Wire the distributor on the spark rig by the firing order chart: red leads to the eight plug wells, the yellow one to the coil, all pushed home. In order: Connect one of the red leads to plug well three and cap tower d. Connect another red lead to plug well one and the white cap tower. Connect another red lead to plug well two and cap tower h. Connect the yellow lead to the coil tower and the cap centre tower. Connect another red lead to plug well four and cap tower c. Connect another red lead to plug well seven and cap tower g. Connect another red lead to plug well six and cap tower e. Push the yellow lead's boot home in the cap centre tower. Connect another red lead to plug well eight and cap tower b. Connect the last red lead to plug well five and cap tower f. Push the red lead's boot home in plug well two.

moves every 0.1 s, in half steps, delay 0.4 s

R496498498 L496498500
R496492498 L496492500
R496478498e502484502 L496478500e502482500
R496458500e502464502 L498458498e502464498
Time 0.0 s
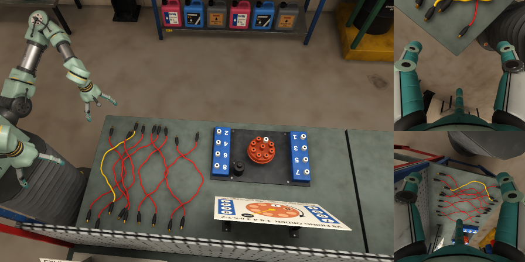C562 R344744347500600500538500593142t500418647i571541647m429541647e313678284 L370785441500600500462500407142t500582647i571459647m429459647e329707494

R498440500e502448502 L498438498e502446498
R496434498e502442502 L498432498e502440498
R496436498e502442502 L496434500e502442498
R496444498e504446500 L496442500e504446500
R498458500e510454500 L496458500e508456502
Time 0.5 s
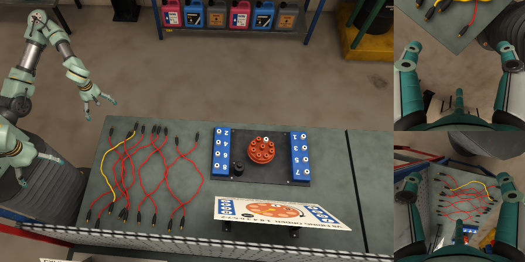C562 R344741347500600500538500593142t500418647i571541647m429541647e313676284 L370783441500600500462500407142t500582647i571459647m429459647e329704494

hold
hold
hold
hold
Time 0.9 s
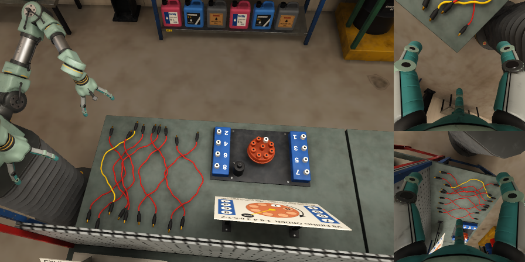C562 R344730347500600500538500593142t500418647i571541647m429541647e312664284 L370771441500600500462500407142t500582647i571459647m429459647e329693494

hold
hold
hold
B499502498
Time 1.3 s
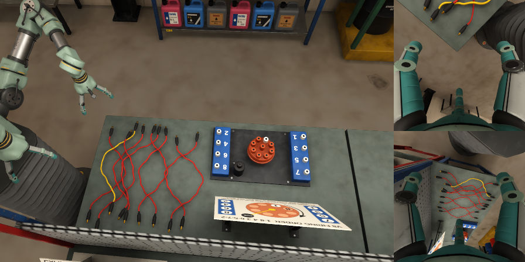C562 R344729347500600500538500593142t500418647i571541647m429541647e313662284 L370770441500600500462500407142t500582647i571459647m429459647e329691494

B496506493
B492511488
B489516482
B485521476
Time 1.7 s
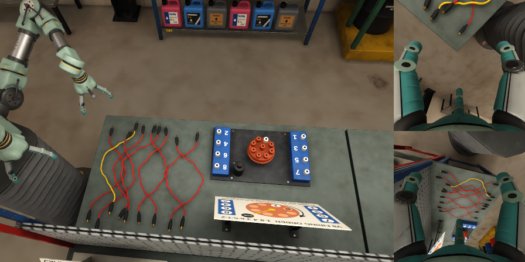C562 R344728347500600500538500593142t500418647i571541647m429541647e313662284 L370770441500600500462500407142t500582647i571459647m429459647e329691494

B482525470
B479530466
B476535461
B473539456
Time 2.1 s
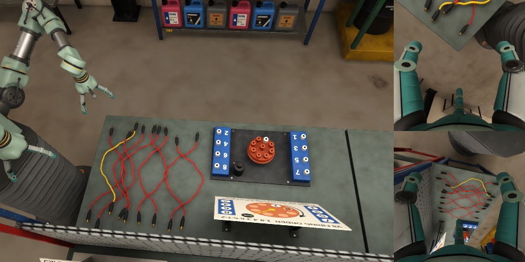C562 R342729349500600500541500591142t500418647i571541647m429541647e309662288 L372770441500600500459500409142t500582647i571459647m429459647e332691497

B471543451
B469547447
B467551443
B465554440
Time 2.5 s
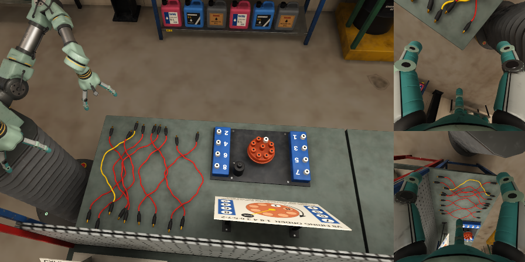C562 R337728357500600500550500587142t500418647i571541647m429541647e298662299 L375770446500600500450500413142t500582647i571459647m429459647e341691505

B463556437
R498498501 B462559434
B461561432
B460562430
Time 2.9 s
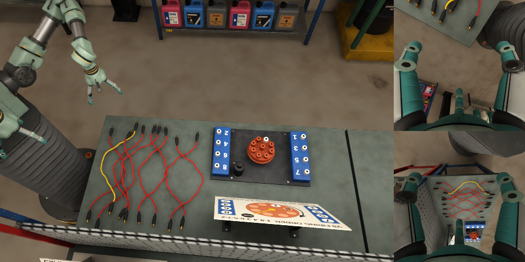C562 R330728370500600500562500578142t500418647i571541647m429541647e283662318 L381770452500600500438500422142t500582647i571459647m429459647e357691515

B459563429
B459564429
B459565428
B459565428
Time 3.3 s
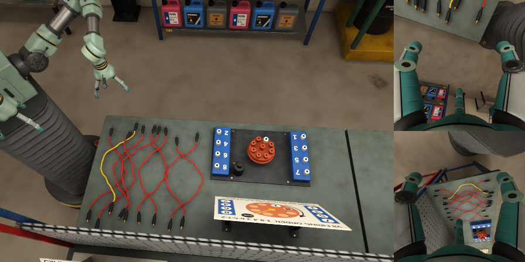C562 R324728387500600500576500565142t500418647i571541647m429541647e269662345 L390770458500600500424500435142t500582647i571459647m429459647e379691525

B459564429
B460562431
B461561432
B462559434
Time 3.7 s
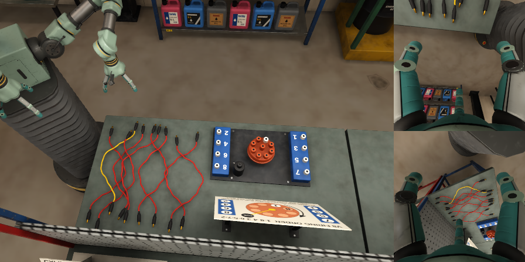C562 R322728407500600500588500548142t500418647i571541647m429541647e259663377 L402770463500600500412500452142t500582647i571459647m429459647e404691530

B463557436
B464554439
B466551442
B469548446
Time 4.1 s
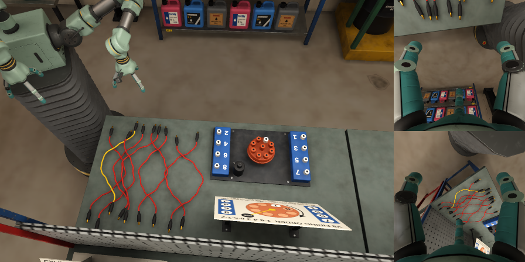C562 R325728428500600500596500526142t500418647i571541647m429541647e256663418 L415770465500600500404500474142t500582647i571459647m429459647e436691529

B471544451
B473540455
B476536459
B479531464
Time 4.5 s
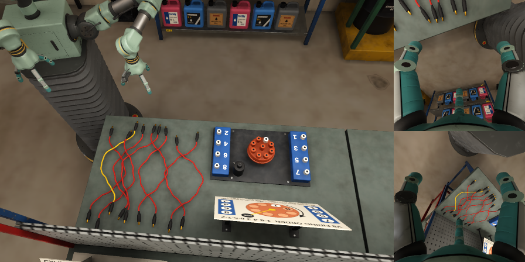C562 R329728442500600500599500511142t500418647i571541647m429541647e259663439 L424770464500600500401500489142t500582647i571459647m429459647e451691525

B481526470
B484522476
B488517481
B492512486
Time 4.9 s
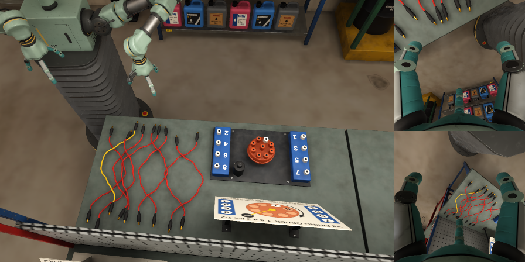C562 R335728454500600500600500498142t500418647i571541647m429541647e265663460 L432770463500600500400500502142t500582647i571459647m429459647e467691519

B495506492
B498503497
B501504500
B502509500
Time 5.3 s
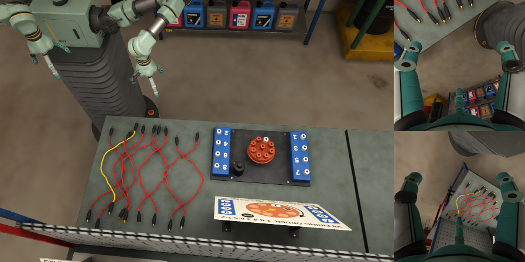C562 R339728460500600500599500490142t500418647i571541647m429541647e269663472 L436770462500600500401500510142t500582647i571459647m429459647e476691516

B503515500
B504521500
B504526501
B505531501
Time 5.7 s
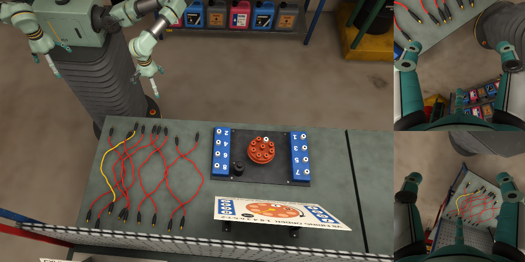C562 R339728461500600500599500489142t500418647i571541647m429541647e271663473 L437770461500600500401500511142t500582647i571459647m429459647e478691514

L501498503 B506536500
B507540500
B508544500
B509548501
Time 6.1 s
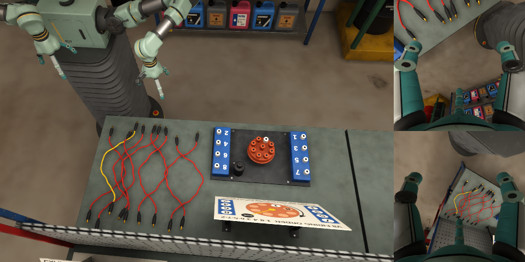C562 R350728458500600500599500489142t500418647i571541647m429541647e283662470 L447770458500600500401500511142t500582647i571459647m429459647e489691512

B509552501
B509555500
B510558500
B510560501
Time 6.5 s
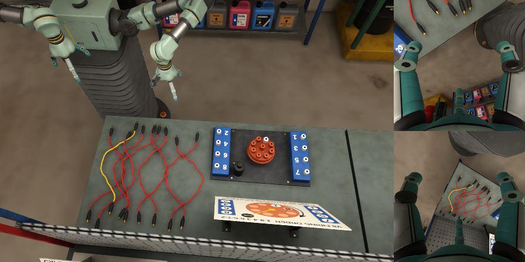C562 R364728454500600500599500489142t500418647i571541647m429541647e295662466 L461770454500600500401500511142t500582647i571459647m429459647e502691508

B510562501
B511563500
B511563500
B511563501
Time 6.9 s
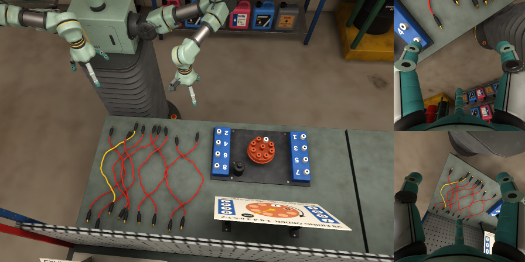C562 R390728446500600500599500489142t500418647i571541647m429541647e324662458 L487770447500600500401500511142t500582647i571459647m429459647e530691500

B511563501
B511562501
B510561500
B510559500
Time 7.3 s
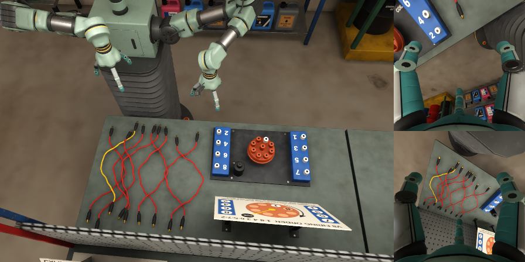C562 R416728439500600500599500489142t500418647i571541647m429541647e350662450 L513770439500600500401500511142t500582647i571459647m429459647e556691493

B509557500
B509554501
B509550501
B508546501
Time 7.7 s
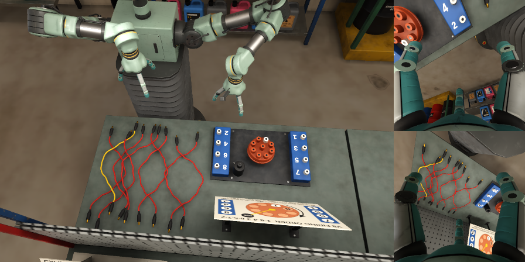C562 R438728432500600500599500489142t500418647i571541647m429541647e369662445 L535770433500600500401500511142t500582647i571459647m429459647e575691487

B507542500
B507538500
B506534500
B505529500
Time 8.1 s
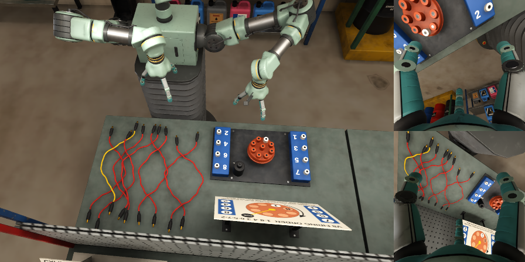C562 R461728426500600500599500489142t500418647i571541647m429541647e391662438 L558770427500600500401500511142t500582647i571459647m429459647e598691481

B504523500
B503517500
B502512500
B501507500
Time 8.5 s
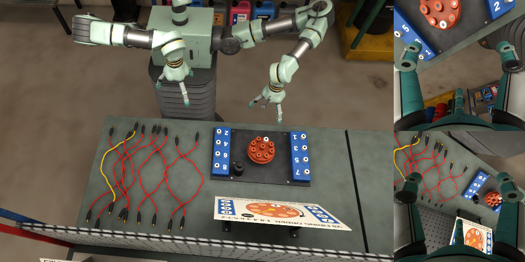C562 R477728421500600500599500489142t500418647i571541647m429541647e407662434 L574770422500600500401500511142t500582647i571459647m429459647e614691477

hold
hold
hold
hold
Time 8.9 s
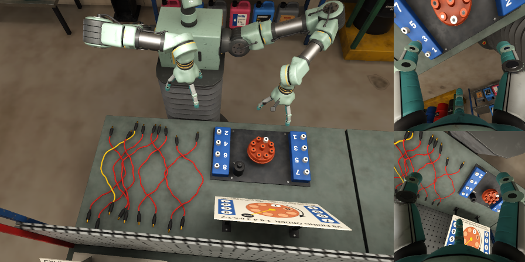C562 R484728419500600500599500489142t500418647i571541647m429541647e414662432 L582770420500600500401500511142t500582647i571459647m429459647e621691474

hold
E498499
E481494
E453485
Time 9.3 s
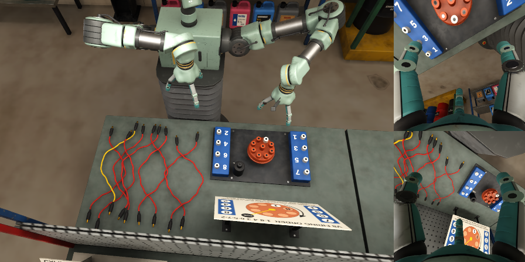C562 R484728419500600500599500489142t500418647i571541647m429541647e416662431 L582770420500600500401500511142t500582647i571459647m429459647e622691474

E424475
E410471
E419473
E447483
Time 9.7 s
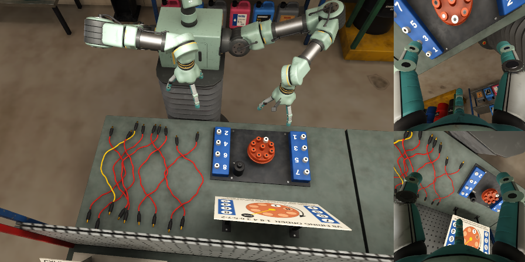C562 R485728419500600500599500489142t500418647i571541647m429541647e416662431 L582770420500600500401500511142t500582647i571459647m429459647e622691474

hold
hold
hold
hold
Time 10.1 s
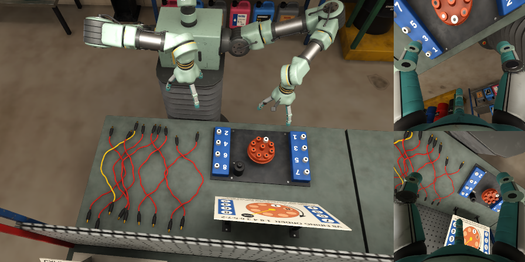C562 R485728419500600500599500489142t500418647i571541647m429541647e416662431 L582770420500600500401500511142t500582647i571459647m429459647e622691474

hold
hold
hold
L502494496498494500500
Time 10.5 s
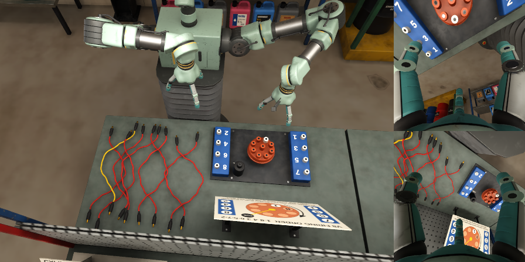C562 R485728419500600500599500489142t500418647i571541647m429541647e416662431 L582770420500600500401500511142t500582647i571459647m429459647e622691474

L510490481496478502500e512526499
L522482459493456507500e520548500
L534474440489430513500e526572497
L542466425490408519500e529592491
L546462417493392527500e528608479
L543460415498382536500e525624469
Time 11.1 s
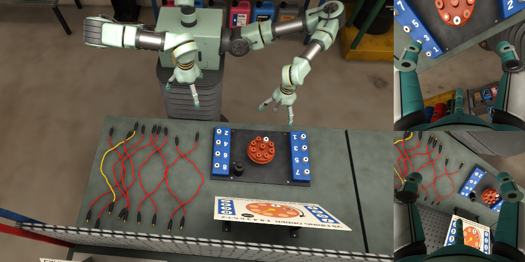C562 R485728419500600500599500489142t500418647i571541647m429541647e416662431 L583769417499600498400499501142t500582647i571459647m429459647e623694475

L538462420507380544500e515622456
L526464427513386549500e506616443
L513468436521398548500e499606438
L503472449523414546500
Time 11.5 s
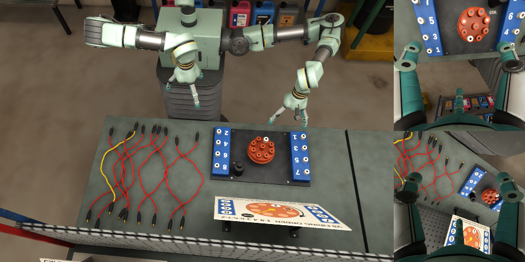C562 R485728419500600500599500489142t500418647i571541647m429541647e416662431 L589764406490599491411487456142t500582647i571459647m429459647e627705474

L496478462520436538500
L494486477515458527500
L495490488507478513500
hold
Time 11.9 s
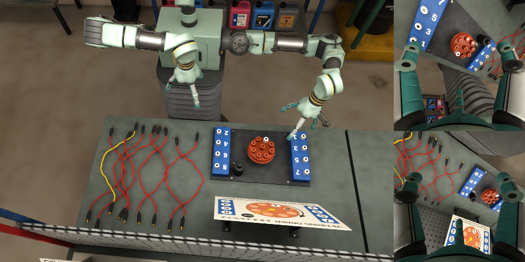C562 R485728419500600500599500489142t500418647i571541647m429541647e415663431 L594759393471595486460475412142t500582647i571459647m429459647e629723467

hold
L498498504
L498498504500500500500
hold
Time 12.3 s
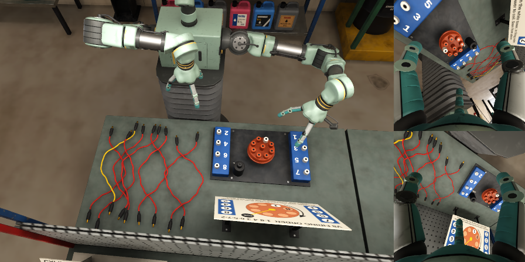C562 R485728419500600500599500489142t500418647i571541647m429541647e415662431 L593756388460591486486479403142t500582647i571459647m429459647e627732460

L498498504
R498498502
R500500500498500498500
R502502496498498496500
R503504490495498492500
R506504485493496491500
R508506481491496489500
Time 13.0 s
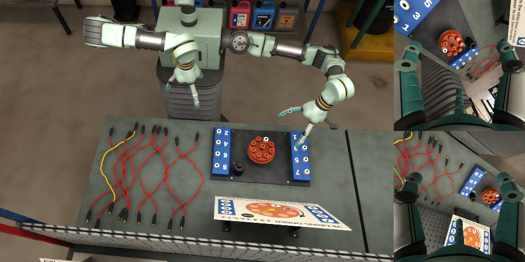C562 R485728419500600500599500489142t500418647i571541647m429541647e415662431 L593756388460591486487479403142t500582647i571459647m429459647e627732460

R512506479491494487500
R515508474488494485500e491522487
R519508470488492481500e488524485
R521508466486492479500
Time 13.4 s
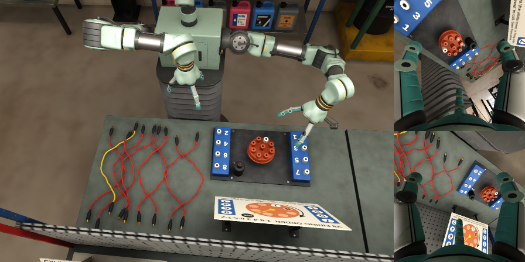C562 R486730417504600497600495491142t500418647i571541647m429541647e414664430 L593756388460591486487479403142t500582647i571459647m429459647e627732460

R524506463484490478500
R526504461481490474500
R530504459479488472500e479538476
R532502456477486470500e475540476
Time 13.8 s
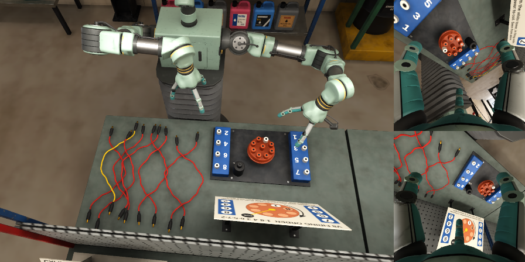C562 R490731411514599491599486496142t500418647i571541647m429541647e412667427 L593756388460591486487479403142t500582647i571459647m429459647e627733460

R533498454475484468500e475542476
R536494456474484467500e473548475
R538488456472482465500e471552475
R538482458470480461500e469556475 Le500498498
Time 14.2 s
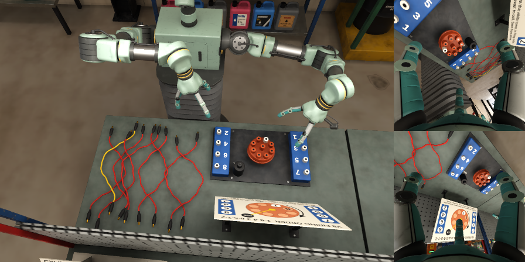C562 R495732404529594482596472504142t500418647i571541647m429541647e408673424 L593756388460591486487479403142t500582647i571459647m429459647e627733460

R538478460468478459500e469560475
R536472464466476459500e467562475
R535466468461476458500e467566477
R532460475459474458500e468568479
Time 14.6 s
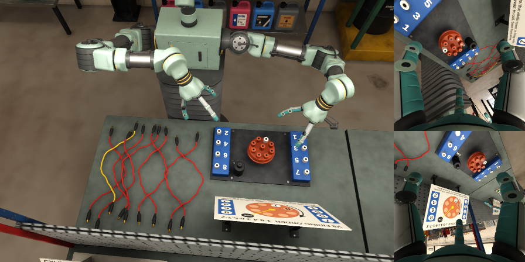C562 R501731397545585473589458517142t500418647i571541647m429541647e405678421 L593756388460591486487479403142t500582647i571459647m429459647e627733460

R528456481457474456500e466572481
R523450490455472456500e464574484
R516448498453472457500e465574488
R509444507449470459500e465578490
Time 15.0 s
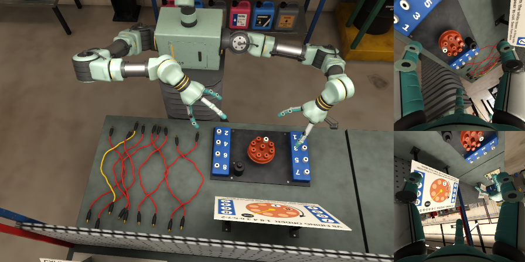C562 R509726390569563465572443540142t500418647i571541647m429541647e398690417 L593756388460591486487479403142t500582647i571459647m429459647e627732460

R500444516447470459500e463580494
R493442525445470459500e462578498
R483442534443470460500e460578502
R472442541443472460500e462578506
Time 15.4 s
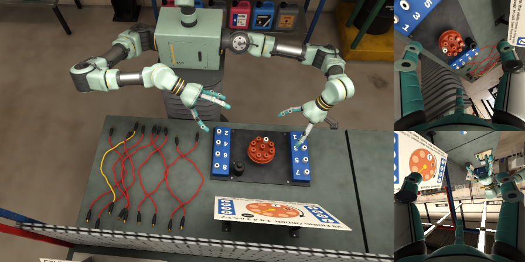C562 R513718388585539465553442562142t500418647i571541647m429541647e394698415 L593756388460591486487479403142t500582647i571459647m429459647e627732460

R463442548442472462500e459576510
R451444553442474464500e457570517
R442450556442474468500
R432458557443474472500
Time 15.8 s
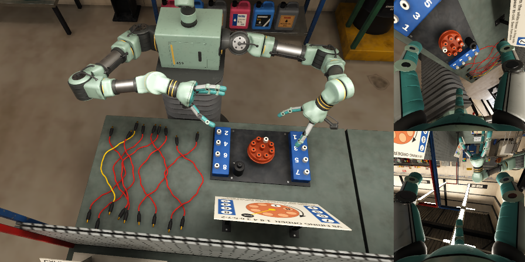C562 R512707392596506474526458587142t500418647i571541647m429541647e386713415 L593756388460591486487479403142t500582647i571459647m429459647e627732460

R424466558443476476500e449548534
R420478557444478484500e450546537 Le497508492
R416492557445478492500e452546541
R415510553448480501500e449538546
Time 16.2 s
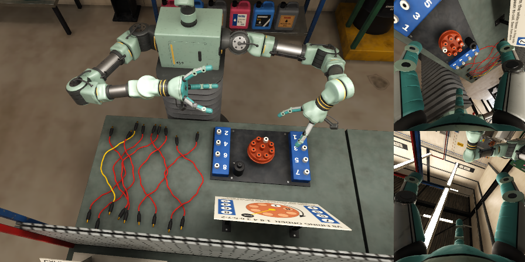C562 R504698401598482491507485599142t500418647i571541647m429541647e378723419 L593756388460591486487479403142t500582647i571459647m429459647e627732460

R416526547449484509500e447530550
R418544539454486517500e449526552
R419558531457490527500e455520551
R418570521461494534500e455520553
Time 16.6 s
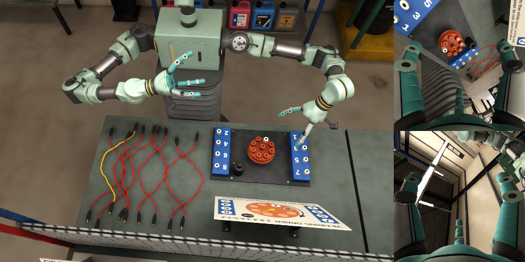C562 R492695409596475507496512599142t500418647i571541647m429541647e371728424 L593756388460591486487479403142t500582647i571459647m429459647e627732460

R417582511464498540500e459520553
R416590503469502546500e459516555
R413594493475506549500e461514554
R408594488479512552500e465506554
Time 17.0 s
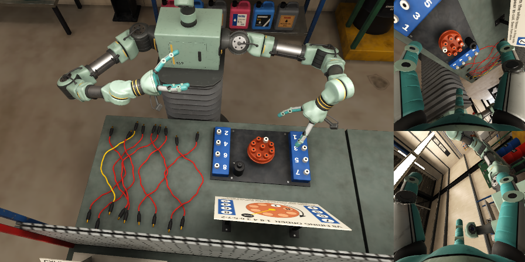C562 R479703416597488519487536592142t500418647i571541647m429541647e363733432 L593756388460591486487479403142t500582647i571459647m429459647e627732460

R404596482486516554500e467508554
R399590478490518555500e469506552
R395586475494522555500e473504549
R393580475496524555500e475500547
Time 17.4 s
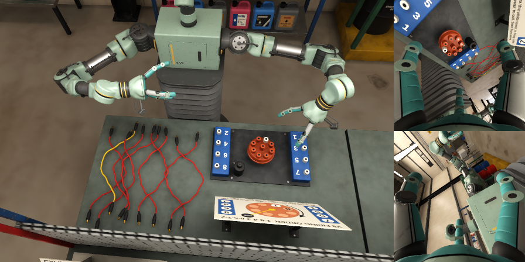C562 R465718415597515517477547585142t500418647i571541647m429541647e356735442 L593756388460591486487479403142t500582647i571459647m429459647e627732460

R389574476499528552500e479498544
R389564479503530550500e480498542
R388556484505532546500e484496540
R390550487507532544500e484494540
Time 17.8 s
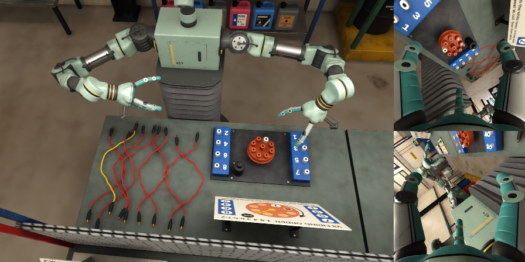C562 R449734411590544506473544585142t500418647i571541647m429541647e350737451 L593756388460591486487479403142t500582647i571459647m429459647e627732460

R394542491506532540500e486496538
R399536495508532537500e489494531
R405530498508530533500e489494531
R411524499507530529500e493494525
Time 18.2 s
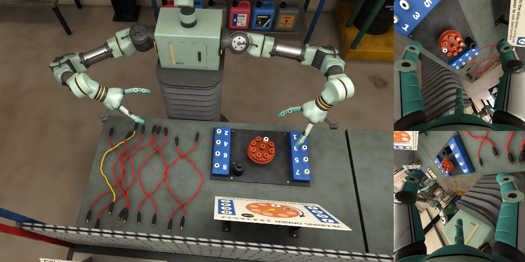C562 R431746407574566493476536590142t500418647i571541647m429541647e346737459 L593756388460591486487479403142t500582647i571459647m429459647e627733460

R420518502507528525500e493494525
R428514506506526523500e494496521
R436510507506524519500e496496517
R447508508506520517500
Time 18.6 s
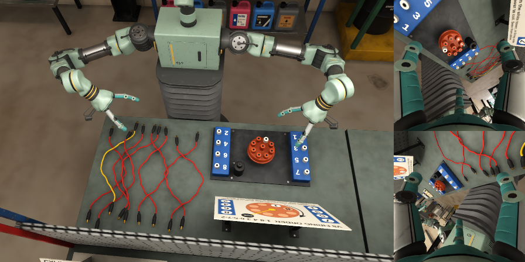C562 R414752405558580484486528595142t500418647i571541647m429541647e344736466 L593756388460591486487479403142t500582647i571459647m429459647e627732460

R454506507505518514500
R464502506503514512500
R472502505503510508500
R483500506503506506500
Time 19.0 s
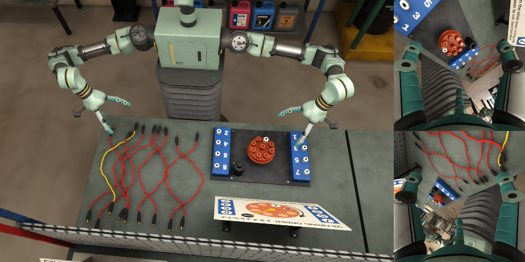C562 R402755406544587480497524597142t500418647i571541647m429541647e342735470 L593756388460591486487479403142t500582647i571459647m429459647e627732460

hold
hold
hold
hold
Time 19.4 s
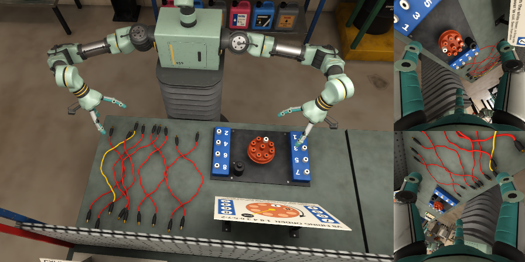C562 R396756406537590479504521598142t500418647i571541647m429541647e342734473 L593756388460591486487479403142t500582647i571459647m429459647e627732460

hold
hold
R500496504
hold
hold
R498498504
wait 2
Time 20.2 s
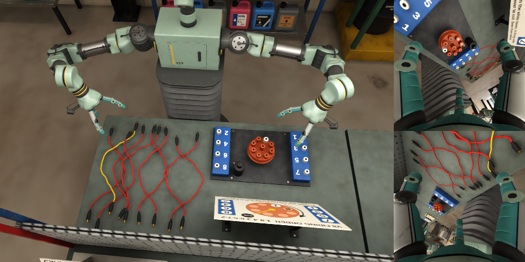C562 R395756406536591479504521598142t500418647i571541647m429541647e342733473 L593756388460591486487479403142t500582647i571459647m429459647e627732460

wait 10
R491494491502500504500t500507500i494496500m506496500 L485502508502496504500t500492500i493504500m507504500
R479490476503502508500t500512500i490494500m510494500 L465506510503492510500t500488500i489506500m511506500
R466486459507502513500t500511500i490495500m510495500 L431512515508486517500t500489500i490506500m510506500
R459484450508502515500t500509499i491495499m509495499 L401516518511482525500t500492500i491505500m509505500e498530502
R463486458508500515500t500506500i491495500m509495500 L378522523515478531500t500494500i490506500m510506500e493554491
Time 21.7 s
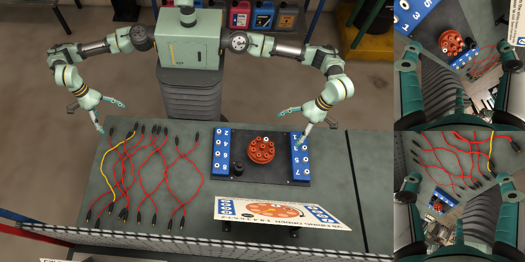C562 R395756407536591479504521598142t500418647i571541647m429541647e342733473 L593756388460591486487479403142t500582647i571459647m429459647e627732460

R475490472t500505500i491494500m509494500 L366524526517476532500t500495500i490506500m510506500e486576479
R487494487t500505500i490494500m510494500 L362526527519474530500t500494500i491505500m509505500e476592466
Rt500507500i490494500m510494500 L360526529521476528500t500493500i490506500m510505500e467600455
Rt500508500i490494500m510494500 L358526527522478522500t500492500i490506500m510506500e457596440
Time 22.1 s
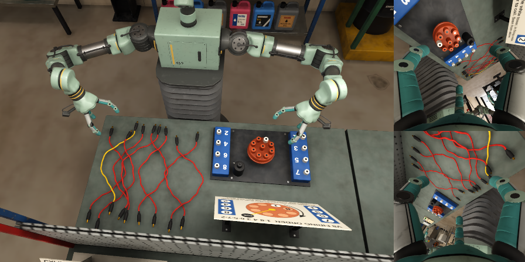C562 R391755401531593482504518598120t500432647i559534647m441534647e343732467 L584758390454588486494482402120t500568647i559466647m441466647e627734461

Rt500508500i490494500m510494500 L358528525524480518500t500492500i490506498m510506498e446590427
R500498502t500508500i490494500m510494500 L356530523527484511500t500491499i490506493m510506493e434580410
Rt500508500i496498500m504498500 L357530521531486505500t500491500i490506489m510506489e425570399
Rt500508500i495498500m505498500 L357532519534490496500t500491499i489506488m511506488e411556385
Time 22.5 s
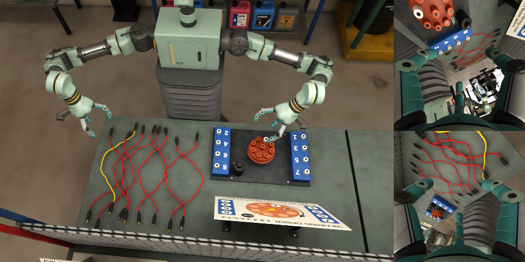C562 R387754397527595484503516599096t500439647i547527647m453527647e344730463 L561762393442581488510492401096t500561647i547473647m453473647e624746456

Rt500512500i497498500m503498500 L357534519535496490500t500488493i491505492m509505492e399544378
Rt500503500i495497499m505497499 L359538519537502484500t500488489i497502496m503502496e384532373
Rt500511498i483490495m517490495 L359540519536506478500t500488488i498501499m502501499
Rt500503499i497499499m503499499 L363544516533512472500t500490494i498501499m502501499
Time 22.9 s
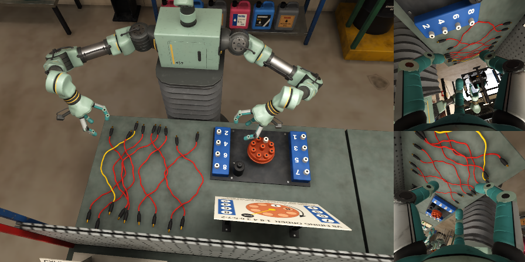C562 R387754397527595484503516599072t500451647i536521647m464521647e344730463 L535768397437578495521510403064t500548647i531482638m469482638e612762439

Rt500512498i491495498m509495498 L367546514529518469500t500493501i490506496m510506496
Rt500499501i508505502m492505502 L375548513523524467500t500503502i499500500m501500500
L381552513517530468500t500502497m498499501
L389554512509534469500t500500496
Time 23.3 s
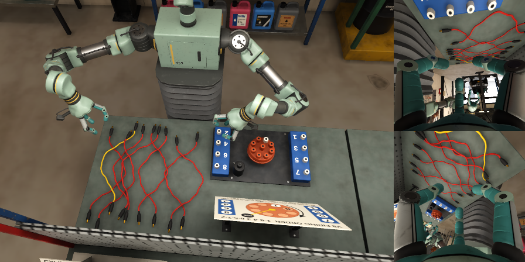C562 R387754397527595484503516599055t500459646i529517645m471517645e344730463 L515774400443582509522526406046t500534636i525485632m475485632e598766424

L397558511501538472500t500497498m498499501
L407558510491540475500t500497499i494504497m506504497
L416556509484540478500t500500501i501500500m499500500
L424552506478540482500t500499500i502499501m498499501
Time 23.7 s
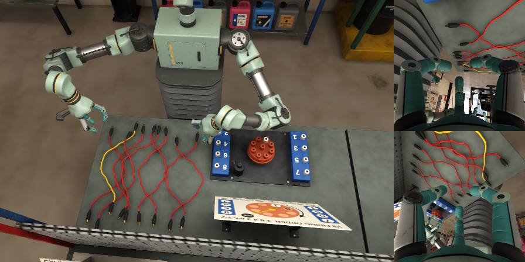C562 R387754397527595484503516599053t500464646i529517646m471517646e344730463 L494782402461588528517537408039t500531635i522487632m478487632e575765407

L432550505472540487500m497498502e404484482
L438548507471540491500
L443546508469540493500
L448546507467538493500
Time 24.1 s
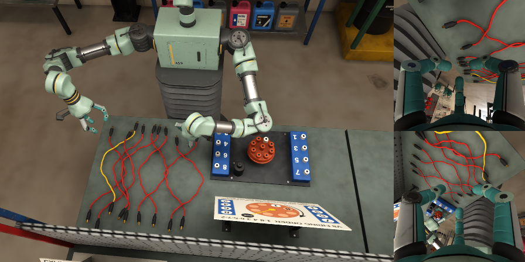C562 R387754397527595484503516599059t500462647i532519646m468519646e344730463 L479792404482593533502534406035t500528633i521488631m479488631e555760398

L452546507467536495500
L462556506472530497500e452496501
L475566507478522498500e466504504
L491578507e485512506
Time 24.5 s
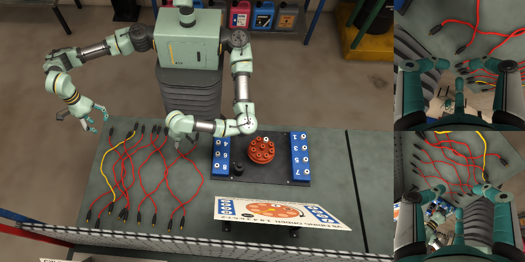C562 R387754397527595484503516599059t500462647i532519646m468519646e344730463 L467802404495598519479518404039t500528633i524486632m476486633e537757395

L501584508494506501500e497526510
L507578509
L509564507
L507538505
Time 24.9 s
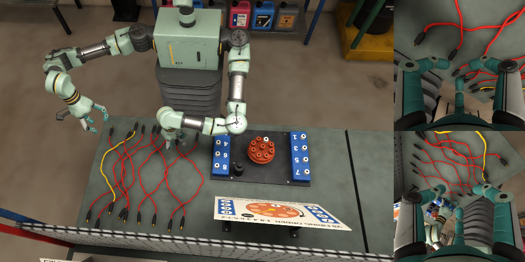C562 R387754397527595484503516599059t500462647i532519646m468519646e344730463 L461812404500600505464504407039t500528633i524486632m476486633e531758396

L505518506
hold
L502500502
hold
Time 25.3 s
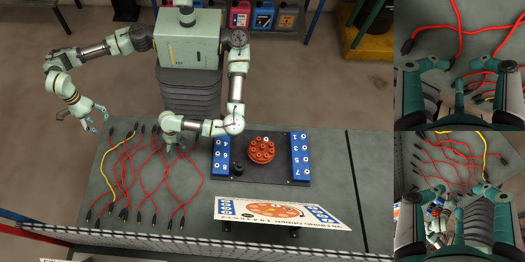C562 R387754397527595484503516599059t500462647i532519646m468519646e344730463 L461823405500600503463503407039t500528633i524486632m476486633e531761397

hold
hold
hold
hold
R504496502 L504496504
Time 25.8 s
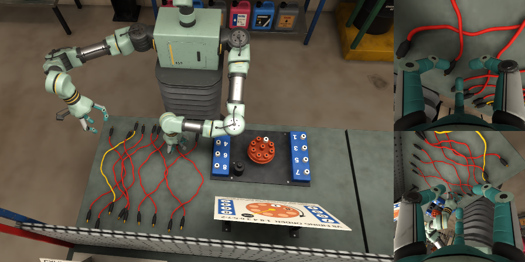C562 R387754397527595484503516599059t500462647i532519646m468519646e344730463 L461826405500600503463503407039t500528633i524486632m476486633e532763398

R506496501
L504496504
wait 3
L503496510
L504496520
L506498536
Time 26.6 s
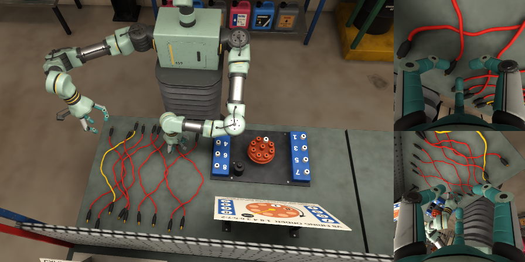C562 R388754397527595484503516599059t500462647i532519646m468519646e345730463 L462826405500600503463503407039t500528633i524486632m476486633e532763398

L507500546e496502500
L507500546e494496499
L506498538500498500500e494492497
L505498524
hold
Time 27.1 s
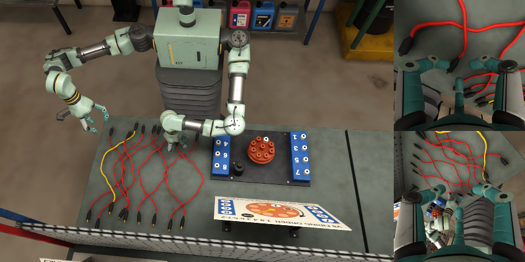C562 R388754397527595484503516599059t500462647i532519646m468519646e345730463 L462825409500600503463503407039t500528633i524486632m476486633e532763398

hold
hold
L498510498t500496500i497502500m503502500
L495524494t500496499i496503498m505503498
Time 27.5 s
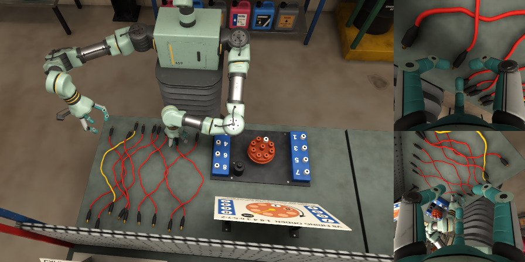C562 R387754397527595484503516599059t500462647i532519646m468519646e345730463 L463826414500600503463503407039t500528633i524486632m476486633e531763398

L493542493t500497500i498501500m503502500
L495552492t500497499i496502498m504502498
L498548496t500493497i491505495m509505495
L500538498t500500499i499501500m502501500
Lt500503501i503498502m497498502
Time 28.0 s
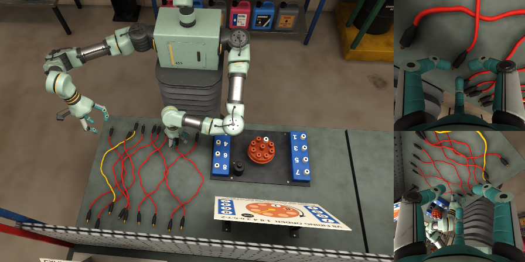C562 R388754397527595484503516599059t500462647i532519646m468519646e345730463 L462827414500600503464503407034t500525632i522487632m478488632e531764398

L502512502t500504502i504497504m494496504
Lm496498502
Li501500501
Lt500502502
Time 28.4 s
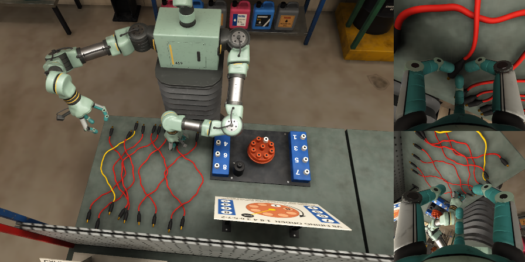C562 R388754397527595484503516599059t500462647i532519646m468519646e345730463 L461835413500600503463503407022t500520630i517490629m484492629e530768400

hold
Lt500496501i497502501m504502500
Li496502501
Lt500496501m504502500
Lt500497501i496502500m504502500
Lt500497501i501500500m500499500
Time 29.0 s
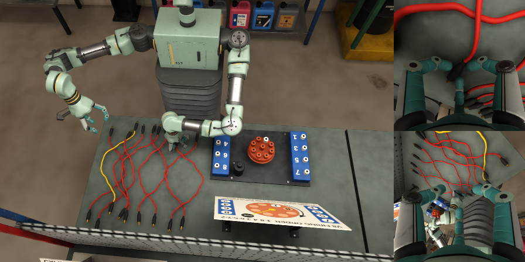C562 R388754397527595484503516599059t500462647i532519646m468519646e345730463 L461836413500600503463503407030t500523632i520488632m480489632e530769400

Lt500502500i499500500m501500500
Lt500499498i494503497m506503496
Lt500495496i489506493m511507493
Lt500491494i486508490m514508490
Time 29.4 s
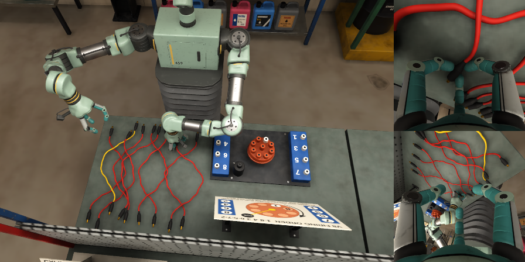C562 R388754397527595484503516599059t500462647i532519646m468519646e345730463 L461836413500600503463503407021t500518632i517490633m483491633e530769400

Lt500492496m512505493
Lm509500496
Lt500495498i487509492m507498499
Lm508498498
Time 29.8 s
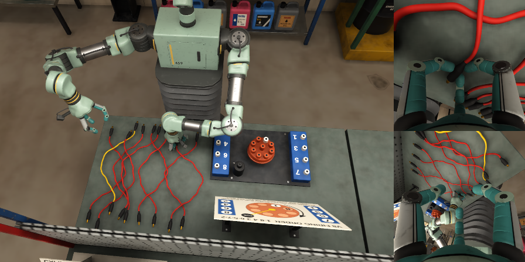C562 R388754397527595484503516599059t500462647i532519646m468519646e345730463 L461837413500600503463503407015t500516630i516491631m488496629e530769401

Lt500495497i488509492m508498497
Li488510491
hold
hold
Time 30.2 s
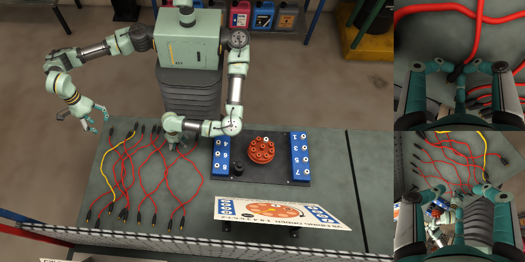C562 R388754397527595484503516599059t500462647i532519646m468519646e345730463 L461837413500600503463503407014t500515630i515490631m488497629e530769401

Rt500492500i508504500m492504500 L502488498m509497497
Rt500483500i515508500m485508500 L501472494
Rt500477500i521512500m479512500 L503446488498502500500i487511490
Rt500475500i523513500m477513500 L504422485498504498500
Rt500474500i524514500m476514500 L508398485493512495500
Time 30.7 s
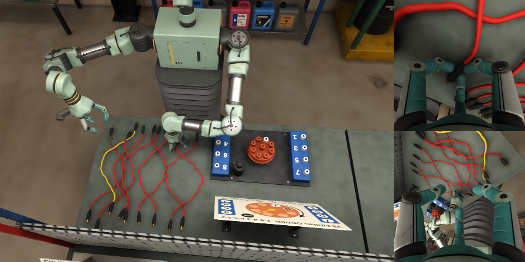C562 R387754397527595484503516599060t500462647i533519646m467519646e345730463 L461837413500600503463503407014t500515630i516491631m489497629e530769400

Rt500483500i518510499m482510499 L514380484491520491500m508496497
Rt500492500i510506499m490506499 L521366488487526487500
Rt500495499i503502500m497502500 L527358491484530486500
L532354495482532486500
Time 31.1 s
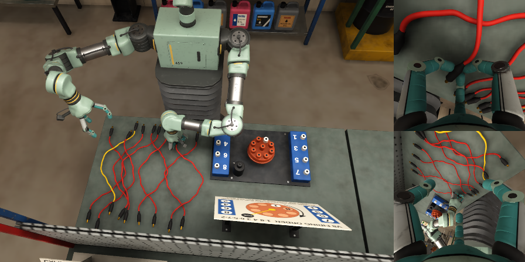C562 R388754397527595484503516599108t500437647i553531647m447531647e345730463 L461830411500600503463502407014t500515630i516491632m489496629e530764398

Rt500499499 L532354499480532486500i486511488m507496498
L532354503481532488500e493368495
L531354507479530490500
Rt500500501 L532354513477528492500
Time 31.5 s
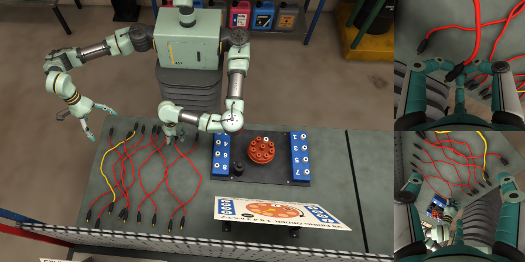C562 R387754397527595484503516599142t500419647i571541646m429541646e345730463 L464810408505600496451499413014t500515630i517491632m490495629e529746393

L532354517475524495500m506496499
L531354523475522495500
L529354525474522497500
L529356523474524497500
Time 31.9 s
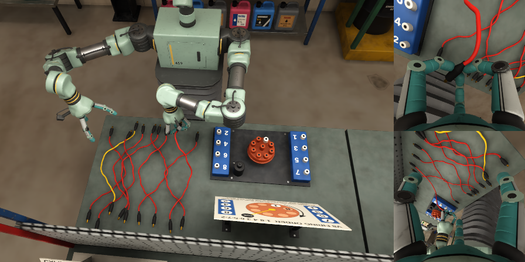C562 R388754397527595484503516599142t500418646i571541647m429541647e344730463 L469784408510598481435492425014t500515630i517492632m490495629e528719392

L532360513471524495500e527380545
L533372488471526495500i486511487m505495500e543392548
L534384460469528493500e561406546
L535402428469530491500
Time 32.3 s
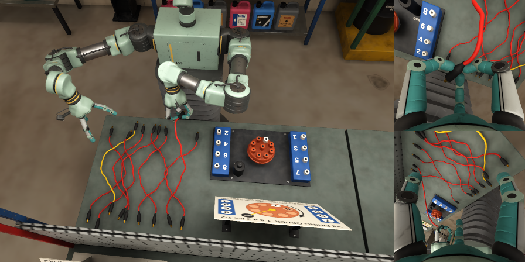C562 R388754397527595484503516599142t500418647i571541647m429541647e344730463 L473763410509594468426485434014t500515630i517492632m490495630e529702395

R504496502 L536416402469532489500
R507496505 L538432385469534489500
R509496509 L537444375469534489500
R511494513 L537452373469534489500
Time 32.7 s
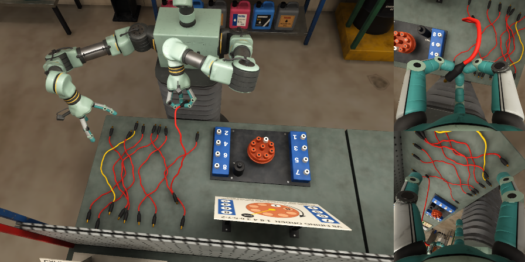C562 R387754397527595484503516599142t500418647i571541647m429541647e345730463 L478742408506588453417478449014t500515630i517492632m490495630e535683402

R514494515 L533456376469532489500i485511486m504495500
R516494516 L524448399471532489500
R518494516 L512438426471530489500
R518494518 L496422462471530491500
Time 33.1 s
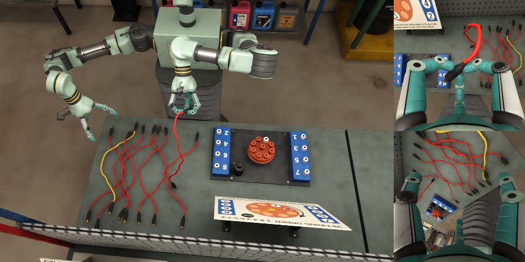C562 R388753398527595484503516599142t500418647i571541647m429541647e345730463 L483730391500578438408476469014t500515630i517492632m490495630e550676407

R518492518 L483410492473530491500
R518492518 L475400511473528491500
R518492516 L472398519475528491500
R518494516 L472398521475528491500
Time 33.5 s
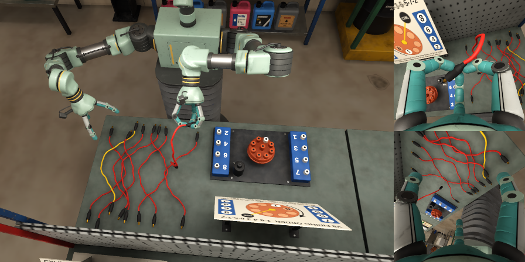C562 R390753400527595484503516599142t500418647i571541647m429541647e344730464 L487722372493568427403478490014t500515630i517492631m490494630e561677409

R518494516 L472398521475528493500
R520494516e505508489 L472398519475528493500
R518494514e503508492 L472396519475528493500
R515494512 L472396519475528491500
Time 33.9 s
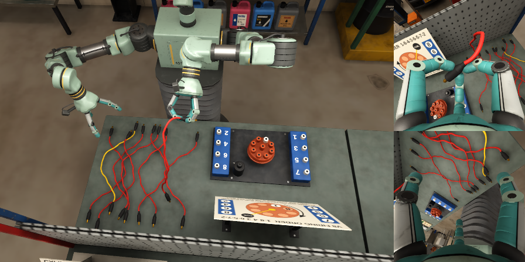C562 R393752402527595484503516599142t500418647i571541647m429541647e344730464 L482705372483556419402485511014t500515630i517492631m490494630e563670416

R511494511 L472398521475528491500
L474406519477526492500
R507496505 L478418518479522494500
L485438512483516496500
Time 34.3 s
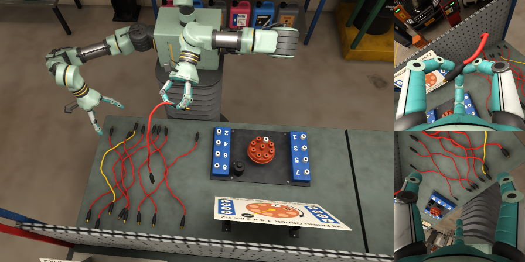C562 R395752404527595484503516599142t500418647i571541647m429541647e344731464 L477688374472546416404492527014t500515630i517492631m490494630e563665420

L493458509490510497500
L498478504
hold
hold
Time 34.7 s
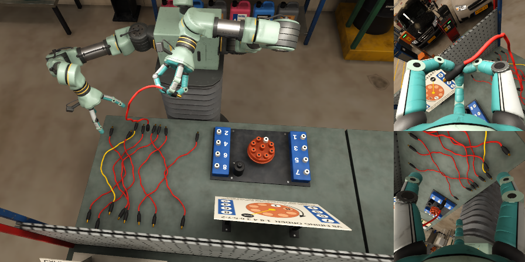C562 R396751405527595484503516599142t500418647i571541647m429541647e344731463 L472674377462537415409501541014t500515630i518492631m490494630e564662423

hold
hold
hold
L504498504
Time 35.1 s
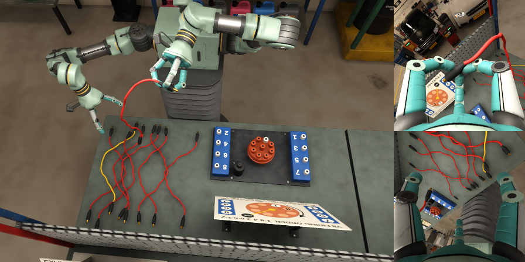C562 R396751405527595484503516599142t500418647i571541647m429541647e344731463 L471670377460535415410503544014t500515630i518492631m490494630e563662424

hold
L504498504
hold
hold
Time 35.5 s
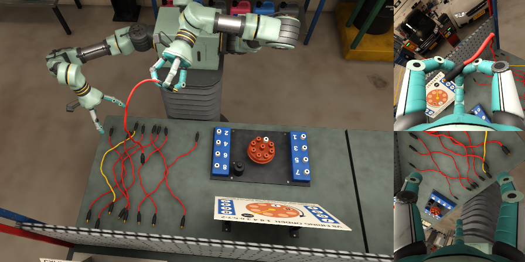C562 R396751405527595484503516599142t500418647i571541647m429541647e344731463 L471670377460535415410503544014t500515630i518492631m490494630e563662424

hold
hold
hold
hold
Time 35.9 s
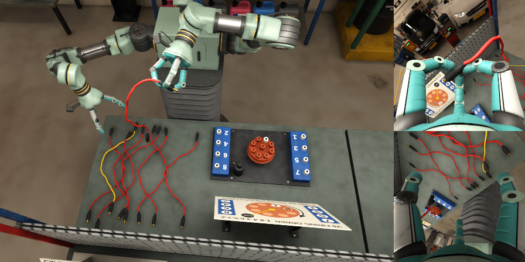C562 R396751405527595484503516599142t500418647i571541647m429541647e344731463 L471670377460535415410503544014t500515630i518492631m490494630e564662424

hold
hold
Li484511486m503496501
hold
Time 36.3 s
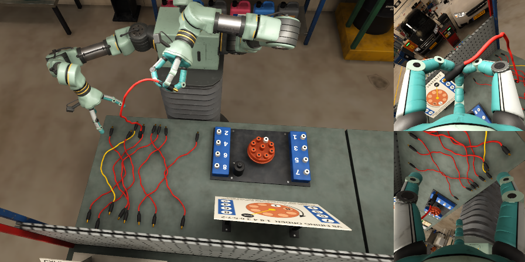C562 R396751405527595484503516599142t500418647i571541647m429541647e344731463 L471670377460535415410503544014t500515630i518492631m490494630e564662424

hold
hold
hold
hold
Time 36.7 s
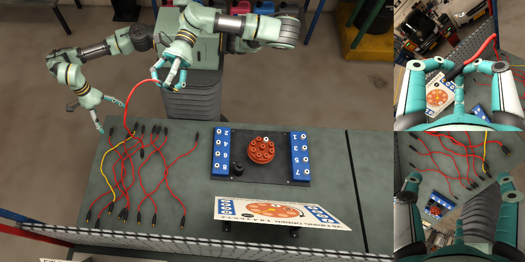C562 R396751405527595484503516599142t500418647i571541647m429541647e344731463 L471670377460535415410503544014t500515630i518492631m490494630e564662424

hold
hold
hold
hold
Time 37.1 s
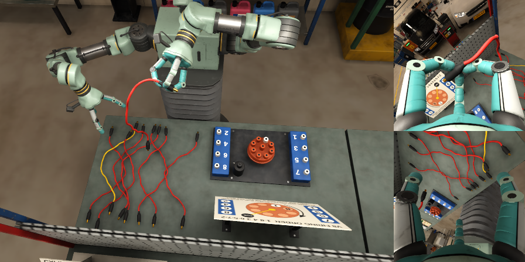C562 R396751405527595484503516599142t500418647i571541647m429541647e344731463 L471670377460535415410503544014t500515630i518492631m490494630e564662424

hold
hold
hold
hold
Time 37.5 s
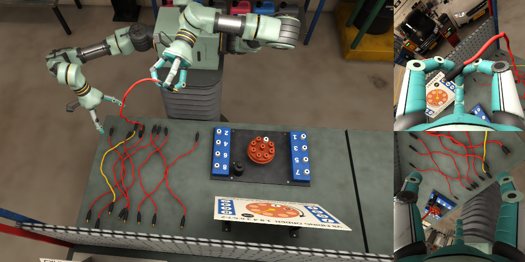C562 R396751405527595484503516599142t500418647i571541647m429541647e344731463 L471670377460535415410503544014t500515630i518492631m490494630e564662424

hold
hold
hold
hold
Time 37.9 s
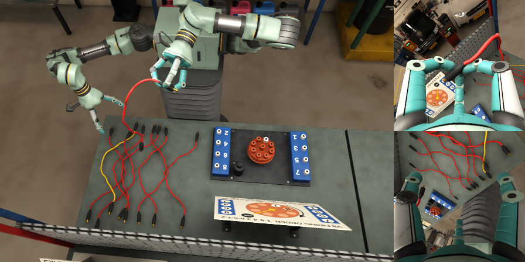C562 R396751405527595484503516599142t500418647i571541647m429541647e344731463 L471670377460535415410503544014t500515630i518492631m490494630e564662424

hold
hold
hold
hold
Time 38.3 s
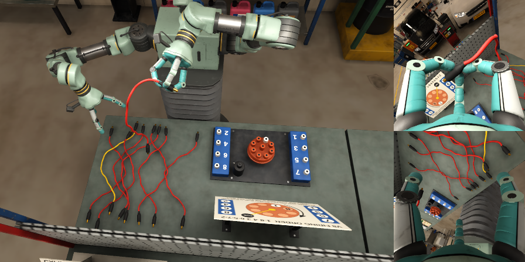C562 R396751405527595484503516599142t500418647i571541647m429541647e344731463 L471670377460535415410503544014t500515630i518492631m490494630e564662424

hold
Lt501496498i483510486m504496500
hold
hold
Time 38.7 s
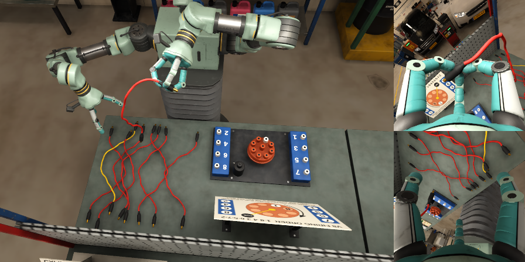C562 R396751405527595484503516599142t500418647i571541647m429541647e344731463 L471670377460535415410503544014t500515630i518492631m490494630e564662424

hold
hold
hold
hold
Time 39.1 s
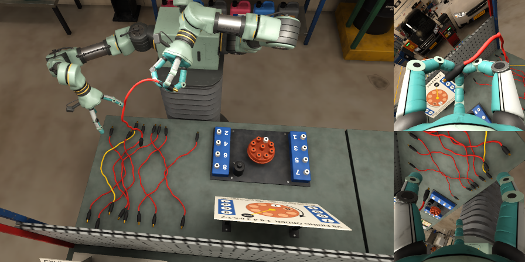C562 R396751405527595484503516599142t500418647i571541647m429541647e344731463 L471670377460535415410503544014t500515630i517492631m490494630e564662424

hold
hold
hold
hold
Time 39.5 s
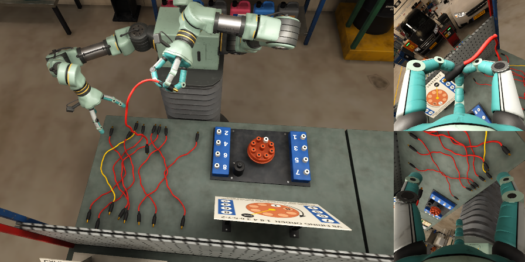C562 R396751405527595484503516599142t500418647i571541647m429541647e344731463 L471670377460535415410503544014t500515630i517492631m490494630e564662424

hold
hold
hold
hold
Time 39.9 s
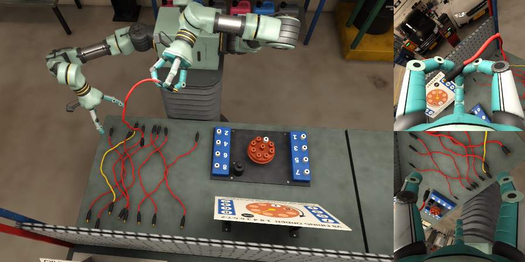C562 R396751405527595484503516599142t500418647i571541647m429541647e344731463 L471670377460535415410503544014t500515630i517492631m490494630e564662424

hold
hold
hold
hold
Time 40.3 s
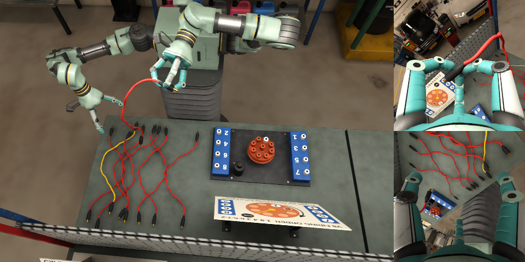C562 R396751405527595484503516599142t500418647i571541647m429541647e344731463 L471670377460535415410503544014t500515630i517492631m490494630e564662424

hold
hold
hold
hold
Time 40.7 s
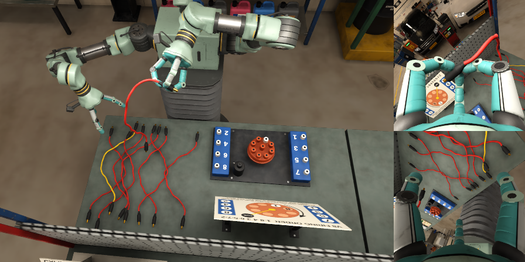C562 R396751405527595484503516599142t500418647i571541647m429541647e344731463 L471670377460535415410503544014t500515630i517492631m490494630e564662424

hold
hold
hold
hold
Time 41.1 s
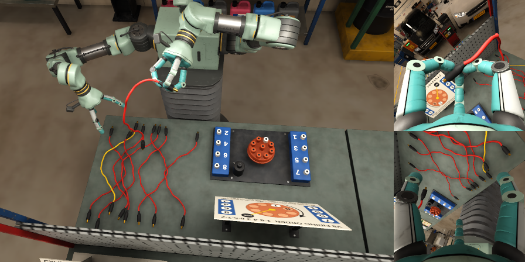C562 R396751405527595484503516599142t500418647i571541647m429541647e344731463 L471670377460535415410503544014t500515630i517492631m490494630e564662424

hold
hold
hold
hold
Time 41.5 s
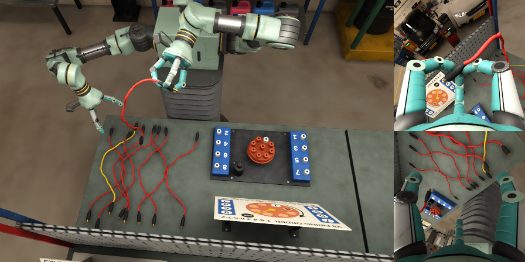C562 R396751405527595484503516599142t500418647i571541647m429541647e344731463 L471670377460535415410503544014t500515630i517492631m490494630e564662424

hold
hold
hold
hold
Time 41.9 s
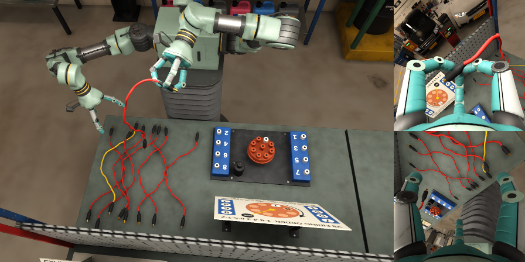C562 R396751405527595484503516599142t500418647i571541647m429541647e344731463 L471670377460535415410503544014t500515630i517492631m490494630e564662424

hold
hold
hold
R516502496494500501500t500501500i498499500m502499500
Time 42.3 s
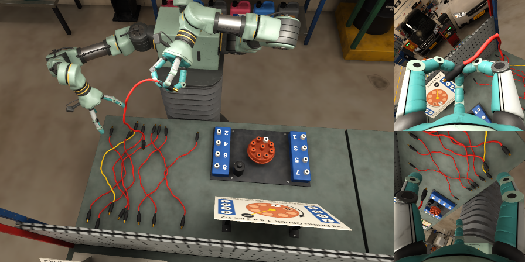C562 R396751405527595484503516599142t500418647i571541647m429541647e344731463 L471670377460535415410503544014t500515630i517492631m490494630e564662424

R531506489488502499500t500510500i491495500m509495500
R560516476476500501500t500511500i490494500m510494500
R584524461468500501500t500510499i491495499m509495499
R607532448460498504500t500507499i491495499m509495499
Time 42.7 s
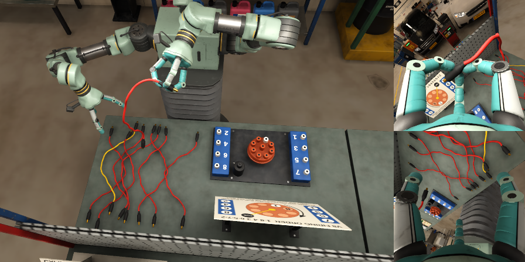C562 R396751405527595484503516599142t500418647i571541647m429541647e344731463 L471670377460535415410503544014t500515630i517492631m490494630e564662424

R618534441456496507500t500506500i490494500m510494500
R618536437459496508500t500506500i490494500m510494500
R610534440463496508500t500506500i489494500m511494500
R596532442475498507500t500507500i490494500m510494500
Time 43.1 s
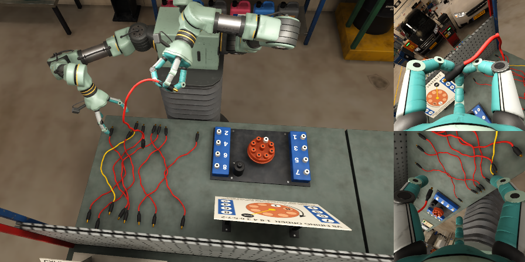C562 R403754402527593474503526597124t500430647i560535647m440535647e346734460 L471670377460535415410503544014t500515630i517492631m490494630e564662424

R583530447482498504500t500508500i490494500m510494500
R566524457t500509500i490494500m510494500
R549520467496500500500t500509500i490494500m510494500
R530512481t500509500i490494500m510494500
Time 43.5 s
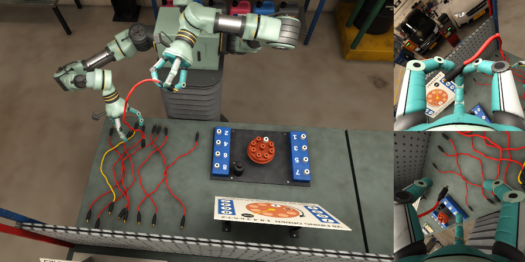C562 R422760391523586455500547588100t500438647i548528647m452528647e353741447 L471670377460535415410503544014t500515630i517492631m490494630e564662424

R517504490t500510500i490494500m510494500
Rt500512500i489494500m511494500
Rt500512500i495498500m505498500
Rt500513500i495497500m505497500
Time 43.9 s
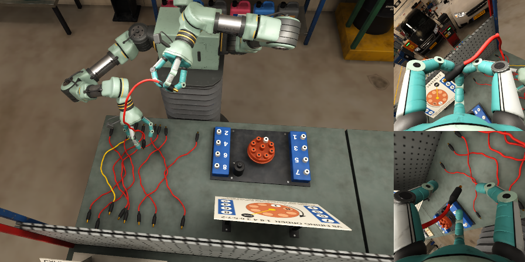C562 R433765382522583449498553585074t500448647i536521647m464521647e361745437 L471670377460535415410503544014t500515630i517492631m490494630e563662424

Ri499499500m501499500
R502498502t500506498i489494497m511494497
Rt500503500i499499500m501499500
Rt500507498i493496497m507496497
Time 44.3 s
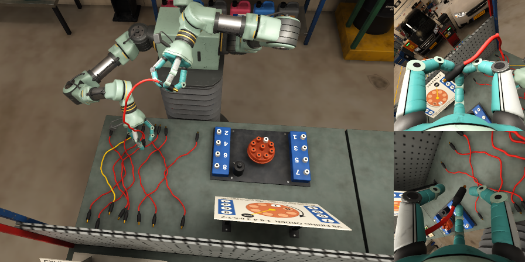C562 R435765381522583448498553585047t500462647i525514647m475514647e363745435 L471670377460535415410503544014t500515630i517492631m490494630e563662424

Rt500514495i487492493m513492493
Rt500501500i503502501m497502501
Rt500496502
Rt500493503i510506504m489506504
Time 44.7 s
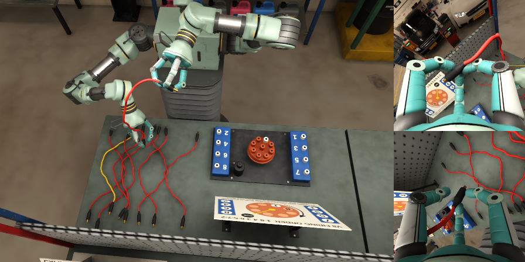C562 R435765381522583448498553585031t500472646i519511645m481511646e363745435 L471670377460535415410503544014t500515630i517492631m490494630e563662424

Rt500497502m495503502
Rt500499501i502501501m499501501
hold
hold
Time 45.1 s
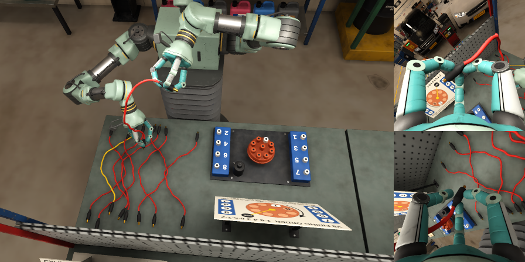C562 R435766381522583448498553585027t500477645i518510645m482510645e363745435 L471670377460535415410503544014t500515630i517492631m490494630e563662424

hold
hold
hold
hold
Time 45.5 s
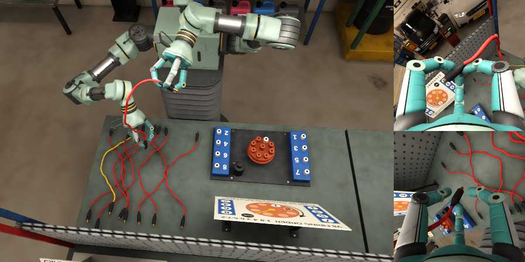C562 R435766381522583448498553585036t500474647i523513647m478513647e363745435 L471670377460535415410503544014t500515630i517492631m490494630e563662424

hold
hold
hold
hold
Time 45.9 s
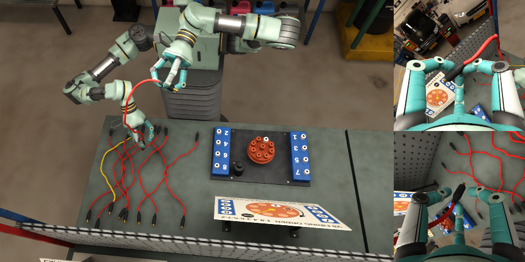C562 R435765381522583448498553585036t500474647i523513647m478513647e363745435 L471670377460535415410503544014t500515630i517492631m490494630e563662424

hold
hold
R502500500498500500500
R504502498496498498500
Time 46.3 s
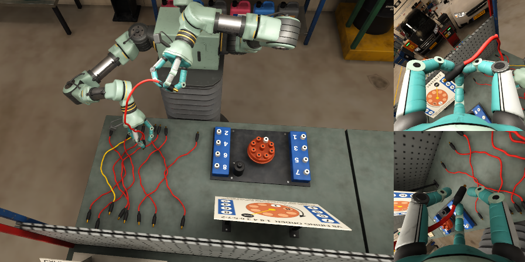C562 R435765381522583448498553585036t500474647i523513647m478513647e363745435 L471670377460535415410503544014t500515630i517492631m490494630e563662424

R506504495
R505502493496498498500
hold
hold
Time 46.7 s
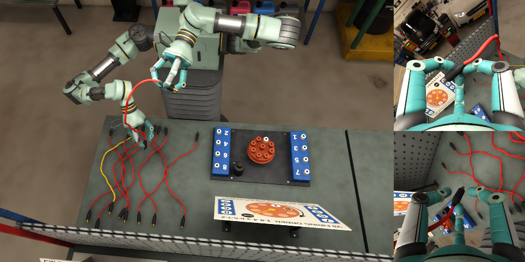C562 R435766381522583448498553585036t500474647i523513647m478513647e363745435 L471670377460535415410503544014t500515630i517492631m490494630e563662424

R502498502498500500500
hold
hold
hold
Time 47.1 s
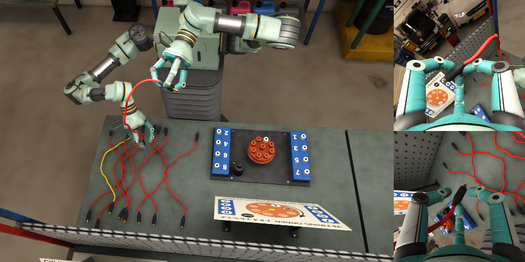C562 R435766379523581447498555583036t500474647i523513647m478513647e363747435 L471670377460535415410503544014t500515630i517492631m490494630e563662424

hold
hold
hold
hold
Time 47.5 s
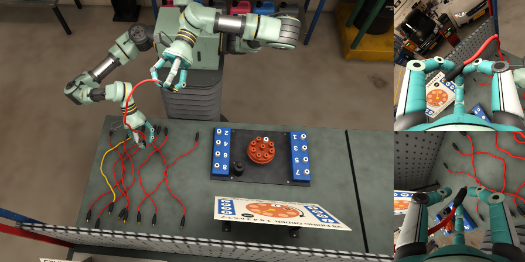C562 R436766379524581446498556583036t500474647i523513647m478513647e363747435 L471670377460535415410503544014t500515630i517492631m490494630e563662424

hold
hold
hold
hold
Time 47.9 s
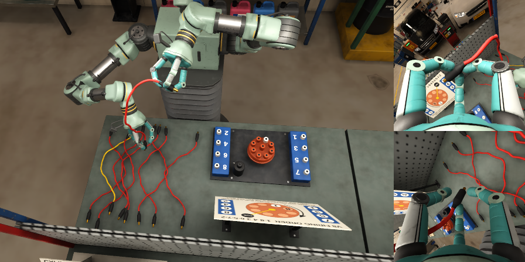C562 R436766379523581446498556583036t500474647i523513647m478513647e363747435 L471670377460535415410503544014t500515630i517492631m490494630e563662424

hold
hold
hold
hold
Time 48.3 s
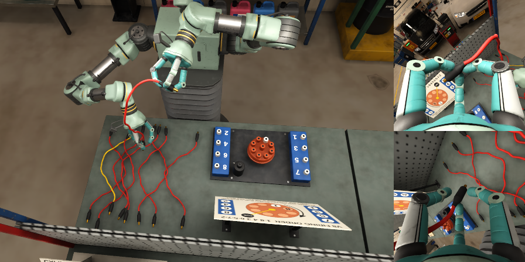C562 R436766379523581446498556583036t500474647i523513647m478513647e363747435 L471670377460535415410503544014t500515630i517492631m490494630e563662424

hold
hold
R502498502t500506500i495497500m505497500
R504498500t500511500i490494500
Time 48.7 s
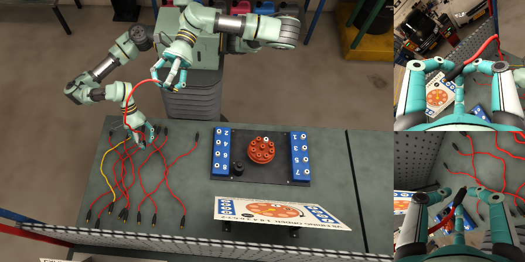C562 R436766379523581446498556583036t500474647i523513647m478513647e363747435 L471670377460535415410503544014t500515630i517492631m490494631e563662424

Rt500506500i495497500m505497500
R502498500t500506499i494497499m505497499
R502498500t500502499i497498499m502498499
Rt500506497i492495496m507496496
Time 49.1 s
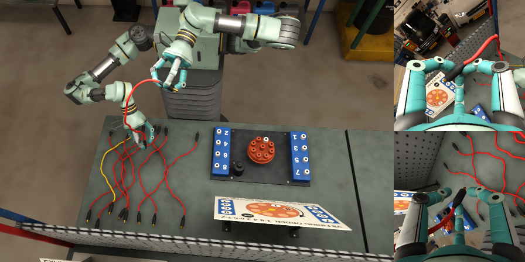C562 R436766379523581446498556583033t500476647i522513647m479512647e363747435 L471670377460535415410503544014t500515630i517492631m490494631e563662424

Rt500511495i486492492m513492493
Rt500514493i482490489m517490490
Rt500515493i482490489m518490490
Rt500514493m517490490
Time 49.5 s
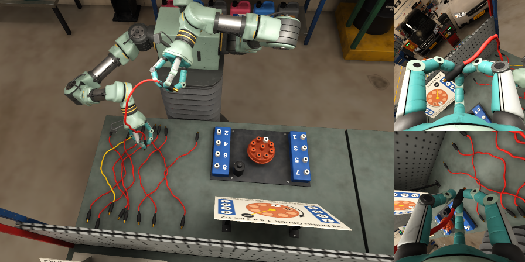C562 R436767379523581446498556583017t500484646i514508647m485509646e363747435 L471670377460535415410503544014t500515630i517492631m490494631e563662424

Rt500513493i484491490m516490490
Rt500512494m515490491
Ri485492491m514490491
Rt500511495m514490492
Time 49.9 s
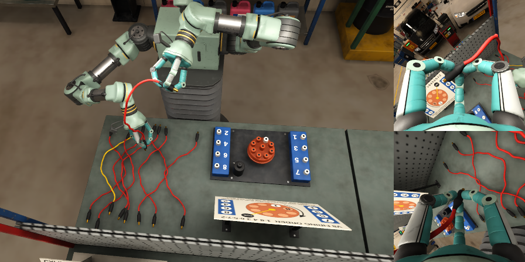C562 R436767379523581446498556583012t500487645i512507645m487508645e363747435 L471670377460535415410503544014t500515630i517492631m490494631e563662424

Ri486492492m514491492
hold
Ri487493493m513492493
Rt500510495m512492493
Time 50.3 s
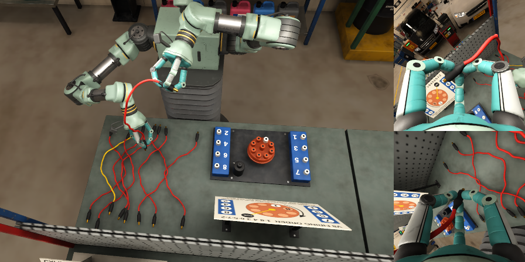C562 R436767379523581446498556583012t500487646i511507645m487508645e363747435 L471670377460535415410503544014t500515630i517492631m490494631e563662424

Ri488493493m511492494
Rt500512494i485491491m514490492
Rt500520488i476486482m524485483
Rt500523485i472484477m528482478
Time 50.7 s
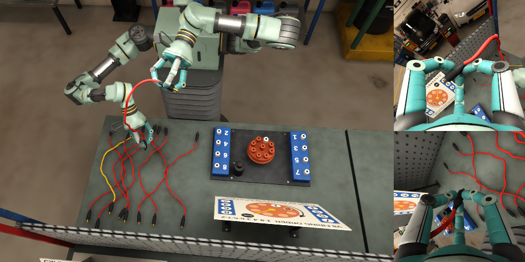C562 R436767379523581446498556583012t500487646i512507646m487508645e363747435 L471670377460535415410503544014t500515630i517492631m490494631e563662424

Rt500523485
hold
Ri473484478
hold
hold
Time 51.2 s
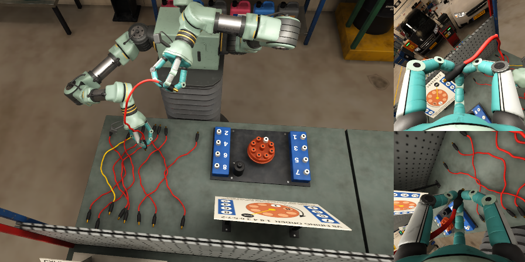C562 R436767379523581446498556583011t500487645i511506645m487508645e363747435 L471670377460535415410503544014t500515630i517492631m490494631e563662424

hold
B499504500
B498515500
B496528501
L521496504 B494540501
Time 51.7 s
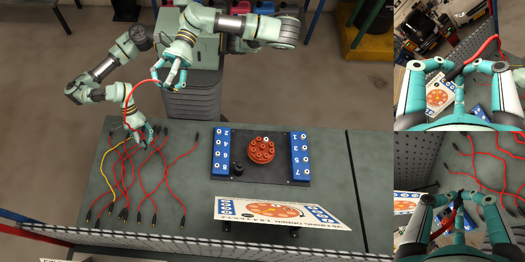C562 R436767379523581446498556583011t500488645i511507645m487508645e363747435 L471670377460535415410503544014t500515630i517492631m490494631e563662424

B492550502
B491558502
B490561502
B491561501
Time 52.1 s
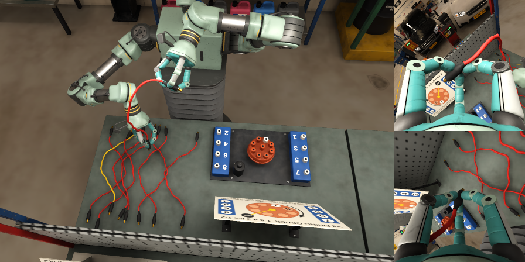C562 R442767379524581446498556583011t500488645i511507645m487508645e369747435 L476670378460535415410504544014t500515630i517492631m490494631e570662424

B491557501
B492550501
B493541502
B496530501
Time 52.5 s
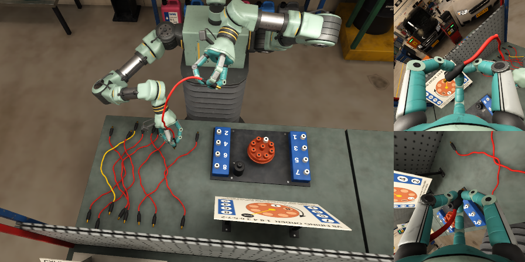C562 R470766380524581446497556583011t500488645i511507645m487508645e393747435 L506670379460534415410503543014t500515630i517492631m489494631e594662426

B498517501
hold
hold
hold
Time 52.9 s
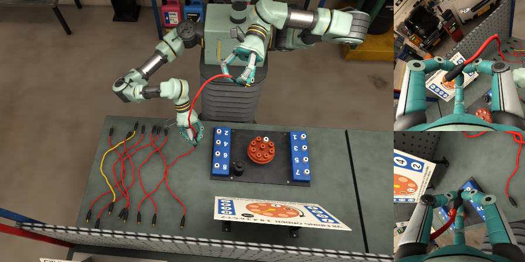C562 R492766381524581447497556583011t500488645i511507645m487508645e417747437 L527670380461534415410503543014t500515630i517492631m489494631e618662427

hold
hold
hold
hold
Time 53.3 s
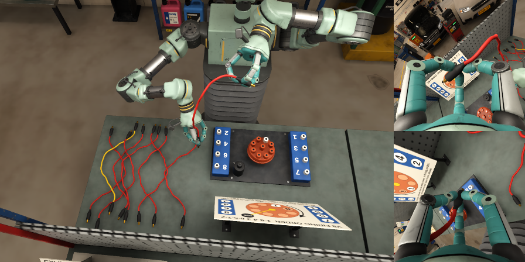C562 R492767381524581447497556583011t500488645i511507645m487508645e419747437 L527670380461535415410503543014t500515630i517492631m489494631e619662427

hold
Ri472485479m528481478
hold
Lt501495497i484511487m504495500
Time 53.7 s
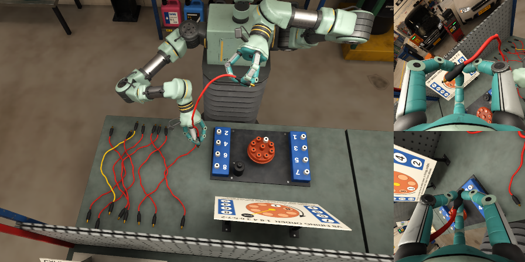C562 R493767381524581447497556583011t500488645i511507645m487508645e419747436 L528670380461534415410503543014t500515630i517492631m489494631e620662427

hold
hold
hold
hold
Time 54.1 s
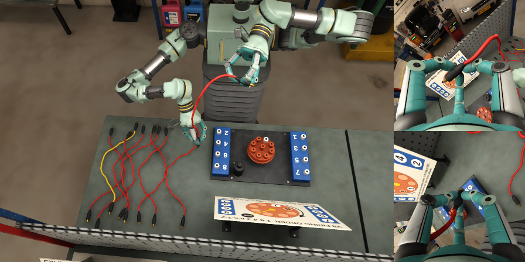C562 R492767381524581447497556583011t500488645i511507645m487508645e419747436 L527670380461535415410503543014t500515630i517492631m489494631e619662427

hold
hold
hold
hold
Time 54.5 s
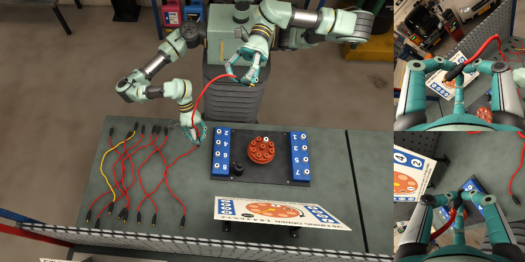C562 R492767381524581447497556583011t500488645i510507645m487508645e419747436 L527670380461535415410503543014t500515630i517492631m490494631e619662427

hold
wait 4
L506504501502504504500
L510512501507508509500
L516524499514514517500
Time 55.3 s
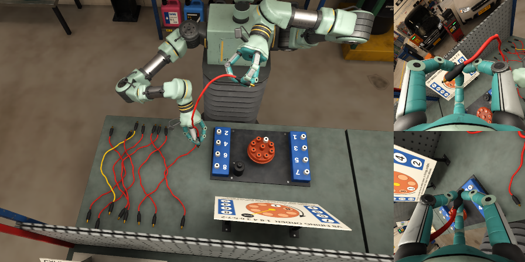C562 R492767381524581447497556583011t500488645i510507645m487508645e419747436 L527670380461535415410503543014t500515630i517492631m490494631e619662427

L522536496518520522500
L529544493523524528500
L531550493525526530500
L533554493527528534500
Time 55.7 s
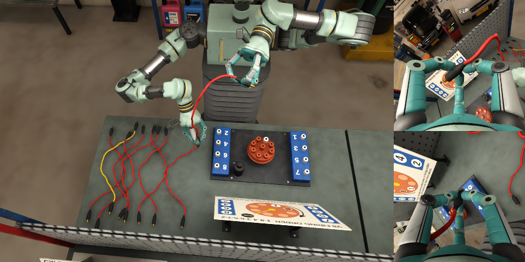C562 R492767381524581446497556583011t500488645i510507645m487508645e419747436 L528671380458535416411500545014t500515630i517492631m490494631e621663426

L533556493529528533500
L533558493529526533500
L535560493529526533500
L536562495529524533500
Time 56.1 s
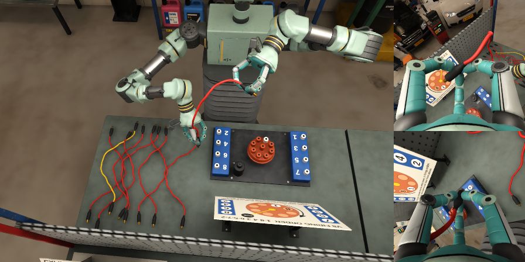C562 R492767381524581447497556583011t500488645i510507645m487508645e419747436 L532680379440538429420478556014t500515630i517492631m490494631e633680418

L538566494529524535500
L542570496529522535500
L546576496530520537500
L552582497530518537500
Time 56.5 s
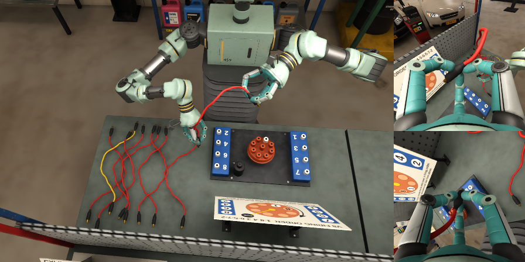C562 R492767381524581447497556583011t500488645i510507645m487508645e419747436 L537690378424536445435455561014t500515630i517492631m490494631e644699415

L556588499532514537500
L564596502530510537500
L571602505530506537500
L579608509527500536500
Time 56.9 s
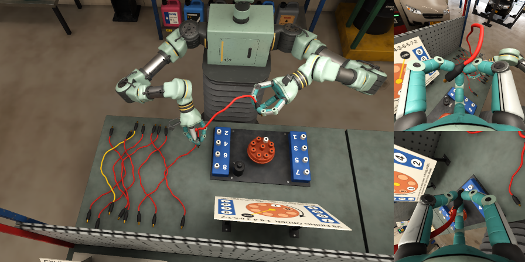C562 R492767381524581447497556583011t500488645i510507645m487508645e419747436 L543702377412527460453433558014t500515630i517492631m489494631e654719418

R502498502 L584610514525496534500
R512498503502496498500 L584606516521494528500
R522496502506494495500 L582600518516492525500e548560604
R542496502509490491500t499523486i473485480m528481477 L580592521512492519500
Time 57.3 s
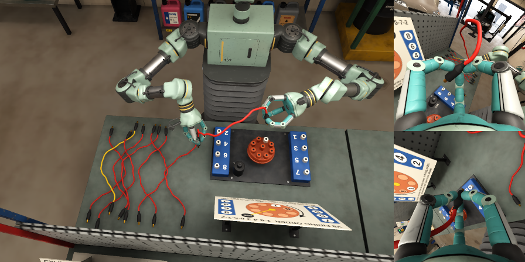C562 R492767381524581447497556583011t500488645i510507645m487508645e419747436 L554718377406514468471416547014t500515630i517492631m489494631e665738429

R562496500515484489500t499523486 L578586521509492515500
R578498501517480486500t499522486 L576582523507494513500
R594498499521480486500t499522486i473485479 L579582525507496509500
R606496498521480488500t499523485 L583584526505496510500
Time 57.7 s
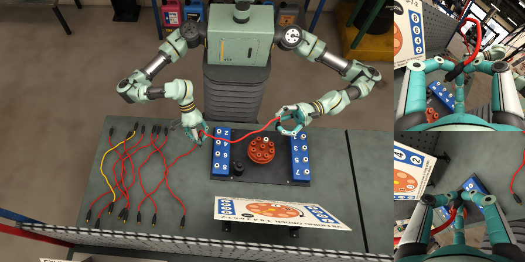C562 R495767381526582448496554584011t500488645i510507645m487508645e420748436 L566733379406504466482409538014t500515630i517492631m489494631e672747442

R620496499523482490500t499523486 L589586530505498506500
R633496500522484494500t499523486 L598590533503500506500
R641498501522488500500t499523486 L604590536502504504500
R645498502521492506500t499523485i474485479 L606592538502508502500
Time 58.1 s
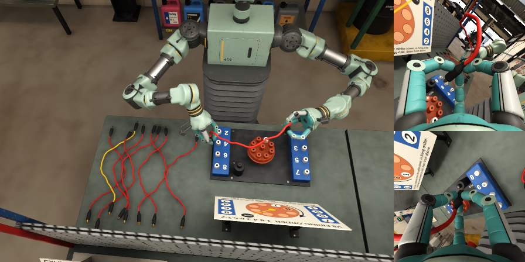C562 R510767381538584462490545589011t500488645i510507645m487508645e430749426 L581748383407499462487406533014t500515630i517492631m489494631e677756462

R647498500519496510500t499523485e646474434 L608592540504512500500
R647500500515496513500t499523486 L608592540504514498500
R645502500513494513500t499523486 L602590539504516496500
R643504501513492511500t499523486i474485480 L596590537503516494500t501496497i484511486m505495499
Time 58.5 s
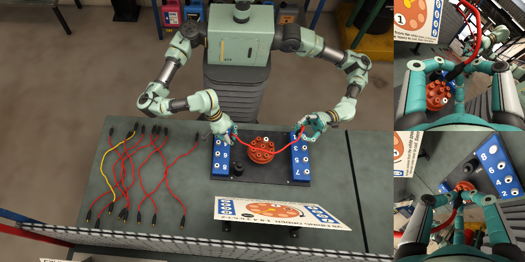C562 R532767381541588476484533593011t500488645i510507645m487508645e449747414 L598763388407497463490406531014t500514630i517492631m489494631e678763476

R627514502511492509500t499523486 L573592531503514494500
R603530502509492507500t499523485m529481476 L546594522504512496500
R569552504504492504500t499523485 L515594513
R536574503t499523486 L494590505
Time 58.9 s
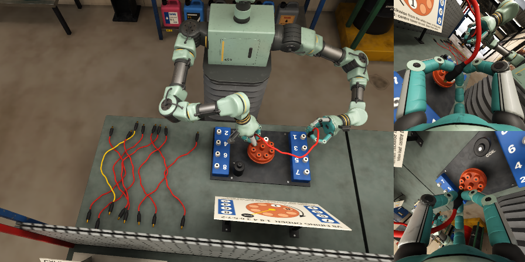C562 R553768380536592484479524595011t500488645i511507645m487508645e467743407 L613776393405499469491405531014t500514630i517491631m489494631e677764480

R512588503500498500500t499523486e517566512 L482582502
R502592502t499523486e505564514 L480572500
R498586504t499523486e499552512 L482554500
R498576504t498523486e497540510 L488538501
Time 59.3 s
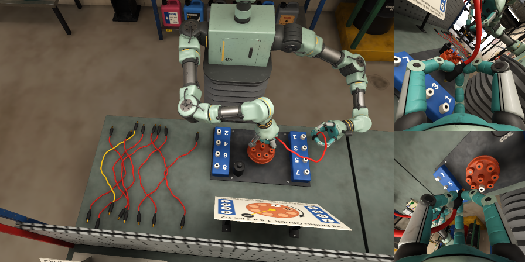C562 R571775381532594491474518595011t500488645i511507645m487508645e487743405 L621793396403501474491405530014t500514630i517491631m489494631e674770478

R498560504t498523485 L492522501
R498542502t498523485
R498524502t498523485
Rt498523486
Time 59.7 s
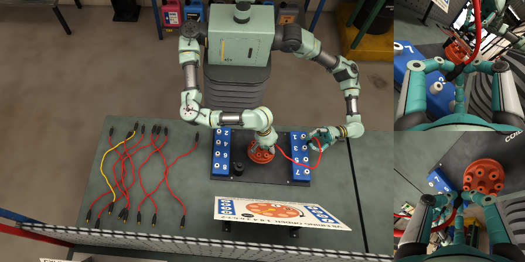C562 R571788380532594491473518595011t500488645i511507645m487508645e487750407 L618803395403501475491405530014t500514630i517491631m489494631e671776476

Rt498523486
Rt498523486
Rt498523485
Rt498523485
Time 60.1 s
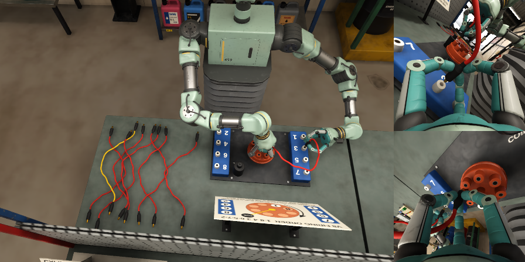C562 R571795381532594491473518595011t500488645i511507645m487508645e487755408 L618805395403502475491405529014t500514630i517491631m489494631e670778476

Rt498523485
Rt498523486
R494498503t498523486 L496496504
R492496503t498523486 L492496503
Rt498523485
Rt498523485
Rt498523486
Rt498523486
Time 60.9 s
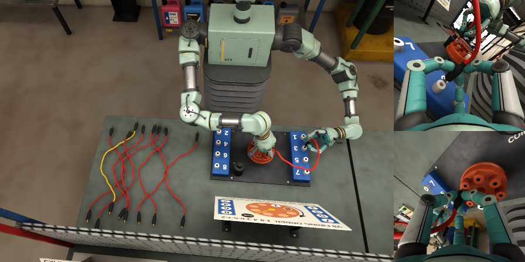C562 R571796381532594491473518595011t500488645i511507645m487508645e487755408 L618805395403502475491405529014t500514630i517491631m489494631e670778476

R498498502t498523485
Rt498523485
Rt498523485 L498498504500500498500t501492495i477515477m511499494
R498500502t498523486i475485481 L498500504t501491494i476516476m512500493
R498504502500500502500t498523486 L498504504498500496500t501491494i477515478
R498506502t498523485m529481475 L500508504495500494500t501491494i479514481
R498510502502500504500t498523485 L500514504t501491494m512498495
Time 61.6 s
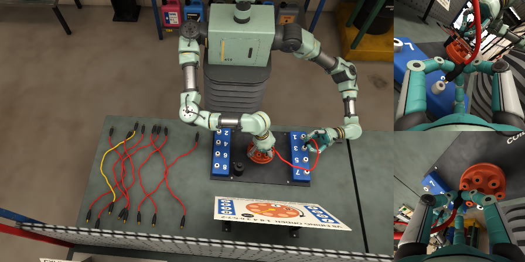C562 R570796381532594491473518595011t500488645i511507645m487508645e486755408 L617805395403502475491405529014t500514630i517492631m489494631e670778476

R498510502t498523486 L500516504t501491495
R498514502t498523486m529481476 L498518504499500494500
R498514502t498523485 L498516502501500490500
R498518502t498523485 L498516502504500482500
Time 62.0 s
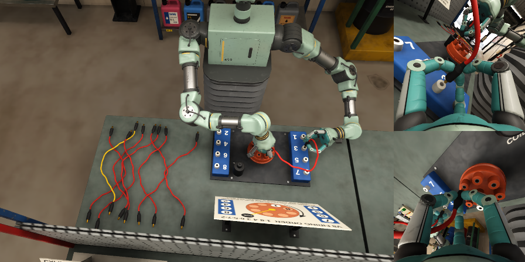C562 R570797380532594491473518595011t500488645i511507645m487508645e486755408 L617806395403503475489405530013t500514629i517492630m490495630e670778476

R498520502t498523485 L498514504507500471500
R498524502t498523486 L500518504507500467500
R498528502t498523486i475486481m528481477 L500522504508500473500
R498530502t498523485 L502530502506498481500
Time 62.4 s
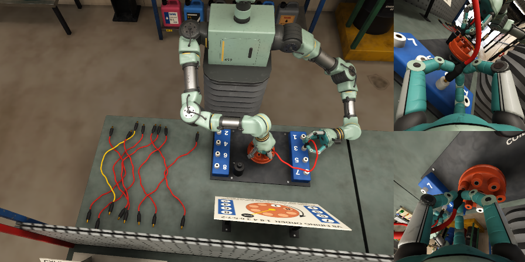C562 R570799380531595492473517595011t500488645i511506645m487508645e487756409 L618810395403506475486406531013t500514630i517492630m490495630e669779475

R498534502t498523485 L502540502t501491494m510496495
R500536502t498523486m528483478 L502540502
Ri473484478m529485479 L502542502502500496500t500488492i477506487m513504488
hold
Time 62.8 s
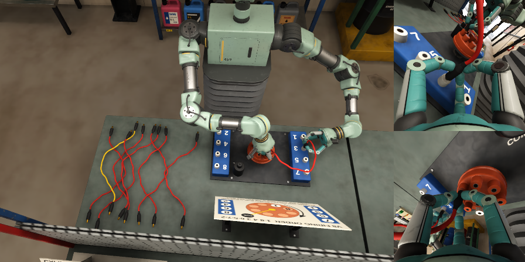C562 R570801380531595491473518595010t500488645i510506645m487507645e487758409 L617812395405521476472408528013t500515630i518494630m491496630e672773475

R500528500
R500520500 L502520504
R500510500 L500506504
R500502500 L500496504m511499491
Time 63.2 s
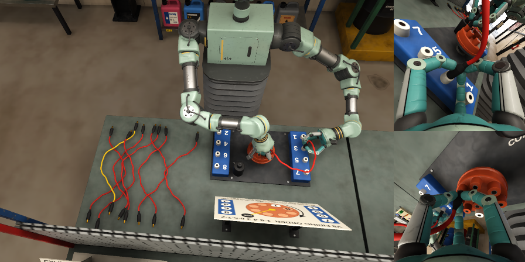C562 R570803381532594491473518595010t500487645i510506644m486507645e487759410 L617814395406525475469409527013t500516630i519497629m492500629e672774475

R500496502 L500490504
R498494502 L500488504
L500490504
R498496502 Lt500490494i478508486m512502489
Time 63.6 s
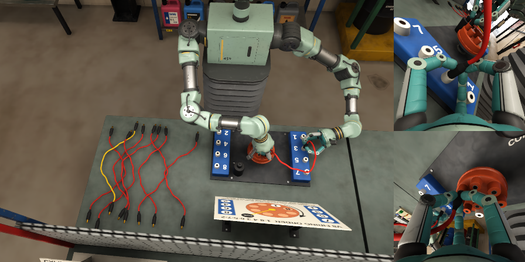C562 R570803381531595491473518595010t500487645i510506644m486507645e487759409 L617815395407526476468409526013t500516630i519498629m493503627e672774474

hold
hold
Rt500516491i479488485m521487486 Lt500494496i484507490m509502492
Rt500505498i493496497m507496497 L500494504t500498499i494503498m503501498
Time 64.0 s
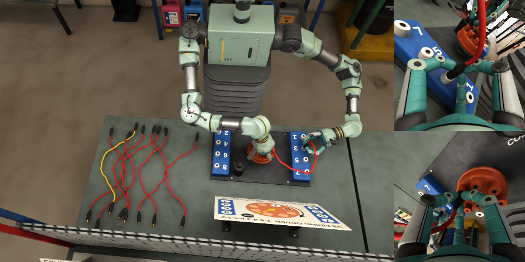C562 R570802380531595492473517595011t500488645i510507645m487508645e487758409 L617814395406525475468409527011t500514629i518495631m492500628e673773476

Rt500499500i501500500m499500500 Lt500501500i500500501m499500500
Rt500498500i502501500m499501500 Lt500502500i501500500m498499500
Rt500497499i502501499m498501499 Lt500504499i501499499m497498500
Rt500496500i504502500m497502500 Lt500505500i502498499m496497500
Rt500493501i507503501m494503501 Lt500509502i505494500m490491502
Ri506503501m495502501 Lt500507502i504494501m490491504
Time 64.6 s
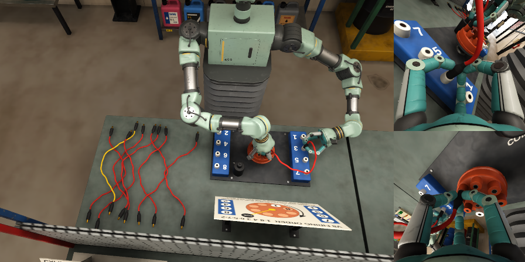C562 R570802380531595492473517595013t500486646i512507646m486509646e487758409 L618813395406525475468409527013t500514630i520494632m491500628e673772476

Rt500496501m498501501 Li501496501m492492503
Lt500501501i497499501m494493503
Rt500499500
Rt500499500 Lm495495502
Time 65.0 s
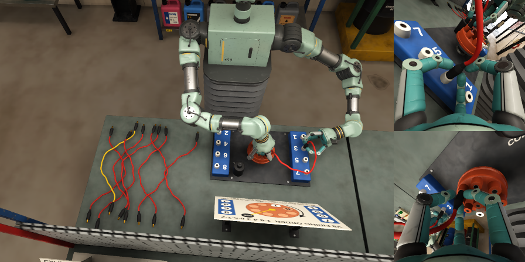C562 R570802380531595492473517595023t500481646i516510646m482511646e487758409 L618813395406525475469409526023t500521631i523491631m486496629e673772476

Ri501500500 L498500504m495495502
R498492502 L501498506
R498484504 L505496508m496496502
R498466504 L517488510
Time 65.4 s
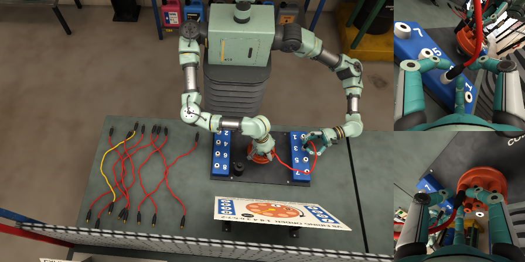C562 R570802380531595492473517595030t500477646i520512646m480512647e487758409 L618813395406525476468409526033t500525632i522487633m480489632e673772476

R498446504 L533478513
R498424502 L550458517
R498406502 L562438520m501502499e529440509
R498388502 L566414520502502502500m503503499e535420505
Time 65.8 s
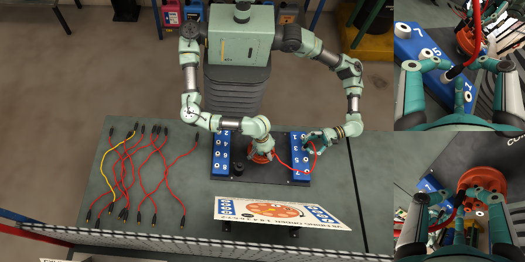C562 R570801380531595492473517595031t500477646i520512646m480512647e487757409 L618812395406526476468409526035t500525633i522487633m478486633e674772476

R498374504 L560394514504504504500
R494360505 L538376502513508507500
R490354505500502500500e511402489 L513366491519514508500
R482352506500504500500 L492358481525518510500
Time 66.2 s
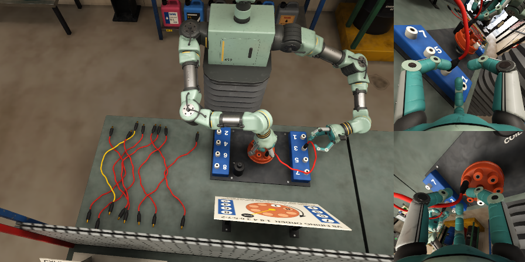C562 R570787380531595492473517595031t500477646i520512646m480512647e487748406 L628804398406525476468409526035t500525633i521487633m477486633e678762478

R474356506500506500500 L478356476527518510500
R461366510500508500500 L469356475529518505500
R443384513500508500500 L462358476528516499500
R415418518500508500500 L448364479526512494500
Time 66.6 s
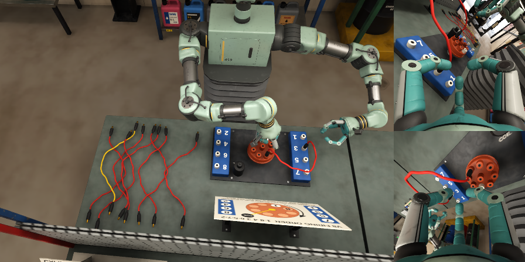C562 R570767380531595491474517595031t500477646i520512646m480512647e487736404 L633787398405524482473406521034t500525633i521487633m478487633e682751476

R389450520500508500500e410482508 L432372484523508488500
R368478522502508500500 L411386488520504482500
R358494523502508500500 L391402492518498474500
R354504526502508500500 L375426498517492468500
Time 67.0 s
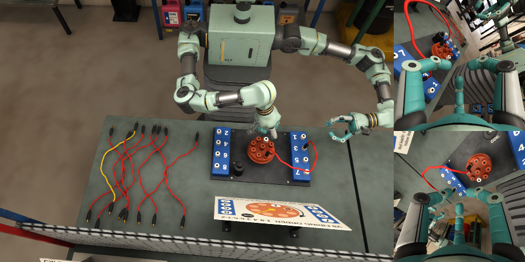C562 R563747381530595490478517596031t500477646i520512646m480512647e484721404 L628764393403523495476403508034t500525633i521487633m478487633e682745468

R354510526502508502500 L368444504515486464500
R354510528500508502500 L366462509512480461500
R354512528500508502500e376522554 L369476512508476459500
R354512528500508500500e381524561 L373486514508474457500
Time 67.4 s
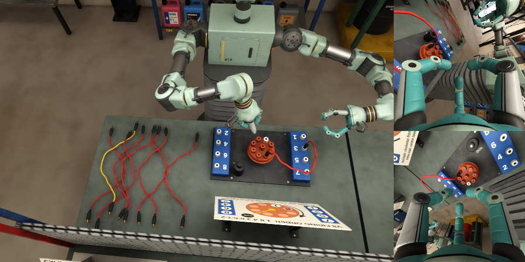C562 R543743384530595489482517597031t500477646i520512646m480512647e467719406 L614747391406534501466406497034t500525633i521487633m478487633e680745459

R354514526502508500500e384526569 L377490516508474459500
R354514526502508500500 L383492517508472459500
R352512526502508502500 L387492519506470459500
R352512526500508502500 L390494522506470459500
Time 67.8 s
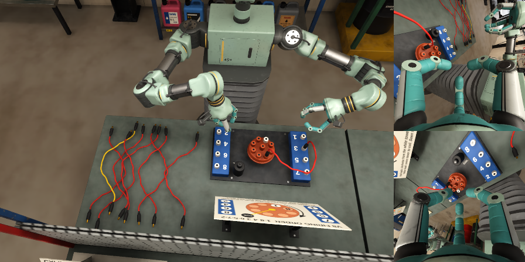C562 R519745388529595488487517598031t500477646i520512646m480512647e446722413 L593743391416555495446417487034t500525633i521487633m478487633e676744448

R354514528500508502500 L392494526506468459500
R354512526500508500500 L392494526508468461500
R354512526500508500500 L392498528508466461500
R354512526500508500500 L390506530511466463500
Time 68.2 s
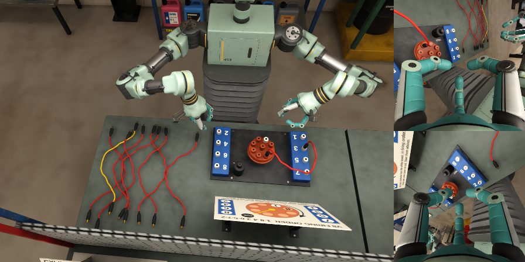C562 R496747392529595487491516598031t500477646i520512646m480512647e427726426 L575743393433573487431432474034t500525633i521487633m478487633e666741431

R356514528502508502500 L391518532513466463500
R358512525500508502500 L393534536515466464500
R364512525500508502500 L393548538517466466500
R381510521500508500500 L393560542519466468500e329486454
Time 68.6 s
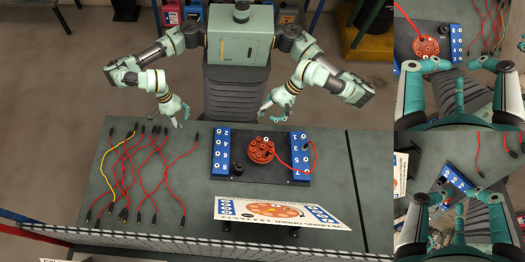C562 R472750396528595486496516599031t500477646i520512646m480512647e411727443 L558743397454586481424450458034t500525633i521487633m478487633e648729412

R407508519 L392568544521468470500e326508466
R441502514500504500500 L390572547524468474500
R471500507500502502500 L390574547526470475500
L396570546524474480500
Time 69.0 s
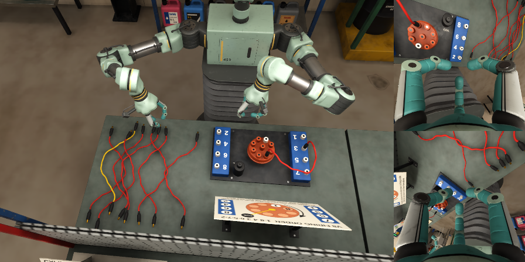C562 R449752399527595485500516599031t500477646i520512646m480512647e401727461 L540749402476595482426470440034t500525633i521487633m478487633e622718399

L410562543523478484500
L433546534517484490500
R504496504 L458530524512490495500
L479514514506494497500
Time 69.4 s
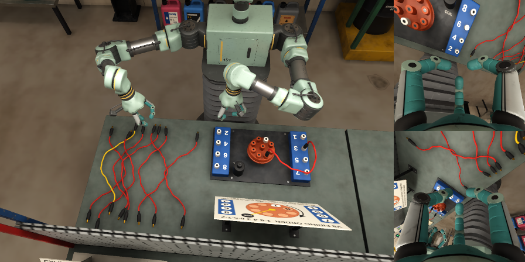C562 R438754401527595484502516599031t500477646i520512646m480512647e398727469 L522761410493600493435490425034t500525633i521487633m478487633e594720394

hold
hold
hold
hold
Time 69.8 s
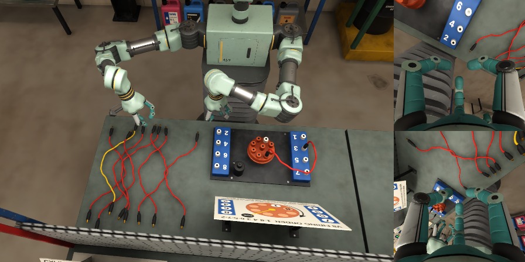C562 R438754401526595484502516599031t500477646i520512646m480512647e398727469 L511769415500600502442502419034t500525633i521487633m478487633e577727395

hold
hold
R506498503 L506498501
hold
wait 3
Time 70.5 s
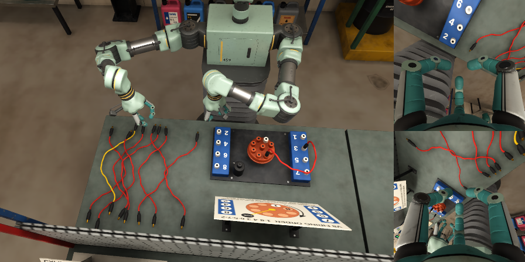C562 R438754401526595484502516599031t500477646i520512646m480512647e398727469 L511769415501600503442502418034t500525633i521487633m478487633e576727396

hold
B500497500
B500487500
B500473501
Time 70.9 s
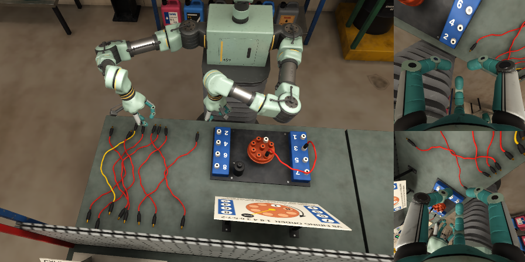C562 R439754401526595484502516599031t500477646i520512646m480512647e398727469 L511769415501600503442502418034t500525633i521487633m478487633e577727395

B501462501
B501458501
L488498503 B501460501
B500469501
B500483501
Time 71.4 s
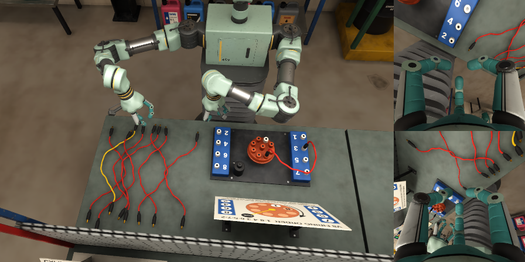C562 R434753401526595485502516599031t500477646i520512646m480512647e389727470 L506769416500600503442502418034t500525633i521487633m478487633e567727396

hold
hold
hold
hold
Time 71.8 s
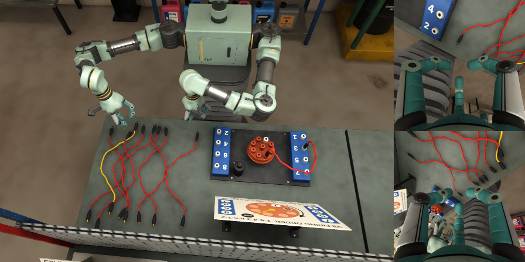C562 R415755402527595485502515599031t500477646i520512646m480512647e377727470 L488769417502600502443503418034t500525633i521487633m478487633e556727397

hold
hold
hold
hold
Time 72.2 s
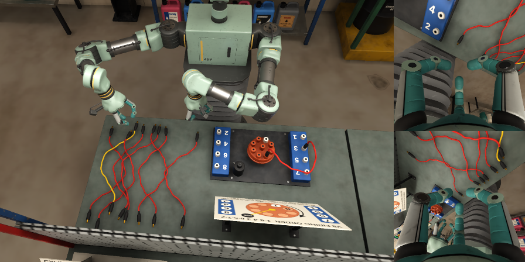C562 R419753402526595485501516599031t500477646i520512646m480512647e376727469 L492769416500600503443502418034t500525633i521487633m478487633e556727397

hold
hold
hold
hold
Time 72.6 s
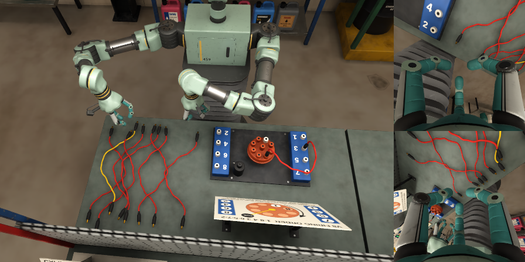C562 R415754403527595485502515599031t500477646i520512646m480512647e376727470 L488769417501600502443503418034t500525633i521487633m478487633e554727397

L498500504t500501500i501500500m499500500
L502510502t500503500i503499500m497499500
L504524502t500503500
L506548503i502499500
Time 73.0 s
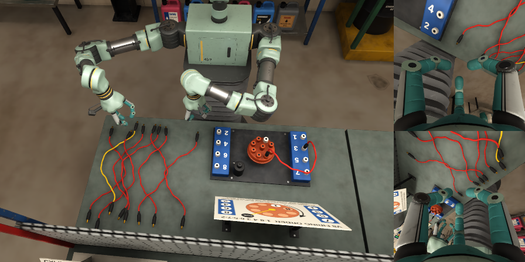C562 R417753402526595485502516599031t500477646i520512646m480512647e376727470 L490769417500600503443502418034t500525633i521487633m478487633e555727397

R506496501 L504570504
L503588506
L501598506
L501602506
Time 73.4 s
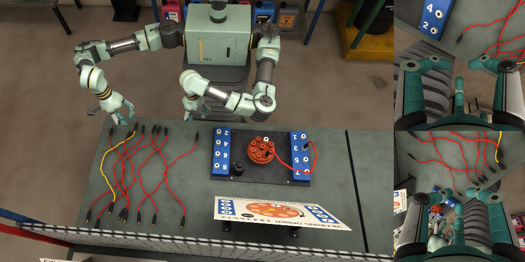C562 R416754402527595485502516599031t500477646i520512646m480512647e376727470 L489771417501600502443502418038t500527633i524487633m476486633e555728397

L501604506e505580512
L501604506e505578514
L501604506e506580518
L503604506
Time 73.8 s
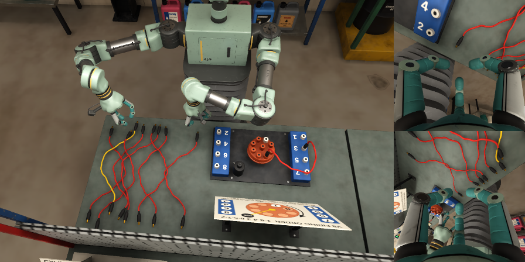C562 R417754402526595485502516599031t500477646i520512646m480512647e376727470 L489784417501600503443503418040t500528632i524486633m476486633e556737398

L503604506500502500500e506564518
L503602506e503550516
L500594504
L500576504
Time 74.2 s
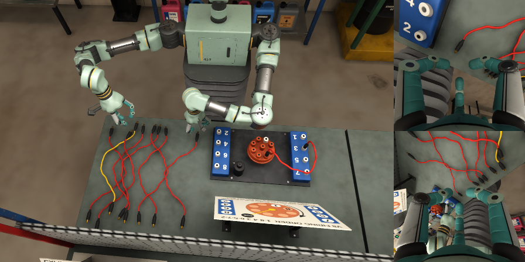C562 R417754402526595485502516599031t500477646i520512646m480512647e376727470 L489803418501600503443503418040t500528632i524486633m476486633e557753401

L502556504
L502530504
hold
L502502502
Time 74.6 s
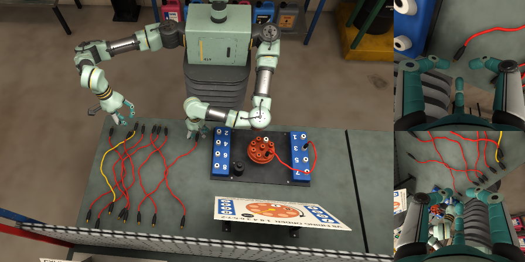C562 R417754402527595485502516599031t500477646i520512646m480512647e376727470 L489818418501600503442503419040t500528632i524486633m476486633e557759402

hold
hold
hold
L500510500t500498500i498501499m502501499e496498500
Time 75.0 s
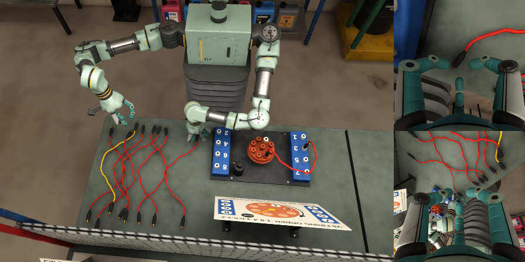C562 R417754402527595485502516599031t500477646i520512646m480512647e376727470 L489825418501600503442503419040t500528632i524486633m476486633e557763404

L496524496t500493498i492504496m508504496e492498501
L493542495t500498499i498501499m502501499e490508505
L493552495t500494498i493504497m507504497
L496550498t500501501i501499502m499500502
L500540500t500499499i497502499m504502499
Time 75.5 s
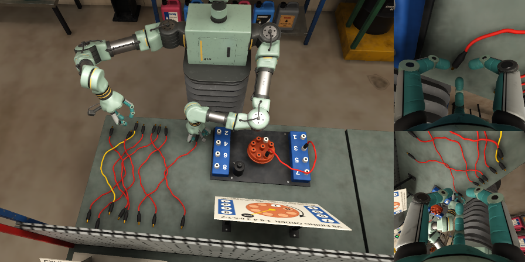C562 R417754402527595485502516599031t500477646i520512646m480512647e376727470 L489826418501600503442503418037t500526632i523487632m477487632e557763404

Lt500502501i503498502m497499502
Lt500501501
L502502502
Lm499499501
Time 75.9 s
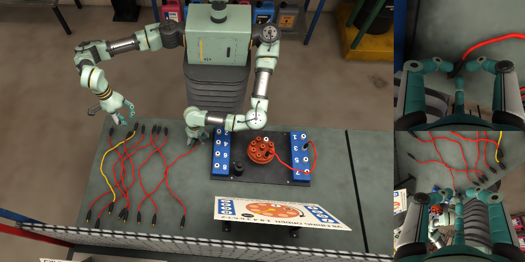C562 R417754402527595485502516599031t500477646i520512646m480512647e376727470 L487835417501600503442503419028t500523631i519489631m481489631e556766406

Lt500502502
Li501500501
Lt500496502i497502501m504502501
Lt500496501
Li496502500m504502500
Lt500497500i496502500m505502500
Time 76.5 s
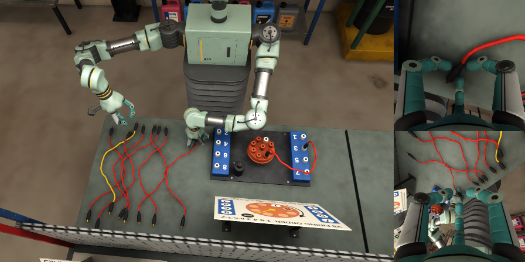C562 R417754402527595485502516599031t500477646i520512646m480512647e376727470 L487836417501600503442503419030t500523632i520488632m480489632e556767406

Li500500501m501500500
Lt500497501i501500500
Lt500497501
Lt500497500
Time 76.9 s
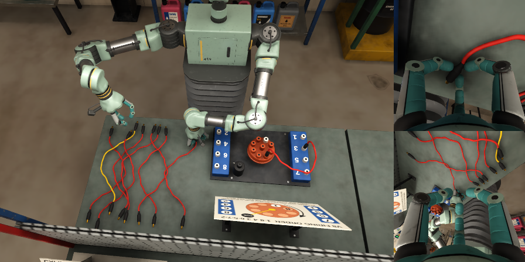C562 R417754402527595485502516599031t500477646i520512646m480512647e376727470 L487836417501600503442502419023t500519632i518490632m483491633e556767406

Lt500497500
Lt500500499i497502498m503502498
Lt500496497i491505495m509505494
Lt500493495i486508491m513508491
Lt500492495m512506492
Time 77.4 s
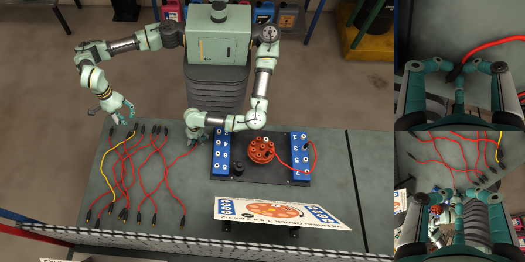C562 R417754402527595485502516599031t500477646i520512646m480512647e376727470 L487836417501600503442502419020t500514632i518490632m484491632e556767406

Lm509503495
Lt500494497i487508492m507500497
hold
Lm508500497
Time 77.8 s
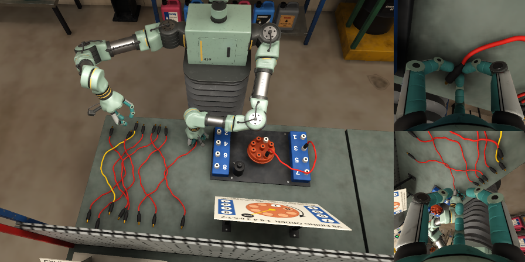C562 R417754402527595485502516599031t500477646i520512646m480512647e376727470 L487837417501600503442503419013t500512630i516491631m489496629e556767406

Lm508499497
L502498502
hold
Rt500495500i504502500m496502500 L502496502
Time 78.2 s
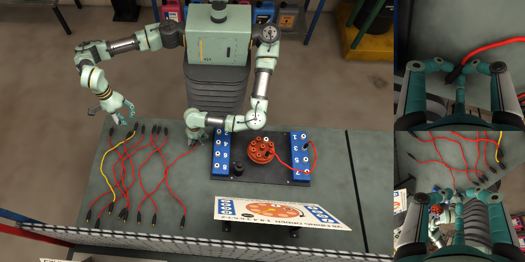C562 R417754402527595485502516599031t500477646i520512646m480512647e376727470 L487837417501600503442503419012t500512630i516491631m489496629e556767406

Rt500487500i511507500m488506500 L502486500i488509491
Rt500480500i518510500m482510500 L502472496
Rt500476500i522513500m478513500 L501446488500502502500
Rt500475500i523514500m477514500 L503422484504504500500t500495496i487510490m508499497
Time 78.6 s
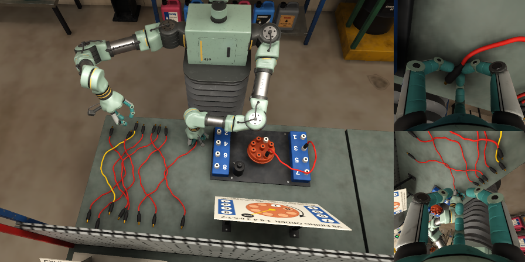C562 R417754402527595485502516599031t500477646i520512646m480512647e376727470 L487837417501600503442503419012t500511630i517490631m489496629e556767406

Rt500477500i524514500m476514500 L504396482510510499500
Rt500474500i524514500m476514500 L506380481518516496500
Rt500480500i519511499m481511499 L509368483526524496500
Rt500489500i511506499 L509364487532528493500
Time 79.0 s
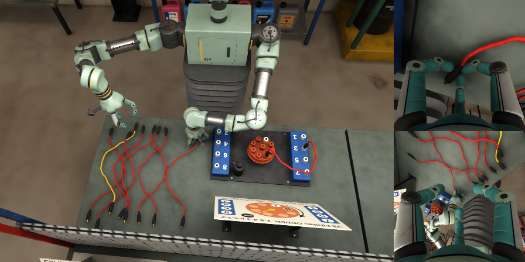C562 R417754402527595485502516599070t500456647i537521647m463521647e376727470 L487833416501600503442503419012t500511630i517491631m489495629e556765405

Rt500494499 L511364489534530495500m508498497e490412483
Rt500496499 L509366493532530495500
Rt500498499 L512370495528528498500
L512372495522526498500
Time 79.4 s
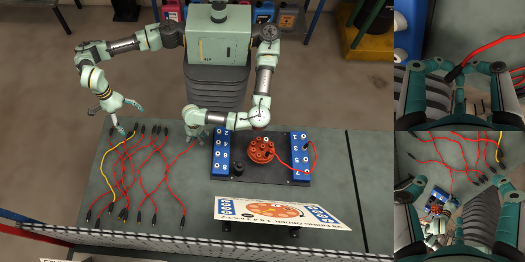C562 R417754402527595485502516599142t500422647i569540647m431540647e376727470 L488813413503599513435512425012t500512630i517491631m490495629e556748400

Rt500501500 L514374497514522501500
L516374499506520503500m507498498
L516376501498516504500
L516374503492512505500
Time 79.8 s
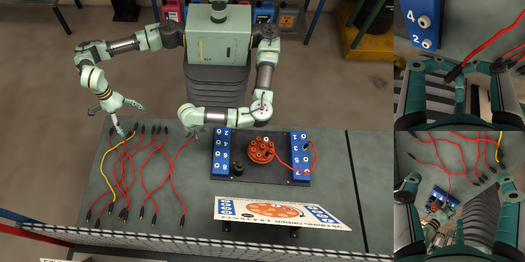C562 R417754402527595485502516599142t500417646i571541646m429541646e376727470 L489795412509596527425524438012t500512630i517491631m490495630e555738398

L516376505490510503500
L517374507490508503500e507412513
L517374507490508503500
L518374504492510501500
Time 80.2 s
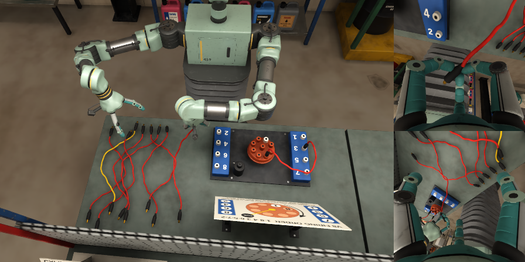C562 R417754402527595485502515599142t500418646i571541646m429541646e376727470 L492772411511595531417526450012t500512630i517491631m490495630e556719398

L520372498494512499500
L521372490494514497500i486510489m506497498
L521378470490518495500
L523390448485524493500
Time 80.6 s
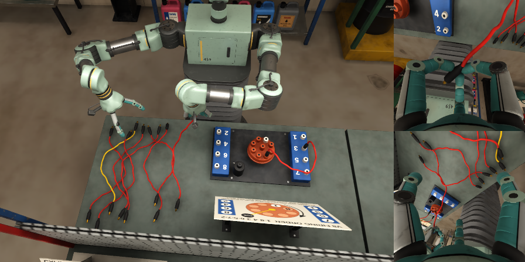C562 R417754402527595485502516599142t500418646i571541646m429541646e376727470 L494755411511596525415522452012t500512630i517491631m490495630e557708399

L523408424479530494500
L524424408473534494500
L523442402466534497500
L525454401462532501500
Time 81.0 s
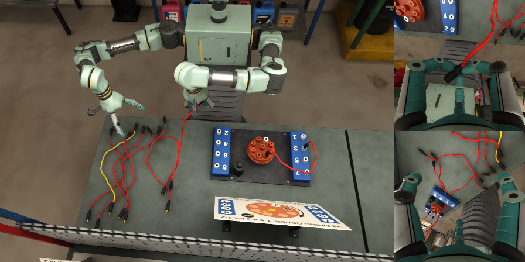C562 R417754402527595485502516599142t500418646i571541646m429541646e376727470 L497735409514597520412521458012t500512630i517492631m490495630e558690405

R506496501 L524464408458530504500t500492496i485507492m510505493
R508496503 L521466416457530508500
R512494503 L516460434457528508500
R516494503 L512452455457528510500e540492500
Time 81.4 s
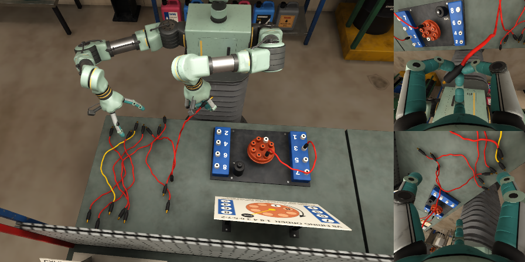C562 R417754402527595485502516599142t500418646i571541646m429541646e376727470 L500722395519598505406520471012t500512630i518492631m490494630e555675414

R518492502 L508440477457528510500
R518492502 L503434492457528510500
R518492502 L502428502457528510500
R520492502 L502428504457528510500
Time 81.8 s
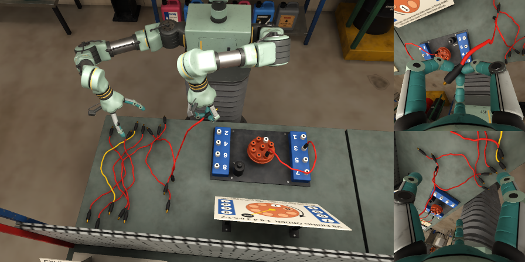C562 R417754402526595485502515599142t500418646i571541646m429541646e376727470 L503716380515597480402512483011t500511631i517491632m490496629e560672416

R520494502 L502428504457528510500
R520494502 L502428504457526512500
R520494502 L502428504459526512500
R520492502 L502428504459528510500
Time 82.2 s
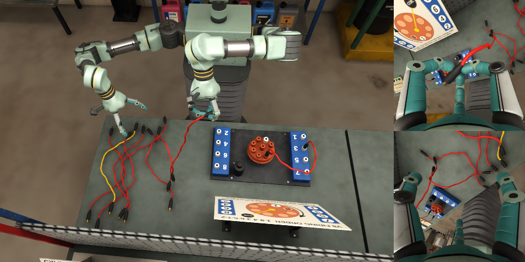C562 R420753402526595485502516599142t500418646i571541646m429541646e377727468 L503705375504588453400504499011t500511631i517491632m490496629e569667419

R520492502500502500500 L502428504459528510500
R520492502 L504430502459528510500
R518494502 L504430502459528510500
R516494503 L504432502459528510500
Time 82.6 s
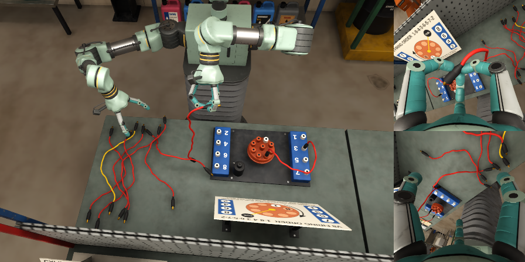C562 R423752402526595485502516599142t500418646i571541646m429541646e377727467 L502695375492576436401500512011t500511631i517490632m490496629e576665421

L502432502459526510500e543520490
R508496501 L502438502461524510500
L502448502468520507500
L504462502476514506500
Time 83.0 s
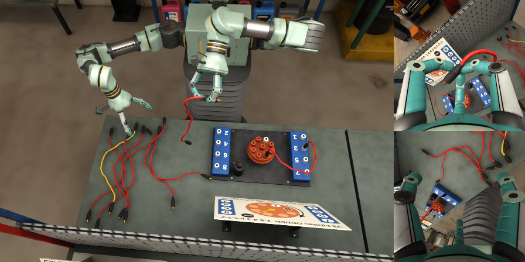C562 R426752402526595484503516599142t500418646i571541646m429541646e378727465 L502683374477559422404499527011t500511631i517490632m490496629e584665422

L504476502
L504488502494504503500
hold
Li485509490
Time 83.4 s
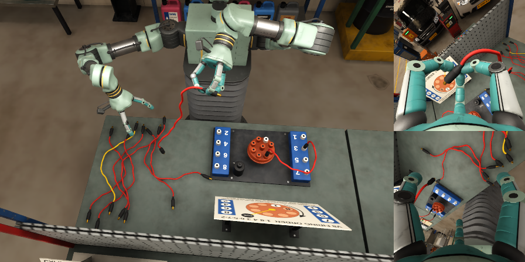C562 R427751402526595484503515599142t500418646i571541646m429541646e378727464 L502672374463538415409503541011t500511631i517490632m490496629e592668421

L502498504
hold
hold
hold
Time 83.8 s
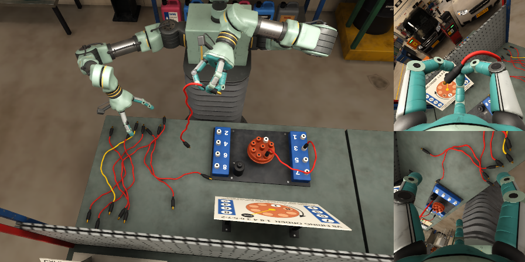C562 R427751402526595484503515599142t500418646i571541646m429541646e378727464 L501670374460534415410503544011t500511631i517490632m490496629e593668421

L504498504
hold
hold
hold
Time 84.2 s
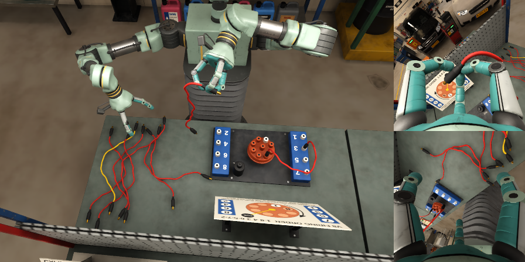C562 R427751402526595484503515599142t500418646i571541646m429541646e378727464 L501670374460534415410503544011t500511631i517490632m490496629e593668421

hold
hold
hold
hold
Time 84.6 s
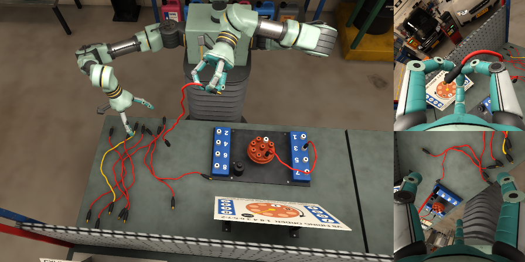C562 R427751402526595484503515599142t500418646i571541646m429541646e378727464 L502670374460534415410503544011t500511631i517490632m490496629e593668421

hold
hold
hold
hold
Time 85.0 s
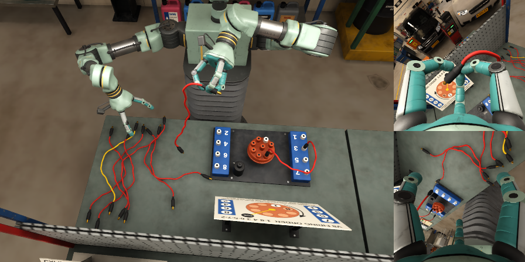C562 R427751402526595484503515599142t500418646i571541646m429541646e378727464 L502670374460534415410503544011t500511631i517490632m490496629e593668421

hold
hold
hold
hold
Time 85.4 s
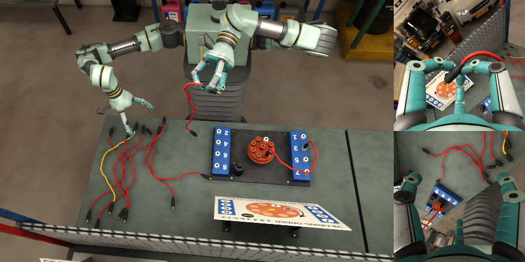C562 R427751402526595484503515599142t500418646i571541646m429541646e378727464 L502670374460534415410503544011t500511631i517490632m490496629e593668421

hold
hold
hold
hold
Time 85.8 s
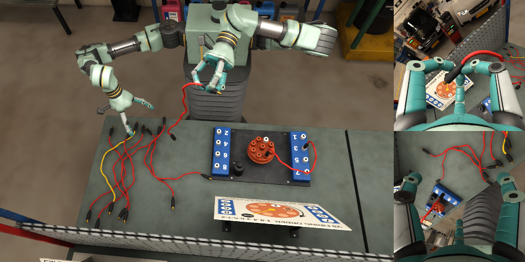C562 R427751402526595484503515599142t500418646i571541646m429541646e378727464 L502670374460534415410503544011t500511631i517490632m490496629e593668421

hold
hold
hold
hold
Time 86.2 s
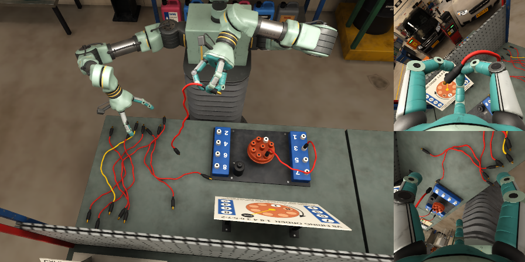C562 R427751402526595484503515599142t500418646i571541646m429541646e378727464 L502670374460534415410503544011t500511631i517490632m490496629e593668421

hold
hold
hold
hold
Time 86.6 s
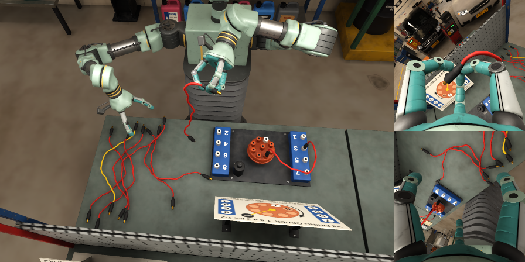C562 R427751402526595484503515599142t500418646i571541646m429541646e378727464 L502670374460534415410503544011t500511631i517490632m490496629e593668421

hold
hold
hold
Lm510502494
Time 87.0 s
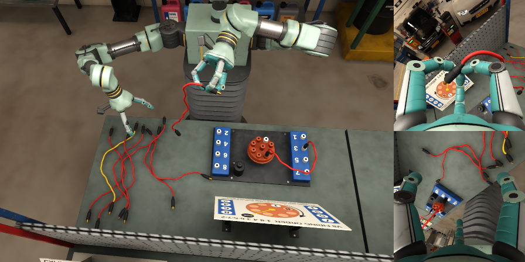C562 R427751402526595484503515599142t500418646i571541646m429541646e378727464 L502670374460534415410503544011t500511631i517490632m490496629e593668421

hold
hold
hold
hold
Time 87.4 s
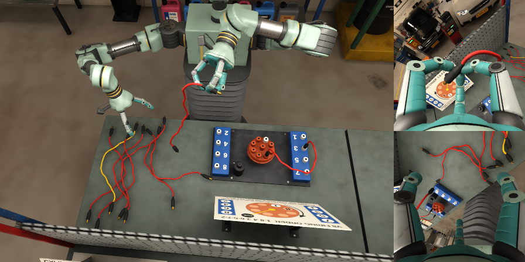C562 R427751402526595484503515599142t500418646i571541646m429541646e378727464 L502670374460534415410503544011t500511631i517490632m490496629e593668421

hold
hold
hold
hold
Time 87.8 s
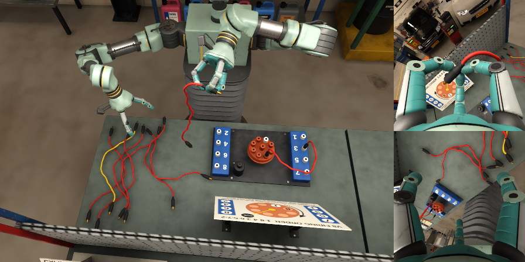C562 R427751402526595484503515599142t500418646i571541646m429541646e378727464 L502670374460534415410503544011t500511631i517490632m490496629e593668421

hold
hold
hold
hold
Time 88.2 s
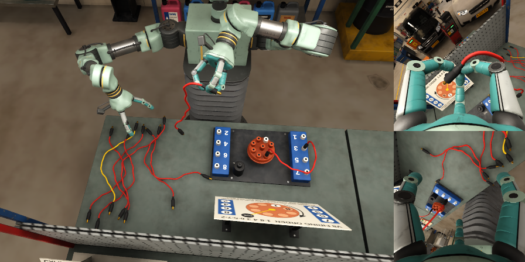C562 R427751402526595484503515599142t500418646i571541646m429541646e378727464 L502670374460534415410503544011t500511631i517490632m490496629e593668421

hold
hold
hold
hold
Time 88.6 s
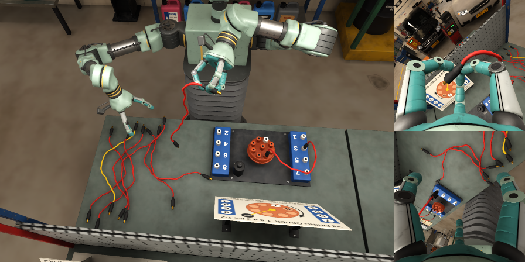C562 R427751402526595484503515599142t500418646i571541646m429541646e378727464 L502670374460534415410503544011t500511631i517490632m490496629e593668421

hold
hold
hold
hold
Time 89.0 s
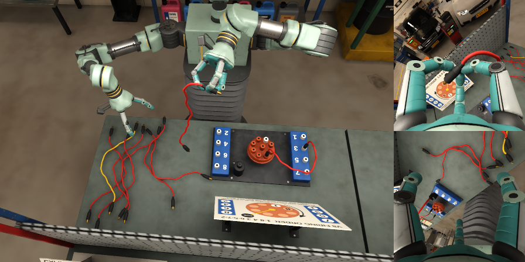C562 R427751402526595484503515599142t500418646i571541646m429541646e378727464 L502670374460534415410503544011t500511631i517490632m490496629e593668421

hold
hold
Li485510489
hold
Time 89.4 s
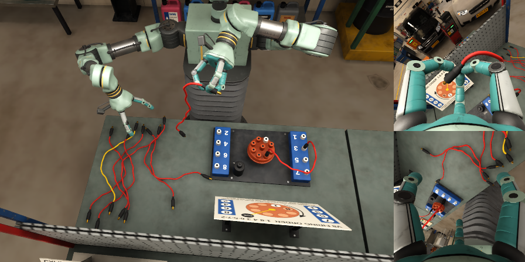C562 R427751402526595484503515599142t500418646i571541646m429541646e378727464 L502670374460534415410503544011t500511631i517490632m490496629e593668421

hold
hold
hold
hold
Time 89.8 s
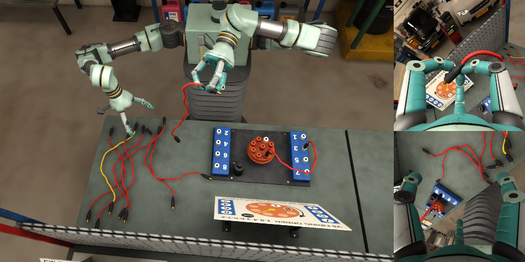C562 R427751402526595484503515599142t500418646i571541646m429541646e378727464 L502670374460534415410503544011t500511631i517491632m490496629e593668421

hold
hold
hold
hold
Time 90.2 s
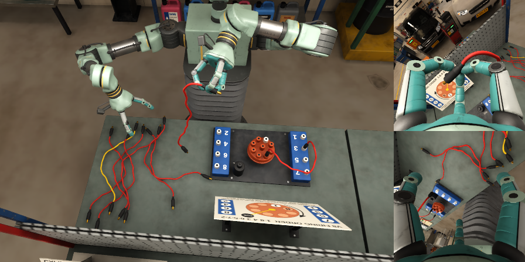C562 R427751402526595484503515599142t500418646i571541646m429541646e378727464 L502670374460534415410503544011t500511631i517491632m491496629e593668421

hold
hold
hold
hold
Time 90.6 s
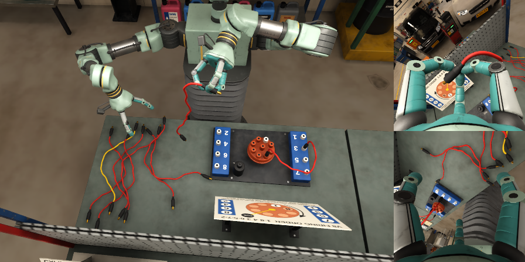C562 R427751402526595484503515599142t500418646i571541646m429541646e378727464 L502670374460534415410503544011t500511631i517491632m491496629e593668421

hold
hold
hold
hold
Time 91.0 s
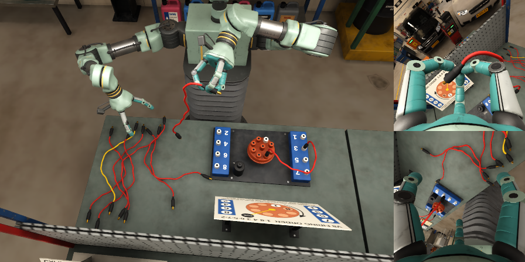C562 R427751402526595484503515599142t500418646i571541646m429541646e378727464 L502670374460534415410503544011t500511631i517491632m491496629e593668421

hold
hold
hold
Li484509489m509502495
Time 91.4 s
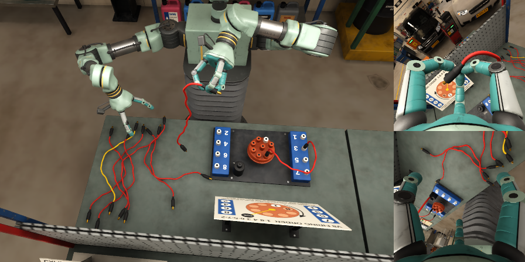C562 R427751402526595484503515599142t500418646i571541646m429541646e378727464 L502670374460534415410503544011t500511631i517491632m491496629e593668421

hold
hold
hold
hold
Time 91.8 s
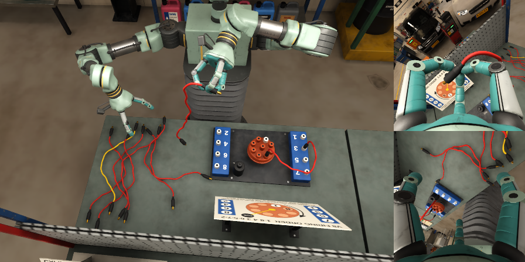C562 R427751402526595484503515599142t500418646i571541646m429541646e378727464 L502670374460534415410503544011t500511631i517491632m491496629e593668421

hold
hold
hold
hold
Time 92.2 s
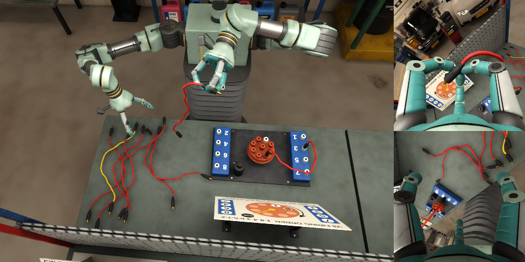C562 R427751402526595484503515599142t500418646i571541646m429541646e378727464 L502670374460534415410503544011t500511631i517491632m490496629e593668421

hold
hold
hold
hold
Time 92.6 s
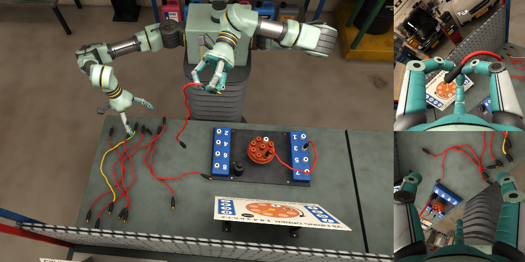C562 R427751402526595484503515599142t500418646i571541646m429541646e378727464 L502670374460534415410503544011t500511631i517491632m490496629e593668421

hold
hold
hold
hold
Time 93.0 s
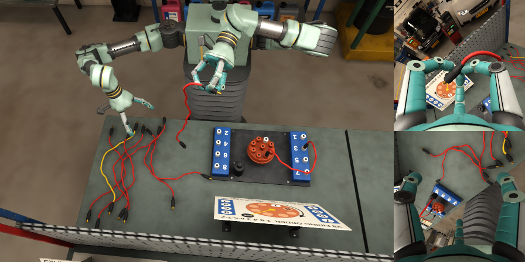C562 R427751402526595484503515599142t500418646i571541646m429541646e378727464 L502670374460534415410503544011t500511631i517491632m490496629e593668421

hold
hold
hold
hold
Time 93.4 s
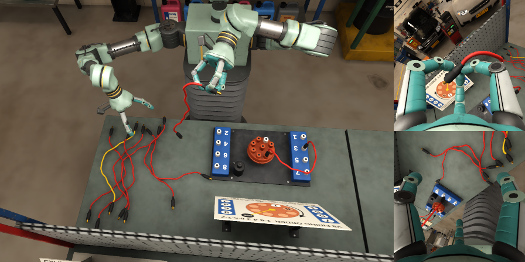C562 R427751402526595484503515599142t500418646i571541646m429541646e378727464 L502670374460534415410503544011t500511631i517491632m490496629e593668421

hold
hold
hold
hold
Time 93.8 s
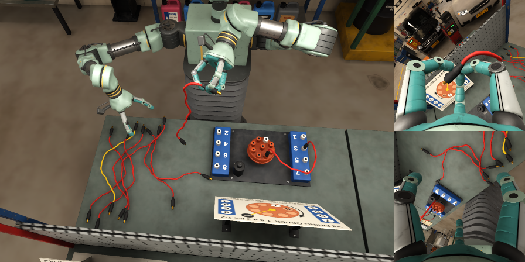C562 R427751402526595484503515599142t500418646i571541646m429541646e378727464 L502670374460534415410503544011t500511631i517491632m490496629e593668421

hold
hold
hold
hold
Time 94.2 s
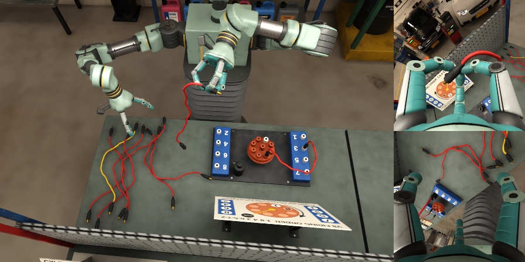C562 R427751402526595484503515599142t500418646i571541646m429541646e378727464 L502670374460534415410503544011t500511631i517491632m490496629e593668421

Lt500494496i484509489m510502494
hold
hold
hold
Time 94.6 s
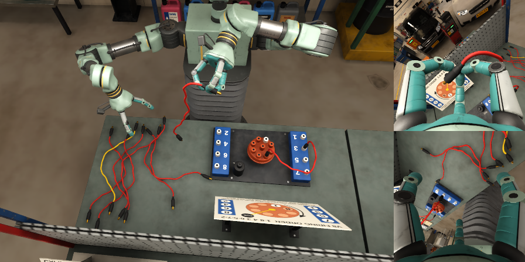C562 R427751402526595484503515599142t500418646i571541646m429541646e378727464 L502670374460534415410503544011t500511631i517491632m490496629e593668421

hold
hold
hold
hold
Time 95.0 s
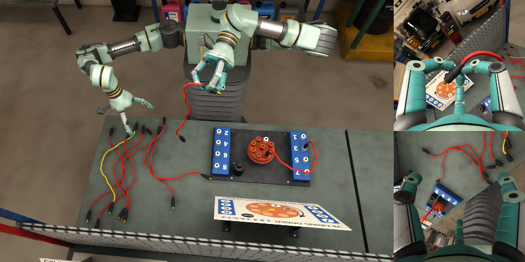C562 R427751402526595484503515599142t500418646i571541646m429541646e378727464 L502670374460534415410503544011t500511631i517491632m490496629e593668421

hold
hold
hold
hold
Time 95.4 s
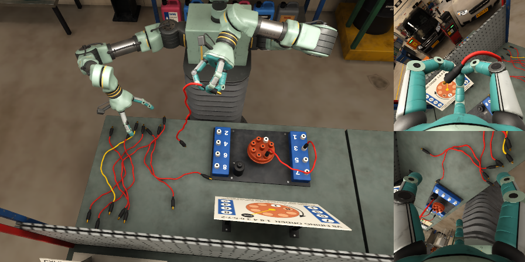C562 R427751402526595484503515599142t500418646i571541646m429541646e378727464 L502670374460534415410503544011t500511631i517491632m490496629e593668421

hold
hold
hold
hold
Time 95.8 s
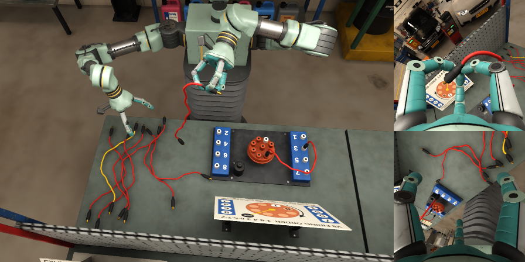C562 R427751402526595484503515599142t500418646i571541646m429541646e378727464 L502670374460534415410503544011t500511631i517491632m490496629e593668421

R512504501497500494500t500506500i495497500m505497500
R526514498495500488500t500513500i489494500m511494500
R547534492492502477500t500512500i490494500m510494500
R567550488487502467500t500509500i490494500m509494500
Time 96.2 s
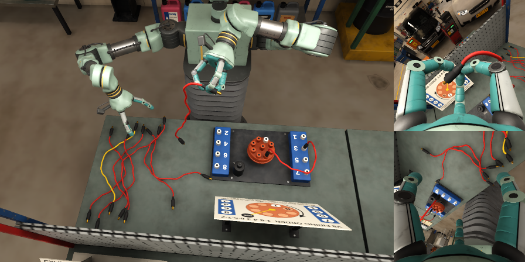C562 R427751402526595484503515599142t500418646i571541646m429541646e378727464 L502670374460534415410503544011t500511631i517491632m490496629e593668421

R585564482486504459500t500506500i490494500m510494500
R595574480484506455500t500504500i490494500m510494500
R602582477486506451500t500505500i490494500m510494500
R606586475486504451500t500506500i490494500m510494500
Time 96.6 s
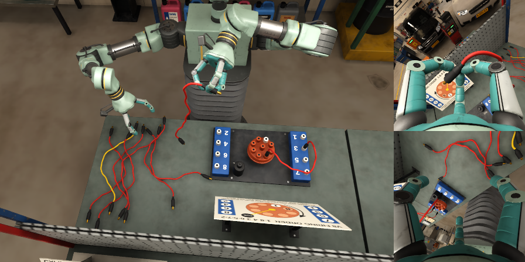C562 R431755401533592482504518598122t500431646i560535647m440535647e378729465 L502670374460534415410503544011t500511631i517491632m490496629e593668421

R606580473490502455500t500508500i490494500m510494500
R600568469492502461500t500509500i490494500m510494500
R595546465496500472500t500509500i490494500m510494500
R587528462496500482500t500509500i489494500m511494500
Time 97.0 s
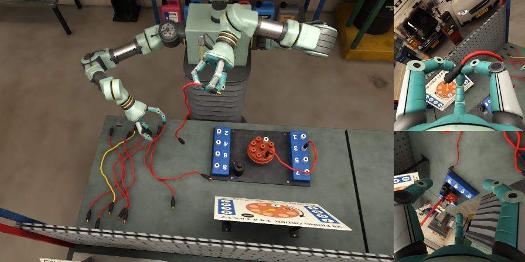C562 R447767397554580474512524596099t500438646i548527647m452528647e378741468 L502670374460534415410503544011t500511631i517491632m490496629e593668421

R573512465t500509500i489494500m511494500
R558504473t500512500i489494500m511494500
R537498483t500512500i495497500m505497500
R521496492t500512500i495497500m505497500
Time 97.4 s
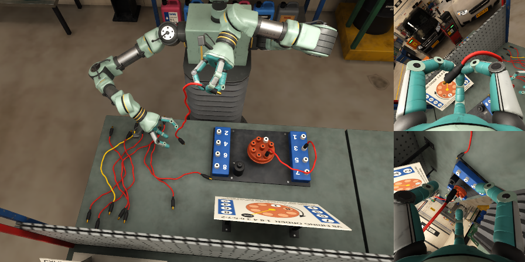C562 R463777391569566471517524595073t500449647i536520647m464520647e382754465 L502670374460534415410503544011t500511631i517491632m490496629e593669421

Rt500512500m504498500
Rt500502499i495497498m505497498
R502498502t500510496i484491493m516491493
Rt500502499i498499499m502499499
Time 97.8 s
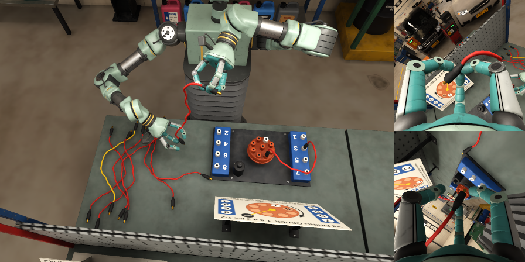C562 R472778387571564470518524595047t500463647i525514647m475515647e387760458 L502670374460534415410503544011t500511631i517491632m490496629e593668421

Rt500510498i492495497m509495497
Rt500498502i508504503m492504503
Rt500499501i501501501m499501501
Rt500497502i507504503m492504503
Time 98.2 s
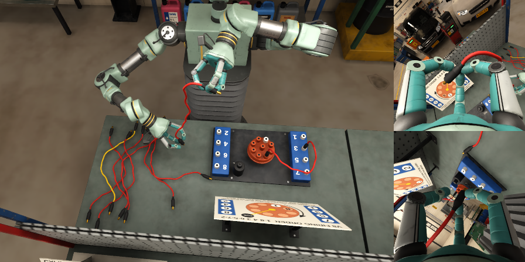C562 R472778386571564470518525595024t500474644i515509643m485509643e388760457 L501670374460534415410503544011t500511631i517491632m490496629e593668421

hold
hold
hold
hold
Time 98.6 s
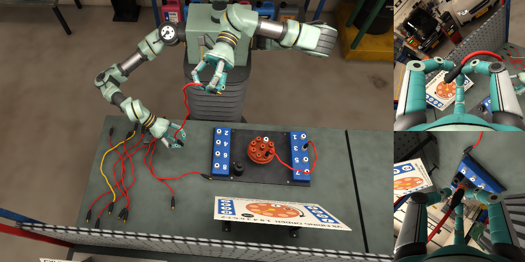C562 R472779386571564470518525595028t500475646i518510645m482510645e388760457 L502670374460534415410503544011t500511631i517491632m490496629e593668421

hold
hold
hold
hold
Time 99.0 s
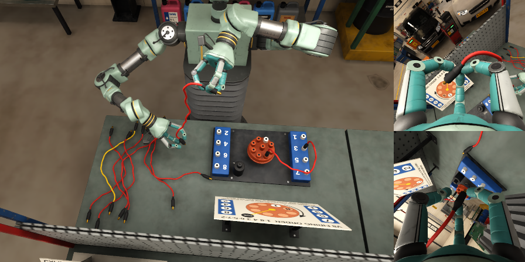C562 R472779386571564470518525595034t500474646i522512646m478512647e388760457 L502670374460534415410503544011t500511631i517491632m490496629e593668421

hold
hold
R504494502498500504500t500507500i494497500m507497500
R506492501499500508500t500504499i497499499m503499499
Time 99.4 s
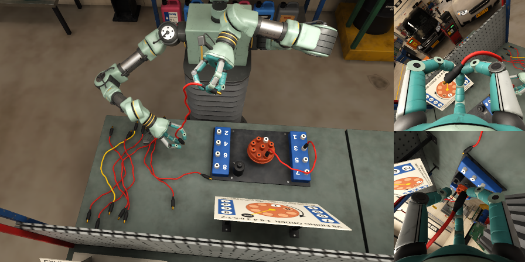C562 R472779386571564470518525595035t500474646i522512646m478512647e388760457 L502670374460534415410503544011t500511631i517491632m490496629e593668421

R508492503497500510500t500510496i486492494m514492494
R508492503497498510500t500504500i496498500m504498500
R506494503t500501502i503502502m497502502
Rt500500502
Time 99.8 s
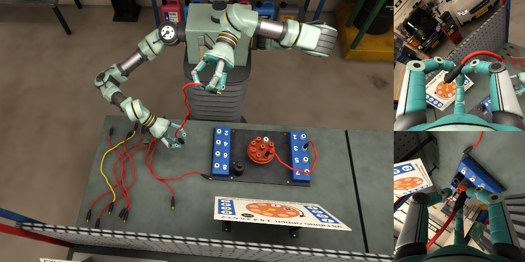C562 R472778386570565470518525595028t500478646i519511647m481511647e388760456 L502670374460534415410503544011t500511631i517491632m490496629e593668421

Rt500502500i499500500m501500500
Rt500510495i485491493m515491493
Rt500502500i497498500m503498500
Rt500500501i498499499m502499499
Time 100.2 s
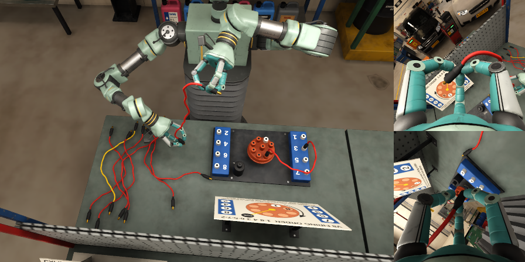C562 R473778386567568470516527595022t500482646i517510646m483510647e388758455 L502670374460534415410503544011t500511631i517491632m490496629e593668421

Rt500509496i488494493m513494493
Rt500518490i478488485m523488485
Rt500517490i478489485m522488485
Rt500515491i479489486m521488486
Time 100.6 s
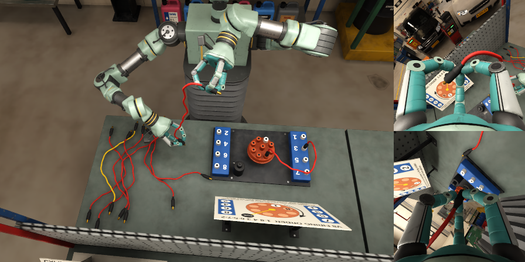C562 R473778386567568470516527595016t500485646i515508646m485508646e388758454 L502670374460534415410503544011t500511631i517491632m490496629e593668421

Rt500514492i479490487
hold
hold
hold
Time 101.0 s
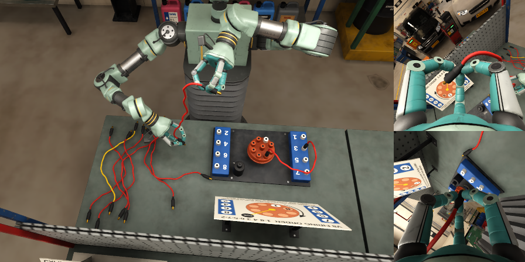C562 R473778386567568470516527595011t500488644i513507645m487507645e388758454 L502670374460534415410503544011t500511631i517491632m490496629e593668421

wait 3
Rt500519489i474487482m526485481
Rt500520487i473486480m528485479
hold
hold
Lt500495497i483509488m510503493
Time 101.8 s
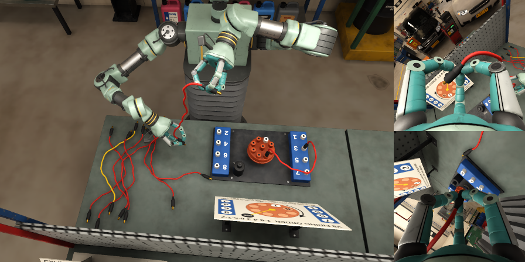C562 R473778386567568470516527595011t500488644i513507645m487507645e388758454 L502670374460534415410503544011t500511631i517491632m490496629e593668421

hold
hold
B500504500
B500516500
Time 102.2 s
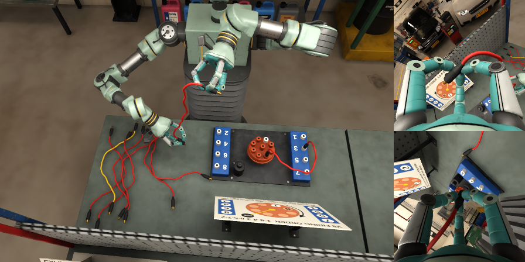C562 R473778386567568470516527595011t500489644i513507645m487507645e388758454 L502670374460534415410503544011t500511631i517491632m490496629e593668421

Rt500519488i472486479m528484478 B500532500
B500543499
B500546499
B500540500
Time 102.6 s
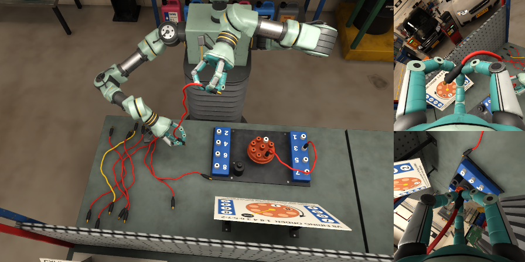C562 R473778386567568470516527595011t500489644i513507645m487507645e391758454 L502670374460534415410504544011t500511631i517491632m490497629e595668421

B500525500
hold
hold
hold
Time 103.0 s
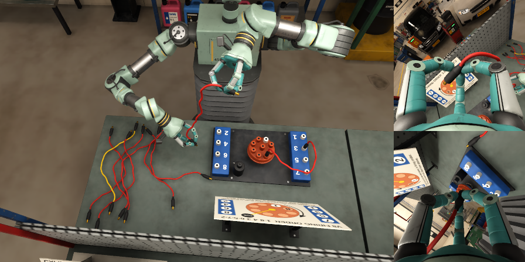C562 R493777385567568470515527595011t500489644i512507645m487507645e409758452 L522670372460534415410503544011t500511631i517491632m490497629e614669419

R498498502
hold
R524494500500500502500
hold
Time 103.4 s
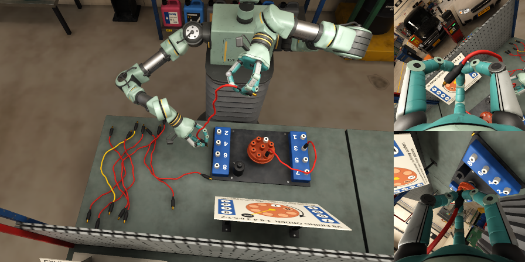C562 R494778384567568469516527595011t500489644i512507645m487507645e410758454 L522670372460534415410504544011t500511631i517491632m490497629e613668419

hold
hold
hold
hold
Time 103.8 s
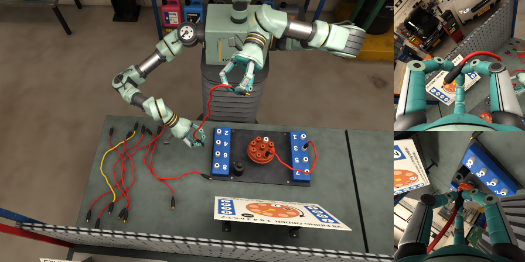C562 R495778384567568469516527595011t500489644i512507645m487507645e411758452 L524670372460534415410503544011t500511631i517491632m490497629e616669419

Ri472487479m529485478
hold
hold
Lt501494496i484509488m510502494
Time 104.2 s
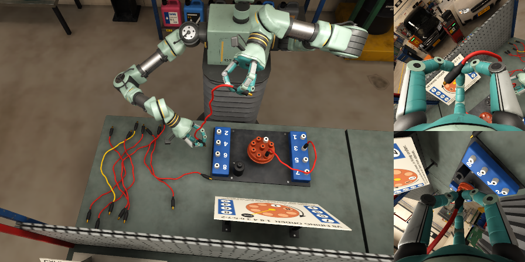C562 R495778384567568470516527595011t500489644i512507645m487507645e411758452 L523670372460534415410503544011t500511631i517491632m490497629e615668419

hold
hold
hold
hold
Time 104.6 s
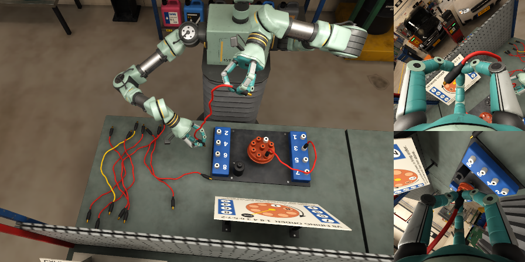C562 R495778384567568470516527595011t500489644i512507645m487507645e411758452 L524670372460534415410503544011t500511631i517491632m490497629e615668419

hold
hold
hold
hold
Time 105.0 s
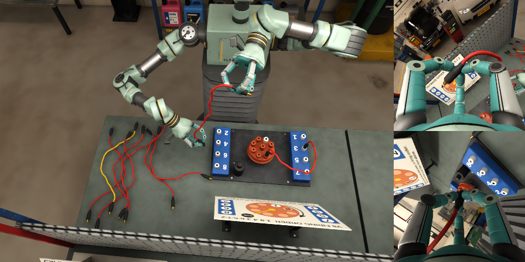C562 R495778384567568470516527595011t500489644i512507645m487507645e411758452 L523670372460534415410503544011t500511631i517491632m490497629e615668419

hold
hold
hold
hold
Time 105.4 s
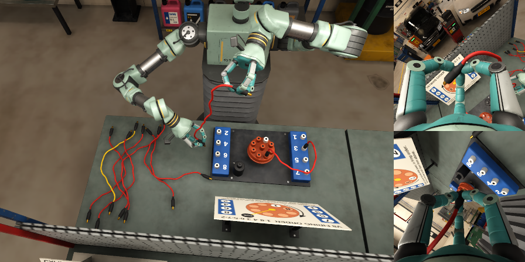C562 R495778384567568470516527595011t500489644i512507645m487507645e411758452 L523670372460534415410503544011t500511631i517491632m490497629e615668419

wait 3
Rm530486478 L506502503502502504500
L512508505507506509500
L523520508512510519500
L531528509518514526500
L537538511523518534500
L541542510526520538500
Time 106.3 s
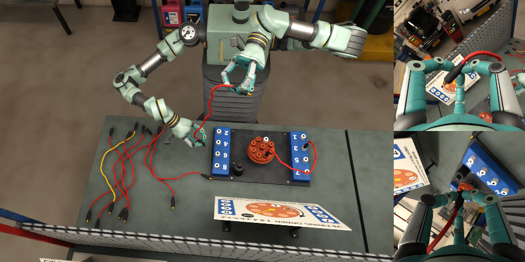C562 R495778384567568470516527595011t500489644i512507645m487507645e411758452 L524670372459534415410502544011t500511631i517491632m490497629e615669419

L541544510526522538500
L541546512526522538500
L543548512528520538500
L543550514528520540500
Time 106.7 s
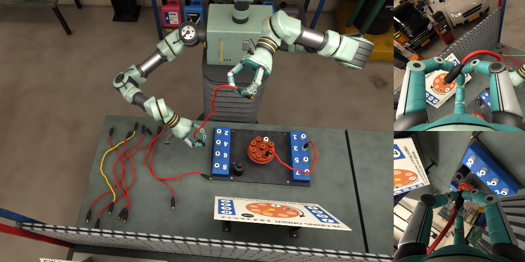C562 R495778384567568470516527595011t500489644i512507645m487507645e411758452 L527675373448536423415485551011t500511631i517491632m490497629e622677415

L545552514528520540500
L547554514528520540500
R506496503 L552558515528520538500
R514496505500498502500 L554562517528520538500
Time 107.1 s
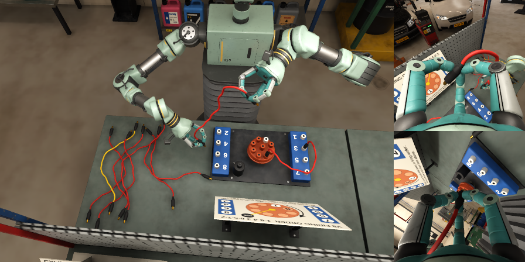C562 R495778384567568469516527595011t500489644i512507645m487507645e411758453 L533683375432533435427460556011t500511631i517491632m490497629e634694411

R539492510501496506500 L558566519528520538500
R568488516501492512500 L562572522528518540500
R600482523499488516500 L571582526530518537500
R625478527500484520500 L579590527529516535500
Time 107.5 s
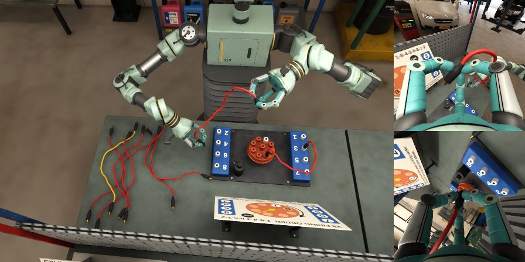C562 R495778384567568469516527595011t500489644i512507645m487507645e411758453 L541692377419526448445437555011t500511631i517491632m490497629e645713411

R639478531500482522500 L585598530527514534500
R644478533500482524500 L589600534525510530500
R635478532500482522500t499518489m530487478 L586598536520508524500
R625478531500484522500 L581590535516506519500e557548623
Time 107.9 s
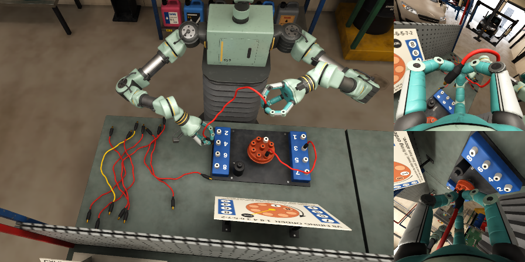C562 R509776387563573474508528596011t500489644i512507645m487507645e418757441 L552706382409514461468417546011t500511631i517491632m490497629e660738424

R617480528500484520500 L573586533511504513500
R611480526500486518500 L569580532509502511500
R607482524502486518500 L569580532509502507500
R607482526502486518500 L569580534507502505500
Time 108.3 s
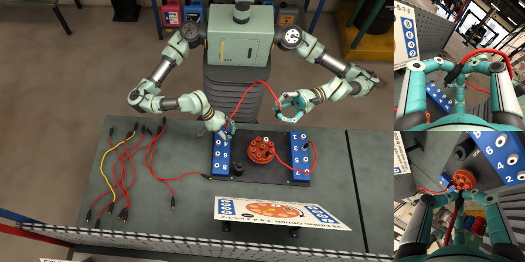C562 R529773391557580479496528596011t500489644i512507645m487507645e431753426 L565720386406505467482409538011t500511631i517490632m490497629e670749439

R609482526502486518500 L574580535505502506500
R613484526500486518500 L578584539
R613490526500486518500 L584590543502502504500i485510489m510501495
R603504525499486516500t500520488i473484479m528483479 L590596544500504502500
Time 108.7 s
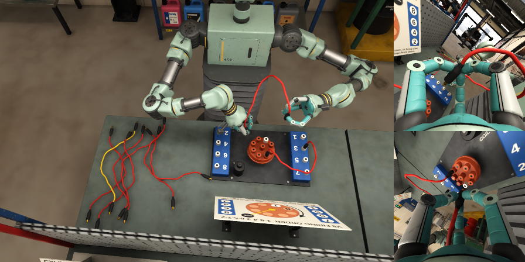C562 R547771395549585484486526595011t500489644i512507645m487508645e450745413 L577734391405501468488406533011t500511631i517490632m490497629e676755458

R578530521499490512500 L595598546
R547556514 L595600548498504500500
R521578508500498502500 L595600548498504500500
R505590506 L593602548496506500500
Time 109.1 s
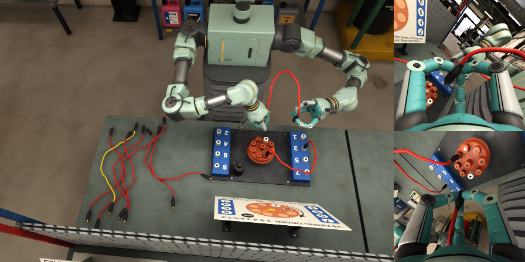C562 R565769399541590488475524594010t500489644i512507645m487508645e471737405 L590747396405499469490406532011t500511631i517491632m490497629e677764474

R500590502 L593602548496508498500
R498582502 L588602544496508498500
R498566502 L576602539
R498548502 L555602531498506500500
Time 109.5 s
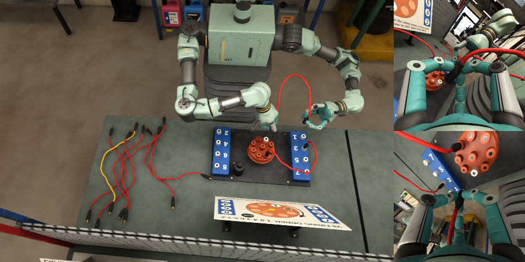C562 R574779401538592490471522593010t500489644i513507645m487507645e483738404 L606764403405498470491406533011t500511631i517491632m490497629e673773489

R498530502 L526600520
R498516502 L503596510
L486588503
L482578500
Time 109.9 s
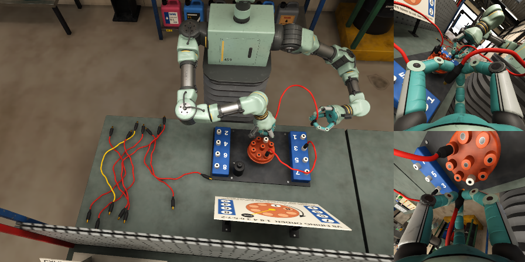C562 R574792401538592490471522593010t500489644i513506645m487507645e482748406 L620780410404498473492407536011t500511631i517491632m490497629e671775496

L482564500
L486548499
L490530501500500498500
hold
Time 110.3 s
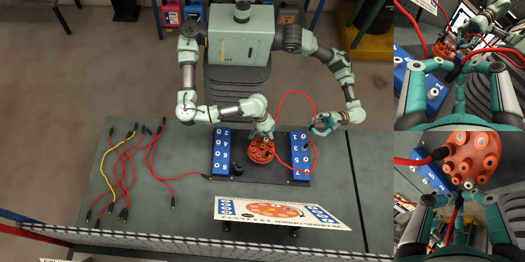C562 R574795401538592490471522593010t500489644i513506645m487507645e482751407 L621797411403497475493407537011t500511631i517491632m490497629e667781494

L496504502
hold
hold
hold
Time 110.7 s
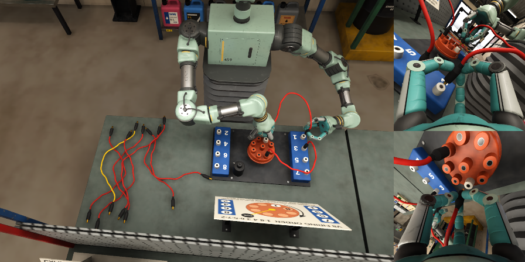C562 R574795401538592490471522593010t500489644i513506645m487507645e482751407 L620804411403497475493407537011t500511631i517491632m490497629e665784492

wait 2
R496498502 L496496502
R494496503 L492494501
hold
R494496503 Li485510489m510501494
hold
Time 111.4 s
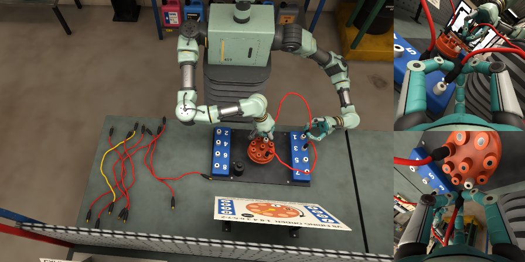C562 R574795401538592490471522593010t500489644i513506645m487507645e482751407 L620805411403498475493407537011t500511631i517491632m490497629e665784492

hold
hold
hold
hold
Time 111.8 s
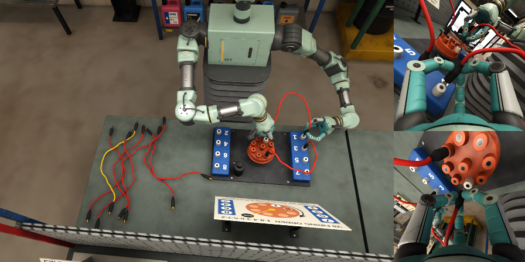C562 R573795401538592490471522593010t500489644i513506645m487507645e481751407 L619804410403498475493407537011t500511631i517491632m490497629e665784492

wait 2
R498500504500500504500 L498500504500500498500
R498504504503500508500 L496502504t500490494i479513483m515504489
R500508504503500514500 L496508504498500496500t500489493i478514482m516504488
R500512504506500518500 L496512504495500494500i478514481m516504488
R500514502506500518500 L498516504
R498518502 L498518504
R498518502503500508500 L496522504
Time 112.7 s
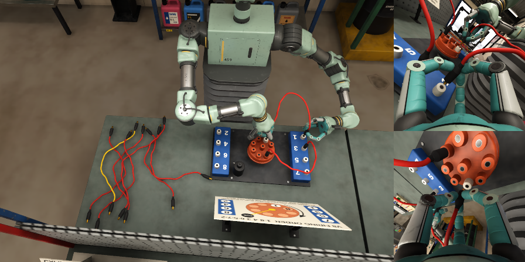C562 R573795401536593490471521593010t500489644i513506645m487507645e482750407 L619805410403498475492407537010t500511631i517491632m491497629e665784492

R496520502 L496524502
R496522502 L496528502
R498528502 L498532502
R498532502 L500536502
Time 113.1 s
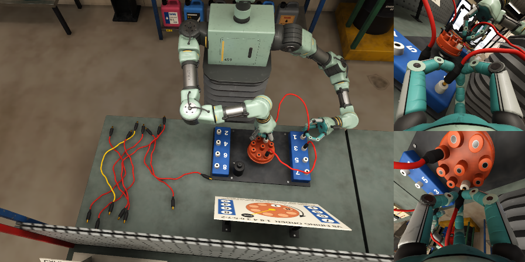C562 R573799401527596493469516594010t500489644i513506645m487507645e487748406 L619808411403500475490408538010t500510630i517491631m491497628e664785492

R498534502500500500500 L500540502i476511481m514501490
R500536502 L500540502
R500532502 L500536502t500486490i477508484m513503490
hold
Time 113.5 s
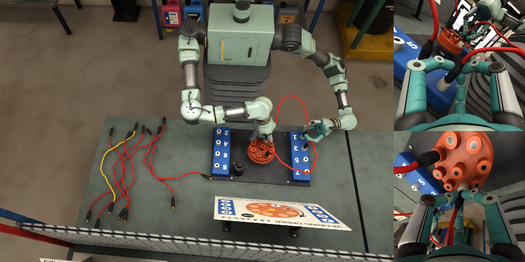C562 R573801401527596493469515594010t500489644i512506644m487507645e487749406 L618811411403499475491408539009t500511631i518494631m492499628e663787490

R500528502 L500526502
R500518502 L500514502
R500508502e502510502 L500502502
R500502502 L500494502
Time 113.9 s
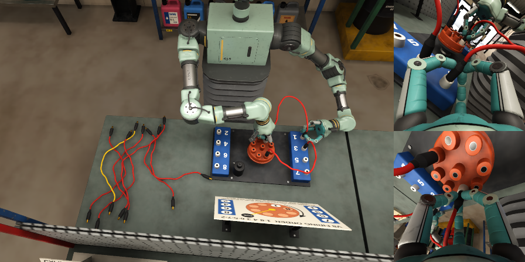C562 R573803401527596492469516593010t500489644i512506644m487506644e487750407 L619813411403499475491409539011t500513632i520497631m493502627e663787489

R500496502 L500488502
L500490504
R498496502
Lt500488490i477509484m513503488
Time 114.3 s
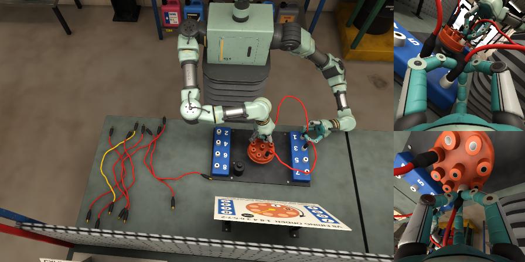C562 R573803402527596493468516594010t500488644i512506644m487506644e487750407 L619813411403500475490408539011t500513631i520497631m493503627e663787489

hold
hold
Rt500511494i485492491m515491491 Lt500494496i487506493m507502495
Rt500501500i499500500m501500500 L498496502502500500500t500500501i499501500m500501500
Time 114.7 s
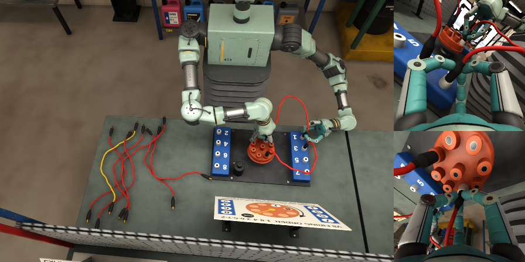C562 R573802401526596493468515594010t500489644i513506644m487507645e487750407 L619812411403500475490408538009t500511631i519494631m493500628e664787491

R498498502t500499500i501501500m499501500 L498494502t500502500i501500500m499500500
Rt500497500i502501500m498501500 L498494502504500502500t500503500i501499500m498499500
R498494502t500497499i503501499m497501499 L500492502506500501500t500504499i501499499m497498500
R498486502t500494500i504503500m496502500 L504492504508500503500t500510502i505496500m491493502
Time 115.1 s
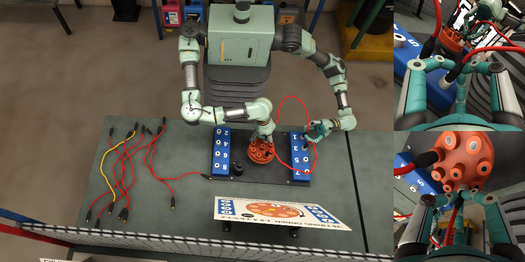C562 R573802401526596493469515594011t500489644i513506644m487507645e487750407 L619812411403500475490408538009t500510631i519494631m492500627e664787491

R498468502t500493501i505504501m496503501 L519490508510500503500t500512501i507493500m488490503
R498450504t500494502i503503502 L533484513514500503500t500508501i504494501m491491504
R498428504 L552468517514500503500i499498501
R500408504t500498501i501501501 L564448518514500503500i496501500
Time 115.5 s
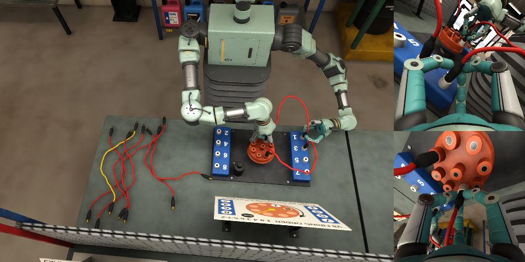C562 R573802401527596493469515594017t500485644i515508645m484509645e487750407 L619812411403500474490407537015t500514631i521492632m490499628e664786491

R498390502 L568424518512502503500i496502500
R498374502m499500501 L563402512512506503500m499499500
R494362505502500500500t500499500 L540388496514514505500
R488356505504500498500 L516380480521522506500i499500500
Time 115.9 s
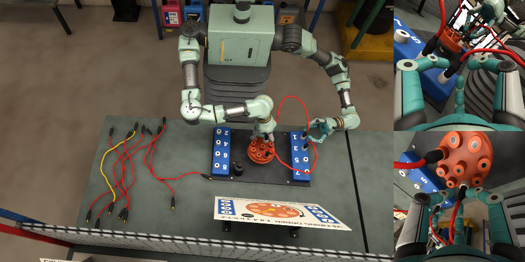C562 R573796401527596493469515594028t500478646i520511646m481511646e487746406 L624809412403500474492405530036t500525633i526486633m479489632e666783492

R479354508506500497500e494412501 L493376465526528504500
R469356509508500495500 L478372454530532501500
R457366514510500495500 L469368449530532495500
R442382519510500495500 L465364449529530489500
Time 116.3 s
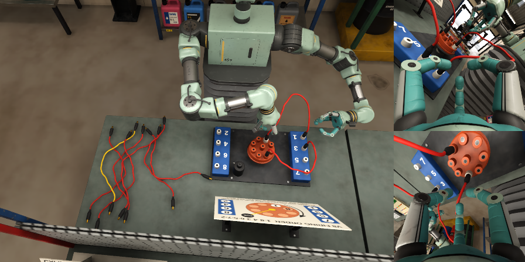C562 R573777401527596493469515594030t500477646i520512647m480512647e488733404 L634796414403501477494403523034t500525633i522488633m478488632e673773492

R418414528510502495500 L461362451528524481500
R395446536510502495500 L456366454526516474500
R375480541508502495500 L442376457523506466500
R365502544508500495500e377536519 L428388458519496462500
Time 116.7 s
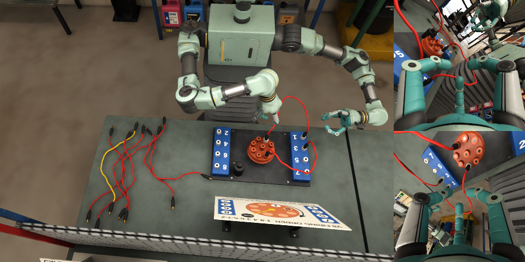C562 R568752403529596497469512594031t500477646i520512647m480512647e483716405 L632774406400502496497400506034t500525633i522488632m478488632e679758475

R362522547506500495500e374548528 L418404461514486459500
R364536547506502497500e373558536 L413420466512480459500
R366546546504502498500 L411438470510474459500
R368552546 L411452476508470459500
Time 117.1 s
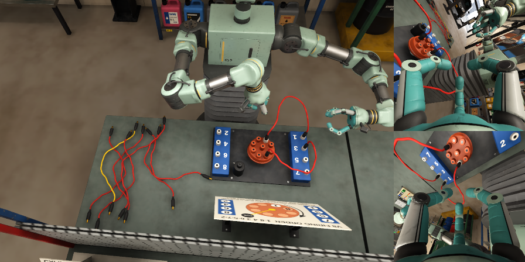C562 R552743408532595501471508595031t500477646i520512647m480512647e466716407 L624754398402517507482402492034t500525633i522488632m478488632e680748464

R370554546502500500500 L416466480509468461500
R370556546 L416476484509466463500
R370556546 L419484487509464465500
R370556546500498504500 L421490489511462467500
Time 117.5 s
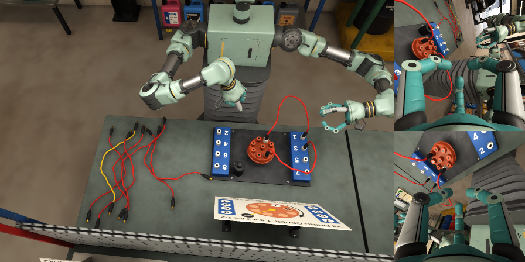C562 R530749415534594503472507596031t500477646i520512647m480512647e444725414 L611742392408540500461410482034t500525633i522488632m478488632e678745455

R370558546499498508500 L423492493511462469500
R372558546499496510500 L425492495513460471500
R374558546497494512500 L426492499516460472500
R374558546497492516500 L428494501518458474500
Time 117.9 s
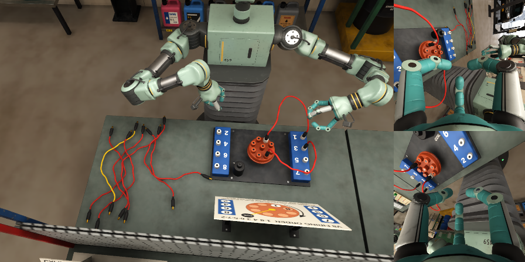C562 R512757421534594504472506596031t500477646i520512647m480512647e428731424 L599740389418557488448420471034t500525633i522488632m478488632e676743449

R374560546498490518500 L428494503520458476500
R374560548498490520500 L428496505520458478500
R376560547498488524500 L430496506522460480500
R378558545496488526500 L430496506525460484500
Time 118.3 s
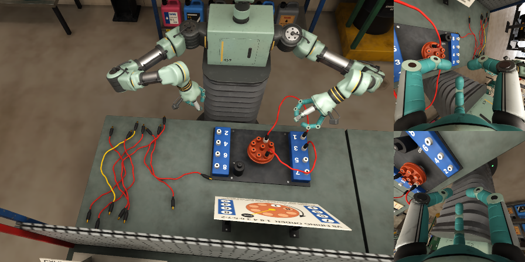C562 R491767428530595504470506595031t500477646i520512647m480512647e410735444 L588739387433571477444432453034t500525633i522488632m478488632e670740436

R379558543497486528500 L432496508527460486500
R385554541498486526500 L432496508529460487500
R405546535498488522500 L435498510531460489500
R430534526498490518500 L435498510531462491500
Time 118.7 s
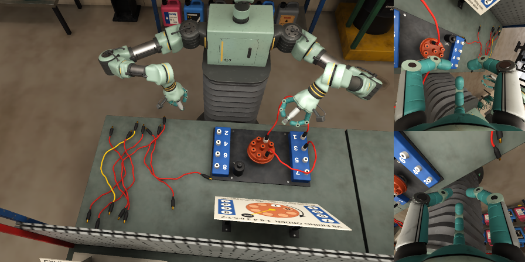C562 R470777435520598504464504593031t500477646i520512647m480512647e399734467 L576739387449582472449445434034t500525633i522488632m478488632e659733422

R459518518 L437500512532464493500
L441500511532466493500e418486455
R496500504 L451498511528470495500
R502498502500500502500 L463498509522478496500
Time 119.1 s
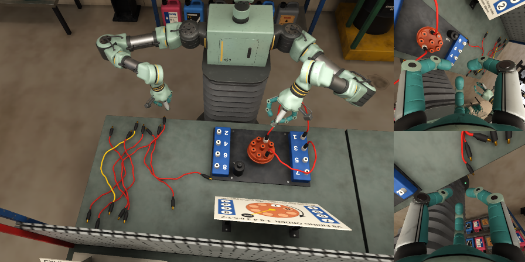C562 R449787441504600503456499590031t500477646i520512647m480512647e394731488 L564739388463590477464463414034t500525633i522488632m478488632e642724408

R502498502 L478498506514486499500
hold
hold
L502498504
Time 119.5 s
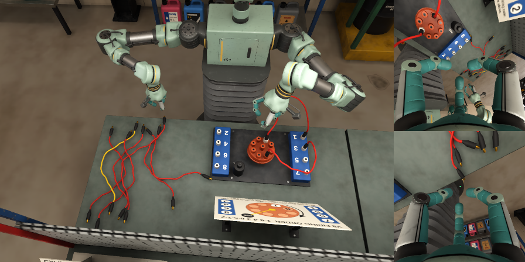C562 R445789443501600503454498589031t500477646i520512647m480512647e394730490 L555740390470594486480480404034t500525633i522488632m478488632e630722402

hold
hold
hold
hold
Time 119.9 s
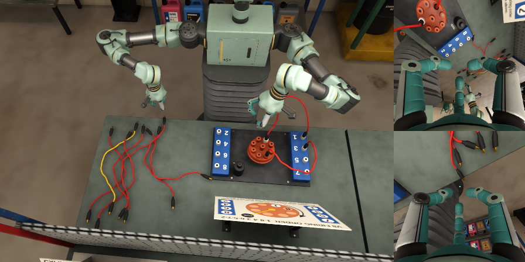C562 R445789443500600503454498589031t500477646i520512647m480512647e394730490 L553740390471595490484484402034t500525633i522488632m478488632e628722401

hold
L506498501
L508498503
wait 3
L502498502
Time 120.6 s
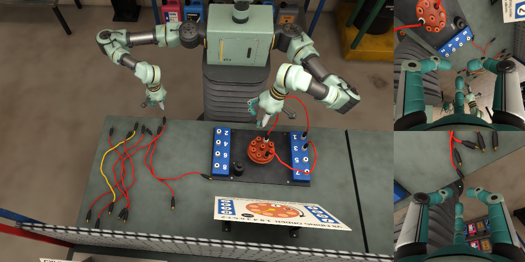C562 R445789443500600503455498589031t500477646i520512647m480512647e394730490 L553740390471595489484484402034t500525633i522488632m478488632e629722401

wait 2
Rt500494502i505503502m495503502
Rt500478505i520512505m480512505
Rt500459504i537521503m463522503
Rt500452499i543525498m458525498
Rt500465495i532518495m468518495
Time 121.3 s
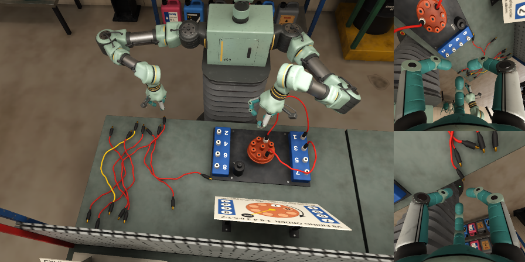C562 R445789443500600503455498589031t500476646i520512647m480512647e394730490 L553740390471595489484484402034t500525633i522488632m478488632e629722401

Ri517510495
Rt500494497
hold
Rt500499500
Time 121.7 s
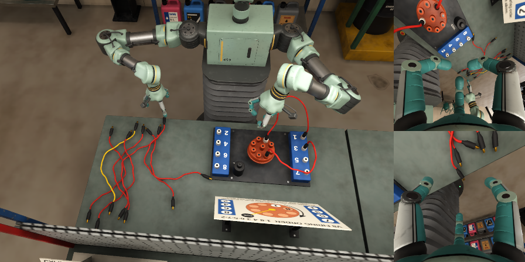C562 R445789443500600503454498589124t500429650i560535650m440535651e394730490 L553740390471595489484484402034t500525633i522488632m478488632e629722401

hold
Lt500507506i506496506m494496506
Lt500521513i521488514m479488514
Lt500543515i533481515m467481515
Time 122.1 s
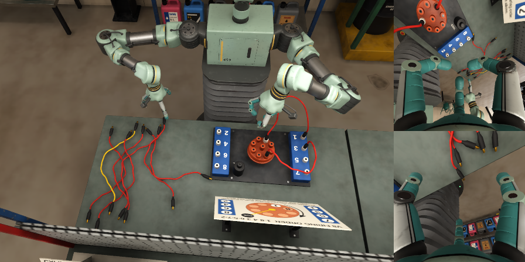C562 R445789443500600503454498589142t500418646i571541647m429541647e394730490 L553740390471595489484484402034t500525633i522488632m478488632e629722401

Lt500546507i538478508m463478508
Li526485501m474485501
Lt500516497i517490497m483490497
Lm492495498
hold
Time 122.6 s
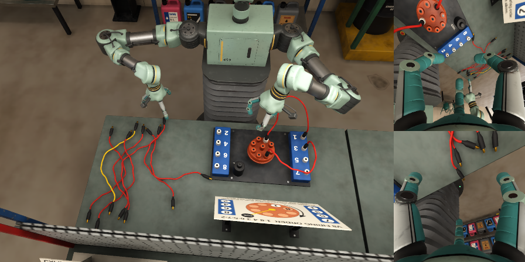C562 R445789443500600503454498589142t500418647i571541647m429541647e394730490 L553740390471595489484484402096t500558649i548472648m452473648e629722401

hold
hold
R502508502t500507500i494496500m506497499
R502522504t500512500i489494500m510494499
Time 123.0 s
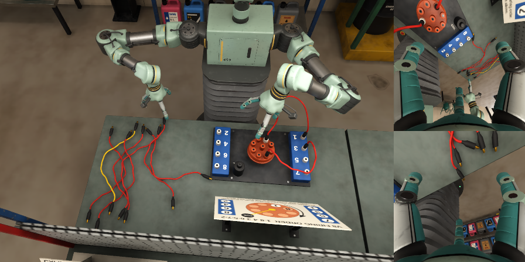C562 R445789443500600503454498589142t500418647i571541647m429541647e394730490 L553740390471595489484484402142t500581647i569460647m430460647e629722401

R503546506t500511500i490494500m509495500
R501566508t500509500i490495500m509495500
R499582506t500506500i490494500m510495500
R499590506t500505500i490494500m509495500
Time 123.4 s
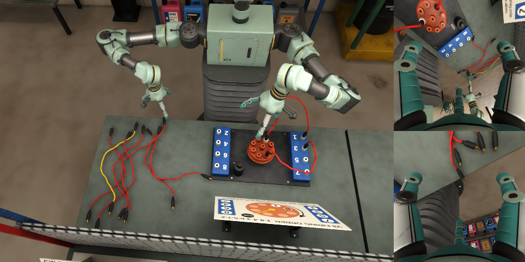C562 R445790443500600503454498589142t500420647i569540647m431540647e394730490 L553740390471595489484484402142t500582646i571459646m429459646e629722401

R499594506t500505500i490494500m509495500
R497594506t500507500i490494500m509494500
R497592506t500508500i490494500m509494500
R498586504t500508500i490494497m510494500
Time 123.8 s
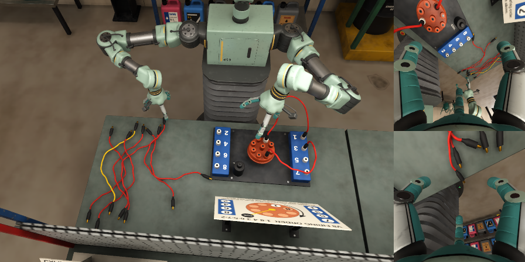C562 R445801443500600503454497589111t500435647i553531647m446532647e394733490 L553740390471595489484484402142t500582646i571459646m429459646e629722401

R498570504t500508499i490494492m510494495
R500550504t500508499i489494488m510494491
R500528504t500508500i490494489m511494487
Rt500512494i495497494m510495490
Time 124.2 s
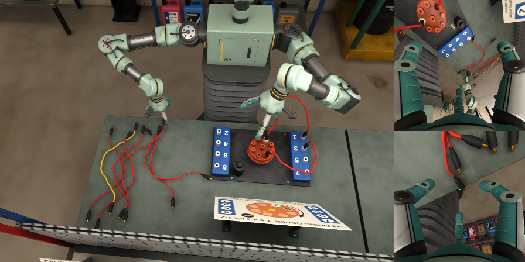C562 R444815444500600503454497589090t500442647i543525647m455526647e395737489 L553740390471595489484484402142t500582646i571459646m429459646e629722401

Rt500512491i497498497m504498494
Rt500511488i497498499m503498498
R502498502t500511492i499499499
Rt500507500i493496497m507496497
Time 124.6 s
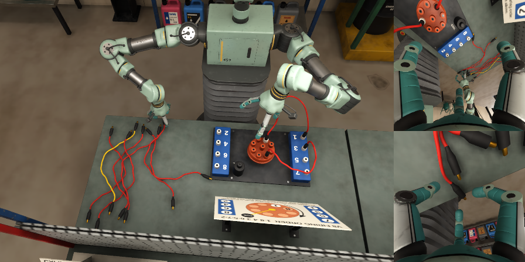C562 R443825444500600503454497589062t500452646i529516635m469518638e395741487 L553740390471595489484484402142t500582646i571459646m429459646e629722401

Rt500496504i499500500m501499500
Rt500498499
R504498502t500502496
R506498499t500505496m499501501
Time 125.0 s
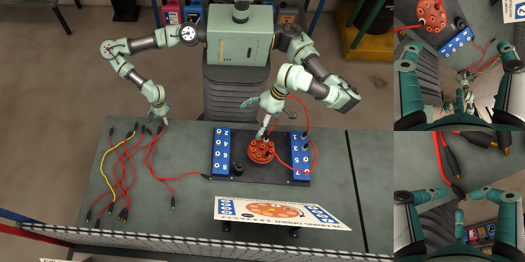C562 R443826444500600503454498589044t500468634i525514632m474515632e395741487 L553740390471595489484484402142t500582646i571459646m429459646e629722401

Rt500503498i496497498m505498498
Ri501500500m500501500
R502496502i501501501
hold
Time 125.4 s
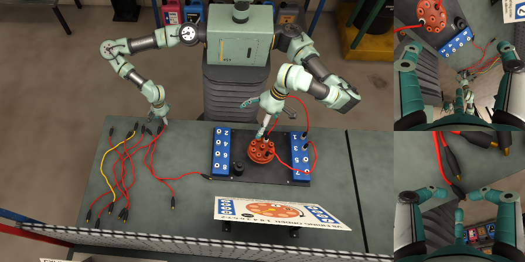C562 R444826444500600503455498589041t500470634i524514632m476513632e395741487 L553740390471595489484484402142t500582646i571459646m429459646e629722401

Rm499500501
R504504502500498500500t500502500i498499499m501499500
R508518499500496500500t500507497i491494495m509495496
R510534497500494500500t500502499i497498499m502499499
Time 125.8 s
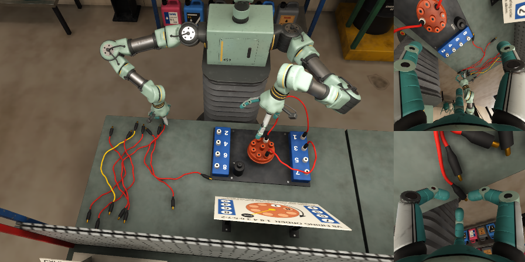C562 R444826444500600503455498589039t500472633i523513632m477514632e395741487 L553740390471595489484484402142t500582646i571459646m429459646e629722401

R510550497500494500500t500507497i491495496m509495496
R508552497t500500502i502501503m498501503
R506546499t500501500i497498499m503498499
R504528500t500498502i504502503m496502503
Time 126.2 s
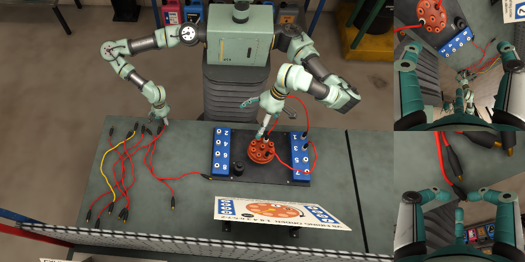C562 R445828444500600503453498588029t500476631i519511630m481511630e396743486 L553740390471595489484484402142t500582646i571459646m429459646e629722401

R504514502498498500500
hold
Ri503502501
Rt500498502m498501501
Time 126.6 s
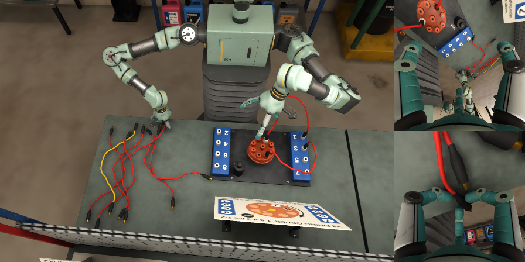C562 R445836443500600503452497587026t500477631i517510631m482510631e397747484 L553740390471595489484484402142t500582646i571459646m429459646e629722401

hold
Rt500497502i503501502
Rt500499502i502501502m499501501
Rt500504501i497498501m504498500
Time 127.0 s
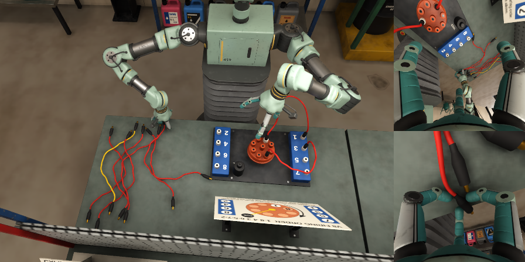C562 R446836443500600502451498587029t500477631i519511632m481511632e397748483 L553740390471595489484484402142t500582646i571459646m429459646e629722401

hold
Ri496498500
Rt500503501i496498501m504498501
Ri501500501m500500501
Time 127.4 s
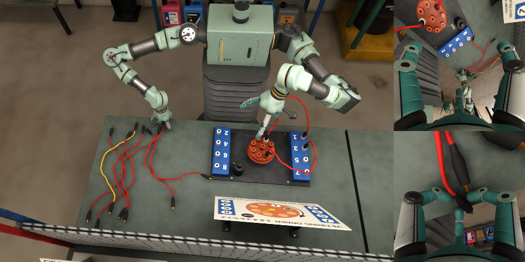C562 R446836443500600502451498587030t500478632i520512632m480512632e397747483 L553740390471595489484484402142t500582646i571459646m429459646e629722401

Rt500503500m499500500
Rt500503500
Rt500504500
Rt500500499i497498499m504498499
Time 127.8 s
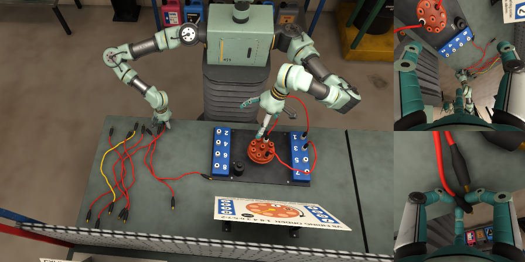C562 R446836443500600502451498587020t500483632i517509632m484509633e397747483 L553740390471595489484484402142t500582646i571459646m429459646e629722401

Rt500503497i491495495m510495494
Rt500506495i486492491m514493491
Rt500508496
Rt500506497m509497495
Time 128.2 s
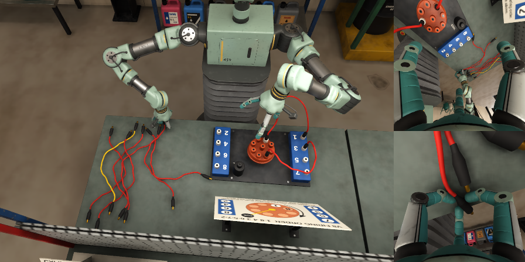C562 R446836443500600502451498587019t500486632i517510632m484509632e397748483 L553740390471595489484484402142t500582646i571459646m429459646e629722401

Rm508499497
hold
hold
R500488500i488492492m509499495
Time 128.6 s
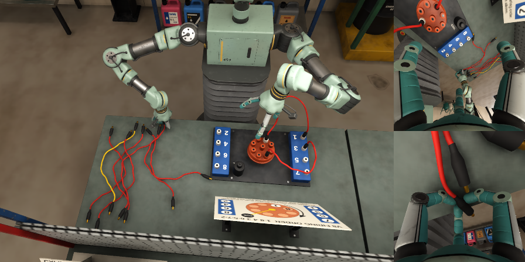C562 R445837443500600502451498587012t500488629i515509630m488504629e397748483 L553740390471595489484484402142t500582646i571459646m429459646e629722401

R500474496m509500495
R499448490500502498500
R499428486499502494500
R497414488499504486500
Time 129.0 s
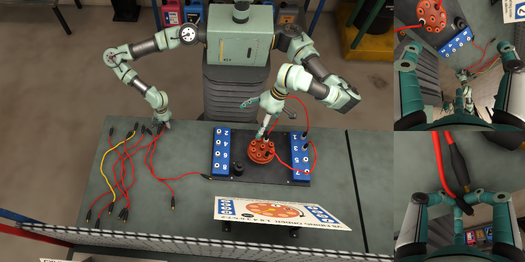C562 R445837443500600502451498587012t500488630i515509630m488504630e397748483 L553740390471595489484484402142t500582646i571459646m429459646e629722401

R493410495498506476500m508500496
R490410503497510464500
R489408507496512456500
R487406509496512452500i487492491
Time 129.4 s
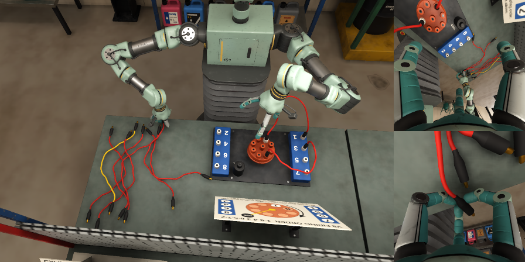C562 R445829441502600502451499587012t500488630i516508631m489505629e396745484 L553740390471595489484484402142t500582646i571459646m429459646e629722401

R487402509495510450500m509501496
R487398509497510450500
R487392509500508452500e508460562
R489384509498506454500e509468559
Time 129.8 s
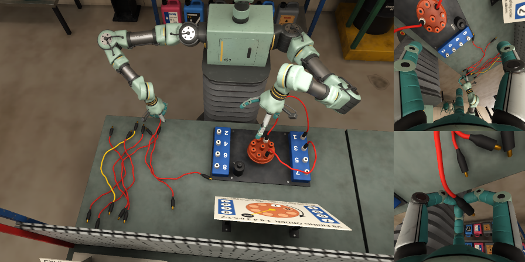C562 R444815442521598501457509590012t500488630i516508631m489505629e394734494 L553740390471595489484484402142t500582646i571459646m429459646e629722401

R491380511496504458500e511474553
R493376513489502467500e513476555
R495376514484500475500
R497374516479500486500i486491490m508501497
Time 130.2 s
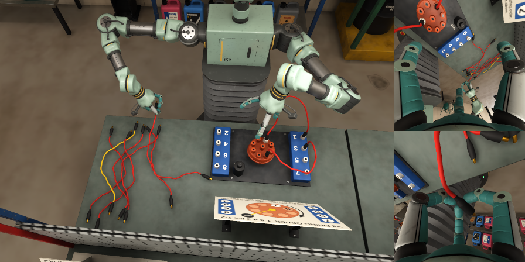C562 R442799443546589498465520592012t500488630i516508631m489506629e395723507 L553740390471595489484484402142t500582646i571459646m429459646e629722401

R501374516475500494500
R503374516478500504500
R507374515481500512500
R509374513486500519500
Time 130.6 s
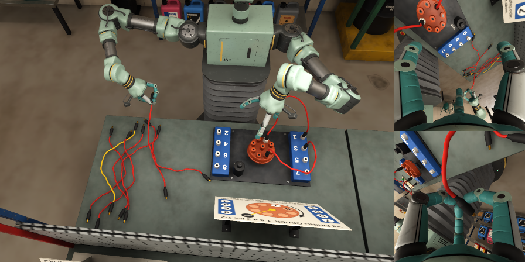C562 R440776444562578491471533590012t500488630i516508631m489506629e398717519 L553740390471595489484484402142t500582646i571459646m429459646e629722401

R511376513490500525500
R511378509493500531500e492496475
R512384505497498534500
R510406499499498532500
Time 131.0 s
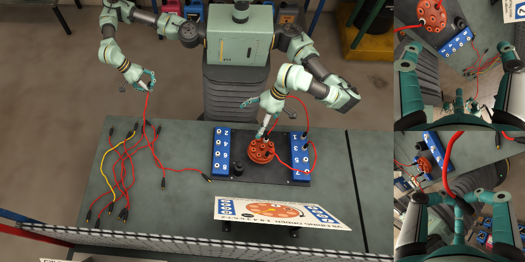C562 R441756446558580482469542586012t500488630i516508631m489506630e401714527 L553740390471595489484484402142t500582646i571459646m429459646e629722401

R507432493499498528500e472522410
R505452491498496524500i486491489m508502497e473536398
R503460490498496522500e472560368
R499468490500496522500e478572343
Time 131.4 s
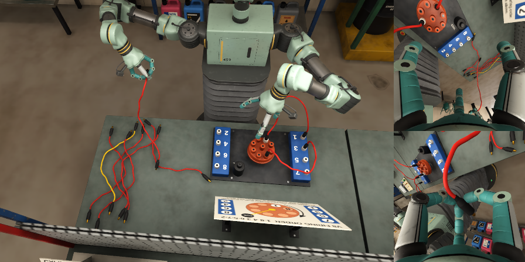C562 R442740447544587480462539584012t500488630i516508631m489506630e400713525 L553740390471595489484484402142t500582646i571459646m429459646e629722401

R501472486500496520500e489568334
R506476481500496518500
R510478479500494518500m507502498
R508480479500494520500
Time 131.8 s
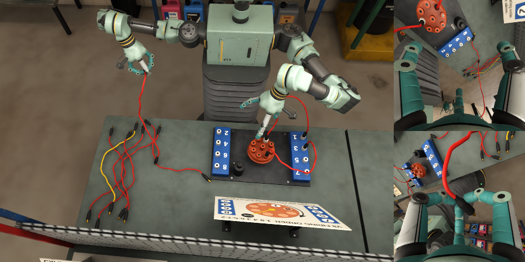C562 R441732445532593480455533583012t500488630i516508631m489506630e396717510 L553740390471595489484484402142t500582646i571459646m429459646e629722401

R504480480500492524500
R502480478500492524500
R500480476500492524500
R499480472500490524500
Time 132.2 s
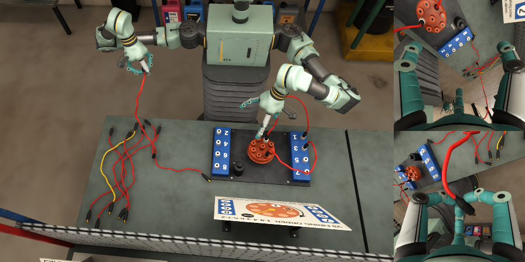C562 R441728441521596481449528582012t500488630i516508631m489506630e395723485 L553740390471595489484484402142t500582646i571459646m429459646e629722401

R499476464503486530500
R498472458505482536500
R495470450501478538500
R491470447497476534500e524428480
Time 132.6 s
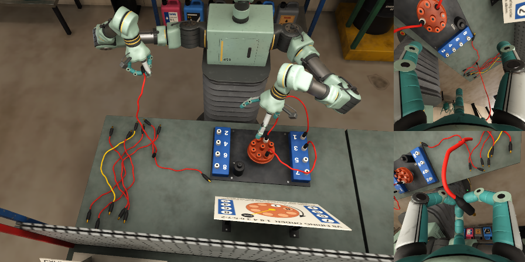C562 R441725437509598482442520579012t500488630i516508631m489506630e396714482 L553740390471595489484484402142t500582646i571459646m429459646e629722401

R485474443486472525500t501504497m506502498e515456493
R478476440478468518500e505480508
R472478438469464511500e497502514
R470480438467462507500 L498498504
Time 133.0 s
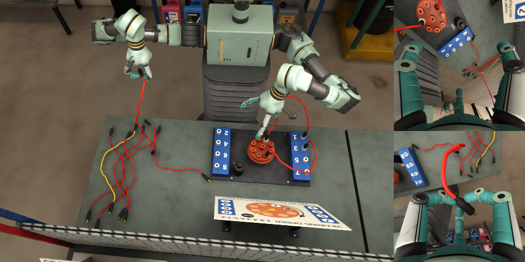C562 R439722429492598484431506572012t500488630i516508631m489506630e400702477 L553740390471595490484484402142t500582646i571459646m429459646e629722401

R472480436464462505500 L494500503
R476476436464462505500 L486504503
R486466439465462507500t501504497i486491488m506503499 L476510504
R499452442465462507500 L464514505
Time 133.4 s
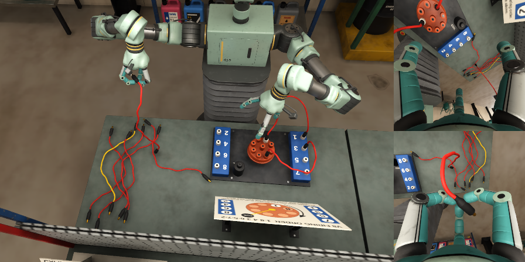C562 R435718419488594468418509557012t500488630i516508631m489506630e400700479 L553740390471595489484484402142t500582646i571459646m429459646e629722401

R511440445465462507500 L457516508
R519434446464462505500 L453516508
R523430446464464505500 L451516509
R523428446464464505500 L452518506
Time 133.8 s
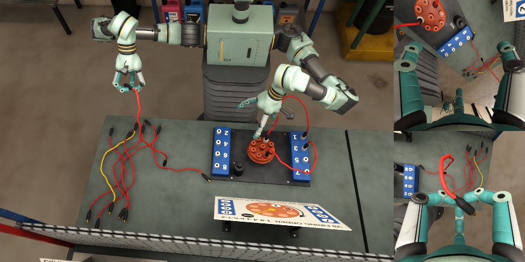C562 R432715409493587452409514538012t500488630i516508630m489506630e398704480 L550741390471595489485484402142t500582646i571459646m429459646e627722400

R525426445464462505500 L450518507
R525426445464462505500 L450518507
R525428445464462505500 L451516509
R523428446464462505500 L453518508
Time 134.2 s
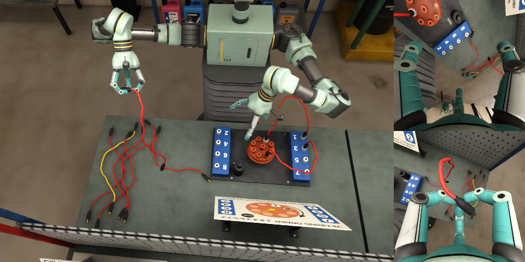C562 R435703398504575434402516513012t500488630i516508630m489506630e399704478 L541745391471595490484484402142t500582646i571459646m429459646e619724397

R523428446464462505500 L453518508
R523426446464462505500t500507497i485494493m510494493 L452516506
R525426444464462505500 L459514508
R525428444464462505500 L467510507e461514495
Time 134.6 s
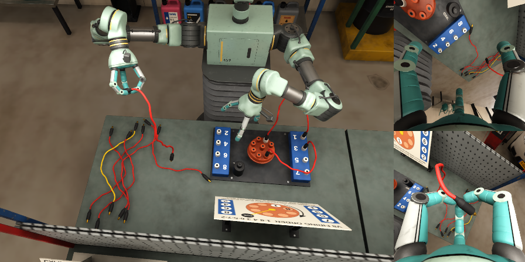C562 R438693389516563424401514491012t500488630i516507630m489507630e399703476 L534747392471595490484484402142t500582646i571459646m429459646e613726396

R523432446466464505500t500507497i485492491m509497495 L480506506
R522438452470468505500t500506498i493496496m507496496 L490502503
R519450462476476504500t500497504i503502505m497502505 L498500502
R514464475482482504500t500500504i500500504m499500505
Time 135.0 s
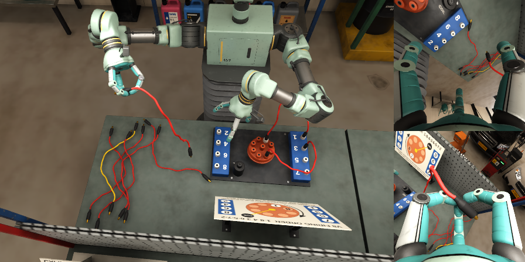C562 R442681379531548418405507468001t500492628i509505628m494503627e401703471 L526750393471595490484484402142t500582646i571459646m429459646e606727395

Rt500502503i499499503m500499504
Rt500504501i497498501m503498501
R502494502t500504500i496497500m504498500
Rt500505496i494496495m506496495
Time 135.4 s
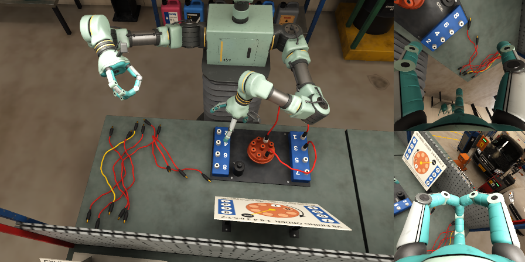C562 R445671371544537418412499452001t500491631i508505631m493504630e403702465 L524751393471595489484484402142t500582646i571459646m429459646e603728394

Rt500506496i493496495m507496495
Rt500504497i496497497m504497497 Lt500499500i499501500m501501500
R504500502502502498500t500501498i498499498m502499498 L512494501t500490500i492505500m508505500
R504506502503506494500t500491501i507504499m493504499 L528488499t500487500i489506500m510506500
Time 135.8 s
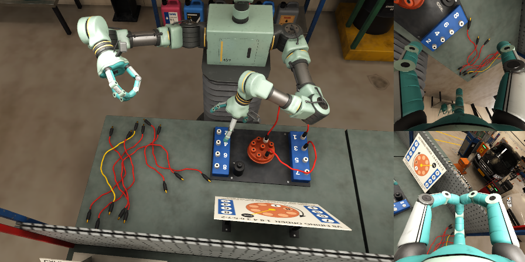C562 R446670370547534418414496449000t500493634i507504634m493504634e404702463 L524751393471595489484484402142t500582646i571459646m429459646e602729394

R504516502509512487500t500483500i515509500m485509500 L556476499t500489500i490506500m510506500
R502528502514518481500t500481501i517509500m484510500 L586464496t500492500i490506500m510506500
R504536500518524474500t500487500i512507500 L610456494t500494500i490506500m510506500
R504542498521528470500 L624450493t500495500i490506500m510506500
R504546498521530468500t500498499 L614454494t500495500i490506500m510506500
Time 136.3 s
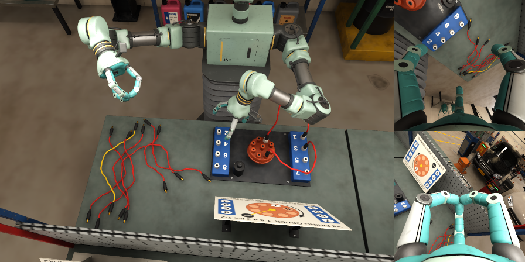C562 R446671370546535418413499451007t500488634i510506632m490505632e404702463 L526750393471595489484484402126t500571647i561465647m438464647e604728394

R502546498523530466500t500500499 L592462496t500493500i490506500m510506500
R502548498523530466500 L560474497t500492500i490506500m510506500
R500548496523530466500 L532486499t500491500i490506500m510506500
R500548496521530466500 L514492501t500491500i491505500m509505500
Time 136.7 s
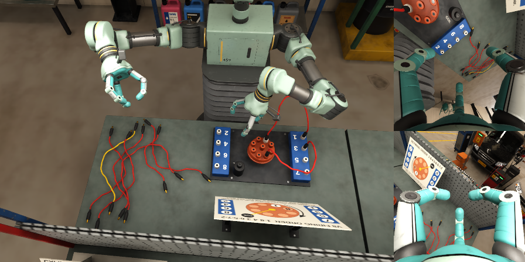C562 R446678369539537416408519466040t500472634i524514632m476514633e402705465 L545743391470595489485484402099t500562647i548472647m452472647e622723399

R502548496521530464500 Lt500491500i495502500m505502500
R502548498521528464500 Lt500489500i497502500m504502500
R504546498523528464500 Lt500499500i498501500
R504546498523528464500 Lt500493499i488507497m512507497
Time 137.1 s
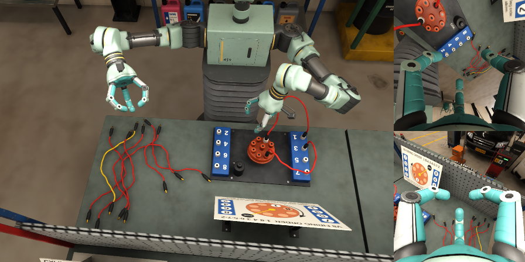C562 R445685368533541415409537482040t500472633i524514632m476514633e401707466 L552740391470595489484484403077t500553647i538479647m462478647e628722401

R504546496523528464500 Lt500495500i499500500m501501500
R504548496521528464500 Lm498499500
R502548496521528464500 Lt500498500i505497501
R502548498521530464500
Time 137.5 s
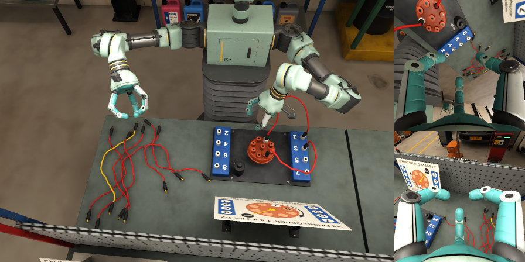C562 R445693367528545415417556502040t500472633i524514632m476514633e401709466 L552740391471595489484484402064t500544647i533481647m467481647e629721401

R502548498519532466500
R504548498519534468500
R504548496517536470500
R506546495517536470500
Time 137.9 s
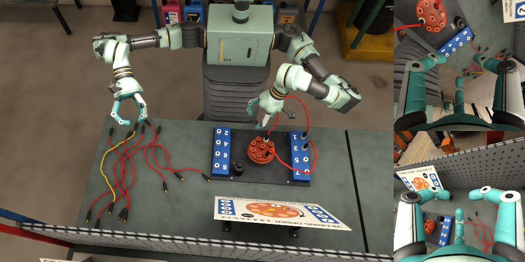C562 R445703366524550417435572525040t500472633i524514632m476514633e400712465 L552740391471595489484484402059t500538646i532481647m468481646e629721401

R506546495517538470500
R504548496517538468500
R504548496517538468500
R504548496517536468500
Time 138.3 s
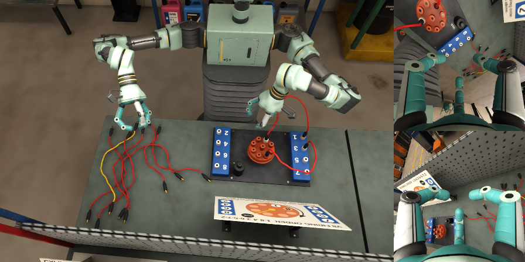C562 R444710365518554418452578541040t500472633i524514632m476514633e400713465 L552740391471595489484484402059t500538646i533481647m467481646e629721401

R504548496517536470500
R504548496517536470500e508504479
R504548496517536470500
R504548496517536470500
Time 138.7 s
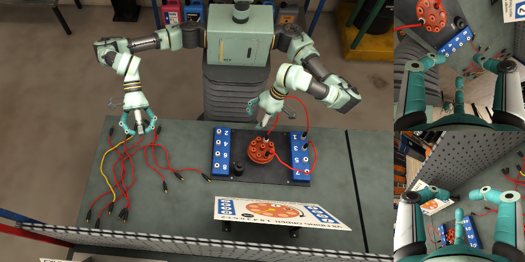C562 R444719364511560421477579556040t500472633i524514632m476514633e401715462 L552740391471595489484484402059t500538646i533481647m467481646e629721401

R504548496517536468500
R504550496517538468500
R504550496515538470500
R504550496516538472500
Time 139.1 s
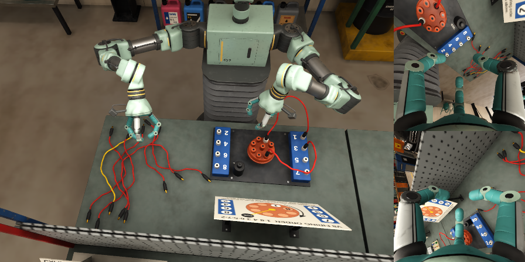C562 R444727363506566425502575566040t500472633i524514632m476514633e402716460 L552740391471595489484484402059t500538646i533481647m467481646e629721401

R504548496516540472500
R506548495514540475500
R506548495514542477500
R506550495514544479500
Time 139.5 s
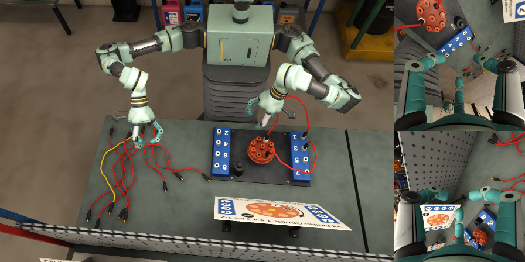C562 R444737362503573431532564569040t500472633i524514632m476514633e403719456 L552740391471595489484484402059t500538646i533481647m467481646e629721401

R506550495514544479500
R506552495514544479500
R504552496512544479500
R504552496512544479500
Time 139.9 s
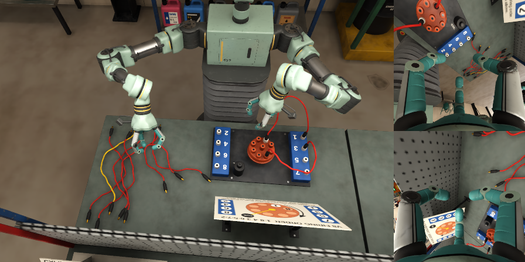C562 R445746361498578437556553564040t500472633i524514632m476514633e405721452 L552740391471595489484484402059t500538646i533481647m467481646e629721401

R504552496512544477500
R506550495514544477500
R506550495514544477500
R505550493514542477500
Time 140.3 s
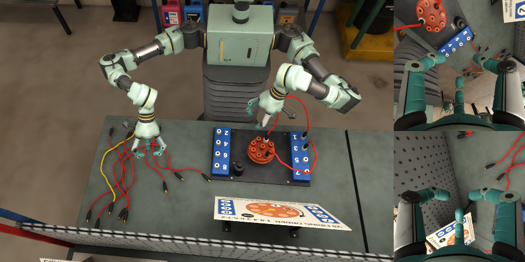C562 R445754360494582444574542553040t500472633i524514632m476514633e407723448 L552740391471595489484484402059t500538646i533481647m467481646e629721401

R505552493514542477500
R503552494514542477500
R504552496514542477500
R504554496514544479500
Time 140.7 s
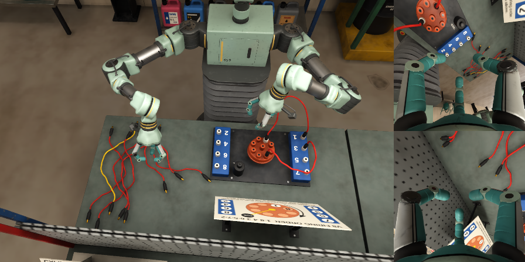C562 R445764359492588453591525532040t500472633i524514632m476514633e410727443 L552740391471595489484484402059t500538646i533481647m467481646e629721401

R506554495512546483500
R505556493513546485500
R505554493513546487500
R505556493513548487500
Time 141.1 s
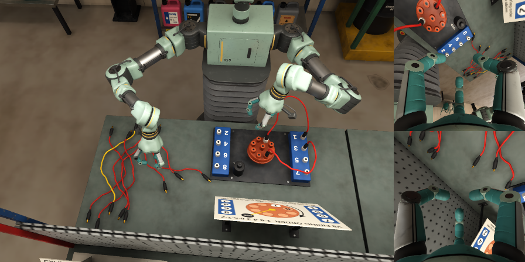C562 R446772358494592461598513514040t500472633i524514632m476514633e412731440 L552740390471595489484484402059t500538646i533481647m467481646e629721401

R506556495513548487500
R506556495513548487500
R506556495513546489500
R505556493515546489500
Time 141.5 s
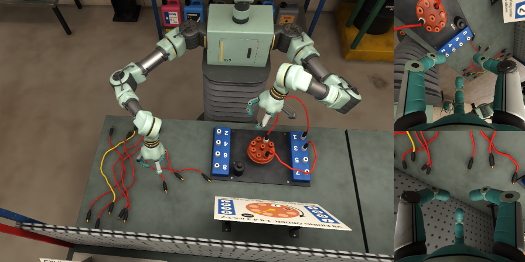C562 R446782357493595471599503485040t500472633i524514632m476514633e417736436 L552740391471595489484484402059t500538646i533481647m467481646e629721401

R505556493515546489500
R504546496513538489500
hold
hold
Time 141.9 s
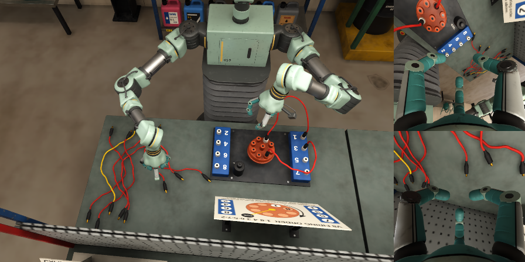C562 R447791356493598479593498463040t500472633i524514632m476514633e420740433 L552740391471595489484484402059t500538646i533481647m467481646e629721401

hold
hold
hold
R502516500506514497500
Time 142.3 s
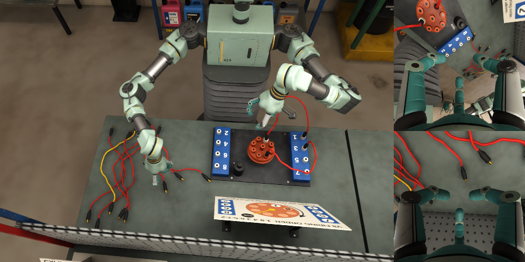C562 R447798355496599487584497445040t500472633i524514632m476514633e424744429 L553740390471595489484484402059t500538646i533481647m467481646e629721401

R504536496511528493500
R505556493515538491500
R506564495513538491500
R508574497509530493500
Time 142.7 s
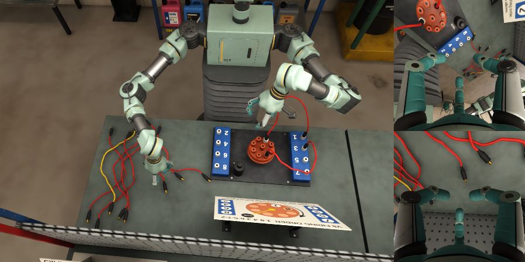C562 R447799355496599487583496444040t500472633i524514632m476514633e425745429 L553740391471595489484484402059t500538646i533481647m467481646e629721401

R510580497506520495500
R510586499504510498500
R510582499
R508564501
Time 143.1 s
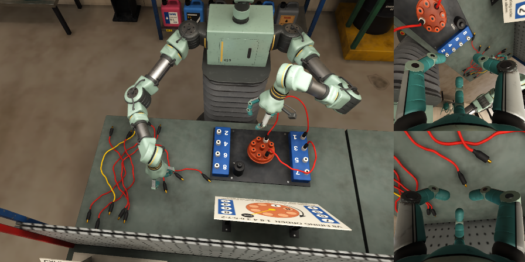C562 R448809354499600496570498428040t500472633i524514632m476514633e430750426 L553740390471595489484484402059t500538646i533481647m467481646e629721401

R506542501
R504520502
hold
hold
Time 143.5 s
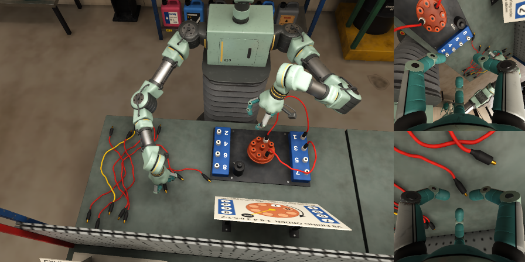C562 R449821354500600498567498425040t500472633i524514632m476514633e434755425 L553740391471595489484484402059t500538646i533481647m467481646e629721401

hold
hold
hold
R500496504
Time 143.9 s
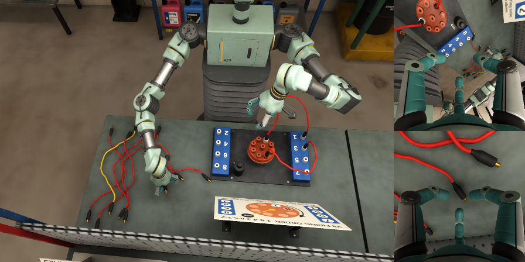C562 R450826353500600498567498425040t500472633i524514632m476514633e436758424 L553740391471595489484484402059t500538646i533481647m467481646e629721401

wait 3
R499508506t500504500i497498500m503498500
R495522509498500498500t500503499i497498499m503498499
R493540511496500498500t500507496i491495495m509494495
R493550509t500501499i498499499m502498499
R495546507t500505498i493496497m507496497
R498536504t500498502i501500502m500501502
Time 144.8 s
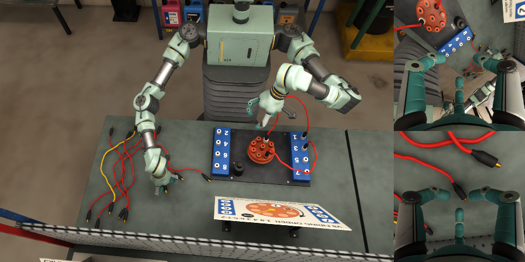C562 R449827354500600497567498425035t500475633i522513632m478513632e436759425 L553740391471595489484484402059t500538646i533481647m467481646e629721401

Ri503502503m497502503
R502508504m495503503
hold
hold
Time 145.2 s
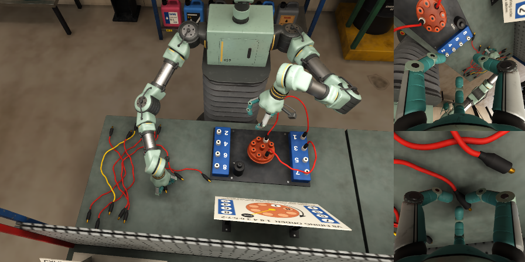C562 R448835354501600496567496425023t500479631i517510630m484509630e437763426 L552740391471595489484484402059t500538646i533481647m467481646e629721401

hold
Rt500505500i496498500m504498500
Rt500506500i496497500m504497500
Ri496497500m504497500
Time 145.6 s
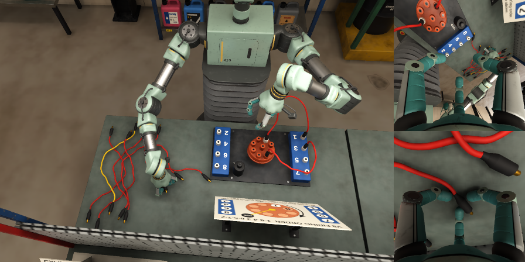C562 R448836355501600496567496425032t500476632i521512633m479512633e438764426 L553740391471595489484484402059t500538646i533481647m467481646e629721401

Rt500504500i496497500m505497500
Ri498499500m505498500
Rt500499500m501500499
Rt500502498i494497496m506497496
Rt500506495i488494492m511494492
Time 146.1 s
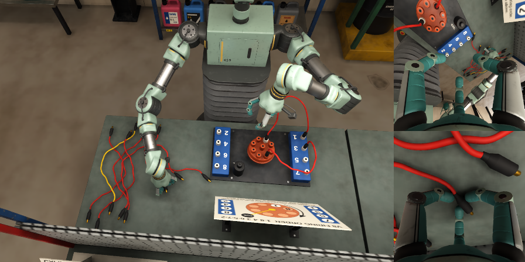C562 R448836355501600496567496425023t500481632i517510633m483510633e438764426 L553740391471595489484484402059t500538646i533481647m467481646e629721401

Rt500509494i485492489m514492490
Rm513495491
Rt500507497i485492490m512497493
hold
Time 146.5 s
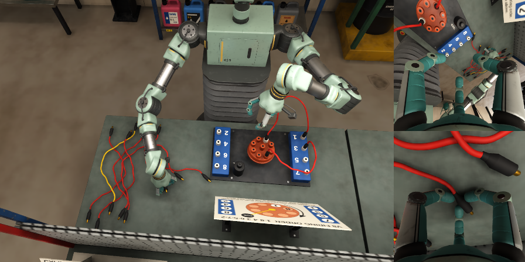C562 R448836355501600496567496425019t500483632i516509633m485508632e438764426 L553740391471595489484484402059t500538646i533481647m467481646e629721401

hold
hold
R500484500 Lt500504500i504498500m496498500
R500470496 Lt500513500i511494500m488493500
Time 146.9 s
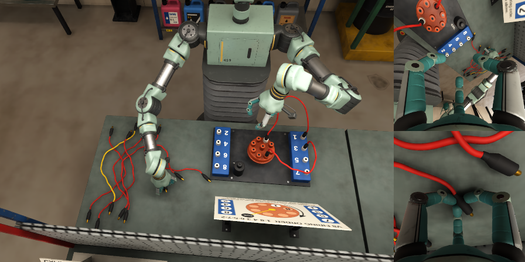C562 R448836355501600496567496425012t500487629i515509632m489502629e438764426 L553740391471595489484484402059t500538646i533481647m467481646e629721401

R499444490498500500500 Lt500520500i518490500m482490500
R499422484494498501500 Lt500524500i522487500m478487500
R496396480486494501500 Lt500523500i523487500m477487500
R496380478476488500500 Lt500524500i520489500m481489500
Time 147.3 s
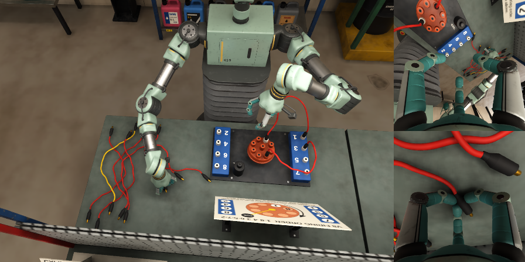C562 R448836355501600496567496425012t500487630i515509632m489502629e438764426 L553740391471595489484484402061t500539646i533480647m467481646e629721401

R494370478468482499500 Lt500514500i514492499m486492499
R494366478462478497500 Lt500507500
R494368480458476498500 Lt500502500
R494372482456476498500
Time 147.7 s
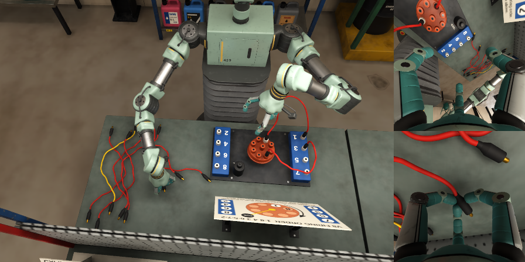C562 R448823351501600491568493427012t500487630i515509632m489502629e433757426 L553740390471595490484484402125t500570647i561465647m439465647e629721401

R494376482458474500500
R494378482460474502500
R496378480468472505500
R496378482475470510500
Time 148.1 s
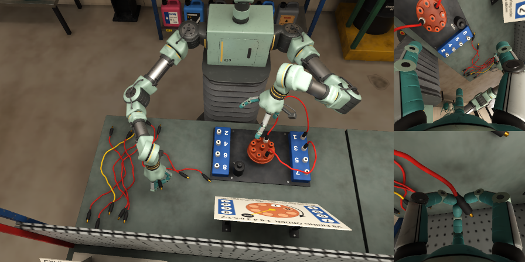C562 R447805347503596474575480436012t500487630i515510632m489502629e425752431 L553740391471595489484484402142t500582647i571459646m429459646e629721401

R498376480481470516500
R498378482486470521500
R500376482488470523500
R501376484490468525500
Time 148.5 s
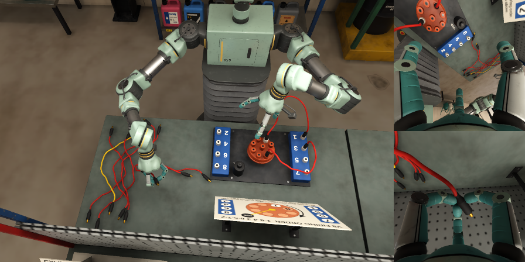C562 R446783343508588452584468456012t500487630i515510632m489502629e418746436 L552740391471595489484484402142t500582647i571459646m428459646e629721401

R501374484488470523500
R499376484486470523500
R499380486484470524500
R499386490484470524500
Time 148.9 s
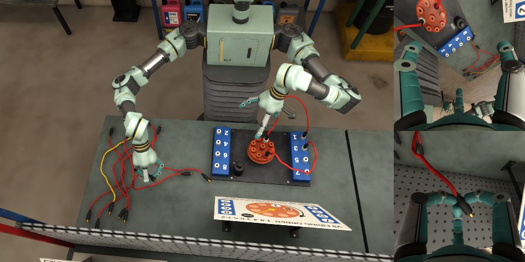C562 R445766340508584447592474472012t500487630i515510632m489502629e418738434 L552740390471595489484484402142t500582647i571459646m428459646e629721401

R502400496482468526500
R503416506480468528500t500506496
R503438516480466528500
R502456524478466528500
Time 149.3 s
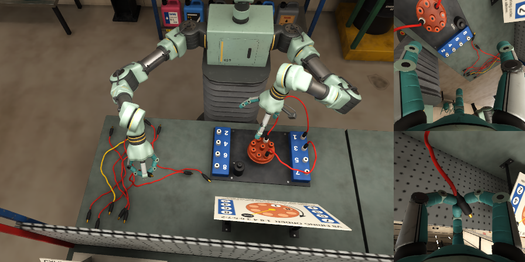C562 R445746336506581442598485490012t500487630i515510632m489501629e420726432 L552740391471595489484484402142t500582647i571459646m428459646e629721401

R501472532479464530500
R501480536479464530500m511500495
R504484542479464530500
R506484544478464528500i486489489
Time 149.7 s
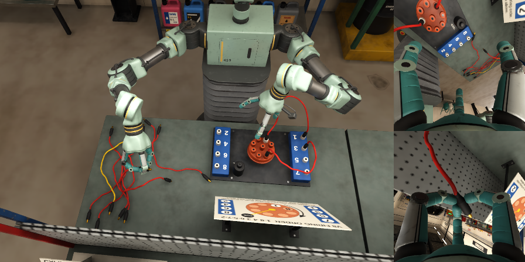C562 R445731336506575434599502511012t500487630i515510632m489501629e418719434 L553740390471595489484484402142t500582647i571459646m428459646e629721401

R506484548480462528500
R507482550480462528500
R505482556482460528500
R506482562482460526500
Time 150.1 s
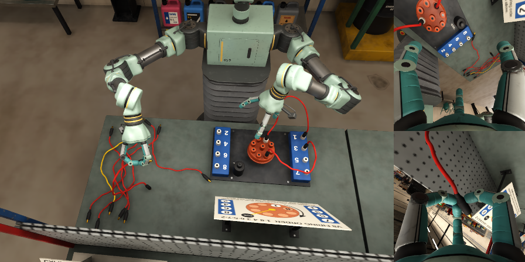C562 R445728342508568427593520529012t500487630i515510632m489501629e412721441 L552740391471595489484484402142t500582647i571459646m428459646e629721401

R506478570486458523500
R509476576488456521500m511501494
R509476577488456521500
R511478573488456521500
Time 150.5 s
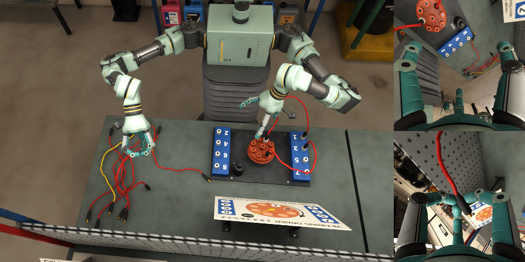C562 R445726348513562423583536543012t500487630i515510632m489501629e408723447 L552740391471595489484484402142t500582647i571459646m428459646e629721401

R508482566486460523500
R507486556484464528500
R506488548481468532500
R506490544479470536500
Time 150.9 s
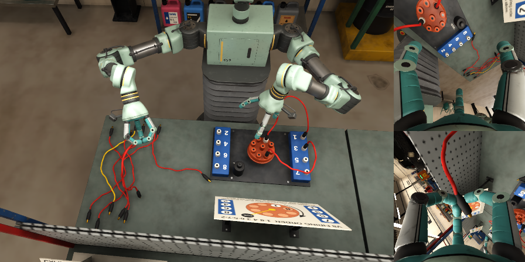C562 R446722359524559423565549557011t500487630i515509632m489501629e402724457 L552740391471595489484484402142t500582647i571459646m428459646e629721401

R504490540479472536500
R504492540479472536500
R504492540477472536500
R504492540477472538500
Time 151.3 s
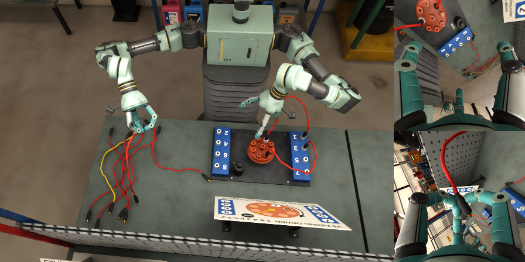C562 R448720370532556423541565564011t500487630i515509632m489501629e398724467 L552740391471595489484484402142t500582647i571459646m428459646e629721401

R504492540477472538500
R504492540477472536500
R503492538477472536500
R503492538477472536500
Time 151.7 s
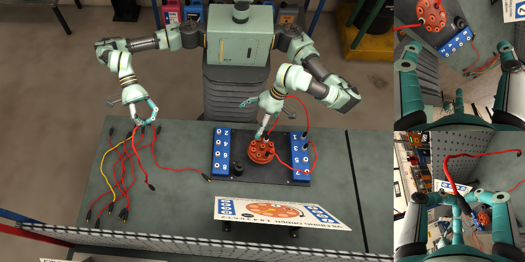C562 R448719375533554422520577561011t500487630i515509632m489501629e397724472 L552740391471595489484484402142t500582647i571459646m428459646e629721401

R503492538479472536500
R504490540479472536500
R504490540477472536500
R504490540477472536500m511502495
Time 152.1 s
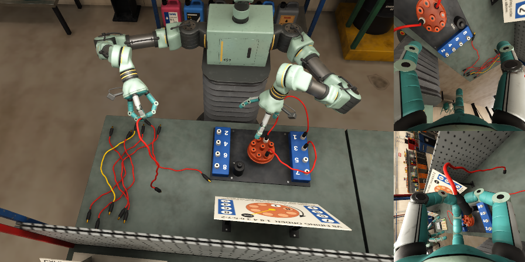C562 R448718381534550421494585552011t500487630i515509632m489501629e396724479 L552740391471595489484484402142t500582647i571459646m428459646e629721401

R503490538477472536500 L500500502
R503488536477472538500 L494502503
R502480526477472538500 L484506503
R501470514477474538500 L472510507e467512487
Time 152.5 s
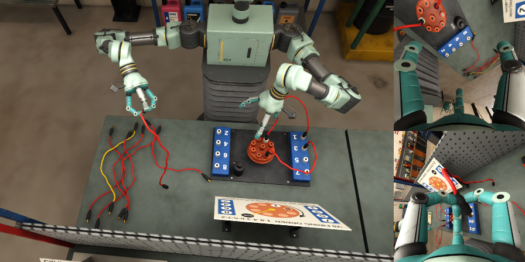C562 R448717387537548420466587536011t500487630i515509632m489501629e394724488 L552740391471595489484484402142t500582647i571459646m428459646e629721401

R500454496475476536500 L463512507
R501444484477478534500 L458514506
R501454484482484526500 L468510505
hold
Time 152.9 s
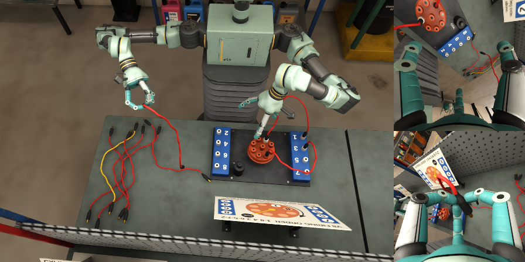C562 R448715393539546420443580518011t500487630i516509632m490501629e394723492 L551741391471595489484484402142t500582647i571459646m428459646e627722400

hold
hold
hold
hold
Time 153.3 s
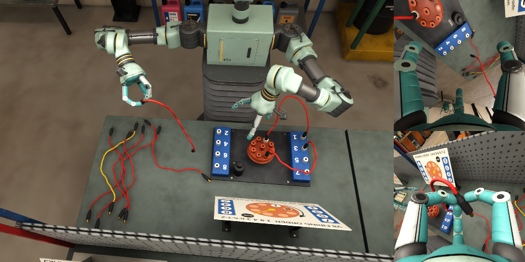C562 R448709390541544420430571503011t500487630i516509633m490502629e394723487 L545743391471595490484484402142t500582647i571459646m428459646e622723398

R501476490491494511500 L486504503
R498454476484486524500i484491489e506486459 L468512505
R499434468477480534500 L456516506
R497426464475478536500 L452518506
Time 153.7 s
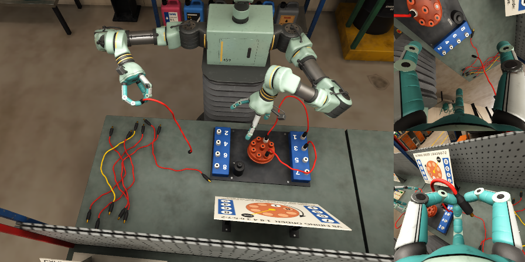C562 R448707390541543419428569501011t500487630i516509633m490502629e395723487 L544743391471595489484484402142t500582647i571459646m428459646e621724398

R499426466473478539500 L450518507
R499424468473480539500 L451518509500500500500
R499424468473480539500 L451518509
R499424468473478539500 L453516508
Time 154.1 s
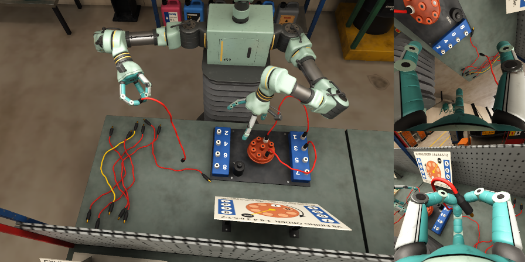C562 R447702387541542419422562492011t500488630i516509633m490502629e395721482 L540745392471595490484485402142t500582647i571459646m428459646e617724397

R499426466473478537500 L454516506
R499426466473478537500 L460514506
R499428466473478537500 L470510505
R499428468473480537500 L480506506
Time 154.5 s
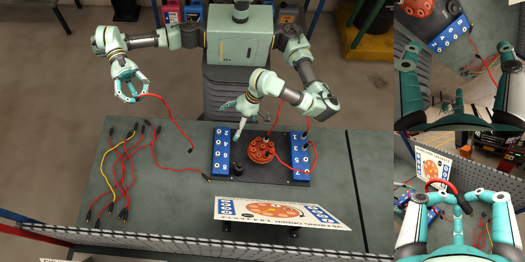C562 R446689380542539418412538472011t500488630i516509633m490502629e398716470 L531748393471595490484485402142t500582647i571459646m428459646e608726395

R499438472477482532500t500505497i483491488
R500448480482486526500
R501466488490492517500
hold
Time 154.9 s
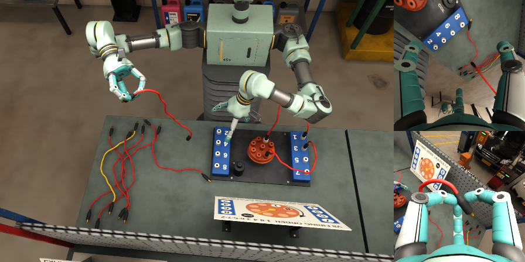C562 R446679375545536418411518459011t500488630i516509633m490502629e401711464 L524751393471595490484485402142t500582647i571459646m428459646e603727394

hold
R502494502498500500500
hold
hold
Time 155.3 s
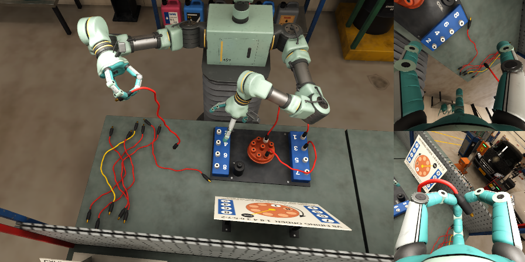C562 R445671371547535419414499450011t500488630i516509633m490502629e404706459 L523751393471595490484485402142t500582647i571459646m428459646e602728394

hold
hold
hold
R506498503
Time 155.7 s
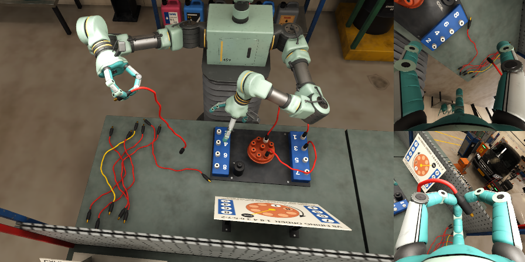C562 R445670370546534418414497450011t500488630i516509633m490502629e405706458 L523751393471595490484485402142t500582647i571459646m428459646e602728394

hold
hold
hold
hold
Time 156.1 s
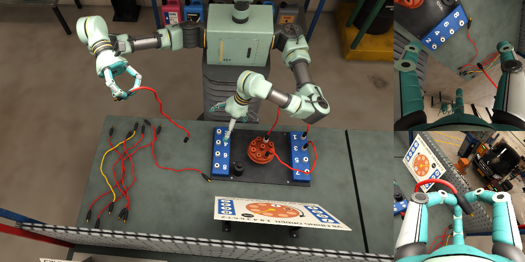C562 R445670370547534418414497450011t500488630i516509633m490502629e405706458 L523751393471595490484485402142t500582647i571459646m428459646e602728394

hold
hold
hold
R504496504
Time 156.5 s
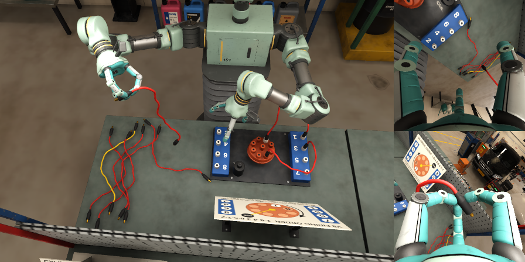C562 R445670370547534418414497450011t500488630i516509633m490502629e405706458 L523751393471595490484485402142t500582647i571459646m428459646e602728394

hold
hold
hold
hold
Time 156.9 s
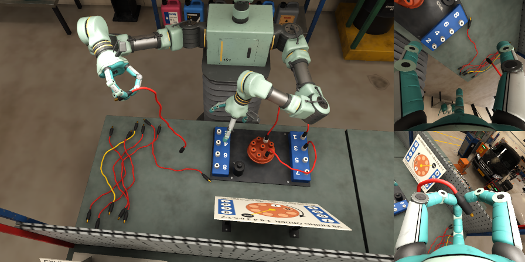C562 R445670370547534418414497450011t500488630i516509633m490502629e405706458 L523751393471595490484485402142t500582647i571459646m428459646e602728394

Ri482492487m510501495
hold
hold
hold
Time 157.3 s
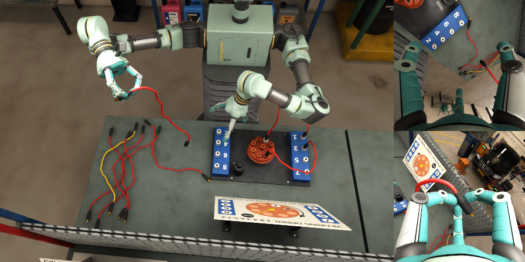C562 R445670370546534418414497450011t500488630i516509633m490502629e405706458 L523751393471595490484485402142t500582647i571459646m428459646e602728394

hold
hold
hold
hold
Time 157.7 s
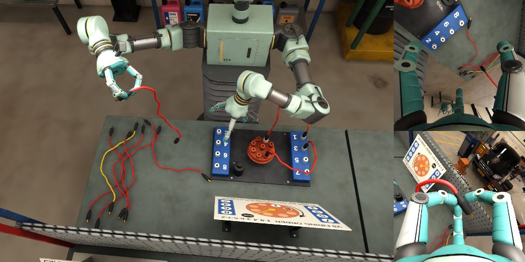C562 R445670370547534418414497450011t500488630i516510633m490502629e405706458 L523751393471595490484485402142t500582647i571459646m428459646e602728394

hold
Rt501504498i483491487
hold
hold
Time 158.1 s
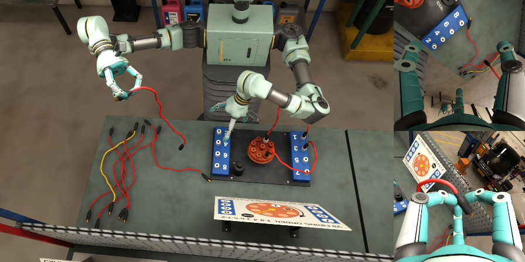C562 R445670370547534418414497450011t500488630i516510633m490502629e405706458 L523751393471595490484485402142t500582647i571459646m428459646e602728394

hold
hold
hold
hold
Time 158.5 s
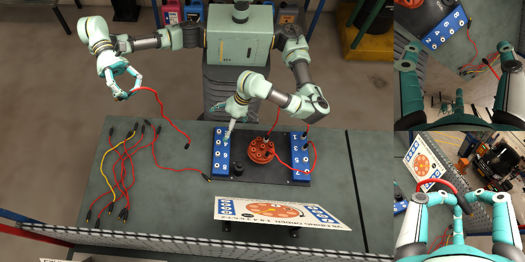C562 R445670370547534418414497450011t500488630i516510633m490502629e405706458 L523751393471595490484485402142t500582647i571459646m428459646e602728394

hold
hold
hold
hold
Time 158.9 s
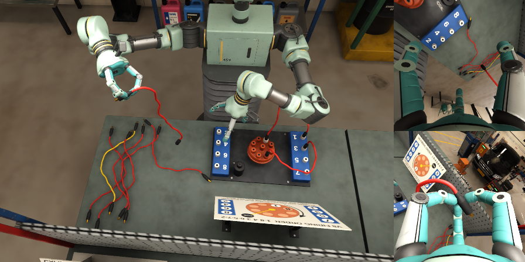C562 R445670370547534418414497450011t500488630i516510633m490502629e405706458 L523751393471595490484485402142t500582647i571459646m428459646e602728394

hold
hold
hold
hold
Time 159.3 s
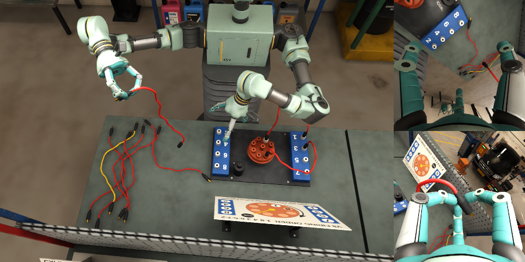C562 R445670370547534418414497450011t500488630i516510633m490502629e405706458 L523751393471595490484485402142t500582647i571459646m428459646e602728394

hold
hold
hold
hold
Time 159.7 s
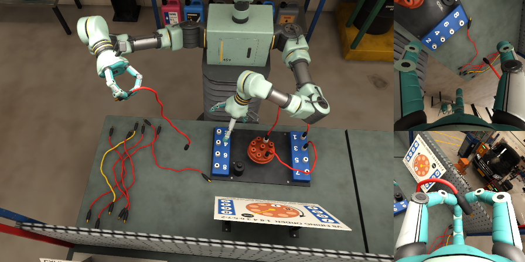C562 R445670370547534418414497450011t500488630i516510633m490502629e405706458 L523751393471595490484485402142t500582647i571459646m428459646e602728394

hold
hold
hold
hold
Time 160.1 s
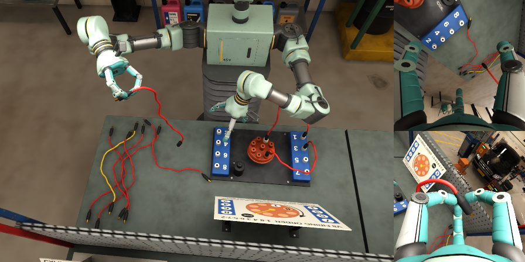C562 R445670370547534418414497450011t500488630i516510633m490502629e405706458 L523751393471595490484485402142t500582647i571459646m428459646e602728394

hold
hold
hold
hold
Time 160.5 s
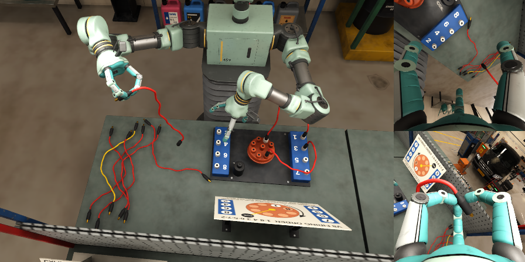C562 R445670370547534418414497450011t500488630i516510633m490502629e405706458 L523751393471595490484485402142t500582647i571459646m428459646e602728394

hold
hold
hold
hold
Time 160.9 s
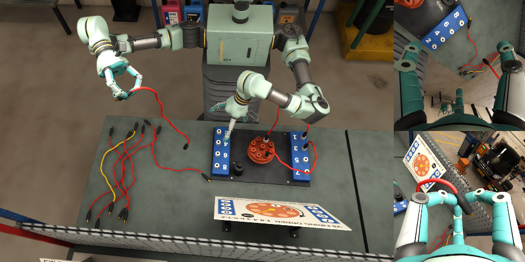C562 R445670370547534418414497450011t500488630i516510633m490502629e405706458 L523751393471595490484485402142t500582647i571459646m428459646e602728394

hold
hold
Rt501504498m510501496
hold
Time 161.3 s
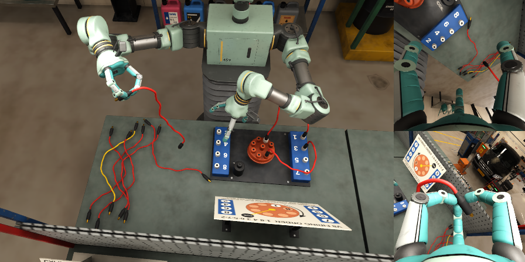C562 R445670370547534418414497450011t500488630i516510633m490502629e405706458 L523751393471595490484485402142t500582647i571459646m428459646e602728394

hold
hold
hold
hold
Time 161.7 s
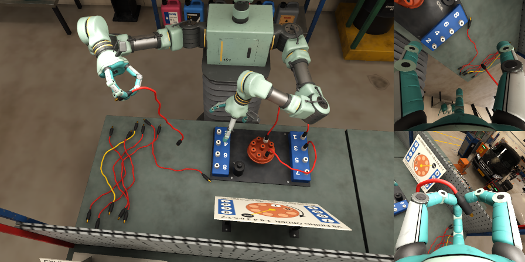C562 R445670370547534418414497450012t500488630i516510633m489502629e405706458 L523751393471595490484485402142t500582647i571459646m428459646e602728394

hold
hold
hold
hold
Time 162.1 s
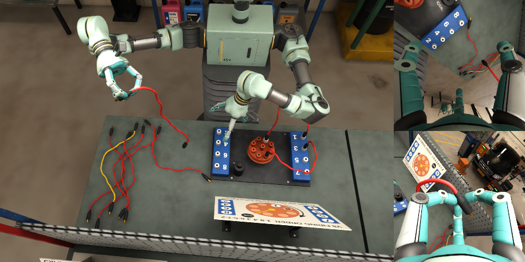C562 R445670370547534418414497450012t500488630i516510633m489502629e405706458 L523751393471595490484485402142t500582647i571459646m428459646e602728394

hold
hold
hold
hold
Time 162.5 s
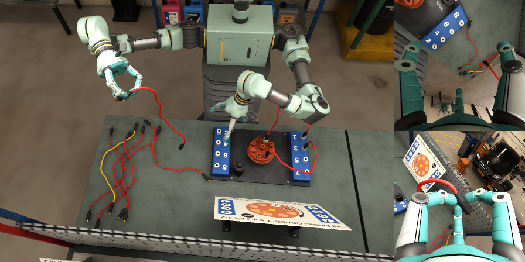C562 R445670370547534418414497450012t500488630i516510633m489502629e405706458 L523751393471595490484485402142t500582647i571459646m428459646e602728394

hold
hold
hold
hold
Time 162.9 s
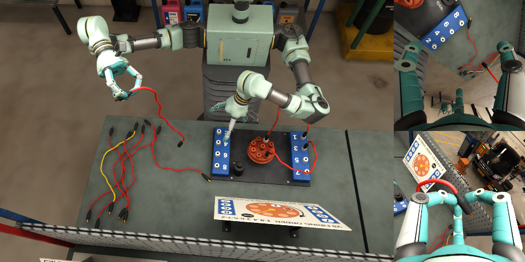C562 R445670370547534418414497450012t500488630i516510633m489502629e405706458 L523751393471595490484485402142t500582647i571459646m428459646e602728394

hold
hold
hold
L490506499498496504500t500493499i494504500m507504500
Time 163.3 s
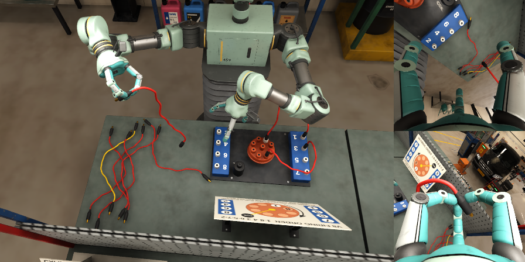C562 R445670370547534418414497450012t500488630i516510633m489502629e405706458 L523751393471595490484485402142t500582647i571459646m428459646e602728394

L472516497495494511500t500488499i489506500m511507500e480536500
L445534491492490521500t500489500i490506500m511506500e466566501
L421550487489488531500t500491500i490505500m510506500e464586505
L406564484491490539500t500493500i490506500m511506500e469602511
L400568483494494545500t500495500i490506500m511506500e477606516
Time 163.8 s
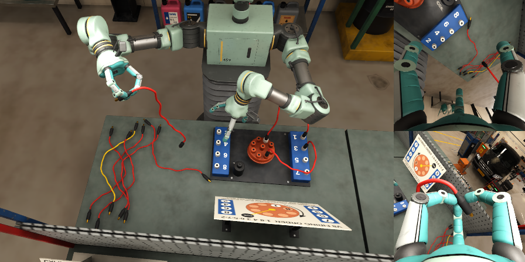C562 R445670370547534418414497450012t500488630i516510633m489502629e405706458 L523751393471595489485484402142t500580647i570460647m431460647e602728394

L402570483498500548500t500495500i490506500m510506500e482620526
L404572483501502550500t500493500i490506500m510506500e479632536
L408566480504506546500t500492500i490506500m510506500e470628541
L410556478503506538500t500491500i490506500m510506500e458608542
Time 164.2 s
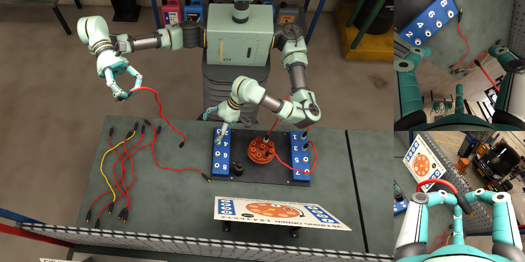C562 R445670370546534418414497450012t500488630i516510633m489502629e405706458 L509760390456588483494478403109t500565647i554469647m447469647e596744395

L411540476502504526500t500491500i490506500m510506500
L417524475501502516500t500491500i489506500m510506500
L430512478t500491500i489506500m510506500
L446504483t500488500i489506500m511506500
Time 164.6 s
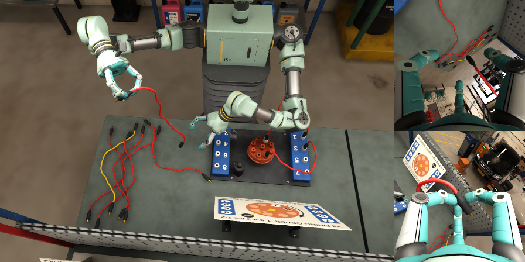C562 R446670370546534418414497450012t500488630i516510633m489502629e405706458 L494770388437576484498478403088t500558647i543475647m458476647e593759399

L467500491t500488500i495503500m505502500
Lt500488500i495503500m505502500
Lt500488500i496502500m503502500
Lt500497499i494503498m505504498
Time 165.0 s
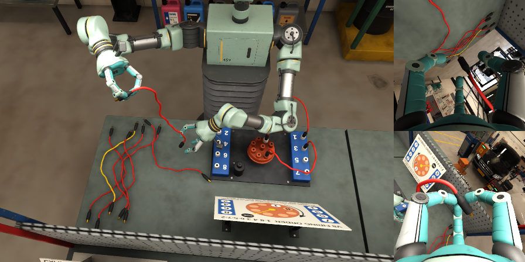C562 R445670370547534418414497450012t500488630i516510633m489502629e405706458 L479776383428568487498479402058t500545647i529483647m471484647e582767404

L502496502t500489496i484509493m516510493
Lt500497499i497502499m503502499
Lt500490497i491505496m509505496
Lt500486495i487508493m513507493
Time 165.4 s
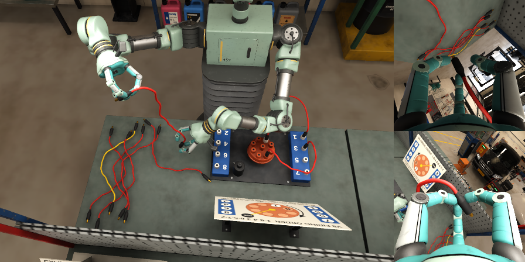C562 R446670370546534418414497450012t500488630i516510633m489502629e405706458 L476776382428568486499479402039t500529647i523487647m477487647e580767404

L502498502t500502502i508496503m493495503
Lt500507504i513493505m487493506
Lt500508504i515492506m485492506
Lt500503501i506497502m494497502
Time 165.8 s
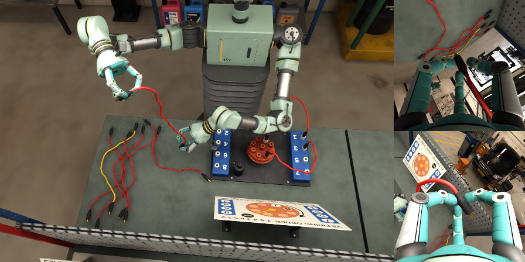C562 R445670370547534418414497450012t500488630i516510633m489502629e405706458 L475776382428568486499479402022t500523644i514492644m485492643e580766404

Li501500500m499499500
Lt500499499i498501499
hold
hold
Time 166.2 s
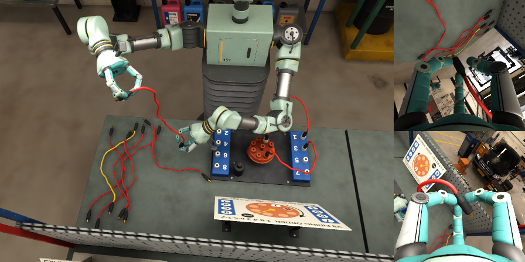C562 R445670370546534418414497450012t500488630i516510633m489502629e405706458 L475776382428568486499479402034t500526647i522487647m479488647e580767404

hold
hold
hold
hold
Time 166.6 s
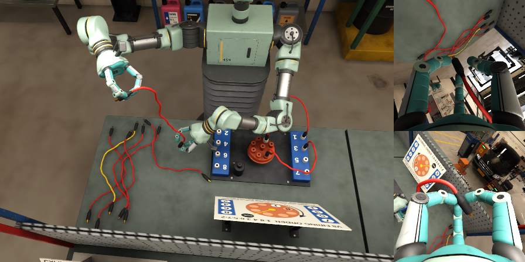C562 R445670370547534418414497450012t500488630i516510633m489502629e405706458 L475776382428568486499479402036t500526646i522487647m477487647e580767404

hold
hold
hold
hold
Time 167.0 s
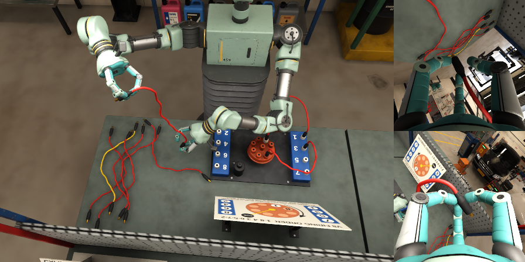C562 R445670370547534418414497450012t500488630i516510633m489502629e405706458 L475776382428568486499479402036t500526646i522487647m478487647e580767404

L502496502496500502500t500493500i493504500m507504500
L502496502494500505500t500496500i497502499m503502499
L502498502492500505500t500490496i486508494m514508494
L502498502492498505500t500496500i496503500m504503500
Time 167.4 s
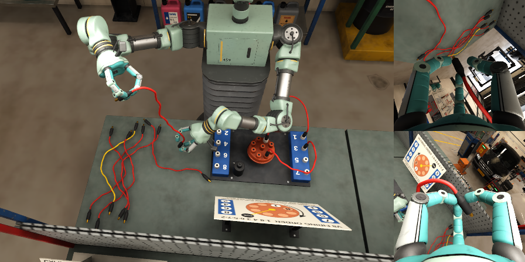C562 R445670370547534418414497450012t500488630i516510633m489502629e405706458 L475776382428568486499479402036t500526646i522487647m478487647e580767404

hold
Lt500500502i505496502m495497502
Li499500500m502501500
Lt500489495i485508492m515508492
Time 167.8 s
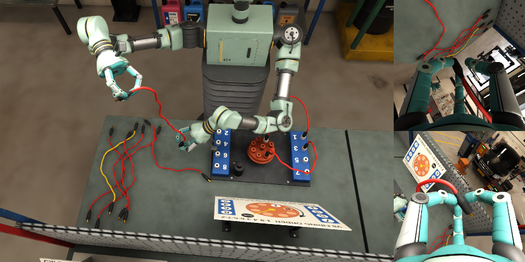C562 R445670370547534418414497450012t500488630i516510633m489502629e405706458 L475776382427567485499477403022t500520645i516491645m484490645e580767404

Lt500497500i498501500m503501500
Lt500495498i495503498m506503497
Lt500487493i485509491m516509490
Lt500481489i478513484m523514483
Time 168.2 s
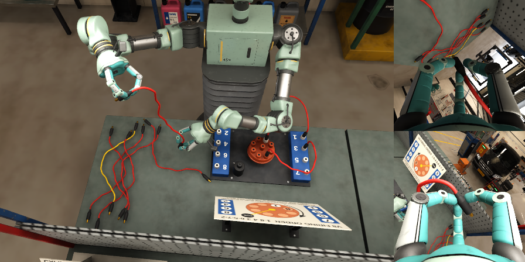C562 R445670370547534418414497450012t500488630i516510633m489502629e405706458 L475776381426565483500475403018t500517646i515491646m485492646e581768404

Lt500484491i481511487m519512487
Lt500485492
Li482510488
Lm518512488
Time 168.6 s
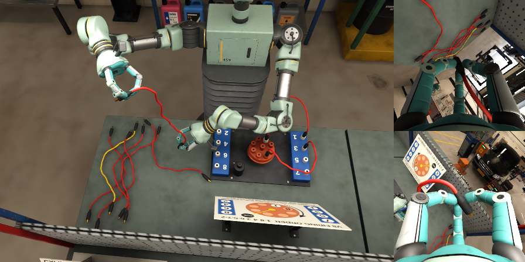C562 R445670370547534418414497450012t500488630i516510633m489502629e405706458 L475776381426565483500475403013t500514646i513493645m488492645e581768404

hold
Rt501503498m511501494
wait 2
R513508509504498498500 L508494503500504496500t500482490i479512485m521514485
R523524514507498493500 L517492507499508492500t500478487i475515480m526517480
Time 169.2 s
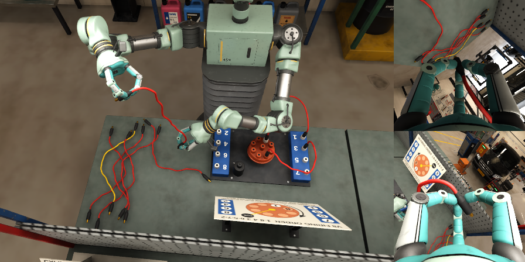C562 R445670370546534418414497450012t500488630i516510633m489502629e405706458 L475776381426565483500475403011t500514645i512493645m488493645e581768404

R541550526515494485500 L533490507501516484500t500478486i474515479m526517479
R556572537520492476500 L545488510502520478500
R566590546526490472500t501503498 L555484511504526474500
R575600549525488470500t501503498 L559482513503528470500
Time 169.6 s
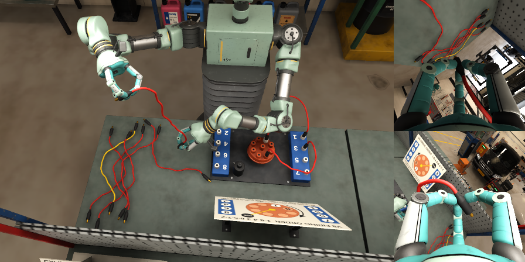C562 R446670371547534418414497449012t500487630i516510633m490502629e405706458 L475776382426566483500475403011t500514645i512493645m488493645e581768404

R577604551525486470500t501503498 L566482514503532470500
R579608551525484470500t501503499 L570480516503532470500
R577608553523480470500t501503499e482552544 L576480517503534470500
R577608553521478470500t501503499e482552546 L580478517503534472500
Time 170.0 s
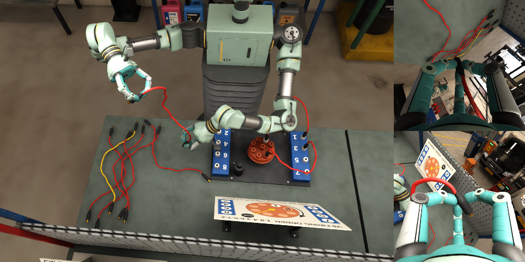C562 R453680375553536423416511447012t500488630i516510633m490502629e402712461 L481775383433573490488476404011t500513645i511493644m488493645e584761401

R575608553520476472500t501503498 L588480520502536474500
R575610551520476472500t501503498 L596478521500538478500
R575610551518474474500t501503498m510502495 L607480524499540484500
R573612552518474474500t501503498i482491487 L613480526495540488500
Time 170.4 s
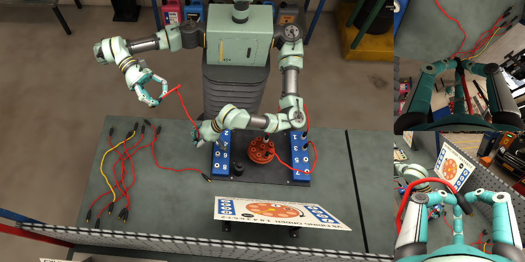C562 R467700384567536435426535443012t500487630i516510633m490502629e398724470 L494772386447585504465482408011t500513645i511493644m488493645e590747396

R573612552516474474500t501503499 L619482529491540495500e593484508
R571612552516476476500t501503499 L623482531490540501500
R571612552516478476500t501503499 L627484533488540505500
R569614552516480476500t501503498 L627486533488540505500m526518479
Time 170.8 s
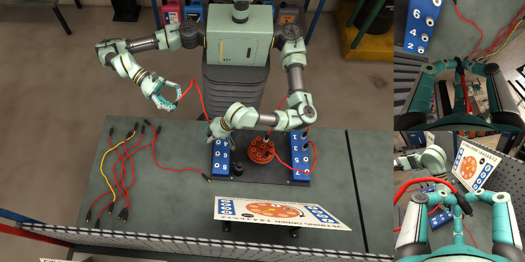C562 R478716392579531447439550439012t500488630i516510633m490502629e396729475 L507770388458590512447487416011t500513645i511493644m488493645e597740395

R569614552516482476500t501503498 L625488533488540503500
R569616552518484476500t501503498 L623488531490540501500
R567616554518488476500t501503499 L619492531492542497500
R567616554520492476500t501503499e522588500 L613496530495542494500
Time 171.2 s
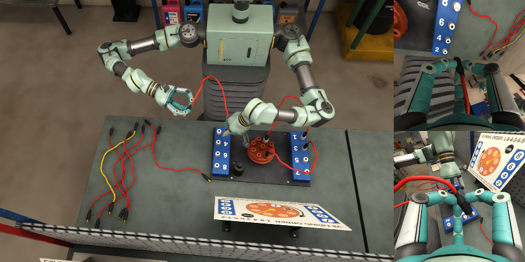C562 R489735400589524461455563437012t500488630i515510633m489502629e396737478 L527767393462591516430483431011t500513645i511493644m488493645e614738397

R567616556520494476500t501503499e529598507 L601506529497540490500
R565616554520496474500t501503498e537608515 L589518524497536490500
R563616551520500476500t501503498 L564536518497526492500
R558614547518502476500t501503498 L543556512499518494500
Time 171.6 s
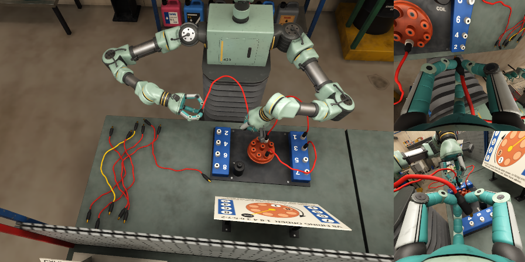C562 R502756409595513472472575440012t500488630i515510633m489502629e399752479 L549766398466592519415478453011t500513645i511493644m488493645e635734404

R552610537514502483500t501503499 L523572508
R542606524511500487500t501503499 L511582505m525519479
R533598511t501503499 L502582502
R526590504t501503498 L500580502
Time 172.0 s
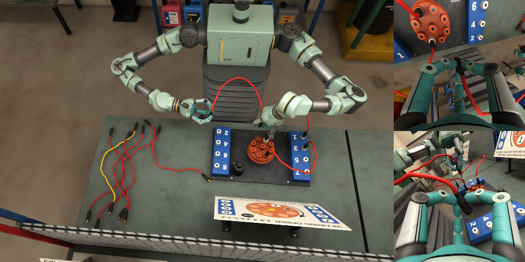C562 R511772417597504475483584448012t500488630i515510633m489502629e403765481 L562769402474594523407481469011t500513645i511493644m488493645e642733408

R520580500t501503498 L500570502
R516568499t501503498 L500560504
R512550499t501503499 L502544502
R510534499t501503499 L500532502
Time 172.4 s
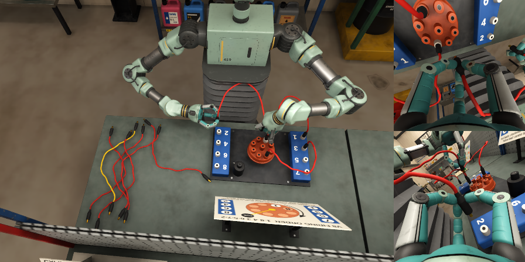C562 R518790421596497474491588454012t500488630i515510633m489502629e412782486 L565781402476594524405483472011t500513645i511493644m488493645e644739410

R506518501t501503499
Rt501503498
Rt501503498 L500500502
Rt501503498
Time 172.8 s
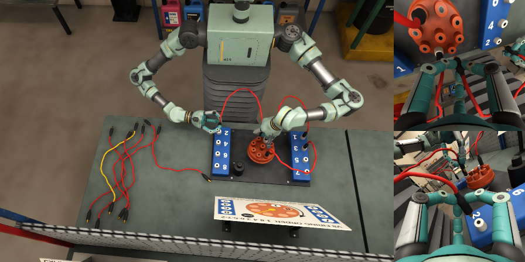C562 R521803421597497474491588454012t500488630i515510633m489502629e419790488 L565793402476594524405483472011t500513645i511493644m488493645e645745411

Rt501503499i483490487
Rt501503499
hold
Rt501503498
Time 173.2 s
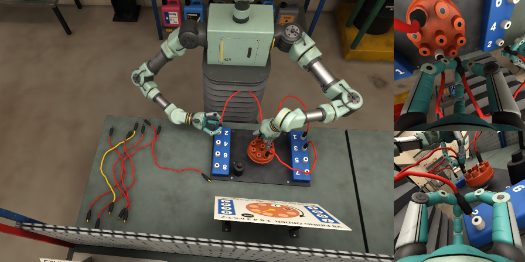C562 R522805421597497474491588454012t500488630i515510633m489502629e420791488 L565794402476594524405483472011t500513645i511493644m488493645e644746412

R498498500t501503498
R496498500t501503498
Rt501503498
Rt501503498
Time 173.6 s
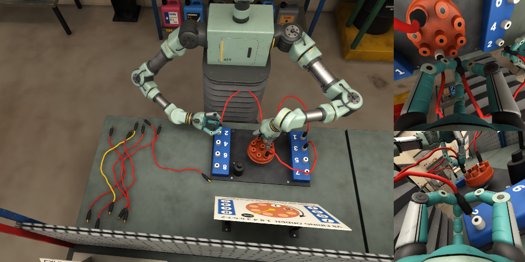C562 R522805421597497474491588454012t500488630i515510633m489502629e420791488 L565794402476594524405483472011t500513645i511493644m488493645e644746412

Rt501503498
Rt501503499
Rt501503499
hold
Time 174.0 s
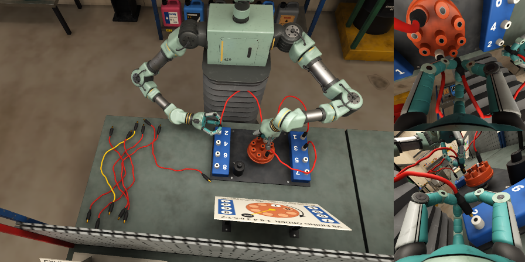C562 R521805420597497474491588454012t500488630i515510633m489502629e420790488 L565794402476594524405483472011t500513645i511493644m488493645e644746412

Rt501507495i476486477m516499490 L498498502
R500502500498502500500t501508494i475486476m517498489 L498500502498500498500
R500506500t501508495 L498504502496500498500
R500512500496500500500t501508495i477487480 L500506504494500497500
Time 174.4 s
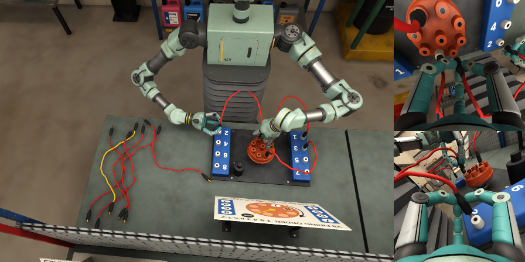C562 R521805420597497474491588454012t500488630i515510633m489502629e420790488 L565794402476594524405483472011t500513645i511493644m488493645e645746412

R500516502 L500510504
R500520502t501507496 L500512504496500496500
R500520502498500502500t501507496 L500514502
R498520502501500506500 L500516504
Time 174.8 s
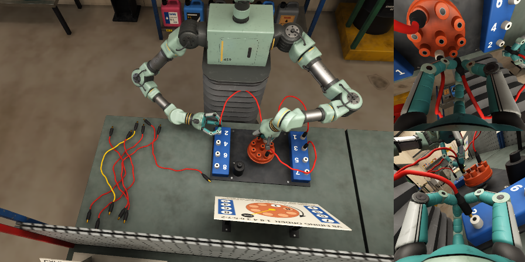C562 R521806420596497474490588453010t500489629i515510632m490501629e420791488 L564795402477595522405483473011t500513645i511493644m488493645e644746411

R498516502503500514500e484484481 L500518502
R498516504506500522500e471466468 L500522502
R496518502506500524500 L500524502
R494524503506502520500 L500526502
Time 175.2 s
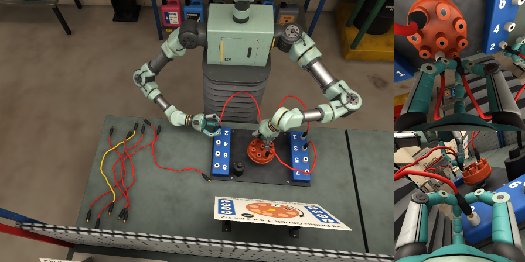C562 R521809420596497474490587452010t500489629i515510632m490501628e421792489 L564797402478595521405484473011t500513645i511493644m488493645e644747411

R494532503505502514500 L500528502
R494540503t501509496m515502490 L500532504i476515481
R494544503t500511493i477489483m514498489 L500532504
R494546501 L498528504i475515481m528514480
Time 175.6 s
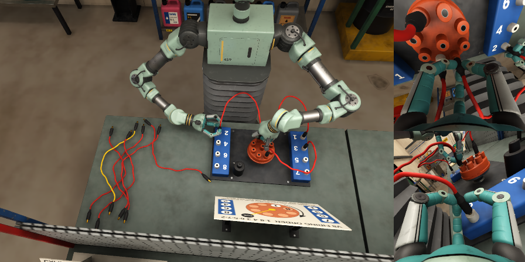C562 R521811420596507474482587454010t500488629i516508632m491499628e418789485 L564800402478595520405484473011t500513645i511493644m487494644e644748412

hold
L498526504
R498526498498500502500 L498518504
R498512498 L498508504
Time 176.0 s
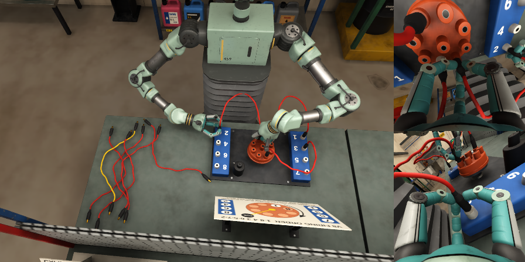C562 R521813421596511474478587456012t500485630i519503632m493496628e417787483 L565802402478596520405484473010t500514645i510493643m487495644e644749412

R498502498 L498500504
R498494498 L498494504
R498494500 L498492504
hold
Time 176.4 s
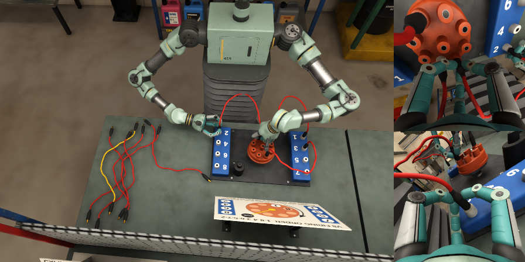C562 R521814421596512474477587457015t500483630i520500632m493494628e417786483 L565802402478596520405484473010t500513644i510493643m487494644e644749412

hold
Li474516479m527516479
hold
Ri476489481m514498488
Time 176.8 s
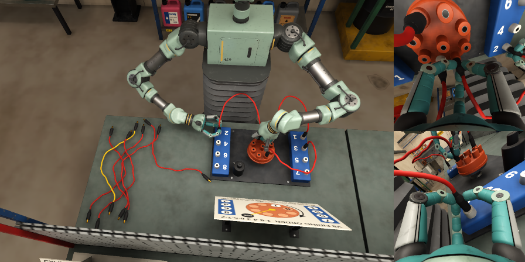C562 R521813420596513474477587456011t500486629i518505632m492497628e416785482 L564801402479595521405485473011t500513644i511493644m488493644e644749412

hold
Rt500506496i485492490m509498493 Lt500487493i483510489m518511489
Rt500501499i497498499m502500499 Lt500498499i497502499m503502499
R500498502t500499500i500501500m499501500 Lt500501500i501499500m499500500
R500498502t500498500i501501500m498502500 Lt500502500i502499500m498499500
Rt500497500i501502499m497502500 Lt500503499i502499499m497499499
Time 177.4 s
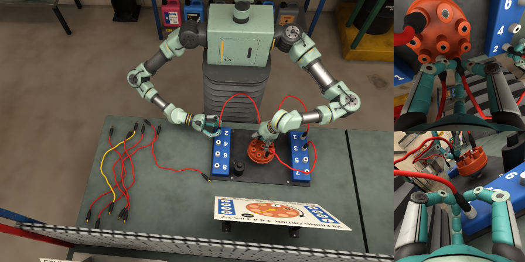C562 R521812420596512474477587456010t500487629i517506633m492498628e416786483 L564801402479595521405485473011t500513644i511493644m488493645e644749412

Rt500493501i503503499m492506501 Li502499499
Rt500489502i505506499m486512503 Lt500502500m498499500
Rt500493502i503505500m485516504
Ri500502500m486516504 Lt500503501i502499501m498499501
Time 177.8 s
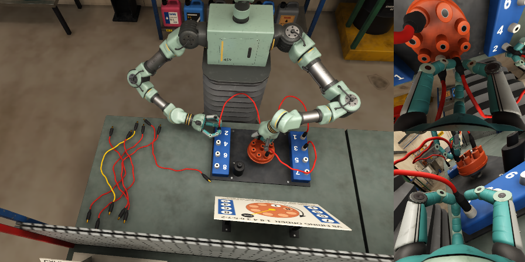C562 R520812420596512474477587456014t500485630i520507634m491498628e416786483 L564801402479595521405484473016t500515645i514491645m486492645e644749412

Ri498500500m490515504 Lt500504501i503499501m497498501
Rm494514503 Lt500504502i504499502
Rm497513503 Lm498498501
R498502498m498511502 Lt500502501i502499501m498499501
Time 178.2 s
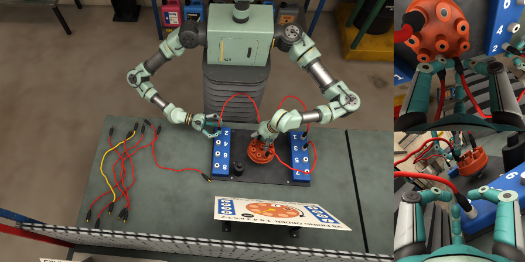C562 R520812420596512474477587456032t500475632i524512633m480504630e416785483 L564801403479595521405484473020t500518644i515490644m484491645e644749412

R496502498m499511502 L500492500
R488498501m500511502 L500482500
R474494504m501511502 L500462502
R457484508m503511501 L500444502
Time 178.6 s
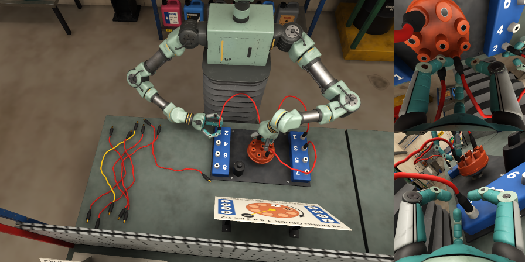C562 R521812421596512474477588457037t500475632i522512633m473511632e415785483 L564801403478595521405484473029t500523646i519489646m481489646e644749412

R437464514m504510501 L500422502
R427440517m504508500 L500404502
R426412521500500500500m502497499 L500386502e495444486
R431392516506498503500m502491499 L500374504500498500500
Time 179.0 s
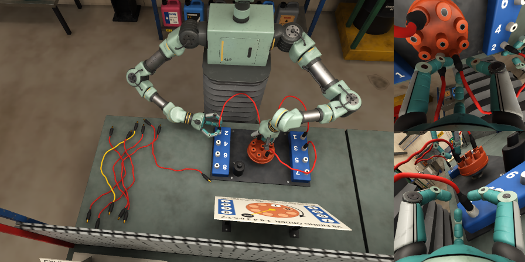C562 R519811421596512474478588457037t500475632i522512633m473514634e415784484 L564797402478595521405484473030t500523647i520489646m480489646e644747411

R440380505517498509500 L500374504500492500500
R451374492527498514500m501495499 L500384502500484500500
R458376484536498519500 L498402498502472500500
R458386478540502524500 L496420496502462502500
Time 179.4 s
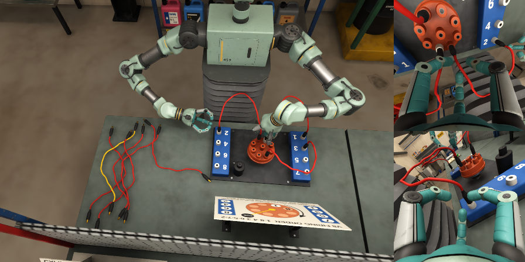C562 R507801423596513474477587457037t500475632i522512633m477520634e408776489 L564782402478595520405484473030t500523647i520488646m480489647e644740410

R450406478541506528500 L496432496500454502500
R438432484539512531500 L496440496500452500500
R425466489537516531500 L496440496500450500500
R413494494533520531500 L494442497500450500500
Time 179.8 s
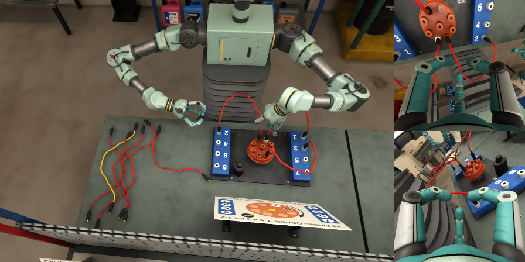C562 R498780422594526479468591472034t500475632i522512633m478513633e397750486 L564763402476595518409484461030t500523647i520488646m480489647e642728408

R405516495531526529500 L492444497500448502500
R403526499527530530500 L491444495500448502500
R408532502525532530500 L489448491500448502500
R412532506523534530500 L487454487502450500500
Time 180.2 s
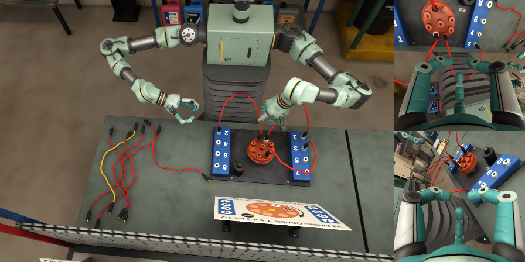C562 R486773419586546480452587495034t500475632i522512633m478513633e395738488 L563753400472595510424484437030t500523647i520488646m480489647e642724408

R416530508523536528500 L480462482502450500500
R419530509522538526500 L474470476500450500500
R423528511522538526500 L469476471500450500500
R425530513520540526500 L467482469500452500500
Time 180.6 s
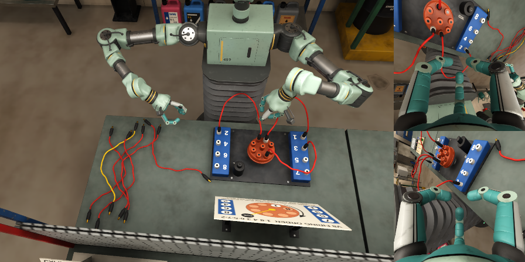C562 R471779419573563474439578516034t500475632i522512633m478513633e394730495 L560745399469595502445484418030t500523647i520488646m480489647e640720407

R425530515520540524500 L471488472500458502500
R427530517520540524500 L478492480500468502500
R427530519522540524500 L489494489498480500500
R428530521524540524500 L495496494500490500500
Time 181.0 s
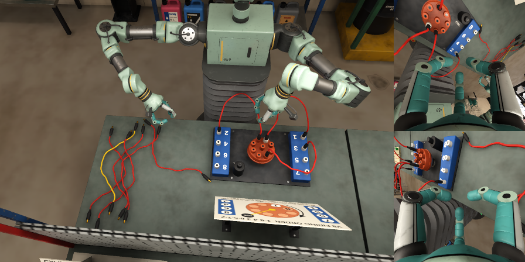C562 R457784420557576469435565539034t500475632i522512633m478513633e394724501 L556741394470595494470485406030t500523647i520488646m480489647e635717404

R426532523524540522500e501498508
R424532523526538522500
R420534525528538522500
R418536528530536521500
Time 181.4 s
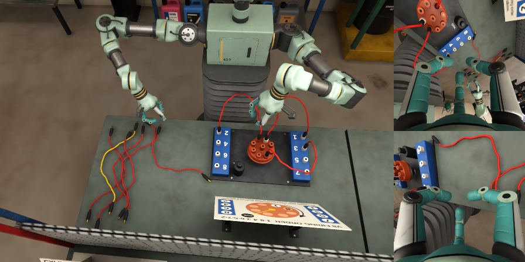C562 R446789422541585468438552558034t500475632i522512633m478513633e395721503 L552740391471595490483485403030t500523647i520488646m480489647e632716403

R416538530530536521500
R415540532532534521500
R415540536534532521500
R417544536534528521500
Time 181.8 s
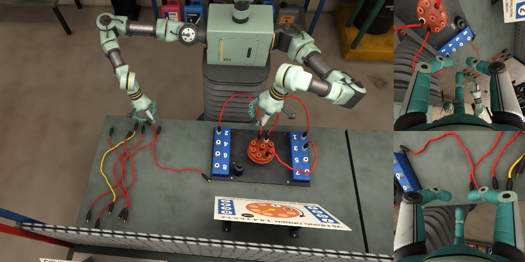C562 R432795425525593474447536577034t500475632i522512633m478513633e395720505 L552740390471595490484485402030t500523647i520488646m480489647e631716403

R423552533532524519500
R434562530526520516500
R454574524517514511500
R472582519511508507500
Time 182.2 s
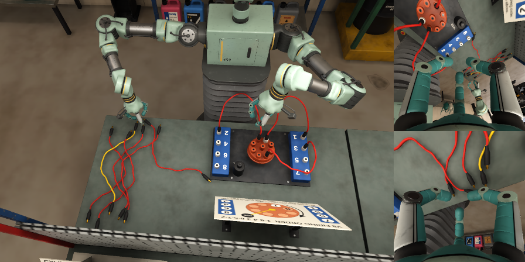C562 R416803431508599490462512592034t500475632i522512633m478513633e394723502 L552740390471595490484485402030t500523647i520488646m480489647e631716403

R485582513
R493570509
R497548508
R500526504
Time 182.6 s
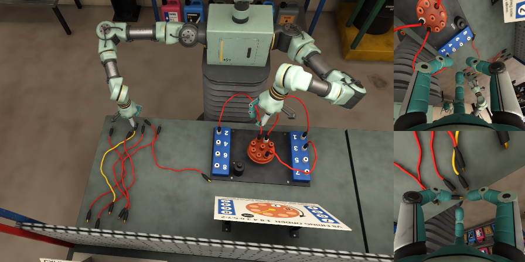C562 R406815436502600502470499595034t500475632i522512633m478513633e394728499 L552740390471595490484485402030t500523647i520488646m480489647e631716403

R500510504
hold
hold
hold
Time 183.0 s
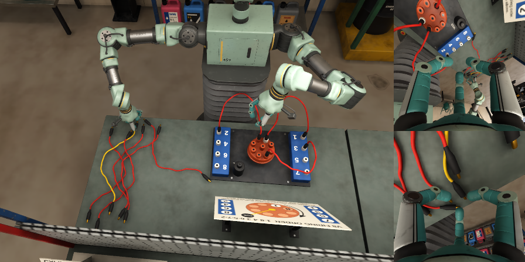C562 R405824437501600503471497596034t500475632i522512633m478513633e394732497 L552740390471595490484485402030t500523647i520488646m480489647e631716403

hold
hold
hold
L504498504
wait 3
R506510497t500501501i499500500m501499500
R510526495t500501500i497499499m502498499
R511544493t500499500i499500500m500499500
R511554493t500501500m500499500
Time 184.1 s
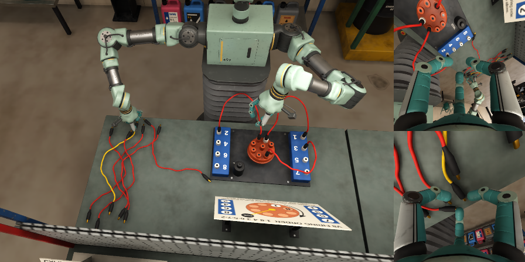C562 R405825437501600503471498596034t500475632i522512633m478513633e394733497 L552740391471595490484485402030t500523647i520488646m480489647e632716403

R508548495t500501500
R506538497t500501500
R504520500m500501500
hold
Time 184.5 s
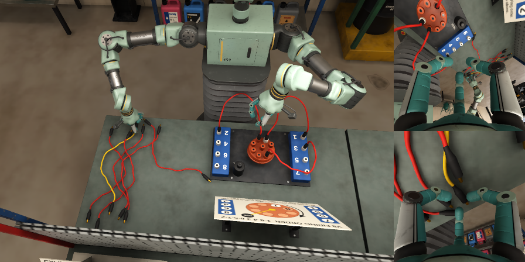C562 R406831436501600503471498596032t500475632i520512632m479512632e394737494 L552740391471595490484485402030t500523647i520488646m480489647e632716403

hold
hold
Rt500499501
hold
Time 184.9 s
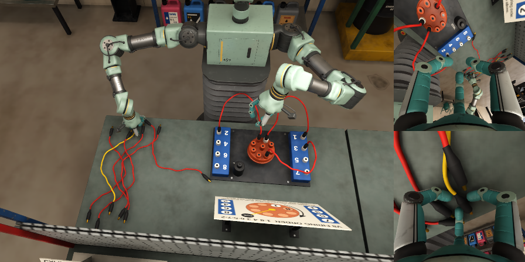C562 R407836435501600503471498596031t500477632i520512632m479512632e395740493 L552740390471595490484485402030t500523647i520488646m480489647e632716403

Rt500504501i496497501m504497501
Rm504497500
R502500504i496497500m504497500
Rt500503500i496497500m505498500
Rt500503500i501500500m501500500
Ri501501500m500501500
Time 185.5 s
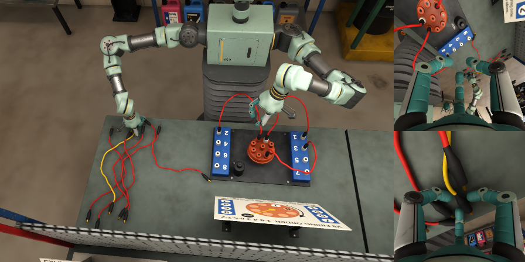C562 R407836435501600502471498596030t500478632i520512632m480512633e395740493 L553740391471595490484485402030t500523647i520488646m480489647e631716403

Rt500500499i497499498m503499498
Rt500503497i491495495m509495495
Rt500507495i486492491m514492491
Rt500508495i486493491m514493491
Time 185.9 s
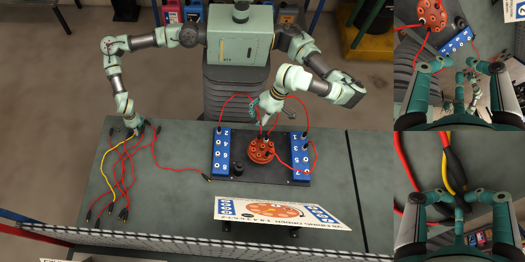C562 R407836435501600502471498596021t500483632i517509632m483509633e395740493 L553740391471595490484485402030t500523647i520488646m480489647e631716403

Rm511497493
Ri486492492m509501497
Rt500505498
Ri487491491
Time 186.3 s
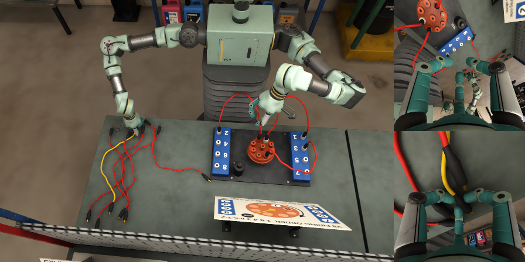C562 R407837435501600503471498596016t500484630i516508631m486505630e395741493 L552740391471595490484485402030t500523647i520488646m480489647e631716403

hold
Rt500505497m509501496
Rm509502496
Ri487490490
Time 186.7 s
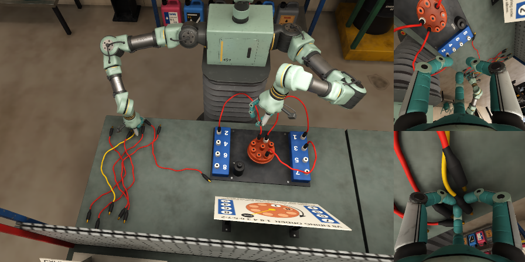C562 R407837435501600503471498596013t500486629i515509631m488503629e395741493 L552740391471595490484485402030t500523647i520488646m480489647e632716403

hold
hold
Rm509503497
R500494500 Lt500507500i506496500m494496500
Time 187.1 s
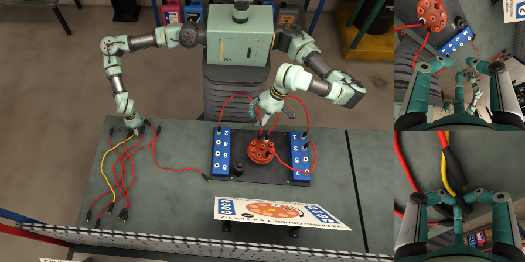C562 R407837435501600503471498596013t500486630i516509631m488503629e395741493 L552740391471595490484485402030t500523647i520488646m480489647e632716403

R500484498 Lt500515500i514492500m487492500
R501466494t500507496i484492490m511496493 Lt500522500i520489500m481489500
R501438492498502502500 Lt500525500i523487500m478487500
R503414494494506505500 Lt500526500i523487500m477486500
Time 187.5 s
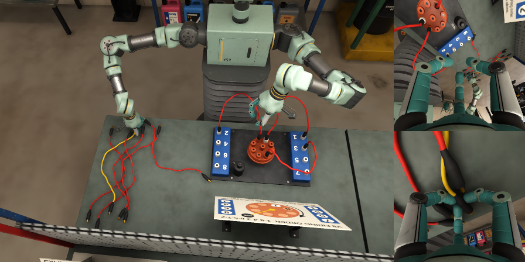C562 R407837435501600503471498596013t500486630i516508631m488504630e395741493 L552740391471595490484485402031t500524647i520488646m479489647e632716403

R506390503489510507500 Lt500525500i524486500m476486500
R509376515485514507500 Lt500525500i523487500m477487500
R514364527482518506500 Lt500518500i517490499m482490499
R517362535486520503500e508408566
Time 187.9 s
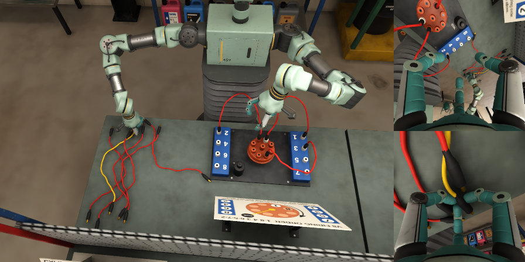C562 R407833434500600503471498596013t500487630i515509632m489503629e395739493 L552740390471595490484485402074t500546647i539478647m462478647e632716403

R519364534496518496500 Lt500504499
R521368530505514491500
R522374524513508487500i484490489m510501496
R526376520515502487500
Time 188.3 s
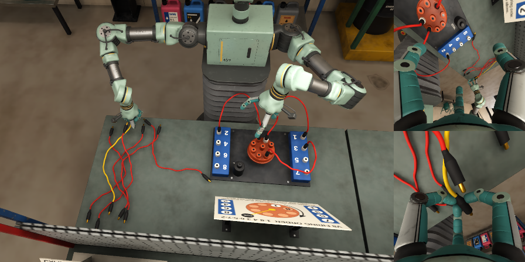C562 R408811436496600494479505598012t500487630i515509632m489501629e395721503 L552740391471595490484485402142t500580647i569460647m431460647e632716403

R532378517513492489500
R535380515509484491500i485489489
R539380512507478493500
R541382510505476493500
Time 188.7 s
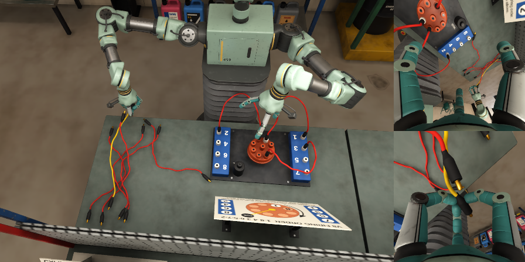C562 R411790440500600496486504599011t500487630i515510632m490500628e396713509 L553740391471595490484485402142t500582646i571459646m429459646e632716403

R543386508506476495500i484489488e493510468
R541392504508478495500e489522451
R536406503508482495500m510502496e492510453
R532420503510488495500e501474462
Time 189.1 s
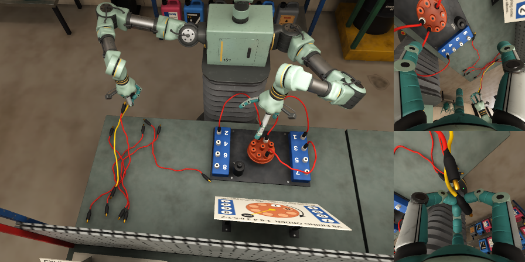C562 R415774442504600502480499598011t500487630i515509633m490500628e397711510 L552740390471595490484485402142t500583646i571459646m429459646e632716403

R530430503508490495500e512438475
R532422501510490497500
R540406496510488497500
R543392486510486499500
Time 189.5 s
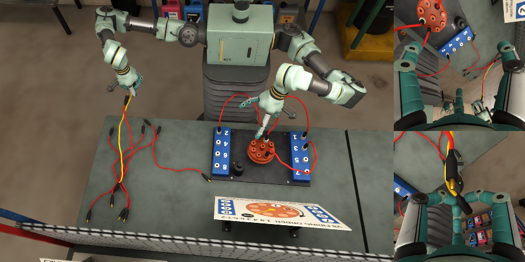C562 R422756442506600506467497594011t500487630i515509633m490500628e396712504 L553740391471595490484485402142t500583646i571459646m429459646e632716403

R537390466506484501500
R519398442499486510500m510503496
R499416420492488521500
R482432407484490528500e555420439
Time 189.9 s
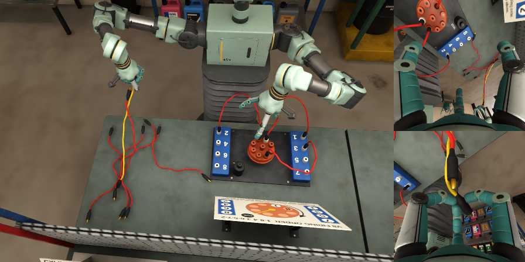C562 R426744442508599512462492592011t500487630i515509633m490500628e399699501 L552740391471595490484485402142t500583646i571459646m429459646e632716403

R473446406479490532500i484488487e545442444
R468458417473486533500
R466468433470480527500
R461474449468474521500
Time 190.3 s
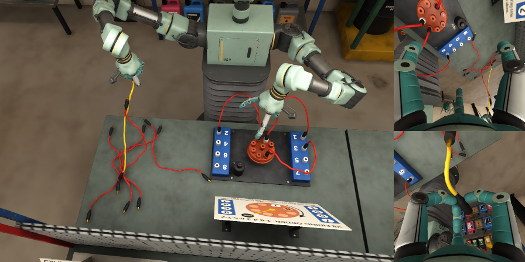C562 R430728434502599514455488589011t500487630i515509633m490500629e408679493 L553740390471595490484485402142t500583646i571459646m429459646e632716403

R458480460467468517500m510504496
R457482464465464515500
R457484466465462513500
R459484464467462513500 L498498502
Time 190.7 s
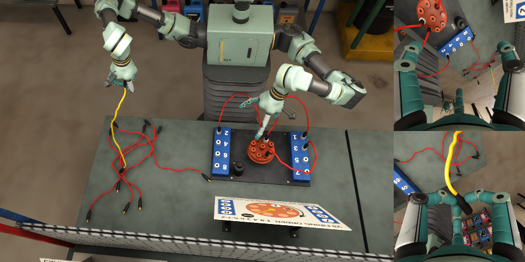C562 R424721419485599501450491586011t500487630i515509633m490500629e414671487 L553740390471595490484485402142t500583646i571459646m429459646e631716403

R463482465467462513500 L492498503
R477474464467462513500 L480498504
R497462466467462511500 L470496505
R519448466467464511500 L460496506
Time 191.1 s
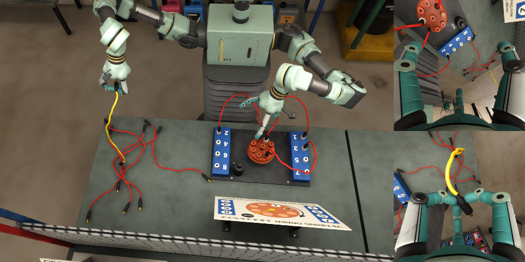C562 R417718412478595480435502576011t500487630i515509633m490501629e410676491 L552740391471595490484485402142t500583646i571459646m429459646e631716403

R537436466467464511500e490518501 L455494508
R549432465467462513500 L453496508
R555428465467462513500 L452494506
R555428465467462513500m510504497 L452496506
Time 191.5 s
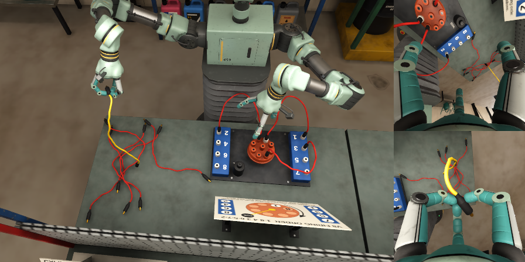C562 R412715405479588458420509560011t500487630i516509633m490501629e406683495 L550740391471595490484485402142t500583646i571459646m429459646e629716402

R555428467467462511500 L450494507e446500485
R555428467465462511500 L451496509
R555428467465462511500 L451496509
R555428465467462511500 L451496509
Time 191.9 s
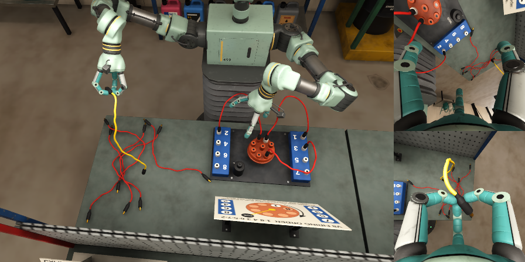C562 R418704398484578439409512540011t500487630i516509633m490501629e404685495 L542740392471595490484485402142t500583646i571459646m429459646e622715399

R555428465467462511500 L452494506
R555426465467462511500 L456494506
R555428465467462511500 L462496505
R553428465467462511500 L472496507
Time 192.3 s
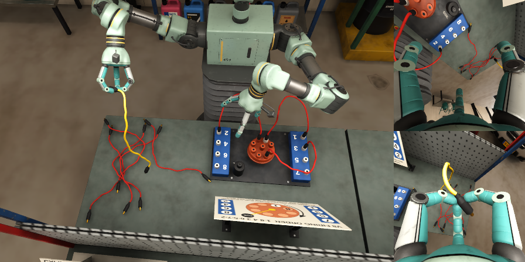C562 R427693392494564424402511517011t500487630i516509633m490501629e404686494 L533739392471595490484485402142t500583646i571459646m429459646e613714397

R551434465469464511500 L484498505
R544442472473470509500t500506497i483488486 L492498505
R532456479478476506500
R521470488 L502498502
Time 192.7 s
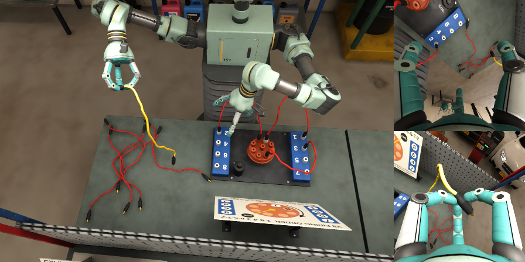C562 R437680385509548413400505492011t500487630i516509633m490501629e405685491 L525739393471595490484485402142t500583646i571459646m429459646e605713396

R512484497492492501500
Ri482489485m509504497
hold
hold
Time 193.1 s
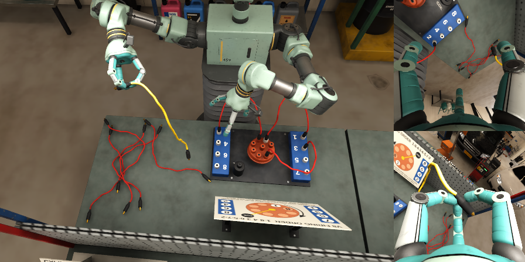C562 R443672380521537410403498477011t500488630i516508633m490502629e405685489 L523739393471595490484485402142t500583646i571459646m429459646e603713396

hold
hold
hold
R506498503
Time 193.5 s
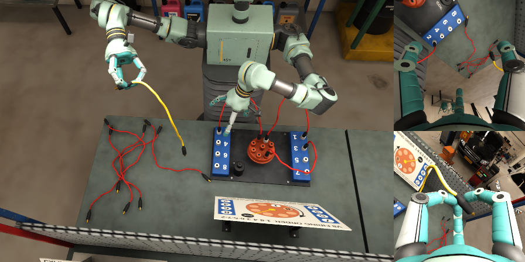C562 R444670379524534409404497474011t500488630i516509633m490502629e405685488 L523739393471595490484485402142t500583646i571459646m429459646e603713396

hold
Rm508503498
hold
hold
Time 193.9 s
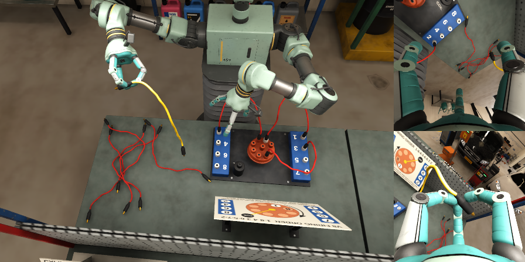C562 R444670379524534409404497474011t500488630i516509633m490502629e405685488 L523739393471595490484485402142t500583646i571459646m429459646e604713396

hold
hold
hold
hold
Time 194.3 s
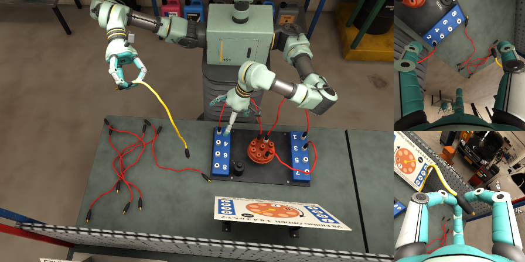C562 R445670379524534409404497474011t500488630i516509633m490502629e405685488 L523739393471595490484485402142t500583646i571459646m429459646e604713396

R504496504
hold
L498500502496498500500t500491500i493504500m507504500
L486506497492496501500t500487500i489506500m511506500
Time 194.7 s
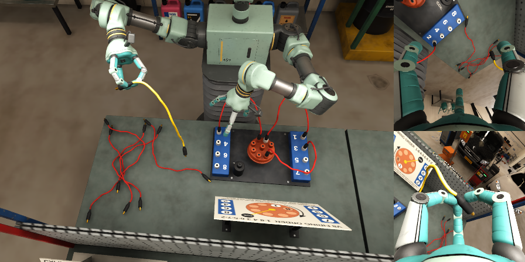C562 R445670379524534409404497474011t500488630i516509633m490502629e405685488 L523739393471595490484485402142t500583646i571459646m429459646e604713396

L465518491484492501500t500488500i490506500m510506500
L440534481474488502500t500492500i490506500m510506500
Rt501505497i481489484 L417550471466488503500t500494500i490506500m510506500
L402562463460490506500t500495500i490506500m510506500
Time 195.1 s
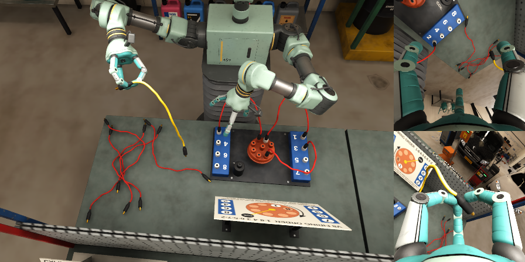C562 R445670379524534409404497474011t500488630i516509633m490502629e405685488 L523739393471595490484485402142t500580647i569460647m431460647e603713396

L395568453458498506500t500495500i490506500m510505500
L397572447461506508500t500493500i490506500m510506500e432542498
Re499504490 L400572443467514509500t500492500i490506500m510506500e442536501
L408566442475518510500t500491500i490506500m510506500e448536503
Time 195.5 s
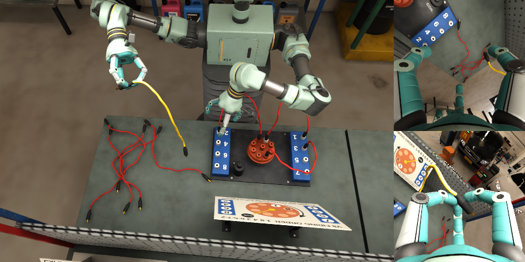C562 R445670379524534409404497474011t500488630i516509633m490502629e405685488 L515744390471593477490473404112t500566647i555468647m445468647e597714395

L415558446483518508500t500491500i490506500m510506500
L419546453488514505500t500491500i489506500m511506500
L430532462t500491500i489506500m511506500e441524509
L445522471t500488500i489506500m511506500e451504511
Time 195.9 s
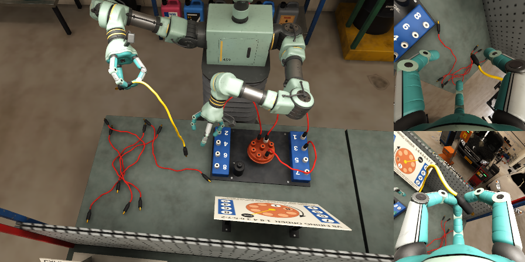C562 R445670379524534409404497474011t500488630i516509633m490502629e405685487 L495756380467584457489452413085t500556647i541477647m458476647e583720395

L462510481t500488500i495503500m505503500
Lt500488500i495503500m505503500
Rt501505497m507503498 L494498497500500502500t500488500
Lt500495498i491505497m509505497
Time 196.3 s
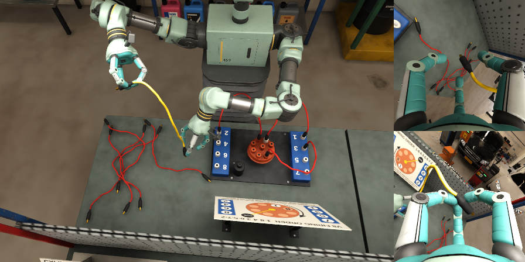C562 R445670379524534409404497474011t500488630i516509633m490502629e405685487 L482764372462581455484446417058t500545647i528484647m471483647e574724396

Lt500498500i499500500m501501500
Lt500496499i496502498m505503498
Lt500488496i488507494m512507494
Lt500499500i502499500m499499500
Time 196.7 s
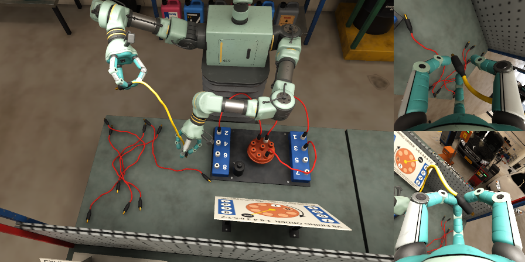C562 R445670379524534409404497474011t500488630i516509633m490502629e405686487 L478766370461580455484446417040t500531647i523487647m476486647e572724397

Lt500502502i506497503m494496503
Li509495504
hold
hold
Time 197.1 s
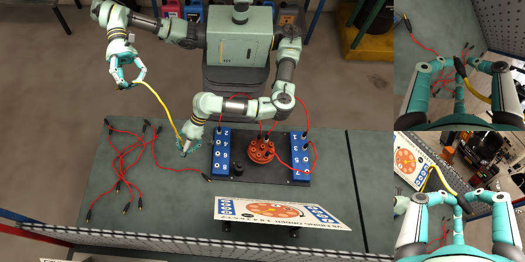C562 R445670379524534409404497474011t500488630i516509633m490502629e405686487 L478766369461580455484446417019t500521644i513492643m487492643e572724397

Lm499500500
hold
hold
hold
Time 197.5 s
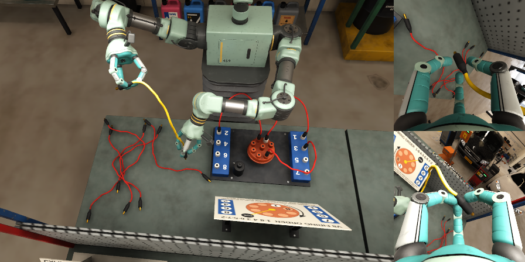C562 R445670379524534409404497474011t500488630i516509633m490502629e405686487 L478766370461580455484446417034t500526647i521488647m479487647e572724397

hold
hold
Rt501504498i481489483m507504499
hold
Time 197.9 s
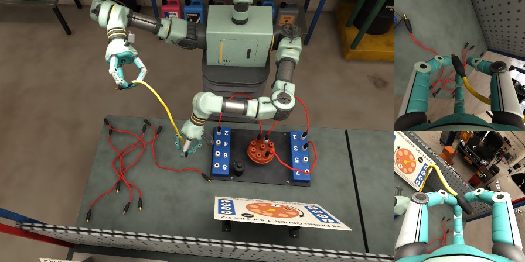C562 R445670379524534409404497474011t500488630i516509633m490502629e405686487 L478766370461580455484446417035t500526647i522487647m478487647e572724397

hold
hold
hold
hold
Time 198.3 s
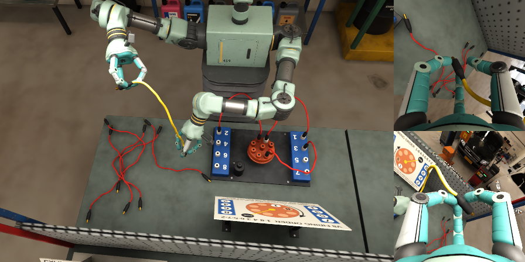C562 R445670379524534409404497474011t500488630i516509633m490502630e405686487 L478766370461580455484446417035t500526647i522487647m478487647e572724397

L504496502496500502500t500492500i493504500m507504500
L506492501494502503500t500497499i496502499m504502499
L508492501494502505500t500488495i485508493m515509493
L508492501494502505500t500495500i496503500m505503500
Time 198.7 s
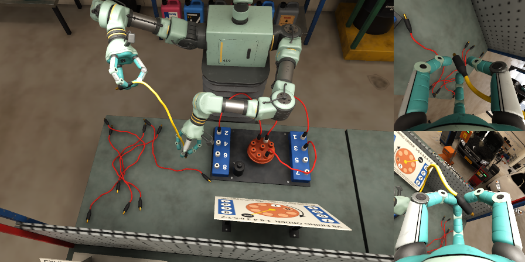C562 R445670379524534409404497474011t500487631i515509633m490502630e405686487 L478766370461580455484446417035t500526647i522487647m478487647e572724397

L506494501t500503501i503499501
Lt500502501i503500501m498498502
Lt500491496i489507494m510506494
Lt500479490i475514485m522513484
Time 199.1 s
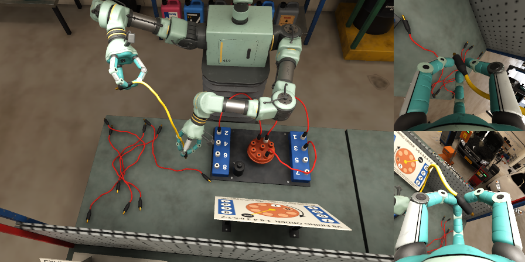C562 R445670379524534409404497474011t500487631i515509633m490502630e405686487 L479765369460579453485444419016t500518645i513491644m488493644e573724396

Lt500484493i481511489m516509489
Lt500485493i482512489
Lt500484492i481513488m516510490
Lt500485492i482514487m515510490
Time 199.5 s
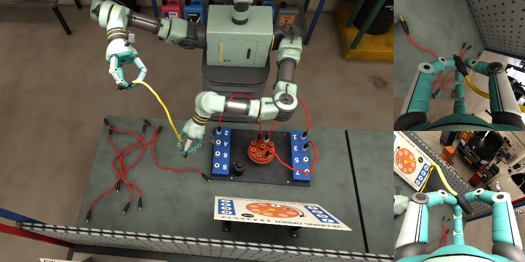C562 R445670379524534409404497474011t500487631i515509633m490502630e405686487 L479765369459578452485443420013t500517645i513492645m490494644e574724396

Lm515509490
Lt500486493i483513488m514509491
Li484513489
R502500502 Lm513508491
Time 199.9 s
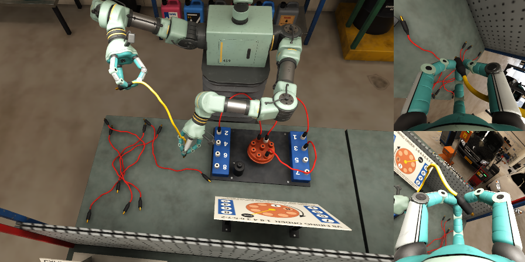C562 R445670379524534409404497474011t500487631i515509633m490502630e405686487 L479765369459578452485443420011t500516645i512491645m491494643e574724396

R500508502e500500502 Lt500487493m513508492
R498516502e499500508
R496526502500502500500e499500516
R494534505e498502520
R493544507e496504526
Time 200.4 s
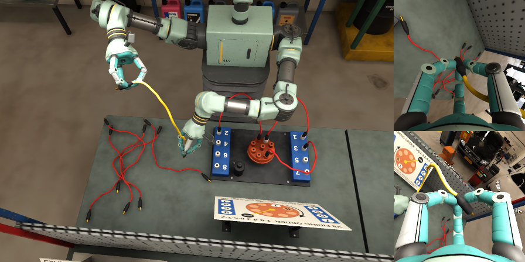C562 R445670379524534409404497474011t500487631i515509633m490502630e405686487 L479765369459578452485443420011t500516645i512492645m491494644e574724396

R489552509500502500500e497504530
R487558511e495506535
R485564513e495508537
R486566517e495510537 Lt500486493i483511489m514508491
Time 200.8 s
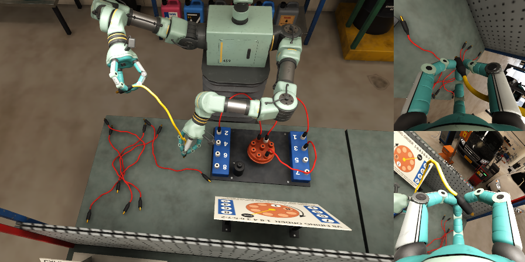C562 R443675379523534409403497474011t500487631i515509633m490502630e405686490 L479765369459578452485443419011t500516645i512492645m491494644e574724396

R488568521e495510537
R490568523e497510536
R492564525500498500500t501505497i482489485m508504498e497510534
R494560525e499508532
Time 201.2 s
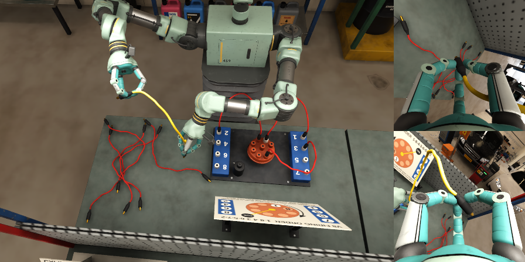C562 R441685380523534409403497475011t500487631i515509632m489502630e404687496 L479765369459578452485443420011t500516645i512492645m491494644e574724396

R496552524e500506526
R498544522e500504522
R500534520e501502516
R501524514502498500500e499502512
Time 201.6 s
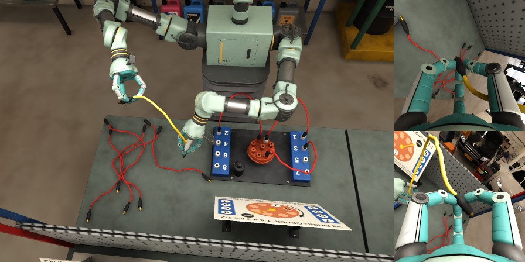C562 R439696383523534409403497474011t500488631i515510632m489502630e404689502 L479765369459578452485443419011t500516645i512492645m491494644e574724396

R503514510e499502506
Re498502500
Rt501505497m509504497
hold
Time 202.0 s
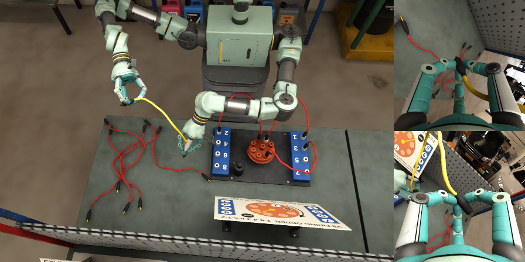C562 R438703386523534409403497474011t500488631i515510632m489502630e404690507 L479765369459578452485443420011t500516645i512492645m491494644e574724396

hold
hold
Re493512493
Re487524489
R504498504498500500500e481538486
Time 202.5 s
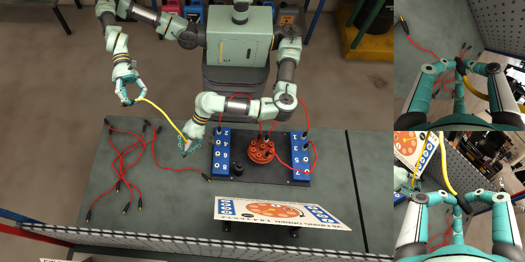C562 R438705387524535409404497473011t500488631i515510632m489502630e404689508 L479765369459578452485443419011t500516645i512492645m491494644e574724396

R506500503498498498500e478544484 L508496503t500484492i481513487m516510489
R513504507500494496500e479546486 L518496504502500500500m517510489
R523512512501486490500 L535496509506500497500m517510488
R538522517503478484500 L556494515510500497500i480513486
R550532522504470478500 L572492518512498497500
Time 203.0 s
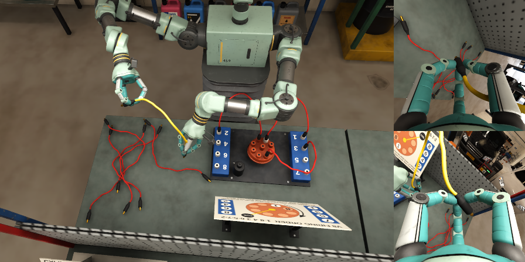C562 R438705387524534409404497473011t500488631i515510632m489502630e403692508 L479765369459578452485443420011t500516645i512492645m491494644e574724396

R558540523506466473500 L584490520514498497500
R562542524506462473500e477606464 L588490522514498497500
R566544524508460473500e483594465 L590490522514500497500
R566546524510460473500e488612453 L590492522514500497500
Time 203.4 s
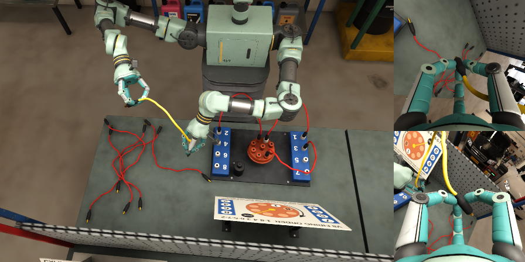C562 R441708389533533412406503466011t500488631i515510632m489502630e399701506 L485764370460580455484445418011t500516645i512491645m491494644e577724395

R570548522512460473500e492624436 L592492522512502497500
R574552519514462473500e500628430 L592492522512502497500
R580554517516462472500 L592494522512502497500
R583558512518462474500 L592494522512502497500
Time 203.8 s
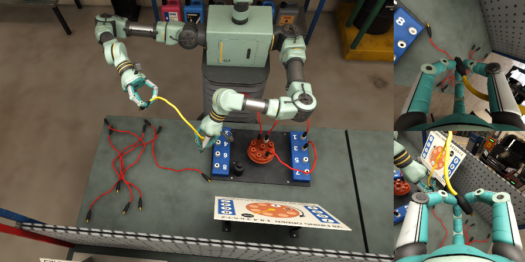C562 R453716392558529424419520446011t500488631i515510632m489502630e394721499 L500763374461584461484453413011t500516645i512491645m491494644e593723394

R589558508520464474500 L592492522510504499500
R595562501524466476500t501505497i483488486m510504496 L592492522508506499500
R600566495526468476500 L592494522508506499500
R603570487530470477500 L592494520508506499500
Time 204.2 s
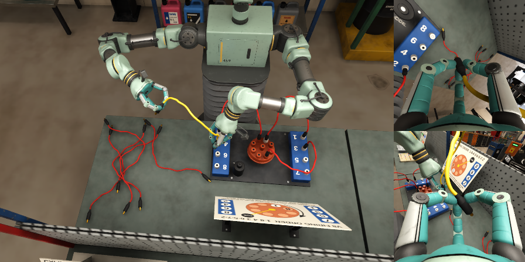C562 R465725395577524441436537433011t500488631i515510632m489502630e395740489 L515763377462587467483459411011t500516645i512491645m491494644e607723395

R607572480530470477500 L592494520506506499500
R610574474530474479500 L592492520506506499500
R614574468530476479500 L592494520504506498500
R613574464530478481500 L592494520504506498500
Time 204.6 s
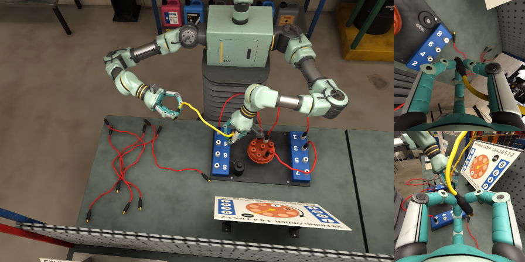C562 R479734395588520457453552429011t500488631i515510632m489502630e398751479 L528762380462588472480462410011t500516645i512491645m491494644e618723397

R613574458528480481500 L592494520504506498500
R610574454526480482500 L592494518504506498500
R610574452525482484500 L592494518504504498500
R610574450525482484500 L592496518504502498500
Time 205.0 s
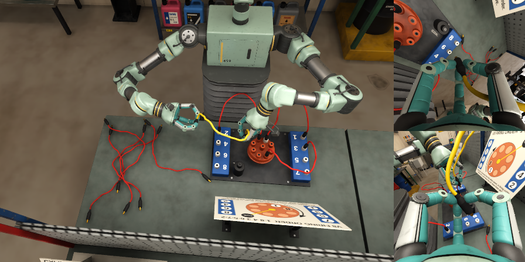C562 R497746391595515474471569433011t500488631i515510632m489502630e407765464 L542762383461589475477465409011t500516645i512491645m491494644e632724402

R608572446523484484500 L590496518506502495500
R606572446521484484500 L590496518505500493500
R598572449517486486500 L590494516505500493500
R585576458515488489500 L590494516505498493500
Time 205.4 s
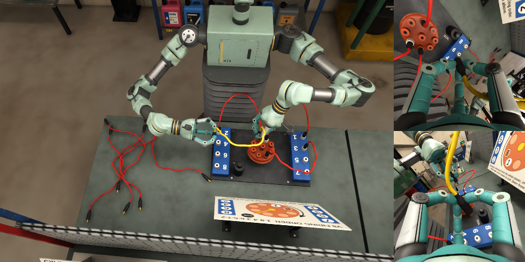C562 R514758383599508487486581442011t500488631i515510632m489502630e421776450 L557761386462590478474467409011t500516645i512491645m491494644e645724410

R566582472511492493500 L590494516505496493500
R547586484 L588494516507494491500
R532586493 L588496516507492489500
R522580500500500500500 L586496516507492489500
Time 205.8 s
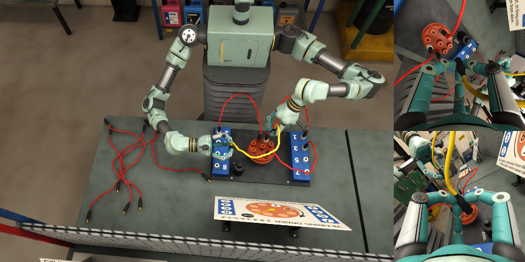C562 R531770374600500496498587451011t500488631i515510632m489502630e439784439 L572761388464591481473470408010t500516645i511491645m491494644e656724419

R516570503 L582496515507490489500
R512556503 L572494514507492491500
R508540501 L555496511505492493500
R504524502 L537496507504496496500
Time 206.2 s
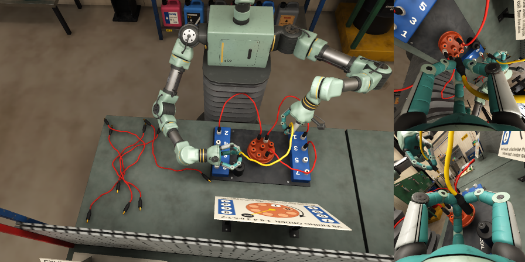C562 R539784371600497499502589455011t500488631i515510632m489502630e450789436 L587760390469594483475475406010t500516645i511491645m491494644e665723429

R502512502
L506496503
Rt501505497i484488487m510505496
hold
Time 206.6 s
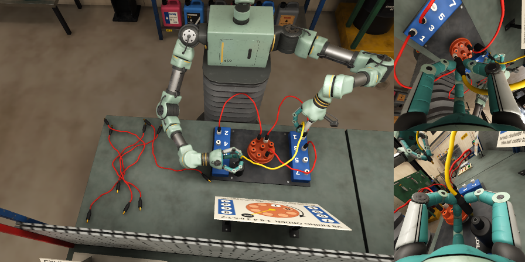C562 R542794371600497499502589455011t500488631i515510632m489502630e455792437 L599760392474595485479480404010t500516645i511491645m491494644e671723437

R498496504
hold
hold
hold
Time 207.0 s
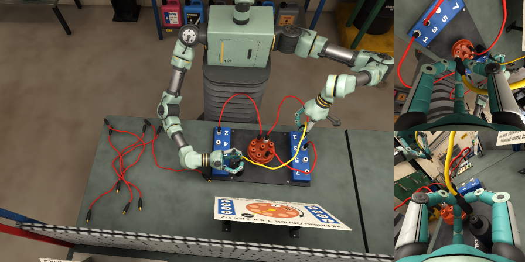C562 R542795371600497499502589455011t500488631i515509632m490502630e455793437 L600760392475596486478480404010t500516645i511491645m491494644e672723438

hold
R496496502 L496496502
R492496503 L492496503
hold
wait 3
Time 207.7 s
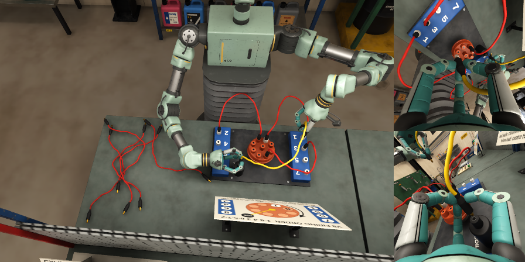C562 R542795371600498499502589455011t500488631i516509632m490502630e455793437 L600760392475596486478480404010t500516645i511491645m491494644e671722438

hold
hold
hold
hold
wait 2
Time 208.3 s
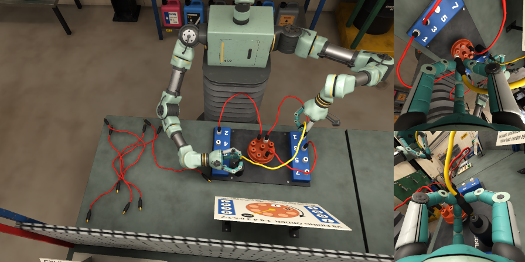C562 R541795371600498499502589455011t500488631i516509632m490502630e455793437 L600760392475596486478480404010t500516645i510491645m491495643e671722437

hold
hold
hold
hold
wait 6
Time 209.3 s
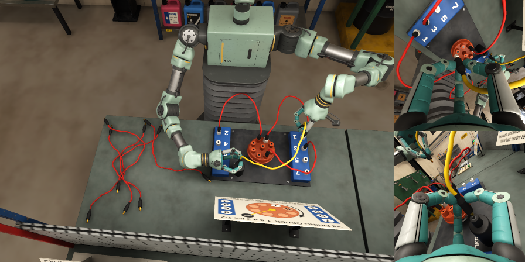C562 R541795371600498499502589455011t500488631i516509632m490502630e455793437 L600760392475596486478480404010t500516645i510491645m491495643e671722437

hold
hold
hold
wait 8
Rt501505496i484489488m510505496
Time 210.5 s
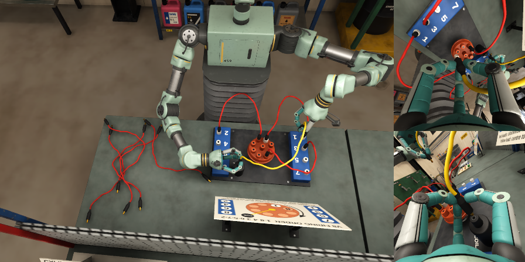C562 R541795371600498499502589455011t500488631i516509632m490502630e455793437 L600760392475596486478480404010t500516645i510491645m491495643e671722437

hold
hold
hold
hold
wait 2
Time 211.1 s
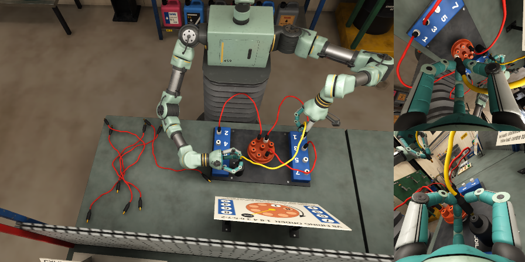C562 R541795371600498499502589455011t500488630i516510633m490502630e455793437 L600760392475596486478480404010t500516645i510491645m491495643e671722437

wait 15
Rt501504497i483489487m510505496
hold
hold
hold
hold
hold
hold
R498500504t501508494i475485477m515501491
R500504504502500500500t501509494i474484475m517500490
R501508506t501509494i475485478
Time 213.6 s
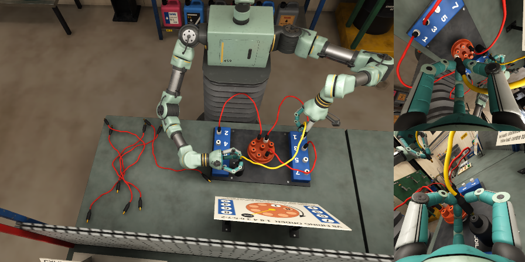C562 R541795371600498499502589455011t500488630i516510633m490502629e455793437 L600760392475596486478480404010t500516645i510491645m491495643e671722437

R503512508504500502500i477486480
R503516508t501508495
R501520506t501508495
R500524504t501508494i477485479 L494498503500502500500
R498526504 L486498503500506500500
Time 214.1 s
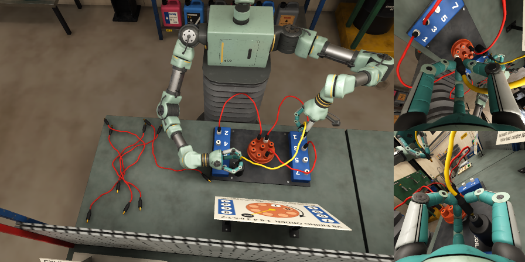C562 R541796371600498499502590455010t500489629i515510632m490502629e455793437 L600760392475596486478480404010t500516645i510491645m491495643e671722437

R498530502 L460502504500518498500
R496536502 L432508504502530498500
R496538502 L402514503502540500500
R496544502t501509494m515503491 L382520501502546502500e428498412
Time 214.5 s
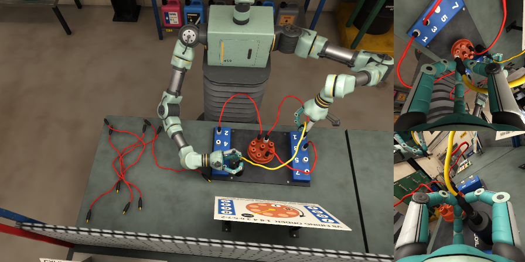C562 R542799372600498499501590457010t500489629i516510632m491502629e456794437 L600760392475596486478480404010t500516645i510491645m491495643e671722437

R496540500 L371524500500546502500
R496538500t500512492i475490482m514498488 L373532499498544502500
R494532503 L402550501498534500500t500482490i480514486m518511487
R494524503 L434568500498522500500t500483491i482513487m517510488
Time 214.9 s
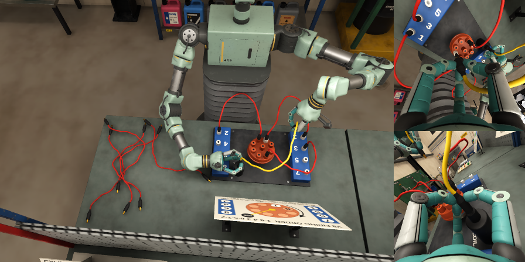C562 R542803372600497500502590456010t500487630i517506632m492499628e458794437 L589762393473596491463481409010t500516646i510491645m491495643e663722427

R494510503 L468586499498512500500t500482490i480514486m519511487
R494498503 L486594499t500483491i482513487m517510488
R494492503 L496594500
R496490502 L498588502
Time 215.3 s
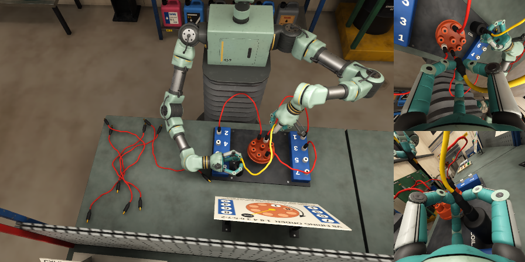C562 R542804372600497500503590456012t500485630i518503632m492496628e459794437 L571767393471596496444480419010t500516646i510491645m491495643e653723416

L498574504
L498560504
L498538504
R496496504t500511493i477488482 L498520502
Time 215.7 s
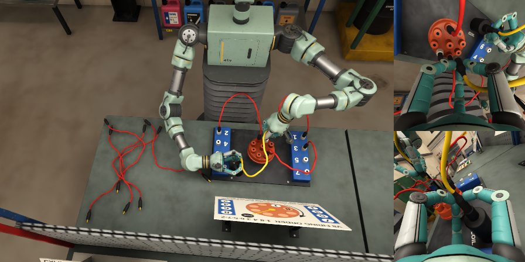C562 R542803372600499499501590456011t500486630i517505632m492497628e458794437 L567781392471596498440480422010t500516646i510491645m491495643e651731414

L498508502
hold
hold
hold
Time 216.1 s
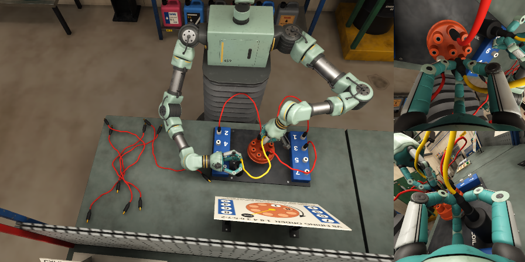C562 R542802372600499499501590456010t500488630i517507632m492498628e457794438 L567793393471596497440480422010t500516646i510491645m491495643e651738415

L498500504500500498500
L500502504500500496500
L500508504499500492500
L500512504497500490500
L500516504
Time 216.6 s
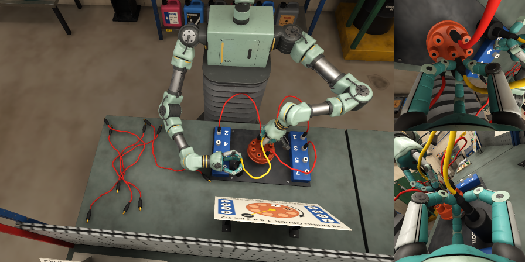C562 R542802372600499499501590456010t500488630i517507633m492499628e457794438 L567794392471596497440480422010t500516646i510491645m491495643e651739415

L498518502
Ri477487481m515497487 L498524504
L498528504500500498500t500482490i480514486m519511487
L498530504t500479488i478516483m521512484
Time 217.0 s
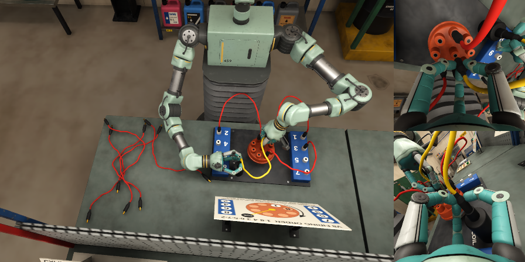C562 R542802372600499499501590456010t500488630i517507633m492499628e457794438 L568795393474597497440482422010t500516646i510491645m491495643e650738414

L496536504t500477486i475517480m524514481
L496536504t500476486i474518479m525514480
L496540504
hold
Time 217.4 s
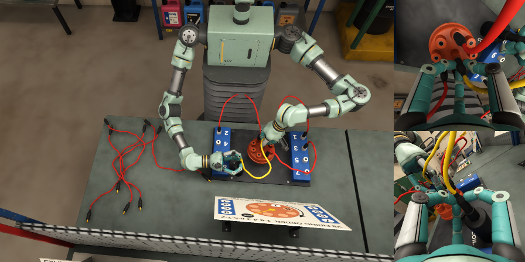C562 R542802372600499499501590456010t500488630i517507633m492499628e457794438 L568799393476597496439482422010t500516646i510492644m491495643e650740414

hold
Rt500509494m515497487 L496522504
L496512504
L496504504
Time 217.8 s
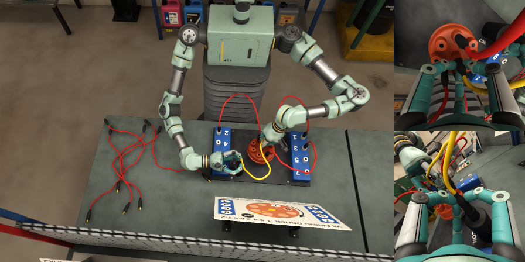C562 R542802372600499499501590456010t500488630i517507633m492499628e457794437 L568801392476597496439481423010t500516645i510492644m491495643e650741414

L496498504
L496498504
hold
hold
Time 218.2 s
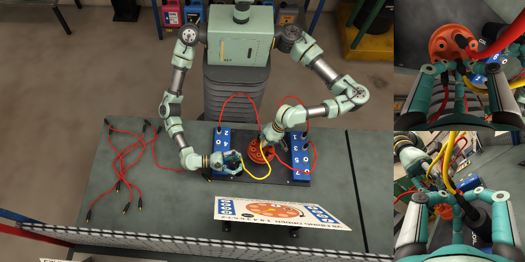C562 R542802372600498499501590456010t500488630i517507633m492499628e457794437 L568801393476597496439481423010t500516645i510492644m491495643e650741414

Rt500507496i481489486m511497490 Lm524514481
Rt500502499i493496496m505499497 Lt500483491i482513486m517510488
Rt500499500i500500501m499500500 Lt500497498i497504497m501501499
R498496502t500498500i501501500m498501500 Lt500506501i509498502m490494503
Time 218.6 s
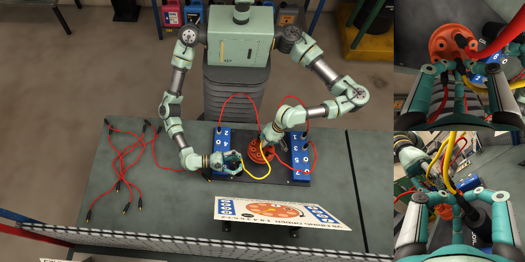C562 R542802372600499499501590457010t500488630i517507633m492499628e457794438 L568800393476597496439482423010t500516645i510492644m492495643e649741414

Rt500497499i502501499m497502500 Lt500507501i511497502m488493503
Rt500496500i502501499m497503500 Lt500507501i511496503m487492504
Rt500489502i506505499m488511502 Lt500505501i505497501m487493503
Rt500488504i504505500m485512504 Lt500504501i501499501m488494503
Rt500494502i500503500m489512504 L495496507i499500500m488494502
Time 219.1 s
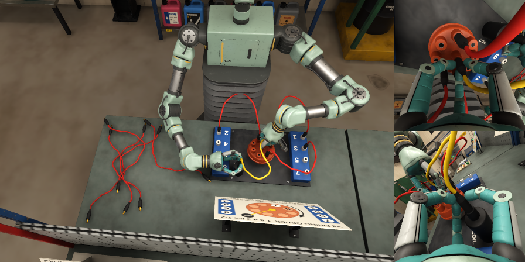C562 R542802372600498499501590457014t500486630i519508634m490499629e457794438 L568801393476597496439482423016t500519646i514491645m489493644e649741414

Rm497505502 Lm488494502
Rm501502501 Lt500501500
Lt500500499m488495503
R496494504 Lt500499500m488495503
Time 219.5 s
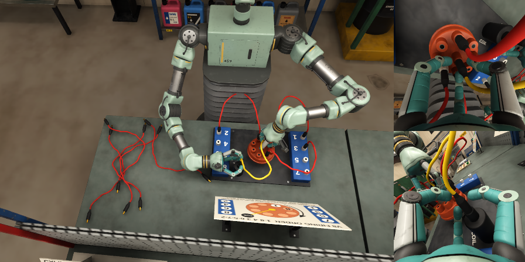C562 R542802371600499499501590457035t500474633i524513633m478509631e457794438 L568801392476597496440482422030t500525647i521488647m483490646e650741414

R494494505 L495492509t500499500m487495503
R490492505m501500500 L495484509t500499500m487495503
R476490504 L495466509
R460486504 L493446509t500499500
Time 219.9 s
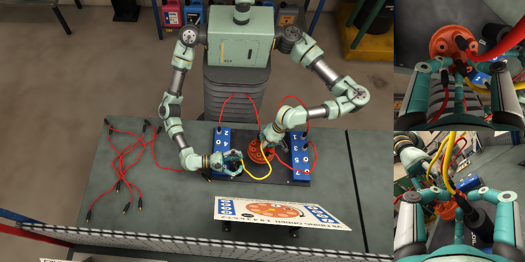C562 R542802371600498499501590457035t500475633i522513633m477513633e457794438 L568801392476597496440482422031t500525647i520488647m482489646e650741414

R436474504 L493424507
R418458505500500500500 L492404505
R412432506502502504500 L494384505m492499501
R418408507505504506500 L496370502m497501500
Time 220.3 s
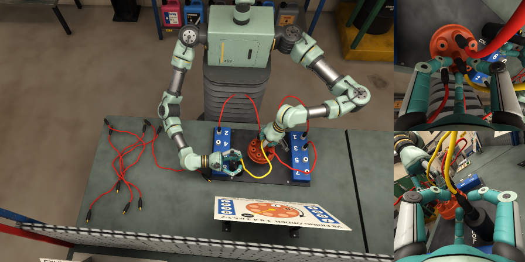C562 R540802372600499499501590457034t500475633i522513633m478513633e456794438 L569799392476597496439482422032t500524647i520488647m479487647e650740414

R436382508509508511500 L496362502502494500500m506503499
R455366512511512513500 L494360503502488502500t500500499m509504498
R467356513514514517500 L488362503503476506500m508503498
R475352514516516519500 L482368502505466508500m505502499
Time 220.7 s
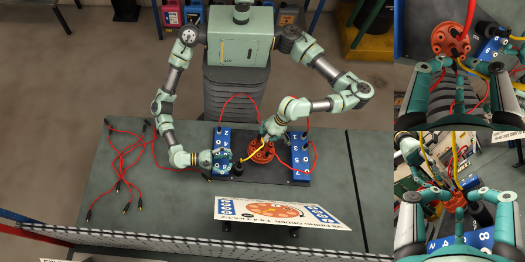C562 R528795372600500498500590457034t500475633i522513633m478513633e448791440 L568784393476597496439482423038t500523647i520488647m470484649e649733413

R477350514518516520500 L474376500507458507500
R475354516518516520500 L466386499507454509500
R464374521518516520500 L449406497507454509500
R448402527518514522500 L437428496505456508500t500499500
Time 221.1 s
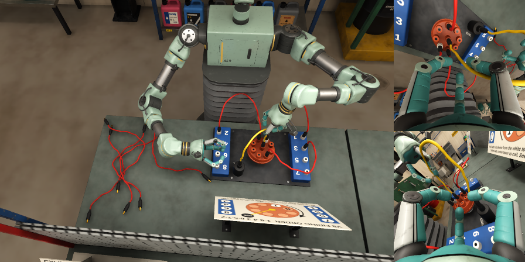C562 R520774373599508492490593463034t500475633i522513633m478513633e434782441 L567762392475597495446482418032t500524646i520488647m478488647e648721412

R423446537518512522500 L437454496505464506500
R402484547518512524500 L447472495503472506500t500500501
R384516555518510524500 L466486497
R379532559516510527500
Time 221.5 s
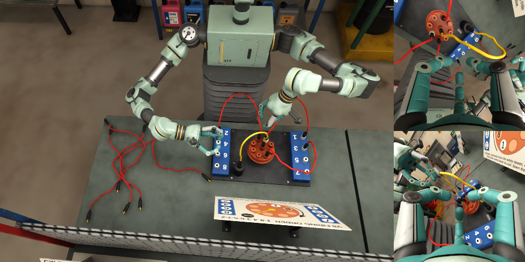C562 R515752375597521485476594474034t500475633i522513633m478513633e424767439 L561744392472596492469483406031t500524646i520488647m479489647e643711410

R379540559517508529500
R379544559517508529500
R379546559517508531500 L504498504500500500500
R377546559517508531500
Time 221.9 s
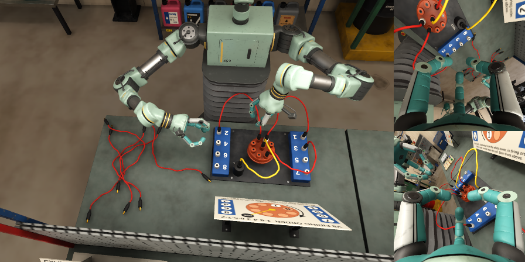C562 R499750382592535481462591486034t500475633i522513633m478513633e412756447 L552740390471595490484484403031t500523647i520488647m479489647e635708406

R377546559515508533500 L502498502
R379546559515506533500
R379546559515506535500
R379546559515506535500
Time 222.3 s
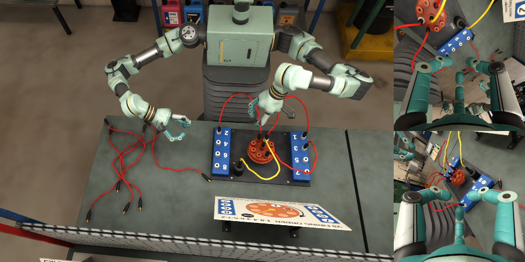C562 R479758391584551481447585496034t500475633i522513633m478513633e402748462 L552740391471595489485484402031t500523647i520488647m479489647e634708406

R379548559515508535500
R381548559515508535500
R381548559515508535500
R381548559513510535500
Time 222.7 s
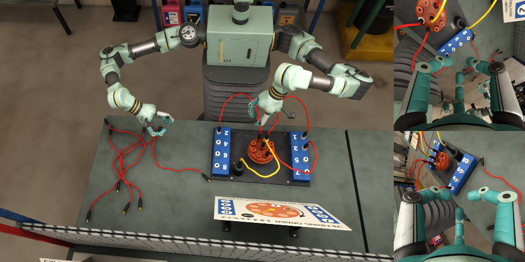C562 R458767400572567482433574505034t500475633i522513633m478513633e397741476 L552740390471595489485484402031t500523647i520488647m479489647e634708406

R379548559513510535500
R381548561513510535500
R381548559513510535500
R381550561513512533500
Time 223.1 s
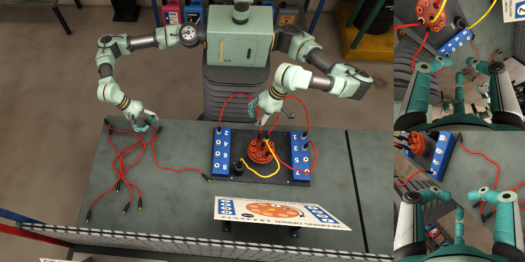C562 R438775409557581485421559514034t500475633i522513633m478513633e395734487 L552740390471595489485484402031t500523647i520488647m479489647e634708406

R381550559511514533500
R381552559511514531500
R381550559513514531500
R381550561513516531500
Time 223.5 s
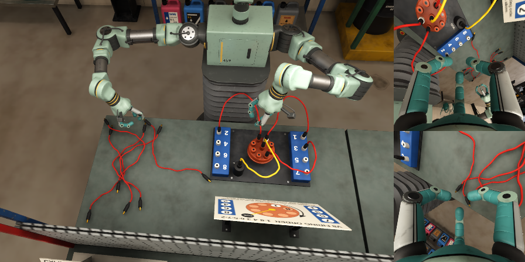C562 R415785420538592489411540524034t500475633i522513633m478513633e394728497 L552740390471595489485484402031t500523647i520488647m479489647e634708406

R381550561513516531500
R381552559511518529500
R383554559512518527500
R387554557511518527500
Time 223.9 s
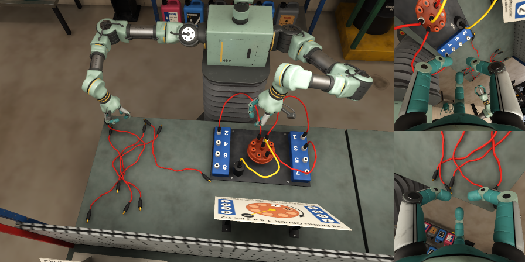C562 R397793428524597492409525532034t500475633i522513633m478513633e394725501 L552740390471595489485484402031t500523647i520488647m479489647e634708406

R404562549510514523500
R423570537508510517500
R450580523505506512500
R469586513503504506500
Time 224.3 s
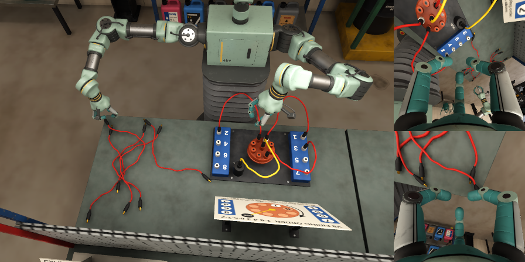C562 R377802438508600498410509542034t500475633i522513633m478513633e394724504 L552740390471595489485484402031t500523647i520488647m479489647e634708406

R484578505
R492564505
R498538502
R500518502
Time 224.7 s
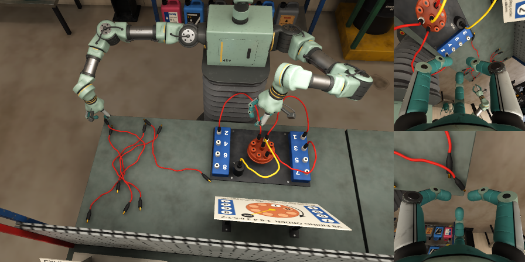C562 R364816443499600502412498548034t500475633i522513633m478513633e394728500 L552740390471595489485484402031t500523647i520488647m479489647e634708406

R502504502
hold
R502498502
hold
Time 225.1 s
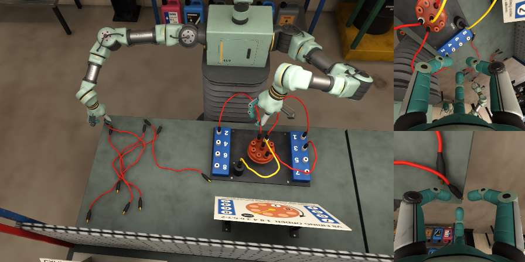C562 R363825443499600502412498548034t500475633i522513633m478513633e394732497 L552740390471595489485485402031t500523647i520488647m479489647e634708406

hold
hold
L504498504
R506496501 L506498503
L508498503
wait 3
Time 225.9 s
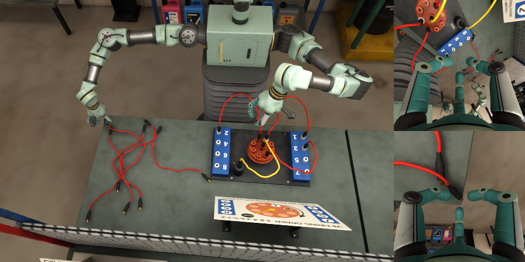C562 R363825443499600502412498548034t500475633i522513633m478513633e394733497 L552740390471595489485484402031t500523647i520488647m479489647e634708406

R508502503496500498500t500501500i499499500m501499500
R512508503489500495500t500502499i497498499m502498499
R518518504483500489500t500500499i499500500m500499500
R521526506481500486500t500501500
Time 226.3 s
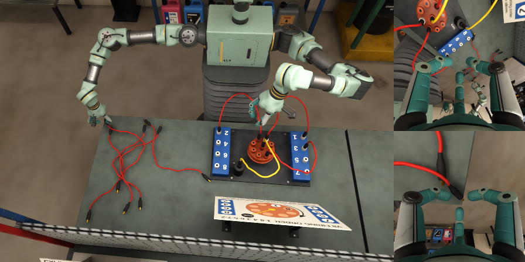C562 R363825443498600502412498548034t500475633i522513633m478513633e394733497 L552740391471595489485484402031t500523647i520488647m479489647e635708406

R517532507483500488500
R512534505487500493500i501500500
R508532501
R504524502
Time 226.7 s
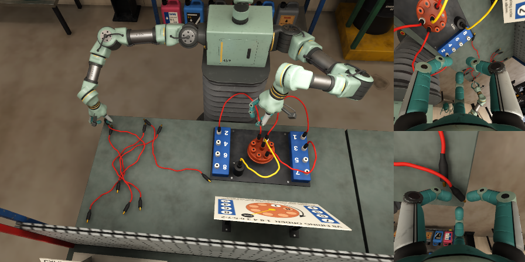C562 R364827443501600498412502548031t500476632i520512632m479512632e394732498 L552740390471595489485485402031t500523647i520488647m479489647e635708406

R502514502
hold
Rt500499500
hold
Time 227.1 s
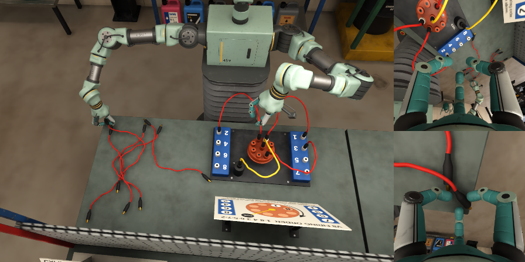C562 R367833443506599490413511547032t500477633i521512632m479512632e394733498 L552740391471595489485484402031t500523647i520488647m479489647e635708407

hold
hold
hold
Rt500504500i496498500m504498500
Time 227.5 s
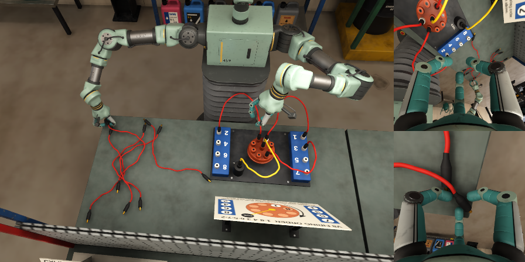C562 R367835444506599489413511547032t500477632i521512632m479512632e394734498 L552740391471595489485484402031t500523647i520488647m479489647e635708406

Rt500505500
Ri496498500m505498500
Rt500503500i496498500m504498500
Rt500503501i501500500m505498500
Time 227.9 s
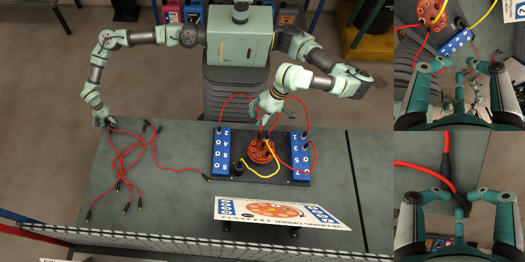C562 R367835444506599489413511547032t500476632i521512632m479512633e394734498 L552740391471595489485484402031t500523647i520488647m479489647e635708406

Ri501501500m501500500
Rt500504500
Rt500504500
Rt500504500
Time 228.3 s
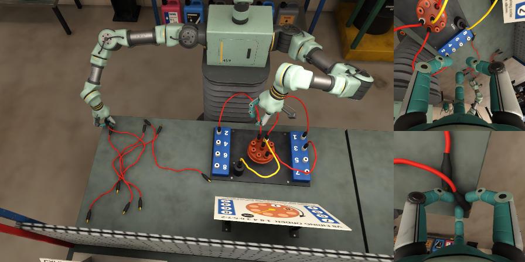C562 R367835443506599489413511547023t500481632i518510633m483509633e394734498 L552740390471595489485484402031t500523647i520488647m479489647e635708406

Rt500501498i494497497m505497497
Rt500505495i489493493m511494493
Rt500508493i485490489m515492490
Ri486491490m512495492
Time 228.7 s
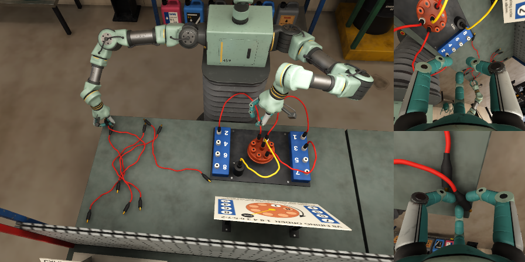C562 R367835443506599489413511547021t500485633i519511633m484509633e394734498 L552740391471595489485484402031t500523647i520488647m479489647e635708406

Rm508499496
hold
Rt500506496i486490490
hold
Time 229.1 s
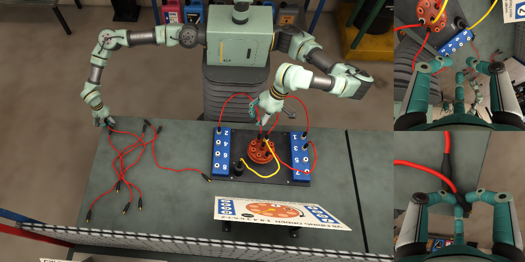C562 R367835443506599489413511547013t500487631i517510632m489504629e394734498 L552740391471595489485484402031t500523647i520488647m479489647e635708406

hold
R502486500i487489490m508501497 Lt500506500i505497500m495497500
R502470496 Lt500515500i513493500m488492500
R503444492500500502500 Lt500522500i519489500m481489500
R505420488502500504500 Lt500525500i522487500m478487500
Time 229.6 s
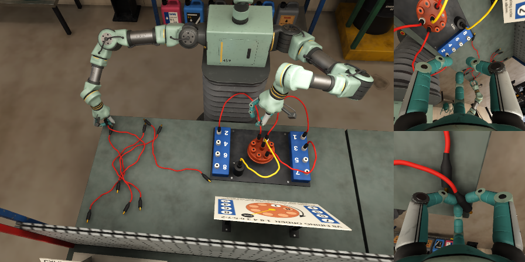C562 R367835443506599489413511547012t500488630i517510632m490503629e394734498 L552740391471595489485484402031t500523647i520488647m479489647e635708407

R509396493507498513500 Lt500525500i523487500m476486500
R516378499512496521500e501454534 Lt500522499i524486499m476486499
R523368506519494528500i487489490m508502497 Lt500526499i524486499m476486499
R525364510523492532500 Lt500518500i518490499m482490499
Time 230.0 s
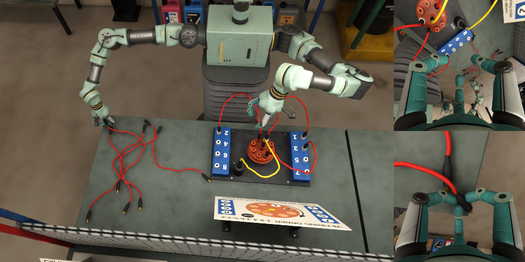C562 R367832443506599489413511547012t500488630i517510632m490504629e394732499 L552740391471595489485485402057t500538647i531482647m469482647e635708407

R527366510527490532500
R529372507529488528500 Lt500506500m497498500
R533376505530486519500 Lt500504499
R534378503529484511500 Lt500501499
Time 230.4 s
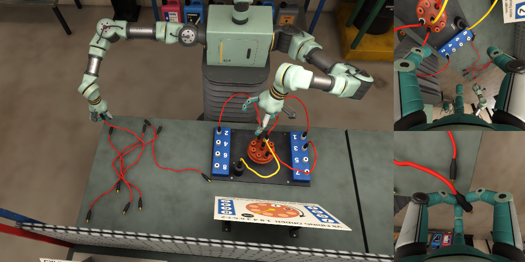C562 R369811442495600497411497545012t500488630i518509632m490504630e395722505 L553740391471595489485484402134t500575647i565462647m435462647e635708407

R538380501524482504500 Lt500499500
R542382500516482497500
R546382500509484491500t500505497i485491489m506503498
R548382500503486486500e503474488
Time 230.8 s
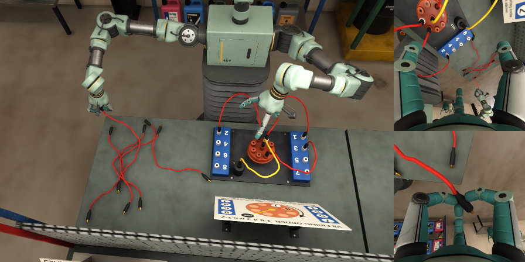C562 R373791443480597511410477537012t500489630i519508632m491504629e395719505 L553740391471595489485484402142t500583647i571459646m429459647e635708406

R550384497501488486500e507450487 Le500496500
R550386495499490486500e515416489
R553386491499492490500e521400486
R555386487499494494500
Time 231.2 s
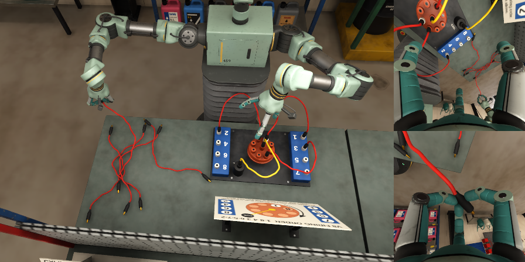C562 R378774443479596517407475527012t500489630i519507632m491504629e395719503 L552740390471595489485485402142t500582647i571459646m429459647e635708406

R559386485
R558388481500498502500
R558392471497498506500
R554398455493500511500t501504497i484492488e536422455
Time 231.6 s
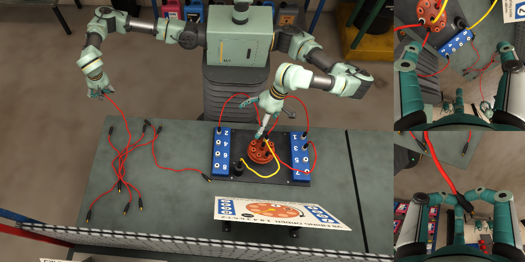C562 R386756442485597516404482521012t500489630i519507632m491504629e397708502 L552740391471595489485484402142t500582647i571459646m429459647e635708407

R548406429485498515500t501504498m505503499
R542416408480498518500
R534428392471494517500 L502498502
R526440387467492511500 L500498502
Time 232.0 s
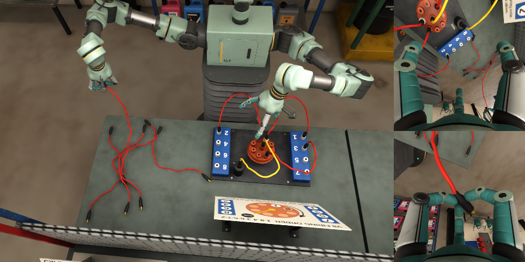C562 R394738438484597516404481519012t500489630i519507632m491504629e402691499 L553740391471595489485484402142t500582647i571459646m429459647e635707407

R518452388460486504500e505500445 L494498503
R512456394458482498500e496516456 L484498505
R516456406455478494500e487526471 L470496507
R525450421453478492500 L461496508
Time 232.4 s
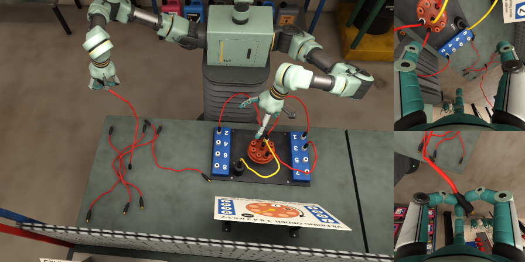C562 R401724424475597507406474520012t500489630i519508631m491505630e408681489 L553740391471595489485484402142t500582647i571459646m429459647e635708407

R539442440453478490500 L455496508
R552432457453476490500t501504497m506504499 L453496508
R561426468453476490500 L453496508
R568422474455476490500 L452494506
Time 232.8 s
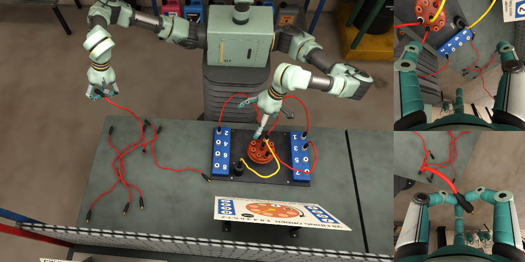C562 R404717406475595484404477517012t500489630i519508631m491505630e408681482 L550740391471595489485484402142t500582647i571459646m429459647e633707406

R568422474455476490500 L452494506
R570424472455476490500 L450496507
R568424472455476490500e490522497 L450496507
R568426472455476490500 L451496509
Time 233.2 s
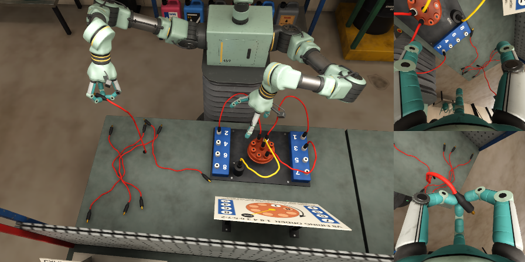C562 R412706395484588454401487508012t500489630i519508631m491505630e406685484 L541740392471595490485485402142t500582647i571459646m429459647e624706402

R568424472455476490500 L451496509
R568424474455474490500 L454496506
R570424474455474490500 L460496506
R568424474455476490500 L468496505
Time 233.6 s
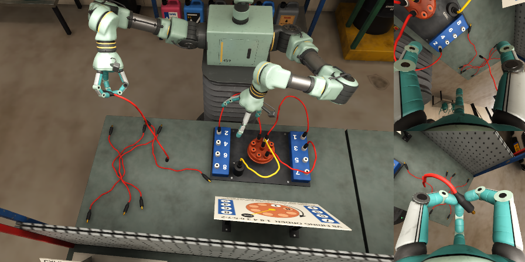C562 R422695390495576435400492499012t500489630i519508631m491505630e405687485 L534739392471595490485485402142t500582647i571459646m429459647e618705400

R566430474457478490500t501504497i483492487 L480496506
R558436477461480490500
R545452482471484493500
R531466489480488496500
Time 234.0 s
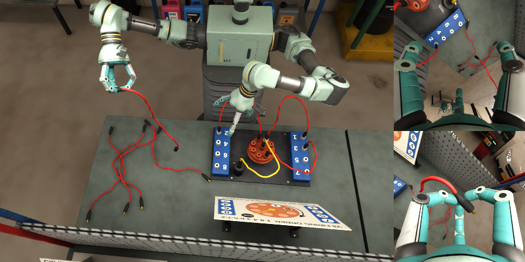C562 R434681384510555417401496485012t500489630i519508631m491505630e403690484 L525739393471595490485485402142t500582647i571459646m429459647e609703399

R518480494
R510488499
hold
hold
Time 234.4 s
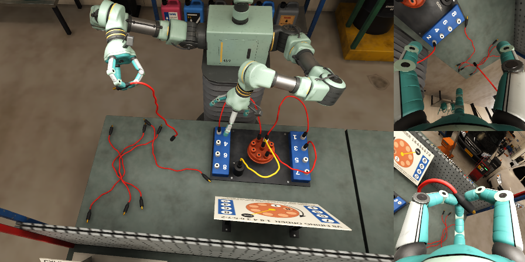C562 R443671380521537410403496476012t500489630i519508631m491506630e403691482 L523739393471595489485485402142t500582647i571459646m429459647e608703399

Rt501503498i483493487m506503498
hold
hold
hold
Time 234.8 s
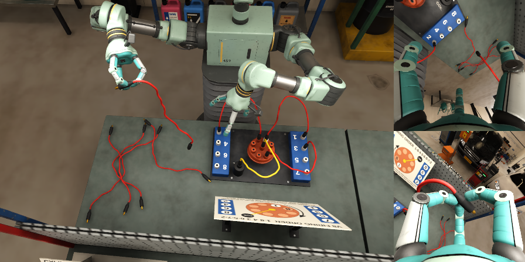C562 R444670379523534409404496474012t500489630i519508631m491506630e403691482 L523739393471595489485484402142t500582647i571459646m429459647e607703399

R504498504
hold
hold
hold
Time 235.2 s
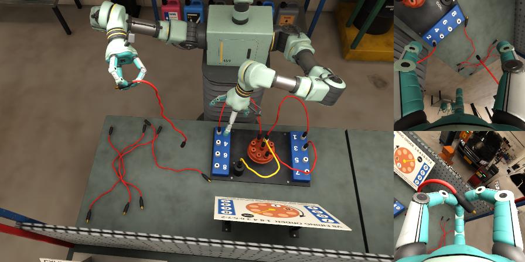C562 R444670379523534409404496474012t500489630i519508631m491506630e403691482 L523739393471595489485484402142t500582647i571459646m429459647e607703399

hold
hold
hold
hold
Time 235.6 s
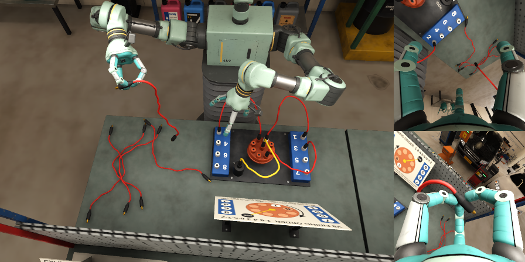C562 R445670379523534409404496474012t500489630i519508631m491506630e403692482 L523739393471595489485484402142t500582647i571459646m429459647e608703399

hold
hold
hold
hold
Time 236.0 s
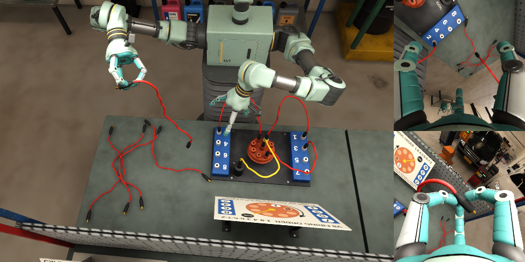C562 R445670379523534409404496474012t500489630i519508631m491506630e403692482 L523739393471595489485484402142t500582647i571459646m429459647e608703399

hold
hold
hold
Ri482494488
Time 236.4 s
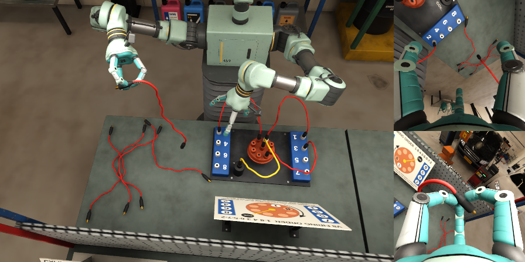C562 R445670379523534409404496474012t500489630i519508631m491506630e403692482 L523739393471595489485484402142t500582647i571459646m429459647e608703399

hold
hold
hold
hold
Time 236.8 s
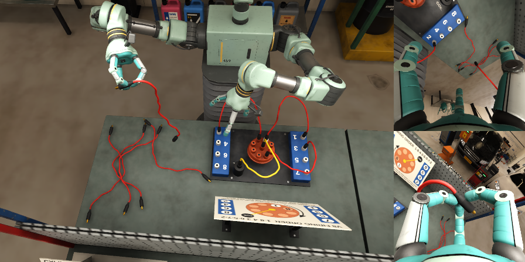C562 R445670379523534409404496474012t500489630i519508631m491506630e403692482 L523739393471595489485484402142t500582647i571459646m429459647e608703399

hold
hold
hold
hold
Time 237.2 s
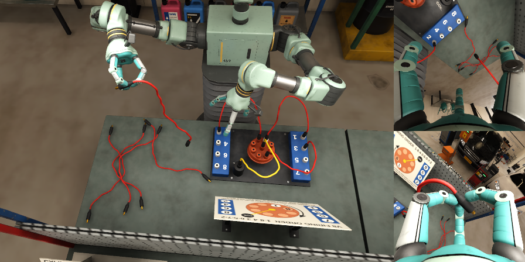C562 R445670379523534409404496474012t500489630i519508631m491506630e403692482 L523739393471595489485484402142t500582647i571459646m429459647e608703399

hold
hold
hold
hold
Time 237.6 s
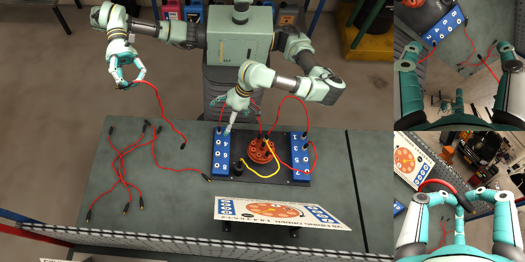C562 R445670379523534409404496474012t500489630i519508631m491506630e403692482 L523739393471595489485484402142t500582647i571459646m429459647e608703399

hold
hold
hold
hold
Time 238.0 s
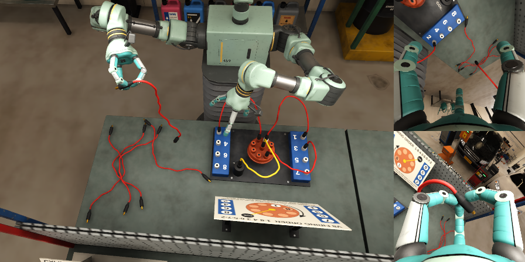C562 R445670379523534409404496474012t500489630i519508631m491506630e403692482 L523739393471595489485484402142t500582647i571459646m429459647e608703399

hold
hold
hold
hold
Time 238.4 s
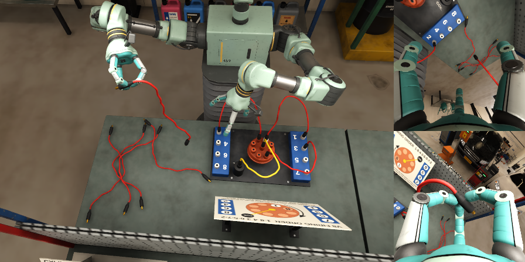C562 R445670379523534409404496474012t500489630i519508631m491506630e403692482 L523739393471595489485484402142t500582647i571459646m429459647e608703399

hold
Rt501502499i482493487m507503497
hold
hold
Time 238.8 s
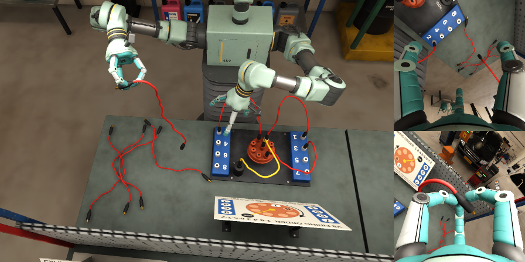C562 R445670379523534409404496474012t500489630i519508631m491506630e403692482 L523739393471595489485484402142t500582647i571459646m429459647e608703399

hold
hold
hold
hold
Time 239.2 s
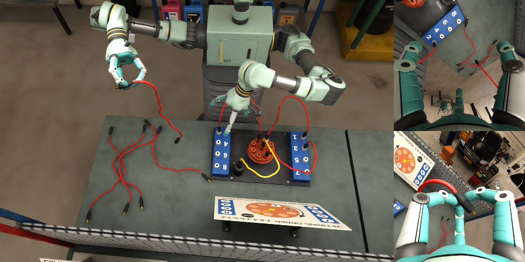C562 R445670379523534409404496474012t500489630i519508631m491506630e403692482 L523739393471595489485484402142t500582647i571459646m429459647e608703399

hold
hold
hold
hold
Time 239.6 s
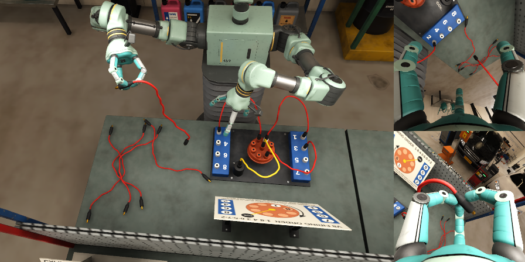C562 R445670379523534409404496474012t500489630i519508631m491506630e403692482 L523739393471595489485484402142t500582647i571459646m429459647e608703399

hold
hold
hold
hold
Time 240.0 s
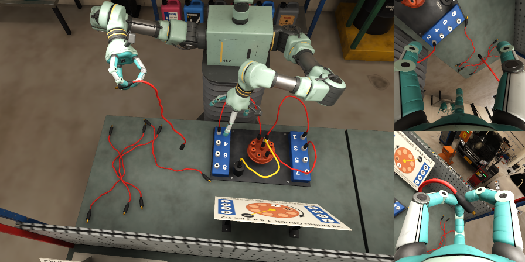C562 R445670379523534409404496474012t500489630i519508631m491506630e403692482 L523739393471595489485484402142t500582647i571459646m429459647e608703399

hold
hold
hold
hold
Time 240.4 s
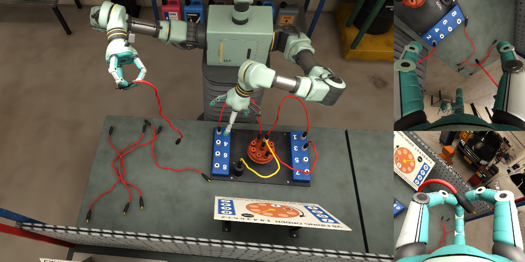C562 R445670379523534409404496474012t500489630i519508631m491506630e403692482 L523739393471595489485484402142t500582647i571459646m429459647e608703399

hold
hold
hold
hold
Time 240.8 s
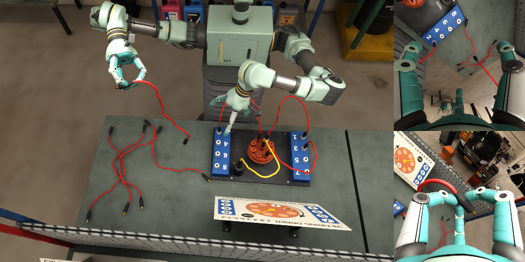C562 R445670379523534409404496474012t500489630i519508631m491506630e403692482 L523739393471595489485484402142t500582647i571459646m429459647e608703399

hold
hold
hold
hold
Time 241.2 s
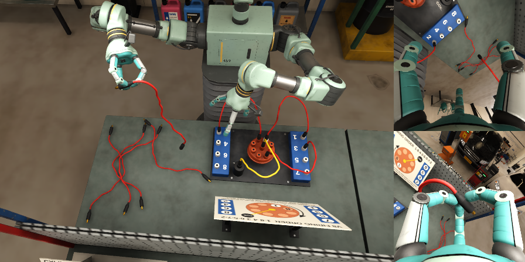C562 R445670379523534409404496474012t500489630i519508631m491506630e403692482 L523739393471595489485484402142t500582647i571459646m429459647e608703399

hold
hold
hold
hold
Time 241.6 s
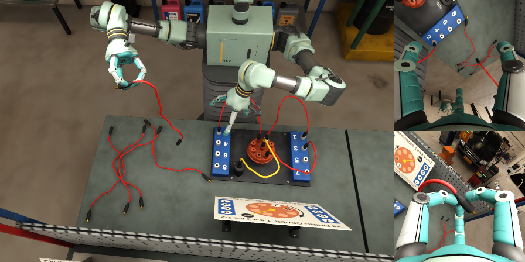C562 R445670379523534409404496474012t500489630i519508631m491506630e403692482 L523739393471595489485484402142t500582647i571459646m429459647e608703399

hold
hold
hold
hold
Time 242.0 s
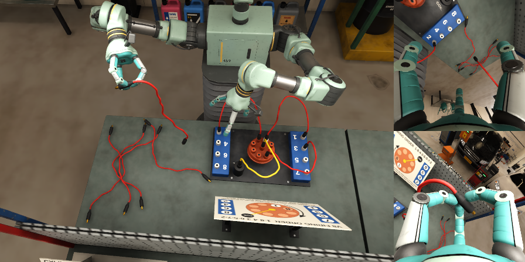C562 R445670379523534409404496474012t500489630i519508631m491506630e403692482 L523739393471595489485484402142t500582647i571459646m429459647e608703399

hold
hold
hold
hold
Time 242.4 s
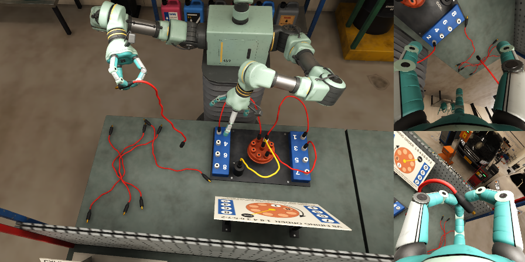C562 R445670379523534409404496474012t500489630i519508631m491506630e403692482 L523739393471595489485484402142t500582647i571459646m429459647e608703399

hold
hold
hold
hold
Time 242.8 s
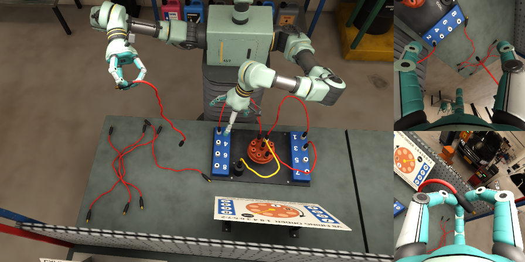C562 R445670379523534409404496474012t500489630i519508631m491506630e403692482 L523739393471595489485484402142t500582647i571459646m429459647e608703399

L492510501500498504500t500494500i494503500m505503500
L478524500501498510500t500488500i489506500m511506500
L456550498500494520500t500489500i490506500
L435572496499494528500t500491500i490506500m509505500
L419592493495492537500t500494500i490506500m509505500
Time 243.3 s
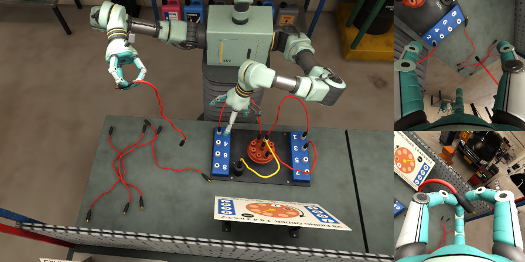C562 R445670379523534409404496474012t500489630i519508631m491506630e403692482 L523739393471595489485484402142t500582647i571459646m429459647e608703399

L411602492494492541500t500495500i490506500m509506500
L409606494492496543500t500495500i490506500m509505500
L409606494492498545500t500493500i490506500m509506500
R505496506 L409602492492502543500t500492500i490506500m510505500
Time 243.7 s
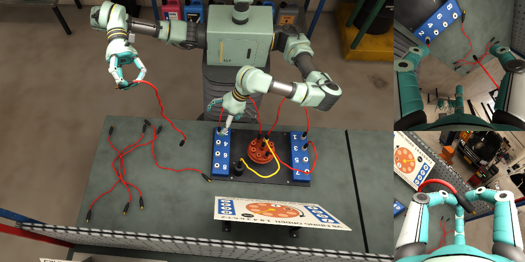C562 R445670379523534409404496474012t500489630i519508631m491506630e403692482 L517745393463592489488483402121t500569647i559466647m441465647e606711396

L409594488493502539500t500492500i490506500m510506500
L410574484495504531500t500492500i490506500m510506500
L414552480496502520500t500491500i490506500m510506500
L422528479497502512500t500492500i489506500m511506500
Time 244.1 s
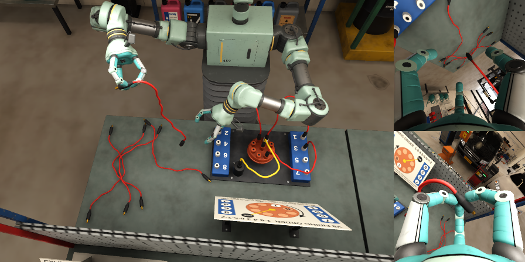C562 R445670379523534409404496474012t500489630i519508631m491506630e403691482 L499764390442580484496478403094t500560647i544474647m453473647e601740395

L434512480t500489500i489506500m511506500
L452504484t500488500i495503500m511506500
L473500490t500487500i495503500m505503500
L490498497t500487499m504503499
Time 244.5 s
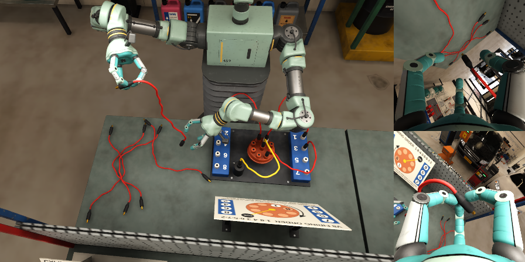C562 R445670379523534409404496474012t500489630i519508631m491506630e403692482 L484776387429569483498475403068t500549647i533481647m465480647e592754397

Lt500496498i494503498m506503498
Lt500489496i484509493m516509493
Lt500499500i498501500m502501500
Lt500491498i492505497m508505497
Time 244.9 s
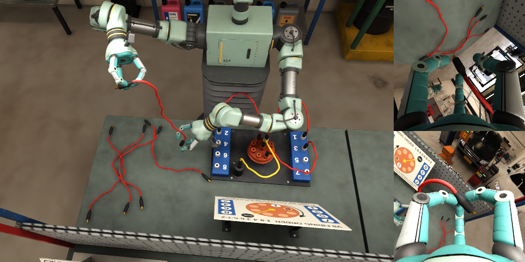C562 R444670379523534409404496474012t500489630i519508631m491506630e403691482 L476777385428568483498475403046t500536647i525486647m476486647e587755398

Lt500501502i508496503m492496503
Lt500500501
Lt500502502
Li503498501m497498501
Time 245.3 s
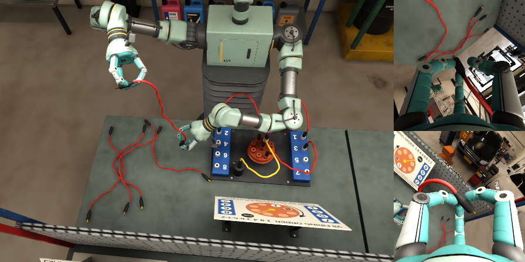C562 R445670379523534409404496474012t500489630i519508631m491506630e403691482 L476777385428567483498474403025t500526645i515491644m484491644e586755398

hold
hold
hold
hold
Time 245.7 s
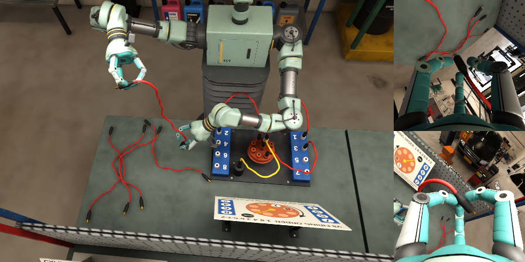C562 R445670379523534409404496474012t500489630i519508631m491506630e403691482 L476777385428568483498474403033t500525646i521488646m479488646e586755398

hold
hold
hold
hold
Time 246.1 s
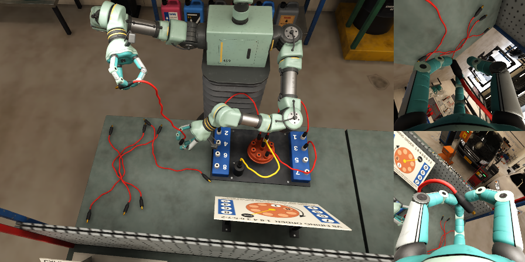C562 R445670379523534409404496474012t500489630i519508631m491506630e403691482 L476777385428567483499474403034t500525647i522488646m478488646e586755398

hold
hold
hold
Rt501502498i481494487
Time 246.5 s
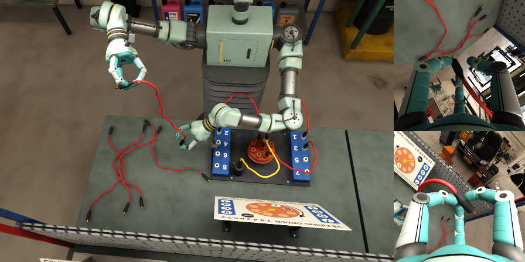C562 R445670379523534409404496474012t500489630i519508631m491506630e403691482 L476777385428568483499474403034t500525647i522488646m478488646e586755398

Lt500494500i495503500m505503500
L500496504t500493500
L500496504498500502500t500491497i490506496m510506496
Lt500496500i497502500m503502500
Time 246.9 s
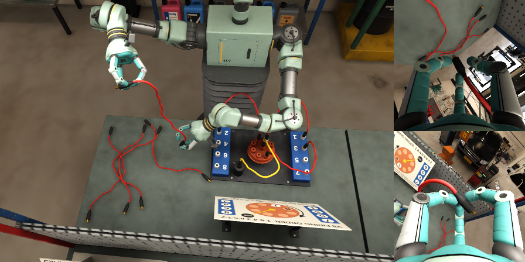C562 R445670379523534409404496474012t500489630i519508631m491506630e403691482 L476777385428568483499474403034t500525647i522488646m478488646e586755398

L502496504496500502500t500496501i497501501m502501501
Lt500503501m497498502
Lt500494498i493504497m507504497
Lt500484492i482511489m519511489
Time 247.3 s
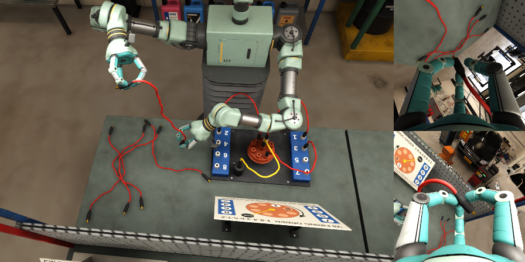C562 R445670379523534409404496474012t500489630i519509631m491506630e403691482 L475777385428567483499474403017t500517645i514492645m485492645e586755398

Lt500478489i476514483m526515483
Lt500482490i479512485m522514485
Lt500485492i482510488m519513488
Lt500487493i484509490m516512490
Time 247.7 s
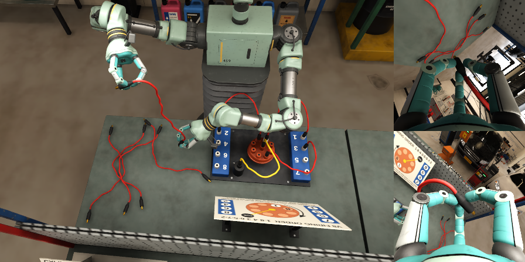C562 R445670379523534409404496474012t500489630i519509631m491506630e403691482 L476777385427566482499473404016t500516646i513492646m485491646e587755398

Li485508490m516511490
R501506508 L510494503t500479488i476513483m525516482
R495520516 L522492502500498498500t500476485i473515478m528518477
R487546531e476554518 L542488502502498496500
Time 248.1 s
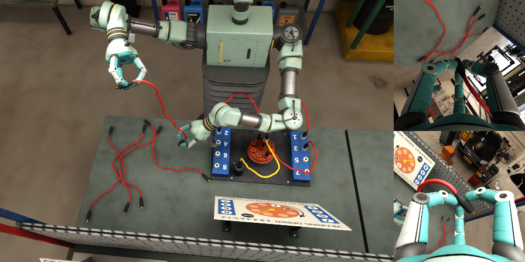C562 R445670379523534409404496474012t500489630i519509631m491506630e403691482 L475777385427566482499473404011t500514646i511494645m488492645e587755398

R478572546 L565484504501498492500i473515478m528519477
R469596559 L583480505503498490500
R466608567 L593476504501498488500
R468612569500498498500 L599476505501498488500
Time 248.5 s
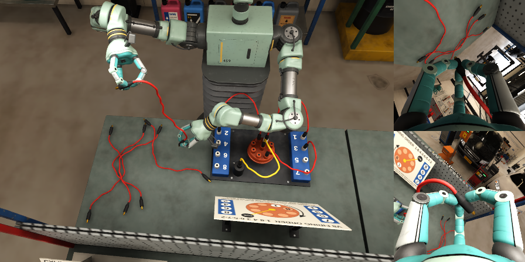C562 R444671380523534409404496474012t500489630i519509631m491506630e403693483 L477777385428567482499473404011t500513646i511494645m488492645e587755398

R472610569502496496500 L601476505501496488500
R486604564505490489500t501502500i482493487 L603476505503496488500
R501592558510484483500 L603476503503498488500
R519582551514476477500 L603476503503498486500
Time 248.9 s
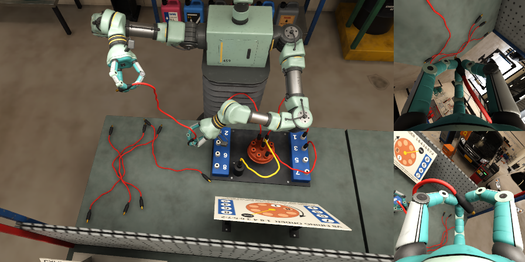C562 R439687389523534409404496474012t500489630i518509631m491506630e396712492 L490774385432571482499474403010t500513645i511494645m488492645e600750396

R532572547516472472500 L601476503503498486500
R540570545517468468500 L601476505503498486500
R544568544517468466500 L601476505503498488500
R548570542517468464500e509550529 L601476505503498488500
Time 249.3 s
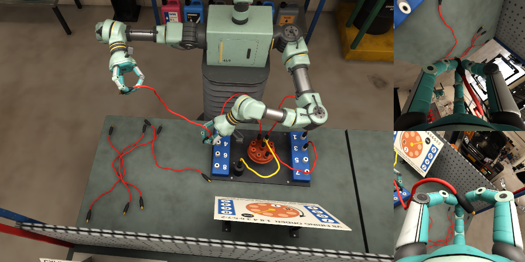C562 R436703398528534410405501470012t500489630i518509631m491506630e394726500 L504771385437575481499475403010t500513645i511494645m488492645e609746397

R552572539517470464500 L601476503501496488500i472514479m527520478
R556574537519470462500 L601476503503496486500
R559578535519472462500 L601476505503496486500
R565580532519474462500 L601476505503498486500
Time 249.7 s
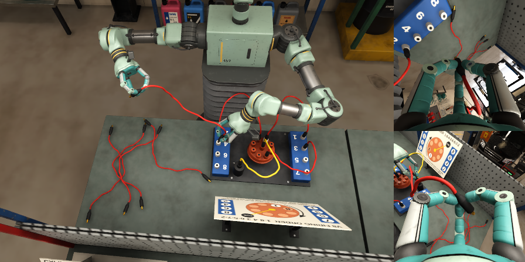C562 R442715405548535420412520456012t500489630i518509631m491506630e395737505 L521768386443580481498476403010t500513645i511494645m488492645e622740399

R571584528519474462500 L601478505503498486500
R578588523519474462500 L601478503501498488500
R586590516518476460500 L601478503501496488500
R589588510519476464500 L597480503501498488500
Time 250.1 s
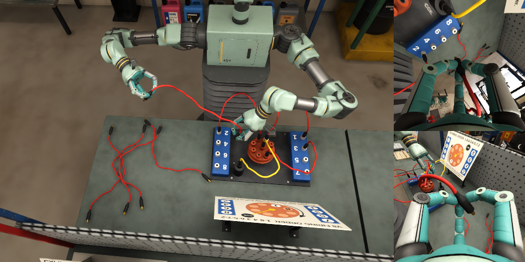C562 R451727412567531433427541446012t500489631i518509631m490506630e397746509 L537764386449584481499477403010t500513645i510494645m488492645e634734403

R589584504517478468500e495504470 L591484504503498488500
R584578498518478472500e493500450 L583490505503498488500
R580572495518480476500e501524442 L575502503503498490500
R577568491516480478500t501502498i483492487e514560434 L567512504501498490500
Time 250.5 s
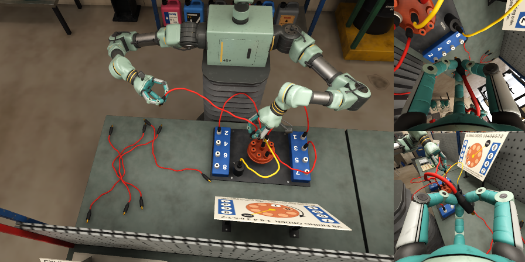C562 R463741415582521446446561442012t500489631i518509631m490506630e399753511 L553761386455587481499478402010t500513645i510494645m488492645e645730410

R581568487516478480500e527586425 L560524503501498490500
R593574482518474482500e542602410 L555540503501498490500
R602578475521468484500 L547554504501498492500
R610582470523464486500 L532566503501498494500i473513479m527521477
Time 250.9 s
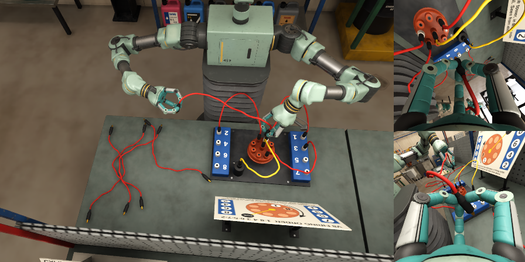C562 R478756415591509460467576443012t500489631i518510631m490506630e399758503 L568760386462591482498479402010t500513645i510494645m488492645e656727418

R612584468525462488500 L520570502
R610586468525464490500 L510570501
R598588471521468492500 L504570504
R578590479518474494500 L502568504
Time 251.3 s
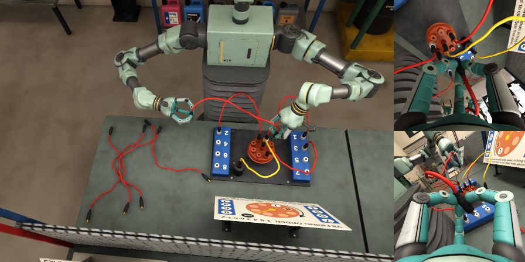C562 R491766413596503472482583447012t500489630i518509630m490506630e404771493 L576766386467593482498480402010t500513645i510494645m488492645e659728422

R557590487512484497500 L500566504
R540588494 L500560504
R528584499 L498556504
R520576502 L498548502
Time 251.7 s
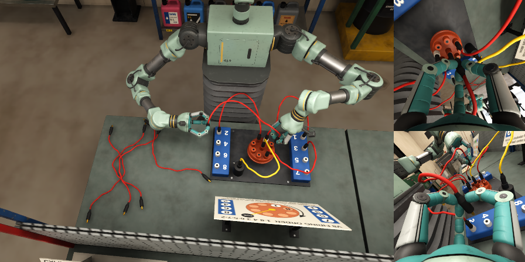C562 R508780407600498492498590457012t500489630i518509630m490506630e417786475 L579778386468593482499481402010t500513645i510494645m488492645e661734424

R514564503 L498540502e498516500
R510546501 L500530502
R508530501 L500520502
hold
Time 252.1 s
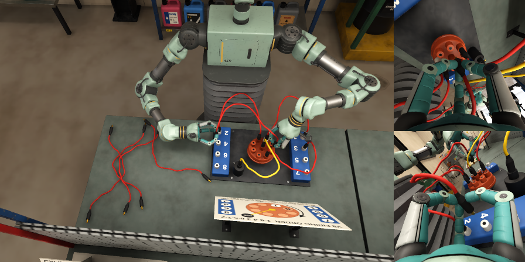C562 R516795405600497499502592461012t500489630i518509630m490506630e426794469 L579788386468593482498481402010t500513645i510494645m488492645e662739425

hold
R500500502
hold
hold
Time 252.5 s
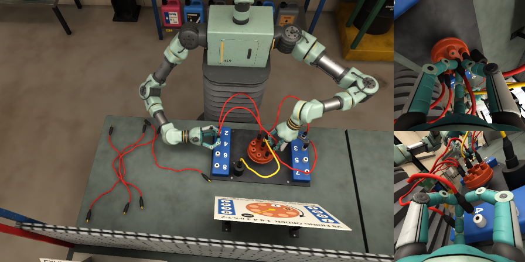C562 R519804405600497499502592461012t500489630i518509630m490506630e430797470 L579794386468593482499481402010t500513645i510494645m488492645e662742426

hold
hold
R498496502
R496496502 L496496502
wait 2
R498498502
hold
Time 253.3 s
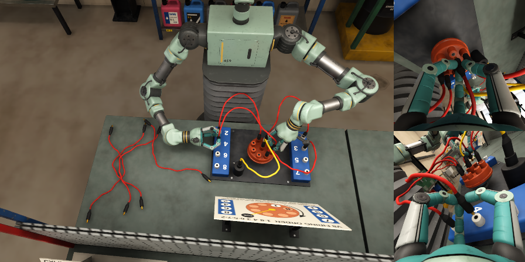C562 R519805405600497499502592461012t500489630i518509630m490506630e430797470 L579795386468593482499481402010t500513645i510494645m488492645e662742426

hold
hold
R500500504498498500500 L500500502500500498500t500476485i473512480m526522477
R502504504496498500500t501506496i475487478m513499492 L500502504
R503508506494500501500t501507495i474487476m514499490 L500506504502500496500
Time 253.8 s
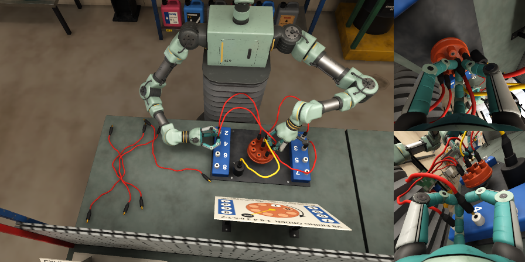C562 R518805405600497499502592461012t500489630i518509630m490506630e430797470 L578795386468593482499481402010t500513645i510494645m488492645e661742425

R503512506494500503500t501507495i476488479 L500508504501500494500
R503516506t501507496i478489482m514500492 L500512502
R502518504496500502500t501507496 L502512502502500496500
R500520504498500504500t501507496 L502516502
R500518502499500510500 L500516502
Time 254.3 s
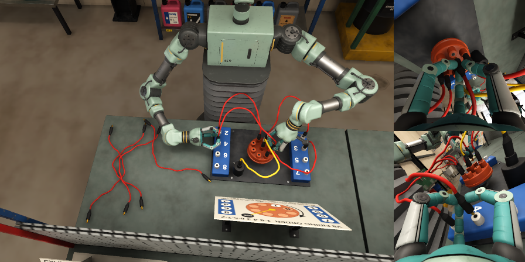C562 R519806406600498499502591459011t500490629i518509630m491505629e430798470 L578796387469594482498481402010t500513645i510493645m487492645e661742425

R500518502500500518500 L500520502
R498518500500500524500 L500522502
R496522500500500524500 L498526504
R496526500500500520500 L498528502
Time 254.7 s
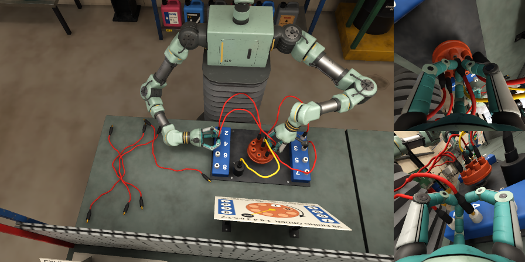C562 R519809406600499499501591458011t500490629i518509630m491505629e431798470 L579798387471594483498482402010t500513645i510493645m487492645e660743424

R496534500 L498530502
R496540500t501508496m512502493 L498534502t500476484i475512481m528520477
R494544499t500512492i478493487m513495488 L498530502
R496540498502502502500 L498530502t500477485i475516479m530516477
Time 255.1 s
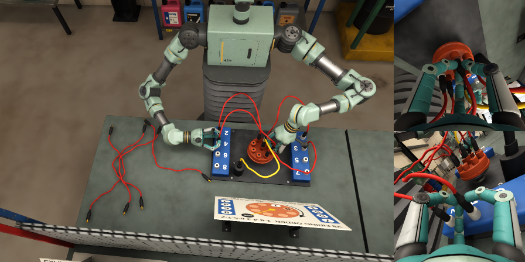C562 R519811406599510500491590457011t500489630i519507630m492504629e429795468 L579801387471594483498481402010t500513645i509493644m487493645e660744424

L498528502
R496528500 L498524502
R496516500 L498514500
R496502500 L498504500
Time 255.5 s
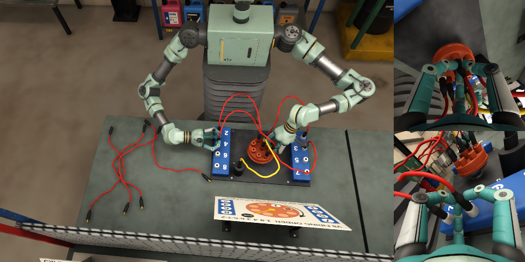C562 R519814406599513500488589457011t500487630i521504629m493500628e429795467 L579802387471594482498480402010t500513645i509493644m486494645e660745425

R498494500 L498498500
R496488500 L498494502
R496490502 L498494502
hold
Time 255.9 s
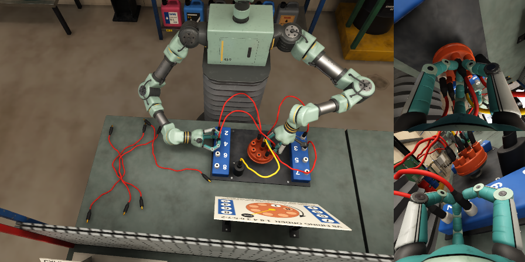C562 R519814406599514500487589457012t500486630i522502629m494498628e429795467 L579802387471594482498480402010t500514645i509494644m486494645e660745425

Rt500510492i477492486m512496488
hold
hold
Rt500505496i487495494m507498494 Lt500488494i486509491m516509491
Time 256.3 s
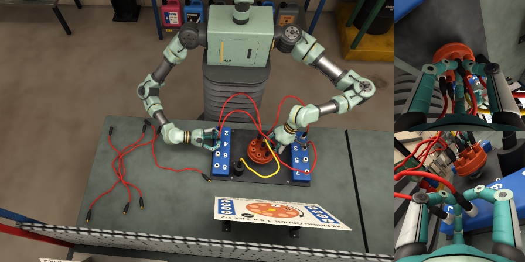C562 R519813406599514499487590458010t500489630i520505630m493501628e428795468 L579802387472594484498482402010t500514645i509494644m487493645e660745424

Rt500500501i499499500m501500500 Lt500499500i499500500m501500500
Rt500498500i501500500m499501500 Lt500501500i501499500m499500500
Rt500497500i501501500m498501500 Lt500502500i502499500m498499500
R500496500t500496499i501501499m497502499 Lt500503499i502498499m497499499
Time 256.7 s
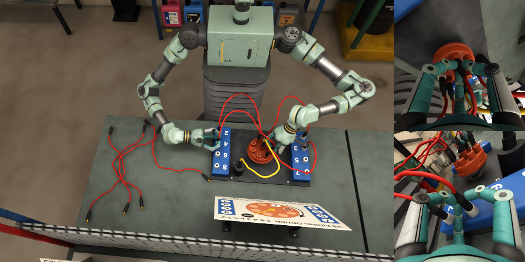C562 R519813406599514499487590458010t500489630i520506630m493501628e428795468 L579802387472594483498482402010t500514645i510494644m487493645e660745424

Rt500490500i505505500m489508501 Lt500505500i506497500m496498500
Rt500488502i506507501m486511503 Lt500505501i507497501m496498501
Rt500492502i503506501m489509503 Lt500504501
Ri498503501m493507503 Lt500503501m497498501
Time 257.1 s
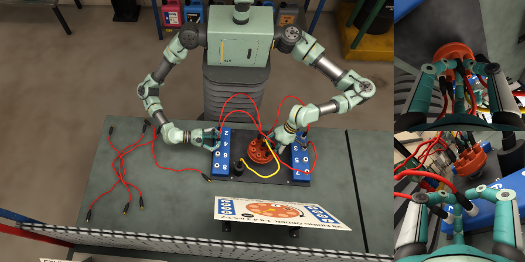C562 R519813406599514499487590458014t500487631i523507631m491501629e428795468 L579801387472594483498482402016t500516646i512492645m485491646e660745424

Ri495500501m494507504 Li502499501m497498501
R500502504 Lm496498502
Rm494508503 Lm496498501
R498500504i498499500m494508503 L498496502m496498501
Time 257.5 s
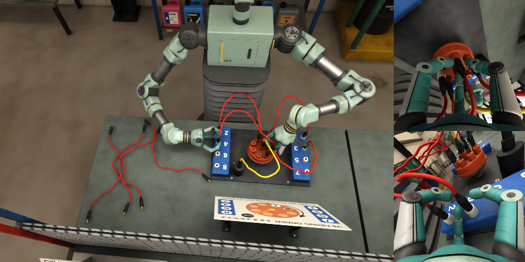C562 R519812406599514499487590458034t500475632i527513632m482508630e428795468 L579801387472594483498482402026t500521646i518489646m482490646e660745424

R496500504m494508503 L498490502m497498501
R486496503m494508503 L498476502m497498501
R472492505m494508502 L498458502
R454478504m495507502 L500438502m499500500
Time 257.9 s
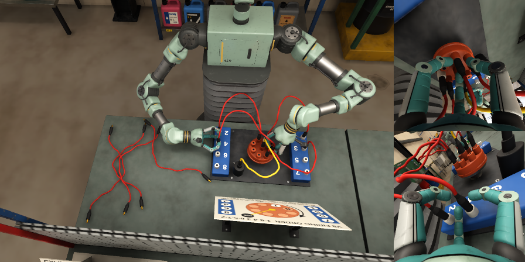C562 R519812406599514499487590458033t500475632i523513633m480510632e427794468 L579801387471594483498482402029t500523646i520489646m481489647e660745424

R438458504m497504501 L500420502m501501499
R428434505500500500500m501498499 L500400502
R426412503502502500500m504495498 L498382504
R434404504508508503500 L498368504m501500500
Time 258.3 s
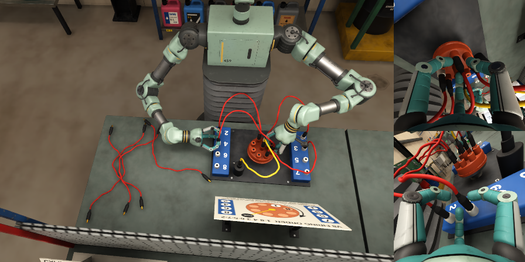C562 R517811406599515499487590458036t500475632i522512633m477515634e426794468 L579799387471594483498482402031t500523646i520489646m478487647e660743424

R448404503515516507500m503497499 L494356505502504498500m501501500
R462412505523522510500 L491354509501508494500
R476418504529528511500 L483352512503512492500e463402471
R482424504533532511500 L472360519503516490500
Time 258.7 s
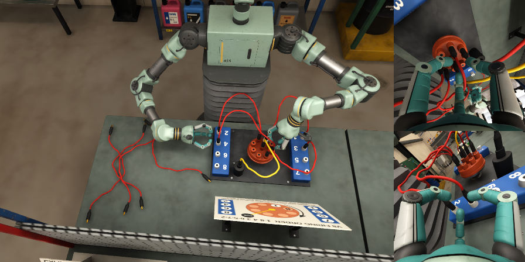C562 R507803406599515499486590458037t500475632i522512633m475516633e419787471 L579784387472594483498482402031t500523646i520489646m479488646e660736423

R486426503533534511500 L458374526505518489500
R488426505535534513500 L437402538505520488500
R486428505535534513500 L414434550505520488500
R482432504535534513500 L395464562505520488500
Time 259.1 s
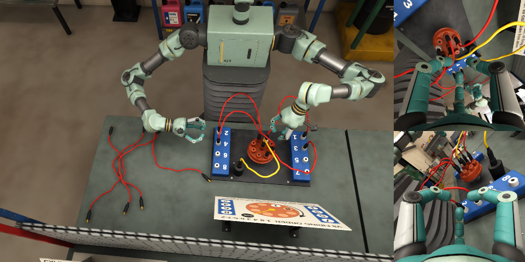C562 R499787406597521489476593473034t500475632i522512633m478513633e408774476 L577759388474595485493483402030t500523647i520489646m480488646e655719419

R474440502535536513500 L382484569505520488500
R464448501535536513500 L374492574505520488500
R456456500535536513500 L372496574503520490500
R448464499535534513500 L372498576503520490500
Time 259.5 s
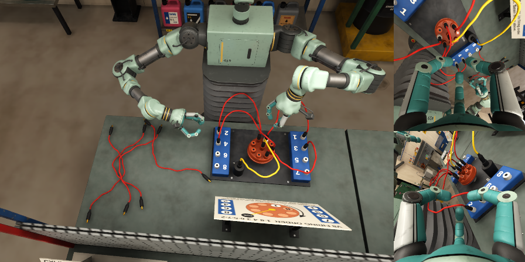C562 R497778406592530477467594493034t500475632i522512633m478513633e403765478 L569744392478597490483486403030t500523647i520489646m480488646e646709413

R442470497535534513500 L372502576505522489500
R439474495535534515500 L376512574505522489500
R437474496535536515500 L384526569505520489500
R437474496535536515500 L397550562505520489500
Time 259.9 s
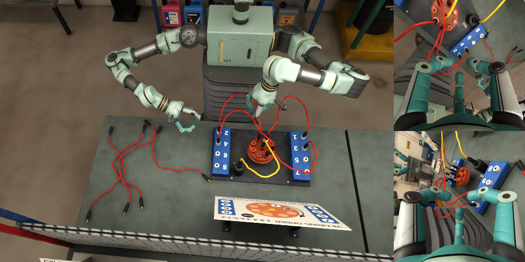C562 R491770405584543467462590519034t500475632i522512633m478513633e398752480 L549742403484599494471490405030t500523647i520489646m480488646e626702404

R439474495535536515500 L416578552505520489500
R439474495535534515500 L437600540505520489500
R439476495533534515500 L456612528503520490500
R439476495533534515500 L472600519503516492500
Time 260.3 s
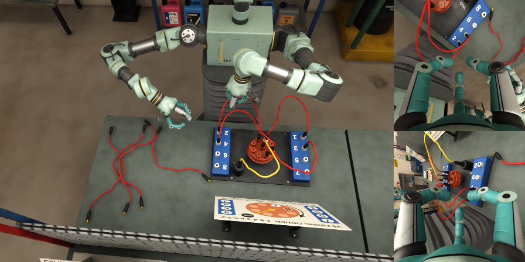C562 R481766404573556462461581544034t500475632i522512633m478513633e396743483 L528744415491600498459494409030t500523647i520489646m480488646e601699399

R439476495535534515500 L483576514501512494500
R439474495535534513500 L493546511
R439474495535534513500 L497522506
R439474495535534515500
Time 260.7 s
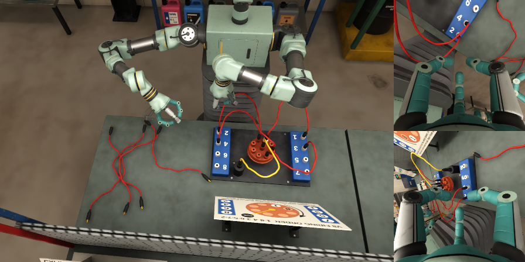C562 R470763403561569461466567566034t500475632i522512633m478513633e395738482 L516759422497600502449500414030t500523647i520489646m480488646e584706397

R439476495535534515500
R439476493535534515500
R439476493535534515500
R443476495534532515500
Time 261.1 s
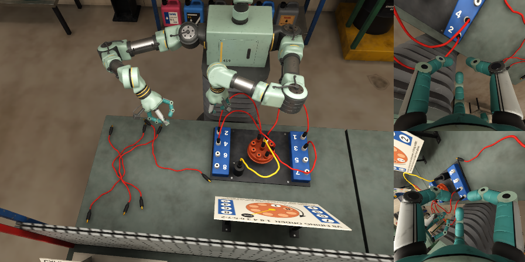C562 R458759402547582466477548585034t500475632i522512633m478513633e396736477 L514769424500600502445502417030t500523647i520489646m480488646e579712397

R449478497529528513500
R464484499521522510500
R478488500513514507500
R490492501
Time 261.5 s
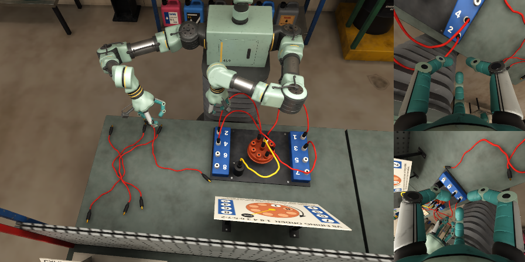C562 R448756401536590474490531594034t500475632i522512633m478513633e397734472 L513769423500600502445502417030t500523647i520489646m480488646e579712397

hold
R500496502502502502500
R502498502
hold
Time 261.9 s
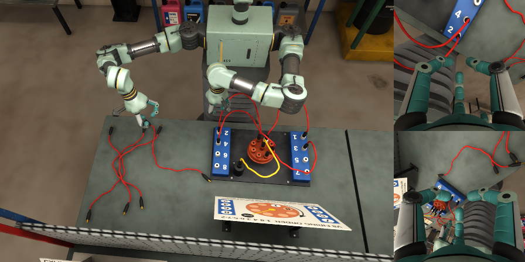C562 R441754401528595483502517598034t500475632i522512633m478513633e398730467 L513769423500600502445502417030t500523647i520489646m480488646e579712397

hold
hold
L504498504
R506496503 L506498503
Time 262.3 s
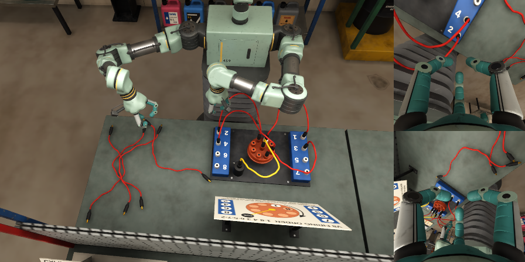C562 R440754401526595484503516599034t500475632i522512633m478513633e399730467 L513769423500600502445502417030t500523647i520489646m480488646e579712397

hold
hold
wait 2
Lt500501500i501499500m499500500
L502498502t500509503i508496503m492496503
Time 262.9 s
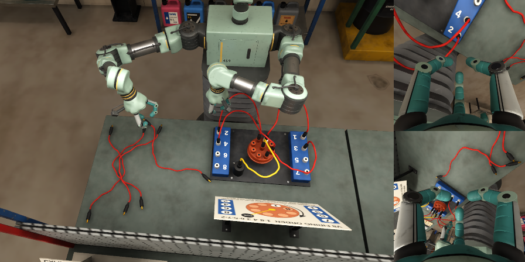C562 R440754401526595484503516599034t500475632i522512633m478513633e399730466 L514769424500600502445502417030t500523647i520489646m480488646e579712396

Lt500524505i524486505m476486505
Lt500542503i538478503m462478503
Lt500544498i541477497m460476497
Lt500532495i529483495m471483495
Lt500517496
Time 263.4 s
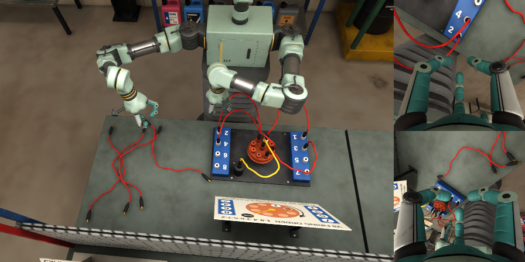C562 R440754401526595484503516599034t500475632i522512633m478513633e399730466 L514769424500600502445502417041t500529649i524486648m475486648e579712396

Lt500508498
Lt500503499
hold
Rt500500501i501500501m500500501
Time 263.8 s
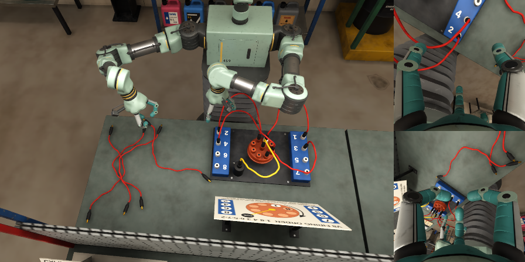C562 R440754401526595484503516599034t500475632i522512633m478513633e399730466 L514769423500600502445502417140t500578648i568461648m432461648e579712396

Rt500492507i507504507m493503507
Rt500474515i523513515m477513515
Rt500461514i536521514m464520514
Rt500454506i539523506m460523506
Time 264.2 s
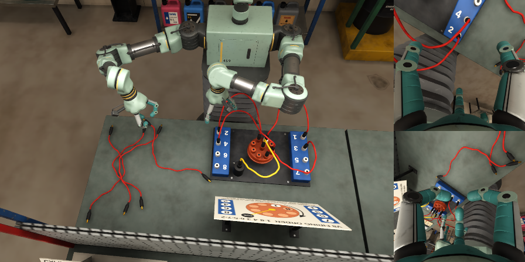C562 R440754401526595484503516599034t500475633i522512633m478513633e399730466 L514769423500600502445502417142t500582646i571459647m429459647e579712396

Rt500469499
Rt500484497i514508497m486508497
hold
hold
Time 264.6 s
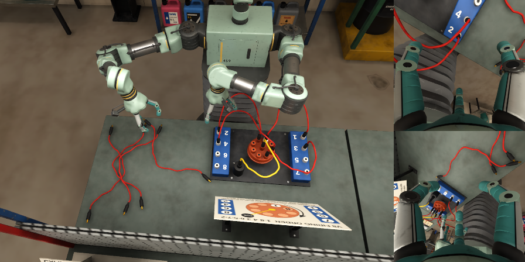C562 R440754401526595484503516599116t500434649i557533649m443533649e399730466 L514769423500600502445502417142t500582646i571459647m429459647e579712396

hold
B500499500
B500494500
B500487500
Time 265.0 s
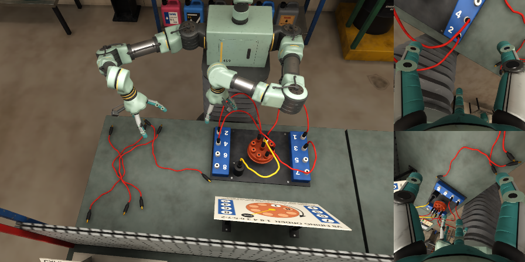C562 R440754401526595484503516599142t500418646i570540647m429541647e399730466 L514769423500600502445502417142t500582646i571459647m429459647e579712396

B500479500
B500472500
B500465500
B500459500
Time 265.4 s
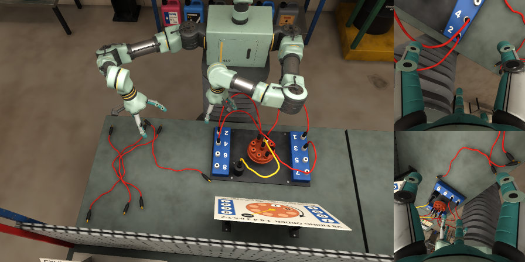C562 R439753401526595484503516599142t500418646i571541647m429541647e396730467 L513769424500600503445502417142t500582646i571459647m429459647e576712397

B500454500
B500449500
B500445500
B500443500
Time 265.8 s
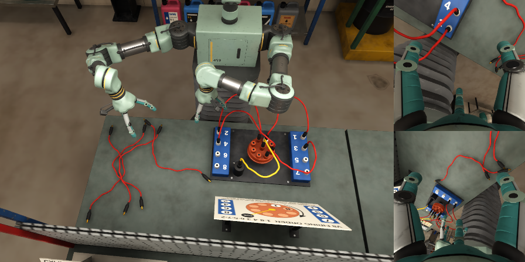C562 R427754402526595484503516599142t500418646i571541647m429541647e387730468 L500769425500600502445502417142t500582646i571459647m429459647e567712398

B500441500
B501439500
B501439500
B500441500
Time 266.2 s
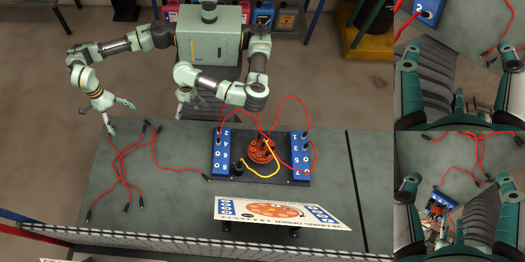C562 R405754404526595484503516599142t500418646i571541647m429541647e366730470 L478769427500600502445502417142t500582646i571459647m429459647e546712400

B500443500
R506496503 B500445500
B500449500
B500454500
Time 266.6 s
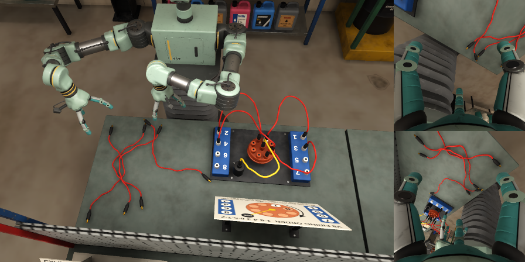C562 R376754406526595484503516599142t500418646i571541647m429541647e335730472 L450769429500600502445502417142t500582646i571459647m429459647e515712402

B500460500
B500465500
B500472500
B500479500
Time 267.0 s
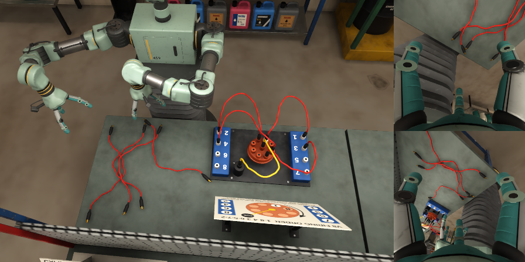C562 R357754408526595484503516599142t500418646i571541647m429541647e318730474 L430769431500600502445502417142t500582646i571459647m429459647e499712404

B500487500
B500494500
hold
hold
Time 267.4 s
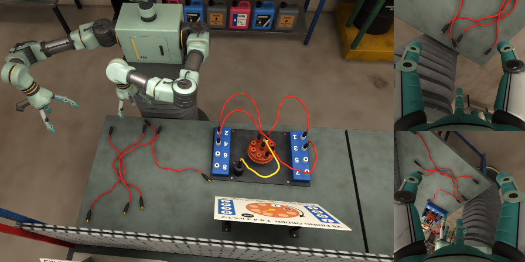C562 R342754409526595484503516599142t500418646i571541647m429541647e301730475 L416769432500600502445502417142t500582646i571459647m429459647e482712405

hold
hold
hold
L500510502t500492500i494504499m506504499
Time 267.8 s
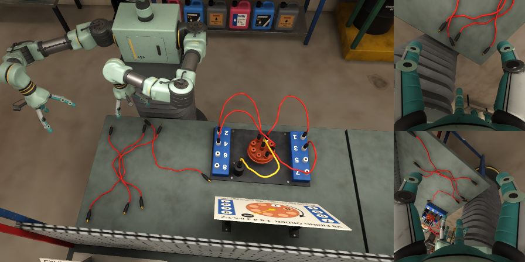C562 R341754409526595484503516599142t500418646i571541647m429541647e299730475 L415769432500600502445502416142t500582646i571459647m429459647e480712405

L504524504t500487500i490506499m510506499
L508550503t500488500i491505499m509505499
L508570503t500492500i491505500m510505500
L508588503t500494500i489506500m511506500
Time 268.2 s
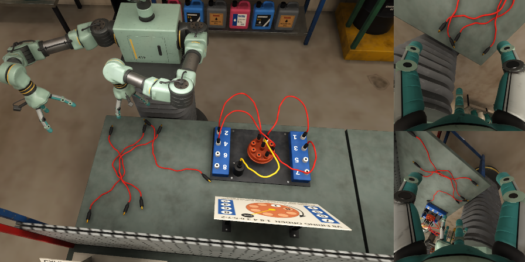C562 R341754409526595484503516599142t500418646i571541647m429541647e299730476 L414769432500600502445502417142t500582646i570459647m430459647e480712405

L506598503t500495500i489506500m511506500
L507602505t500495500i490506500m510506500
L507604505t500493500i490506500m510506500
L509604505t500492500i490506500m510506500
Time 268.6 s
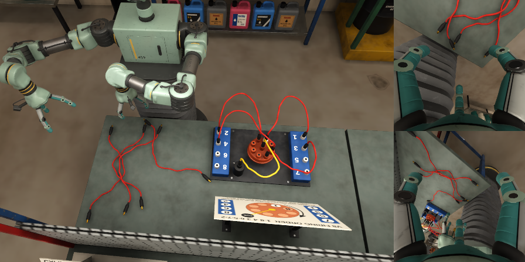C562 R341754409526595484503516599142t500418646i571541647m429541647e299730475 L415778433500600503445502417117t500567647i558467647m443467647e480717405

L508604503t500491500i490506497m510506497
L508604503t500491499i490506492m510506492
L508604503t500491500i489506489m511506488
L507600505t500491498i489506489m510506489
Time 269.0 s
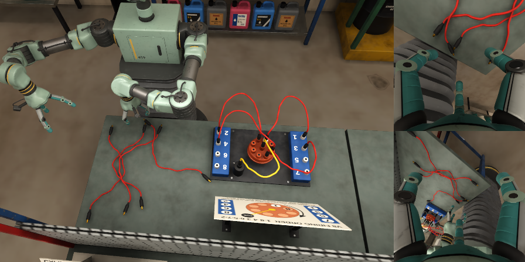C562 R341754409526595484503516599142t500418646i571541647m429541647e299730475 L416795433500600503445502417092t500559647i544474647m456474647e480728404

L506594503t500488493i495503494m504502494
L506576503t500488490i497502497m503502498
L504556504t500488489i498502499m503502499
L504532504t500490495i497502499m503502499
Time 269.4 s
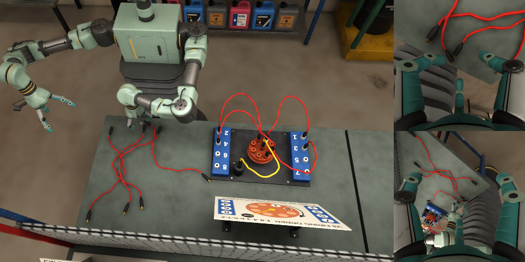C562 R341754409526595484503516599142t500418646i571541647m429541647e299730475 L417812433500600503445503417062t500548646i530482637m470483637e480740404

Lt500494501i489506495m510506495
Lt500504502i499500500m501500500
Lt500501497
Lt500499496
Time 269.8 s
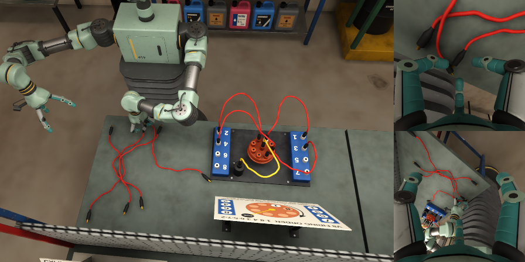C562 R341754409526595484503516599142t500418646i571541647m429541647e299730475 L417824433500600503445502417044t500532635i525486633m475485633e481749406

Lt500497497m498499501
L502504500t500498499i498501500m502502500
L498518498500502500500t500495500i497502500m503502500
L496534496t500495499i495503498m505503498
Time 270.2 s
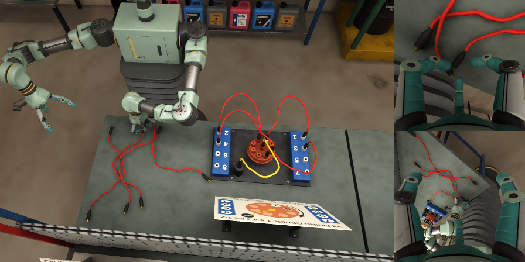C562 R341754409526595484503516599142t500418646i571541647m429541647e299730475 L417826433500600502445502417039t500531634i523487632m477487632e481751406

L493550495t500491496i490506494m510506494
L495552494t500500499i498501500m502501500
L498546498t500497499i496503499m504503499
L502530500t500503503i505497504m495497504
hold
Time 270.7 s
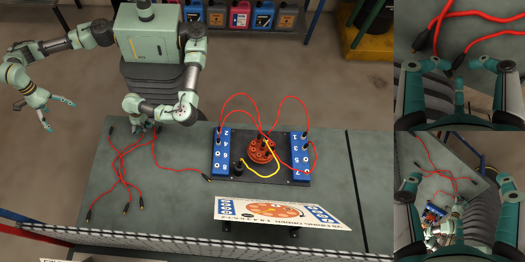C562 R341754409526595484503516599142t500418646i571541647m429541647e299730475 L417829433500600503444503417030t500524632i520489631m480489631e480754407

Li505497503
hold
hold
Lt500495501i497502501m504502500
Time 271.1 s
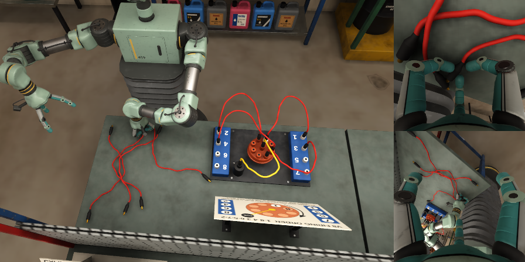C562 R341754409526595484503516599142t500418646i571541647m429541647e299730475 L416836432501600503444503417024t500522631i517491630m483491631e480757408

hold
Li496502500m504502500
Lt500497500i498501500m504502500
Li501499500m499500500
Lt500497500m499499500
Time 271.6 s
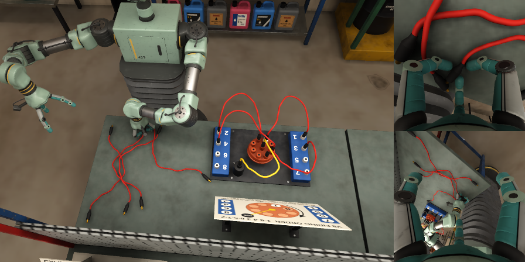C562 R341754409526595484503516599142t500418646i571541647m429541647e299730475 L416836432500600502444502417026t500520632i519489632m482490633e480758409

Lt500497501m499499500
R504496502 Lt500497501
Lt500499499i495503498m505503497
Lt500496496i490506494m510506493
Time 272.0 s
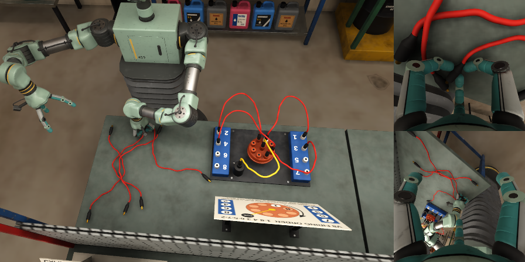C562 R341754409526595484503516599142t500418646i571541647m429541647e299730475 L416836432500600502444502417021t500516632i518490632m484491632e480758409

Lt500493495i486509491m514508491
Lm511505494
Lm508501496
Lm507499498
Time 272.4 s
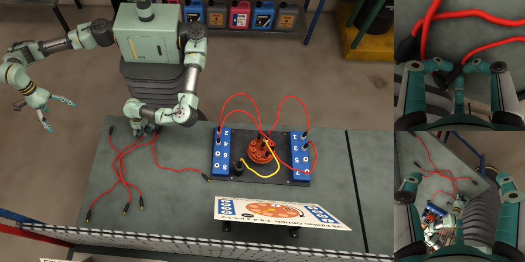C562 R341754409526595484503516599142t500418646i571541647m429541647e299730475 L416836432500600502444502417018t500514631i517490631m485491631e480758409

hold
Lm507498498
Li488509492
hold
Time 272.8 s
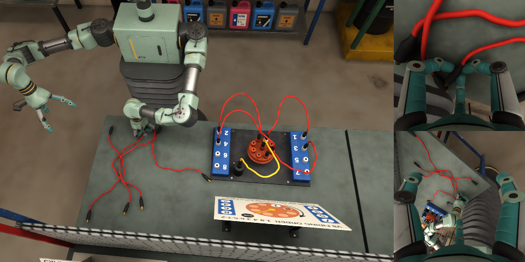C562 R341754409526595484503516599142t500418646i571541647m429541647e299730475 L416837432500600503444502417012t500512630i516490631m489496629e480758409

Lt500493496i486508492m510503494
hold
L502496502
L502488500
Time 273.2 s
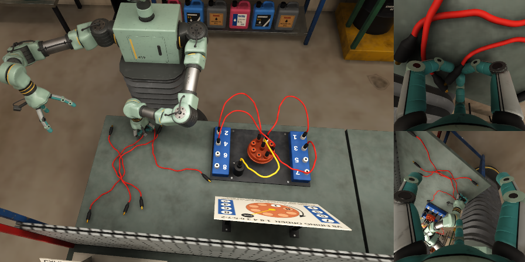C562 R341754409526595484503516599142t500418646i571541647m429541647e299730475 L416837432500600503444502417012t500512630i516491631m489496629e480758409

L502474496
L501448490502500500500
L503422484506502497500
L508396481514504495500
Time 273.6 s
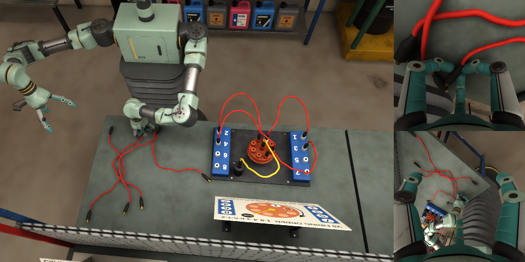C562 R341754409526595484503516599142t500418646i571541647m429541647e299730475 L416836432500600503444502417011t500511630i516490631m489497629e480758409

L516380480523508492500
L522368480531510491500
L526362482539514490500e521422486
L527362486541518490500
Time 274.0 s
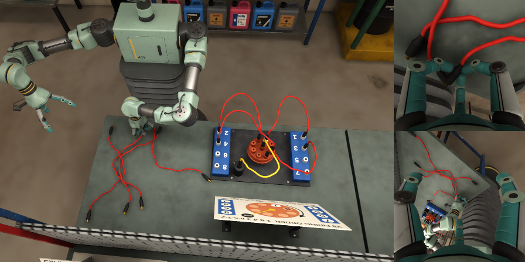C562 R341754409526595484503516599142t500418646i571541647m429541647e299730475 L416826430502600505444505418011t500511630i516490631m489497629e481750406

L525366488541520490500
L521372490537522493500
L519374492532522495500
L518376494520522498500
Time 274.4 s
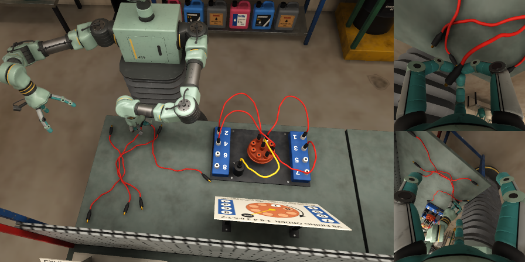C562 R341754409526595484503516599142t500418646i571541647m429541647e299730475 L420808427507598521440521423011t500511630i516490631m489497629e484740404

L518374498508522499500
L518374500498520500500
L518374500492516503500
L516374501488514503500
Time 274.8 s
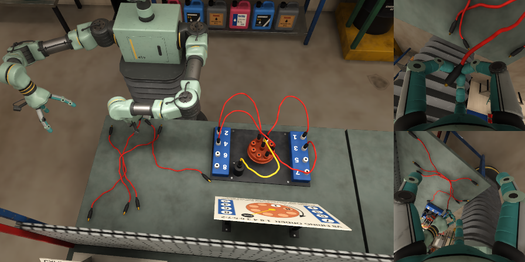C562 R341754409526595484503516599142t500418646i571541647m429541647e299730475 L423787425515591539432538437011t500511630i516490631m489497629e485727403

L516376501488514503500
L514374503490514503500
L514372501492514501500
L514370499494514501500
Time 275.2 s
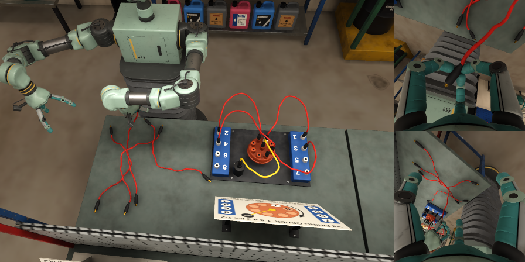C562 R341754409526595484503516599142t500418646i571541647m429541647e299730475 L426767425518591537426537444011t500511630i516490631m489497629e485712405

L517372490494518501500
L522380472492522501500
L530392449488528501500
L536410428482534500500i487510491
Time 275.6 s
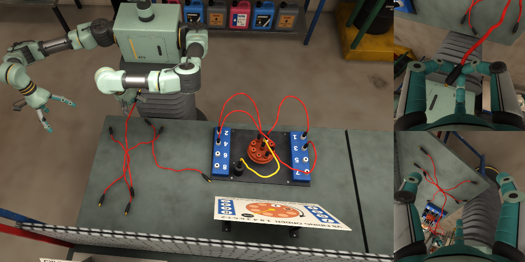C562 R341754409526595484503516599142t500418646i571541647m429541647e299730475 L428747424519593530421533448011t500511630i516490631m489497629e487695409

L541426416478538500500
L542446414470538503500
L541458418466536505500
L541468426461532508500
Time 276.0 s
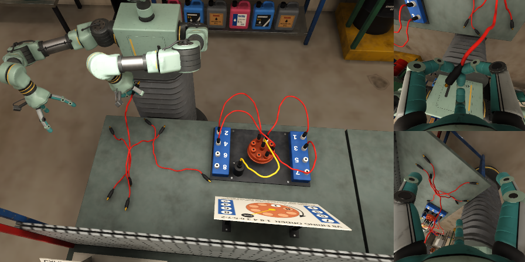C562 R341754409526595484503516599142t500418646i571541647m429541647e299730475 L431728418522595523415530457011t500511630i516490631m489497629e487679418

L538474432459530508500
R508496503 L535474441459528510500
R510496503 L525468447459528510500
R516494503 L512458459459528510500e543494508
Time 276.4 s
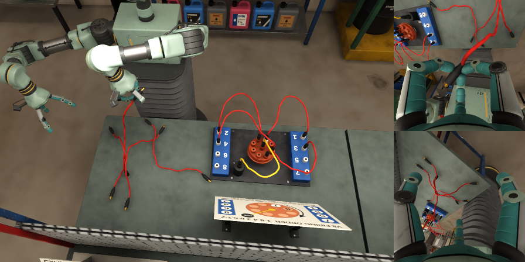C562 R341754409526595484503516599142t500418646i571541647m429541647e299730475 L438719402523597500406522472011t500511630i516490631m489497629e491668426

R518494502 L499446470457528510500e535492511
R520492502 L490436483457530510500
R520492502 L483430489457530510500
R520492502 L481428492457528510500
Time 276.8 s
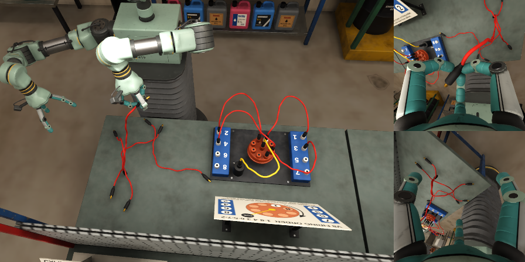C562 R342754409526595484503516599142t500418646i571541647m429541647e299730475 L442716393517596477402513482011t500511631i516490631m489497629e498667427

R522492502 L479428492459528510500
R522494500 L481428490459528512500
R524494500500498500500 L481428490459528512500t500492495m509501496
R522494500 L481428490459528512500
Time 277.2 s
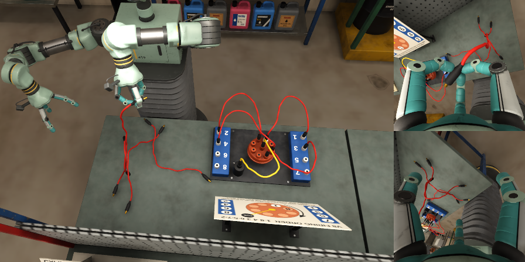C562 R345753409526595484503516599142t500418646i571541647m429541647e300730474 L439706388506588453400505497011t500512631i516490631m489497629e504665430

R522492502 L481428492457528510500
R520492502500500498500 L481428492457530510500
R520492502 L481430492457530510500
R518494502 L481430490459530510500
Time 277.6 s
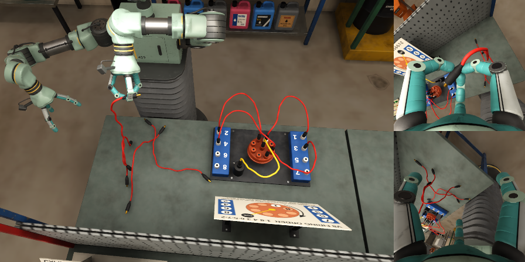C562 R348752409526595484503516599142t500418646i571541647m429541647e301730471 L435694386493575434401501512011t500511631i516490631m489497629e508662433

R516496501 L481432490459528510500
R510496501 L483436489463526509500
L485442491467522509500
L489458495476516506500
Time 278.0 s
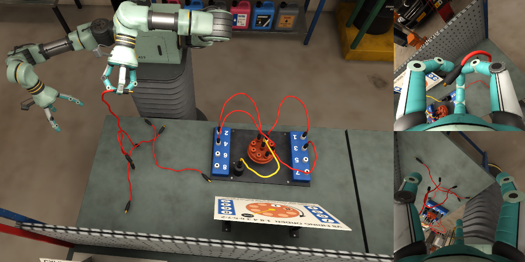C562 R351751409527595484503516599142t500418646i571541647m429541647e302730469 L431681383475555420404500530011t500511631i516491632m490497629e514663434

L494472499484510505500
L498486500492506503500
hold
L504496502t500493494i485508490m509502495
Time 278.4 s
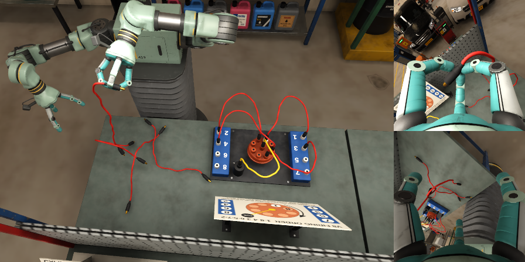C562 R352751409527595484503516599142t500418646i571541647m429541647e302730469 L428672381464539415409503541011t500511631i516491632m490497629e517664434

hold
hold
hold
hold
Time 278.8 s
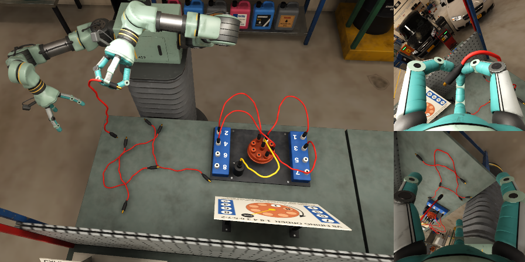C562 R352751409527595484503516599142t500418646i571541647m429541647e302730469 L427670381460534415410504544011t500511631i516490632m490497629e519666433

hold
hold
L504498504
hold
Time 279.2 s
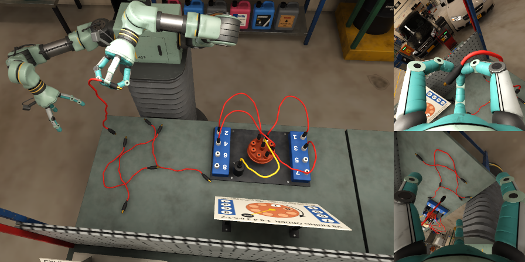C562 R352751409527595484503516599142t500418646i571541647m429541647e302730469 L427670381460534415410504544011t500511630i516490632m489497629e519666433

hold
hold
hold
hold
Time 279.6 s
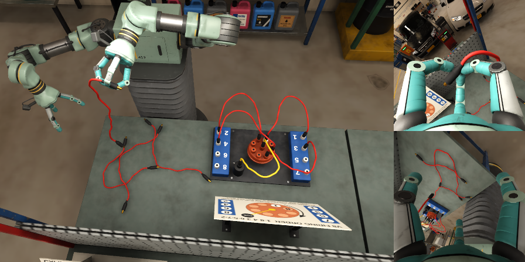C562 R352751409527595484503516599142t500418646i571541647m429541647e302730469 L427670381460534415410504544011t500511630i516490632m489497629e519666433

hold
hold
hold
hold
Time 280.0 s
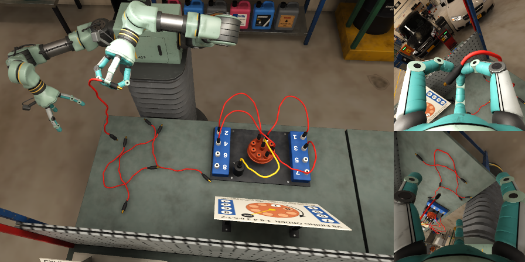C562 R352751409527595484503516599142t500418646i571541647m429541647e302730469 L427670381460534415410504544011t500511630i516490632m489497629e519666433

hold
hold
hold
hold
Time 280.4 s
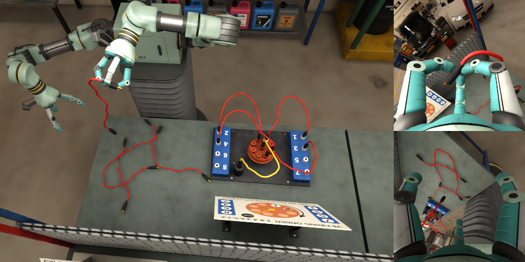C562 R352751409527595484503516599142t500418646i571541647m429541647e302730469 L427670381460534415410504544011t500511630i516490632m489497629e519666433

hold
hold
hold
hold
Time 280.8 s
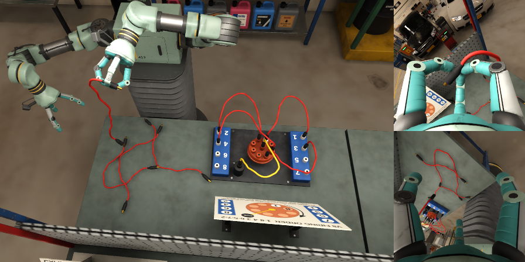C562 R352751409527595484503516599142t500418646i571541647m429541647e302730469 L427670381460534415410504544011t500511630i516490632m489497629e519666433

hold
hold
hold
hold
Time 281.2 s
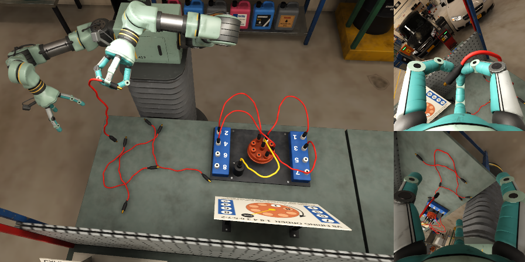C562 R352751409527595484503516599142t500418646i571541647m429541647e302730469 L427670381460534415410504544011t500511630i516490632m489497629e519666433

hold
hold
Lt500494496i485509490m509503495
hold
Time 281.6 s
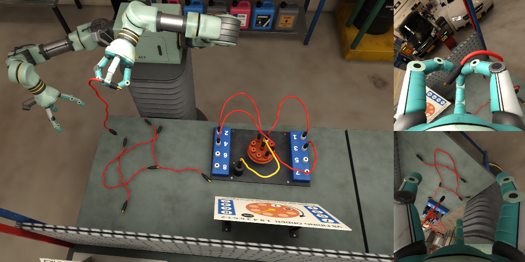C562 R352751409527595484503516599142t500418646i571541647m429541647e302730469 L427670381460534415410504544011t500511630i516490632m489497629e519666433

hold
hold
hold
hold
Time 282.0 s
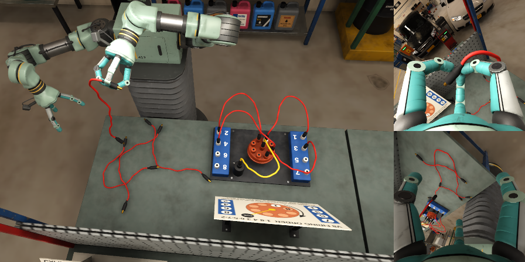C562 R352751409527595484503516599142t500418646i571541647m429541647e302730469 L427670381460534415410504544011t500511630i516490632m489497629e519666433

hold
hold
hold
hold
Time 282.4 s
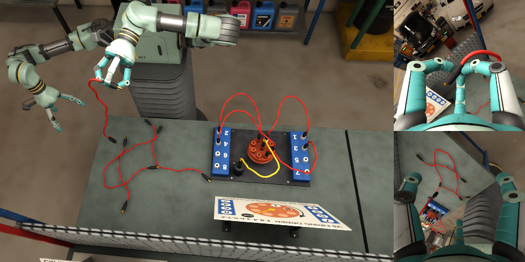C562 R352751409527595484503516599142t500418646i571541647m429541647e302730469 L427670381460534415410504544011t500511630i516490632m489497629e519666433

hold
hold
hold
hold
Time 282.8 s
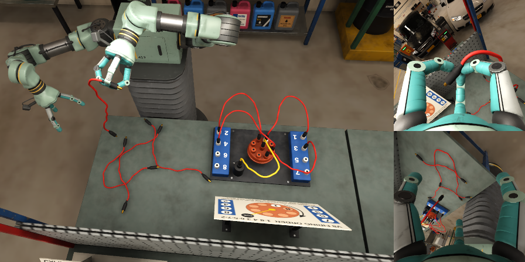C562 R352751409527595484503516599142t500418646i571541647m429541647e302730469 L427670381460534415410504544011t500511630i516490632m489497629e519666433

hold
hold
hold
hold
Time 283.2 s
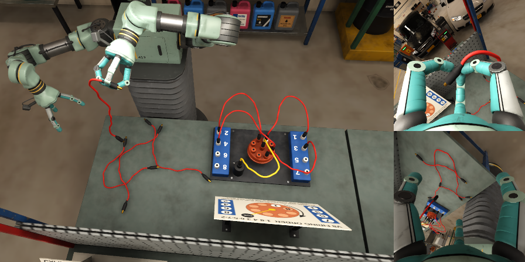C562 R352751409527595484503516599142t500418646i571541647m429541647e302730469 L427670381460534415410504544011t500511630i516490632m489497629e519666433

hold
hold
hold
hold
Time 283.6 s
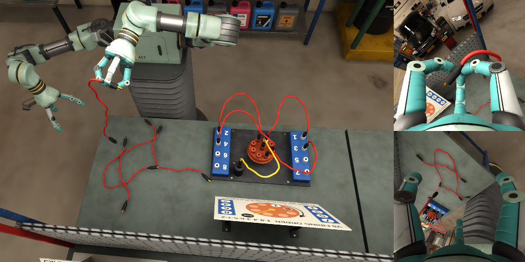C562 R352751409527595484503516599142t500418646i571541647m429541647e302730469 L427670381460534415410504544011t500511630i516490632m489497629e519666433

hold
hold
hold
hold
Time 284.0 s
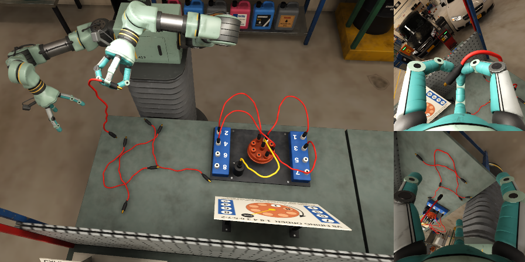C562 R352751409527595484503516599142t500418646i571541647m429541647e302730469 L427670381460534415410504544011t500511630i516490632m489497629e519666433

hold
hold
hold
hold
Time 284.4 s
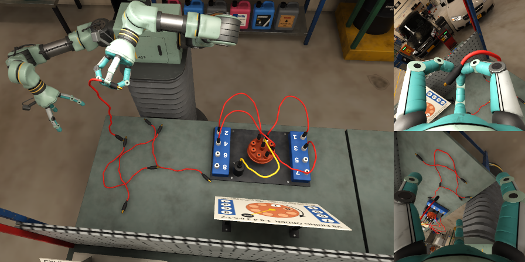C562 R352751409527595484503516599142t500418646i571541647m429541647e302730469 L427670381460534415410504544011t500511630i516490632m489497629e519666433

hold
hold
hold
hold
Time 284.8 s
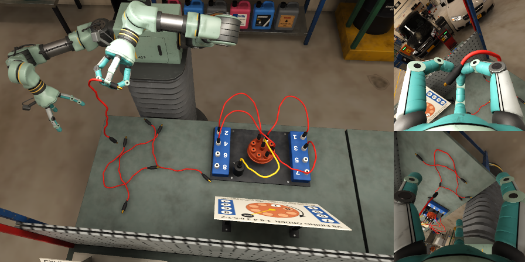C562 R352751409527595484503516599142t500418646i571541647m429541647e302730469 L427670381460534415410504544011t500511630i516490632m489497629e519666433

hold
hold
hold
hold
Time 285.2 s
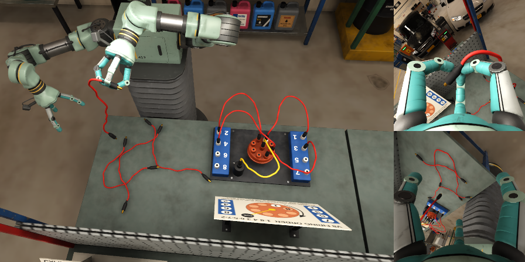C562 R352751409527595484503516599142t500418646i571541647m429541647e302730469 L427670381460534415410504544011t500511630i516490632m489497629e519666433

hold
Li485509489m509501495
hold
hold
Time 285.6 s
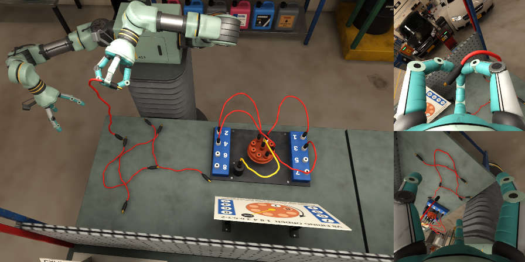C562 R352751409527595484503516599142t500418646i571541647m429541647e302730469 L427670381460534415410504544011t500511630i516490632m489497629e519666433

hold
hold
hold
hold
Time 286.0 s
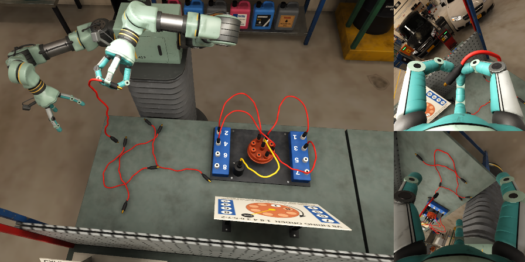C562 R352751409527595484503516599142t500418646i571541647m429541647e302730469 L427670381460534415410504544011t500511630i516490632m490497629e519666433

hold
hold
hold
hold
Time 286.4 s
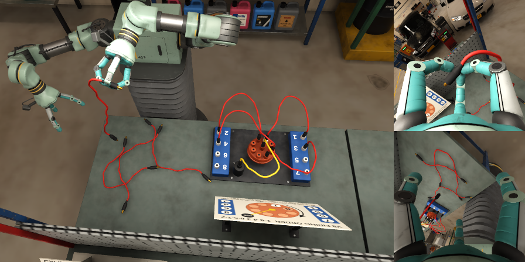C562 R352751409527595484503516599142t500418646i571541647m429541647e302730469 L427670381460534415410504544011t500511630i516490632m490497629e519666433

hold
hold
hold
hold
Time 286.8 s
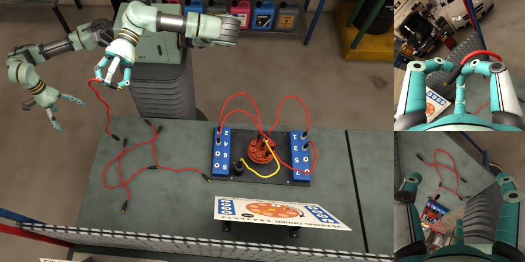C562 R352751409527595484503516599142t500418646i571541647m429541647e302730469 L427670381460534415410504544011t500511630i516490632m490497629e519666433

hold
R504498502t500501500i499499500m501500500
R516506499500500496500t500511500i492495500m508495500
R532518495499500488500t500513500i489494500m511494500
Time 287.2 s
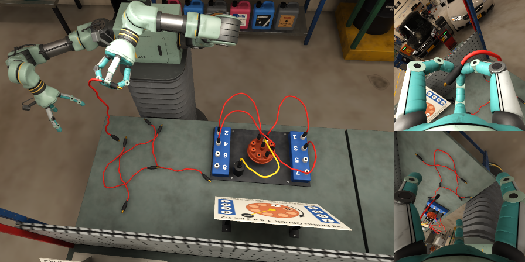C562 R352751409527595484503516599142t500418646i571541647m429541647e302730469 L427670381460534415410504544011t500511630i516490632m490497629e519666433

R555540489496502476500t500511500i490495500m510494500
R579558481493502467500t500507500i490495500m509495500
R596572475492504457500t500505500i490494500m510494500
R606578472490504453500t500505500i490494500m510494500
R610582472490506451500t500506500i490494500m510495500
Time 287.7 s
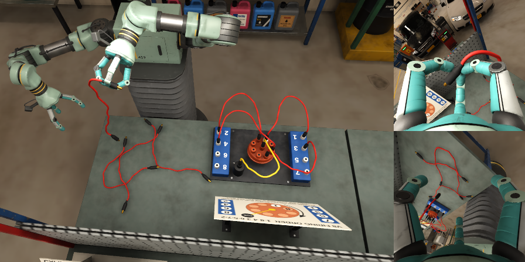C562 R355753408530594484503516599125t500430647i561535647m438536647e302731468 L427670381460534415410504544011t500511630i516490632m490497629e519666433

R612580472490504453500t500507500i490494500m510494500
R608568470492504459500t500508500i490494500m510494500
R601552467495504468500t500509500i490494500m510494500
R591532466496502480500t500509500i490494500m510494500
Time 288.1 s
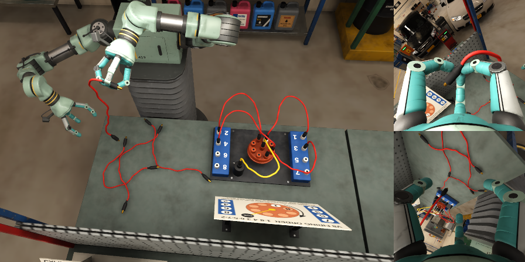C562 R370765403550584479509519598102t500437647i549529647m450529647e304744467 L427670381460534415410504544011t500511630i516490632m490497629e519666433

R581518465t500508500i489494500m511494500
R562506470t500511500i489494500m511494500
R544502480t500512500i489494500m511494500
R525498490t500512500i495497500m505497500
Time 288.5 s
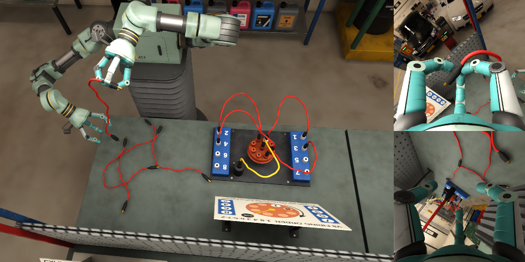C562 R389776397568569475516520597074t500449647i536521647m463521647e311763464 L427670381460534415410504544011t500511630i516490632m490497629e519666433

Rt500512500i496497500m505497500
Rt500509500i499499500m501499500
Rt500506498i490494496m511494496
Rt500503500i499500500m501499500
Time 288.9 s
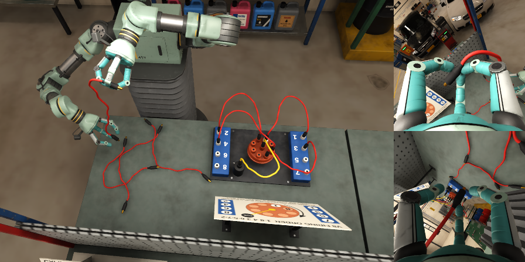C562 R397777393569568475516520597049t500461647i525514647m475515647e316766458 L427670380460534415410504544011t500511630i516490632m490497629e519666433

Rt500506498i494496497m507496497
Rt500512496i488493494m512493494
Rt500500501i501500500m499500500
Rt500496502i507504503m492504503
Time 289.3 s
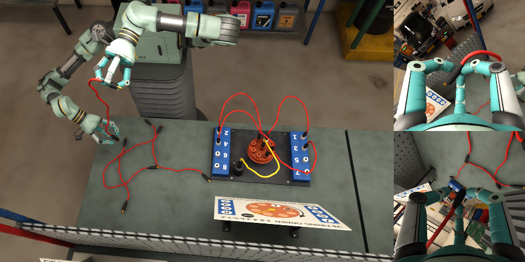C562 R398777393569568474516520597032t500472646i519511645m481511645e317766457 L427670381460534415410504544011t500511630i516490632m490497629e519666433

Ri510506504m490506504
hold
hold
hold
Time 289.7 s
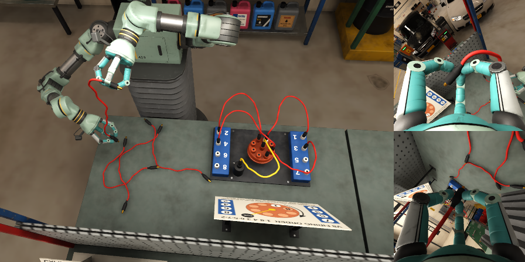C562 R398777393569568474516520597021t500478645i515508644m485508644e317766457 L427670381460534415410504544011t500511630i516490632m490497629e519666433

hold
hold
hold
hold
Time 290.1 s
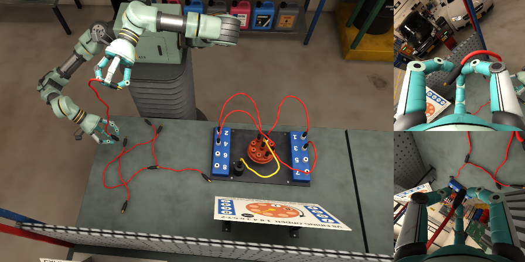C562 R398777393569568474516520597035t500474646i522513646m478513646e317766457 L427670381460534415410504544011t500511630i516490632m490497629e519666433

hold
hold
hold
hold
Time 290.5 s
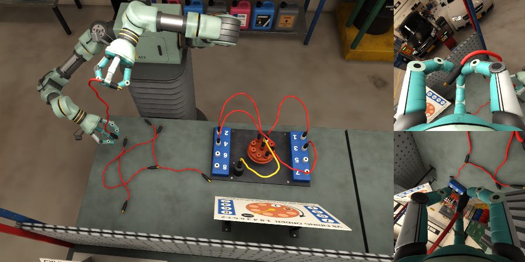C562 R398777393569568474516520597035t500474646i522513646m478513646e317766457 L427670381460534415410504544011t500511630i516490632m490497629e519666433

hold
hold
hold
R504498504498500502500t500509500i492496500m508496500
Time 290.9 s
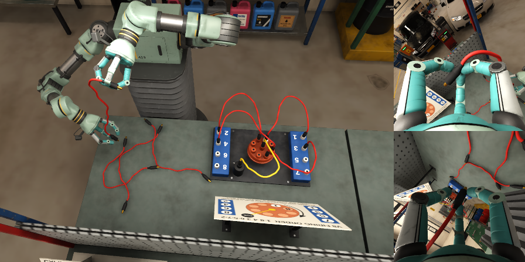C562 R398777393569568474516520597035t500474646i522513646m478513646e317766457 L427670381460534415410504544011t500511630i516490632m490497629e519666433

R504496504496500502500t500502499i497498499m503498499
R504496504496500504500t500510496i486492494m514492494
R504496504t500504500i496498500m504498500
R504496504498500502500t500501502i499500502m501499502
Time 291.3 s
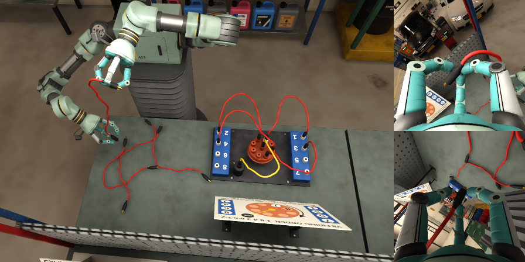C562 R398777393569568474516520597035t500475646i522513646m478513646e317766457 L427670381460534415410504544011t500511630i516490632m490497629e519666433

Rt500499500i499499500m501499500
Rt500513494i483490490m517490490
Rt500523488i472484480m528484480
Rt500524487i473484479m528484479
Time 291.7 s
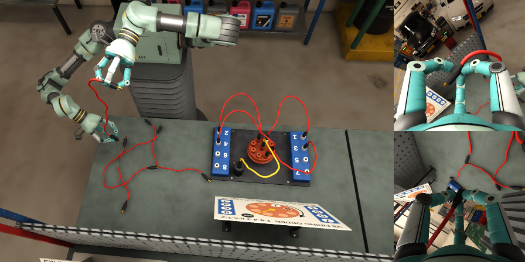C562 R398777393567569473515522596017t500482645i514508645m486508645e317766457 L427670381460534415410504544011t500511630i516490632m490497629e519666433

hold
Rt500522487m525483480
Ri474485480
Rt500521488m524483481
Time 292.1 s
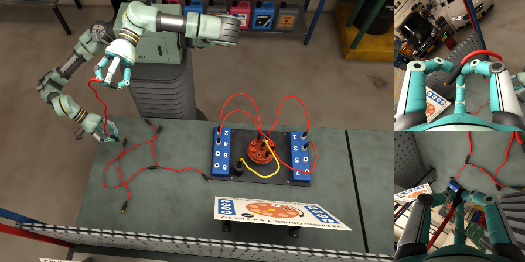C562 R398777393567569473515523596011t500485645i511506644m490507644e317766457 L427670381460534415410504544011t500511630i516490632m490497629e519666433

hold
Rt500522487m525483480
hold
Lt500494497i485510489m510501495
hold
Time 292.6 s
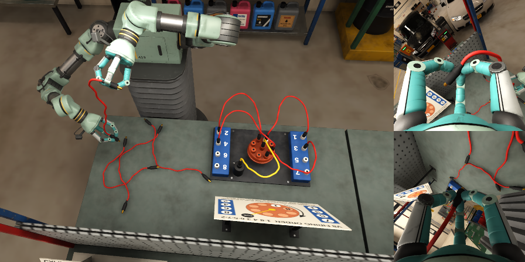C562 R398777393567569473515523596011t500485645i511506644m490507644e317766457 L427670381460534415410504544011t500511630i516490632m490497629e519666433

hold
hold
B500503500
B500510500
Ri474485479m524482480 B500520500
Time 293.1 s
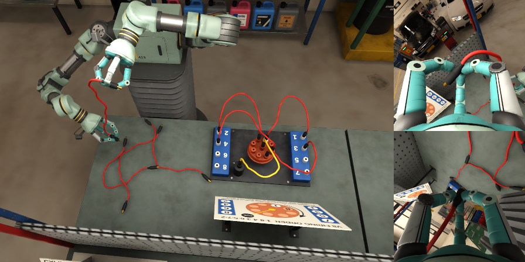C562 R398777393567569473515523596011t500485645i511506644m490507644e317766457 L427670381460534415410504544011t500511631i516490632m490497629e519666433

B500530500
B500539500
B500547500
B500554500
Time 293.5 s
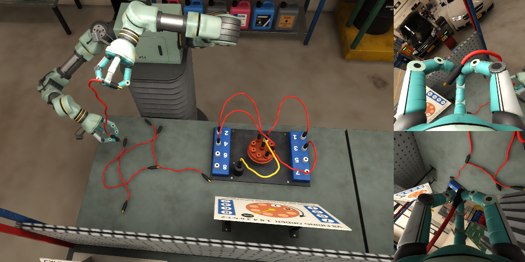C562 R401777393568568473516522596011t500485645i511506644m490507644e321766456 L429670380460534415410504544011t500511631i516490632m490497629e523666433

B500560500
B500564500
L500496504 B500567500
B500568500
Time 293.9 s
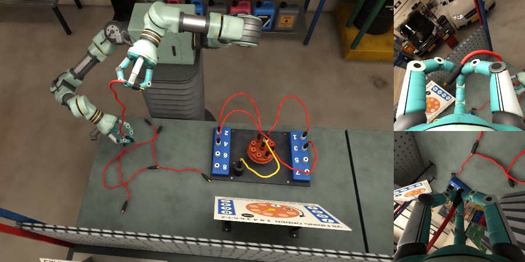C562 R421777391567569473515523596011t500485645i511506644m490507644e340766454 L450670378460534415410503544011t500511631i516490632m490497629e543666431

B500569499
B500568500
B500565500
Rm524481480 B500561500
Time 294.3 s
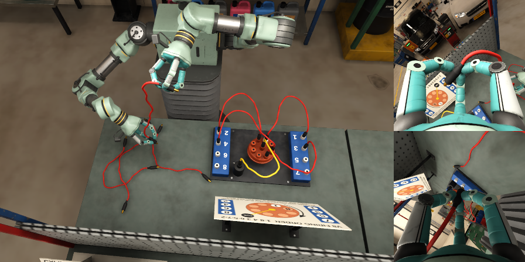C562 R449777388567569473515523596011t500485645i511506644m490507644e367766452 L477670376460534415410504544011t500511631i516490632m490497629e569666428

B500555500
B500549500
Lt501493495i484508489 B500541500
B500533500
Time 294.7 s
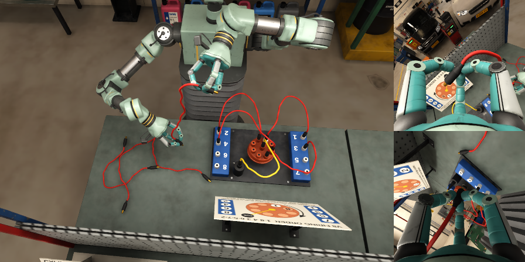C562 R477777386567569473515523596011t500485645i511506644m490507644e394766450 L505670373460534415410503544011t500511631i516490632m490497629e596666426

B500523500
B500513500
hold
hold
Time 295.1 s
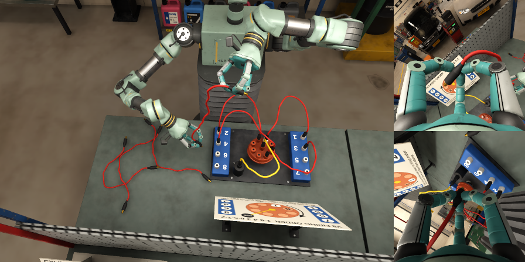C562 R495777384567569473515523596011t500485645i510506644m489507644e412766448 L524670372460534415410503544011t500511631i516490632m490497629e614666424

hold
hold
hold
hold
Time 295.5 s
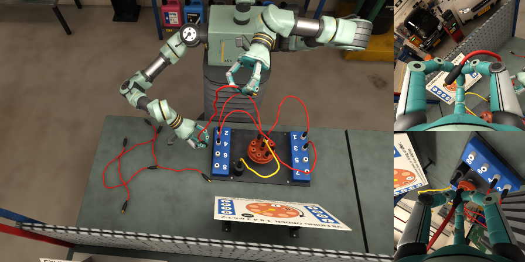C562 R497777384567569473515523596011t500485645i510506644m489507644e416766448 L526670372460534415410504544011t500511631i516490632m490497629e617666424

R512496503500498502500t500523486i474485480m523481481 L514504499502504504500
R517494507500494504500 L518516494507508509500
R529490509499488506500 L531532485512514517500
R543488512499484508500 L546548478518518522500
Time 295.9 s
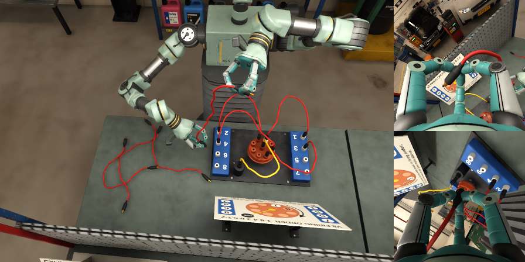C562 R497777384567569473516523596011t500485645i510506644m489507644e416766448 L525670372460534415410504544011t500511631i516490632m490497629e618666424

R555484513499480510500 L560560470523522528500
R564484514499476512500 L567568468525524532500
R566482516499476514500 L571574465527524534500
R566482518497476514500 L573576467527524536500
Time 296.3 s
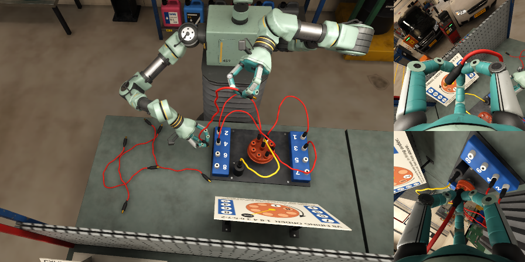C562 R499777385567570475511523597011t500485645i510506644m489506644e417765446 L528673370454535418412497548011t500511630i516490632m490497629e621669422

R568480518497476514500 L575580467529522535500
R568480520497476512500 L579584469530520537500
R570480518497478514500 L583590468530514537500
R572480518497478514500 L589596468530510537500
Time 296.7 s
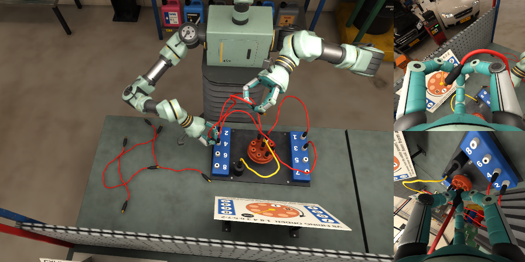C562 R509775387565574483498524597011t500485645i510506644m489506644e422762438 L538685365438537431422475557011t500511630i516490632m490497629e636687416

R574480517497478514500 L594598471527506536500t501494496i485510489
R574478519497478514500 L596600475527502536500
R574478519495478516500 L598602479523496534500
R574478519495478516500i475484480m523480480 L599602483521492534500
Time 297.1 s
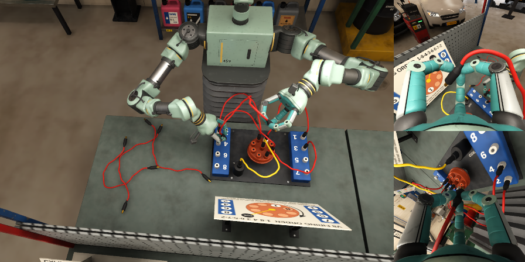C562 R520772389560579490483524595011t500485645i510506644m489506644e429757428 L550699359424533444435451558011t500511630i516489632m490497629e650709417

R572480518495480516500 L601600489519490530500
R570480516495480516500 L602600493517488529500
R568482516495480516500 L604598494513486527500
R564484514497478516500 L602600499510484525500
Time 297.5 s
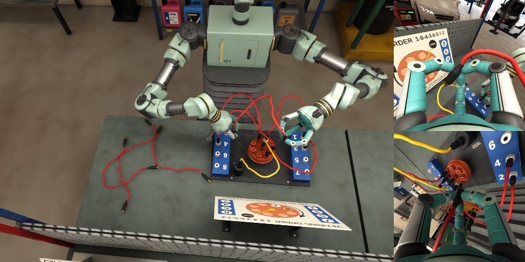C562 R534769392553585497467524591010t500485645i510506644m489506644e443749416 L568717354418524449449429548011t500511630i516490632m490497629e665731428

R562488514497478516500i478484481m524481480 L602598501508484521500
R557494513497478516500 L603598505506486520500
R553500513497480514500 L605596506504486518500
R549508510497482512500 L605598508502488518500
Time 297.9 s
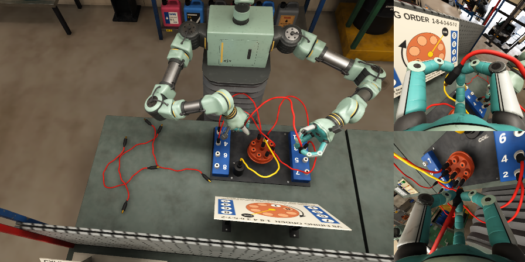C562 R544767394546589500457522587010t500484645i509506644m489506644e453743411 L583732353418516445457419540011t500511630i516490632m490497629e671739438

R539520508497484510500e557496489 L601600511499488516500
R527530508 L594606515497490516500e495574555
R512542505498494504500 L584614518497490514500e486582549
R502546504 L572618521497490512500
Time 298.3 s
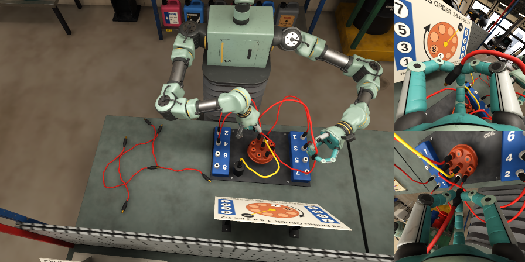C562 R554767396537593505443519580010t500484645i509506644m489506644e467735406 L603749353422508438465413533011t500511630i516490632m490497629e677750454

R498552502 L560624523497492510500
R498554504 L546624522497494510500
R498552504t500524485i479484482 L532620517
R498552502 L517612512498498504500
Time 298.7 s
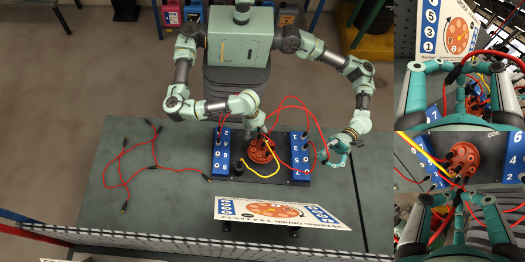C562 R558772397533594505439517577010t500484645i509506644m489506644e472736405 L616765354424502435470410532011t500511630i516490632m490497629e676759461

R498550502 L505604508
R496548502 L495596507
R496542502500500500500 L483578510
R496538502 L471558515
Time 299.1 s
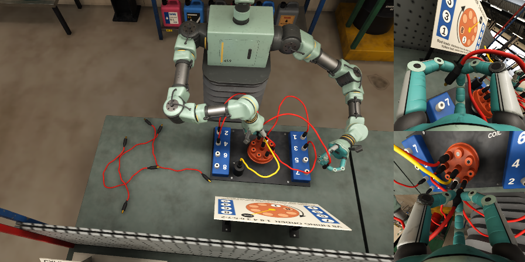C562 R558781397533594505439517577010t500484645i509506644m489506644e471742406 L624785357426497432474409533011t500511630i516490632m490497629e671773467

R498534504 L462534522
R498530504t500523486i475485479m528485478 L456518526
R498524502 L458506524
R498518502 L466502519
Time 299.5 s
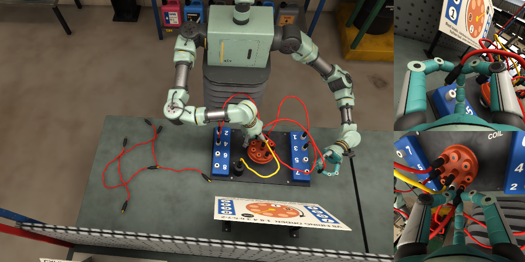C562 R558789397533594505439517577010t500484645i509506644m489506644e471747407 L623800358427496432474409533011t500511630i516490632m490497629e665783467

Lt500492495i485510490m511503493
L489498507
hold
hold
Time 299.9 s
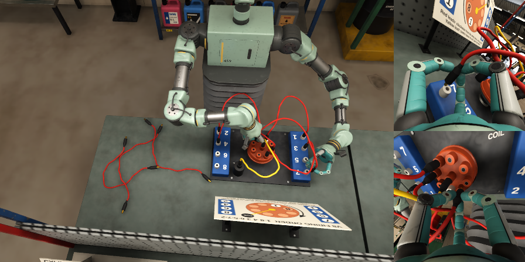C562 R558794397533594506439517577010t500485645i509506644m489507644e470751407 L617804361427497432474409533011t500511630i516490632m490497629e662787469

hold
hold
hold
R494496503 L494496503
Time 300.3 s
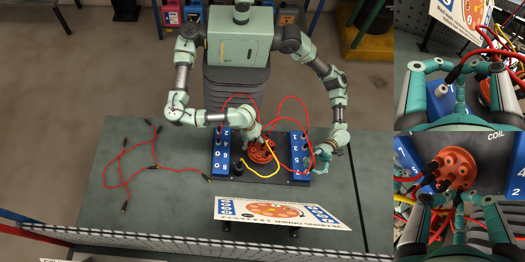C562 R558795397533594506439517577010t500485645i509506644m489507644e470752408 L615804362427497432474409533010t500510630i516490632m490497629e662788471

L492496503
hold
R496498504 L494496503
R496498504
hold
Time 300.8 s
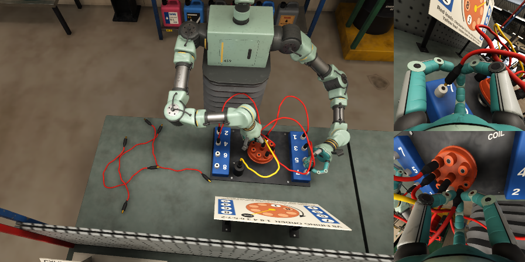C562 R558795397533594506439517577010t500485645i509506644m489507644e470752408 L615804362427497432474409533010t500510630i516490632m490497629e662788471

hold
hold
hold
hold
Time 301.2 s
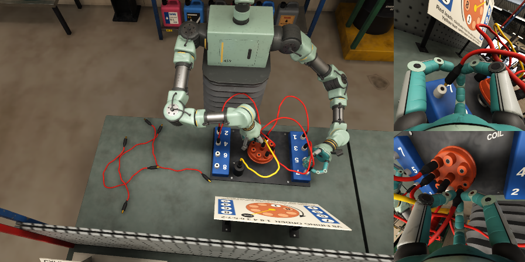C562 R557795397533594505439517577010t500485645i509506644m489507644e470752408 L615804362427497432474409533010t500510630i516490632m490497629e662788471

hold
hold
hold
hold
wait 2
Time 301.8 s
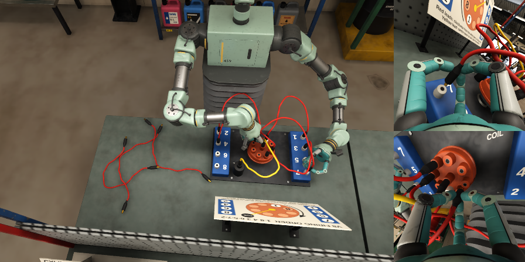C562 R557795397533594506439517577010t500485645i509506644m489507644e470752408 L615804362427497432474409533010t500510630i516489632m490497629e662788471

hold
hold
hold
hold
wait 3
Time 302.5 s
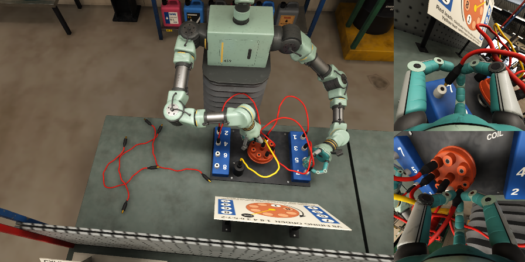C562 R557795397533594506439517577010t500485645i509506644m489507644e470752408 L615804362427497432474409533010t500510630i516489632m490497629e662788471

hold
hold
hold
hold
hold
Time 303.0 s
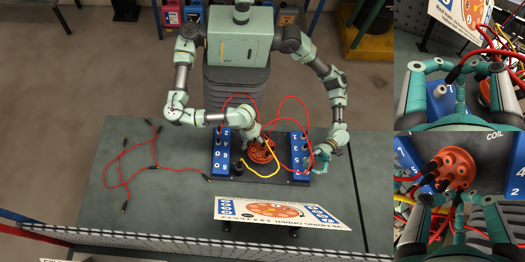C562 R557795397533594506439517577010t500485645i509506644m489507644e470752408 L615804362427497432474409533010t500510630i516489632m490497629e662788471

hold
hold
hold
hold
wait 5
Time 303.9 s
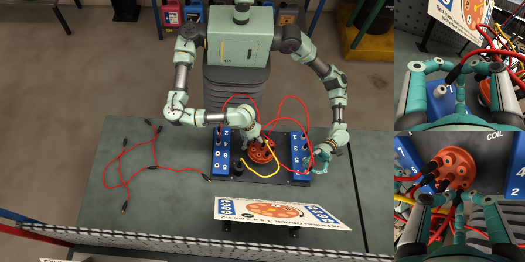C562 R557795397533594506439517577010t500485645i509506644m489507644e470752408 L615804362427497432474409533010t500510630i516489632m490497629e662788471

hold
R498500502 L498498502498500500500t500491494i482512487m513504492
R496502502500500502500 L498500504498500498500t500488492i478514483m516506488
R496506502502500504500 L498506504496500496500t500487491i478514482m517506487
R496508502503500506500 L499508506i478515482m516505488
R496510502503500506500 L499514506496500496500i478516482
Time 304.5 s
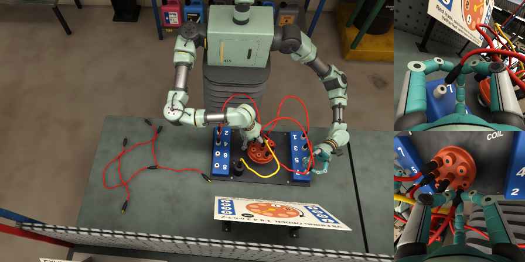C562 R557795397533594506439517577010t500485645i509506644m489507644e470752408 L615804362427497432474409533010t500510630i516489632m490497629e662788471

R496512502501500506500 L498514504
R496514504e510510501 L498518504500500496500
R496514502e506516503 L498524504505498493500
R498518502e504518504 L498526504513498485500
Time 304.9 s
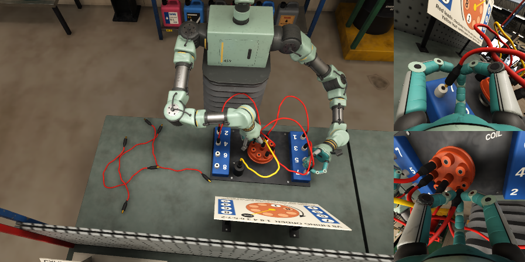C562 R557796397531595506438515577010t500485645i509506644m489507644e470752408 L615805363426496432473410534008t500509629i515488632m491499628e661789471

R500520500 L498528504518500476500
R500524502 L499530506522500472500t500487491i478516481m517503487
R500526504 L503530510522500472500
R500526504 L505536512518500478500
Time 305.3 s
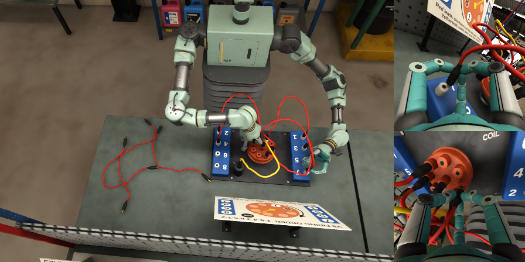C562 R556798397529595507438514577010t500485645i509506644m489507644e472753408 L614806363427499432471410533008t500509630i514488633m491501629e662787470

R500532504 L505544510e509482489
R500536502 L503552508
R500534502 L503558508
R500532502 L505562510
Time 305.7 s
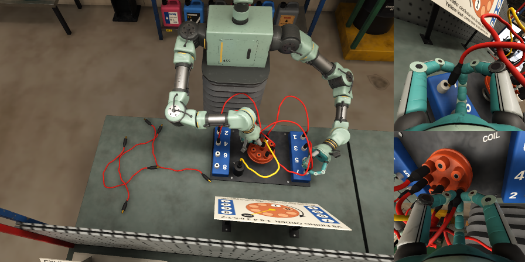C562 R556800397529595506438514577010t500485645i509506644m489507644e472754408 L614808362427514433460412525009t500510630i514490633m491503629e667780469

L505562512
R502530502 L505558512
R502526502 L503552512
R502516502t500524487i476486481m528485479 L503540512
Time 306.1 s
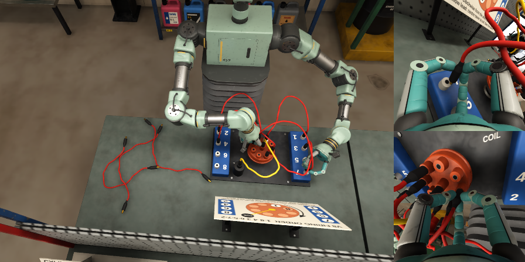C562 R556802397530595505438515577010t500484645i508506643m488506644e471755408 L614810362428520434456413521010t500513631i516493633m492505630e669777466

R502508502 L503528512
R502502502 L505520514
R502498502 L505514514
R500496502 L503514514
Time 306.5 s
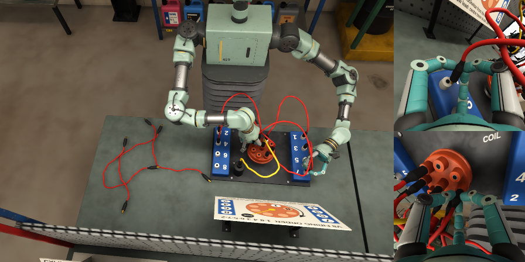C562 R556802397530595505438516577010t500483645i508505643m488505644e471756409 L614810362428522434455413519012t500514631i516495633m492507630e669776466

hold
hold
hold
hold
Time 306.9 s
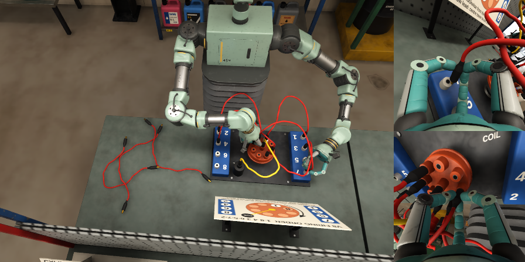C562 R556802397529595506438514577010t500484645i508506643m489506644e472755408 L614810362428522434455413520011t500513631i516493633m492506630e670775467

Ri475484479
hold
hold
hold
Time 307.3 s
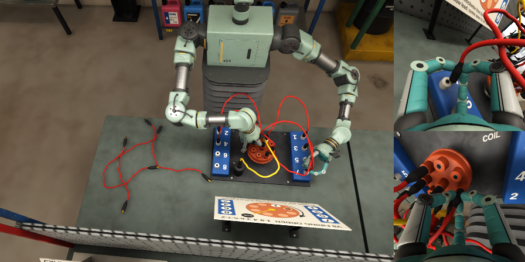C562 R556802397529596506438514577010t500484645i509506644m489506645e472755408 L614809362428521434455413520010t500512631i515492634m492505630e670775467

hold
L501512510
L503506510498500498500
L505502510488500495500
L507498509477500494500
L505496508473500492500
L507498507473500492500t500485490i478516479m518502485
L505500506
hold
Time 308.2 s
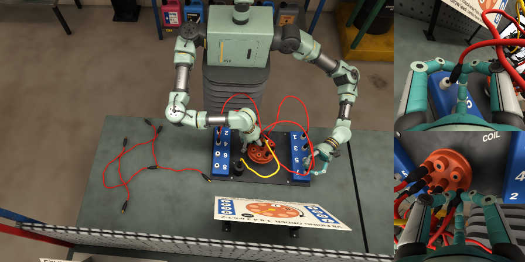C562 R556802397529596507438513577010t500484645i509506644m489506645e471755408 L615809362428520433455414523009t500511631i514490634m491504630e670776468

L500504504494500499500
hold
hold
hold
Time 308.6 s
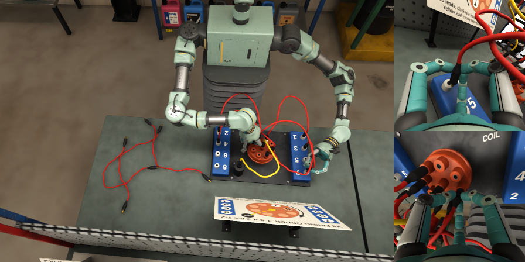C562 R556802397529596507438513577010t500484645i509506644m489506645e471755408 L616808363429514431452419533008t500509630i513488634m491503630e668780471

hold
hold
hold
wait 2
L498502502
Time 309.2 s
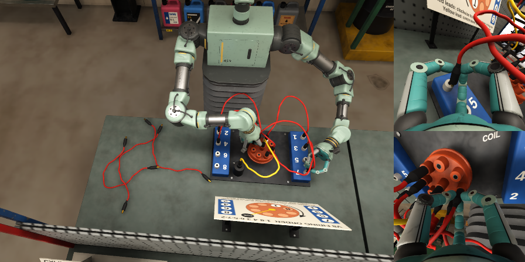C562 R556802397529596507438513577010t500484645i509506644m489506645e471755408 L616808363429513431452419534008t500509630i513488634m491503630e667781471

L498502498
Rt500522487i474484478m527483478 L497502494
L497504492
L497508494
L498512498
L496516502
L497520506
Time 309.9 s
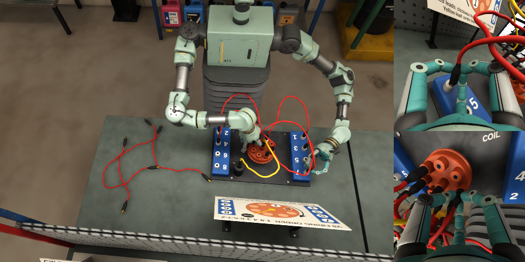C562 R556802397529596507438513577010t500484645i509506644m489506645e471755408 L616808362429513431451420534008t500509630i513488634m491503630e667781470

L497524510
L497528514
L497528516
L496526518
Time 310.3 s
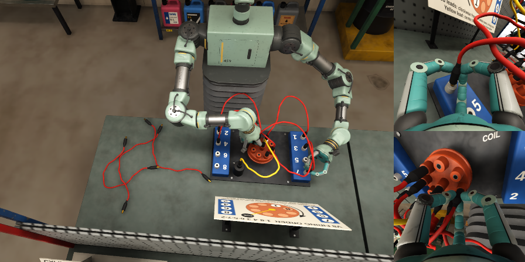C562 R556802397529596506438514577010t500484645i509506644m489506645e471755408 L615809361429512431452420535008t500509630i513488634m491503629e666783469

hold
hold
hold
L495526516
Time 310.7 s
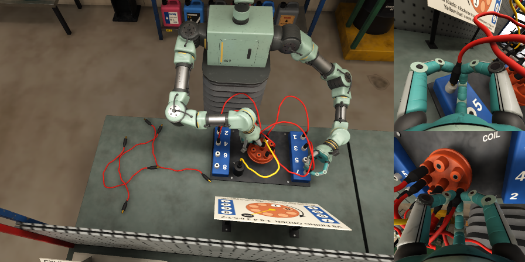C562 R556802397529596507438514577010t500484645i509506644m489506645e471755408 L615810361429512431452420536008t500510630i514489634m491503629e665783469

L495528516
L494532519
L494534519
L490536521
L490536523
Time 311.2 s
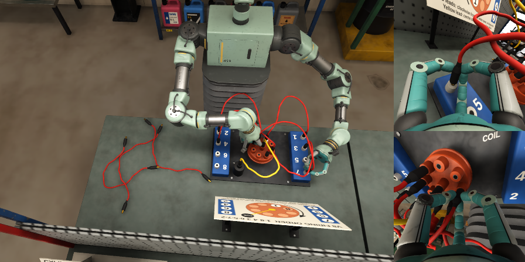C562 R556802397529596507438513577010t500484645i509506644m489506645e471755408 L615810361428512431451421537008t500510630i514489634m492503630e665783469

L488538525
L488538525
hold
hold
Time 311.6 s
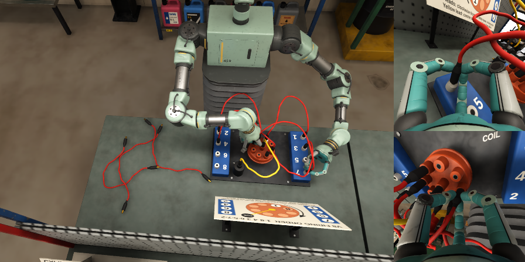C562 R556802397529596506438514577010t500484645i509506644m489506645e471755408 L616810361428512431451421537008t500510630i514490634m492504630e665784469

hold
hold
L488540525
L488542527
L489546529
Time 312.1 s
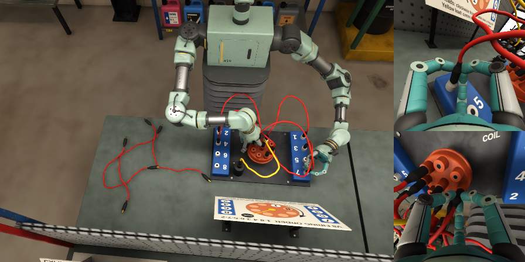C562 R556802397529596507438513577010t500484645i509506644m489506645e471755408 L615811362428512432451422538009t500511631i515490634m492504630e665784470

L489550533
L489552535
Ri473485477 L489552535
L487552535
L498496502500500500500
hold
L500496502
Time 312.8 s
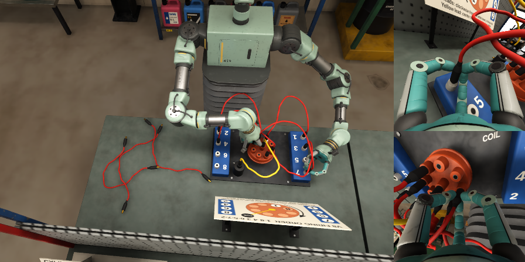C562 R556802397529596507438513577010t500484645i509506644m489506645e471755408 L615811362428512432451422539009t500511631i515491634m492505630e665784470

hold
hold
Lt500490494i484512488m511503491
Lt500498499i496503498m503501498
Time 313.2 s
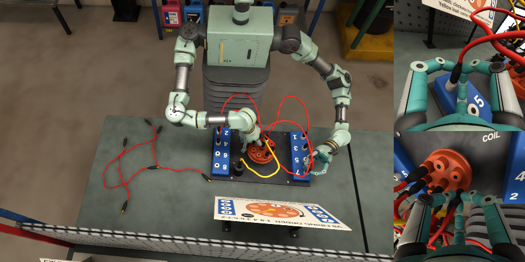C562 R556802397529596506438514577010t500484645i509506644m489506645e471755408 L615811362426512434451423541009t500511630i515490634m492504630e665784469

Lt500501500i501500500m499500500
Lt500502499i502499499m499499500
L498502504t500503499i502499499m497497500
Lt500505500i504498499m494494500
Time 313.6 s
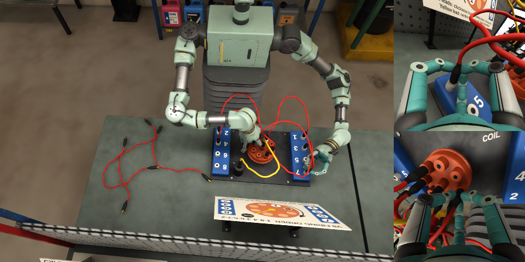C562 R556802397529596506438513577010t500484645i509506644m489506645e471754408 L615810362427511433451423541008t500510630i514489634m491503630e664784469

Lt500507502i505499499m489487502
Li502501499m487485503
Lt500504501m486484505
Li499502500m486484506
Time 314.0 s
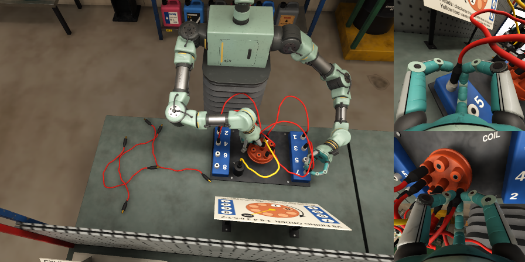C562 R556802397529596507438513577010t500484645i509506644m489506645e471754408 L616810362427511433451423540014t500514630i516488634m490504629e664784469

Lm486483506
Lm486483506
Rt501522488m526482479 L501514510504498500500m487482506
L501516510512498503500m487481506
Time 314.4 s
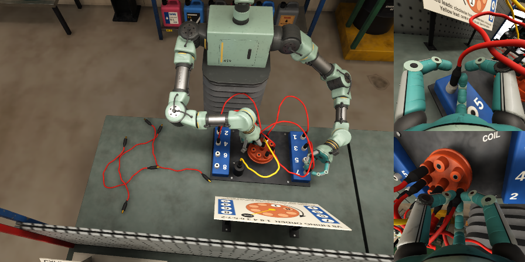C562 R556802397529596506438514577010t500484645i509506644m489506645e471755408 L615809361427511433451423541023t500520632i520488633m485499628e665784469

L503516512520498504500m487480505
L503518514535498509500m487479505
L503516516543498510500m487478505
L504514520545496512500t500500501m487477506
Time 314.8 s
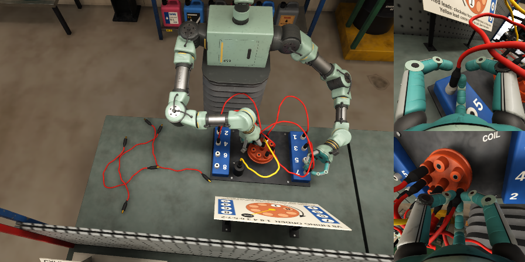C562 R556802397529595506438514577010t500484645i509506644m489506645e471755408 L615809361427511433451423541025t500521632i519489633m482495630e665784469

L504514522541494510500m486476506
Lm486476506
L502516526527492506500m486475505
hold
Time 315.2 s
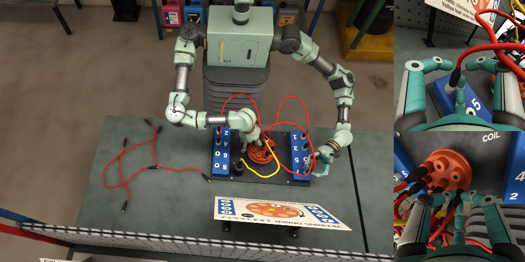C562 R556802397529595507438513577010t500484645i508506644m488506645e471754408 L615809360425516436455417532025t500521632i519489633m483493630e667779466

L502516526m485474505
hold
Lt500500499m484473504
hold
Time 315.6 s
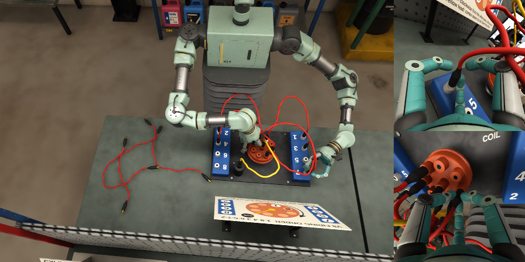C562 R556802397529595507438513577010t500484645i508506644m488506645e471754408 L615809360423518438457414527025t500521633i519489633m483492632e668778465

Lt500494499i495503499m498490504
Lt500495500i495503500m502498502
Lt500496500i495503500m504500501
Ri474484476m527483478 Lt500496500i499500500m506500500
Li500499499m507500500
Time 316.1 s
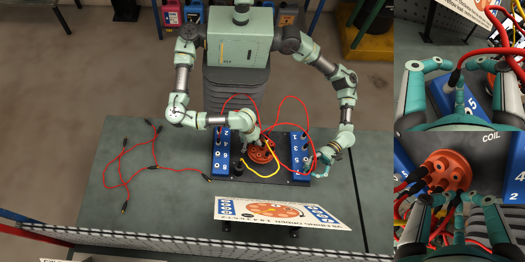C562 R556802397529595507438513577010t500484645i508506644m488506645e471754408 L615809360423518439458414528025t500521632i519489633m483491632e668778465

Lt500496500m508499500
Lt500496500m507499499
Lt500501500i497500499
Lt500495496i488505493m513502491
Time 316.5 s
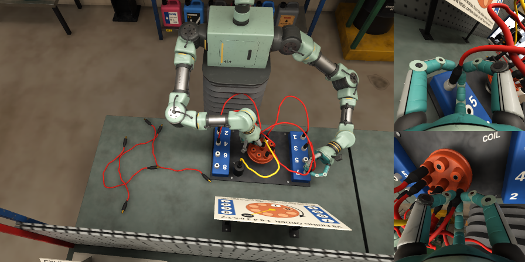C562 R556802397529596507438513577010t500484645i508506644m488506645e471754408 L616811361423520439457413525013t500514632i517492634m489499634e668777465

Lt500488491i481510486m520506483
Lt500485488i477512480m524508476
hold
Lt500485489i476512481m524508477
hold
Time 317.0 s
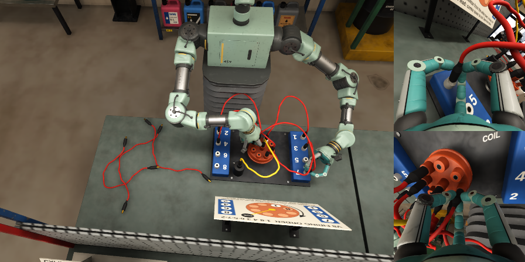C562 R556802397529596507438513577010t500484645i508506644m488506645e471754408 L616811361423521439457413525011t500513632i517491634m492501634e668777465

hold
hold
L500504518
L500510518
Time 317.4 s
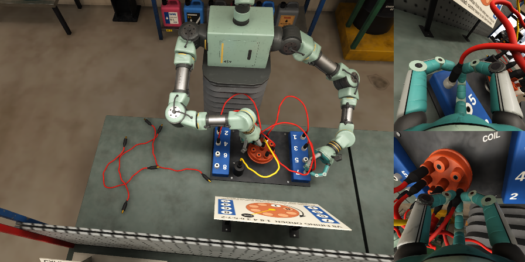C562 R556802397529596507438513577010t500484645i508506644m488506645e471754408 L616811361423522440457413523008t500511632i516492633m493501633e669776465

L500520520
L500530524
L500540526
L501548528
L501550528
L499552528
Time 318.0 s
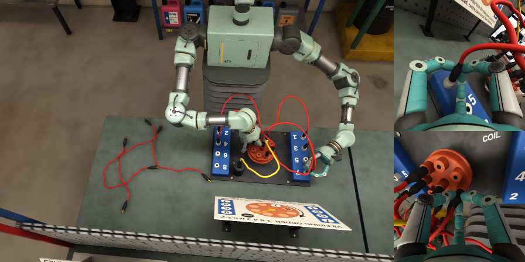C562 R556802397529596507438513577010t500484645i508506644m488506645e471754408 L616811361424522439457412522008t500511632i516492633m493502633e669776465

L499548528t500483487
L499542528
L499528530i475508481
L499514530
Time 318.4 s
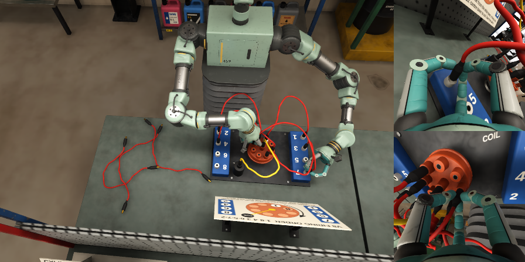C562 R556802397529595506438514577010t500484645i508506643m488506645e472755408 L616812361424524440456412520010t500513633i518496633m494505634e669776464

L499506530
L499500528
L499498528
hold
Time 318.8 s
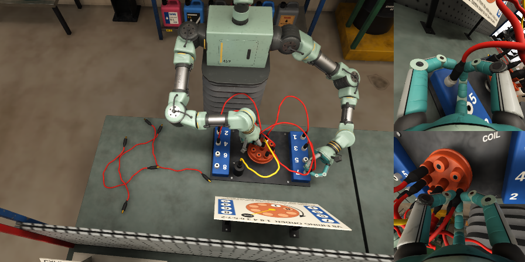C562 R556802397529595507438514577010t500484645i508506643m488506645e472755408 L616813361424525440456412519010t500514633i518496633m494506634e669775464

L499502528
hold
hold
Ri475483477m528484478 L500504524t500492494i486506492m513504490
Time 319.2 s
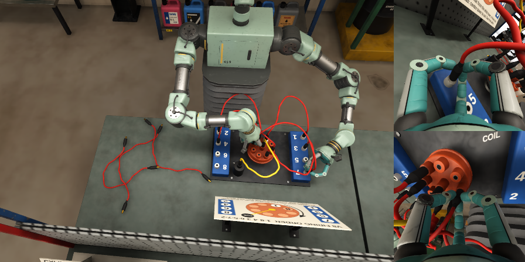C562 R556802397529596507438513577010t500484645i508506643m488506645e471754408 L616812362424523439456412521008t500512633i517494633m494504634e670775465

L500504522t500501500i499501500m501501500
L499504516506494503500t500502500i501500500m499500500
L499502510504496502500t500502499i501499499m498499499
L501502506504500502500t500502499i501499499m497498498
L500500504506508501500t500506499i504497498m490492497
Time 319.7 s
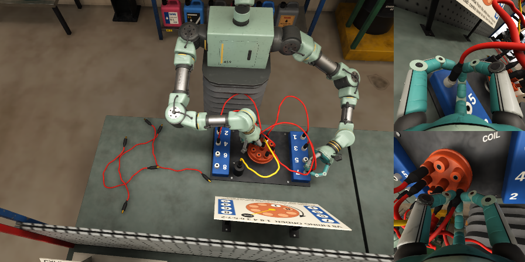C562 R556802397529596507438513577010t500484645i508506643m488506645e471754408 L616812362424523439457412521008t500511633i517493634m494503634e669776466

L502498504506518501500t500508500i508494498m480485497
L505496508508530501500t500506500i505495499m480484496
L507500513508540501500i500498500m482484497
L508506517508542501500i495501500m484485498
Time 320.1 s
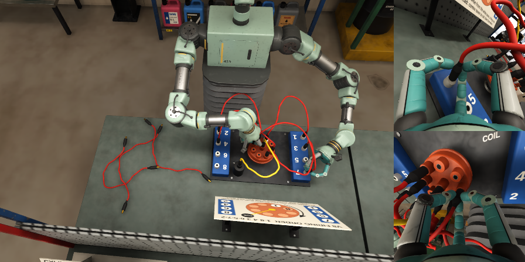C562 R556802397529596507438513577010t500484645i508506643m488506645e471754408 L616811362424522440457412522013t500515634i520491634m493503636e669776465

L505506516504538502500t500500499i495502500m488487499
L501500508502530500500i496502500m494491500
L498498504m499494502
L498500502500510500500m502496503
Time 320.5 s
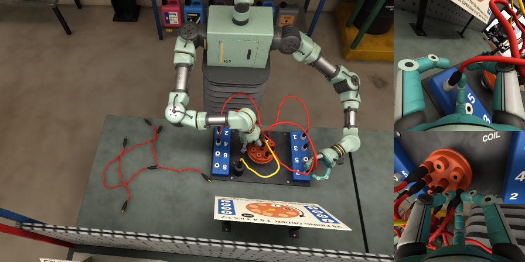C562 R556802397529595507438513577010t500484645i508506643m489506645e471754408 L615810361415523452461412526031t500523633i525487633m481494630e667775457

Lm504498503
Lm505500503
L498498502m505501502
Lm505502501
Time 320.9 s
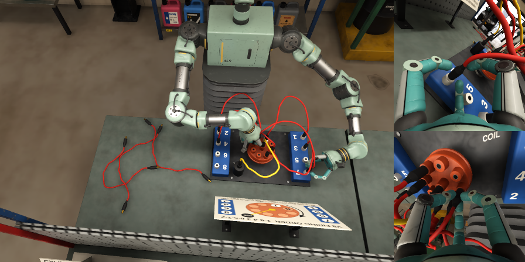C562 R556802397529596506438513577010t500484645i508506643m489506645e471754408 L616811363408524469467411531036t500523632i520489633m472483629e664774448

Li498501500m500501500
Lt500497500i496502500m501503500
L498492502i496502500m499502499
Lt500497500i496502500
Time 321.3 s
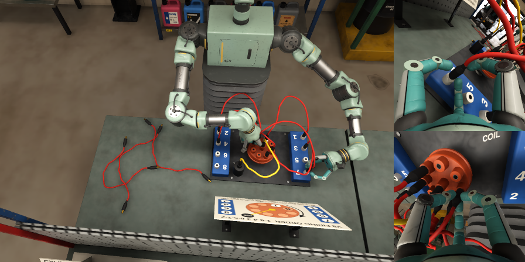C562 R556802397529596507438513577010t500484645i508506644m489506645e471754408 L616811363407524471467411531033t500523632i519489633m477484633e663774447

L498492504t500497501i496503500
Lt500497500i496503500
L498494504t500501500i498501499m501501500
Lt500496496i492505493m509505496
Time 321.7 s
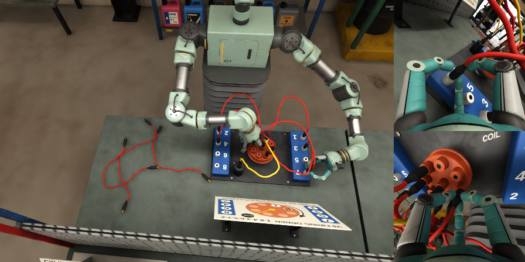C562 R556802397529596507438513577010t500484645i508506644m489506645e471754408 L616811363407523471468411531028t500520632i516490633m477486633e663774447

Lt500490492i485509487m516509490
Lt500488491i483510485m517510488
Lt500489494i483510487m515508490
Lt500489494i482511486m516506490
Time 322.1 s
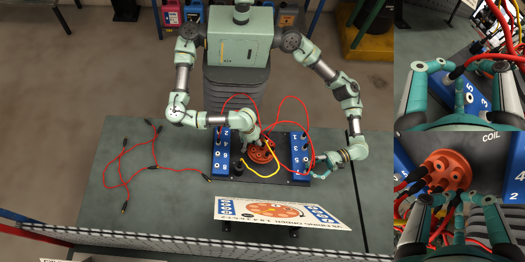C562 R556802397529596507438513577010t500484645i508506643m489506645e471754408 L616811363407523471468411531025t500519633i514492634m477486632e664774447

Lt500488494i480513485m516506490
Lt500488493i480513484m517506489
Lt500488493i479513483
L498498502500500498500t500487493i479514483m517505489
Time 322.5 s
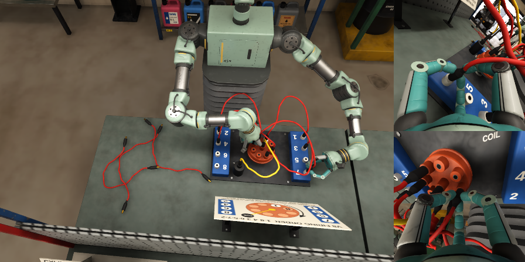C562 R556802397529596507438513577010t500484645i508506643m489506645e471754408 L616811363407523471468411532014t500514629i512492631m483494629e664774447

L496500502
L494506503502500496500
L490512503503500494500t500487492i478514482
L488518503503500492500
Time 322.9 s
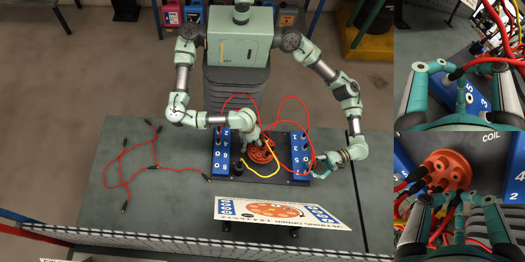C562 R556802397529596507438513577010t500484645i508506643m489506645e471754408 L616810363407523471468411532013t500513630i512492631m485496629e664774447

L490526503503500492500
L492536505
L492542505t500485490m516503490
L494546505
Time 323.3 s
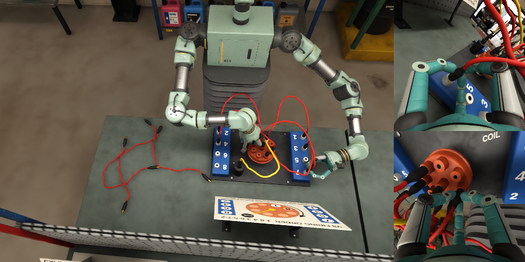C562 R556802397529596506438514577010t500484645i508506644m489506645e471754408 L616811363408525471466411531012t500514631i512492632m485497629e664773447

L498542504m512498496
Lm510495501
L503530506500500498500
L503522506
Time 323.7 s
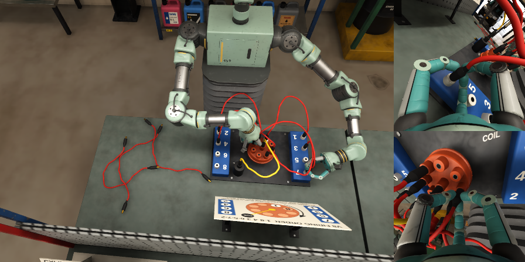C562 R556802397529595506438514577010t500484645i509506644m489506645e471755408 L614814363408528471464412531008t500512631i513500630m489504622e663774447

L503508506
L505496506
L505488506
L505484506
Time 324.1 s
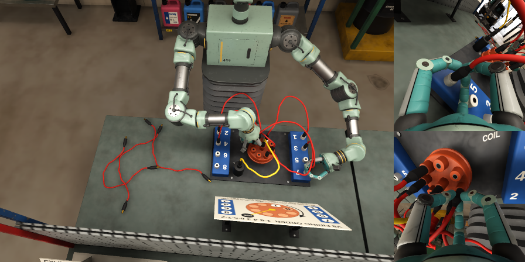C562 R556802397529595506438514577010t500484645i509505643m489506645e472755408 L614815363409529471463412530007t500511631i512504630m490507620e662775446

L505484506
hold
hold
hold
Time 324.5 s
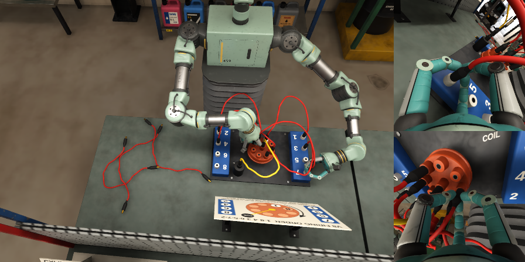C562 R556802397529595507438513577010t500484645i508506643m489506645e471755408 L614814363409530471462412530005t500509631i511502631m490505621e663774446

Lt500492492i480506484m509498500
Lt500498495i487502490m504496503
Lt500507500i499495498m497492508
Lt500512503i506491501m493489510
L502492502t500511501i507492500m492488510
Rm526483479 Li506493500m493489507
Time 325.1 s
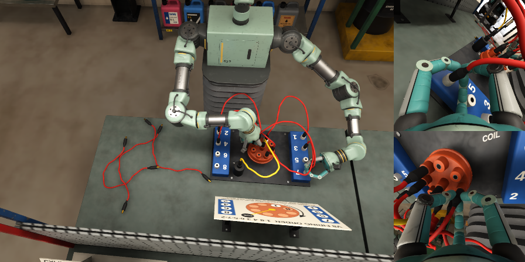C562 R556802397529596507438513577010t500484645i508506643m489506645e471754408 L614814363409529471463412530004t500508631i511500631m490503622e664774447

Lt500502499i503496500m495491504
Li500499500m498493502
Lt500499500m500495501
L498496504m501496500
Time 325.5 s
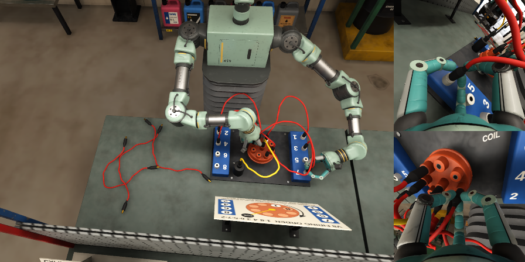C562 R556802397529596506438513577010t500484645i509506643m489506645e471754408 L615813363409529471463412530023t500520633i517492632m482493632e664773447

L498494504498500504500m502497500
L500492504497498510500m502498499
L502490504494498521500m502499499
L506490503492498527500m503500499
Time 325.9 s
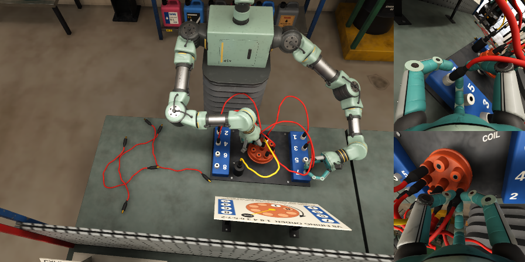C562 R556802397529596506438513577010t500484645i508506643m489506645e471754408 L615812363409529471463412530028t500521633i518489632m479487635e664773447

L507490505493498531500m503501498
L505492506493498529500m504502498
L503494506494496523500m504503497
L498496504495498514500
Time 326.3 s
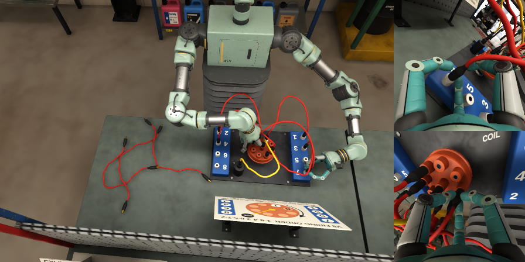C562 R556802397529596507438513577010t500484645i508506643m489506645e471754408 L615812363407522470468410531028t500520633i518490632m480486634e663774448

Lm503502498
Lm503501498
hold
hold
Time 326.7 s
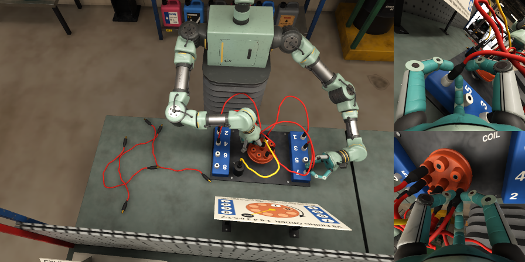C562 R556802397529596507438513577010t500484645i508506643m489506645e471754408 L617810364405508468481408533026t500521633i518490632m482489633e660778447

L490498501t500495499i496502500m501500499
L488498499t500495500m500499500
L486498499t500495500i496502500
L486500499t500500499i499501499m501500500
Lt500494495i491506494m509505495
Lt500487491i484510488m517509489
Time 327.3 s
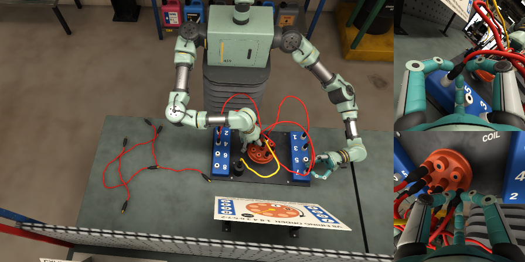C562 R556802397529596507438513577010t500484645i508506643m489506645e471754408 L617810364405507469482408534024t500520633i517490632m482490632e660779447

Lt500483489i479512483m521511484
Lt500485490m519509485
Lm518506487
hold
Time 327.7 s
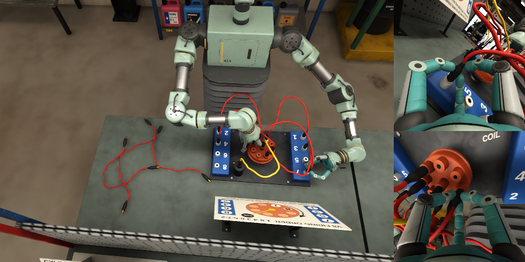C562 R556802397529596507438513577010t500484645i508506643m489506645e471754408 L616810363405506468482408534019t500517632i515492632m483492631e659779446

Lt500487492i479513485m517504488
hold
L494502505502500498500
L495504507503500492500
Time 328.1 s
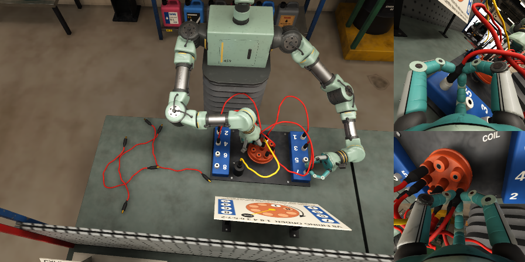C562 R556802397529596507438513577010t500484645i508506643m489506645e471754408 L616810363405506468483408535012t500513630i514491630m488499629e659779446

L495508507507500485500t500486491i478514484m517504487
L495514509508500477500
L495522509510500477500
L495530509508502481500
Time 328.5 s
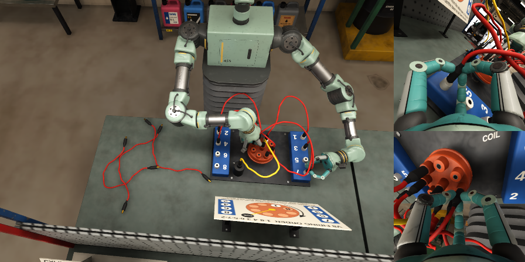C562 R556802397529596507438513577010t500484645i508506643m489506645e471754408 L616810363406506468482408535011t500513630i514491631m488500629e659779447

L495540509507502487500
L497548508
L497552508
L497554508
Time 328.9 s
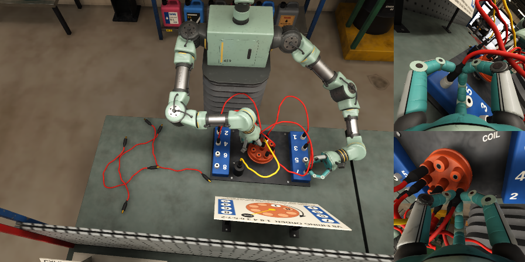C562 R556802397529596506438514577010t500484645i509506643m489506645e471755408 L615810363407517468473409532011t500513631i515493632m489501630e662776448

hold
L497544508
L499534508
L499518508
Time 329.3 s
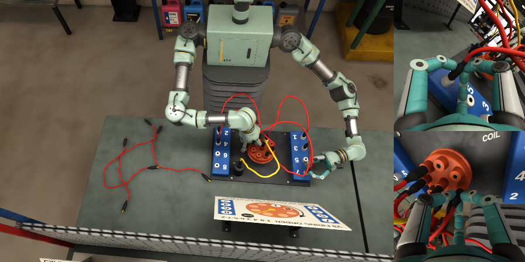C562 R556802397529595506438514577010t500484645i509505643m489505645e472755408 L615812363407518469471410532013t500516631i517497631m491506628e661777447

L499508508
L497500508
L497498508
hold
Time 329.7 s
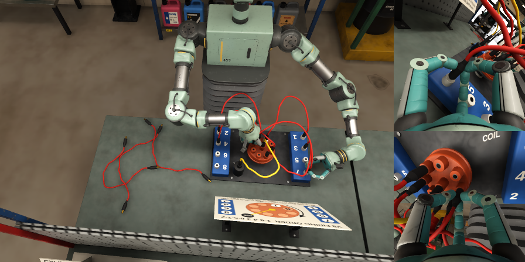C562 R556802397529595506438514577010t500484645i509505643m489506645e472755408 L615812363407519469471410531014t500517631i518498631m492507628e661777447

Li474510482m515500488
hold
hold
Lt500493496i485506492m508501494
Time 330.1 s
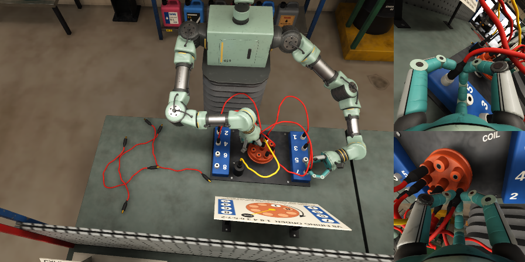C562 R556802397529596507438513577010t500484645i508506643m489506645e471754408 L615812364407521469470410530011t500514631i517495632m491503629e663776448

Lt500501500i499501500m500501500
Lt500502500i501500500m499499500
Rt501523487 Lt500502500i501499500m497498500
Lt500502499i501497499m496497500
L494500503t500507501i504494500m490492502
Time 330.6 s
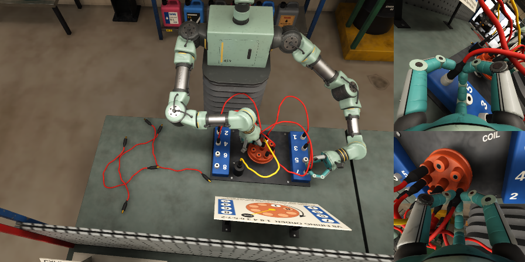C562 R556802397529596507438513577010t500484645i508506643m489506645e471754408 L615811364407521469470410530012t500514632i518495633m491503629e663775449

Lt500510502i505493499m490489503
Lt500509501i503494500m490491503
Lt500503500i499498500m491491503
Lt500499499m492491502
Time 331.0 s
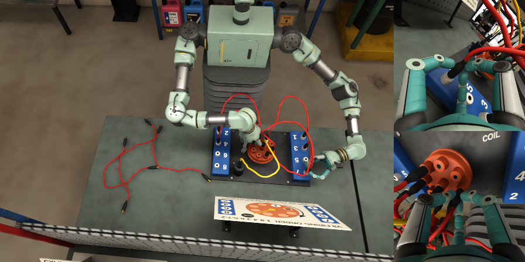C562 R556802397529596507438513577010t500484645i508506643m489506645e471754408 L615812364407521469470409530018t500518631i521493633m488501629e663776449

Lt500498500m493490503
Li499500500m493491502
Li499500500m494491502
L501504506
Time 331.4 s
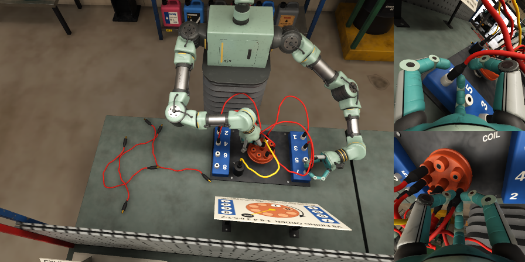C562 R556802397529596507438513577010t500484645i508506643m489506645e471754408 L615812364407521469470409530033t500527633i523487633m481492631e663775448

L501504506
L503502508m495494501
L509500509
L519498512
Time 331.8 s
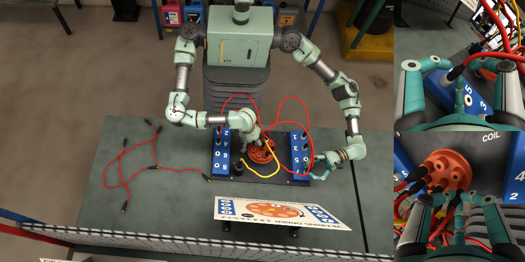C562 R556802397529596507438513577010t500484645i508506643m489506645e471754408 L615811364407521469470409529034t500525633i522488633m478487633e663775448

L538498519m498497501
L556496523m499498500
L575492529m500499500
L587488534m501502500
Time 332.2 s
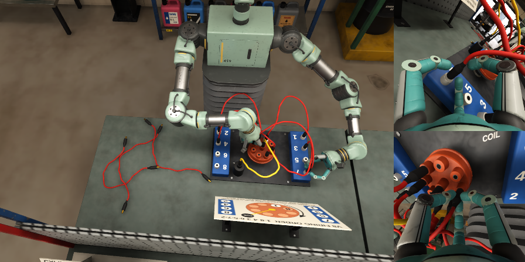C562 R556802397529596507438513577010t500484645i508506643m489506645e471754408 L616811364407522470469409529036t500525633i522488633m476485633e663775449

L596488537500498500500m503504499
L600486537502498498500m503504499
L591484534508494497500
L575478527516490495500
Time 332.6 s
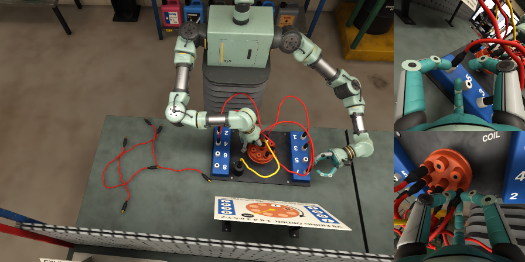C562 R556802397529596507438513577010t500484645i508506643m489506645e471754408 L625811367407521469470409529037t500525633i522488633m475483633e665773450

L556474521526486494500m501501500
L539472514533480491500
L529468511537478491500
L525466510539476488500
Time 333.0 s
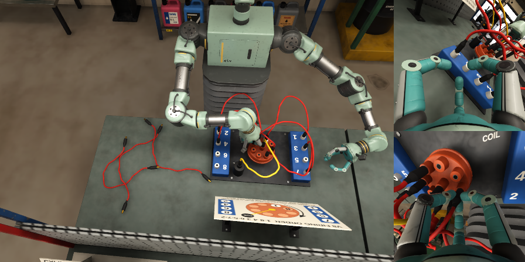C562 R556802397529596507438513577010t500484645i508506643m489506645e471754408 L643809373408523467468409525034t500525633i522488633m478487633e669768452

L523464508541474488500
L523464508541474488500
L525464508541474488500
L527464508541474488500
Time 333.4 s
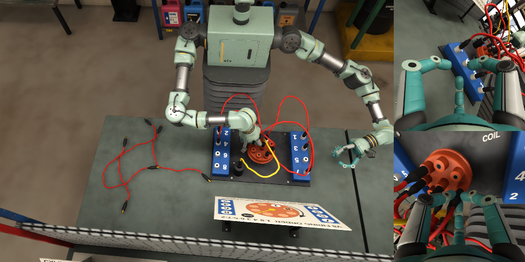C562 R556802397529596507438513577010t500484645i508506643m489506645e471754408 L649806374413533463462408506034t500525633i522488633m478487633e674762456

L527462508541474488500
L529462509541474490500
L529460509541474490500
L529460511541474490500
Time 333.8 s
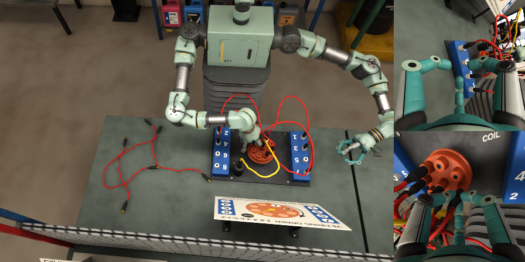C562 R556802397529596507438513577010t500484645i508506643m489506645e471754408 L653801375421548461457412479034t500525633i522488633m478487633e679751462

L525456510541474490500
L521454510539474490500
L513452509539474490500
L505448508539472490500
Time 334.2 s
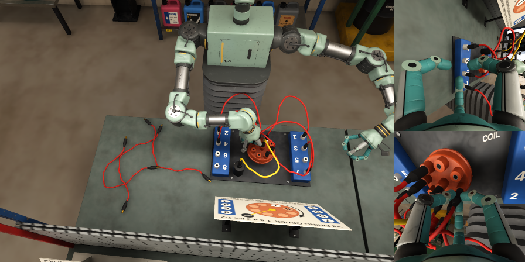C562 R556802397529596507438513577010t500484645i508506643m489506645e471754408 L658796376430561463457422454034t500525633i522488633m478487633e681743464

L499448506539470488500
L494446505539470488500
L492448505537470489500
L490448505537468489500
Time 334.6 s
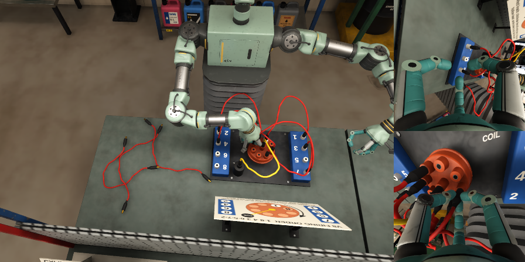C562 R556802397529596507438513577010t500484645i508506643m489506645e471754408 L662789377439573469463440429034t500525633i522488633m478487633e682737464

L490450505535468487500
L488452505533468487500
L490460505529472489500
L492468505521478492500
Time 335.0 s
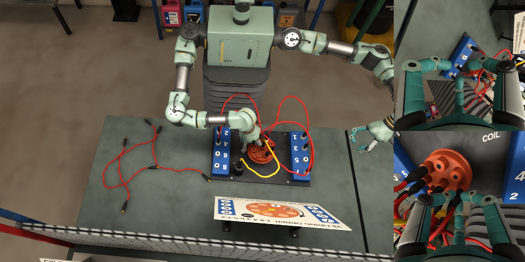C562 R556802397529596507438513577010t500484645i508506643m489506645e471754408 L662781378449583477473459413034t500525633i522488633m478487633e681736462

L494480505516486495500
hold
L496492504
Rt501523486i475483478
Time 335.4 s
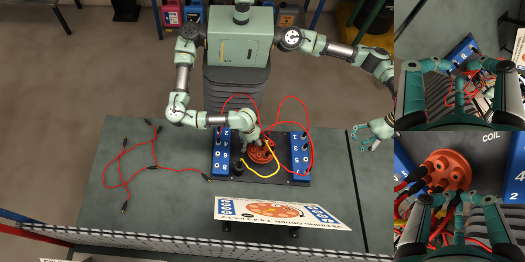C562 R556802397529596507438513577010t500484645i508506643m489506645e471754408 L661775378458589484486476404034t500525633i522488633m478487633e680736457

hold
hold
hold
Lt500507506i506496506m494497506
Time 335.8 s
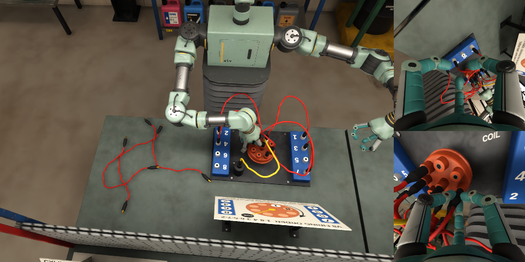C562 R556802397529596507438513577010t500484645i508506643m489506645e471754408 L661773378459590486489480403034t500525633i522488633m478487633e679736456

Lt500520512i521488514m479488514
Lt500541515i533481515m467481515
Lt500546508i538478508m462478508
Lt500533501i526485501m474485501
Lt500517497i517490497m483490497
hold
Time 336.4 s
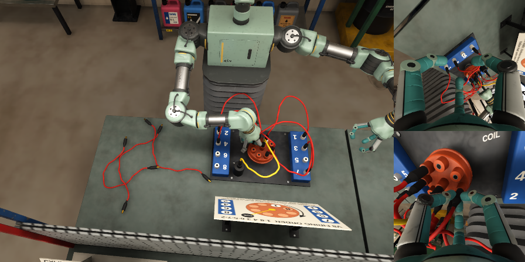C562 R556802397529596507438513577010t500484645i508506643m489506645e471754408 L661773378459590486489480403063t500539643i535480644m465480644e679736456

hold
hold
L492498499500494498500t500491500i494503500m506503500
L482498496502488498500t500487500i490506500m510506500
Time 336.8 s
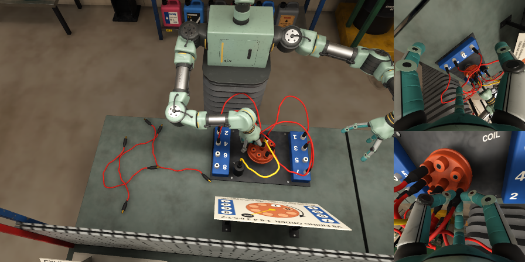C562 R556802397529596507438513577010t500484645i508506643m489506645e471754408 L661773378459590486489480403142t500580647i569460647m432460647e679736456

L467496487504476496500t500488500i490506500m510506500
L454496478506466495500t500492500i491505500m509505500
L439494469506458495500t500495500i491505500m509506500
L426494465508454495500t500496500i490505500m509506500
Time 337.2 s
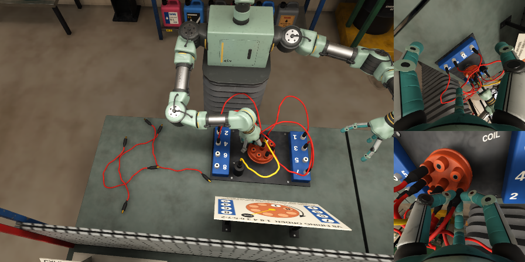C562 R556802397529596507438513577010t500484645i508506643m489506645e471754408 L661773378460590485490480403138t500576647i567461647m433461647e679736456

L414492460507452493500t500495500i491505500m509505500
L404492459507452493500t500493500i491506500m510505500
L398494457505452491500t500492500i490506500m510505500
L396496461505456491500t500492500i490506500m510506500
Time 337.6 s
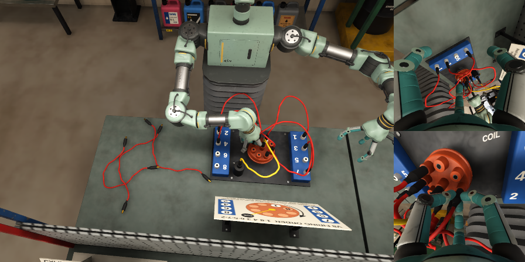C562 R556802397529596507438513577010t500484645i508506643m489506645e471754408 L653773374465592481508483402111t500565647i555468647m446469647e679737454

L403504471503466492500t500492500i490506500m510506500
L414512482501476494500t500492500i490506500m510506500
L427520495t500492500i489506500m511506500
L438528502500494498500t500489500i489506500m511506500
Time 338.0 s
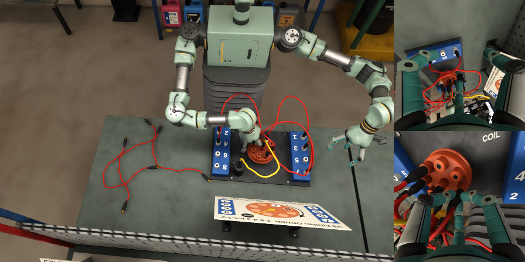C562 R556802397529596507438513577010t500484645i508506643m489506645e471754408 L639773367475594477533486407087t500556647i543475647m457475647e674741445

L448538507t500488500i489506500m511507500
L456546506t500487500i495503500m505503500
L470558505t500487499i495503499m505503499
L482568504t500493499i498501499m502501499
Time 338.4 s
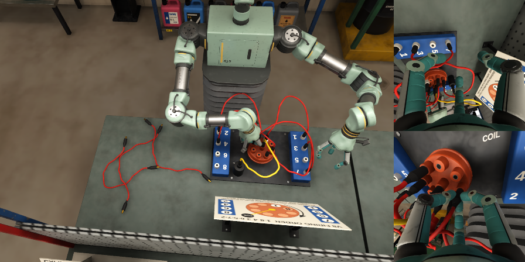C562 R556802397529596507438513577010t500484645i508506643m489506645e471754408 L625775363481595475545486412062t500546647i531482647m469482647e669744436

L490576505t500494498i488507496m512507496
L494580505t500497500i499501500m501501500
L496578504t500497501
L498572504t500498501
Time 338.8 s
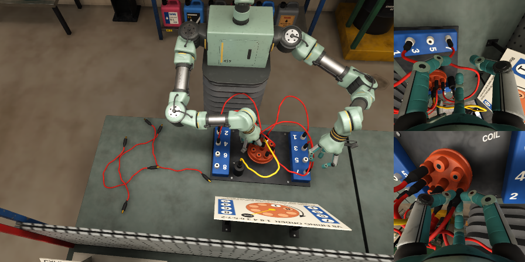C562 R556802397529596507438513577010t500484645i508506643m489506645e471754408 L619783364482595475545486412038t500530647i523487647m478487647e666749434

L498562504t500494497i490506496m510506496
L498552502t500499500i501499500m499499500
L498544502
L498538502
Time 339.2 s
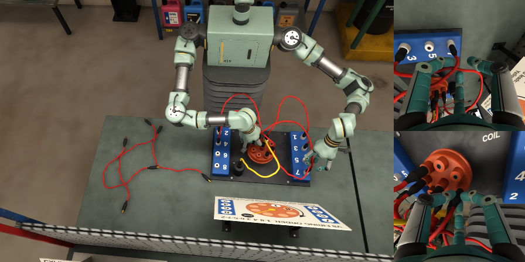C562 R556802397529596507438513577010t500484645i508506643m489506645e471754408 L618797364481595476545486412031t500525647i520489646m480489646e666755436

L498528504
L498520502
hold
hold
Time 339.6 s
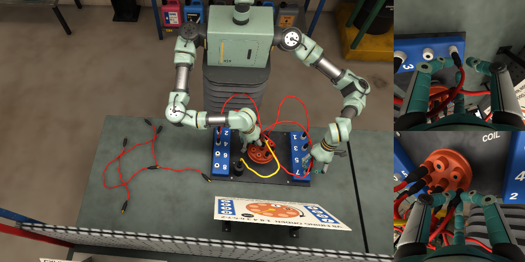C562 R556802397529596507438513577010t500484645i508506643m489506645e471754408 L618806364481595475545486412029t500524646i519489646m481489646e665760438

hold
hold
hold
hold
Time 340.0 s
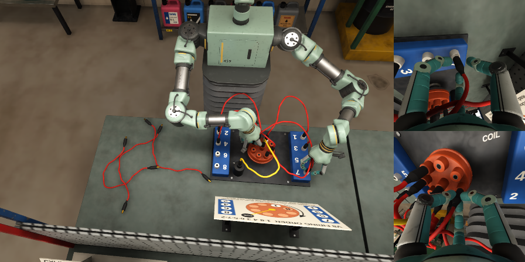C562 R556802397529596507438513577010t500484645i508506643m489506645e471754408 L618809364481595475545486412032t500524647i521488646m479488646e665762439

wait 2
Lt500495500i497502500m503502500
hold
Lt500495500i497502500m504502500
Lt500495500i497502500m504502500
Lt500495500i497502500
Lt500495500i497502500m504502500
Lt500499500i496502500m504502500
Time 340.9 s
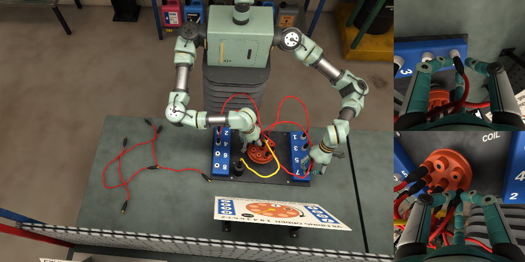C562 R556802397529596507438513577010t500484645i508506643m489506645e471754408 L618809364481595475545486412026t500520647i519489646m481490646e665762439

Lm504502500
Li496502500m499500500
Lt500494497i495503497m505503497
Lt500484492i483510490m518510489
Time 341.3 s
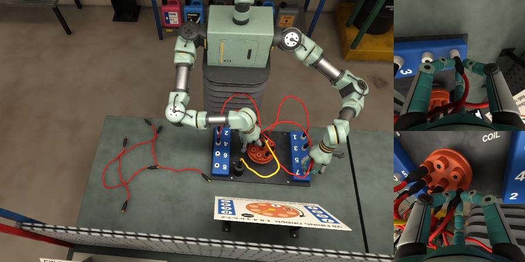C562 R556802397529596507438513577010t500484645i508506643m489506645e471754408 L618809364482595475545486412017t500515647i515491646m486492646e665762439

Lt500480489i478512485m523513484
Li479512486
Lm521513486
L498494502t500482490
hold
Rt501523486
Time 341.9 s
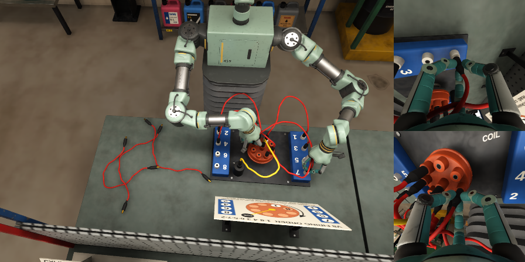C562 R556802397529596507438513577010t500484645i508506643m489506645e471754408 L618810364482595475545486412011t500514646i512493646m488493645e665762439

L498492502
Rt501523486
Rt501523486 Lt500481489i478513484m522514484
L498496502t500478487i475514481m525516481
Rt501523486 L498502502i475514482
L498508502i476514482
Rt501523486 L498518502t500481489i479513485m522514484
Rt501524486 L498526502
L496534504t500479488i476514483m525515482
Rt501524486 L496540504t500476485i474516480m528516478
Rt501524486 L496542502t500475484i473516478m530516477
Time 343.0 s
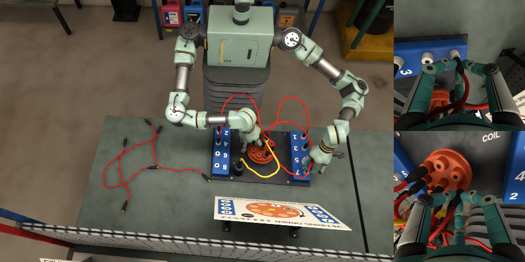C562 R556802397529596506438513577010t500484645i508506643m489506645e471754408 L618810364482595475545486412011t500513646i512493645m488493645e665762439

Rt501524486 L498534502
Rt501524486 L498532502i473516479
Rt501524486 L498524502
Rt501524486 L498512502
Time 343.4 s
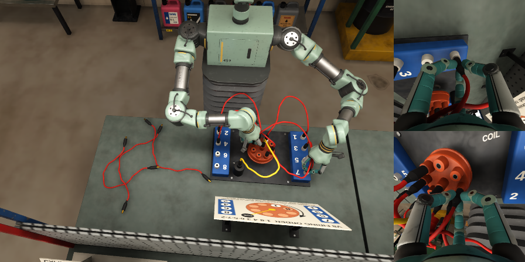C562 R556802397529596506438514577010t500484645i509505644m489506645e471755408 L618811364481595474545485412011t500513646i511493644m488494645e665763439

Rt501524486 L498502502
Rt501524486 L498496502
Rt501524486 L498492502
Rt501523486
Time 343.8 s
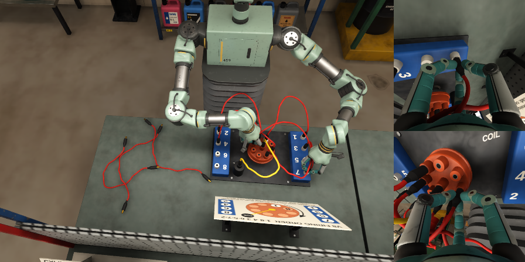C562 R556802397529596506438514577010t500484645i509505644m489506645e472755408 L618811364482595474545485412010t500513645i511493644m488493645e665763439

Rt501523486
Rt501523486
Rt501523486
Rt501523486
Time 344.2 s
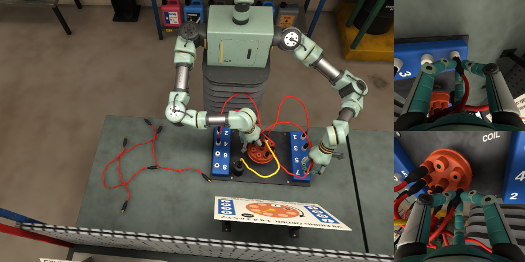C562 R556802397529596507438513577010t500484645i508506644m489506645e471754408 L618811364482595475545486412011t500512645i512492645m488493645e665762439

Rt501518491i480487485m520487486 Lt500482490i478514485m522514484
Rt500506497i493495496m507495496 Lt500493497i492505496m508505496
Rt500499500i501500500m499500500 Lt500501500i501500500m499500500
Rt500498500i502501500m498501500 Lt500502500i502499500m499499500
Rt500497500i503502500m498501500 Lt500503499i502499499m498499499
Rt500497500i503502500m497502500 Lt500503499i503498499m497498499
Lt500507500i506497500m494497500
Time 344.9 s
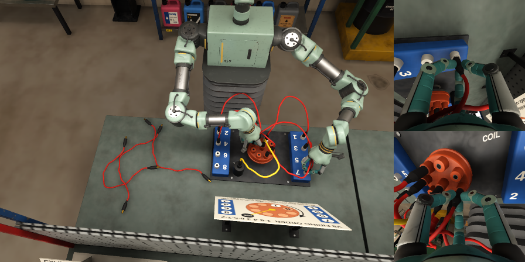C562 R556802397529596507438513577012t500483646i509506644m488506645e471754408 L618811364482595475545486412012t500514646i512492645m488492646e665762439

Rt500499500i505502501m496502500 Lt500506501i505498502
Ri506503502m496503501 Lm496499501
Rt500499501i506503502 Lt500502501
Rt500498501m498502501
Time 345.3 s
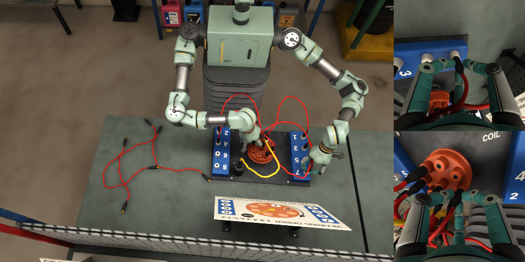C562 R556802397529595507438513577018t500480646i512508644m486507645e471755408 L618811364481595475545486412018t500517645i515491645m485491645e665762439

hold
hold
R498492502i501500500m499501500 L498494502
R498486502 L498486502
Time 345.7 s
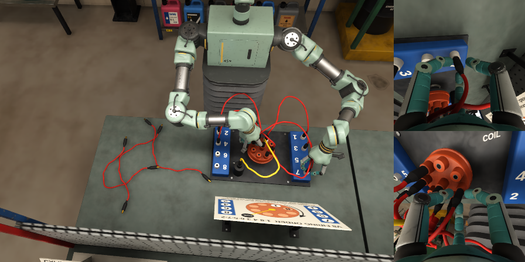C562 R557802397529595507438513577027t500478646i518511646m481511646e471755408 L618811364481595475545486412030t500523647i520488647m480489646e665762439

R498468502 L498468502
R498450504 L498448502
R498426504 L498426502
R498410504 L498408502
R498390504 L498388502
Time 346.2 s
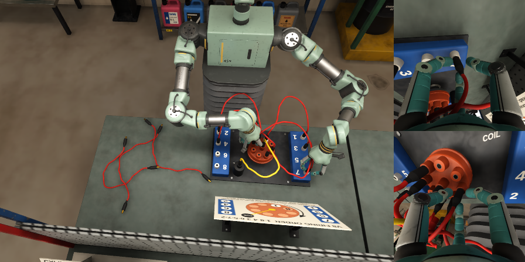C562 R556801397529595507438513577030t500477647i520512646m480512646e471754408 L618810364481595475545486412030t500523647i520488647m480489646e665762439

R498374504 L500374502
R496362504500498500500 L496362504500502500500
R492354505500496502500 L490354505498506500500
R485352507500492504500e510394497 L483352510498512502500
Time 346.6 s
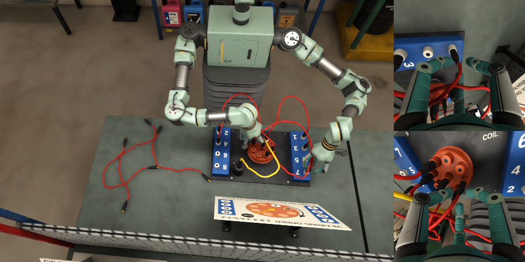C562 R556791397529595507438513577030t500477647i520512646m480512646e471748407 L618801364481595475545486412030t500523647i520488647m480489646e666757437

R477354510503488506500e504392504 L475352512496518502500
R461366514503486506500e493400509 L465354515496524502500
R446382519505484506500e477410514 L453362518494528501500
R418412528505484506500e448434519 L436376526494530501500
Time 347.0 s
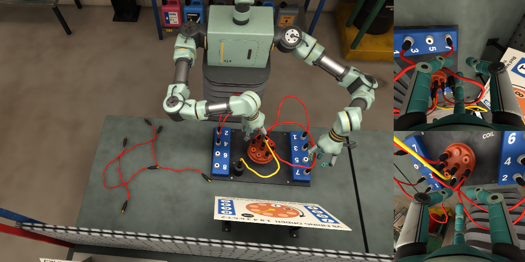C562 R556768397528596507437513577030t500477647i520512646m480512646e473728404 L618777364481595475543485411030t500523647i520489647m480489646e666744432

R395442536505484506500e424460523 L419398534494534499500
R375474542507484505500 L395428542496536498500
R366494544507482505500 L380454547496536498500
R362512547509482505500 L368474550498534498500
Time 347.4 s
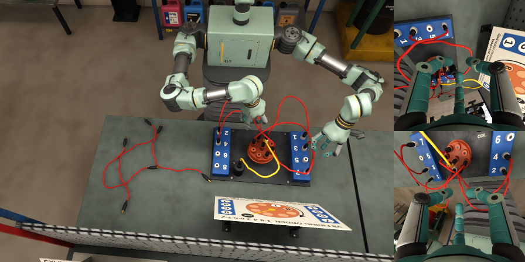C562 R551749399525596510432510572030t500477647i520512646m480512646e471716406 L614757365477594475534484407030t500523647i520489647m480489646e664735428

R364524547511482505500 L364482553498532498500
R366538546511482505500 L362488555502530498500e420496433
R368546546510480503500 L362488555504528498500e407498430
R370552546508480503500 L362488555506524497500
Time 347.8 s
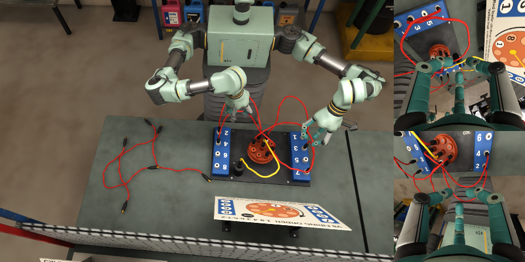C562 R530742406521597515424506565030t500477647i520511646m480512646e452712412 L596743372473594478513480403030t500523647i520489647m480489646e656727419

R370556546508482503500 L366488554506520499500
R372556548506482503500 L382490547506516499500
R372556548506482503500 L407492539506512499500
R374556548502482504500 L440494526
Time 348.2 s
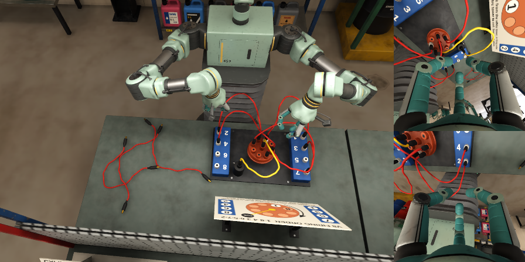C562 R509749413517596522418501557030t500477647i520512646m480512646e433716421 L574741380471594483496481402030t500523647i520489647m480489646e642726408

R376558548500484504500 L469496517
R378558549496484504500 L489498509502502502500
R378558549494484505500 L498498504
R378558549490484505500
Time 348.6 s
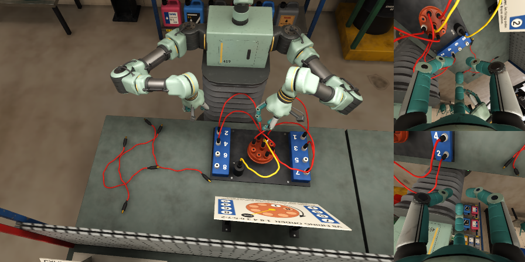C562 R490757419514595527413498549030t500477647i520512646m480512646e421720431 L557740387471595488488484402030t500523647i520489647m480489646e630724402

R376558550486486505500
R376558552483488508500
R376558552479488508500
R378558553477488508500
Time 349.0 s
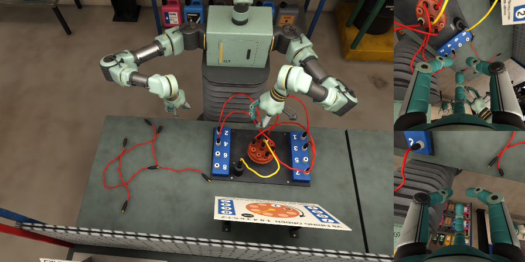C562 R469767426509596527409497541030t500477647i520512646m480512646e406723449 L553740389470595490486485402030t500523647i520489647m480489646e627724400

R380558551475488508500
R390552548477490510500
R406546543479492510500
R432532530485494507500
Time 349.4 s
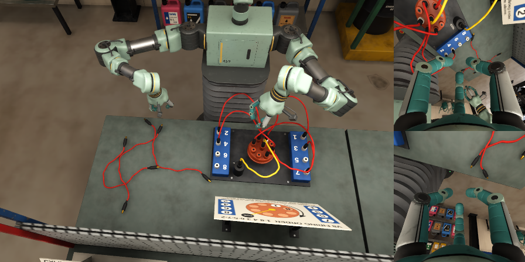C562 R449777434505598519406498535030t500477647i520512646m480512646e396726472 L552740389470595490486486402030t500523647i520489647m480489646e627724400

R458520520490496505500
R481506510494498503500
hold
R500498502
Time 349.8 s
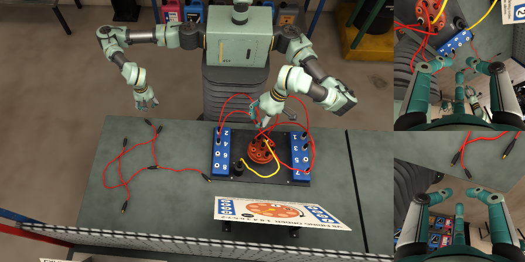C562 R428787442500600505404498529030t500477647i520512646m480512646e394729502 L552740389470595490486485402030t500523647i520489647m480489646e627724400

hold
hold
hold
hold
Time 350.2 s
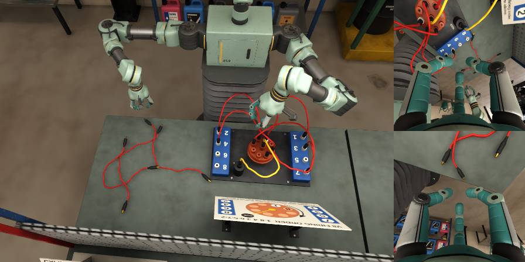C562 R424789443498600502404498528030t500477647i520512646m480512646e394729505 L552740388470595490486486402030t500523647i520489647m480489646e627724400

R504496502 L504498504
R506496501 L506498503
hold
hold
R504498502
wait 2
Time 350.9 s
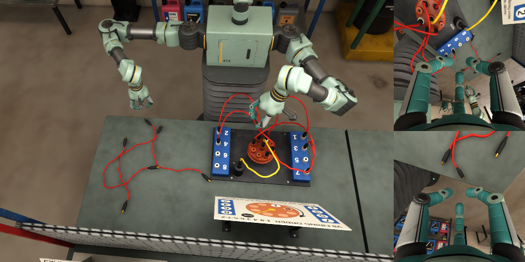C562 R424789443498600501404498528030t500477647i520512646m480512646e394729506 L553740389470595490486485402030t500523647i520489647m480489646e627724400

hold
Rt500494502i506503502m495503502
Rt500477505i520512505m480511505
R502496502t500458504i537522504m464521504
Rt500452498i542524499m460523499
Rt500468495i532518495m468518495
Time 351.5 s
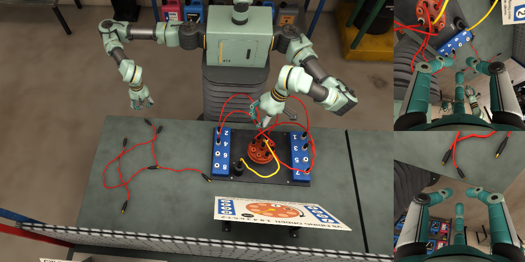C562 R425789443498600501404498528031t500477647i520512646m480512646e394729505 L553740389470595490486486402030t500523647i520489647m480489646e627724400

Rt500481495
hold
hold
hold
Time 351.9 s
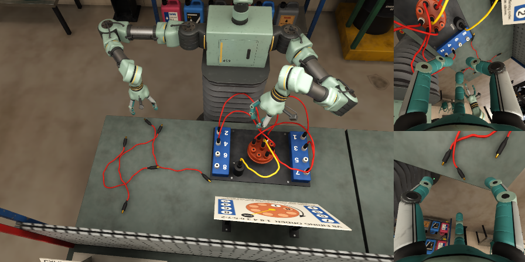C562 R425789443498600501404498528123t500429650i560535650m441534651e394729505 L553740389470595490486486402030t500523647i520489647m480489646e627724400

R502508502t500507500i497498500m503498500
R502522502t500514500i490494500m510494500
R500546500i490494500m510494500
R498566500t500509499i491495499m509495499
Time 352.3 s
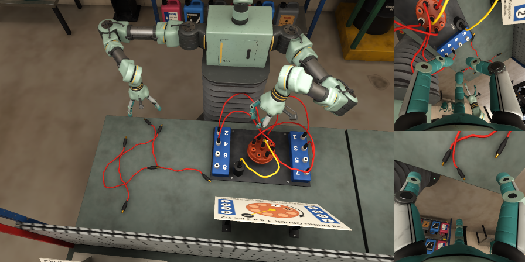C562 R425789443498600501404498528142t500416646i571541647m430540647e394729505 L553740389470595490486486402030t500523647i520489647m480489646e627724400

R496582500t500506500i491495500m509495500
R496590502t500505500i490494500m510495500
R496594502t500505500i490494500m510494500
R496594500t500507500i490494500m510494500
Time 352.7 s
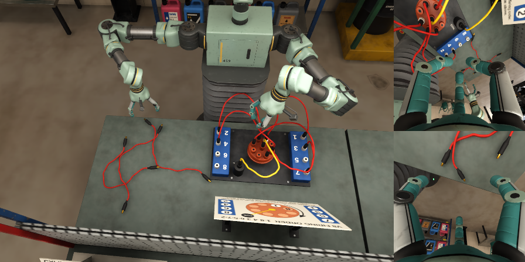C562 R424795443498600502404498528121t500431646i559534647m441534647e394730505 L553740389470595490486486402030t500523647i520489647m480489646e627724400

R498592500t500508500i490494500m510494500
R498586500t500508500i490494498m510494498
R498570502t500508500i490494494m510494494
R500550502t500509500i490494490m510494490
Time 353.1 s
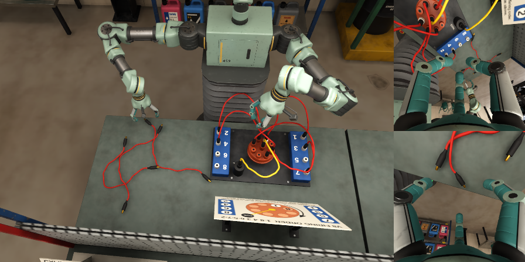C562 R423809443498600502404498528101t500437646i549528647m451528647e394731503 L553740389470595490486486402030t500523647i520489647m480489646e627724400

R500528502t500509500i489494488m511494488
Rt500512495i490495492m509495492
Rt500512491i496498496m504498496
Rt500512488i497499499m503498499
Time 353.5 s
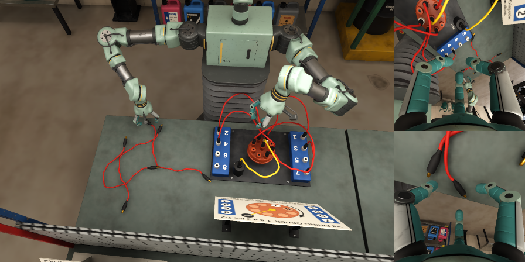C562 R423822442498600502404498528073t500448647i536520643m465520643e394733498 L553740389470595490486486402030t500523647i520489647m480489646e627724400

Rt500511491i499499499m501499499
Rt500507499i493496497m507496497
Rt500495504i499499500m501500500
Rt500498500
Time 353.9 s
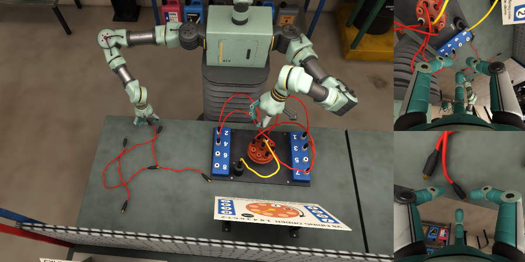C562 R423825442498600502404498528048t500463640i526515633m474515633e394734496 L553740389470595490486486402030t500523647i520489647m480489646e627724400

R502498502t500504496i500500501m501500501
R506508501t500503497i496498499m504498499
R508524503t500506496i489494494m511493494
R512540503500502500500t500504498i498499499m502499499
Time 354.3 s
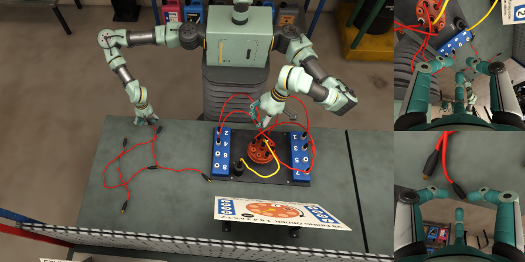C562 R423825442498600501404498528040t500467637i522513632m478513632e394734496 L553740389470595490486486402030t500523647i520489647m480489646e627724400

R512552503t500509496i495497497m506497497
R510550501t500500501i503502503m497502503
R506540503t500500502i504502503m496502503
R504522502
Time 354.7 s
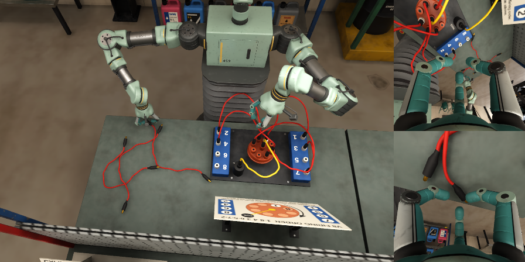C562 R423828442498600502404498528027t500473632i517510629m483510629e394734496 L553740389470595490486486402030t500523647i520489647m480489646e627724400

hold
R502500502
hold
Rt500499500
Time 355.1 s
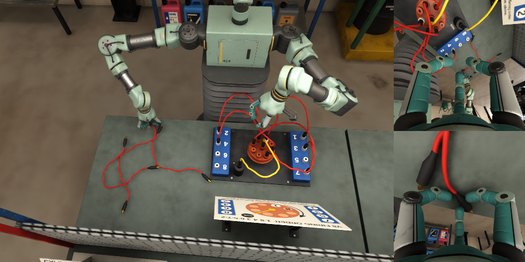C562 R424836443498600502404498529029t500476632i519511632m481511632e394737491 L553740389470595490486486402030t500523647i520489647m480489646e627724400

hold
Rt500505500i496498500m504497500
hold
Ri496498500m504498500
Rt500503500i496498500m504498500
Rt500503501i501500500m501500500
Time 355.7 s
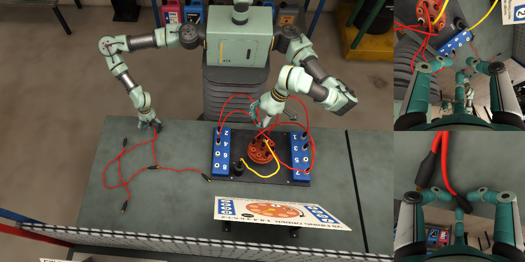C562 R424836442498600501404498529031t500476632i520512632m480512633e394737491 L553740389470595490486486402030t500523647i520489647m480489646e627724400

Ri501501500m500501500
Rt500504500
Rt500504500
Rt500504500
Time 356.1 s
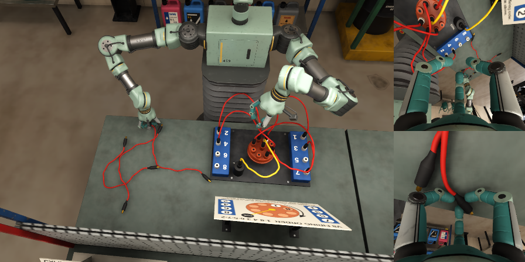C562 R424836443498600501404498529021t500483632i517510633m484509633e394737491 L553740389470595490486486402030t500523647i520489647m480489646e627724400

Rt500501498i495497497m505497497
Rt500504496i490494494m510494494
Rt500507494i485491490m514492490
R502498502m512494492
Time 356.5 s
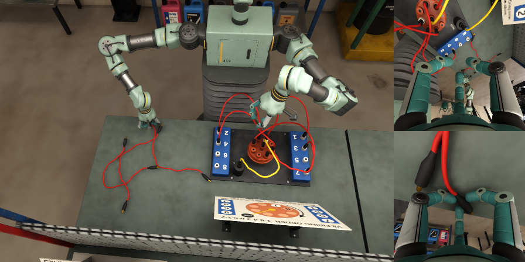C562 R424836442498600501404498529020t500487632i518511633m483510633e394737491 L553740389470595490486486402030t500523647i520489647m480489646e627724400

Rm509498495
Ri487491491m507501498
Rt500505497i487490491
Rm507501497
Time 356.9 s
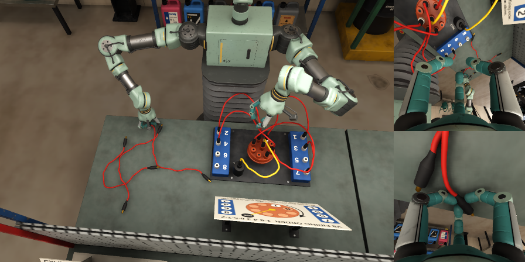C562 R424836443498600502404498529012t500489630i516510631m489503628e394737491 L553740389470595490486486402030t500523647i520489647m480489646e627724400

hold
Ri487490490m508502497
hold
R502496502 Lt500503500i503498500m497498500
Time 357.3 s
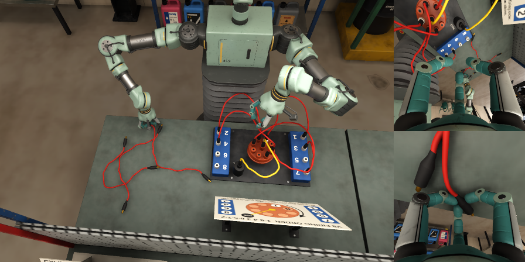C562 R424837443498600501404498529012t500489630i516510631m489504629e394737491 L553740389470595490486486402030t500523647i520489647m480489646e627724400

R502486500i488489490m508502497 Lt500512500i510494500m490494500
R502474496 Lt500519500i517490500m483490500
R501448488 Lt500524500i522488500m479488500
R500424482500498500500 Lt500525500i523487500m477487500
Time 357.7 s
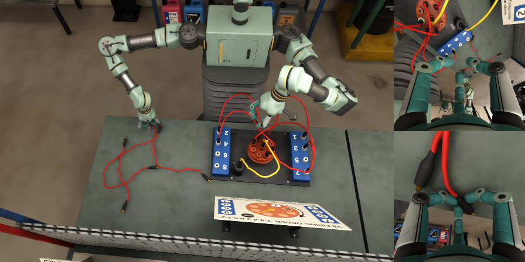C562 R424837443498600501404498529012t500489630i516510631m489504629e394737491 L553740389470595490486486402030t500523647i520488647m480489646e627724400

R500400476502496498500m507503498 Lt500526500i524486500m476486500
R501382470501494494500 Lt500525500i524486500m476486500
R501368468503492492500 Lt500523499i520488499m479488499
R501360466503490492500t500507496i484492491m509495494 Lt500511500i513493499
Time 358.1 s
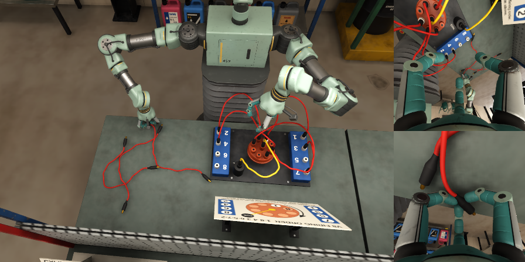C562 R424830441498600501404498529012t500489630i517509631m490505629e394736492 L553740389470595490486486402083t500551647i543476647m457476647e627724400

R501356468499490492500 Lt500507499
R499354472497490494500 Lt500504499i502499500
R496352478492488497500 Lt500502499
R495350484488488499500
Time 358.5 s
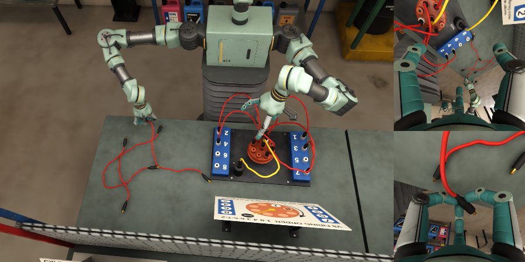C562 R424813436501600502403500525012t500489630i518509631m490505629e394733495 L553740389470595490486486402141t500579647i568461647m432461647e627724400

R489350495484488501500
R486352501480488504500
R483352512474490504500
R480354518470490505500
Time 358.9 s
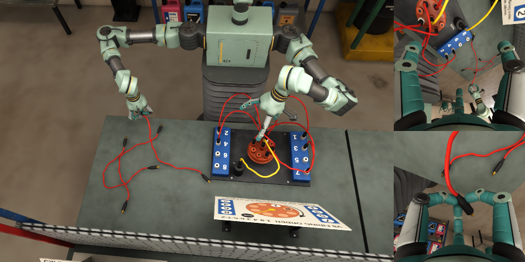C562 R423790431504600500402504519011t500489630i516510633m490503629e394730496 L553740389470595490486486402142t500583646i571459647m429459646e627724400

R478358524466492505500e501498536
R478364524464492505500e503504530 Le498502498
R489376515460492504500e502506520
R502386500458492502500
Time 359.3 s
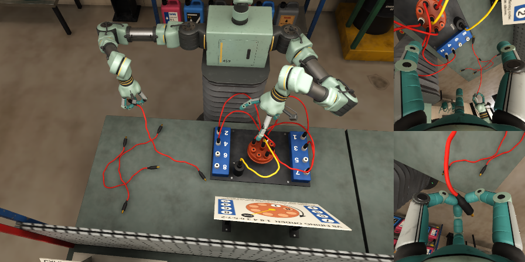C562 R420763431503599486401504512011t500489630i516510633m490502629e394727502 L553740389470595490486486402142t500582646i571459647m429459646e627724400

R518402480454492500500 L500498502
R533414463452492498500 L496498502
R547426443454490498500 L486498503
R556436427456488498500 L476496504
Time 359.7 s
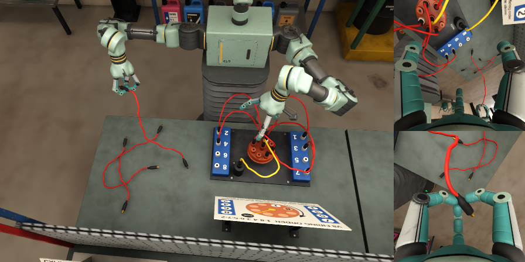C562 R417743433501594465400504506011t500489630i516510633m490502628e394728506 L553740389470595490486486402142t500582646i571459647m429459646e627725400

R562442412460486498500 L464496505
R563444404462486499500e497472446 L458496504
R558434408466486499500e500468440 L452496506
R549422419468488501500e503464442 L452494506
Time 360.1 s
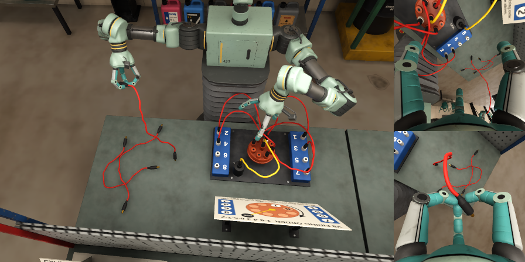C562 R422731426504583445400505501011t500489630i516510633m490502628e394727506 L551740389470595490486486402142t500582646i571459647m429459646e626725400

R540410434470488501500 L451496509
R533402443472490501500t500507496i486490489m509499496 L450494507
R529398447474490500500 L450494507
R527396447474490500500 L450494507e455484492
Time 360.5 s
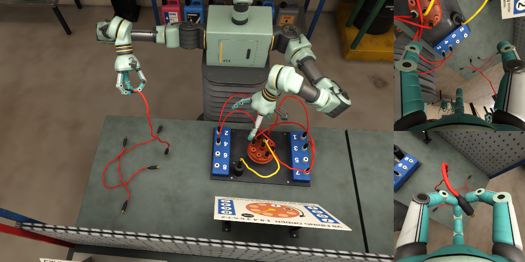C562 R432720408509569429400505491011t500489630i516510633m490502628e394722495 L543739389470595490486486402142t500582646i571459647m429459646e618723397

R525396447476490500500 L450496507
R525396447476490500500 L452494506
R527396447476490500500 L454494506
R527396447474490500500 L458494506
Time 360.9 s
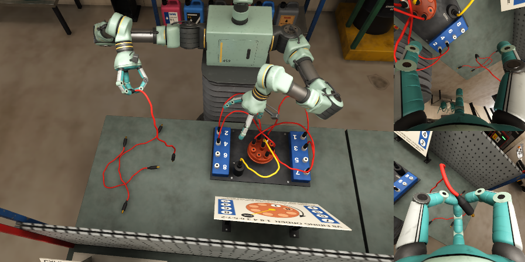C562 R437704399514558420401503485010t500490630i516510633m490502629e395716486 L535739390470595490486486402142t500582646i571459647m429459646e610722396

R525396449474490500500 L468496505
R526400451474490500500 L478496504
R522412458478492500500
R521426464482494500500
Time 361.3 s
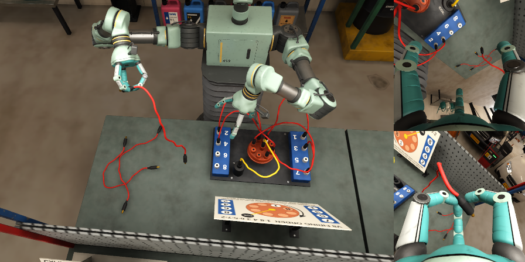C562 R441690390518549415402501480010t500490630i516510633m490502629e397711479 L528738390470595490486486402142t500582646i571459647m429459646e605720395

R514450477488496501500
R509470489492498501500 L502498504
hold
hold
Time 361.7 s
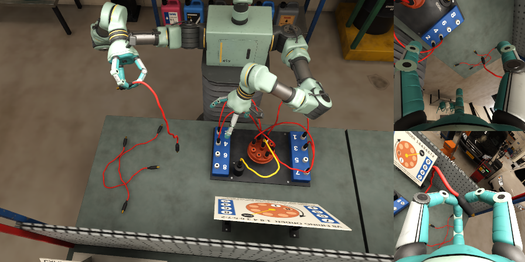C562 R444673381523537410403497474010t500490630i516510633m490502629e401704469 L524738391470595490486486402142t500582646i571459647m429459646e601719394

hold
hold
R504496502
hold
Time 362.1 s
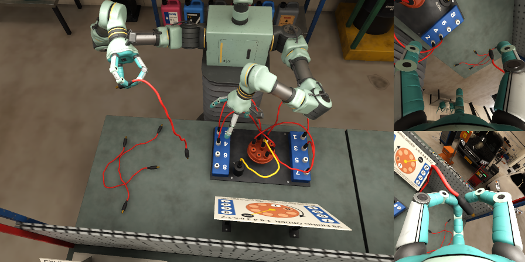C562 R445669380524534409404496474010t500490630i516510633m490502629e402703467 L524738391470595490486486402142t500582646i571459647m429459646e601719394

hold
hold
hold
hold
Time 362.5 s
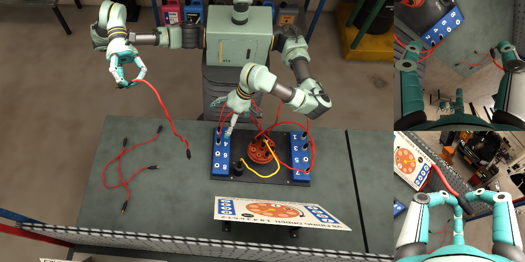C562 R445669380523534409404496474010t500490630i516510633m490502629e402703467 L524738391470595490486486402142t500582646i571459647m429459646e601719394

hold
hold
hold
hold
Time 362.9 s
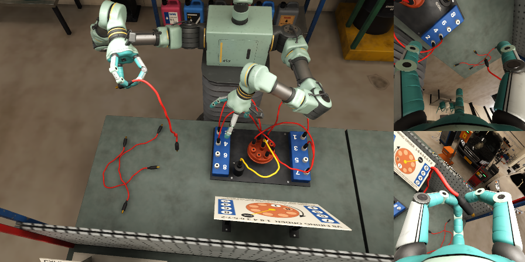C562 R445669380523534409404496474010t500490630i516510633m490502629e402703467 L524738391470595490486486402142t500582646i571459647m429459646e601719394

hold
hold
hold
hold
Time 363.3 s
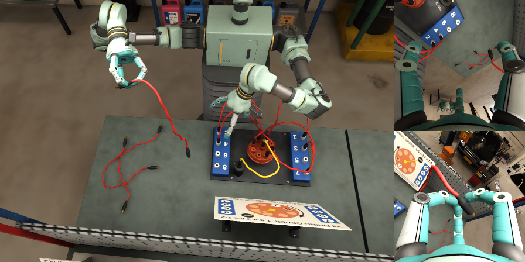C562 R445669380523534409404496474010t500490630i516510633m490502629e402703467 L524738391470595490486486402142t500582646i571459647m429459646e601719394

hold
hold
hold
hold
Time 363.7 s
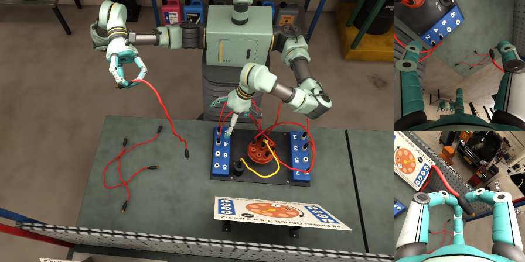C562 R445669380523534409404496474010t500490630i516510633m490502629e402703467 L524738391470595490486486402142t500582646i571459647m429459646e601719394

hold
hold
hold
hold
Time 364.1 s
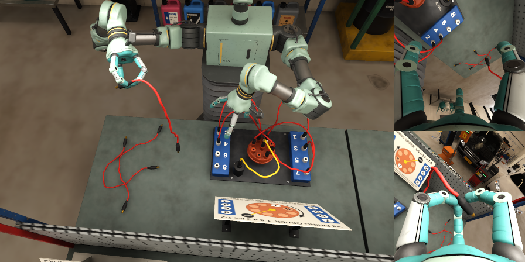C562 R445669380523534409404496474010t500490630i516510633m490502629e402703467 L524738391470595490486486402142t500582646i571459647m429459646e601719394

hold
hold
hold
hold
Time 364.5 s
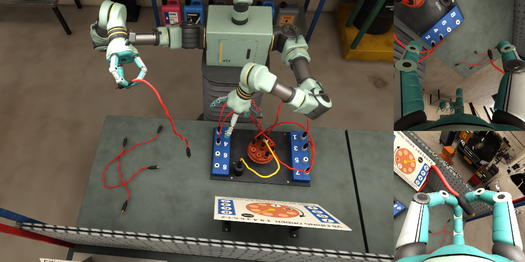C562 R445669380523534409404496474010t500490630i516510633m490502629e402703467 L524738391470595490486486402142t500582646i571459647m429459646e601719394

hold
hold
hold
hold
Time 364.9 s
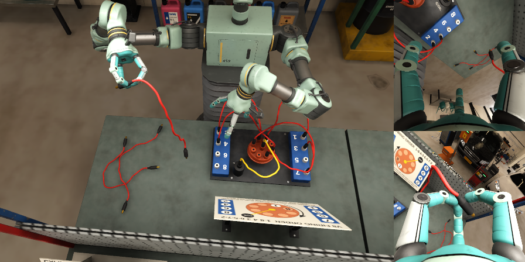C562 R445669380523534409404496474010t500490630i516510633m490502629e402703467 L524738391470595490486486402142t500582646i571459647m429459646e601719394

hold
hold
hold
Rt500507495m508500496
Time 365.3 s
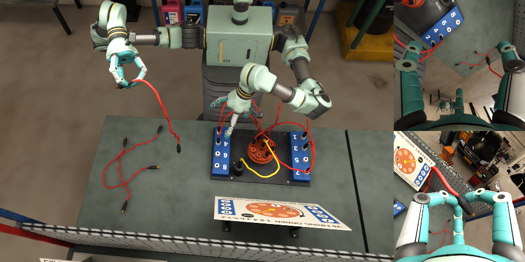C562 R445669380523534409404496474010t500490630i516510633m490502629e402703467 L524738391470595490486486402142t500582646i571459647m429459646e601719394

hold
hold
hold
hold
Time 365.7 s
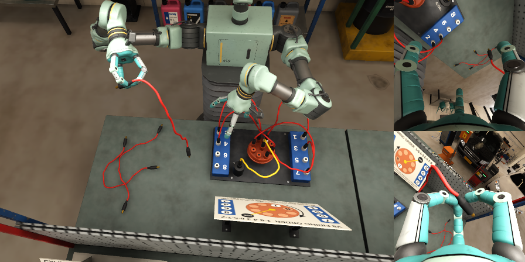C562 R445669380523534409404496474010t500490630i516510633m490503629e402703467 L524738391470595490486486402142t500582646i571459647m429459646e601719394

hold
hold
hold
hold
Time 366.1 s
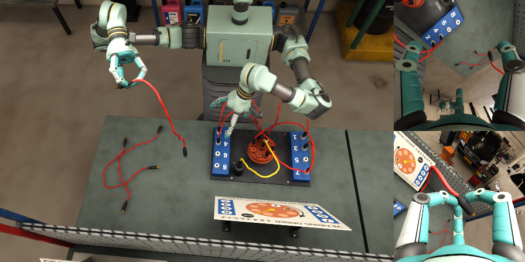C562 R445669380523534409404496474010t500490630i516510633m490503629e402703467 L524738391470595490486486402142t500582646i571459647m429459646e601719394

hold
hold
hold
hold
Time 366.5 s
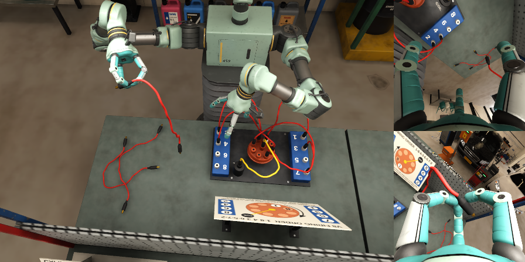C562 R445669380523534409404496474010t500490630i516510633m490503629e402703467 L524738391470595490486486402142t500582646i571459647m429459646e601719394

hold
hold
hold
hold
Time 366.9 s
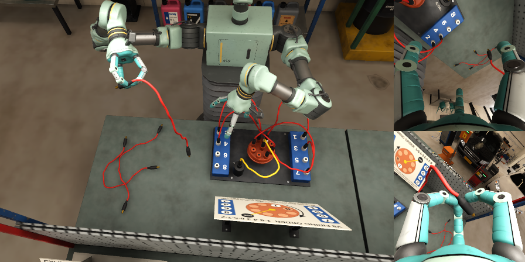C562 R445669380523534409404496474010t500490630i516510633m490503629e402703467 L524738391470595490486486402142t500582646i571459647m429459646e601719394

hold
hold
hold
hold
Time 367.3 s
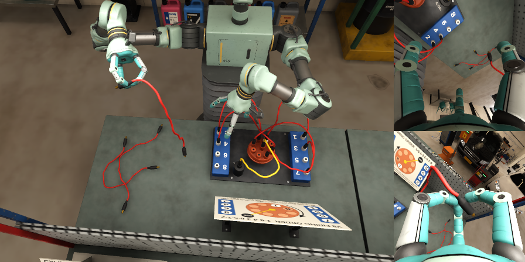C562 R445669380523534409404496474010t500490630i516510633m490503629e402703467 L524738391470595490486486402142t500582646i571459647m429459646e601719394

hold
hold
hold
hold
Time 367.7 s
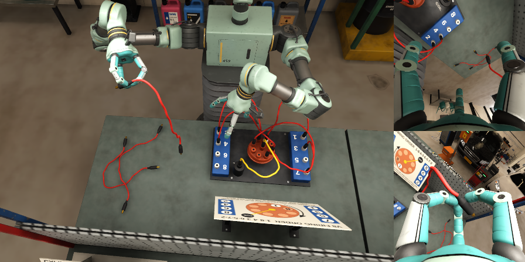C562 R445669380523534409404496474010t500490630i516510633m490503629e402703467 L524738391470595490486486402142t500582646i571459647m429459646e601719394

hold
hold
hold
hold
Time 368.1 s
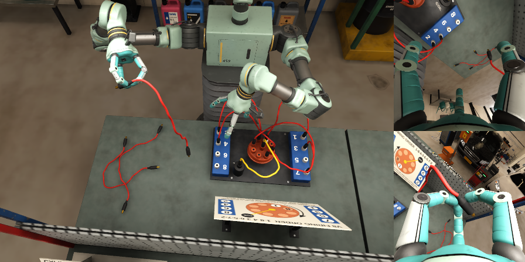C562 R445669380523534409404496474010t500490630i516510633m490503629e402703467 L524738391470595490486486402142t500582646i571459647m429459646e601719394

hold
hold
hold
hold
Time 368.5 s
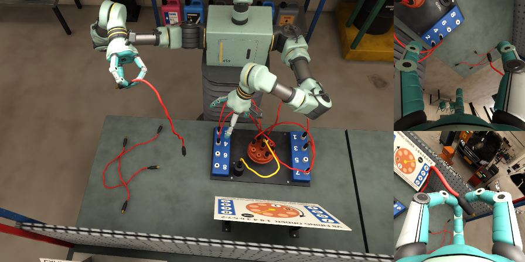C562 R445669380523534409404496474010t500490630i516510633m490503629e402703467 L524738391470595490486486402142t500582646i571459647m429459646e601719394

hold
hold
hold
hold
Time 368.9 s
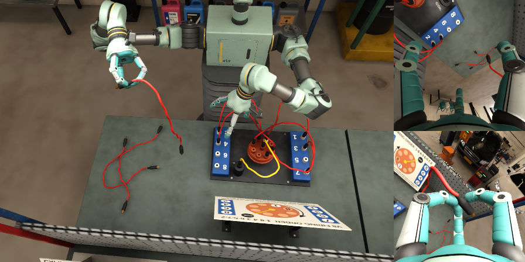C562 R445669380523534409404496474010t500490630i516510633m490503629e402703467 L524738391470595490486486402142t500582646i571459647m429459646e601719394

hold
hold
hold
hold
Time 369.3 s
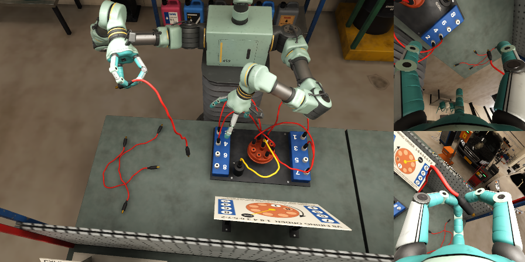C562 R445669380523534409404496474010t500490630i516510633m490503629e402703467 L524738391470595490486486402142t500582646i571459647m429459646e601719394

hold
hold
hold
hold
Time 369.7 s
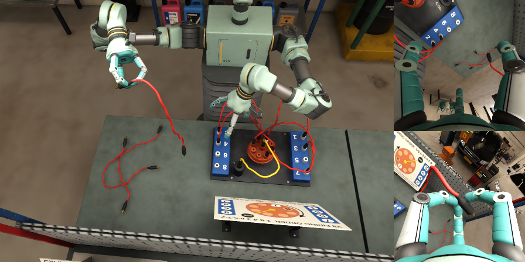C562 R445669380523534409404496474010t500490630i516510633m490503629e402703467 L524738391470595490486486402142t500582646i571459647m429459646e601719394

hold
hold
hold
Ri485490488m508500497
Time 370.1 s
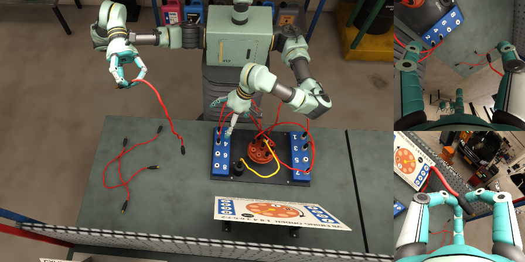C562 R445669380523534409404496474010t500490630i516510633m490503629e402703467 L524738391470595490486486402142t500582646i571459647m429459646e601719394

hold
L496500502496498500500t500490501i492504500m508505501
L486506499492494501500t500487501i489506500m511506501
L467516495484490501500t500488500i491505499m510506500
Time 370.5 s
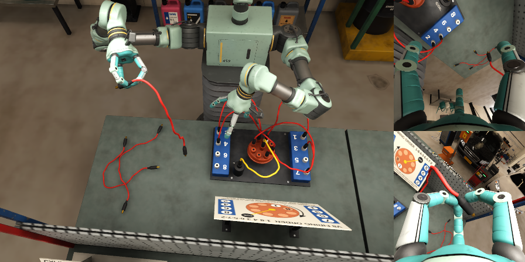C562 R445669380523534409404496474010t500490630i516510633m490503629e402703467 L524738391470595490486486402142t500582646i571459647m429459646e601719394

L445528489476484502500t500493499i491505499m509505499
L422542481466482503500t500495500i490505500m509505500e440500500
Re500498502 L405552473460484502500t500496500i490506500m510505500e432492500
L398562463458494504500t500494500i490506500m510506500e434486504
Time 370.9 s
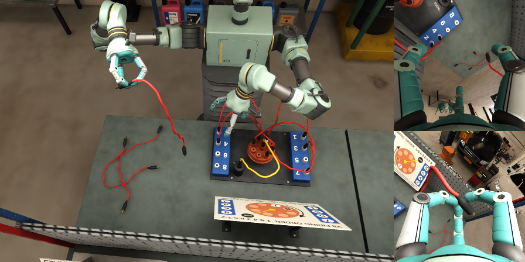C562 R445669380523534409404496474010t500490630i516510633m490503629e402703467 L521739390470594486489482402124t500570647i561465647m439465647e599719394

L399568453458506506500t500493500i490506500m510506500e446494503
L407570446465518509500t500492500i490506500m510506500e462508501
L416568443473524511500t500492500i490506500m510506500e472536499
L423558445481524512500t500491500i490506500m510506500e468550499
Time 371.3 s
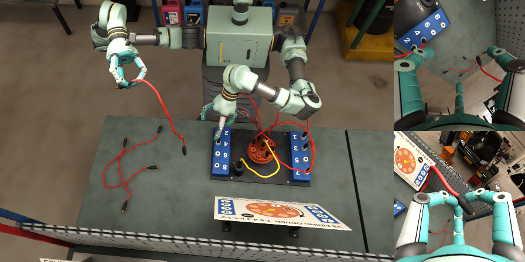C562 R445669379523534409404496474010t500490630i516510633m490503629e402702468 L507747385472589465497463407102t500563647i549471647m451471647e589718394

L425548449489518509500t500491500i490506500m510506500
L430534458495512507500t500491500i490506500m511506500
L441524467t500488500i489506500m511506500
L456514478t500488500i491505500m506503500
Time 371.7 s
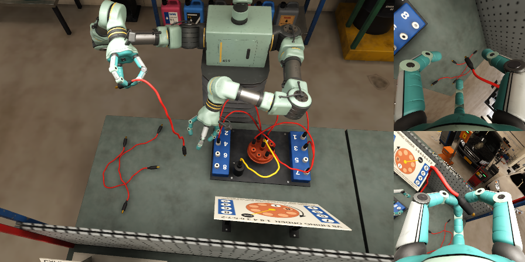C562 R445669380523534409404496474010t500490630i516510633m490503629e402702468 L494757377465582455491449415079t500554647i539478647m461478647e584719395

L475506488t500488500i495503500m505503500
Lt500487500i497502500m503502500
L500498500t500496499i494503498m507504498
Lt500489496i484509493m516509493
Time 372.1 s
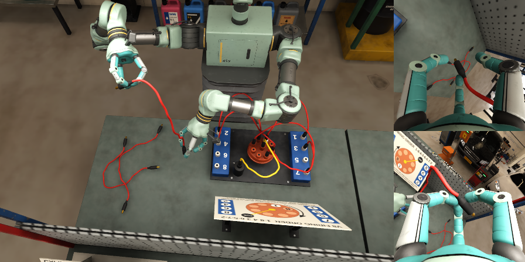C562 R445669379523534409404496474010t500490630i516510633m490503629e402702468 L482763370459579455487446417052t500541647i527485647m474485647e577726395

Lt500497499i497502499m503502499
Lt500491498i493504497m507504497
Lt500502502i509495503m492495503
L502498502i508496503
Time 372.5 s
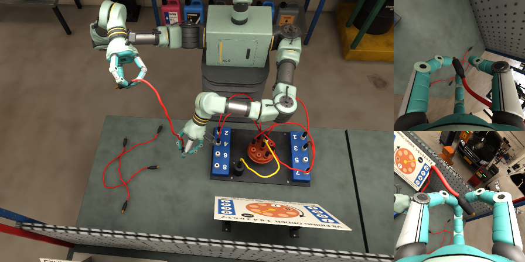C562 R445669380523534409404496474010t500490630i516510633m490503629e402702468 L480764368459579455487446417028t500527646i517490644m483490645e574727396

hold
hold
Rt500507496m508499496
hold
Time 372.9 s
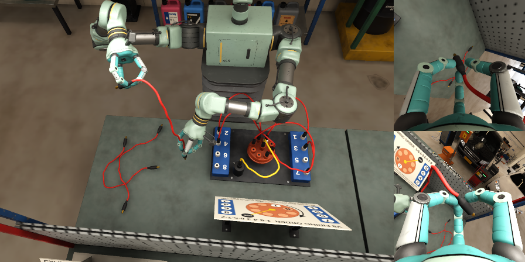C562 R445669380523534409404496474010t500490630i516510633m490503629e402702468 L479764368459579455487446417029t500524646i519489645m481489645e574727396

hold
hold
hold
hold
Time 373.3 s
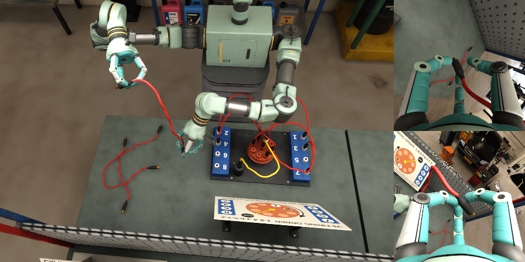C562 R445669380523534409404496474010t500490630i516510633m490503629e402702468 L479764368459579455487446417034t500526646i522488646m478487646e574727396

hold
hold
hold
hold
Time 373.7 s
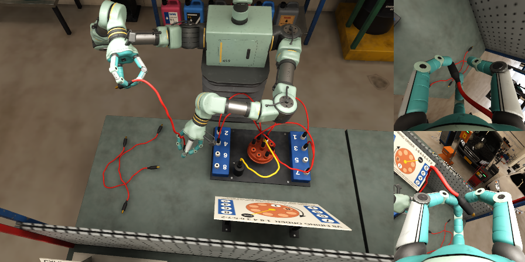C562 R445669380523534409404496474010t500490630i516510633m490503629e402702468 L479764368459579455487446417034t500526647i522488646m478487646e574727396

hold
hold
hold
hold
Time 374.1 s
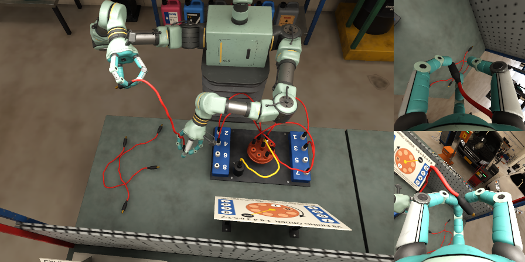C562 R445669380523534409404496474010t500490630i516510633m490503629e402702468 L479764368459579455487446417034t500526647i522488646m478487646e574727396

hold
L501498506498500500500
L499500508496502500500e494498501
L497502512494502503500e498492502
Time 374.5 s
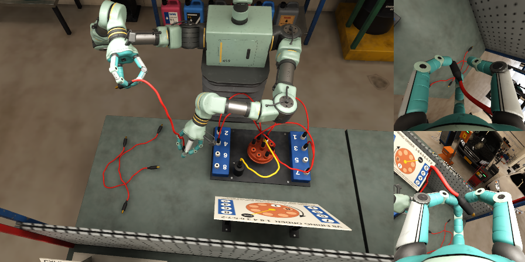C562 R445669380523534409404496474010t500490630i516510633m490503629e402702468 L479764368459579455487446417034t500526647i522488646m478487646e574727396

L497502512494502503500e498490500
Le500494502
L501496506496500502500
hold
hold
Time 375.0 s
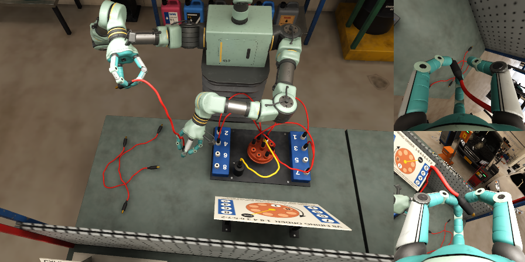C562 R445669379523534409404496474010t500490630i516510633m490503629e402702468 L479764369459578454486444418034t500526647i522488646m478487646e574726396

L502494502500500500500
hold
hold
L505496506t500492500i493504500m506504500
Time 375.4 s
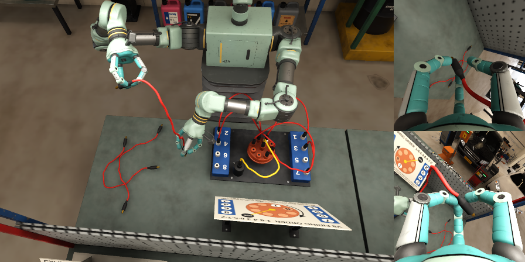C562 R445670380523534409404496474010t500490630i516510633m490503629e402703468 L478765370457577452487442419034t500526647i522488646m478487646e574726396

Lt500497499i497502499m502502499
L505496508502500500500t500489495i486508493m513508494
L505496508t500496500i496502500m503502500
Lt500499502i499500502
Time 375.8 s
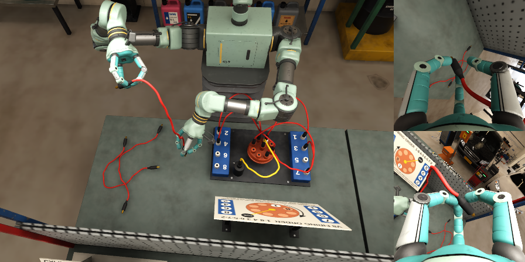C562 R445669380523534409404496474010t500490630i516510633m490503629e402703467 L478765370457577452487442419034t500525647i522488647m478487646e574725396

Lt500501503i505496503m494496503
Lt500499500i499500500m501500500
Ri484491488 Lt500488495i485509492m515508493
Lt500497500i497502500m502501500
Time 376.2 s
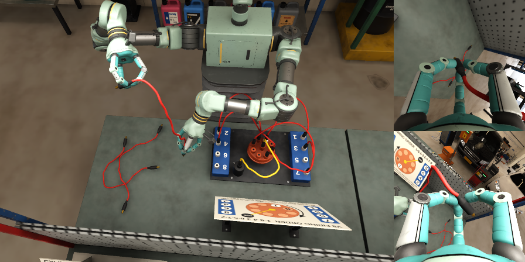C562 R445669380523534409404496474010t500490630i516510633m490503629e402703467 L479765371458577453487443419017t500517645i514493645m485492645e574725396

Lt500497499i498501499m503503499
Lt500488494i489506494m513510492
Lt500486492i486508490m516511489
Lt500487494i488507493m514511491
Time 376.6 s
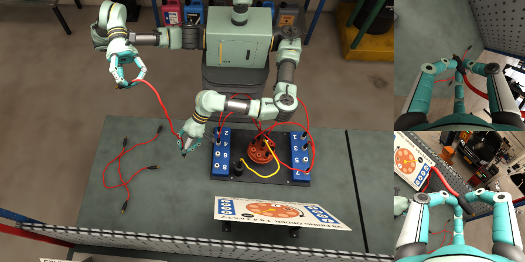C562 R445669380523534409404496474010t500490630i516511633m490503629e402703467 L479764371458577453487443419013t500515646i511494644m486491646e574725396

Lt500489495i490506494m513510493
Lm512510493
Li490505495
Lt500490495i491505495m511510493
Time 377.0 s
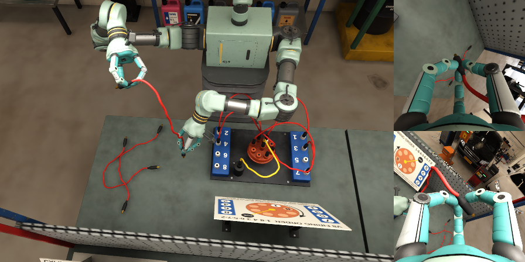C562 R445669380523534409404496474010t500490630i516511633m490503629e402703467 L479764371458577453487443419011t500514645i509495644m487491645e574725396

R508504503502498498500 L508496503502498502500t500485492i486508491m517514489
R514518505503494494500 L520496504504496502500t500483491i483509489m519515487
R529542507507488487500 L545496506510494501500m519515486
R545568508512482481500 L571494510516490501500
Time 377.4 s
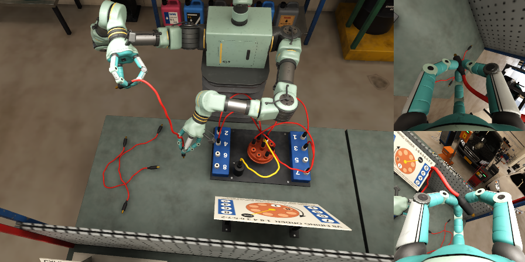C562 R445669380523534409404496474010t500490630i516511633m490503629e402703467 L479764371458577453487443419011t500514646i509495644m487491646e574725396

R557592511518476476500 L593492512520486502500
R567606512522472472500 L608492514524484502500m519516486
R572614514521470470500 L614492514524484502500
R574618513523470468500 L616494513522484502500t500480489i481511486m522517484
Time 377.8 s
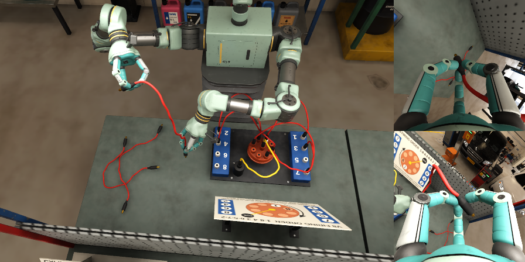C562 R448674380528535411405501470010t500490630i516511633m490503629e402704468 L482764371458579454489446417010t500514646i509495644m487491645e576725395

R572620514523470468500 L616494513520484502500t500478486i478512483m525519480
R571620512523468468500 L616494513518482502500t500476484i476514480m527520477
R571620512523468468500 L618494513516482503500t500478487i478512484m524519481
R573620511523468468500 L618496513516480503500t500480488i480511485m523519482
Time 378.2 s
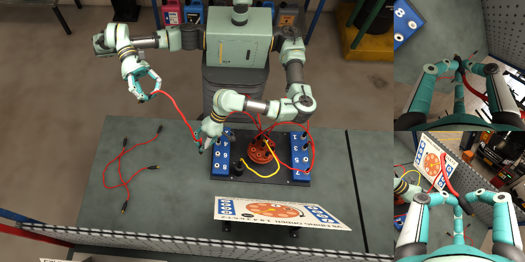C562 R458691381547539420412519457010t500490630i516511633m490503629e399713469 L499764373461583461497457410010t500514646i509495644m487492645e590725394

R573620511523470468500e500552496 L618498513516480505500t500482490i482510487m521518484
R573620511521470468500i485489488e505552486 L618498511516478505500
R573620511521470468500 L618498511518476504500t500484491i484509489m519517486
R573622511523470468500 L616502511520474504500t500483491
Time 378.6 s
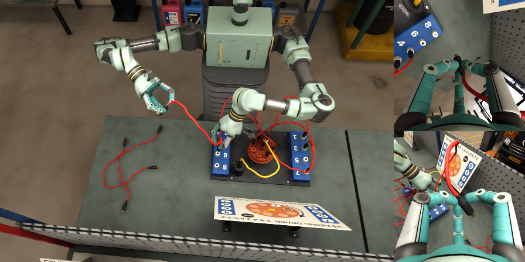C562 R472714384568538438427543446010t500490630i516511633m490503629e397726471 L520763375463587466508467406010t500513645i509495644m487491645e611726395

R573622511523470470500 L607510510523476506500
R573622511523470470500 L595522509521478506500
R573622511523470470500 L575536507518482504500
R573622511523470468500 L551552505512488503500
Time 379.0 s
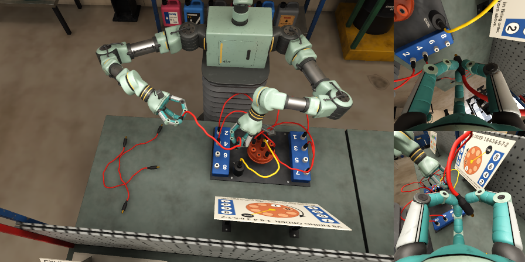C562 R482731385582532453444559442010t500490630i516511633m490503629e397732470 L537763377465589470519475405010t500513646i509495644m486492645e624728399

R573624511523470468500 L528564503
R573624511521470468500e562614448 L512574503502496500500
R573622511521470470500 L504578504
R571620512520472472500 L500578504
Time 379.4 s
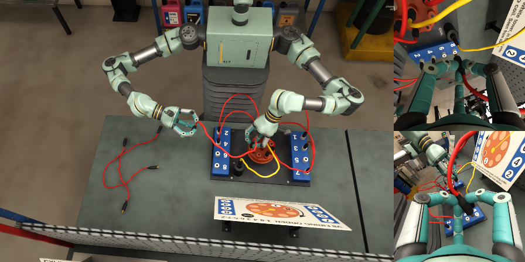C562 R496753388594520474468576444010t500490630i516511633m490503629e402749462 L552769378465591476532488406010t500514646i509495644m486492645e639733406

R565616510518476476500 L503574506
R555612507512484483500 L509568505m518518485
R543604506507490489500 L519554508
R531596505 L529536511
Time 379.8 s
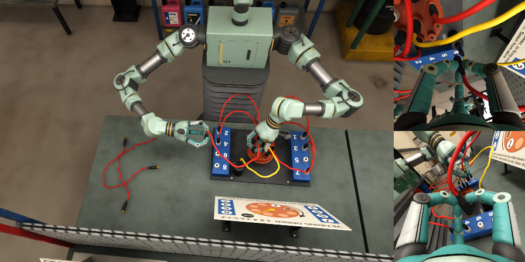C562 R506771389599507489489586450010t500490630i516511633m490503629e409763456 L553780378466591476534489407010t500514646i509495644m486492645e641739407

R524584504 L539522512i483510488m522512486
R520574502 L543512514
R516558503i486488488m509500496 L541508512t500481489i481511486m523513485
R512542503 L535504511t500479488i478512483m525516482
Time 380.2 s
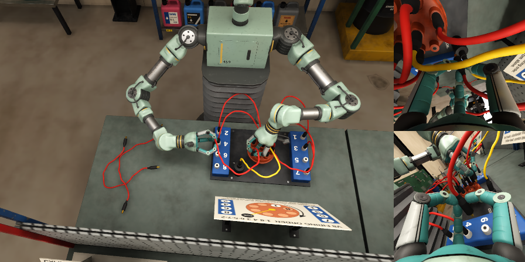C562 R515791390600497499502589455010t500490630i516511633m490503629e422780452 L556791379466591477534489407010t500514646i508495644m486493645e643747410

R508526501 L527502508t500477486i476514480m528518479
Lt500476484i475515478m529518477
L514500505t500476485
hold
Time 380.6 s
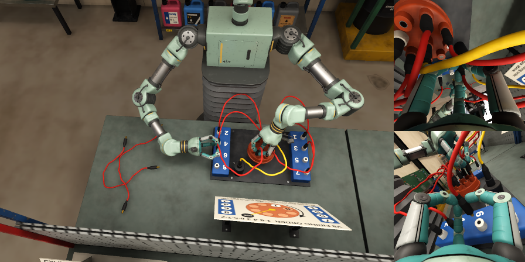C562 R517801390600497500503589455010t500490630i516511633m490503629e426785451 L561793380466591476534488407010t500513646i508495644m487491645e647748413

hold
hold
hold
hold
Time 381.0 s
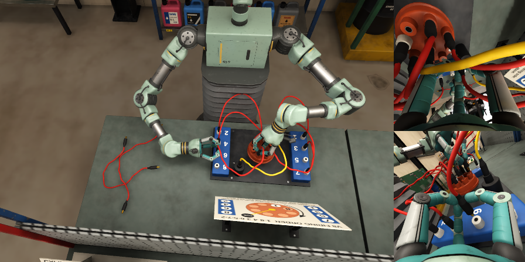C562 R517804390600497499503589455010t500490630i516511633m490503629e428787451 L562793380467591476534488407009t500513645i508495644m487491645e649748415

hold
R506496503
hold
hold
R504496502
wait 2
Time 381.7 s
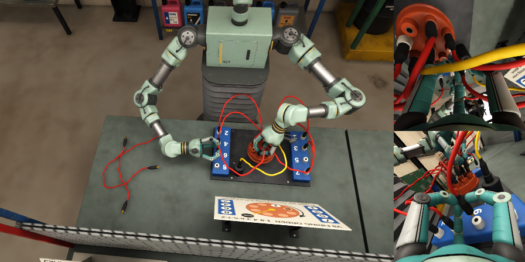C562 R518804390600497499502589455010t500490630i516511633m490503629e428787451 L563793380467591476535488407009t500513645i508495644m487491645e650748415

R504500502t500510493i480486482m514498491e501494492 L511502507
R502504504498500502500t500511492i479485481m516497490e501496492 L513504509
R502510504496500504500 L515508515
R500514504494500505500i479485480m515497490 L518510518
R500518502 L518512518
R502520504496500504500 L518512516
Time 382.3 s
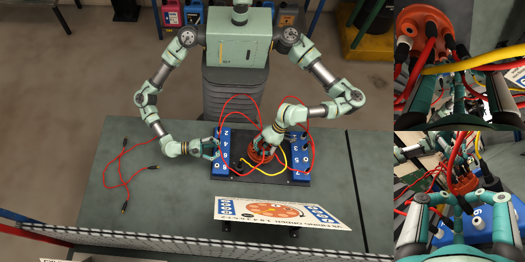C562 R518804390600497499503589455010t500491630i516511632m490502629e428786451 L563793381467591476535488407009t500513645i508495644m487491645e650748415

R504518504499500506500 L515510515
R504516504499500508500
R504516502501500514500
R504518502500500518500
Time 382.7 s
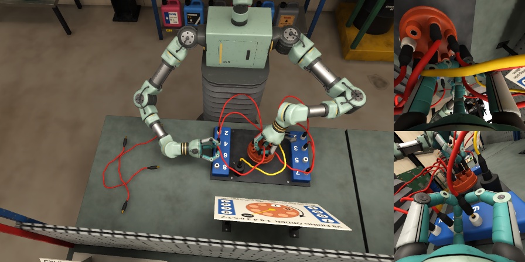C562 R517807390600499499501588453009t500491630i516511632m491502628e428786451 L564794382467591476534488407009t500513645i508495644m487491645e651748416

R502522502499500516500
R502526502499500512500
R500534502501500508500m514500491
R500540502
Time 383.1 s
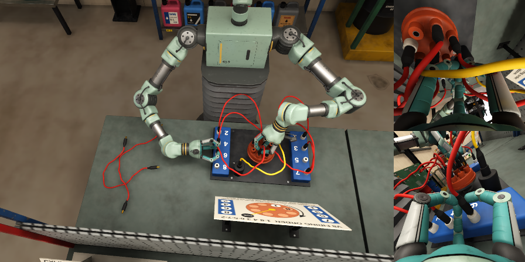C562 R518809390600503500497588453009t500491629i516510632m491502628e428786451 L564794382467591476534488407009t500513645i507495644m487491645e651748417

R500538502
R500536502t500513492i478490484m514497490
hold
R500526504
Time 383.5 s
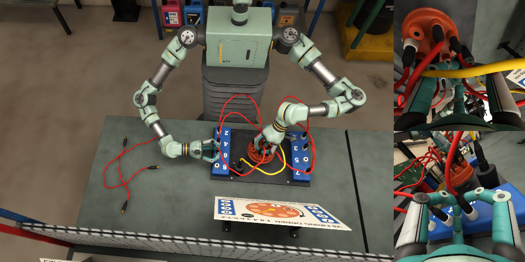C562 R518812390600509500492588453009t500489630i518507632m492500628e428785449 L564794383467591476534488407009t500513645i507495644m487491645e651748417

R502512504
R502500504
R502492504
R502490504
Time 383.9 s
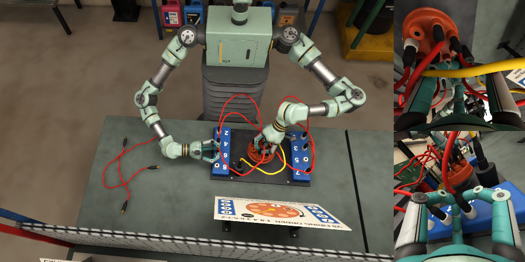C562 R518813390600509500492588452011t500487630i518504632m492497628e429786449 L564794383467591476534488407009t500513645i507495644m487491645e651749417

R502490504
Ri478489482m514497488
hold
R502496502
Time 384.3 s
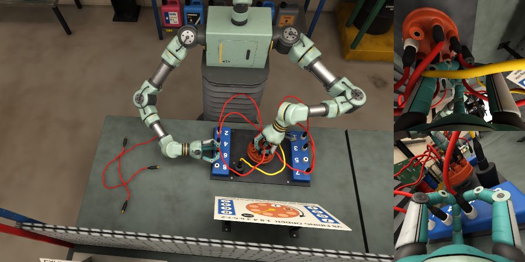C562 R518812390599510500491588453009t500489630i518507632m492499628e427785450 L564795383467592477534488407009t500513645i507495644m487491645e651748417

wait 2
L511508509500502502500
L511512509502502502500
L511516509504502500500
L511520507506504499500
L511526507504504500500
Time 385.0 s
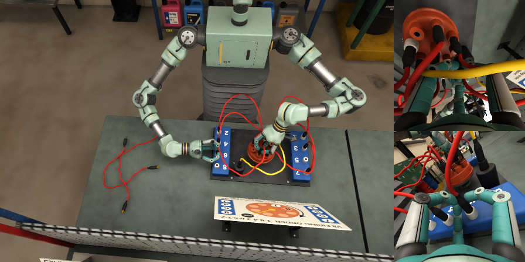C562 R518812390599510500491588453009t500490630i517508632m492500628e427785450 L564794383467591476534488407009t500513645i507495644m487491645e651748417

L511530507502506502500
Rt500510493 L509532507500508502500
L509536507498512504500
L509540505498514504500
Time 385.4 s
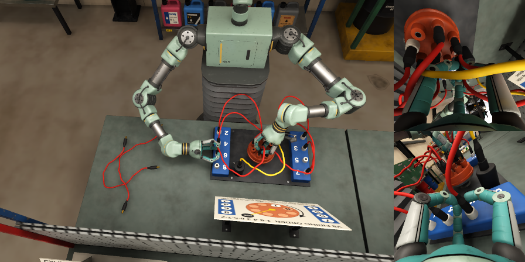C562 R518812390600510500491588453009t500490630i517508632m492500628e427785450 L564795383469593479534490406009t500513645i507495644m487491645e650748416

L508542503496516504500
L508548503
L506552503
L509550505498504504500
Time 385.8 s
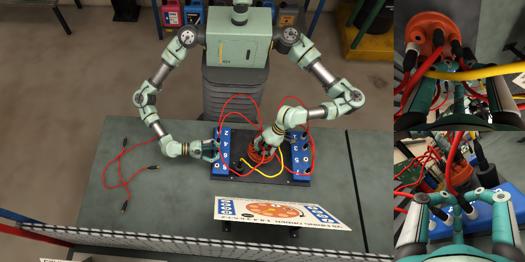C562 R518812390600510500491588453009t500490630i517508632m492500628e427785450 L564797383469593482530491405009t500513645i507495644m487491645e650749415

L507546505
hold
Ri478486481 L507540505
L507530505i478514481m531518477
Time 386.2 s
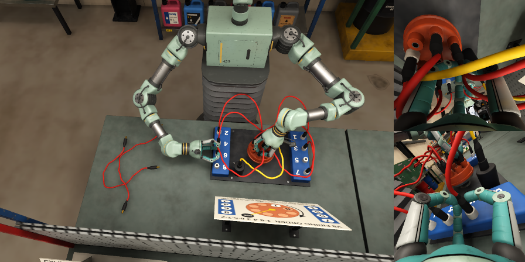C562 R518812390599510500491588453009t500490630i517508632m492500628e427785450 L564800382468593483524490403009t500513645i506495643m486491645e650750416

L507518505
L507510505
L507504505
hold
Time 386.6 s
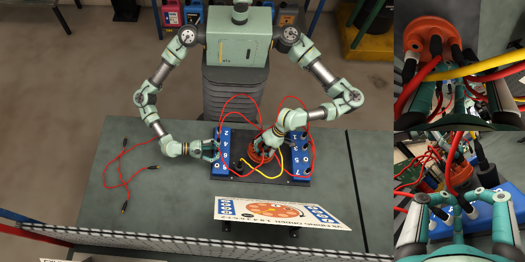C562 R518812390600510500491588453008t500491630i518508632m492500628e427785449 L564801382468593482524490403009t500513645i505495643m485491645e650751416

hold
hold
L506504503m530518478
L504504502500500504500t500483490i484510487m523514485
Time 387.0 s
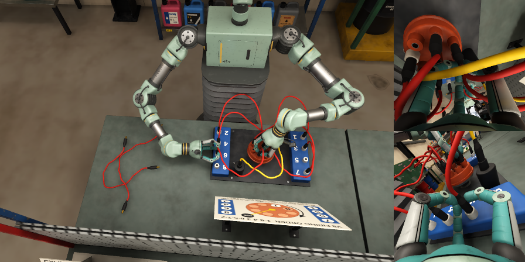C562 R518812390600510500491588453009t500490630i517508632m492500628e427785450 L564800382468593483524491403009t500512645i506495643m485491645e650750416

L502500496502498502500t500497498i499501498m509506496
L499500492502496498500t500508501i511495503m497499501
L497500492507498489500t500509501i513494503m496499501
L495502492512498481500t500509502i513494503m495499501
L495504494518500472500t500506501i511496502m496500501
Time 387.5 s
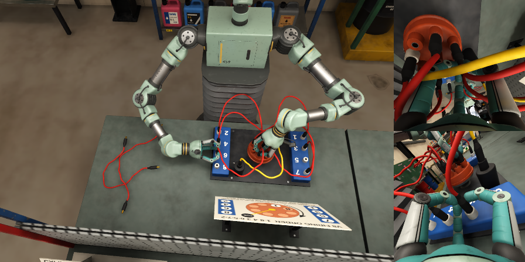C562 R518812390599510500491588453008t500491630i517508632m492500628e427785450 L564800382468593484524492403010t500513645i507495644m485491646e649750416

L496502496519500468500t500501500i508497501m499500500
L496492498515500470500t500499500i506499501
L494478499512500477500t500498500
L494464499i502500500
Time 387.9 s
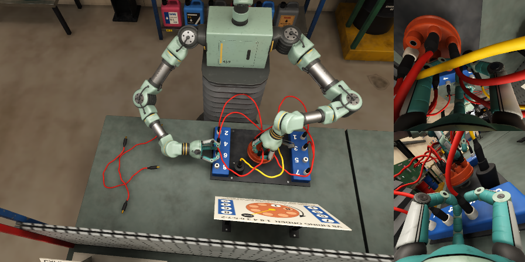C562 R518812390599510500491588453008t500490630i517508632m492500628e427785450 L563801381477597490525496403028t500523647i519488647m481489647e643747410

L492454497i501500500
Rt500510494i478485480m514497488 L485444493i501500500
L473438492i501500500
L461436492
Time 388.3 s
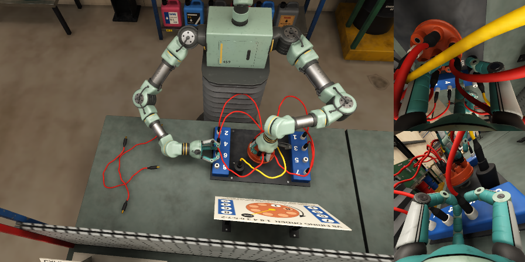C562 R518812390599510500491588453009t500490630i517508632m492500628e427785450 L562799380491600497525500403029t500522647i522488647m481489647e634741404

L455434492i500501500
L461420495i496502499
L474402500i492503498
L488390503i492503497
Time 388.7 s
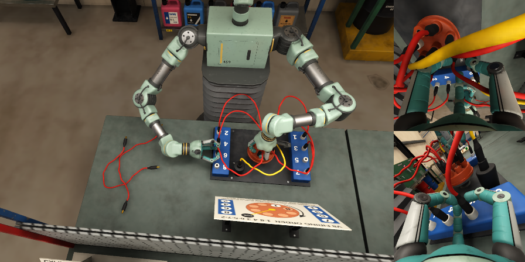C562 R518812390599510500491588453008t500491630i517508632m492500628e427785450 L559791379492600498525500403031t500522647i524487648m481489647e631736402

L496388504i496501499
L501402506i499500500
L500420504
L502450504
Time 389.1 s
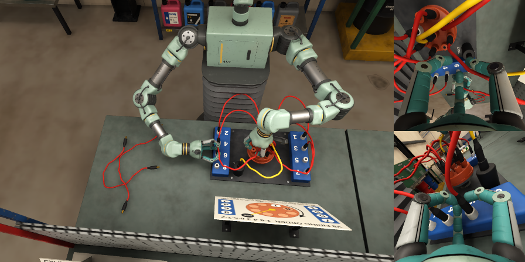C562 R518812390599510500491588453009t500491630i517508632m492500628e427785450 L554779378492600498525500403028t500522647i521489647m481489647e626730400

Lt500499499
L502490504
hold
hold
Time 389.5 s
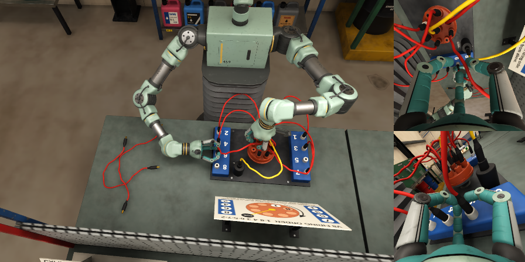C562 R518812390599510500491588453009t500491630i517508632m492500628e427785450 L554764378492600498524500403027t500522647i519489647m481489647e625719400

hold
L500482502502500500500t500505500i503498500m497498500
L502466500504498502500
L512446501510494503500t500505500i503498500
L524436504517486507500
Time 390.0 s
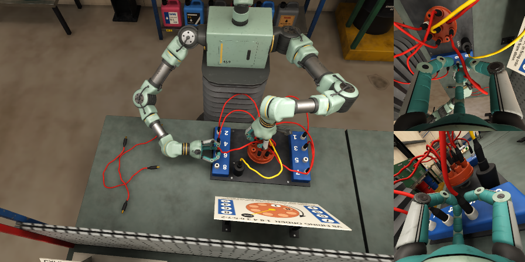C562 R518812390599510500491588453009t500491630i517508632m492500628e427785450 L554762378492600498525500403027t500521646i519489647m481489647e625717400

L547446510521478506500t500499500
L566464516523470506500
Rt500509495i479485479 L584492520522464504500
L591516524522462504500
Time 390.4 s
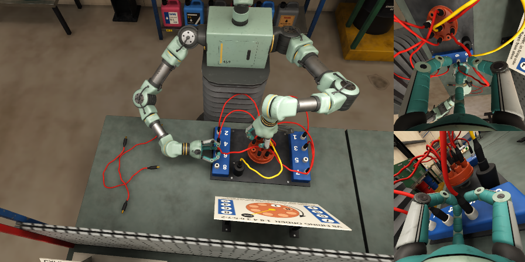C562 R518812390599510500491588453009t500491630i517508632m492500628e427785450 L554757378491600501526504404035t500527646i522488647m478488647e624715400

L577548525518464502500
L557574525516466501500
L530592521514468501500
L510598519514468501500
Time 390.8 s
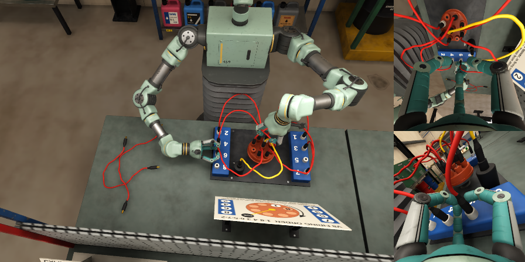C562 R518812390599510500491588453009t500490630i517508632m492500628e427785450 L565752380487598511541516410035t500526646i522487647m478487647e631713404

L499584514512472501500
L495562511510478501500
L497534506
hold
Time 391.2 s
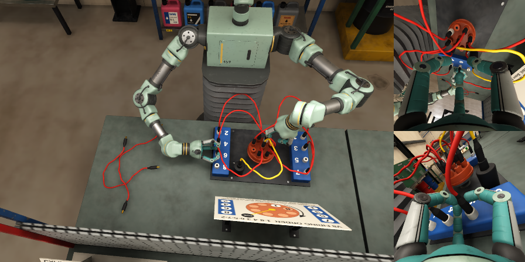C562 R518812390599510500491588453009t500490630i517508632m492500628e427785450 L573766384482597518559525424035t500526646i522487647m478487647e643725408

hold
hold
hold
hold
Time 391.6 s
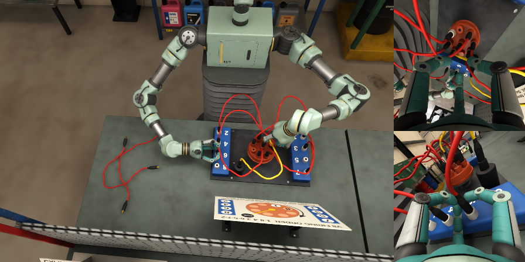C562 R518812390599510500491588453009t500490630i517508632m492500628e427785450 L573774385480596521566529431035t500526646i522487647m478487647e644731409

hold
L498498502
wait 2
L497506506
L495516511
L492530517498502498500
L488540519
L488548519
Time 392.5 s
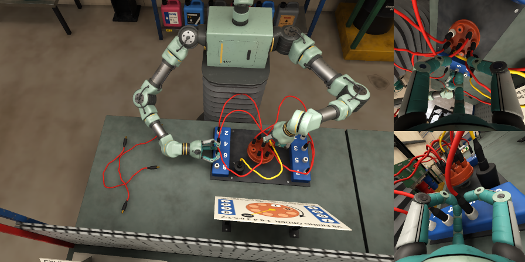C562 R518812390599510500491588453009t500490630i517508632m492500628e427785450 L573774385480596521566529431035t500526646i522487647m478487647e644732409

L488550517500502500500
L489550515500502500500
L489548513
L491544513
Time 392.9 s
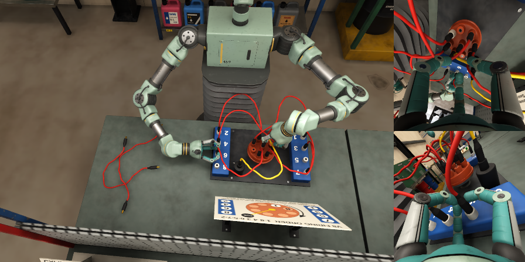C562 R518812390599510500491588453009t500490630i517508632m492500628e427785450 L571780387481596520566528430035t500526646i522487647m478487647e643735409

L493540513
L493536513
L493534511
L495528509
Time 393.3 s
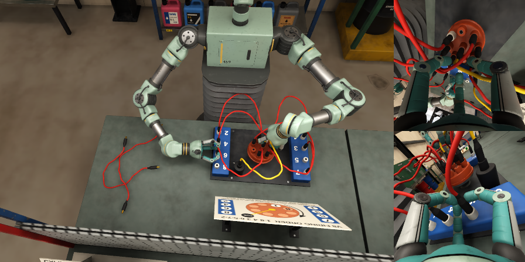C562 R518812390599510500491588453009t500490630i517508632m492500628e427785450 L569788389481596520565528430035t500526646i522487647m478487647e643741409

L497522508i499500500
L499514506
Li500501500
Ri479484478m515498488
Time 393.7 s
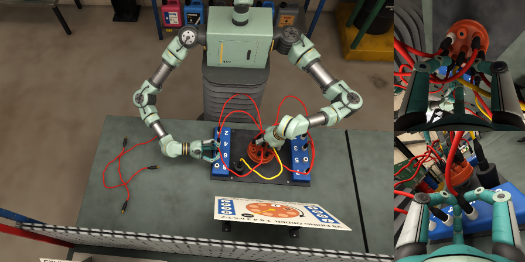C562 R518812390599510500491588453009t500490630i517508632m492500628e427785450 L568793391481596520565528429035t500526646i522487647m478487647e642744409

hold
hold
L500500504t500498500i499502500m502501500
Lt500496500i497503500m504502500
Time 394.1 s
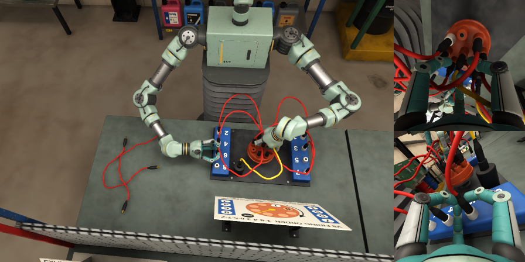C562 R518812390599510500491588453009t500490630i517508632m492500628e427785450 L568796391481596521565528430034t500526646i521487646m478487647e642745409

Lt500496500i497503500m504502500
Lt500496500i497503500m505503500
Lt500496500i497503500m505503500
Lt500496500i497503500m505503500
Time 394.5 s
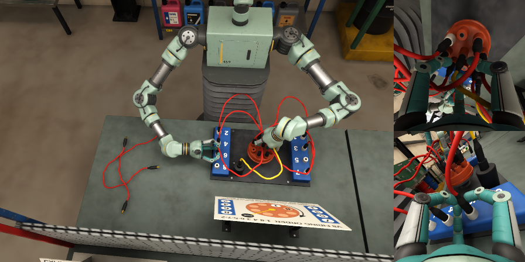C562 R518812390599510500491588453009t500490630i518508632m492500628e427785450 L568796391481596521565528430033t500525646i520487646m478488647e642745409

Lt500496500i496502500m505503500
Lt500496500i496502500m505503500
Lt500501500i496502500m505503500
Lt500501500i501500500m505503500
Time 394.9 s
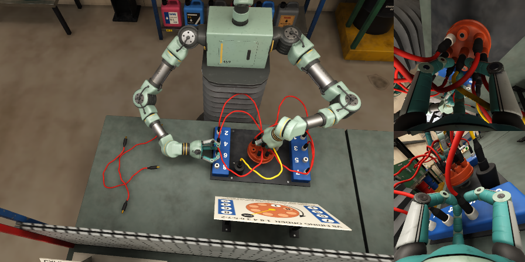C562 R518812390599510500491588453009t500490630i518508632m492500628e427785450 L568797391481596521565528430022t500520646i516490646m484491647e642746409

Lt500492497i490506495m510506494
Lt500481491i479512486m521512484
Lt500480490i476513484m523513482
hold
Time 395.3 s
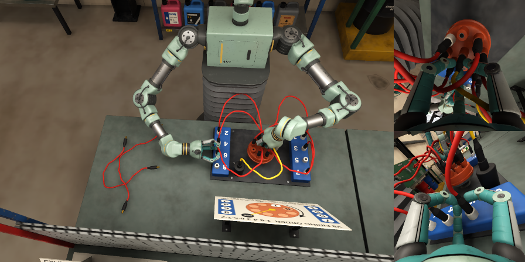C562 R518812390599510500491588453009t500490630i518508632m492500628e427785450 L568797391481596520565528429014t500517647i514492647m489493647e642746409

Rt499508496
Lm521513484
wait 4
L500498502
L500504502
L500510502
L500518502t500481489i476515483m523513483
L500526504t500479488i474517480m525515480
L500534504t500477486i471519477m528517476
L500536504t500476485i470519475m529518474
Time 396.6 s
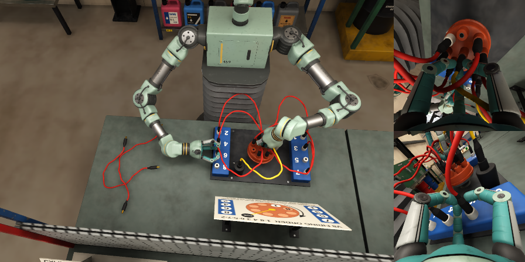C562 R518812390599510500491588453009t500490630i518508632m492500628e427785450 L568797391481596520565528429010t500515646i512492646m491494646e642746409

L502538504t500477486
Li471520476
L500532504
L501524506
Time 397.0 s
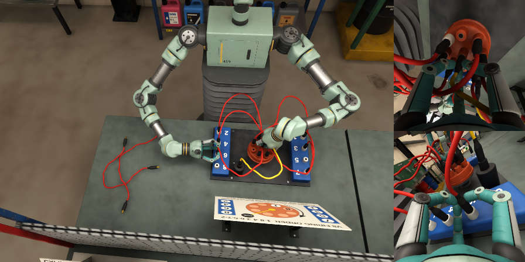C562 R518812390599510500491588453009t500490630i518508632m492500628e427785450 L567798391481596520565528429010t500513645i511491646m492493646e642746410

L501516506
L501510506
L501508506
hold
hold
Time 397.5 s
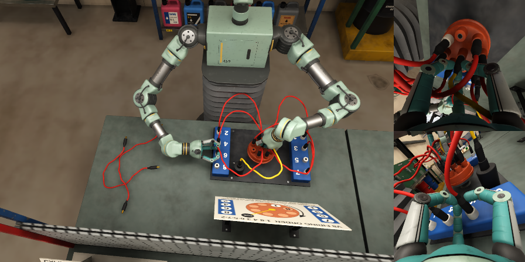C562 R518812390599510500491588453009t500490630i518507632m492500628e427785450 L567798391481596520565528429010t500512643i512489645m492492645e642747410

Rt499507497i481487482m512496490 Lt500481489i474518481m525516480
Rt500503499i491493494m506499497 Lt500492496i488508494m511507493
Rt500499500i499500500m500501500 Lt500501500i500500501m500499500
Rt500498500i501500500m499501500 Lt500502500i501499500m499499500
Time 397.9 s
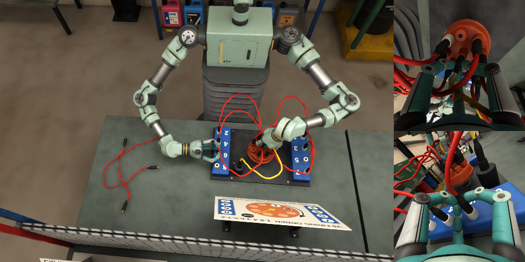C562 R518812390599510500491588453009t500490630i518508632m492500628e427785450 L567798391481596520565528429010t500512644i512490645m492493645e642746409

Rt500497500i502500500m498502500 L500508504t500503500i502499500m498499500
Rt500496500i502501499m497502500 Lt500504500i503499499m497499499
Rt500488501i507504499m489509502 Lt500510501i509498500m489495500
Rt500489501i506505499m486512503 Lt500510502i510498501m489496501
Rt500492501i502503500m490510503 Lt500506502i511498501
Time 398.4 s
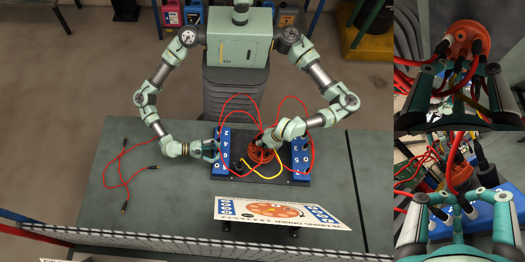C562 R518812390599510500491588453013t500488631i519509633m490501629e427785450 L567799391481596520565528429015t500515644i513488646m490491646e642747410

Ri498500501m495506503 Li509499501
Ri497499501m497506503 Li508499501
Rm497506503 L502496504i508499501
R500500504 L502494504
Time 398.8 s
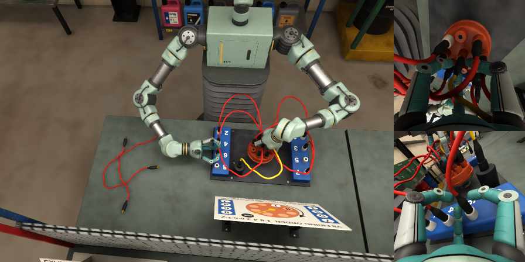C562 R518811390599510500491588453030t500478632i525512632m482507630e427785450 L567799391481596521565528430029t500524645i518487645m482488646e642747410

R498500504i499500500m497506502 L502492504i507499501
R496498504m497506502 L502490504
R484494503m497506502 L502488504i506499502
R470488505 L502484504
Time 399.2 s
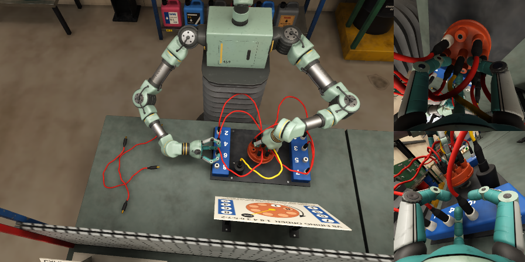C562 R518811390599510500491588453033t500475632i523513633m479510632e427784450 L567800391481596520565528430035t500526646i522487646m478487646e642747410

R450472505m498504501 L504476502i505498502
R434452504m500499500 L508464499
R426426503500502500500m502497499 L510450497i503499501
R426408505502504502500m502496499e442434519 L513438493
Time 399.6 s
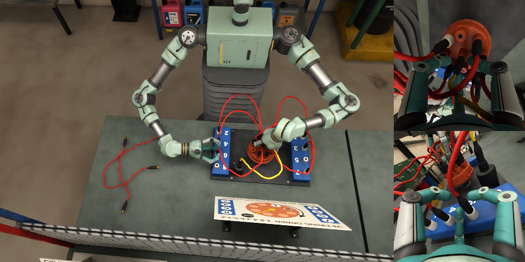C562 R517811390599510500491588453035t500475632i522513633m478513633e426784450 L567799391481596520565528429036t500526646i524488646m478487646e642747409

R436400506507512507500m502497499e436426528 L515428489i501499500
R449398509513520513500 L517420484i497500499
R463402509518528518500 L517412484i496501499
R473406513522532520500 L516406482i496501499
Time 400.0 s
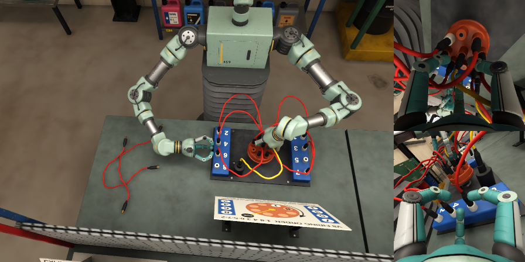C562 R508805390599510499491588453036t500475632i522513633m477515634e420779453 L568794391481596520565528430037t500526646i526487648m478487646e643744409

R477410512524536522500 L520396482
R479414514526538522500 L522386480
R477424516528538520500 L520380480498504500500
R472438519530536517500 L517382484494510501500
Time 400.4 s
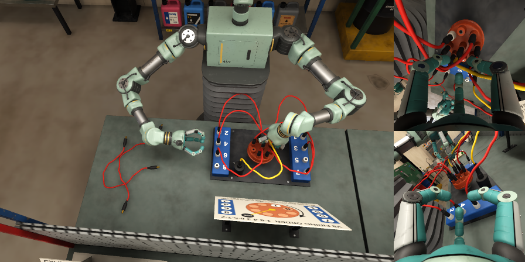C562 R498789391598517491481590460034t500475632i522513633m478513633e409767459 L570782388481596520565528430037t500526646i525486647m478487646e643736409

R464462525532536517500 L505398491488520503500
R455486530534534517500 L496414498482528504500
R447510537536534517500 L488430505478536506500
R443524537537532515500 L483438510476540506500
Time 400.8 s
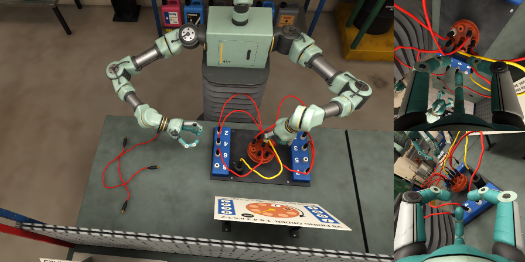C562 R494775392591533473461590481034t500475632i522513633m479512633e400748467 L574763384481596520565527429035t500526646i523487647m478487646e643722409

R441532540539532514500 L477448514474544506500
R443534539539530514500 L471456515475544508500
R443534539540528516500 L463468517475544508500
R445534539540528516500 L458478520475544508500
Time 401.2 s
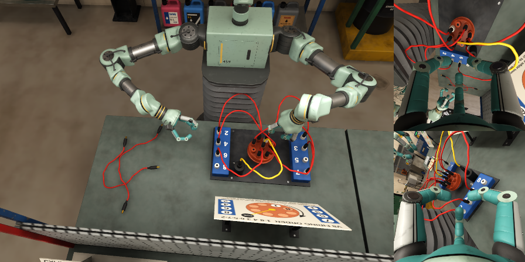C562 R487773396582545465453588503034t500475632i522513633m479512633e397741473 L574750383482597515554523419035t500526646i523487647m478487646e642715409

R447534539540528518500 L452484521474544506500
R447534539540528518500 L450488523474544506500
R449534539538528519500 L448490523475544508500
R451532539538528519500 L448490523475542508500
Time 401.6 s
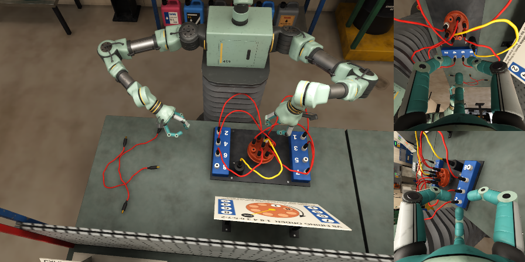C562 R476780403570561464448579533034t500475632i522513633m479512633e395736483 L568742385480598504529510405035t500526646i523487647m478487646e640709409

R453532538536528521500 L452492521477538508500
R453532538536528523500 L459492518478534506500
R453534538534530525500 L471494515484526505500
R455534536534530525500 L485496509
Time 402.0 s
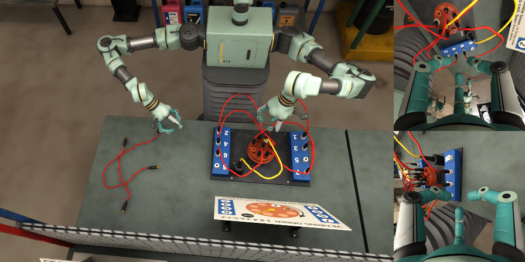C562 R468785408560573468448566554034t500475632i522513633m479512633e394734486 L561741387477597497508498400035t500526646i523487647m478487646e637709408

R457532536532532525500 L493498507496508502500
R459532536531532527500 L498498504
R461532538529534527500
R461532538527534528500
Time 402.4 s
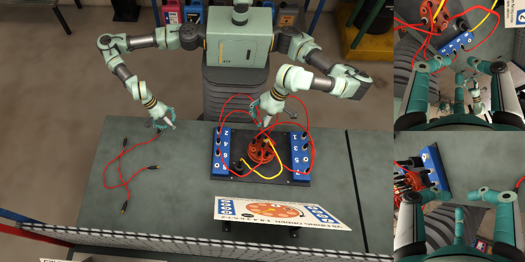C562 R458792415544587476453544576034t500475632i522513633m479512633e394734487 L553740390472595490487486402035t500526646i523487647m478487646e634709406

R461532536525536528500
R461532536525536528500
R463534534523534528500
R467536533520534526500
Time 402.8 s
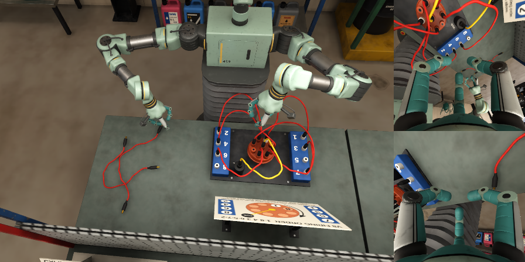C562 R452798420529594485461526588034t500475632i522513633m479512633e394734486 L552740390471595490485485402035t500526646i523487647m478487646e634709406

R471548529516528523500
R476560524514522517500
R484574520e504516480
R489582515505506506500
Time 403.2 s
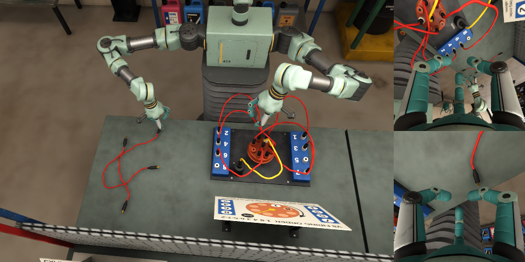C562 R444804426512599494478509597034t500475632i522513633m479512633e394735485 L552740391471595490484485402035t500526646i523487647m478487646e634709406

R495574511
R497560510
R501536506
R500518504
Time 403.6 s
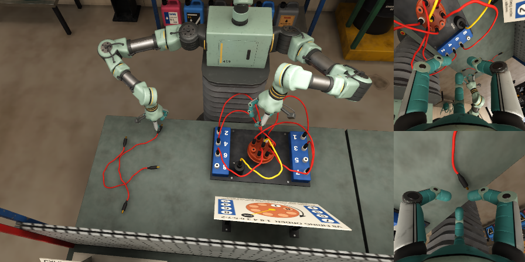C562 R440813430502600501491499600034t500475632i522513633m479512633e395738482 L552740390471595490485485402035t500526646i523487647m478487646e634709406

R502504502
hold
hold
hold
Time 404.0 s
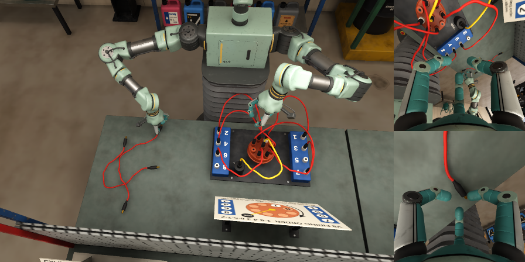C562 R438824431501600502492498600034t500475632i522513633m479512633e395740480 L552740390471595490485485402035t500526646i523487647m478487646e634709406

hold
L504498502
R500498502
L506498501
hold
L504498504
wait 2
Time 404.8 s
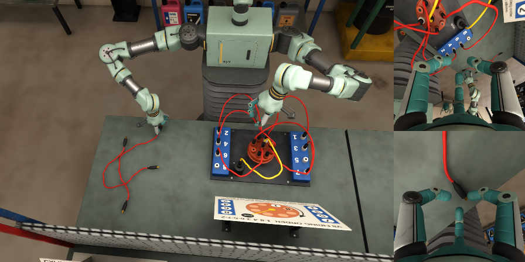C562 R438825431501600502492498600034t500475632i522513633m479512633e395741480 L552740390471595490485485402035t500526646i523487647m478487646e634709406

R504510498t500501501i499499500
R504524496t500501500i497498499m503498498
R505542493t500499500i499500500m501499499 L502498502
R505552493t500501500
R506550495t500501500
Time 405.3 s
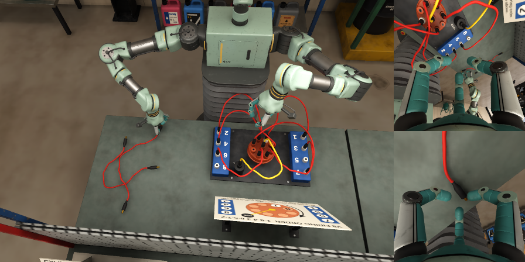C562 R438825431501600502492498600034t500475632i522513633m479512633e395741480 L552740390471595490485485402035t500526646i523487647m478487646e634709406

R504538498t500501500
R502522502
hold
hold
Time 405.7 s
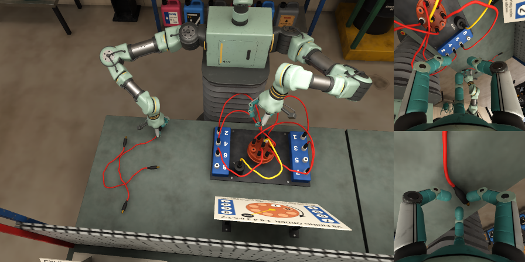C562 R439832430501600502492498600031t500476632i520512633m480511632e396744477 L552740390471595490485485402035t500526646i523487647m478487646e634709406

hold
hold
Rt500505500i496497500m504498500
hold
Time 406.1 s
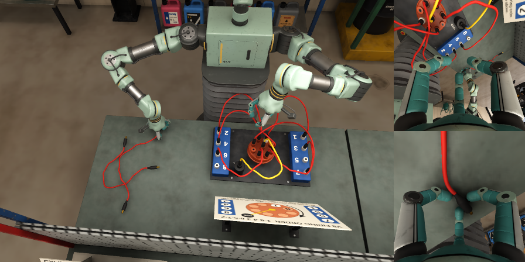C562 R439836430501600502492498600031t500476632i520512633m480511632e397746476 L552740390471595490485485402035t500526646i523487647m478487646e634709406

Ri496497500
Rt500503500i496498500m504498500
Rt500503500i500501500m500501500
Rt500503500m499501500
Rt500500499i496498498m504498498
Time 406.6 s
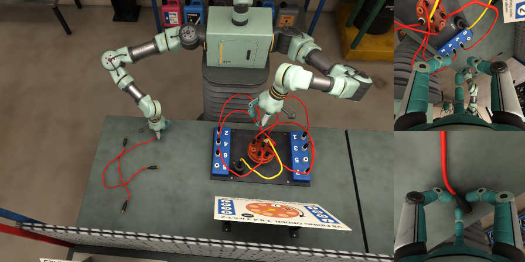C562 R439836430501600502492498600025t500480632i518510632m482510632e397746476 L552740390471595490485485402035t500526646i523487647m478487646e634709406

Rt500503497i490494494m510494494
Rt500507495i485491490m515492490
Rt500508495
Rm511497494
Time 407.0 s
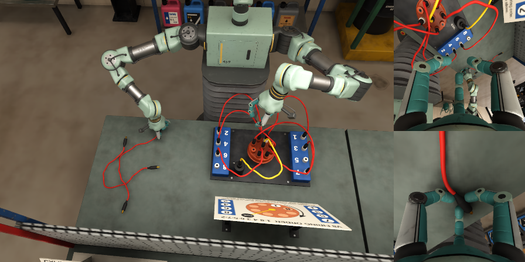C562 R439836430501600502492498600022t500483632i517510633m482510633e397746476 L552740390471595490485485402035t500526646i523487647m478487646e634709406

Ri486491490m508501497
hold
Rm509502497
Ri487490490
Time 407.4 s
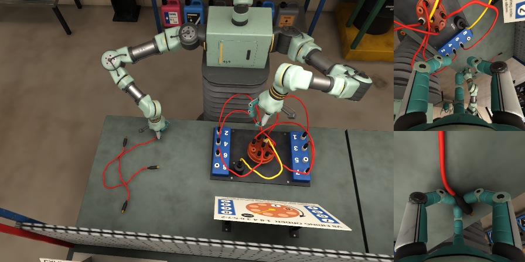C562 R439836430501600502492498600014t500485630i515509631m488503628e397746476 L552740390471595490485485402035t500526646i523487647m478487646e634709406

hold
hold
R502486498 Lt500509500i507496500m492496500
R501472494i487489490m510502497 Lt500517500i514492500m485492500
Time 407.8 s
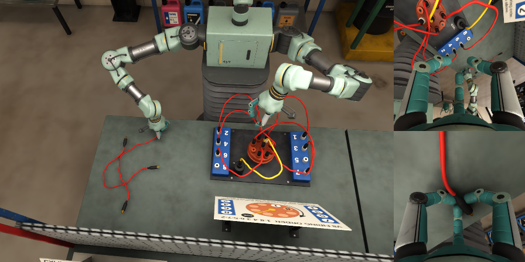C562 R439836430501600502492498600013t500486630i515509631m488504629e397746476 L552740390471595490485485402035t500526646i523487647m478487646e634709406

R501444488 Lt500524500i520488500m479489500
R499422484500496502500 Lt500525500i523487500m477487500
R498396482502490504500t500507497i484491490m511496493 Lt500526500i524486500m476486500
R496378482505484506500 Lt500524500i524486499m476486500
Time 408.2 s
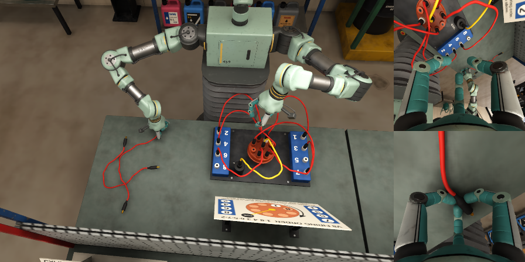C562 R439836430501600502492498600014t500486630i515509631m488504629e397745476 L552740390471595490485485402039t500528647i524486647m477486646e634709406

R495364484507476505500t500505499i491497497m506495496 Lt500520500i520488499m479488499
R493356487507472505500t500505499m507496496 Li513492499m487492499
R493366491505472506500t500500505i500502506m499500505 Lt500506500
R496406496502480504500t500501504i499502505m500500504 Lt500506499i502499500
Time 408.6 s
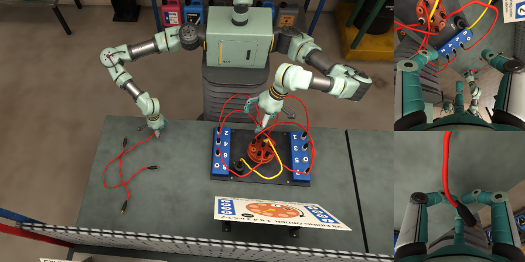C562 R438826427500600502490498599001t500490628i508502627m494504627e396742477 L552740390471595490485485402100t500559647i550471648m450471647e634709406

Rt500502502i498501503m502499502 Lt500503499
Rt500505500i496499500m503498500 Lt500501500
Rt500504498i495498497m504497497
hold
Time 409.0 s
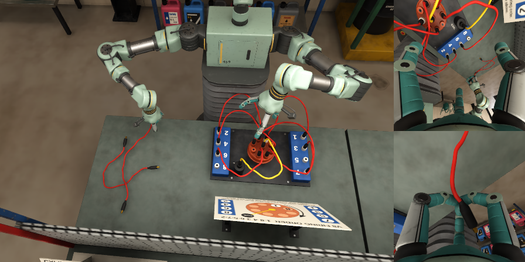C562 R437804425497600505476495597000t500491630i507502630m494504630e396735477 L552740390471595490485485402142t500579647i570459646m429459646e634709406

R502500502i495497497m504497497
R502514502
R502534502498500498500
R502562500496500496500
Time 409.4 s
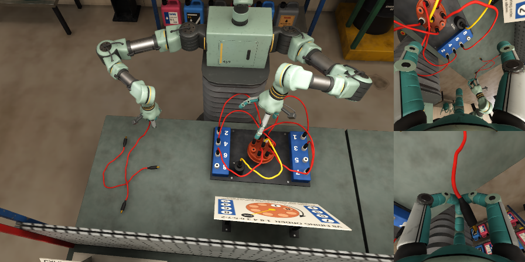C562 R436798424495600505472494596000t500492634i507504634m494504633e395733477 L552740390471595490485485402142t500582647i571459647m429459646e634709406

R502584498496500496500
R500598498494500497500
R502602498494500497500
R502600498493500495500
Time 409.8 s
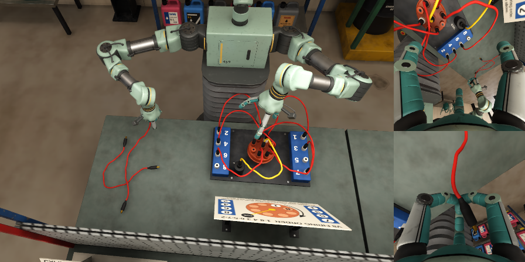C562 R436801424496600505472494596000t500492634i507503634m494504633e396734477 L552740390471595490485485402142t500582647i571459647m429459646e634709406

R502594498
R502580500
R502566502
R502550502
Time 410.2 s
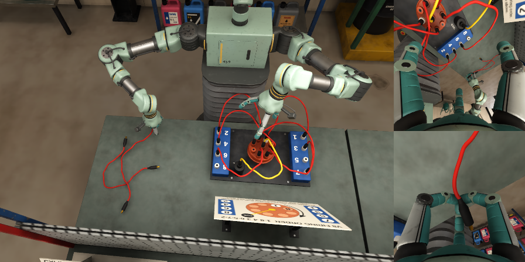C562 R436819423498600502472498596000t500492634i507503634m494504633e396740476 L552740390471595490485485402142t500582647i571459647m429459646e634709406

R500536502498500500500
R502520502
R502508502
hold
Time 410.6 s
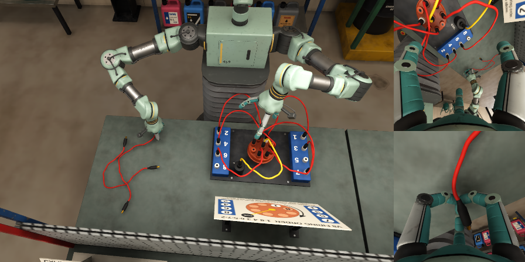C562 R436831423500600501472499596000t500492634i507503634m494504633e397744475 L552740390471595490485485402142t500582647i571459647m429459646e634709406

hold
hold
hold
hold
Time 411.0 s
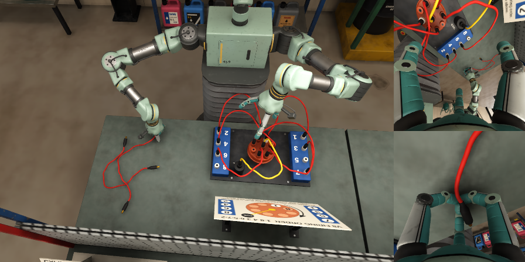C562 R436835423500600500472500596000t500492634i507503634m494504633e397746474 L552740390471595490485485402142t500582647i571459647m429459646e634709406

Rt500502498i497499497m502498498
Rt500493500i505504499m494503500
Rt500484500i515509499m484509499
Rt500480500i518511500m481511500
Rt500485500i514508500
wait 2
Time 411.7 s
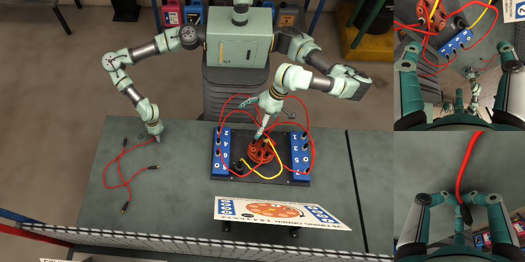C562 R436835423500600500472500596005t500488633i509505633m491505633e397746474 L552740390471595490485485402142t500582647i571459647m429459646e634709406

hold
Rt500500499
hold
hold
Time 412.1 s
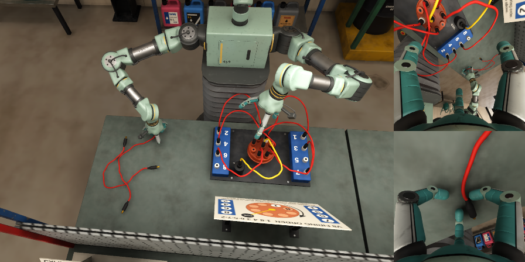C562 R436835423500600500472500596043t500470633i525514633m474515633e397746474 L552740390471595490485485402142t500582647i571459647m429459646e634709406

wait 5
R502488502t500503500i498499499m502499499
R502478504t500505499i495497498m505497498
R501466508500504500500t500502499i498499499m502499499
R499462516502510500500t500500501i500500501m500500501
R498466526502520500500t500499501i502501501m499501501
R497476538504528498500
R497484538504530498500
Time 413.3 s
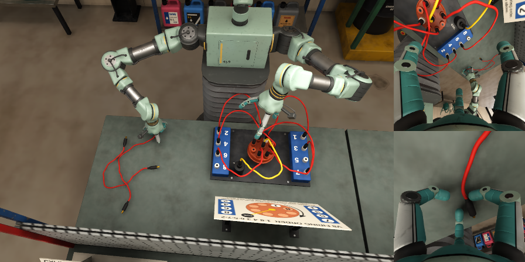C562 R436832423500600500472500596037t500473632i522513631m477513632e397745475 L552740390471595490485485402142t500582647i571459647m429459646e634709406

R497490534504526498500
R498492522502516500500
hold
hold
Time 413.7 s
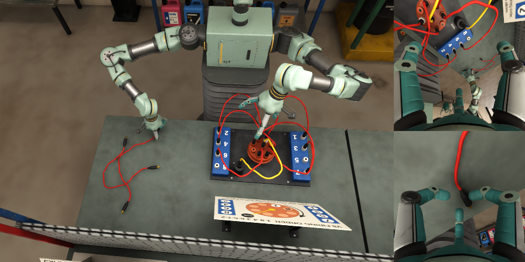C562 R436828427500600501482499598039t500473633i524514632m476514633e396743478 L552740390471595490485485402142t500582647i571459647m429459646e634709406

hold
hold
R506508501500502500500t500502499i498499499m502499499
R508520503t500507497i492496496m508495496
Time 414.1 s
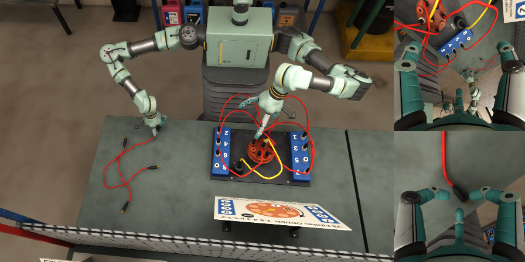C562 R435828431501600502492498600039t500473633i524514632m476514633e395742481 L552740390471595490485485402142t500582647i571459647m429459646e634709406

R510534503t500502499i498499499m502499499
R510540501500502500500t500506498i493496497m507496497
R506538501t500499502i501500503m499501503
R504530502t500501500i497498500m504498499
R502516502t500497501i503501502m497502502
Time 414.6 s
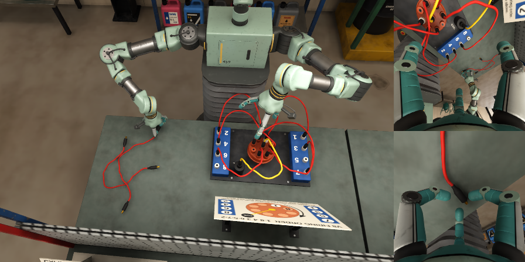C562 R436829431501600503492498600034t500475632i522513631m479513631e395743481 L552740390471595490485485402142t500582647i571459647m429459646e634709406

Rt500498501i502501501
Rm496502502
Rm498501501
hold
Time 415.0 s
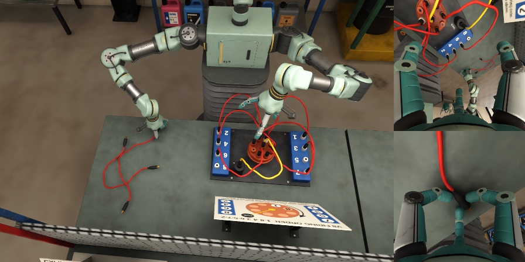C562 R437836431501600503493497600026t500478631i518510631m482510631e396746479 L552740390471595490485485402142t500582647i571459647m429459646e634709406

hold
Rt500505501i496498501m504497500
hold
Ri496498500m504497500
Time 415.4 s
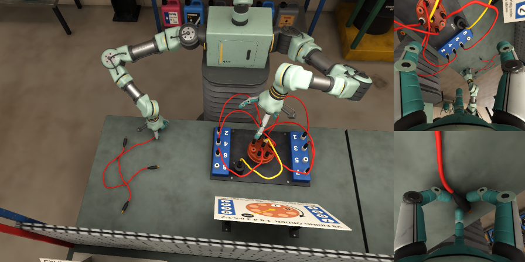C562 R437836431501600503493498600031t500477632i520511632m479512632e396746479 L552740390471595490485485402142t500582647i571459647m429459646e634709406

Rt500503500i496498500m505498500
Rt500498500i499500500m505498500
Rt500502498i495497497m505498497
Rt500506496i490494493m509495493
Rt500510494i485492490m513493490
Ri486493491m511495492
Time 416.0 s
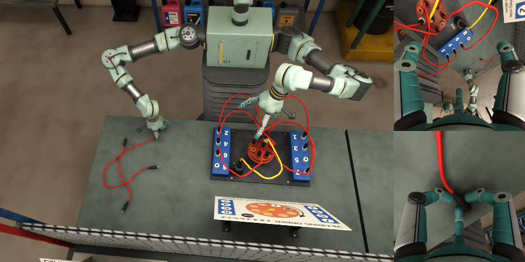C562 R437836431501600502493498600022t500481632i517510633m483509633e396746479 L552740390471595490485485402142t500582647i571459647m429459646e634709406

Rt500506497i487492491m509498496
Ri487490491m507501498
Ri488489490m508502497
hold
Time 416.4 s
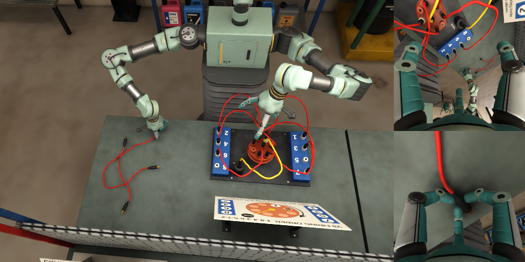C562 R437836431501600503493497600016t500484630i515509631m487505630e396746479 L552740390471595490485485402142t500582647i571459647m429459646e634709406

hold
hold
Ri488489490m508503497
hold
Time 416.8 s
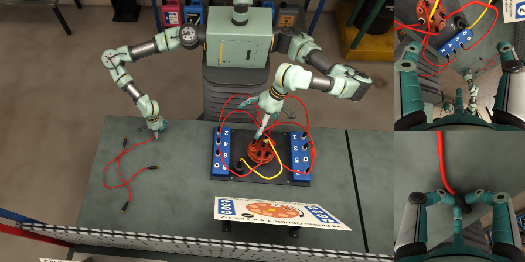C562 R437836431501600503493497600014t500485630i515510632m488503629e396746479 L552740390471595490485485402142t500582647i571459647m429459646e634709406

hold
hold
hold
R502486500i488488490m507503498
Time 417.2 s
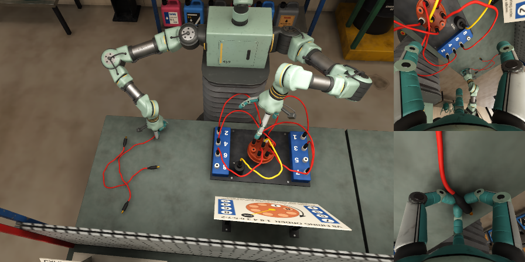C562 R437836431501600503493497600014t500485630i515510632m488504629e396746479 L552740390471595490485485402142t500582647i571459647m429459646e634709406

R502472496
R501446488500498502500
R498422482502496504500e497470490
R498396478505488506500
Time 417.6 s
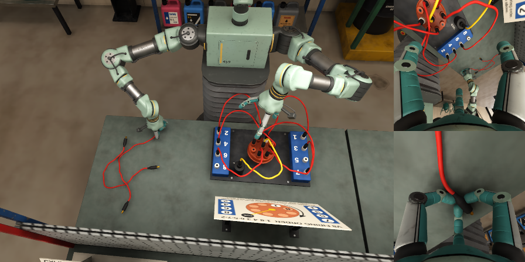C562 R437836431501600503493497600014t500485630i516509632m489504629e396746479 L552740390471595490485485402142t500582647i571459647m429459646e634709406

R496378478509480509500i487488488m507504498
R494366478511470511500
R494358480511466511500
R493352485509464509500m506505499
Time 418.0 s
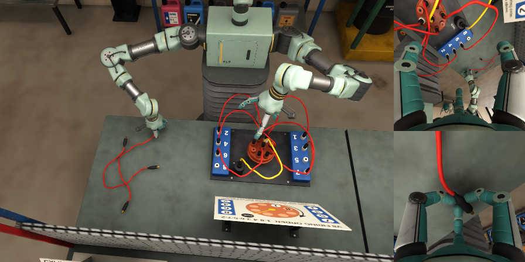C562 R436830429501600503492497600014t500485630i516509632m489504629e396744479 L552740390471595490485485402142t500582647i571459647m429459646e634709406

R493350491503464506500
R492350499496464500500
R493350507490466497500
R493350515481470494500
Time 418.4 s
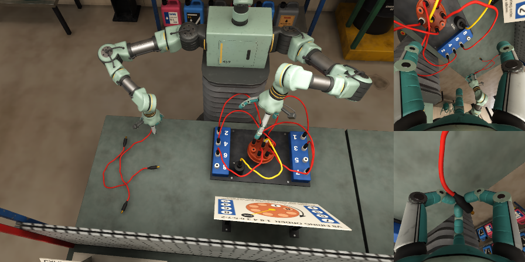C562 R435810425495600507479492597014t500485630i516509632m489505629e396737476 L552740390471595490485485402142t500582647i571459647m429459646e634709406

R494352523475474494500
R495354531469476495500
R495356537466480497500i487487487m505505499
R494360539462482501500
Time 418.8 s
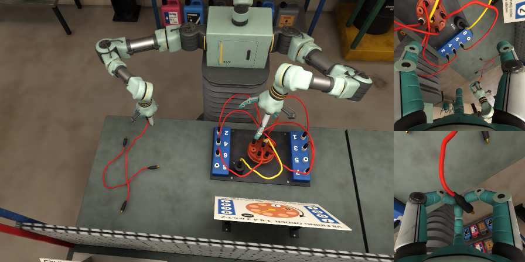C562 R433783424492600503458494591014t500485630i517509632m489505630e395728479 L552740390471595490485485402142t500582647i571459647m429459646e634709406

R489366535461484508500
R482380522461484516500m504506500
R472396503462486522500
R462416481462488528500
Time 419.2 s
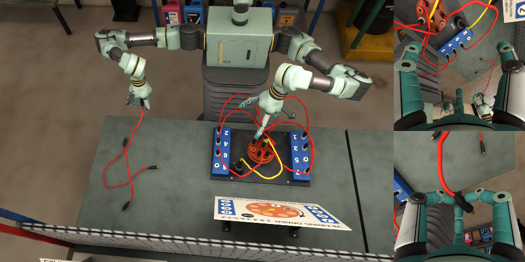C562 R432762427496599488448508585014t500485630i517508632m489505630e394725488 L552740390471595490485485402142t500582647i571459647m429459646e634709406

R453430464465488533500
R447440451467486535500 L498498502
R442446439471484535500 L494498503
R437452423473480531500 L482496506
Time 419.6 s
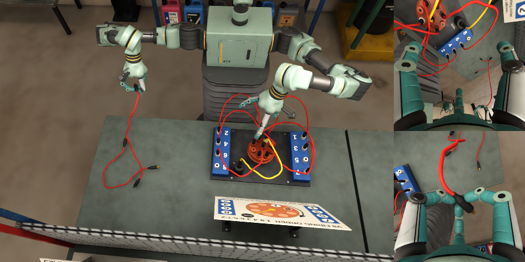C562 R429742430492594466439522576015t500485630i517508631m489506630e394724494 L552740391471595490485485402142t500582647i571459647m429459646e634709406

R433456410474476528500i485488487m503506501 L472496507
R439456403474472526500 L463496507
R451452406474470524500 L456496506
R483438423476470522500 L452496506
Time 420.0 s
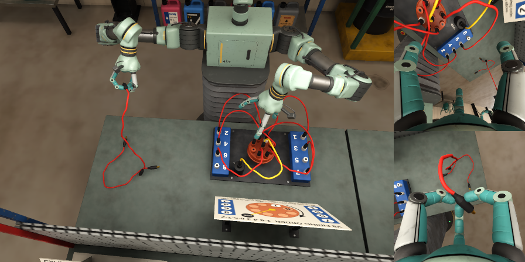C562 R420732423479583448429524567015t500485630i517508631m490506630e394723495 L552740390471595490485485402142t500582647i571459647m429459646e634709406

R515424442478472520500e503480472 L452494506
R548408459478474518500 L453494508
R568400472478474518500 L453496508
R578396477480474518500 L453496508
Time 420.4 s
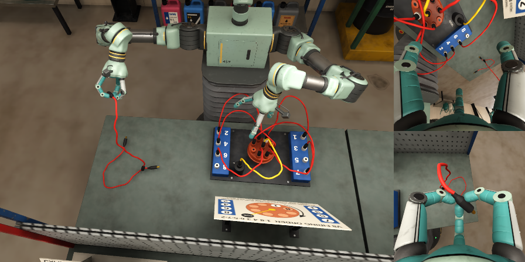C562 R410725407476572434417520553015t500485630i517508631m489506630e394724494 L546740391471595490484485402142t500582647i571459647m429459646e629708404

R580396479480474518500 L453496508
R580396479482474518500 L450496507
R580396479480474518500 L450496507
R580398479480474518500 L454496506
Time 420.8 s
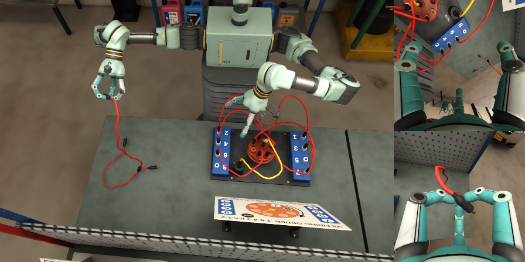C562 R414712398480561423409516537015t500485630i517508631m489506630e394719488 L538739392471595490484485402142t500582647i571459647m429459646e621707401

R581398481480474518500 L461496508
R581398481482474518500 L472496507
R579400481481476516500 L482496506
R567414484483480514500
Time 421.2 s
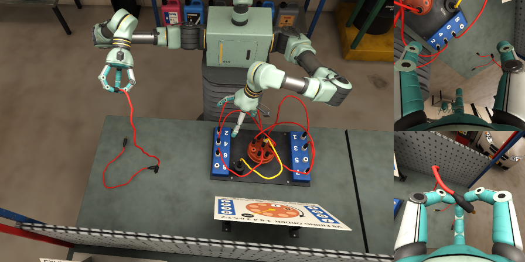C562 R426695394486550415403510522015t500485630i517508631m489506630e397712480 L529739392471595490484485402142t500582647i571459647m429459646e613706399

R553432487487484511500
R534456495491490507500
R520474498
hold
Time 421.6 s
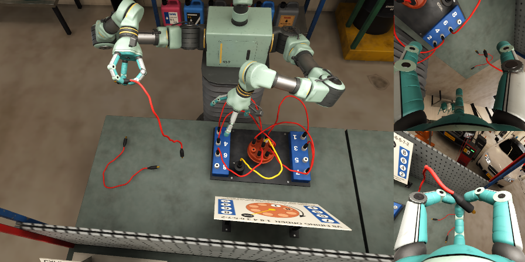C562 R441677389495539408400501505015t500485630i517508631m489506630e402702470 L523739393471595490485485402142t500582647i571459647m429459646e607705398

R504494502498498500500
hold
hold
hold
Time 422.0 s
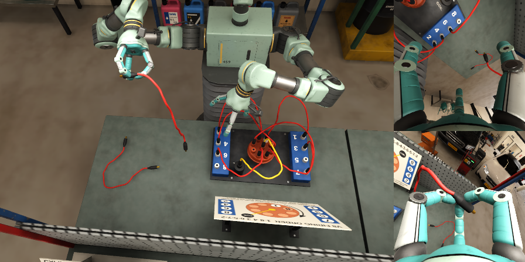C562 R446670388499535406400497500015t500485630i517508631m489506630e404699468 L523739393471595490485485402142t500582647i571459647m429459646e607705398

Ri485489486m503505501
hold
hold
R505498506
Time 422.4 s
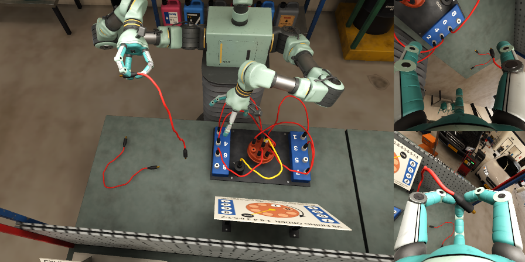C562 R446670388500534406400497499015t500485630i517508631m489506630e404699467 L523739393471595490485485402142t500582647i571459647m429459646e607705398

hold
hold
hold
hold
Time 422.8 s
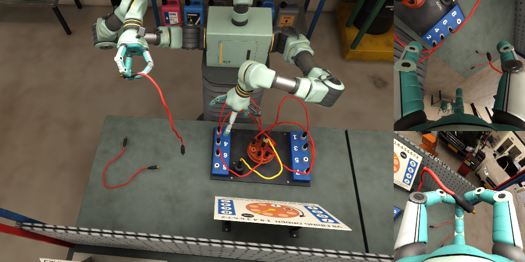C562 R446670388500534406400497499015t500485630i517508631m489506631e404699467 L523739393471595490485485402142t500582647i571459647m429459646e607705398

hold
hold
hold
hold
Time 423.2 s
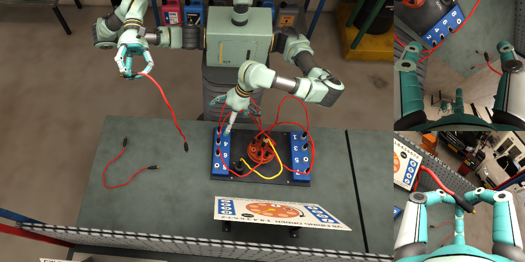C562 R446670388500534406400497499015t500485630i517508631m489506631e404699467 L523739393471595490485485402142t500582647i571459647m429459646e607705398

hold
hold
hold
hold
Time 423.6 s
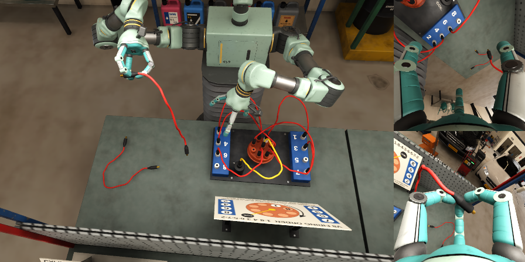C562 R446670388500534406400497499015t500485630i517508631m489506631e404699467 L523739393471595490485485402142t500582647i571459647m429459646e607705398

hold
hold
hold
hold
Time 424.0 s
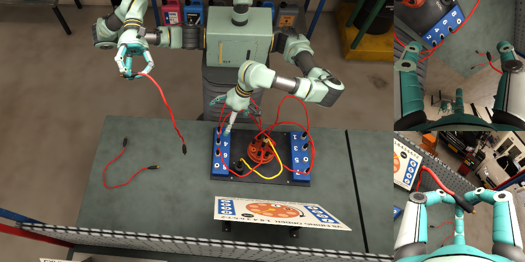C562 R446670388500534406400497499015t500485630i517508631m489506631e404699467 L523739393471595490485485402142t500582647i571459647m429459646e607705398

hold
hold
L490508499496500502500t500492500i494504500m507505500
L475518492490502503500t500488500i490506500m511507500
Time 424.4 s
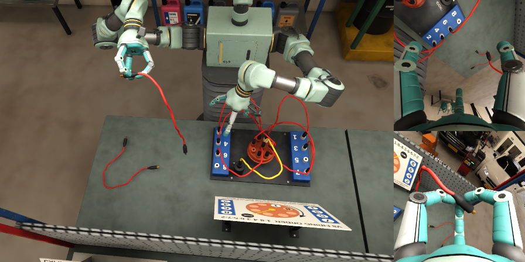C562 R446670388500534406400497499015t500485630i517508631m489506631e404699467 L523739393471595490485485402142t500582647i571459647m429459646e607705398

L448540483480502506500t500489500i490506500m510506500
L427556473471504509500t500492500i491505500m510506500
L408572464463504511500t500494500i490506500m510506500
L398578461459504512500t500495500i490506500m510506500
L394580462459504512500t500494500i491506500m510506500
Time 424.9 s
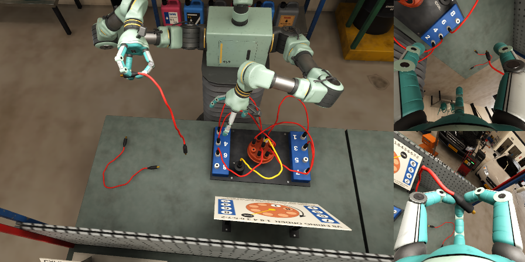C562 R446670388500534406400497499015t500485630i517508631m489506631e404699467 L522740393470595488484483403132t500574647i565463647m436463647e606706398

L394578462461504512500t500493499i490506500m510506500
L400568461467504511500t500492499i490506500m510506500
L406556462475502508500t500492500i490505500m511506500
L416542463484502505500t500491500i490506500m511506500
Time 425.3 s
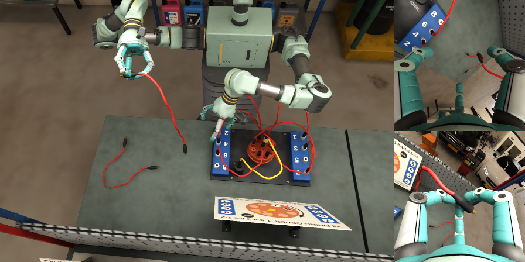C562 R446670388500534406400497499015t500485630i517508631m489506631e404699467 L508750386466590472484465408107t500565647i552470647m449471647e596712396

L429528468t500491500i489506500m511506500
L447518475t500491500i489506500m511506500
Rm504504499 L466508483t500488500i489506500m511506500
L483504492t500488500i494504500m505503500
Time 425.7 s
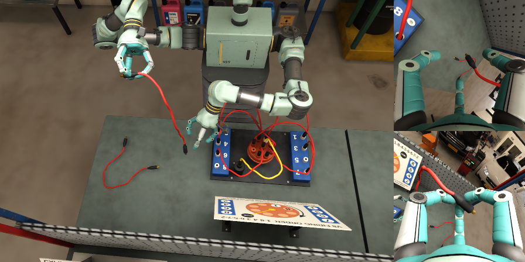C562 R446670388500534406400497499015t500485630i517508631m489506631e404699467 L489763378460580456484447417079t500554647i539477647m462478647e580721395

Lt500488500i495503500m504502500
Lt500488500i496502500m502501500
Lt500497499i494503498m506503498
Lt500490496i484509493m516509493
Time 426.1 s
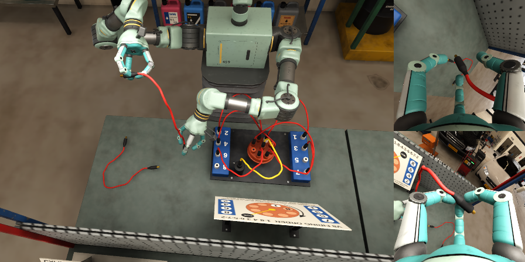C562 R446670388500534406400497499015t500485630i517508631m489506631e404699467 L480766374459579455484445418054t500543647i528484647m474485647e575724396

Lt500498499i498501499m502501499
Lt500491498i492505497m507504497
Lt500502502i508496503m492495503
Lt500500501i501500501m499499501
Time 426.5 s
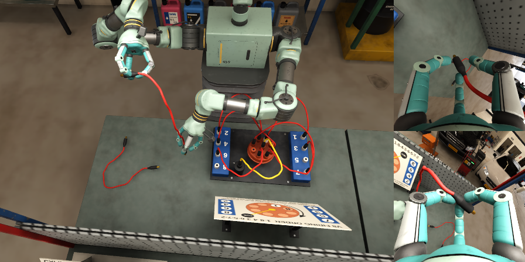C562 R446670388500534406400497499015t500485630i517508630m489506630e404699467 L479767374459579455484445418035t500530646i521488646m480488646e574724396

Lt500503502i507496503m493496503
Lm495498502
hold
hold
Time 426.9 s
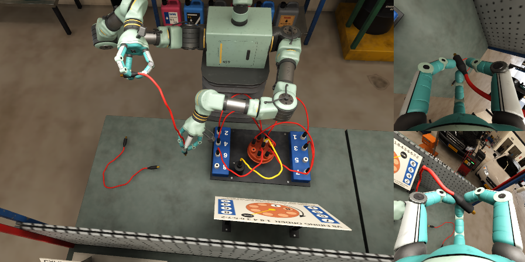C562 R446670388500534406400497499015t500485630i517508630m489506630e404699467 L479767374459579455484445418026t500524645i517491645m484490644e574724396

Li501499500
hold
hold
hold
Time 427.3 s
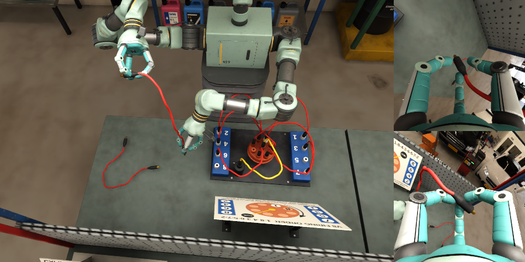C562 R446670388500534406400497499015t500485630i517508630m489506630e404699467 L479767374459579455484445418034t500526647i521488647m479488646e574724396

hold
hold
L502498502498500502500t500495500i496503500m505502500
L500498500499502506500t500491500i493504500m507504500
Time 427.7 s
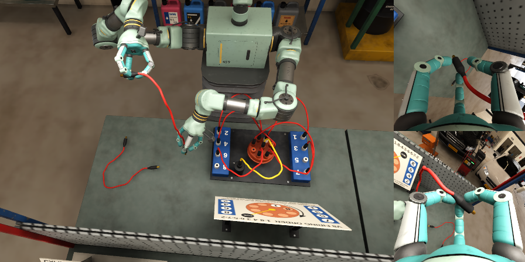C562 R446670388500534406400497499015t500485630i517508630m489506630e404699467 L479767374459579455484445418035t500526647i522487647m478488647e574724396

L500498498499502508500t500493497i491505496m509505496
Lt500498500i498501500m503501500
Lt500497501i497502501m503502501
Lt500498502i499501502m501501502
Lt500498500i498501500m501501500
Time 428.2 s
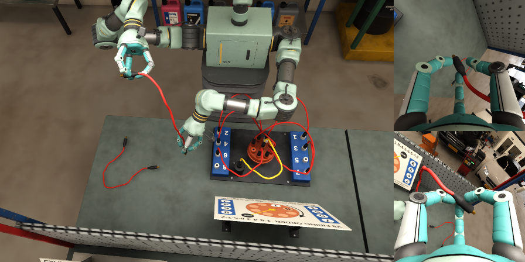C562 R446670388500534406400497499015t500485630i517508630m489506630e404699467 L479767374458578454485444418024t500520647i518490647m483490647e574726396

R502496504 Lt500490495i487508492m514508492
Lt500482490i478513485m522513485
Lt500484491i480512487m520512487
Lt500486492i482510489m517510489
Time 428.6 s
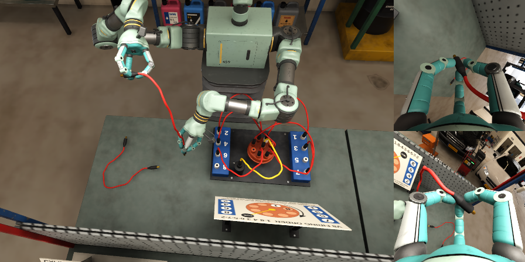C562 R446670388500534406400497499015t500485630i517508630m489506630e404699467 L479767373456577455486444419017t500517647i515492647m486492647e575726395

Lt500486493i483509490m516510490
R506500501502498498500 L508496503500502500500t500480488i475514482m524515482
R512508501503496494500 L521496506502504500500t500477486i472516478m527517478
R522524498509492487500 L541494512504506498500
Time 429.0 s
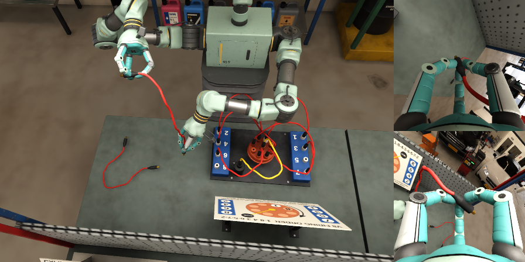C562 R446670388500534406400497499015t500485630i517508630m489506630e404699467 L479767373456577454486444419011t500515645i512493645m489493645e575726395

R533542493514486481500 L566492516508508495500i472516478
R543558490518480474500 L586492522511512491500
R551568487521476470500 L601490525513516491500
R555574487521474468500 L607490526515518489500
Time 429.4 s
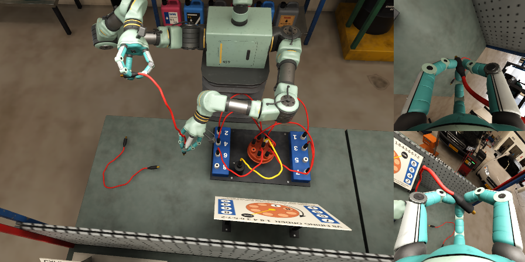C562 R447670388501535406400498498015t500485630i517508630m489506630e404699467 L479767373456578455485444419011t500514645i512493645m489493645e576726395

R555578487523474466500 L609490528515518491500
R557580487523474466500 L611490528515518491500
R557584487521472466500e491558489 L611492528513518493500
R561586486521472466500e491558491 L609490526511520493500
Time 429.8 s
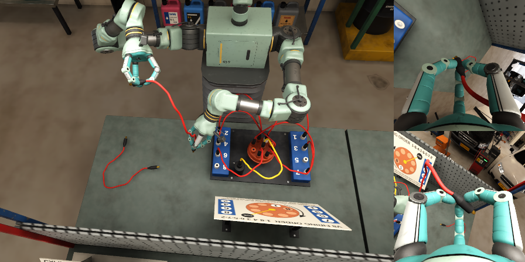C562 R453679386514542410401511489015t500485630i517508630m489506630e403704465 L491766376456581462478449417011t500514645i512493645m489493645e587725394

R561590486521472464500 L609492526511522493500
R563594486519472464500 L609492526511522493500
R565600484519472464500 L611492526512522495500
R567606484519472464500 L611492526512522495500
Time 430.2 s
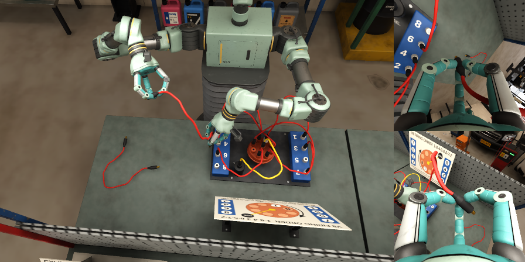C562 R462693384535548420407531478015t500485630i517508630m489506630e402712462 L509765381457586473467457416011t500514645i512493645m489493645e604724394

R569610486517472464500 L611492524510524495500
R571614485515470466500 L611492524510524495500
R571616485515470466500 L611492524510522497500
R569618486515470466500 L611492524510522497500t500477486m526518479
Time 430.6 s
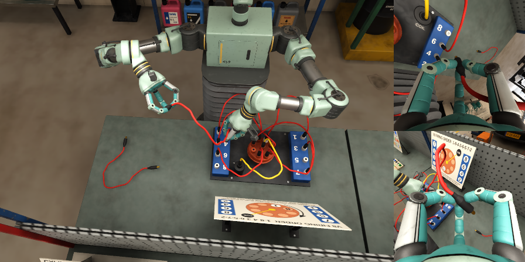C562 R472708381556548432420551469015t500485630i517508630m489506630e400722461 L526764385457589483456463418011t500514645i512493645m489493645e620724398

R569620488515470466500 L610494522510520495500
R569620488515470466500 L610496522510520495500
R567620488515470466500 L608498522511518493500
R567620490515470466500 L606506520511518493500
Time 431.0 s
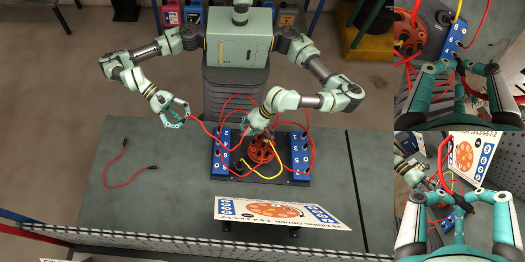C562 R484727379575541448437568463015t500485630i517508630m489506630e401735459 L544763389458591493445469423011t500514645i512493645m489493645e636724405

R565622490515470466500 L600518519511516493500
R560620493515470466500 L586532516509514493500
R556620493517468466500 L565548512508510495500
R548620496517470468500 L543560508506508495500
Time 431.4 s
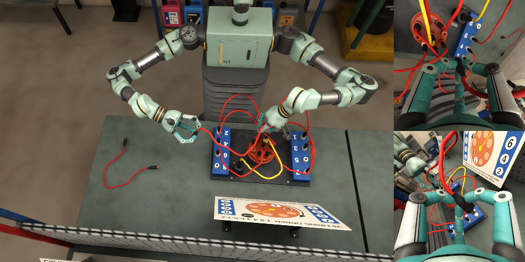C562 R495746377589529465458582460015t500485630i517508630m489506630e406751454 L562763392460592503436474428011t500514645i511493645m489494645e650724414

R542620496515472470500 L523568506
R536616499512478475500 L508572503
R530610501508484481500 L502574504
R526600502505490489500 L500572504
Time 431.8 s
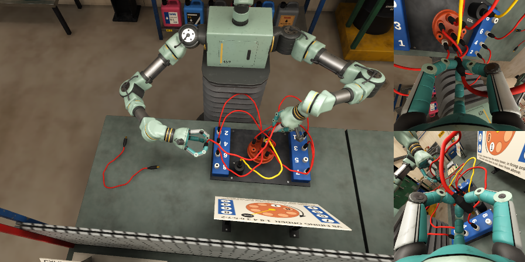C562 R505766375598514483481591463015t500485630i517508630m489506630e417770448 L576768395464593511429480432011t500514645i511493645m489494645e659725421

R522592502 L500568504m528516478
R520582504i486489489m505505500 L498560504
R518570504 L498554502
R514556503 L498544502
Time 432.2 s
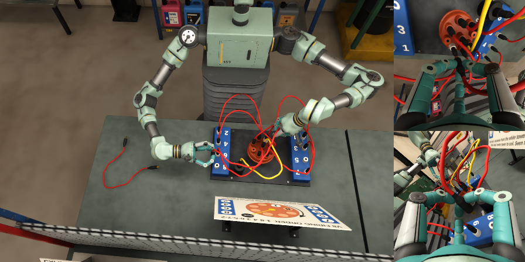C562 R512785375600499497500595469015t500485630i517508630m489506630e430782444 L579779395465593513428482433011t500514645i511493645m489494645e660731423

R510540503 L500534502
R506526501 L500522502
R504512502 L500514502
hold
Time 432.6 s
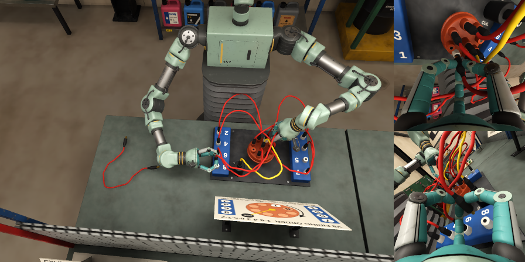C562 R515799375600497500503595470015t500485630i517508630m489506631e437788442 L579790395465593513428482433011t500514645i511493645m489493645e660736423

L500504502
hold
Rm505505498
hold
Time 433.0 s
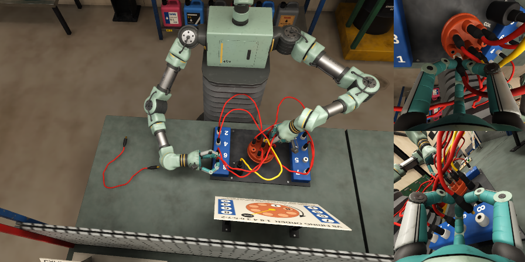C562 R517805375600497500502595470015t500485630i517508630m489506631e440790442 L579794395465593513428482434010t500514645i511493645m489493645e660738424

hold
R498496500
R496496500
hold
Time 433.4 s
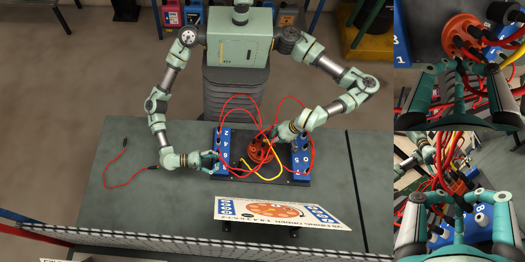C562 R517805375600498500502595470015t500485630i517508630m489506631e440790442 L579794395465593513427481434010t500514645i511493645m489493645e660738424

hold
hold
R500500502498500500500t501507495i481485483m508503497 L500504502500498498500
R500504502t501510493i478484479m512501494 L500506502499498494500
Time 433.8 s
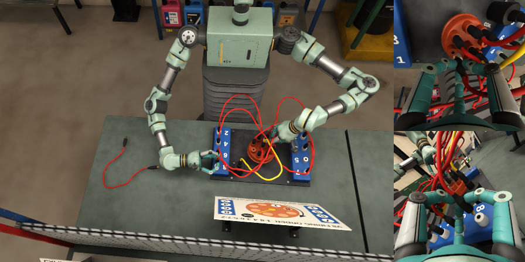C562 R516805375600498499502595470015t500485630i517508630m489506630e440790442 L579794395465593512428481434010t500514645i511493645m489493645e661738424

R500510500496500500500t501510493i477484479 L500512502499500490500
R500514502494500501500t501510493i480485482m512501494 L498514502497500488500
R500518500t501510494i481486483 L498518502497500488500
R500520502496500502500 L500520502497500490500
R500520502 L500522502499500492500
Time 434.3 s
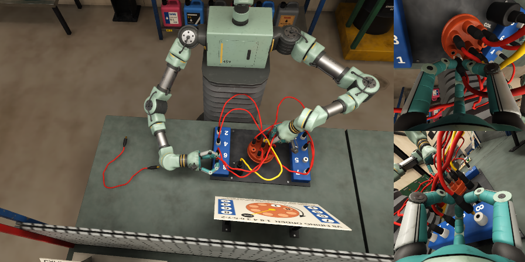C562 R516806375600498499502595469014t500485630i517508630m490506630e441790441 L579795395466593512428482433011t500514645i511493645m489493645e660738423

R500518502499500506500 L500522502
R500518502499500512500t501509493i478485480m511502494 L500524504
R498518500500500518500t501509493i480486482 L500526502
R496522500499500516500 L500530502
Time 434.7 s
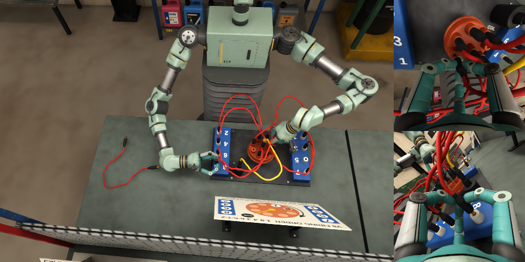C562 R516808374600498500502594467014t500486630i517508630m490506630e442790441 L579797395471595510427484434011t500514645i511493645m489493645e659738422

R496528500501500514500 L500534502
R496536502t501510494i479486481 L500536502
R496542500 L500540502
R496542500 L500538502
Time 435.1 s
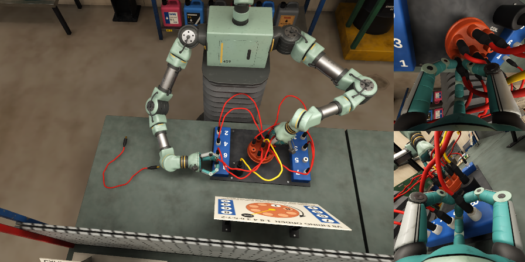C562 R517811375600503500497594466014t500485629i517507630m490505630e442790441 L579800395472596509426484434011t500514645i511493645m489493645e658739421

R496540500t500512493i479493487m513495487 L500534502
hold
R496532500 L498530502
R496518500m511501491 L498520502
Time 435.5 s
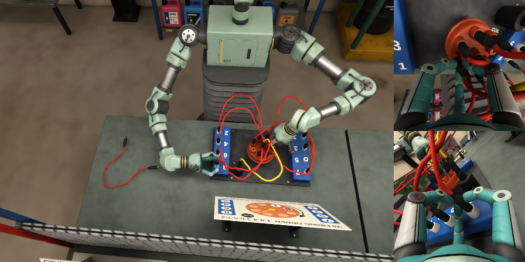C562 R517813375600507500493594466014t500483630i518505629m490502629e442789439 L579802395472596508426483435010t500514645i511493645m489494645e658741422

R496504500 L498510502
R496496500 L498504502
R496490500 L500500502
R496490500 L500498502
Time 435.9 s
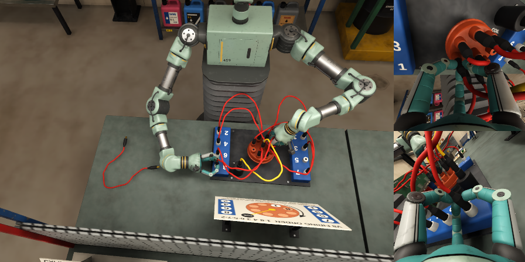C562 R517814375600508500493594466014t500482631i519502630m492497627e443789439 L579802395472596507426483435010t500515645i511494644m489494644e658741422

hold
Ri479491486m512498490
hold
hold
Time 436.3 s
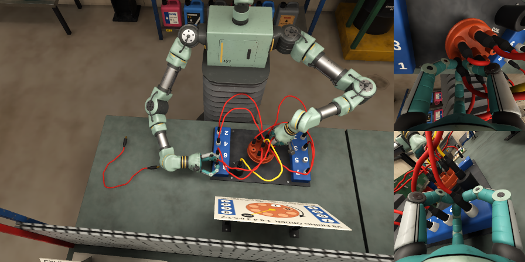C562 R517814375600509500491594466012t500484630i518505630m491500627e441789440 L579802395472596509426484435010t500514645i511493645m489494645e658741421

Rt500505497i488495494m507498495 Lt500479488i475515481m525515481
Rt500499500i499500500m501500500 Lt500491495i487507492m513507492
Rt500498500i501500500m499501500 Lt500504500i503498500m497498500
Rt500497500i501501500m498502500 Lt500509502i509495502m491495502
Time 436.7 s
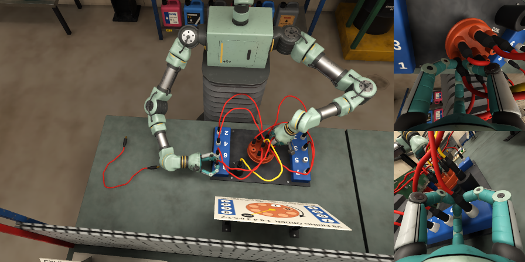C562 R516813374600509500492594466012t500485630i517506630m491500628e441789440 L579802395472596509426485434011t500514645i511493645m489494645e658740422

Rt500497500i502501500m497502500 Lt500509502i509494502m490494502
Rt500493501i504504500m491507501 Lt500508501i507496501
Rt500492502i505506501m489510503 Lt500506501i503499500m497498500
Rt500495501i502504501m492508503 Li501500500
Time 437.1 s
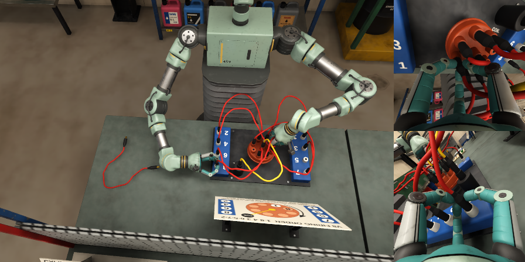C562 R516813374600509500492594467016t500483631i520507631m490501628e440789441 L579802395472596509426485434015t500517645i513492645m487493645e658740422

Ri499502501m495506504 Li499500500
Rm496507503
Rm496507503
R500502504m496508502 Lt500502500
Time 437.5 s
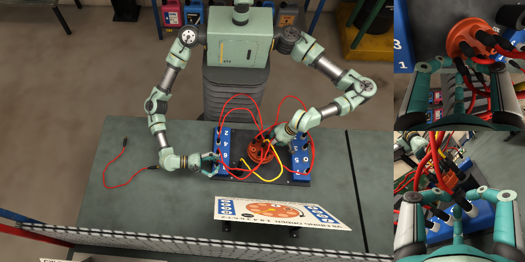C562 R516813374600509500492594467031t500475632i524511632m482507630e440789440 L580802396472596509426485434032t500524646i521488647m479488647e658740422

R498502504m496508503 L498498498t500501500
R496500504m496508503 L498494498
R486498503m495508502 L498480498
R470494503 L496462500t500501501
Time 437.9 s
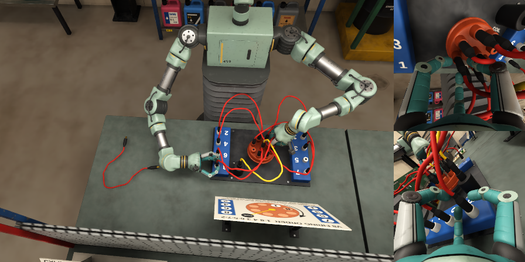C562 R516812374600509500492594467033t500474632i522512632m480509631e440788440 L580802396472596509426485434032t500525647i520488647m479488646e658740422

R452480502 L496438498
R436460502 L496414498
R428432505m501499500 L496394500m500501500
R424412505500502500500m503496499 L496376504
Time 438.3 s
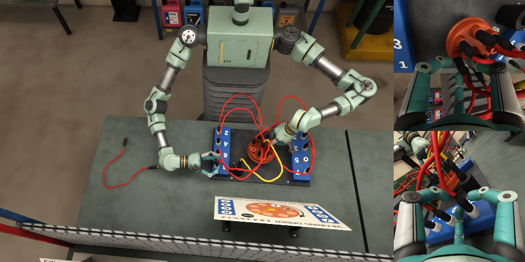C562 R515812374600509500492594467035t500474632i522512632m478513633e439788441 L580801396472596510426485434031t500524646i520488647m479488646e658739422

R432400508506508503500m503495499e432448520 L496364504500502500500m500501501
R447402509515514507500 L494356503500508498500t500499500
R463408511523522510500 L490350501498516498500t500499499
R477418512529526513500 L484348501498526496500t500499499m497497501
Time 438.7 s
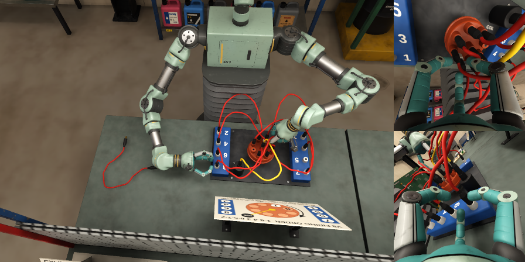C562 R507807374600509500491594467038t500474632i522512632m475518634e434785442 L579790395473596510426486434032t500525647i520488647m480488646e658735421

R485422513532530515500 L474350496493534495500
R489424513534532515500 L459372490493538493500t500499500m498498500
R489428511536534515500 L434402478491540491500
R487430509536534515500 L407432466493542491500
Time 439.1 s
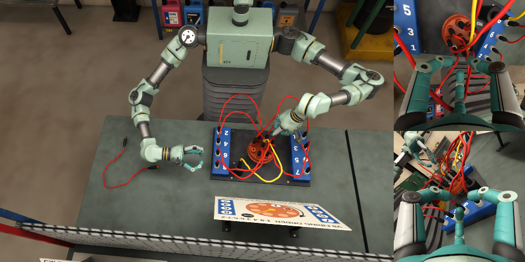C562 R497792374599512494486596474035t500474632i522512632m478513633e423777447 L578769394474596510424486436028t500524647i520488647m484492646e656724419

R483432512536534515500 L386462458491544491500
R477438516536532515500 L371480454491544491500
R472444521536532515500 L365492452489542493500
R464454525536534517500 L361496452489542493500
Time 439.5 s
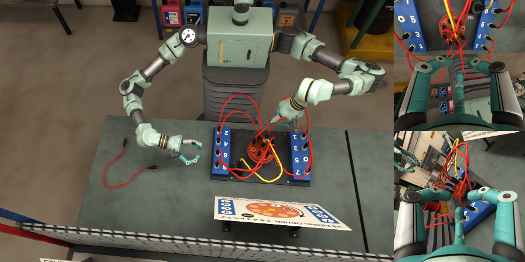C562 R495781376595524480475597495035t500474632i522512632m478513633e413768453 L573747393479597511413486453031t500523647i520488647m479488647e647709414

R456462528536534517500 L363500452489542493500
R451468531536534517500 L363502452489542493500m501500500
R447472533536534517500 L371516456489542493500
R447474533536532517500 L382534459489542493500
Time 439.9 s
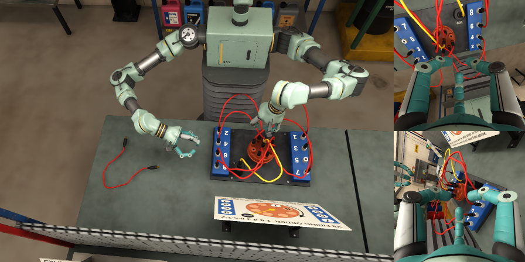C562 R491771377588537470468593519035t500474632i522512632m478513633e406756457 L553742385487599511403490476031t500523647i520488647m479488647e625700405

R447474533536532517500 L405564467489542493500
R447474531536532517500 L432594476489542493500
R447474531536534517500 L454610484491540493500
R447474531536534517500 L471610491491536495500
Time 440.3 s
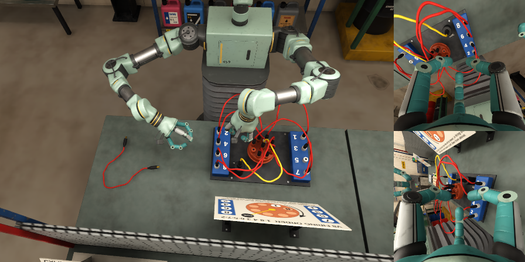C562 R483766381577551462466583543035t500474632i522512632m478513633e401745463 L531743377494599508400494500031t500523647i520488647m480488647e598696401

R447472531536534517500 L484590495493528495500
R447474531536532517500 L490562501496520498500
R447474533536532517500 L496534502496512498500
R447474531536532517500
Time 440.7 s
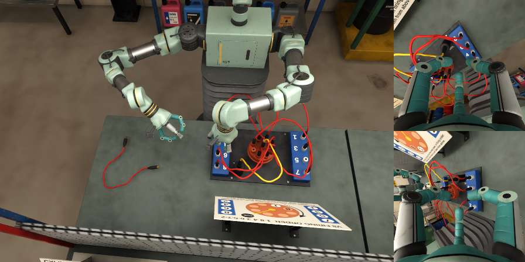C562 R473763386565565461469570565035t500474632i522512632m478513633e398738468 L517756372500600504403499524030t500523647i520488647m480488647e582701399

R447474531536532517500
R447474531536532517500
R446476529536532519500
R448476529536532517500
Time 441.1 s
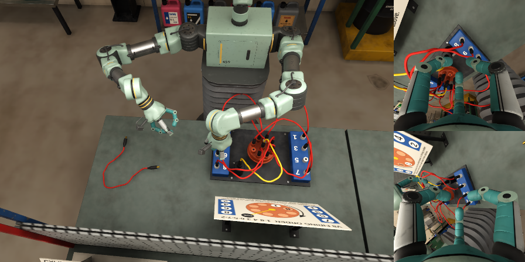C562 R464760391551578465477552582035t500474632i522512632m478513633e397732469 L514769371503600501407502536030t500523647i520488647m480488647e579708398

R454478526532528515500
R464482521525524514500
R475486516519516510500
hold
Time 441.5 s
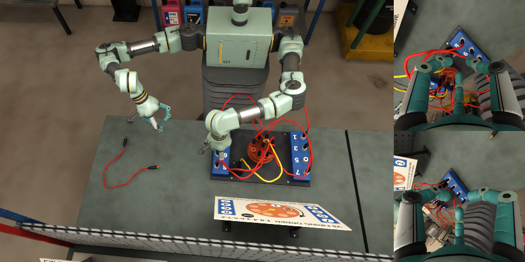C562 R453756397536590474491531595035t500474632i522512632m478513633e398727468 L514769371503600500407503537030t500523647i520488647m480488647e579708397

hold
hold
hold
hold
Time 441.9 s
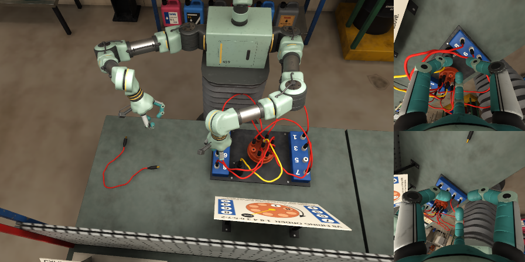C562 R447754400528594483501518598035t500474632i522512632m478513633e398724467 L514769371503600500407502537030t500523647i520488647m480488647e579708397

hold
hold
R506496503
hold
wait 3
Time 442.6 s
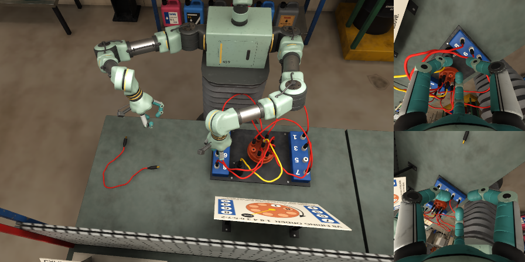C562 R446754400527595485502515599035t500474632i522512632m478513633e398724466 L514769371503600500407502537030t500523647i520488647m480488647e579708397

Lt500503501i503499501m497499501
Lt500517504i515492504m485492504
Lt500534505i533481505m467482505
Lt500547500i540477500m457475499
Lt500538496i536479495m464479495
Lt500523495
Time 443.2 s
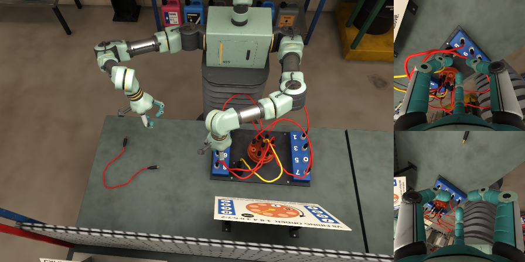C562 R446754400527595485502515599035t500474632i522512632m478513633e399724466 L514769371503600500407502537031t500524647i520488647m480488647e579708397

Lt500512497
hold
hold
hold
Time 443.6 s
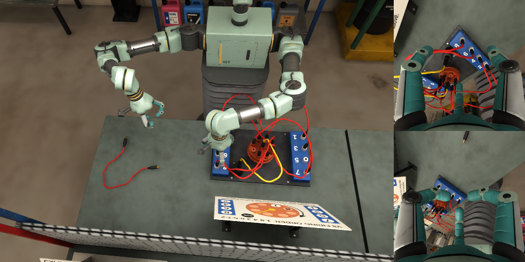C562 R446754400527595485502515599035t500474632i522512632m478513633e399724466 L514769371503600500407502537126t500571650i561465650m438464650e579708397

Rt500497504i503502504m497502503 Lt500499500
Rt500485511i515509512m485509512
Rt500464516i533519516m467519516 Lt500499500
Rt500454510i538522510m462522510
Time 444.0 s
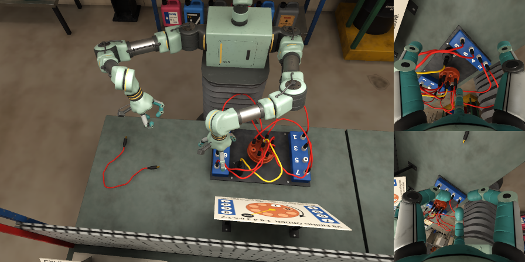C562 R446754400527595485502515599035t500474632i522512632m478513633e399724466 L514769371503600500407502537142t500583647i571459646m429459647e579708397

Ri532519501m468518501
Rt500479498i519511497m481511497
hold
hold
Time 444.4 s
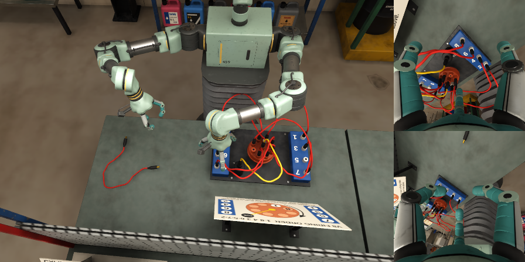C562 R446754400527595485502515599071t500457645i538522645m462522646e399724466 L514769371503600500407502537142t500582647i571459646m429459647e579708397

Rt500497499
Rt500499500
B500496500
B500488500
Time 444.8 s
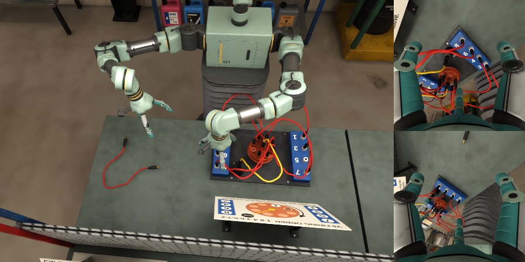C562 R446754400527595485502515599142t500420647i570540647m430541647e399724466 L514769371503600500407502537142t500582647i571459646m429459647e579708397

B500479501
B500471501
B500463501
B500456500
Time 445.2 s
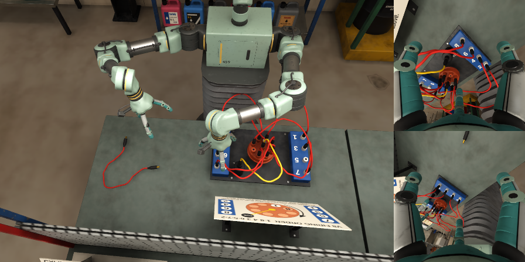C562 R446753400526595485502515599142t500418647i571541646m429541646e396724466 L514769371502600500407502537142t500582647i571459646m429459647e576708398

B500451501
B500447501
B500444501
B500442501
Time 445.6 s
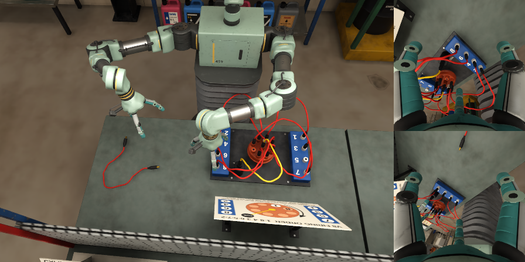C562 R436753401526595485502515599142t500418647i571541646m429541646e387724467 L504769372502600500407502537142t500582647i571459646m429459647e567708399

B500441501
B500441501
B500443501
B500447501
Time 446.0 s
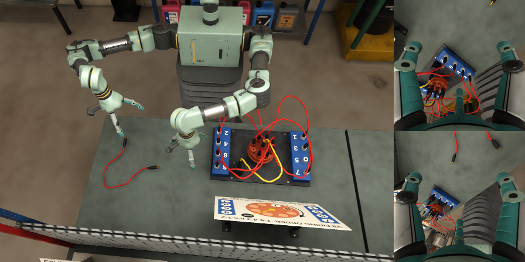C562 R413754403527595485502515599142t500418647i571541646m429541646e365724469 L481769374503600500407502537142t500582647i571459646m429459647e545708401

B500452501
B500457501
B500464501
B500472500
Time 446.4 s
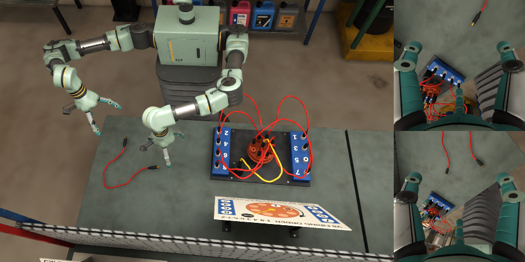C562 R389754405527595485501515599142t500418647i571541646m429541646e341724470 L457769376503600500407503537142t500582647i571459646m429459647e521708403

B500480500
B500489500
hold
hold
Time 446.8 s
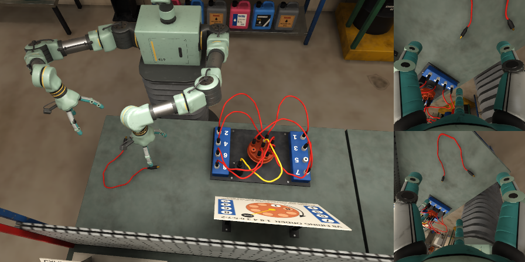C562 R371754406527595485501515599142t500418647i571541646m429541646e323724471 L439769377503600500407503536142t500582647i571459646m429459647e504708405

hold
hold
hold
hold
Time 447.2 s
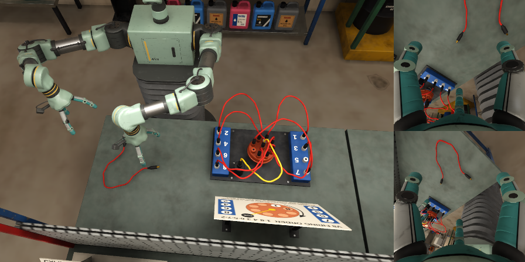C562 R365754406527595485501515599142t500418647i571541646m429541646e317723471 L434769378503600500407503536142t500582647i571459646m429459647e499708405

R500498502500502500500
hold
hold
hold
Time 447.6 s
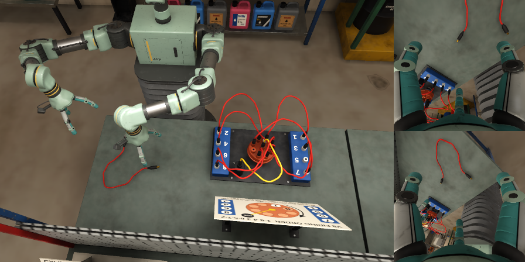C562 R366754406527595485501515599142t500418647i571541646m429541646e317724472 L434769378503600500407502536142t500582647i571459646m429459647e498708405

hold
hold
R500498504
R502498502 L502502502t500492500i493504500m507504500
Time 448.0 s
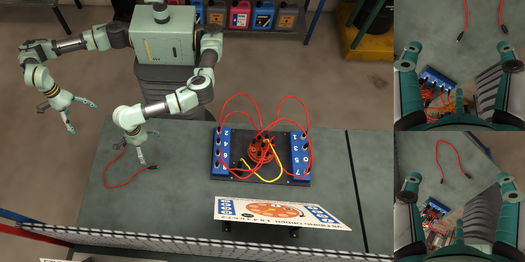C562 R366754406527595485502515599142t500418647i571541646m429541646e317724472 L434769378503600500407502536142t500582647i571459646m429459647e498708405

L504514502t500488500i489506500m510506500
L504534502t500489500i490506500m510506500
R504496502 L504558502t500492500i490506500m509505500
L502578502t500494500i490506500m509505500
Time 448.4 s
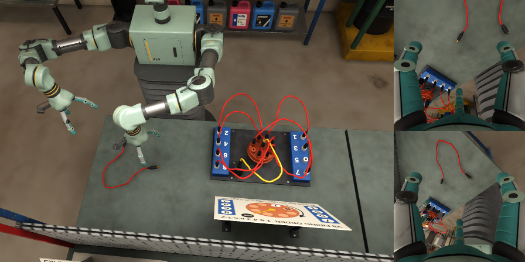C562 R366754406527595485502515599142t500418647i571541646m429541646e317724472 L434769378503600500407502536142t500582647i571459646m429459647e498708405

L500594502t500495500i490506500m509505500
L500600502t500494500i490506500m509505500
L500602502t500493500i490506500m509506500
L502604502t500492500i490506500m510506500
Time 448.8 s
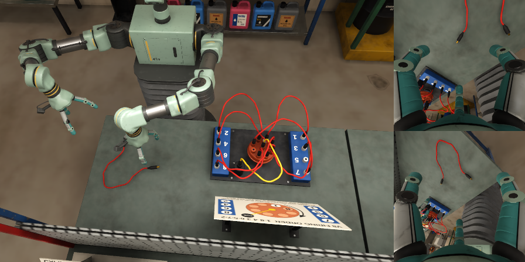C562 R366754406527595485502515599142t500418647i571541646m429541646e317724472 L434774378503600500407502536120t500569647i558466647m441466647e498711404

L502604502t500492499i490506496m510506499
L500604502t500492500i490506492m510506495
L500604502t500491500i489506487m511506490
L500602500t500491500i490506490m511506488
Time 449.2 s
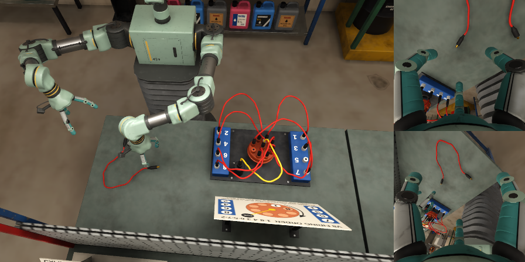C562 R366754406527595485502515599142t500418647i571541646m429541646e317724472 L434792377503600500407503536093t500559647i544475647m454474647e497724403

L500598500500502500500t500488494i496502494m510505491
L502586500t500488489i497502498m503502495
L502568502t500488487i497501499m502501498
L502546502t500490493i499500500m501501499
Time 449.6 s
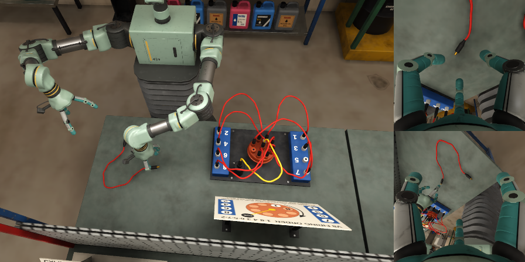C562 R366754406527595485502515599142t500418647i571541646m429541646e317724472 L433809377503600501407503536064t500548647i530483636m468482640e496735403

Lt500495501i494503497m507504497
L502508504t500506505i499501500m501501500
Lt500502500
Lt500498495
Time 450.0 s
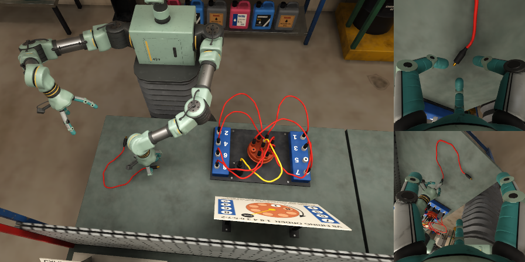C562 R366754406527595485502515599142t500418647i571541646m429541646e317724472 L433822377503600501407503537046t500534636i526485633m474485633e494743404

Lt500495495
L502498502i495503498m505503498
L500508504t500496499i498501500m502501500
L497522508t500494498i495503498m505503498
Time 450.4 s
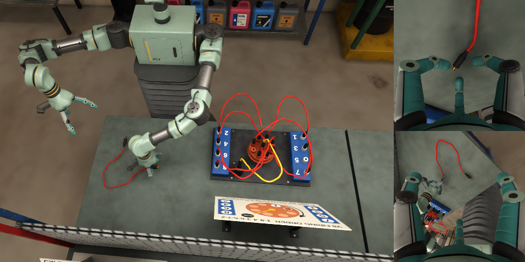C562 R366754406527595485502515599142t500418647i571541646m429541646e317724472 L433825377503600501407503537042t500534637i523486632m477487632e493745404

L493540511500498498500t500489495i489507493m511506493
L493550511t500500501i499500500m501500500
L495548508t500497500i495503499m505503499
L498538506t500503503i506496505m494497505
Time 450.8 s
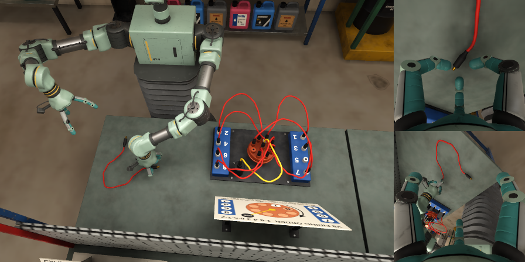C562 R366754406527595485502515599142t500418647i571541646m429541646e317724472 L433826377503600501407503537035t500527632i521488632m479488632e493746405

L502522504i505497503
L502510504
hold
hold
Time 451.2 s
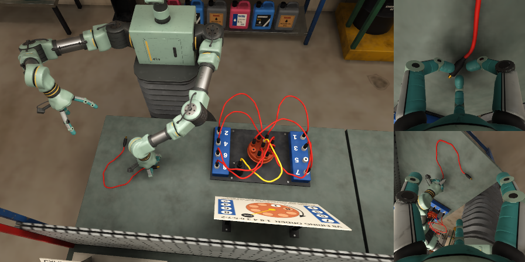C562 R366754406527595485502515599142t500418647i571541646m429541646e317724472 L432833378504600501407503536024t500523631i516491630m484491630e490750406

Lt500496500i497502500m504501500
Lt500495500i496503500m505502500
Lt500495500i496503500
Li496502500m505503500
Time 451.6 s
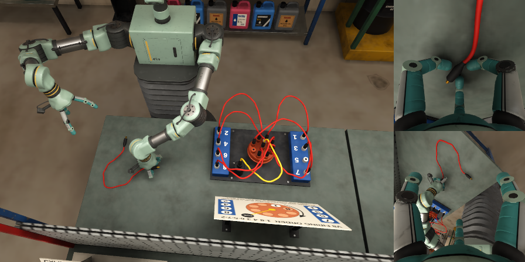C562 R366754406527595485502515599142t500418647i571541646m429541646e317724472 L432836378504600501407503536032t500524632i521488633m479489633e489752407

Lt500497501i499500500m505503500
Li500499500m500500499
Lt500496500m499499499
Lt500496500
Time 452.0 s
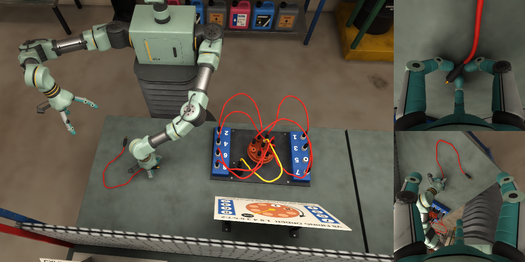C562 R366754406527595485502515599142t500418647i571541646m429541646e317724472 L431836378504600501407503536022t500518632i517490633m483490633e489752407

Lt500498498i495503497m506503497
Lt500496496i489507493m512507493
Lt500492493i485510489m516509489
Lt500492495m513506492
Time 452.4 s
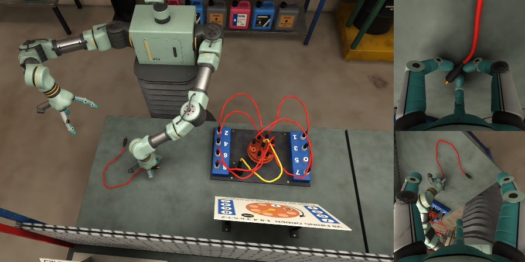C562 R366754406527595485502515599142t500418647i571541646m429541646e317724472 L431836378504600501407503536020t500515633i518489633m484491633e489752407

Lm509501496
Lt500494497m508499497
Li486510490m509499497
Lm509499496
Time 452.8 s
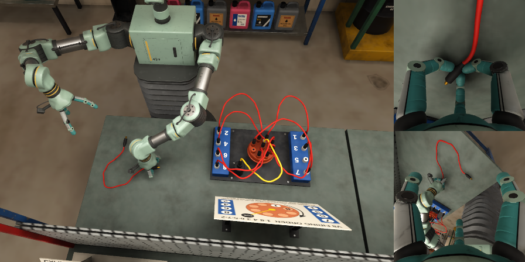C562 R366754406527595485502515599142t500418647i571541646m429541646e317724472 L432836378504600501407503536012t500512630i516490632m490498628e489752407

hold
hold
L502486500i486511489m509499496e496504502
L502472496
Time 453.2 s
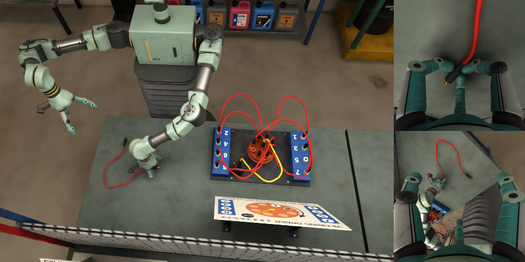C562 R366754406527595485502515599142t500418647i571541646m429541646e317724472 L431836378504600501407503536012t500512630i516490632m490497630e489752407

L503446492498500500500m510498496
L507422491
L512398497494500502500i487511489
L520380504490500505500
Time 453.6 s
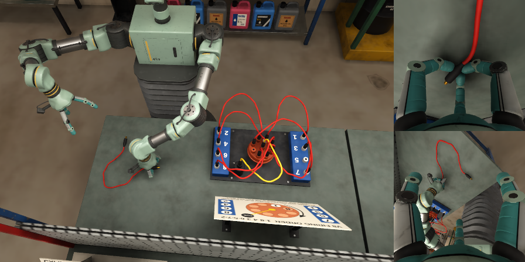C562 R366754406527595485502515599142t500418647i571541646m429541646e317724472 L431836378504600501407503536012t500512630i516491632m490497630e489752407

L527366516485502507500
L534360521483502507500m508498497
L536356527481502508500
L536356529481502510500
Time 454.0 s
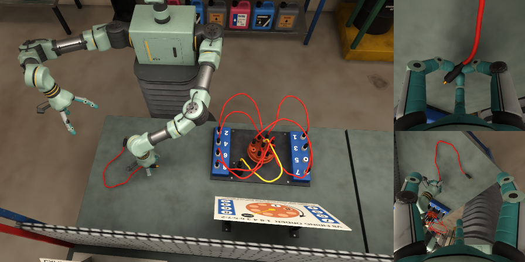C562 R366754406527595485502515599142t500418647i571541646m429541646e317724472 L432823376503600499407504536012t500512630i517491632m490496630e492746405

L536356529481502510500
L536356529481502510500e561412509
L536356529481502508500m508497497e555416514
L536356529481502508500e554414520
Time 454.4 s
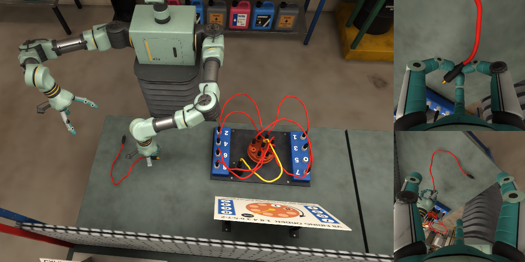C562 R366754406527595485502515599142t500418647i571541646m429541646e317724472 L437798380498599487407503537012t500512631i518492632m491496630e507726401

L536356529481502508500
L534356529481502508500i485511488m507497498
L529358534481502510500
L519360539479502510500
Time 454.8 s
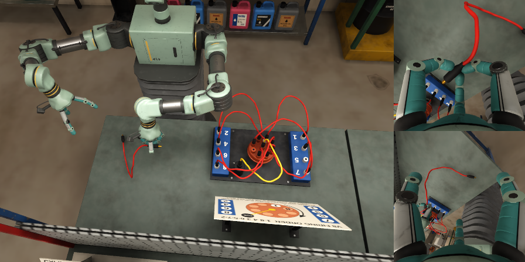C562 R366754406527595485502515599142t500418647i571541646m429541646e317724472 L442778383494597477407503538012t500512631i518492632m491495630e515715403

L498368548475502512500t500492496i482507490m510506493
L475378558473502512500
R502496504 L450392570469504513500
R502496504 L430406578467504513500
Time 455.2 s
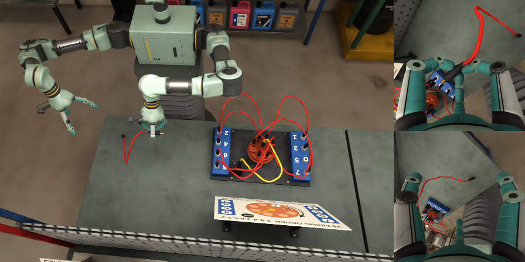C562 R366754406527595485502515599142t500418647i571541646m429541646e317724472 L447755387488593466408502538012t500512630i518492632m491495630e523700407

R504494504 L416422583465504515500
L414430581465504517500
R506492504 L429432564467504517500i485511488m510501494e428450534
L453426538469504515500e456458532
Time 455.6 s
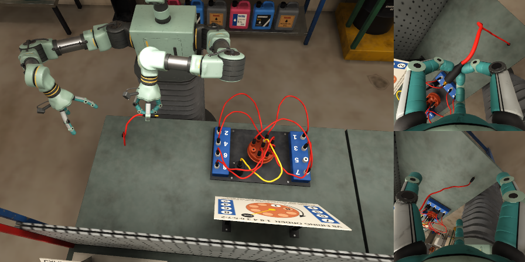C562 R366754406527595485502515599142t500418647i571541646m429541646e317724472 L442736396482586453408502539010t500511631i517490633m491498629e524687413

R508492505 L486416503471502514500
L512408473475502512500
R508492503 L528402454477502512500
R506492504 L536398445477504510500
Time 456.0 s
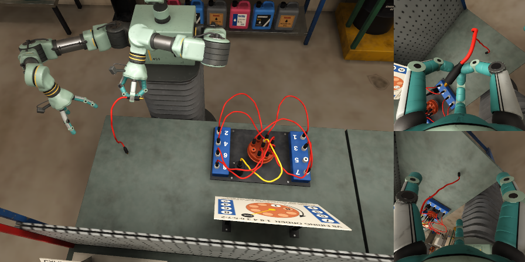C562 R366753407527595485502515599142t500418647i571541646m429541646e317723471 L428724407474574438409503541010t500511631i516489633m491499629e511676420

R506492504500502500500 L538398443477502510500
L538396443477502510500i485512488m511500494
R504494506 L536396445477502510500
R504492506 L538396445477502510500
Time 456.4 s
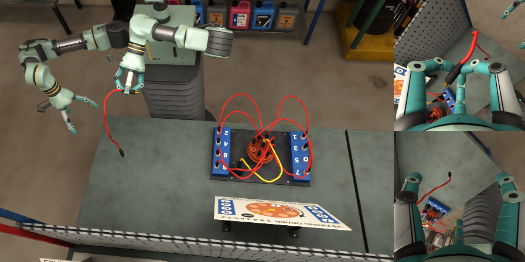C562 R367752407527595485502515599142t500418647i571541646m429541646e317723471 L429709403469562428409502542010t500511631i516489633m491499629e513670424

L538398443477502510500
L539400443479502510500
L536406447479502510500
L532414453481502510500
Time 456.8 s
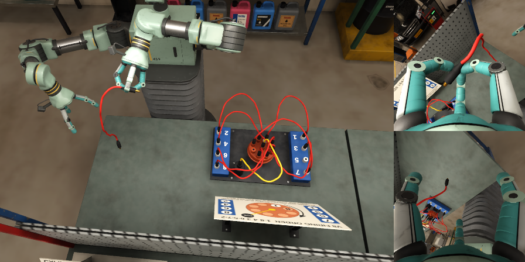C562 R367752407527595485503515599142t500418647i571541646m429541646e317723471 L434693393465551422410503543010t500511631i517490633m491499629e523668427

L523436466485502507500
L516456479m511499494
hold
L506488498
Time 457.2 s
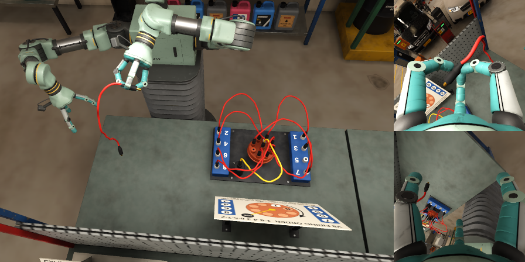C562 R368751407527595485503515599142t500418647i571541646m429541646e317723471 L440677383461540417410503543010t500511631i517490633m491499629e531668429

L504494502498500502500
hold
hold
hold
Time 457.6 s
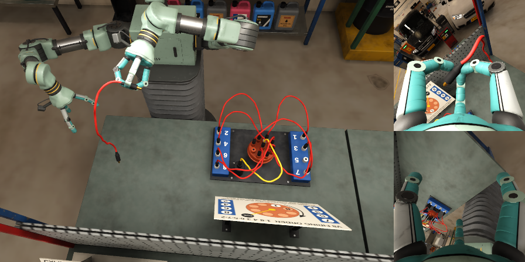C562 R367751407527595485503515599142t500418647i571541646m429541646e317723471 L442670379460535415410503544010t500511631i517490633m491499629e533668429

hold
hold
hold
Li485512488m511498495
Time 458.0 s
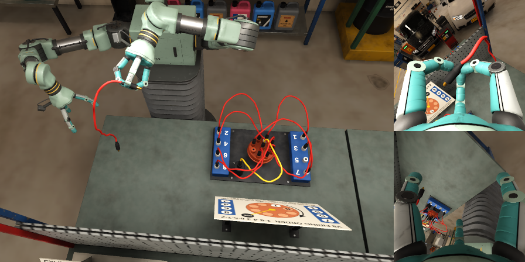C562 R367751407527595485503515599142t500418647i571541646m429541646e317723471 L442670379460534415410503544010t500511631i517490633m491499629e534668429

hold
hold
hold
hold
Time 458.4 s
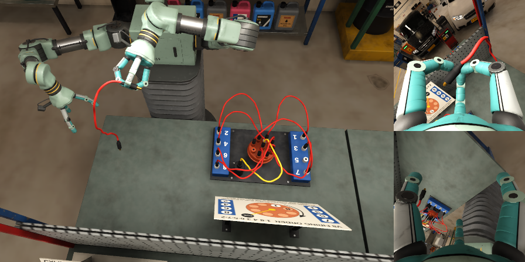C562 R367751407527595485502515599142t500418647i571541646m429541646e317723471 L442670379460534415410503544010t500511631i517490633m491499629e534668429

hold
hold
hold
hold
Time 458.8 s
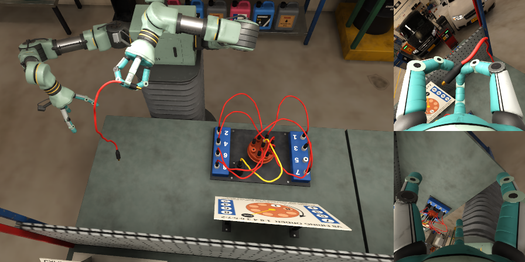C562 R367751407527595485503515599142t500418647i571541646m429541646e317723471 L442670379460534415410503544010t500511631i518491633m492498629e534668429

hold
Lt500494496i483510487
hold
hold
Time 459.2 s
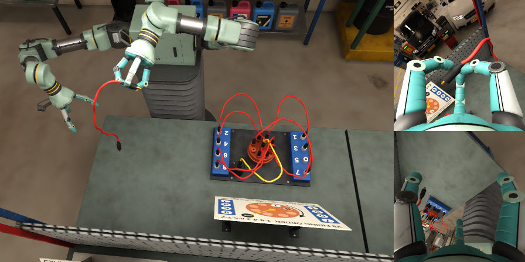C562 R367751407527595485503515599142t500418647i571541646m429541646e317723471 L442670379460534415410503544010t500511631i518491633m492498629e534668429

hold
hold
hold
hold
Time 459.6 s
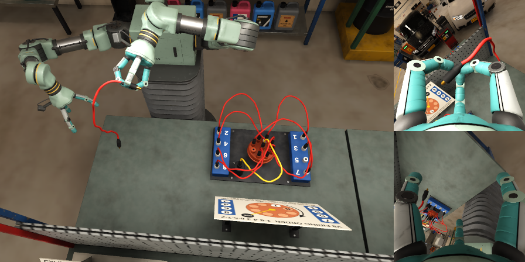C562 R367751407527595485503515599142t500418647i571541646m429541646e317723471 L442670379460534415410503544010t500510630i518491633m492498629e534668429

hold
hold
hold
hold
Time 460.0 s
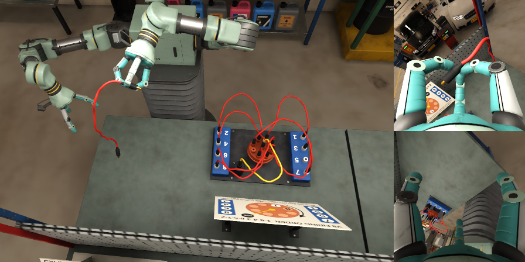C562 R367751407527595485503515599142t500418647i571541646m429541646e317723471 L442670379460534415410503544010t500510630i518491633m492498629e534668429

hold
hold
Lt500495496i482510486m510499495
hold
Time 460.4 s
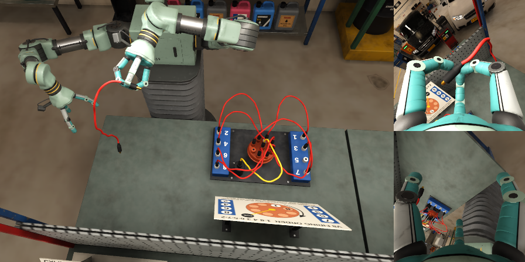C562 R367751407527595485503515599142t500418647i571541646m429541646e317723471 L442670379460534415410503544010t500510630i518491633m492498629e534668429

hold
hold
hold
hold
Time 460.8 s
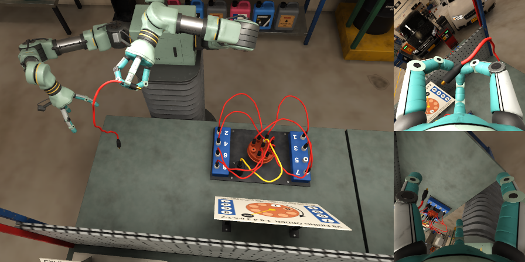C562 R367751407527595485503515599142t500418647i571541646m429541646e317723471 L442670379460534415410503544010t500510630i518490633m492498629e534668429

hold
hold
hold
hold
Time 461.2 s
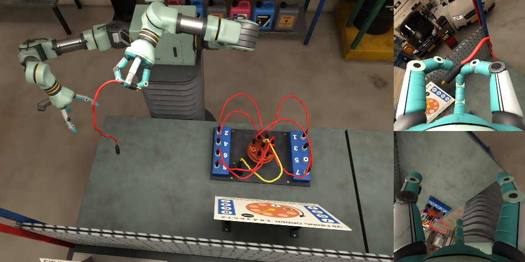C562 R367751407527595485503515599142t500418647i571541646m429541646e317723471 L442670379460534415410503544010t500510630i518490633m492498629e534668429

hold
hold
hold
hold
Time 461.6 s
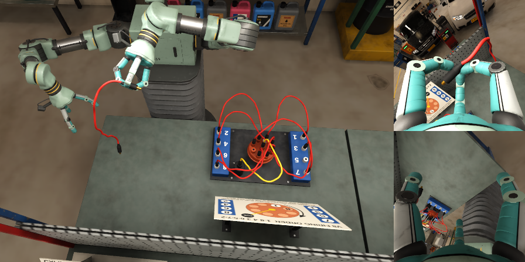C562 R367751407527595485503515599142t500418647i571541646m429541646e317723471 L442670379460534415410503544010t500510630i518490633m492498629e534668429

Lt501495497i481510486
hold
hold
hold
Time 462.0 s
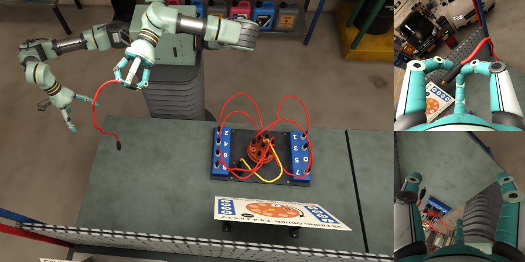C562 R367751407527595485503515599142t500418647i571541646m429541646e317723471 L442670379460534415410503544010t500510630i518490633m492498629e534668429

hold
hold
hold
R516502495494500500500t500504500i496498500m504497500
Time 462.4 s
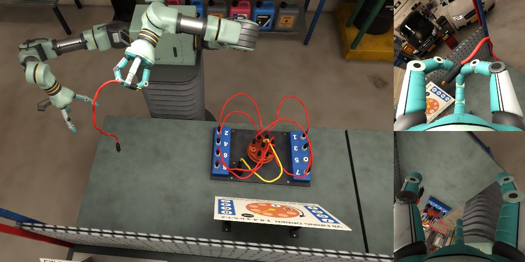C562 R367751407527595485503515599142t500418647i571541646m429541646e317723471 L442670379460534415410503544010t500510630i518490633m492498629e534668429

R531508483488498499500t500512500i489494500m511494500
R557520463476498498500i490494500m510494500 Lt501496498
R580532447468496497500t500509500i490494500m510494500
R597540434460496497500t500506500i490494500m510494500
R608544427455496496500t500506500i490494500m510494500
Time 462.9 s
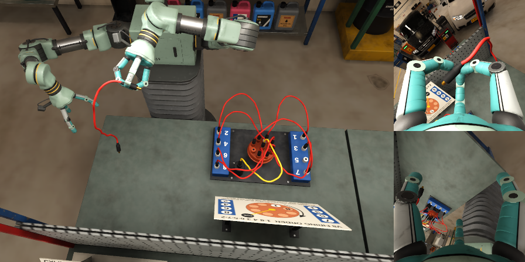C562 R368752407527595483503517599141t500421647i568539647m432539647e318723471 L442670379460534415410503544010t500510630i518490633m492498629e534668429

R610544427455496496500t500506499i490494500m510494500
R611542429457496495500t500507499i490494500m510494500
R601536434468496497500t500508500i490494500m510494500
R591532440478496496500t500508500i490494500m510494500
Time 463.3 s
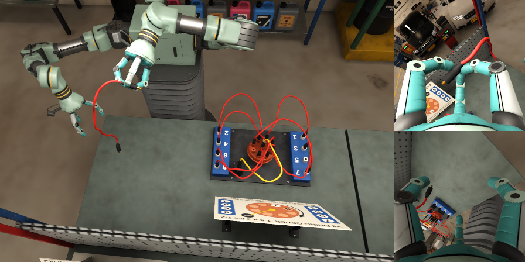C562 R378756399528591470501531595115t500432647i556532647m444532647e319727466 L442670379460534415410503544010t500511631i518490633m492498629e534668429

R578524450488498497500t500509500i490494500m510494500
R563520459t500509500i489494500m511494500
R544512472t500509500i489494500m511494500
R527506484t500512500i489494500m511494500
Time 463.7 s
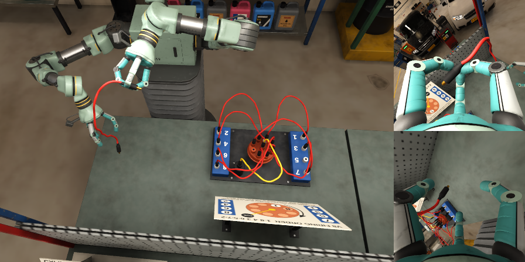C562 R397764385531581450500553585086t500443647i542524647m458524647e326735453 L442670379460534415410503544010t500511631i518490633m492498629e534668429

Rt500512500i494497500m505497500
R506498500t500512500i495497500m505497500
Rt500512500i496498500
Rt500503499i495497498m505497498
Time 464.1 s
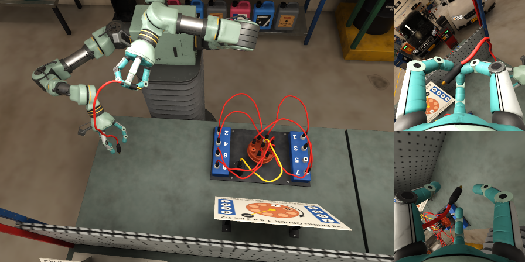C562 R406767378532579448500555583063t500453647i531518647m469518647e331738447 L442670379460534415410503544010t500511631i518490633m492498629e534668429

Rt500510496i484491493m516491493
Rt500502499i498499499m502499499
Rt500510498i491495497m508495497 Lt501496498i481510485m509499496
Rt500498502i508504503m492504503
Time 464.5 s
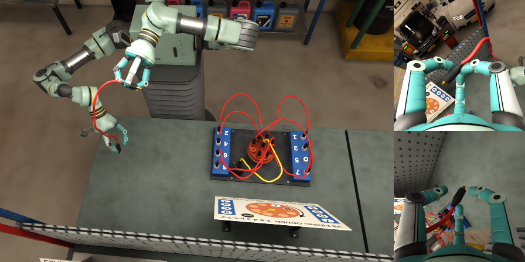C562 R408768377532579447500556583041t500468647i523514647m476514647e332738445 L442670379460534415410503544010t500511631i518490633m492498629e534668430

Rt500500501i501501501m499501501
Rt500498502i508504503m493504503
Rt500500501
hold
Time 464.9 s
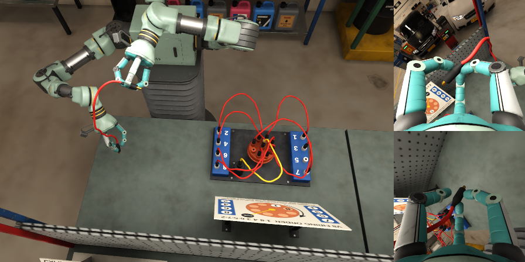C562 R408768377532579447500556583021t500477644i514508643m485508643e332738445 L442670379460534415410503544010t500511631i517490633m492498629e534668429

hold
R504498500t500503500i498499500m502499500
R504496496t500511500i491495500m509495500
R504496494t500506498i492496497m508495497
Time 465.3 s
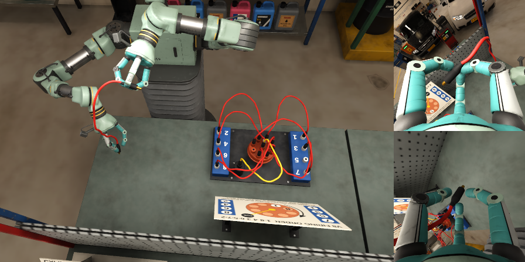C562 R408768377532579447500556583032t500475646i520512646m480512646e332738445 L442670379460534415410503544010t500511631i517490633m492498629e534668429

R504496496t500502500i498499500m502499500
R504496498t500501500i498499500m502499500
Rt500512496i487493494m513493494
Rt500502500i499499500m502499500
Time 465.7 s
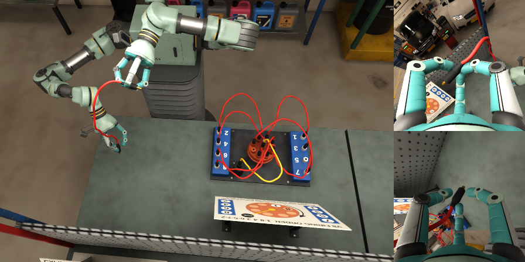C562 R408768377532579447500556583027t500479647i519511647m481511647e332738445 L442670379460534415410503544010t500511631i517490633m492498629e534668429

Rt500504498i494496497m506496497
Rt500513493i483490490m516490490
Rt500520488i475486482m524485482
Rt500518489i478487484m522487484
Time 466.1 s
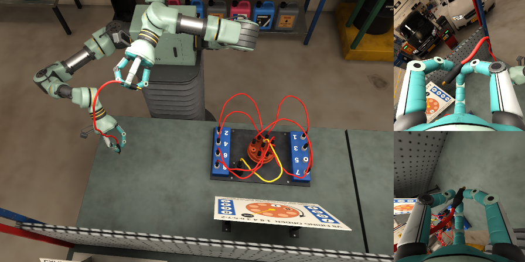C562 R408767376532579447500556583013t500485646i513507645m488507645e332738444 L442670379460534415410503544010t500511631i517490633m492498629e534668429

Rt500517490i479488485m521488485
Rt500517491i480488486m520488486
Rt500518490i478487484m522486484
Rt500521487i474485480m526484480
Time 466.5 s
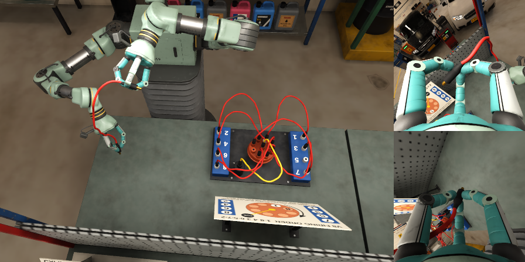C562 R408767376532579447500556583011t500486645i511507645m489507645e332738444 L442670379460534415410503544010t500511631i517490633m492498629e534668429

Rt500522487i474485479m526484479
hold
hold
hold
B500501500
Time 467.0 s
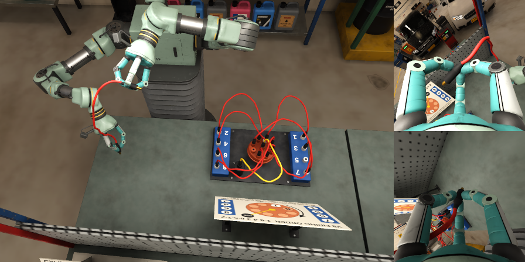C562 R408767376532579447500556583011t500486645i511507645m489507644e332738444 L442670379460534415410503544010t500511631i517490633m492498629e534668429

B500507500
B500517500
B500528499
B500538499
B500547499
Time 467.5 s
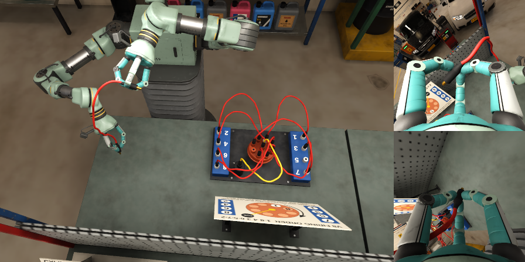C562 R408768376532579447500556583011t500486645i511507645m489507644e332738444 L442670379460534415410503544010t500511631i517490633m492498629e534668429

B501555499
L504498504500500500500 B501561498
B500564498
B500566498
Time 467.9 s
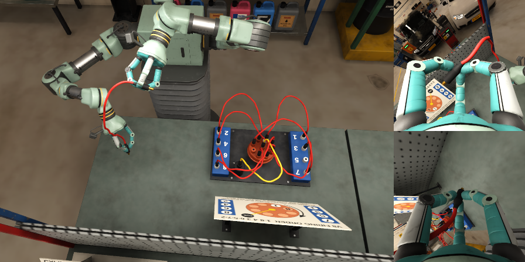C562 R420768375532579447500556583011t500486645i511507645m489507644e343738443 L454670378460534415410503544010t500511631i517490633m492498629e545669429

B500566498
B500565498
Ri474484480m525483480 B500562499
B501557499
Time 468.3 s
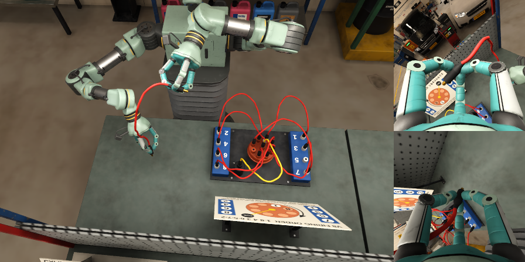C562 R446768373531579447500556583011t500486645i511507645m489507644e367738442 L480670376459534415410503544010t500511631i517490633m492498629e569668426

L498498502 B501549499
B500541499
B500531499
B500521499
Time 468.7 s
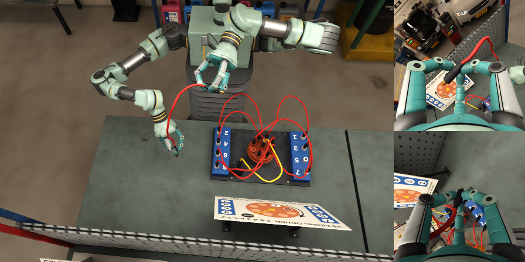C562 R472767371531579447501556583011t500486645i511506645m489507644e394738440 L507670374459534415411503545010t500511631i517490633m492498629e595668423

B500510499
hold
hold
hold
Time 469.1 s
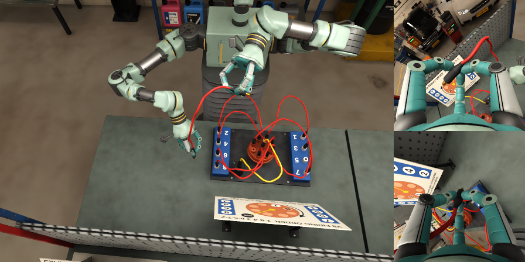C562 R488767369531579447501556583011t500486645i511506645m489506644e411738439 L523670372458534416411503545010t500511631i517490633m492498629e612668421

hold
hold
hold
hold
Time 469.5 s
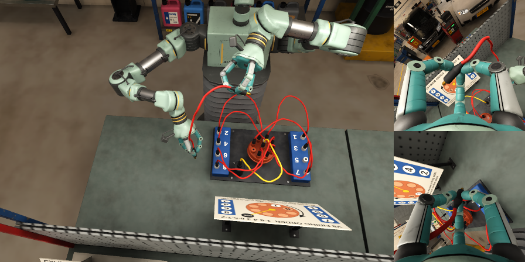C562 R488768369531579447501556583011t500486645i511506645m489506644e414738439 L522670372459534416411503545010t500511631i517490633m492498629e615668421

hold
hold
hold
hold
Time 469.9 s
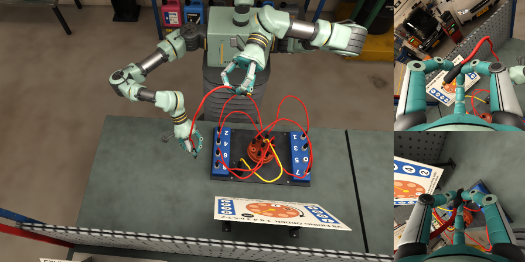C562 R489767369531579447501556583011t500486645i511506645m489506644e414738439 L523670372459534416411503545010t500511631i517490633m492498629e615668421

hold
hold
B500507501
B499521502
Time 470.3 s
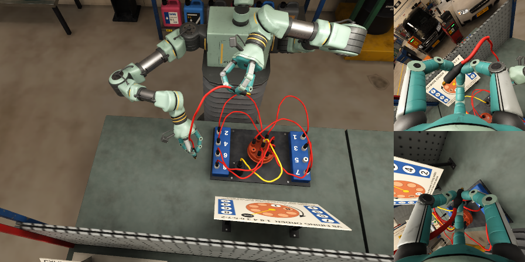C562 R488767369531579447501556583011t500486645i511506645m489506644e414738439 L522670372459534416411503545010t500511631i517490633m492498629e615668421

B498534502
B498538502
B498532503
B499518502
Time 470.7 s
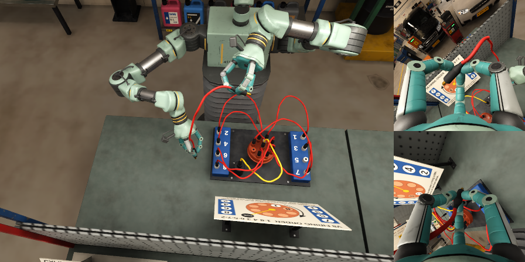C562 R489768369532579447501556583011t500486645i511506645m489506644e415738439 L523670372459534416411504545010t500511631i517490633m492498629e616668421

hold
hold
hold
Lt501496498m509498496
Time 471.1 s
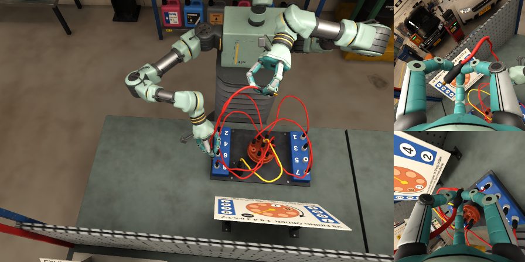C562 R509767368531579447499556583011t500486645i511506645m489506644e430738436 L544670371459534415410502544010t500511631i517490633m492498629e632668421

hold
Ri475483480m525482480
hold
hold
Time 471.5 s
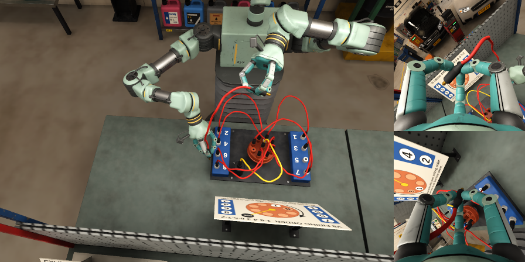C562 R503768368532579447501556583011t500486645i511506645m489506644e430738438 L536670371459535415411504545010t500511631i517490633m492498629e630668420

hold
hold
hold
hold
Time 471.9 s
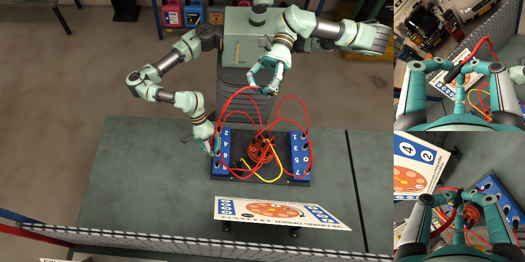C562 R507767368531579447500556583011t500486645i511506644m489506644e431738436 L542670371459534415410503544010t500511631i517490633m492498629e632668421

hold
R512496505 L514502503504502504500
R519494508504500502500 L514510501509506507500
R529492513506502501500 L522524498517512515500
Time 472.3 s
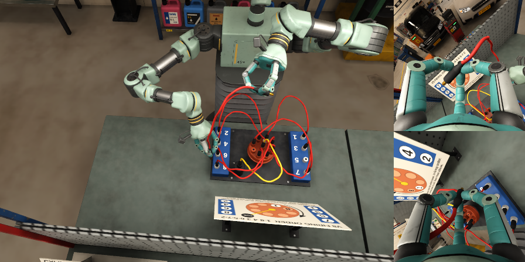C562 R505768368532579447501556583011t500486645i511506644m489506644e430738437 L539670371459534415410503544010t500511631i517490633m492498629e631668420

R544490518510504501500 L530536495524516520500
R554488521512504501500 L542544494530518525500
R562486525514504501500 L548550494533520527500
R565486526514504501500 L550552494535522529500
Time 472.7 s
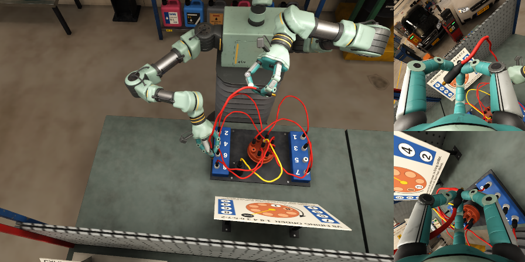C562 R507767369531579448500555584011t500486645i511506644m489506644e431738436 L541671371457536417411500546010t500511631i517490633m492498629e633669420

R565486526514504501500 L548554496535522529500
R563486527514504501500i473485479m527485479 L548556496535520531500
R562488525514504501500 L548560496535520531500
R561488527514504501500 L550564496535518533500
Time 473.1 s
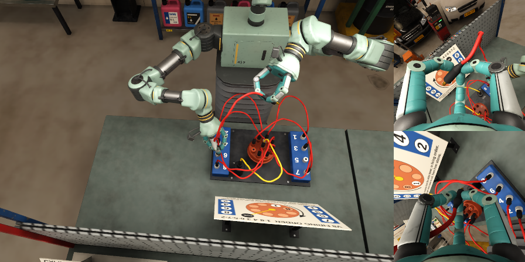C562 R516766372530583453502548588011t500486645i511506644m489506644e438735429 L547680370442543430419478554010t500511631i517490633m492498630e645684414

R563488527514504501500 L554566493533516535500
R563486527514502503500 L558570495531514537500
R562486525514504503500 L560574497529514538500
R560486525514504501500 L564582498528512540500
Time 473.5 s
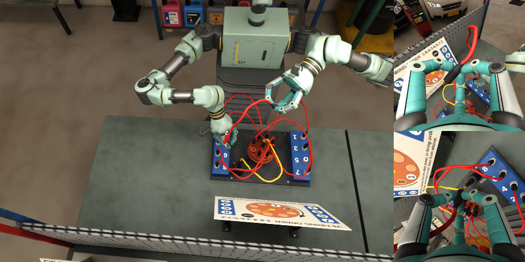C562 R525764376528587459504542591011t500486645i511506644m489507644e443732423 L553689369429544444429457556010t500511631i517490633m491498630e653696411

R561486527514504501500 L568588500528510542500
R561488527514504501500 L573596504524506544500t501496497m510497496
R561488527514504501500 L579600505520502544500t501496497
R558492525514504501500 L583606509516500543500
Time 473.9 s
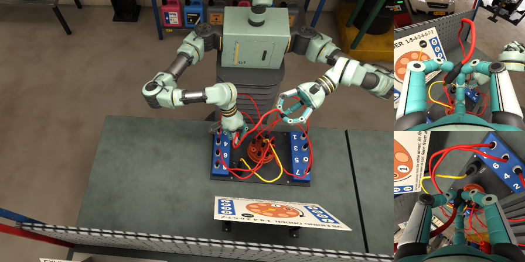C562 R535763379527590465506535594011t500486645i511506644m489507644e452729417 L562700368417537458445434551010t500511631i517490633m491498630e664715412

R556496525514504501500 L587610510512500541500t501496498
R550506522512504501500 L586610514507500537500t501496498
R544518520512504501500 L584608515503500534500t501496498e537598603
R536530517512502501500 L584608519500500528500e523596598
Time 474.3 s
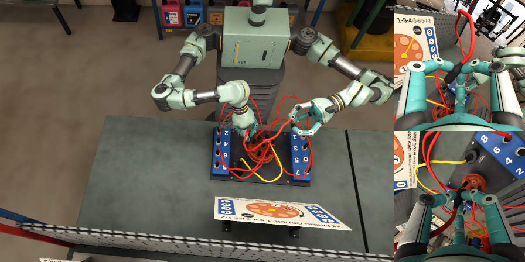C562 R546761384525593473508526596011t500486645i511506644m489507644e465725410 L576718368408518465467415542010t500511631i517489633m491498630e679742425

R529538515512502499500 L586608518498504524500
R521544512508502499500 L588610522498508518500t501496497
R513544507 L591610526497514514500t501496497
R507546505502502500500 L593608528499520510500i483512486m510496496
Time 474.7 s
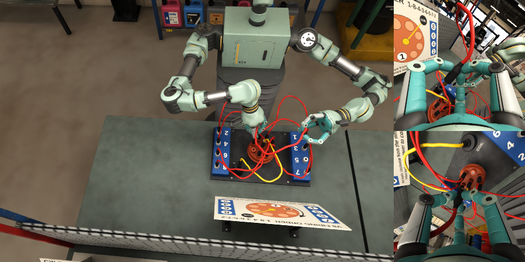C562 R554763387524595478510520598011t500486645i511506645m489507644e471725408 L589733370406502465483410539010t500511631i517489633m491498630e686755439

R502544504 L593606530501524506500
R500544504 L591606530504530502500t501496498
R498544502 L587608532506532497500t501496498
R496544502 L575612529508534495500
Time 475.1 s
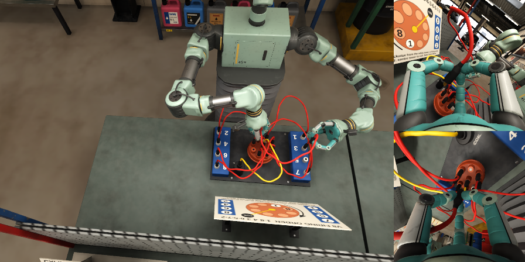C562 R557770388524595482511515598011t500486645i511506645m489507644e475730406 L603750373405493469494409541010t500511631i517489633m491498630e687769453

R496544502 L561612527509532493500t501496497
R496544502 L540610521507524493500
R496544504 L524608516506516495500
R496540504 L507604509504510496500
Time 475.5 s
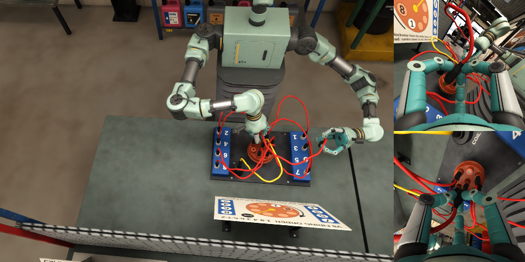C562 R558779388524596483511515598011t500486645i511506645m489507644e475737406 L620771378401493485501408539010t500511631i517490633m491498630e686774458

R498536504 L497600506
R498532502 L486586503
R498530502 L474572504
R498526502 L462550503500500500500
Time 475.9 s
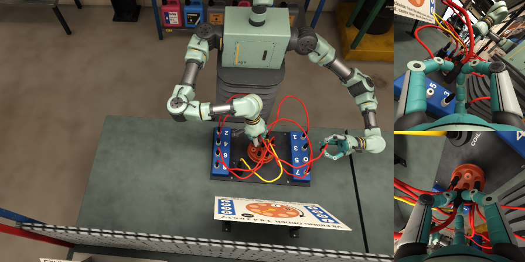C562 R557786388524596483511515598011t500486645i511506645m489507644e474742407 L626789381400495496503407536010t500511631i517490633m491498630e682778453

R498524502 L452530502
R498520502 L452514502
R498516502 L460506502
L474500502
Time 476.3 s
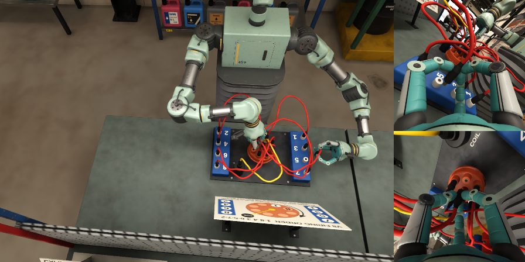C562 R558791388524596483511515598011t500486645i511506645m489507644e474745408 L624801381400496497503406535010t500511631i517490633m491498630e678782451

hold
hold
R498498504
hold
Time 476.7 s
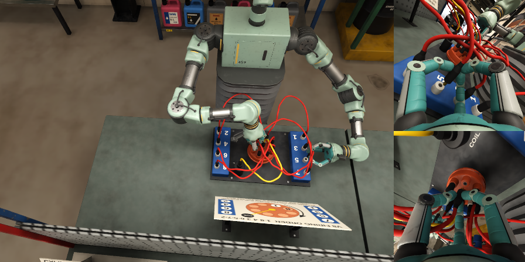C562 R558795388524596483511515598011t500486645i511506645m489507644e474747408 L617804381400496497503406535010t500511631i517490633m491498630e675786451

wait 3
R494498503 L494496503
R492498503 Lt501496498m511496495
hold
hold
L496496504t500492495i482510489m511504493
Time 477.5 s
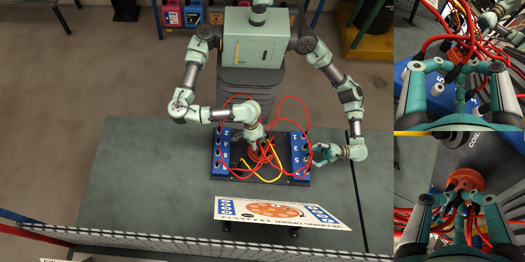C562 R558795389524596483511515598011t500486645i511506645m489507644e474748408 L616804381400496497503406535010t500511631i517490633m491498630e674786451

hold
hold
hold
hold
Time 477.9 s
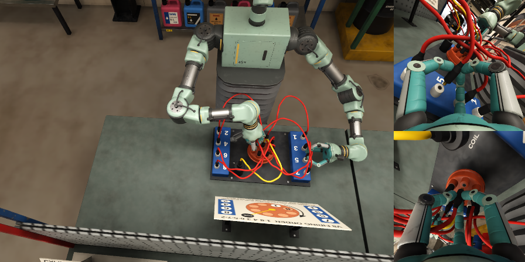C562 R557795388524596483511515598011t500486645i511506645m489507644e474748408 L616804381400496497503406535010t500511631i517490633m492498630e674786451

R498498502 L498500502496500498500t500490493i481513485m514503490
R498502502500500502500 L498502502494500499500t500487491i477516481m518505487
R496504502 L498508502490500497500t500487490m518506486
R496508504 L498512502488500497500i477516480
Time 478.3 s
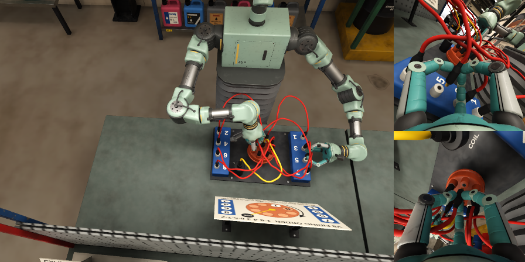C562 R557795389524596483511515598011t500486645i511506645m489507644e474748408 L616804381400496497503406535009t500510631i515489633m491500629e674786451

R496510502500500502500 L498516502
R496514504 L496516502492500499500
R498514502 L498518502496500496500
R498516502 L498516502497500490500
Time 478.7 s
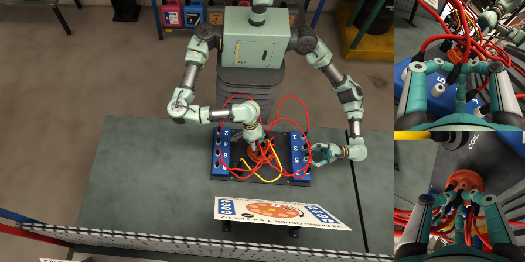C562 R557796389523596483511515598011t500486645i511506645m489507644e474748408 L616805381400496497502407538008t500509630i515488633m491500629e674787451

R498518502 L500520504500500482500
R498522502 L503522506502500474500
R498526502 L503530506502500474500
R498530502 L504536504502500480500
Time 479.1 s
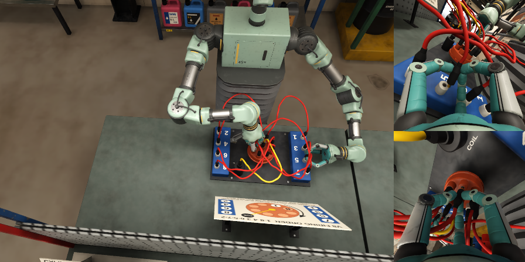C562 R556798389522596483511515598011t500486645i511506645m489507644e474749409 L616808381400497497501409542008t500510630i514488633m491501629e673787450

R498532502 L504546504
R498536502 L504554504
R500536500 L504558504
R500530500 L505558506503498494500
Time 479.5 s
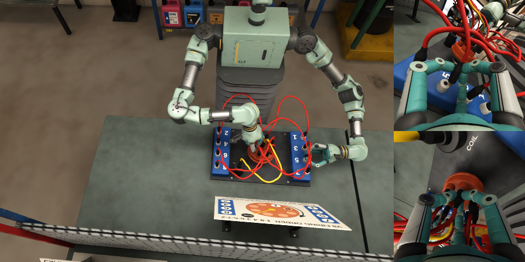C562 R556801389523596483511515598010t500486645i511506644m489506644e474751409 L616809381400507497492410543009t500512631i515491633m491503629e675785450

L504538504
R500524502 L503530506m518500485
R500516502 L503518506
R500506502 L503506506
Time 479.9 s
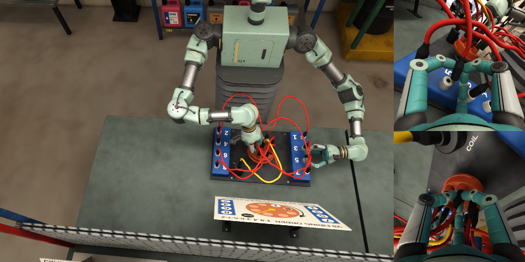C562 R556802389524595482511516598010t500486645i510506644m488506644e474753409 L616812381401511497489410543011t500513631i518496634m492505630e674785449

R500498502 L503498506
R500494502 L503492506
L503492506
Lt500486491i476511480
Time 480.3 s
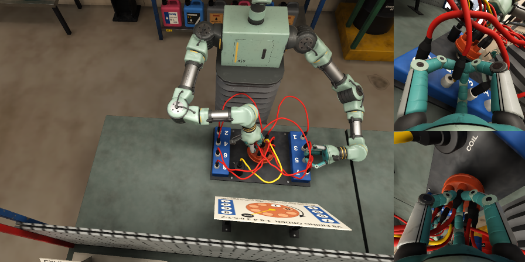C562 R556802389524596482511515598010t500486645i510506644m488506644e474753409 L616813380401513497487410542010t500513631i517496633m492505630e674785449

hold
hold
hold
L498494504t500488492i478514480m517504486
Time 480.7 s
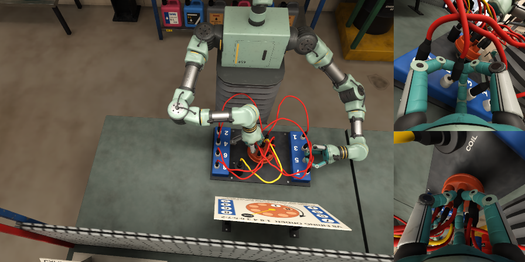C562 R556802389523596484511514598010t500486645i511507644m489507644e474752409 L616812381401513497487410542008t500510630i516493633m492503630e676784450

L498488502
L496484496
L493480493
R498496502 L491482489i477514480m518504485
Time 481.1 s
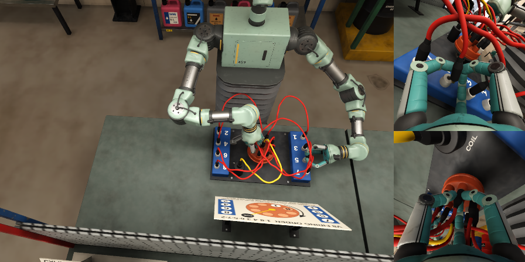C562 R556802389523596483511514598011t500486645i511507645m489507644e474752409 L616812381401513497487410542007t500509630i515492633m492502629e676784451

L491486489
hold
L496494498
L496496502
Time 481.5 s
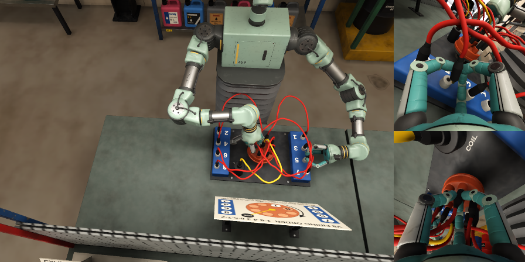C562 R556802389523596483511514598011t500486645i511507645m489507644e474752409 L616810380401513497487410542007t500509630i515492633m492502629e676784451

hold
hold
hold
L496502502t500489493i477515479m518504486
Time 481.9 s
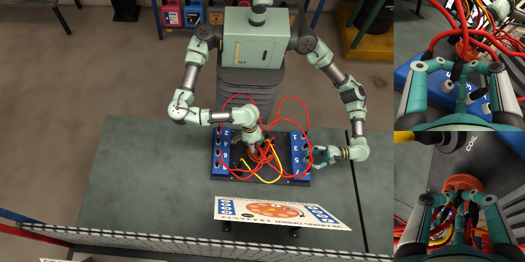C562 R556802389523596484511514598011t500486645i511507645m489507644e474752409 L615809378401513497487410542007t500509630i515492633m492502629e676784449

L494506503
L494510503
L494510503
hold
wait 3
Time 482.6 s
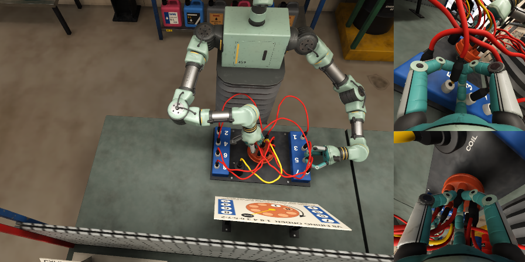C562 R556802389523596484511514598011t500486645i511507645m489507644e474752409 L615810378401513497487410542007t500509630i515492633m492502629e675784449

L498500504
L498504504
L499508506500500498500
L499510506500500496500
L499508508499500490500i478516479
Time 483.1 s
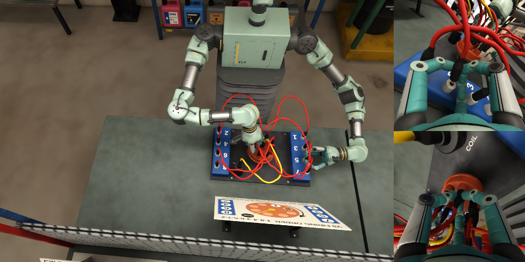C562 R556802389523596483511514598011t500486645i511507645m489507644e474752409 L615811378401513497487410542007t500509630i515492633m492502629e675785449

L501508510501500484500
L501510512500500482500t500487491i484507488m519506485
L501510512500500482500
L501510512500500482500t500487491
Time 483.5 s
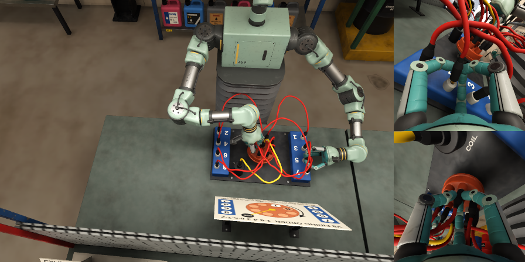C562 R556802389523596483511514598011t500486645i511507645m489507644e474752409 L615812379401514497486410542006t500509630i515493633m492502629e675785449

L499506510501500484500t500486491i484508486m520507484
L499504510499500488500i484509485
L499504508499500492500t500486490m520508483
L499502506i483510484m521509483
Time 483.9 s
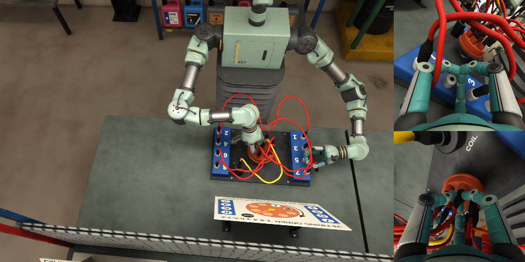C562 R556802389523596484511514598011t500486645i511507645m489507644e474752409 L615814380403525497476412541000t500507630i506497630m493500630e677782450

Lm521509482
Lt500486489
R498498502500500500500 L498496502500500500500i483510483
hold
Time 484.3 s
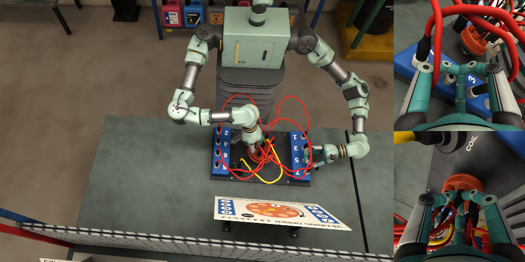C562 R556802389523596483511514598011t500486645i511507645m489507644e474752409 L615815381405530497471414541000t500506631i505497630m493499631e679781451

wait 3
L502492502
L508488501t500491492i488508487m516507486
L516482501t500505498i502499496m501498496
L522478498t500518501i516491501m486489501
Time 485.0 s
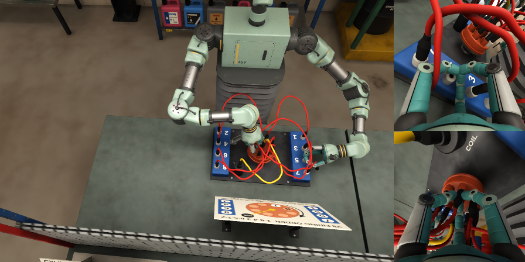C562 R556802389523596484511514598011t500486645i511507645m489507644e474752409 L615815381405531497471414541000t500506631i505496631m493499631e679781451

L528478496t500520504i519489503m482487503
L529480491t500517504i516491504
L531484489
L531486489
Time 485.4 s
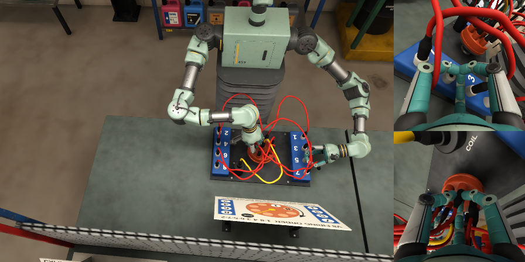C562 R556802389523596484511514598010t500486645i511507645m489507644e474752409 L617814380405531497471414541000t500509630i507496629m493498629e680779451

L525488490t500501499
L520490494
hold
hold
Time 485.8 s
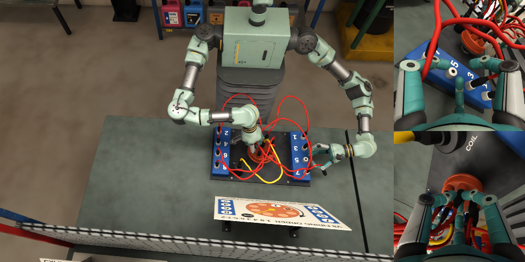C562 R556802389523596484511514598010t500486645i511507645m489507644e474752409 L622811379405531497471414541039t500529634i524486632m476486633e681777450

L500498502
hold
hold
hold
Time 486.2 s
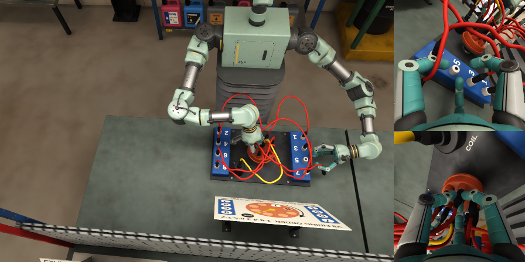C562 R556802389523596484511514598010t500486645i511507645m489507644e474752409 L626810377405531497471414541042t500529633i525486633m475486633e681776448

hold
L498496496
L497496490
L498496480
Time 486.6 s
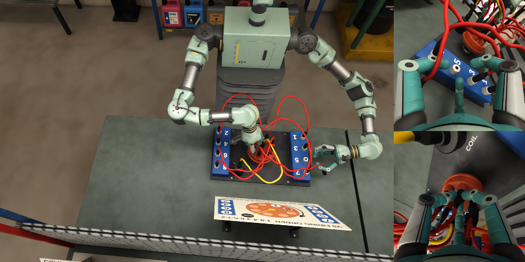C562 R556802389523596484511514598010t500486645i511507645m489507644e474752409 L626810377405531497471414541042t500529633i525486633m475486633e681776448

L500496472
L503496470
L509496471
L522496478
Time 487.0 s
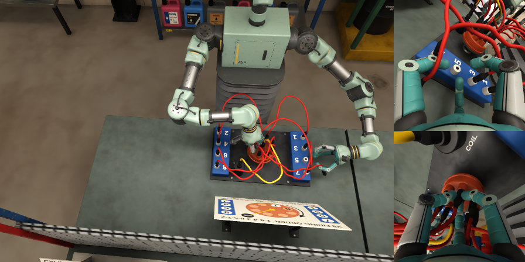C562 R556802389523596484511514598010t500486645i511507645m489507644e474752409 L626810376405531497471414541042t500529633i525486633m475486633e680776447

L533496485
L541500488
L543502490
L543506490
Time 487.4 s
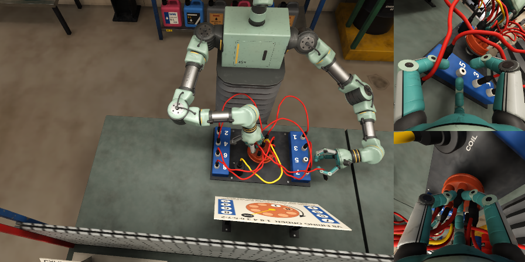C562 R556802389523596484511514598010t500486645i511507645m489507644e474752409 L626810371405531497471414541042t500529633i525486633m475486633e678776442

L539506492
L530504495
L520502498
L510500503500498498500
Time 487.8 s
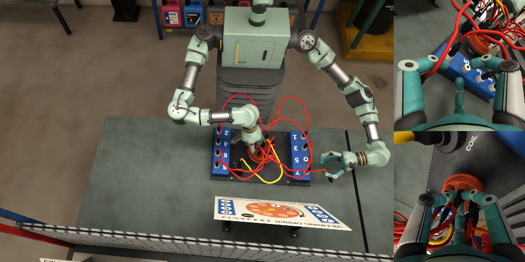C562 R556802389523596484511514598010t500486645i511507645m489507644e474752409 L633811369405530497471414541042t500529633i525486633m475486633e676774438

L506498503
hold
L500496504
hold
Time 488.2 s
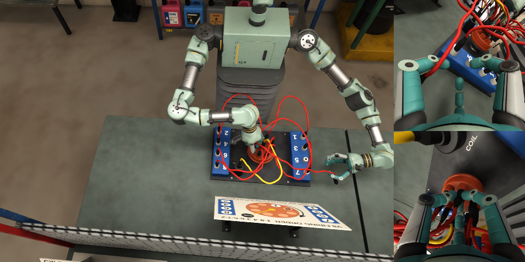C562 R556802389523596484511514598010t500486645i511507645m489507644e474752409 L639812367405530497471414541042t500529633i525486633m475486633e674772433

hold
L494500505501496494500t500504503i508495506m493496505
L492504505503492486500t500509509i515491514m489493512
L490508503504486474500t500522513i522487513m481489512e526508540
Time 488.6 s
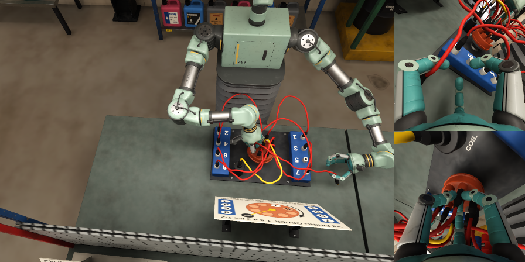C562 R556802389523596484511514598010t500486645i511507645m489507644e474752409 L640812367405531496470414541042t500529633i525486633m475486633e674772433

L488508501503482466500t500527510i521488507m478487508
L488510501503482464500t500522504i516491502m481489503
L488508501503482468500
L490504501502488478500t500505499i504498499
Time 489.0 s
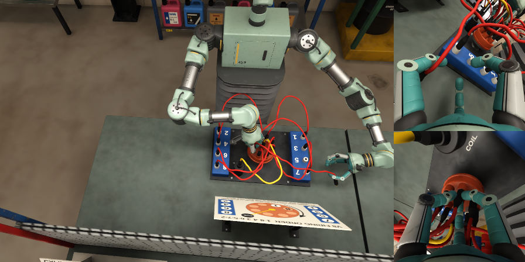C562 R556802389523596484511514598010t500486645i511507645m489507644e474752409 L639813367406534495467414540055t500534637i532481640m469482639e675772435

L494500501501492486500
hold
Lt500501500
hold
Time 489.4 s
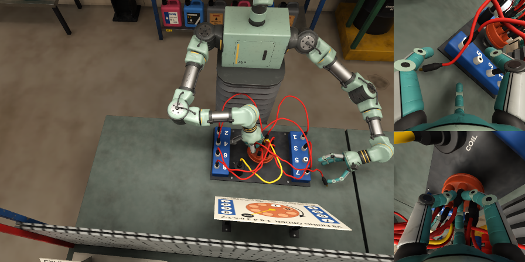C562 R556802389523596484511514598010t500486645i511507645m489507644e474752409 L638816367415551488448422534108t500562647i554469647m446469647e680772443

hold
hold
hold
hold
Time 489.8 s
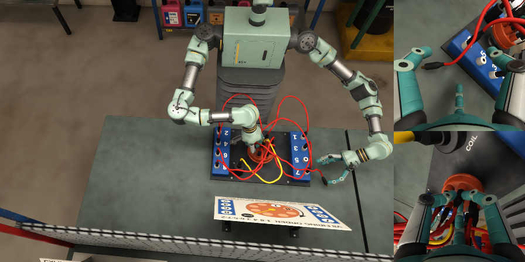C562 R556802389523596484511514598010t500486645i511507645m489507644e474752409 L638816366419556485442425532112t500564647i555468646m444468647e682771445

L502492504
L509484505
L521470508
L529458509500498498500
L537448509499492494500
L539442507501486490500
L539440507503480484500
L537440505504474478500
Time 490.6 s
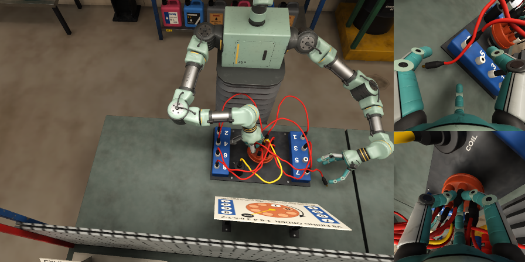C562 R556802389523596484511514598010t500486645i511507645m489507644e474752409 L639815367419556485442425532112t500564647i555468646m444468647e683770445

L535442505504470476500
L532444503504470476500
L526454504502476480500
L518464502503482486500
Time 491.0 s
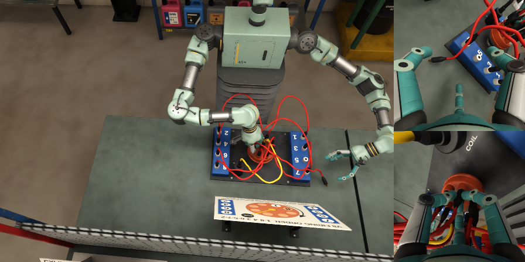C562 R556802389523596484511514598010t500486645i511507645m489507644e474752409 L646807367422560481437427528112t500564647i555468646m444468647e688764449

L510478503501490492500
hold
hold
hold
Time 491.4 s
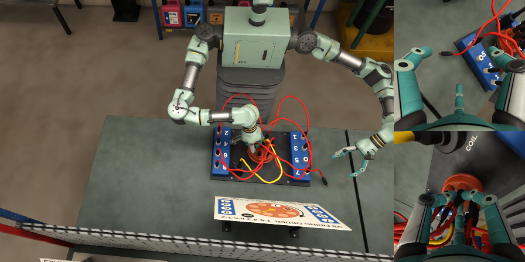C562 R556802389523596484511514598010t500486645i511507645m489507644e474752409 L652798367436571470423437514112t500564647i555468646m444468647e694754456

hold
Lt500501500i501499500
Lt500506501i505497501m495497500
Lt500509501i510494501m490494500
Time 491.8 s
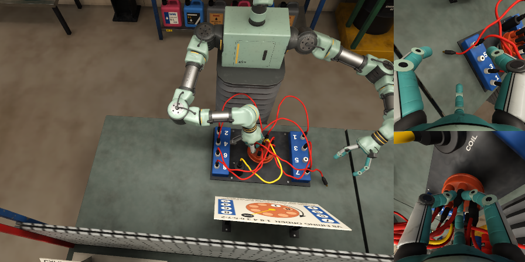C562 R556802389523596484511514598010t500486645i511507645m489507644e474752409 L653796367439573468422439511112t500564647i555468646m444468647e694753456

Lt500513500i513493500m487492500
Lt500512499i510494499m489494499
Lt500508499
Lm498499500
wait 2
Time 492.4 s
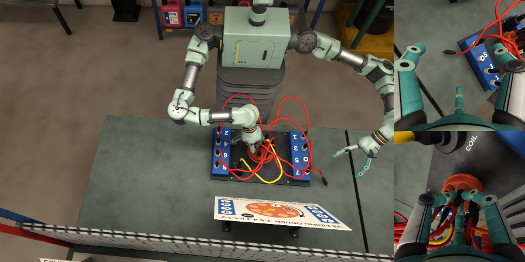C562 R556802389523596484511514598010t500486645i511507645m489507644e474752409 L653796367439573469422439511139t500576647i568461647m432461647e694753456

L494496499502494500500t500489500i492505500m508505500
L490496495504488500500t500487500i489507500m511506500
L481496488508476501500t500489500i490506500m509505500
L472496482512468501500t500493500i490506500m509505500
L466496477516462497500t500495500i489506500m509505500
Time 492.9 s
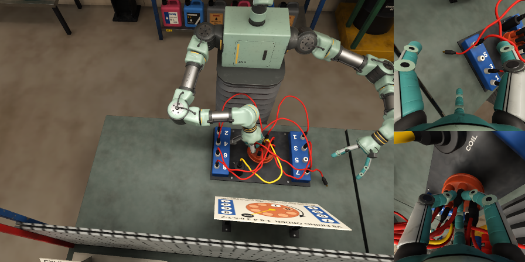C562 R556802389523596484511514598010t500486645i511507645m489507644e474752409 L653796367439573469422439511142t500582646i571459646m428459647e694753456

L464494477519460492500t500495500i489506500m509505500
L466494479523460486500t500494500i490506500m509505500
L468492481522464480500t500493500i489506500m509505500
L471492487522468472500t500492500i489506500m509505500
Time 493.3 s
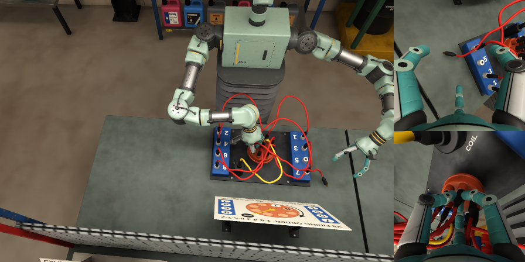C562 R556802389523596484511514598010t500486645i511507645m489507644e474752409 L651796365442574465421438500119t500568647i558467647m441466647e694754456

L473492492521474464500t500492500i490506500m509506500
L480492504516478458500t500492500i490506500m510506500
L485492511512482455500t500492500i490506500m510506500
L492494523504486455500t500491500i490506500m511506500
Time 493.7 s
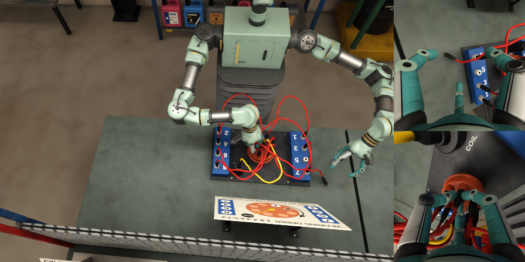C562 R556802389523596484511514598010t500486645i511507645m489507644e474752409 L646796361455581463420445476095t500560647i545474647m452472647e692754451

L497498530496490456500t500489500i495502500m511506500
L497512532491492463500t500488500i496502500m506503500
L494528527490496473500t500487500m505503500
L485548511492498483500t500497499i496503499m505503498
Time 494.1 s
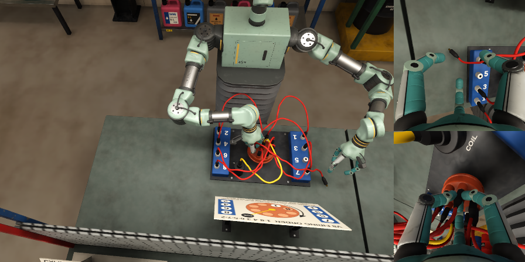C562 R556802389523596484511514598010t500486645i511507645m489507644e474752409 L644796361478592468415466460070t500550647i533481647m463479647e688753442

L480564498t500490497i485509495m516509494
L477572488t500496499i497502499m504502499
L480572484t500489497i491505496m509505496
L485568485t500500502i507496503m492496503
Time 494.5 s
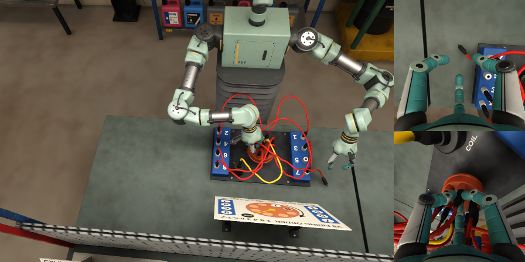C562 R556802389523596484511514598010t500486645i511507645m489507644e474752409 L644798365500593464412483457048t500535647i526485647m473484647e688752441

L489560487t500502502
L491548493t500504502
L493532495
L496518498
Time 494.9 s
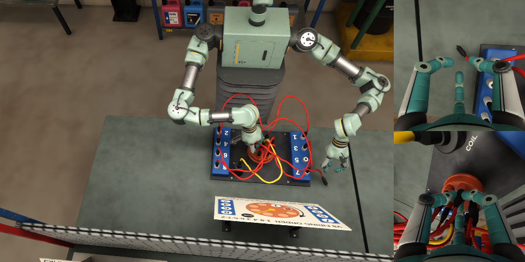C562 R556802389523596484511514598010t500486645i511507645m489507644e474752409 L641809363503593463411486457029t500527645i518490644m483490644e685757439

Li501499500
hold
hold
L498496502
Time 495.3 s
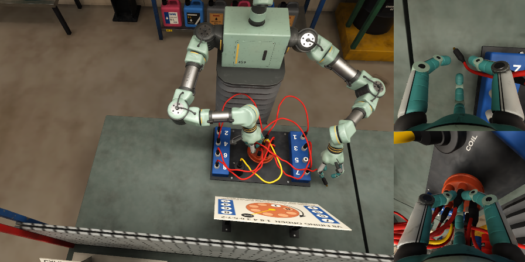C562 R556802389523596484511514598010t500486645i511507645m489507644e474752409 L640818361503593463411486457040t500529647i524486647m475486647e682762438

hold
L498500500t500497499i497502499m503502499
L498506496t500492497i490506496m510505496
L497516492t500497499i496503499m504502499
L497526488t500493498i491505497m509505497
L499534486t500502502i504498502m496498502
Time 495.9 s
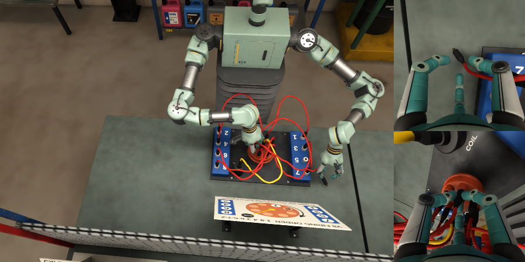C562 R556802389523596484511514598010t500486645i511507645m489507644e474752409 L640819361503593463411486457040t500528647i525486647m476486647e682763438

L499536484t500503502
L499530486
L497522490
L499514494
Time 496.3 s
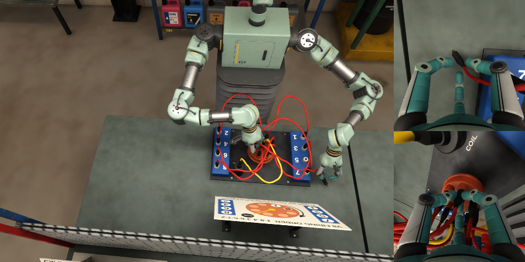C562 R556802389523596484511514598010t500486645i511507645m489507644e474752409 L639822359503593463411486457024t500522645i517490644m483490644e681764437

hold
hold
hold
hold
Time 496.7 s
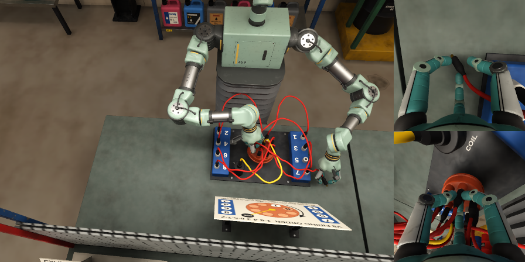C562 R556802389523596484511514598010t500486645i511507645m489507644e474752409 L639828357503593463411486457035t500526647i522487647m478487646e678768436

Lt500491500i493504500m507504500
Lt500497499i496502499m503502499
Lt500488495i486508493m514508493
Lt500495500i496502500m504502500
Lt500498501m500500502
Lt500499499i497502499m503502499
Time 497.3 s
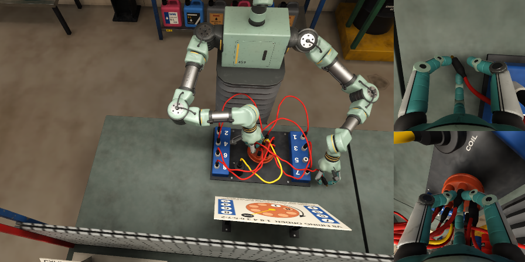C562 R556802389523596484511514598010t500486645i511507645m489507644e474752409 L640829356503593463411486457028t500521647i520489647m480489647e678768436

Lt500489493i484509489m516509490
hold
Lt500489494i485508490m514508491
Lt500488493i484509489m515510490
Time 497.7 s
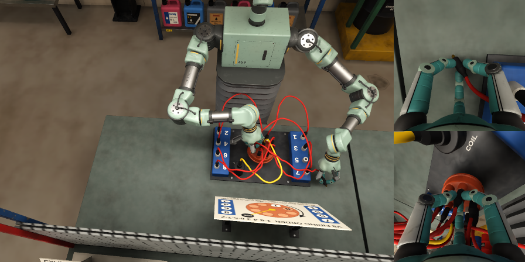C562 R556802389523596484511514598010t500486645i511507645m489507644e474752409 L640828356503593463411486457018t500517646i514492646m485491646e678768436

Li483509489m516510490
Lt500487494i482510489
Lt500487493i482510488m517511489
Li481510488
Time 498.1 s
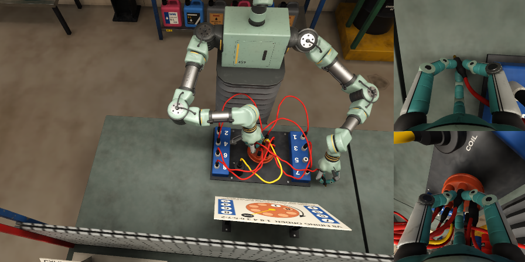C562 R556802389523596484511514598010t500486645i511507645m489507644e474752409 L640828356503593463411486457013t500515644i512493644m488492644e678768436

Lt500485492i480511486m519512487
Li479512485
Lt500483490i477513483m520514485
Lt500482489i476513481m522515483
hold
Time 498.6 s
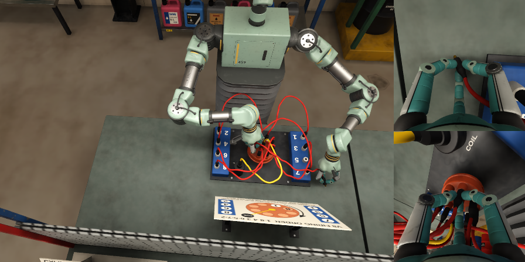C562 R556802389523596484511514598010t500486645i511507645m489507644e474752409 L640828356503593462411486457012t500515644i512493644m488492643e678768436

hold
hold
L498492502
L498482502
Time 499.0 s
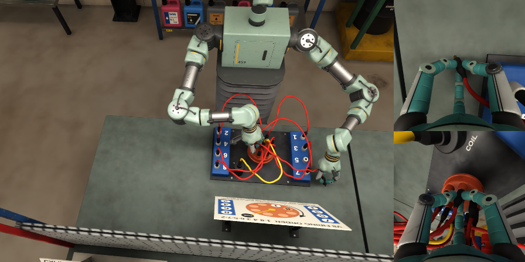C562 R556802389523596484511514598010t500486645i511507645m489507644e474752409 L640828356504593462411486457012t500514643i512493644m488492643e678768436

L498468502500498500500
L498454502500496502500
L498446504503492506500
L501444506505486510500e503486494
L501450510507476515500
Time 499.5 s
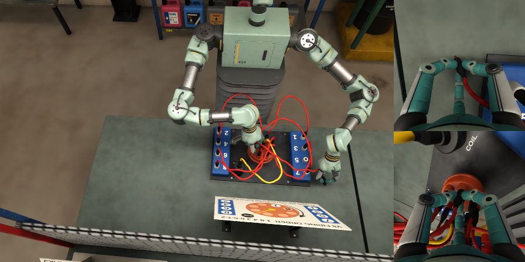C562 R556802389523596484511514598010t500486645i511507645m489507644e474752409 L640827356503593463411486457011t500514643i511494643m488492643e679767436

L501456512510468521500
L501462514512464525500
L501462514512462527500
L501464514512460527500i477513483m521516484
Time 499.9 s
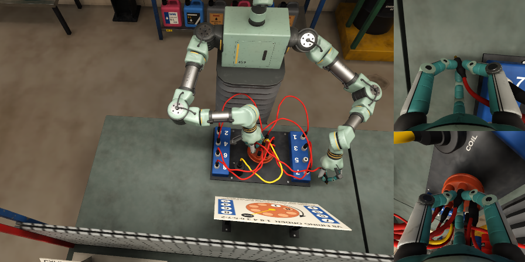C562 R556802389523596484511514598010t500486645i511507645m489507644e474752409 L640821357503593464413484453011t500514643i511494643m488492643e680764435

L501464514512460527500
L501466516514460527500
L500468518514460527500
L496470520514460527500
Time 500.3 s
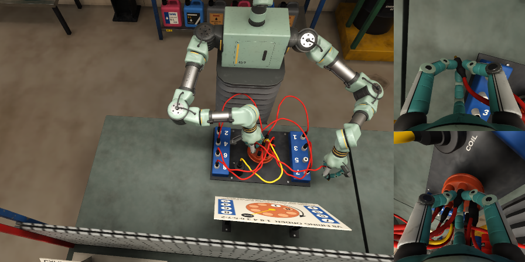C562 R556802389523596484511514598010t500486645i511507645m489507644e474752409 L640814359496595470428476435011t500514643i511494643m488492643e681763436

L492474523512460525500
L488478527512462525500
L485480529512462527500
L485482529512462527500
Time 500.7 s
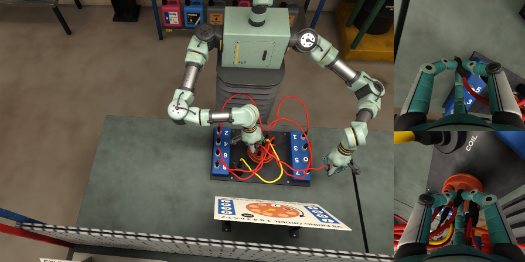C562 R556802389523596484511514598010t500486645i511507645m489507644e474752409 L640809361488596475446473420011t500514643i511494643m488493643e682762436

L485482529512460527500
L485484529512460527500
L483484530514460527500
L483486530512462525500e500524522
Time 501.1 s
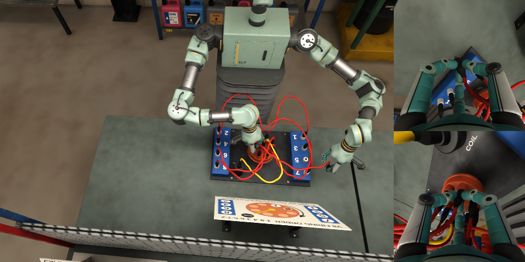C562 R556802389523596484511514598010t500486645i511507645m489507644e474752409 L638806365480595478469473409011t500514643i511494643m488493643e683762439

L479488530512466523500
L472494529510472519500
L466502527507480513500m521517484
L460510526
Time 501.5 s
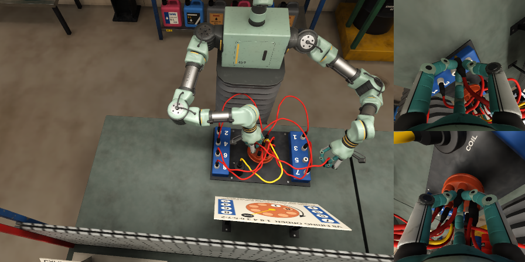C562 R556802389523596484511514598010t500486645i511507645m489507644e474752409 L635803370469593480497478403011t500514643i511494643m488493643e685765444

L456514524
L454512524500498502500
L456510522
L460506522t500480489i476514482m525514482
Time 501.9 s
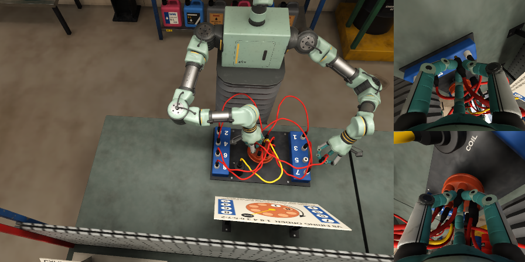C562 R556802389523596484511514598010t500486645i511507645m489507644e474752409 L631803374463590479514483402011t500515643i511494643m488493643e684769447

L464504519
L469500517
L477500514
hold
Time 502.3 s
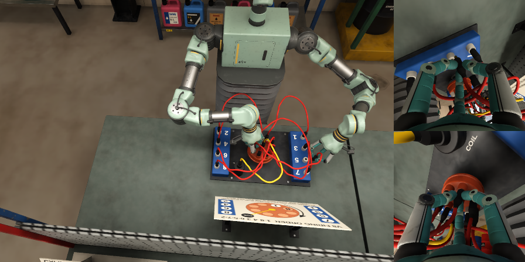C562 R556802389523596484511514598010t500486645i511507645m489507644e474752409 L625805377462590479516484403011t500515643i511494643m488493643e683771447

hold
hold
hold
L496498502500500498500
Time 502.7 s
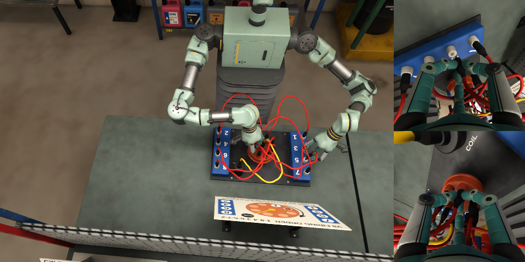C562 R556802389523596484511514598010t500486645i511507645m489507644e474752409 L620806379462590479516484403011t500514644i511494644m489492643e682773447

L498500502502500496500
L498502502501500494500
L498504502503500492500
L496504504503500492500
hold
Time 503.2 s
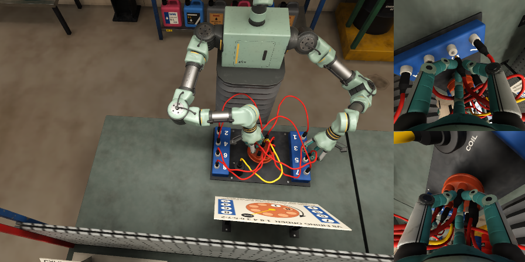C562 R556802389523596484511514598010t500486645i511507645m489507644e474752409 L619806380462590479516484403011t500514644i511494644m489492643e682773447

L498500504502500496500
hold
L498498502500500498500
L498498502
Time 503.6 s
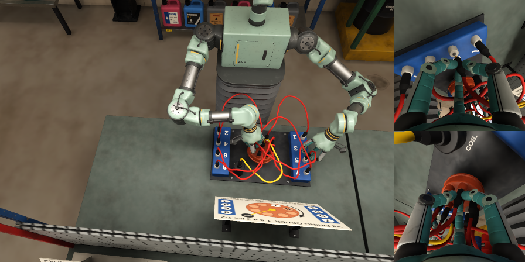C562 R556802389523596484511514598010t500486645i511507645m489507644e474752409 L619807380466592481515485402011t500514644i511494644m489492643e681773445

hold
hold
L498498504498500498500
hold
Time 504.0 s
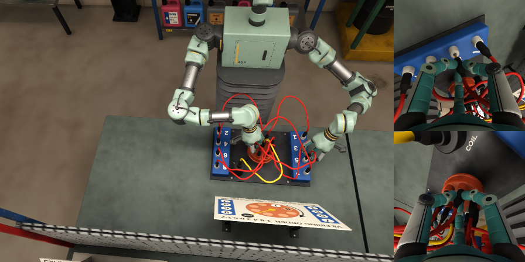C562 R556802389523596484511514598010t500486645i511507645m489507644e474752409 L620808380467593482515486402011t500514644i511494644m489492643e681772444

L498498502498500496500
L498498502499500494500
L498504502
L498510502
L498518502
L498524504
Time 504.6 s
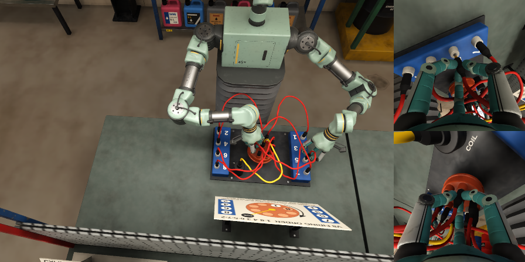C562 R556802389523596484511514598010t500486645i511507645m489507644e474752409 L620808380468593481515485402011t500514644i511494644m489492643e681772444

L498528504
L496534504
L496534502
L496536502
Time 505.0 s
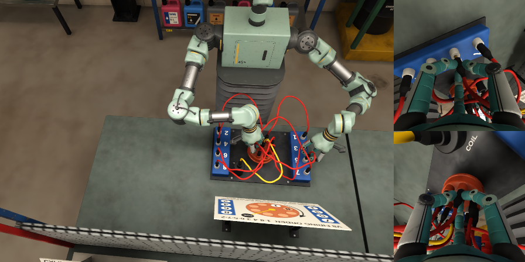C562 R556802389523596484511514598010t500486645i511507645m489507644e474752409 L620809380469593481514485402011t500514644i512494644m489492643e681772444

L496530502
L496528502
L496518502
L496508502
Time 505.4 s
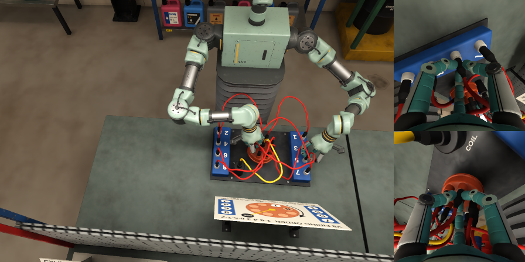C562 R556802389523596484511514598010t500486645i511507645m489507644e474752409 L620812380469593480514484402011t500515644i511494643m488493643e680774445

L496500502
L496494502
hold
L496494504
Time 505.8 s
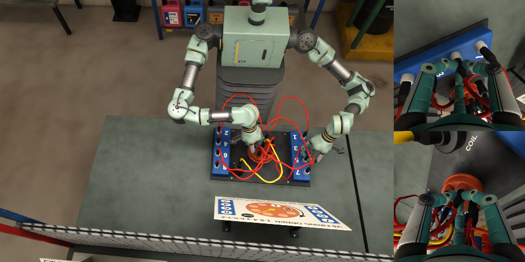C562 R556802389523596484511514598010t500486645i511506645m489506644e474752409 L620813380469593480514484402011t500515644i510494643m488493643e680774445

hold
hold
hold
Rt500515491i481489486m519489486 Lt500486493i482509488m517511489
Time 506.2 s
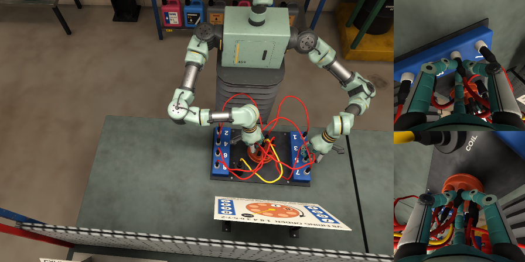C562 R556802389523596484511514598010t500486645i511507645m489507644e474752409 L620812380470593481514485402011t500514644i511494644m488492643e680773444

Rt500502498i496497497m504497497 Lt500500499i498501498m502502498
Rt500492502i508504502m492504502 Lt500509502i509494502m491496502
Rt500491502i510505502m491505502 Lt500511503i511493503m489494503
Rt500491502i510505502m490505502 Lt500510502i511492503m489494503
Rt500496501i505503501m492504502 Lt500504501i505497502m491495503
Rt500499500i501501500m493503501 Li501499500
Rt500501500m494503501 Lt500499500m496498501
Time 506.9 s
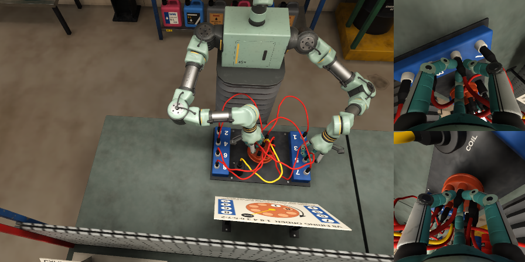C562 R556802389523596484511514598019t500481646i514508645m486508645e474752409 L620812380469593481514485402021t500520645i515492645m485491644e680773445

L498498502
Lm499500500
R502494504 L498496502
R502486504m495501502 L498492502m501500499
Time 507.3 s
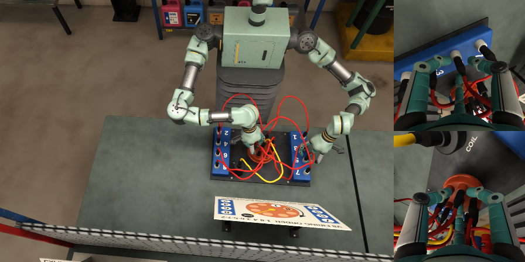C562 R556802388523596484511514598032t500475647i521512647m480512646e473752409 L620812380469593481514485402038t500527647i523487647m476486647e680773445

R502468504 L502480504m502501499
R500450504m496499501 L507468505
R500426502 L515456509m501501500
R498408502m499499500 L525448512m501500500e516474503
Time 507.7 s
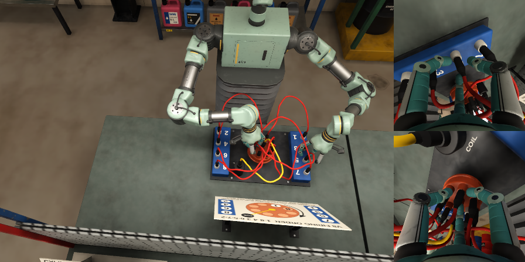C562 R556802388523596484511514598032t500476647i521512647m479513646e473752409 L620812380469593481514485402037t500526647i522487646m475486648e680773445

R498388504 L538444519498500498500m501500500e525468514
R496374504m503499499 L550444524
R494362505500498496500 L563444529
R489356507501496494500m503500499 L571442530
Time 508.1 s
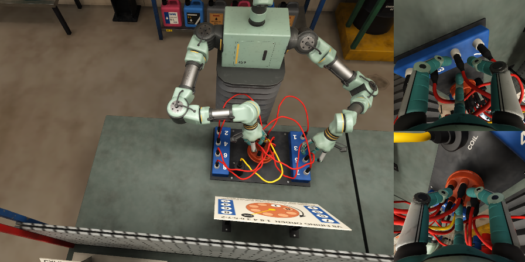C562 R556792388523596483511514598034t500476647i521512647m476512648e474745408 L622806380469593481514485402035t500526647i522487646m477487647e683770445

R477356508501492488500 L575434531500504500500
R465358511503490484500m501500500 L575422531498508500500
R449368513502490480500 L571404530494516503500
R433384518500490480500 L567386528490524505500
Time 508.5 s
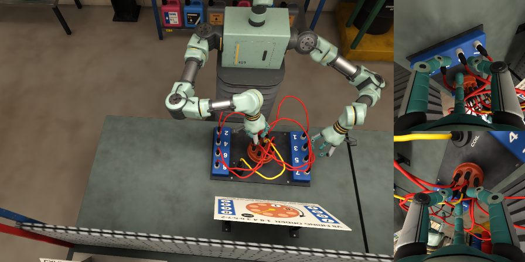C562 R556771389524596484510514598032t500476647i521512647m478512647e474731407 L631798384470593480514484402035t500526647i522487646m478487646e689762450

R412416522496492480500 L562374525490530505500
R390448528495494484500 L560368521490532505500
R370476532493498487500 L554376515494528505500
R361492535491500491500 L545390512498524504500
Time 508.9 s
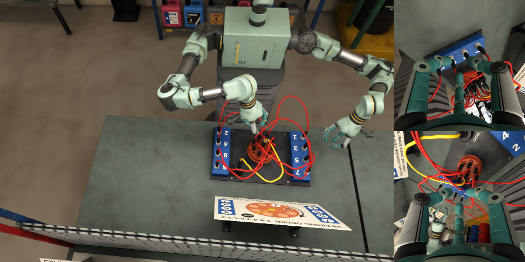C562 R551752390533593486507513599032t500476647i521512647m479512647e468723409 L642786388468593481509483402035t500526647i522487646m478487646e694753457

R357506535490504495500 L531420509502516504500
R357516535490504497500e387538606 L519448506502510502500
R359524535490506501500 L509474505
R359530535490506503500
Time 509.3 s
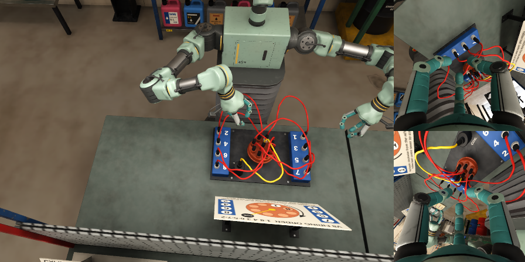C562 R534743394542590484505515599032t500476647i521512647m479512647e452722418 L652766391463591482493478403035t500526647i522487646m478487646e698739462

R359532535492506505500
R359534535495502507500
R361536534499500506500
R360536532501498508500
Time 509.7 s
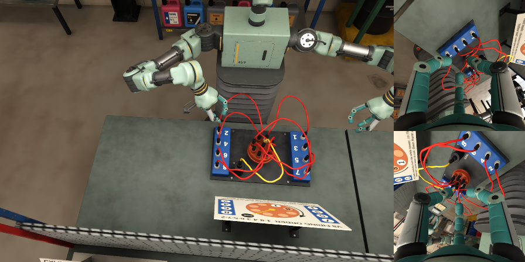C562 R511746399543588477508521597032t500476647i521512647m479512647e432728435 L655757391460591485488479403035t500526647i522487646m478487646e698737460

R368534530505496508500
R378532527507494507500
R405524520
R433516516505496506500
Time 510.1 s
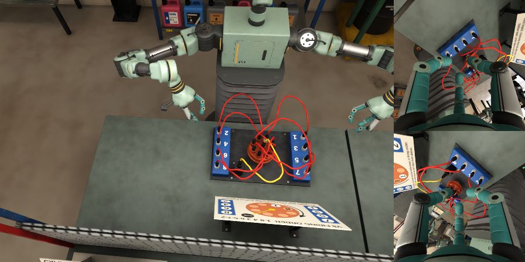C562 R488752404540588474509524597032t500476647i521512647m479512647e418731457 L655757392460591485488479403035t500526647i522487646m478487646e698737460

R463508509
hold
hold
hold
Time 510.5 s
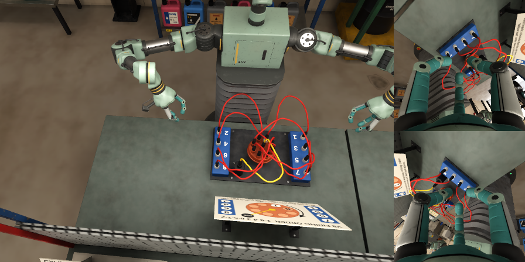C562 R469757408538590478506522597032t500476647i521512647m479512647e412731474 L655757392461591485488479403035t500526647i522487646m478487646e698737459

hold
hold
hold
R502498504 L502500504
hold
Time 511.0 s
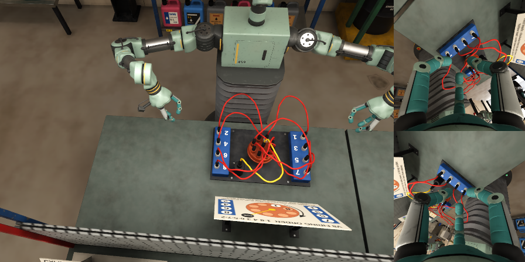C562 R466758408536591479504521598032t500476647i521512647m479512647e412731477 L655757391461591485488479403035t500526647i522487646m478487646e698737459

hold
R502498502
hold
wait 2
R502502502498494500500t500498500i501501500m499501500
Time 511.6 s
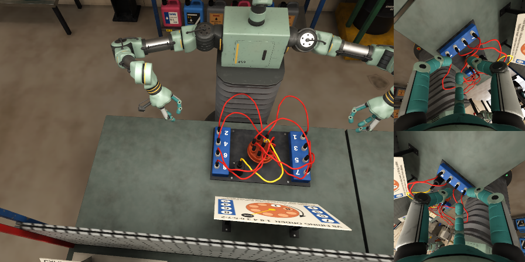C562 R466758408536591479504521598032t500476647i521512647m479512647e412731477 L655758391461591485488479403035t500526647i522487646m478487646e698737460

R504504502498488500500
R510510499498476502500
R516516497496466504500
R520520494496456504500
R524524494494452505500
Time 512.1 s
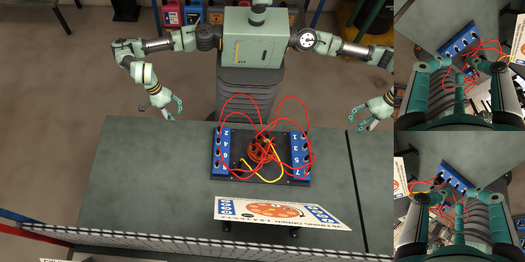C562 R467758408536591479504521598032t500476647i521512647m479512647e412731477 L655758391461591485488479403035t500526647i522487646m478487646e698737460

R524524494494450505500
R528526496494450505500
R530528495497450506500
R534532495499450506500
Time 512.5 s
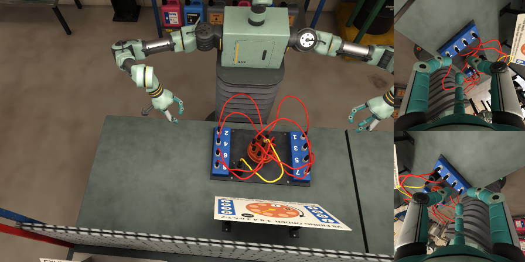C562 R469760408538591484488523597035t500474647i522513647m478513647e413732474 L655758392461591485488479403035t500526647i522487646m478487646e698737460

R538536495501450506500
R544542496500450504500
R556552499502450504500
R566562502504450504500
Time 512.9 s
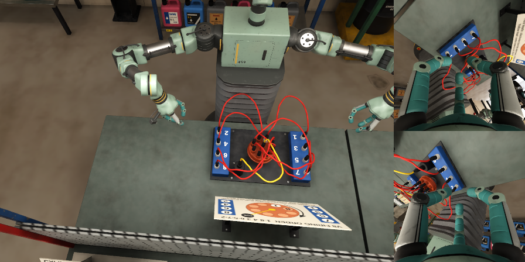C562 R473765407539592492461524589035t500474647i522513647m478513647e414734468 L655758391461591485488479403035t500526647i522487646m478487646e698737460

R577570509506450503500
R584574515506452503500
R584574519502456504500
R580570523501462506500
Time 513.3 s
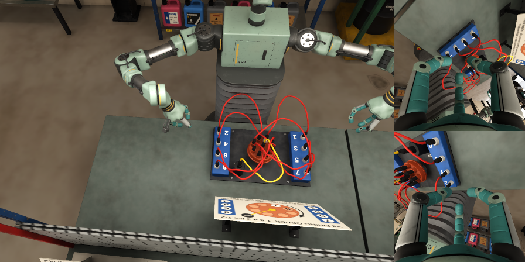C562 R480772406537593503437523574035t500474647i522513647m478513647e418736459 L655758391461591485488479403035t500526647i522487646m478487646e698737460

R575566527498474504500
R569560532500484502500
R561558535
R555554533500498500500
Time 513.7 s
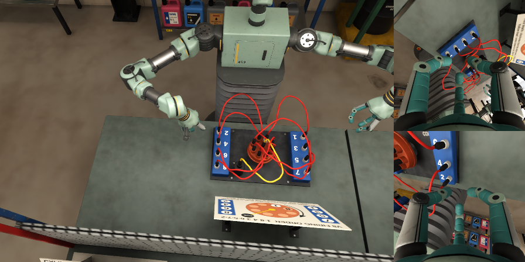C562 R493784408532593516419519555035t500474647i522513647m478513647e424741447 L655758391461591485488479403035t500526647i522487646m478487646e698737460

R551550532
R547544528
R541542527
R534540523
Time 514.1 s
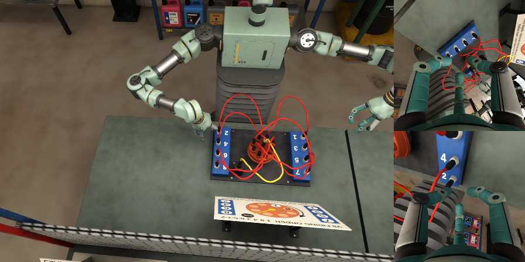C562 R504794412528594520412517544035t500474647i522513647m478513647e430748440 L656758391460591485488479403035t500526647i522487646m478487646e698736460

R528536520
R522532516
R515526513
R509518509
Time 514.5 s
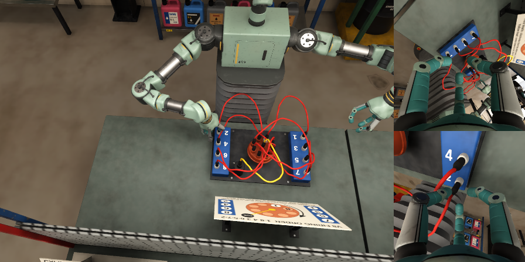C562 R513802416528594520412517544035t500475647i522513647m478513647e434754437 L656758391461591485488479403035t500526647i522487646m478487646e698736460

R505510506t500500499
hold
hold
hold
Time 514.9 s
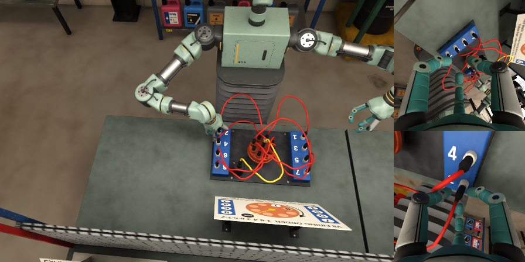C562 R517808419528594520412517545034t500475647i522513647m478513647e436759436 L655758391460591485488479403035t500526647i522487646m478487646e698736460

Rt500502501i497498500m504498500
Rt500503501i496497500m504497500
Rt500504501i496497500m504497500
Rt500505500i496497500m505497500
Rt500505500i496497500m505497500
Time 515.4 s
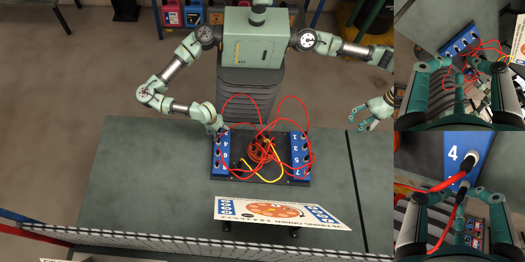C562 R517809419528594519412517545034t500475646i522513647m478513647e437760436 L656758391460591485488479403035t500526647i522487646m478487646e698737460

Rt500505500i495498500m505497500
Rt500505500i495498500m505497500
Rt500505500i499500500m505497500
Rt500505500m501500499
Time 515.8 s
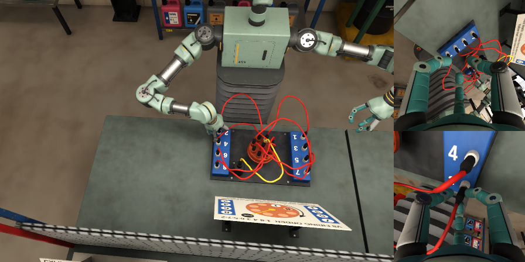C562 R517809419528594519412517544024t500480647i518510647m483510647e437760436 L656758391460591485488479403035t500526647i522487646m478487646e698737460

Rt500506497i491495496m509495495
Rt500516491i478487487m522487486
Rt500524484i468481476m532481475
Rt500525484i467481474m533481473
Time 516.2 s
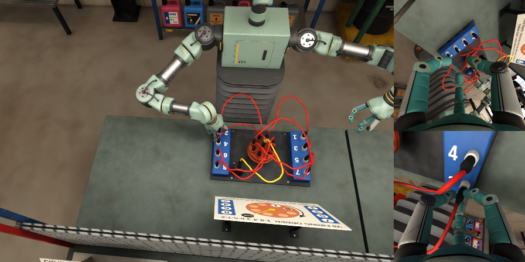C562 R517809419528594519412517544015t500486647i515509647m487508648e437760436 L656758391460591485488479403035t500526647i522487646m478487646e698737460

Rt500525484
hold
hold
hold
hold
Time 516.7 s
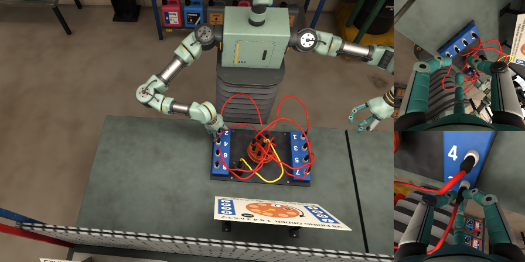C562 R517810419528594519412517544011t500488646i513507647m489506647e437760436 L655758391460591485488479403035t500526647i522487646m478487646e698737460

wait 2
R498500502
R498508502
R498514502
R498524502
R498532502
R498538504
R498540502
R498542504
hold
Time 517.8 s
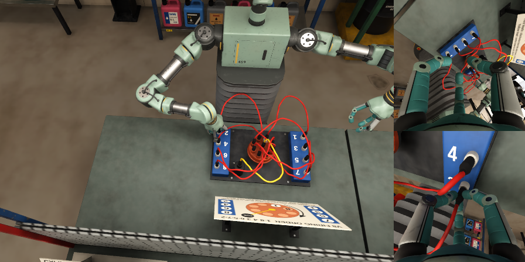C562 R517811419528594519412517544010t500488646i512507646m488505646e437760437 L656758392460591485488479403035t500526647i522487646m478487646e698737460

R500534504
R500524504
R500516504
R500510504
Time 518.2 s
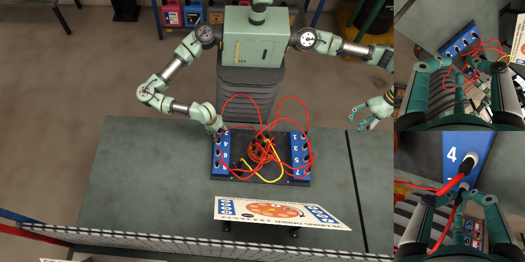C562 R517811419528594518412518544010t500487646i511507645m487504646e437761437 L656758392460591485488479403035t500526647i522487646m478487646e698737459

hold
hold
hold
hold
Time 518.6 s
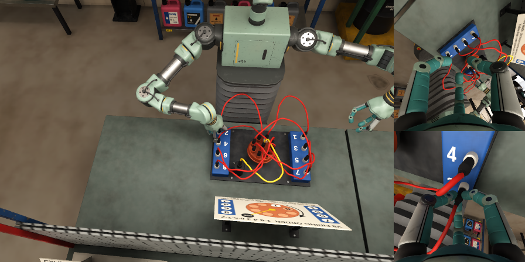C562 R517811419528594519412517544010t500487646i511507645m487504646e437760437 L656758392460591485488479403035t500526647i522487646m478487646e698737459

hold
hold
R500510502t500522486i472484479m530485477
Rt500509494i486492491m516494490
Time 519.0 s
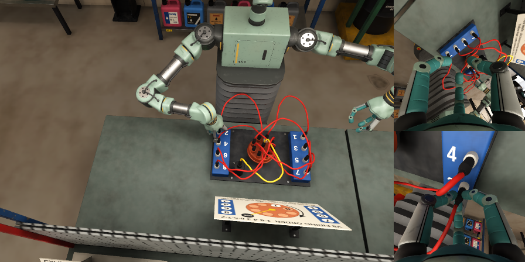C562 R517811419528594519412517544011t500487646i512507645m488504646e437760437 L656758392460591485488479403035t500526647i522487646m478487646e698737460

Rt500494499i504502499m498504498
Rt500488501i510506502m491508501
Rt500487501i512507502m490509501
Rt500489501
Rt500494501i503502501m497502501
R498498504
Ri499499500m501499500
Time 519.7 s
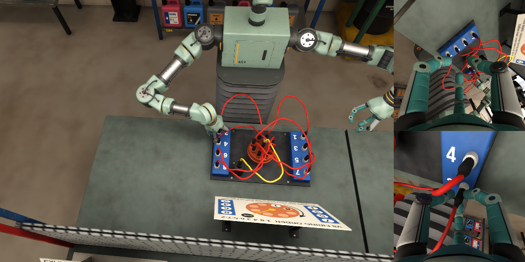C562 R517812419528594520412517544030t500476646i519511646m481511646e437761437 L656758391460591485488479403035t500526647i522487646m478487646e698737460

R498496502t500500501
Rt500501501
R498494502t500502500
R498492502
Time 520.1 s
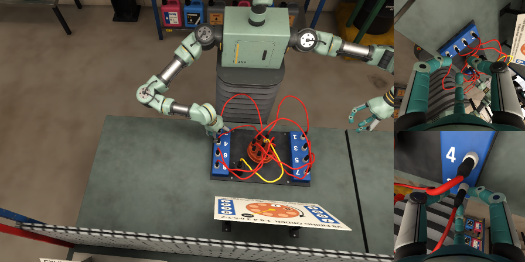C562 R517812419528594519412517545038t500471647i523513647m478513647e437761437 L656757392460591485488479403035t500526647i522487646m478487646e698736460

R498490502t500502499
R496484500
R492476499t500502500
R483464493t500501500
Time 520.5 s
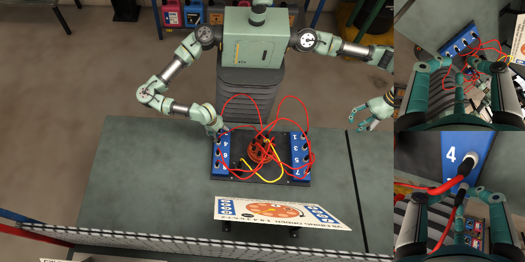C562 R517812419528594519412517545037t500472647i522513647m478513647e437761437 L656758391460591485488479403035t500526647i522487646m478487646e698737460

R473454488
R460446481
R450440474
R441436469
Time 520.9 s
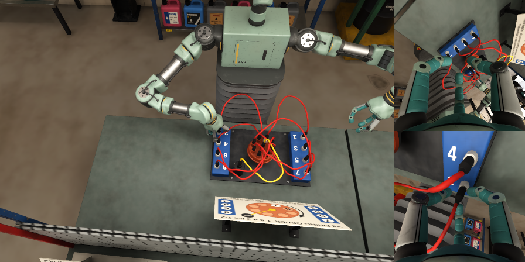C562 R517808419528594520412517544035t500475647i522513647m478513647e436759437 L656758391460591485488479403035t500526647i522487646m478487646e698737460

R433432468
R433430470500504500500
R437428473500512498500
R446428481500522498500
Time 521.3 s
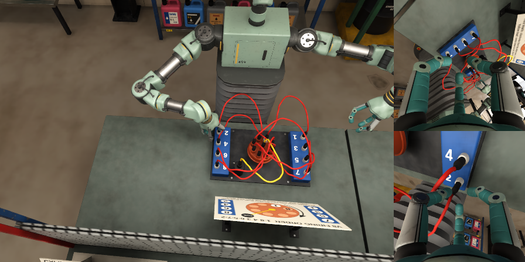C562 R511801415528594519412517544035t500475647i522513647m478513647e433754438 L656758391460591485488479403035t500526647i522487646m478487646e698737460

R457428490500534498500
R464430497500542496500
R466434503500548496500
R462438503500550496500
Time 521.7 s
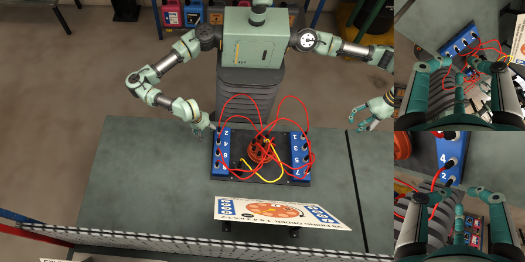C562 R499788410530594518415518549035t500475647i522513647m478513647e427744442 L655758391460591485488479403035t500526647i522487646m478487646e698736460

R456444504500550496500
R448450503500550496500
R442454503502550496500
R438456504502550496500
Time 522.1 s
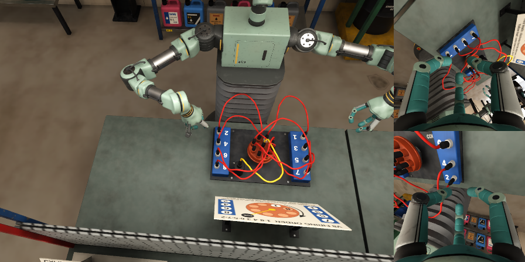C562 R495779409534593511427519566035t500475647i522513647m478513647e424740447 L655758391460591485488479403035t500526647i522487646m478487646e698736460

R438458504502550496500
R438458504500550496500
R438460504500552496500
R438460504500552496500
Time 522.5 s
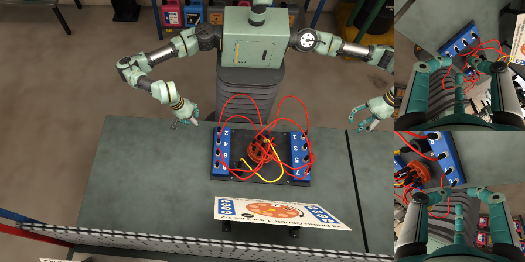C562 R487771409538593501449520584035t500475647i522513647m478513647e419737456 L655758391460591485488479403035t500526647i522487646m478487646e698737460

R438460504500550496500
R444464503500544496500
R454468504500536496500
R468478503500526498500
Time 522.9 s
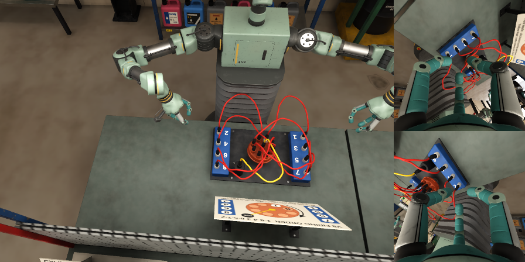C562 R477764408539592490476521595035t500475647i522513647m478513647e415735466 L655758391461591485488479403035t500526647i522487646m478487646e698737460

R482486502
R492492501500508500500
hold
hold
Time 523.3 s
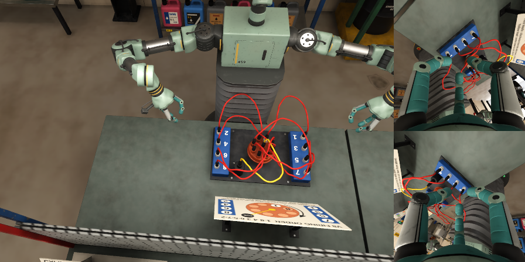C562 R468759408537591480499521598035t500475647i522513647m478513647e412732475 L655757392461591485488479403035t500526647i522487646m478487646e698737460

hold
B499500500
B491500500
B476500500
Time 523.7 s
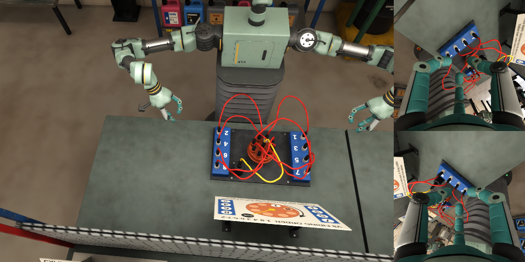C562 R466758408536591479505521598035t500475647i522513647m478513647e412732477 L655758391461591485488479403035t500526647i522487646m478487646e698737460

R501496512 B460500500
B450500500
B449500500
B455500501
B468500501
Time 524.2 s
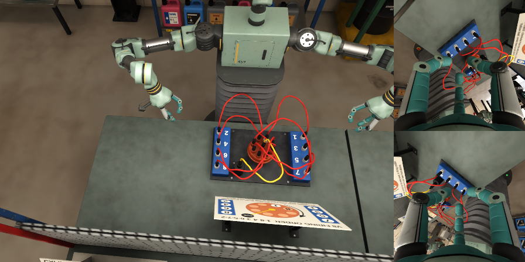C562 R466758410536591479504520598035t500475647i522513647m478513647e412731481 L655758393461591486488480403035t500526647i522487646m478487646e698736464

hold
hold
hold
hold
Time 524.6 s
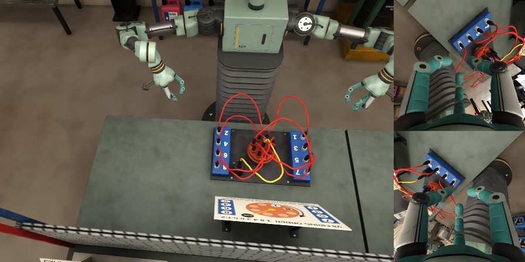C562 R469757436536590477505522597035t500475647i522513647m478513647e414731502 L658756419461591484488478403035t500526647i522487646m478487646e700736485

hold
R500490522
hold
hold
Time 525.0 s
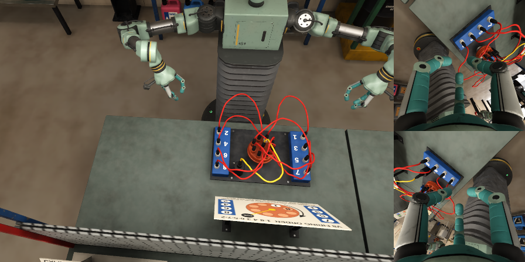C562 R469758434537591479504521598035t500475647i522513647m478513647e415732503 L658758418460591485488479403035t500526647i522487646m478487646e700737487

hold
hold
hold
hold
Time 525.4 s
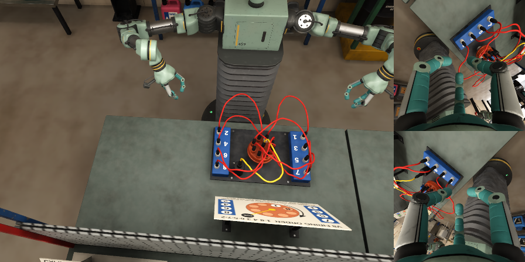C562 R469757437536591478504522598035t500475647i522513647m478513647e414731505 L658757420461591485488478403035t500526647i522487646m478487646e701736488

hold
hold
hold
hold
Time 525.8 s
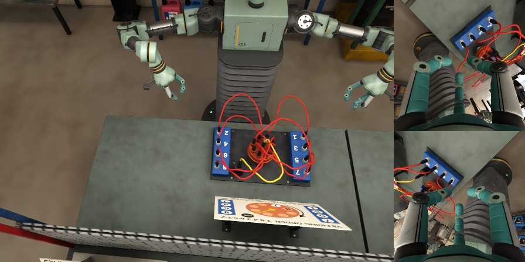C562 R469758435536591479504521598035t500475647i522513647m478513647e414732504 L658758419460591485488479403035t500526647i522487646m478487646e700737487

hold
hold
hold
R500498504
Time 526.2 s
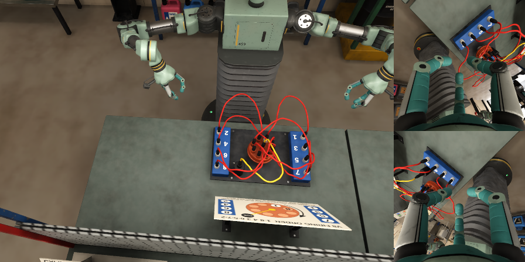C562 R469758436536591479504521598035t500475647i522513647m478513647e414731504 L658757420461591485488479403035t500526647i522487646m478487646e700737488

hold
hold
hold
hold
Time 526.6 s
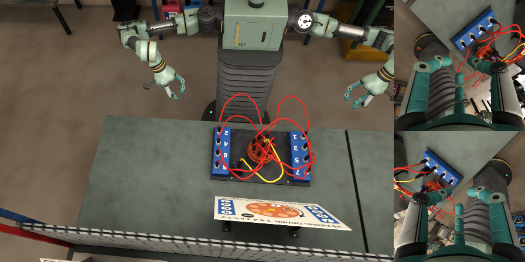C562 R469758436536591479504521598035t500475647i522513647m478513647e414732504 L658758419461591485488479403035t500526647i522487646m478487646e700737488

hold
hold
hold
hold
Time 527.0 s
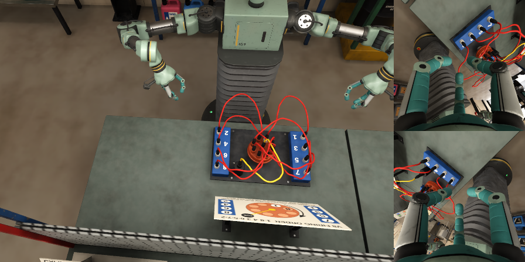C562 R469758436536591479504521598035t500475647i522513647m478513647e414732504 L658758419461591485488479403035t500526647i522487646m478487646e700737488

done
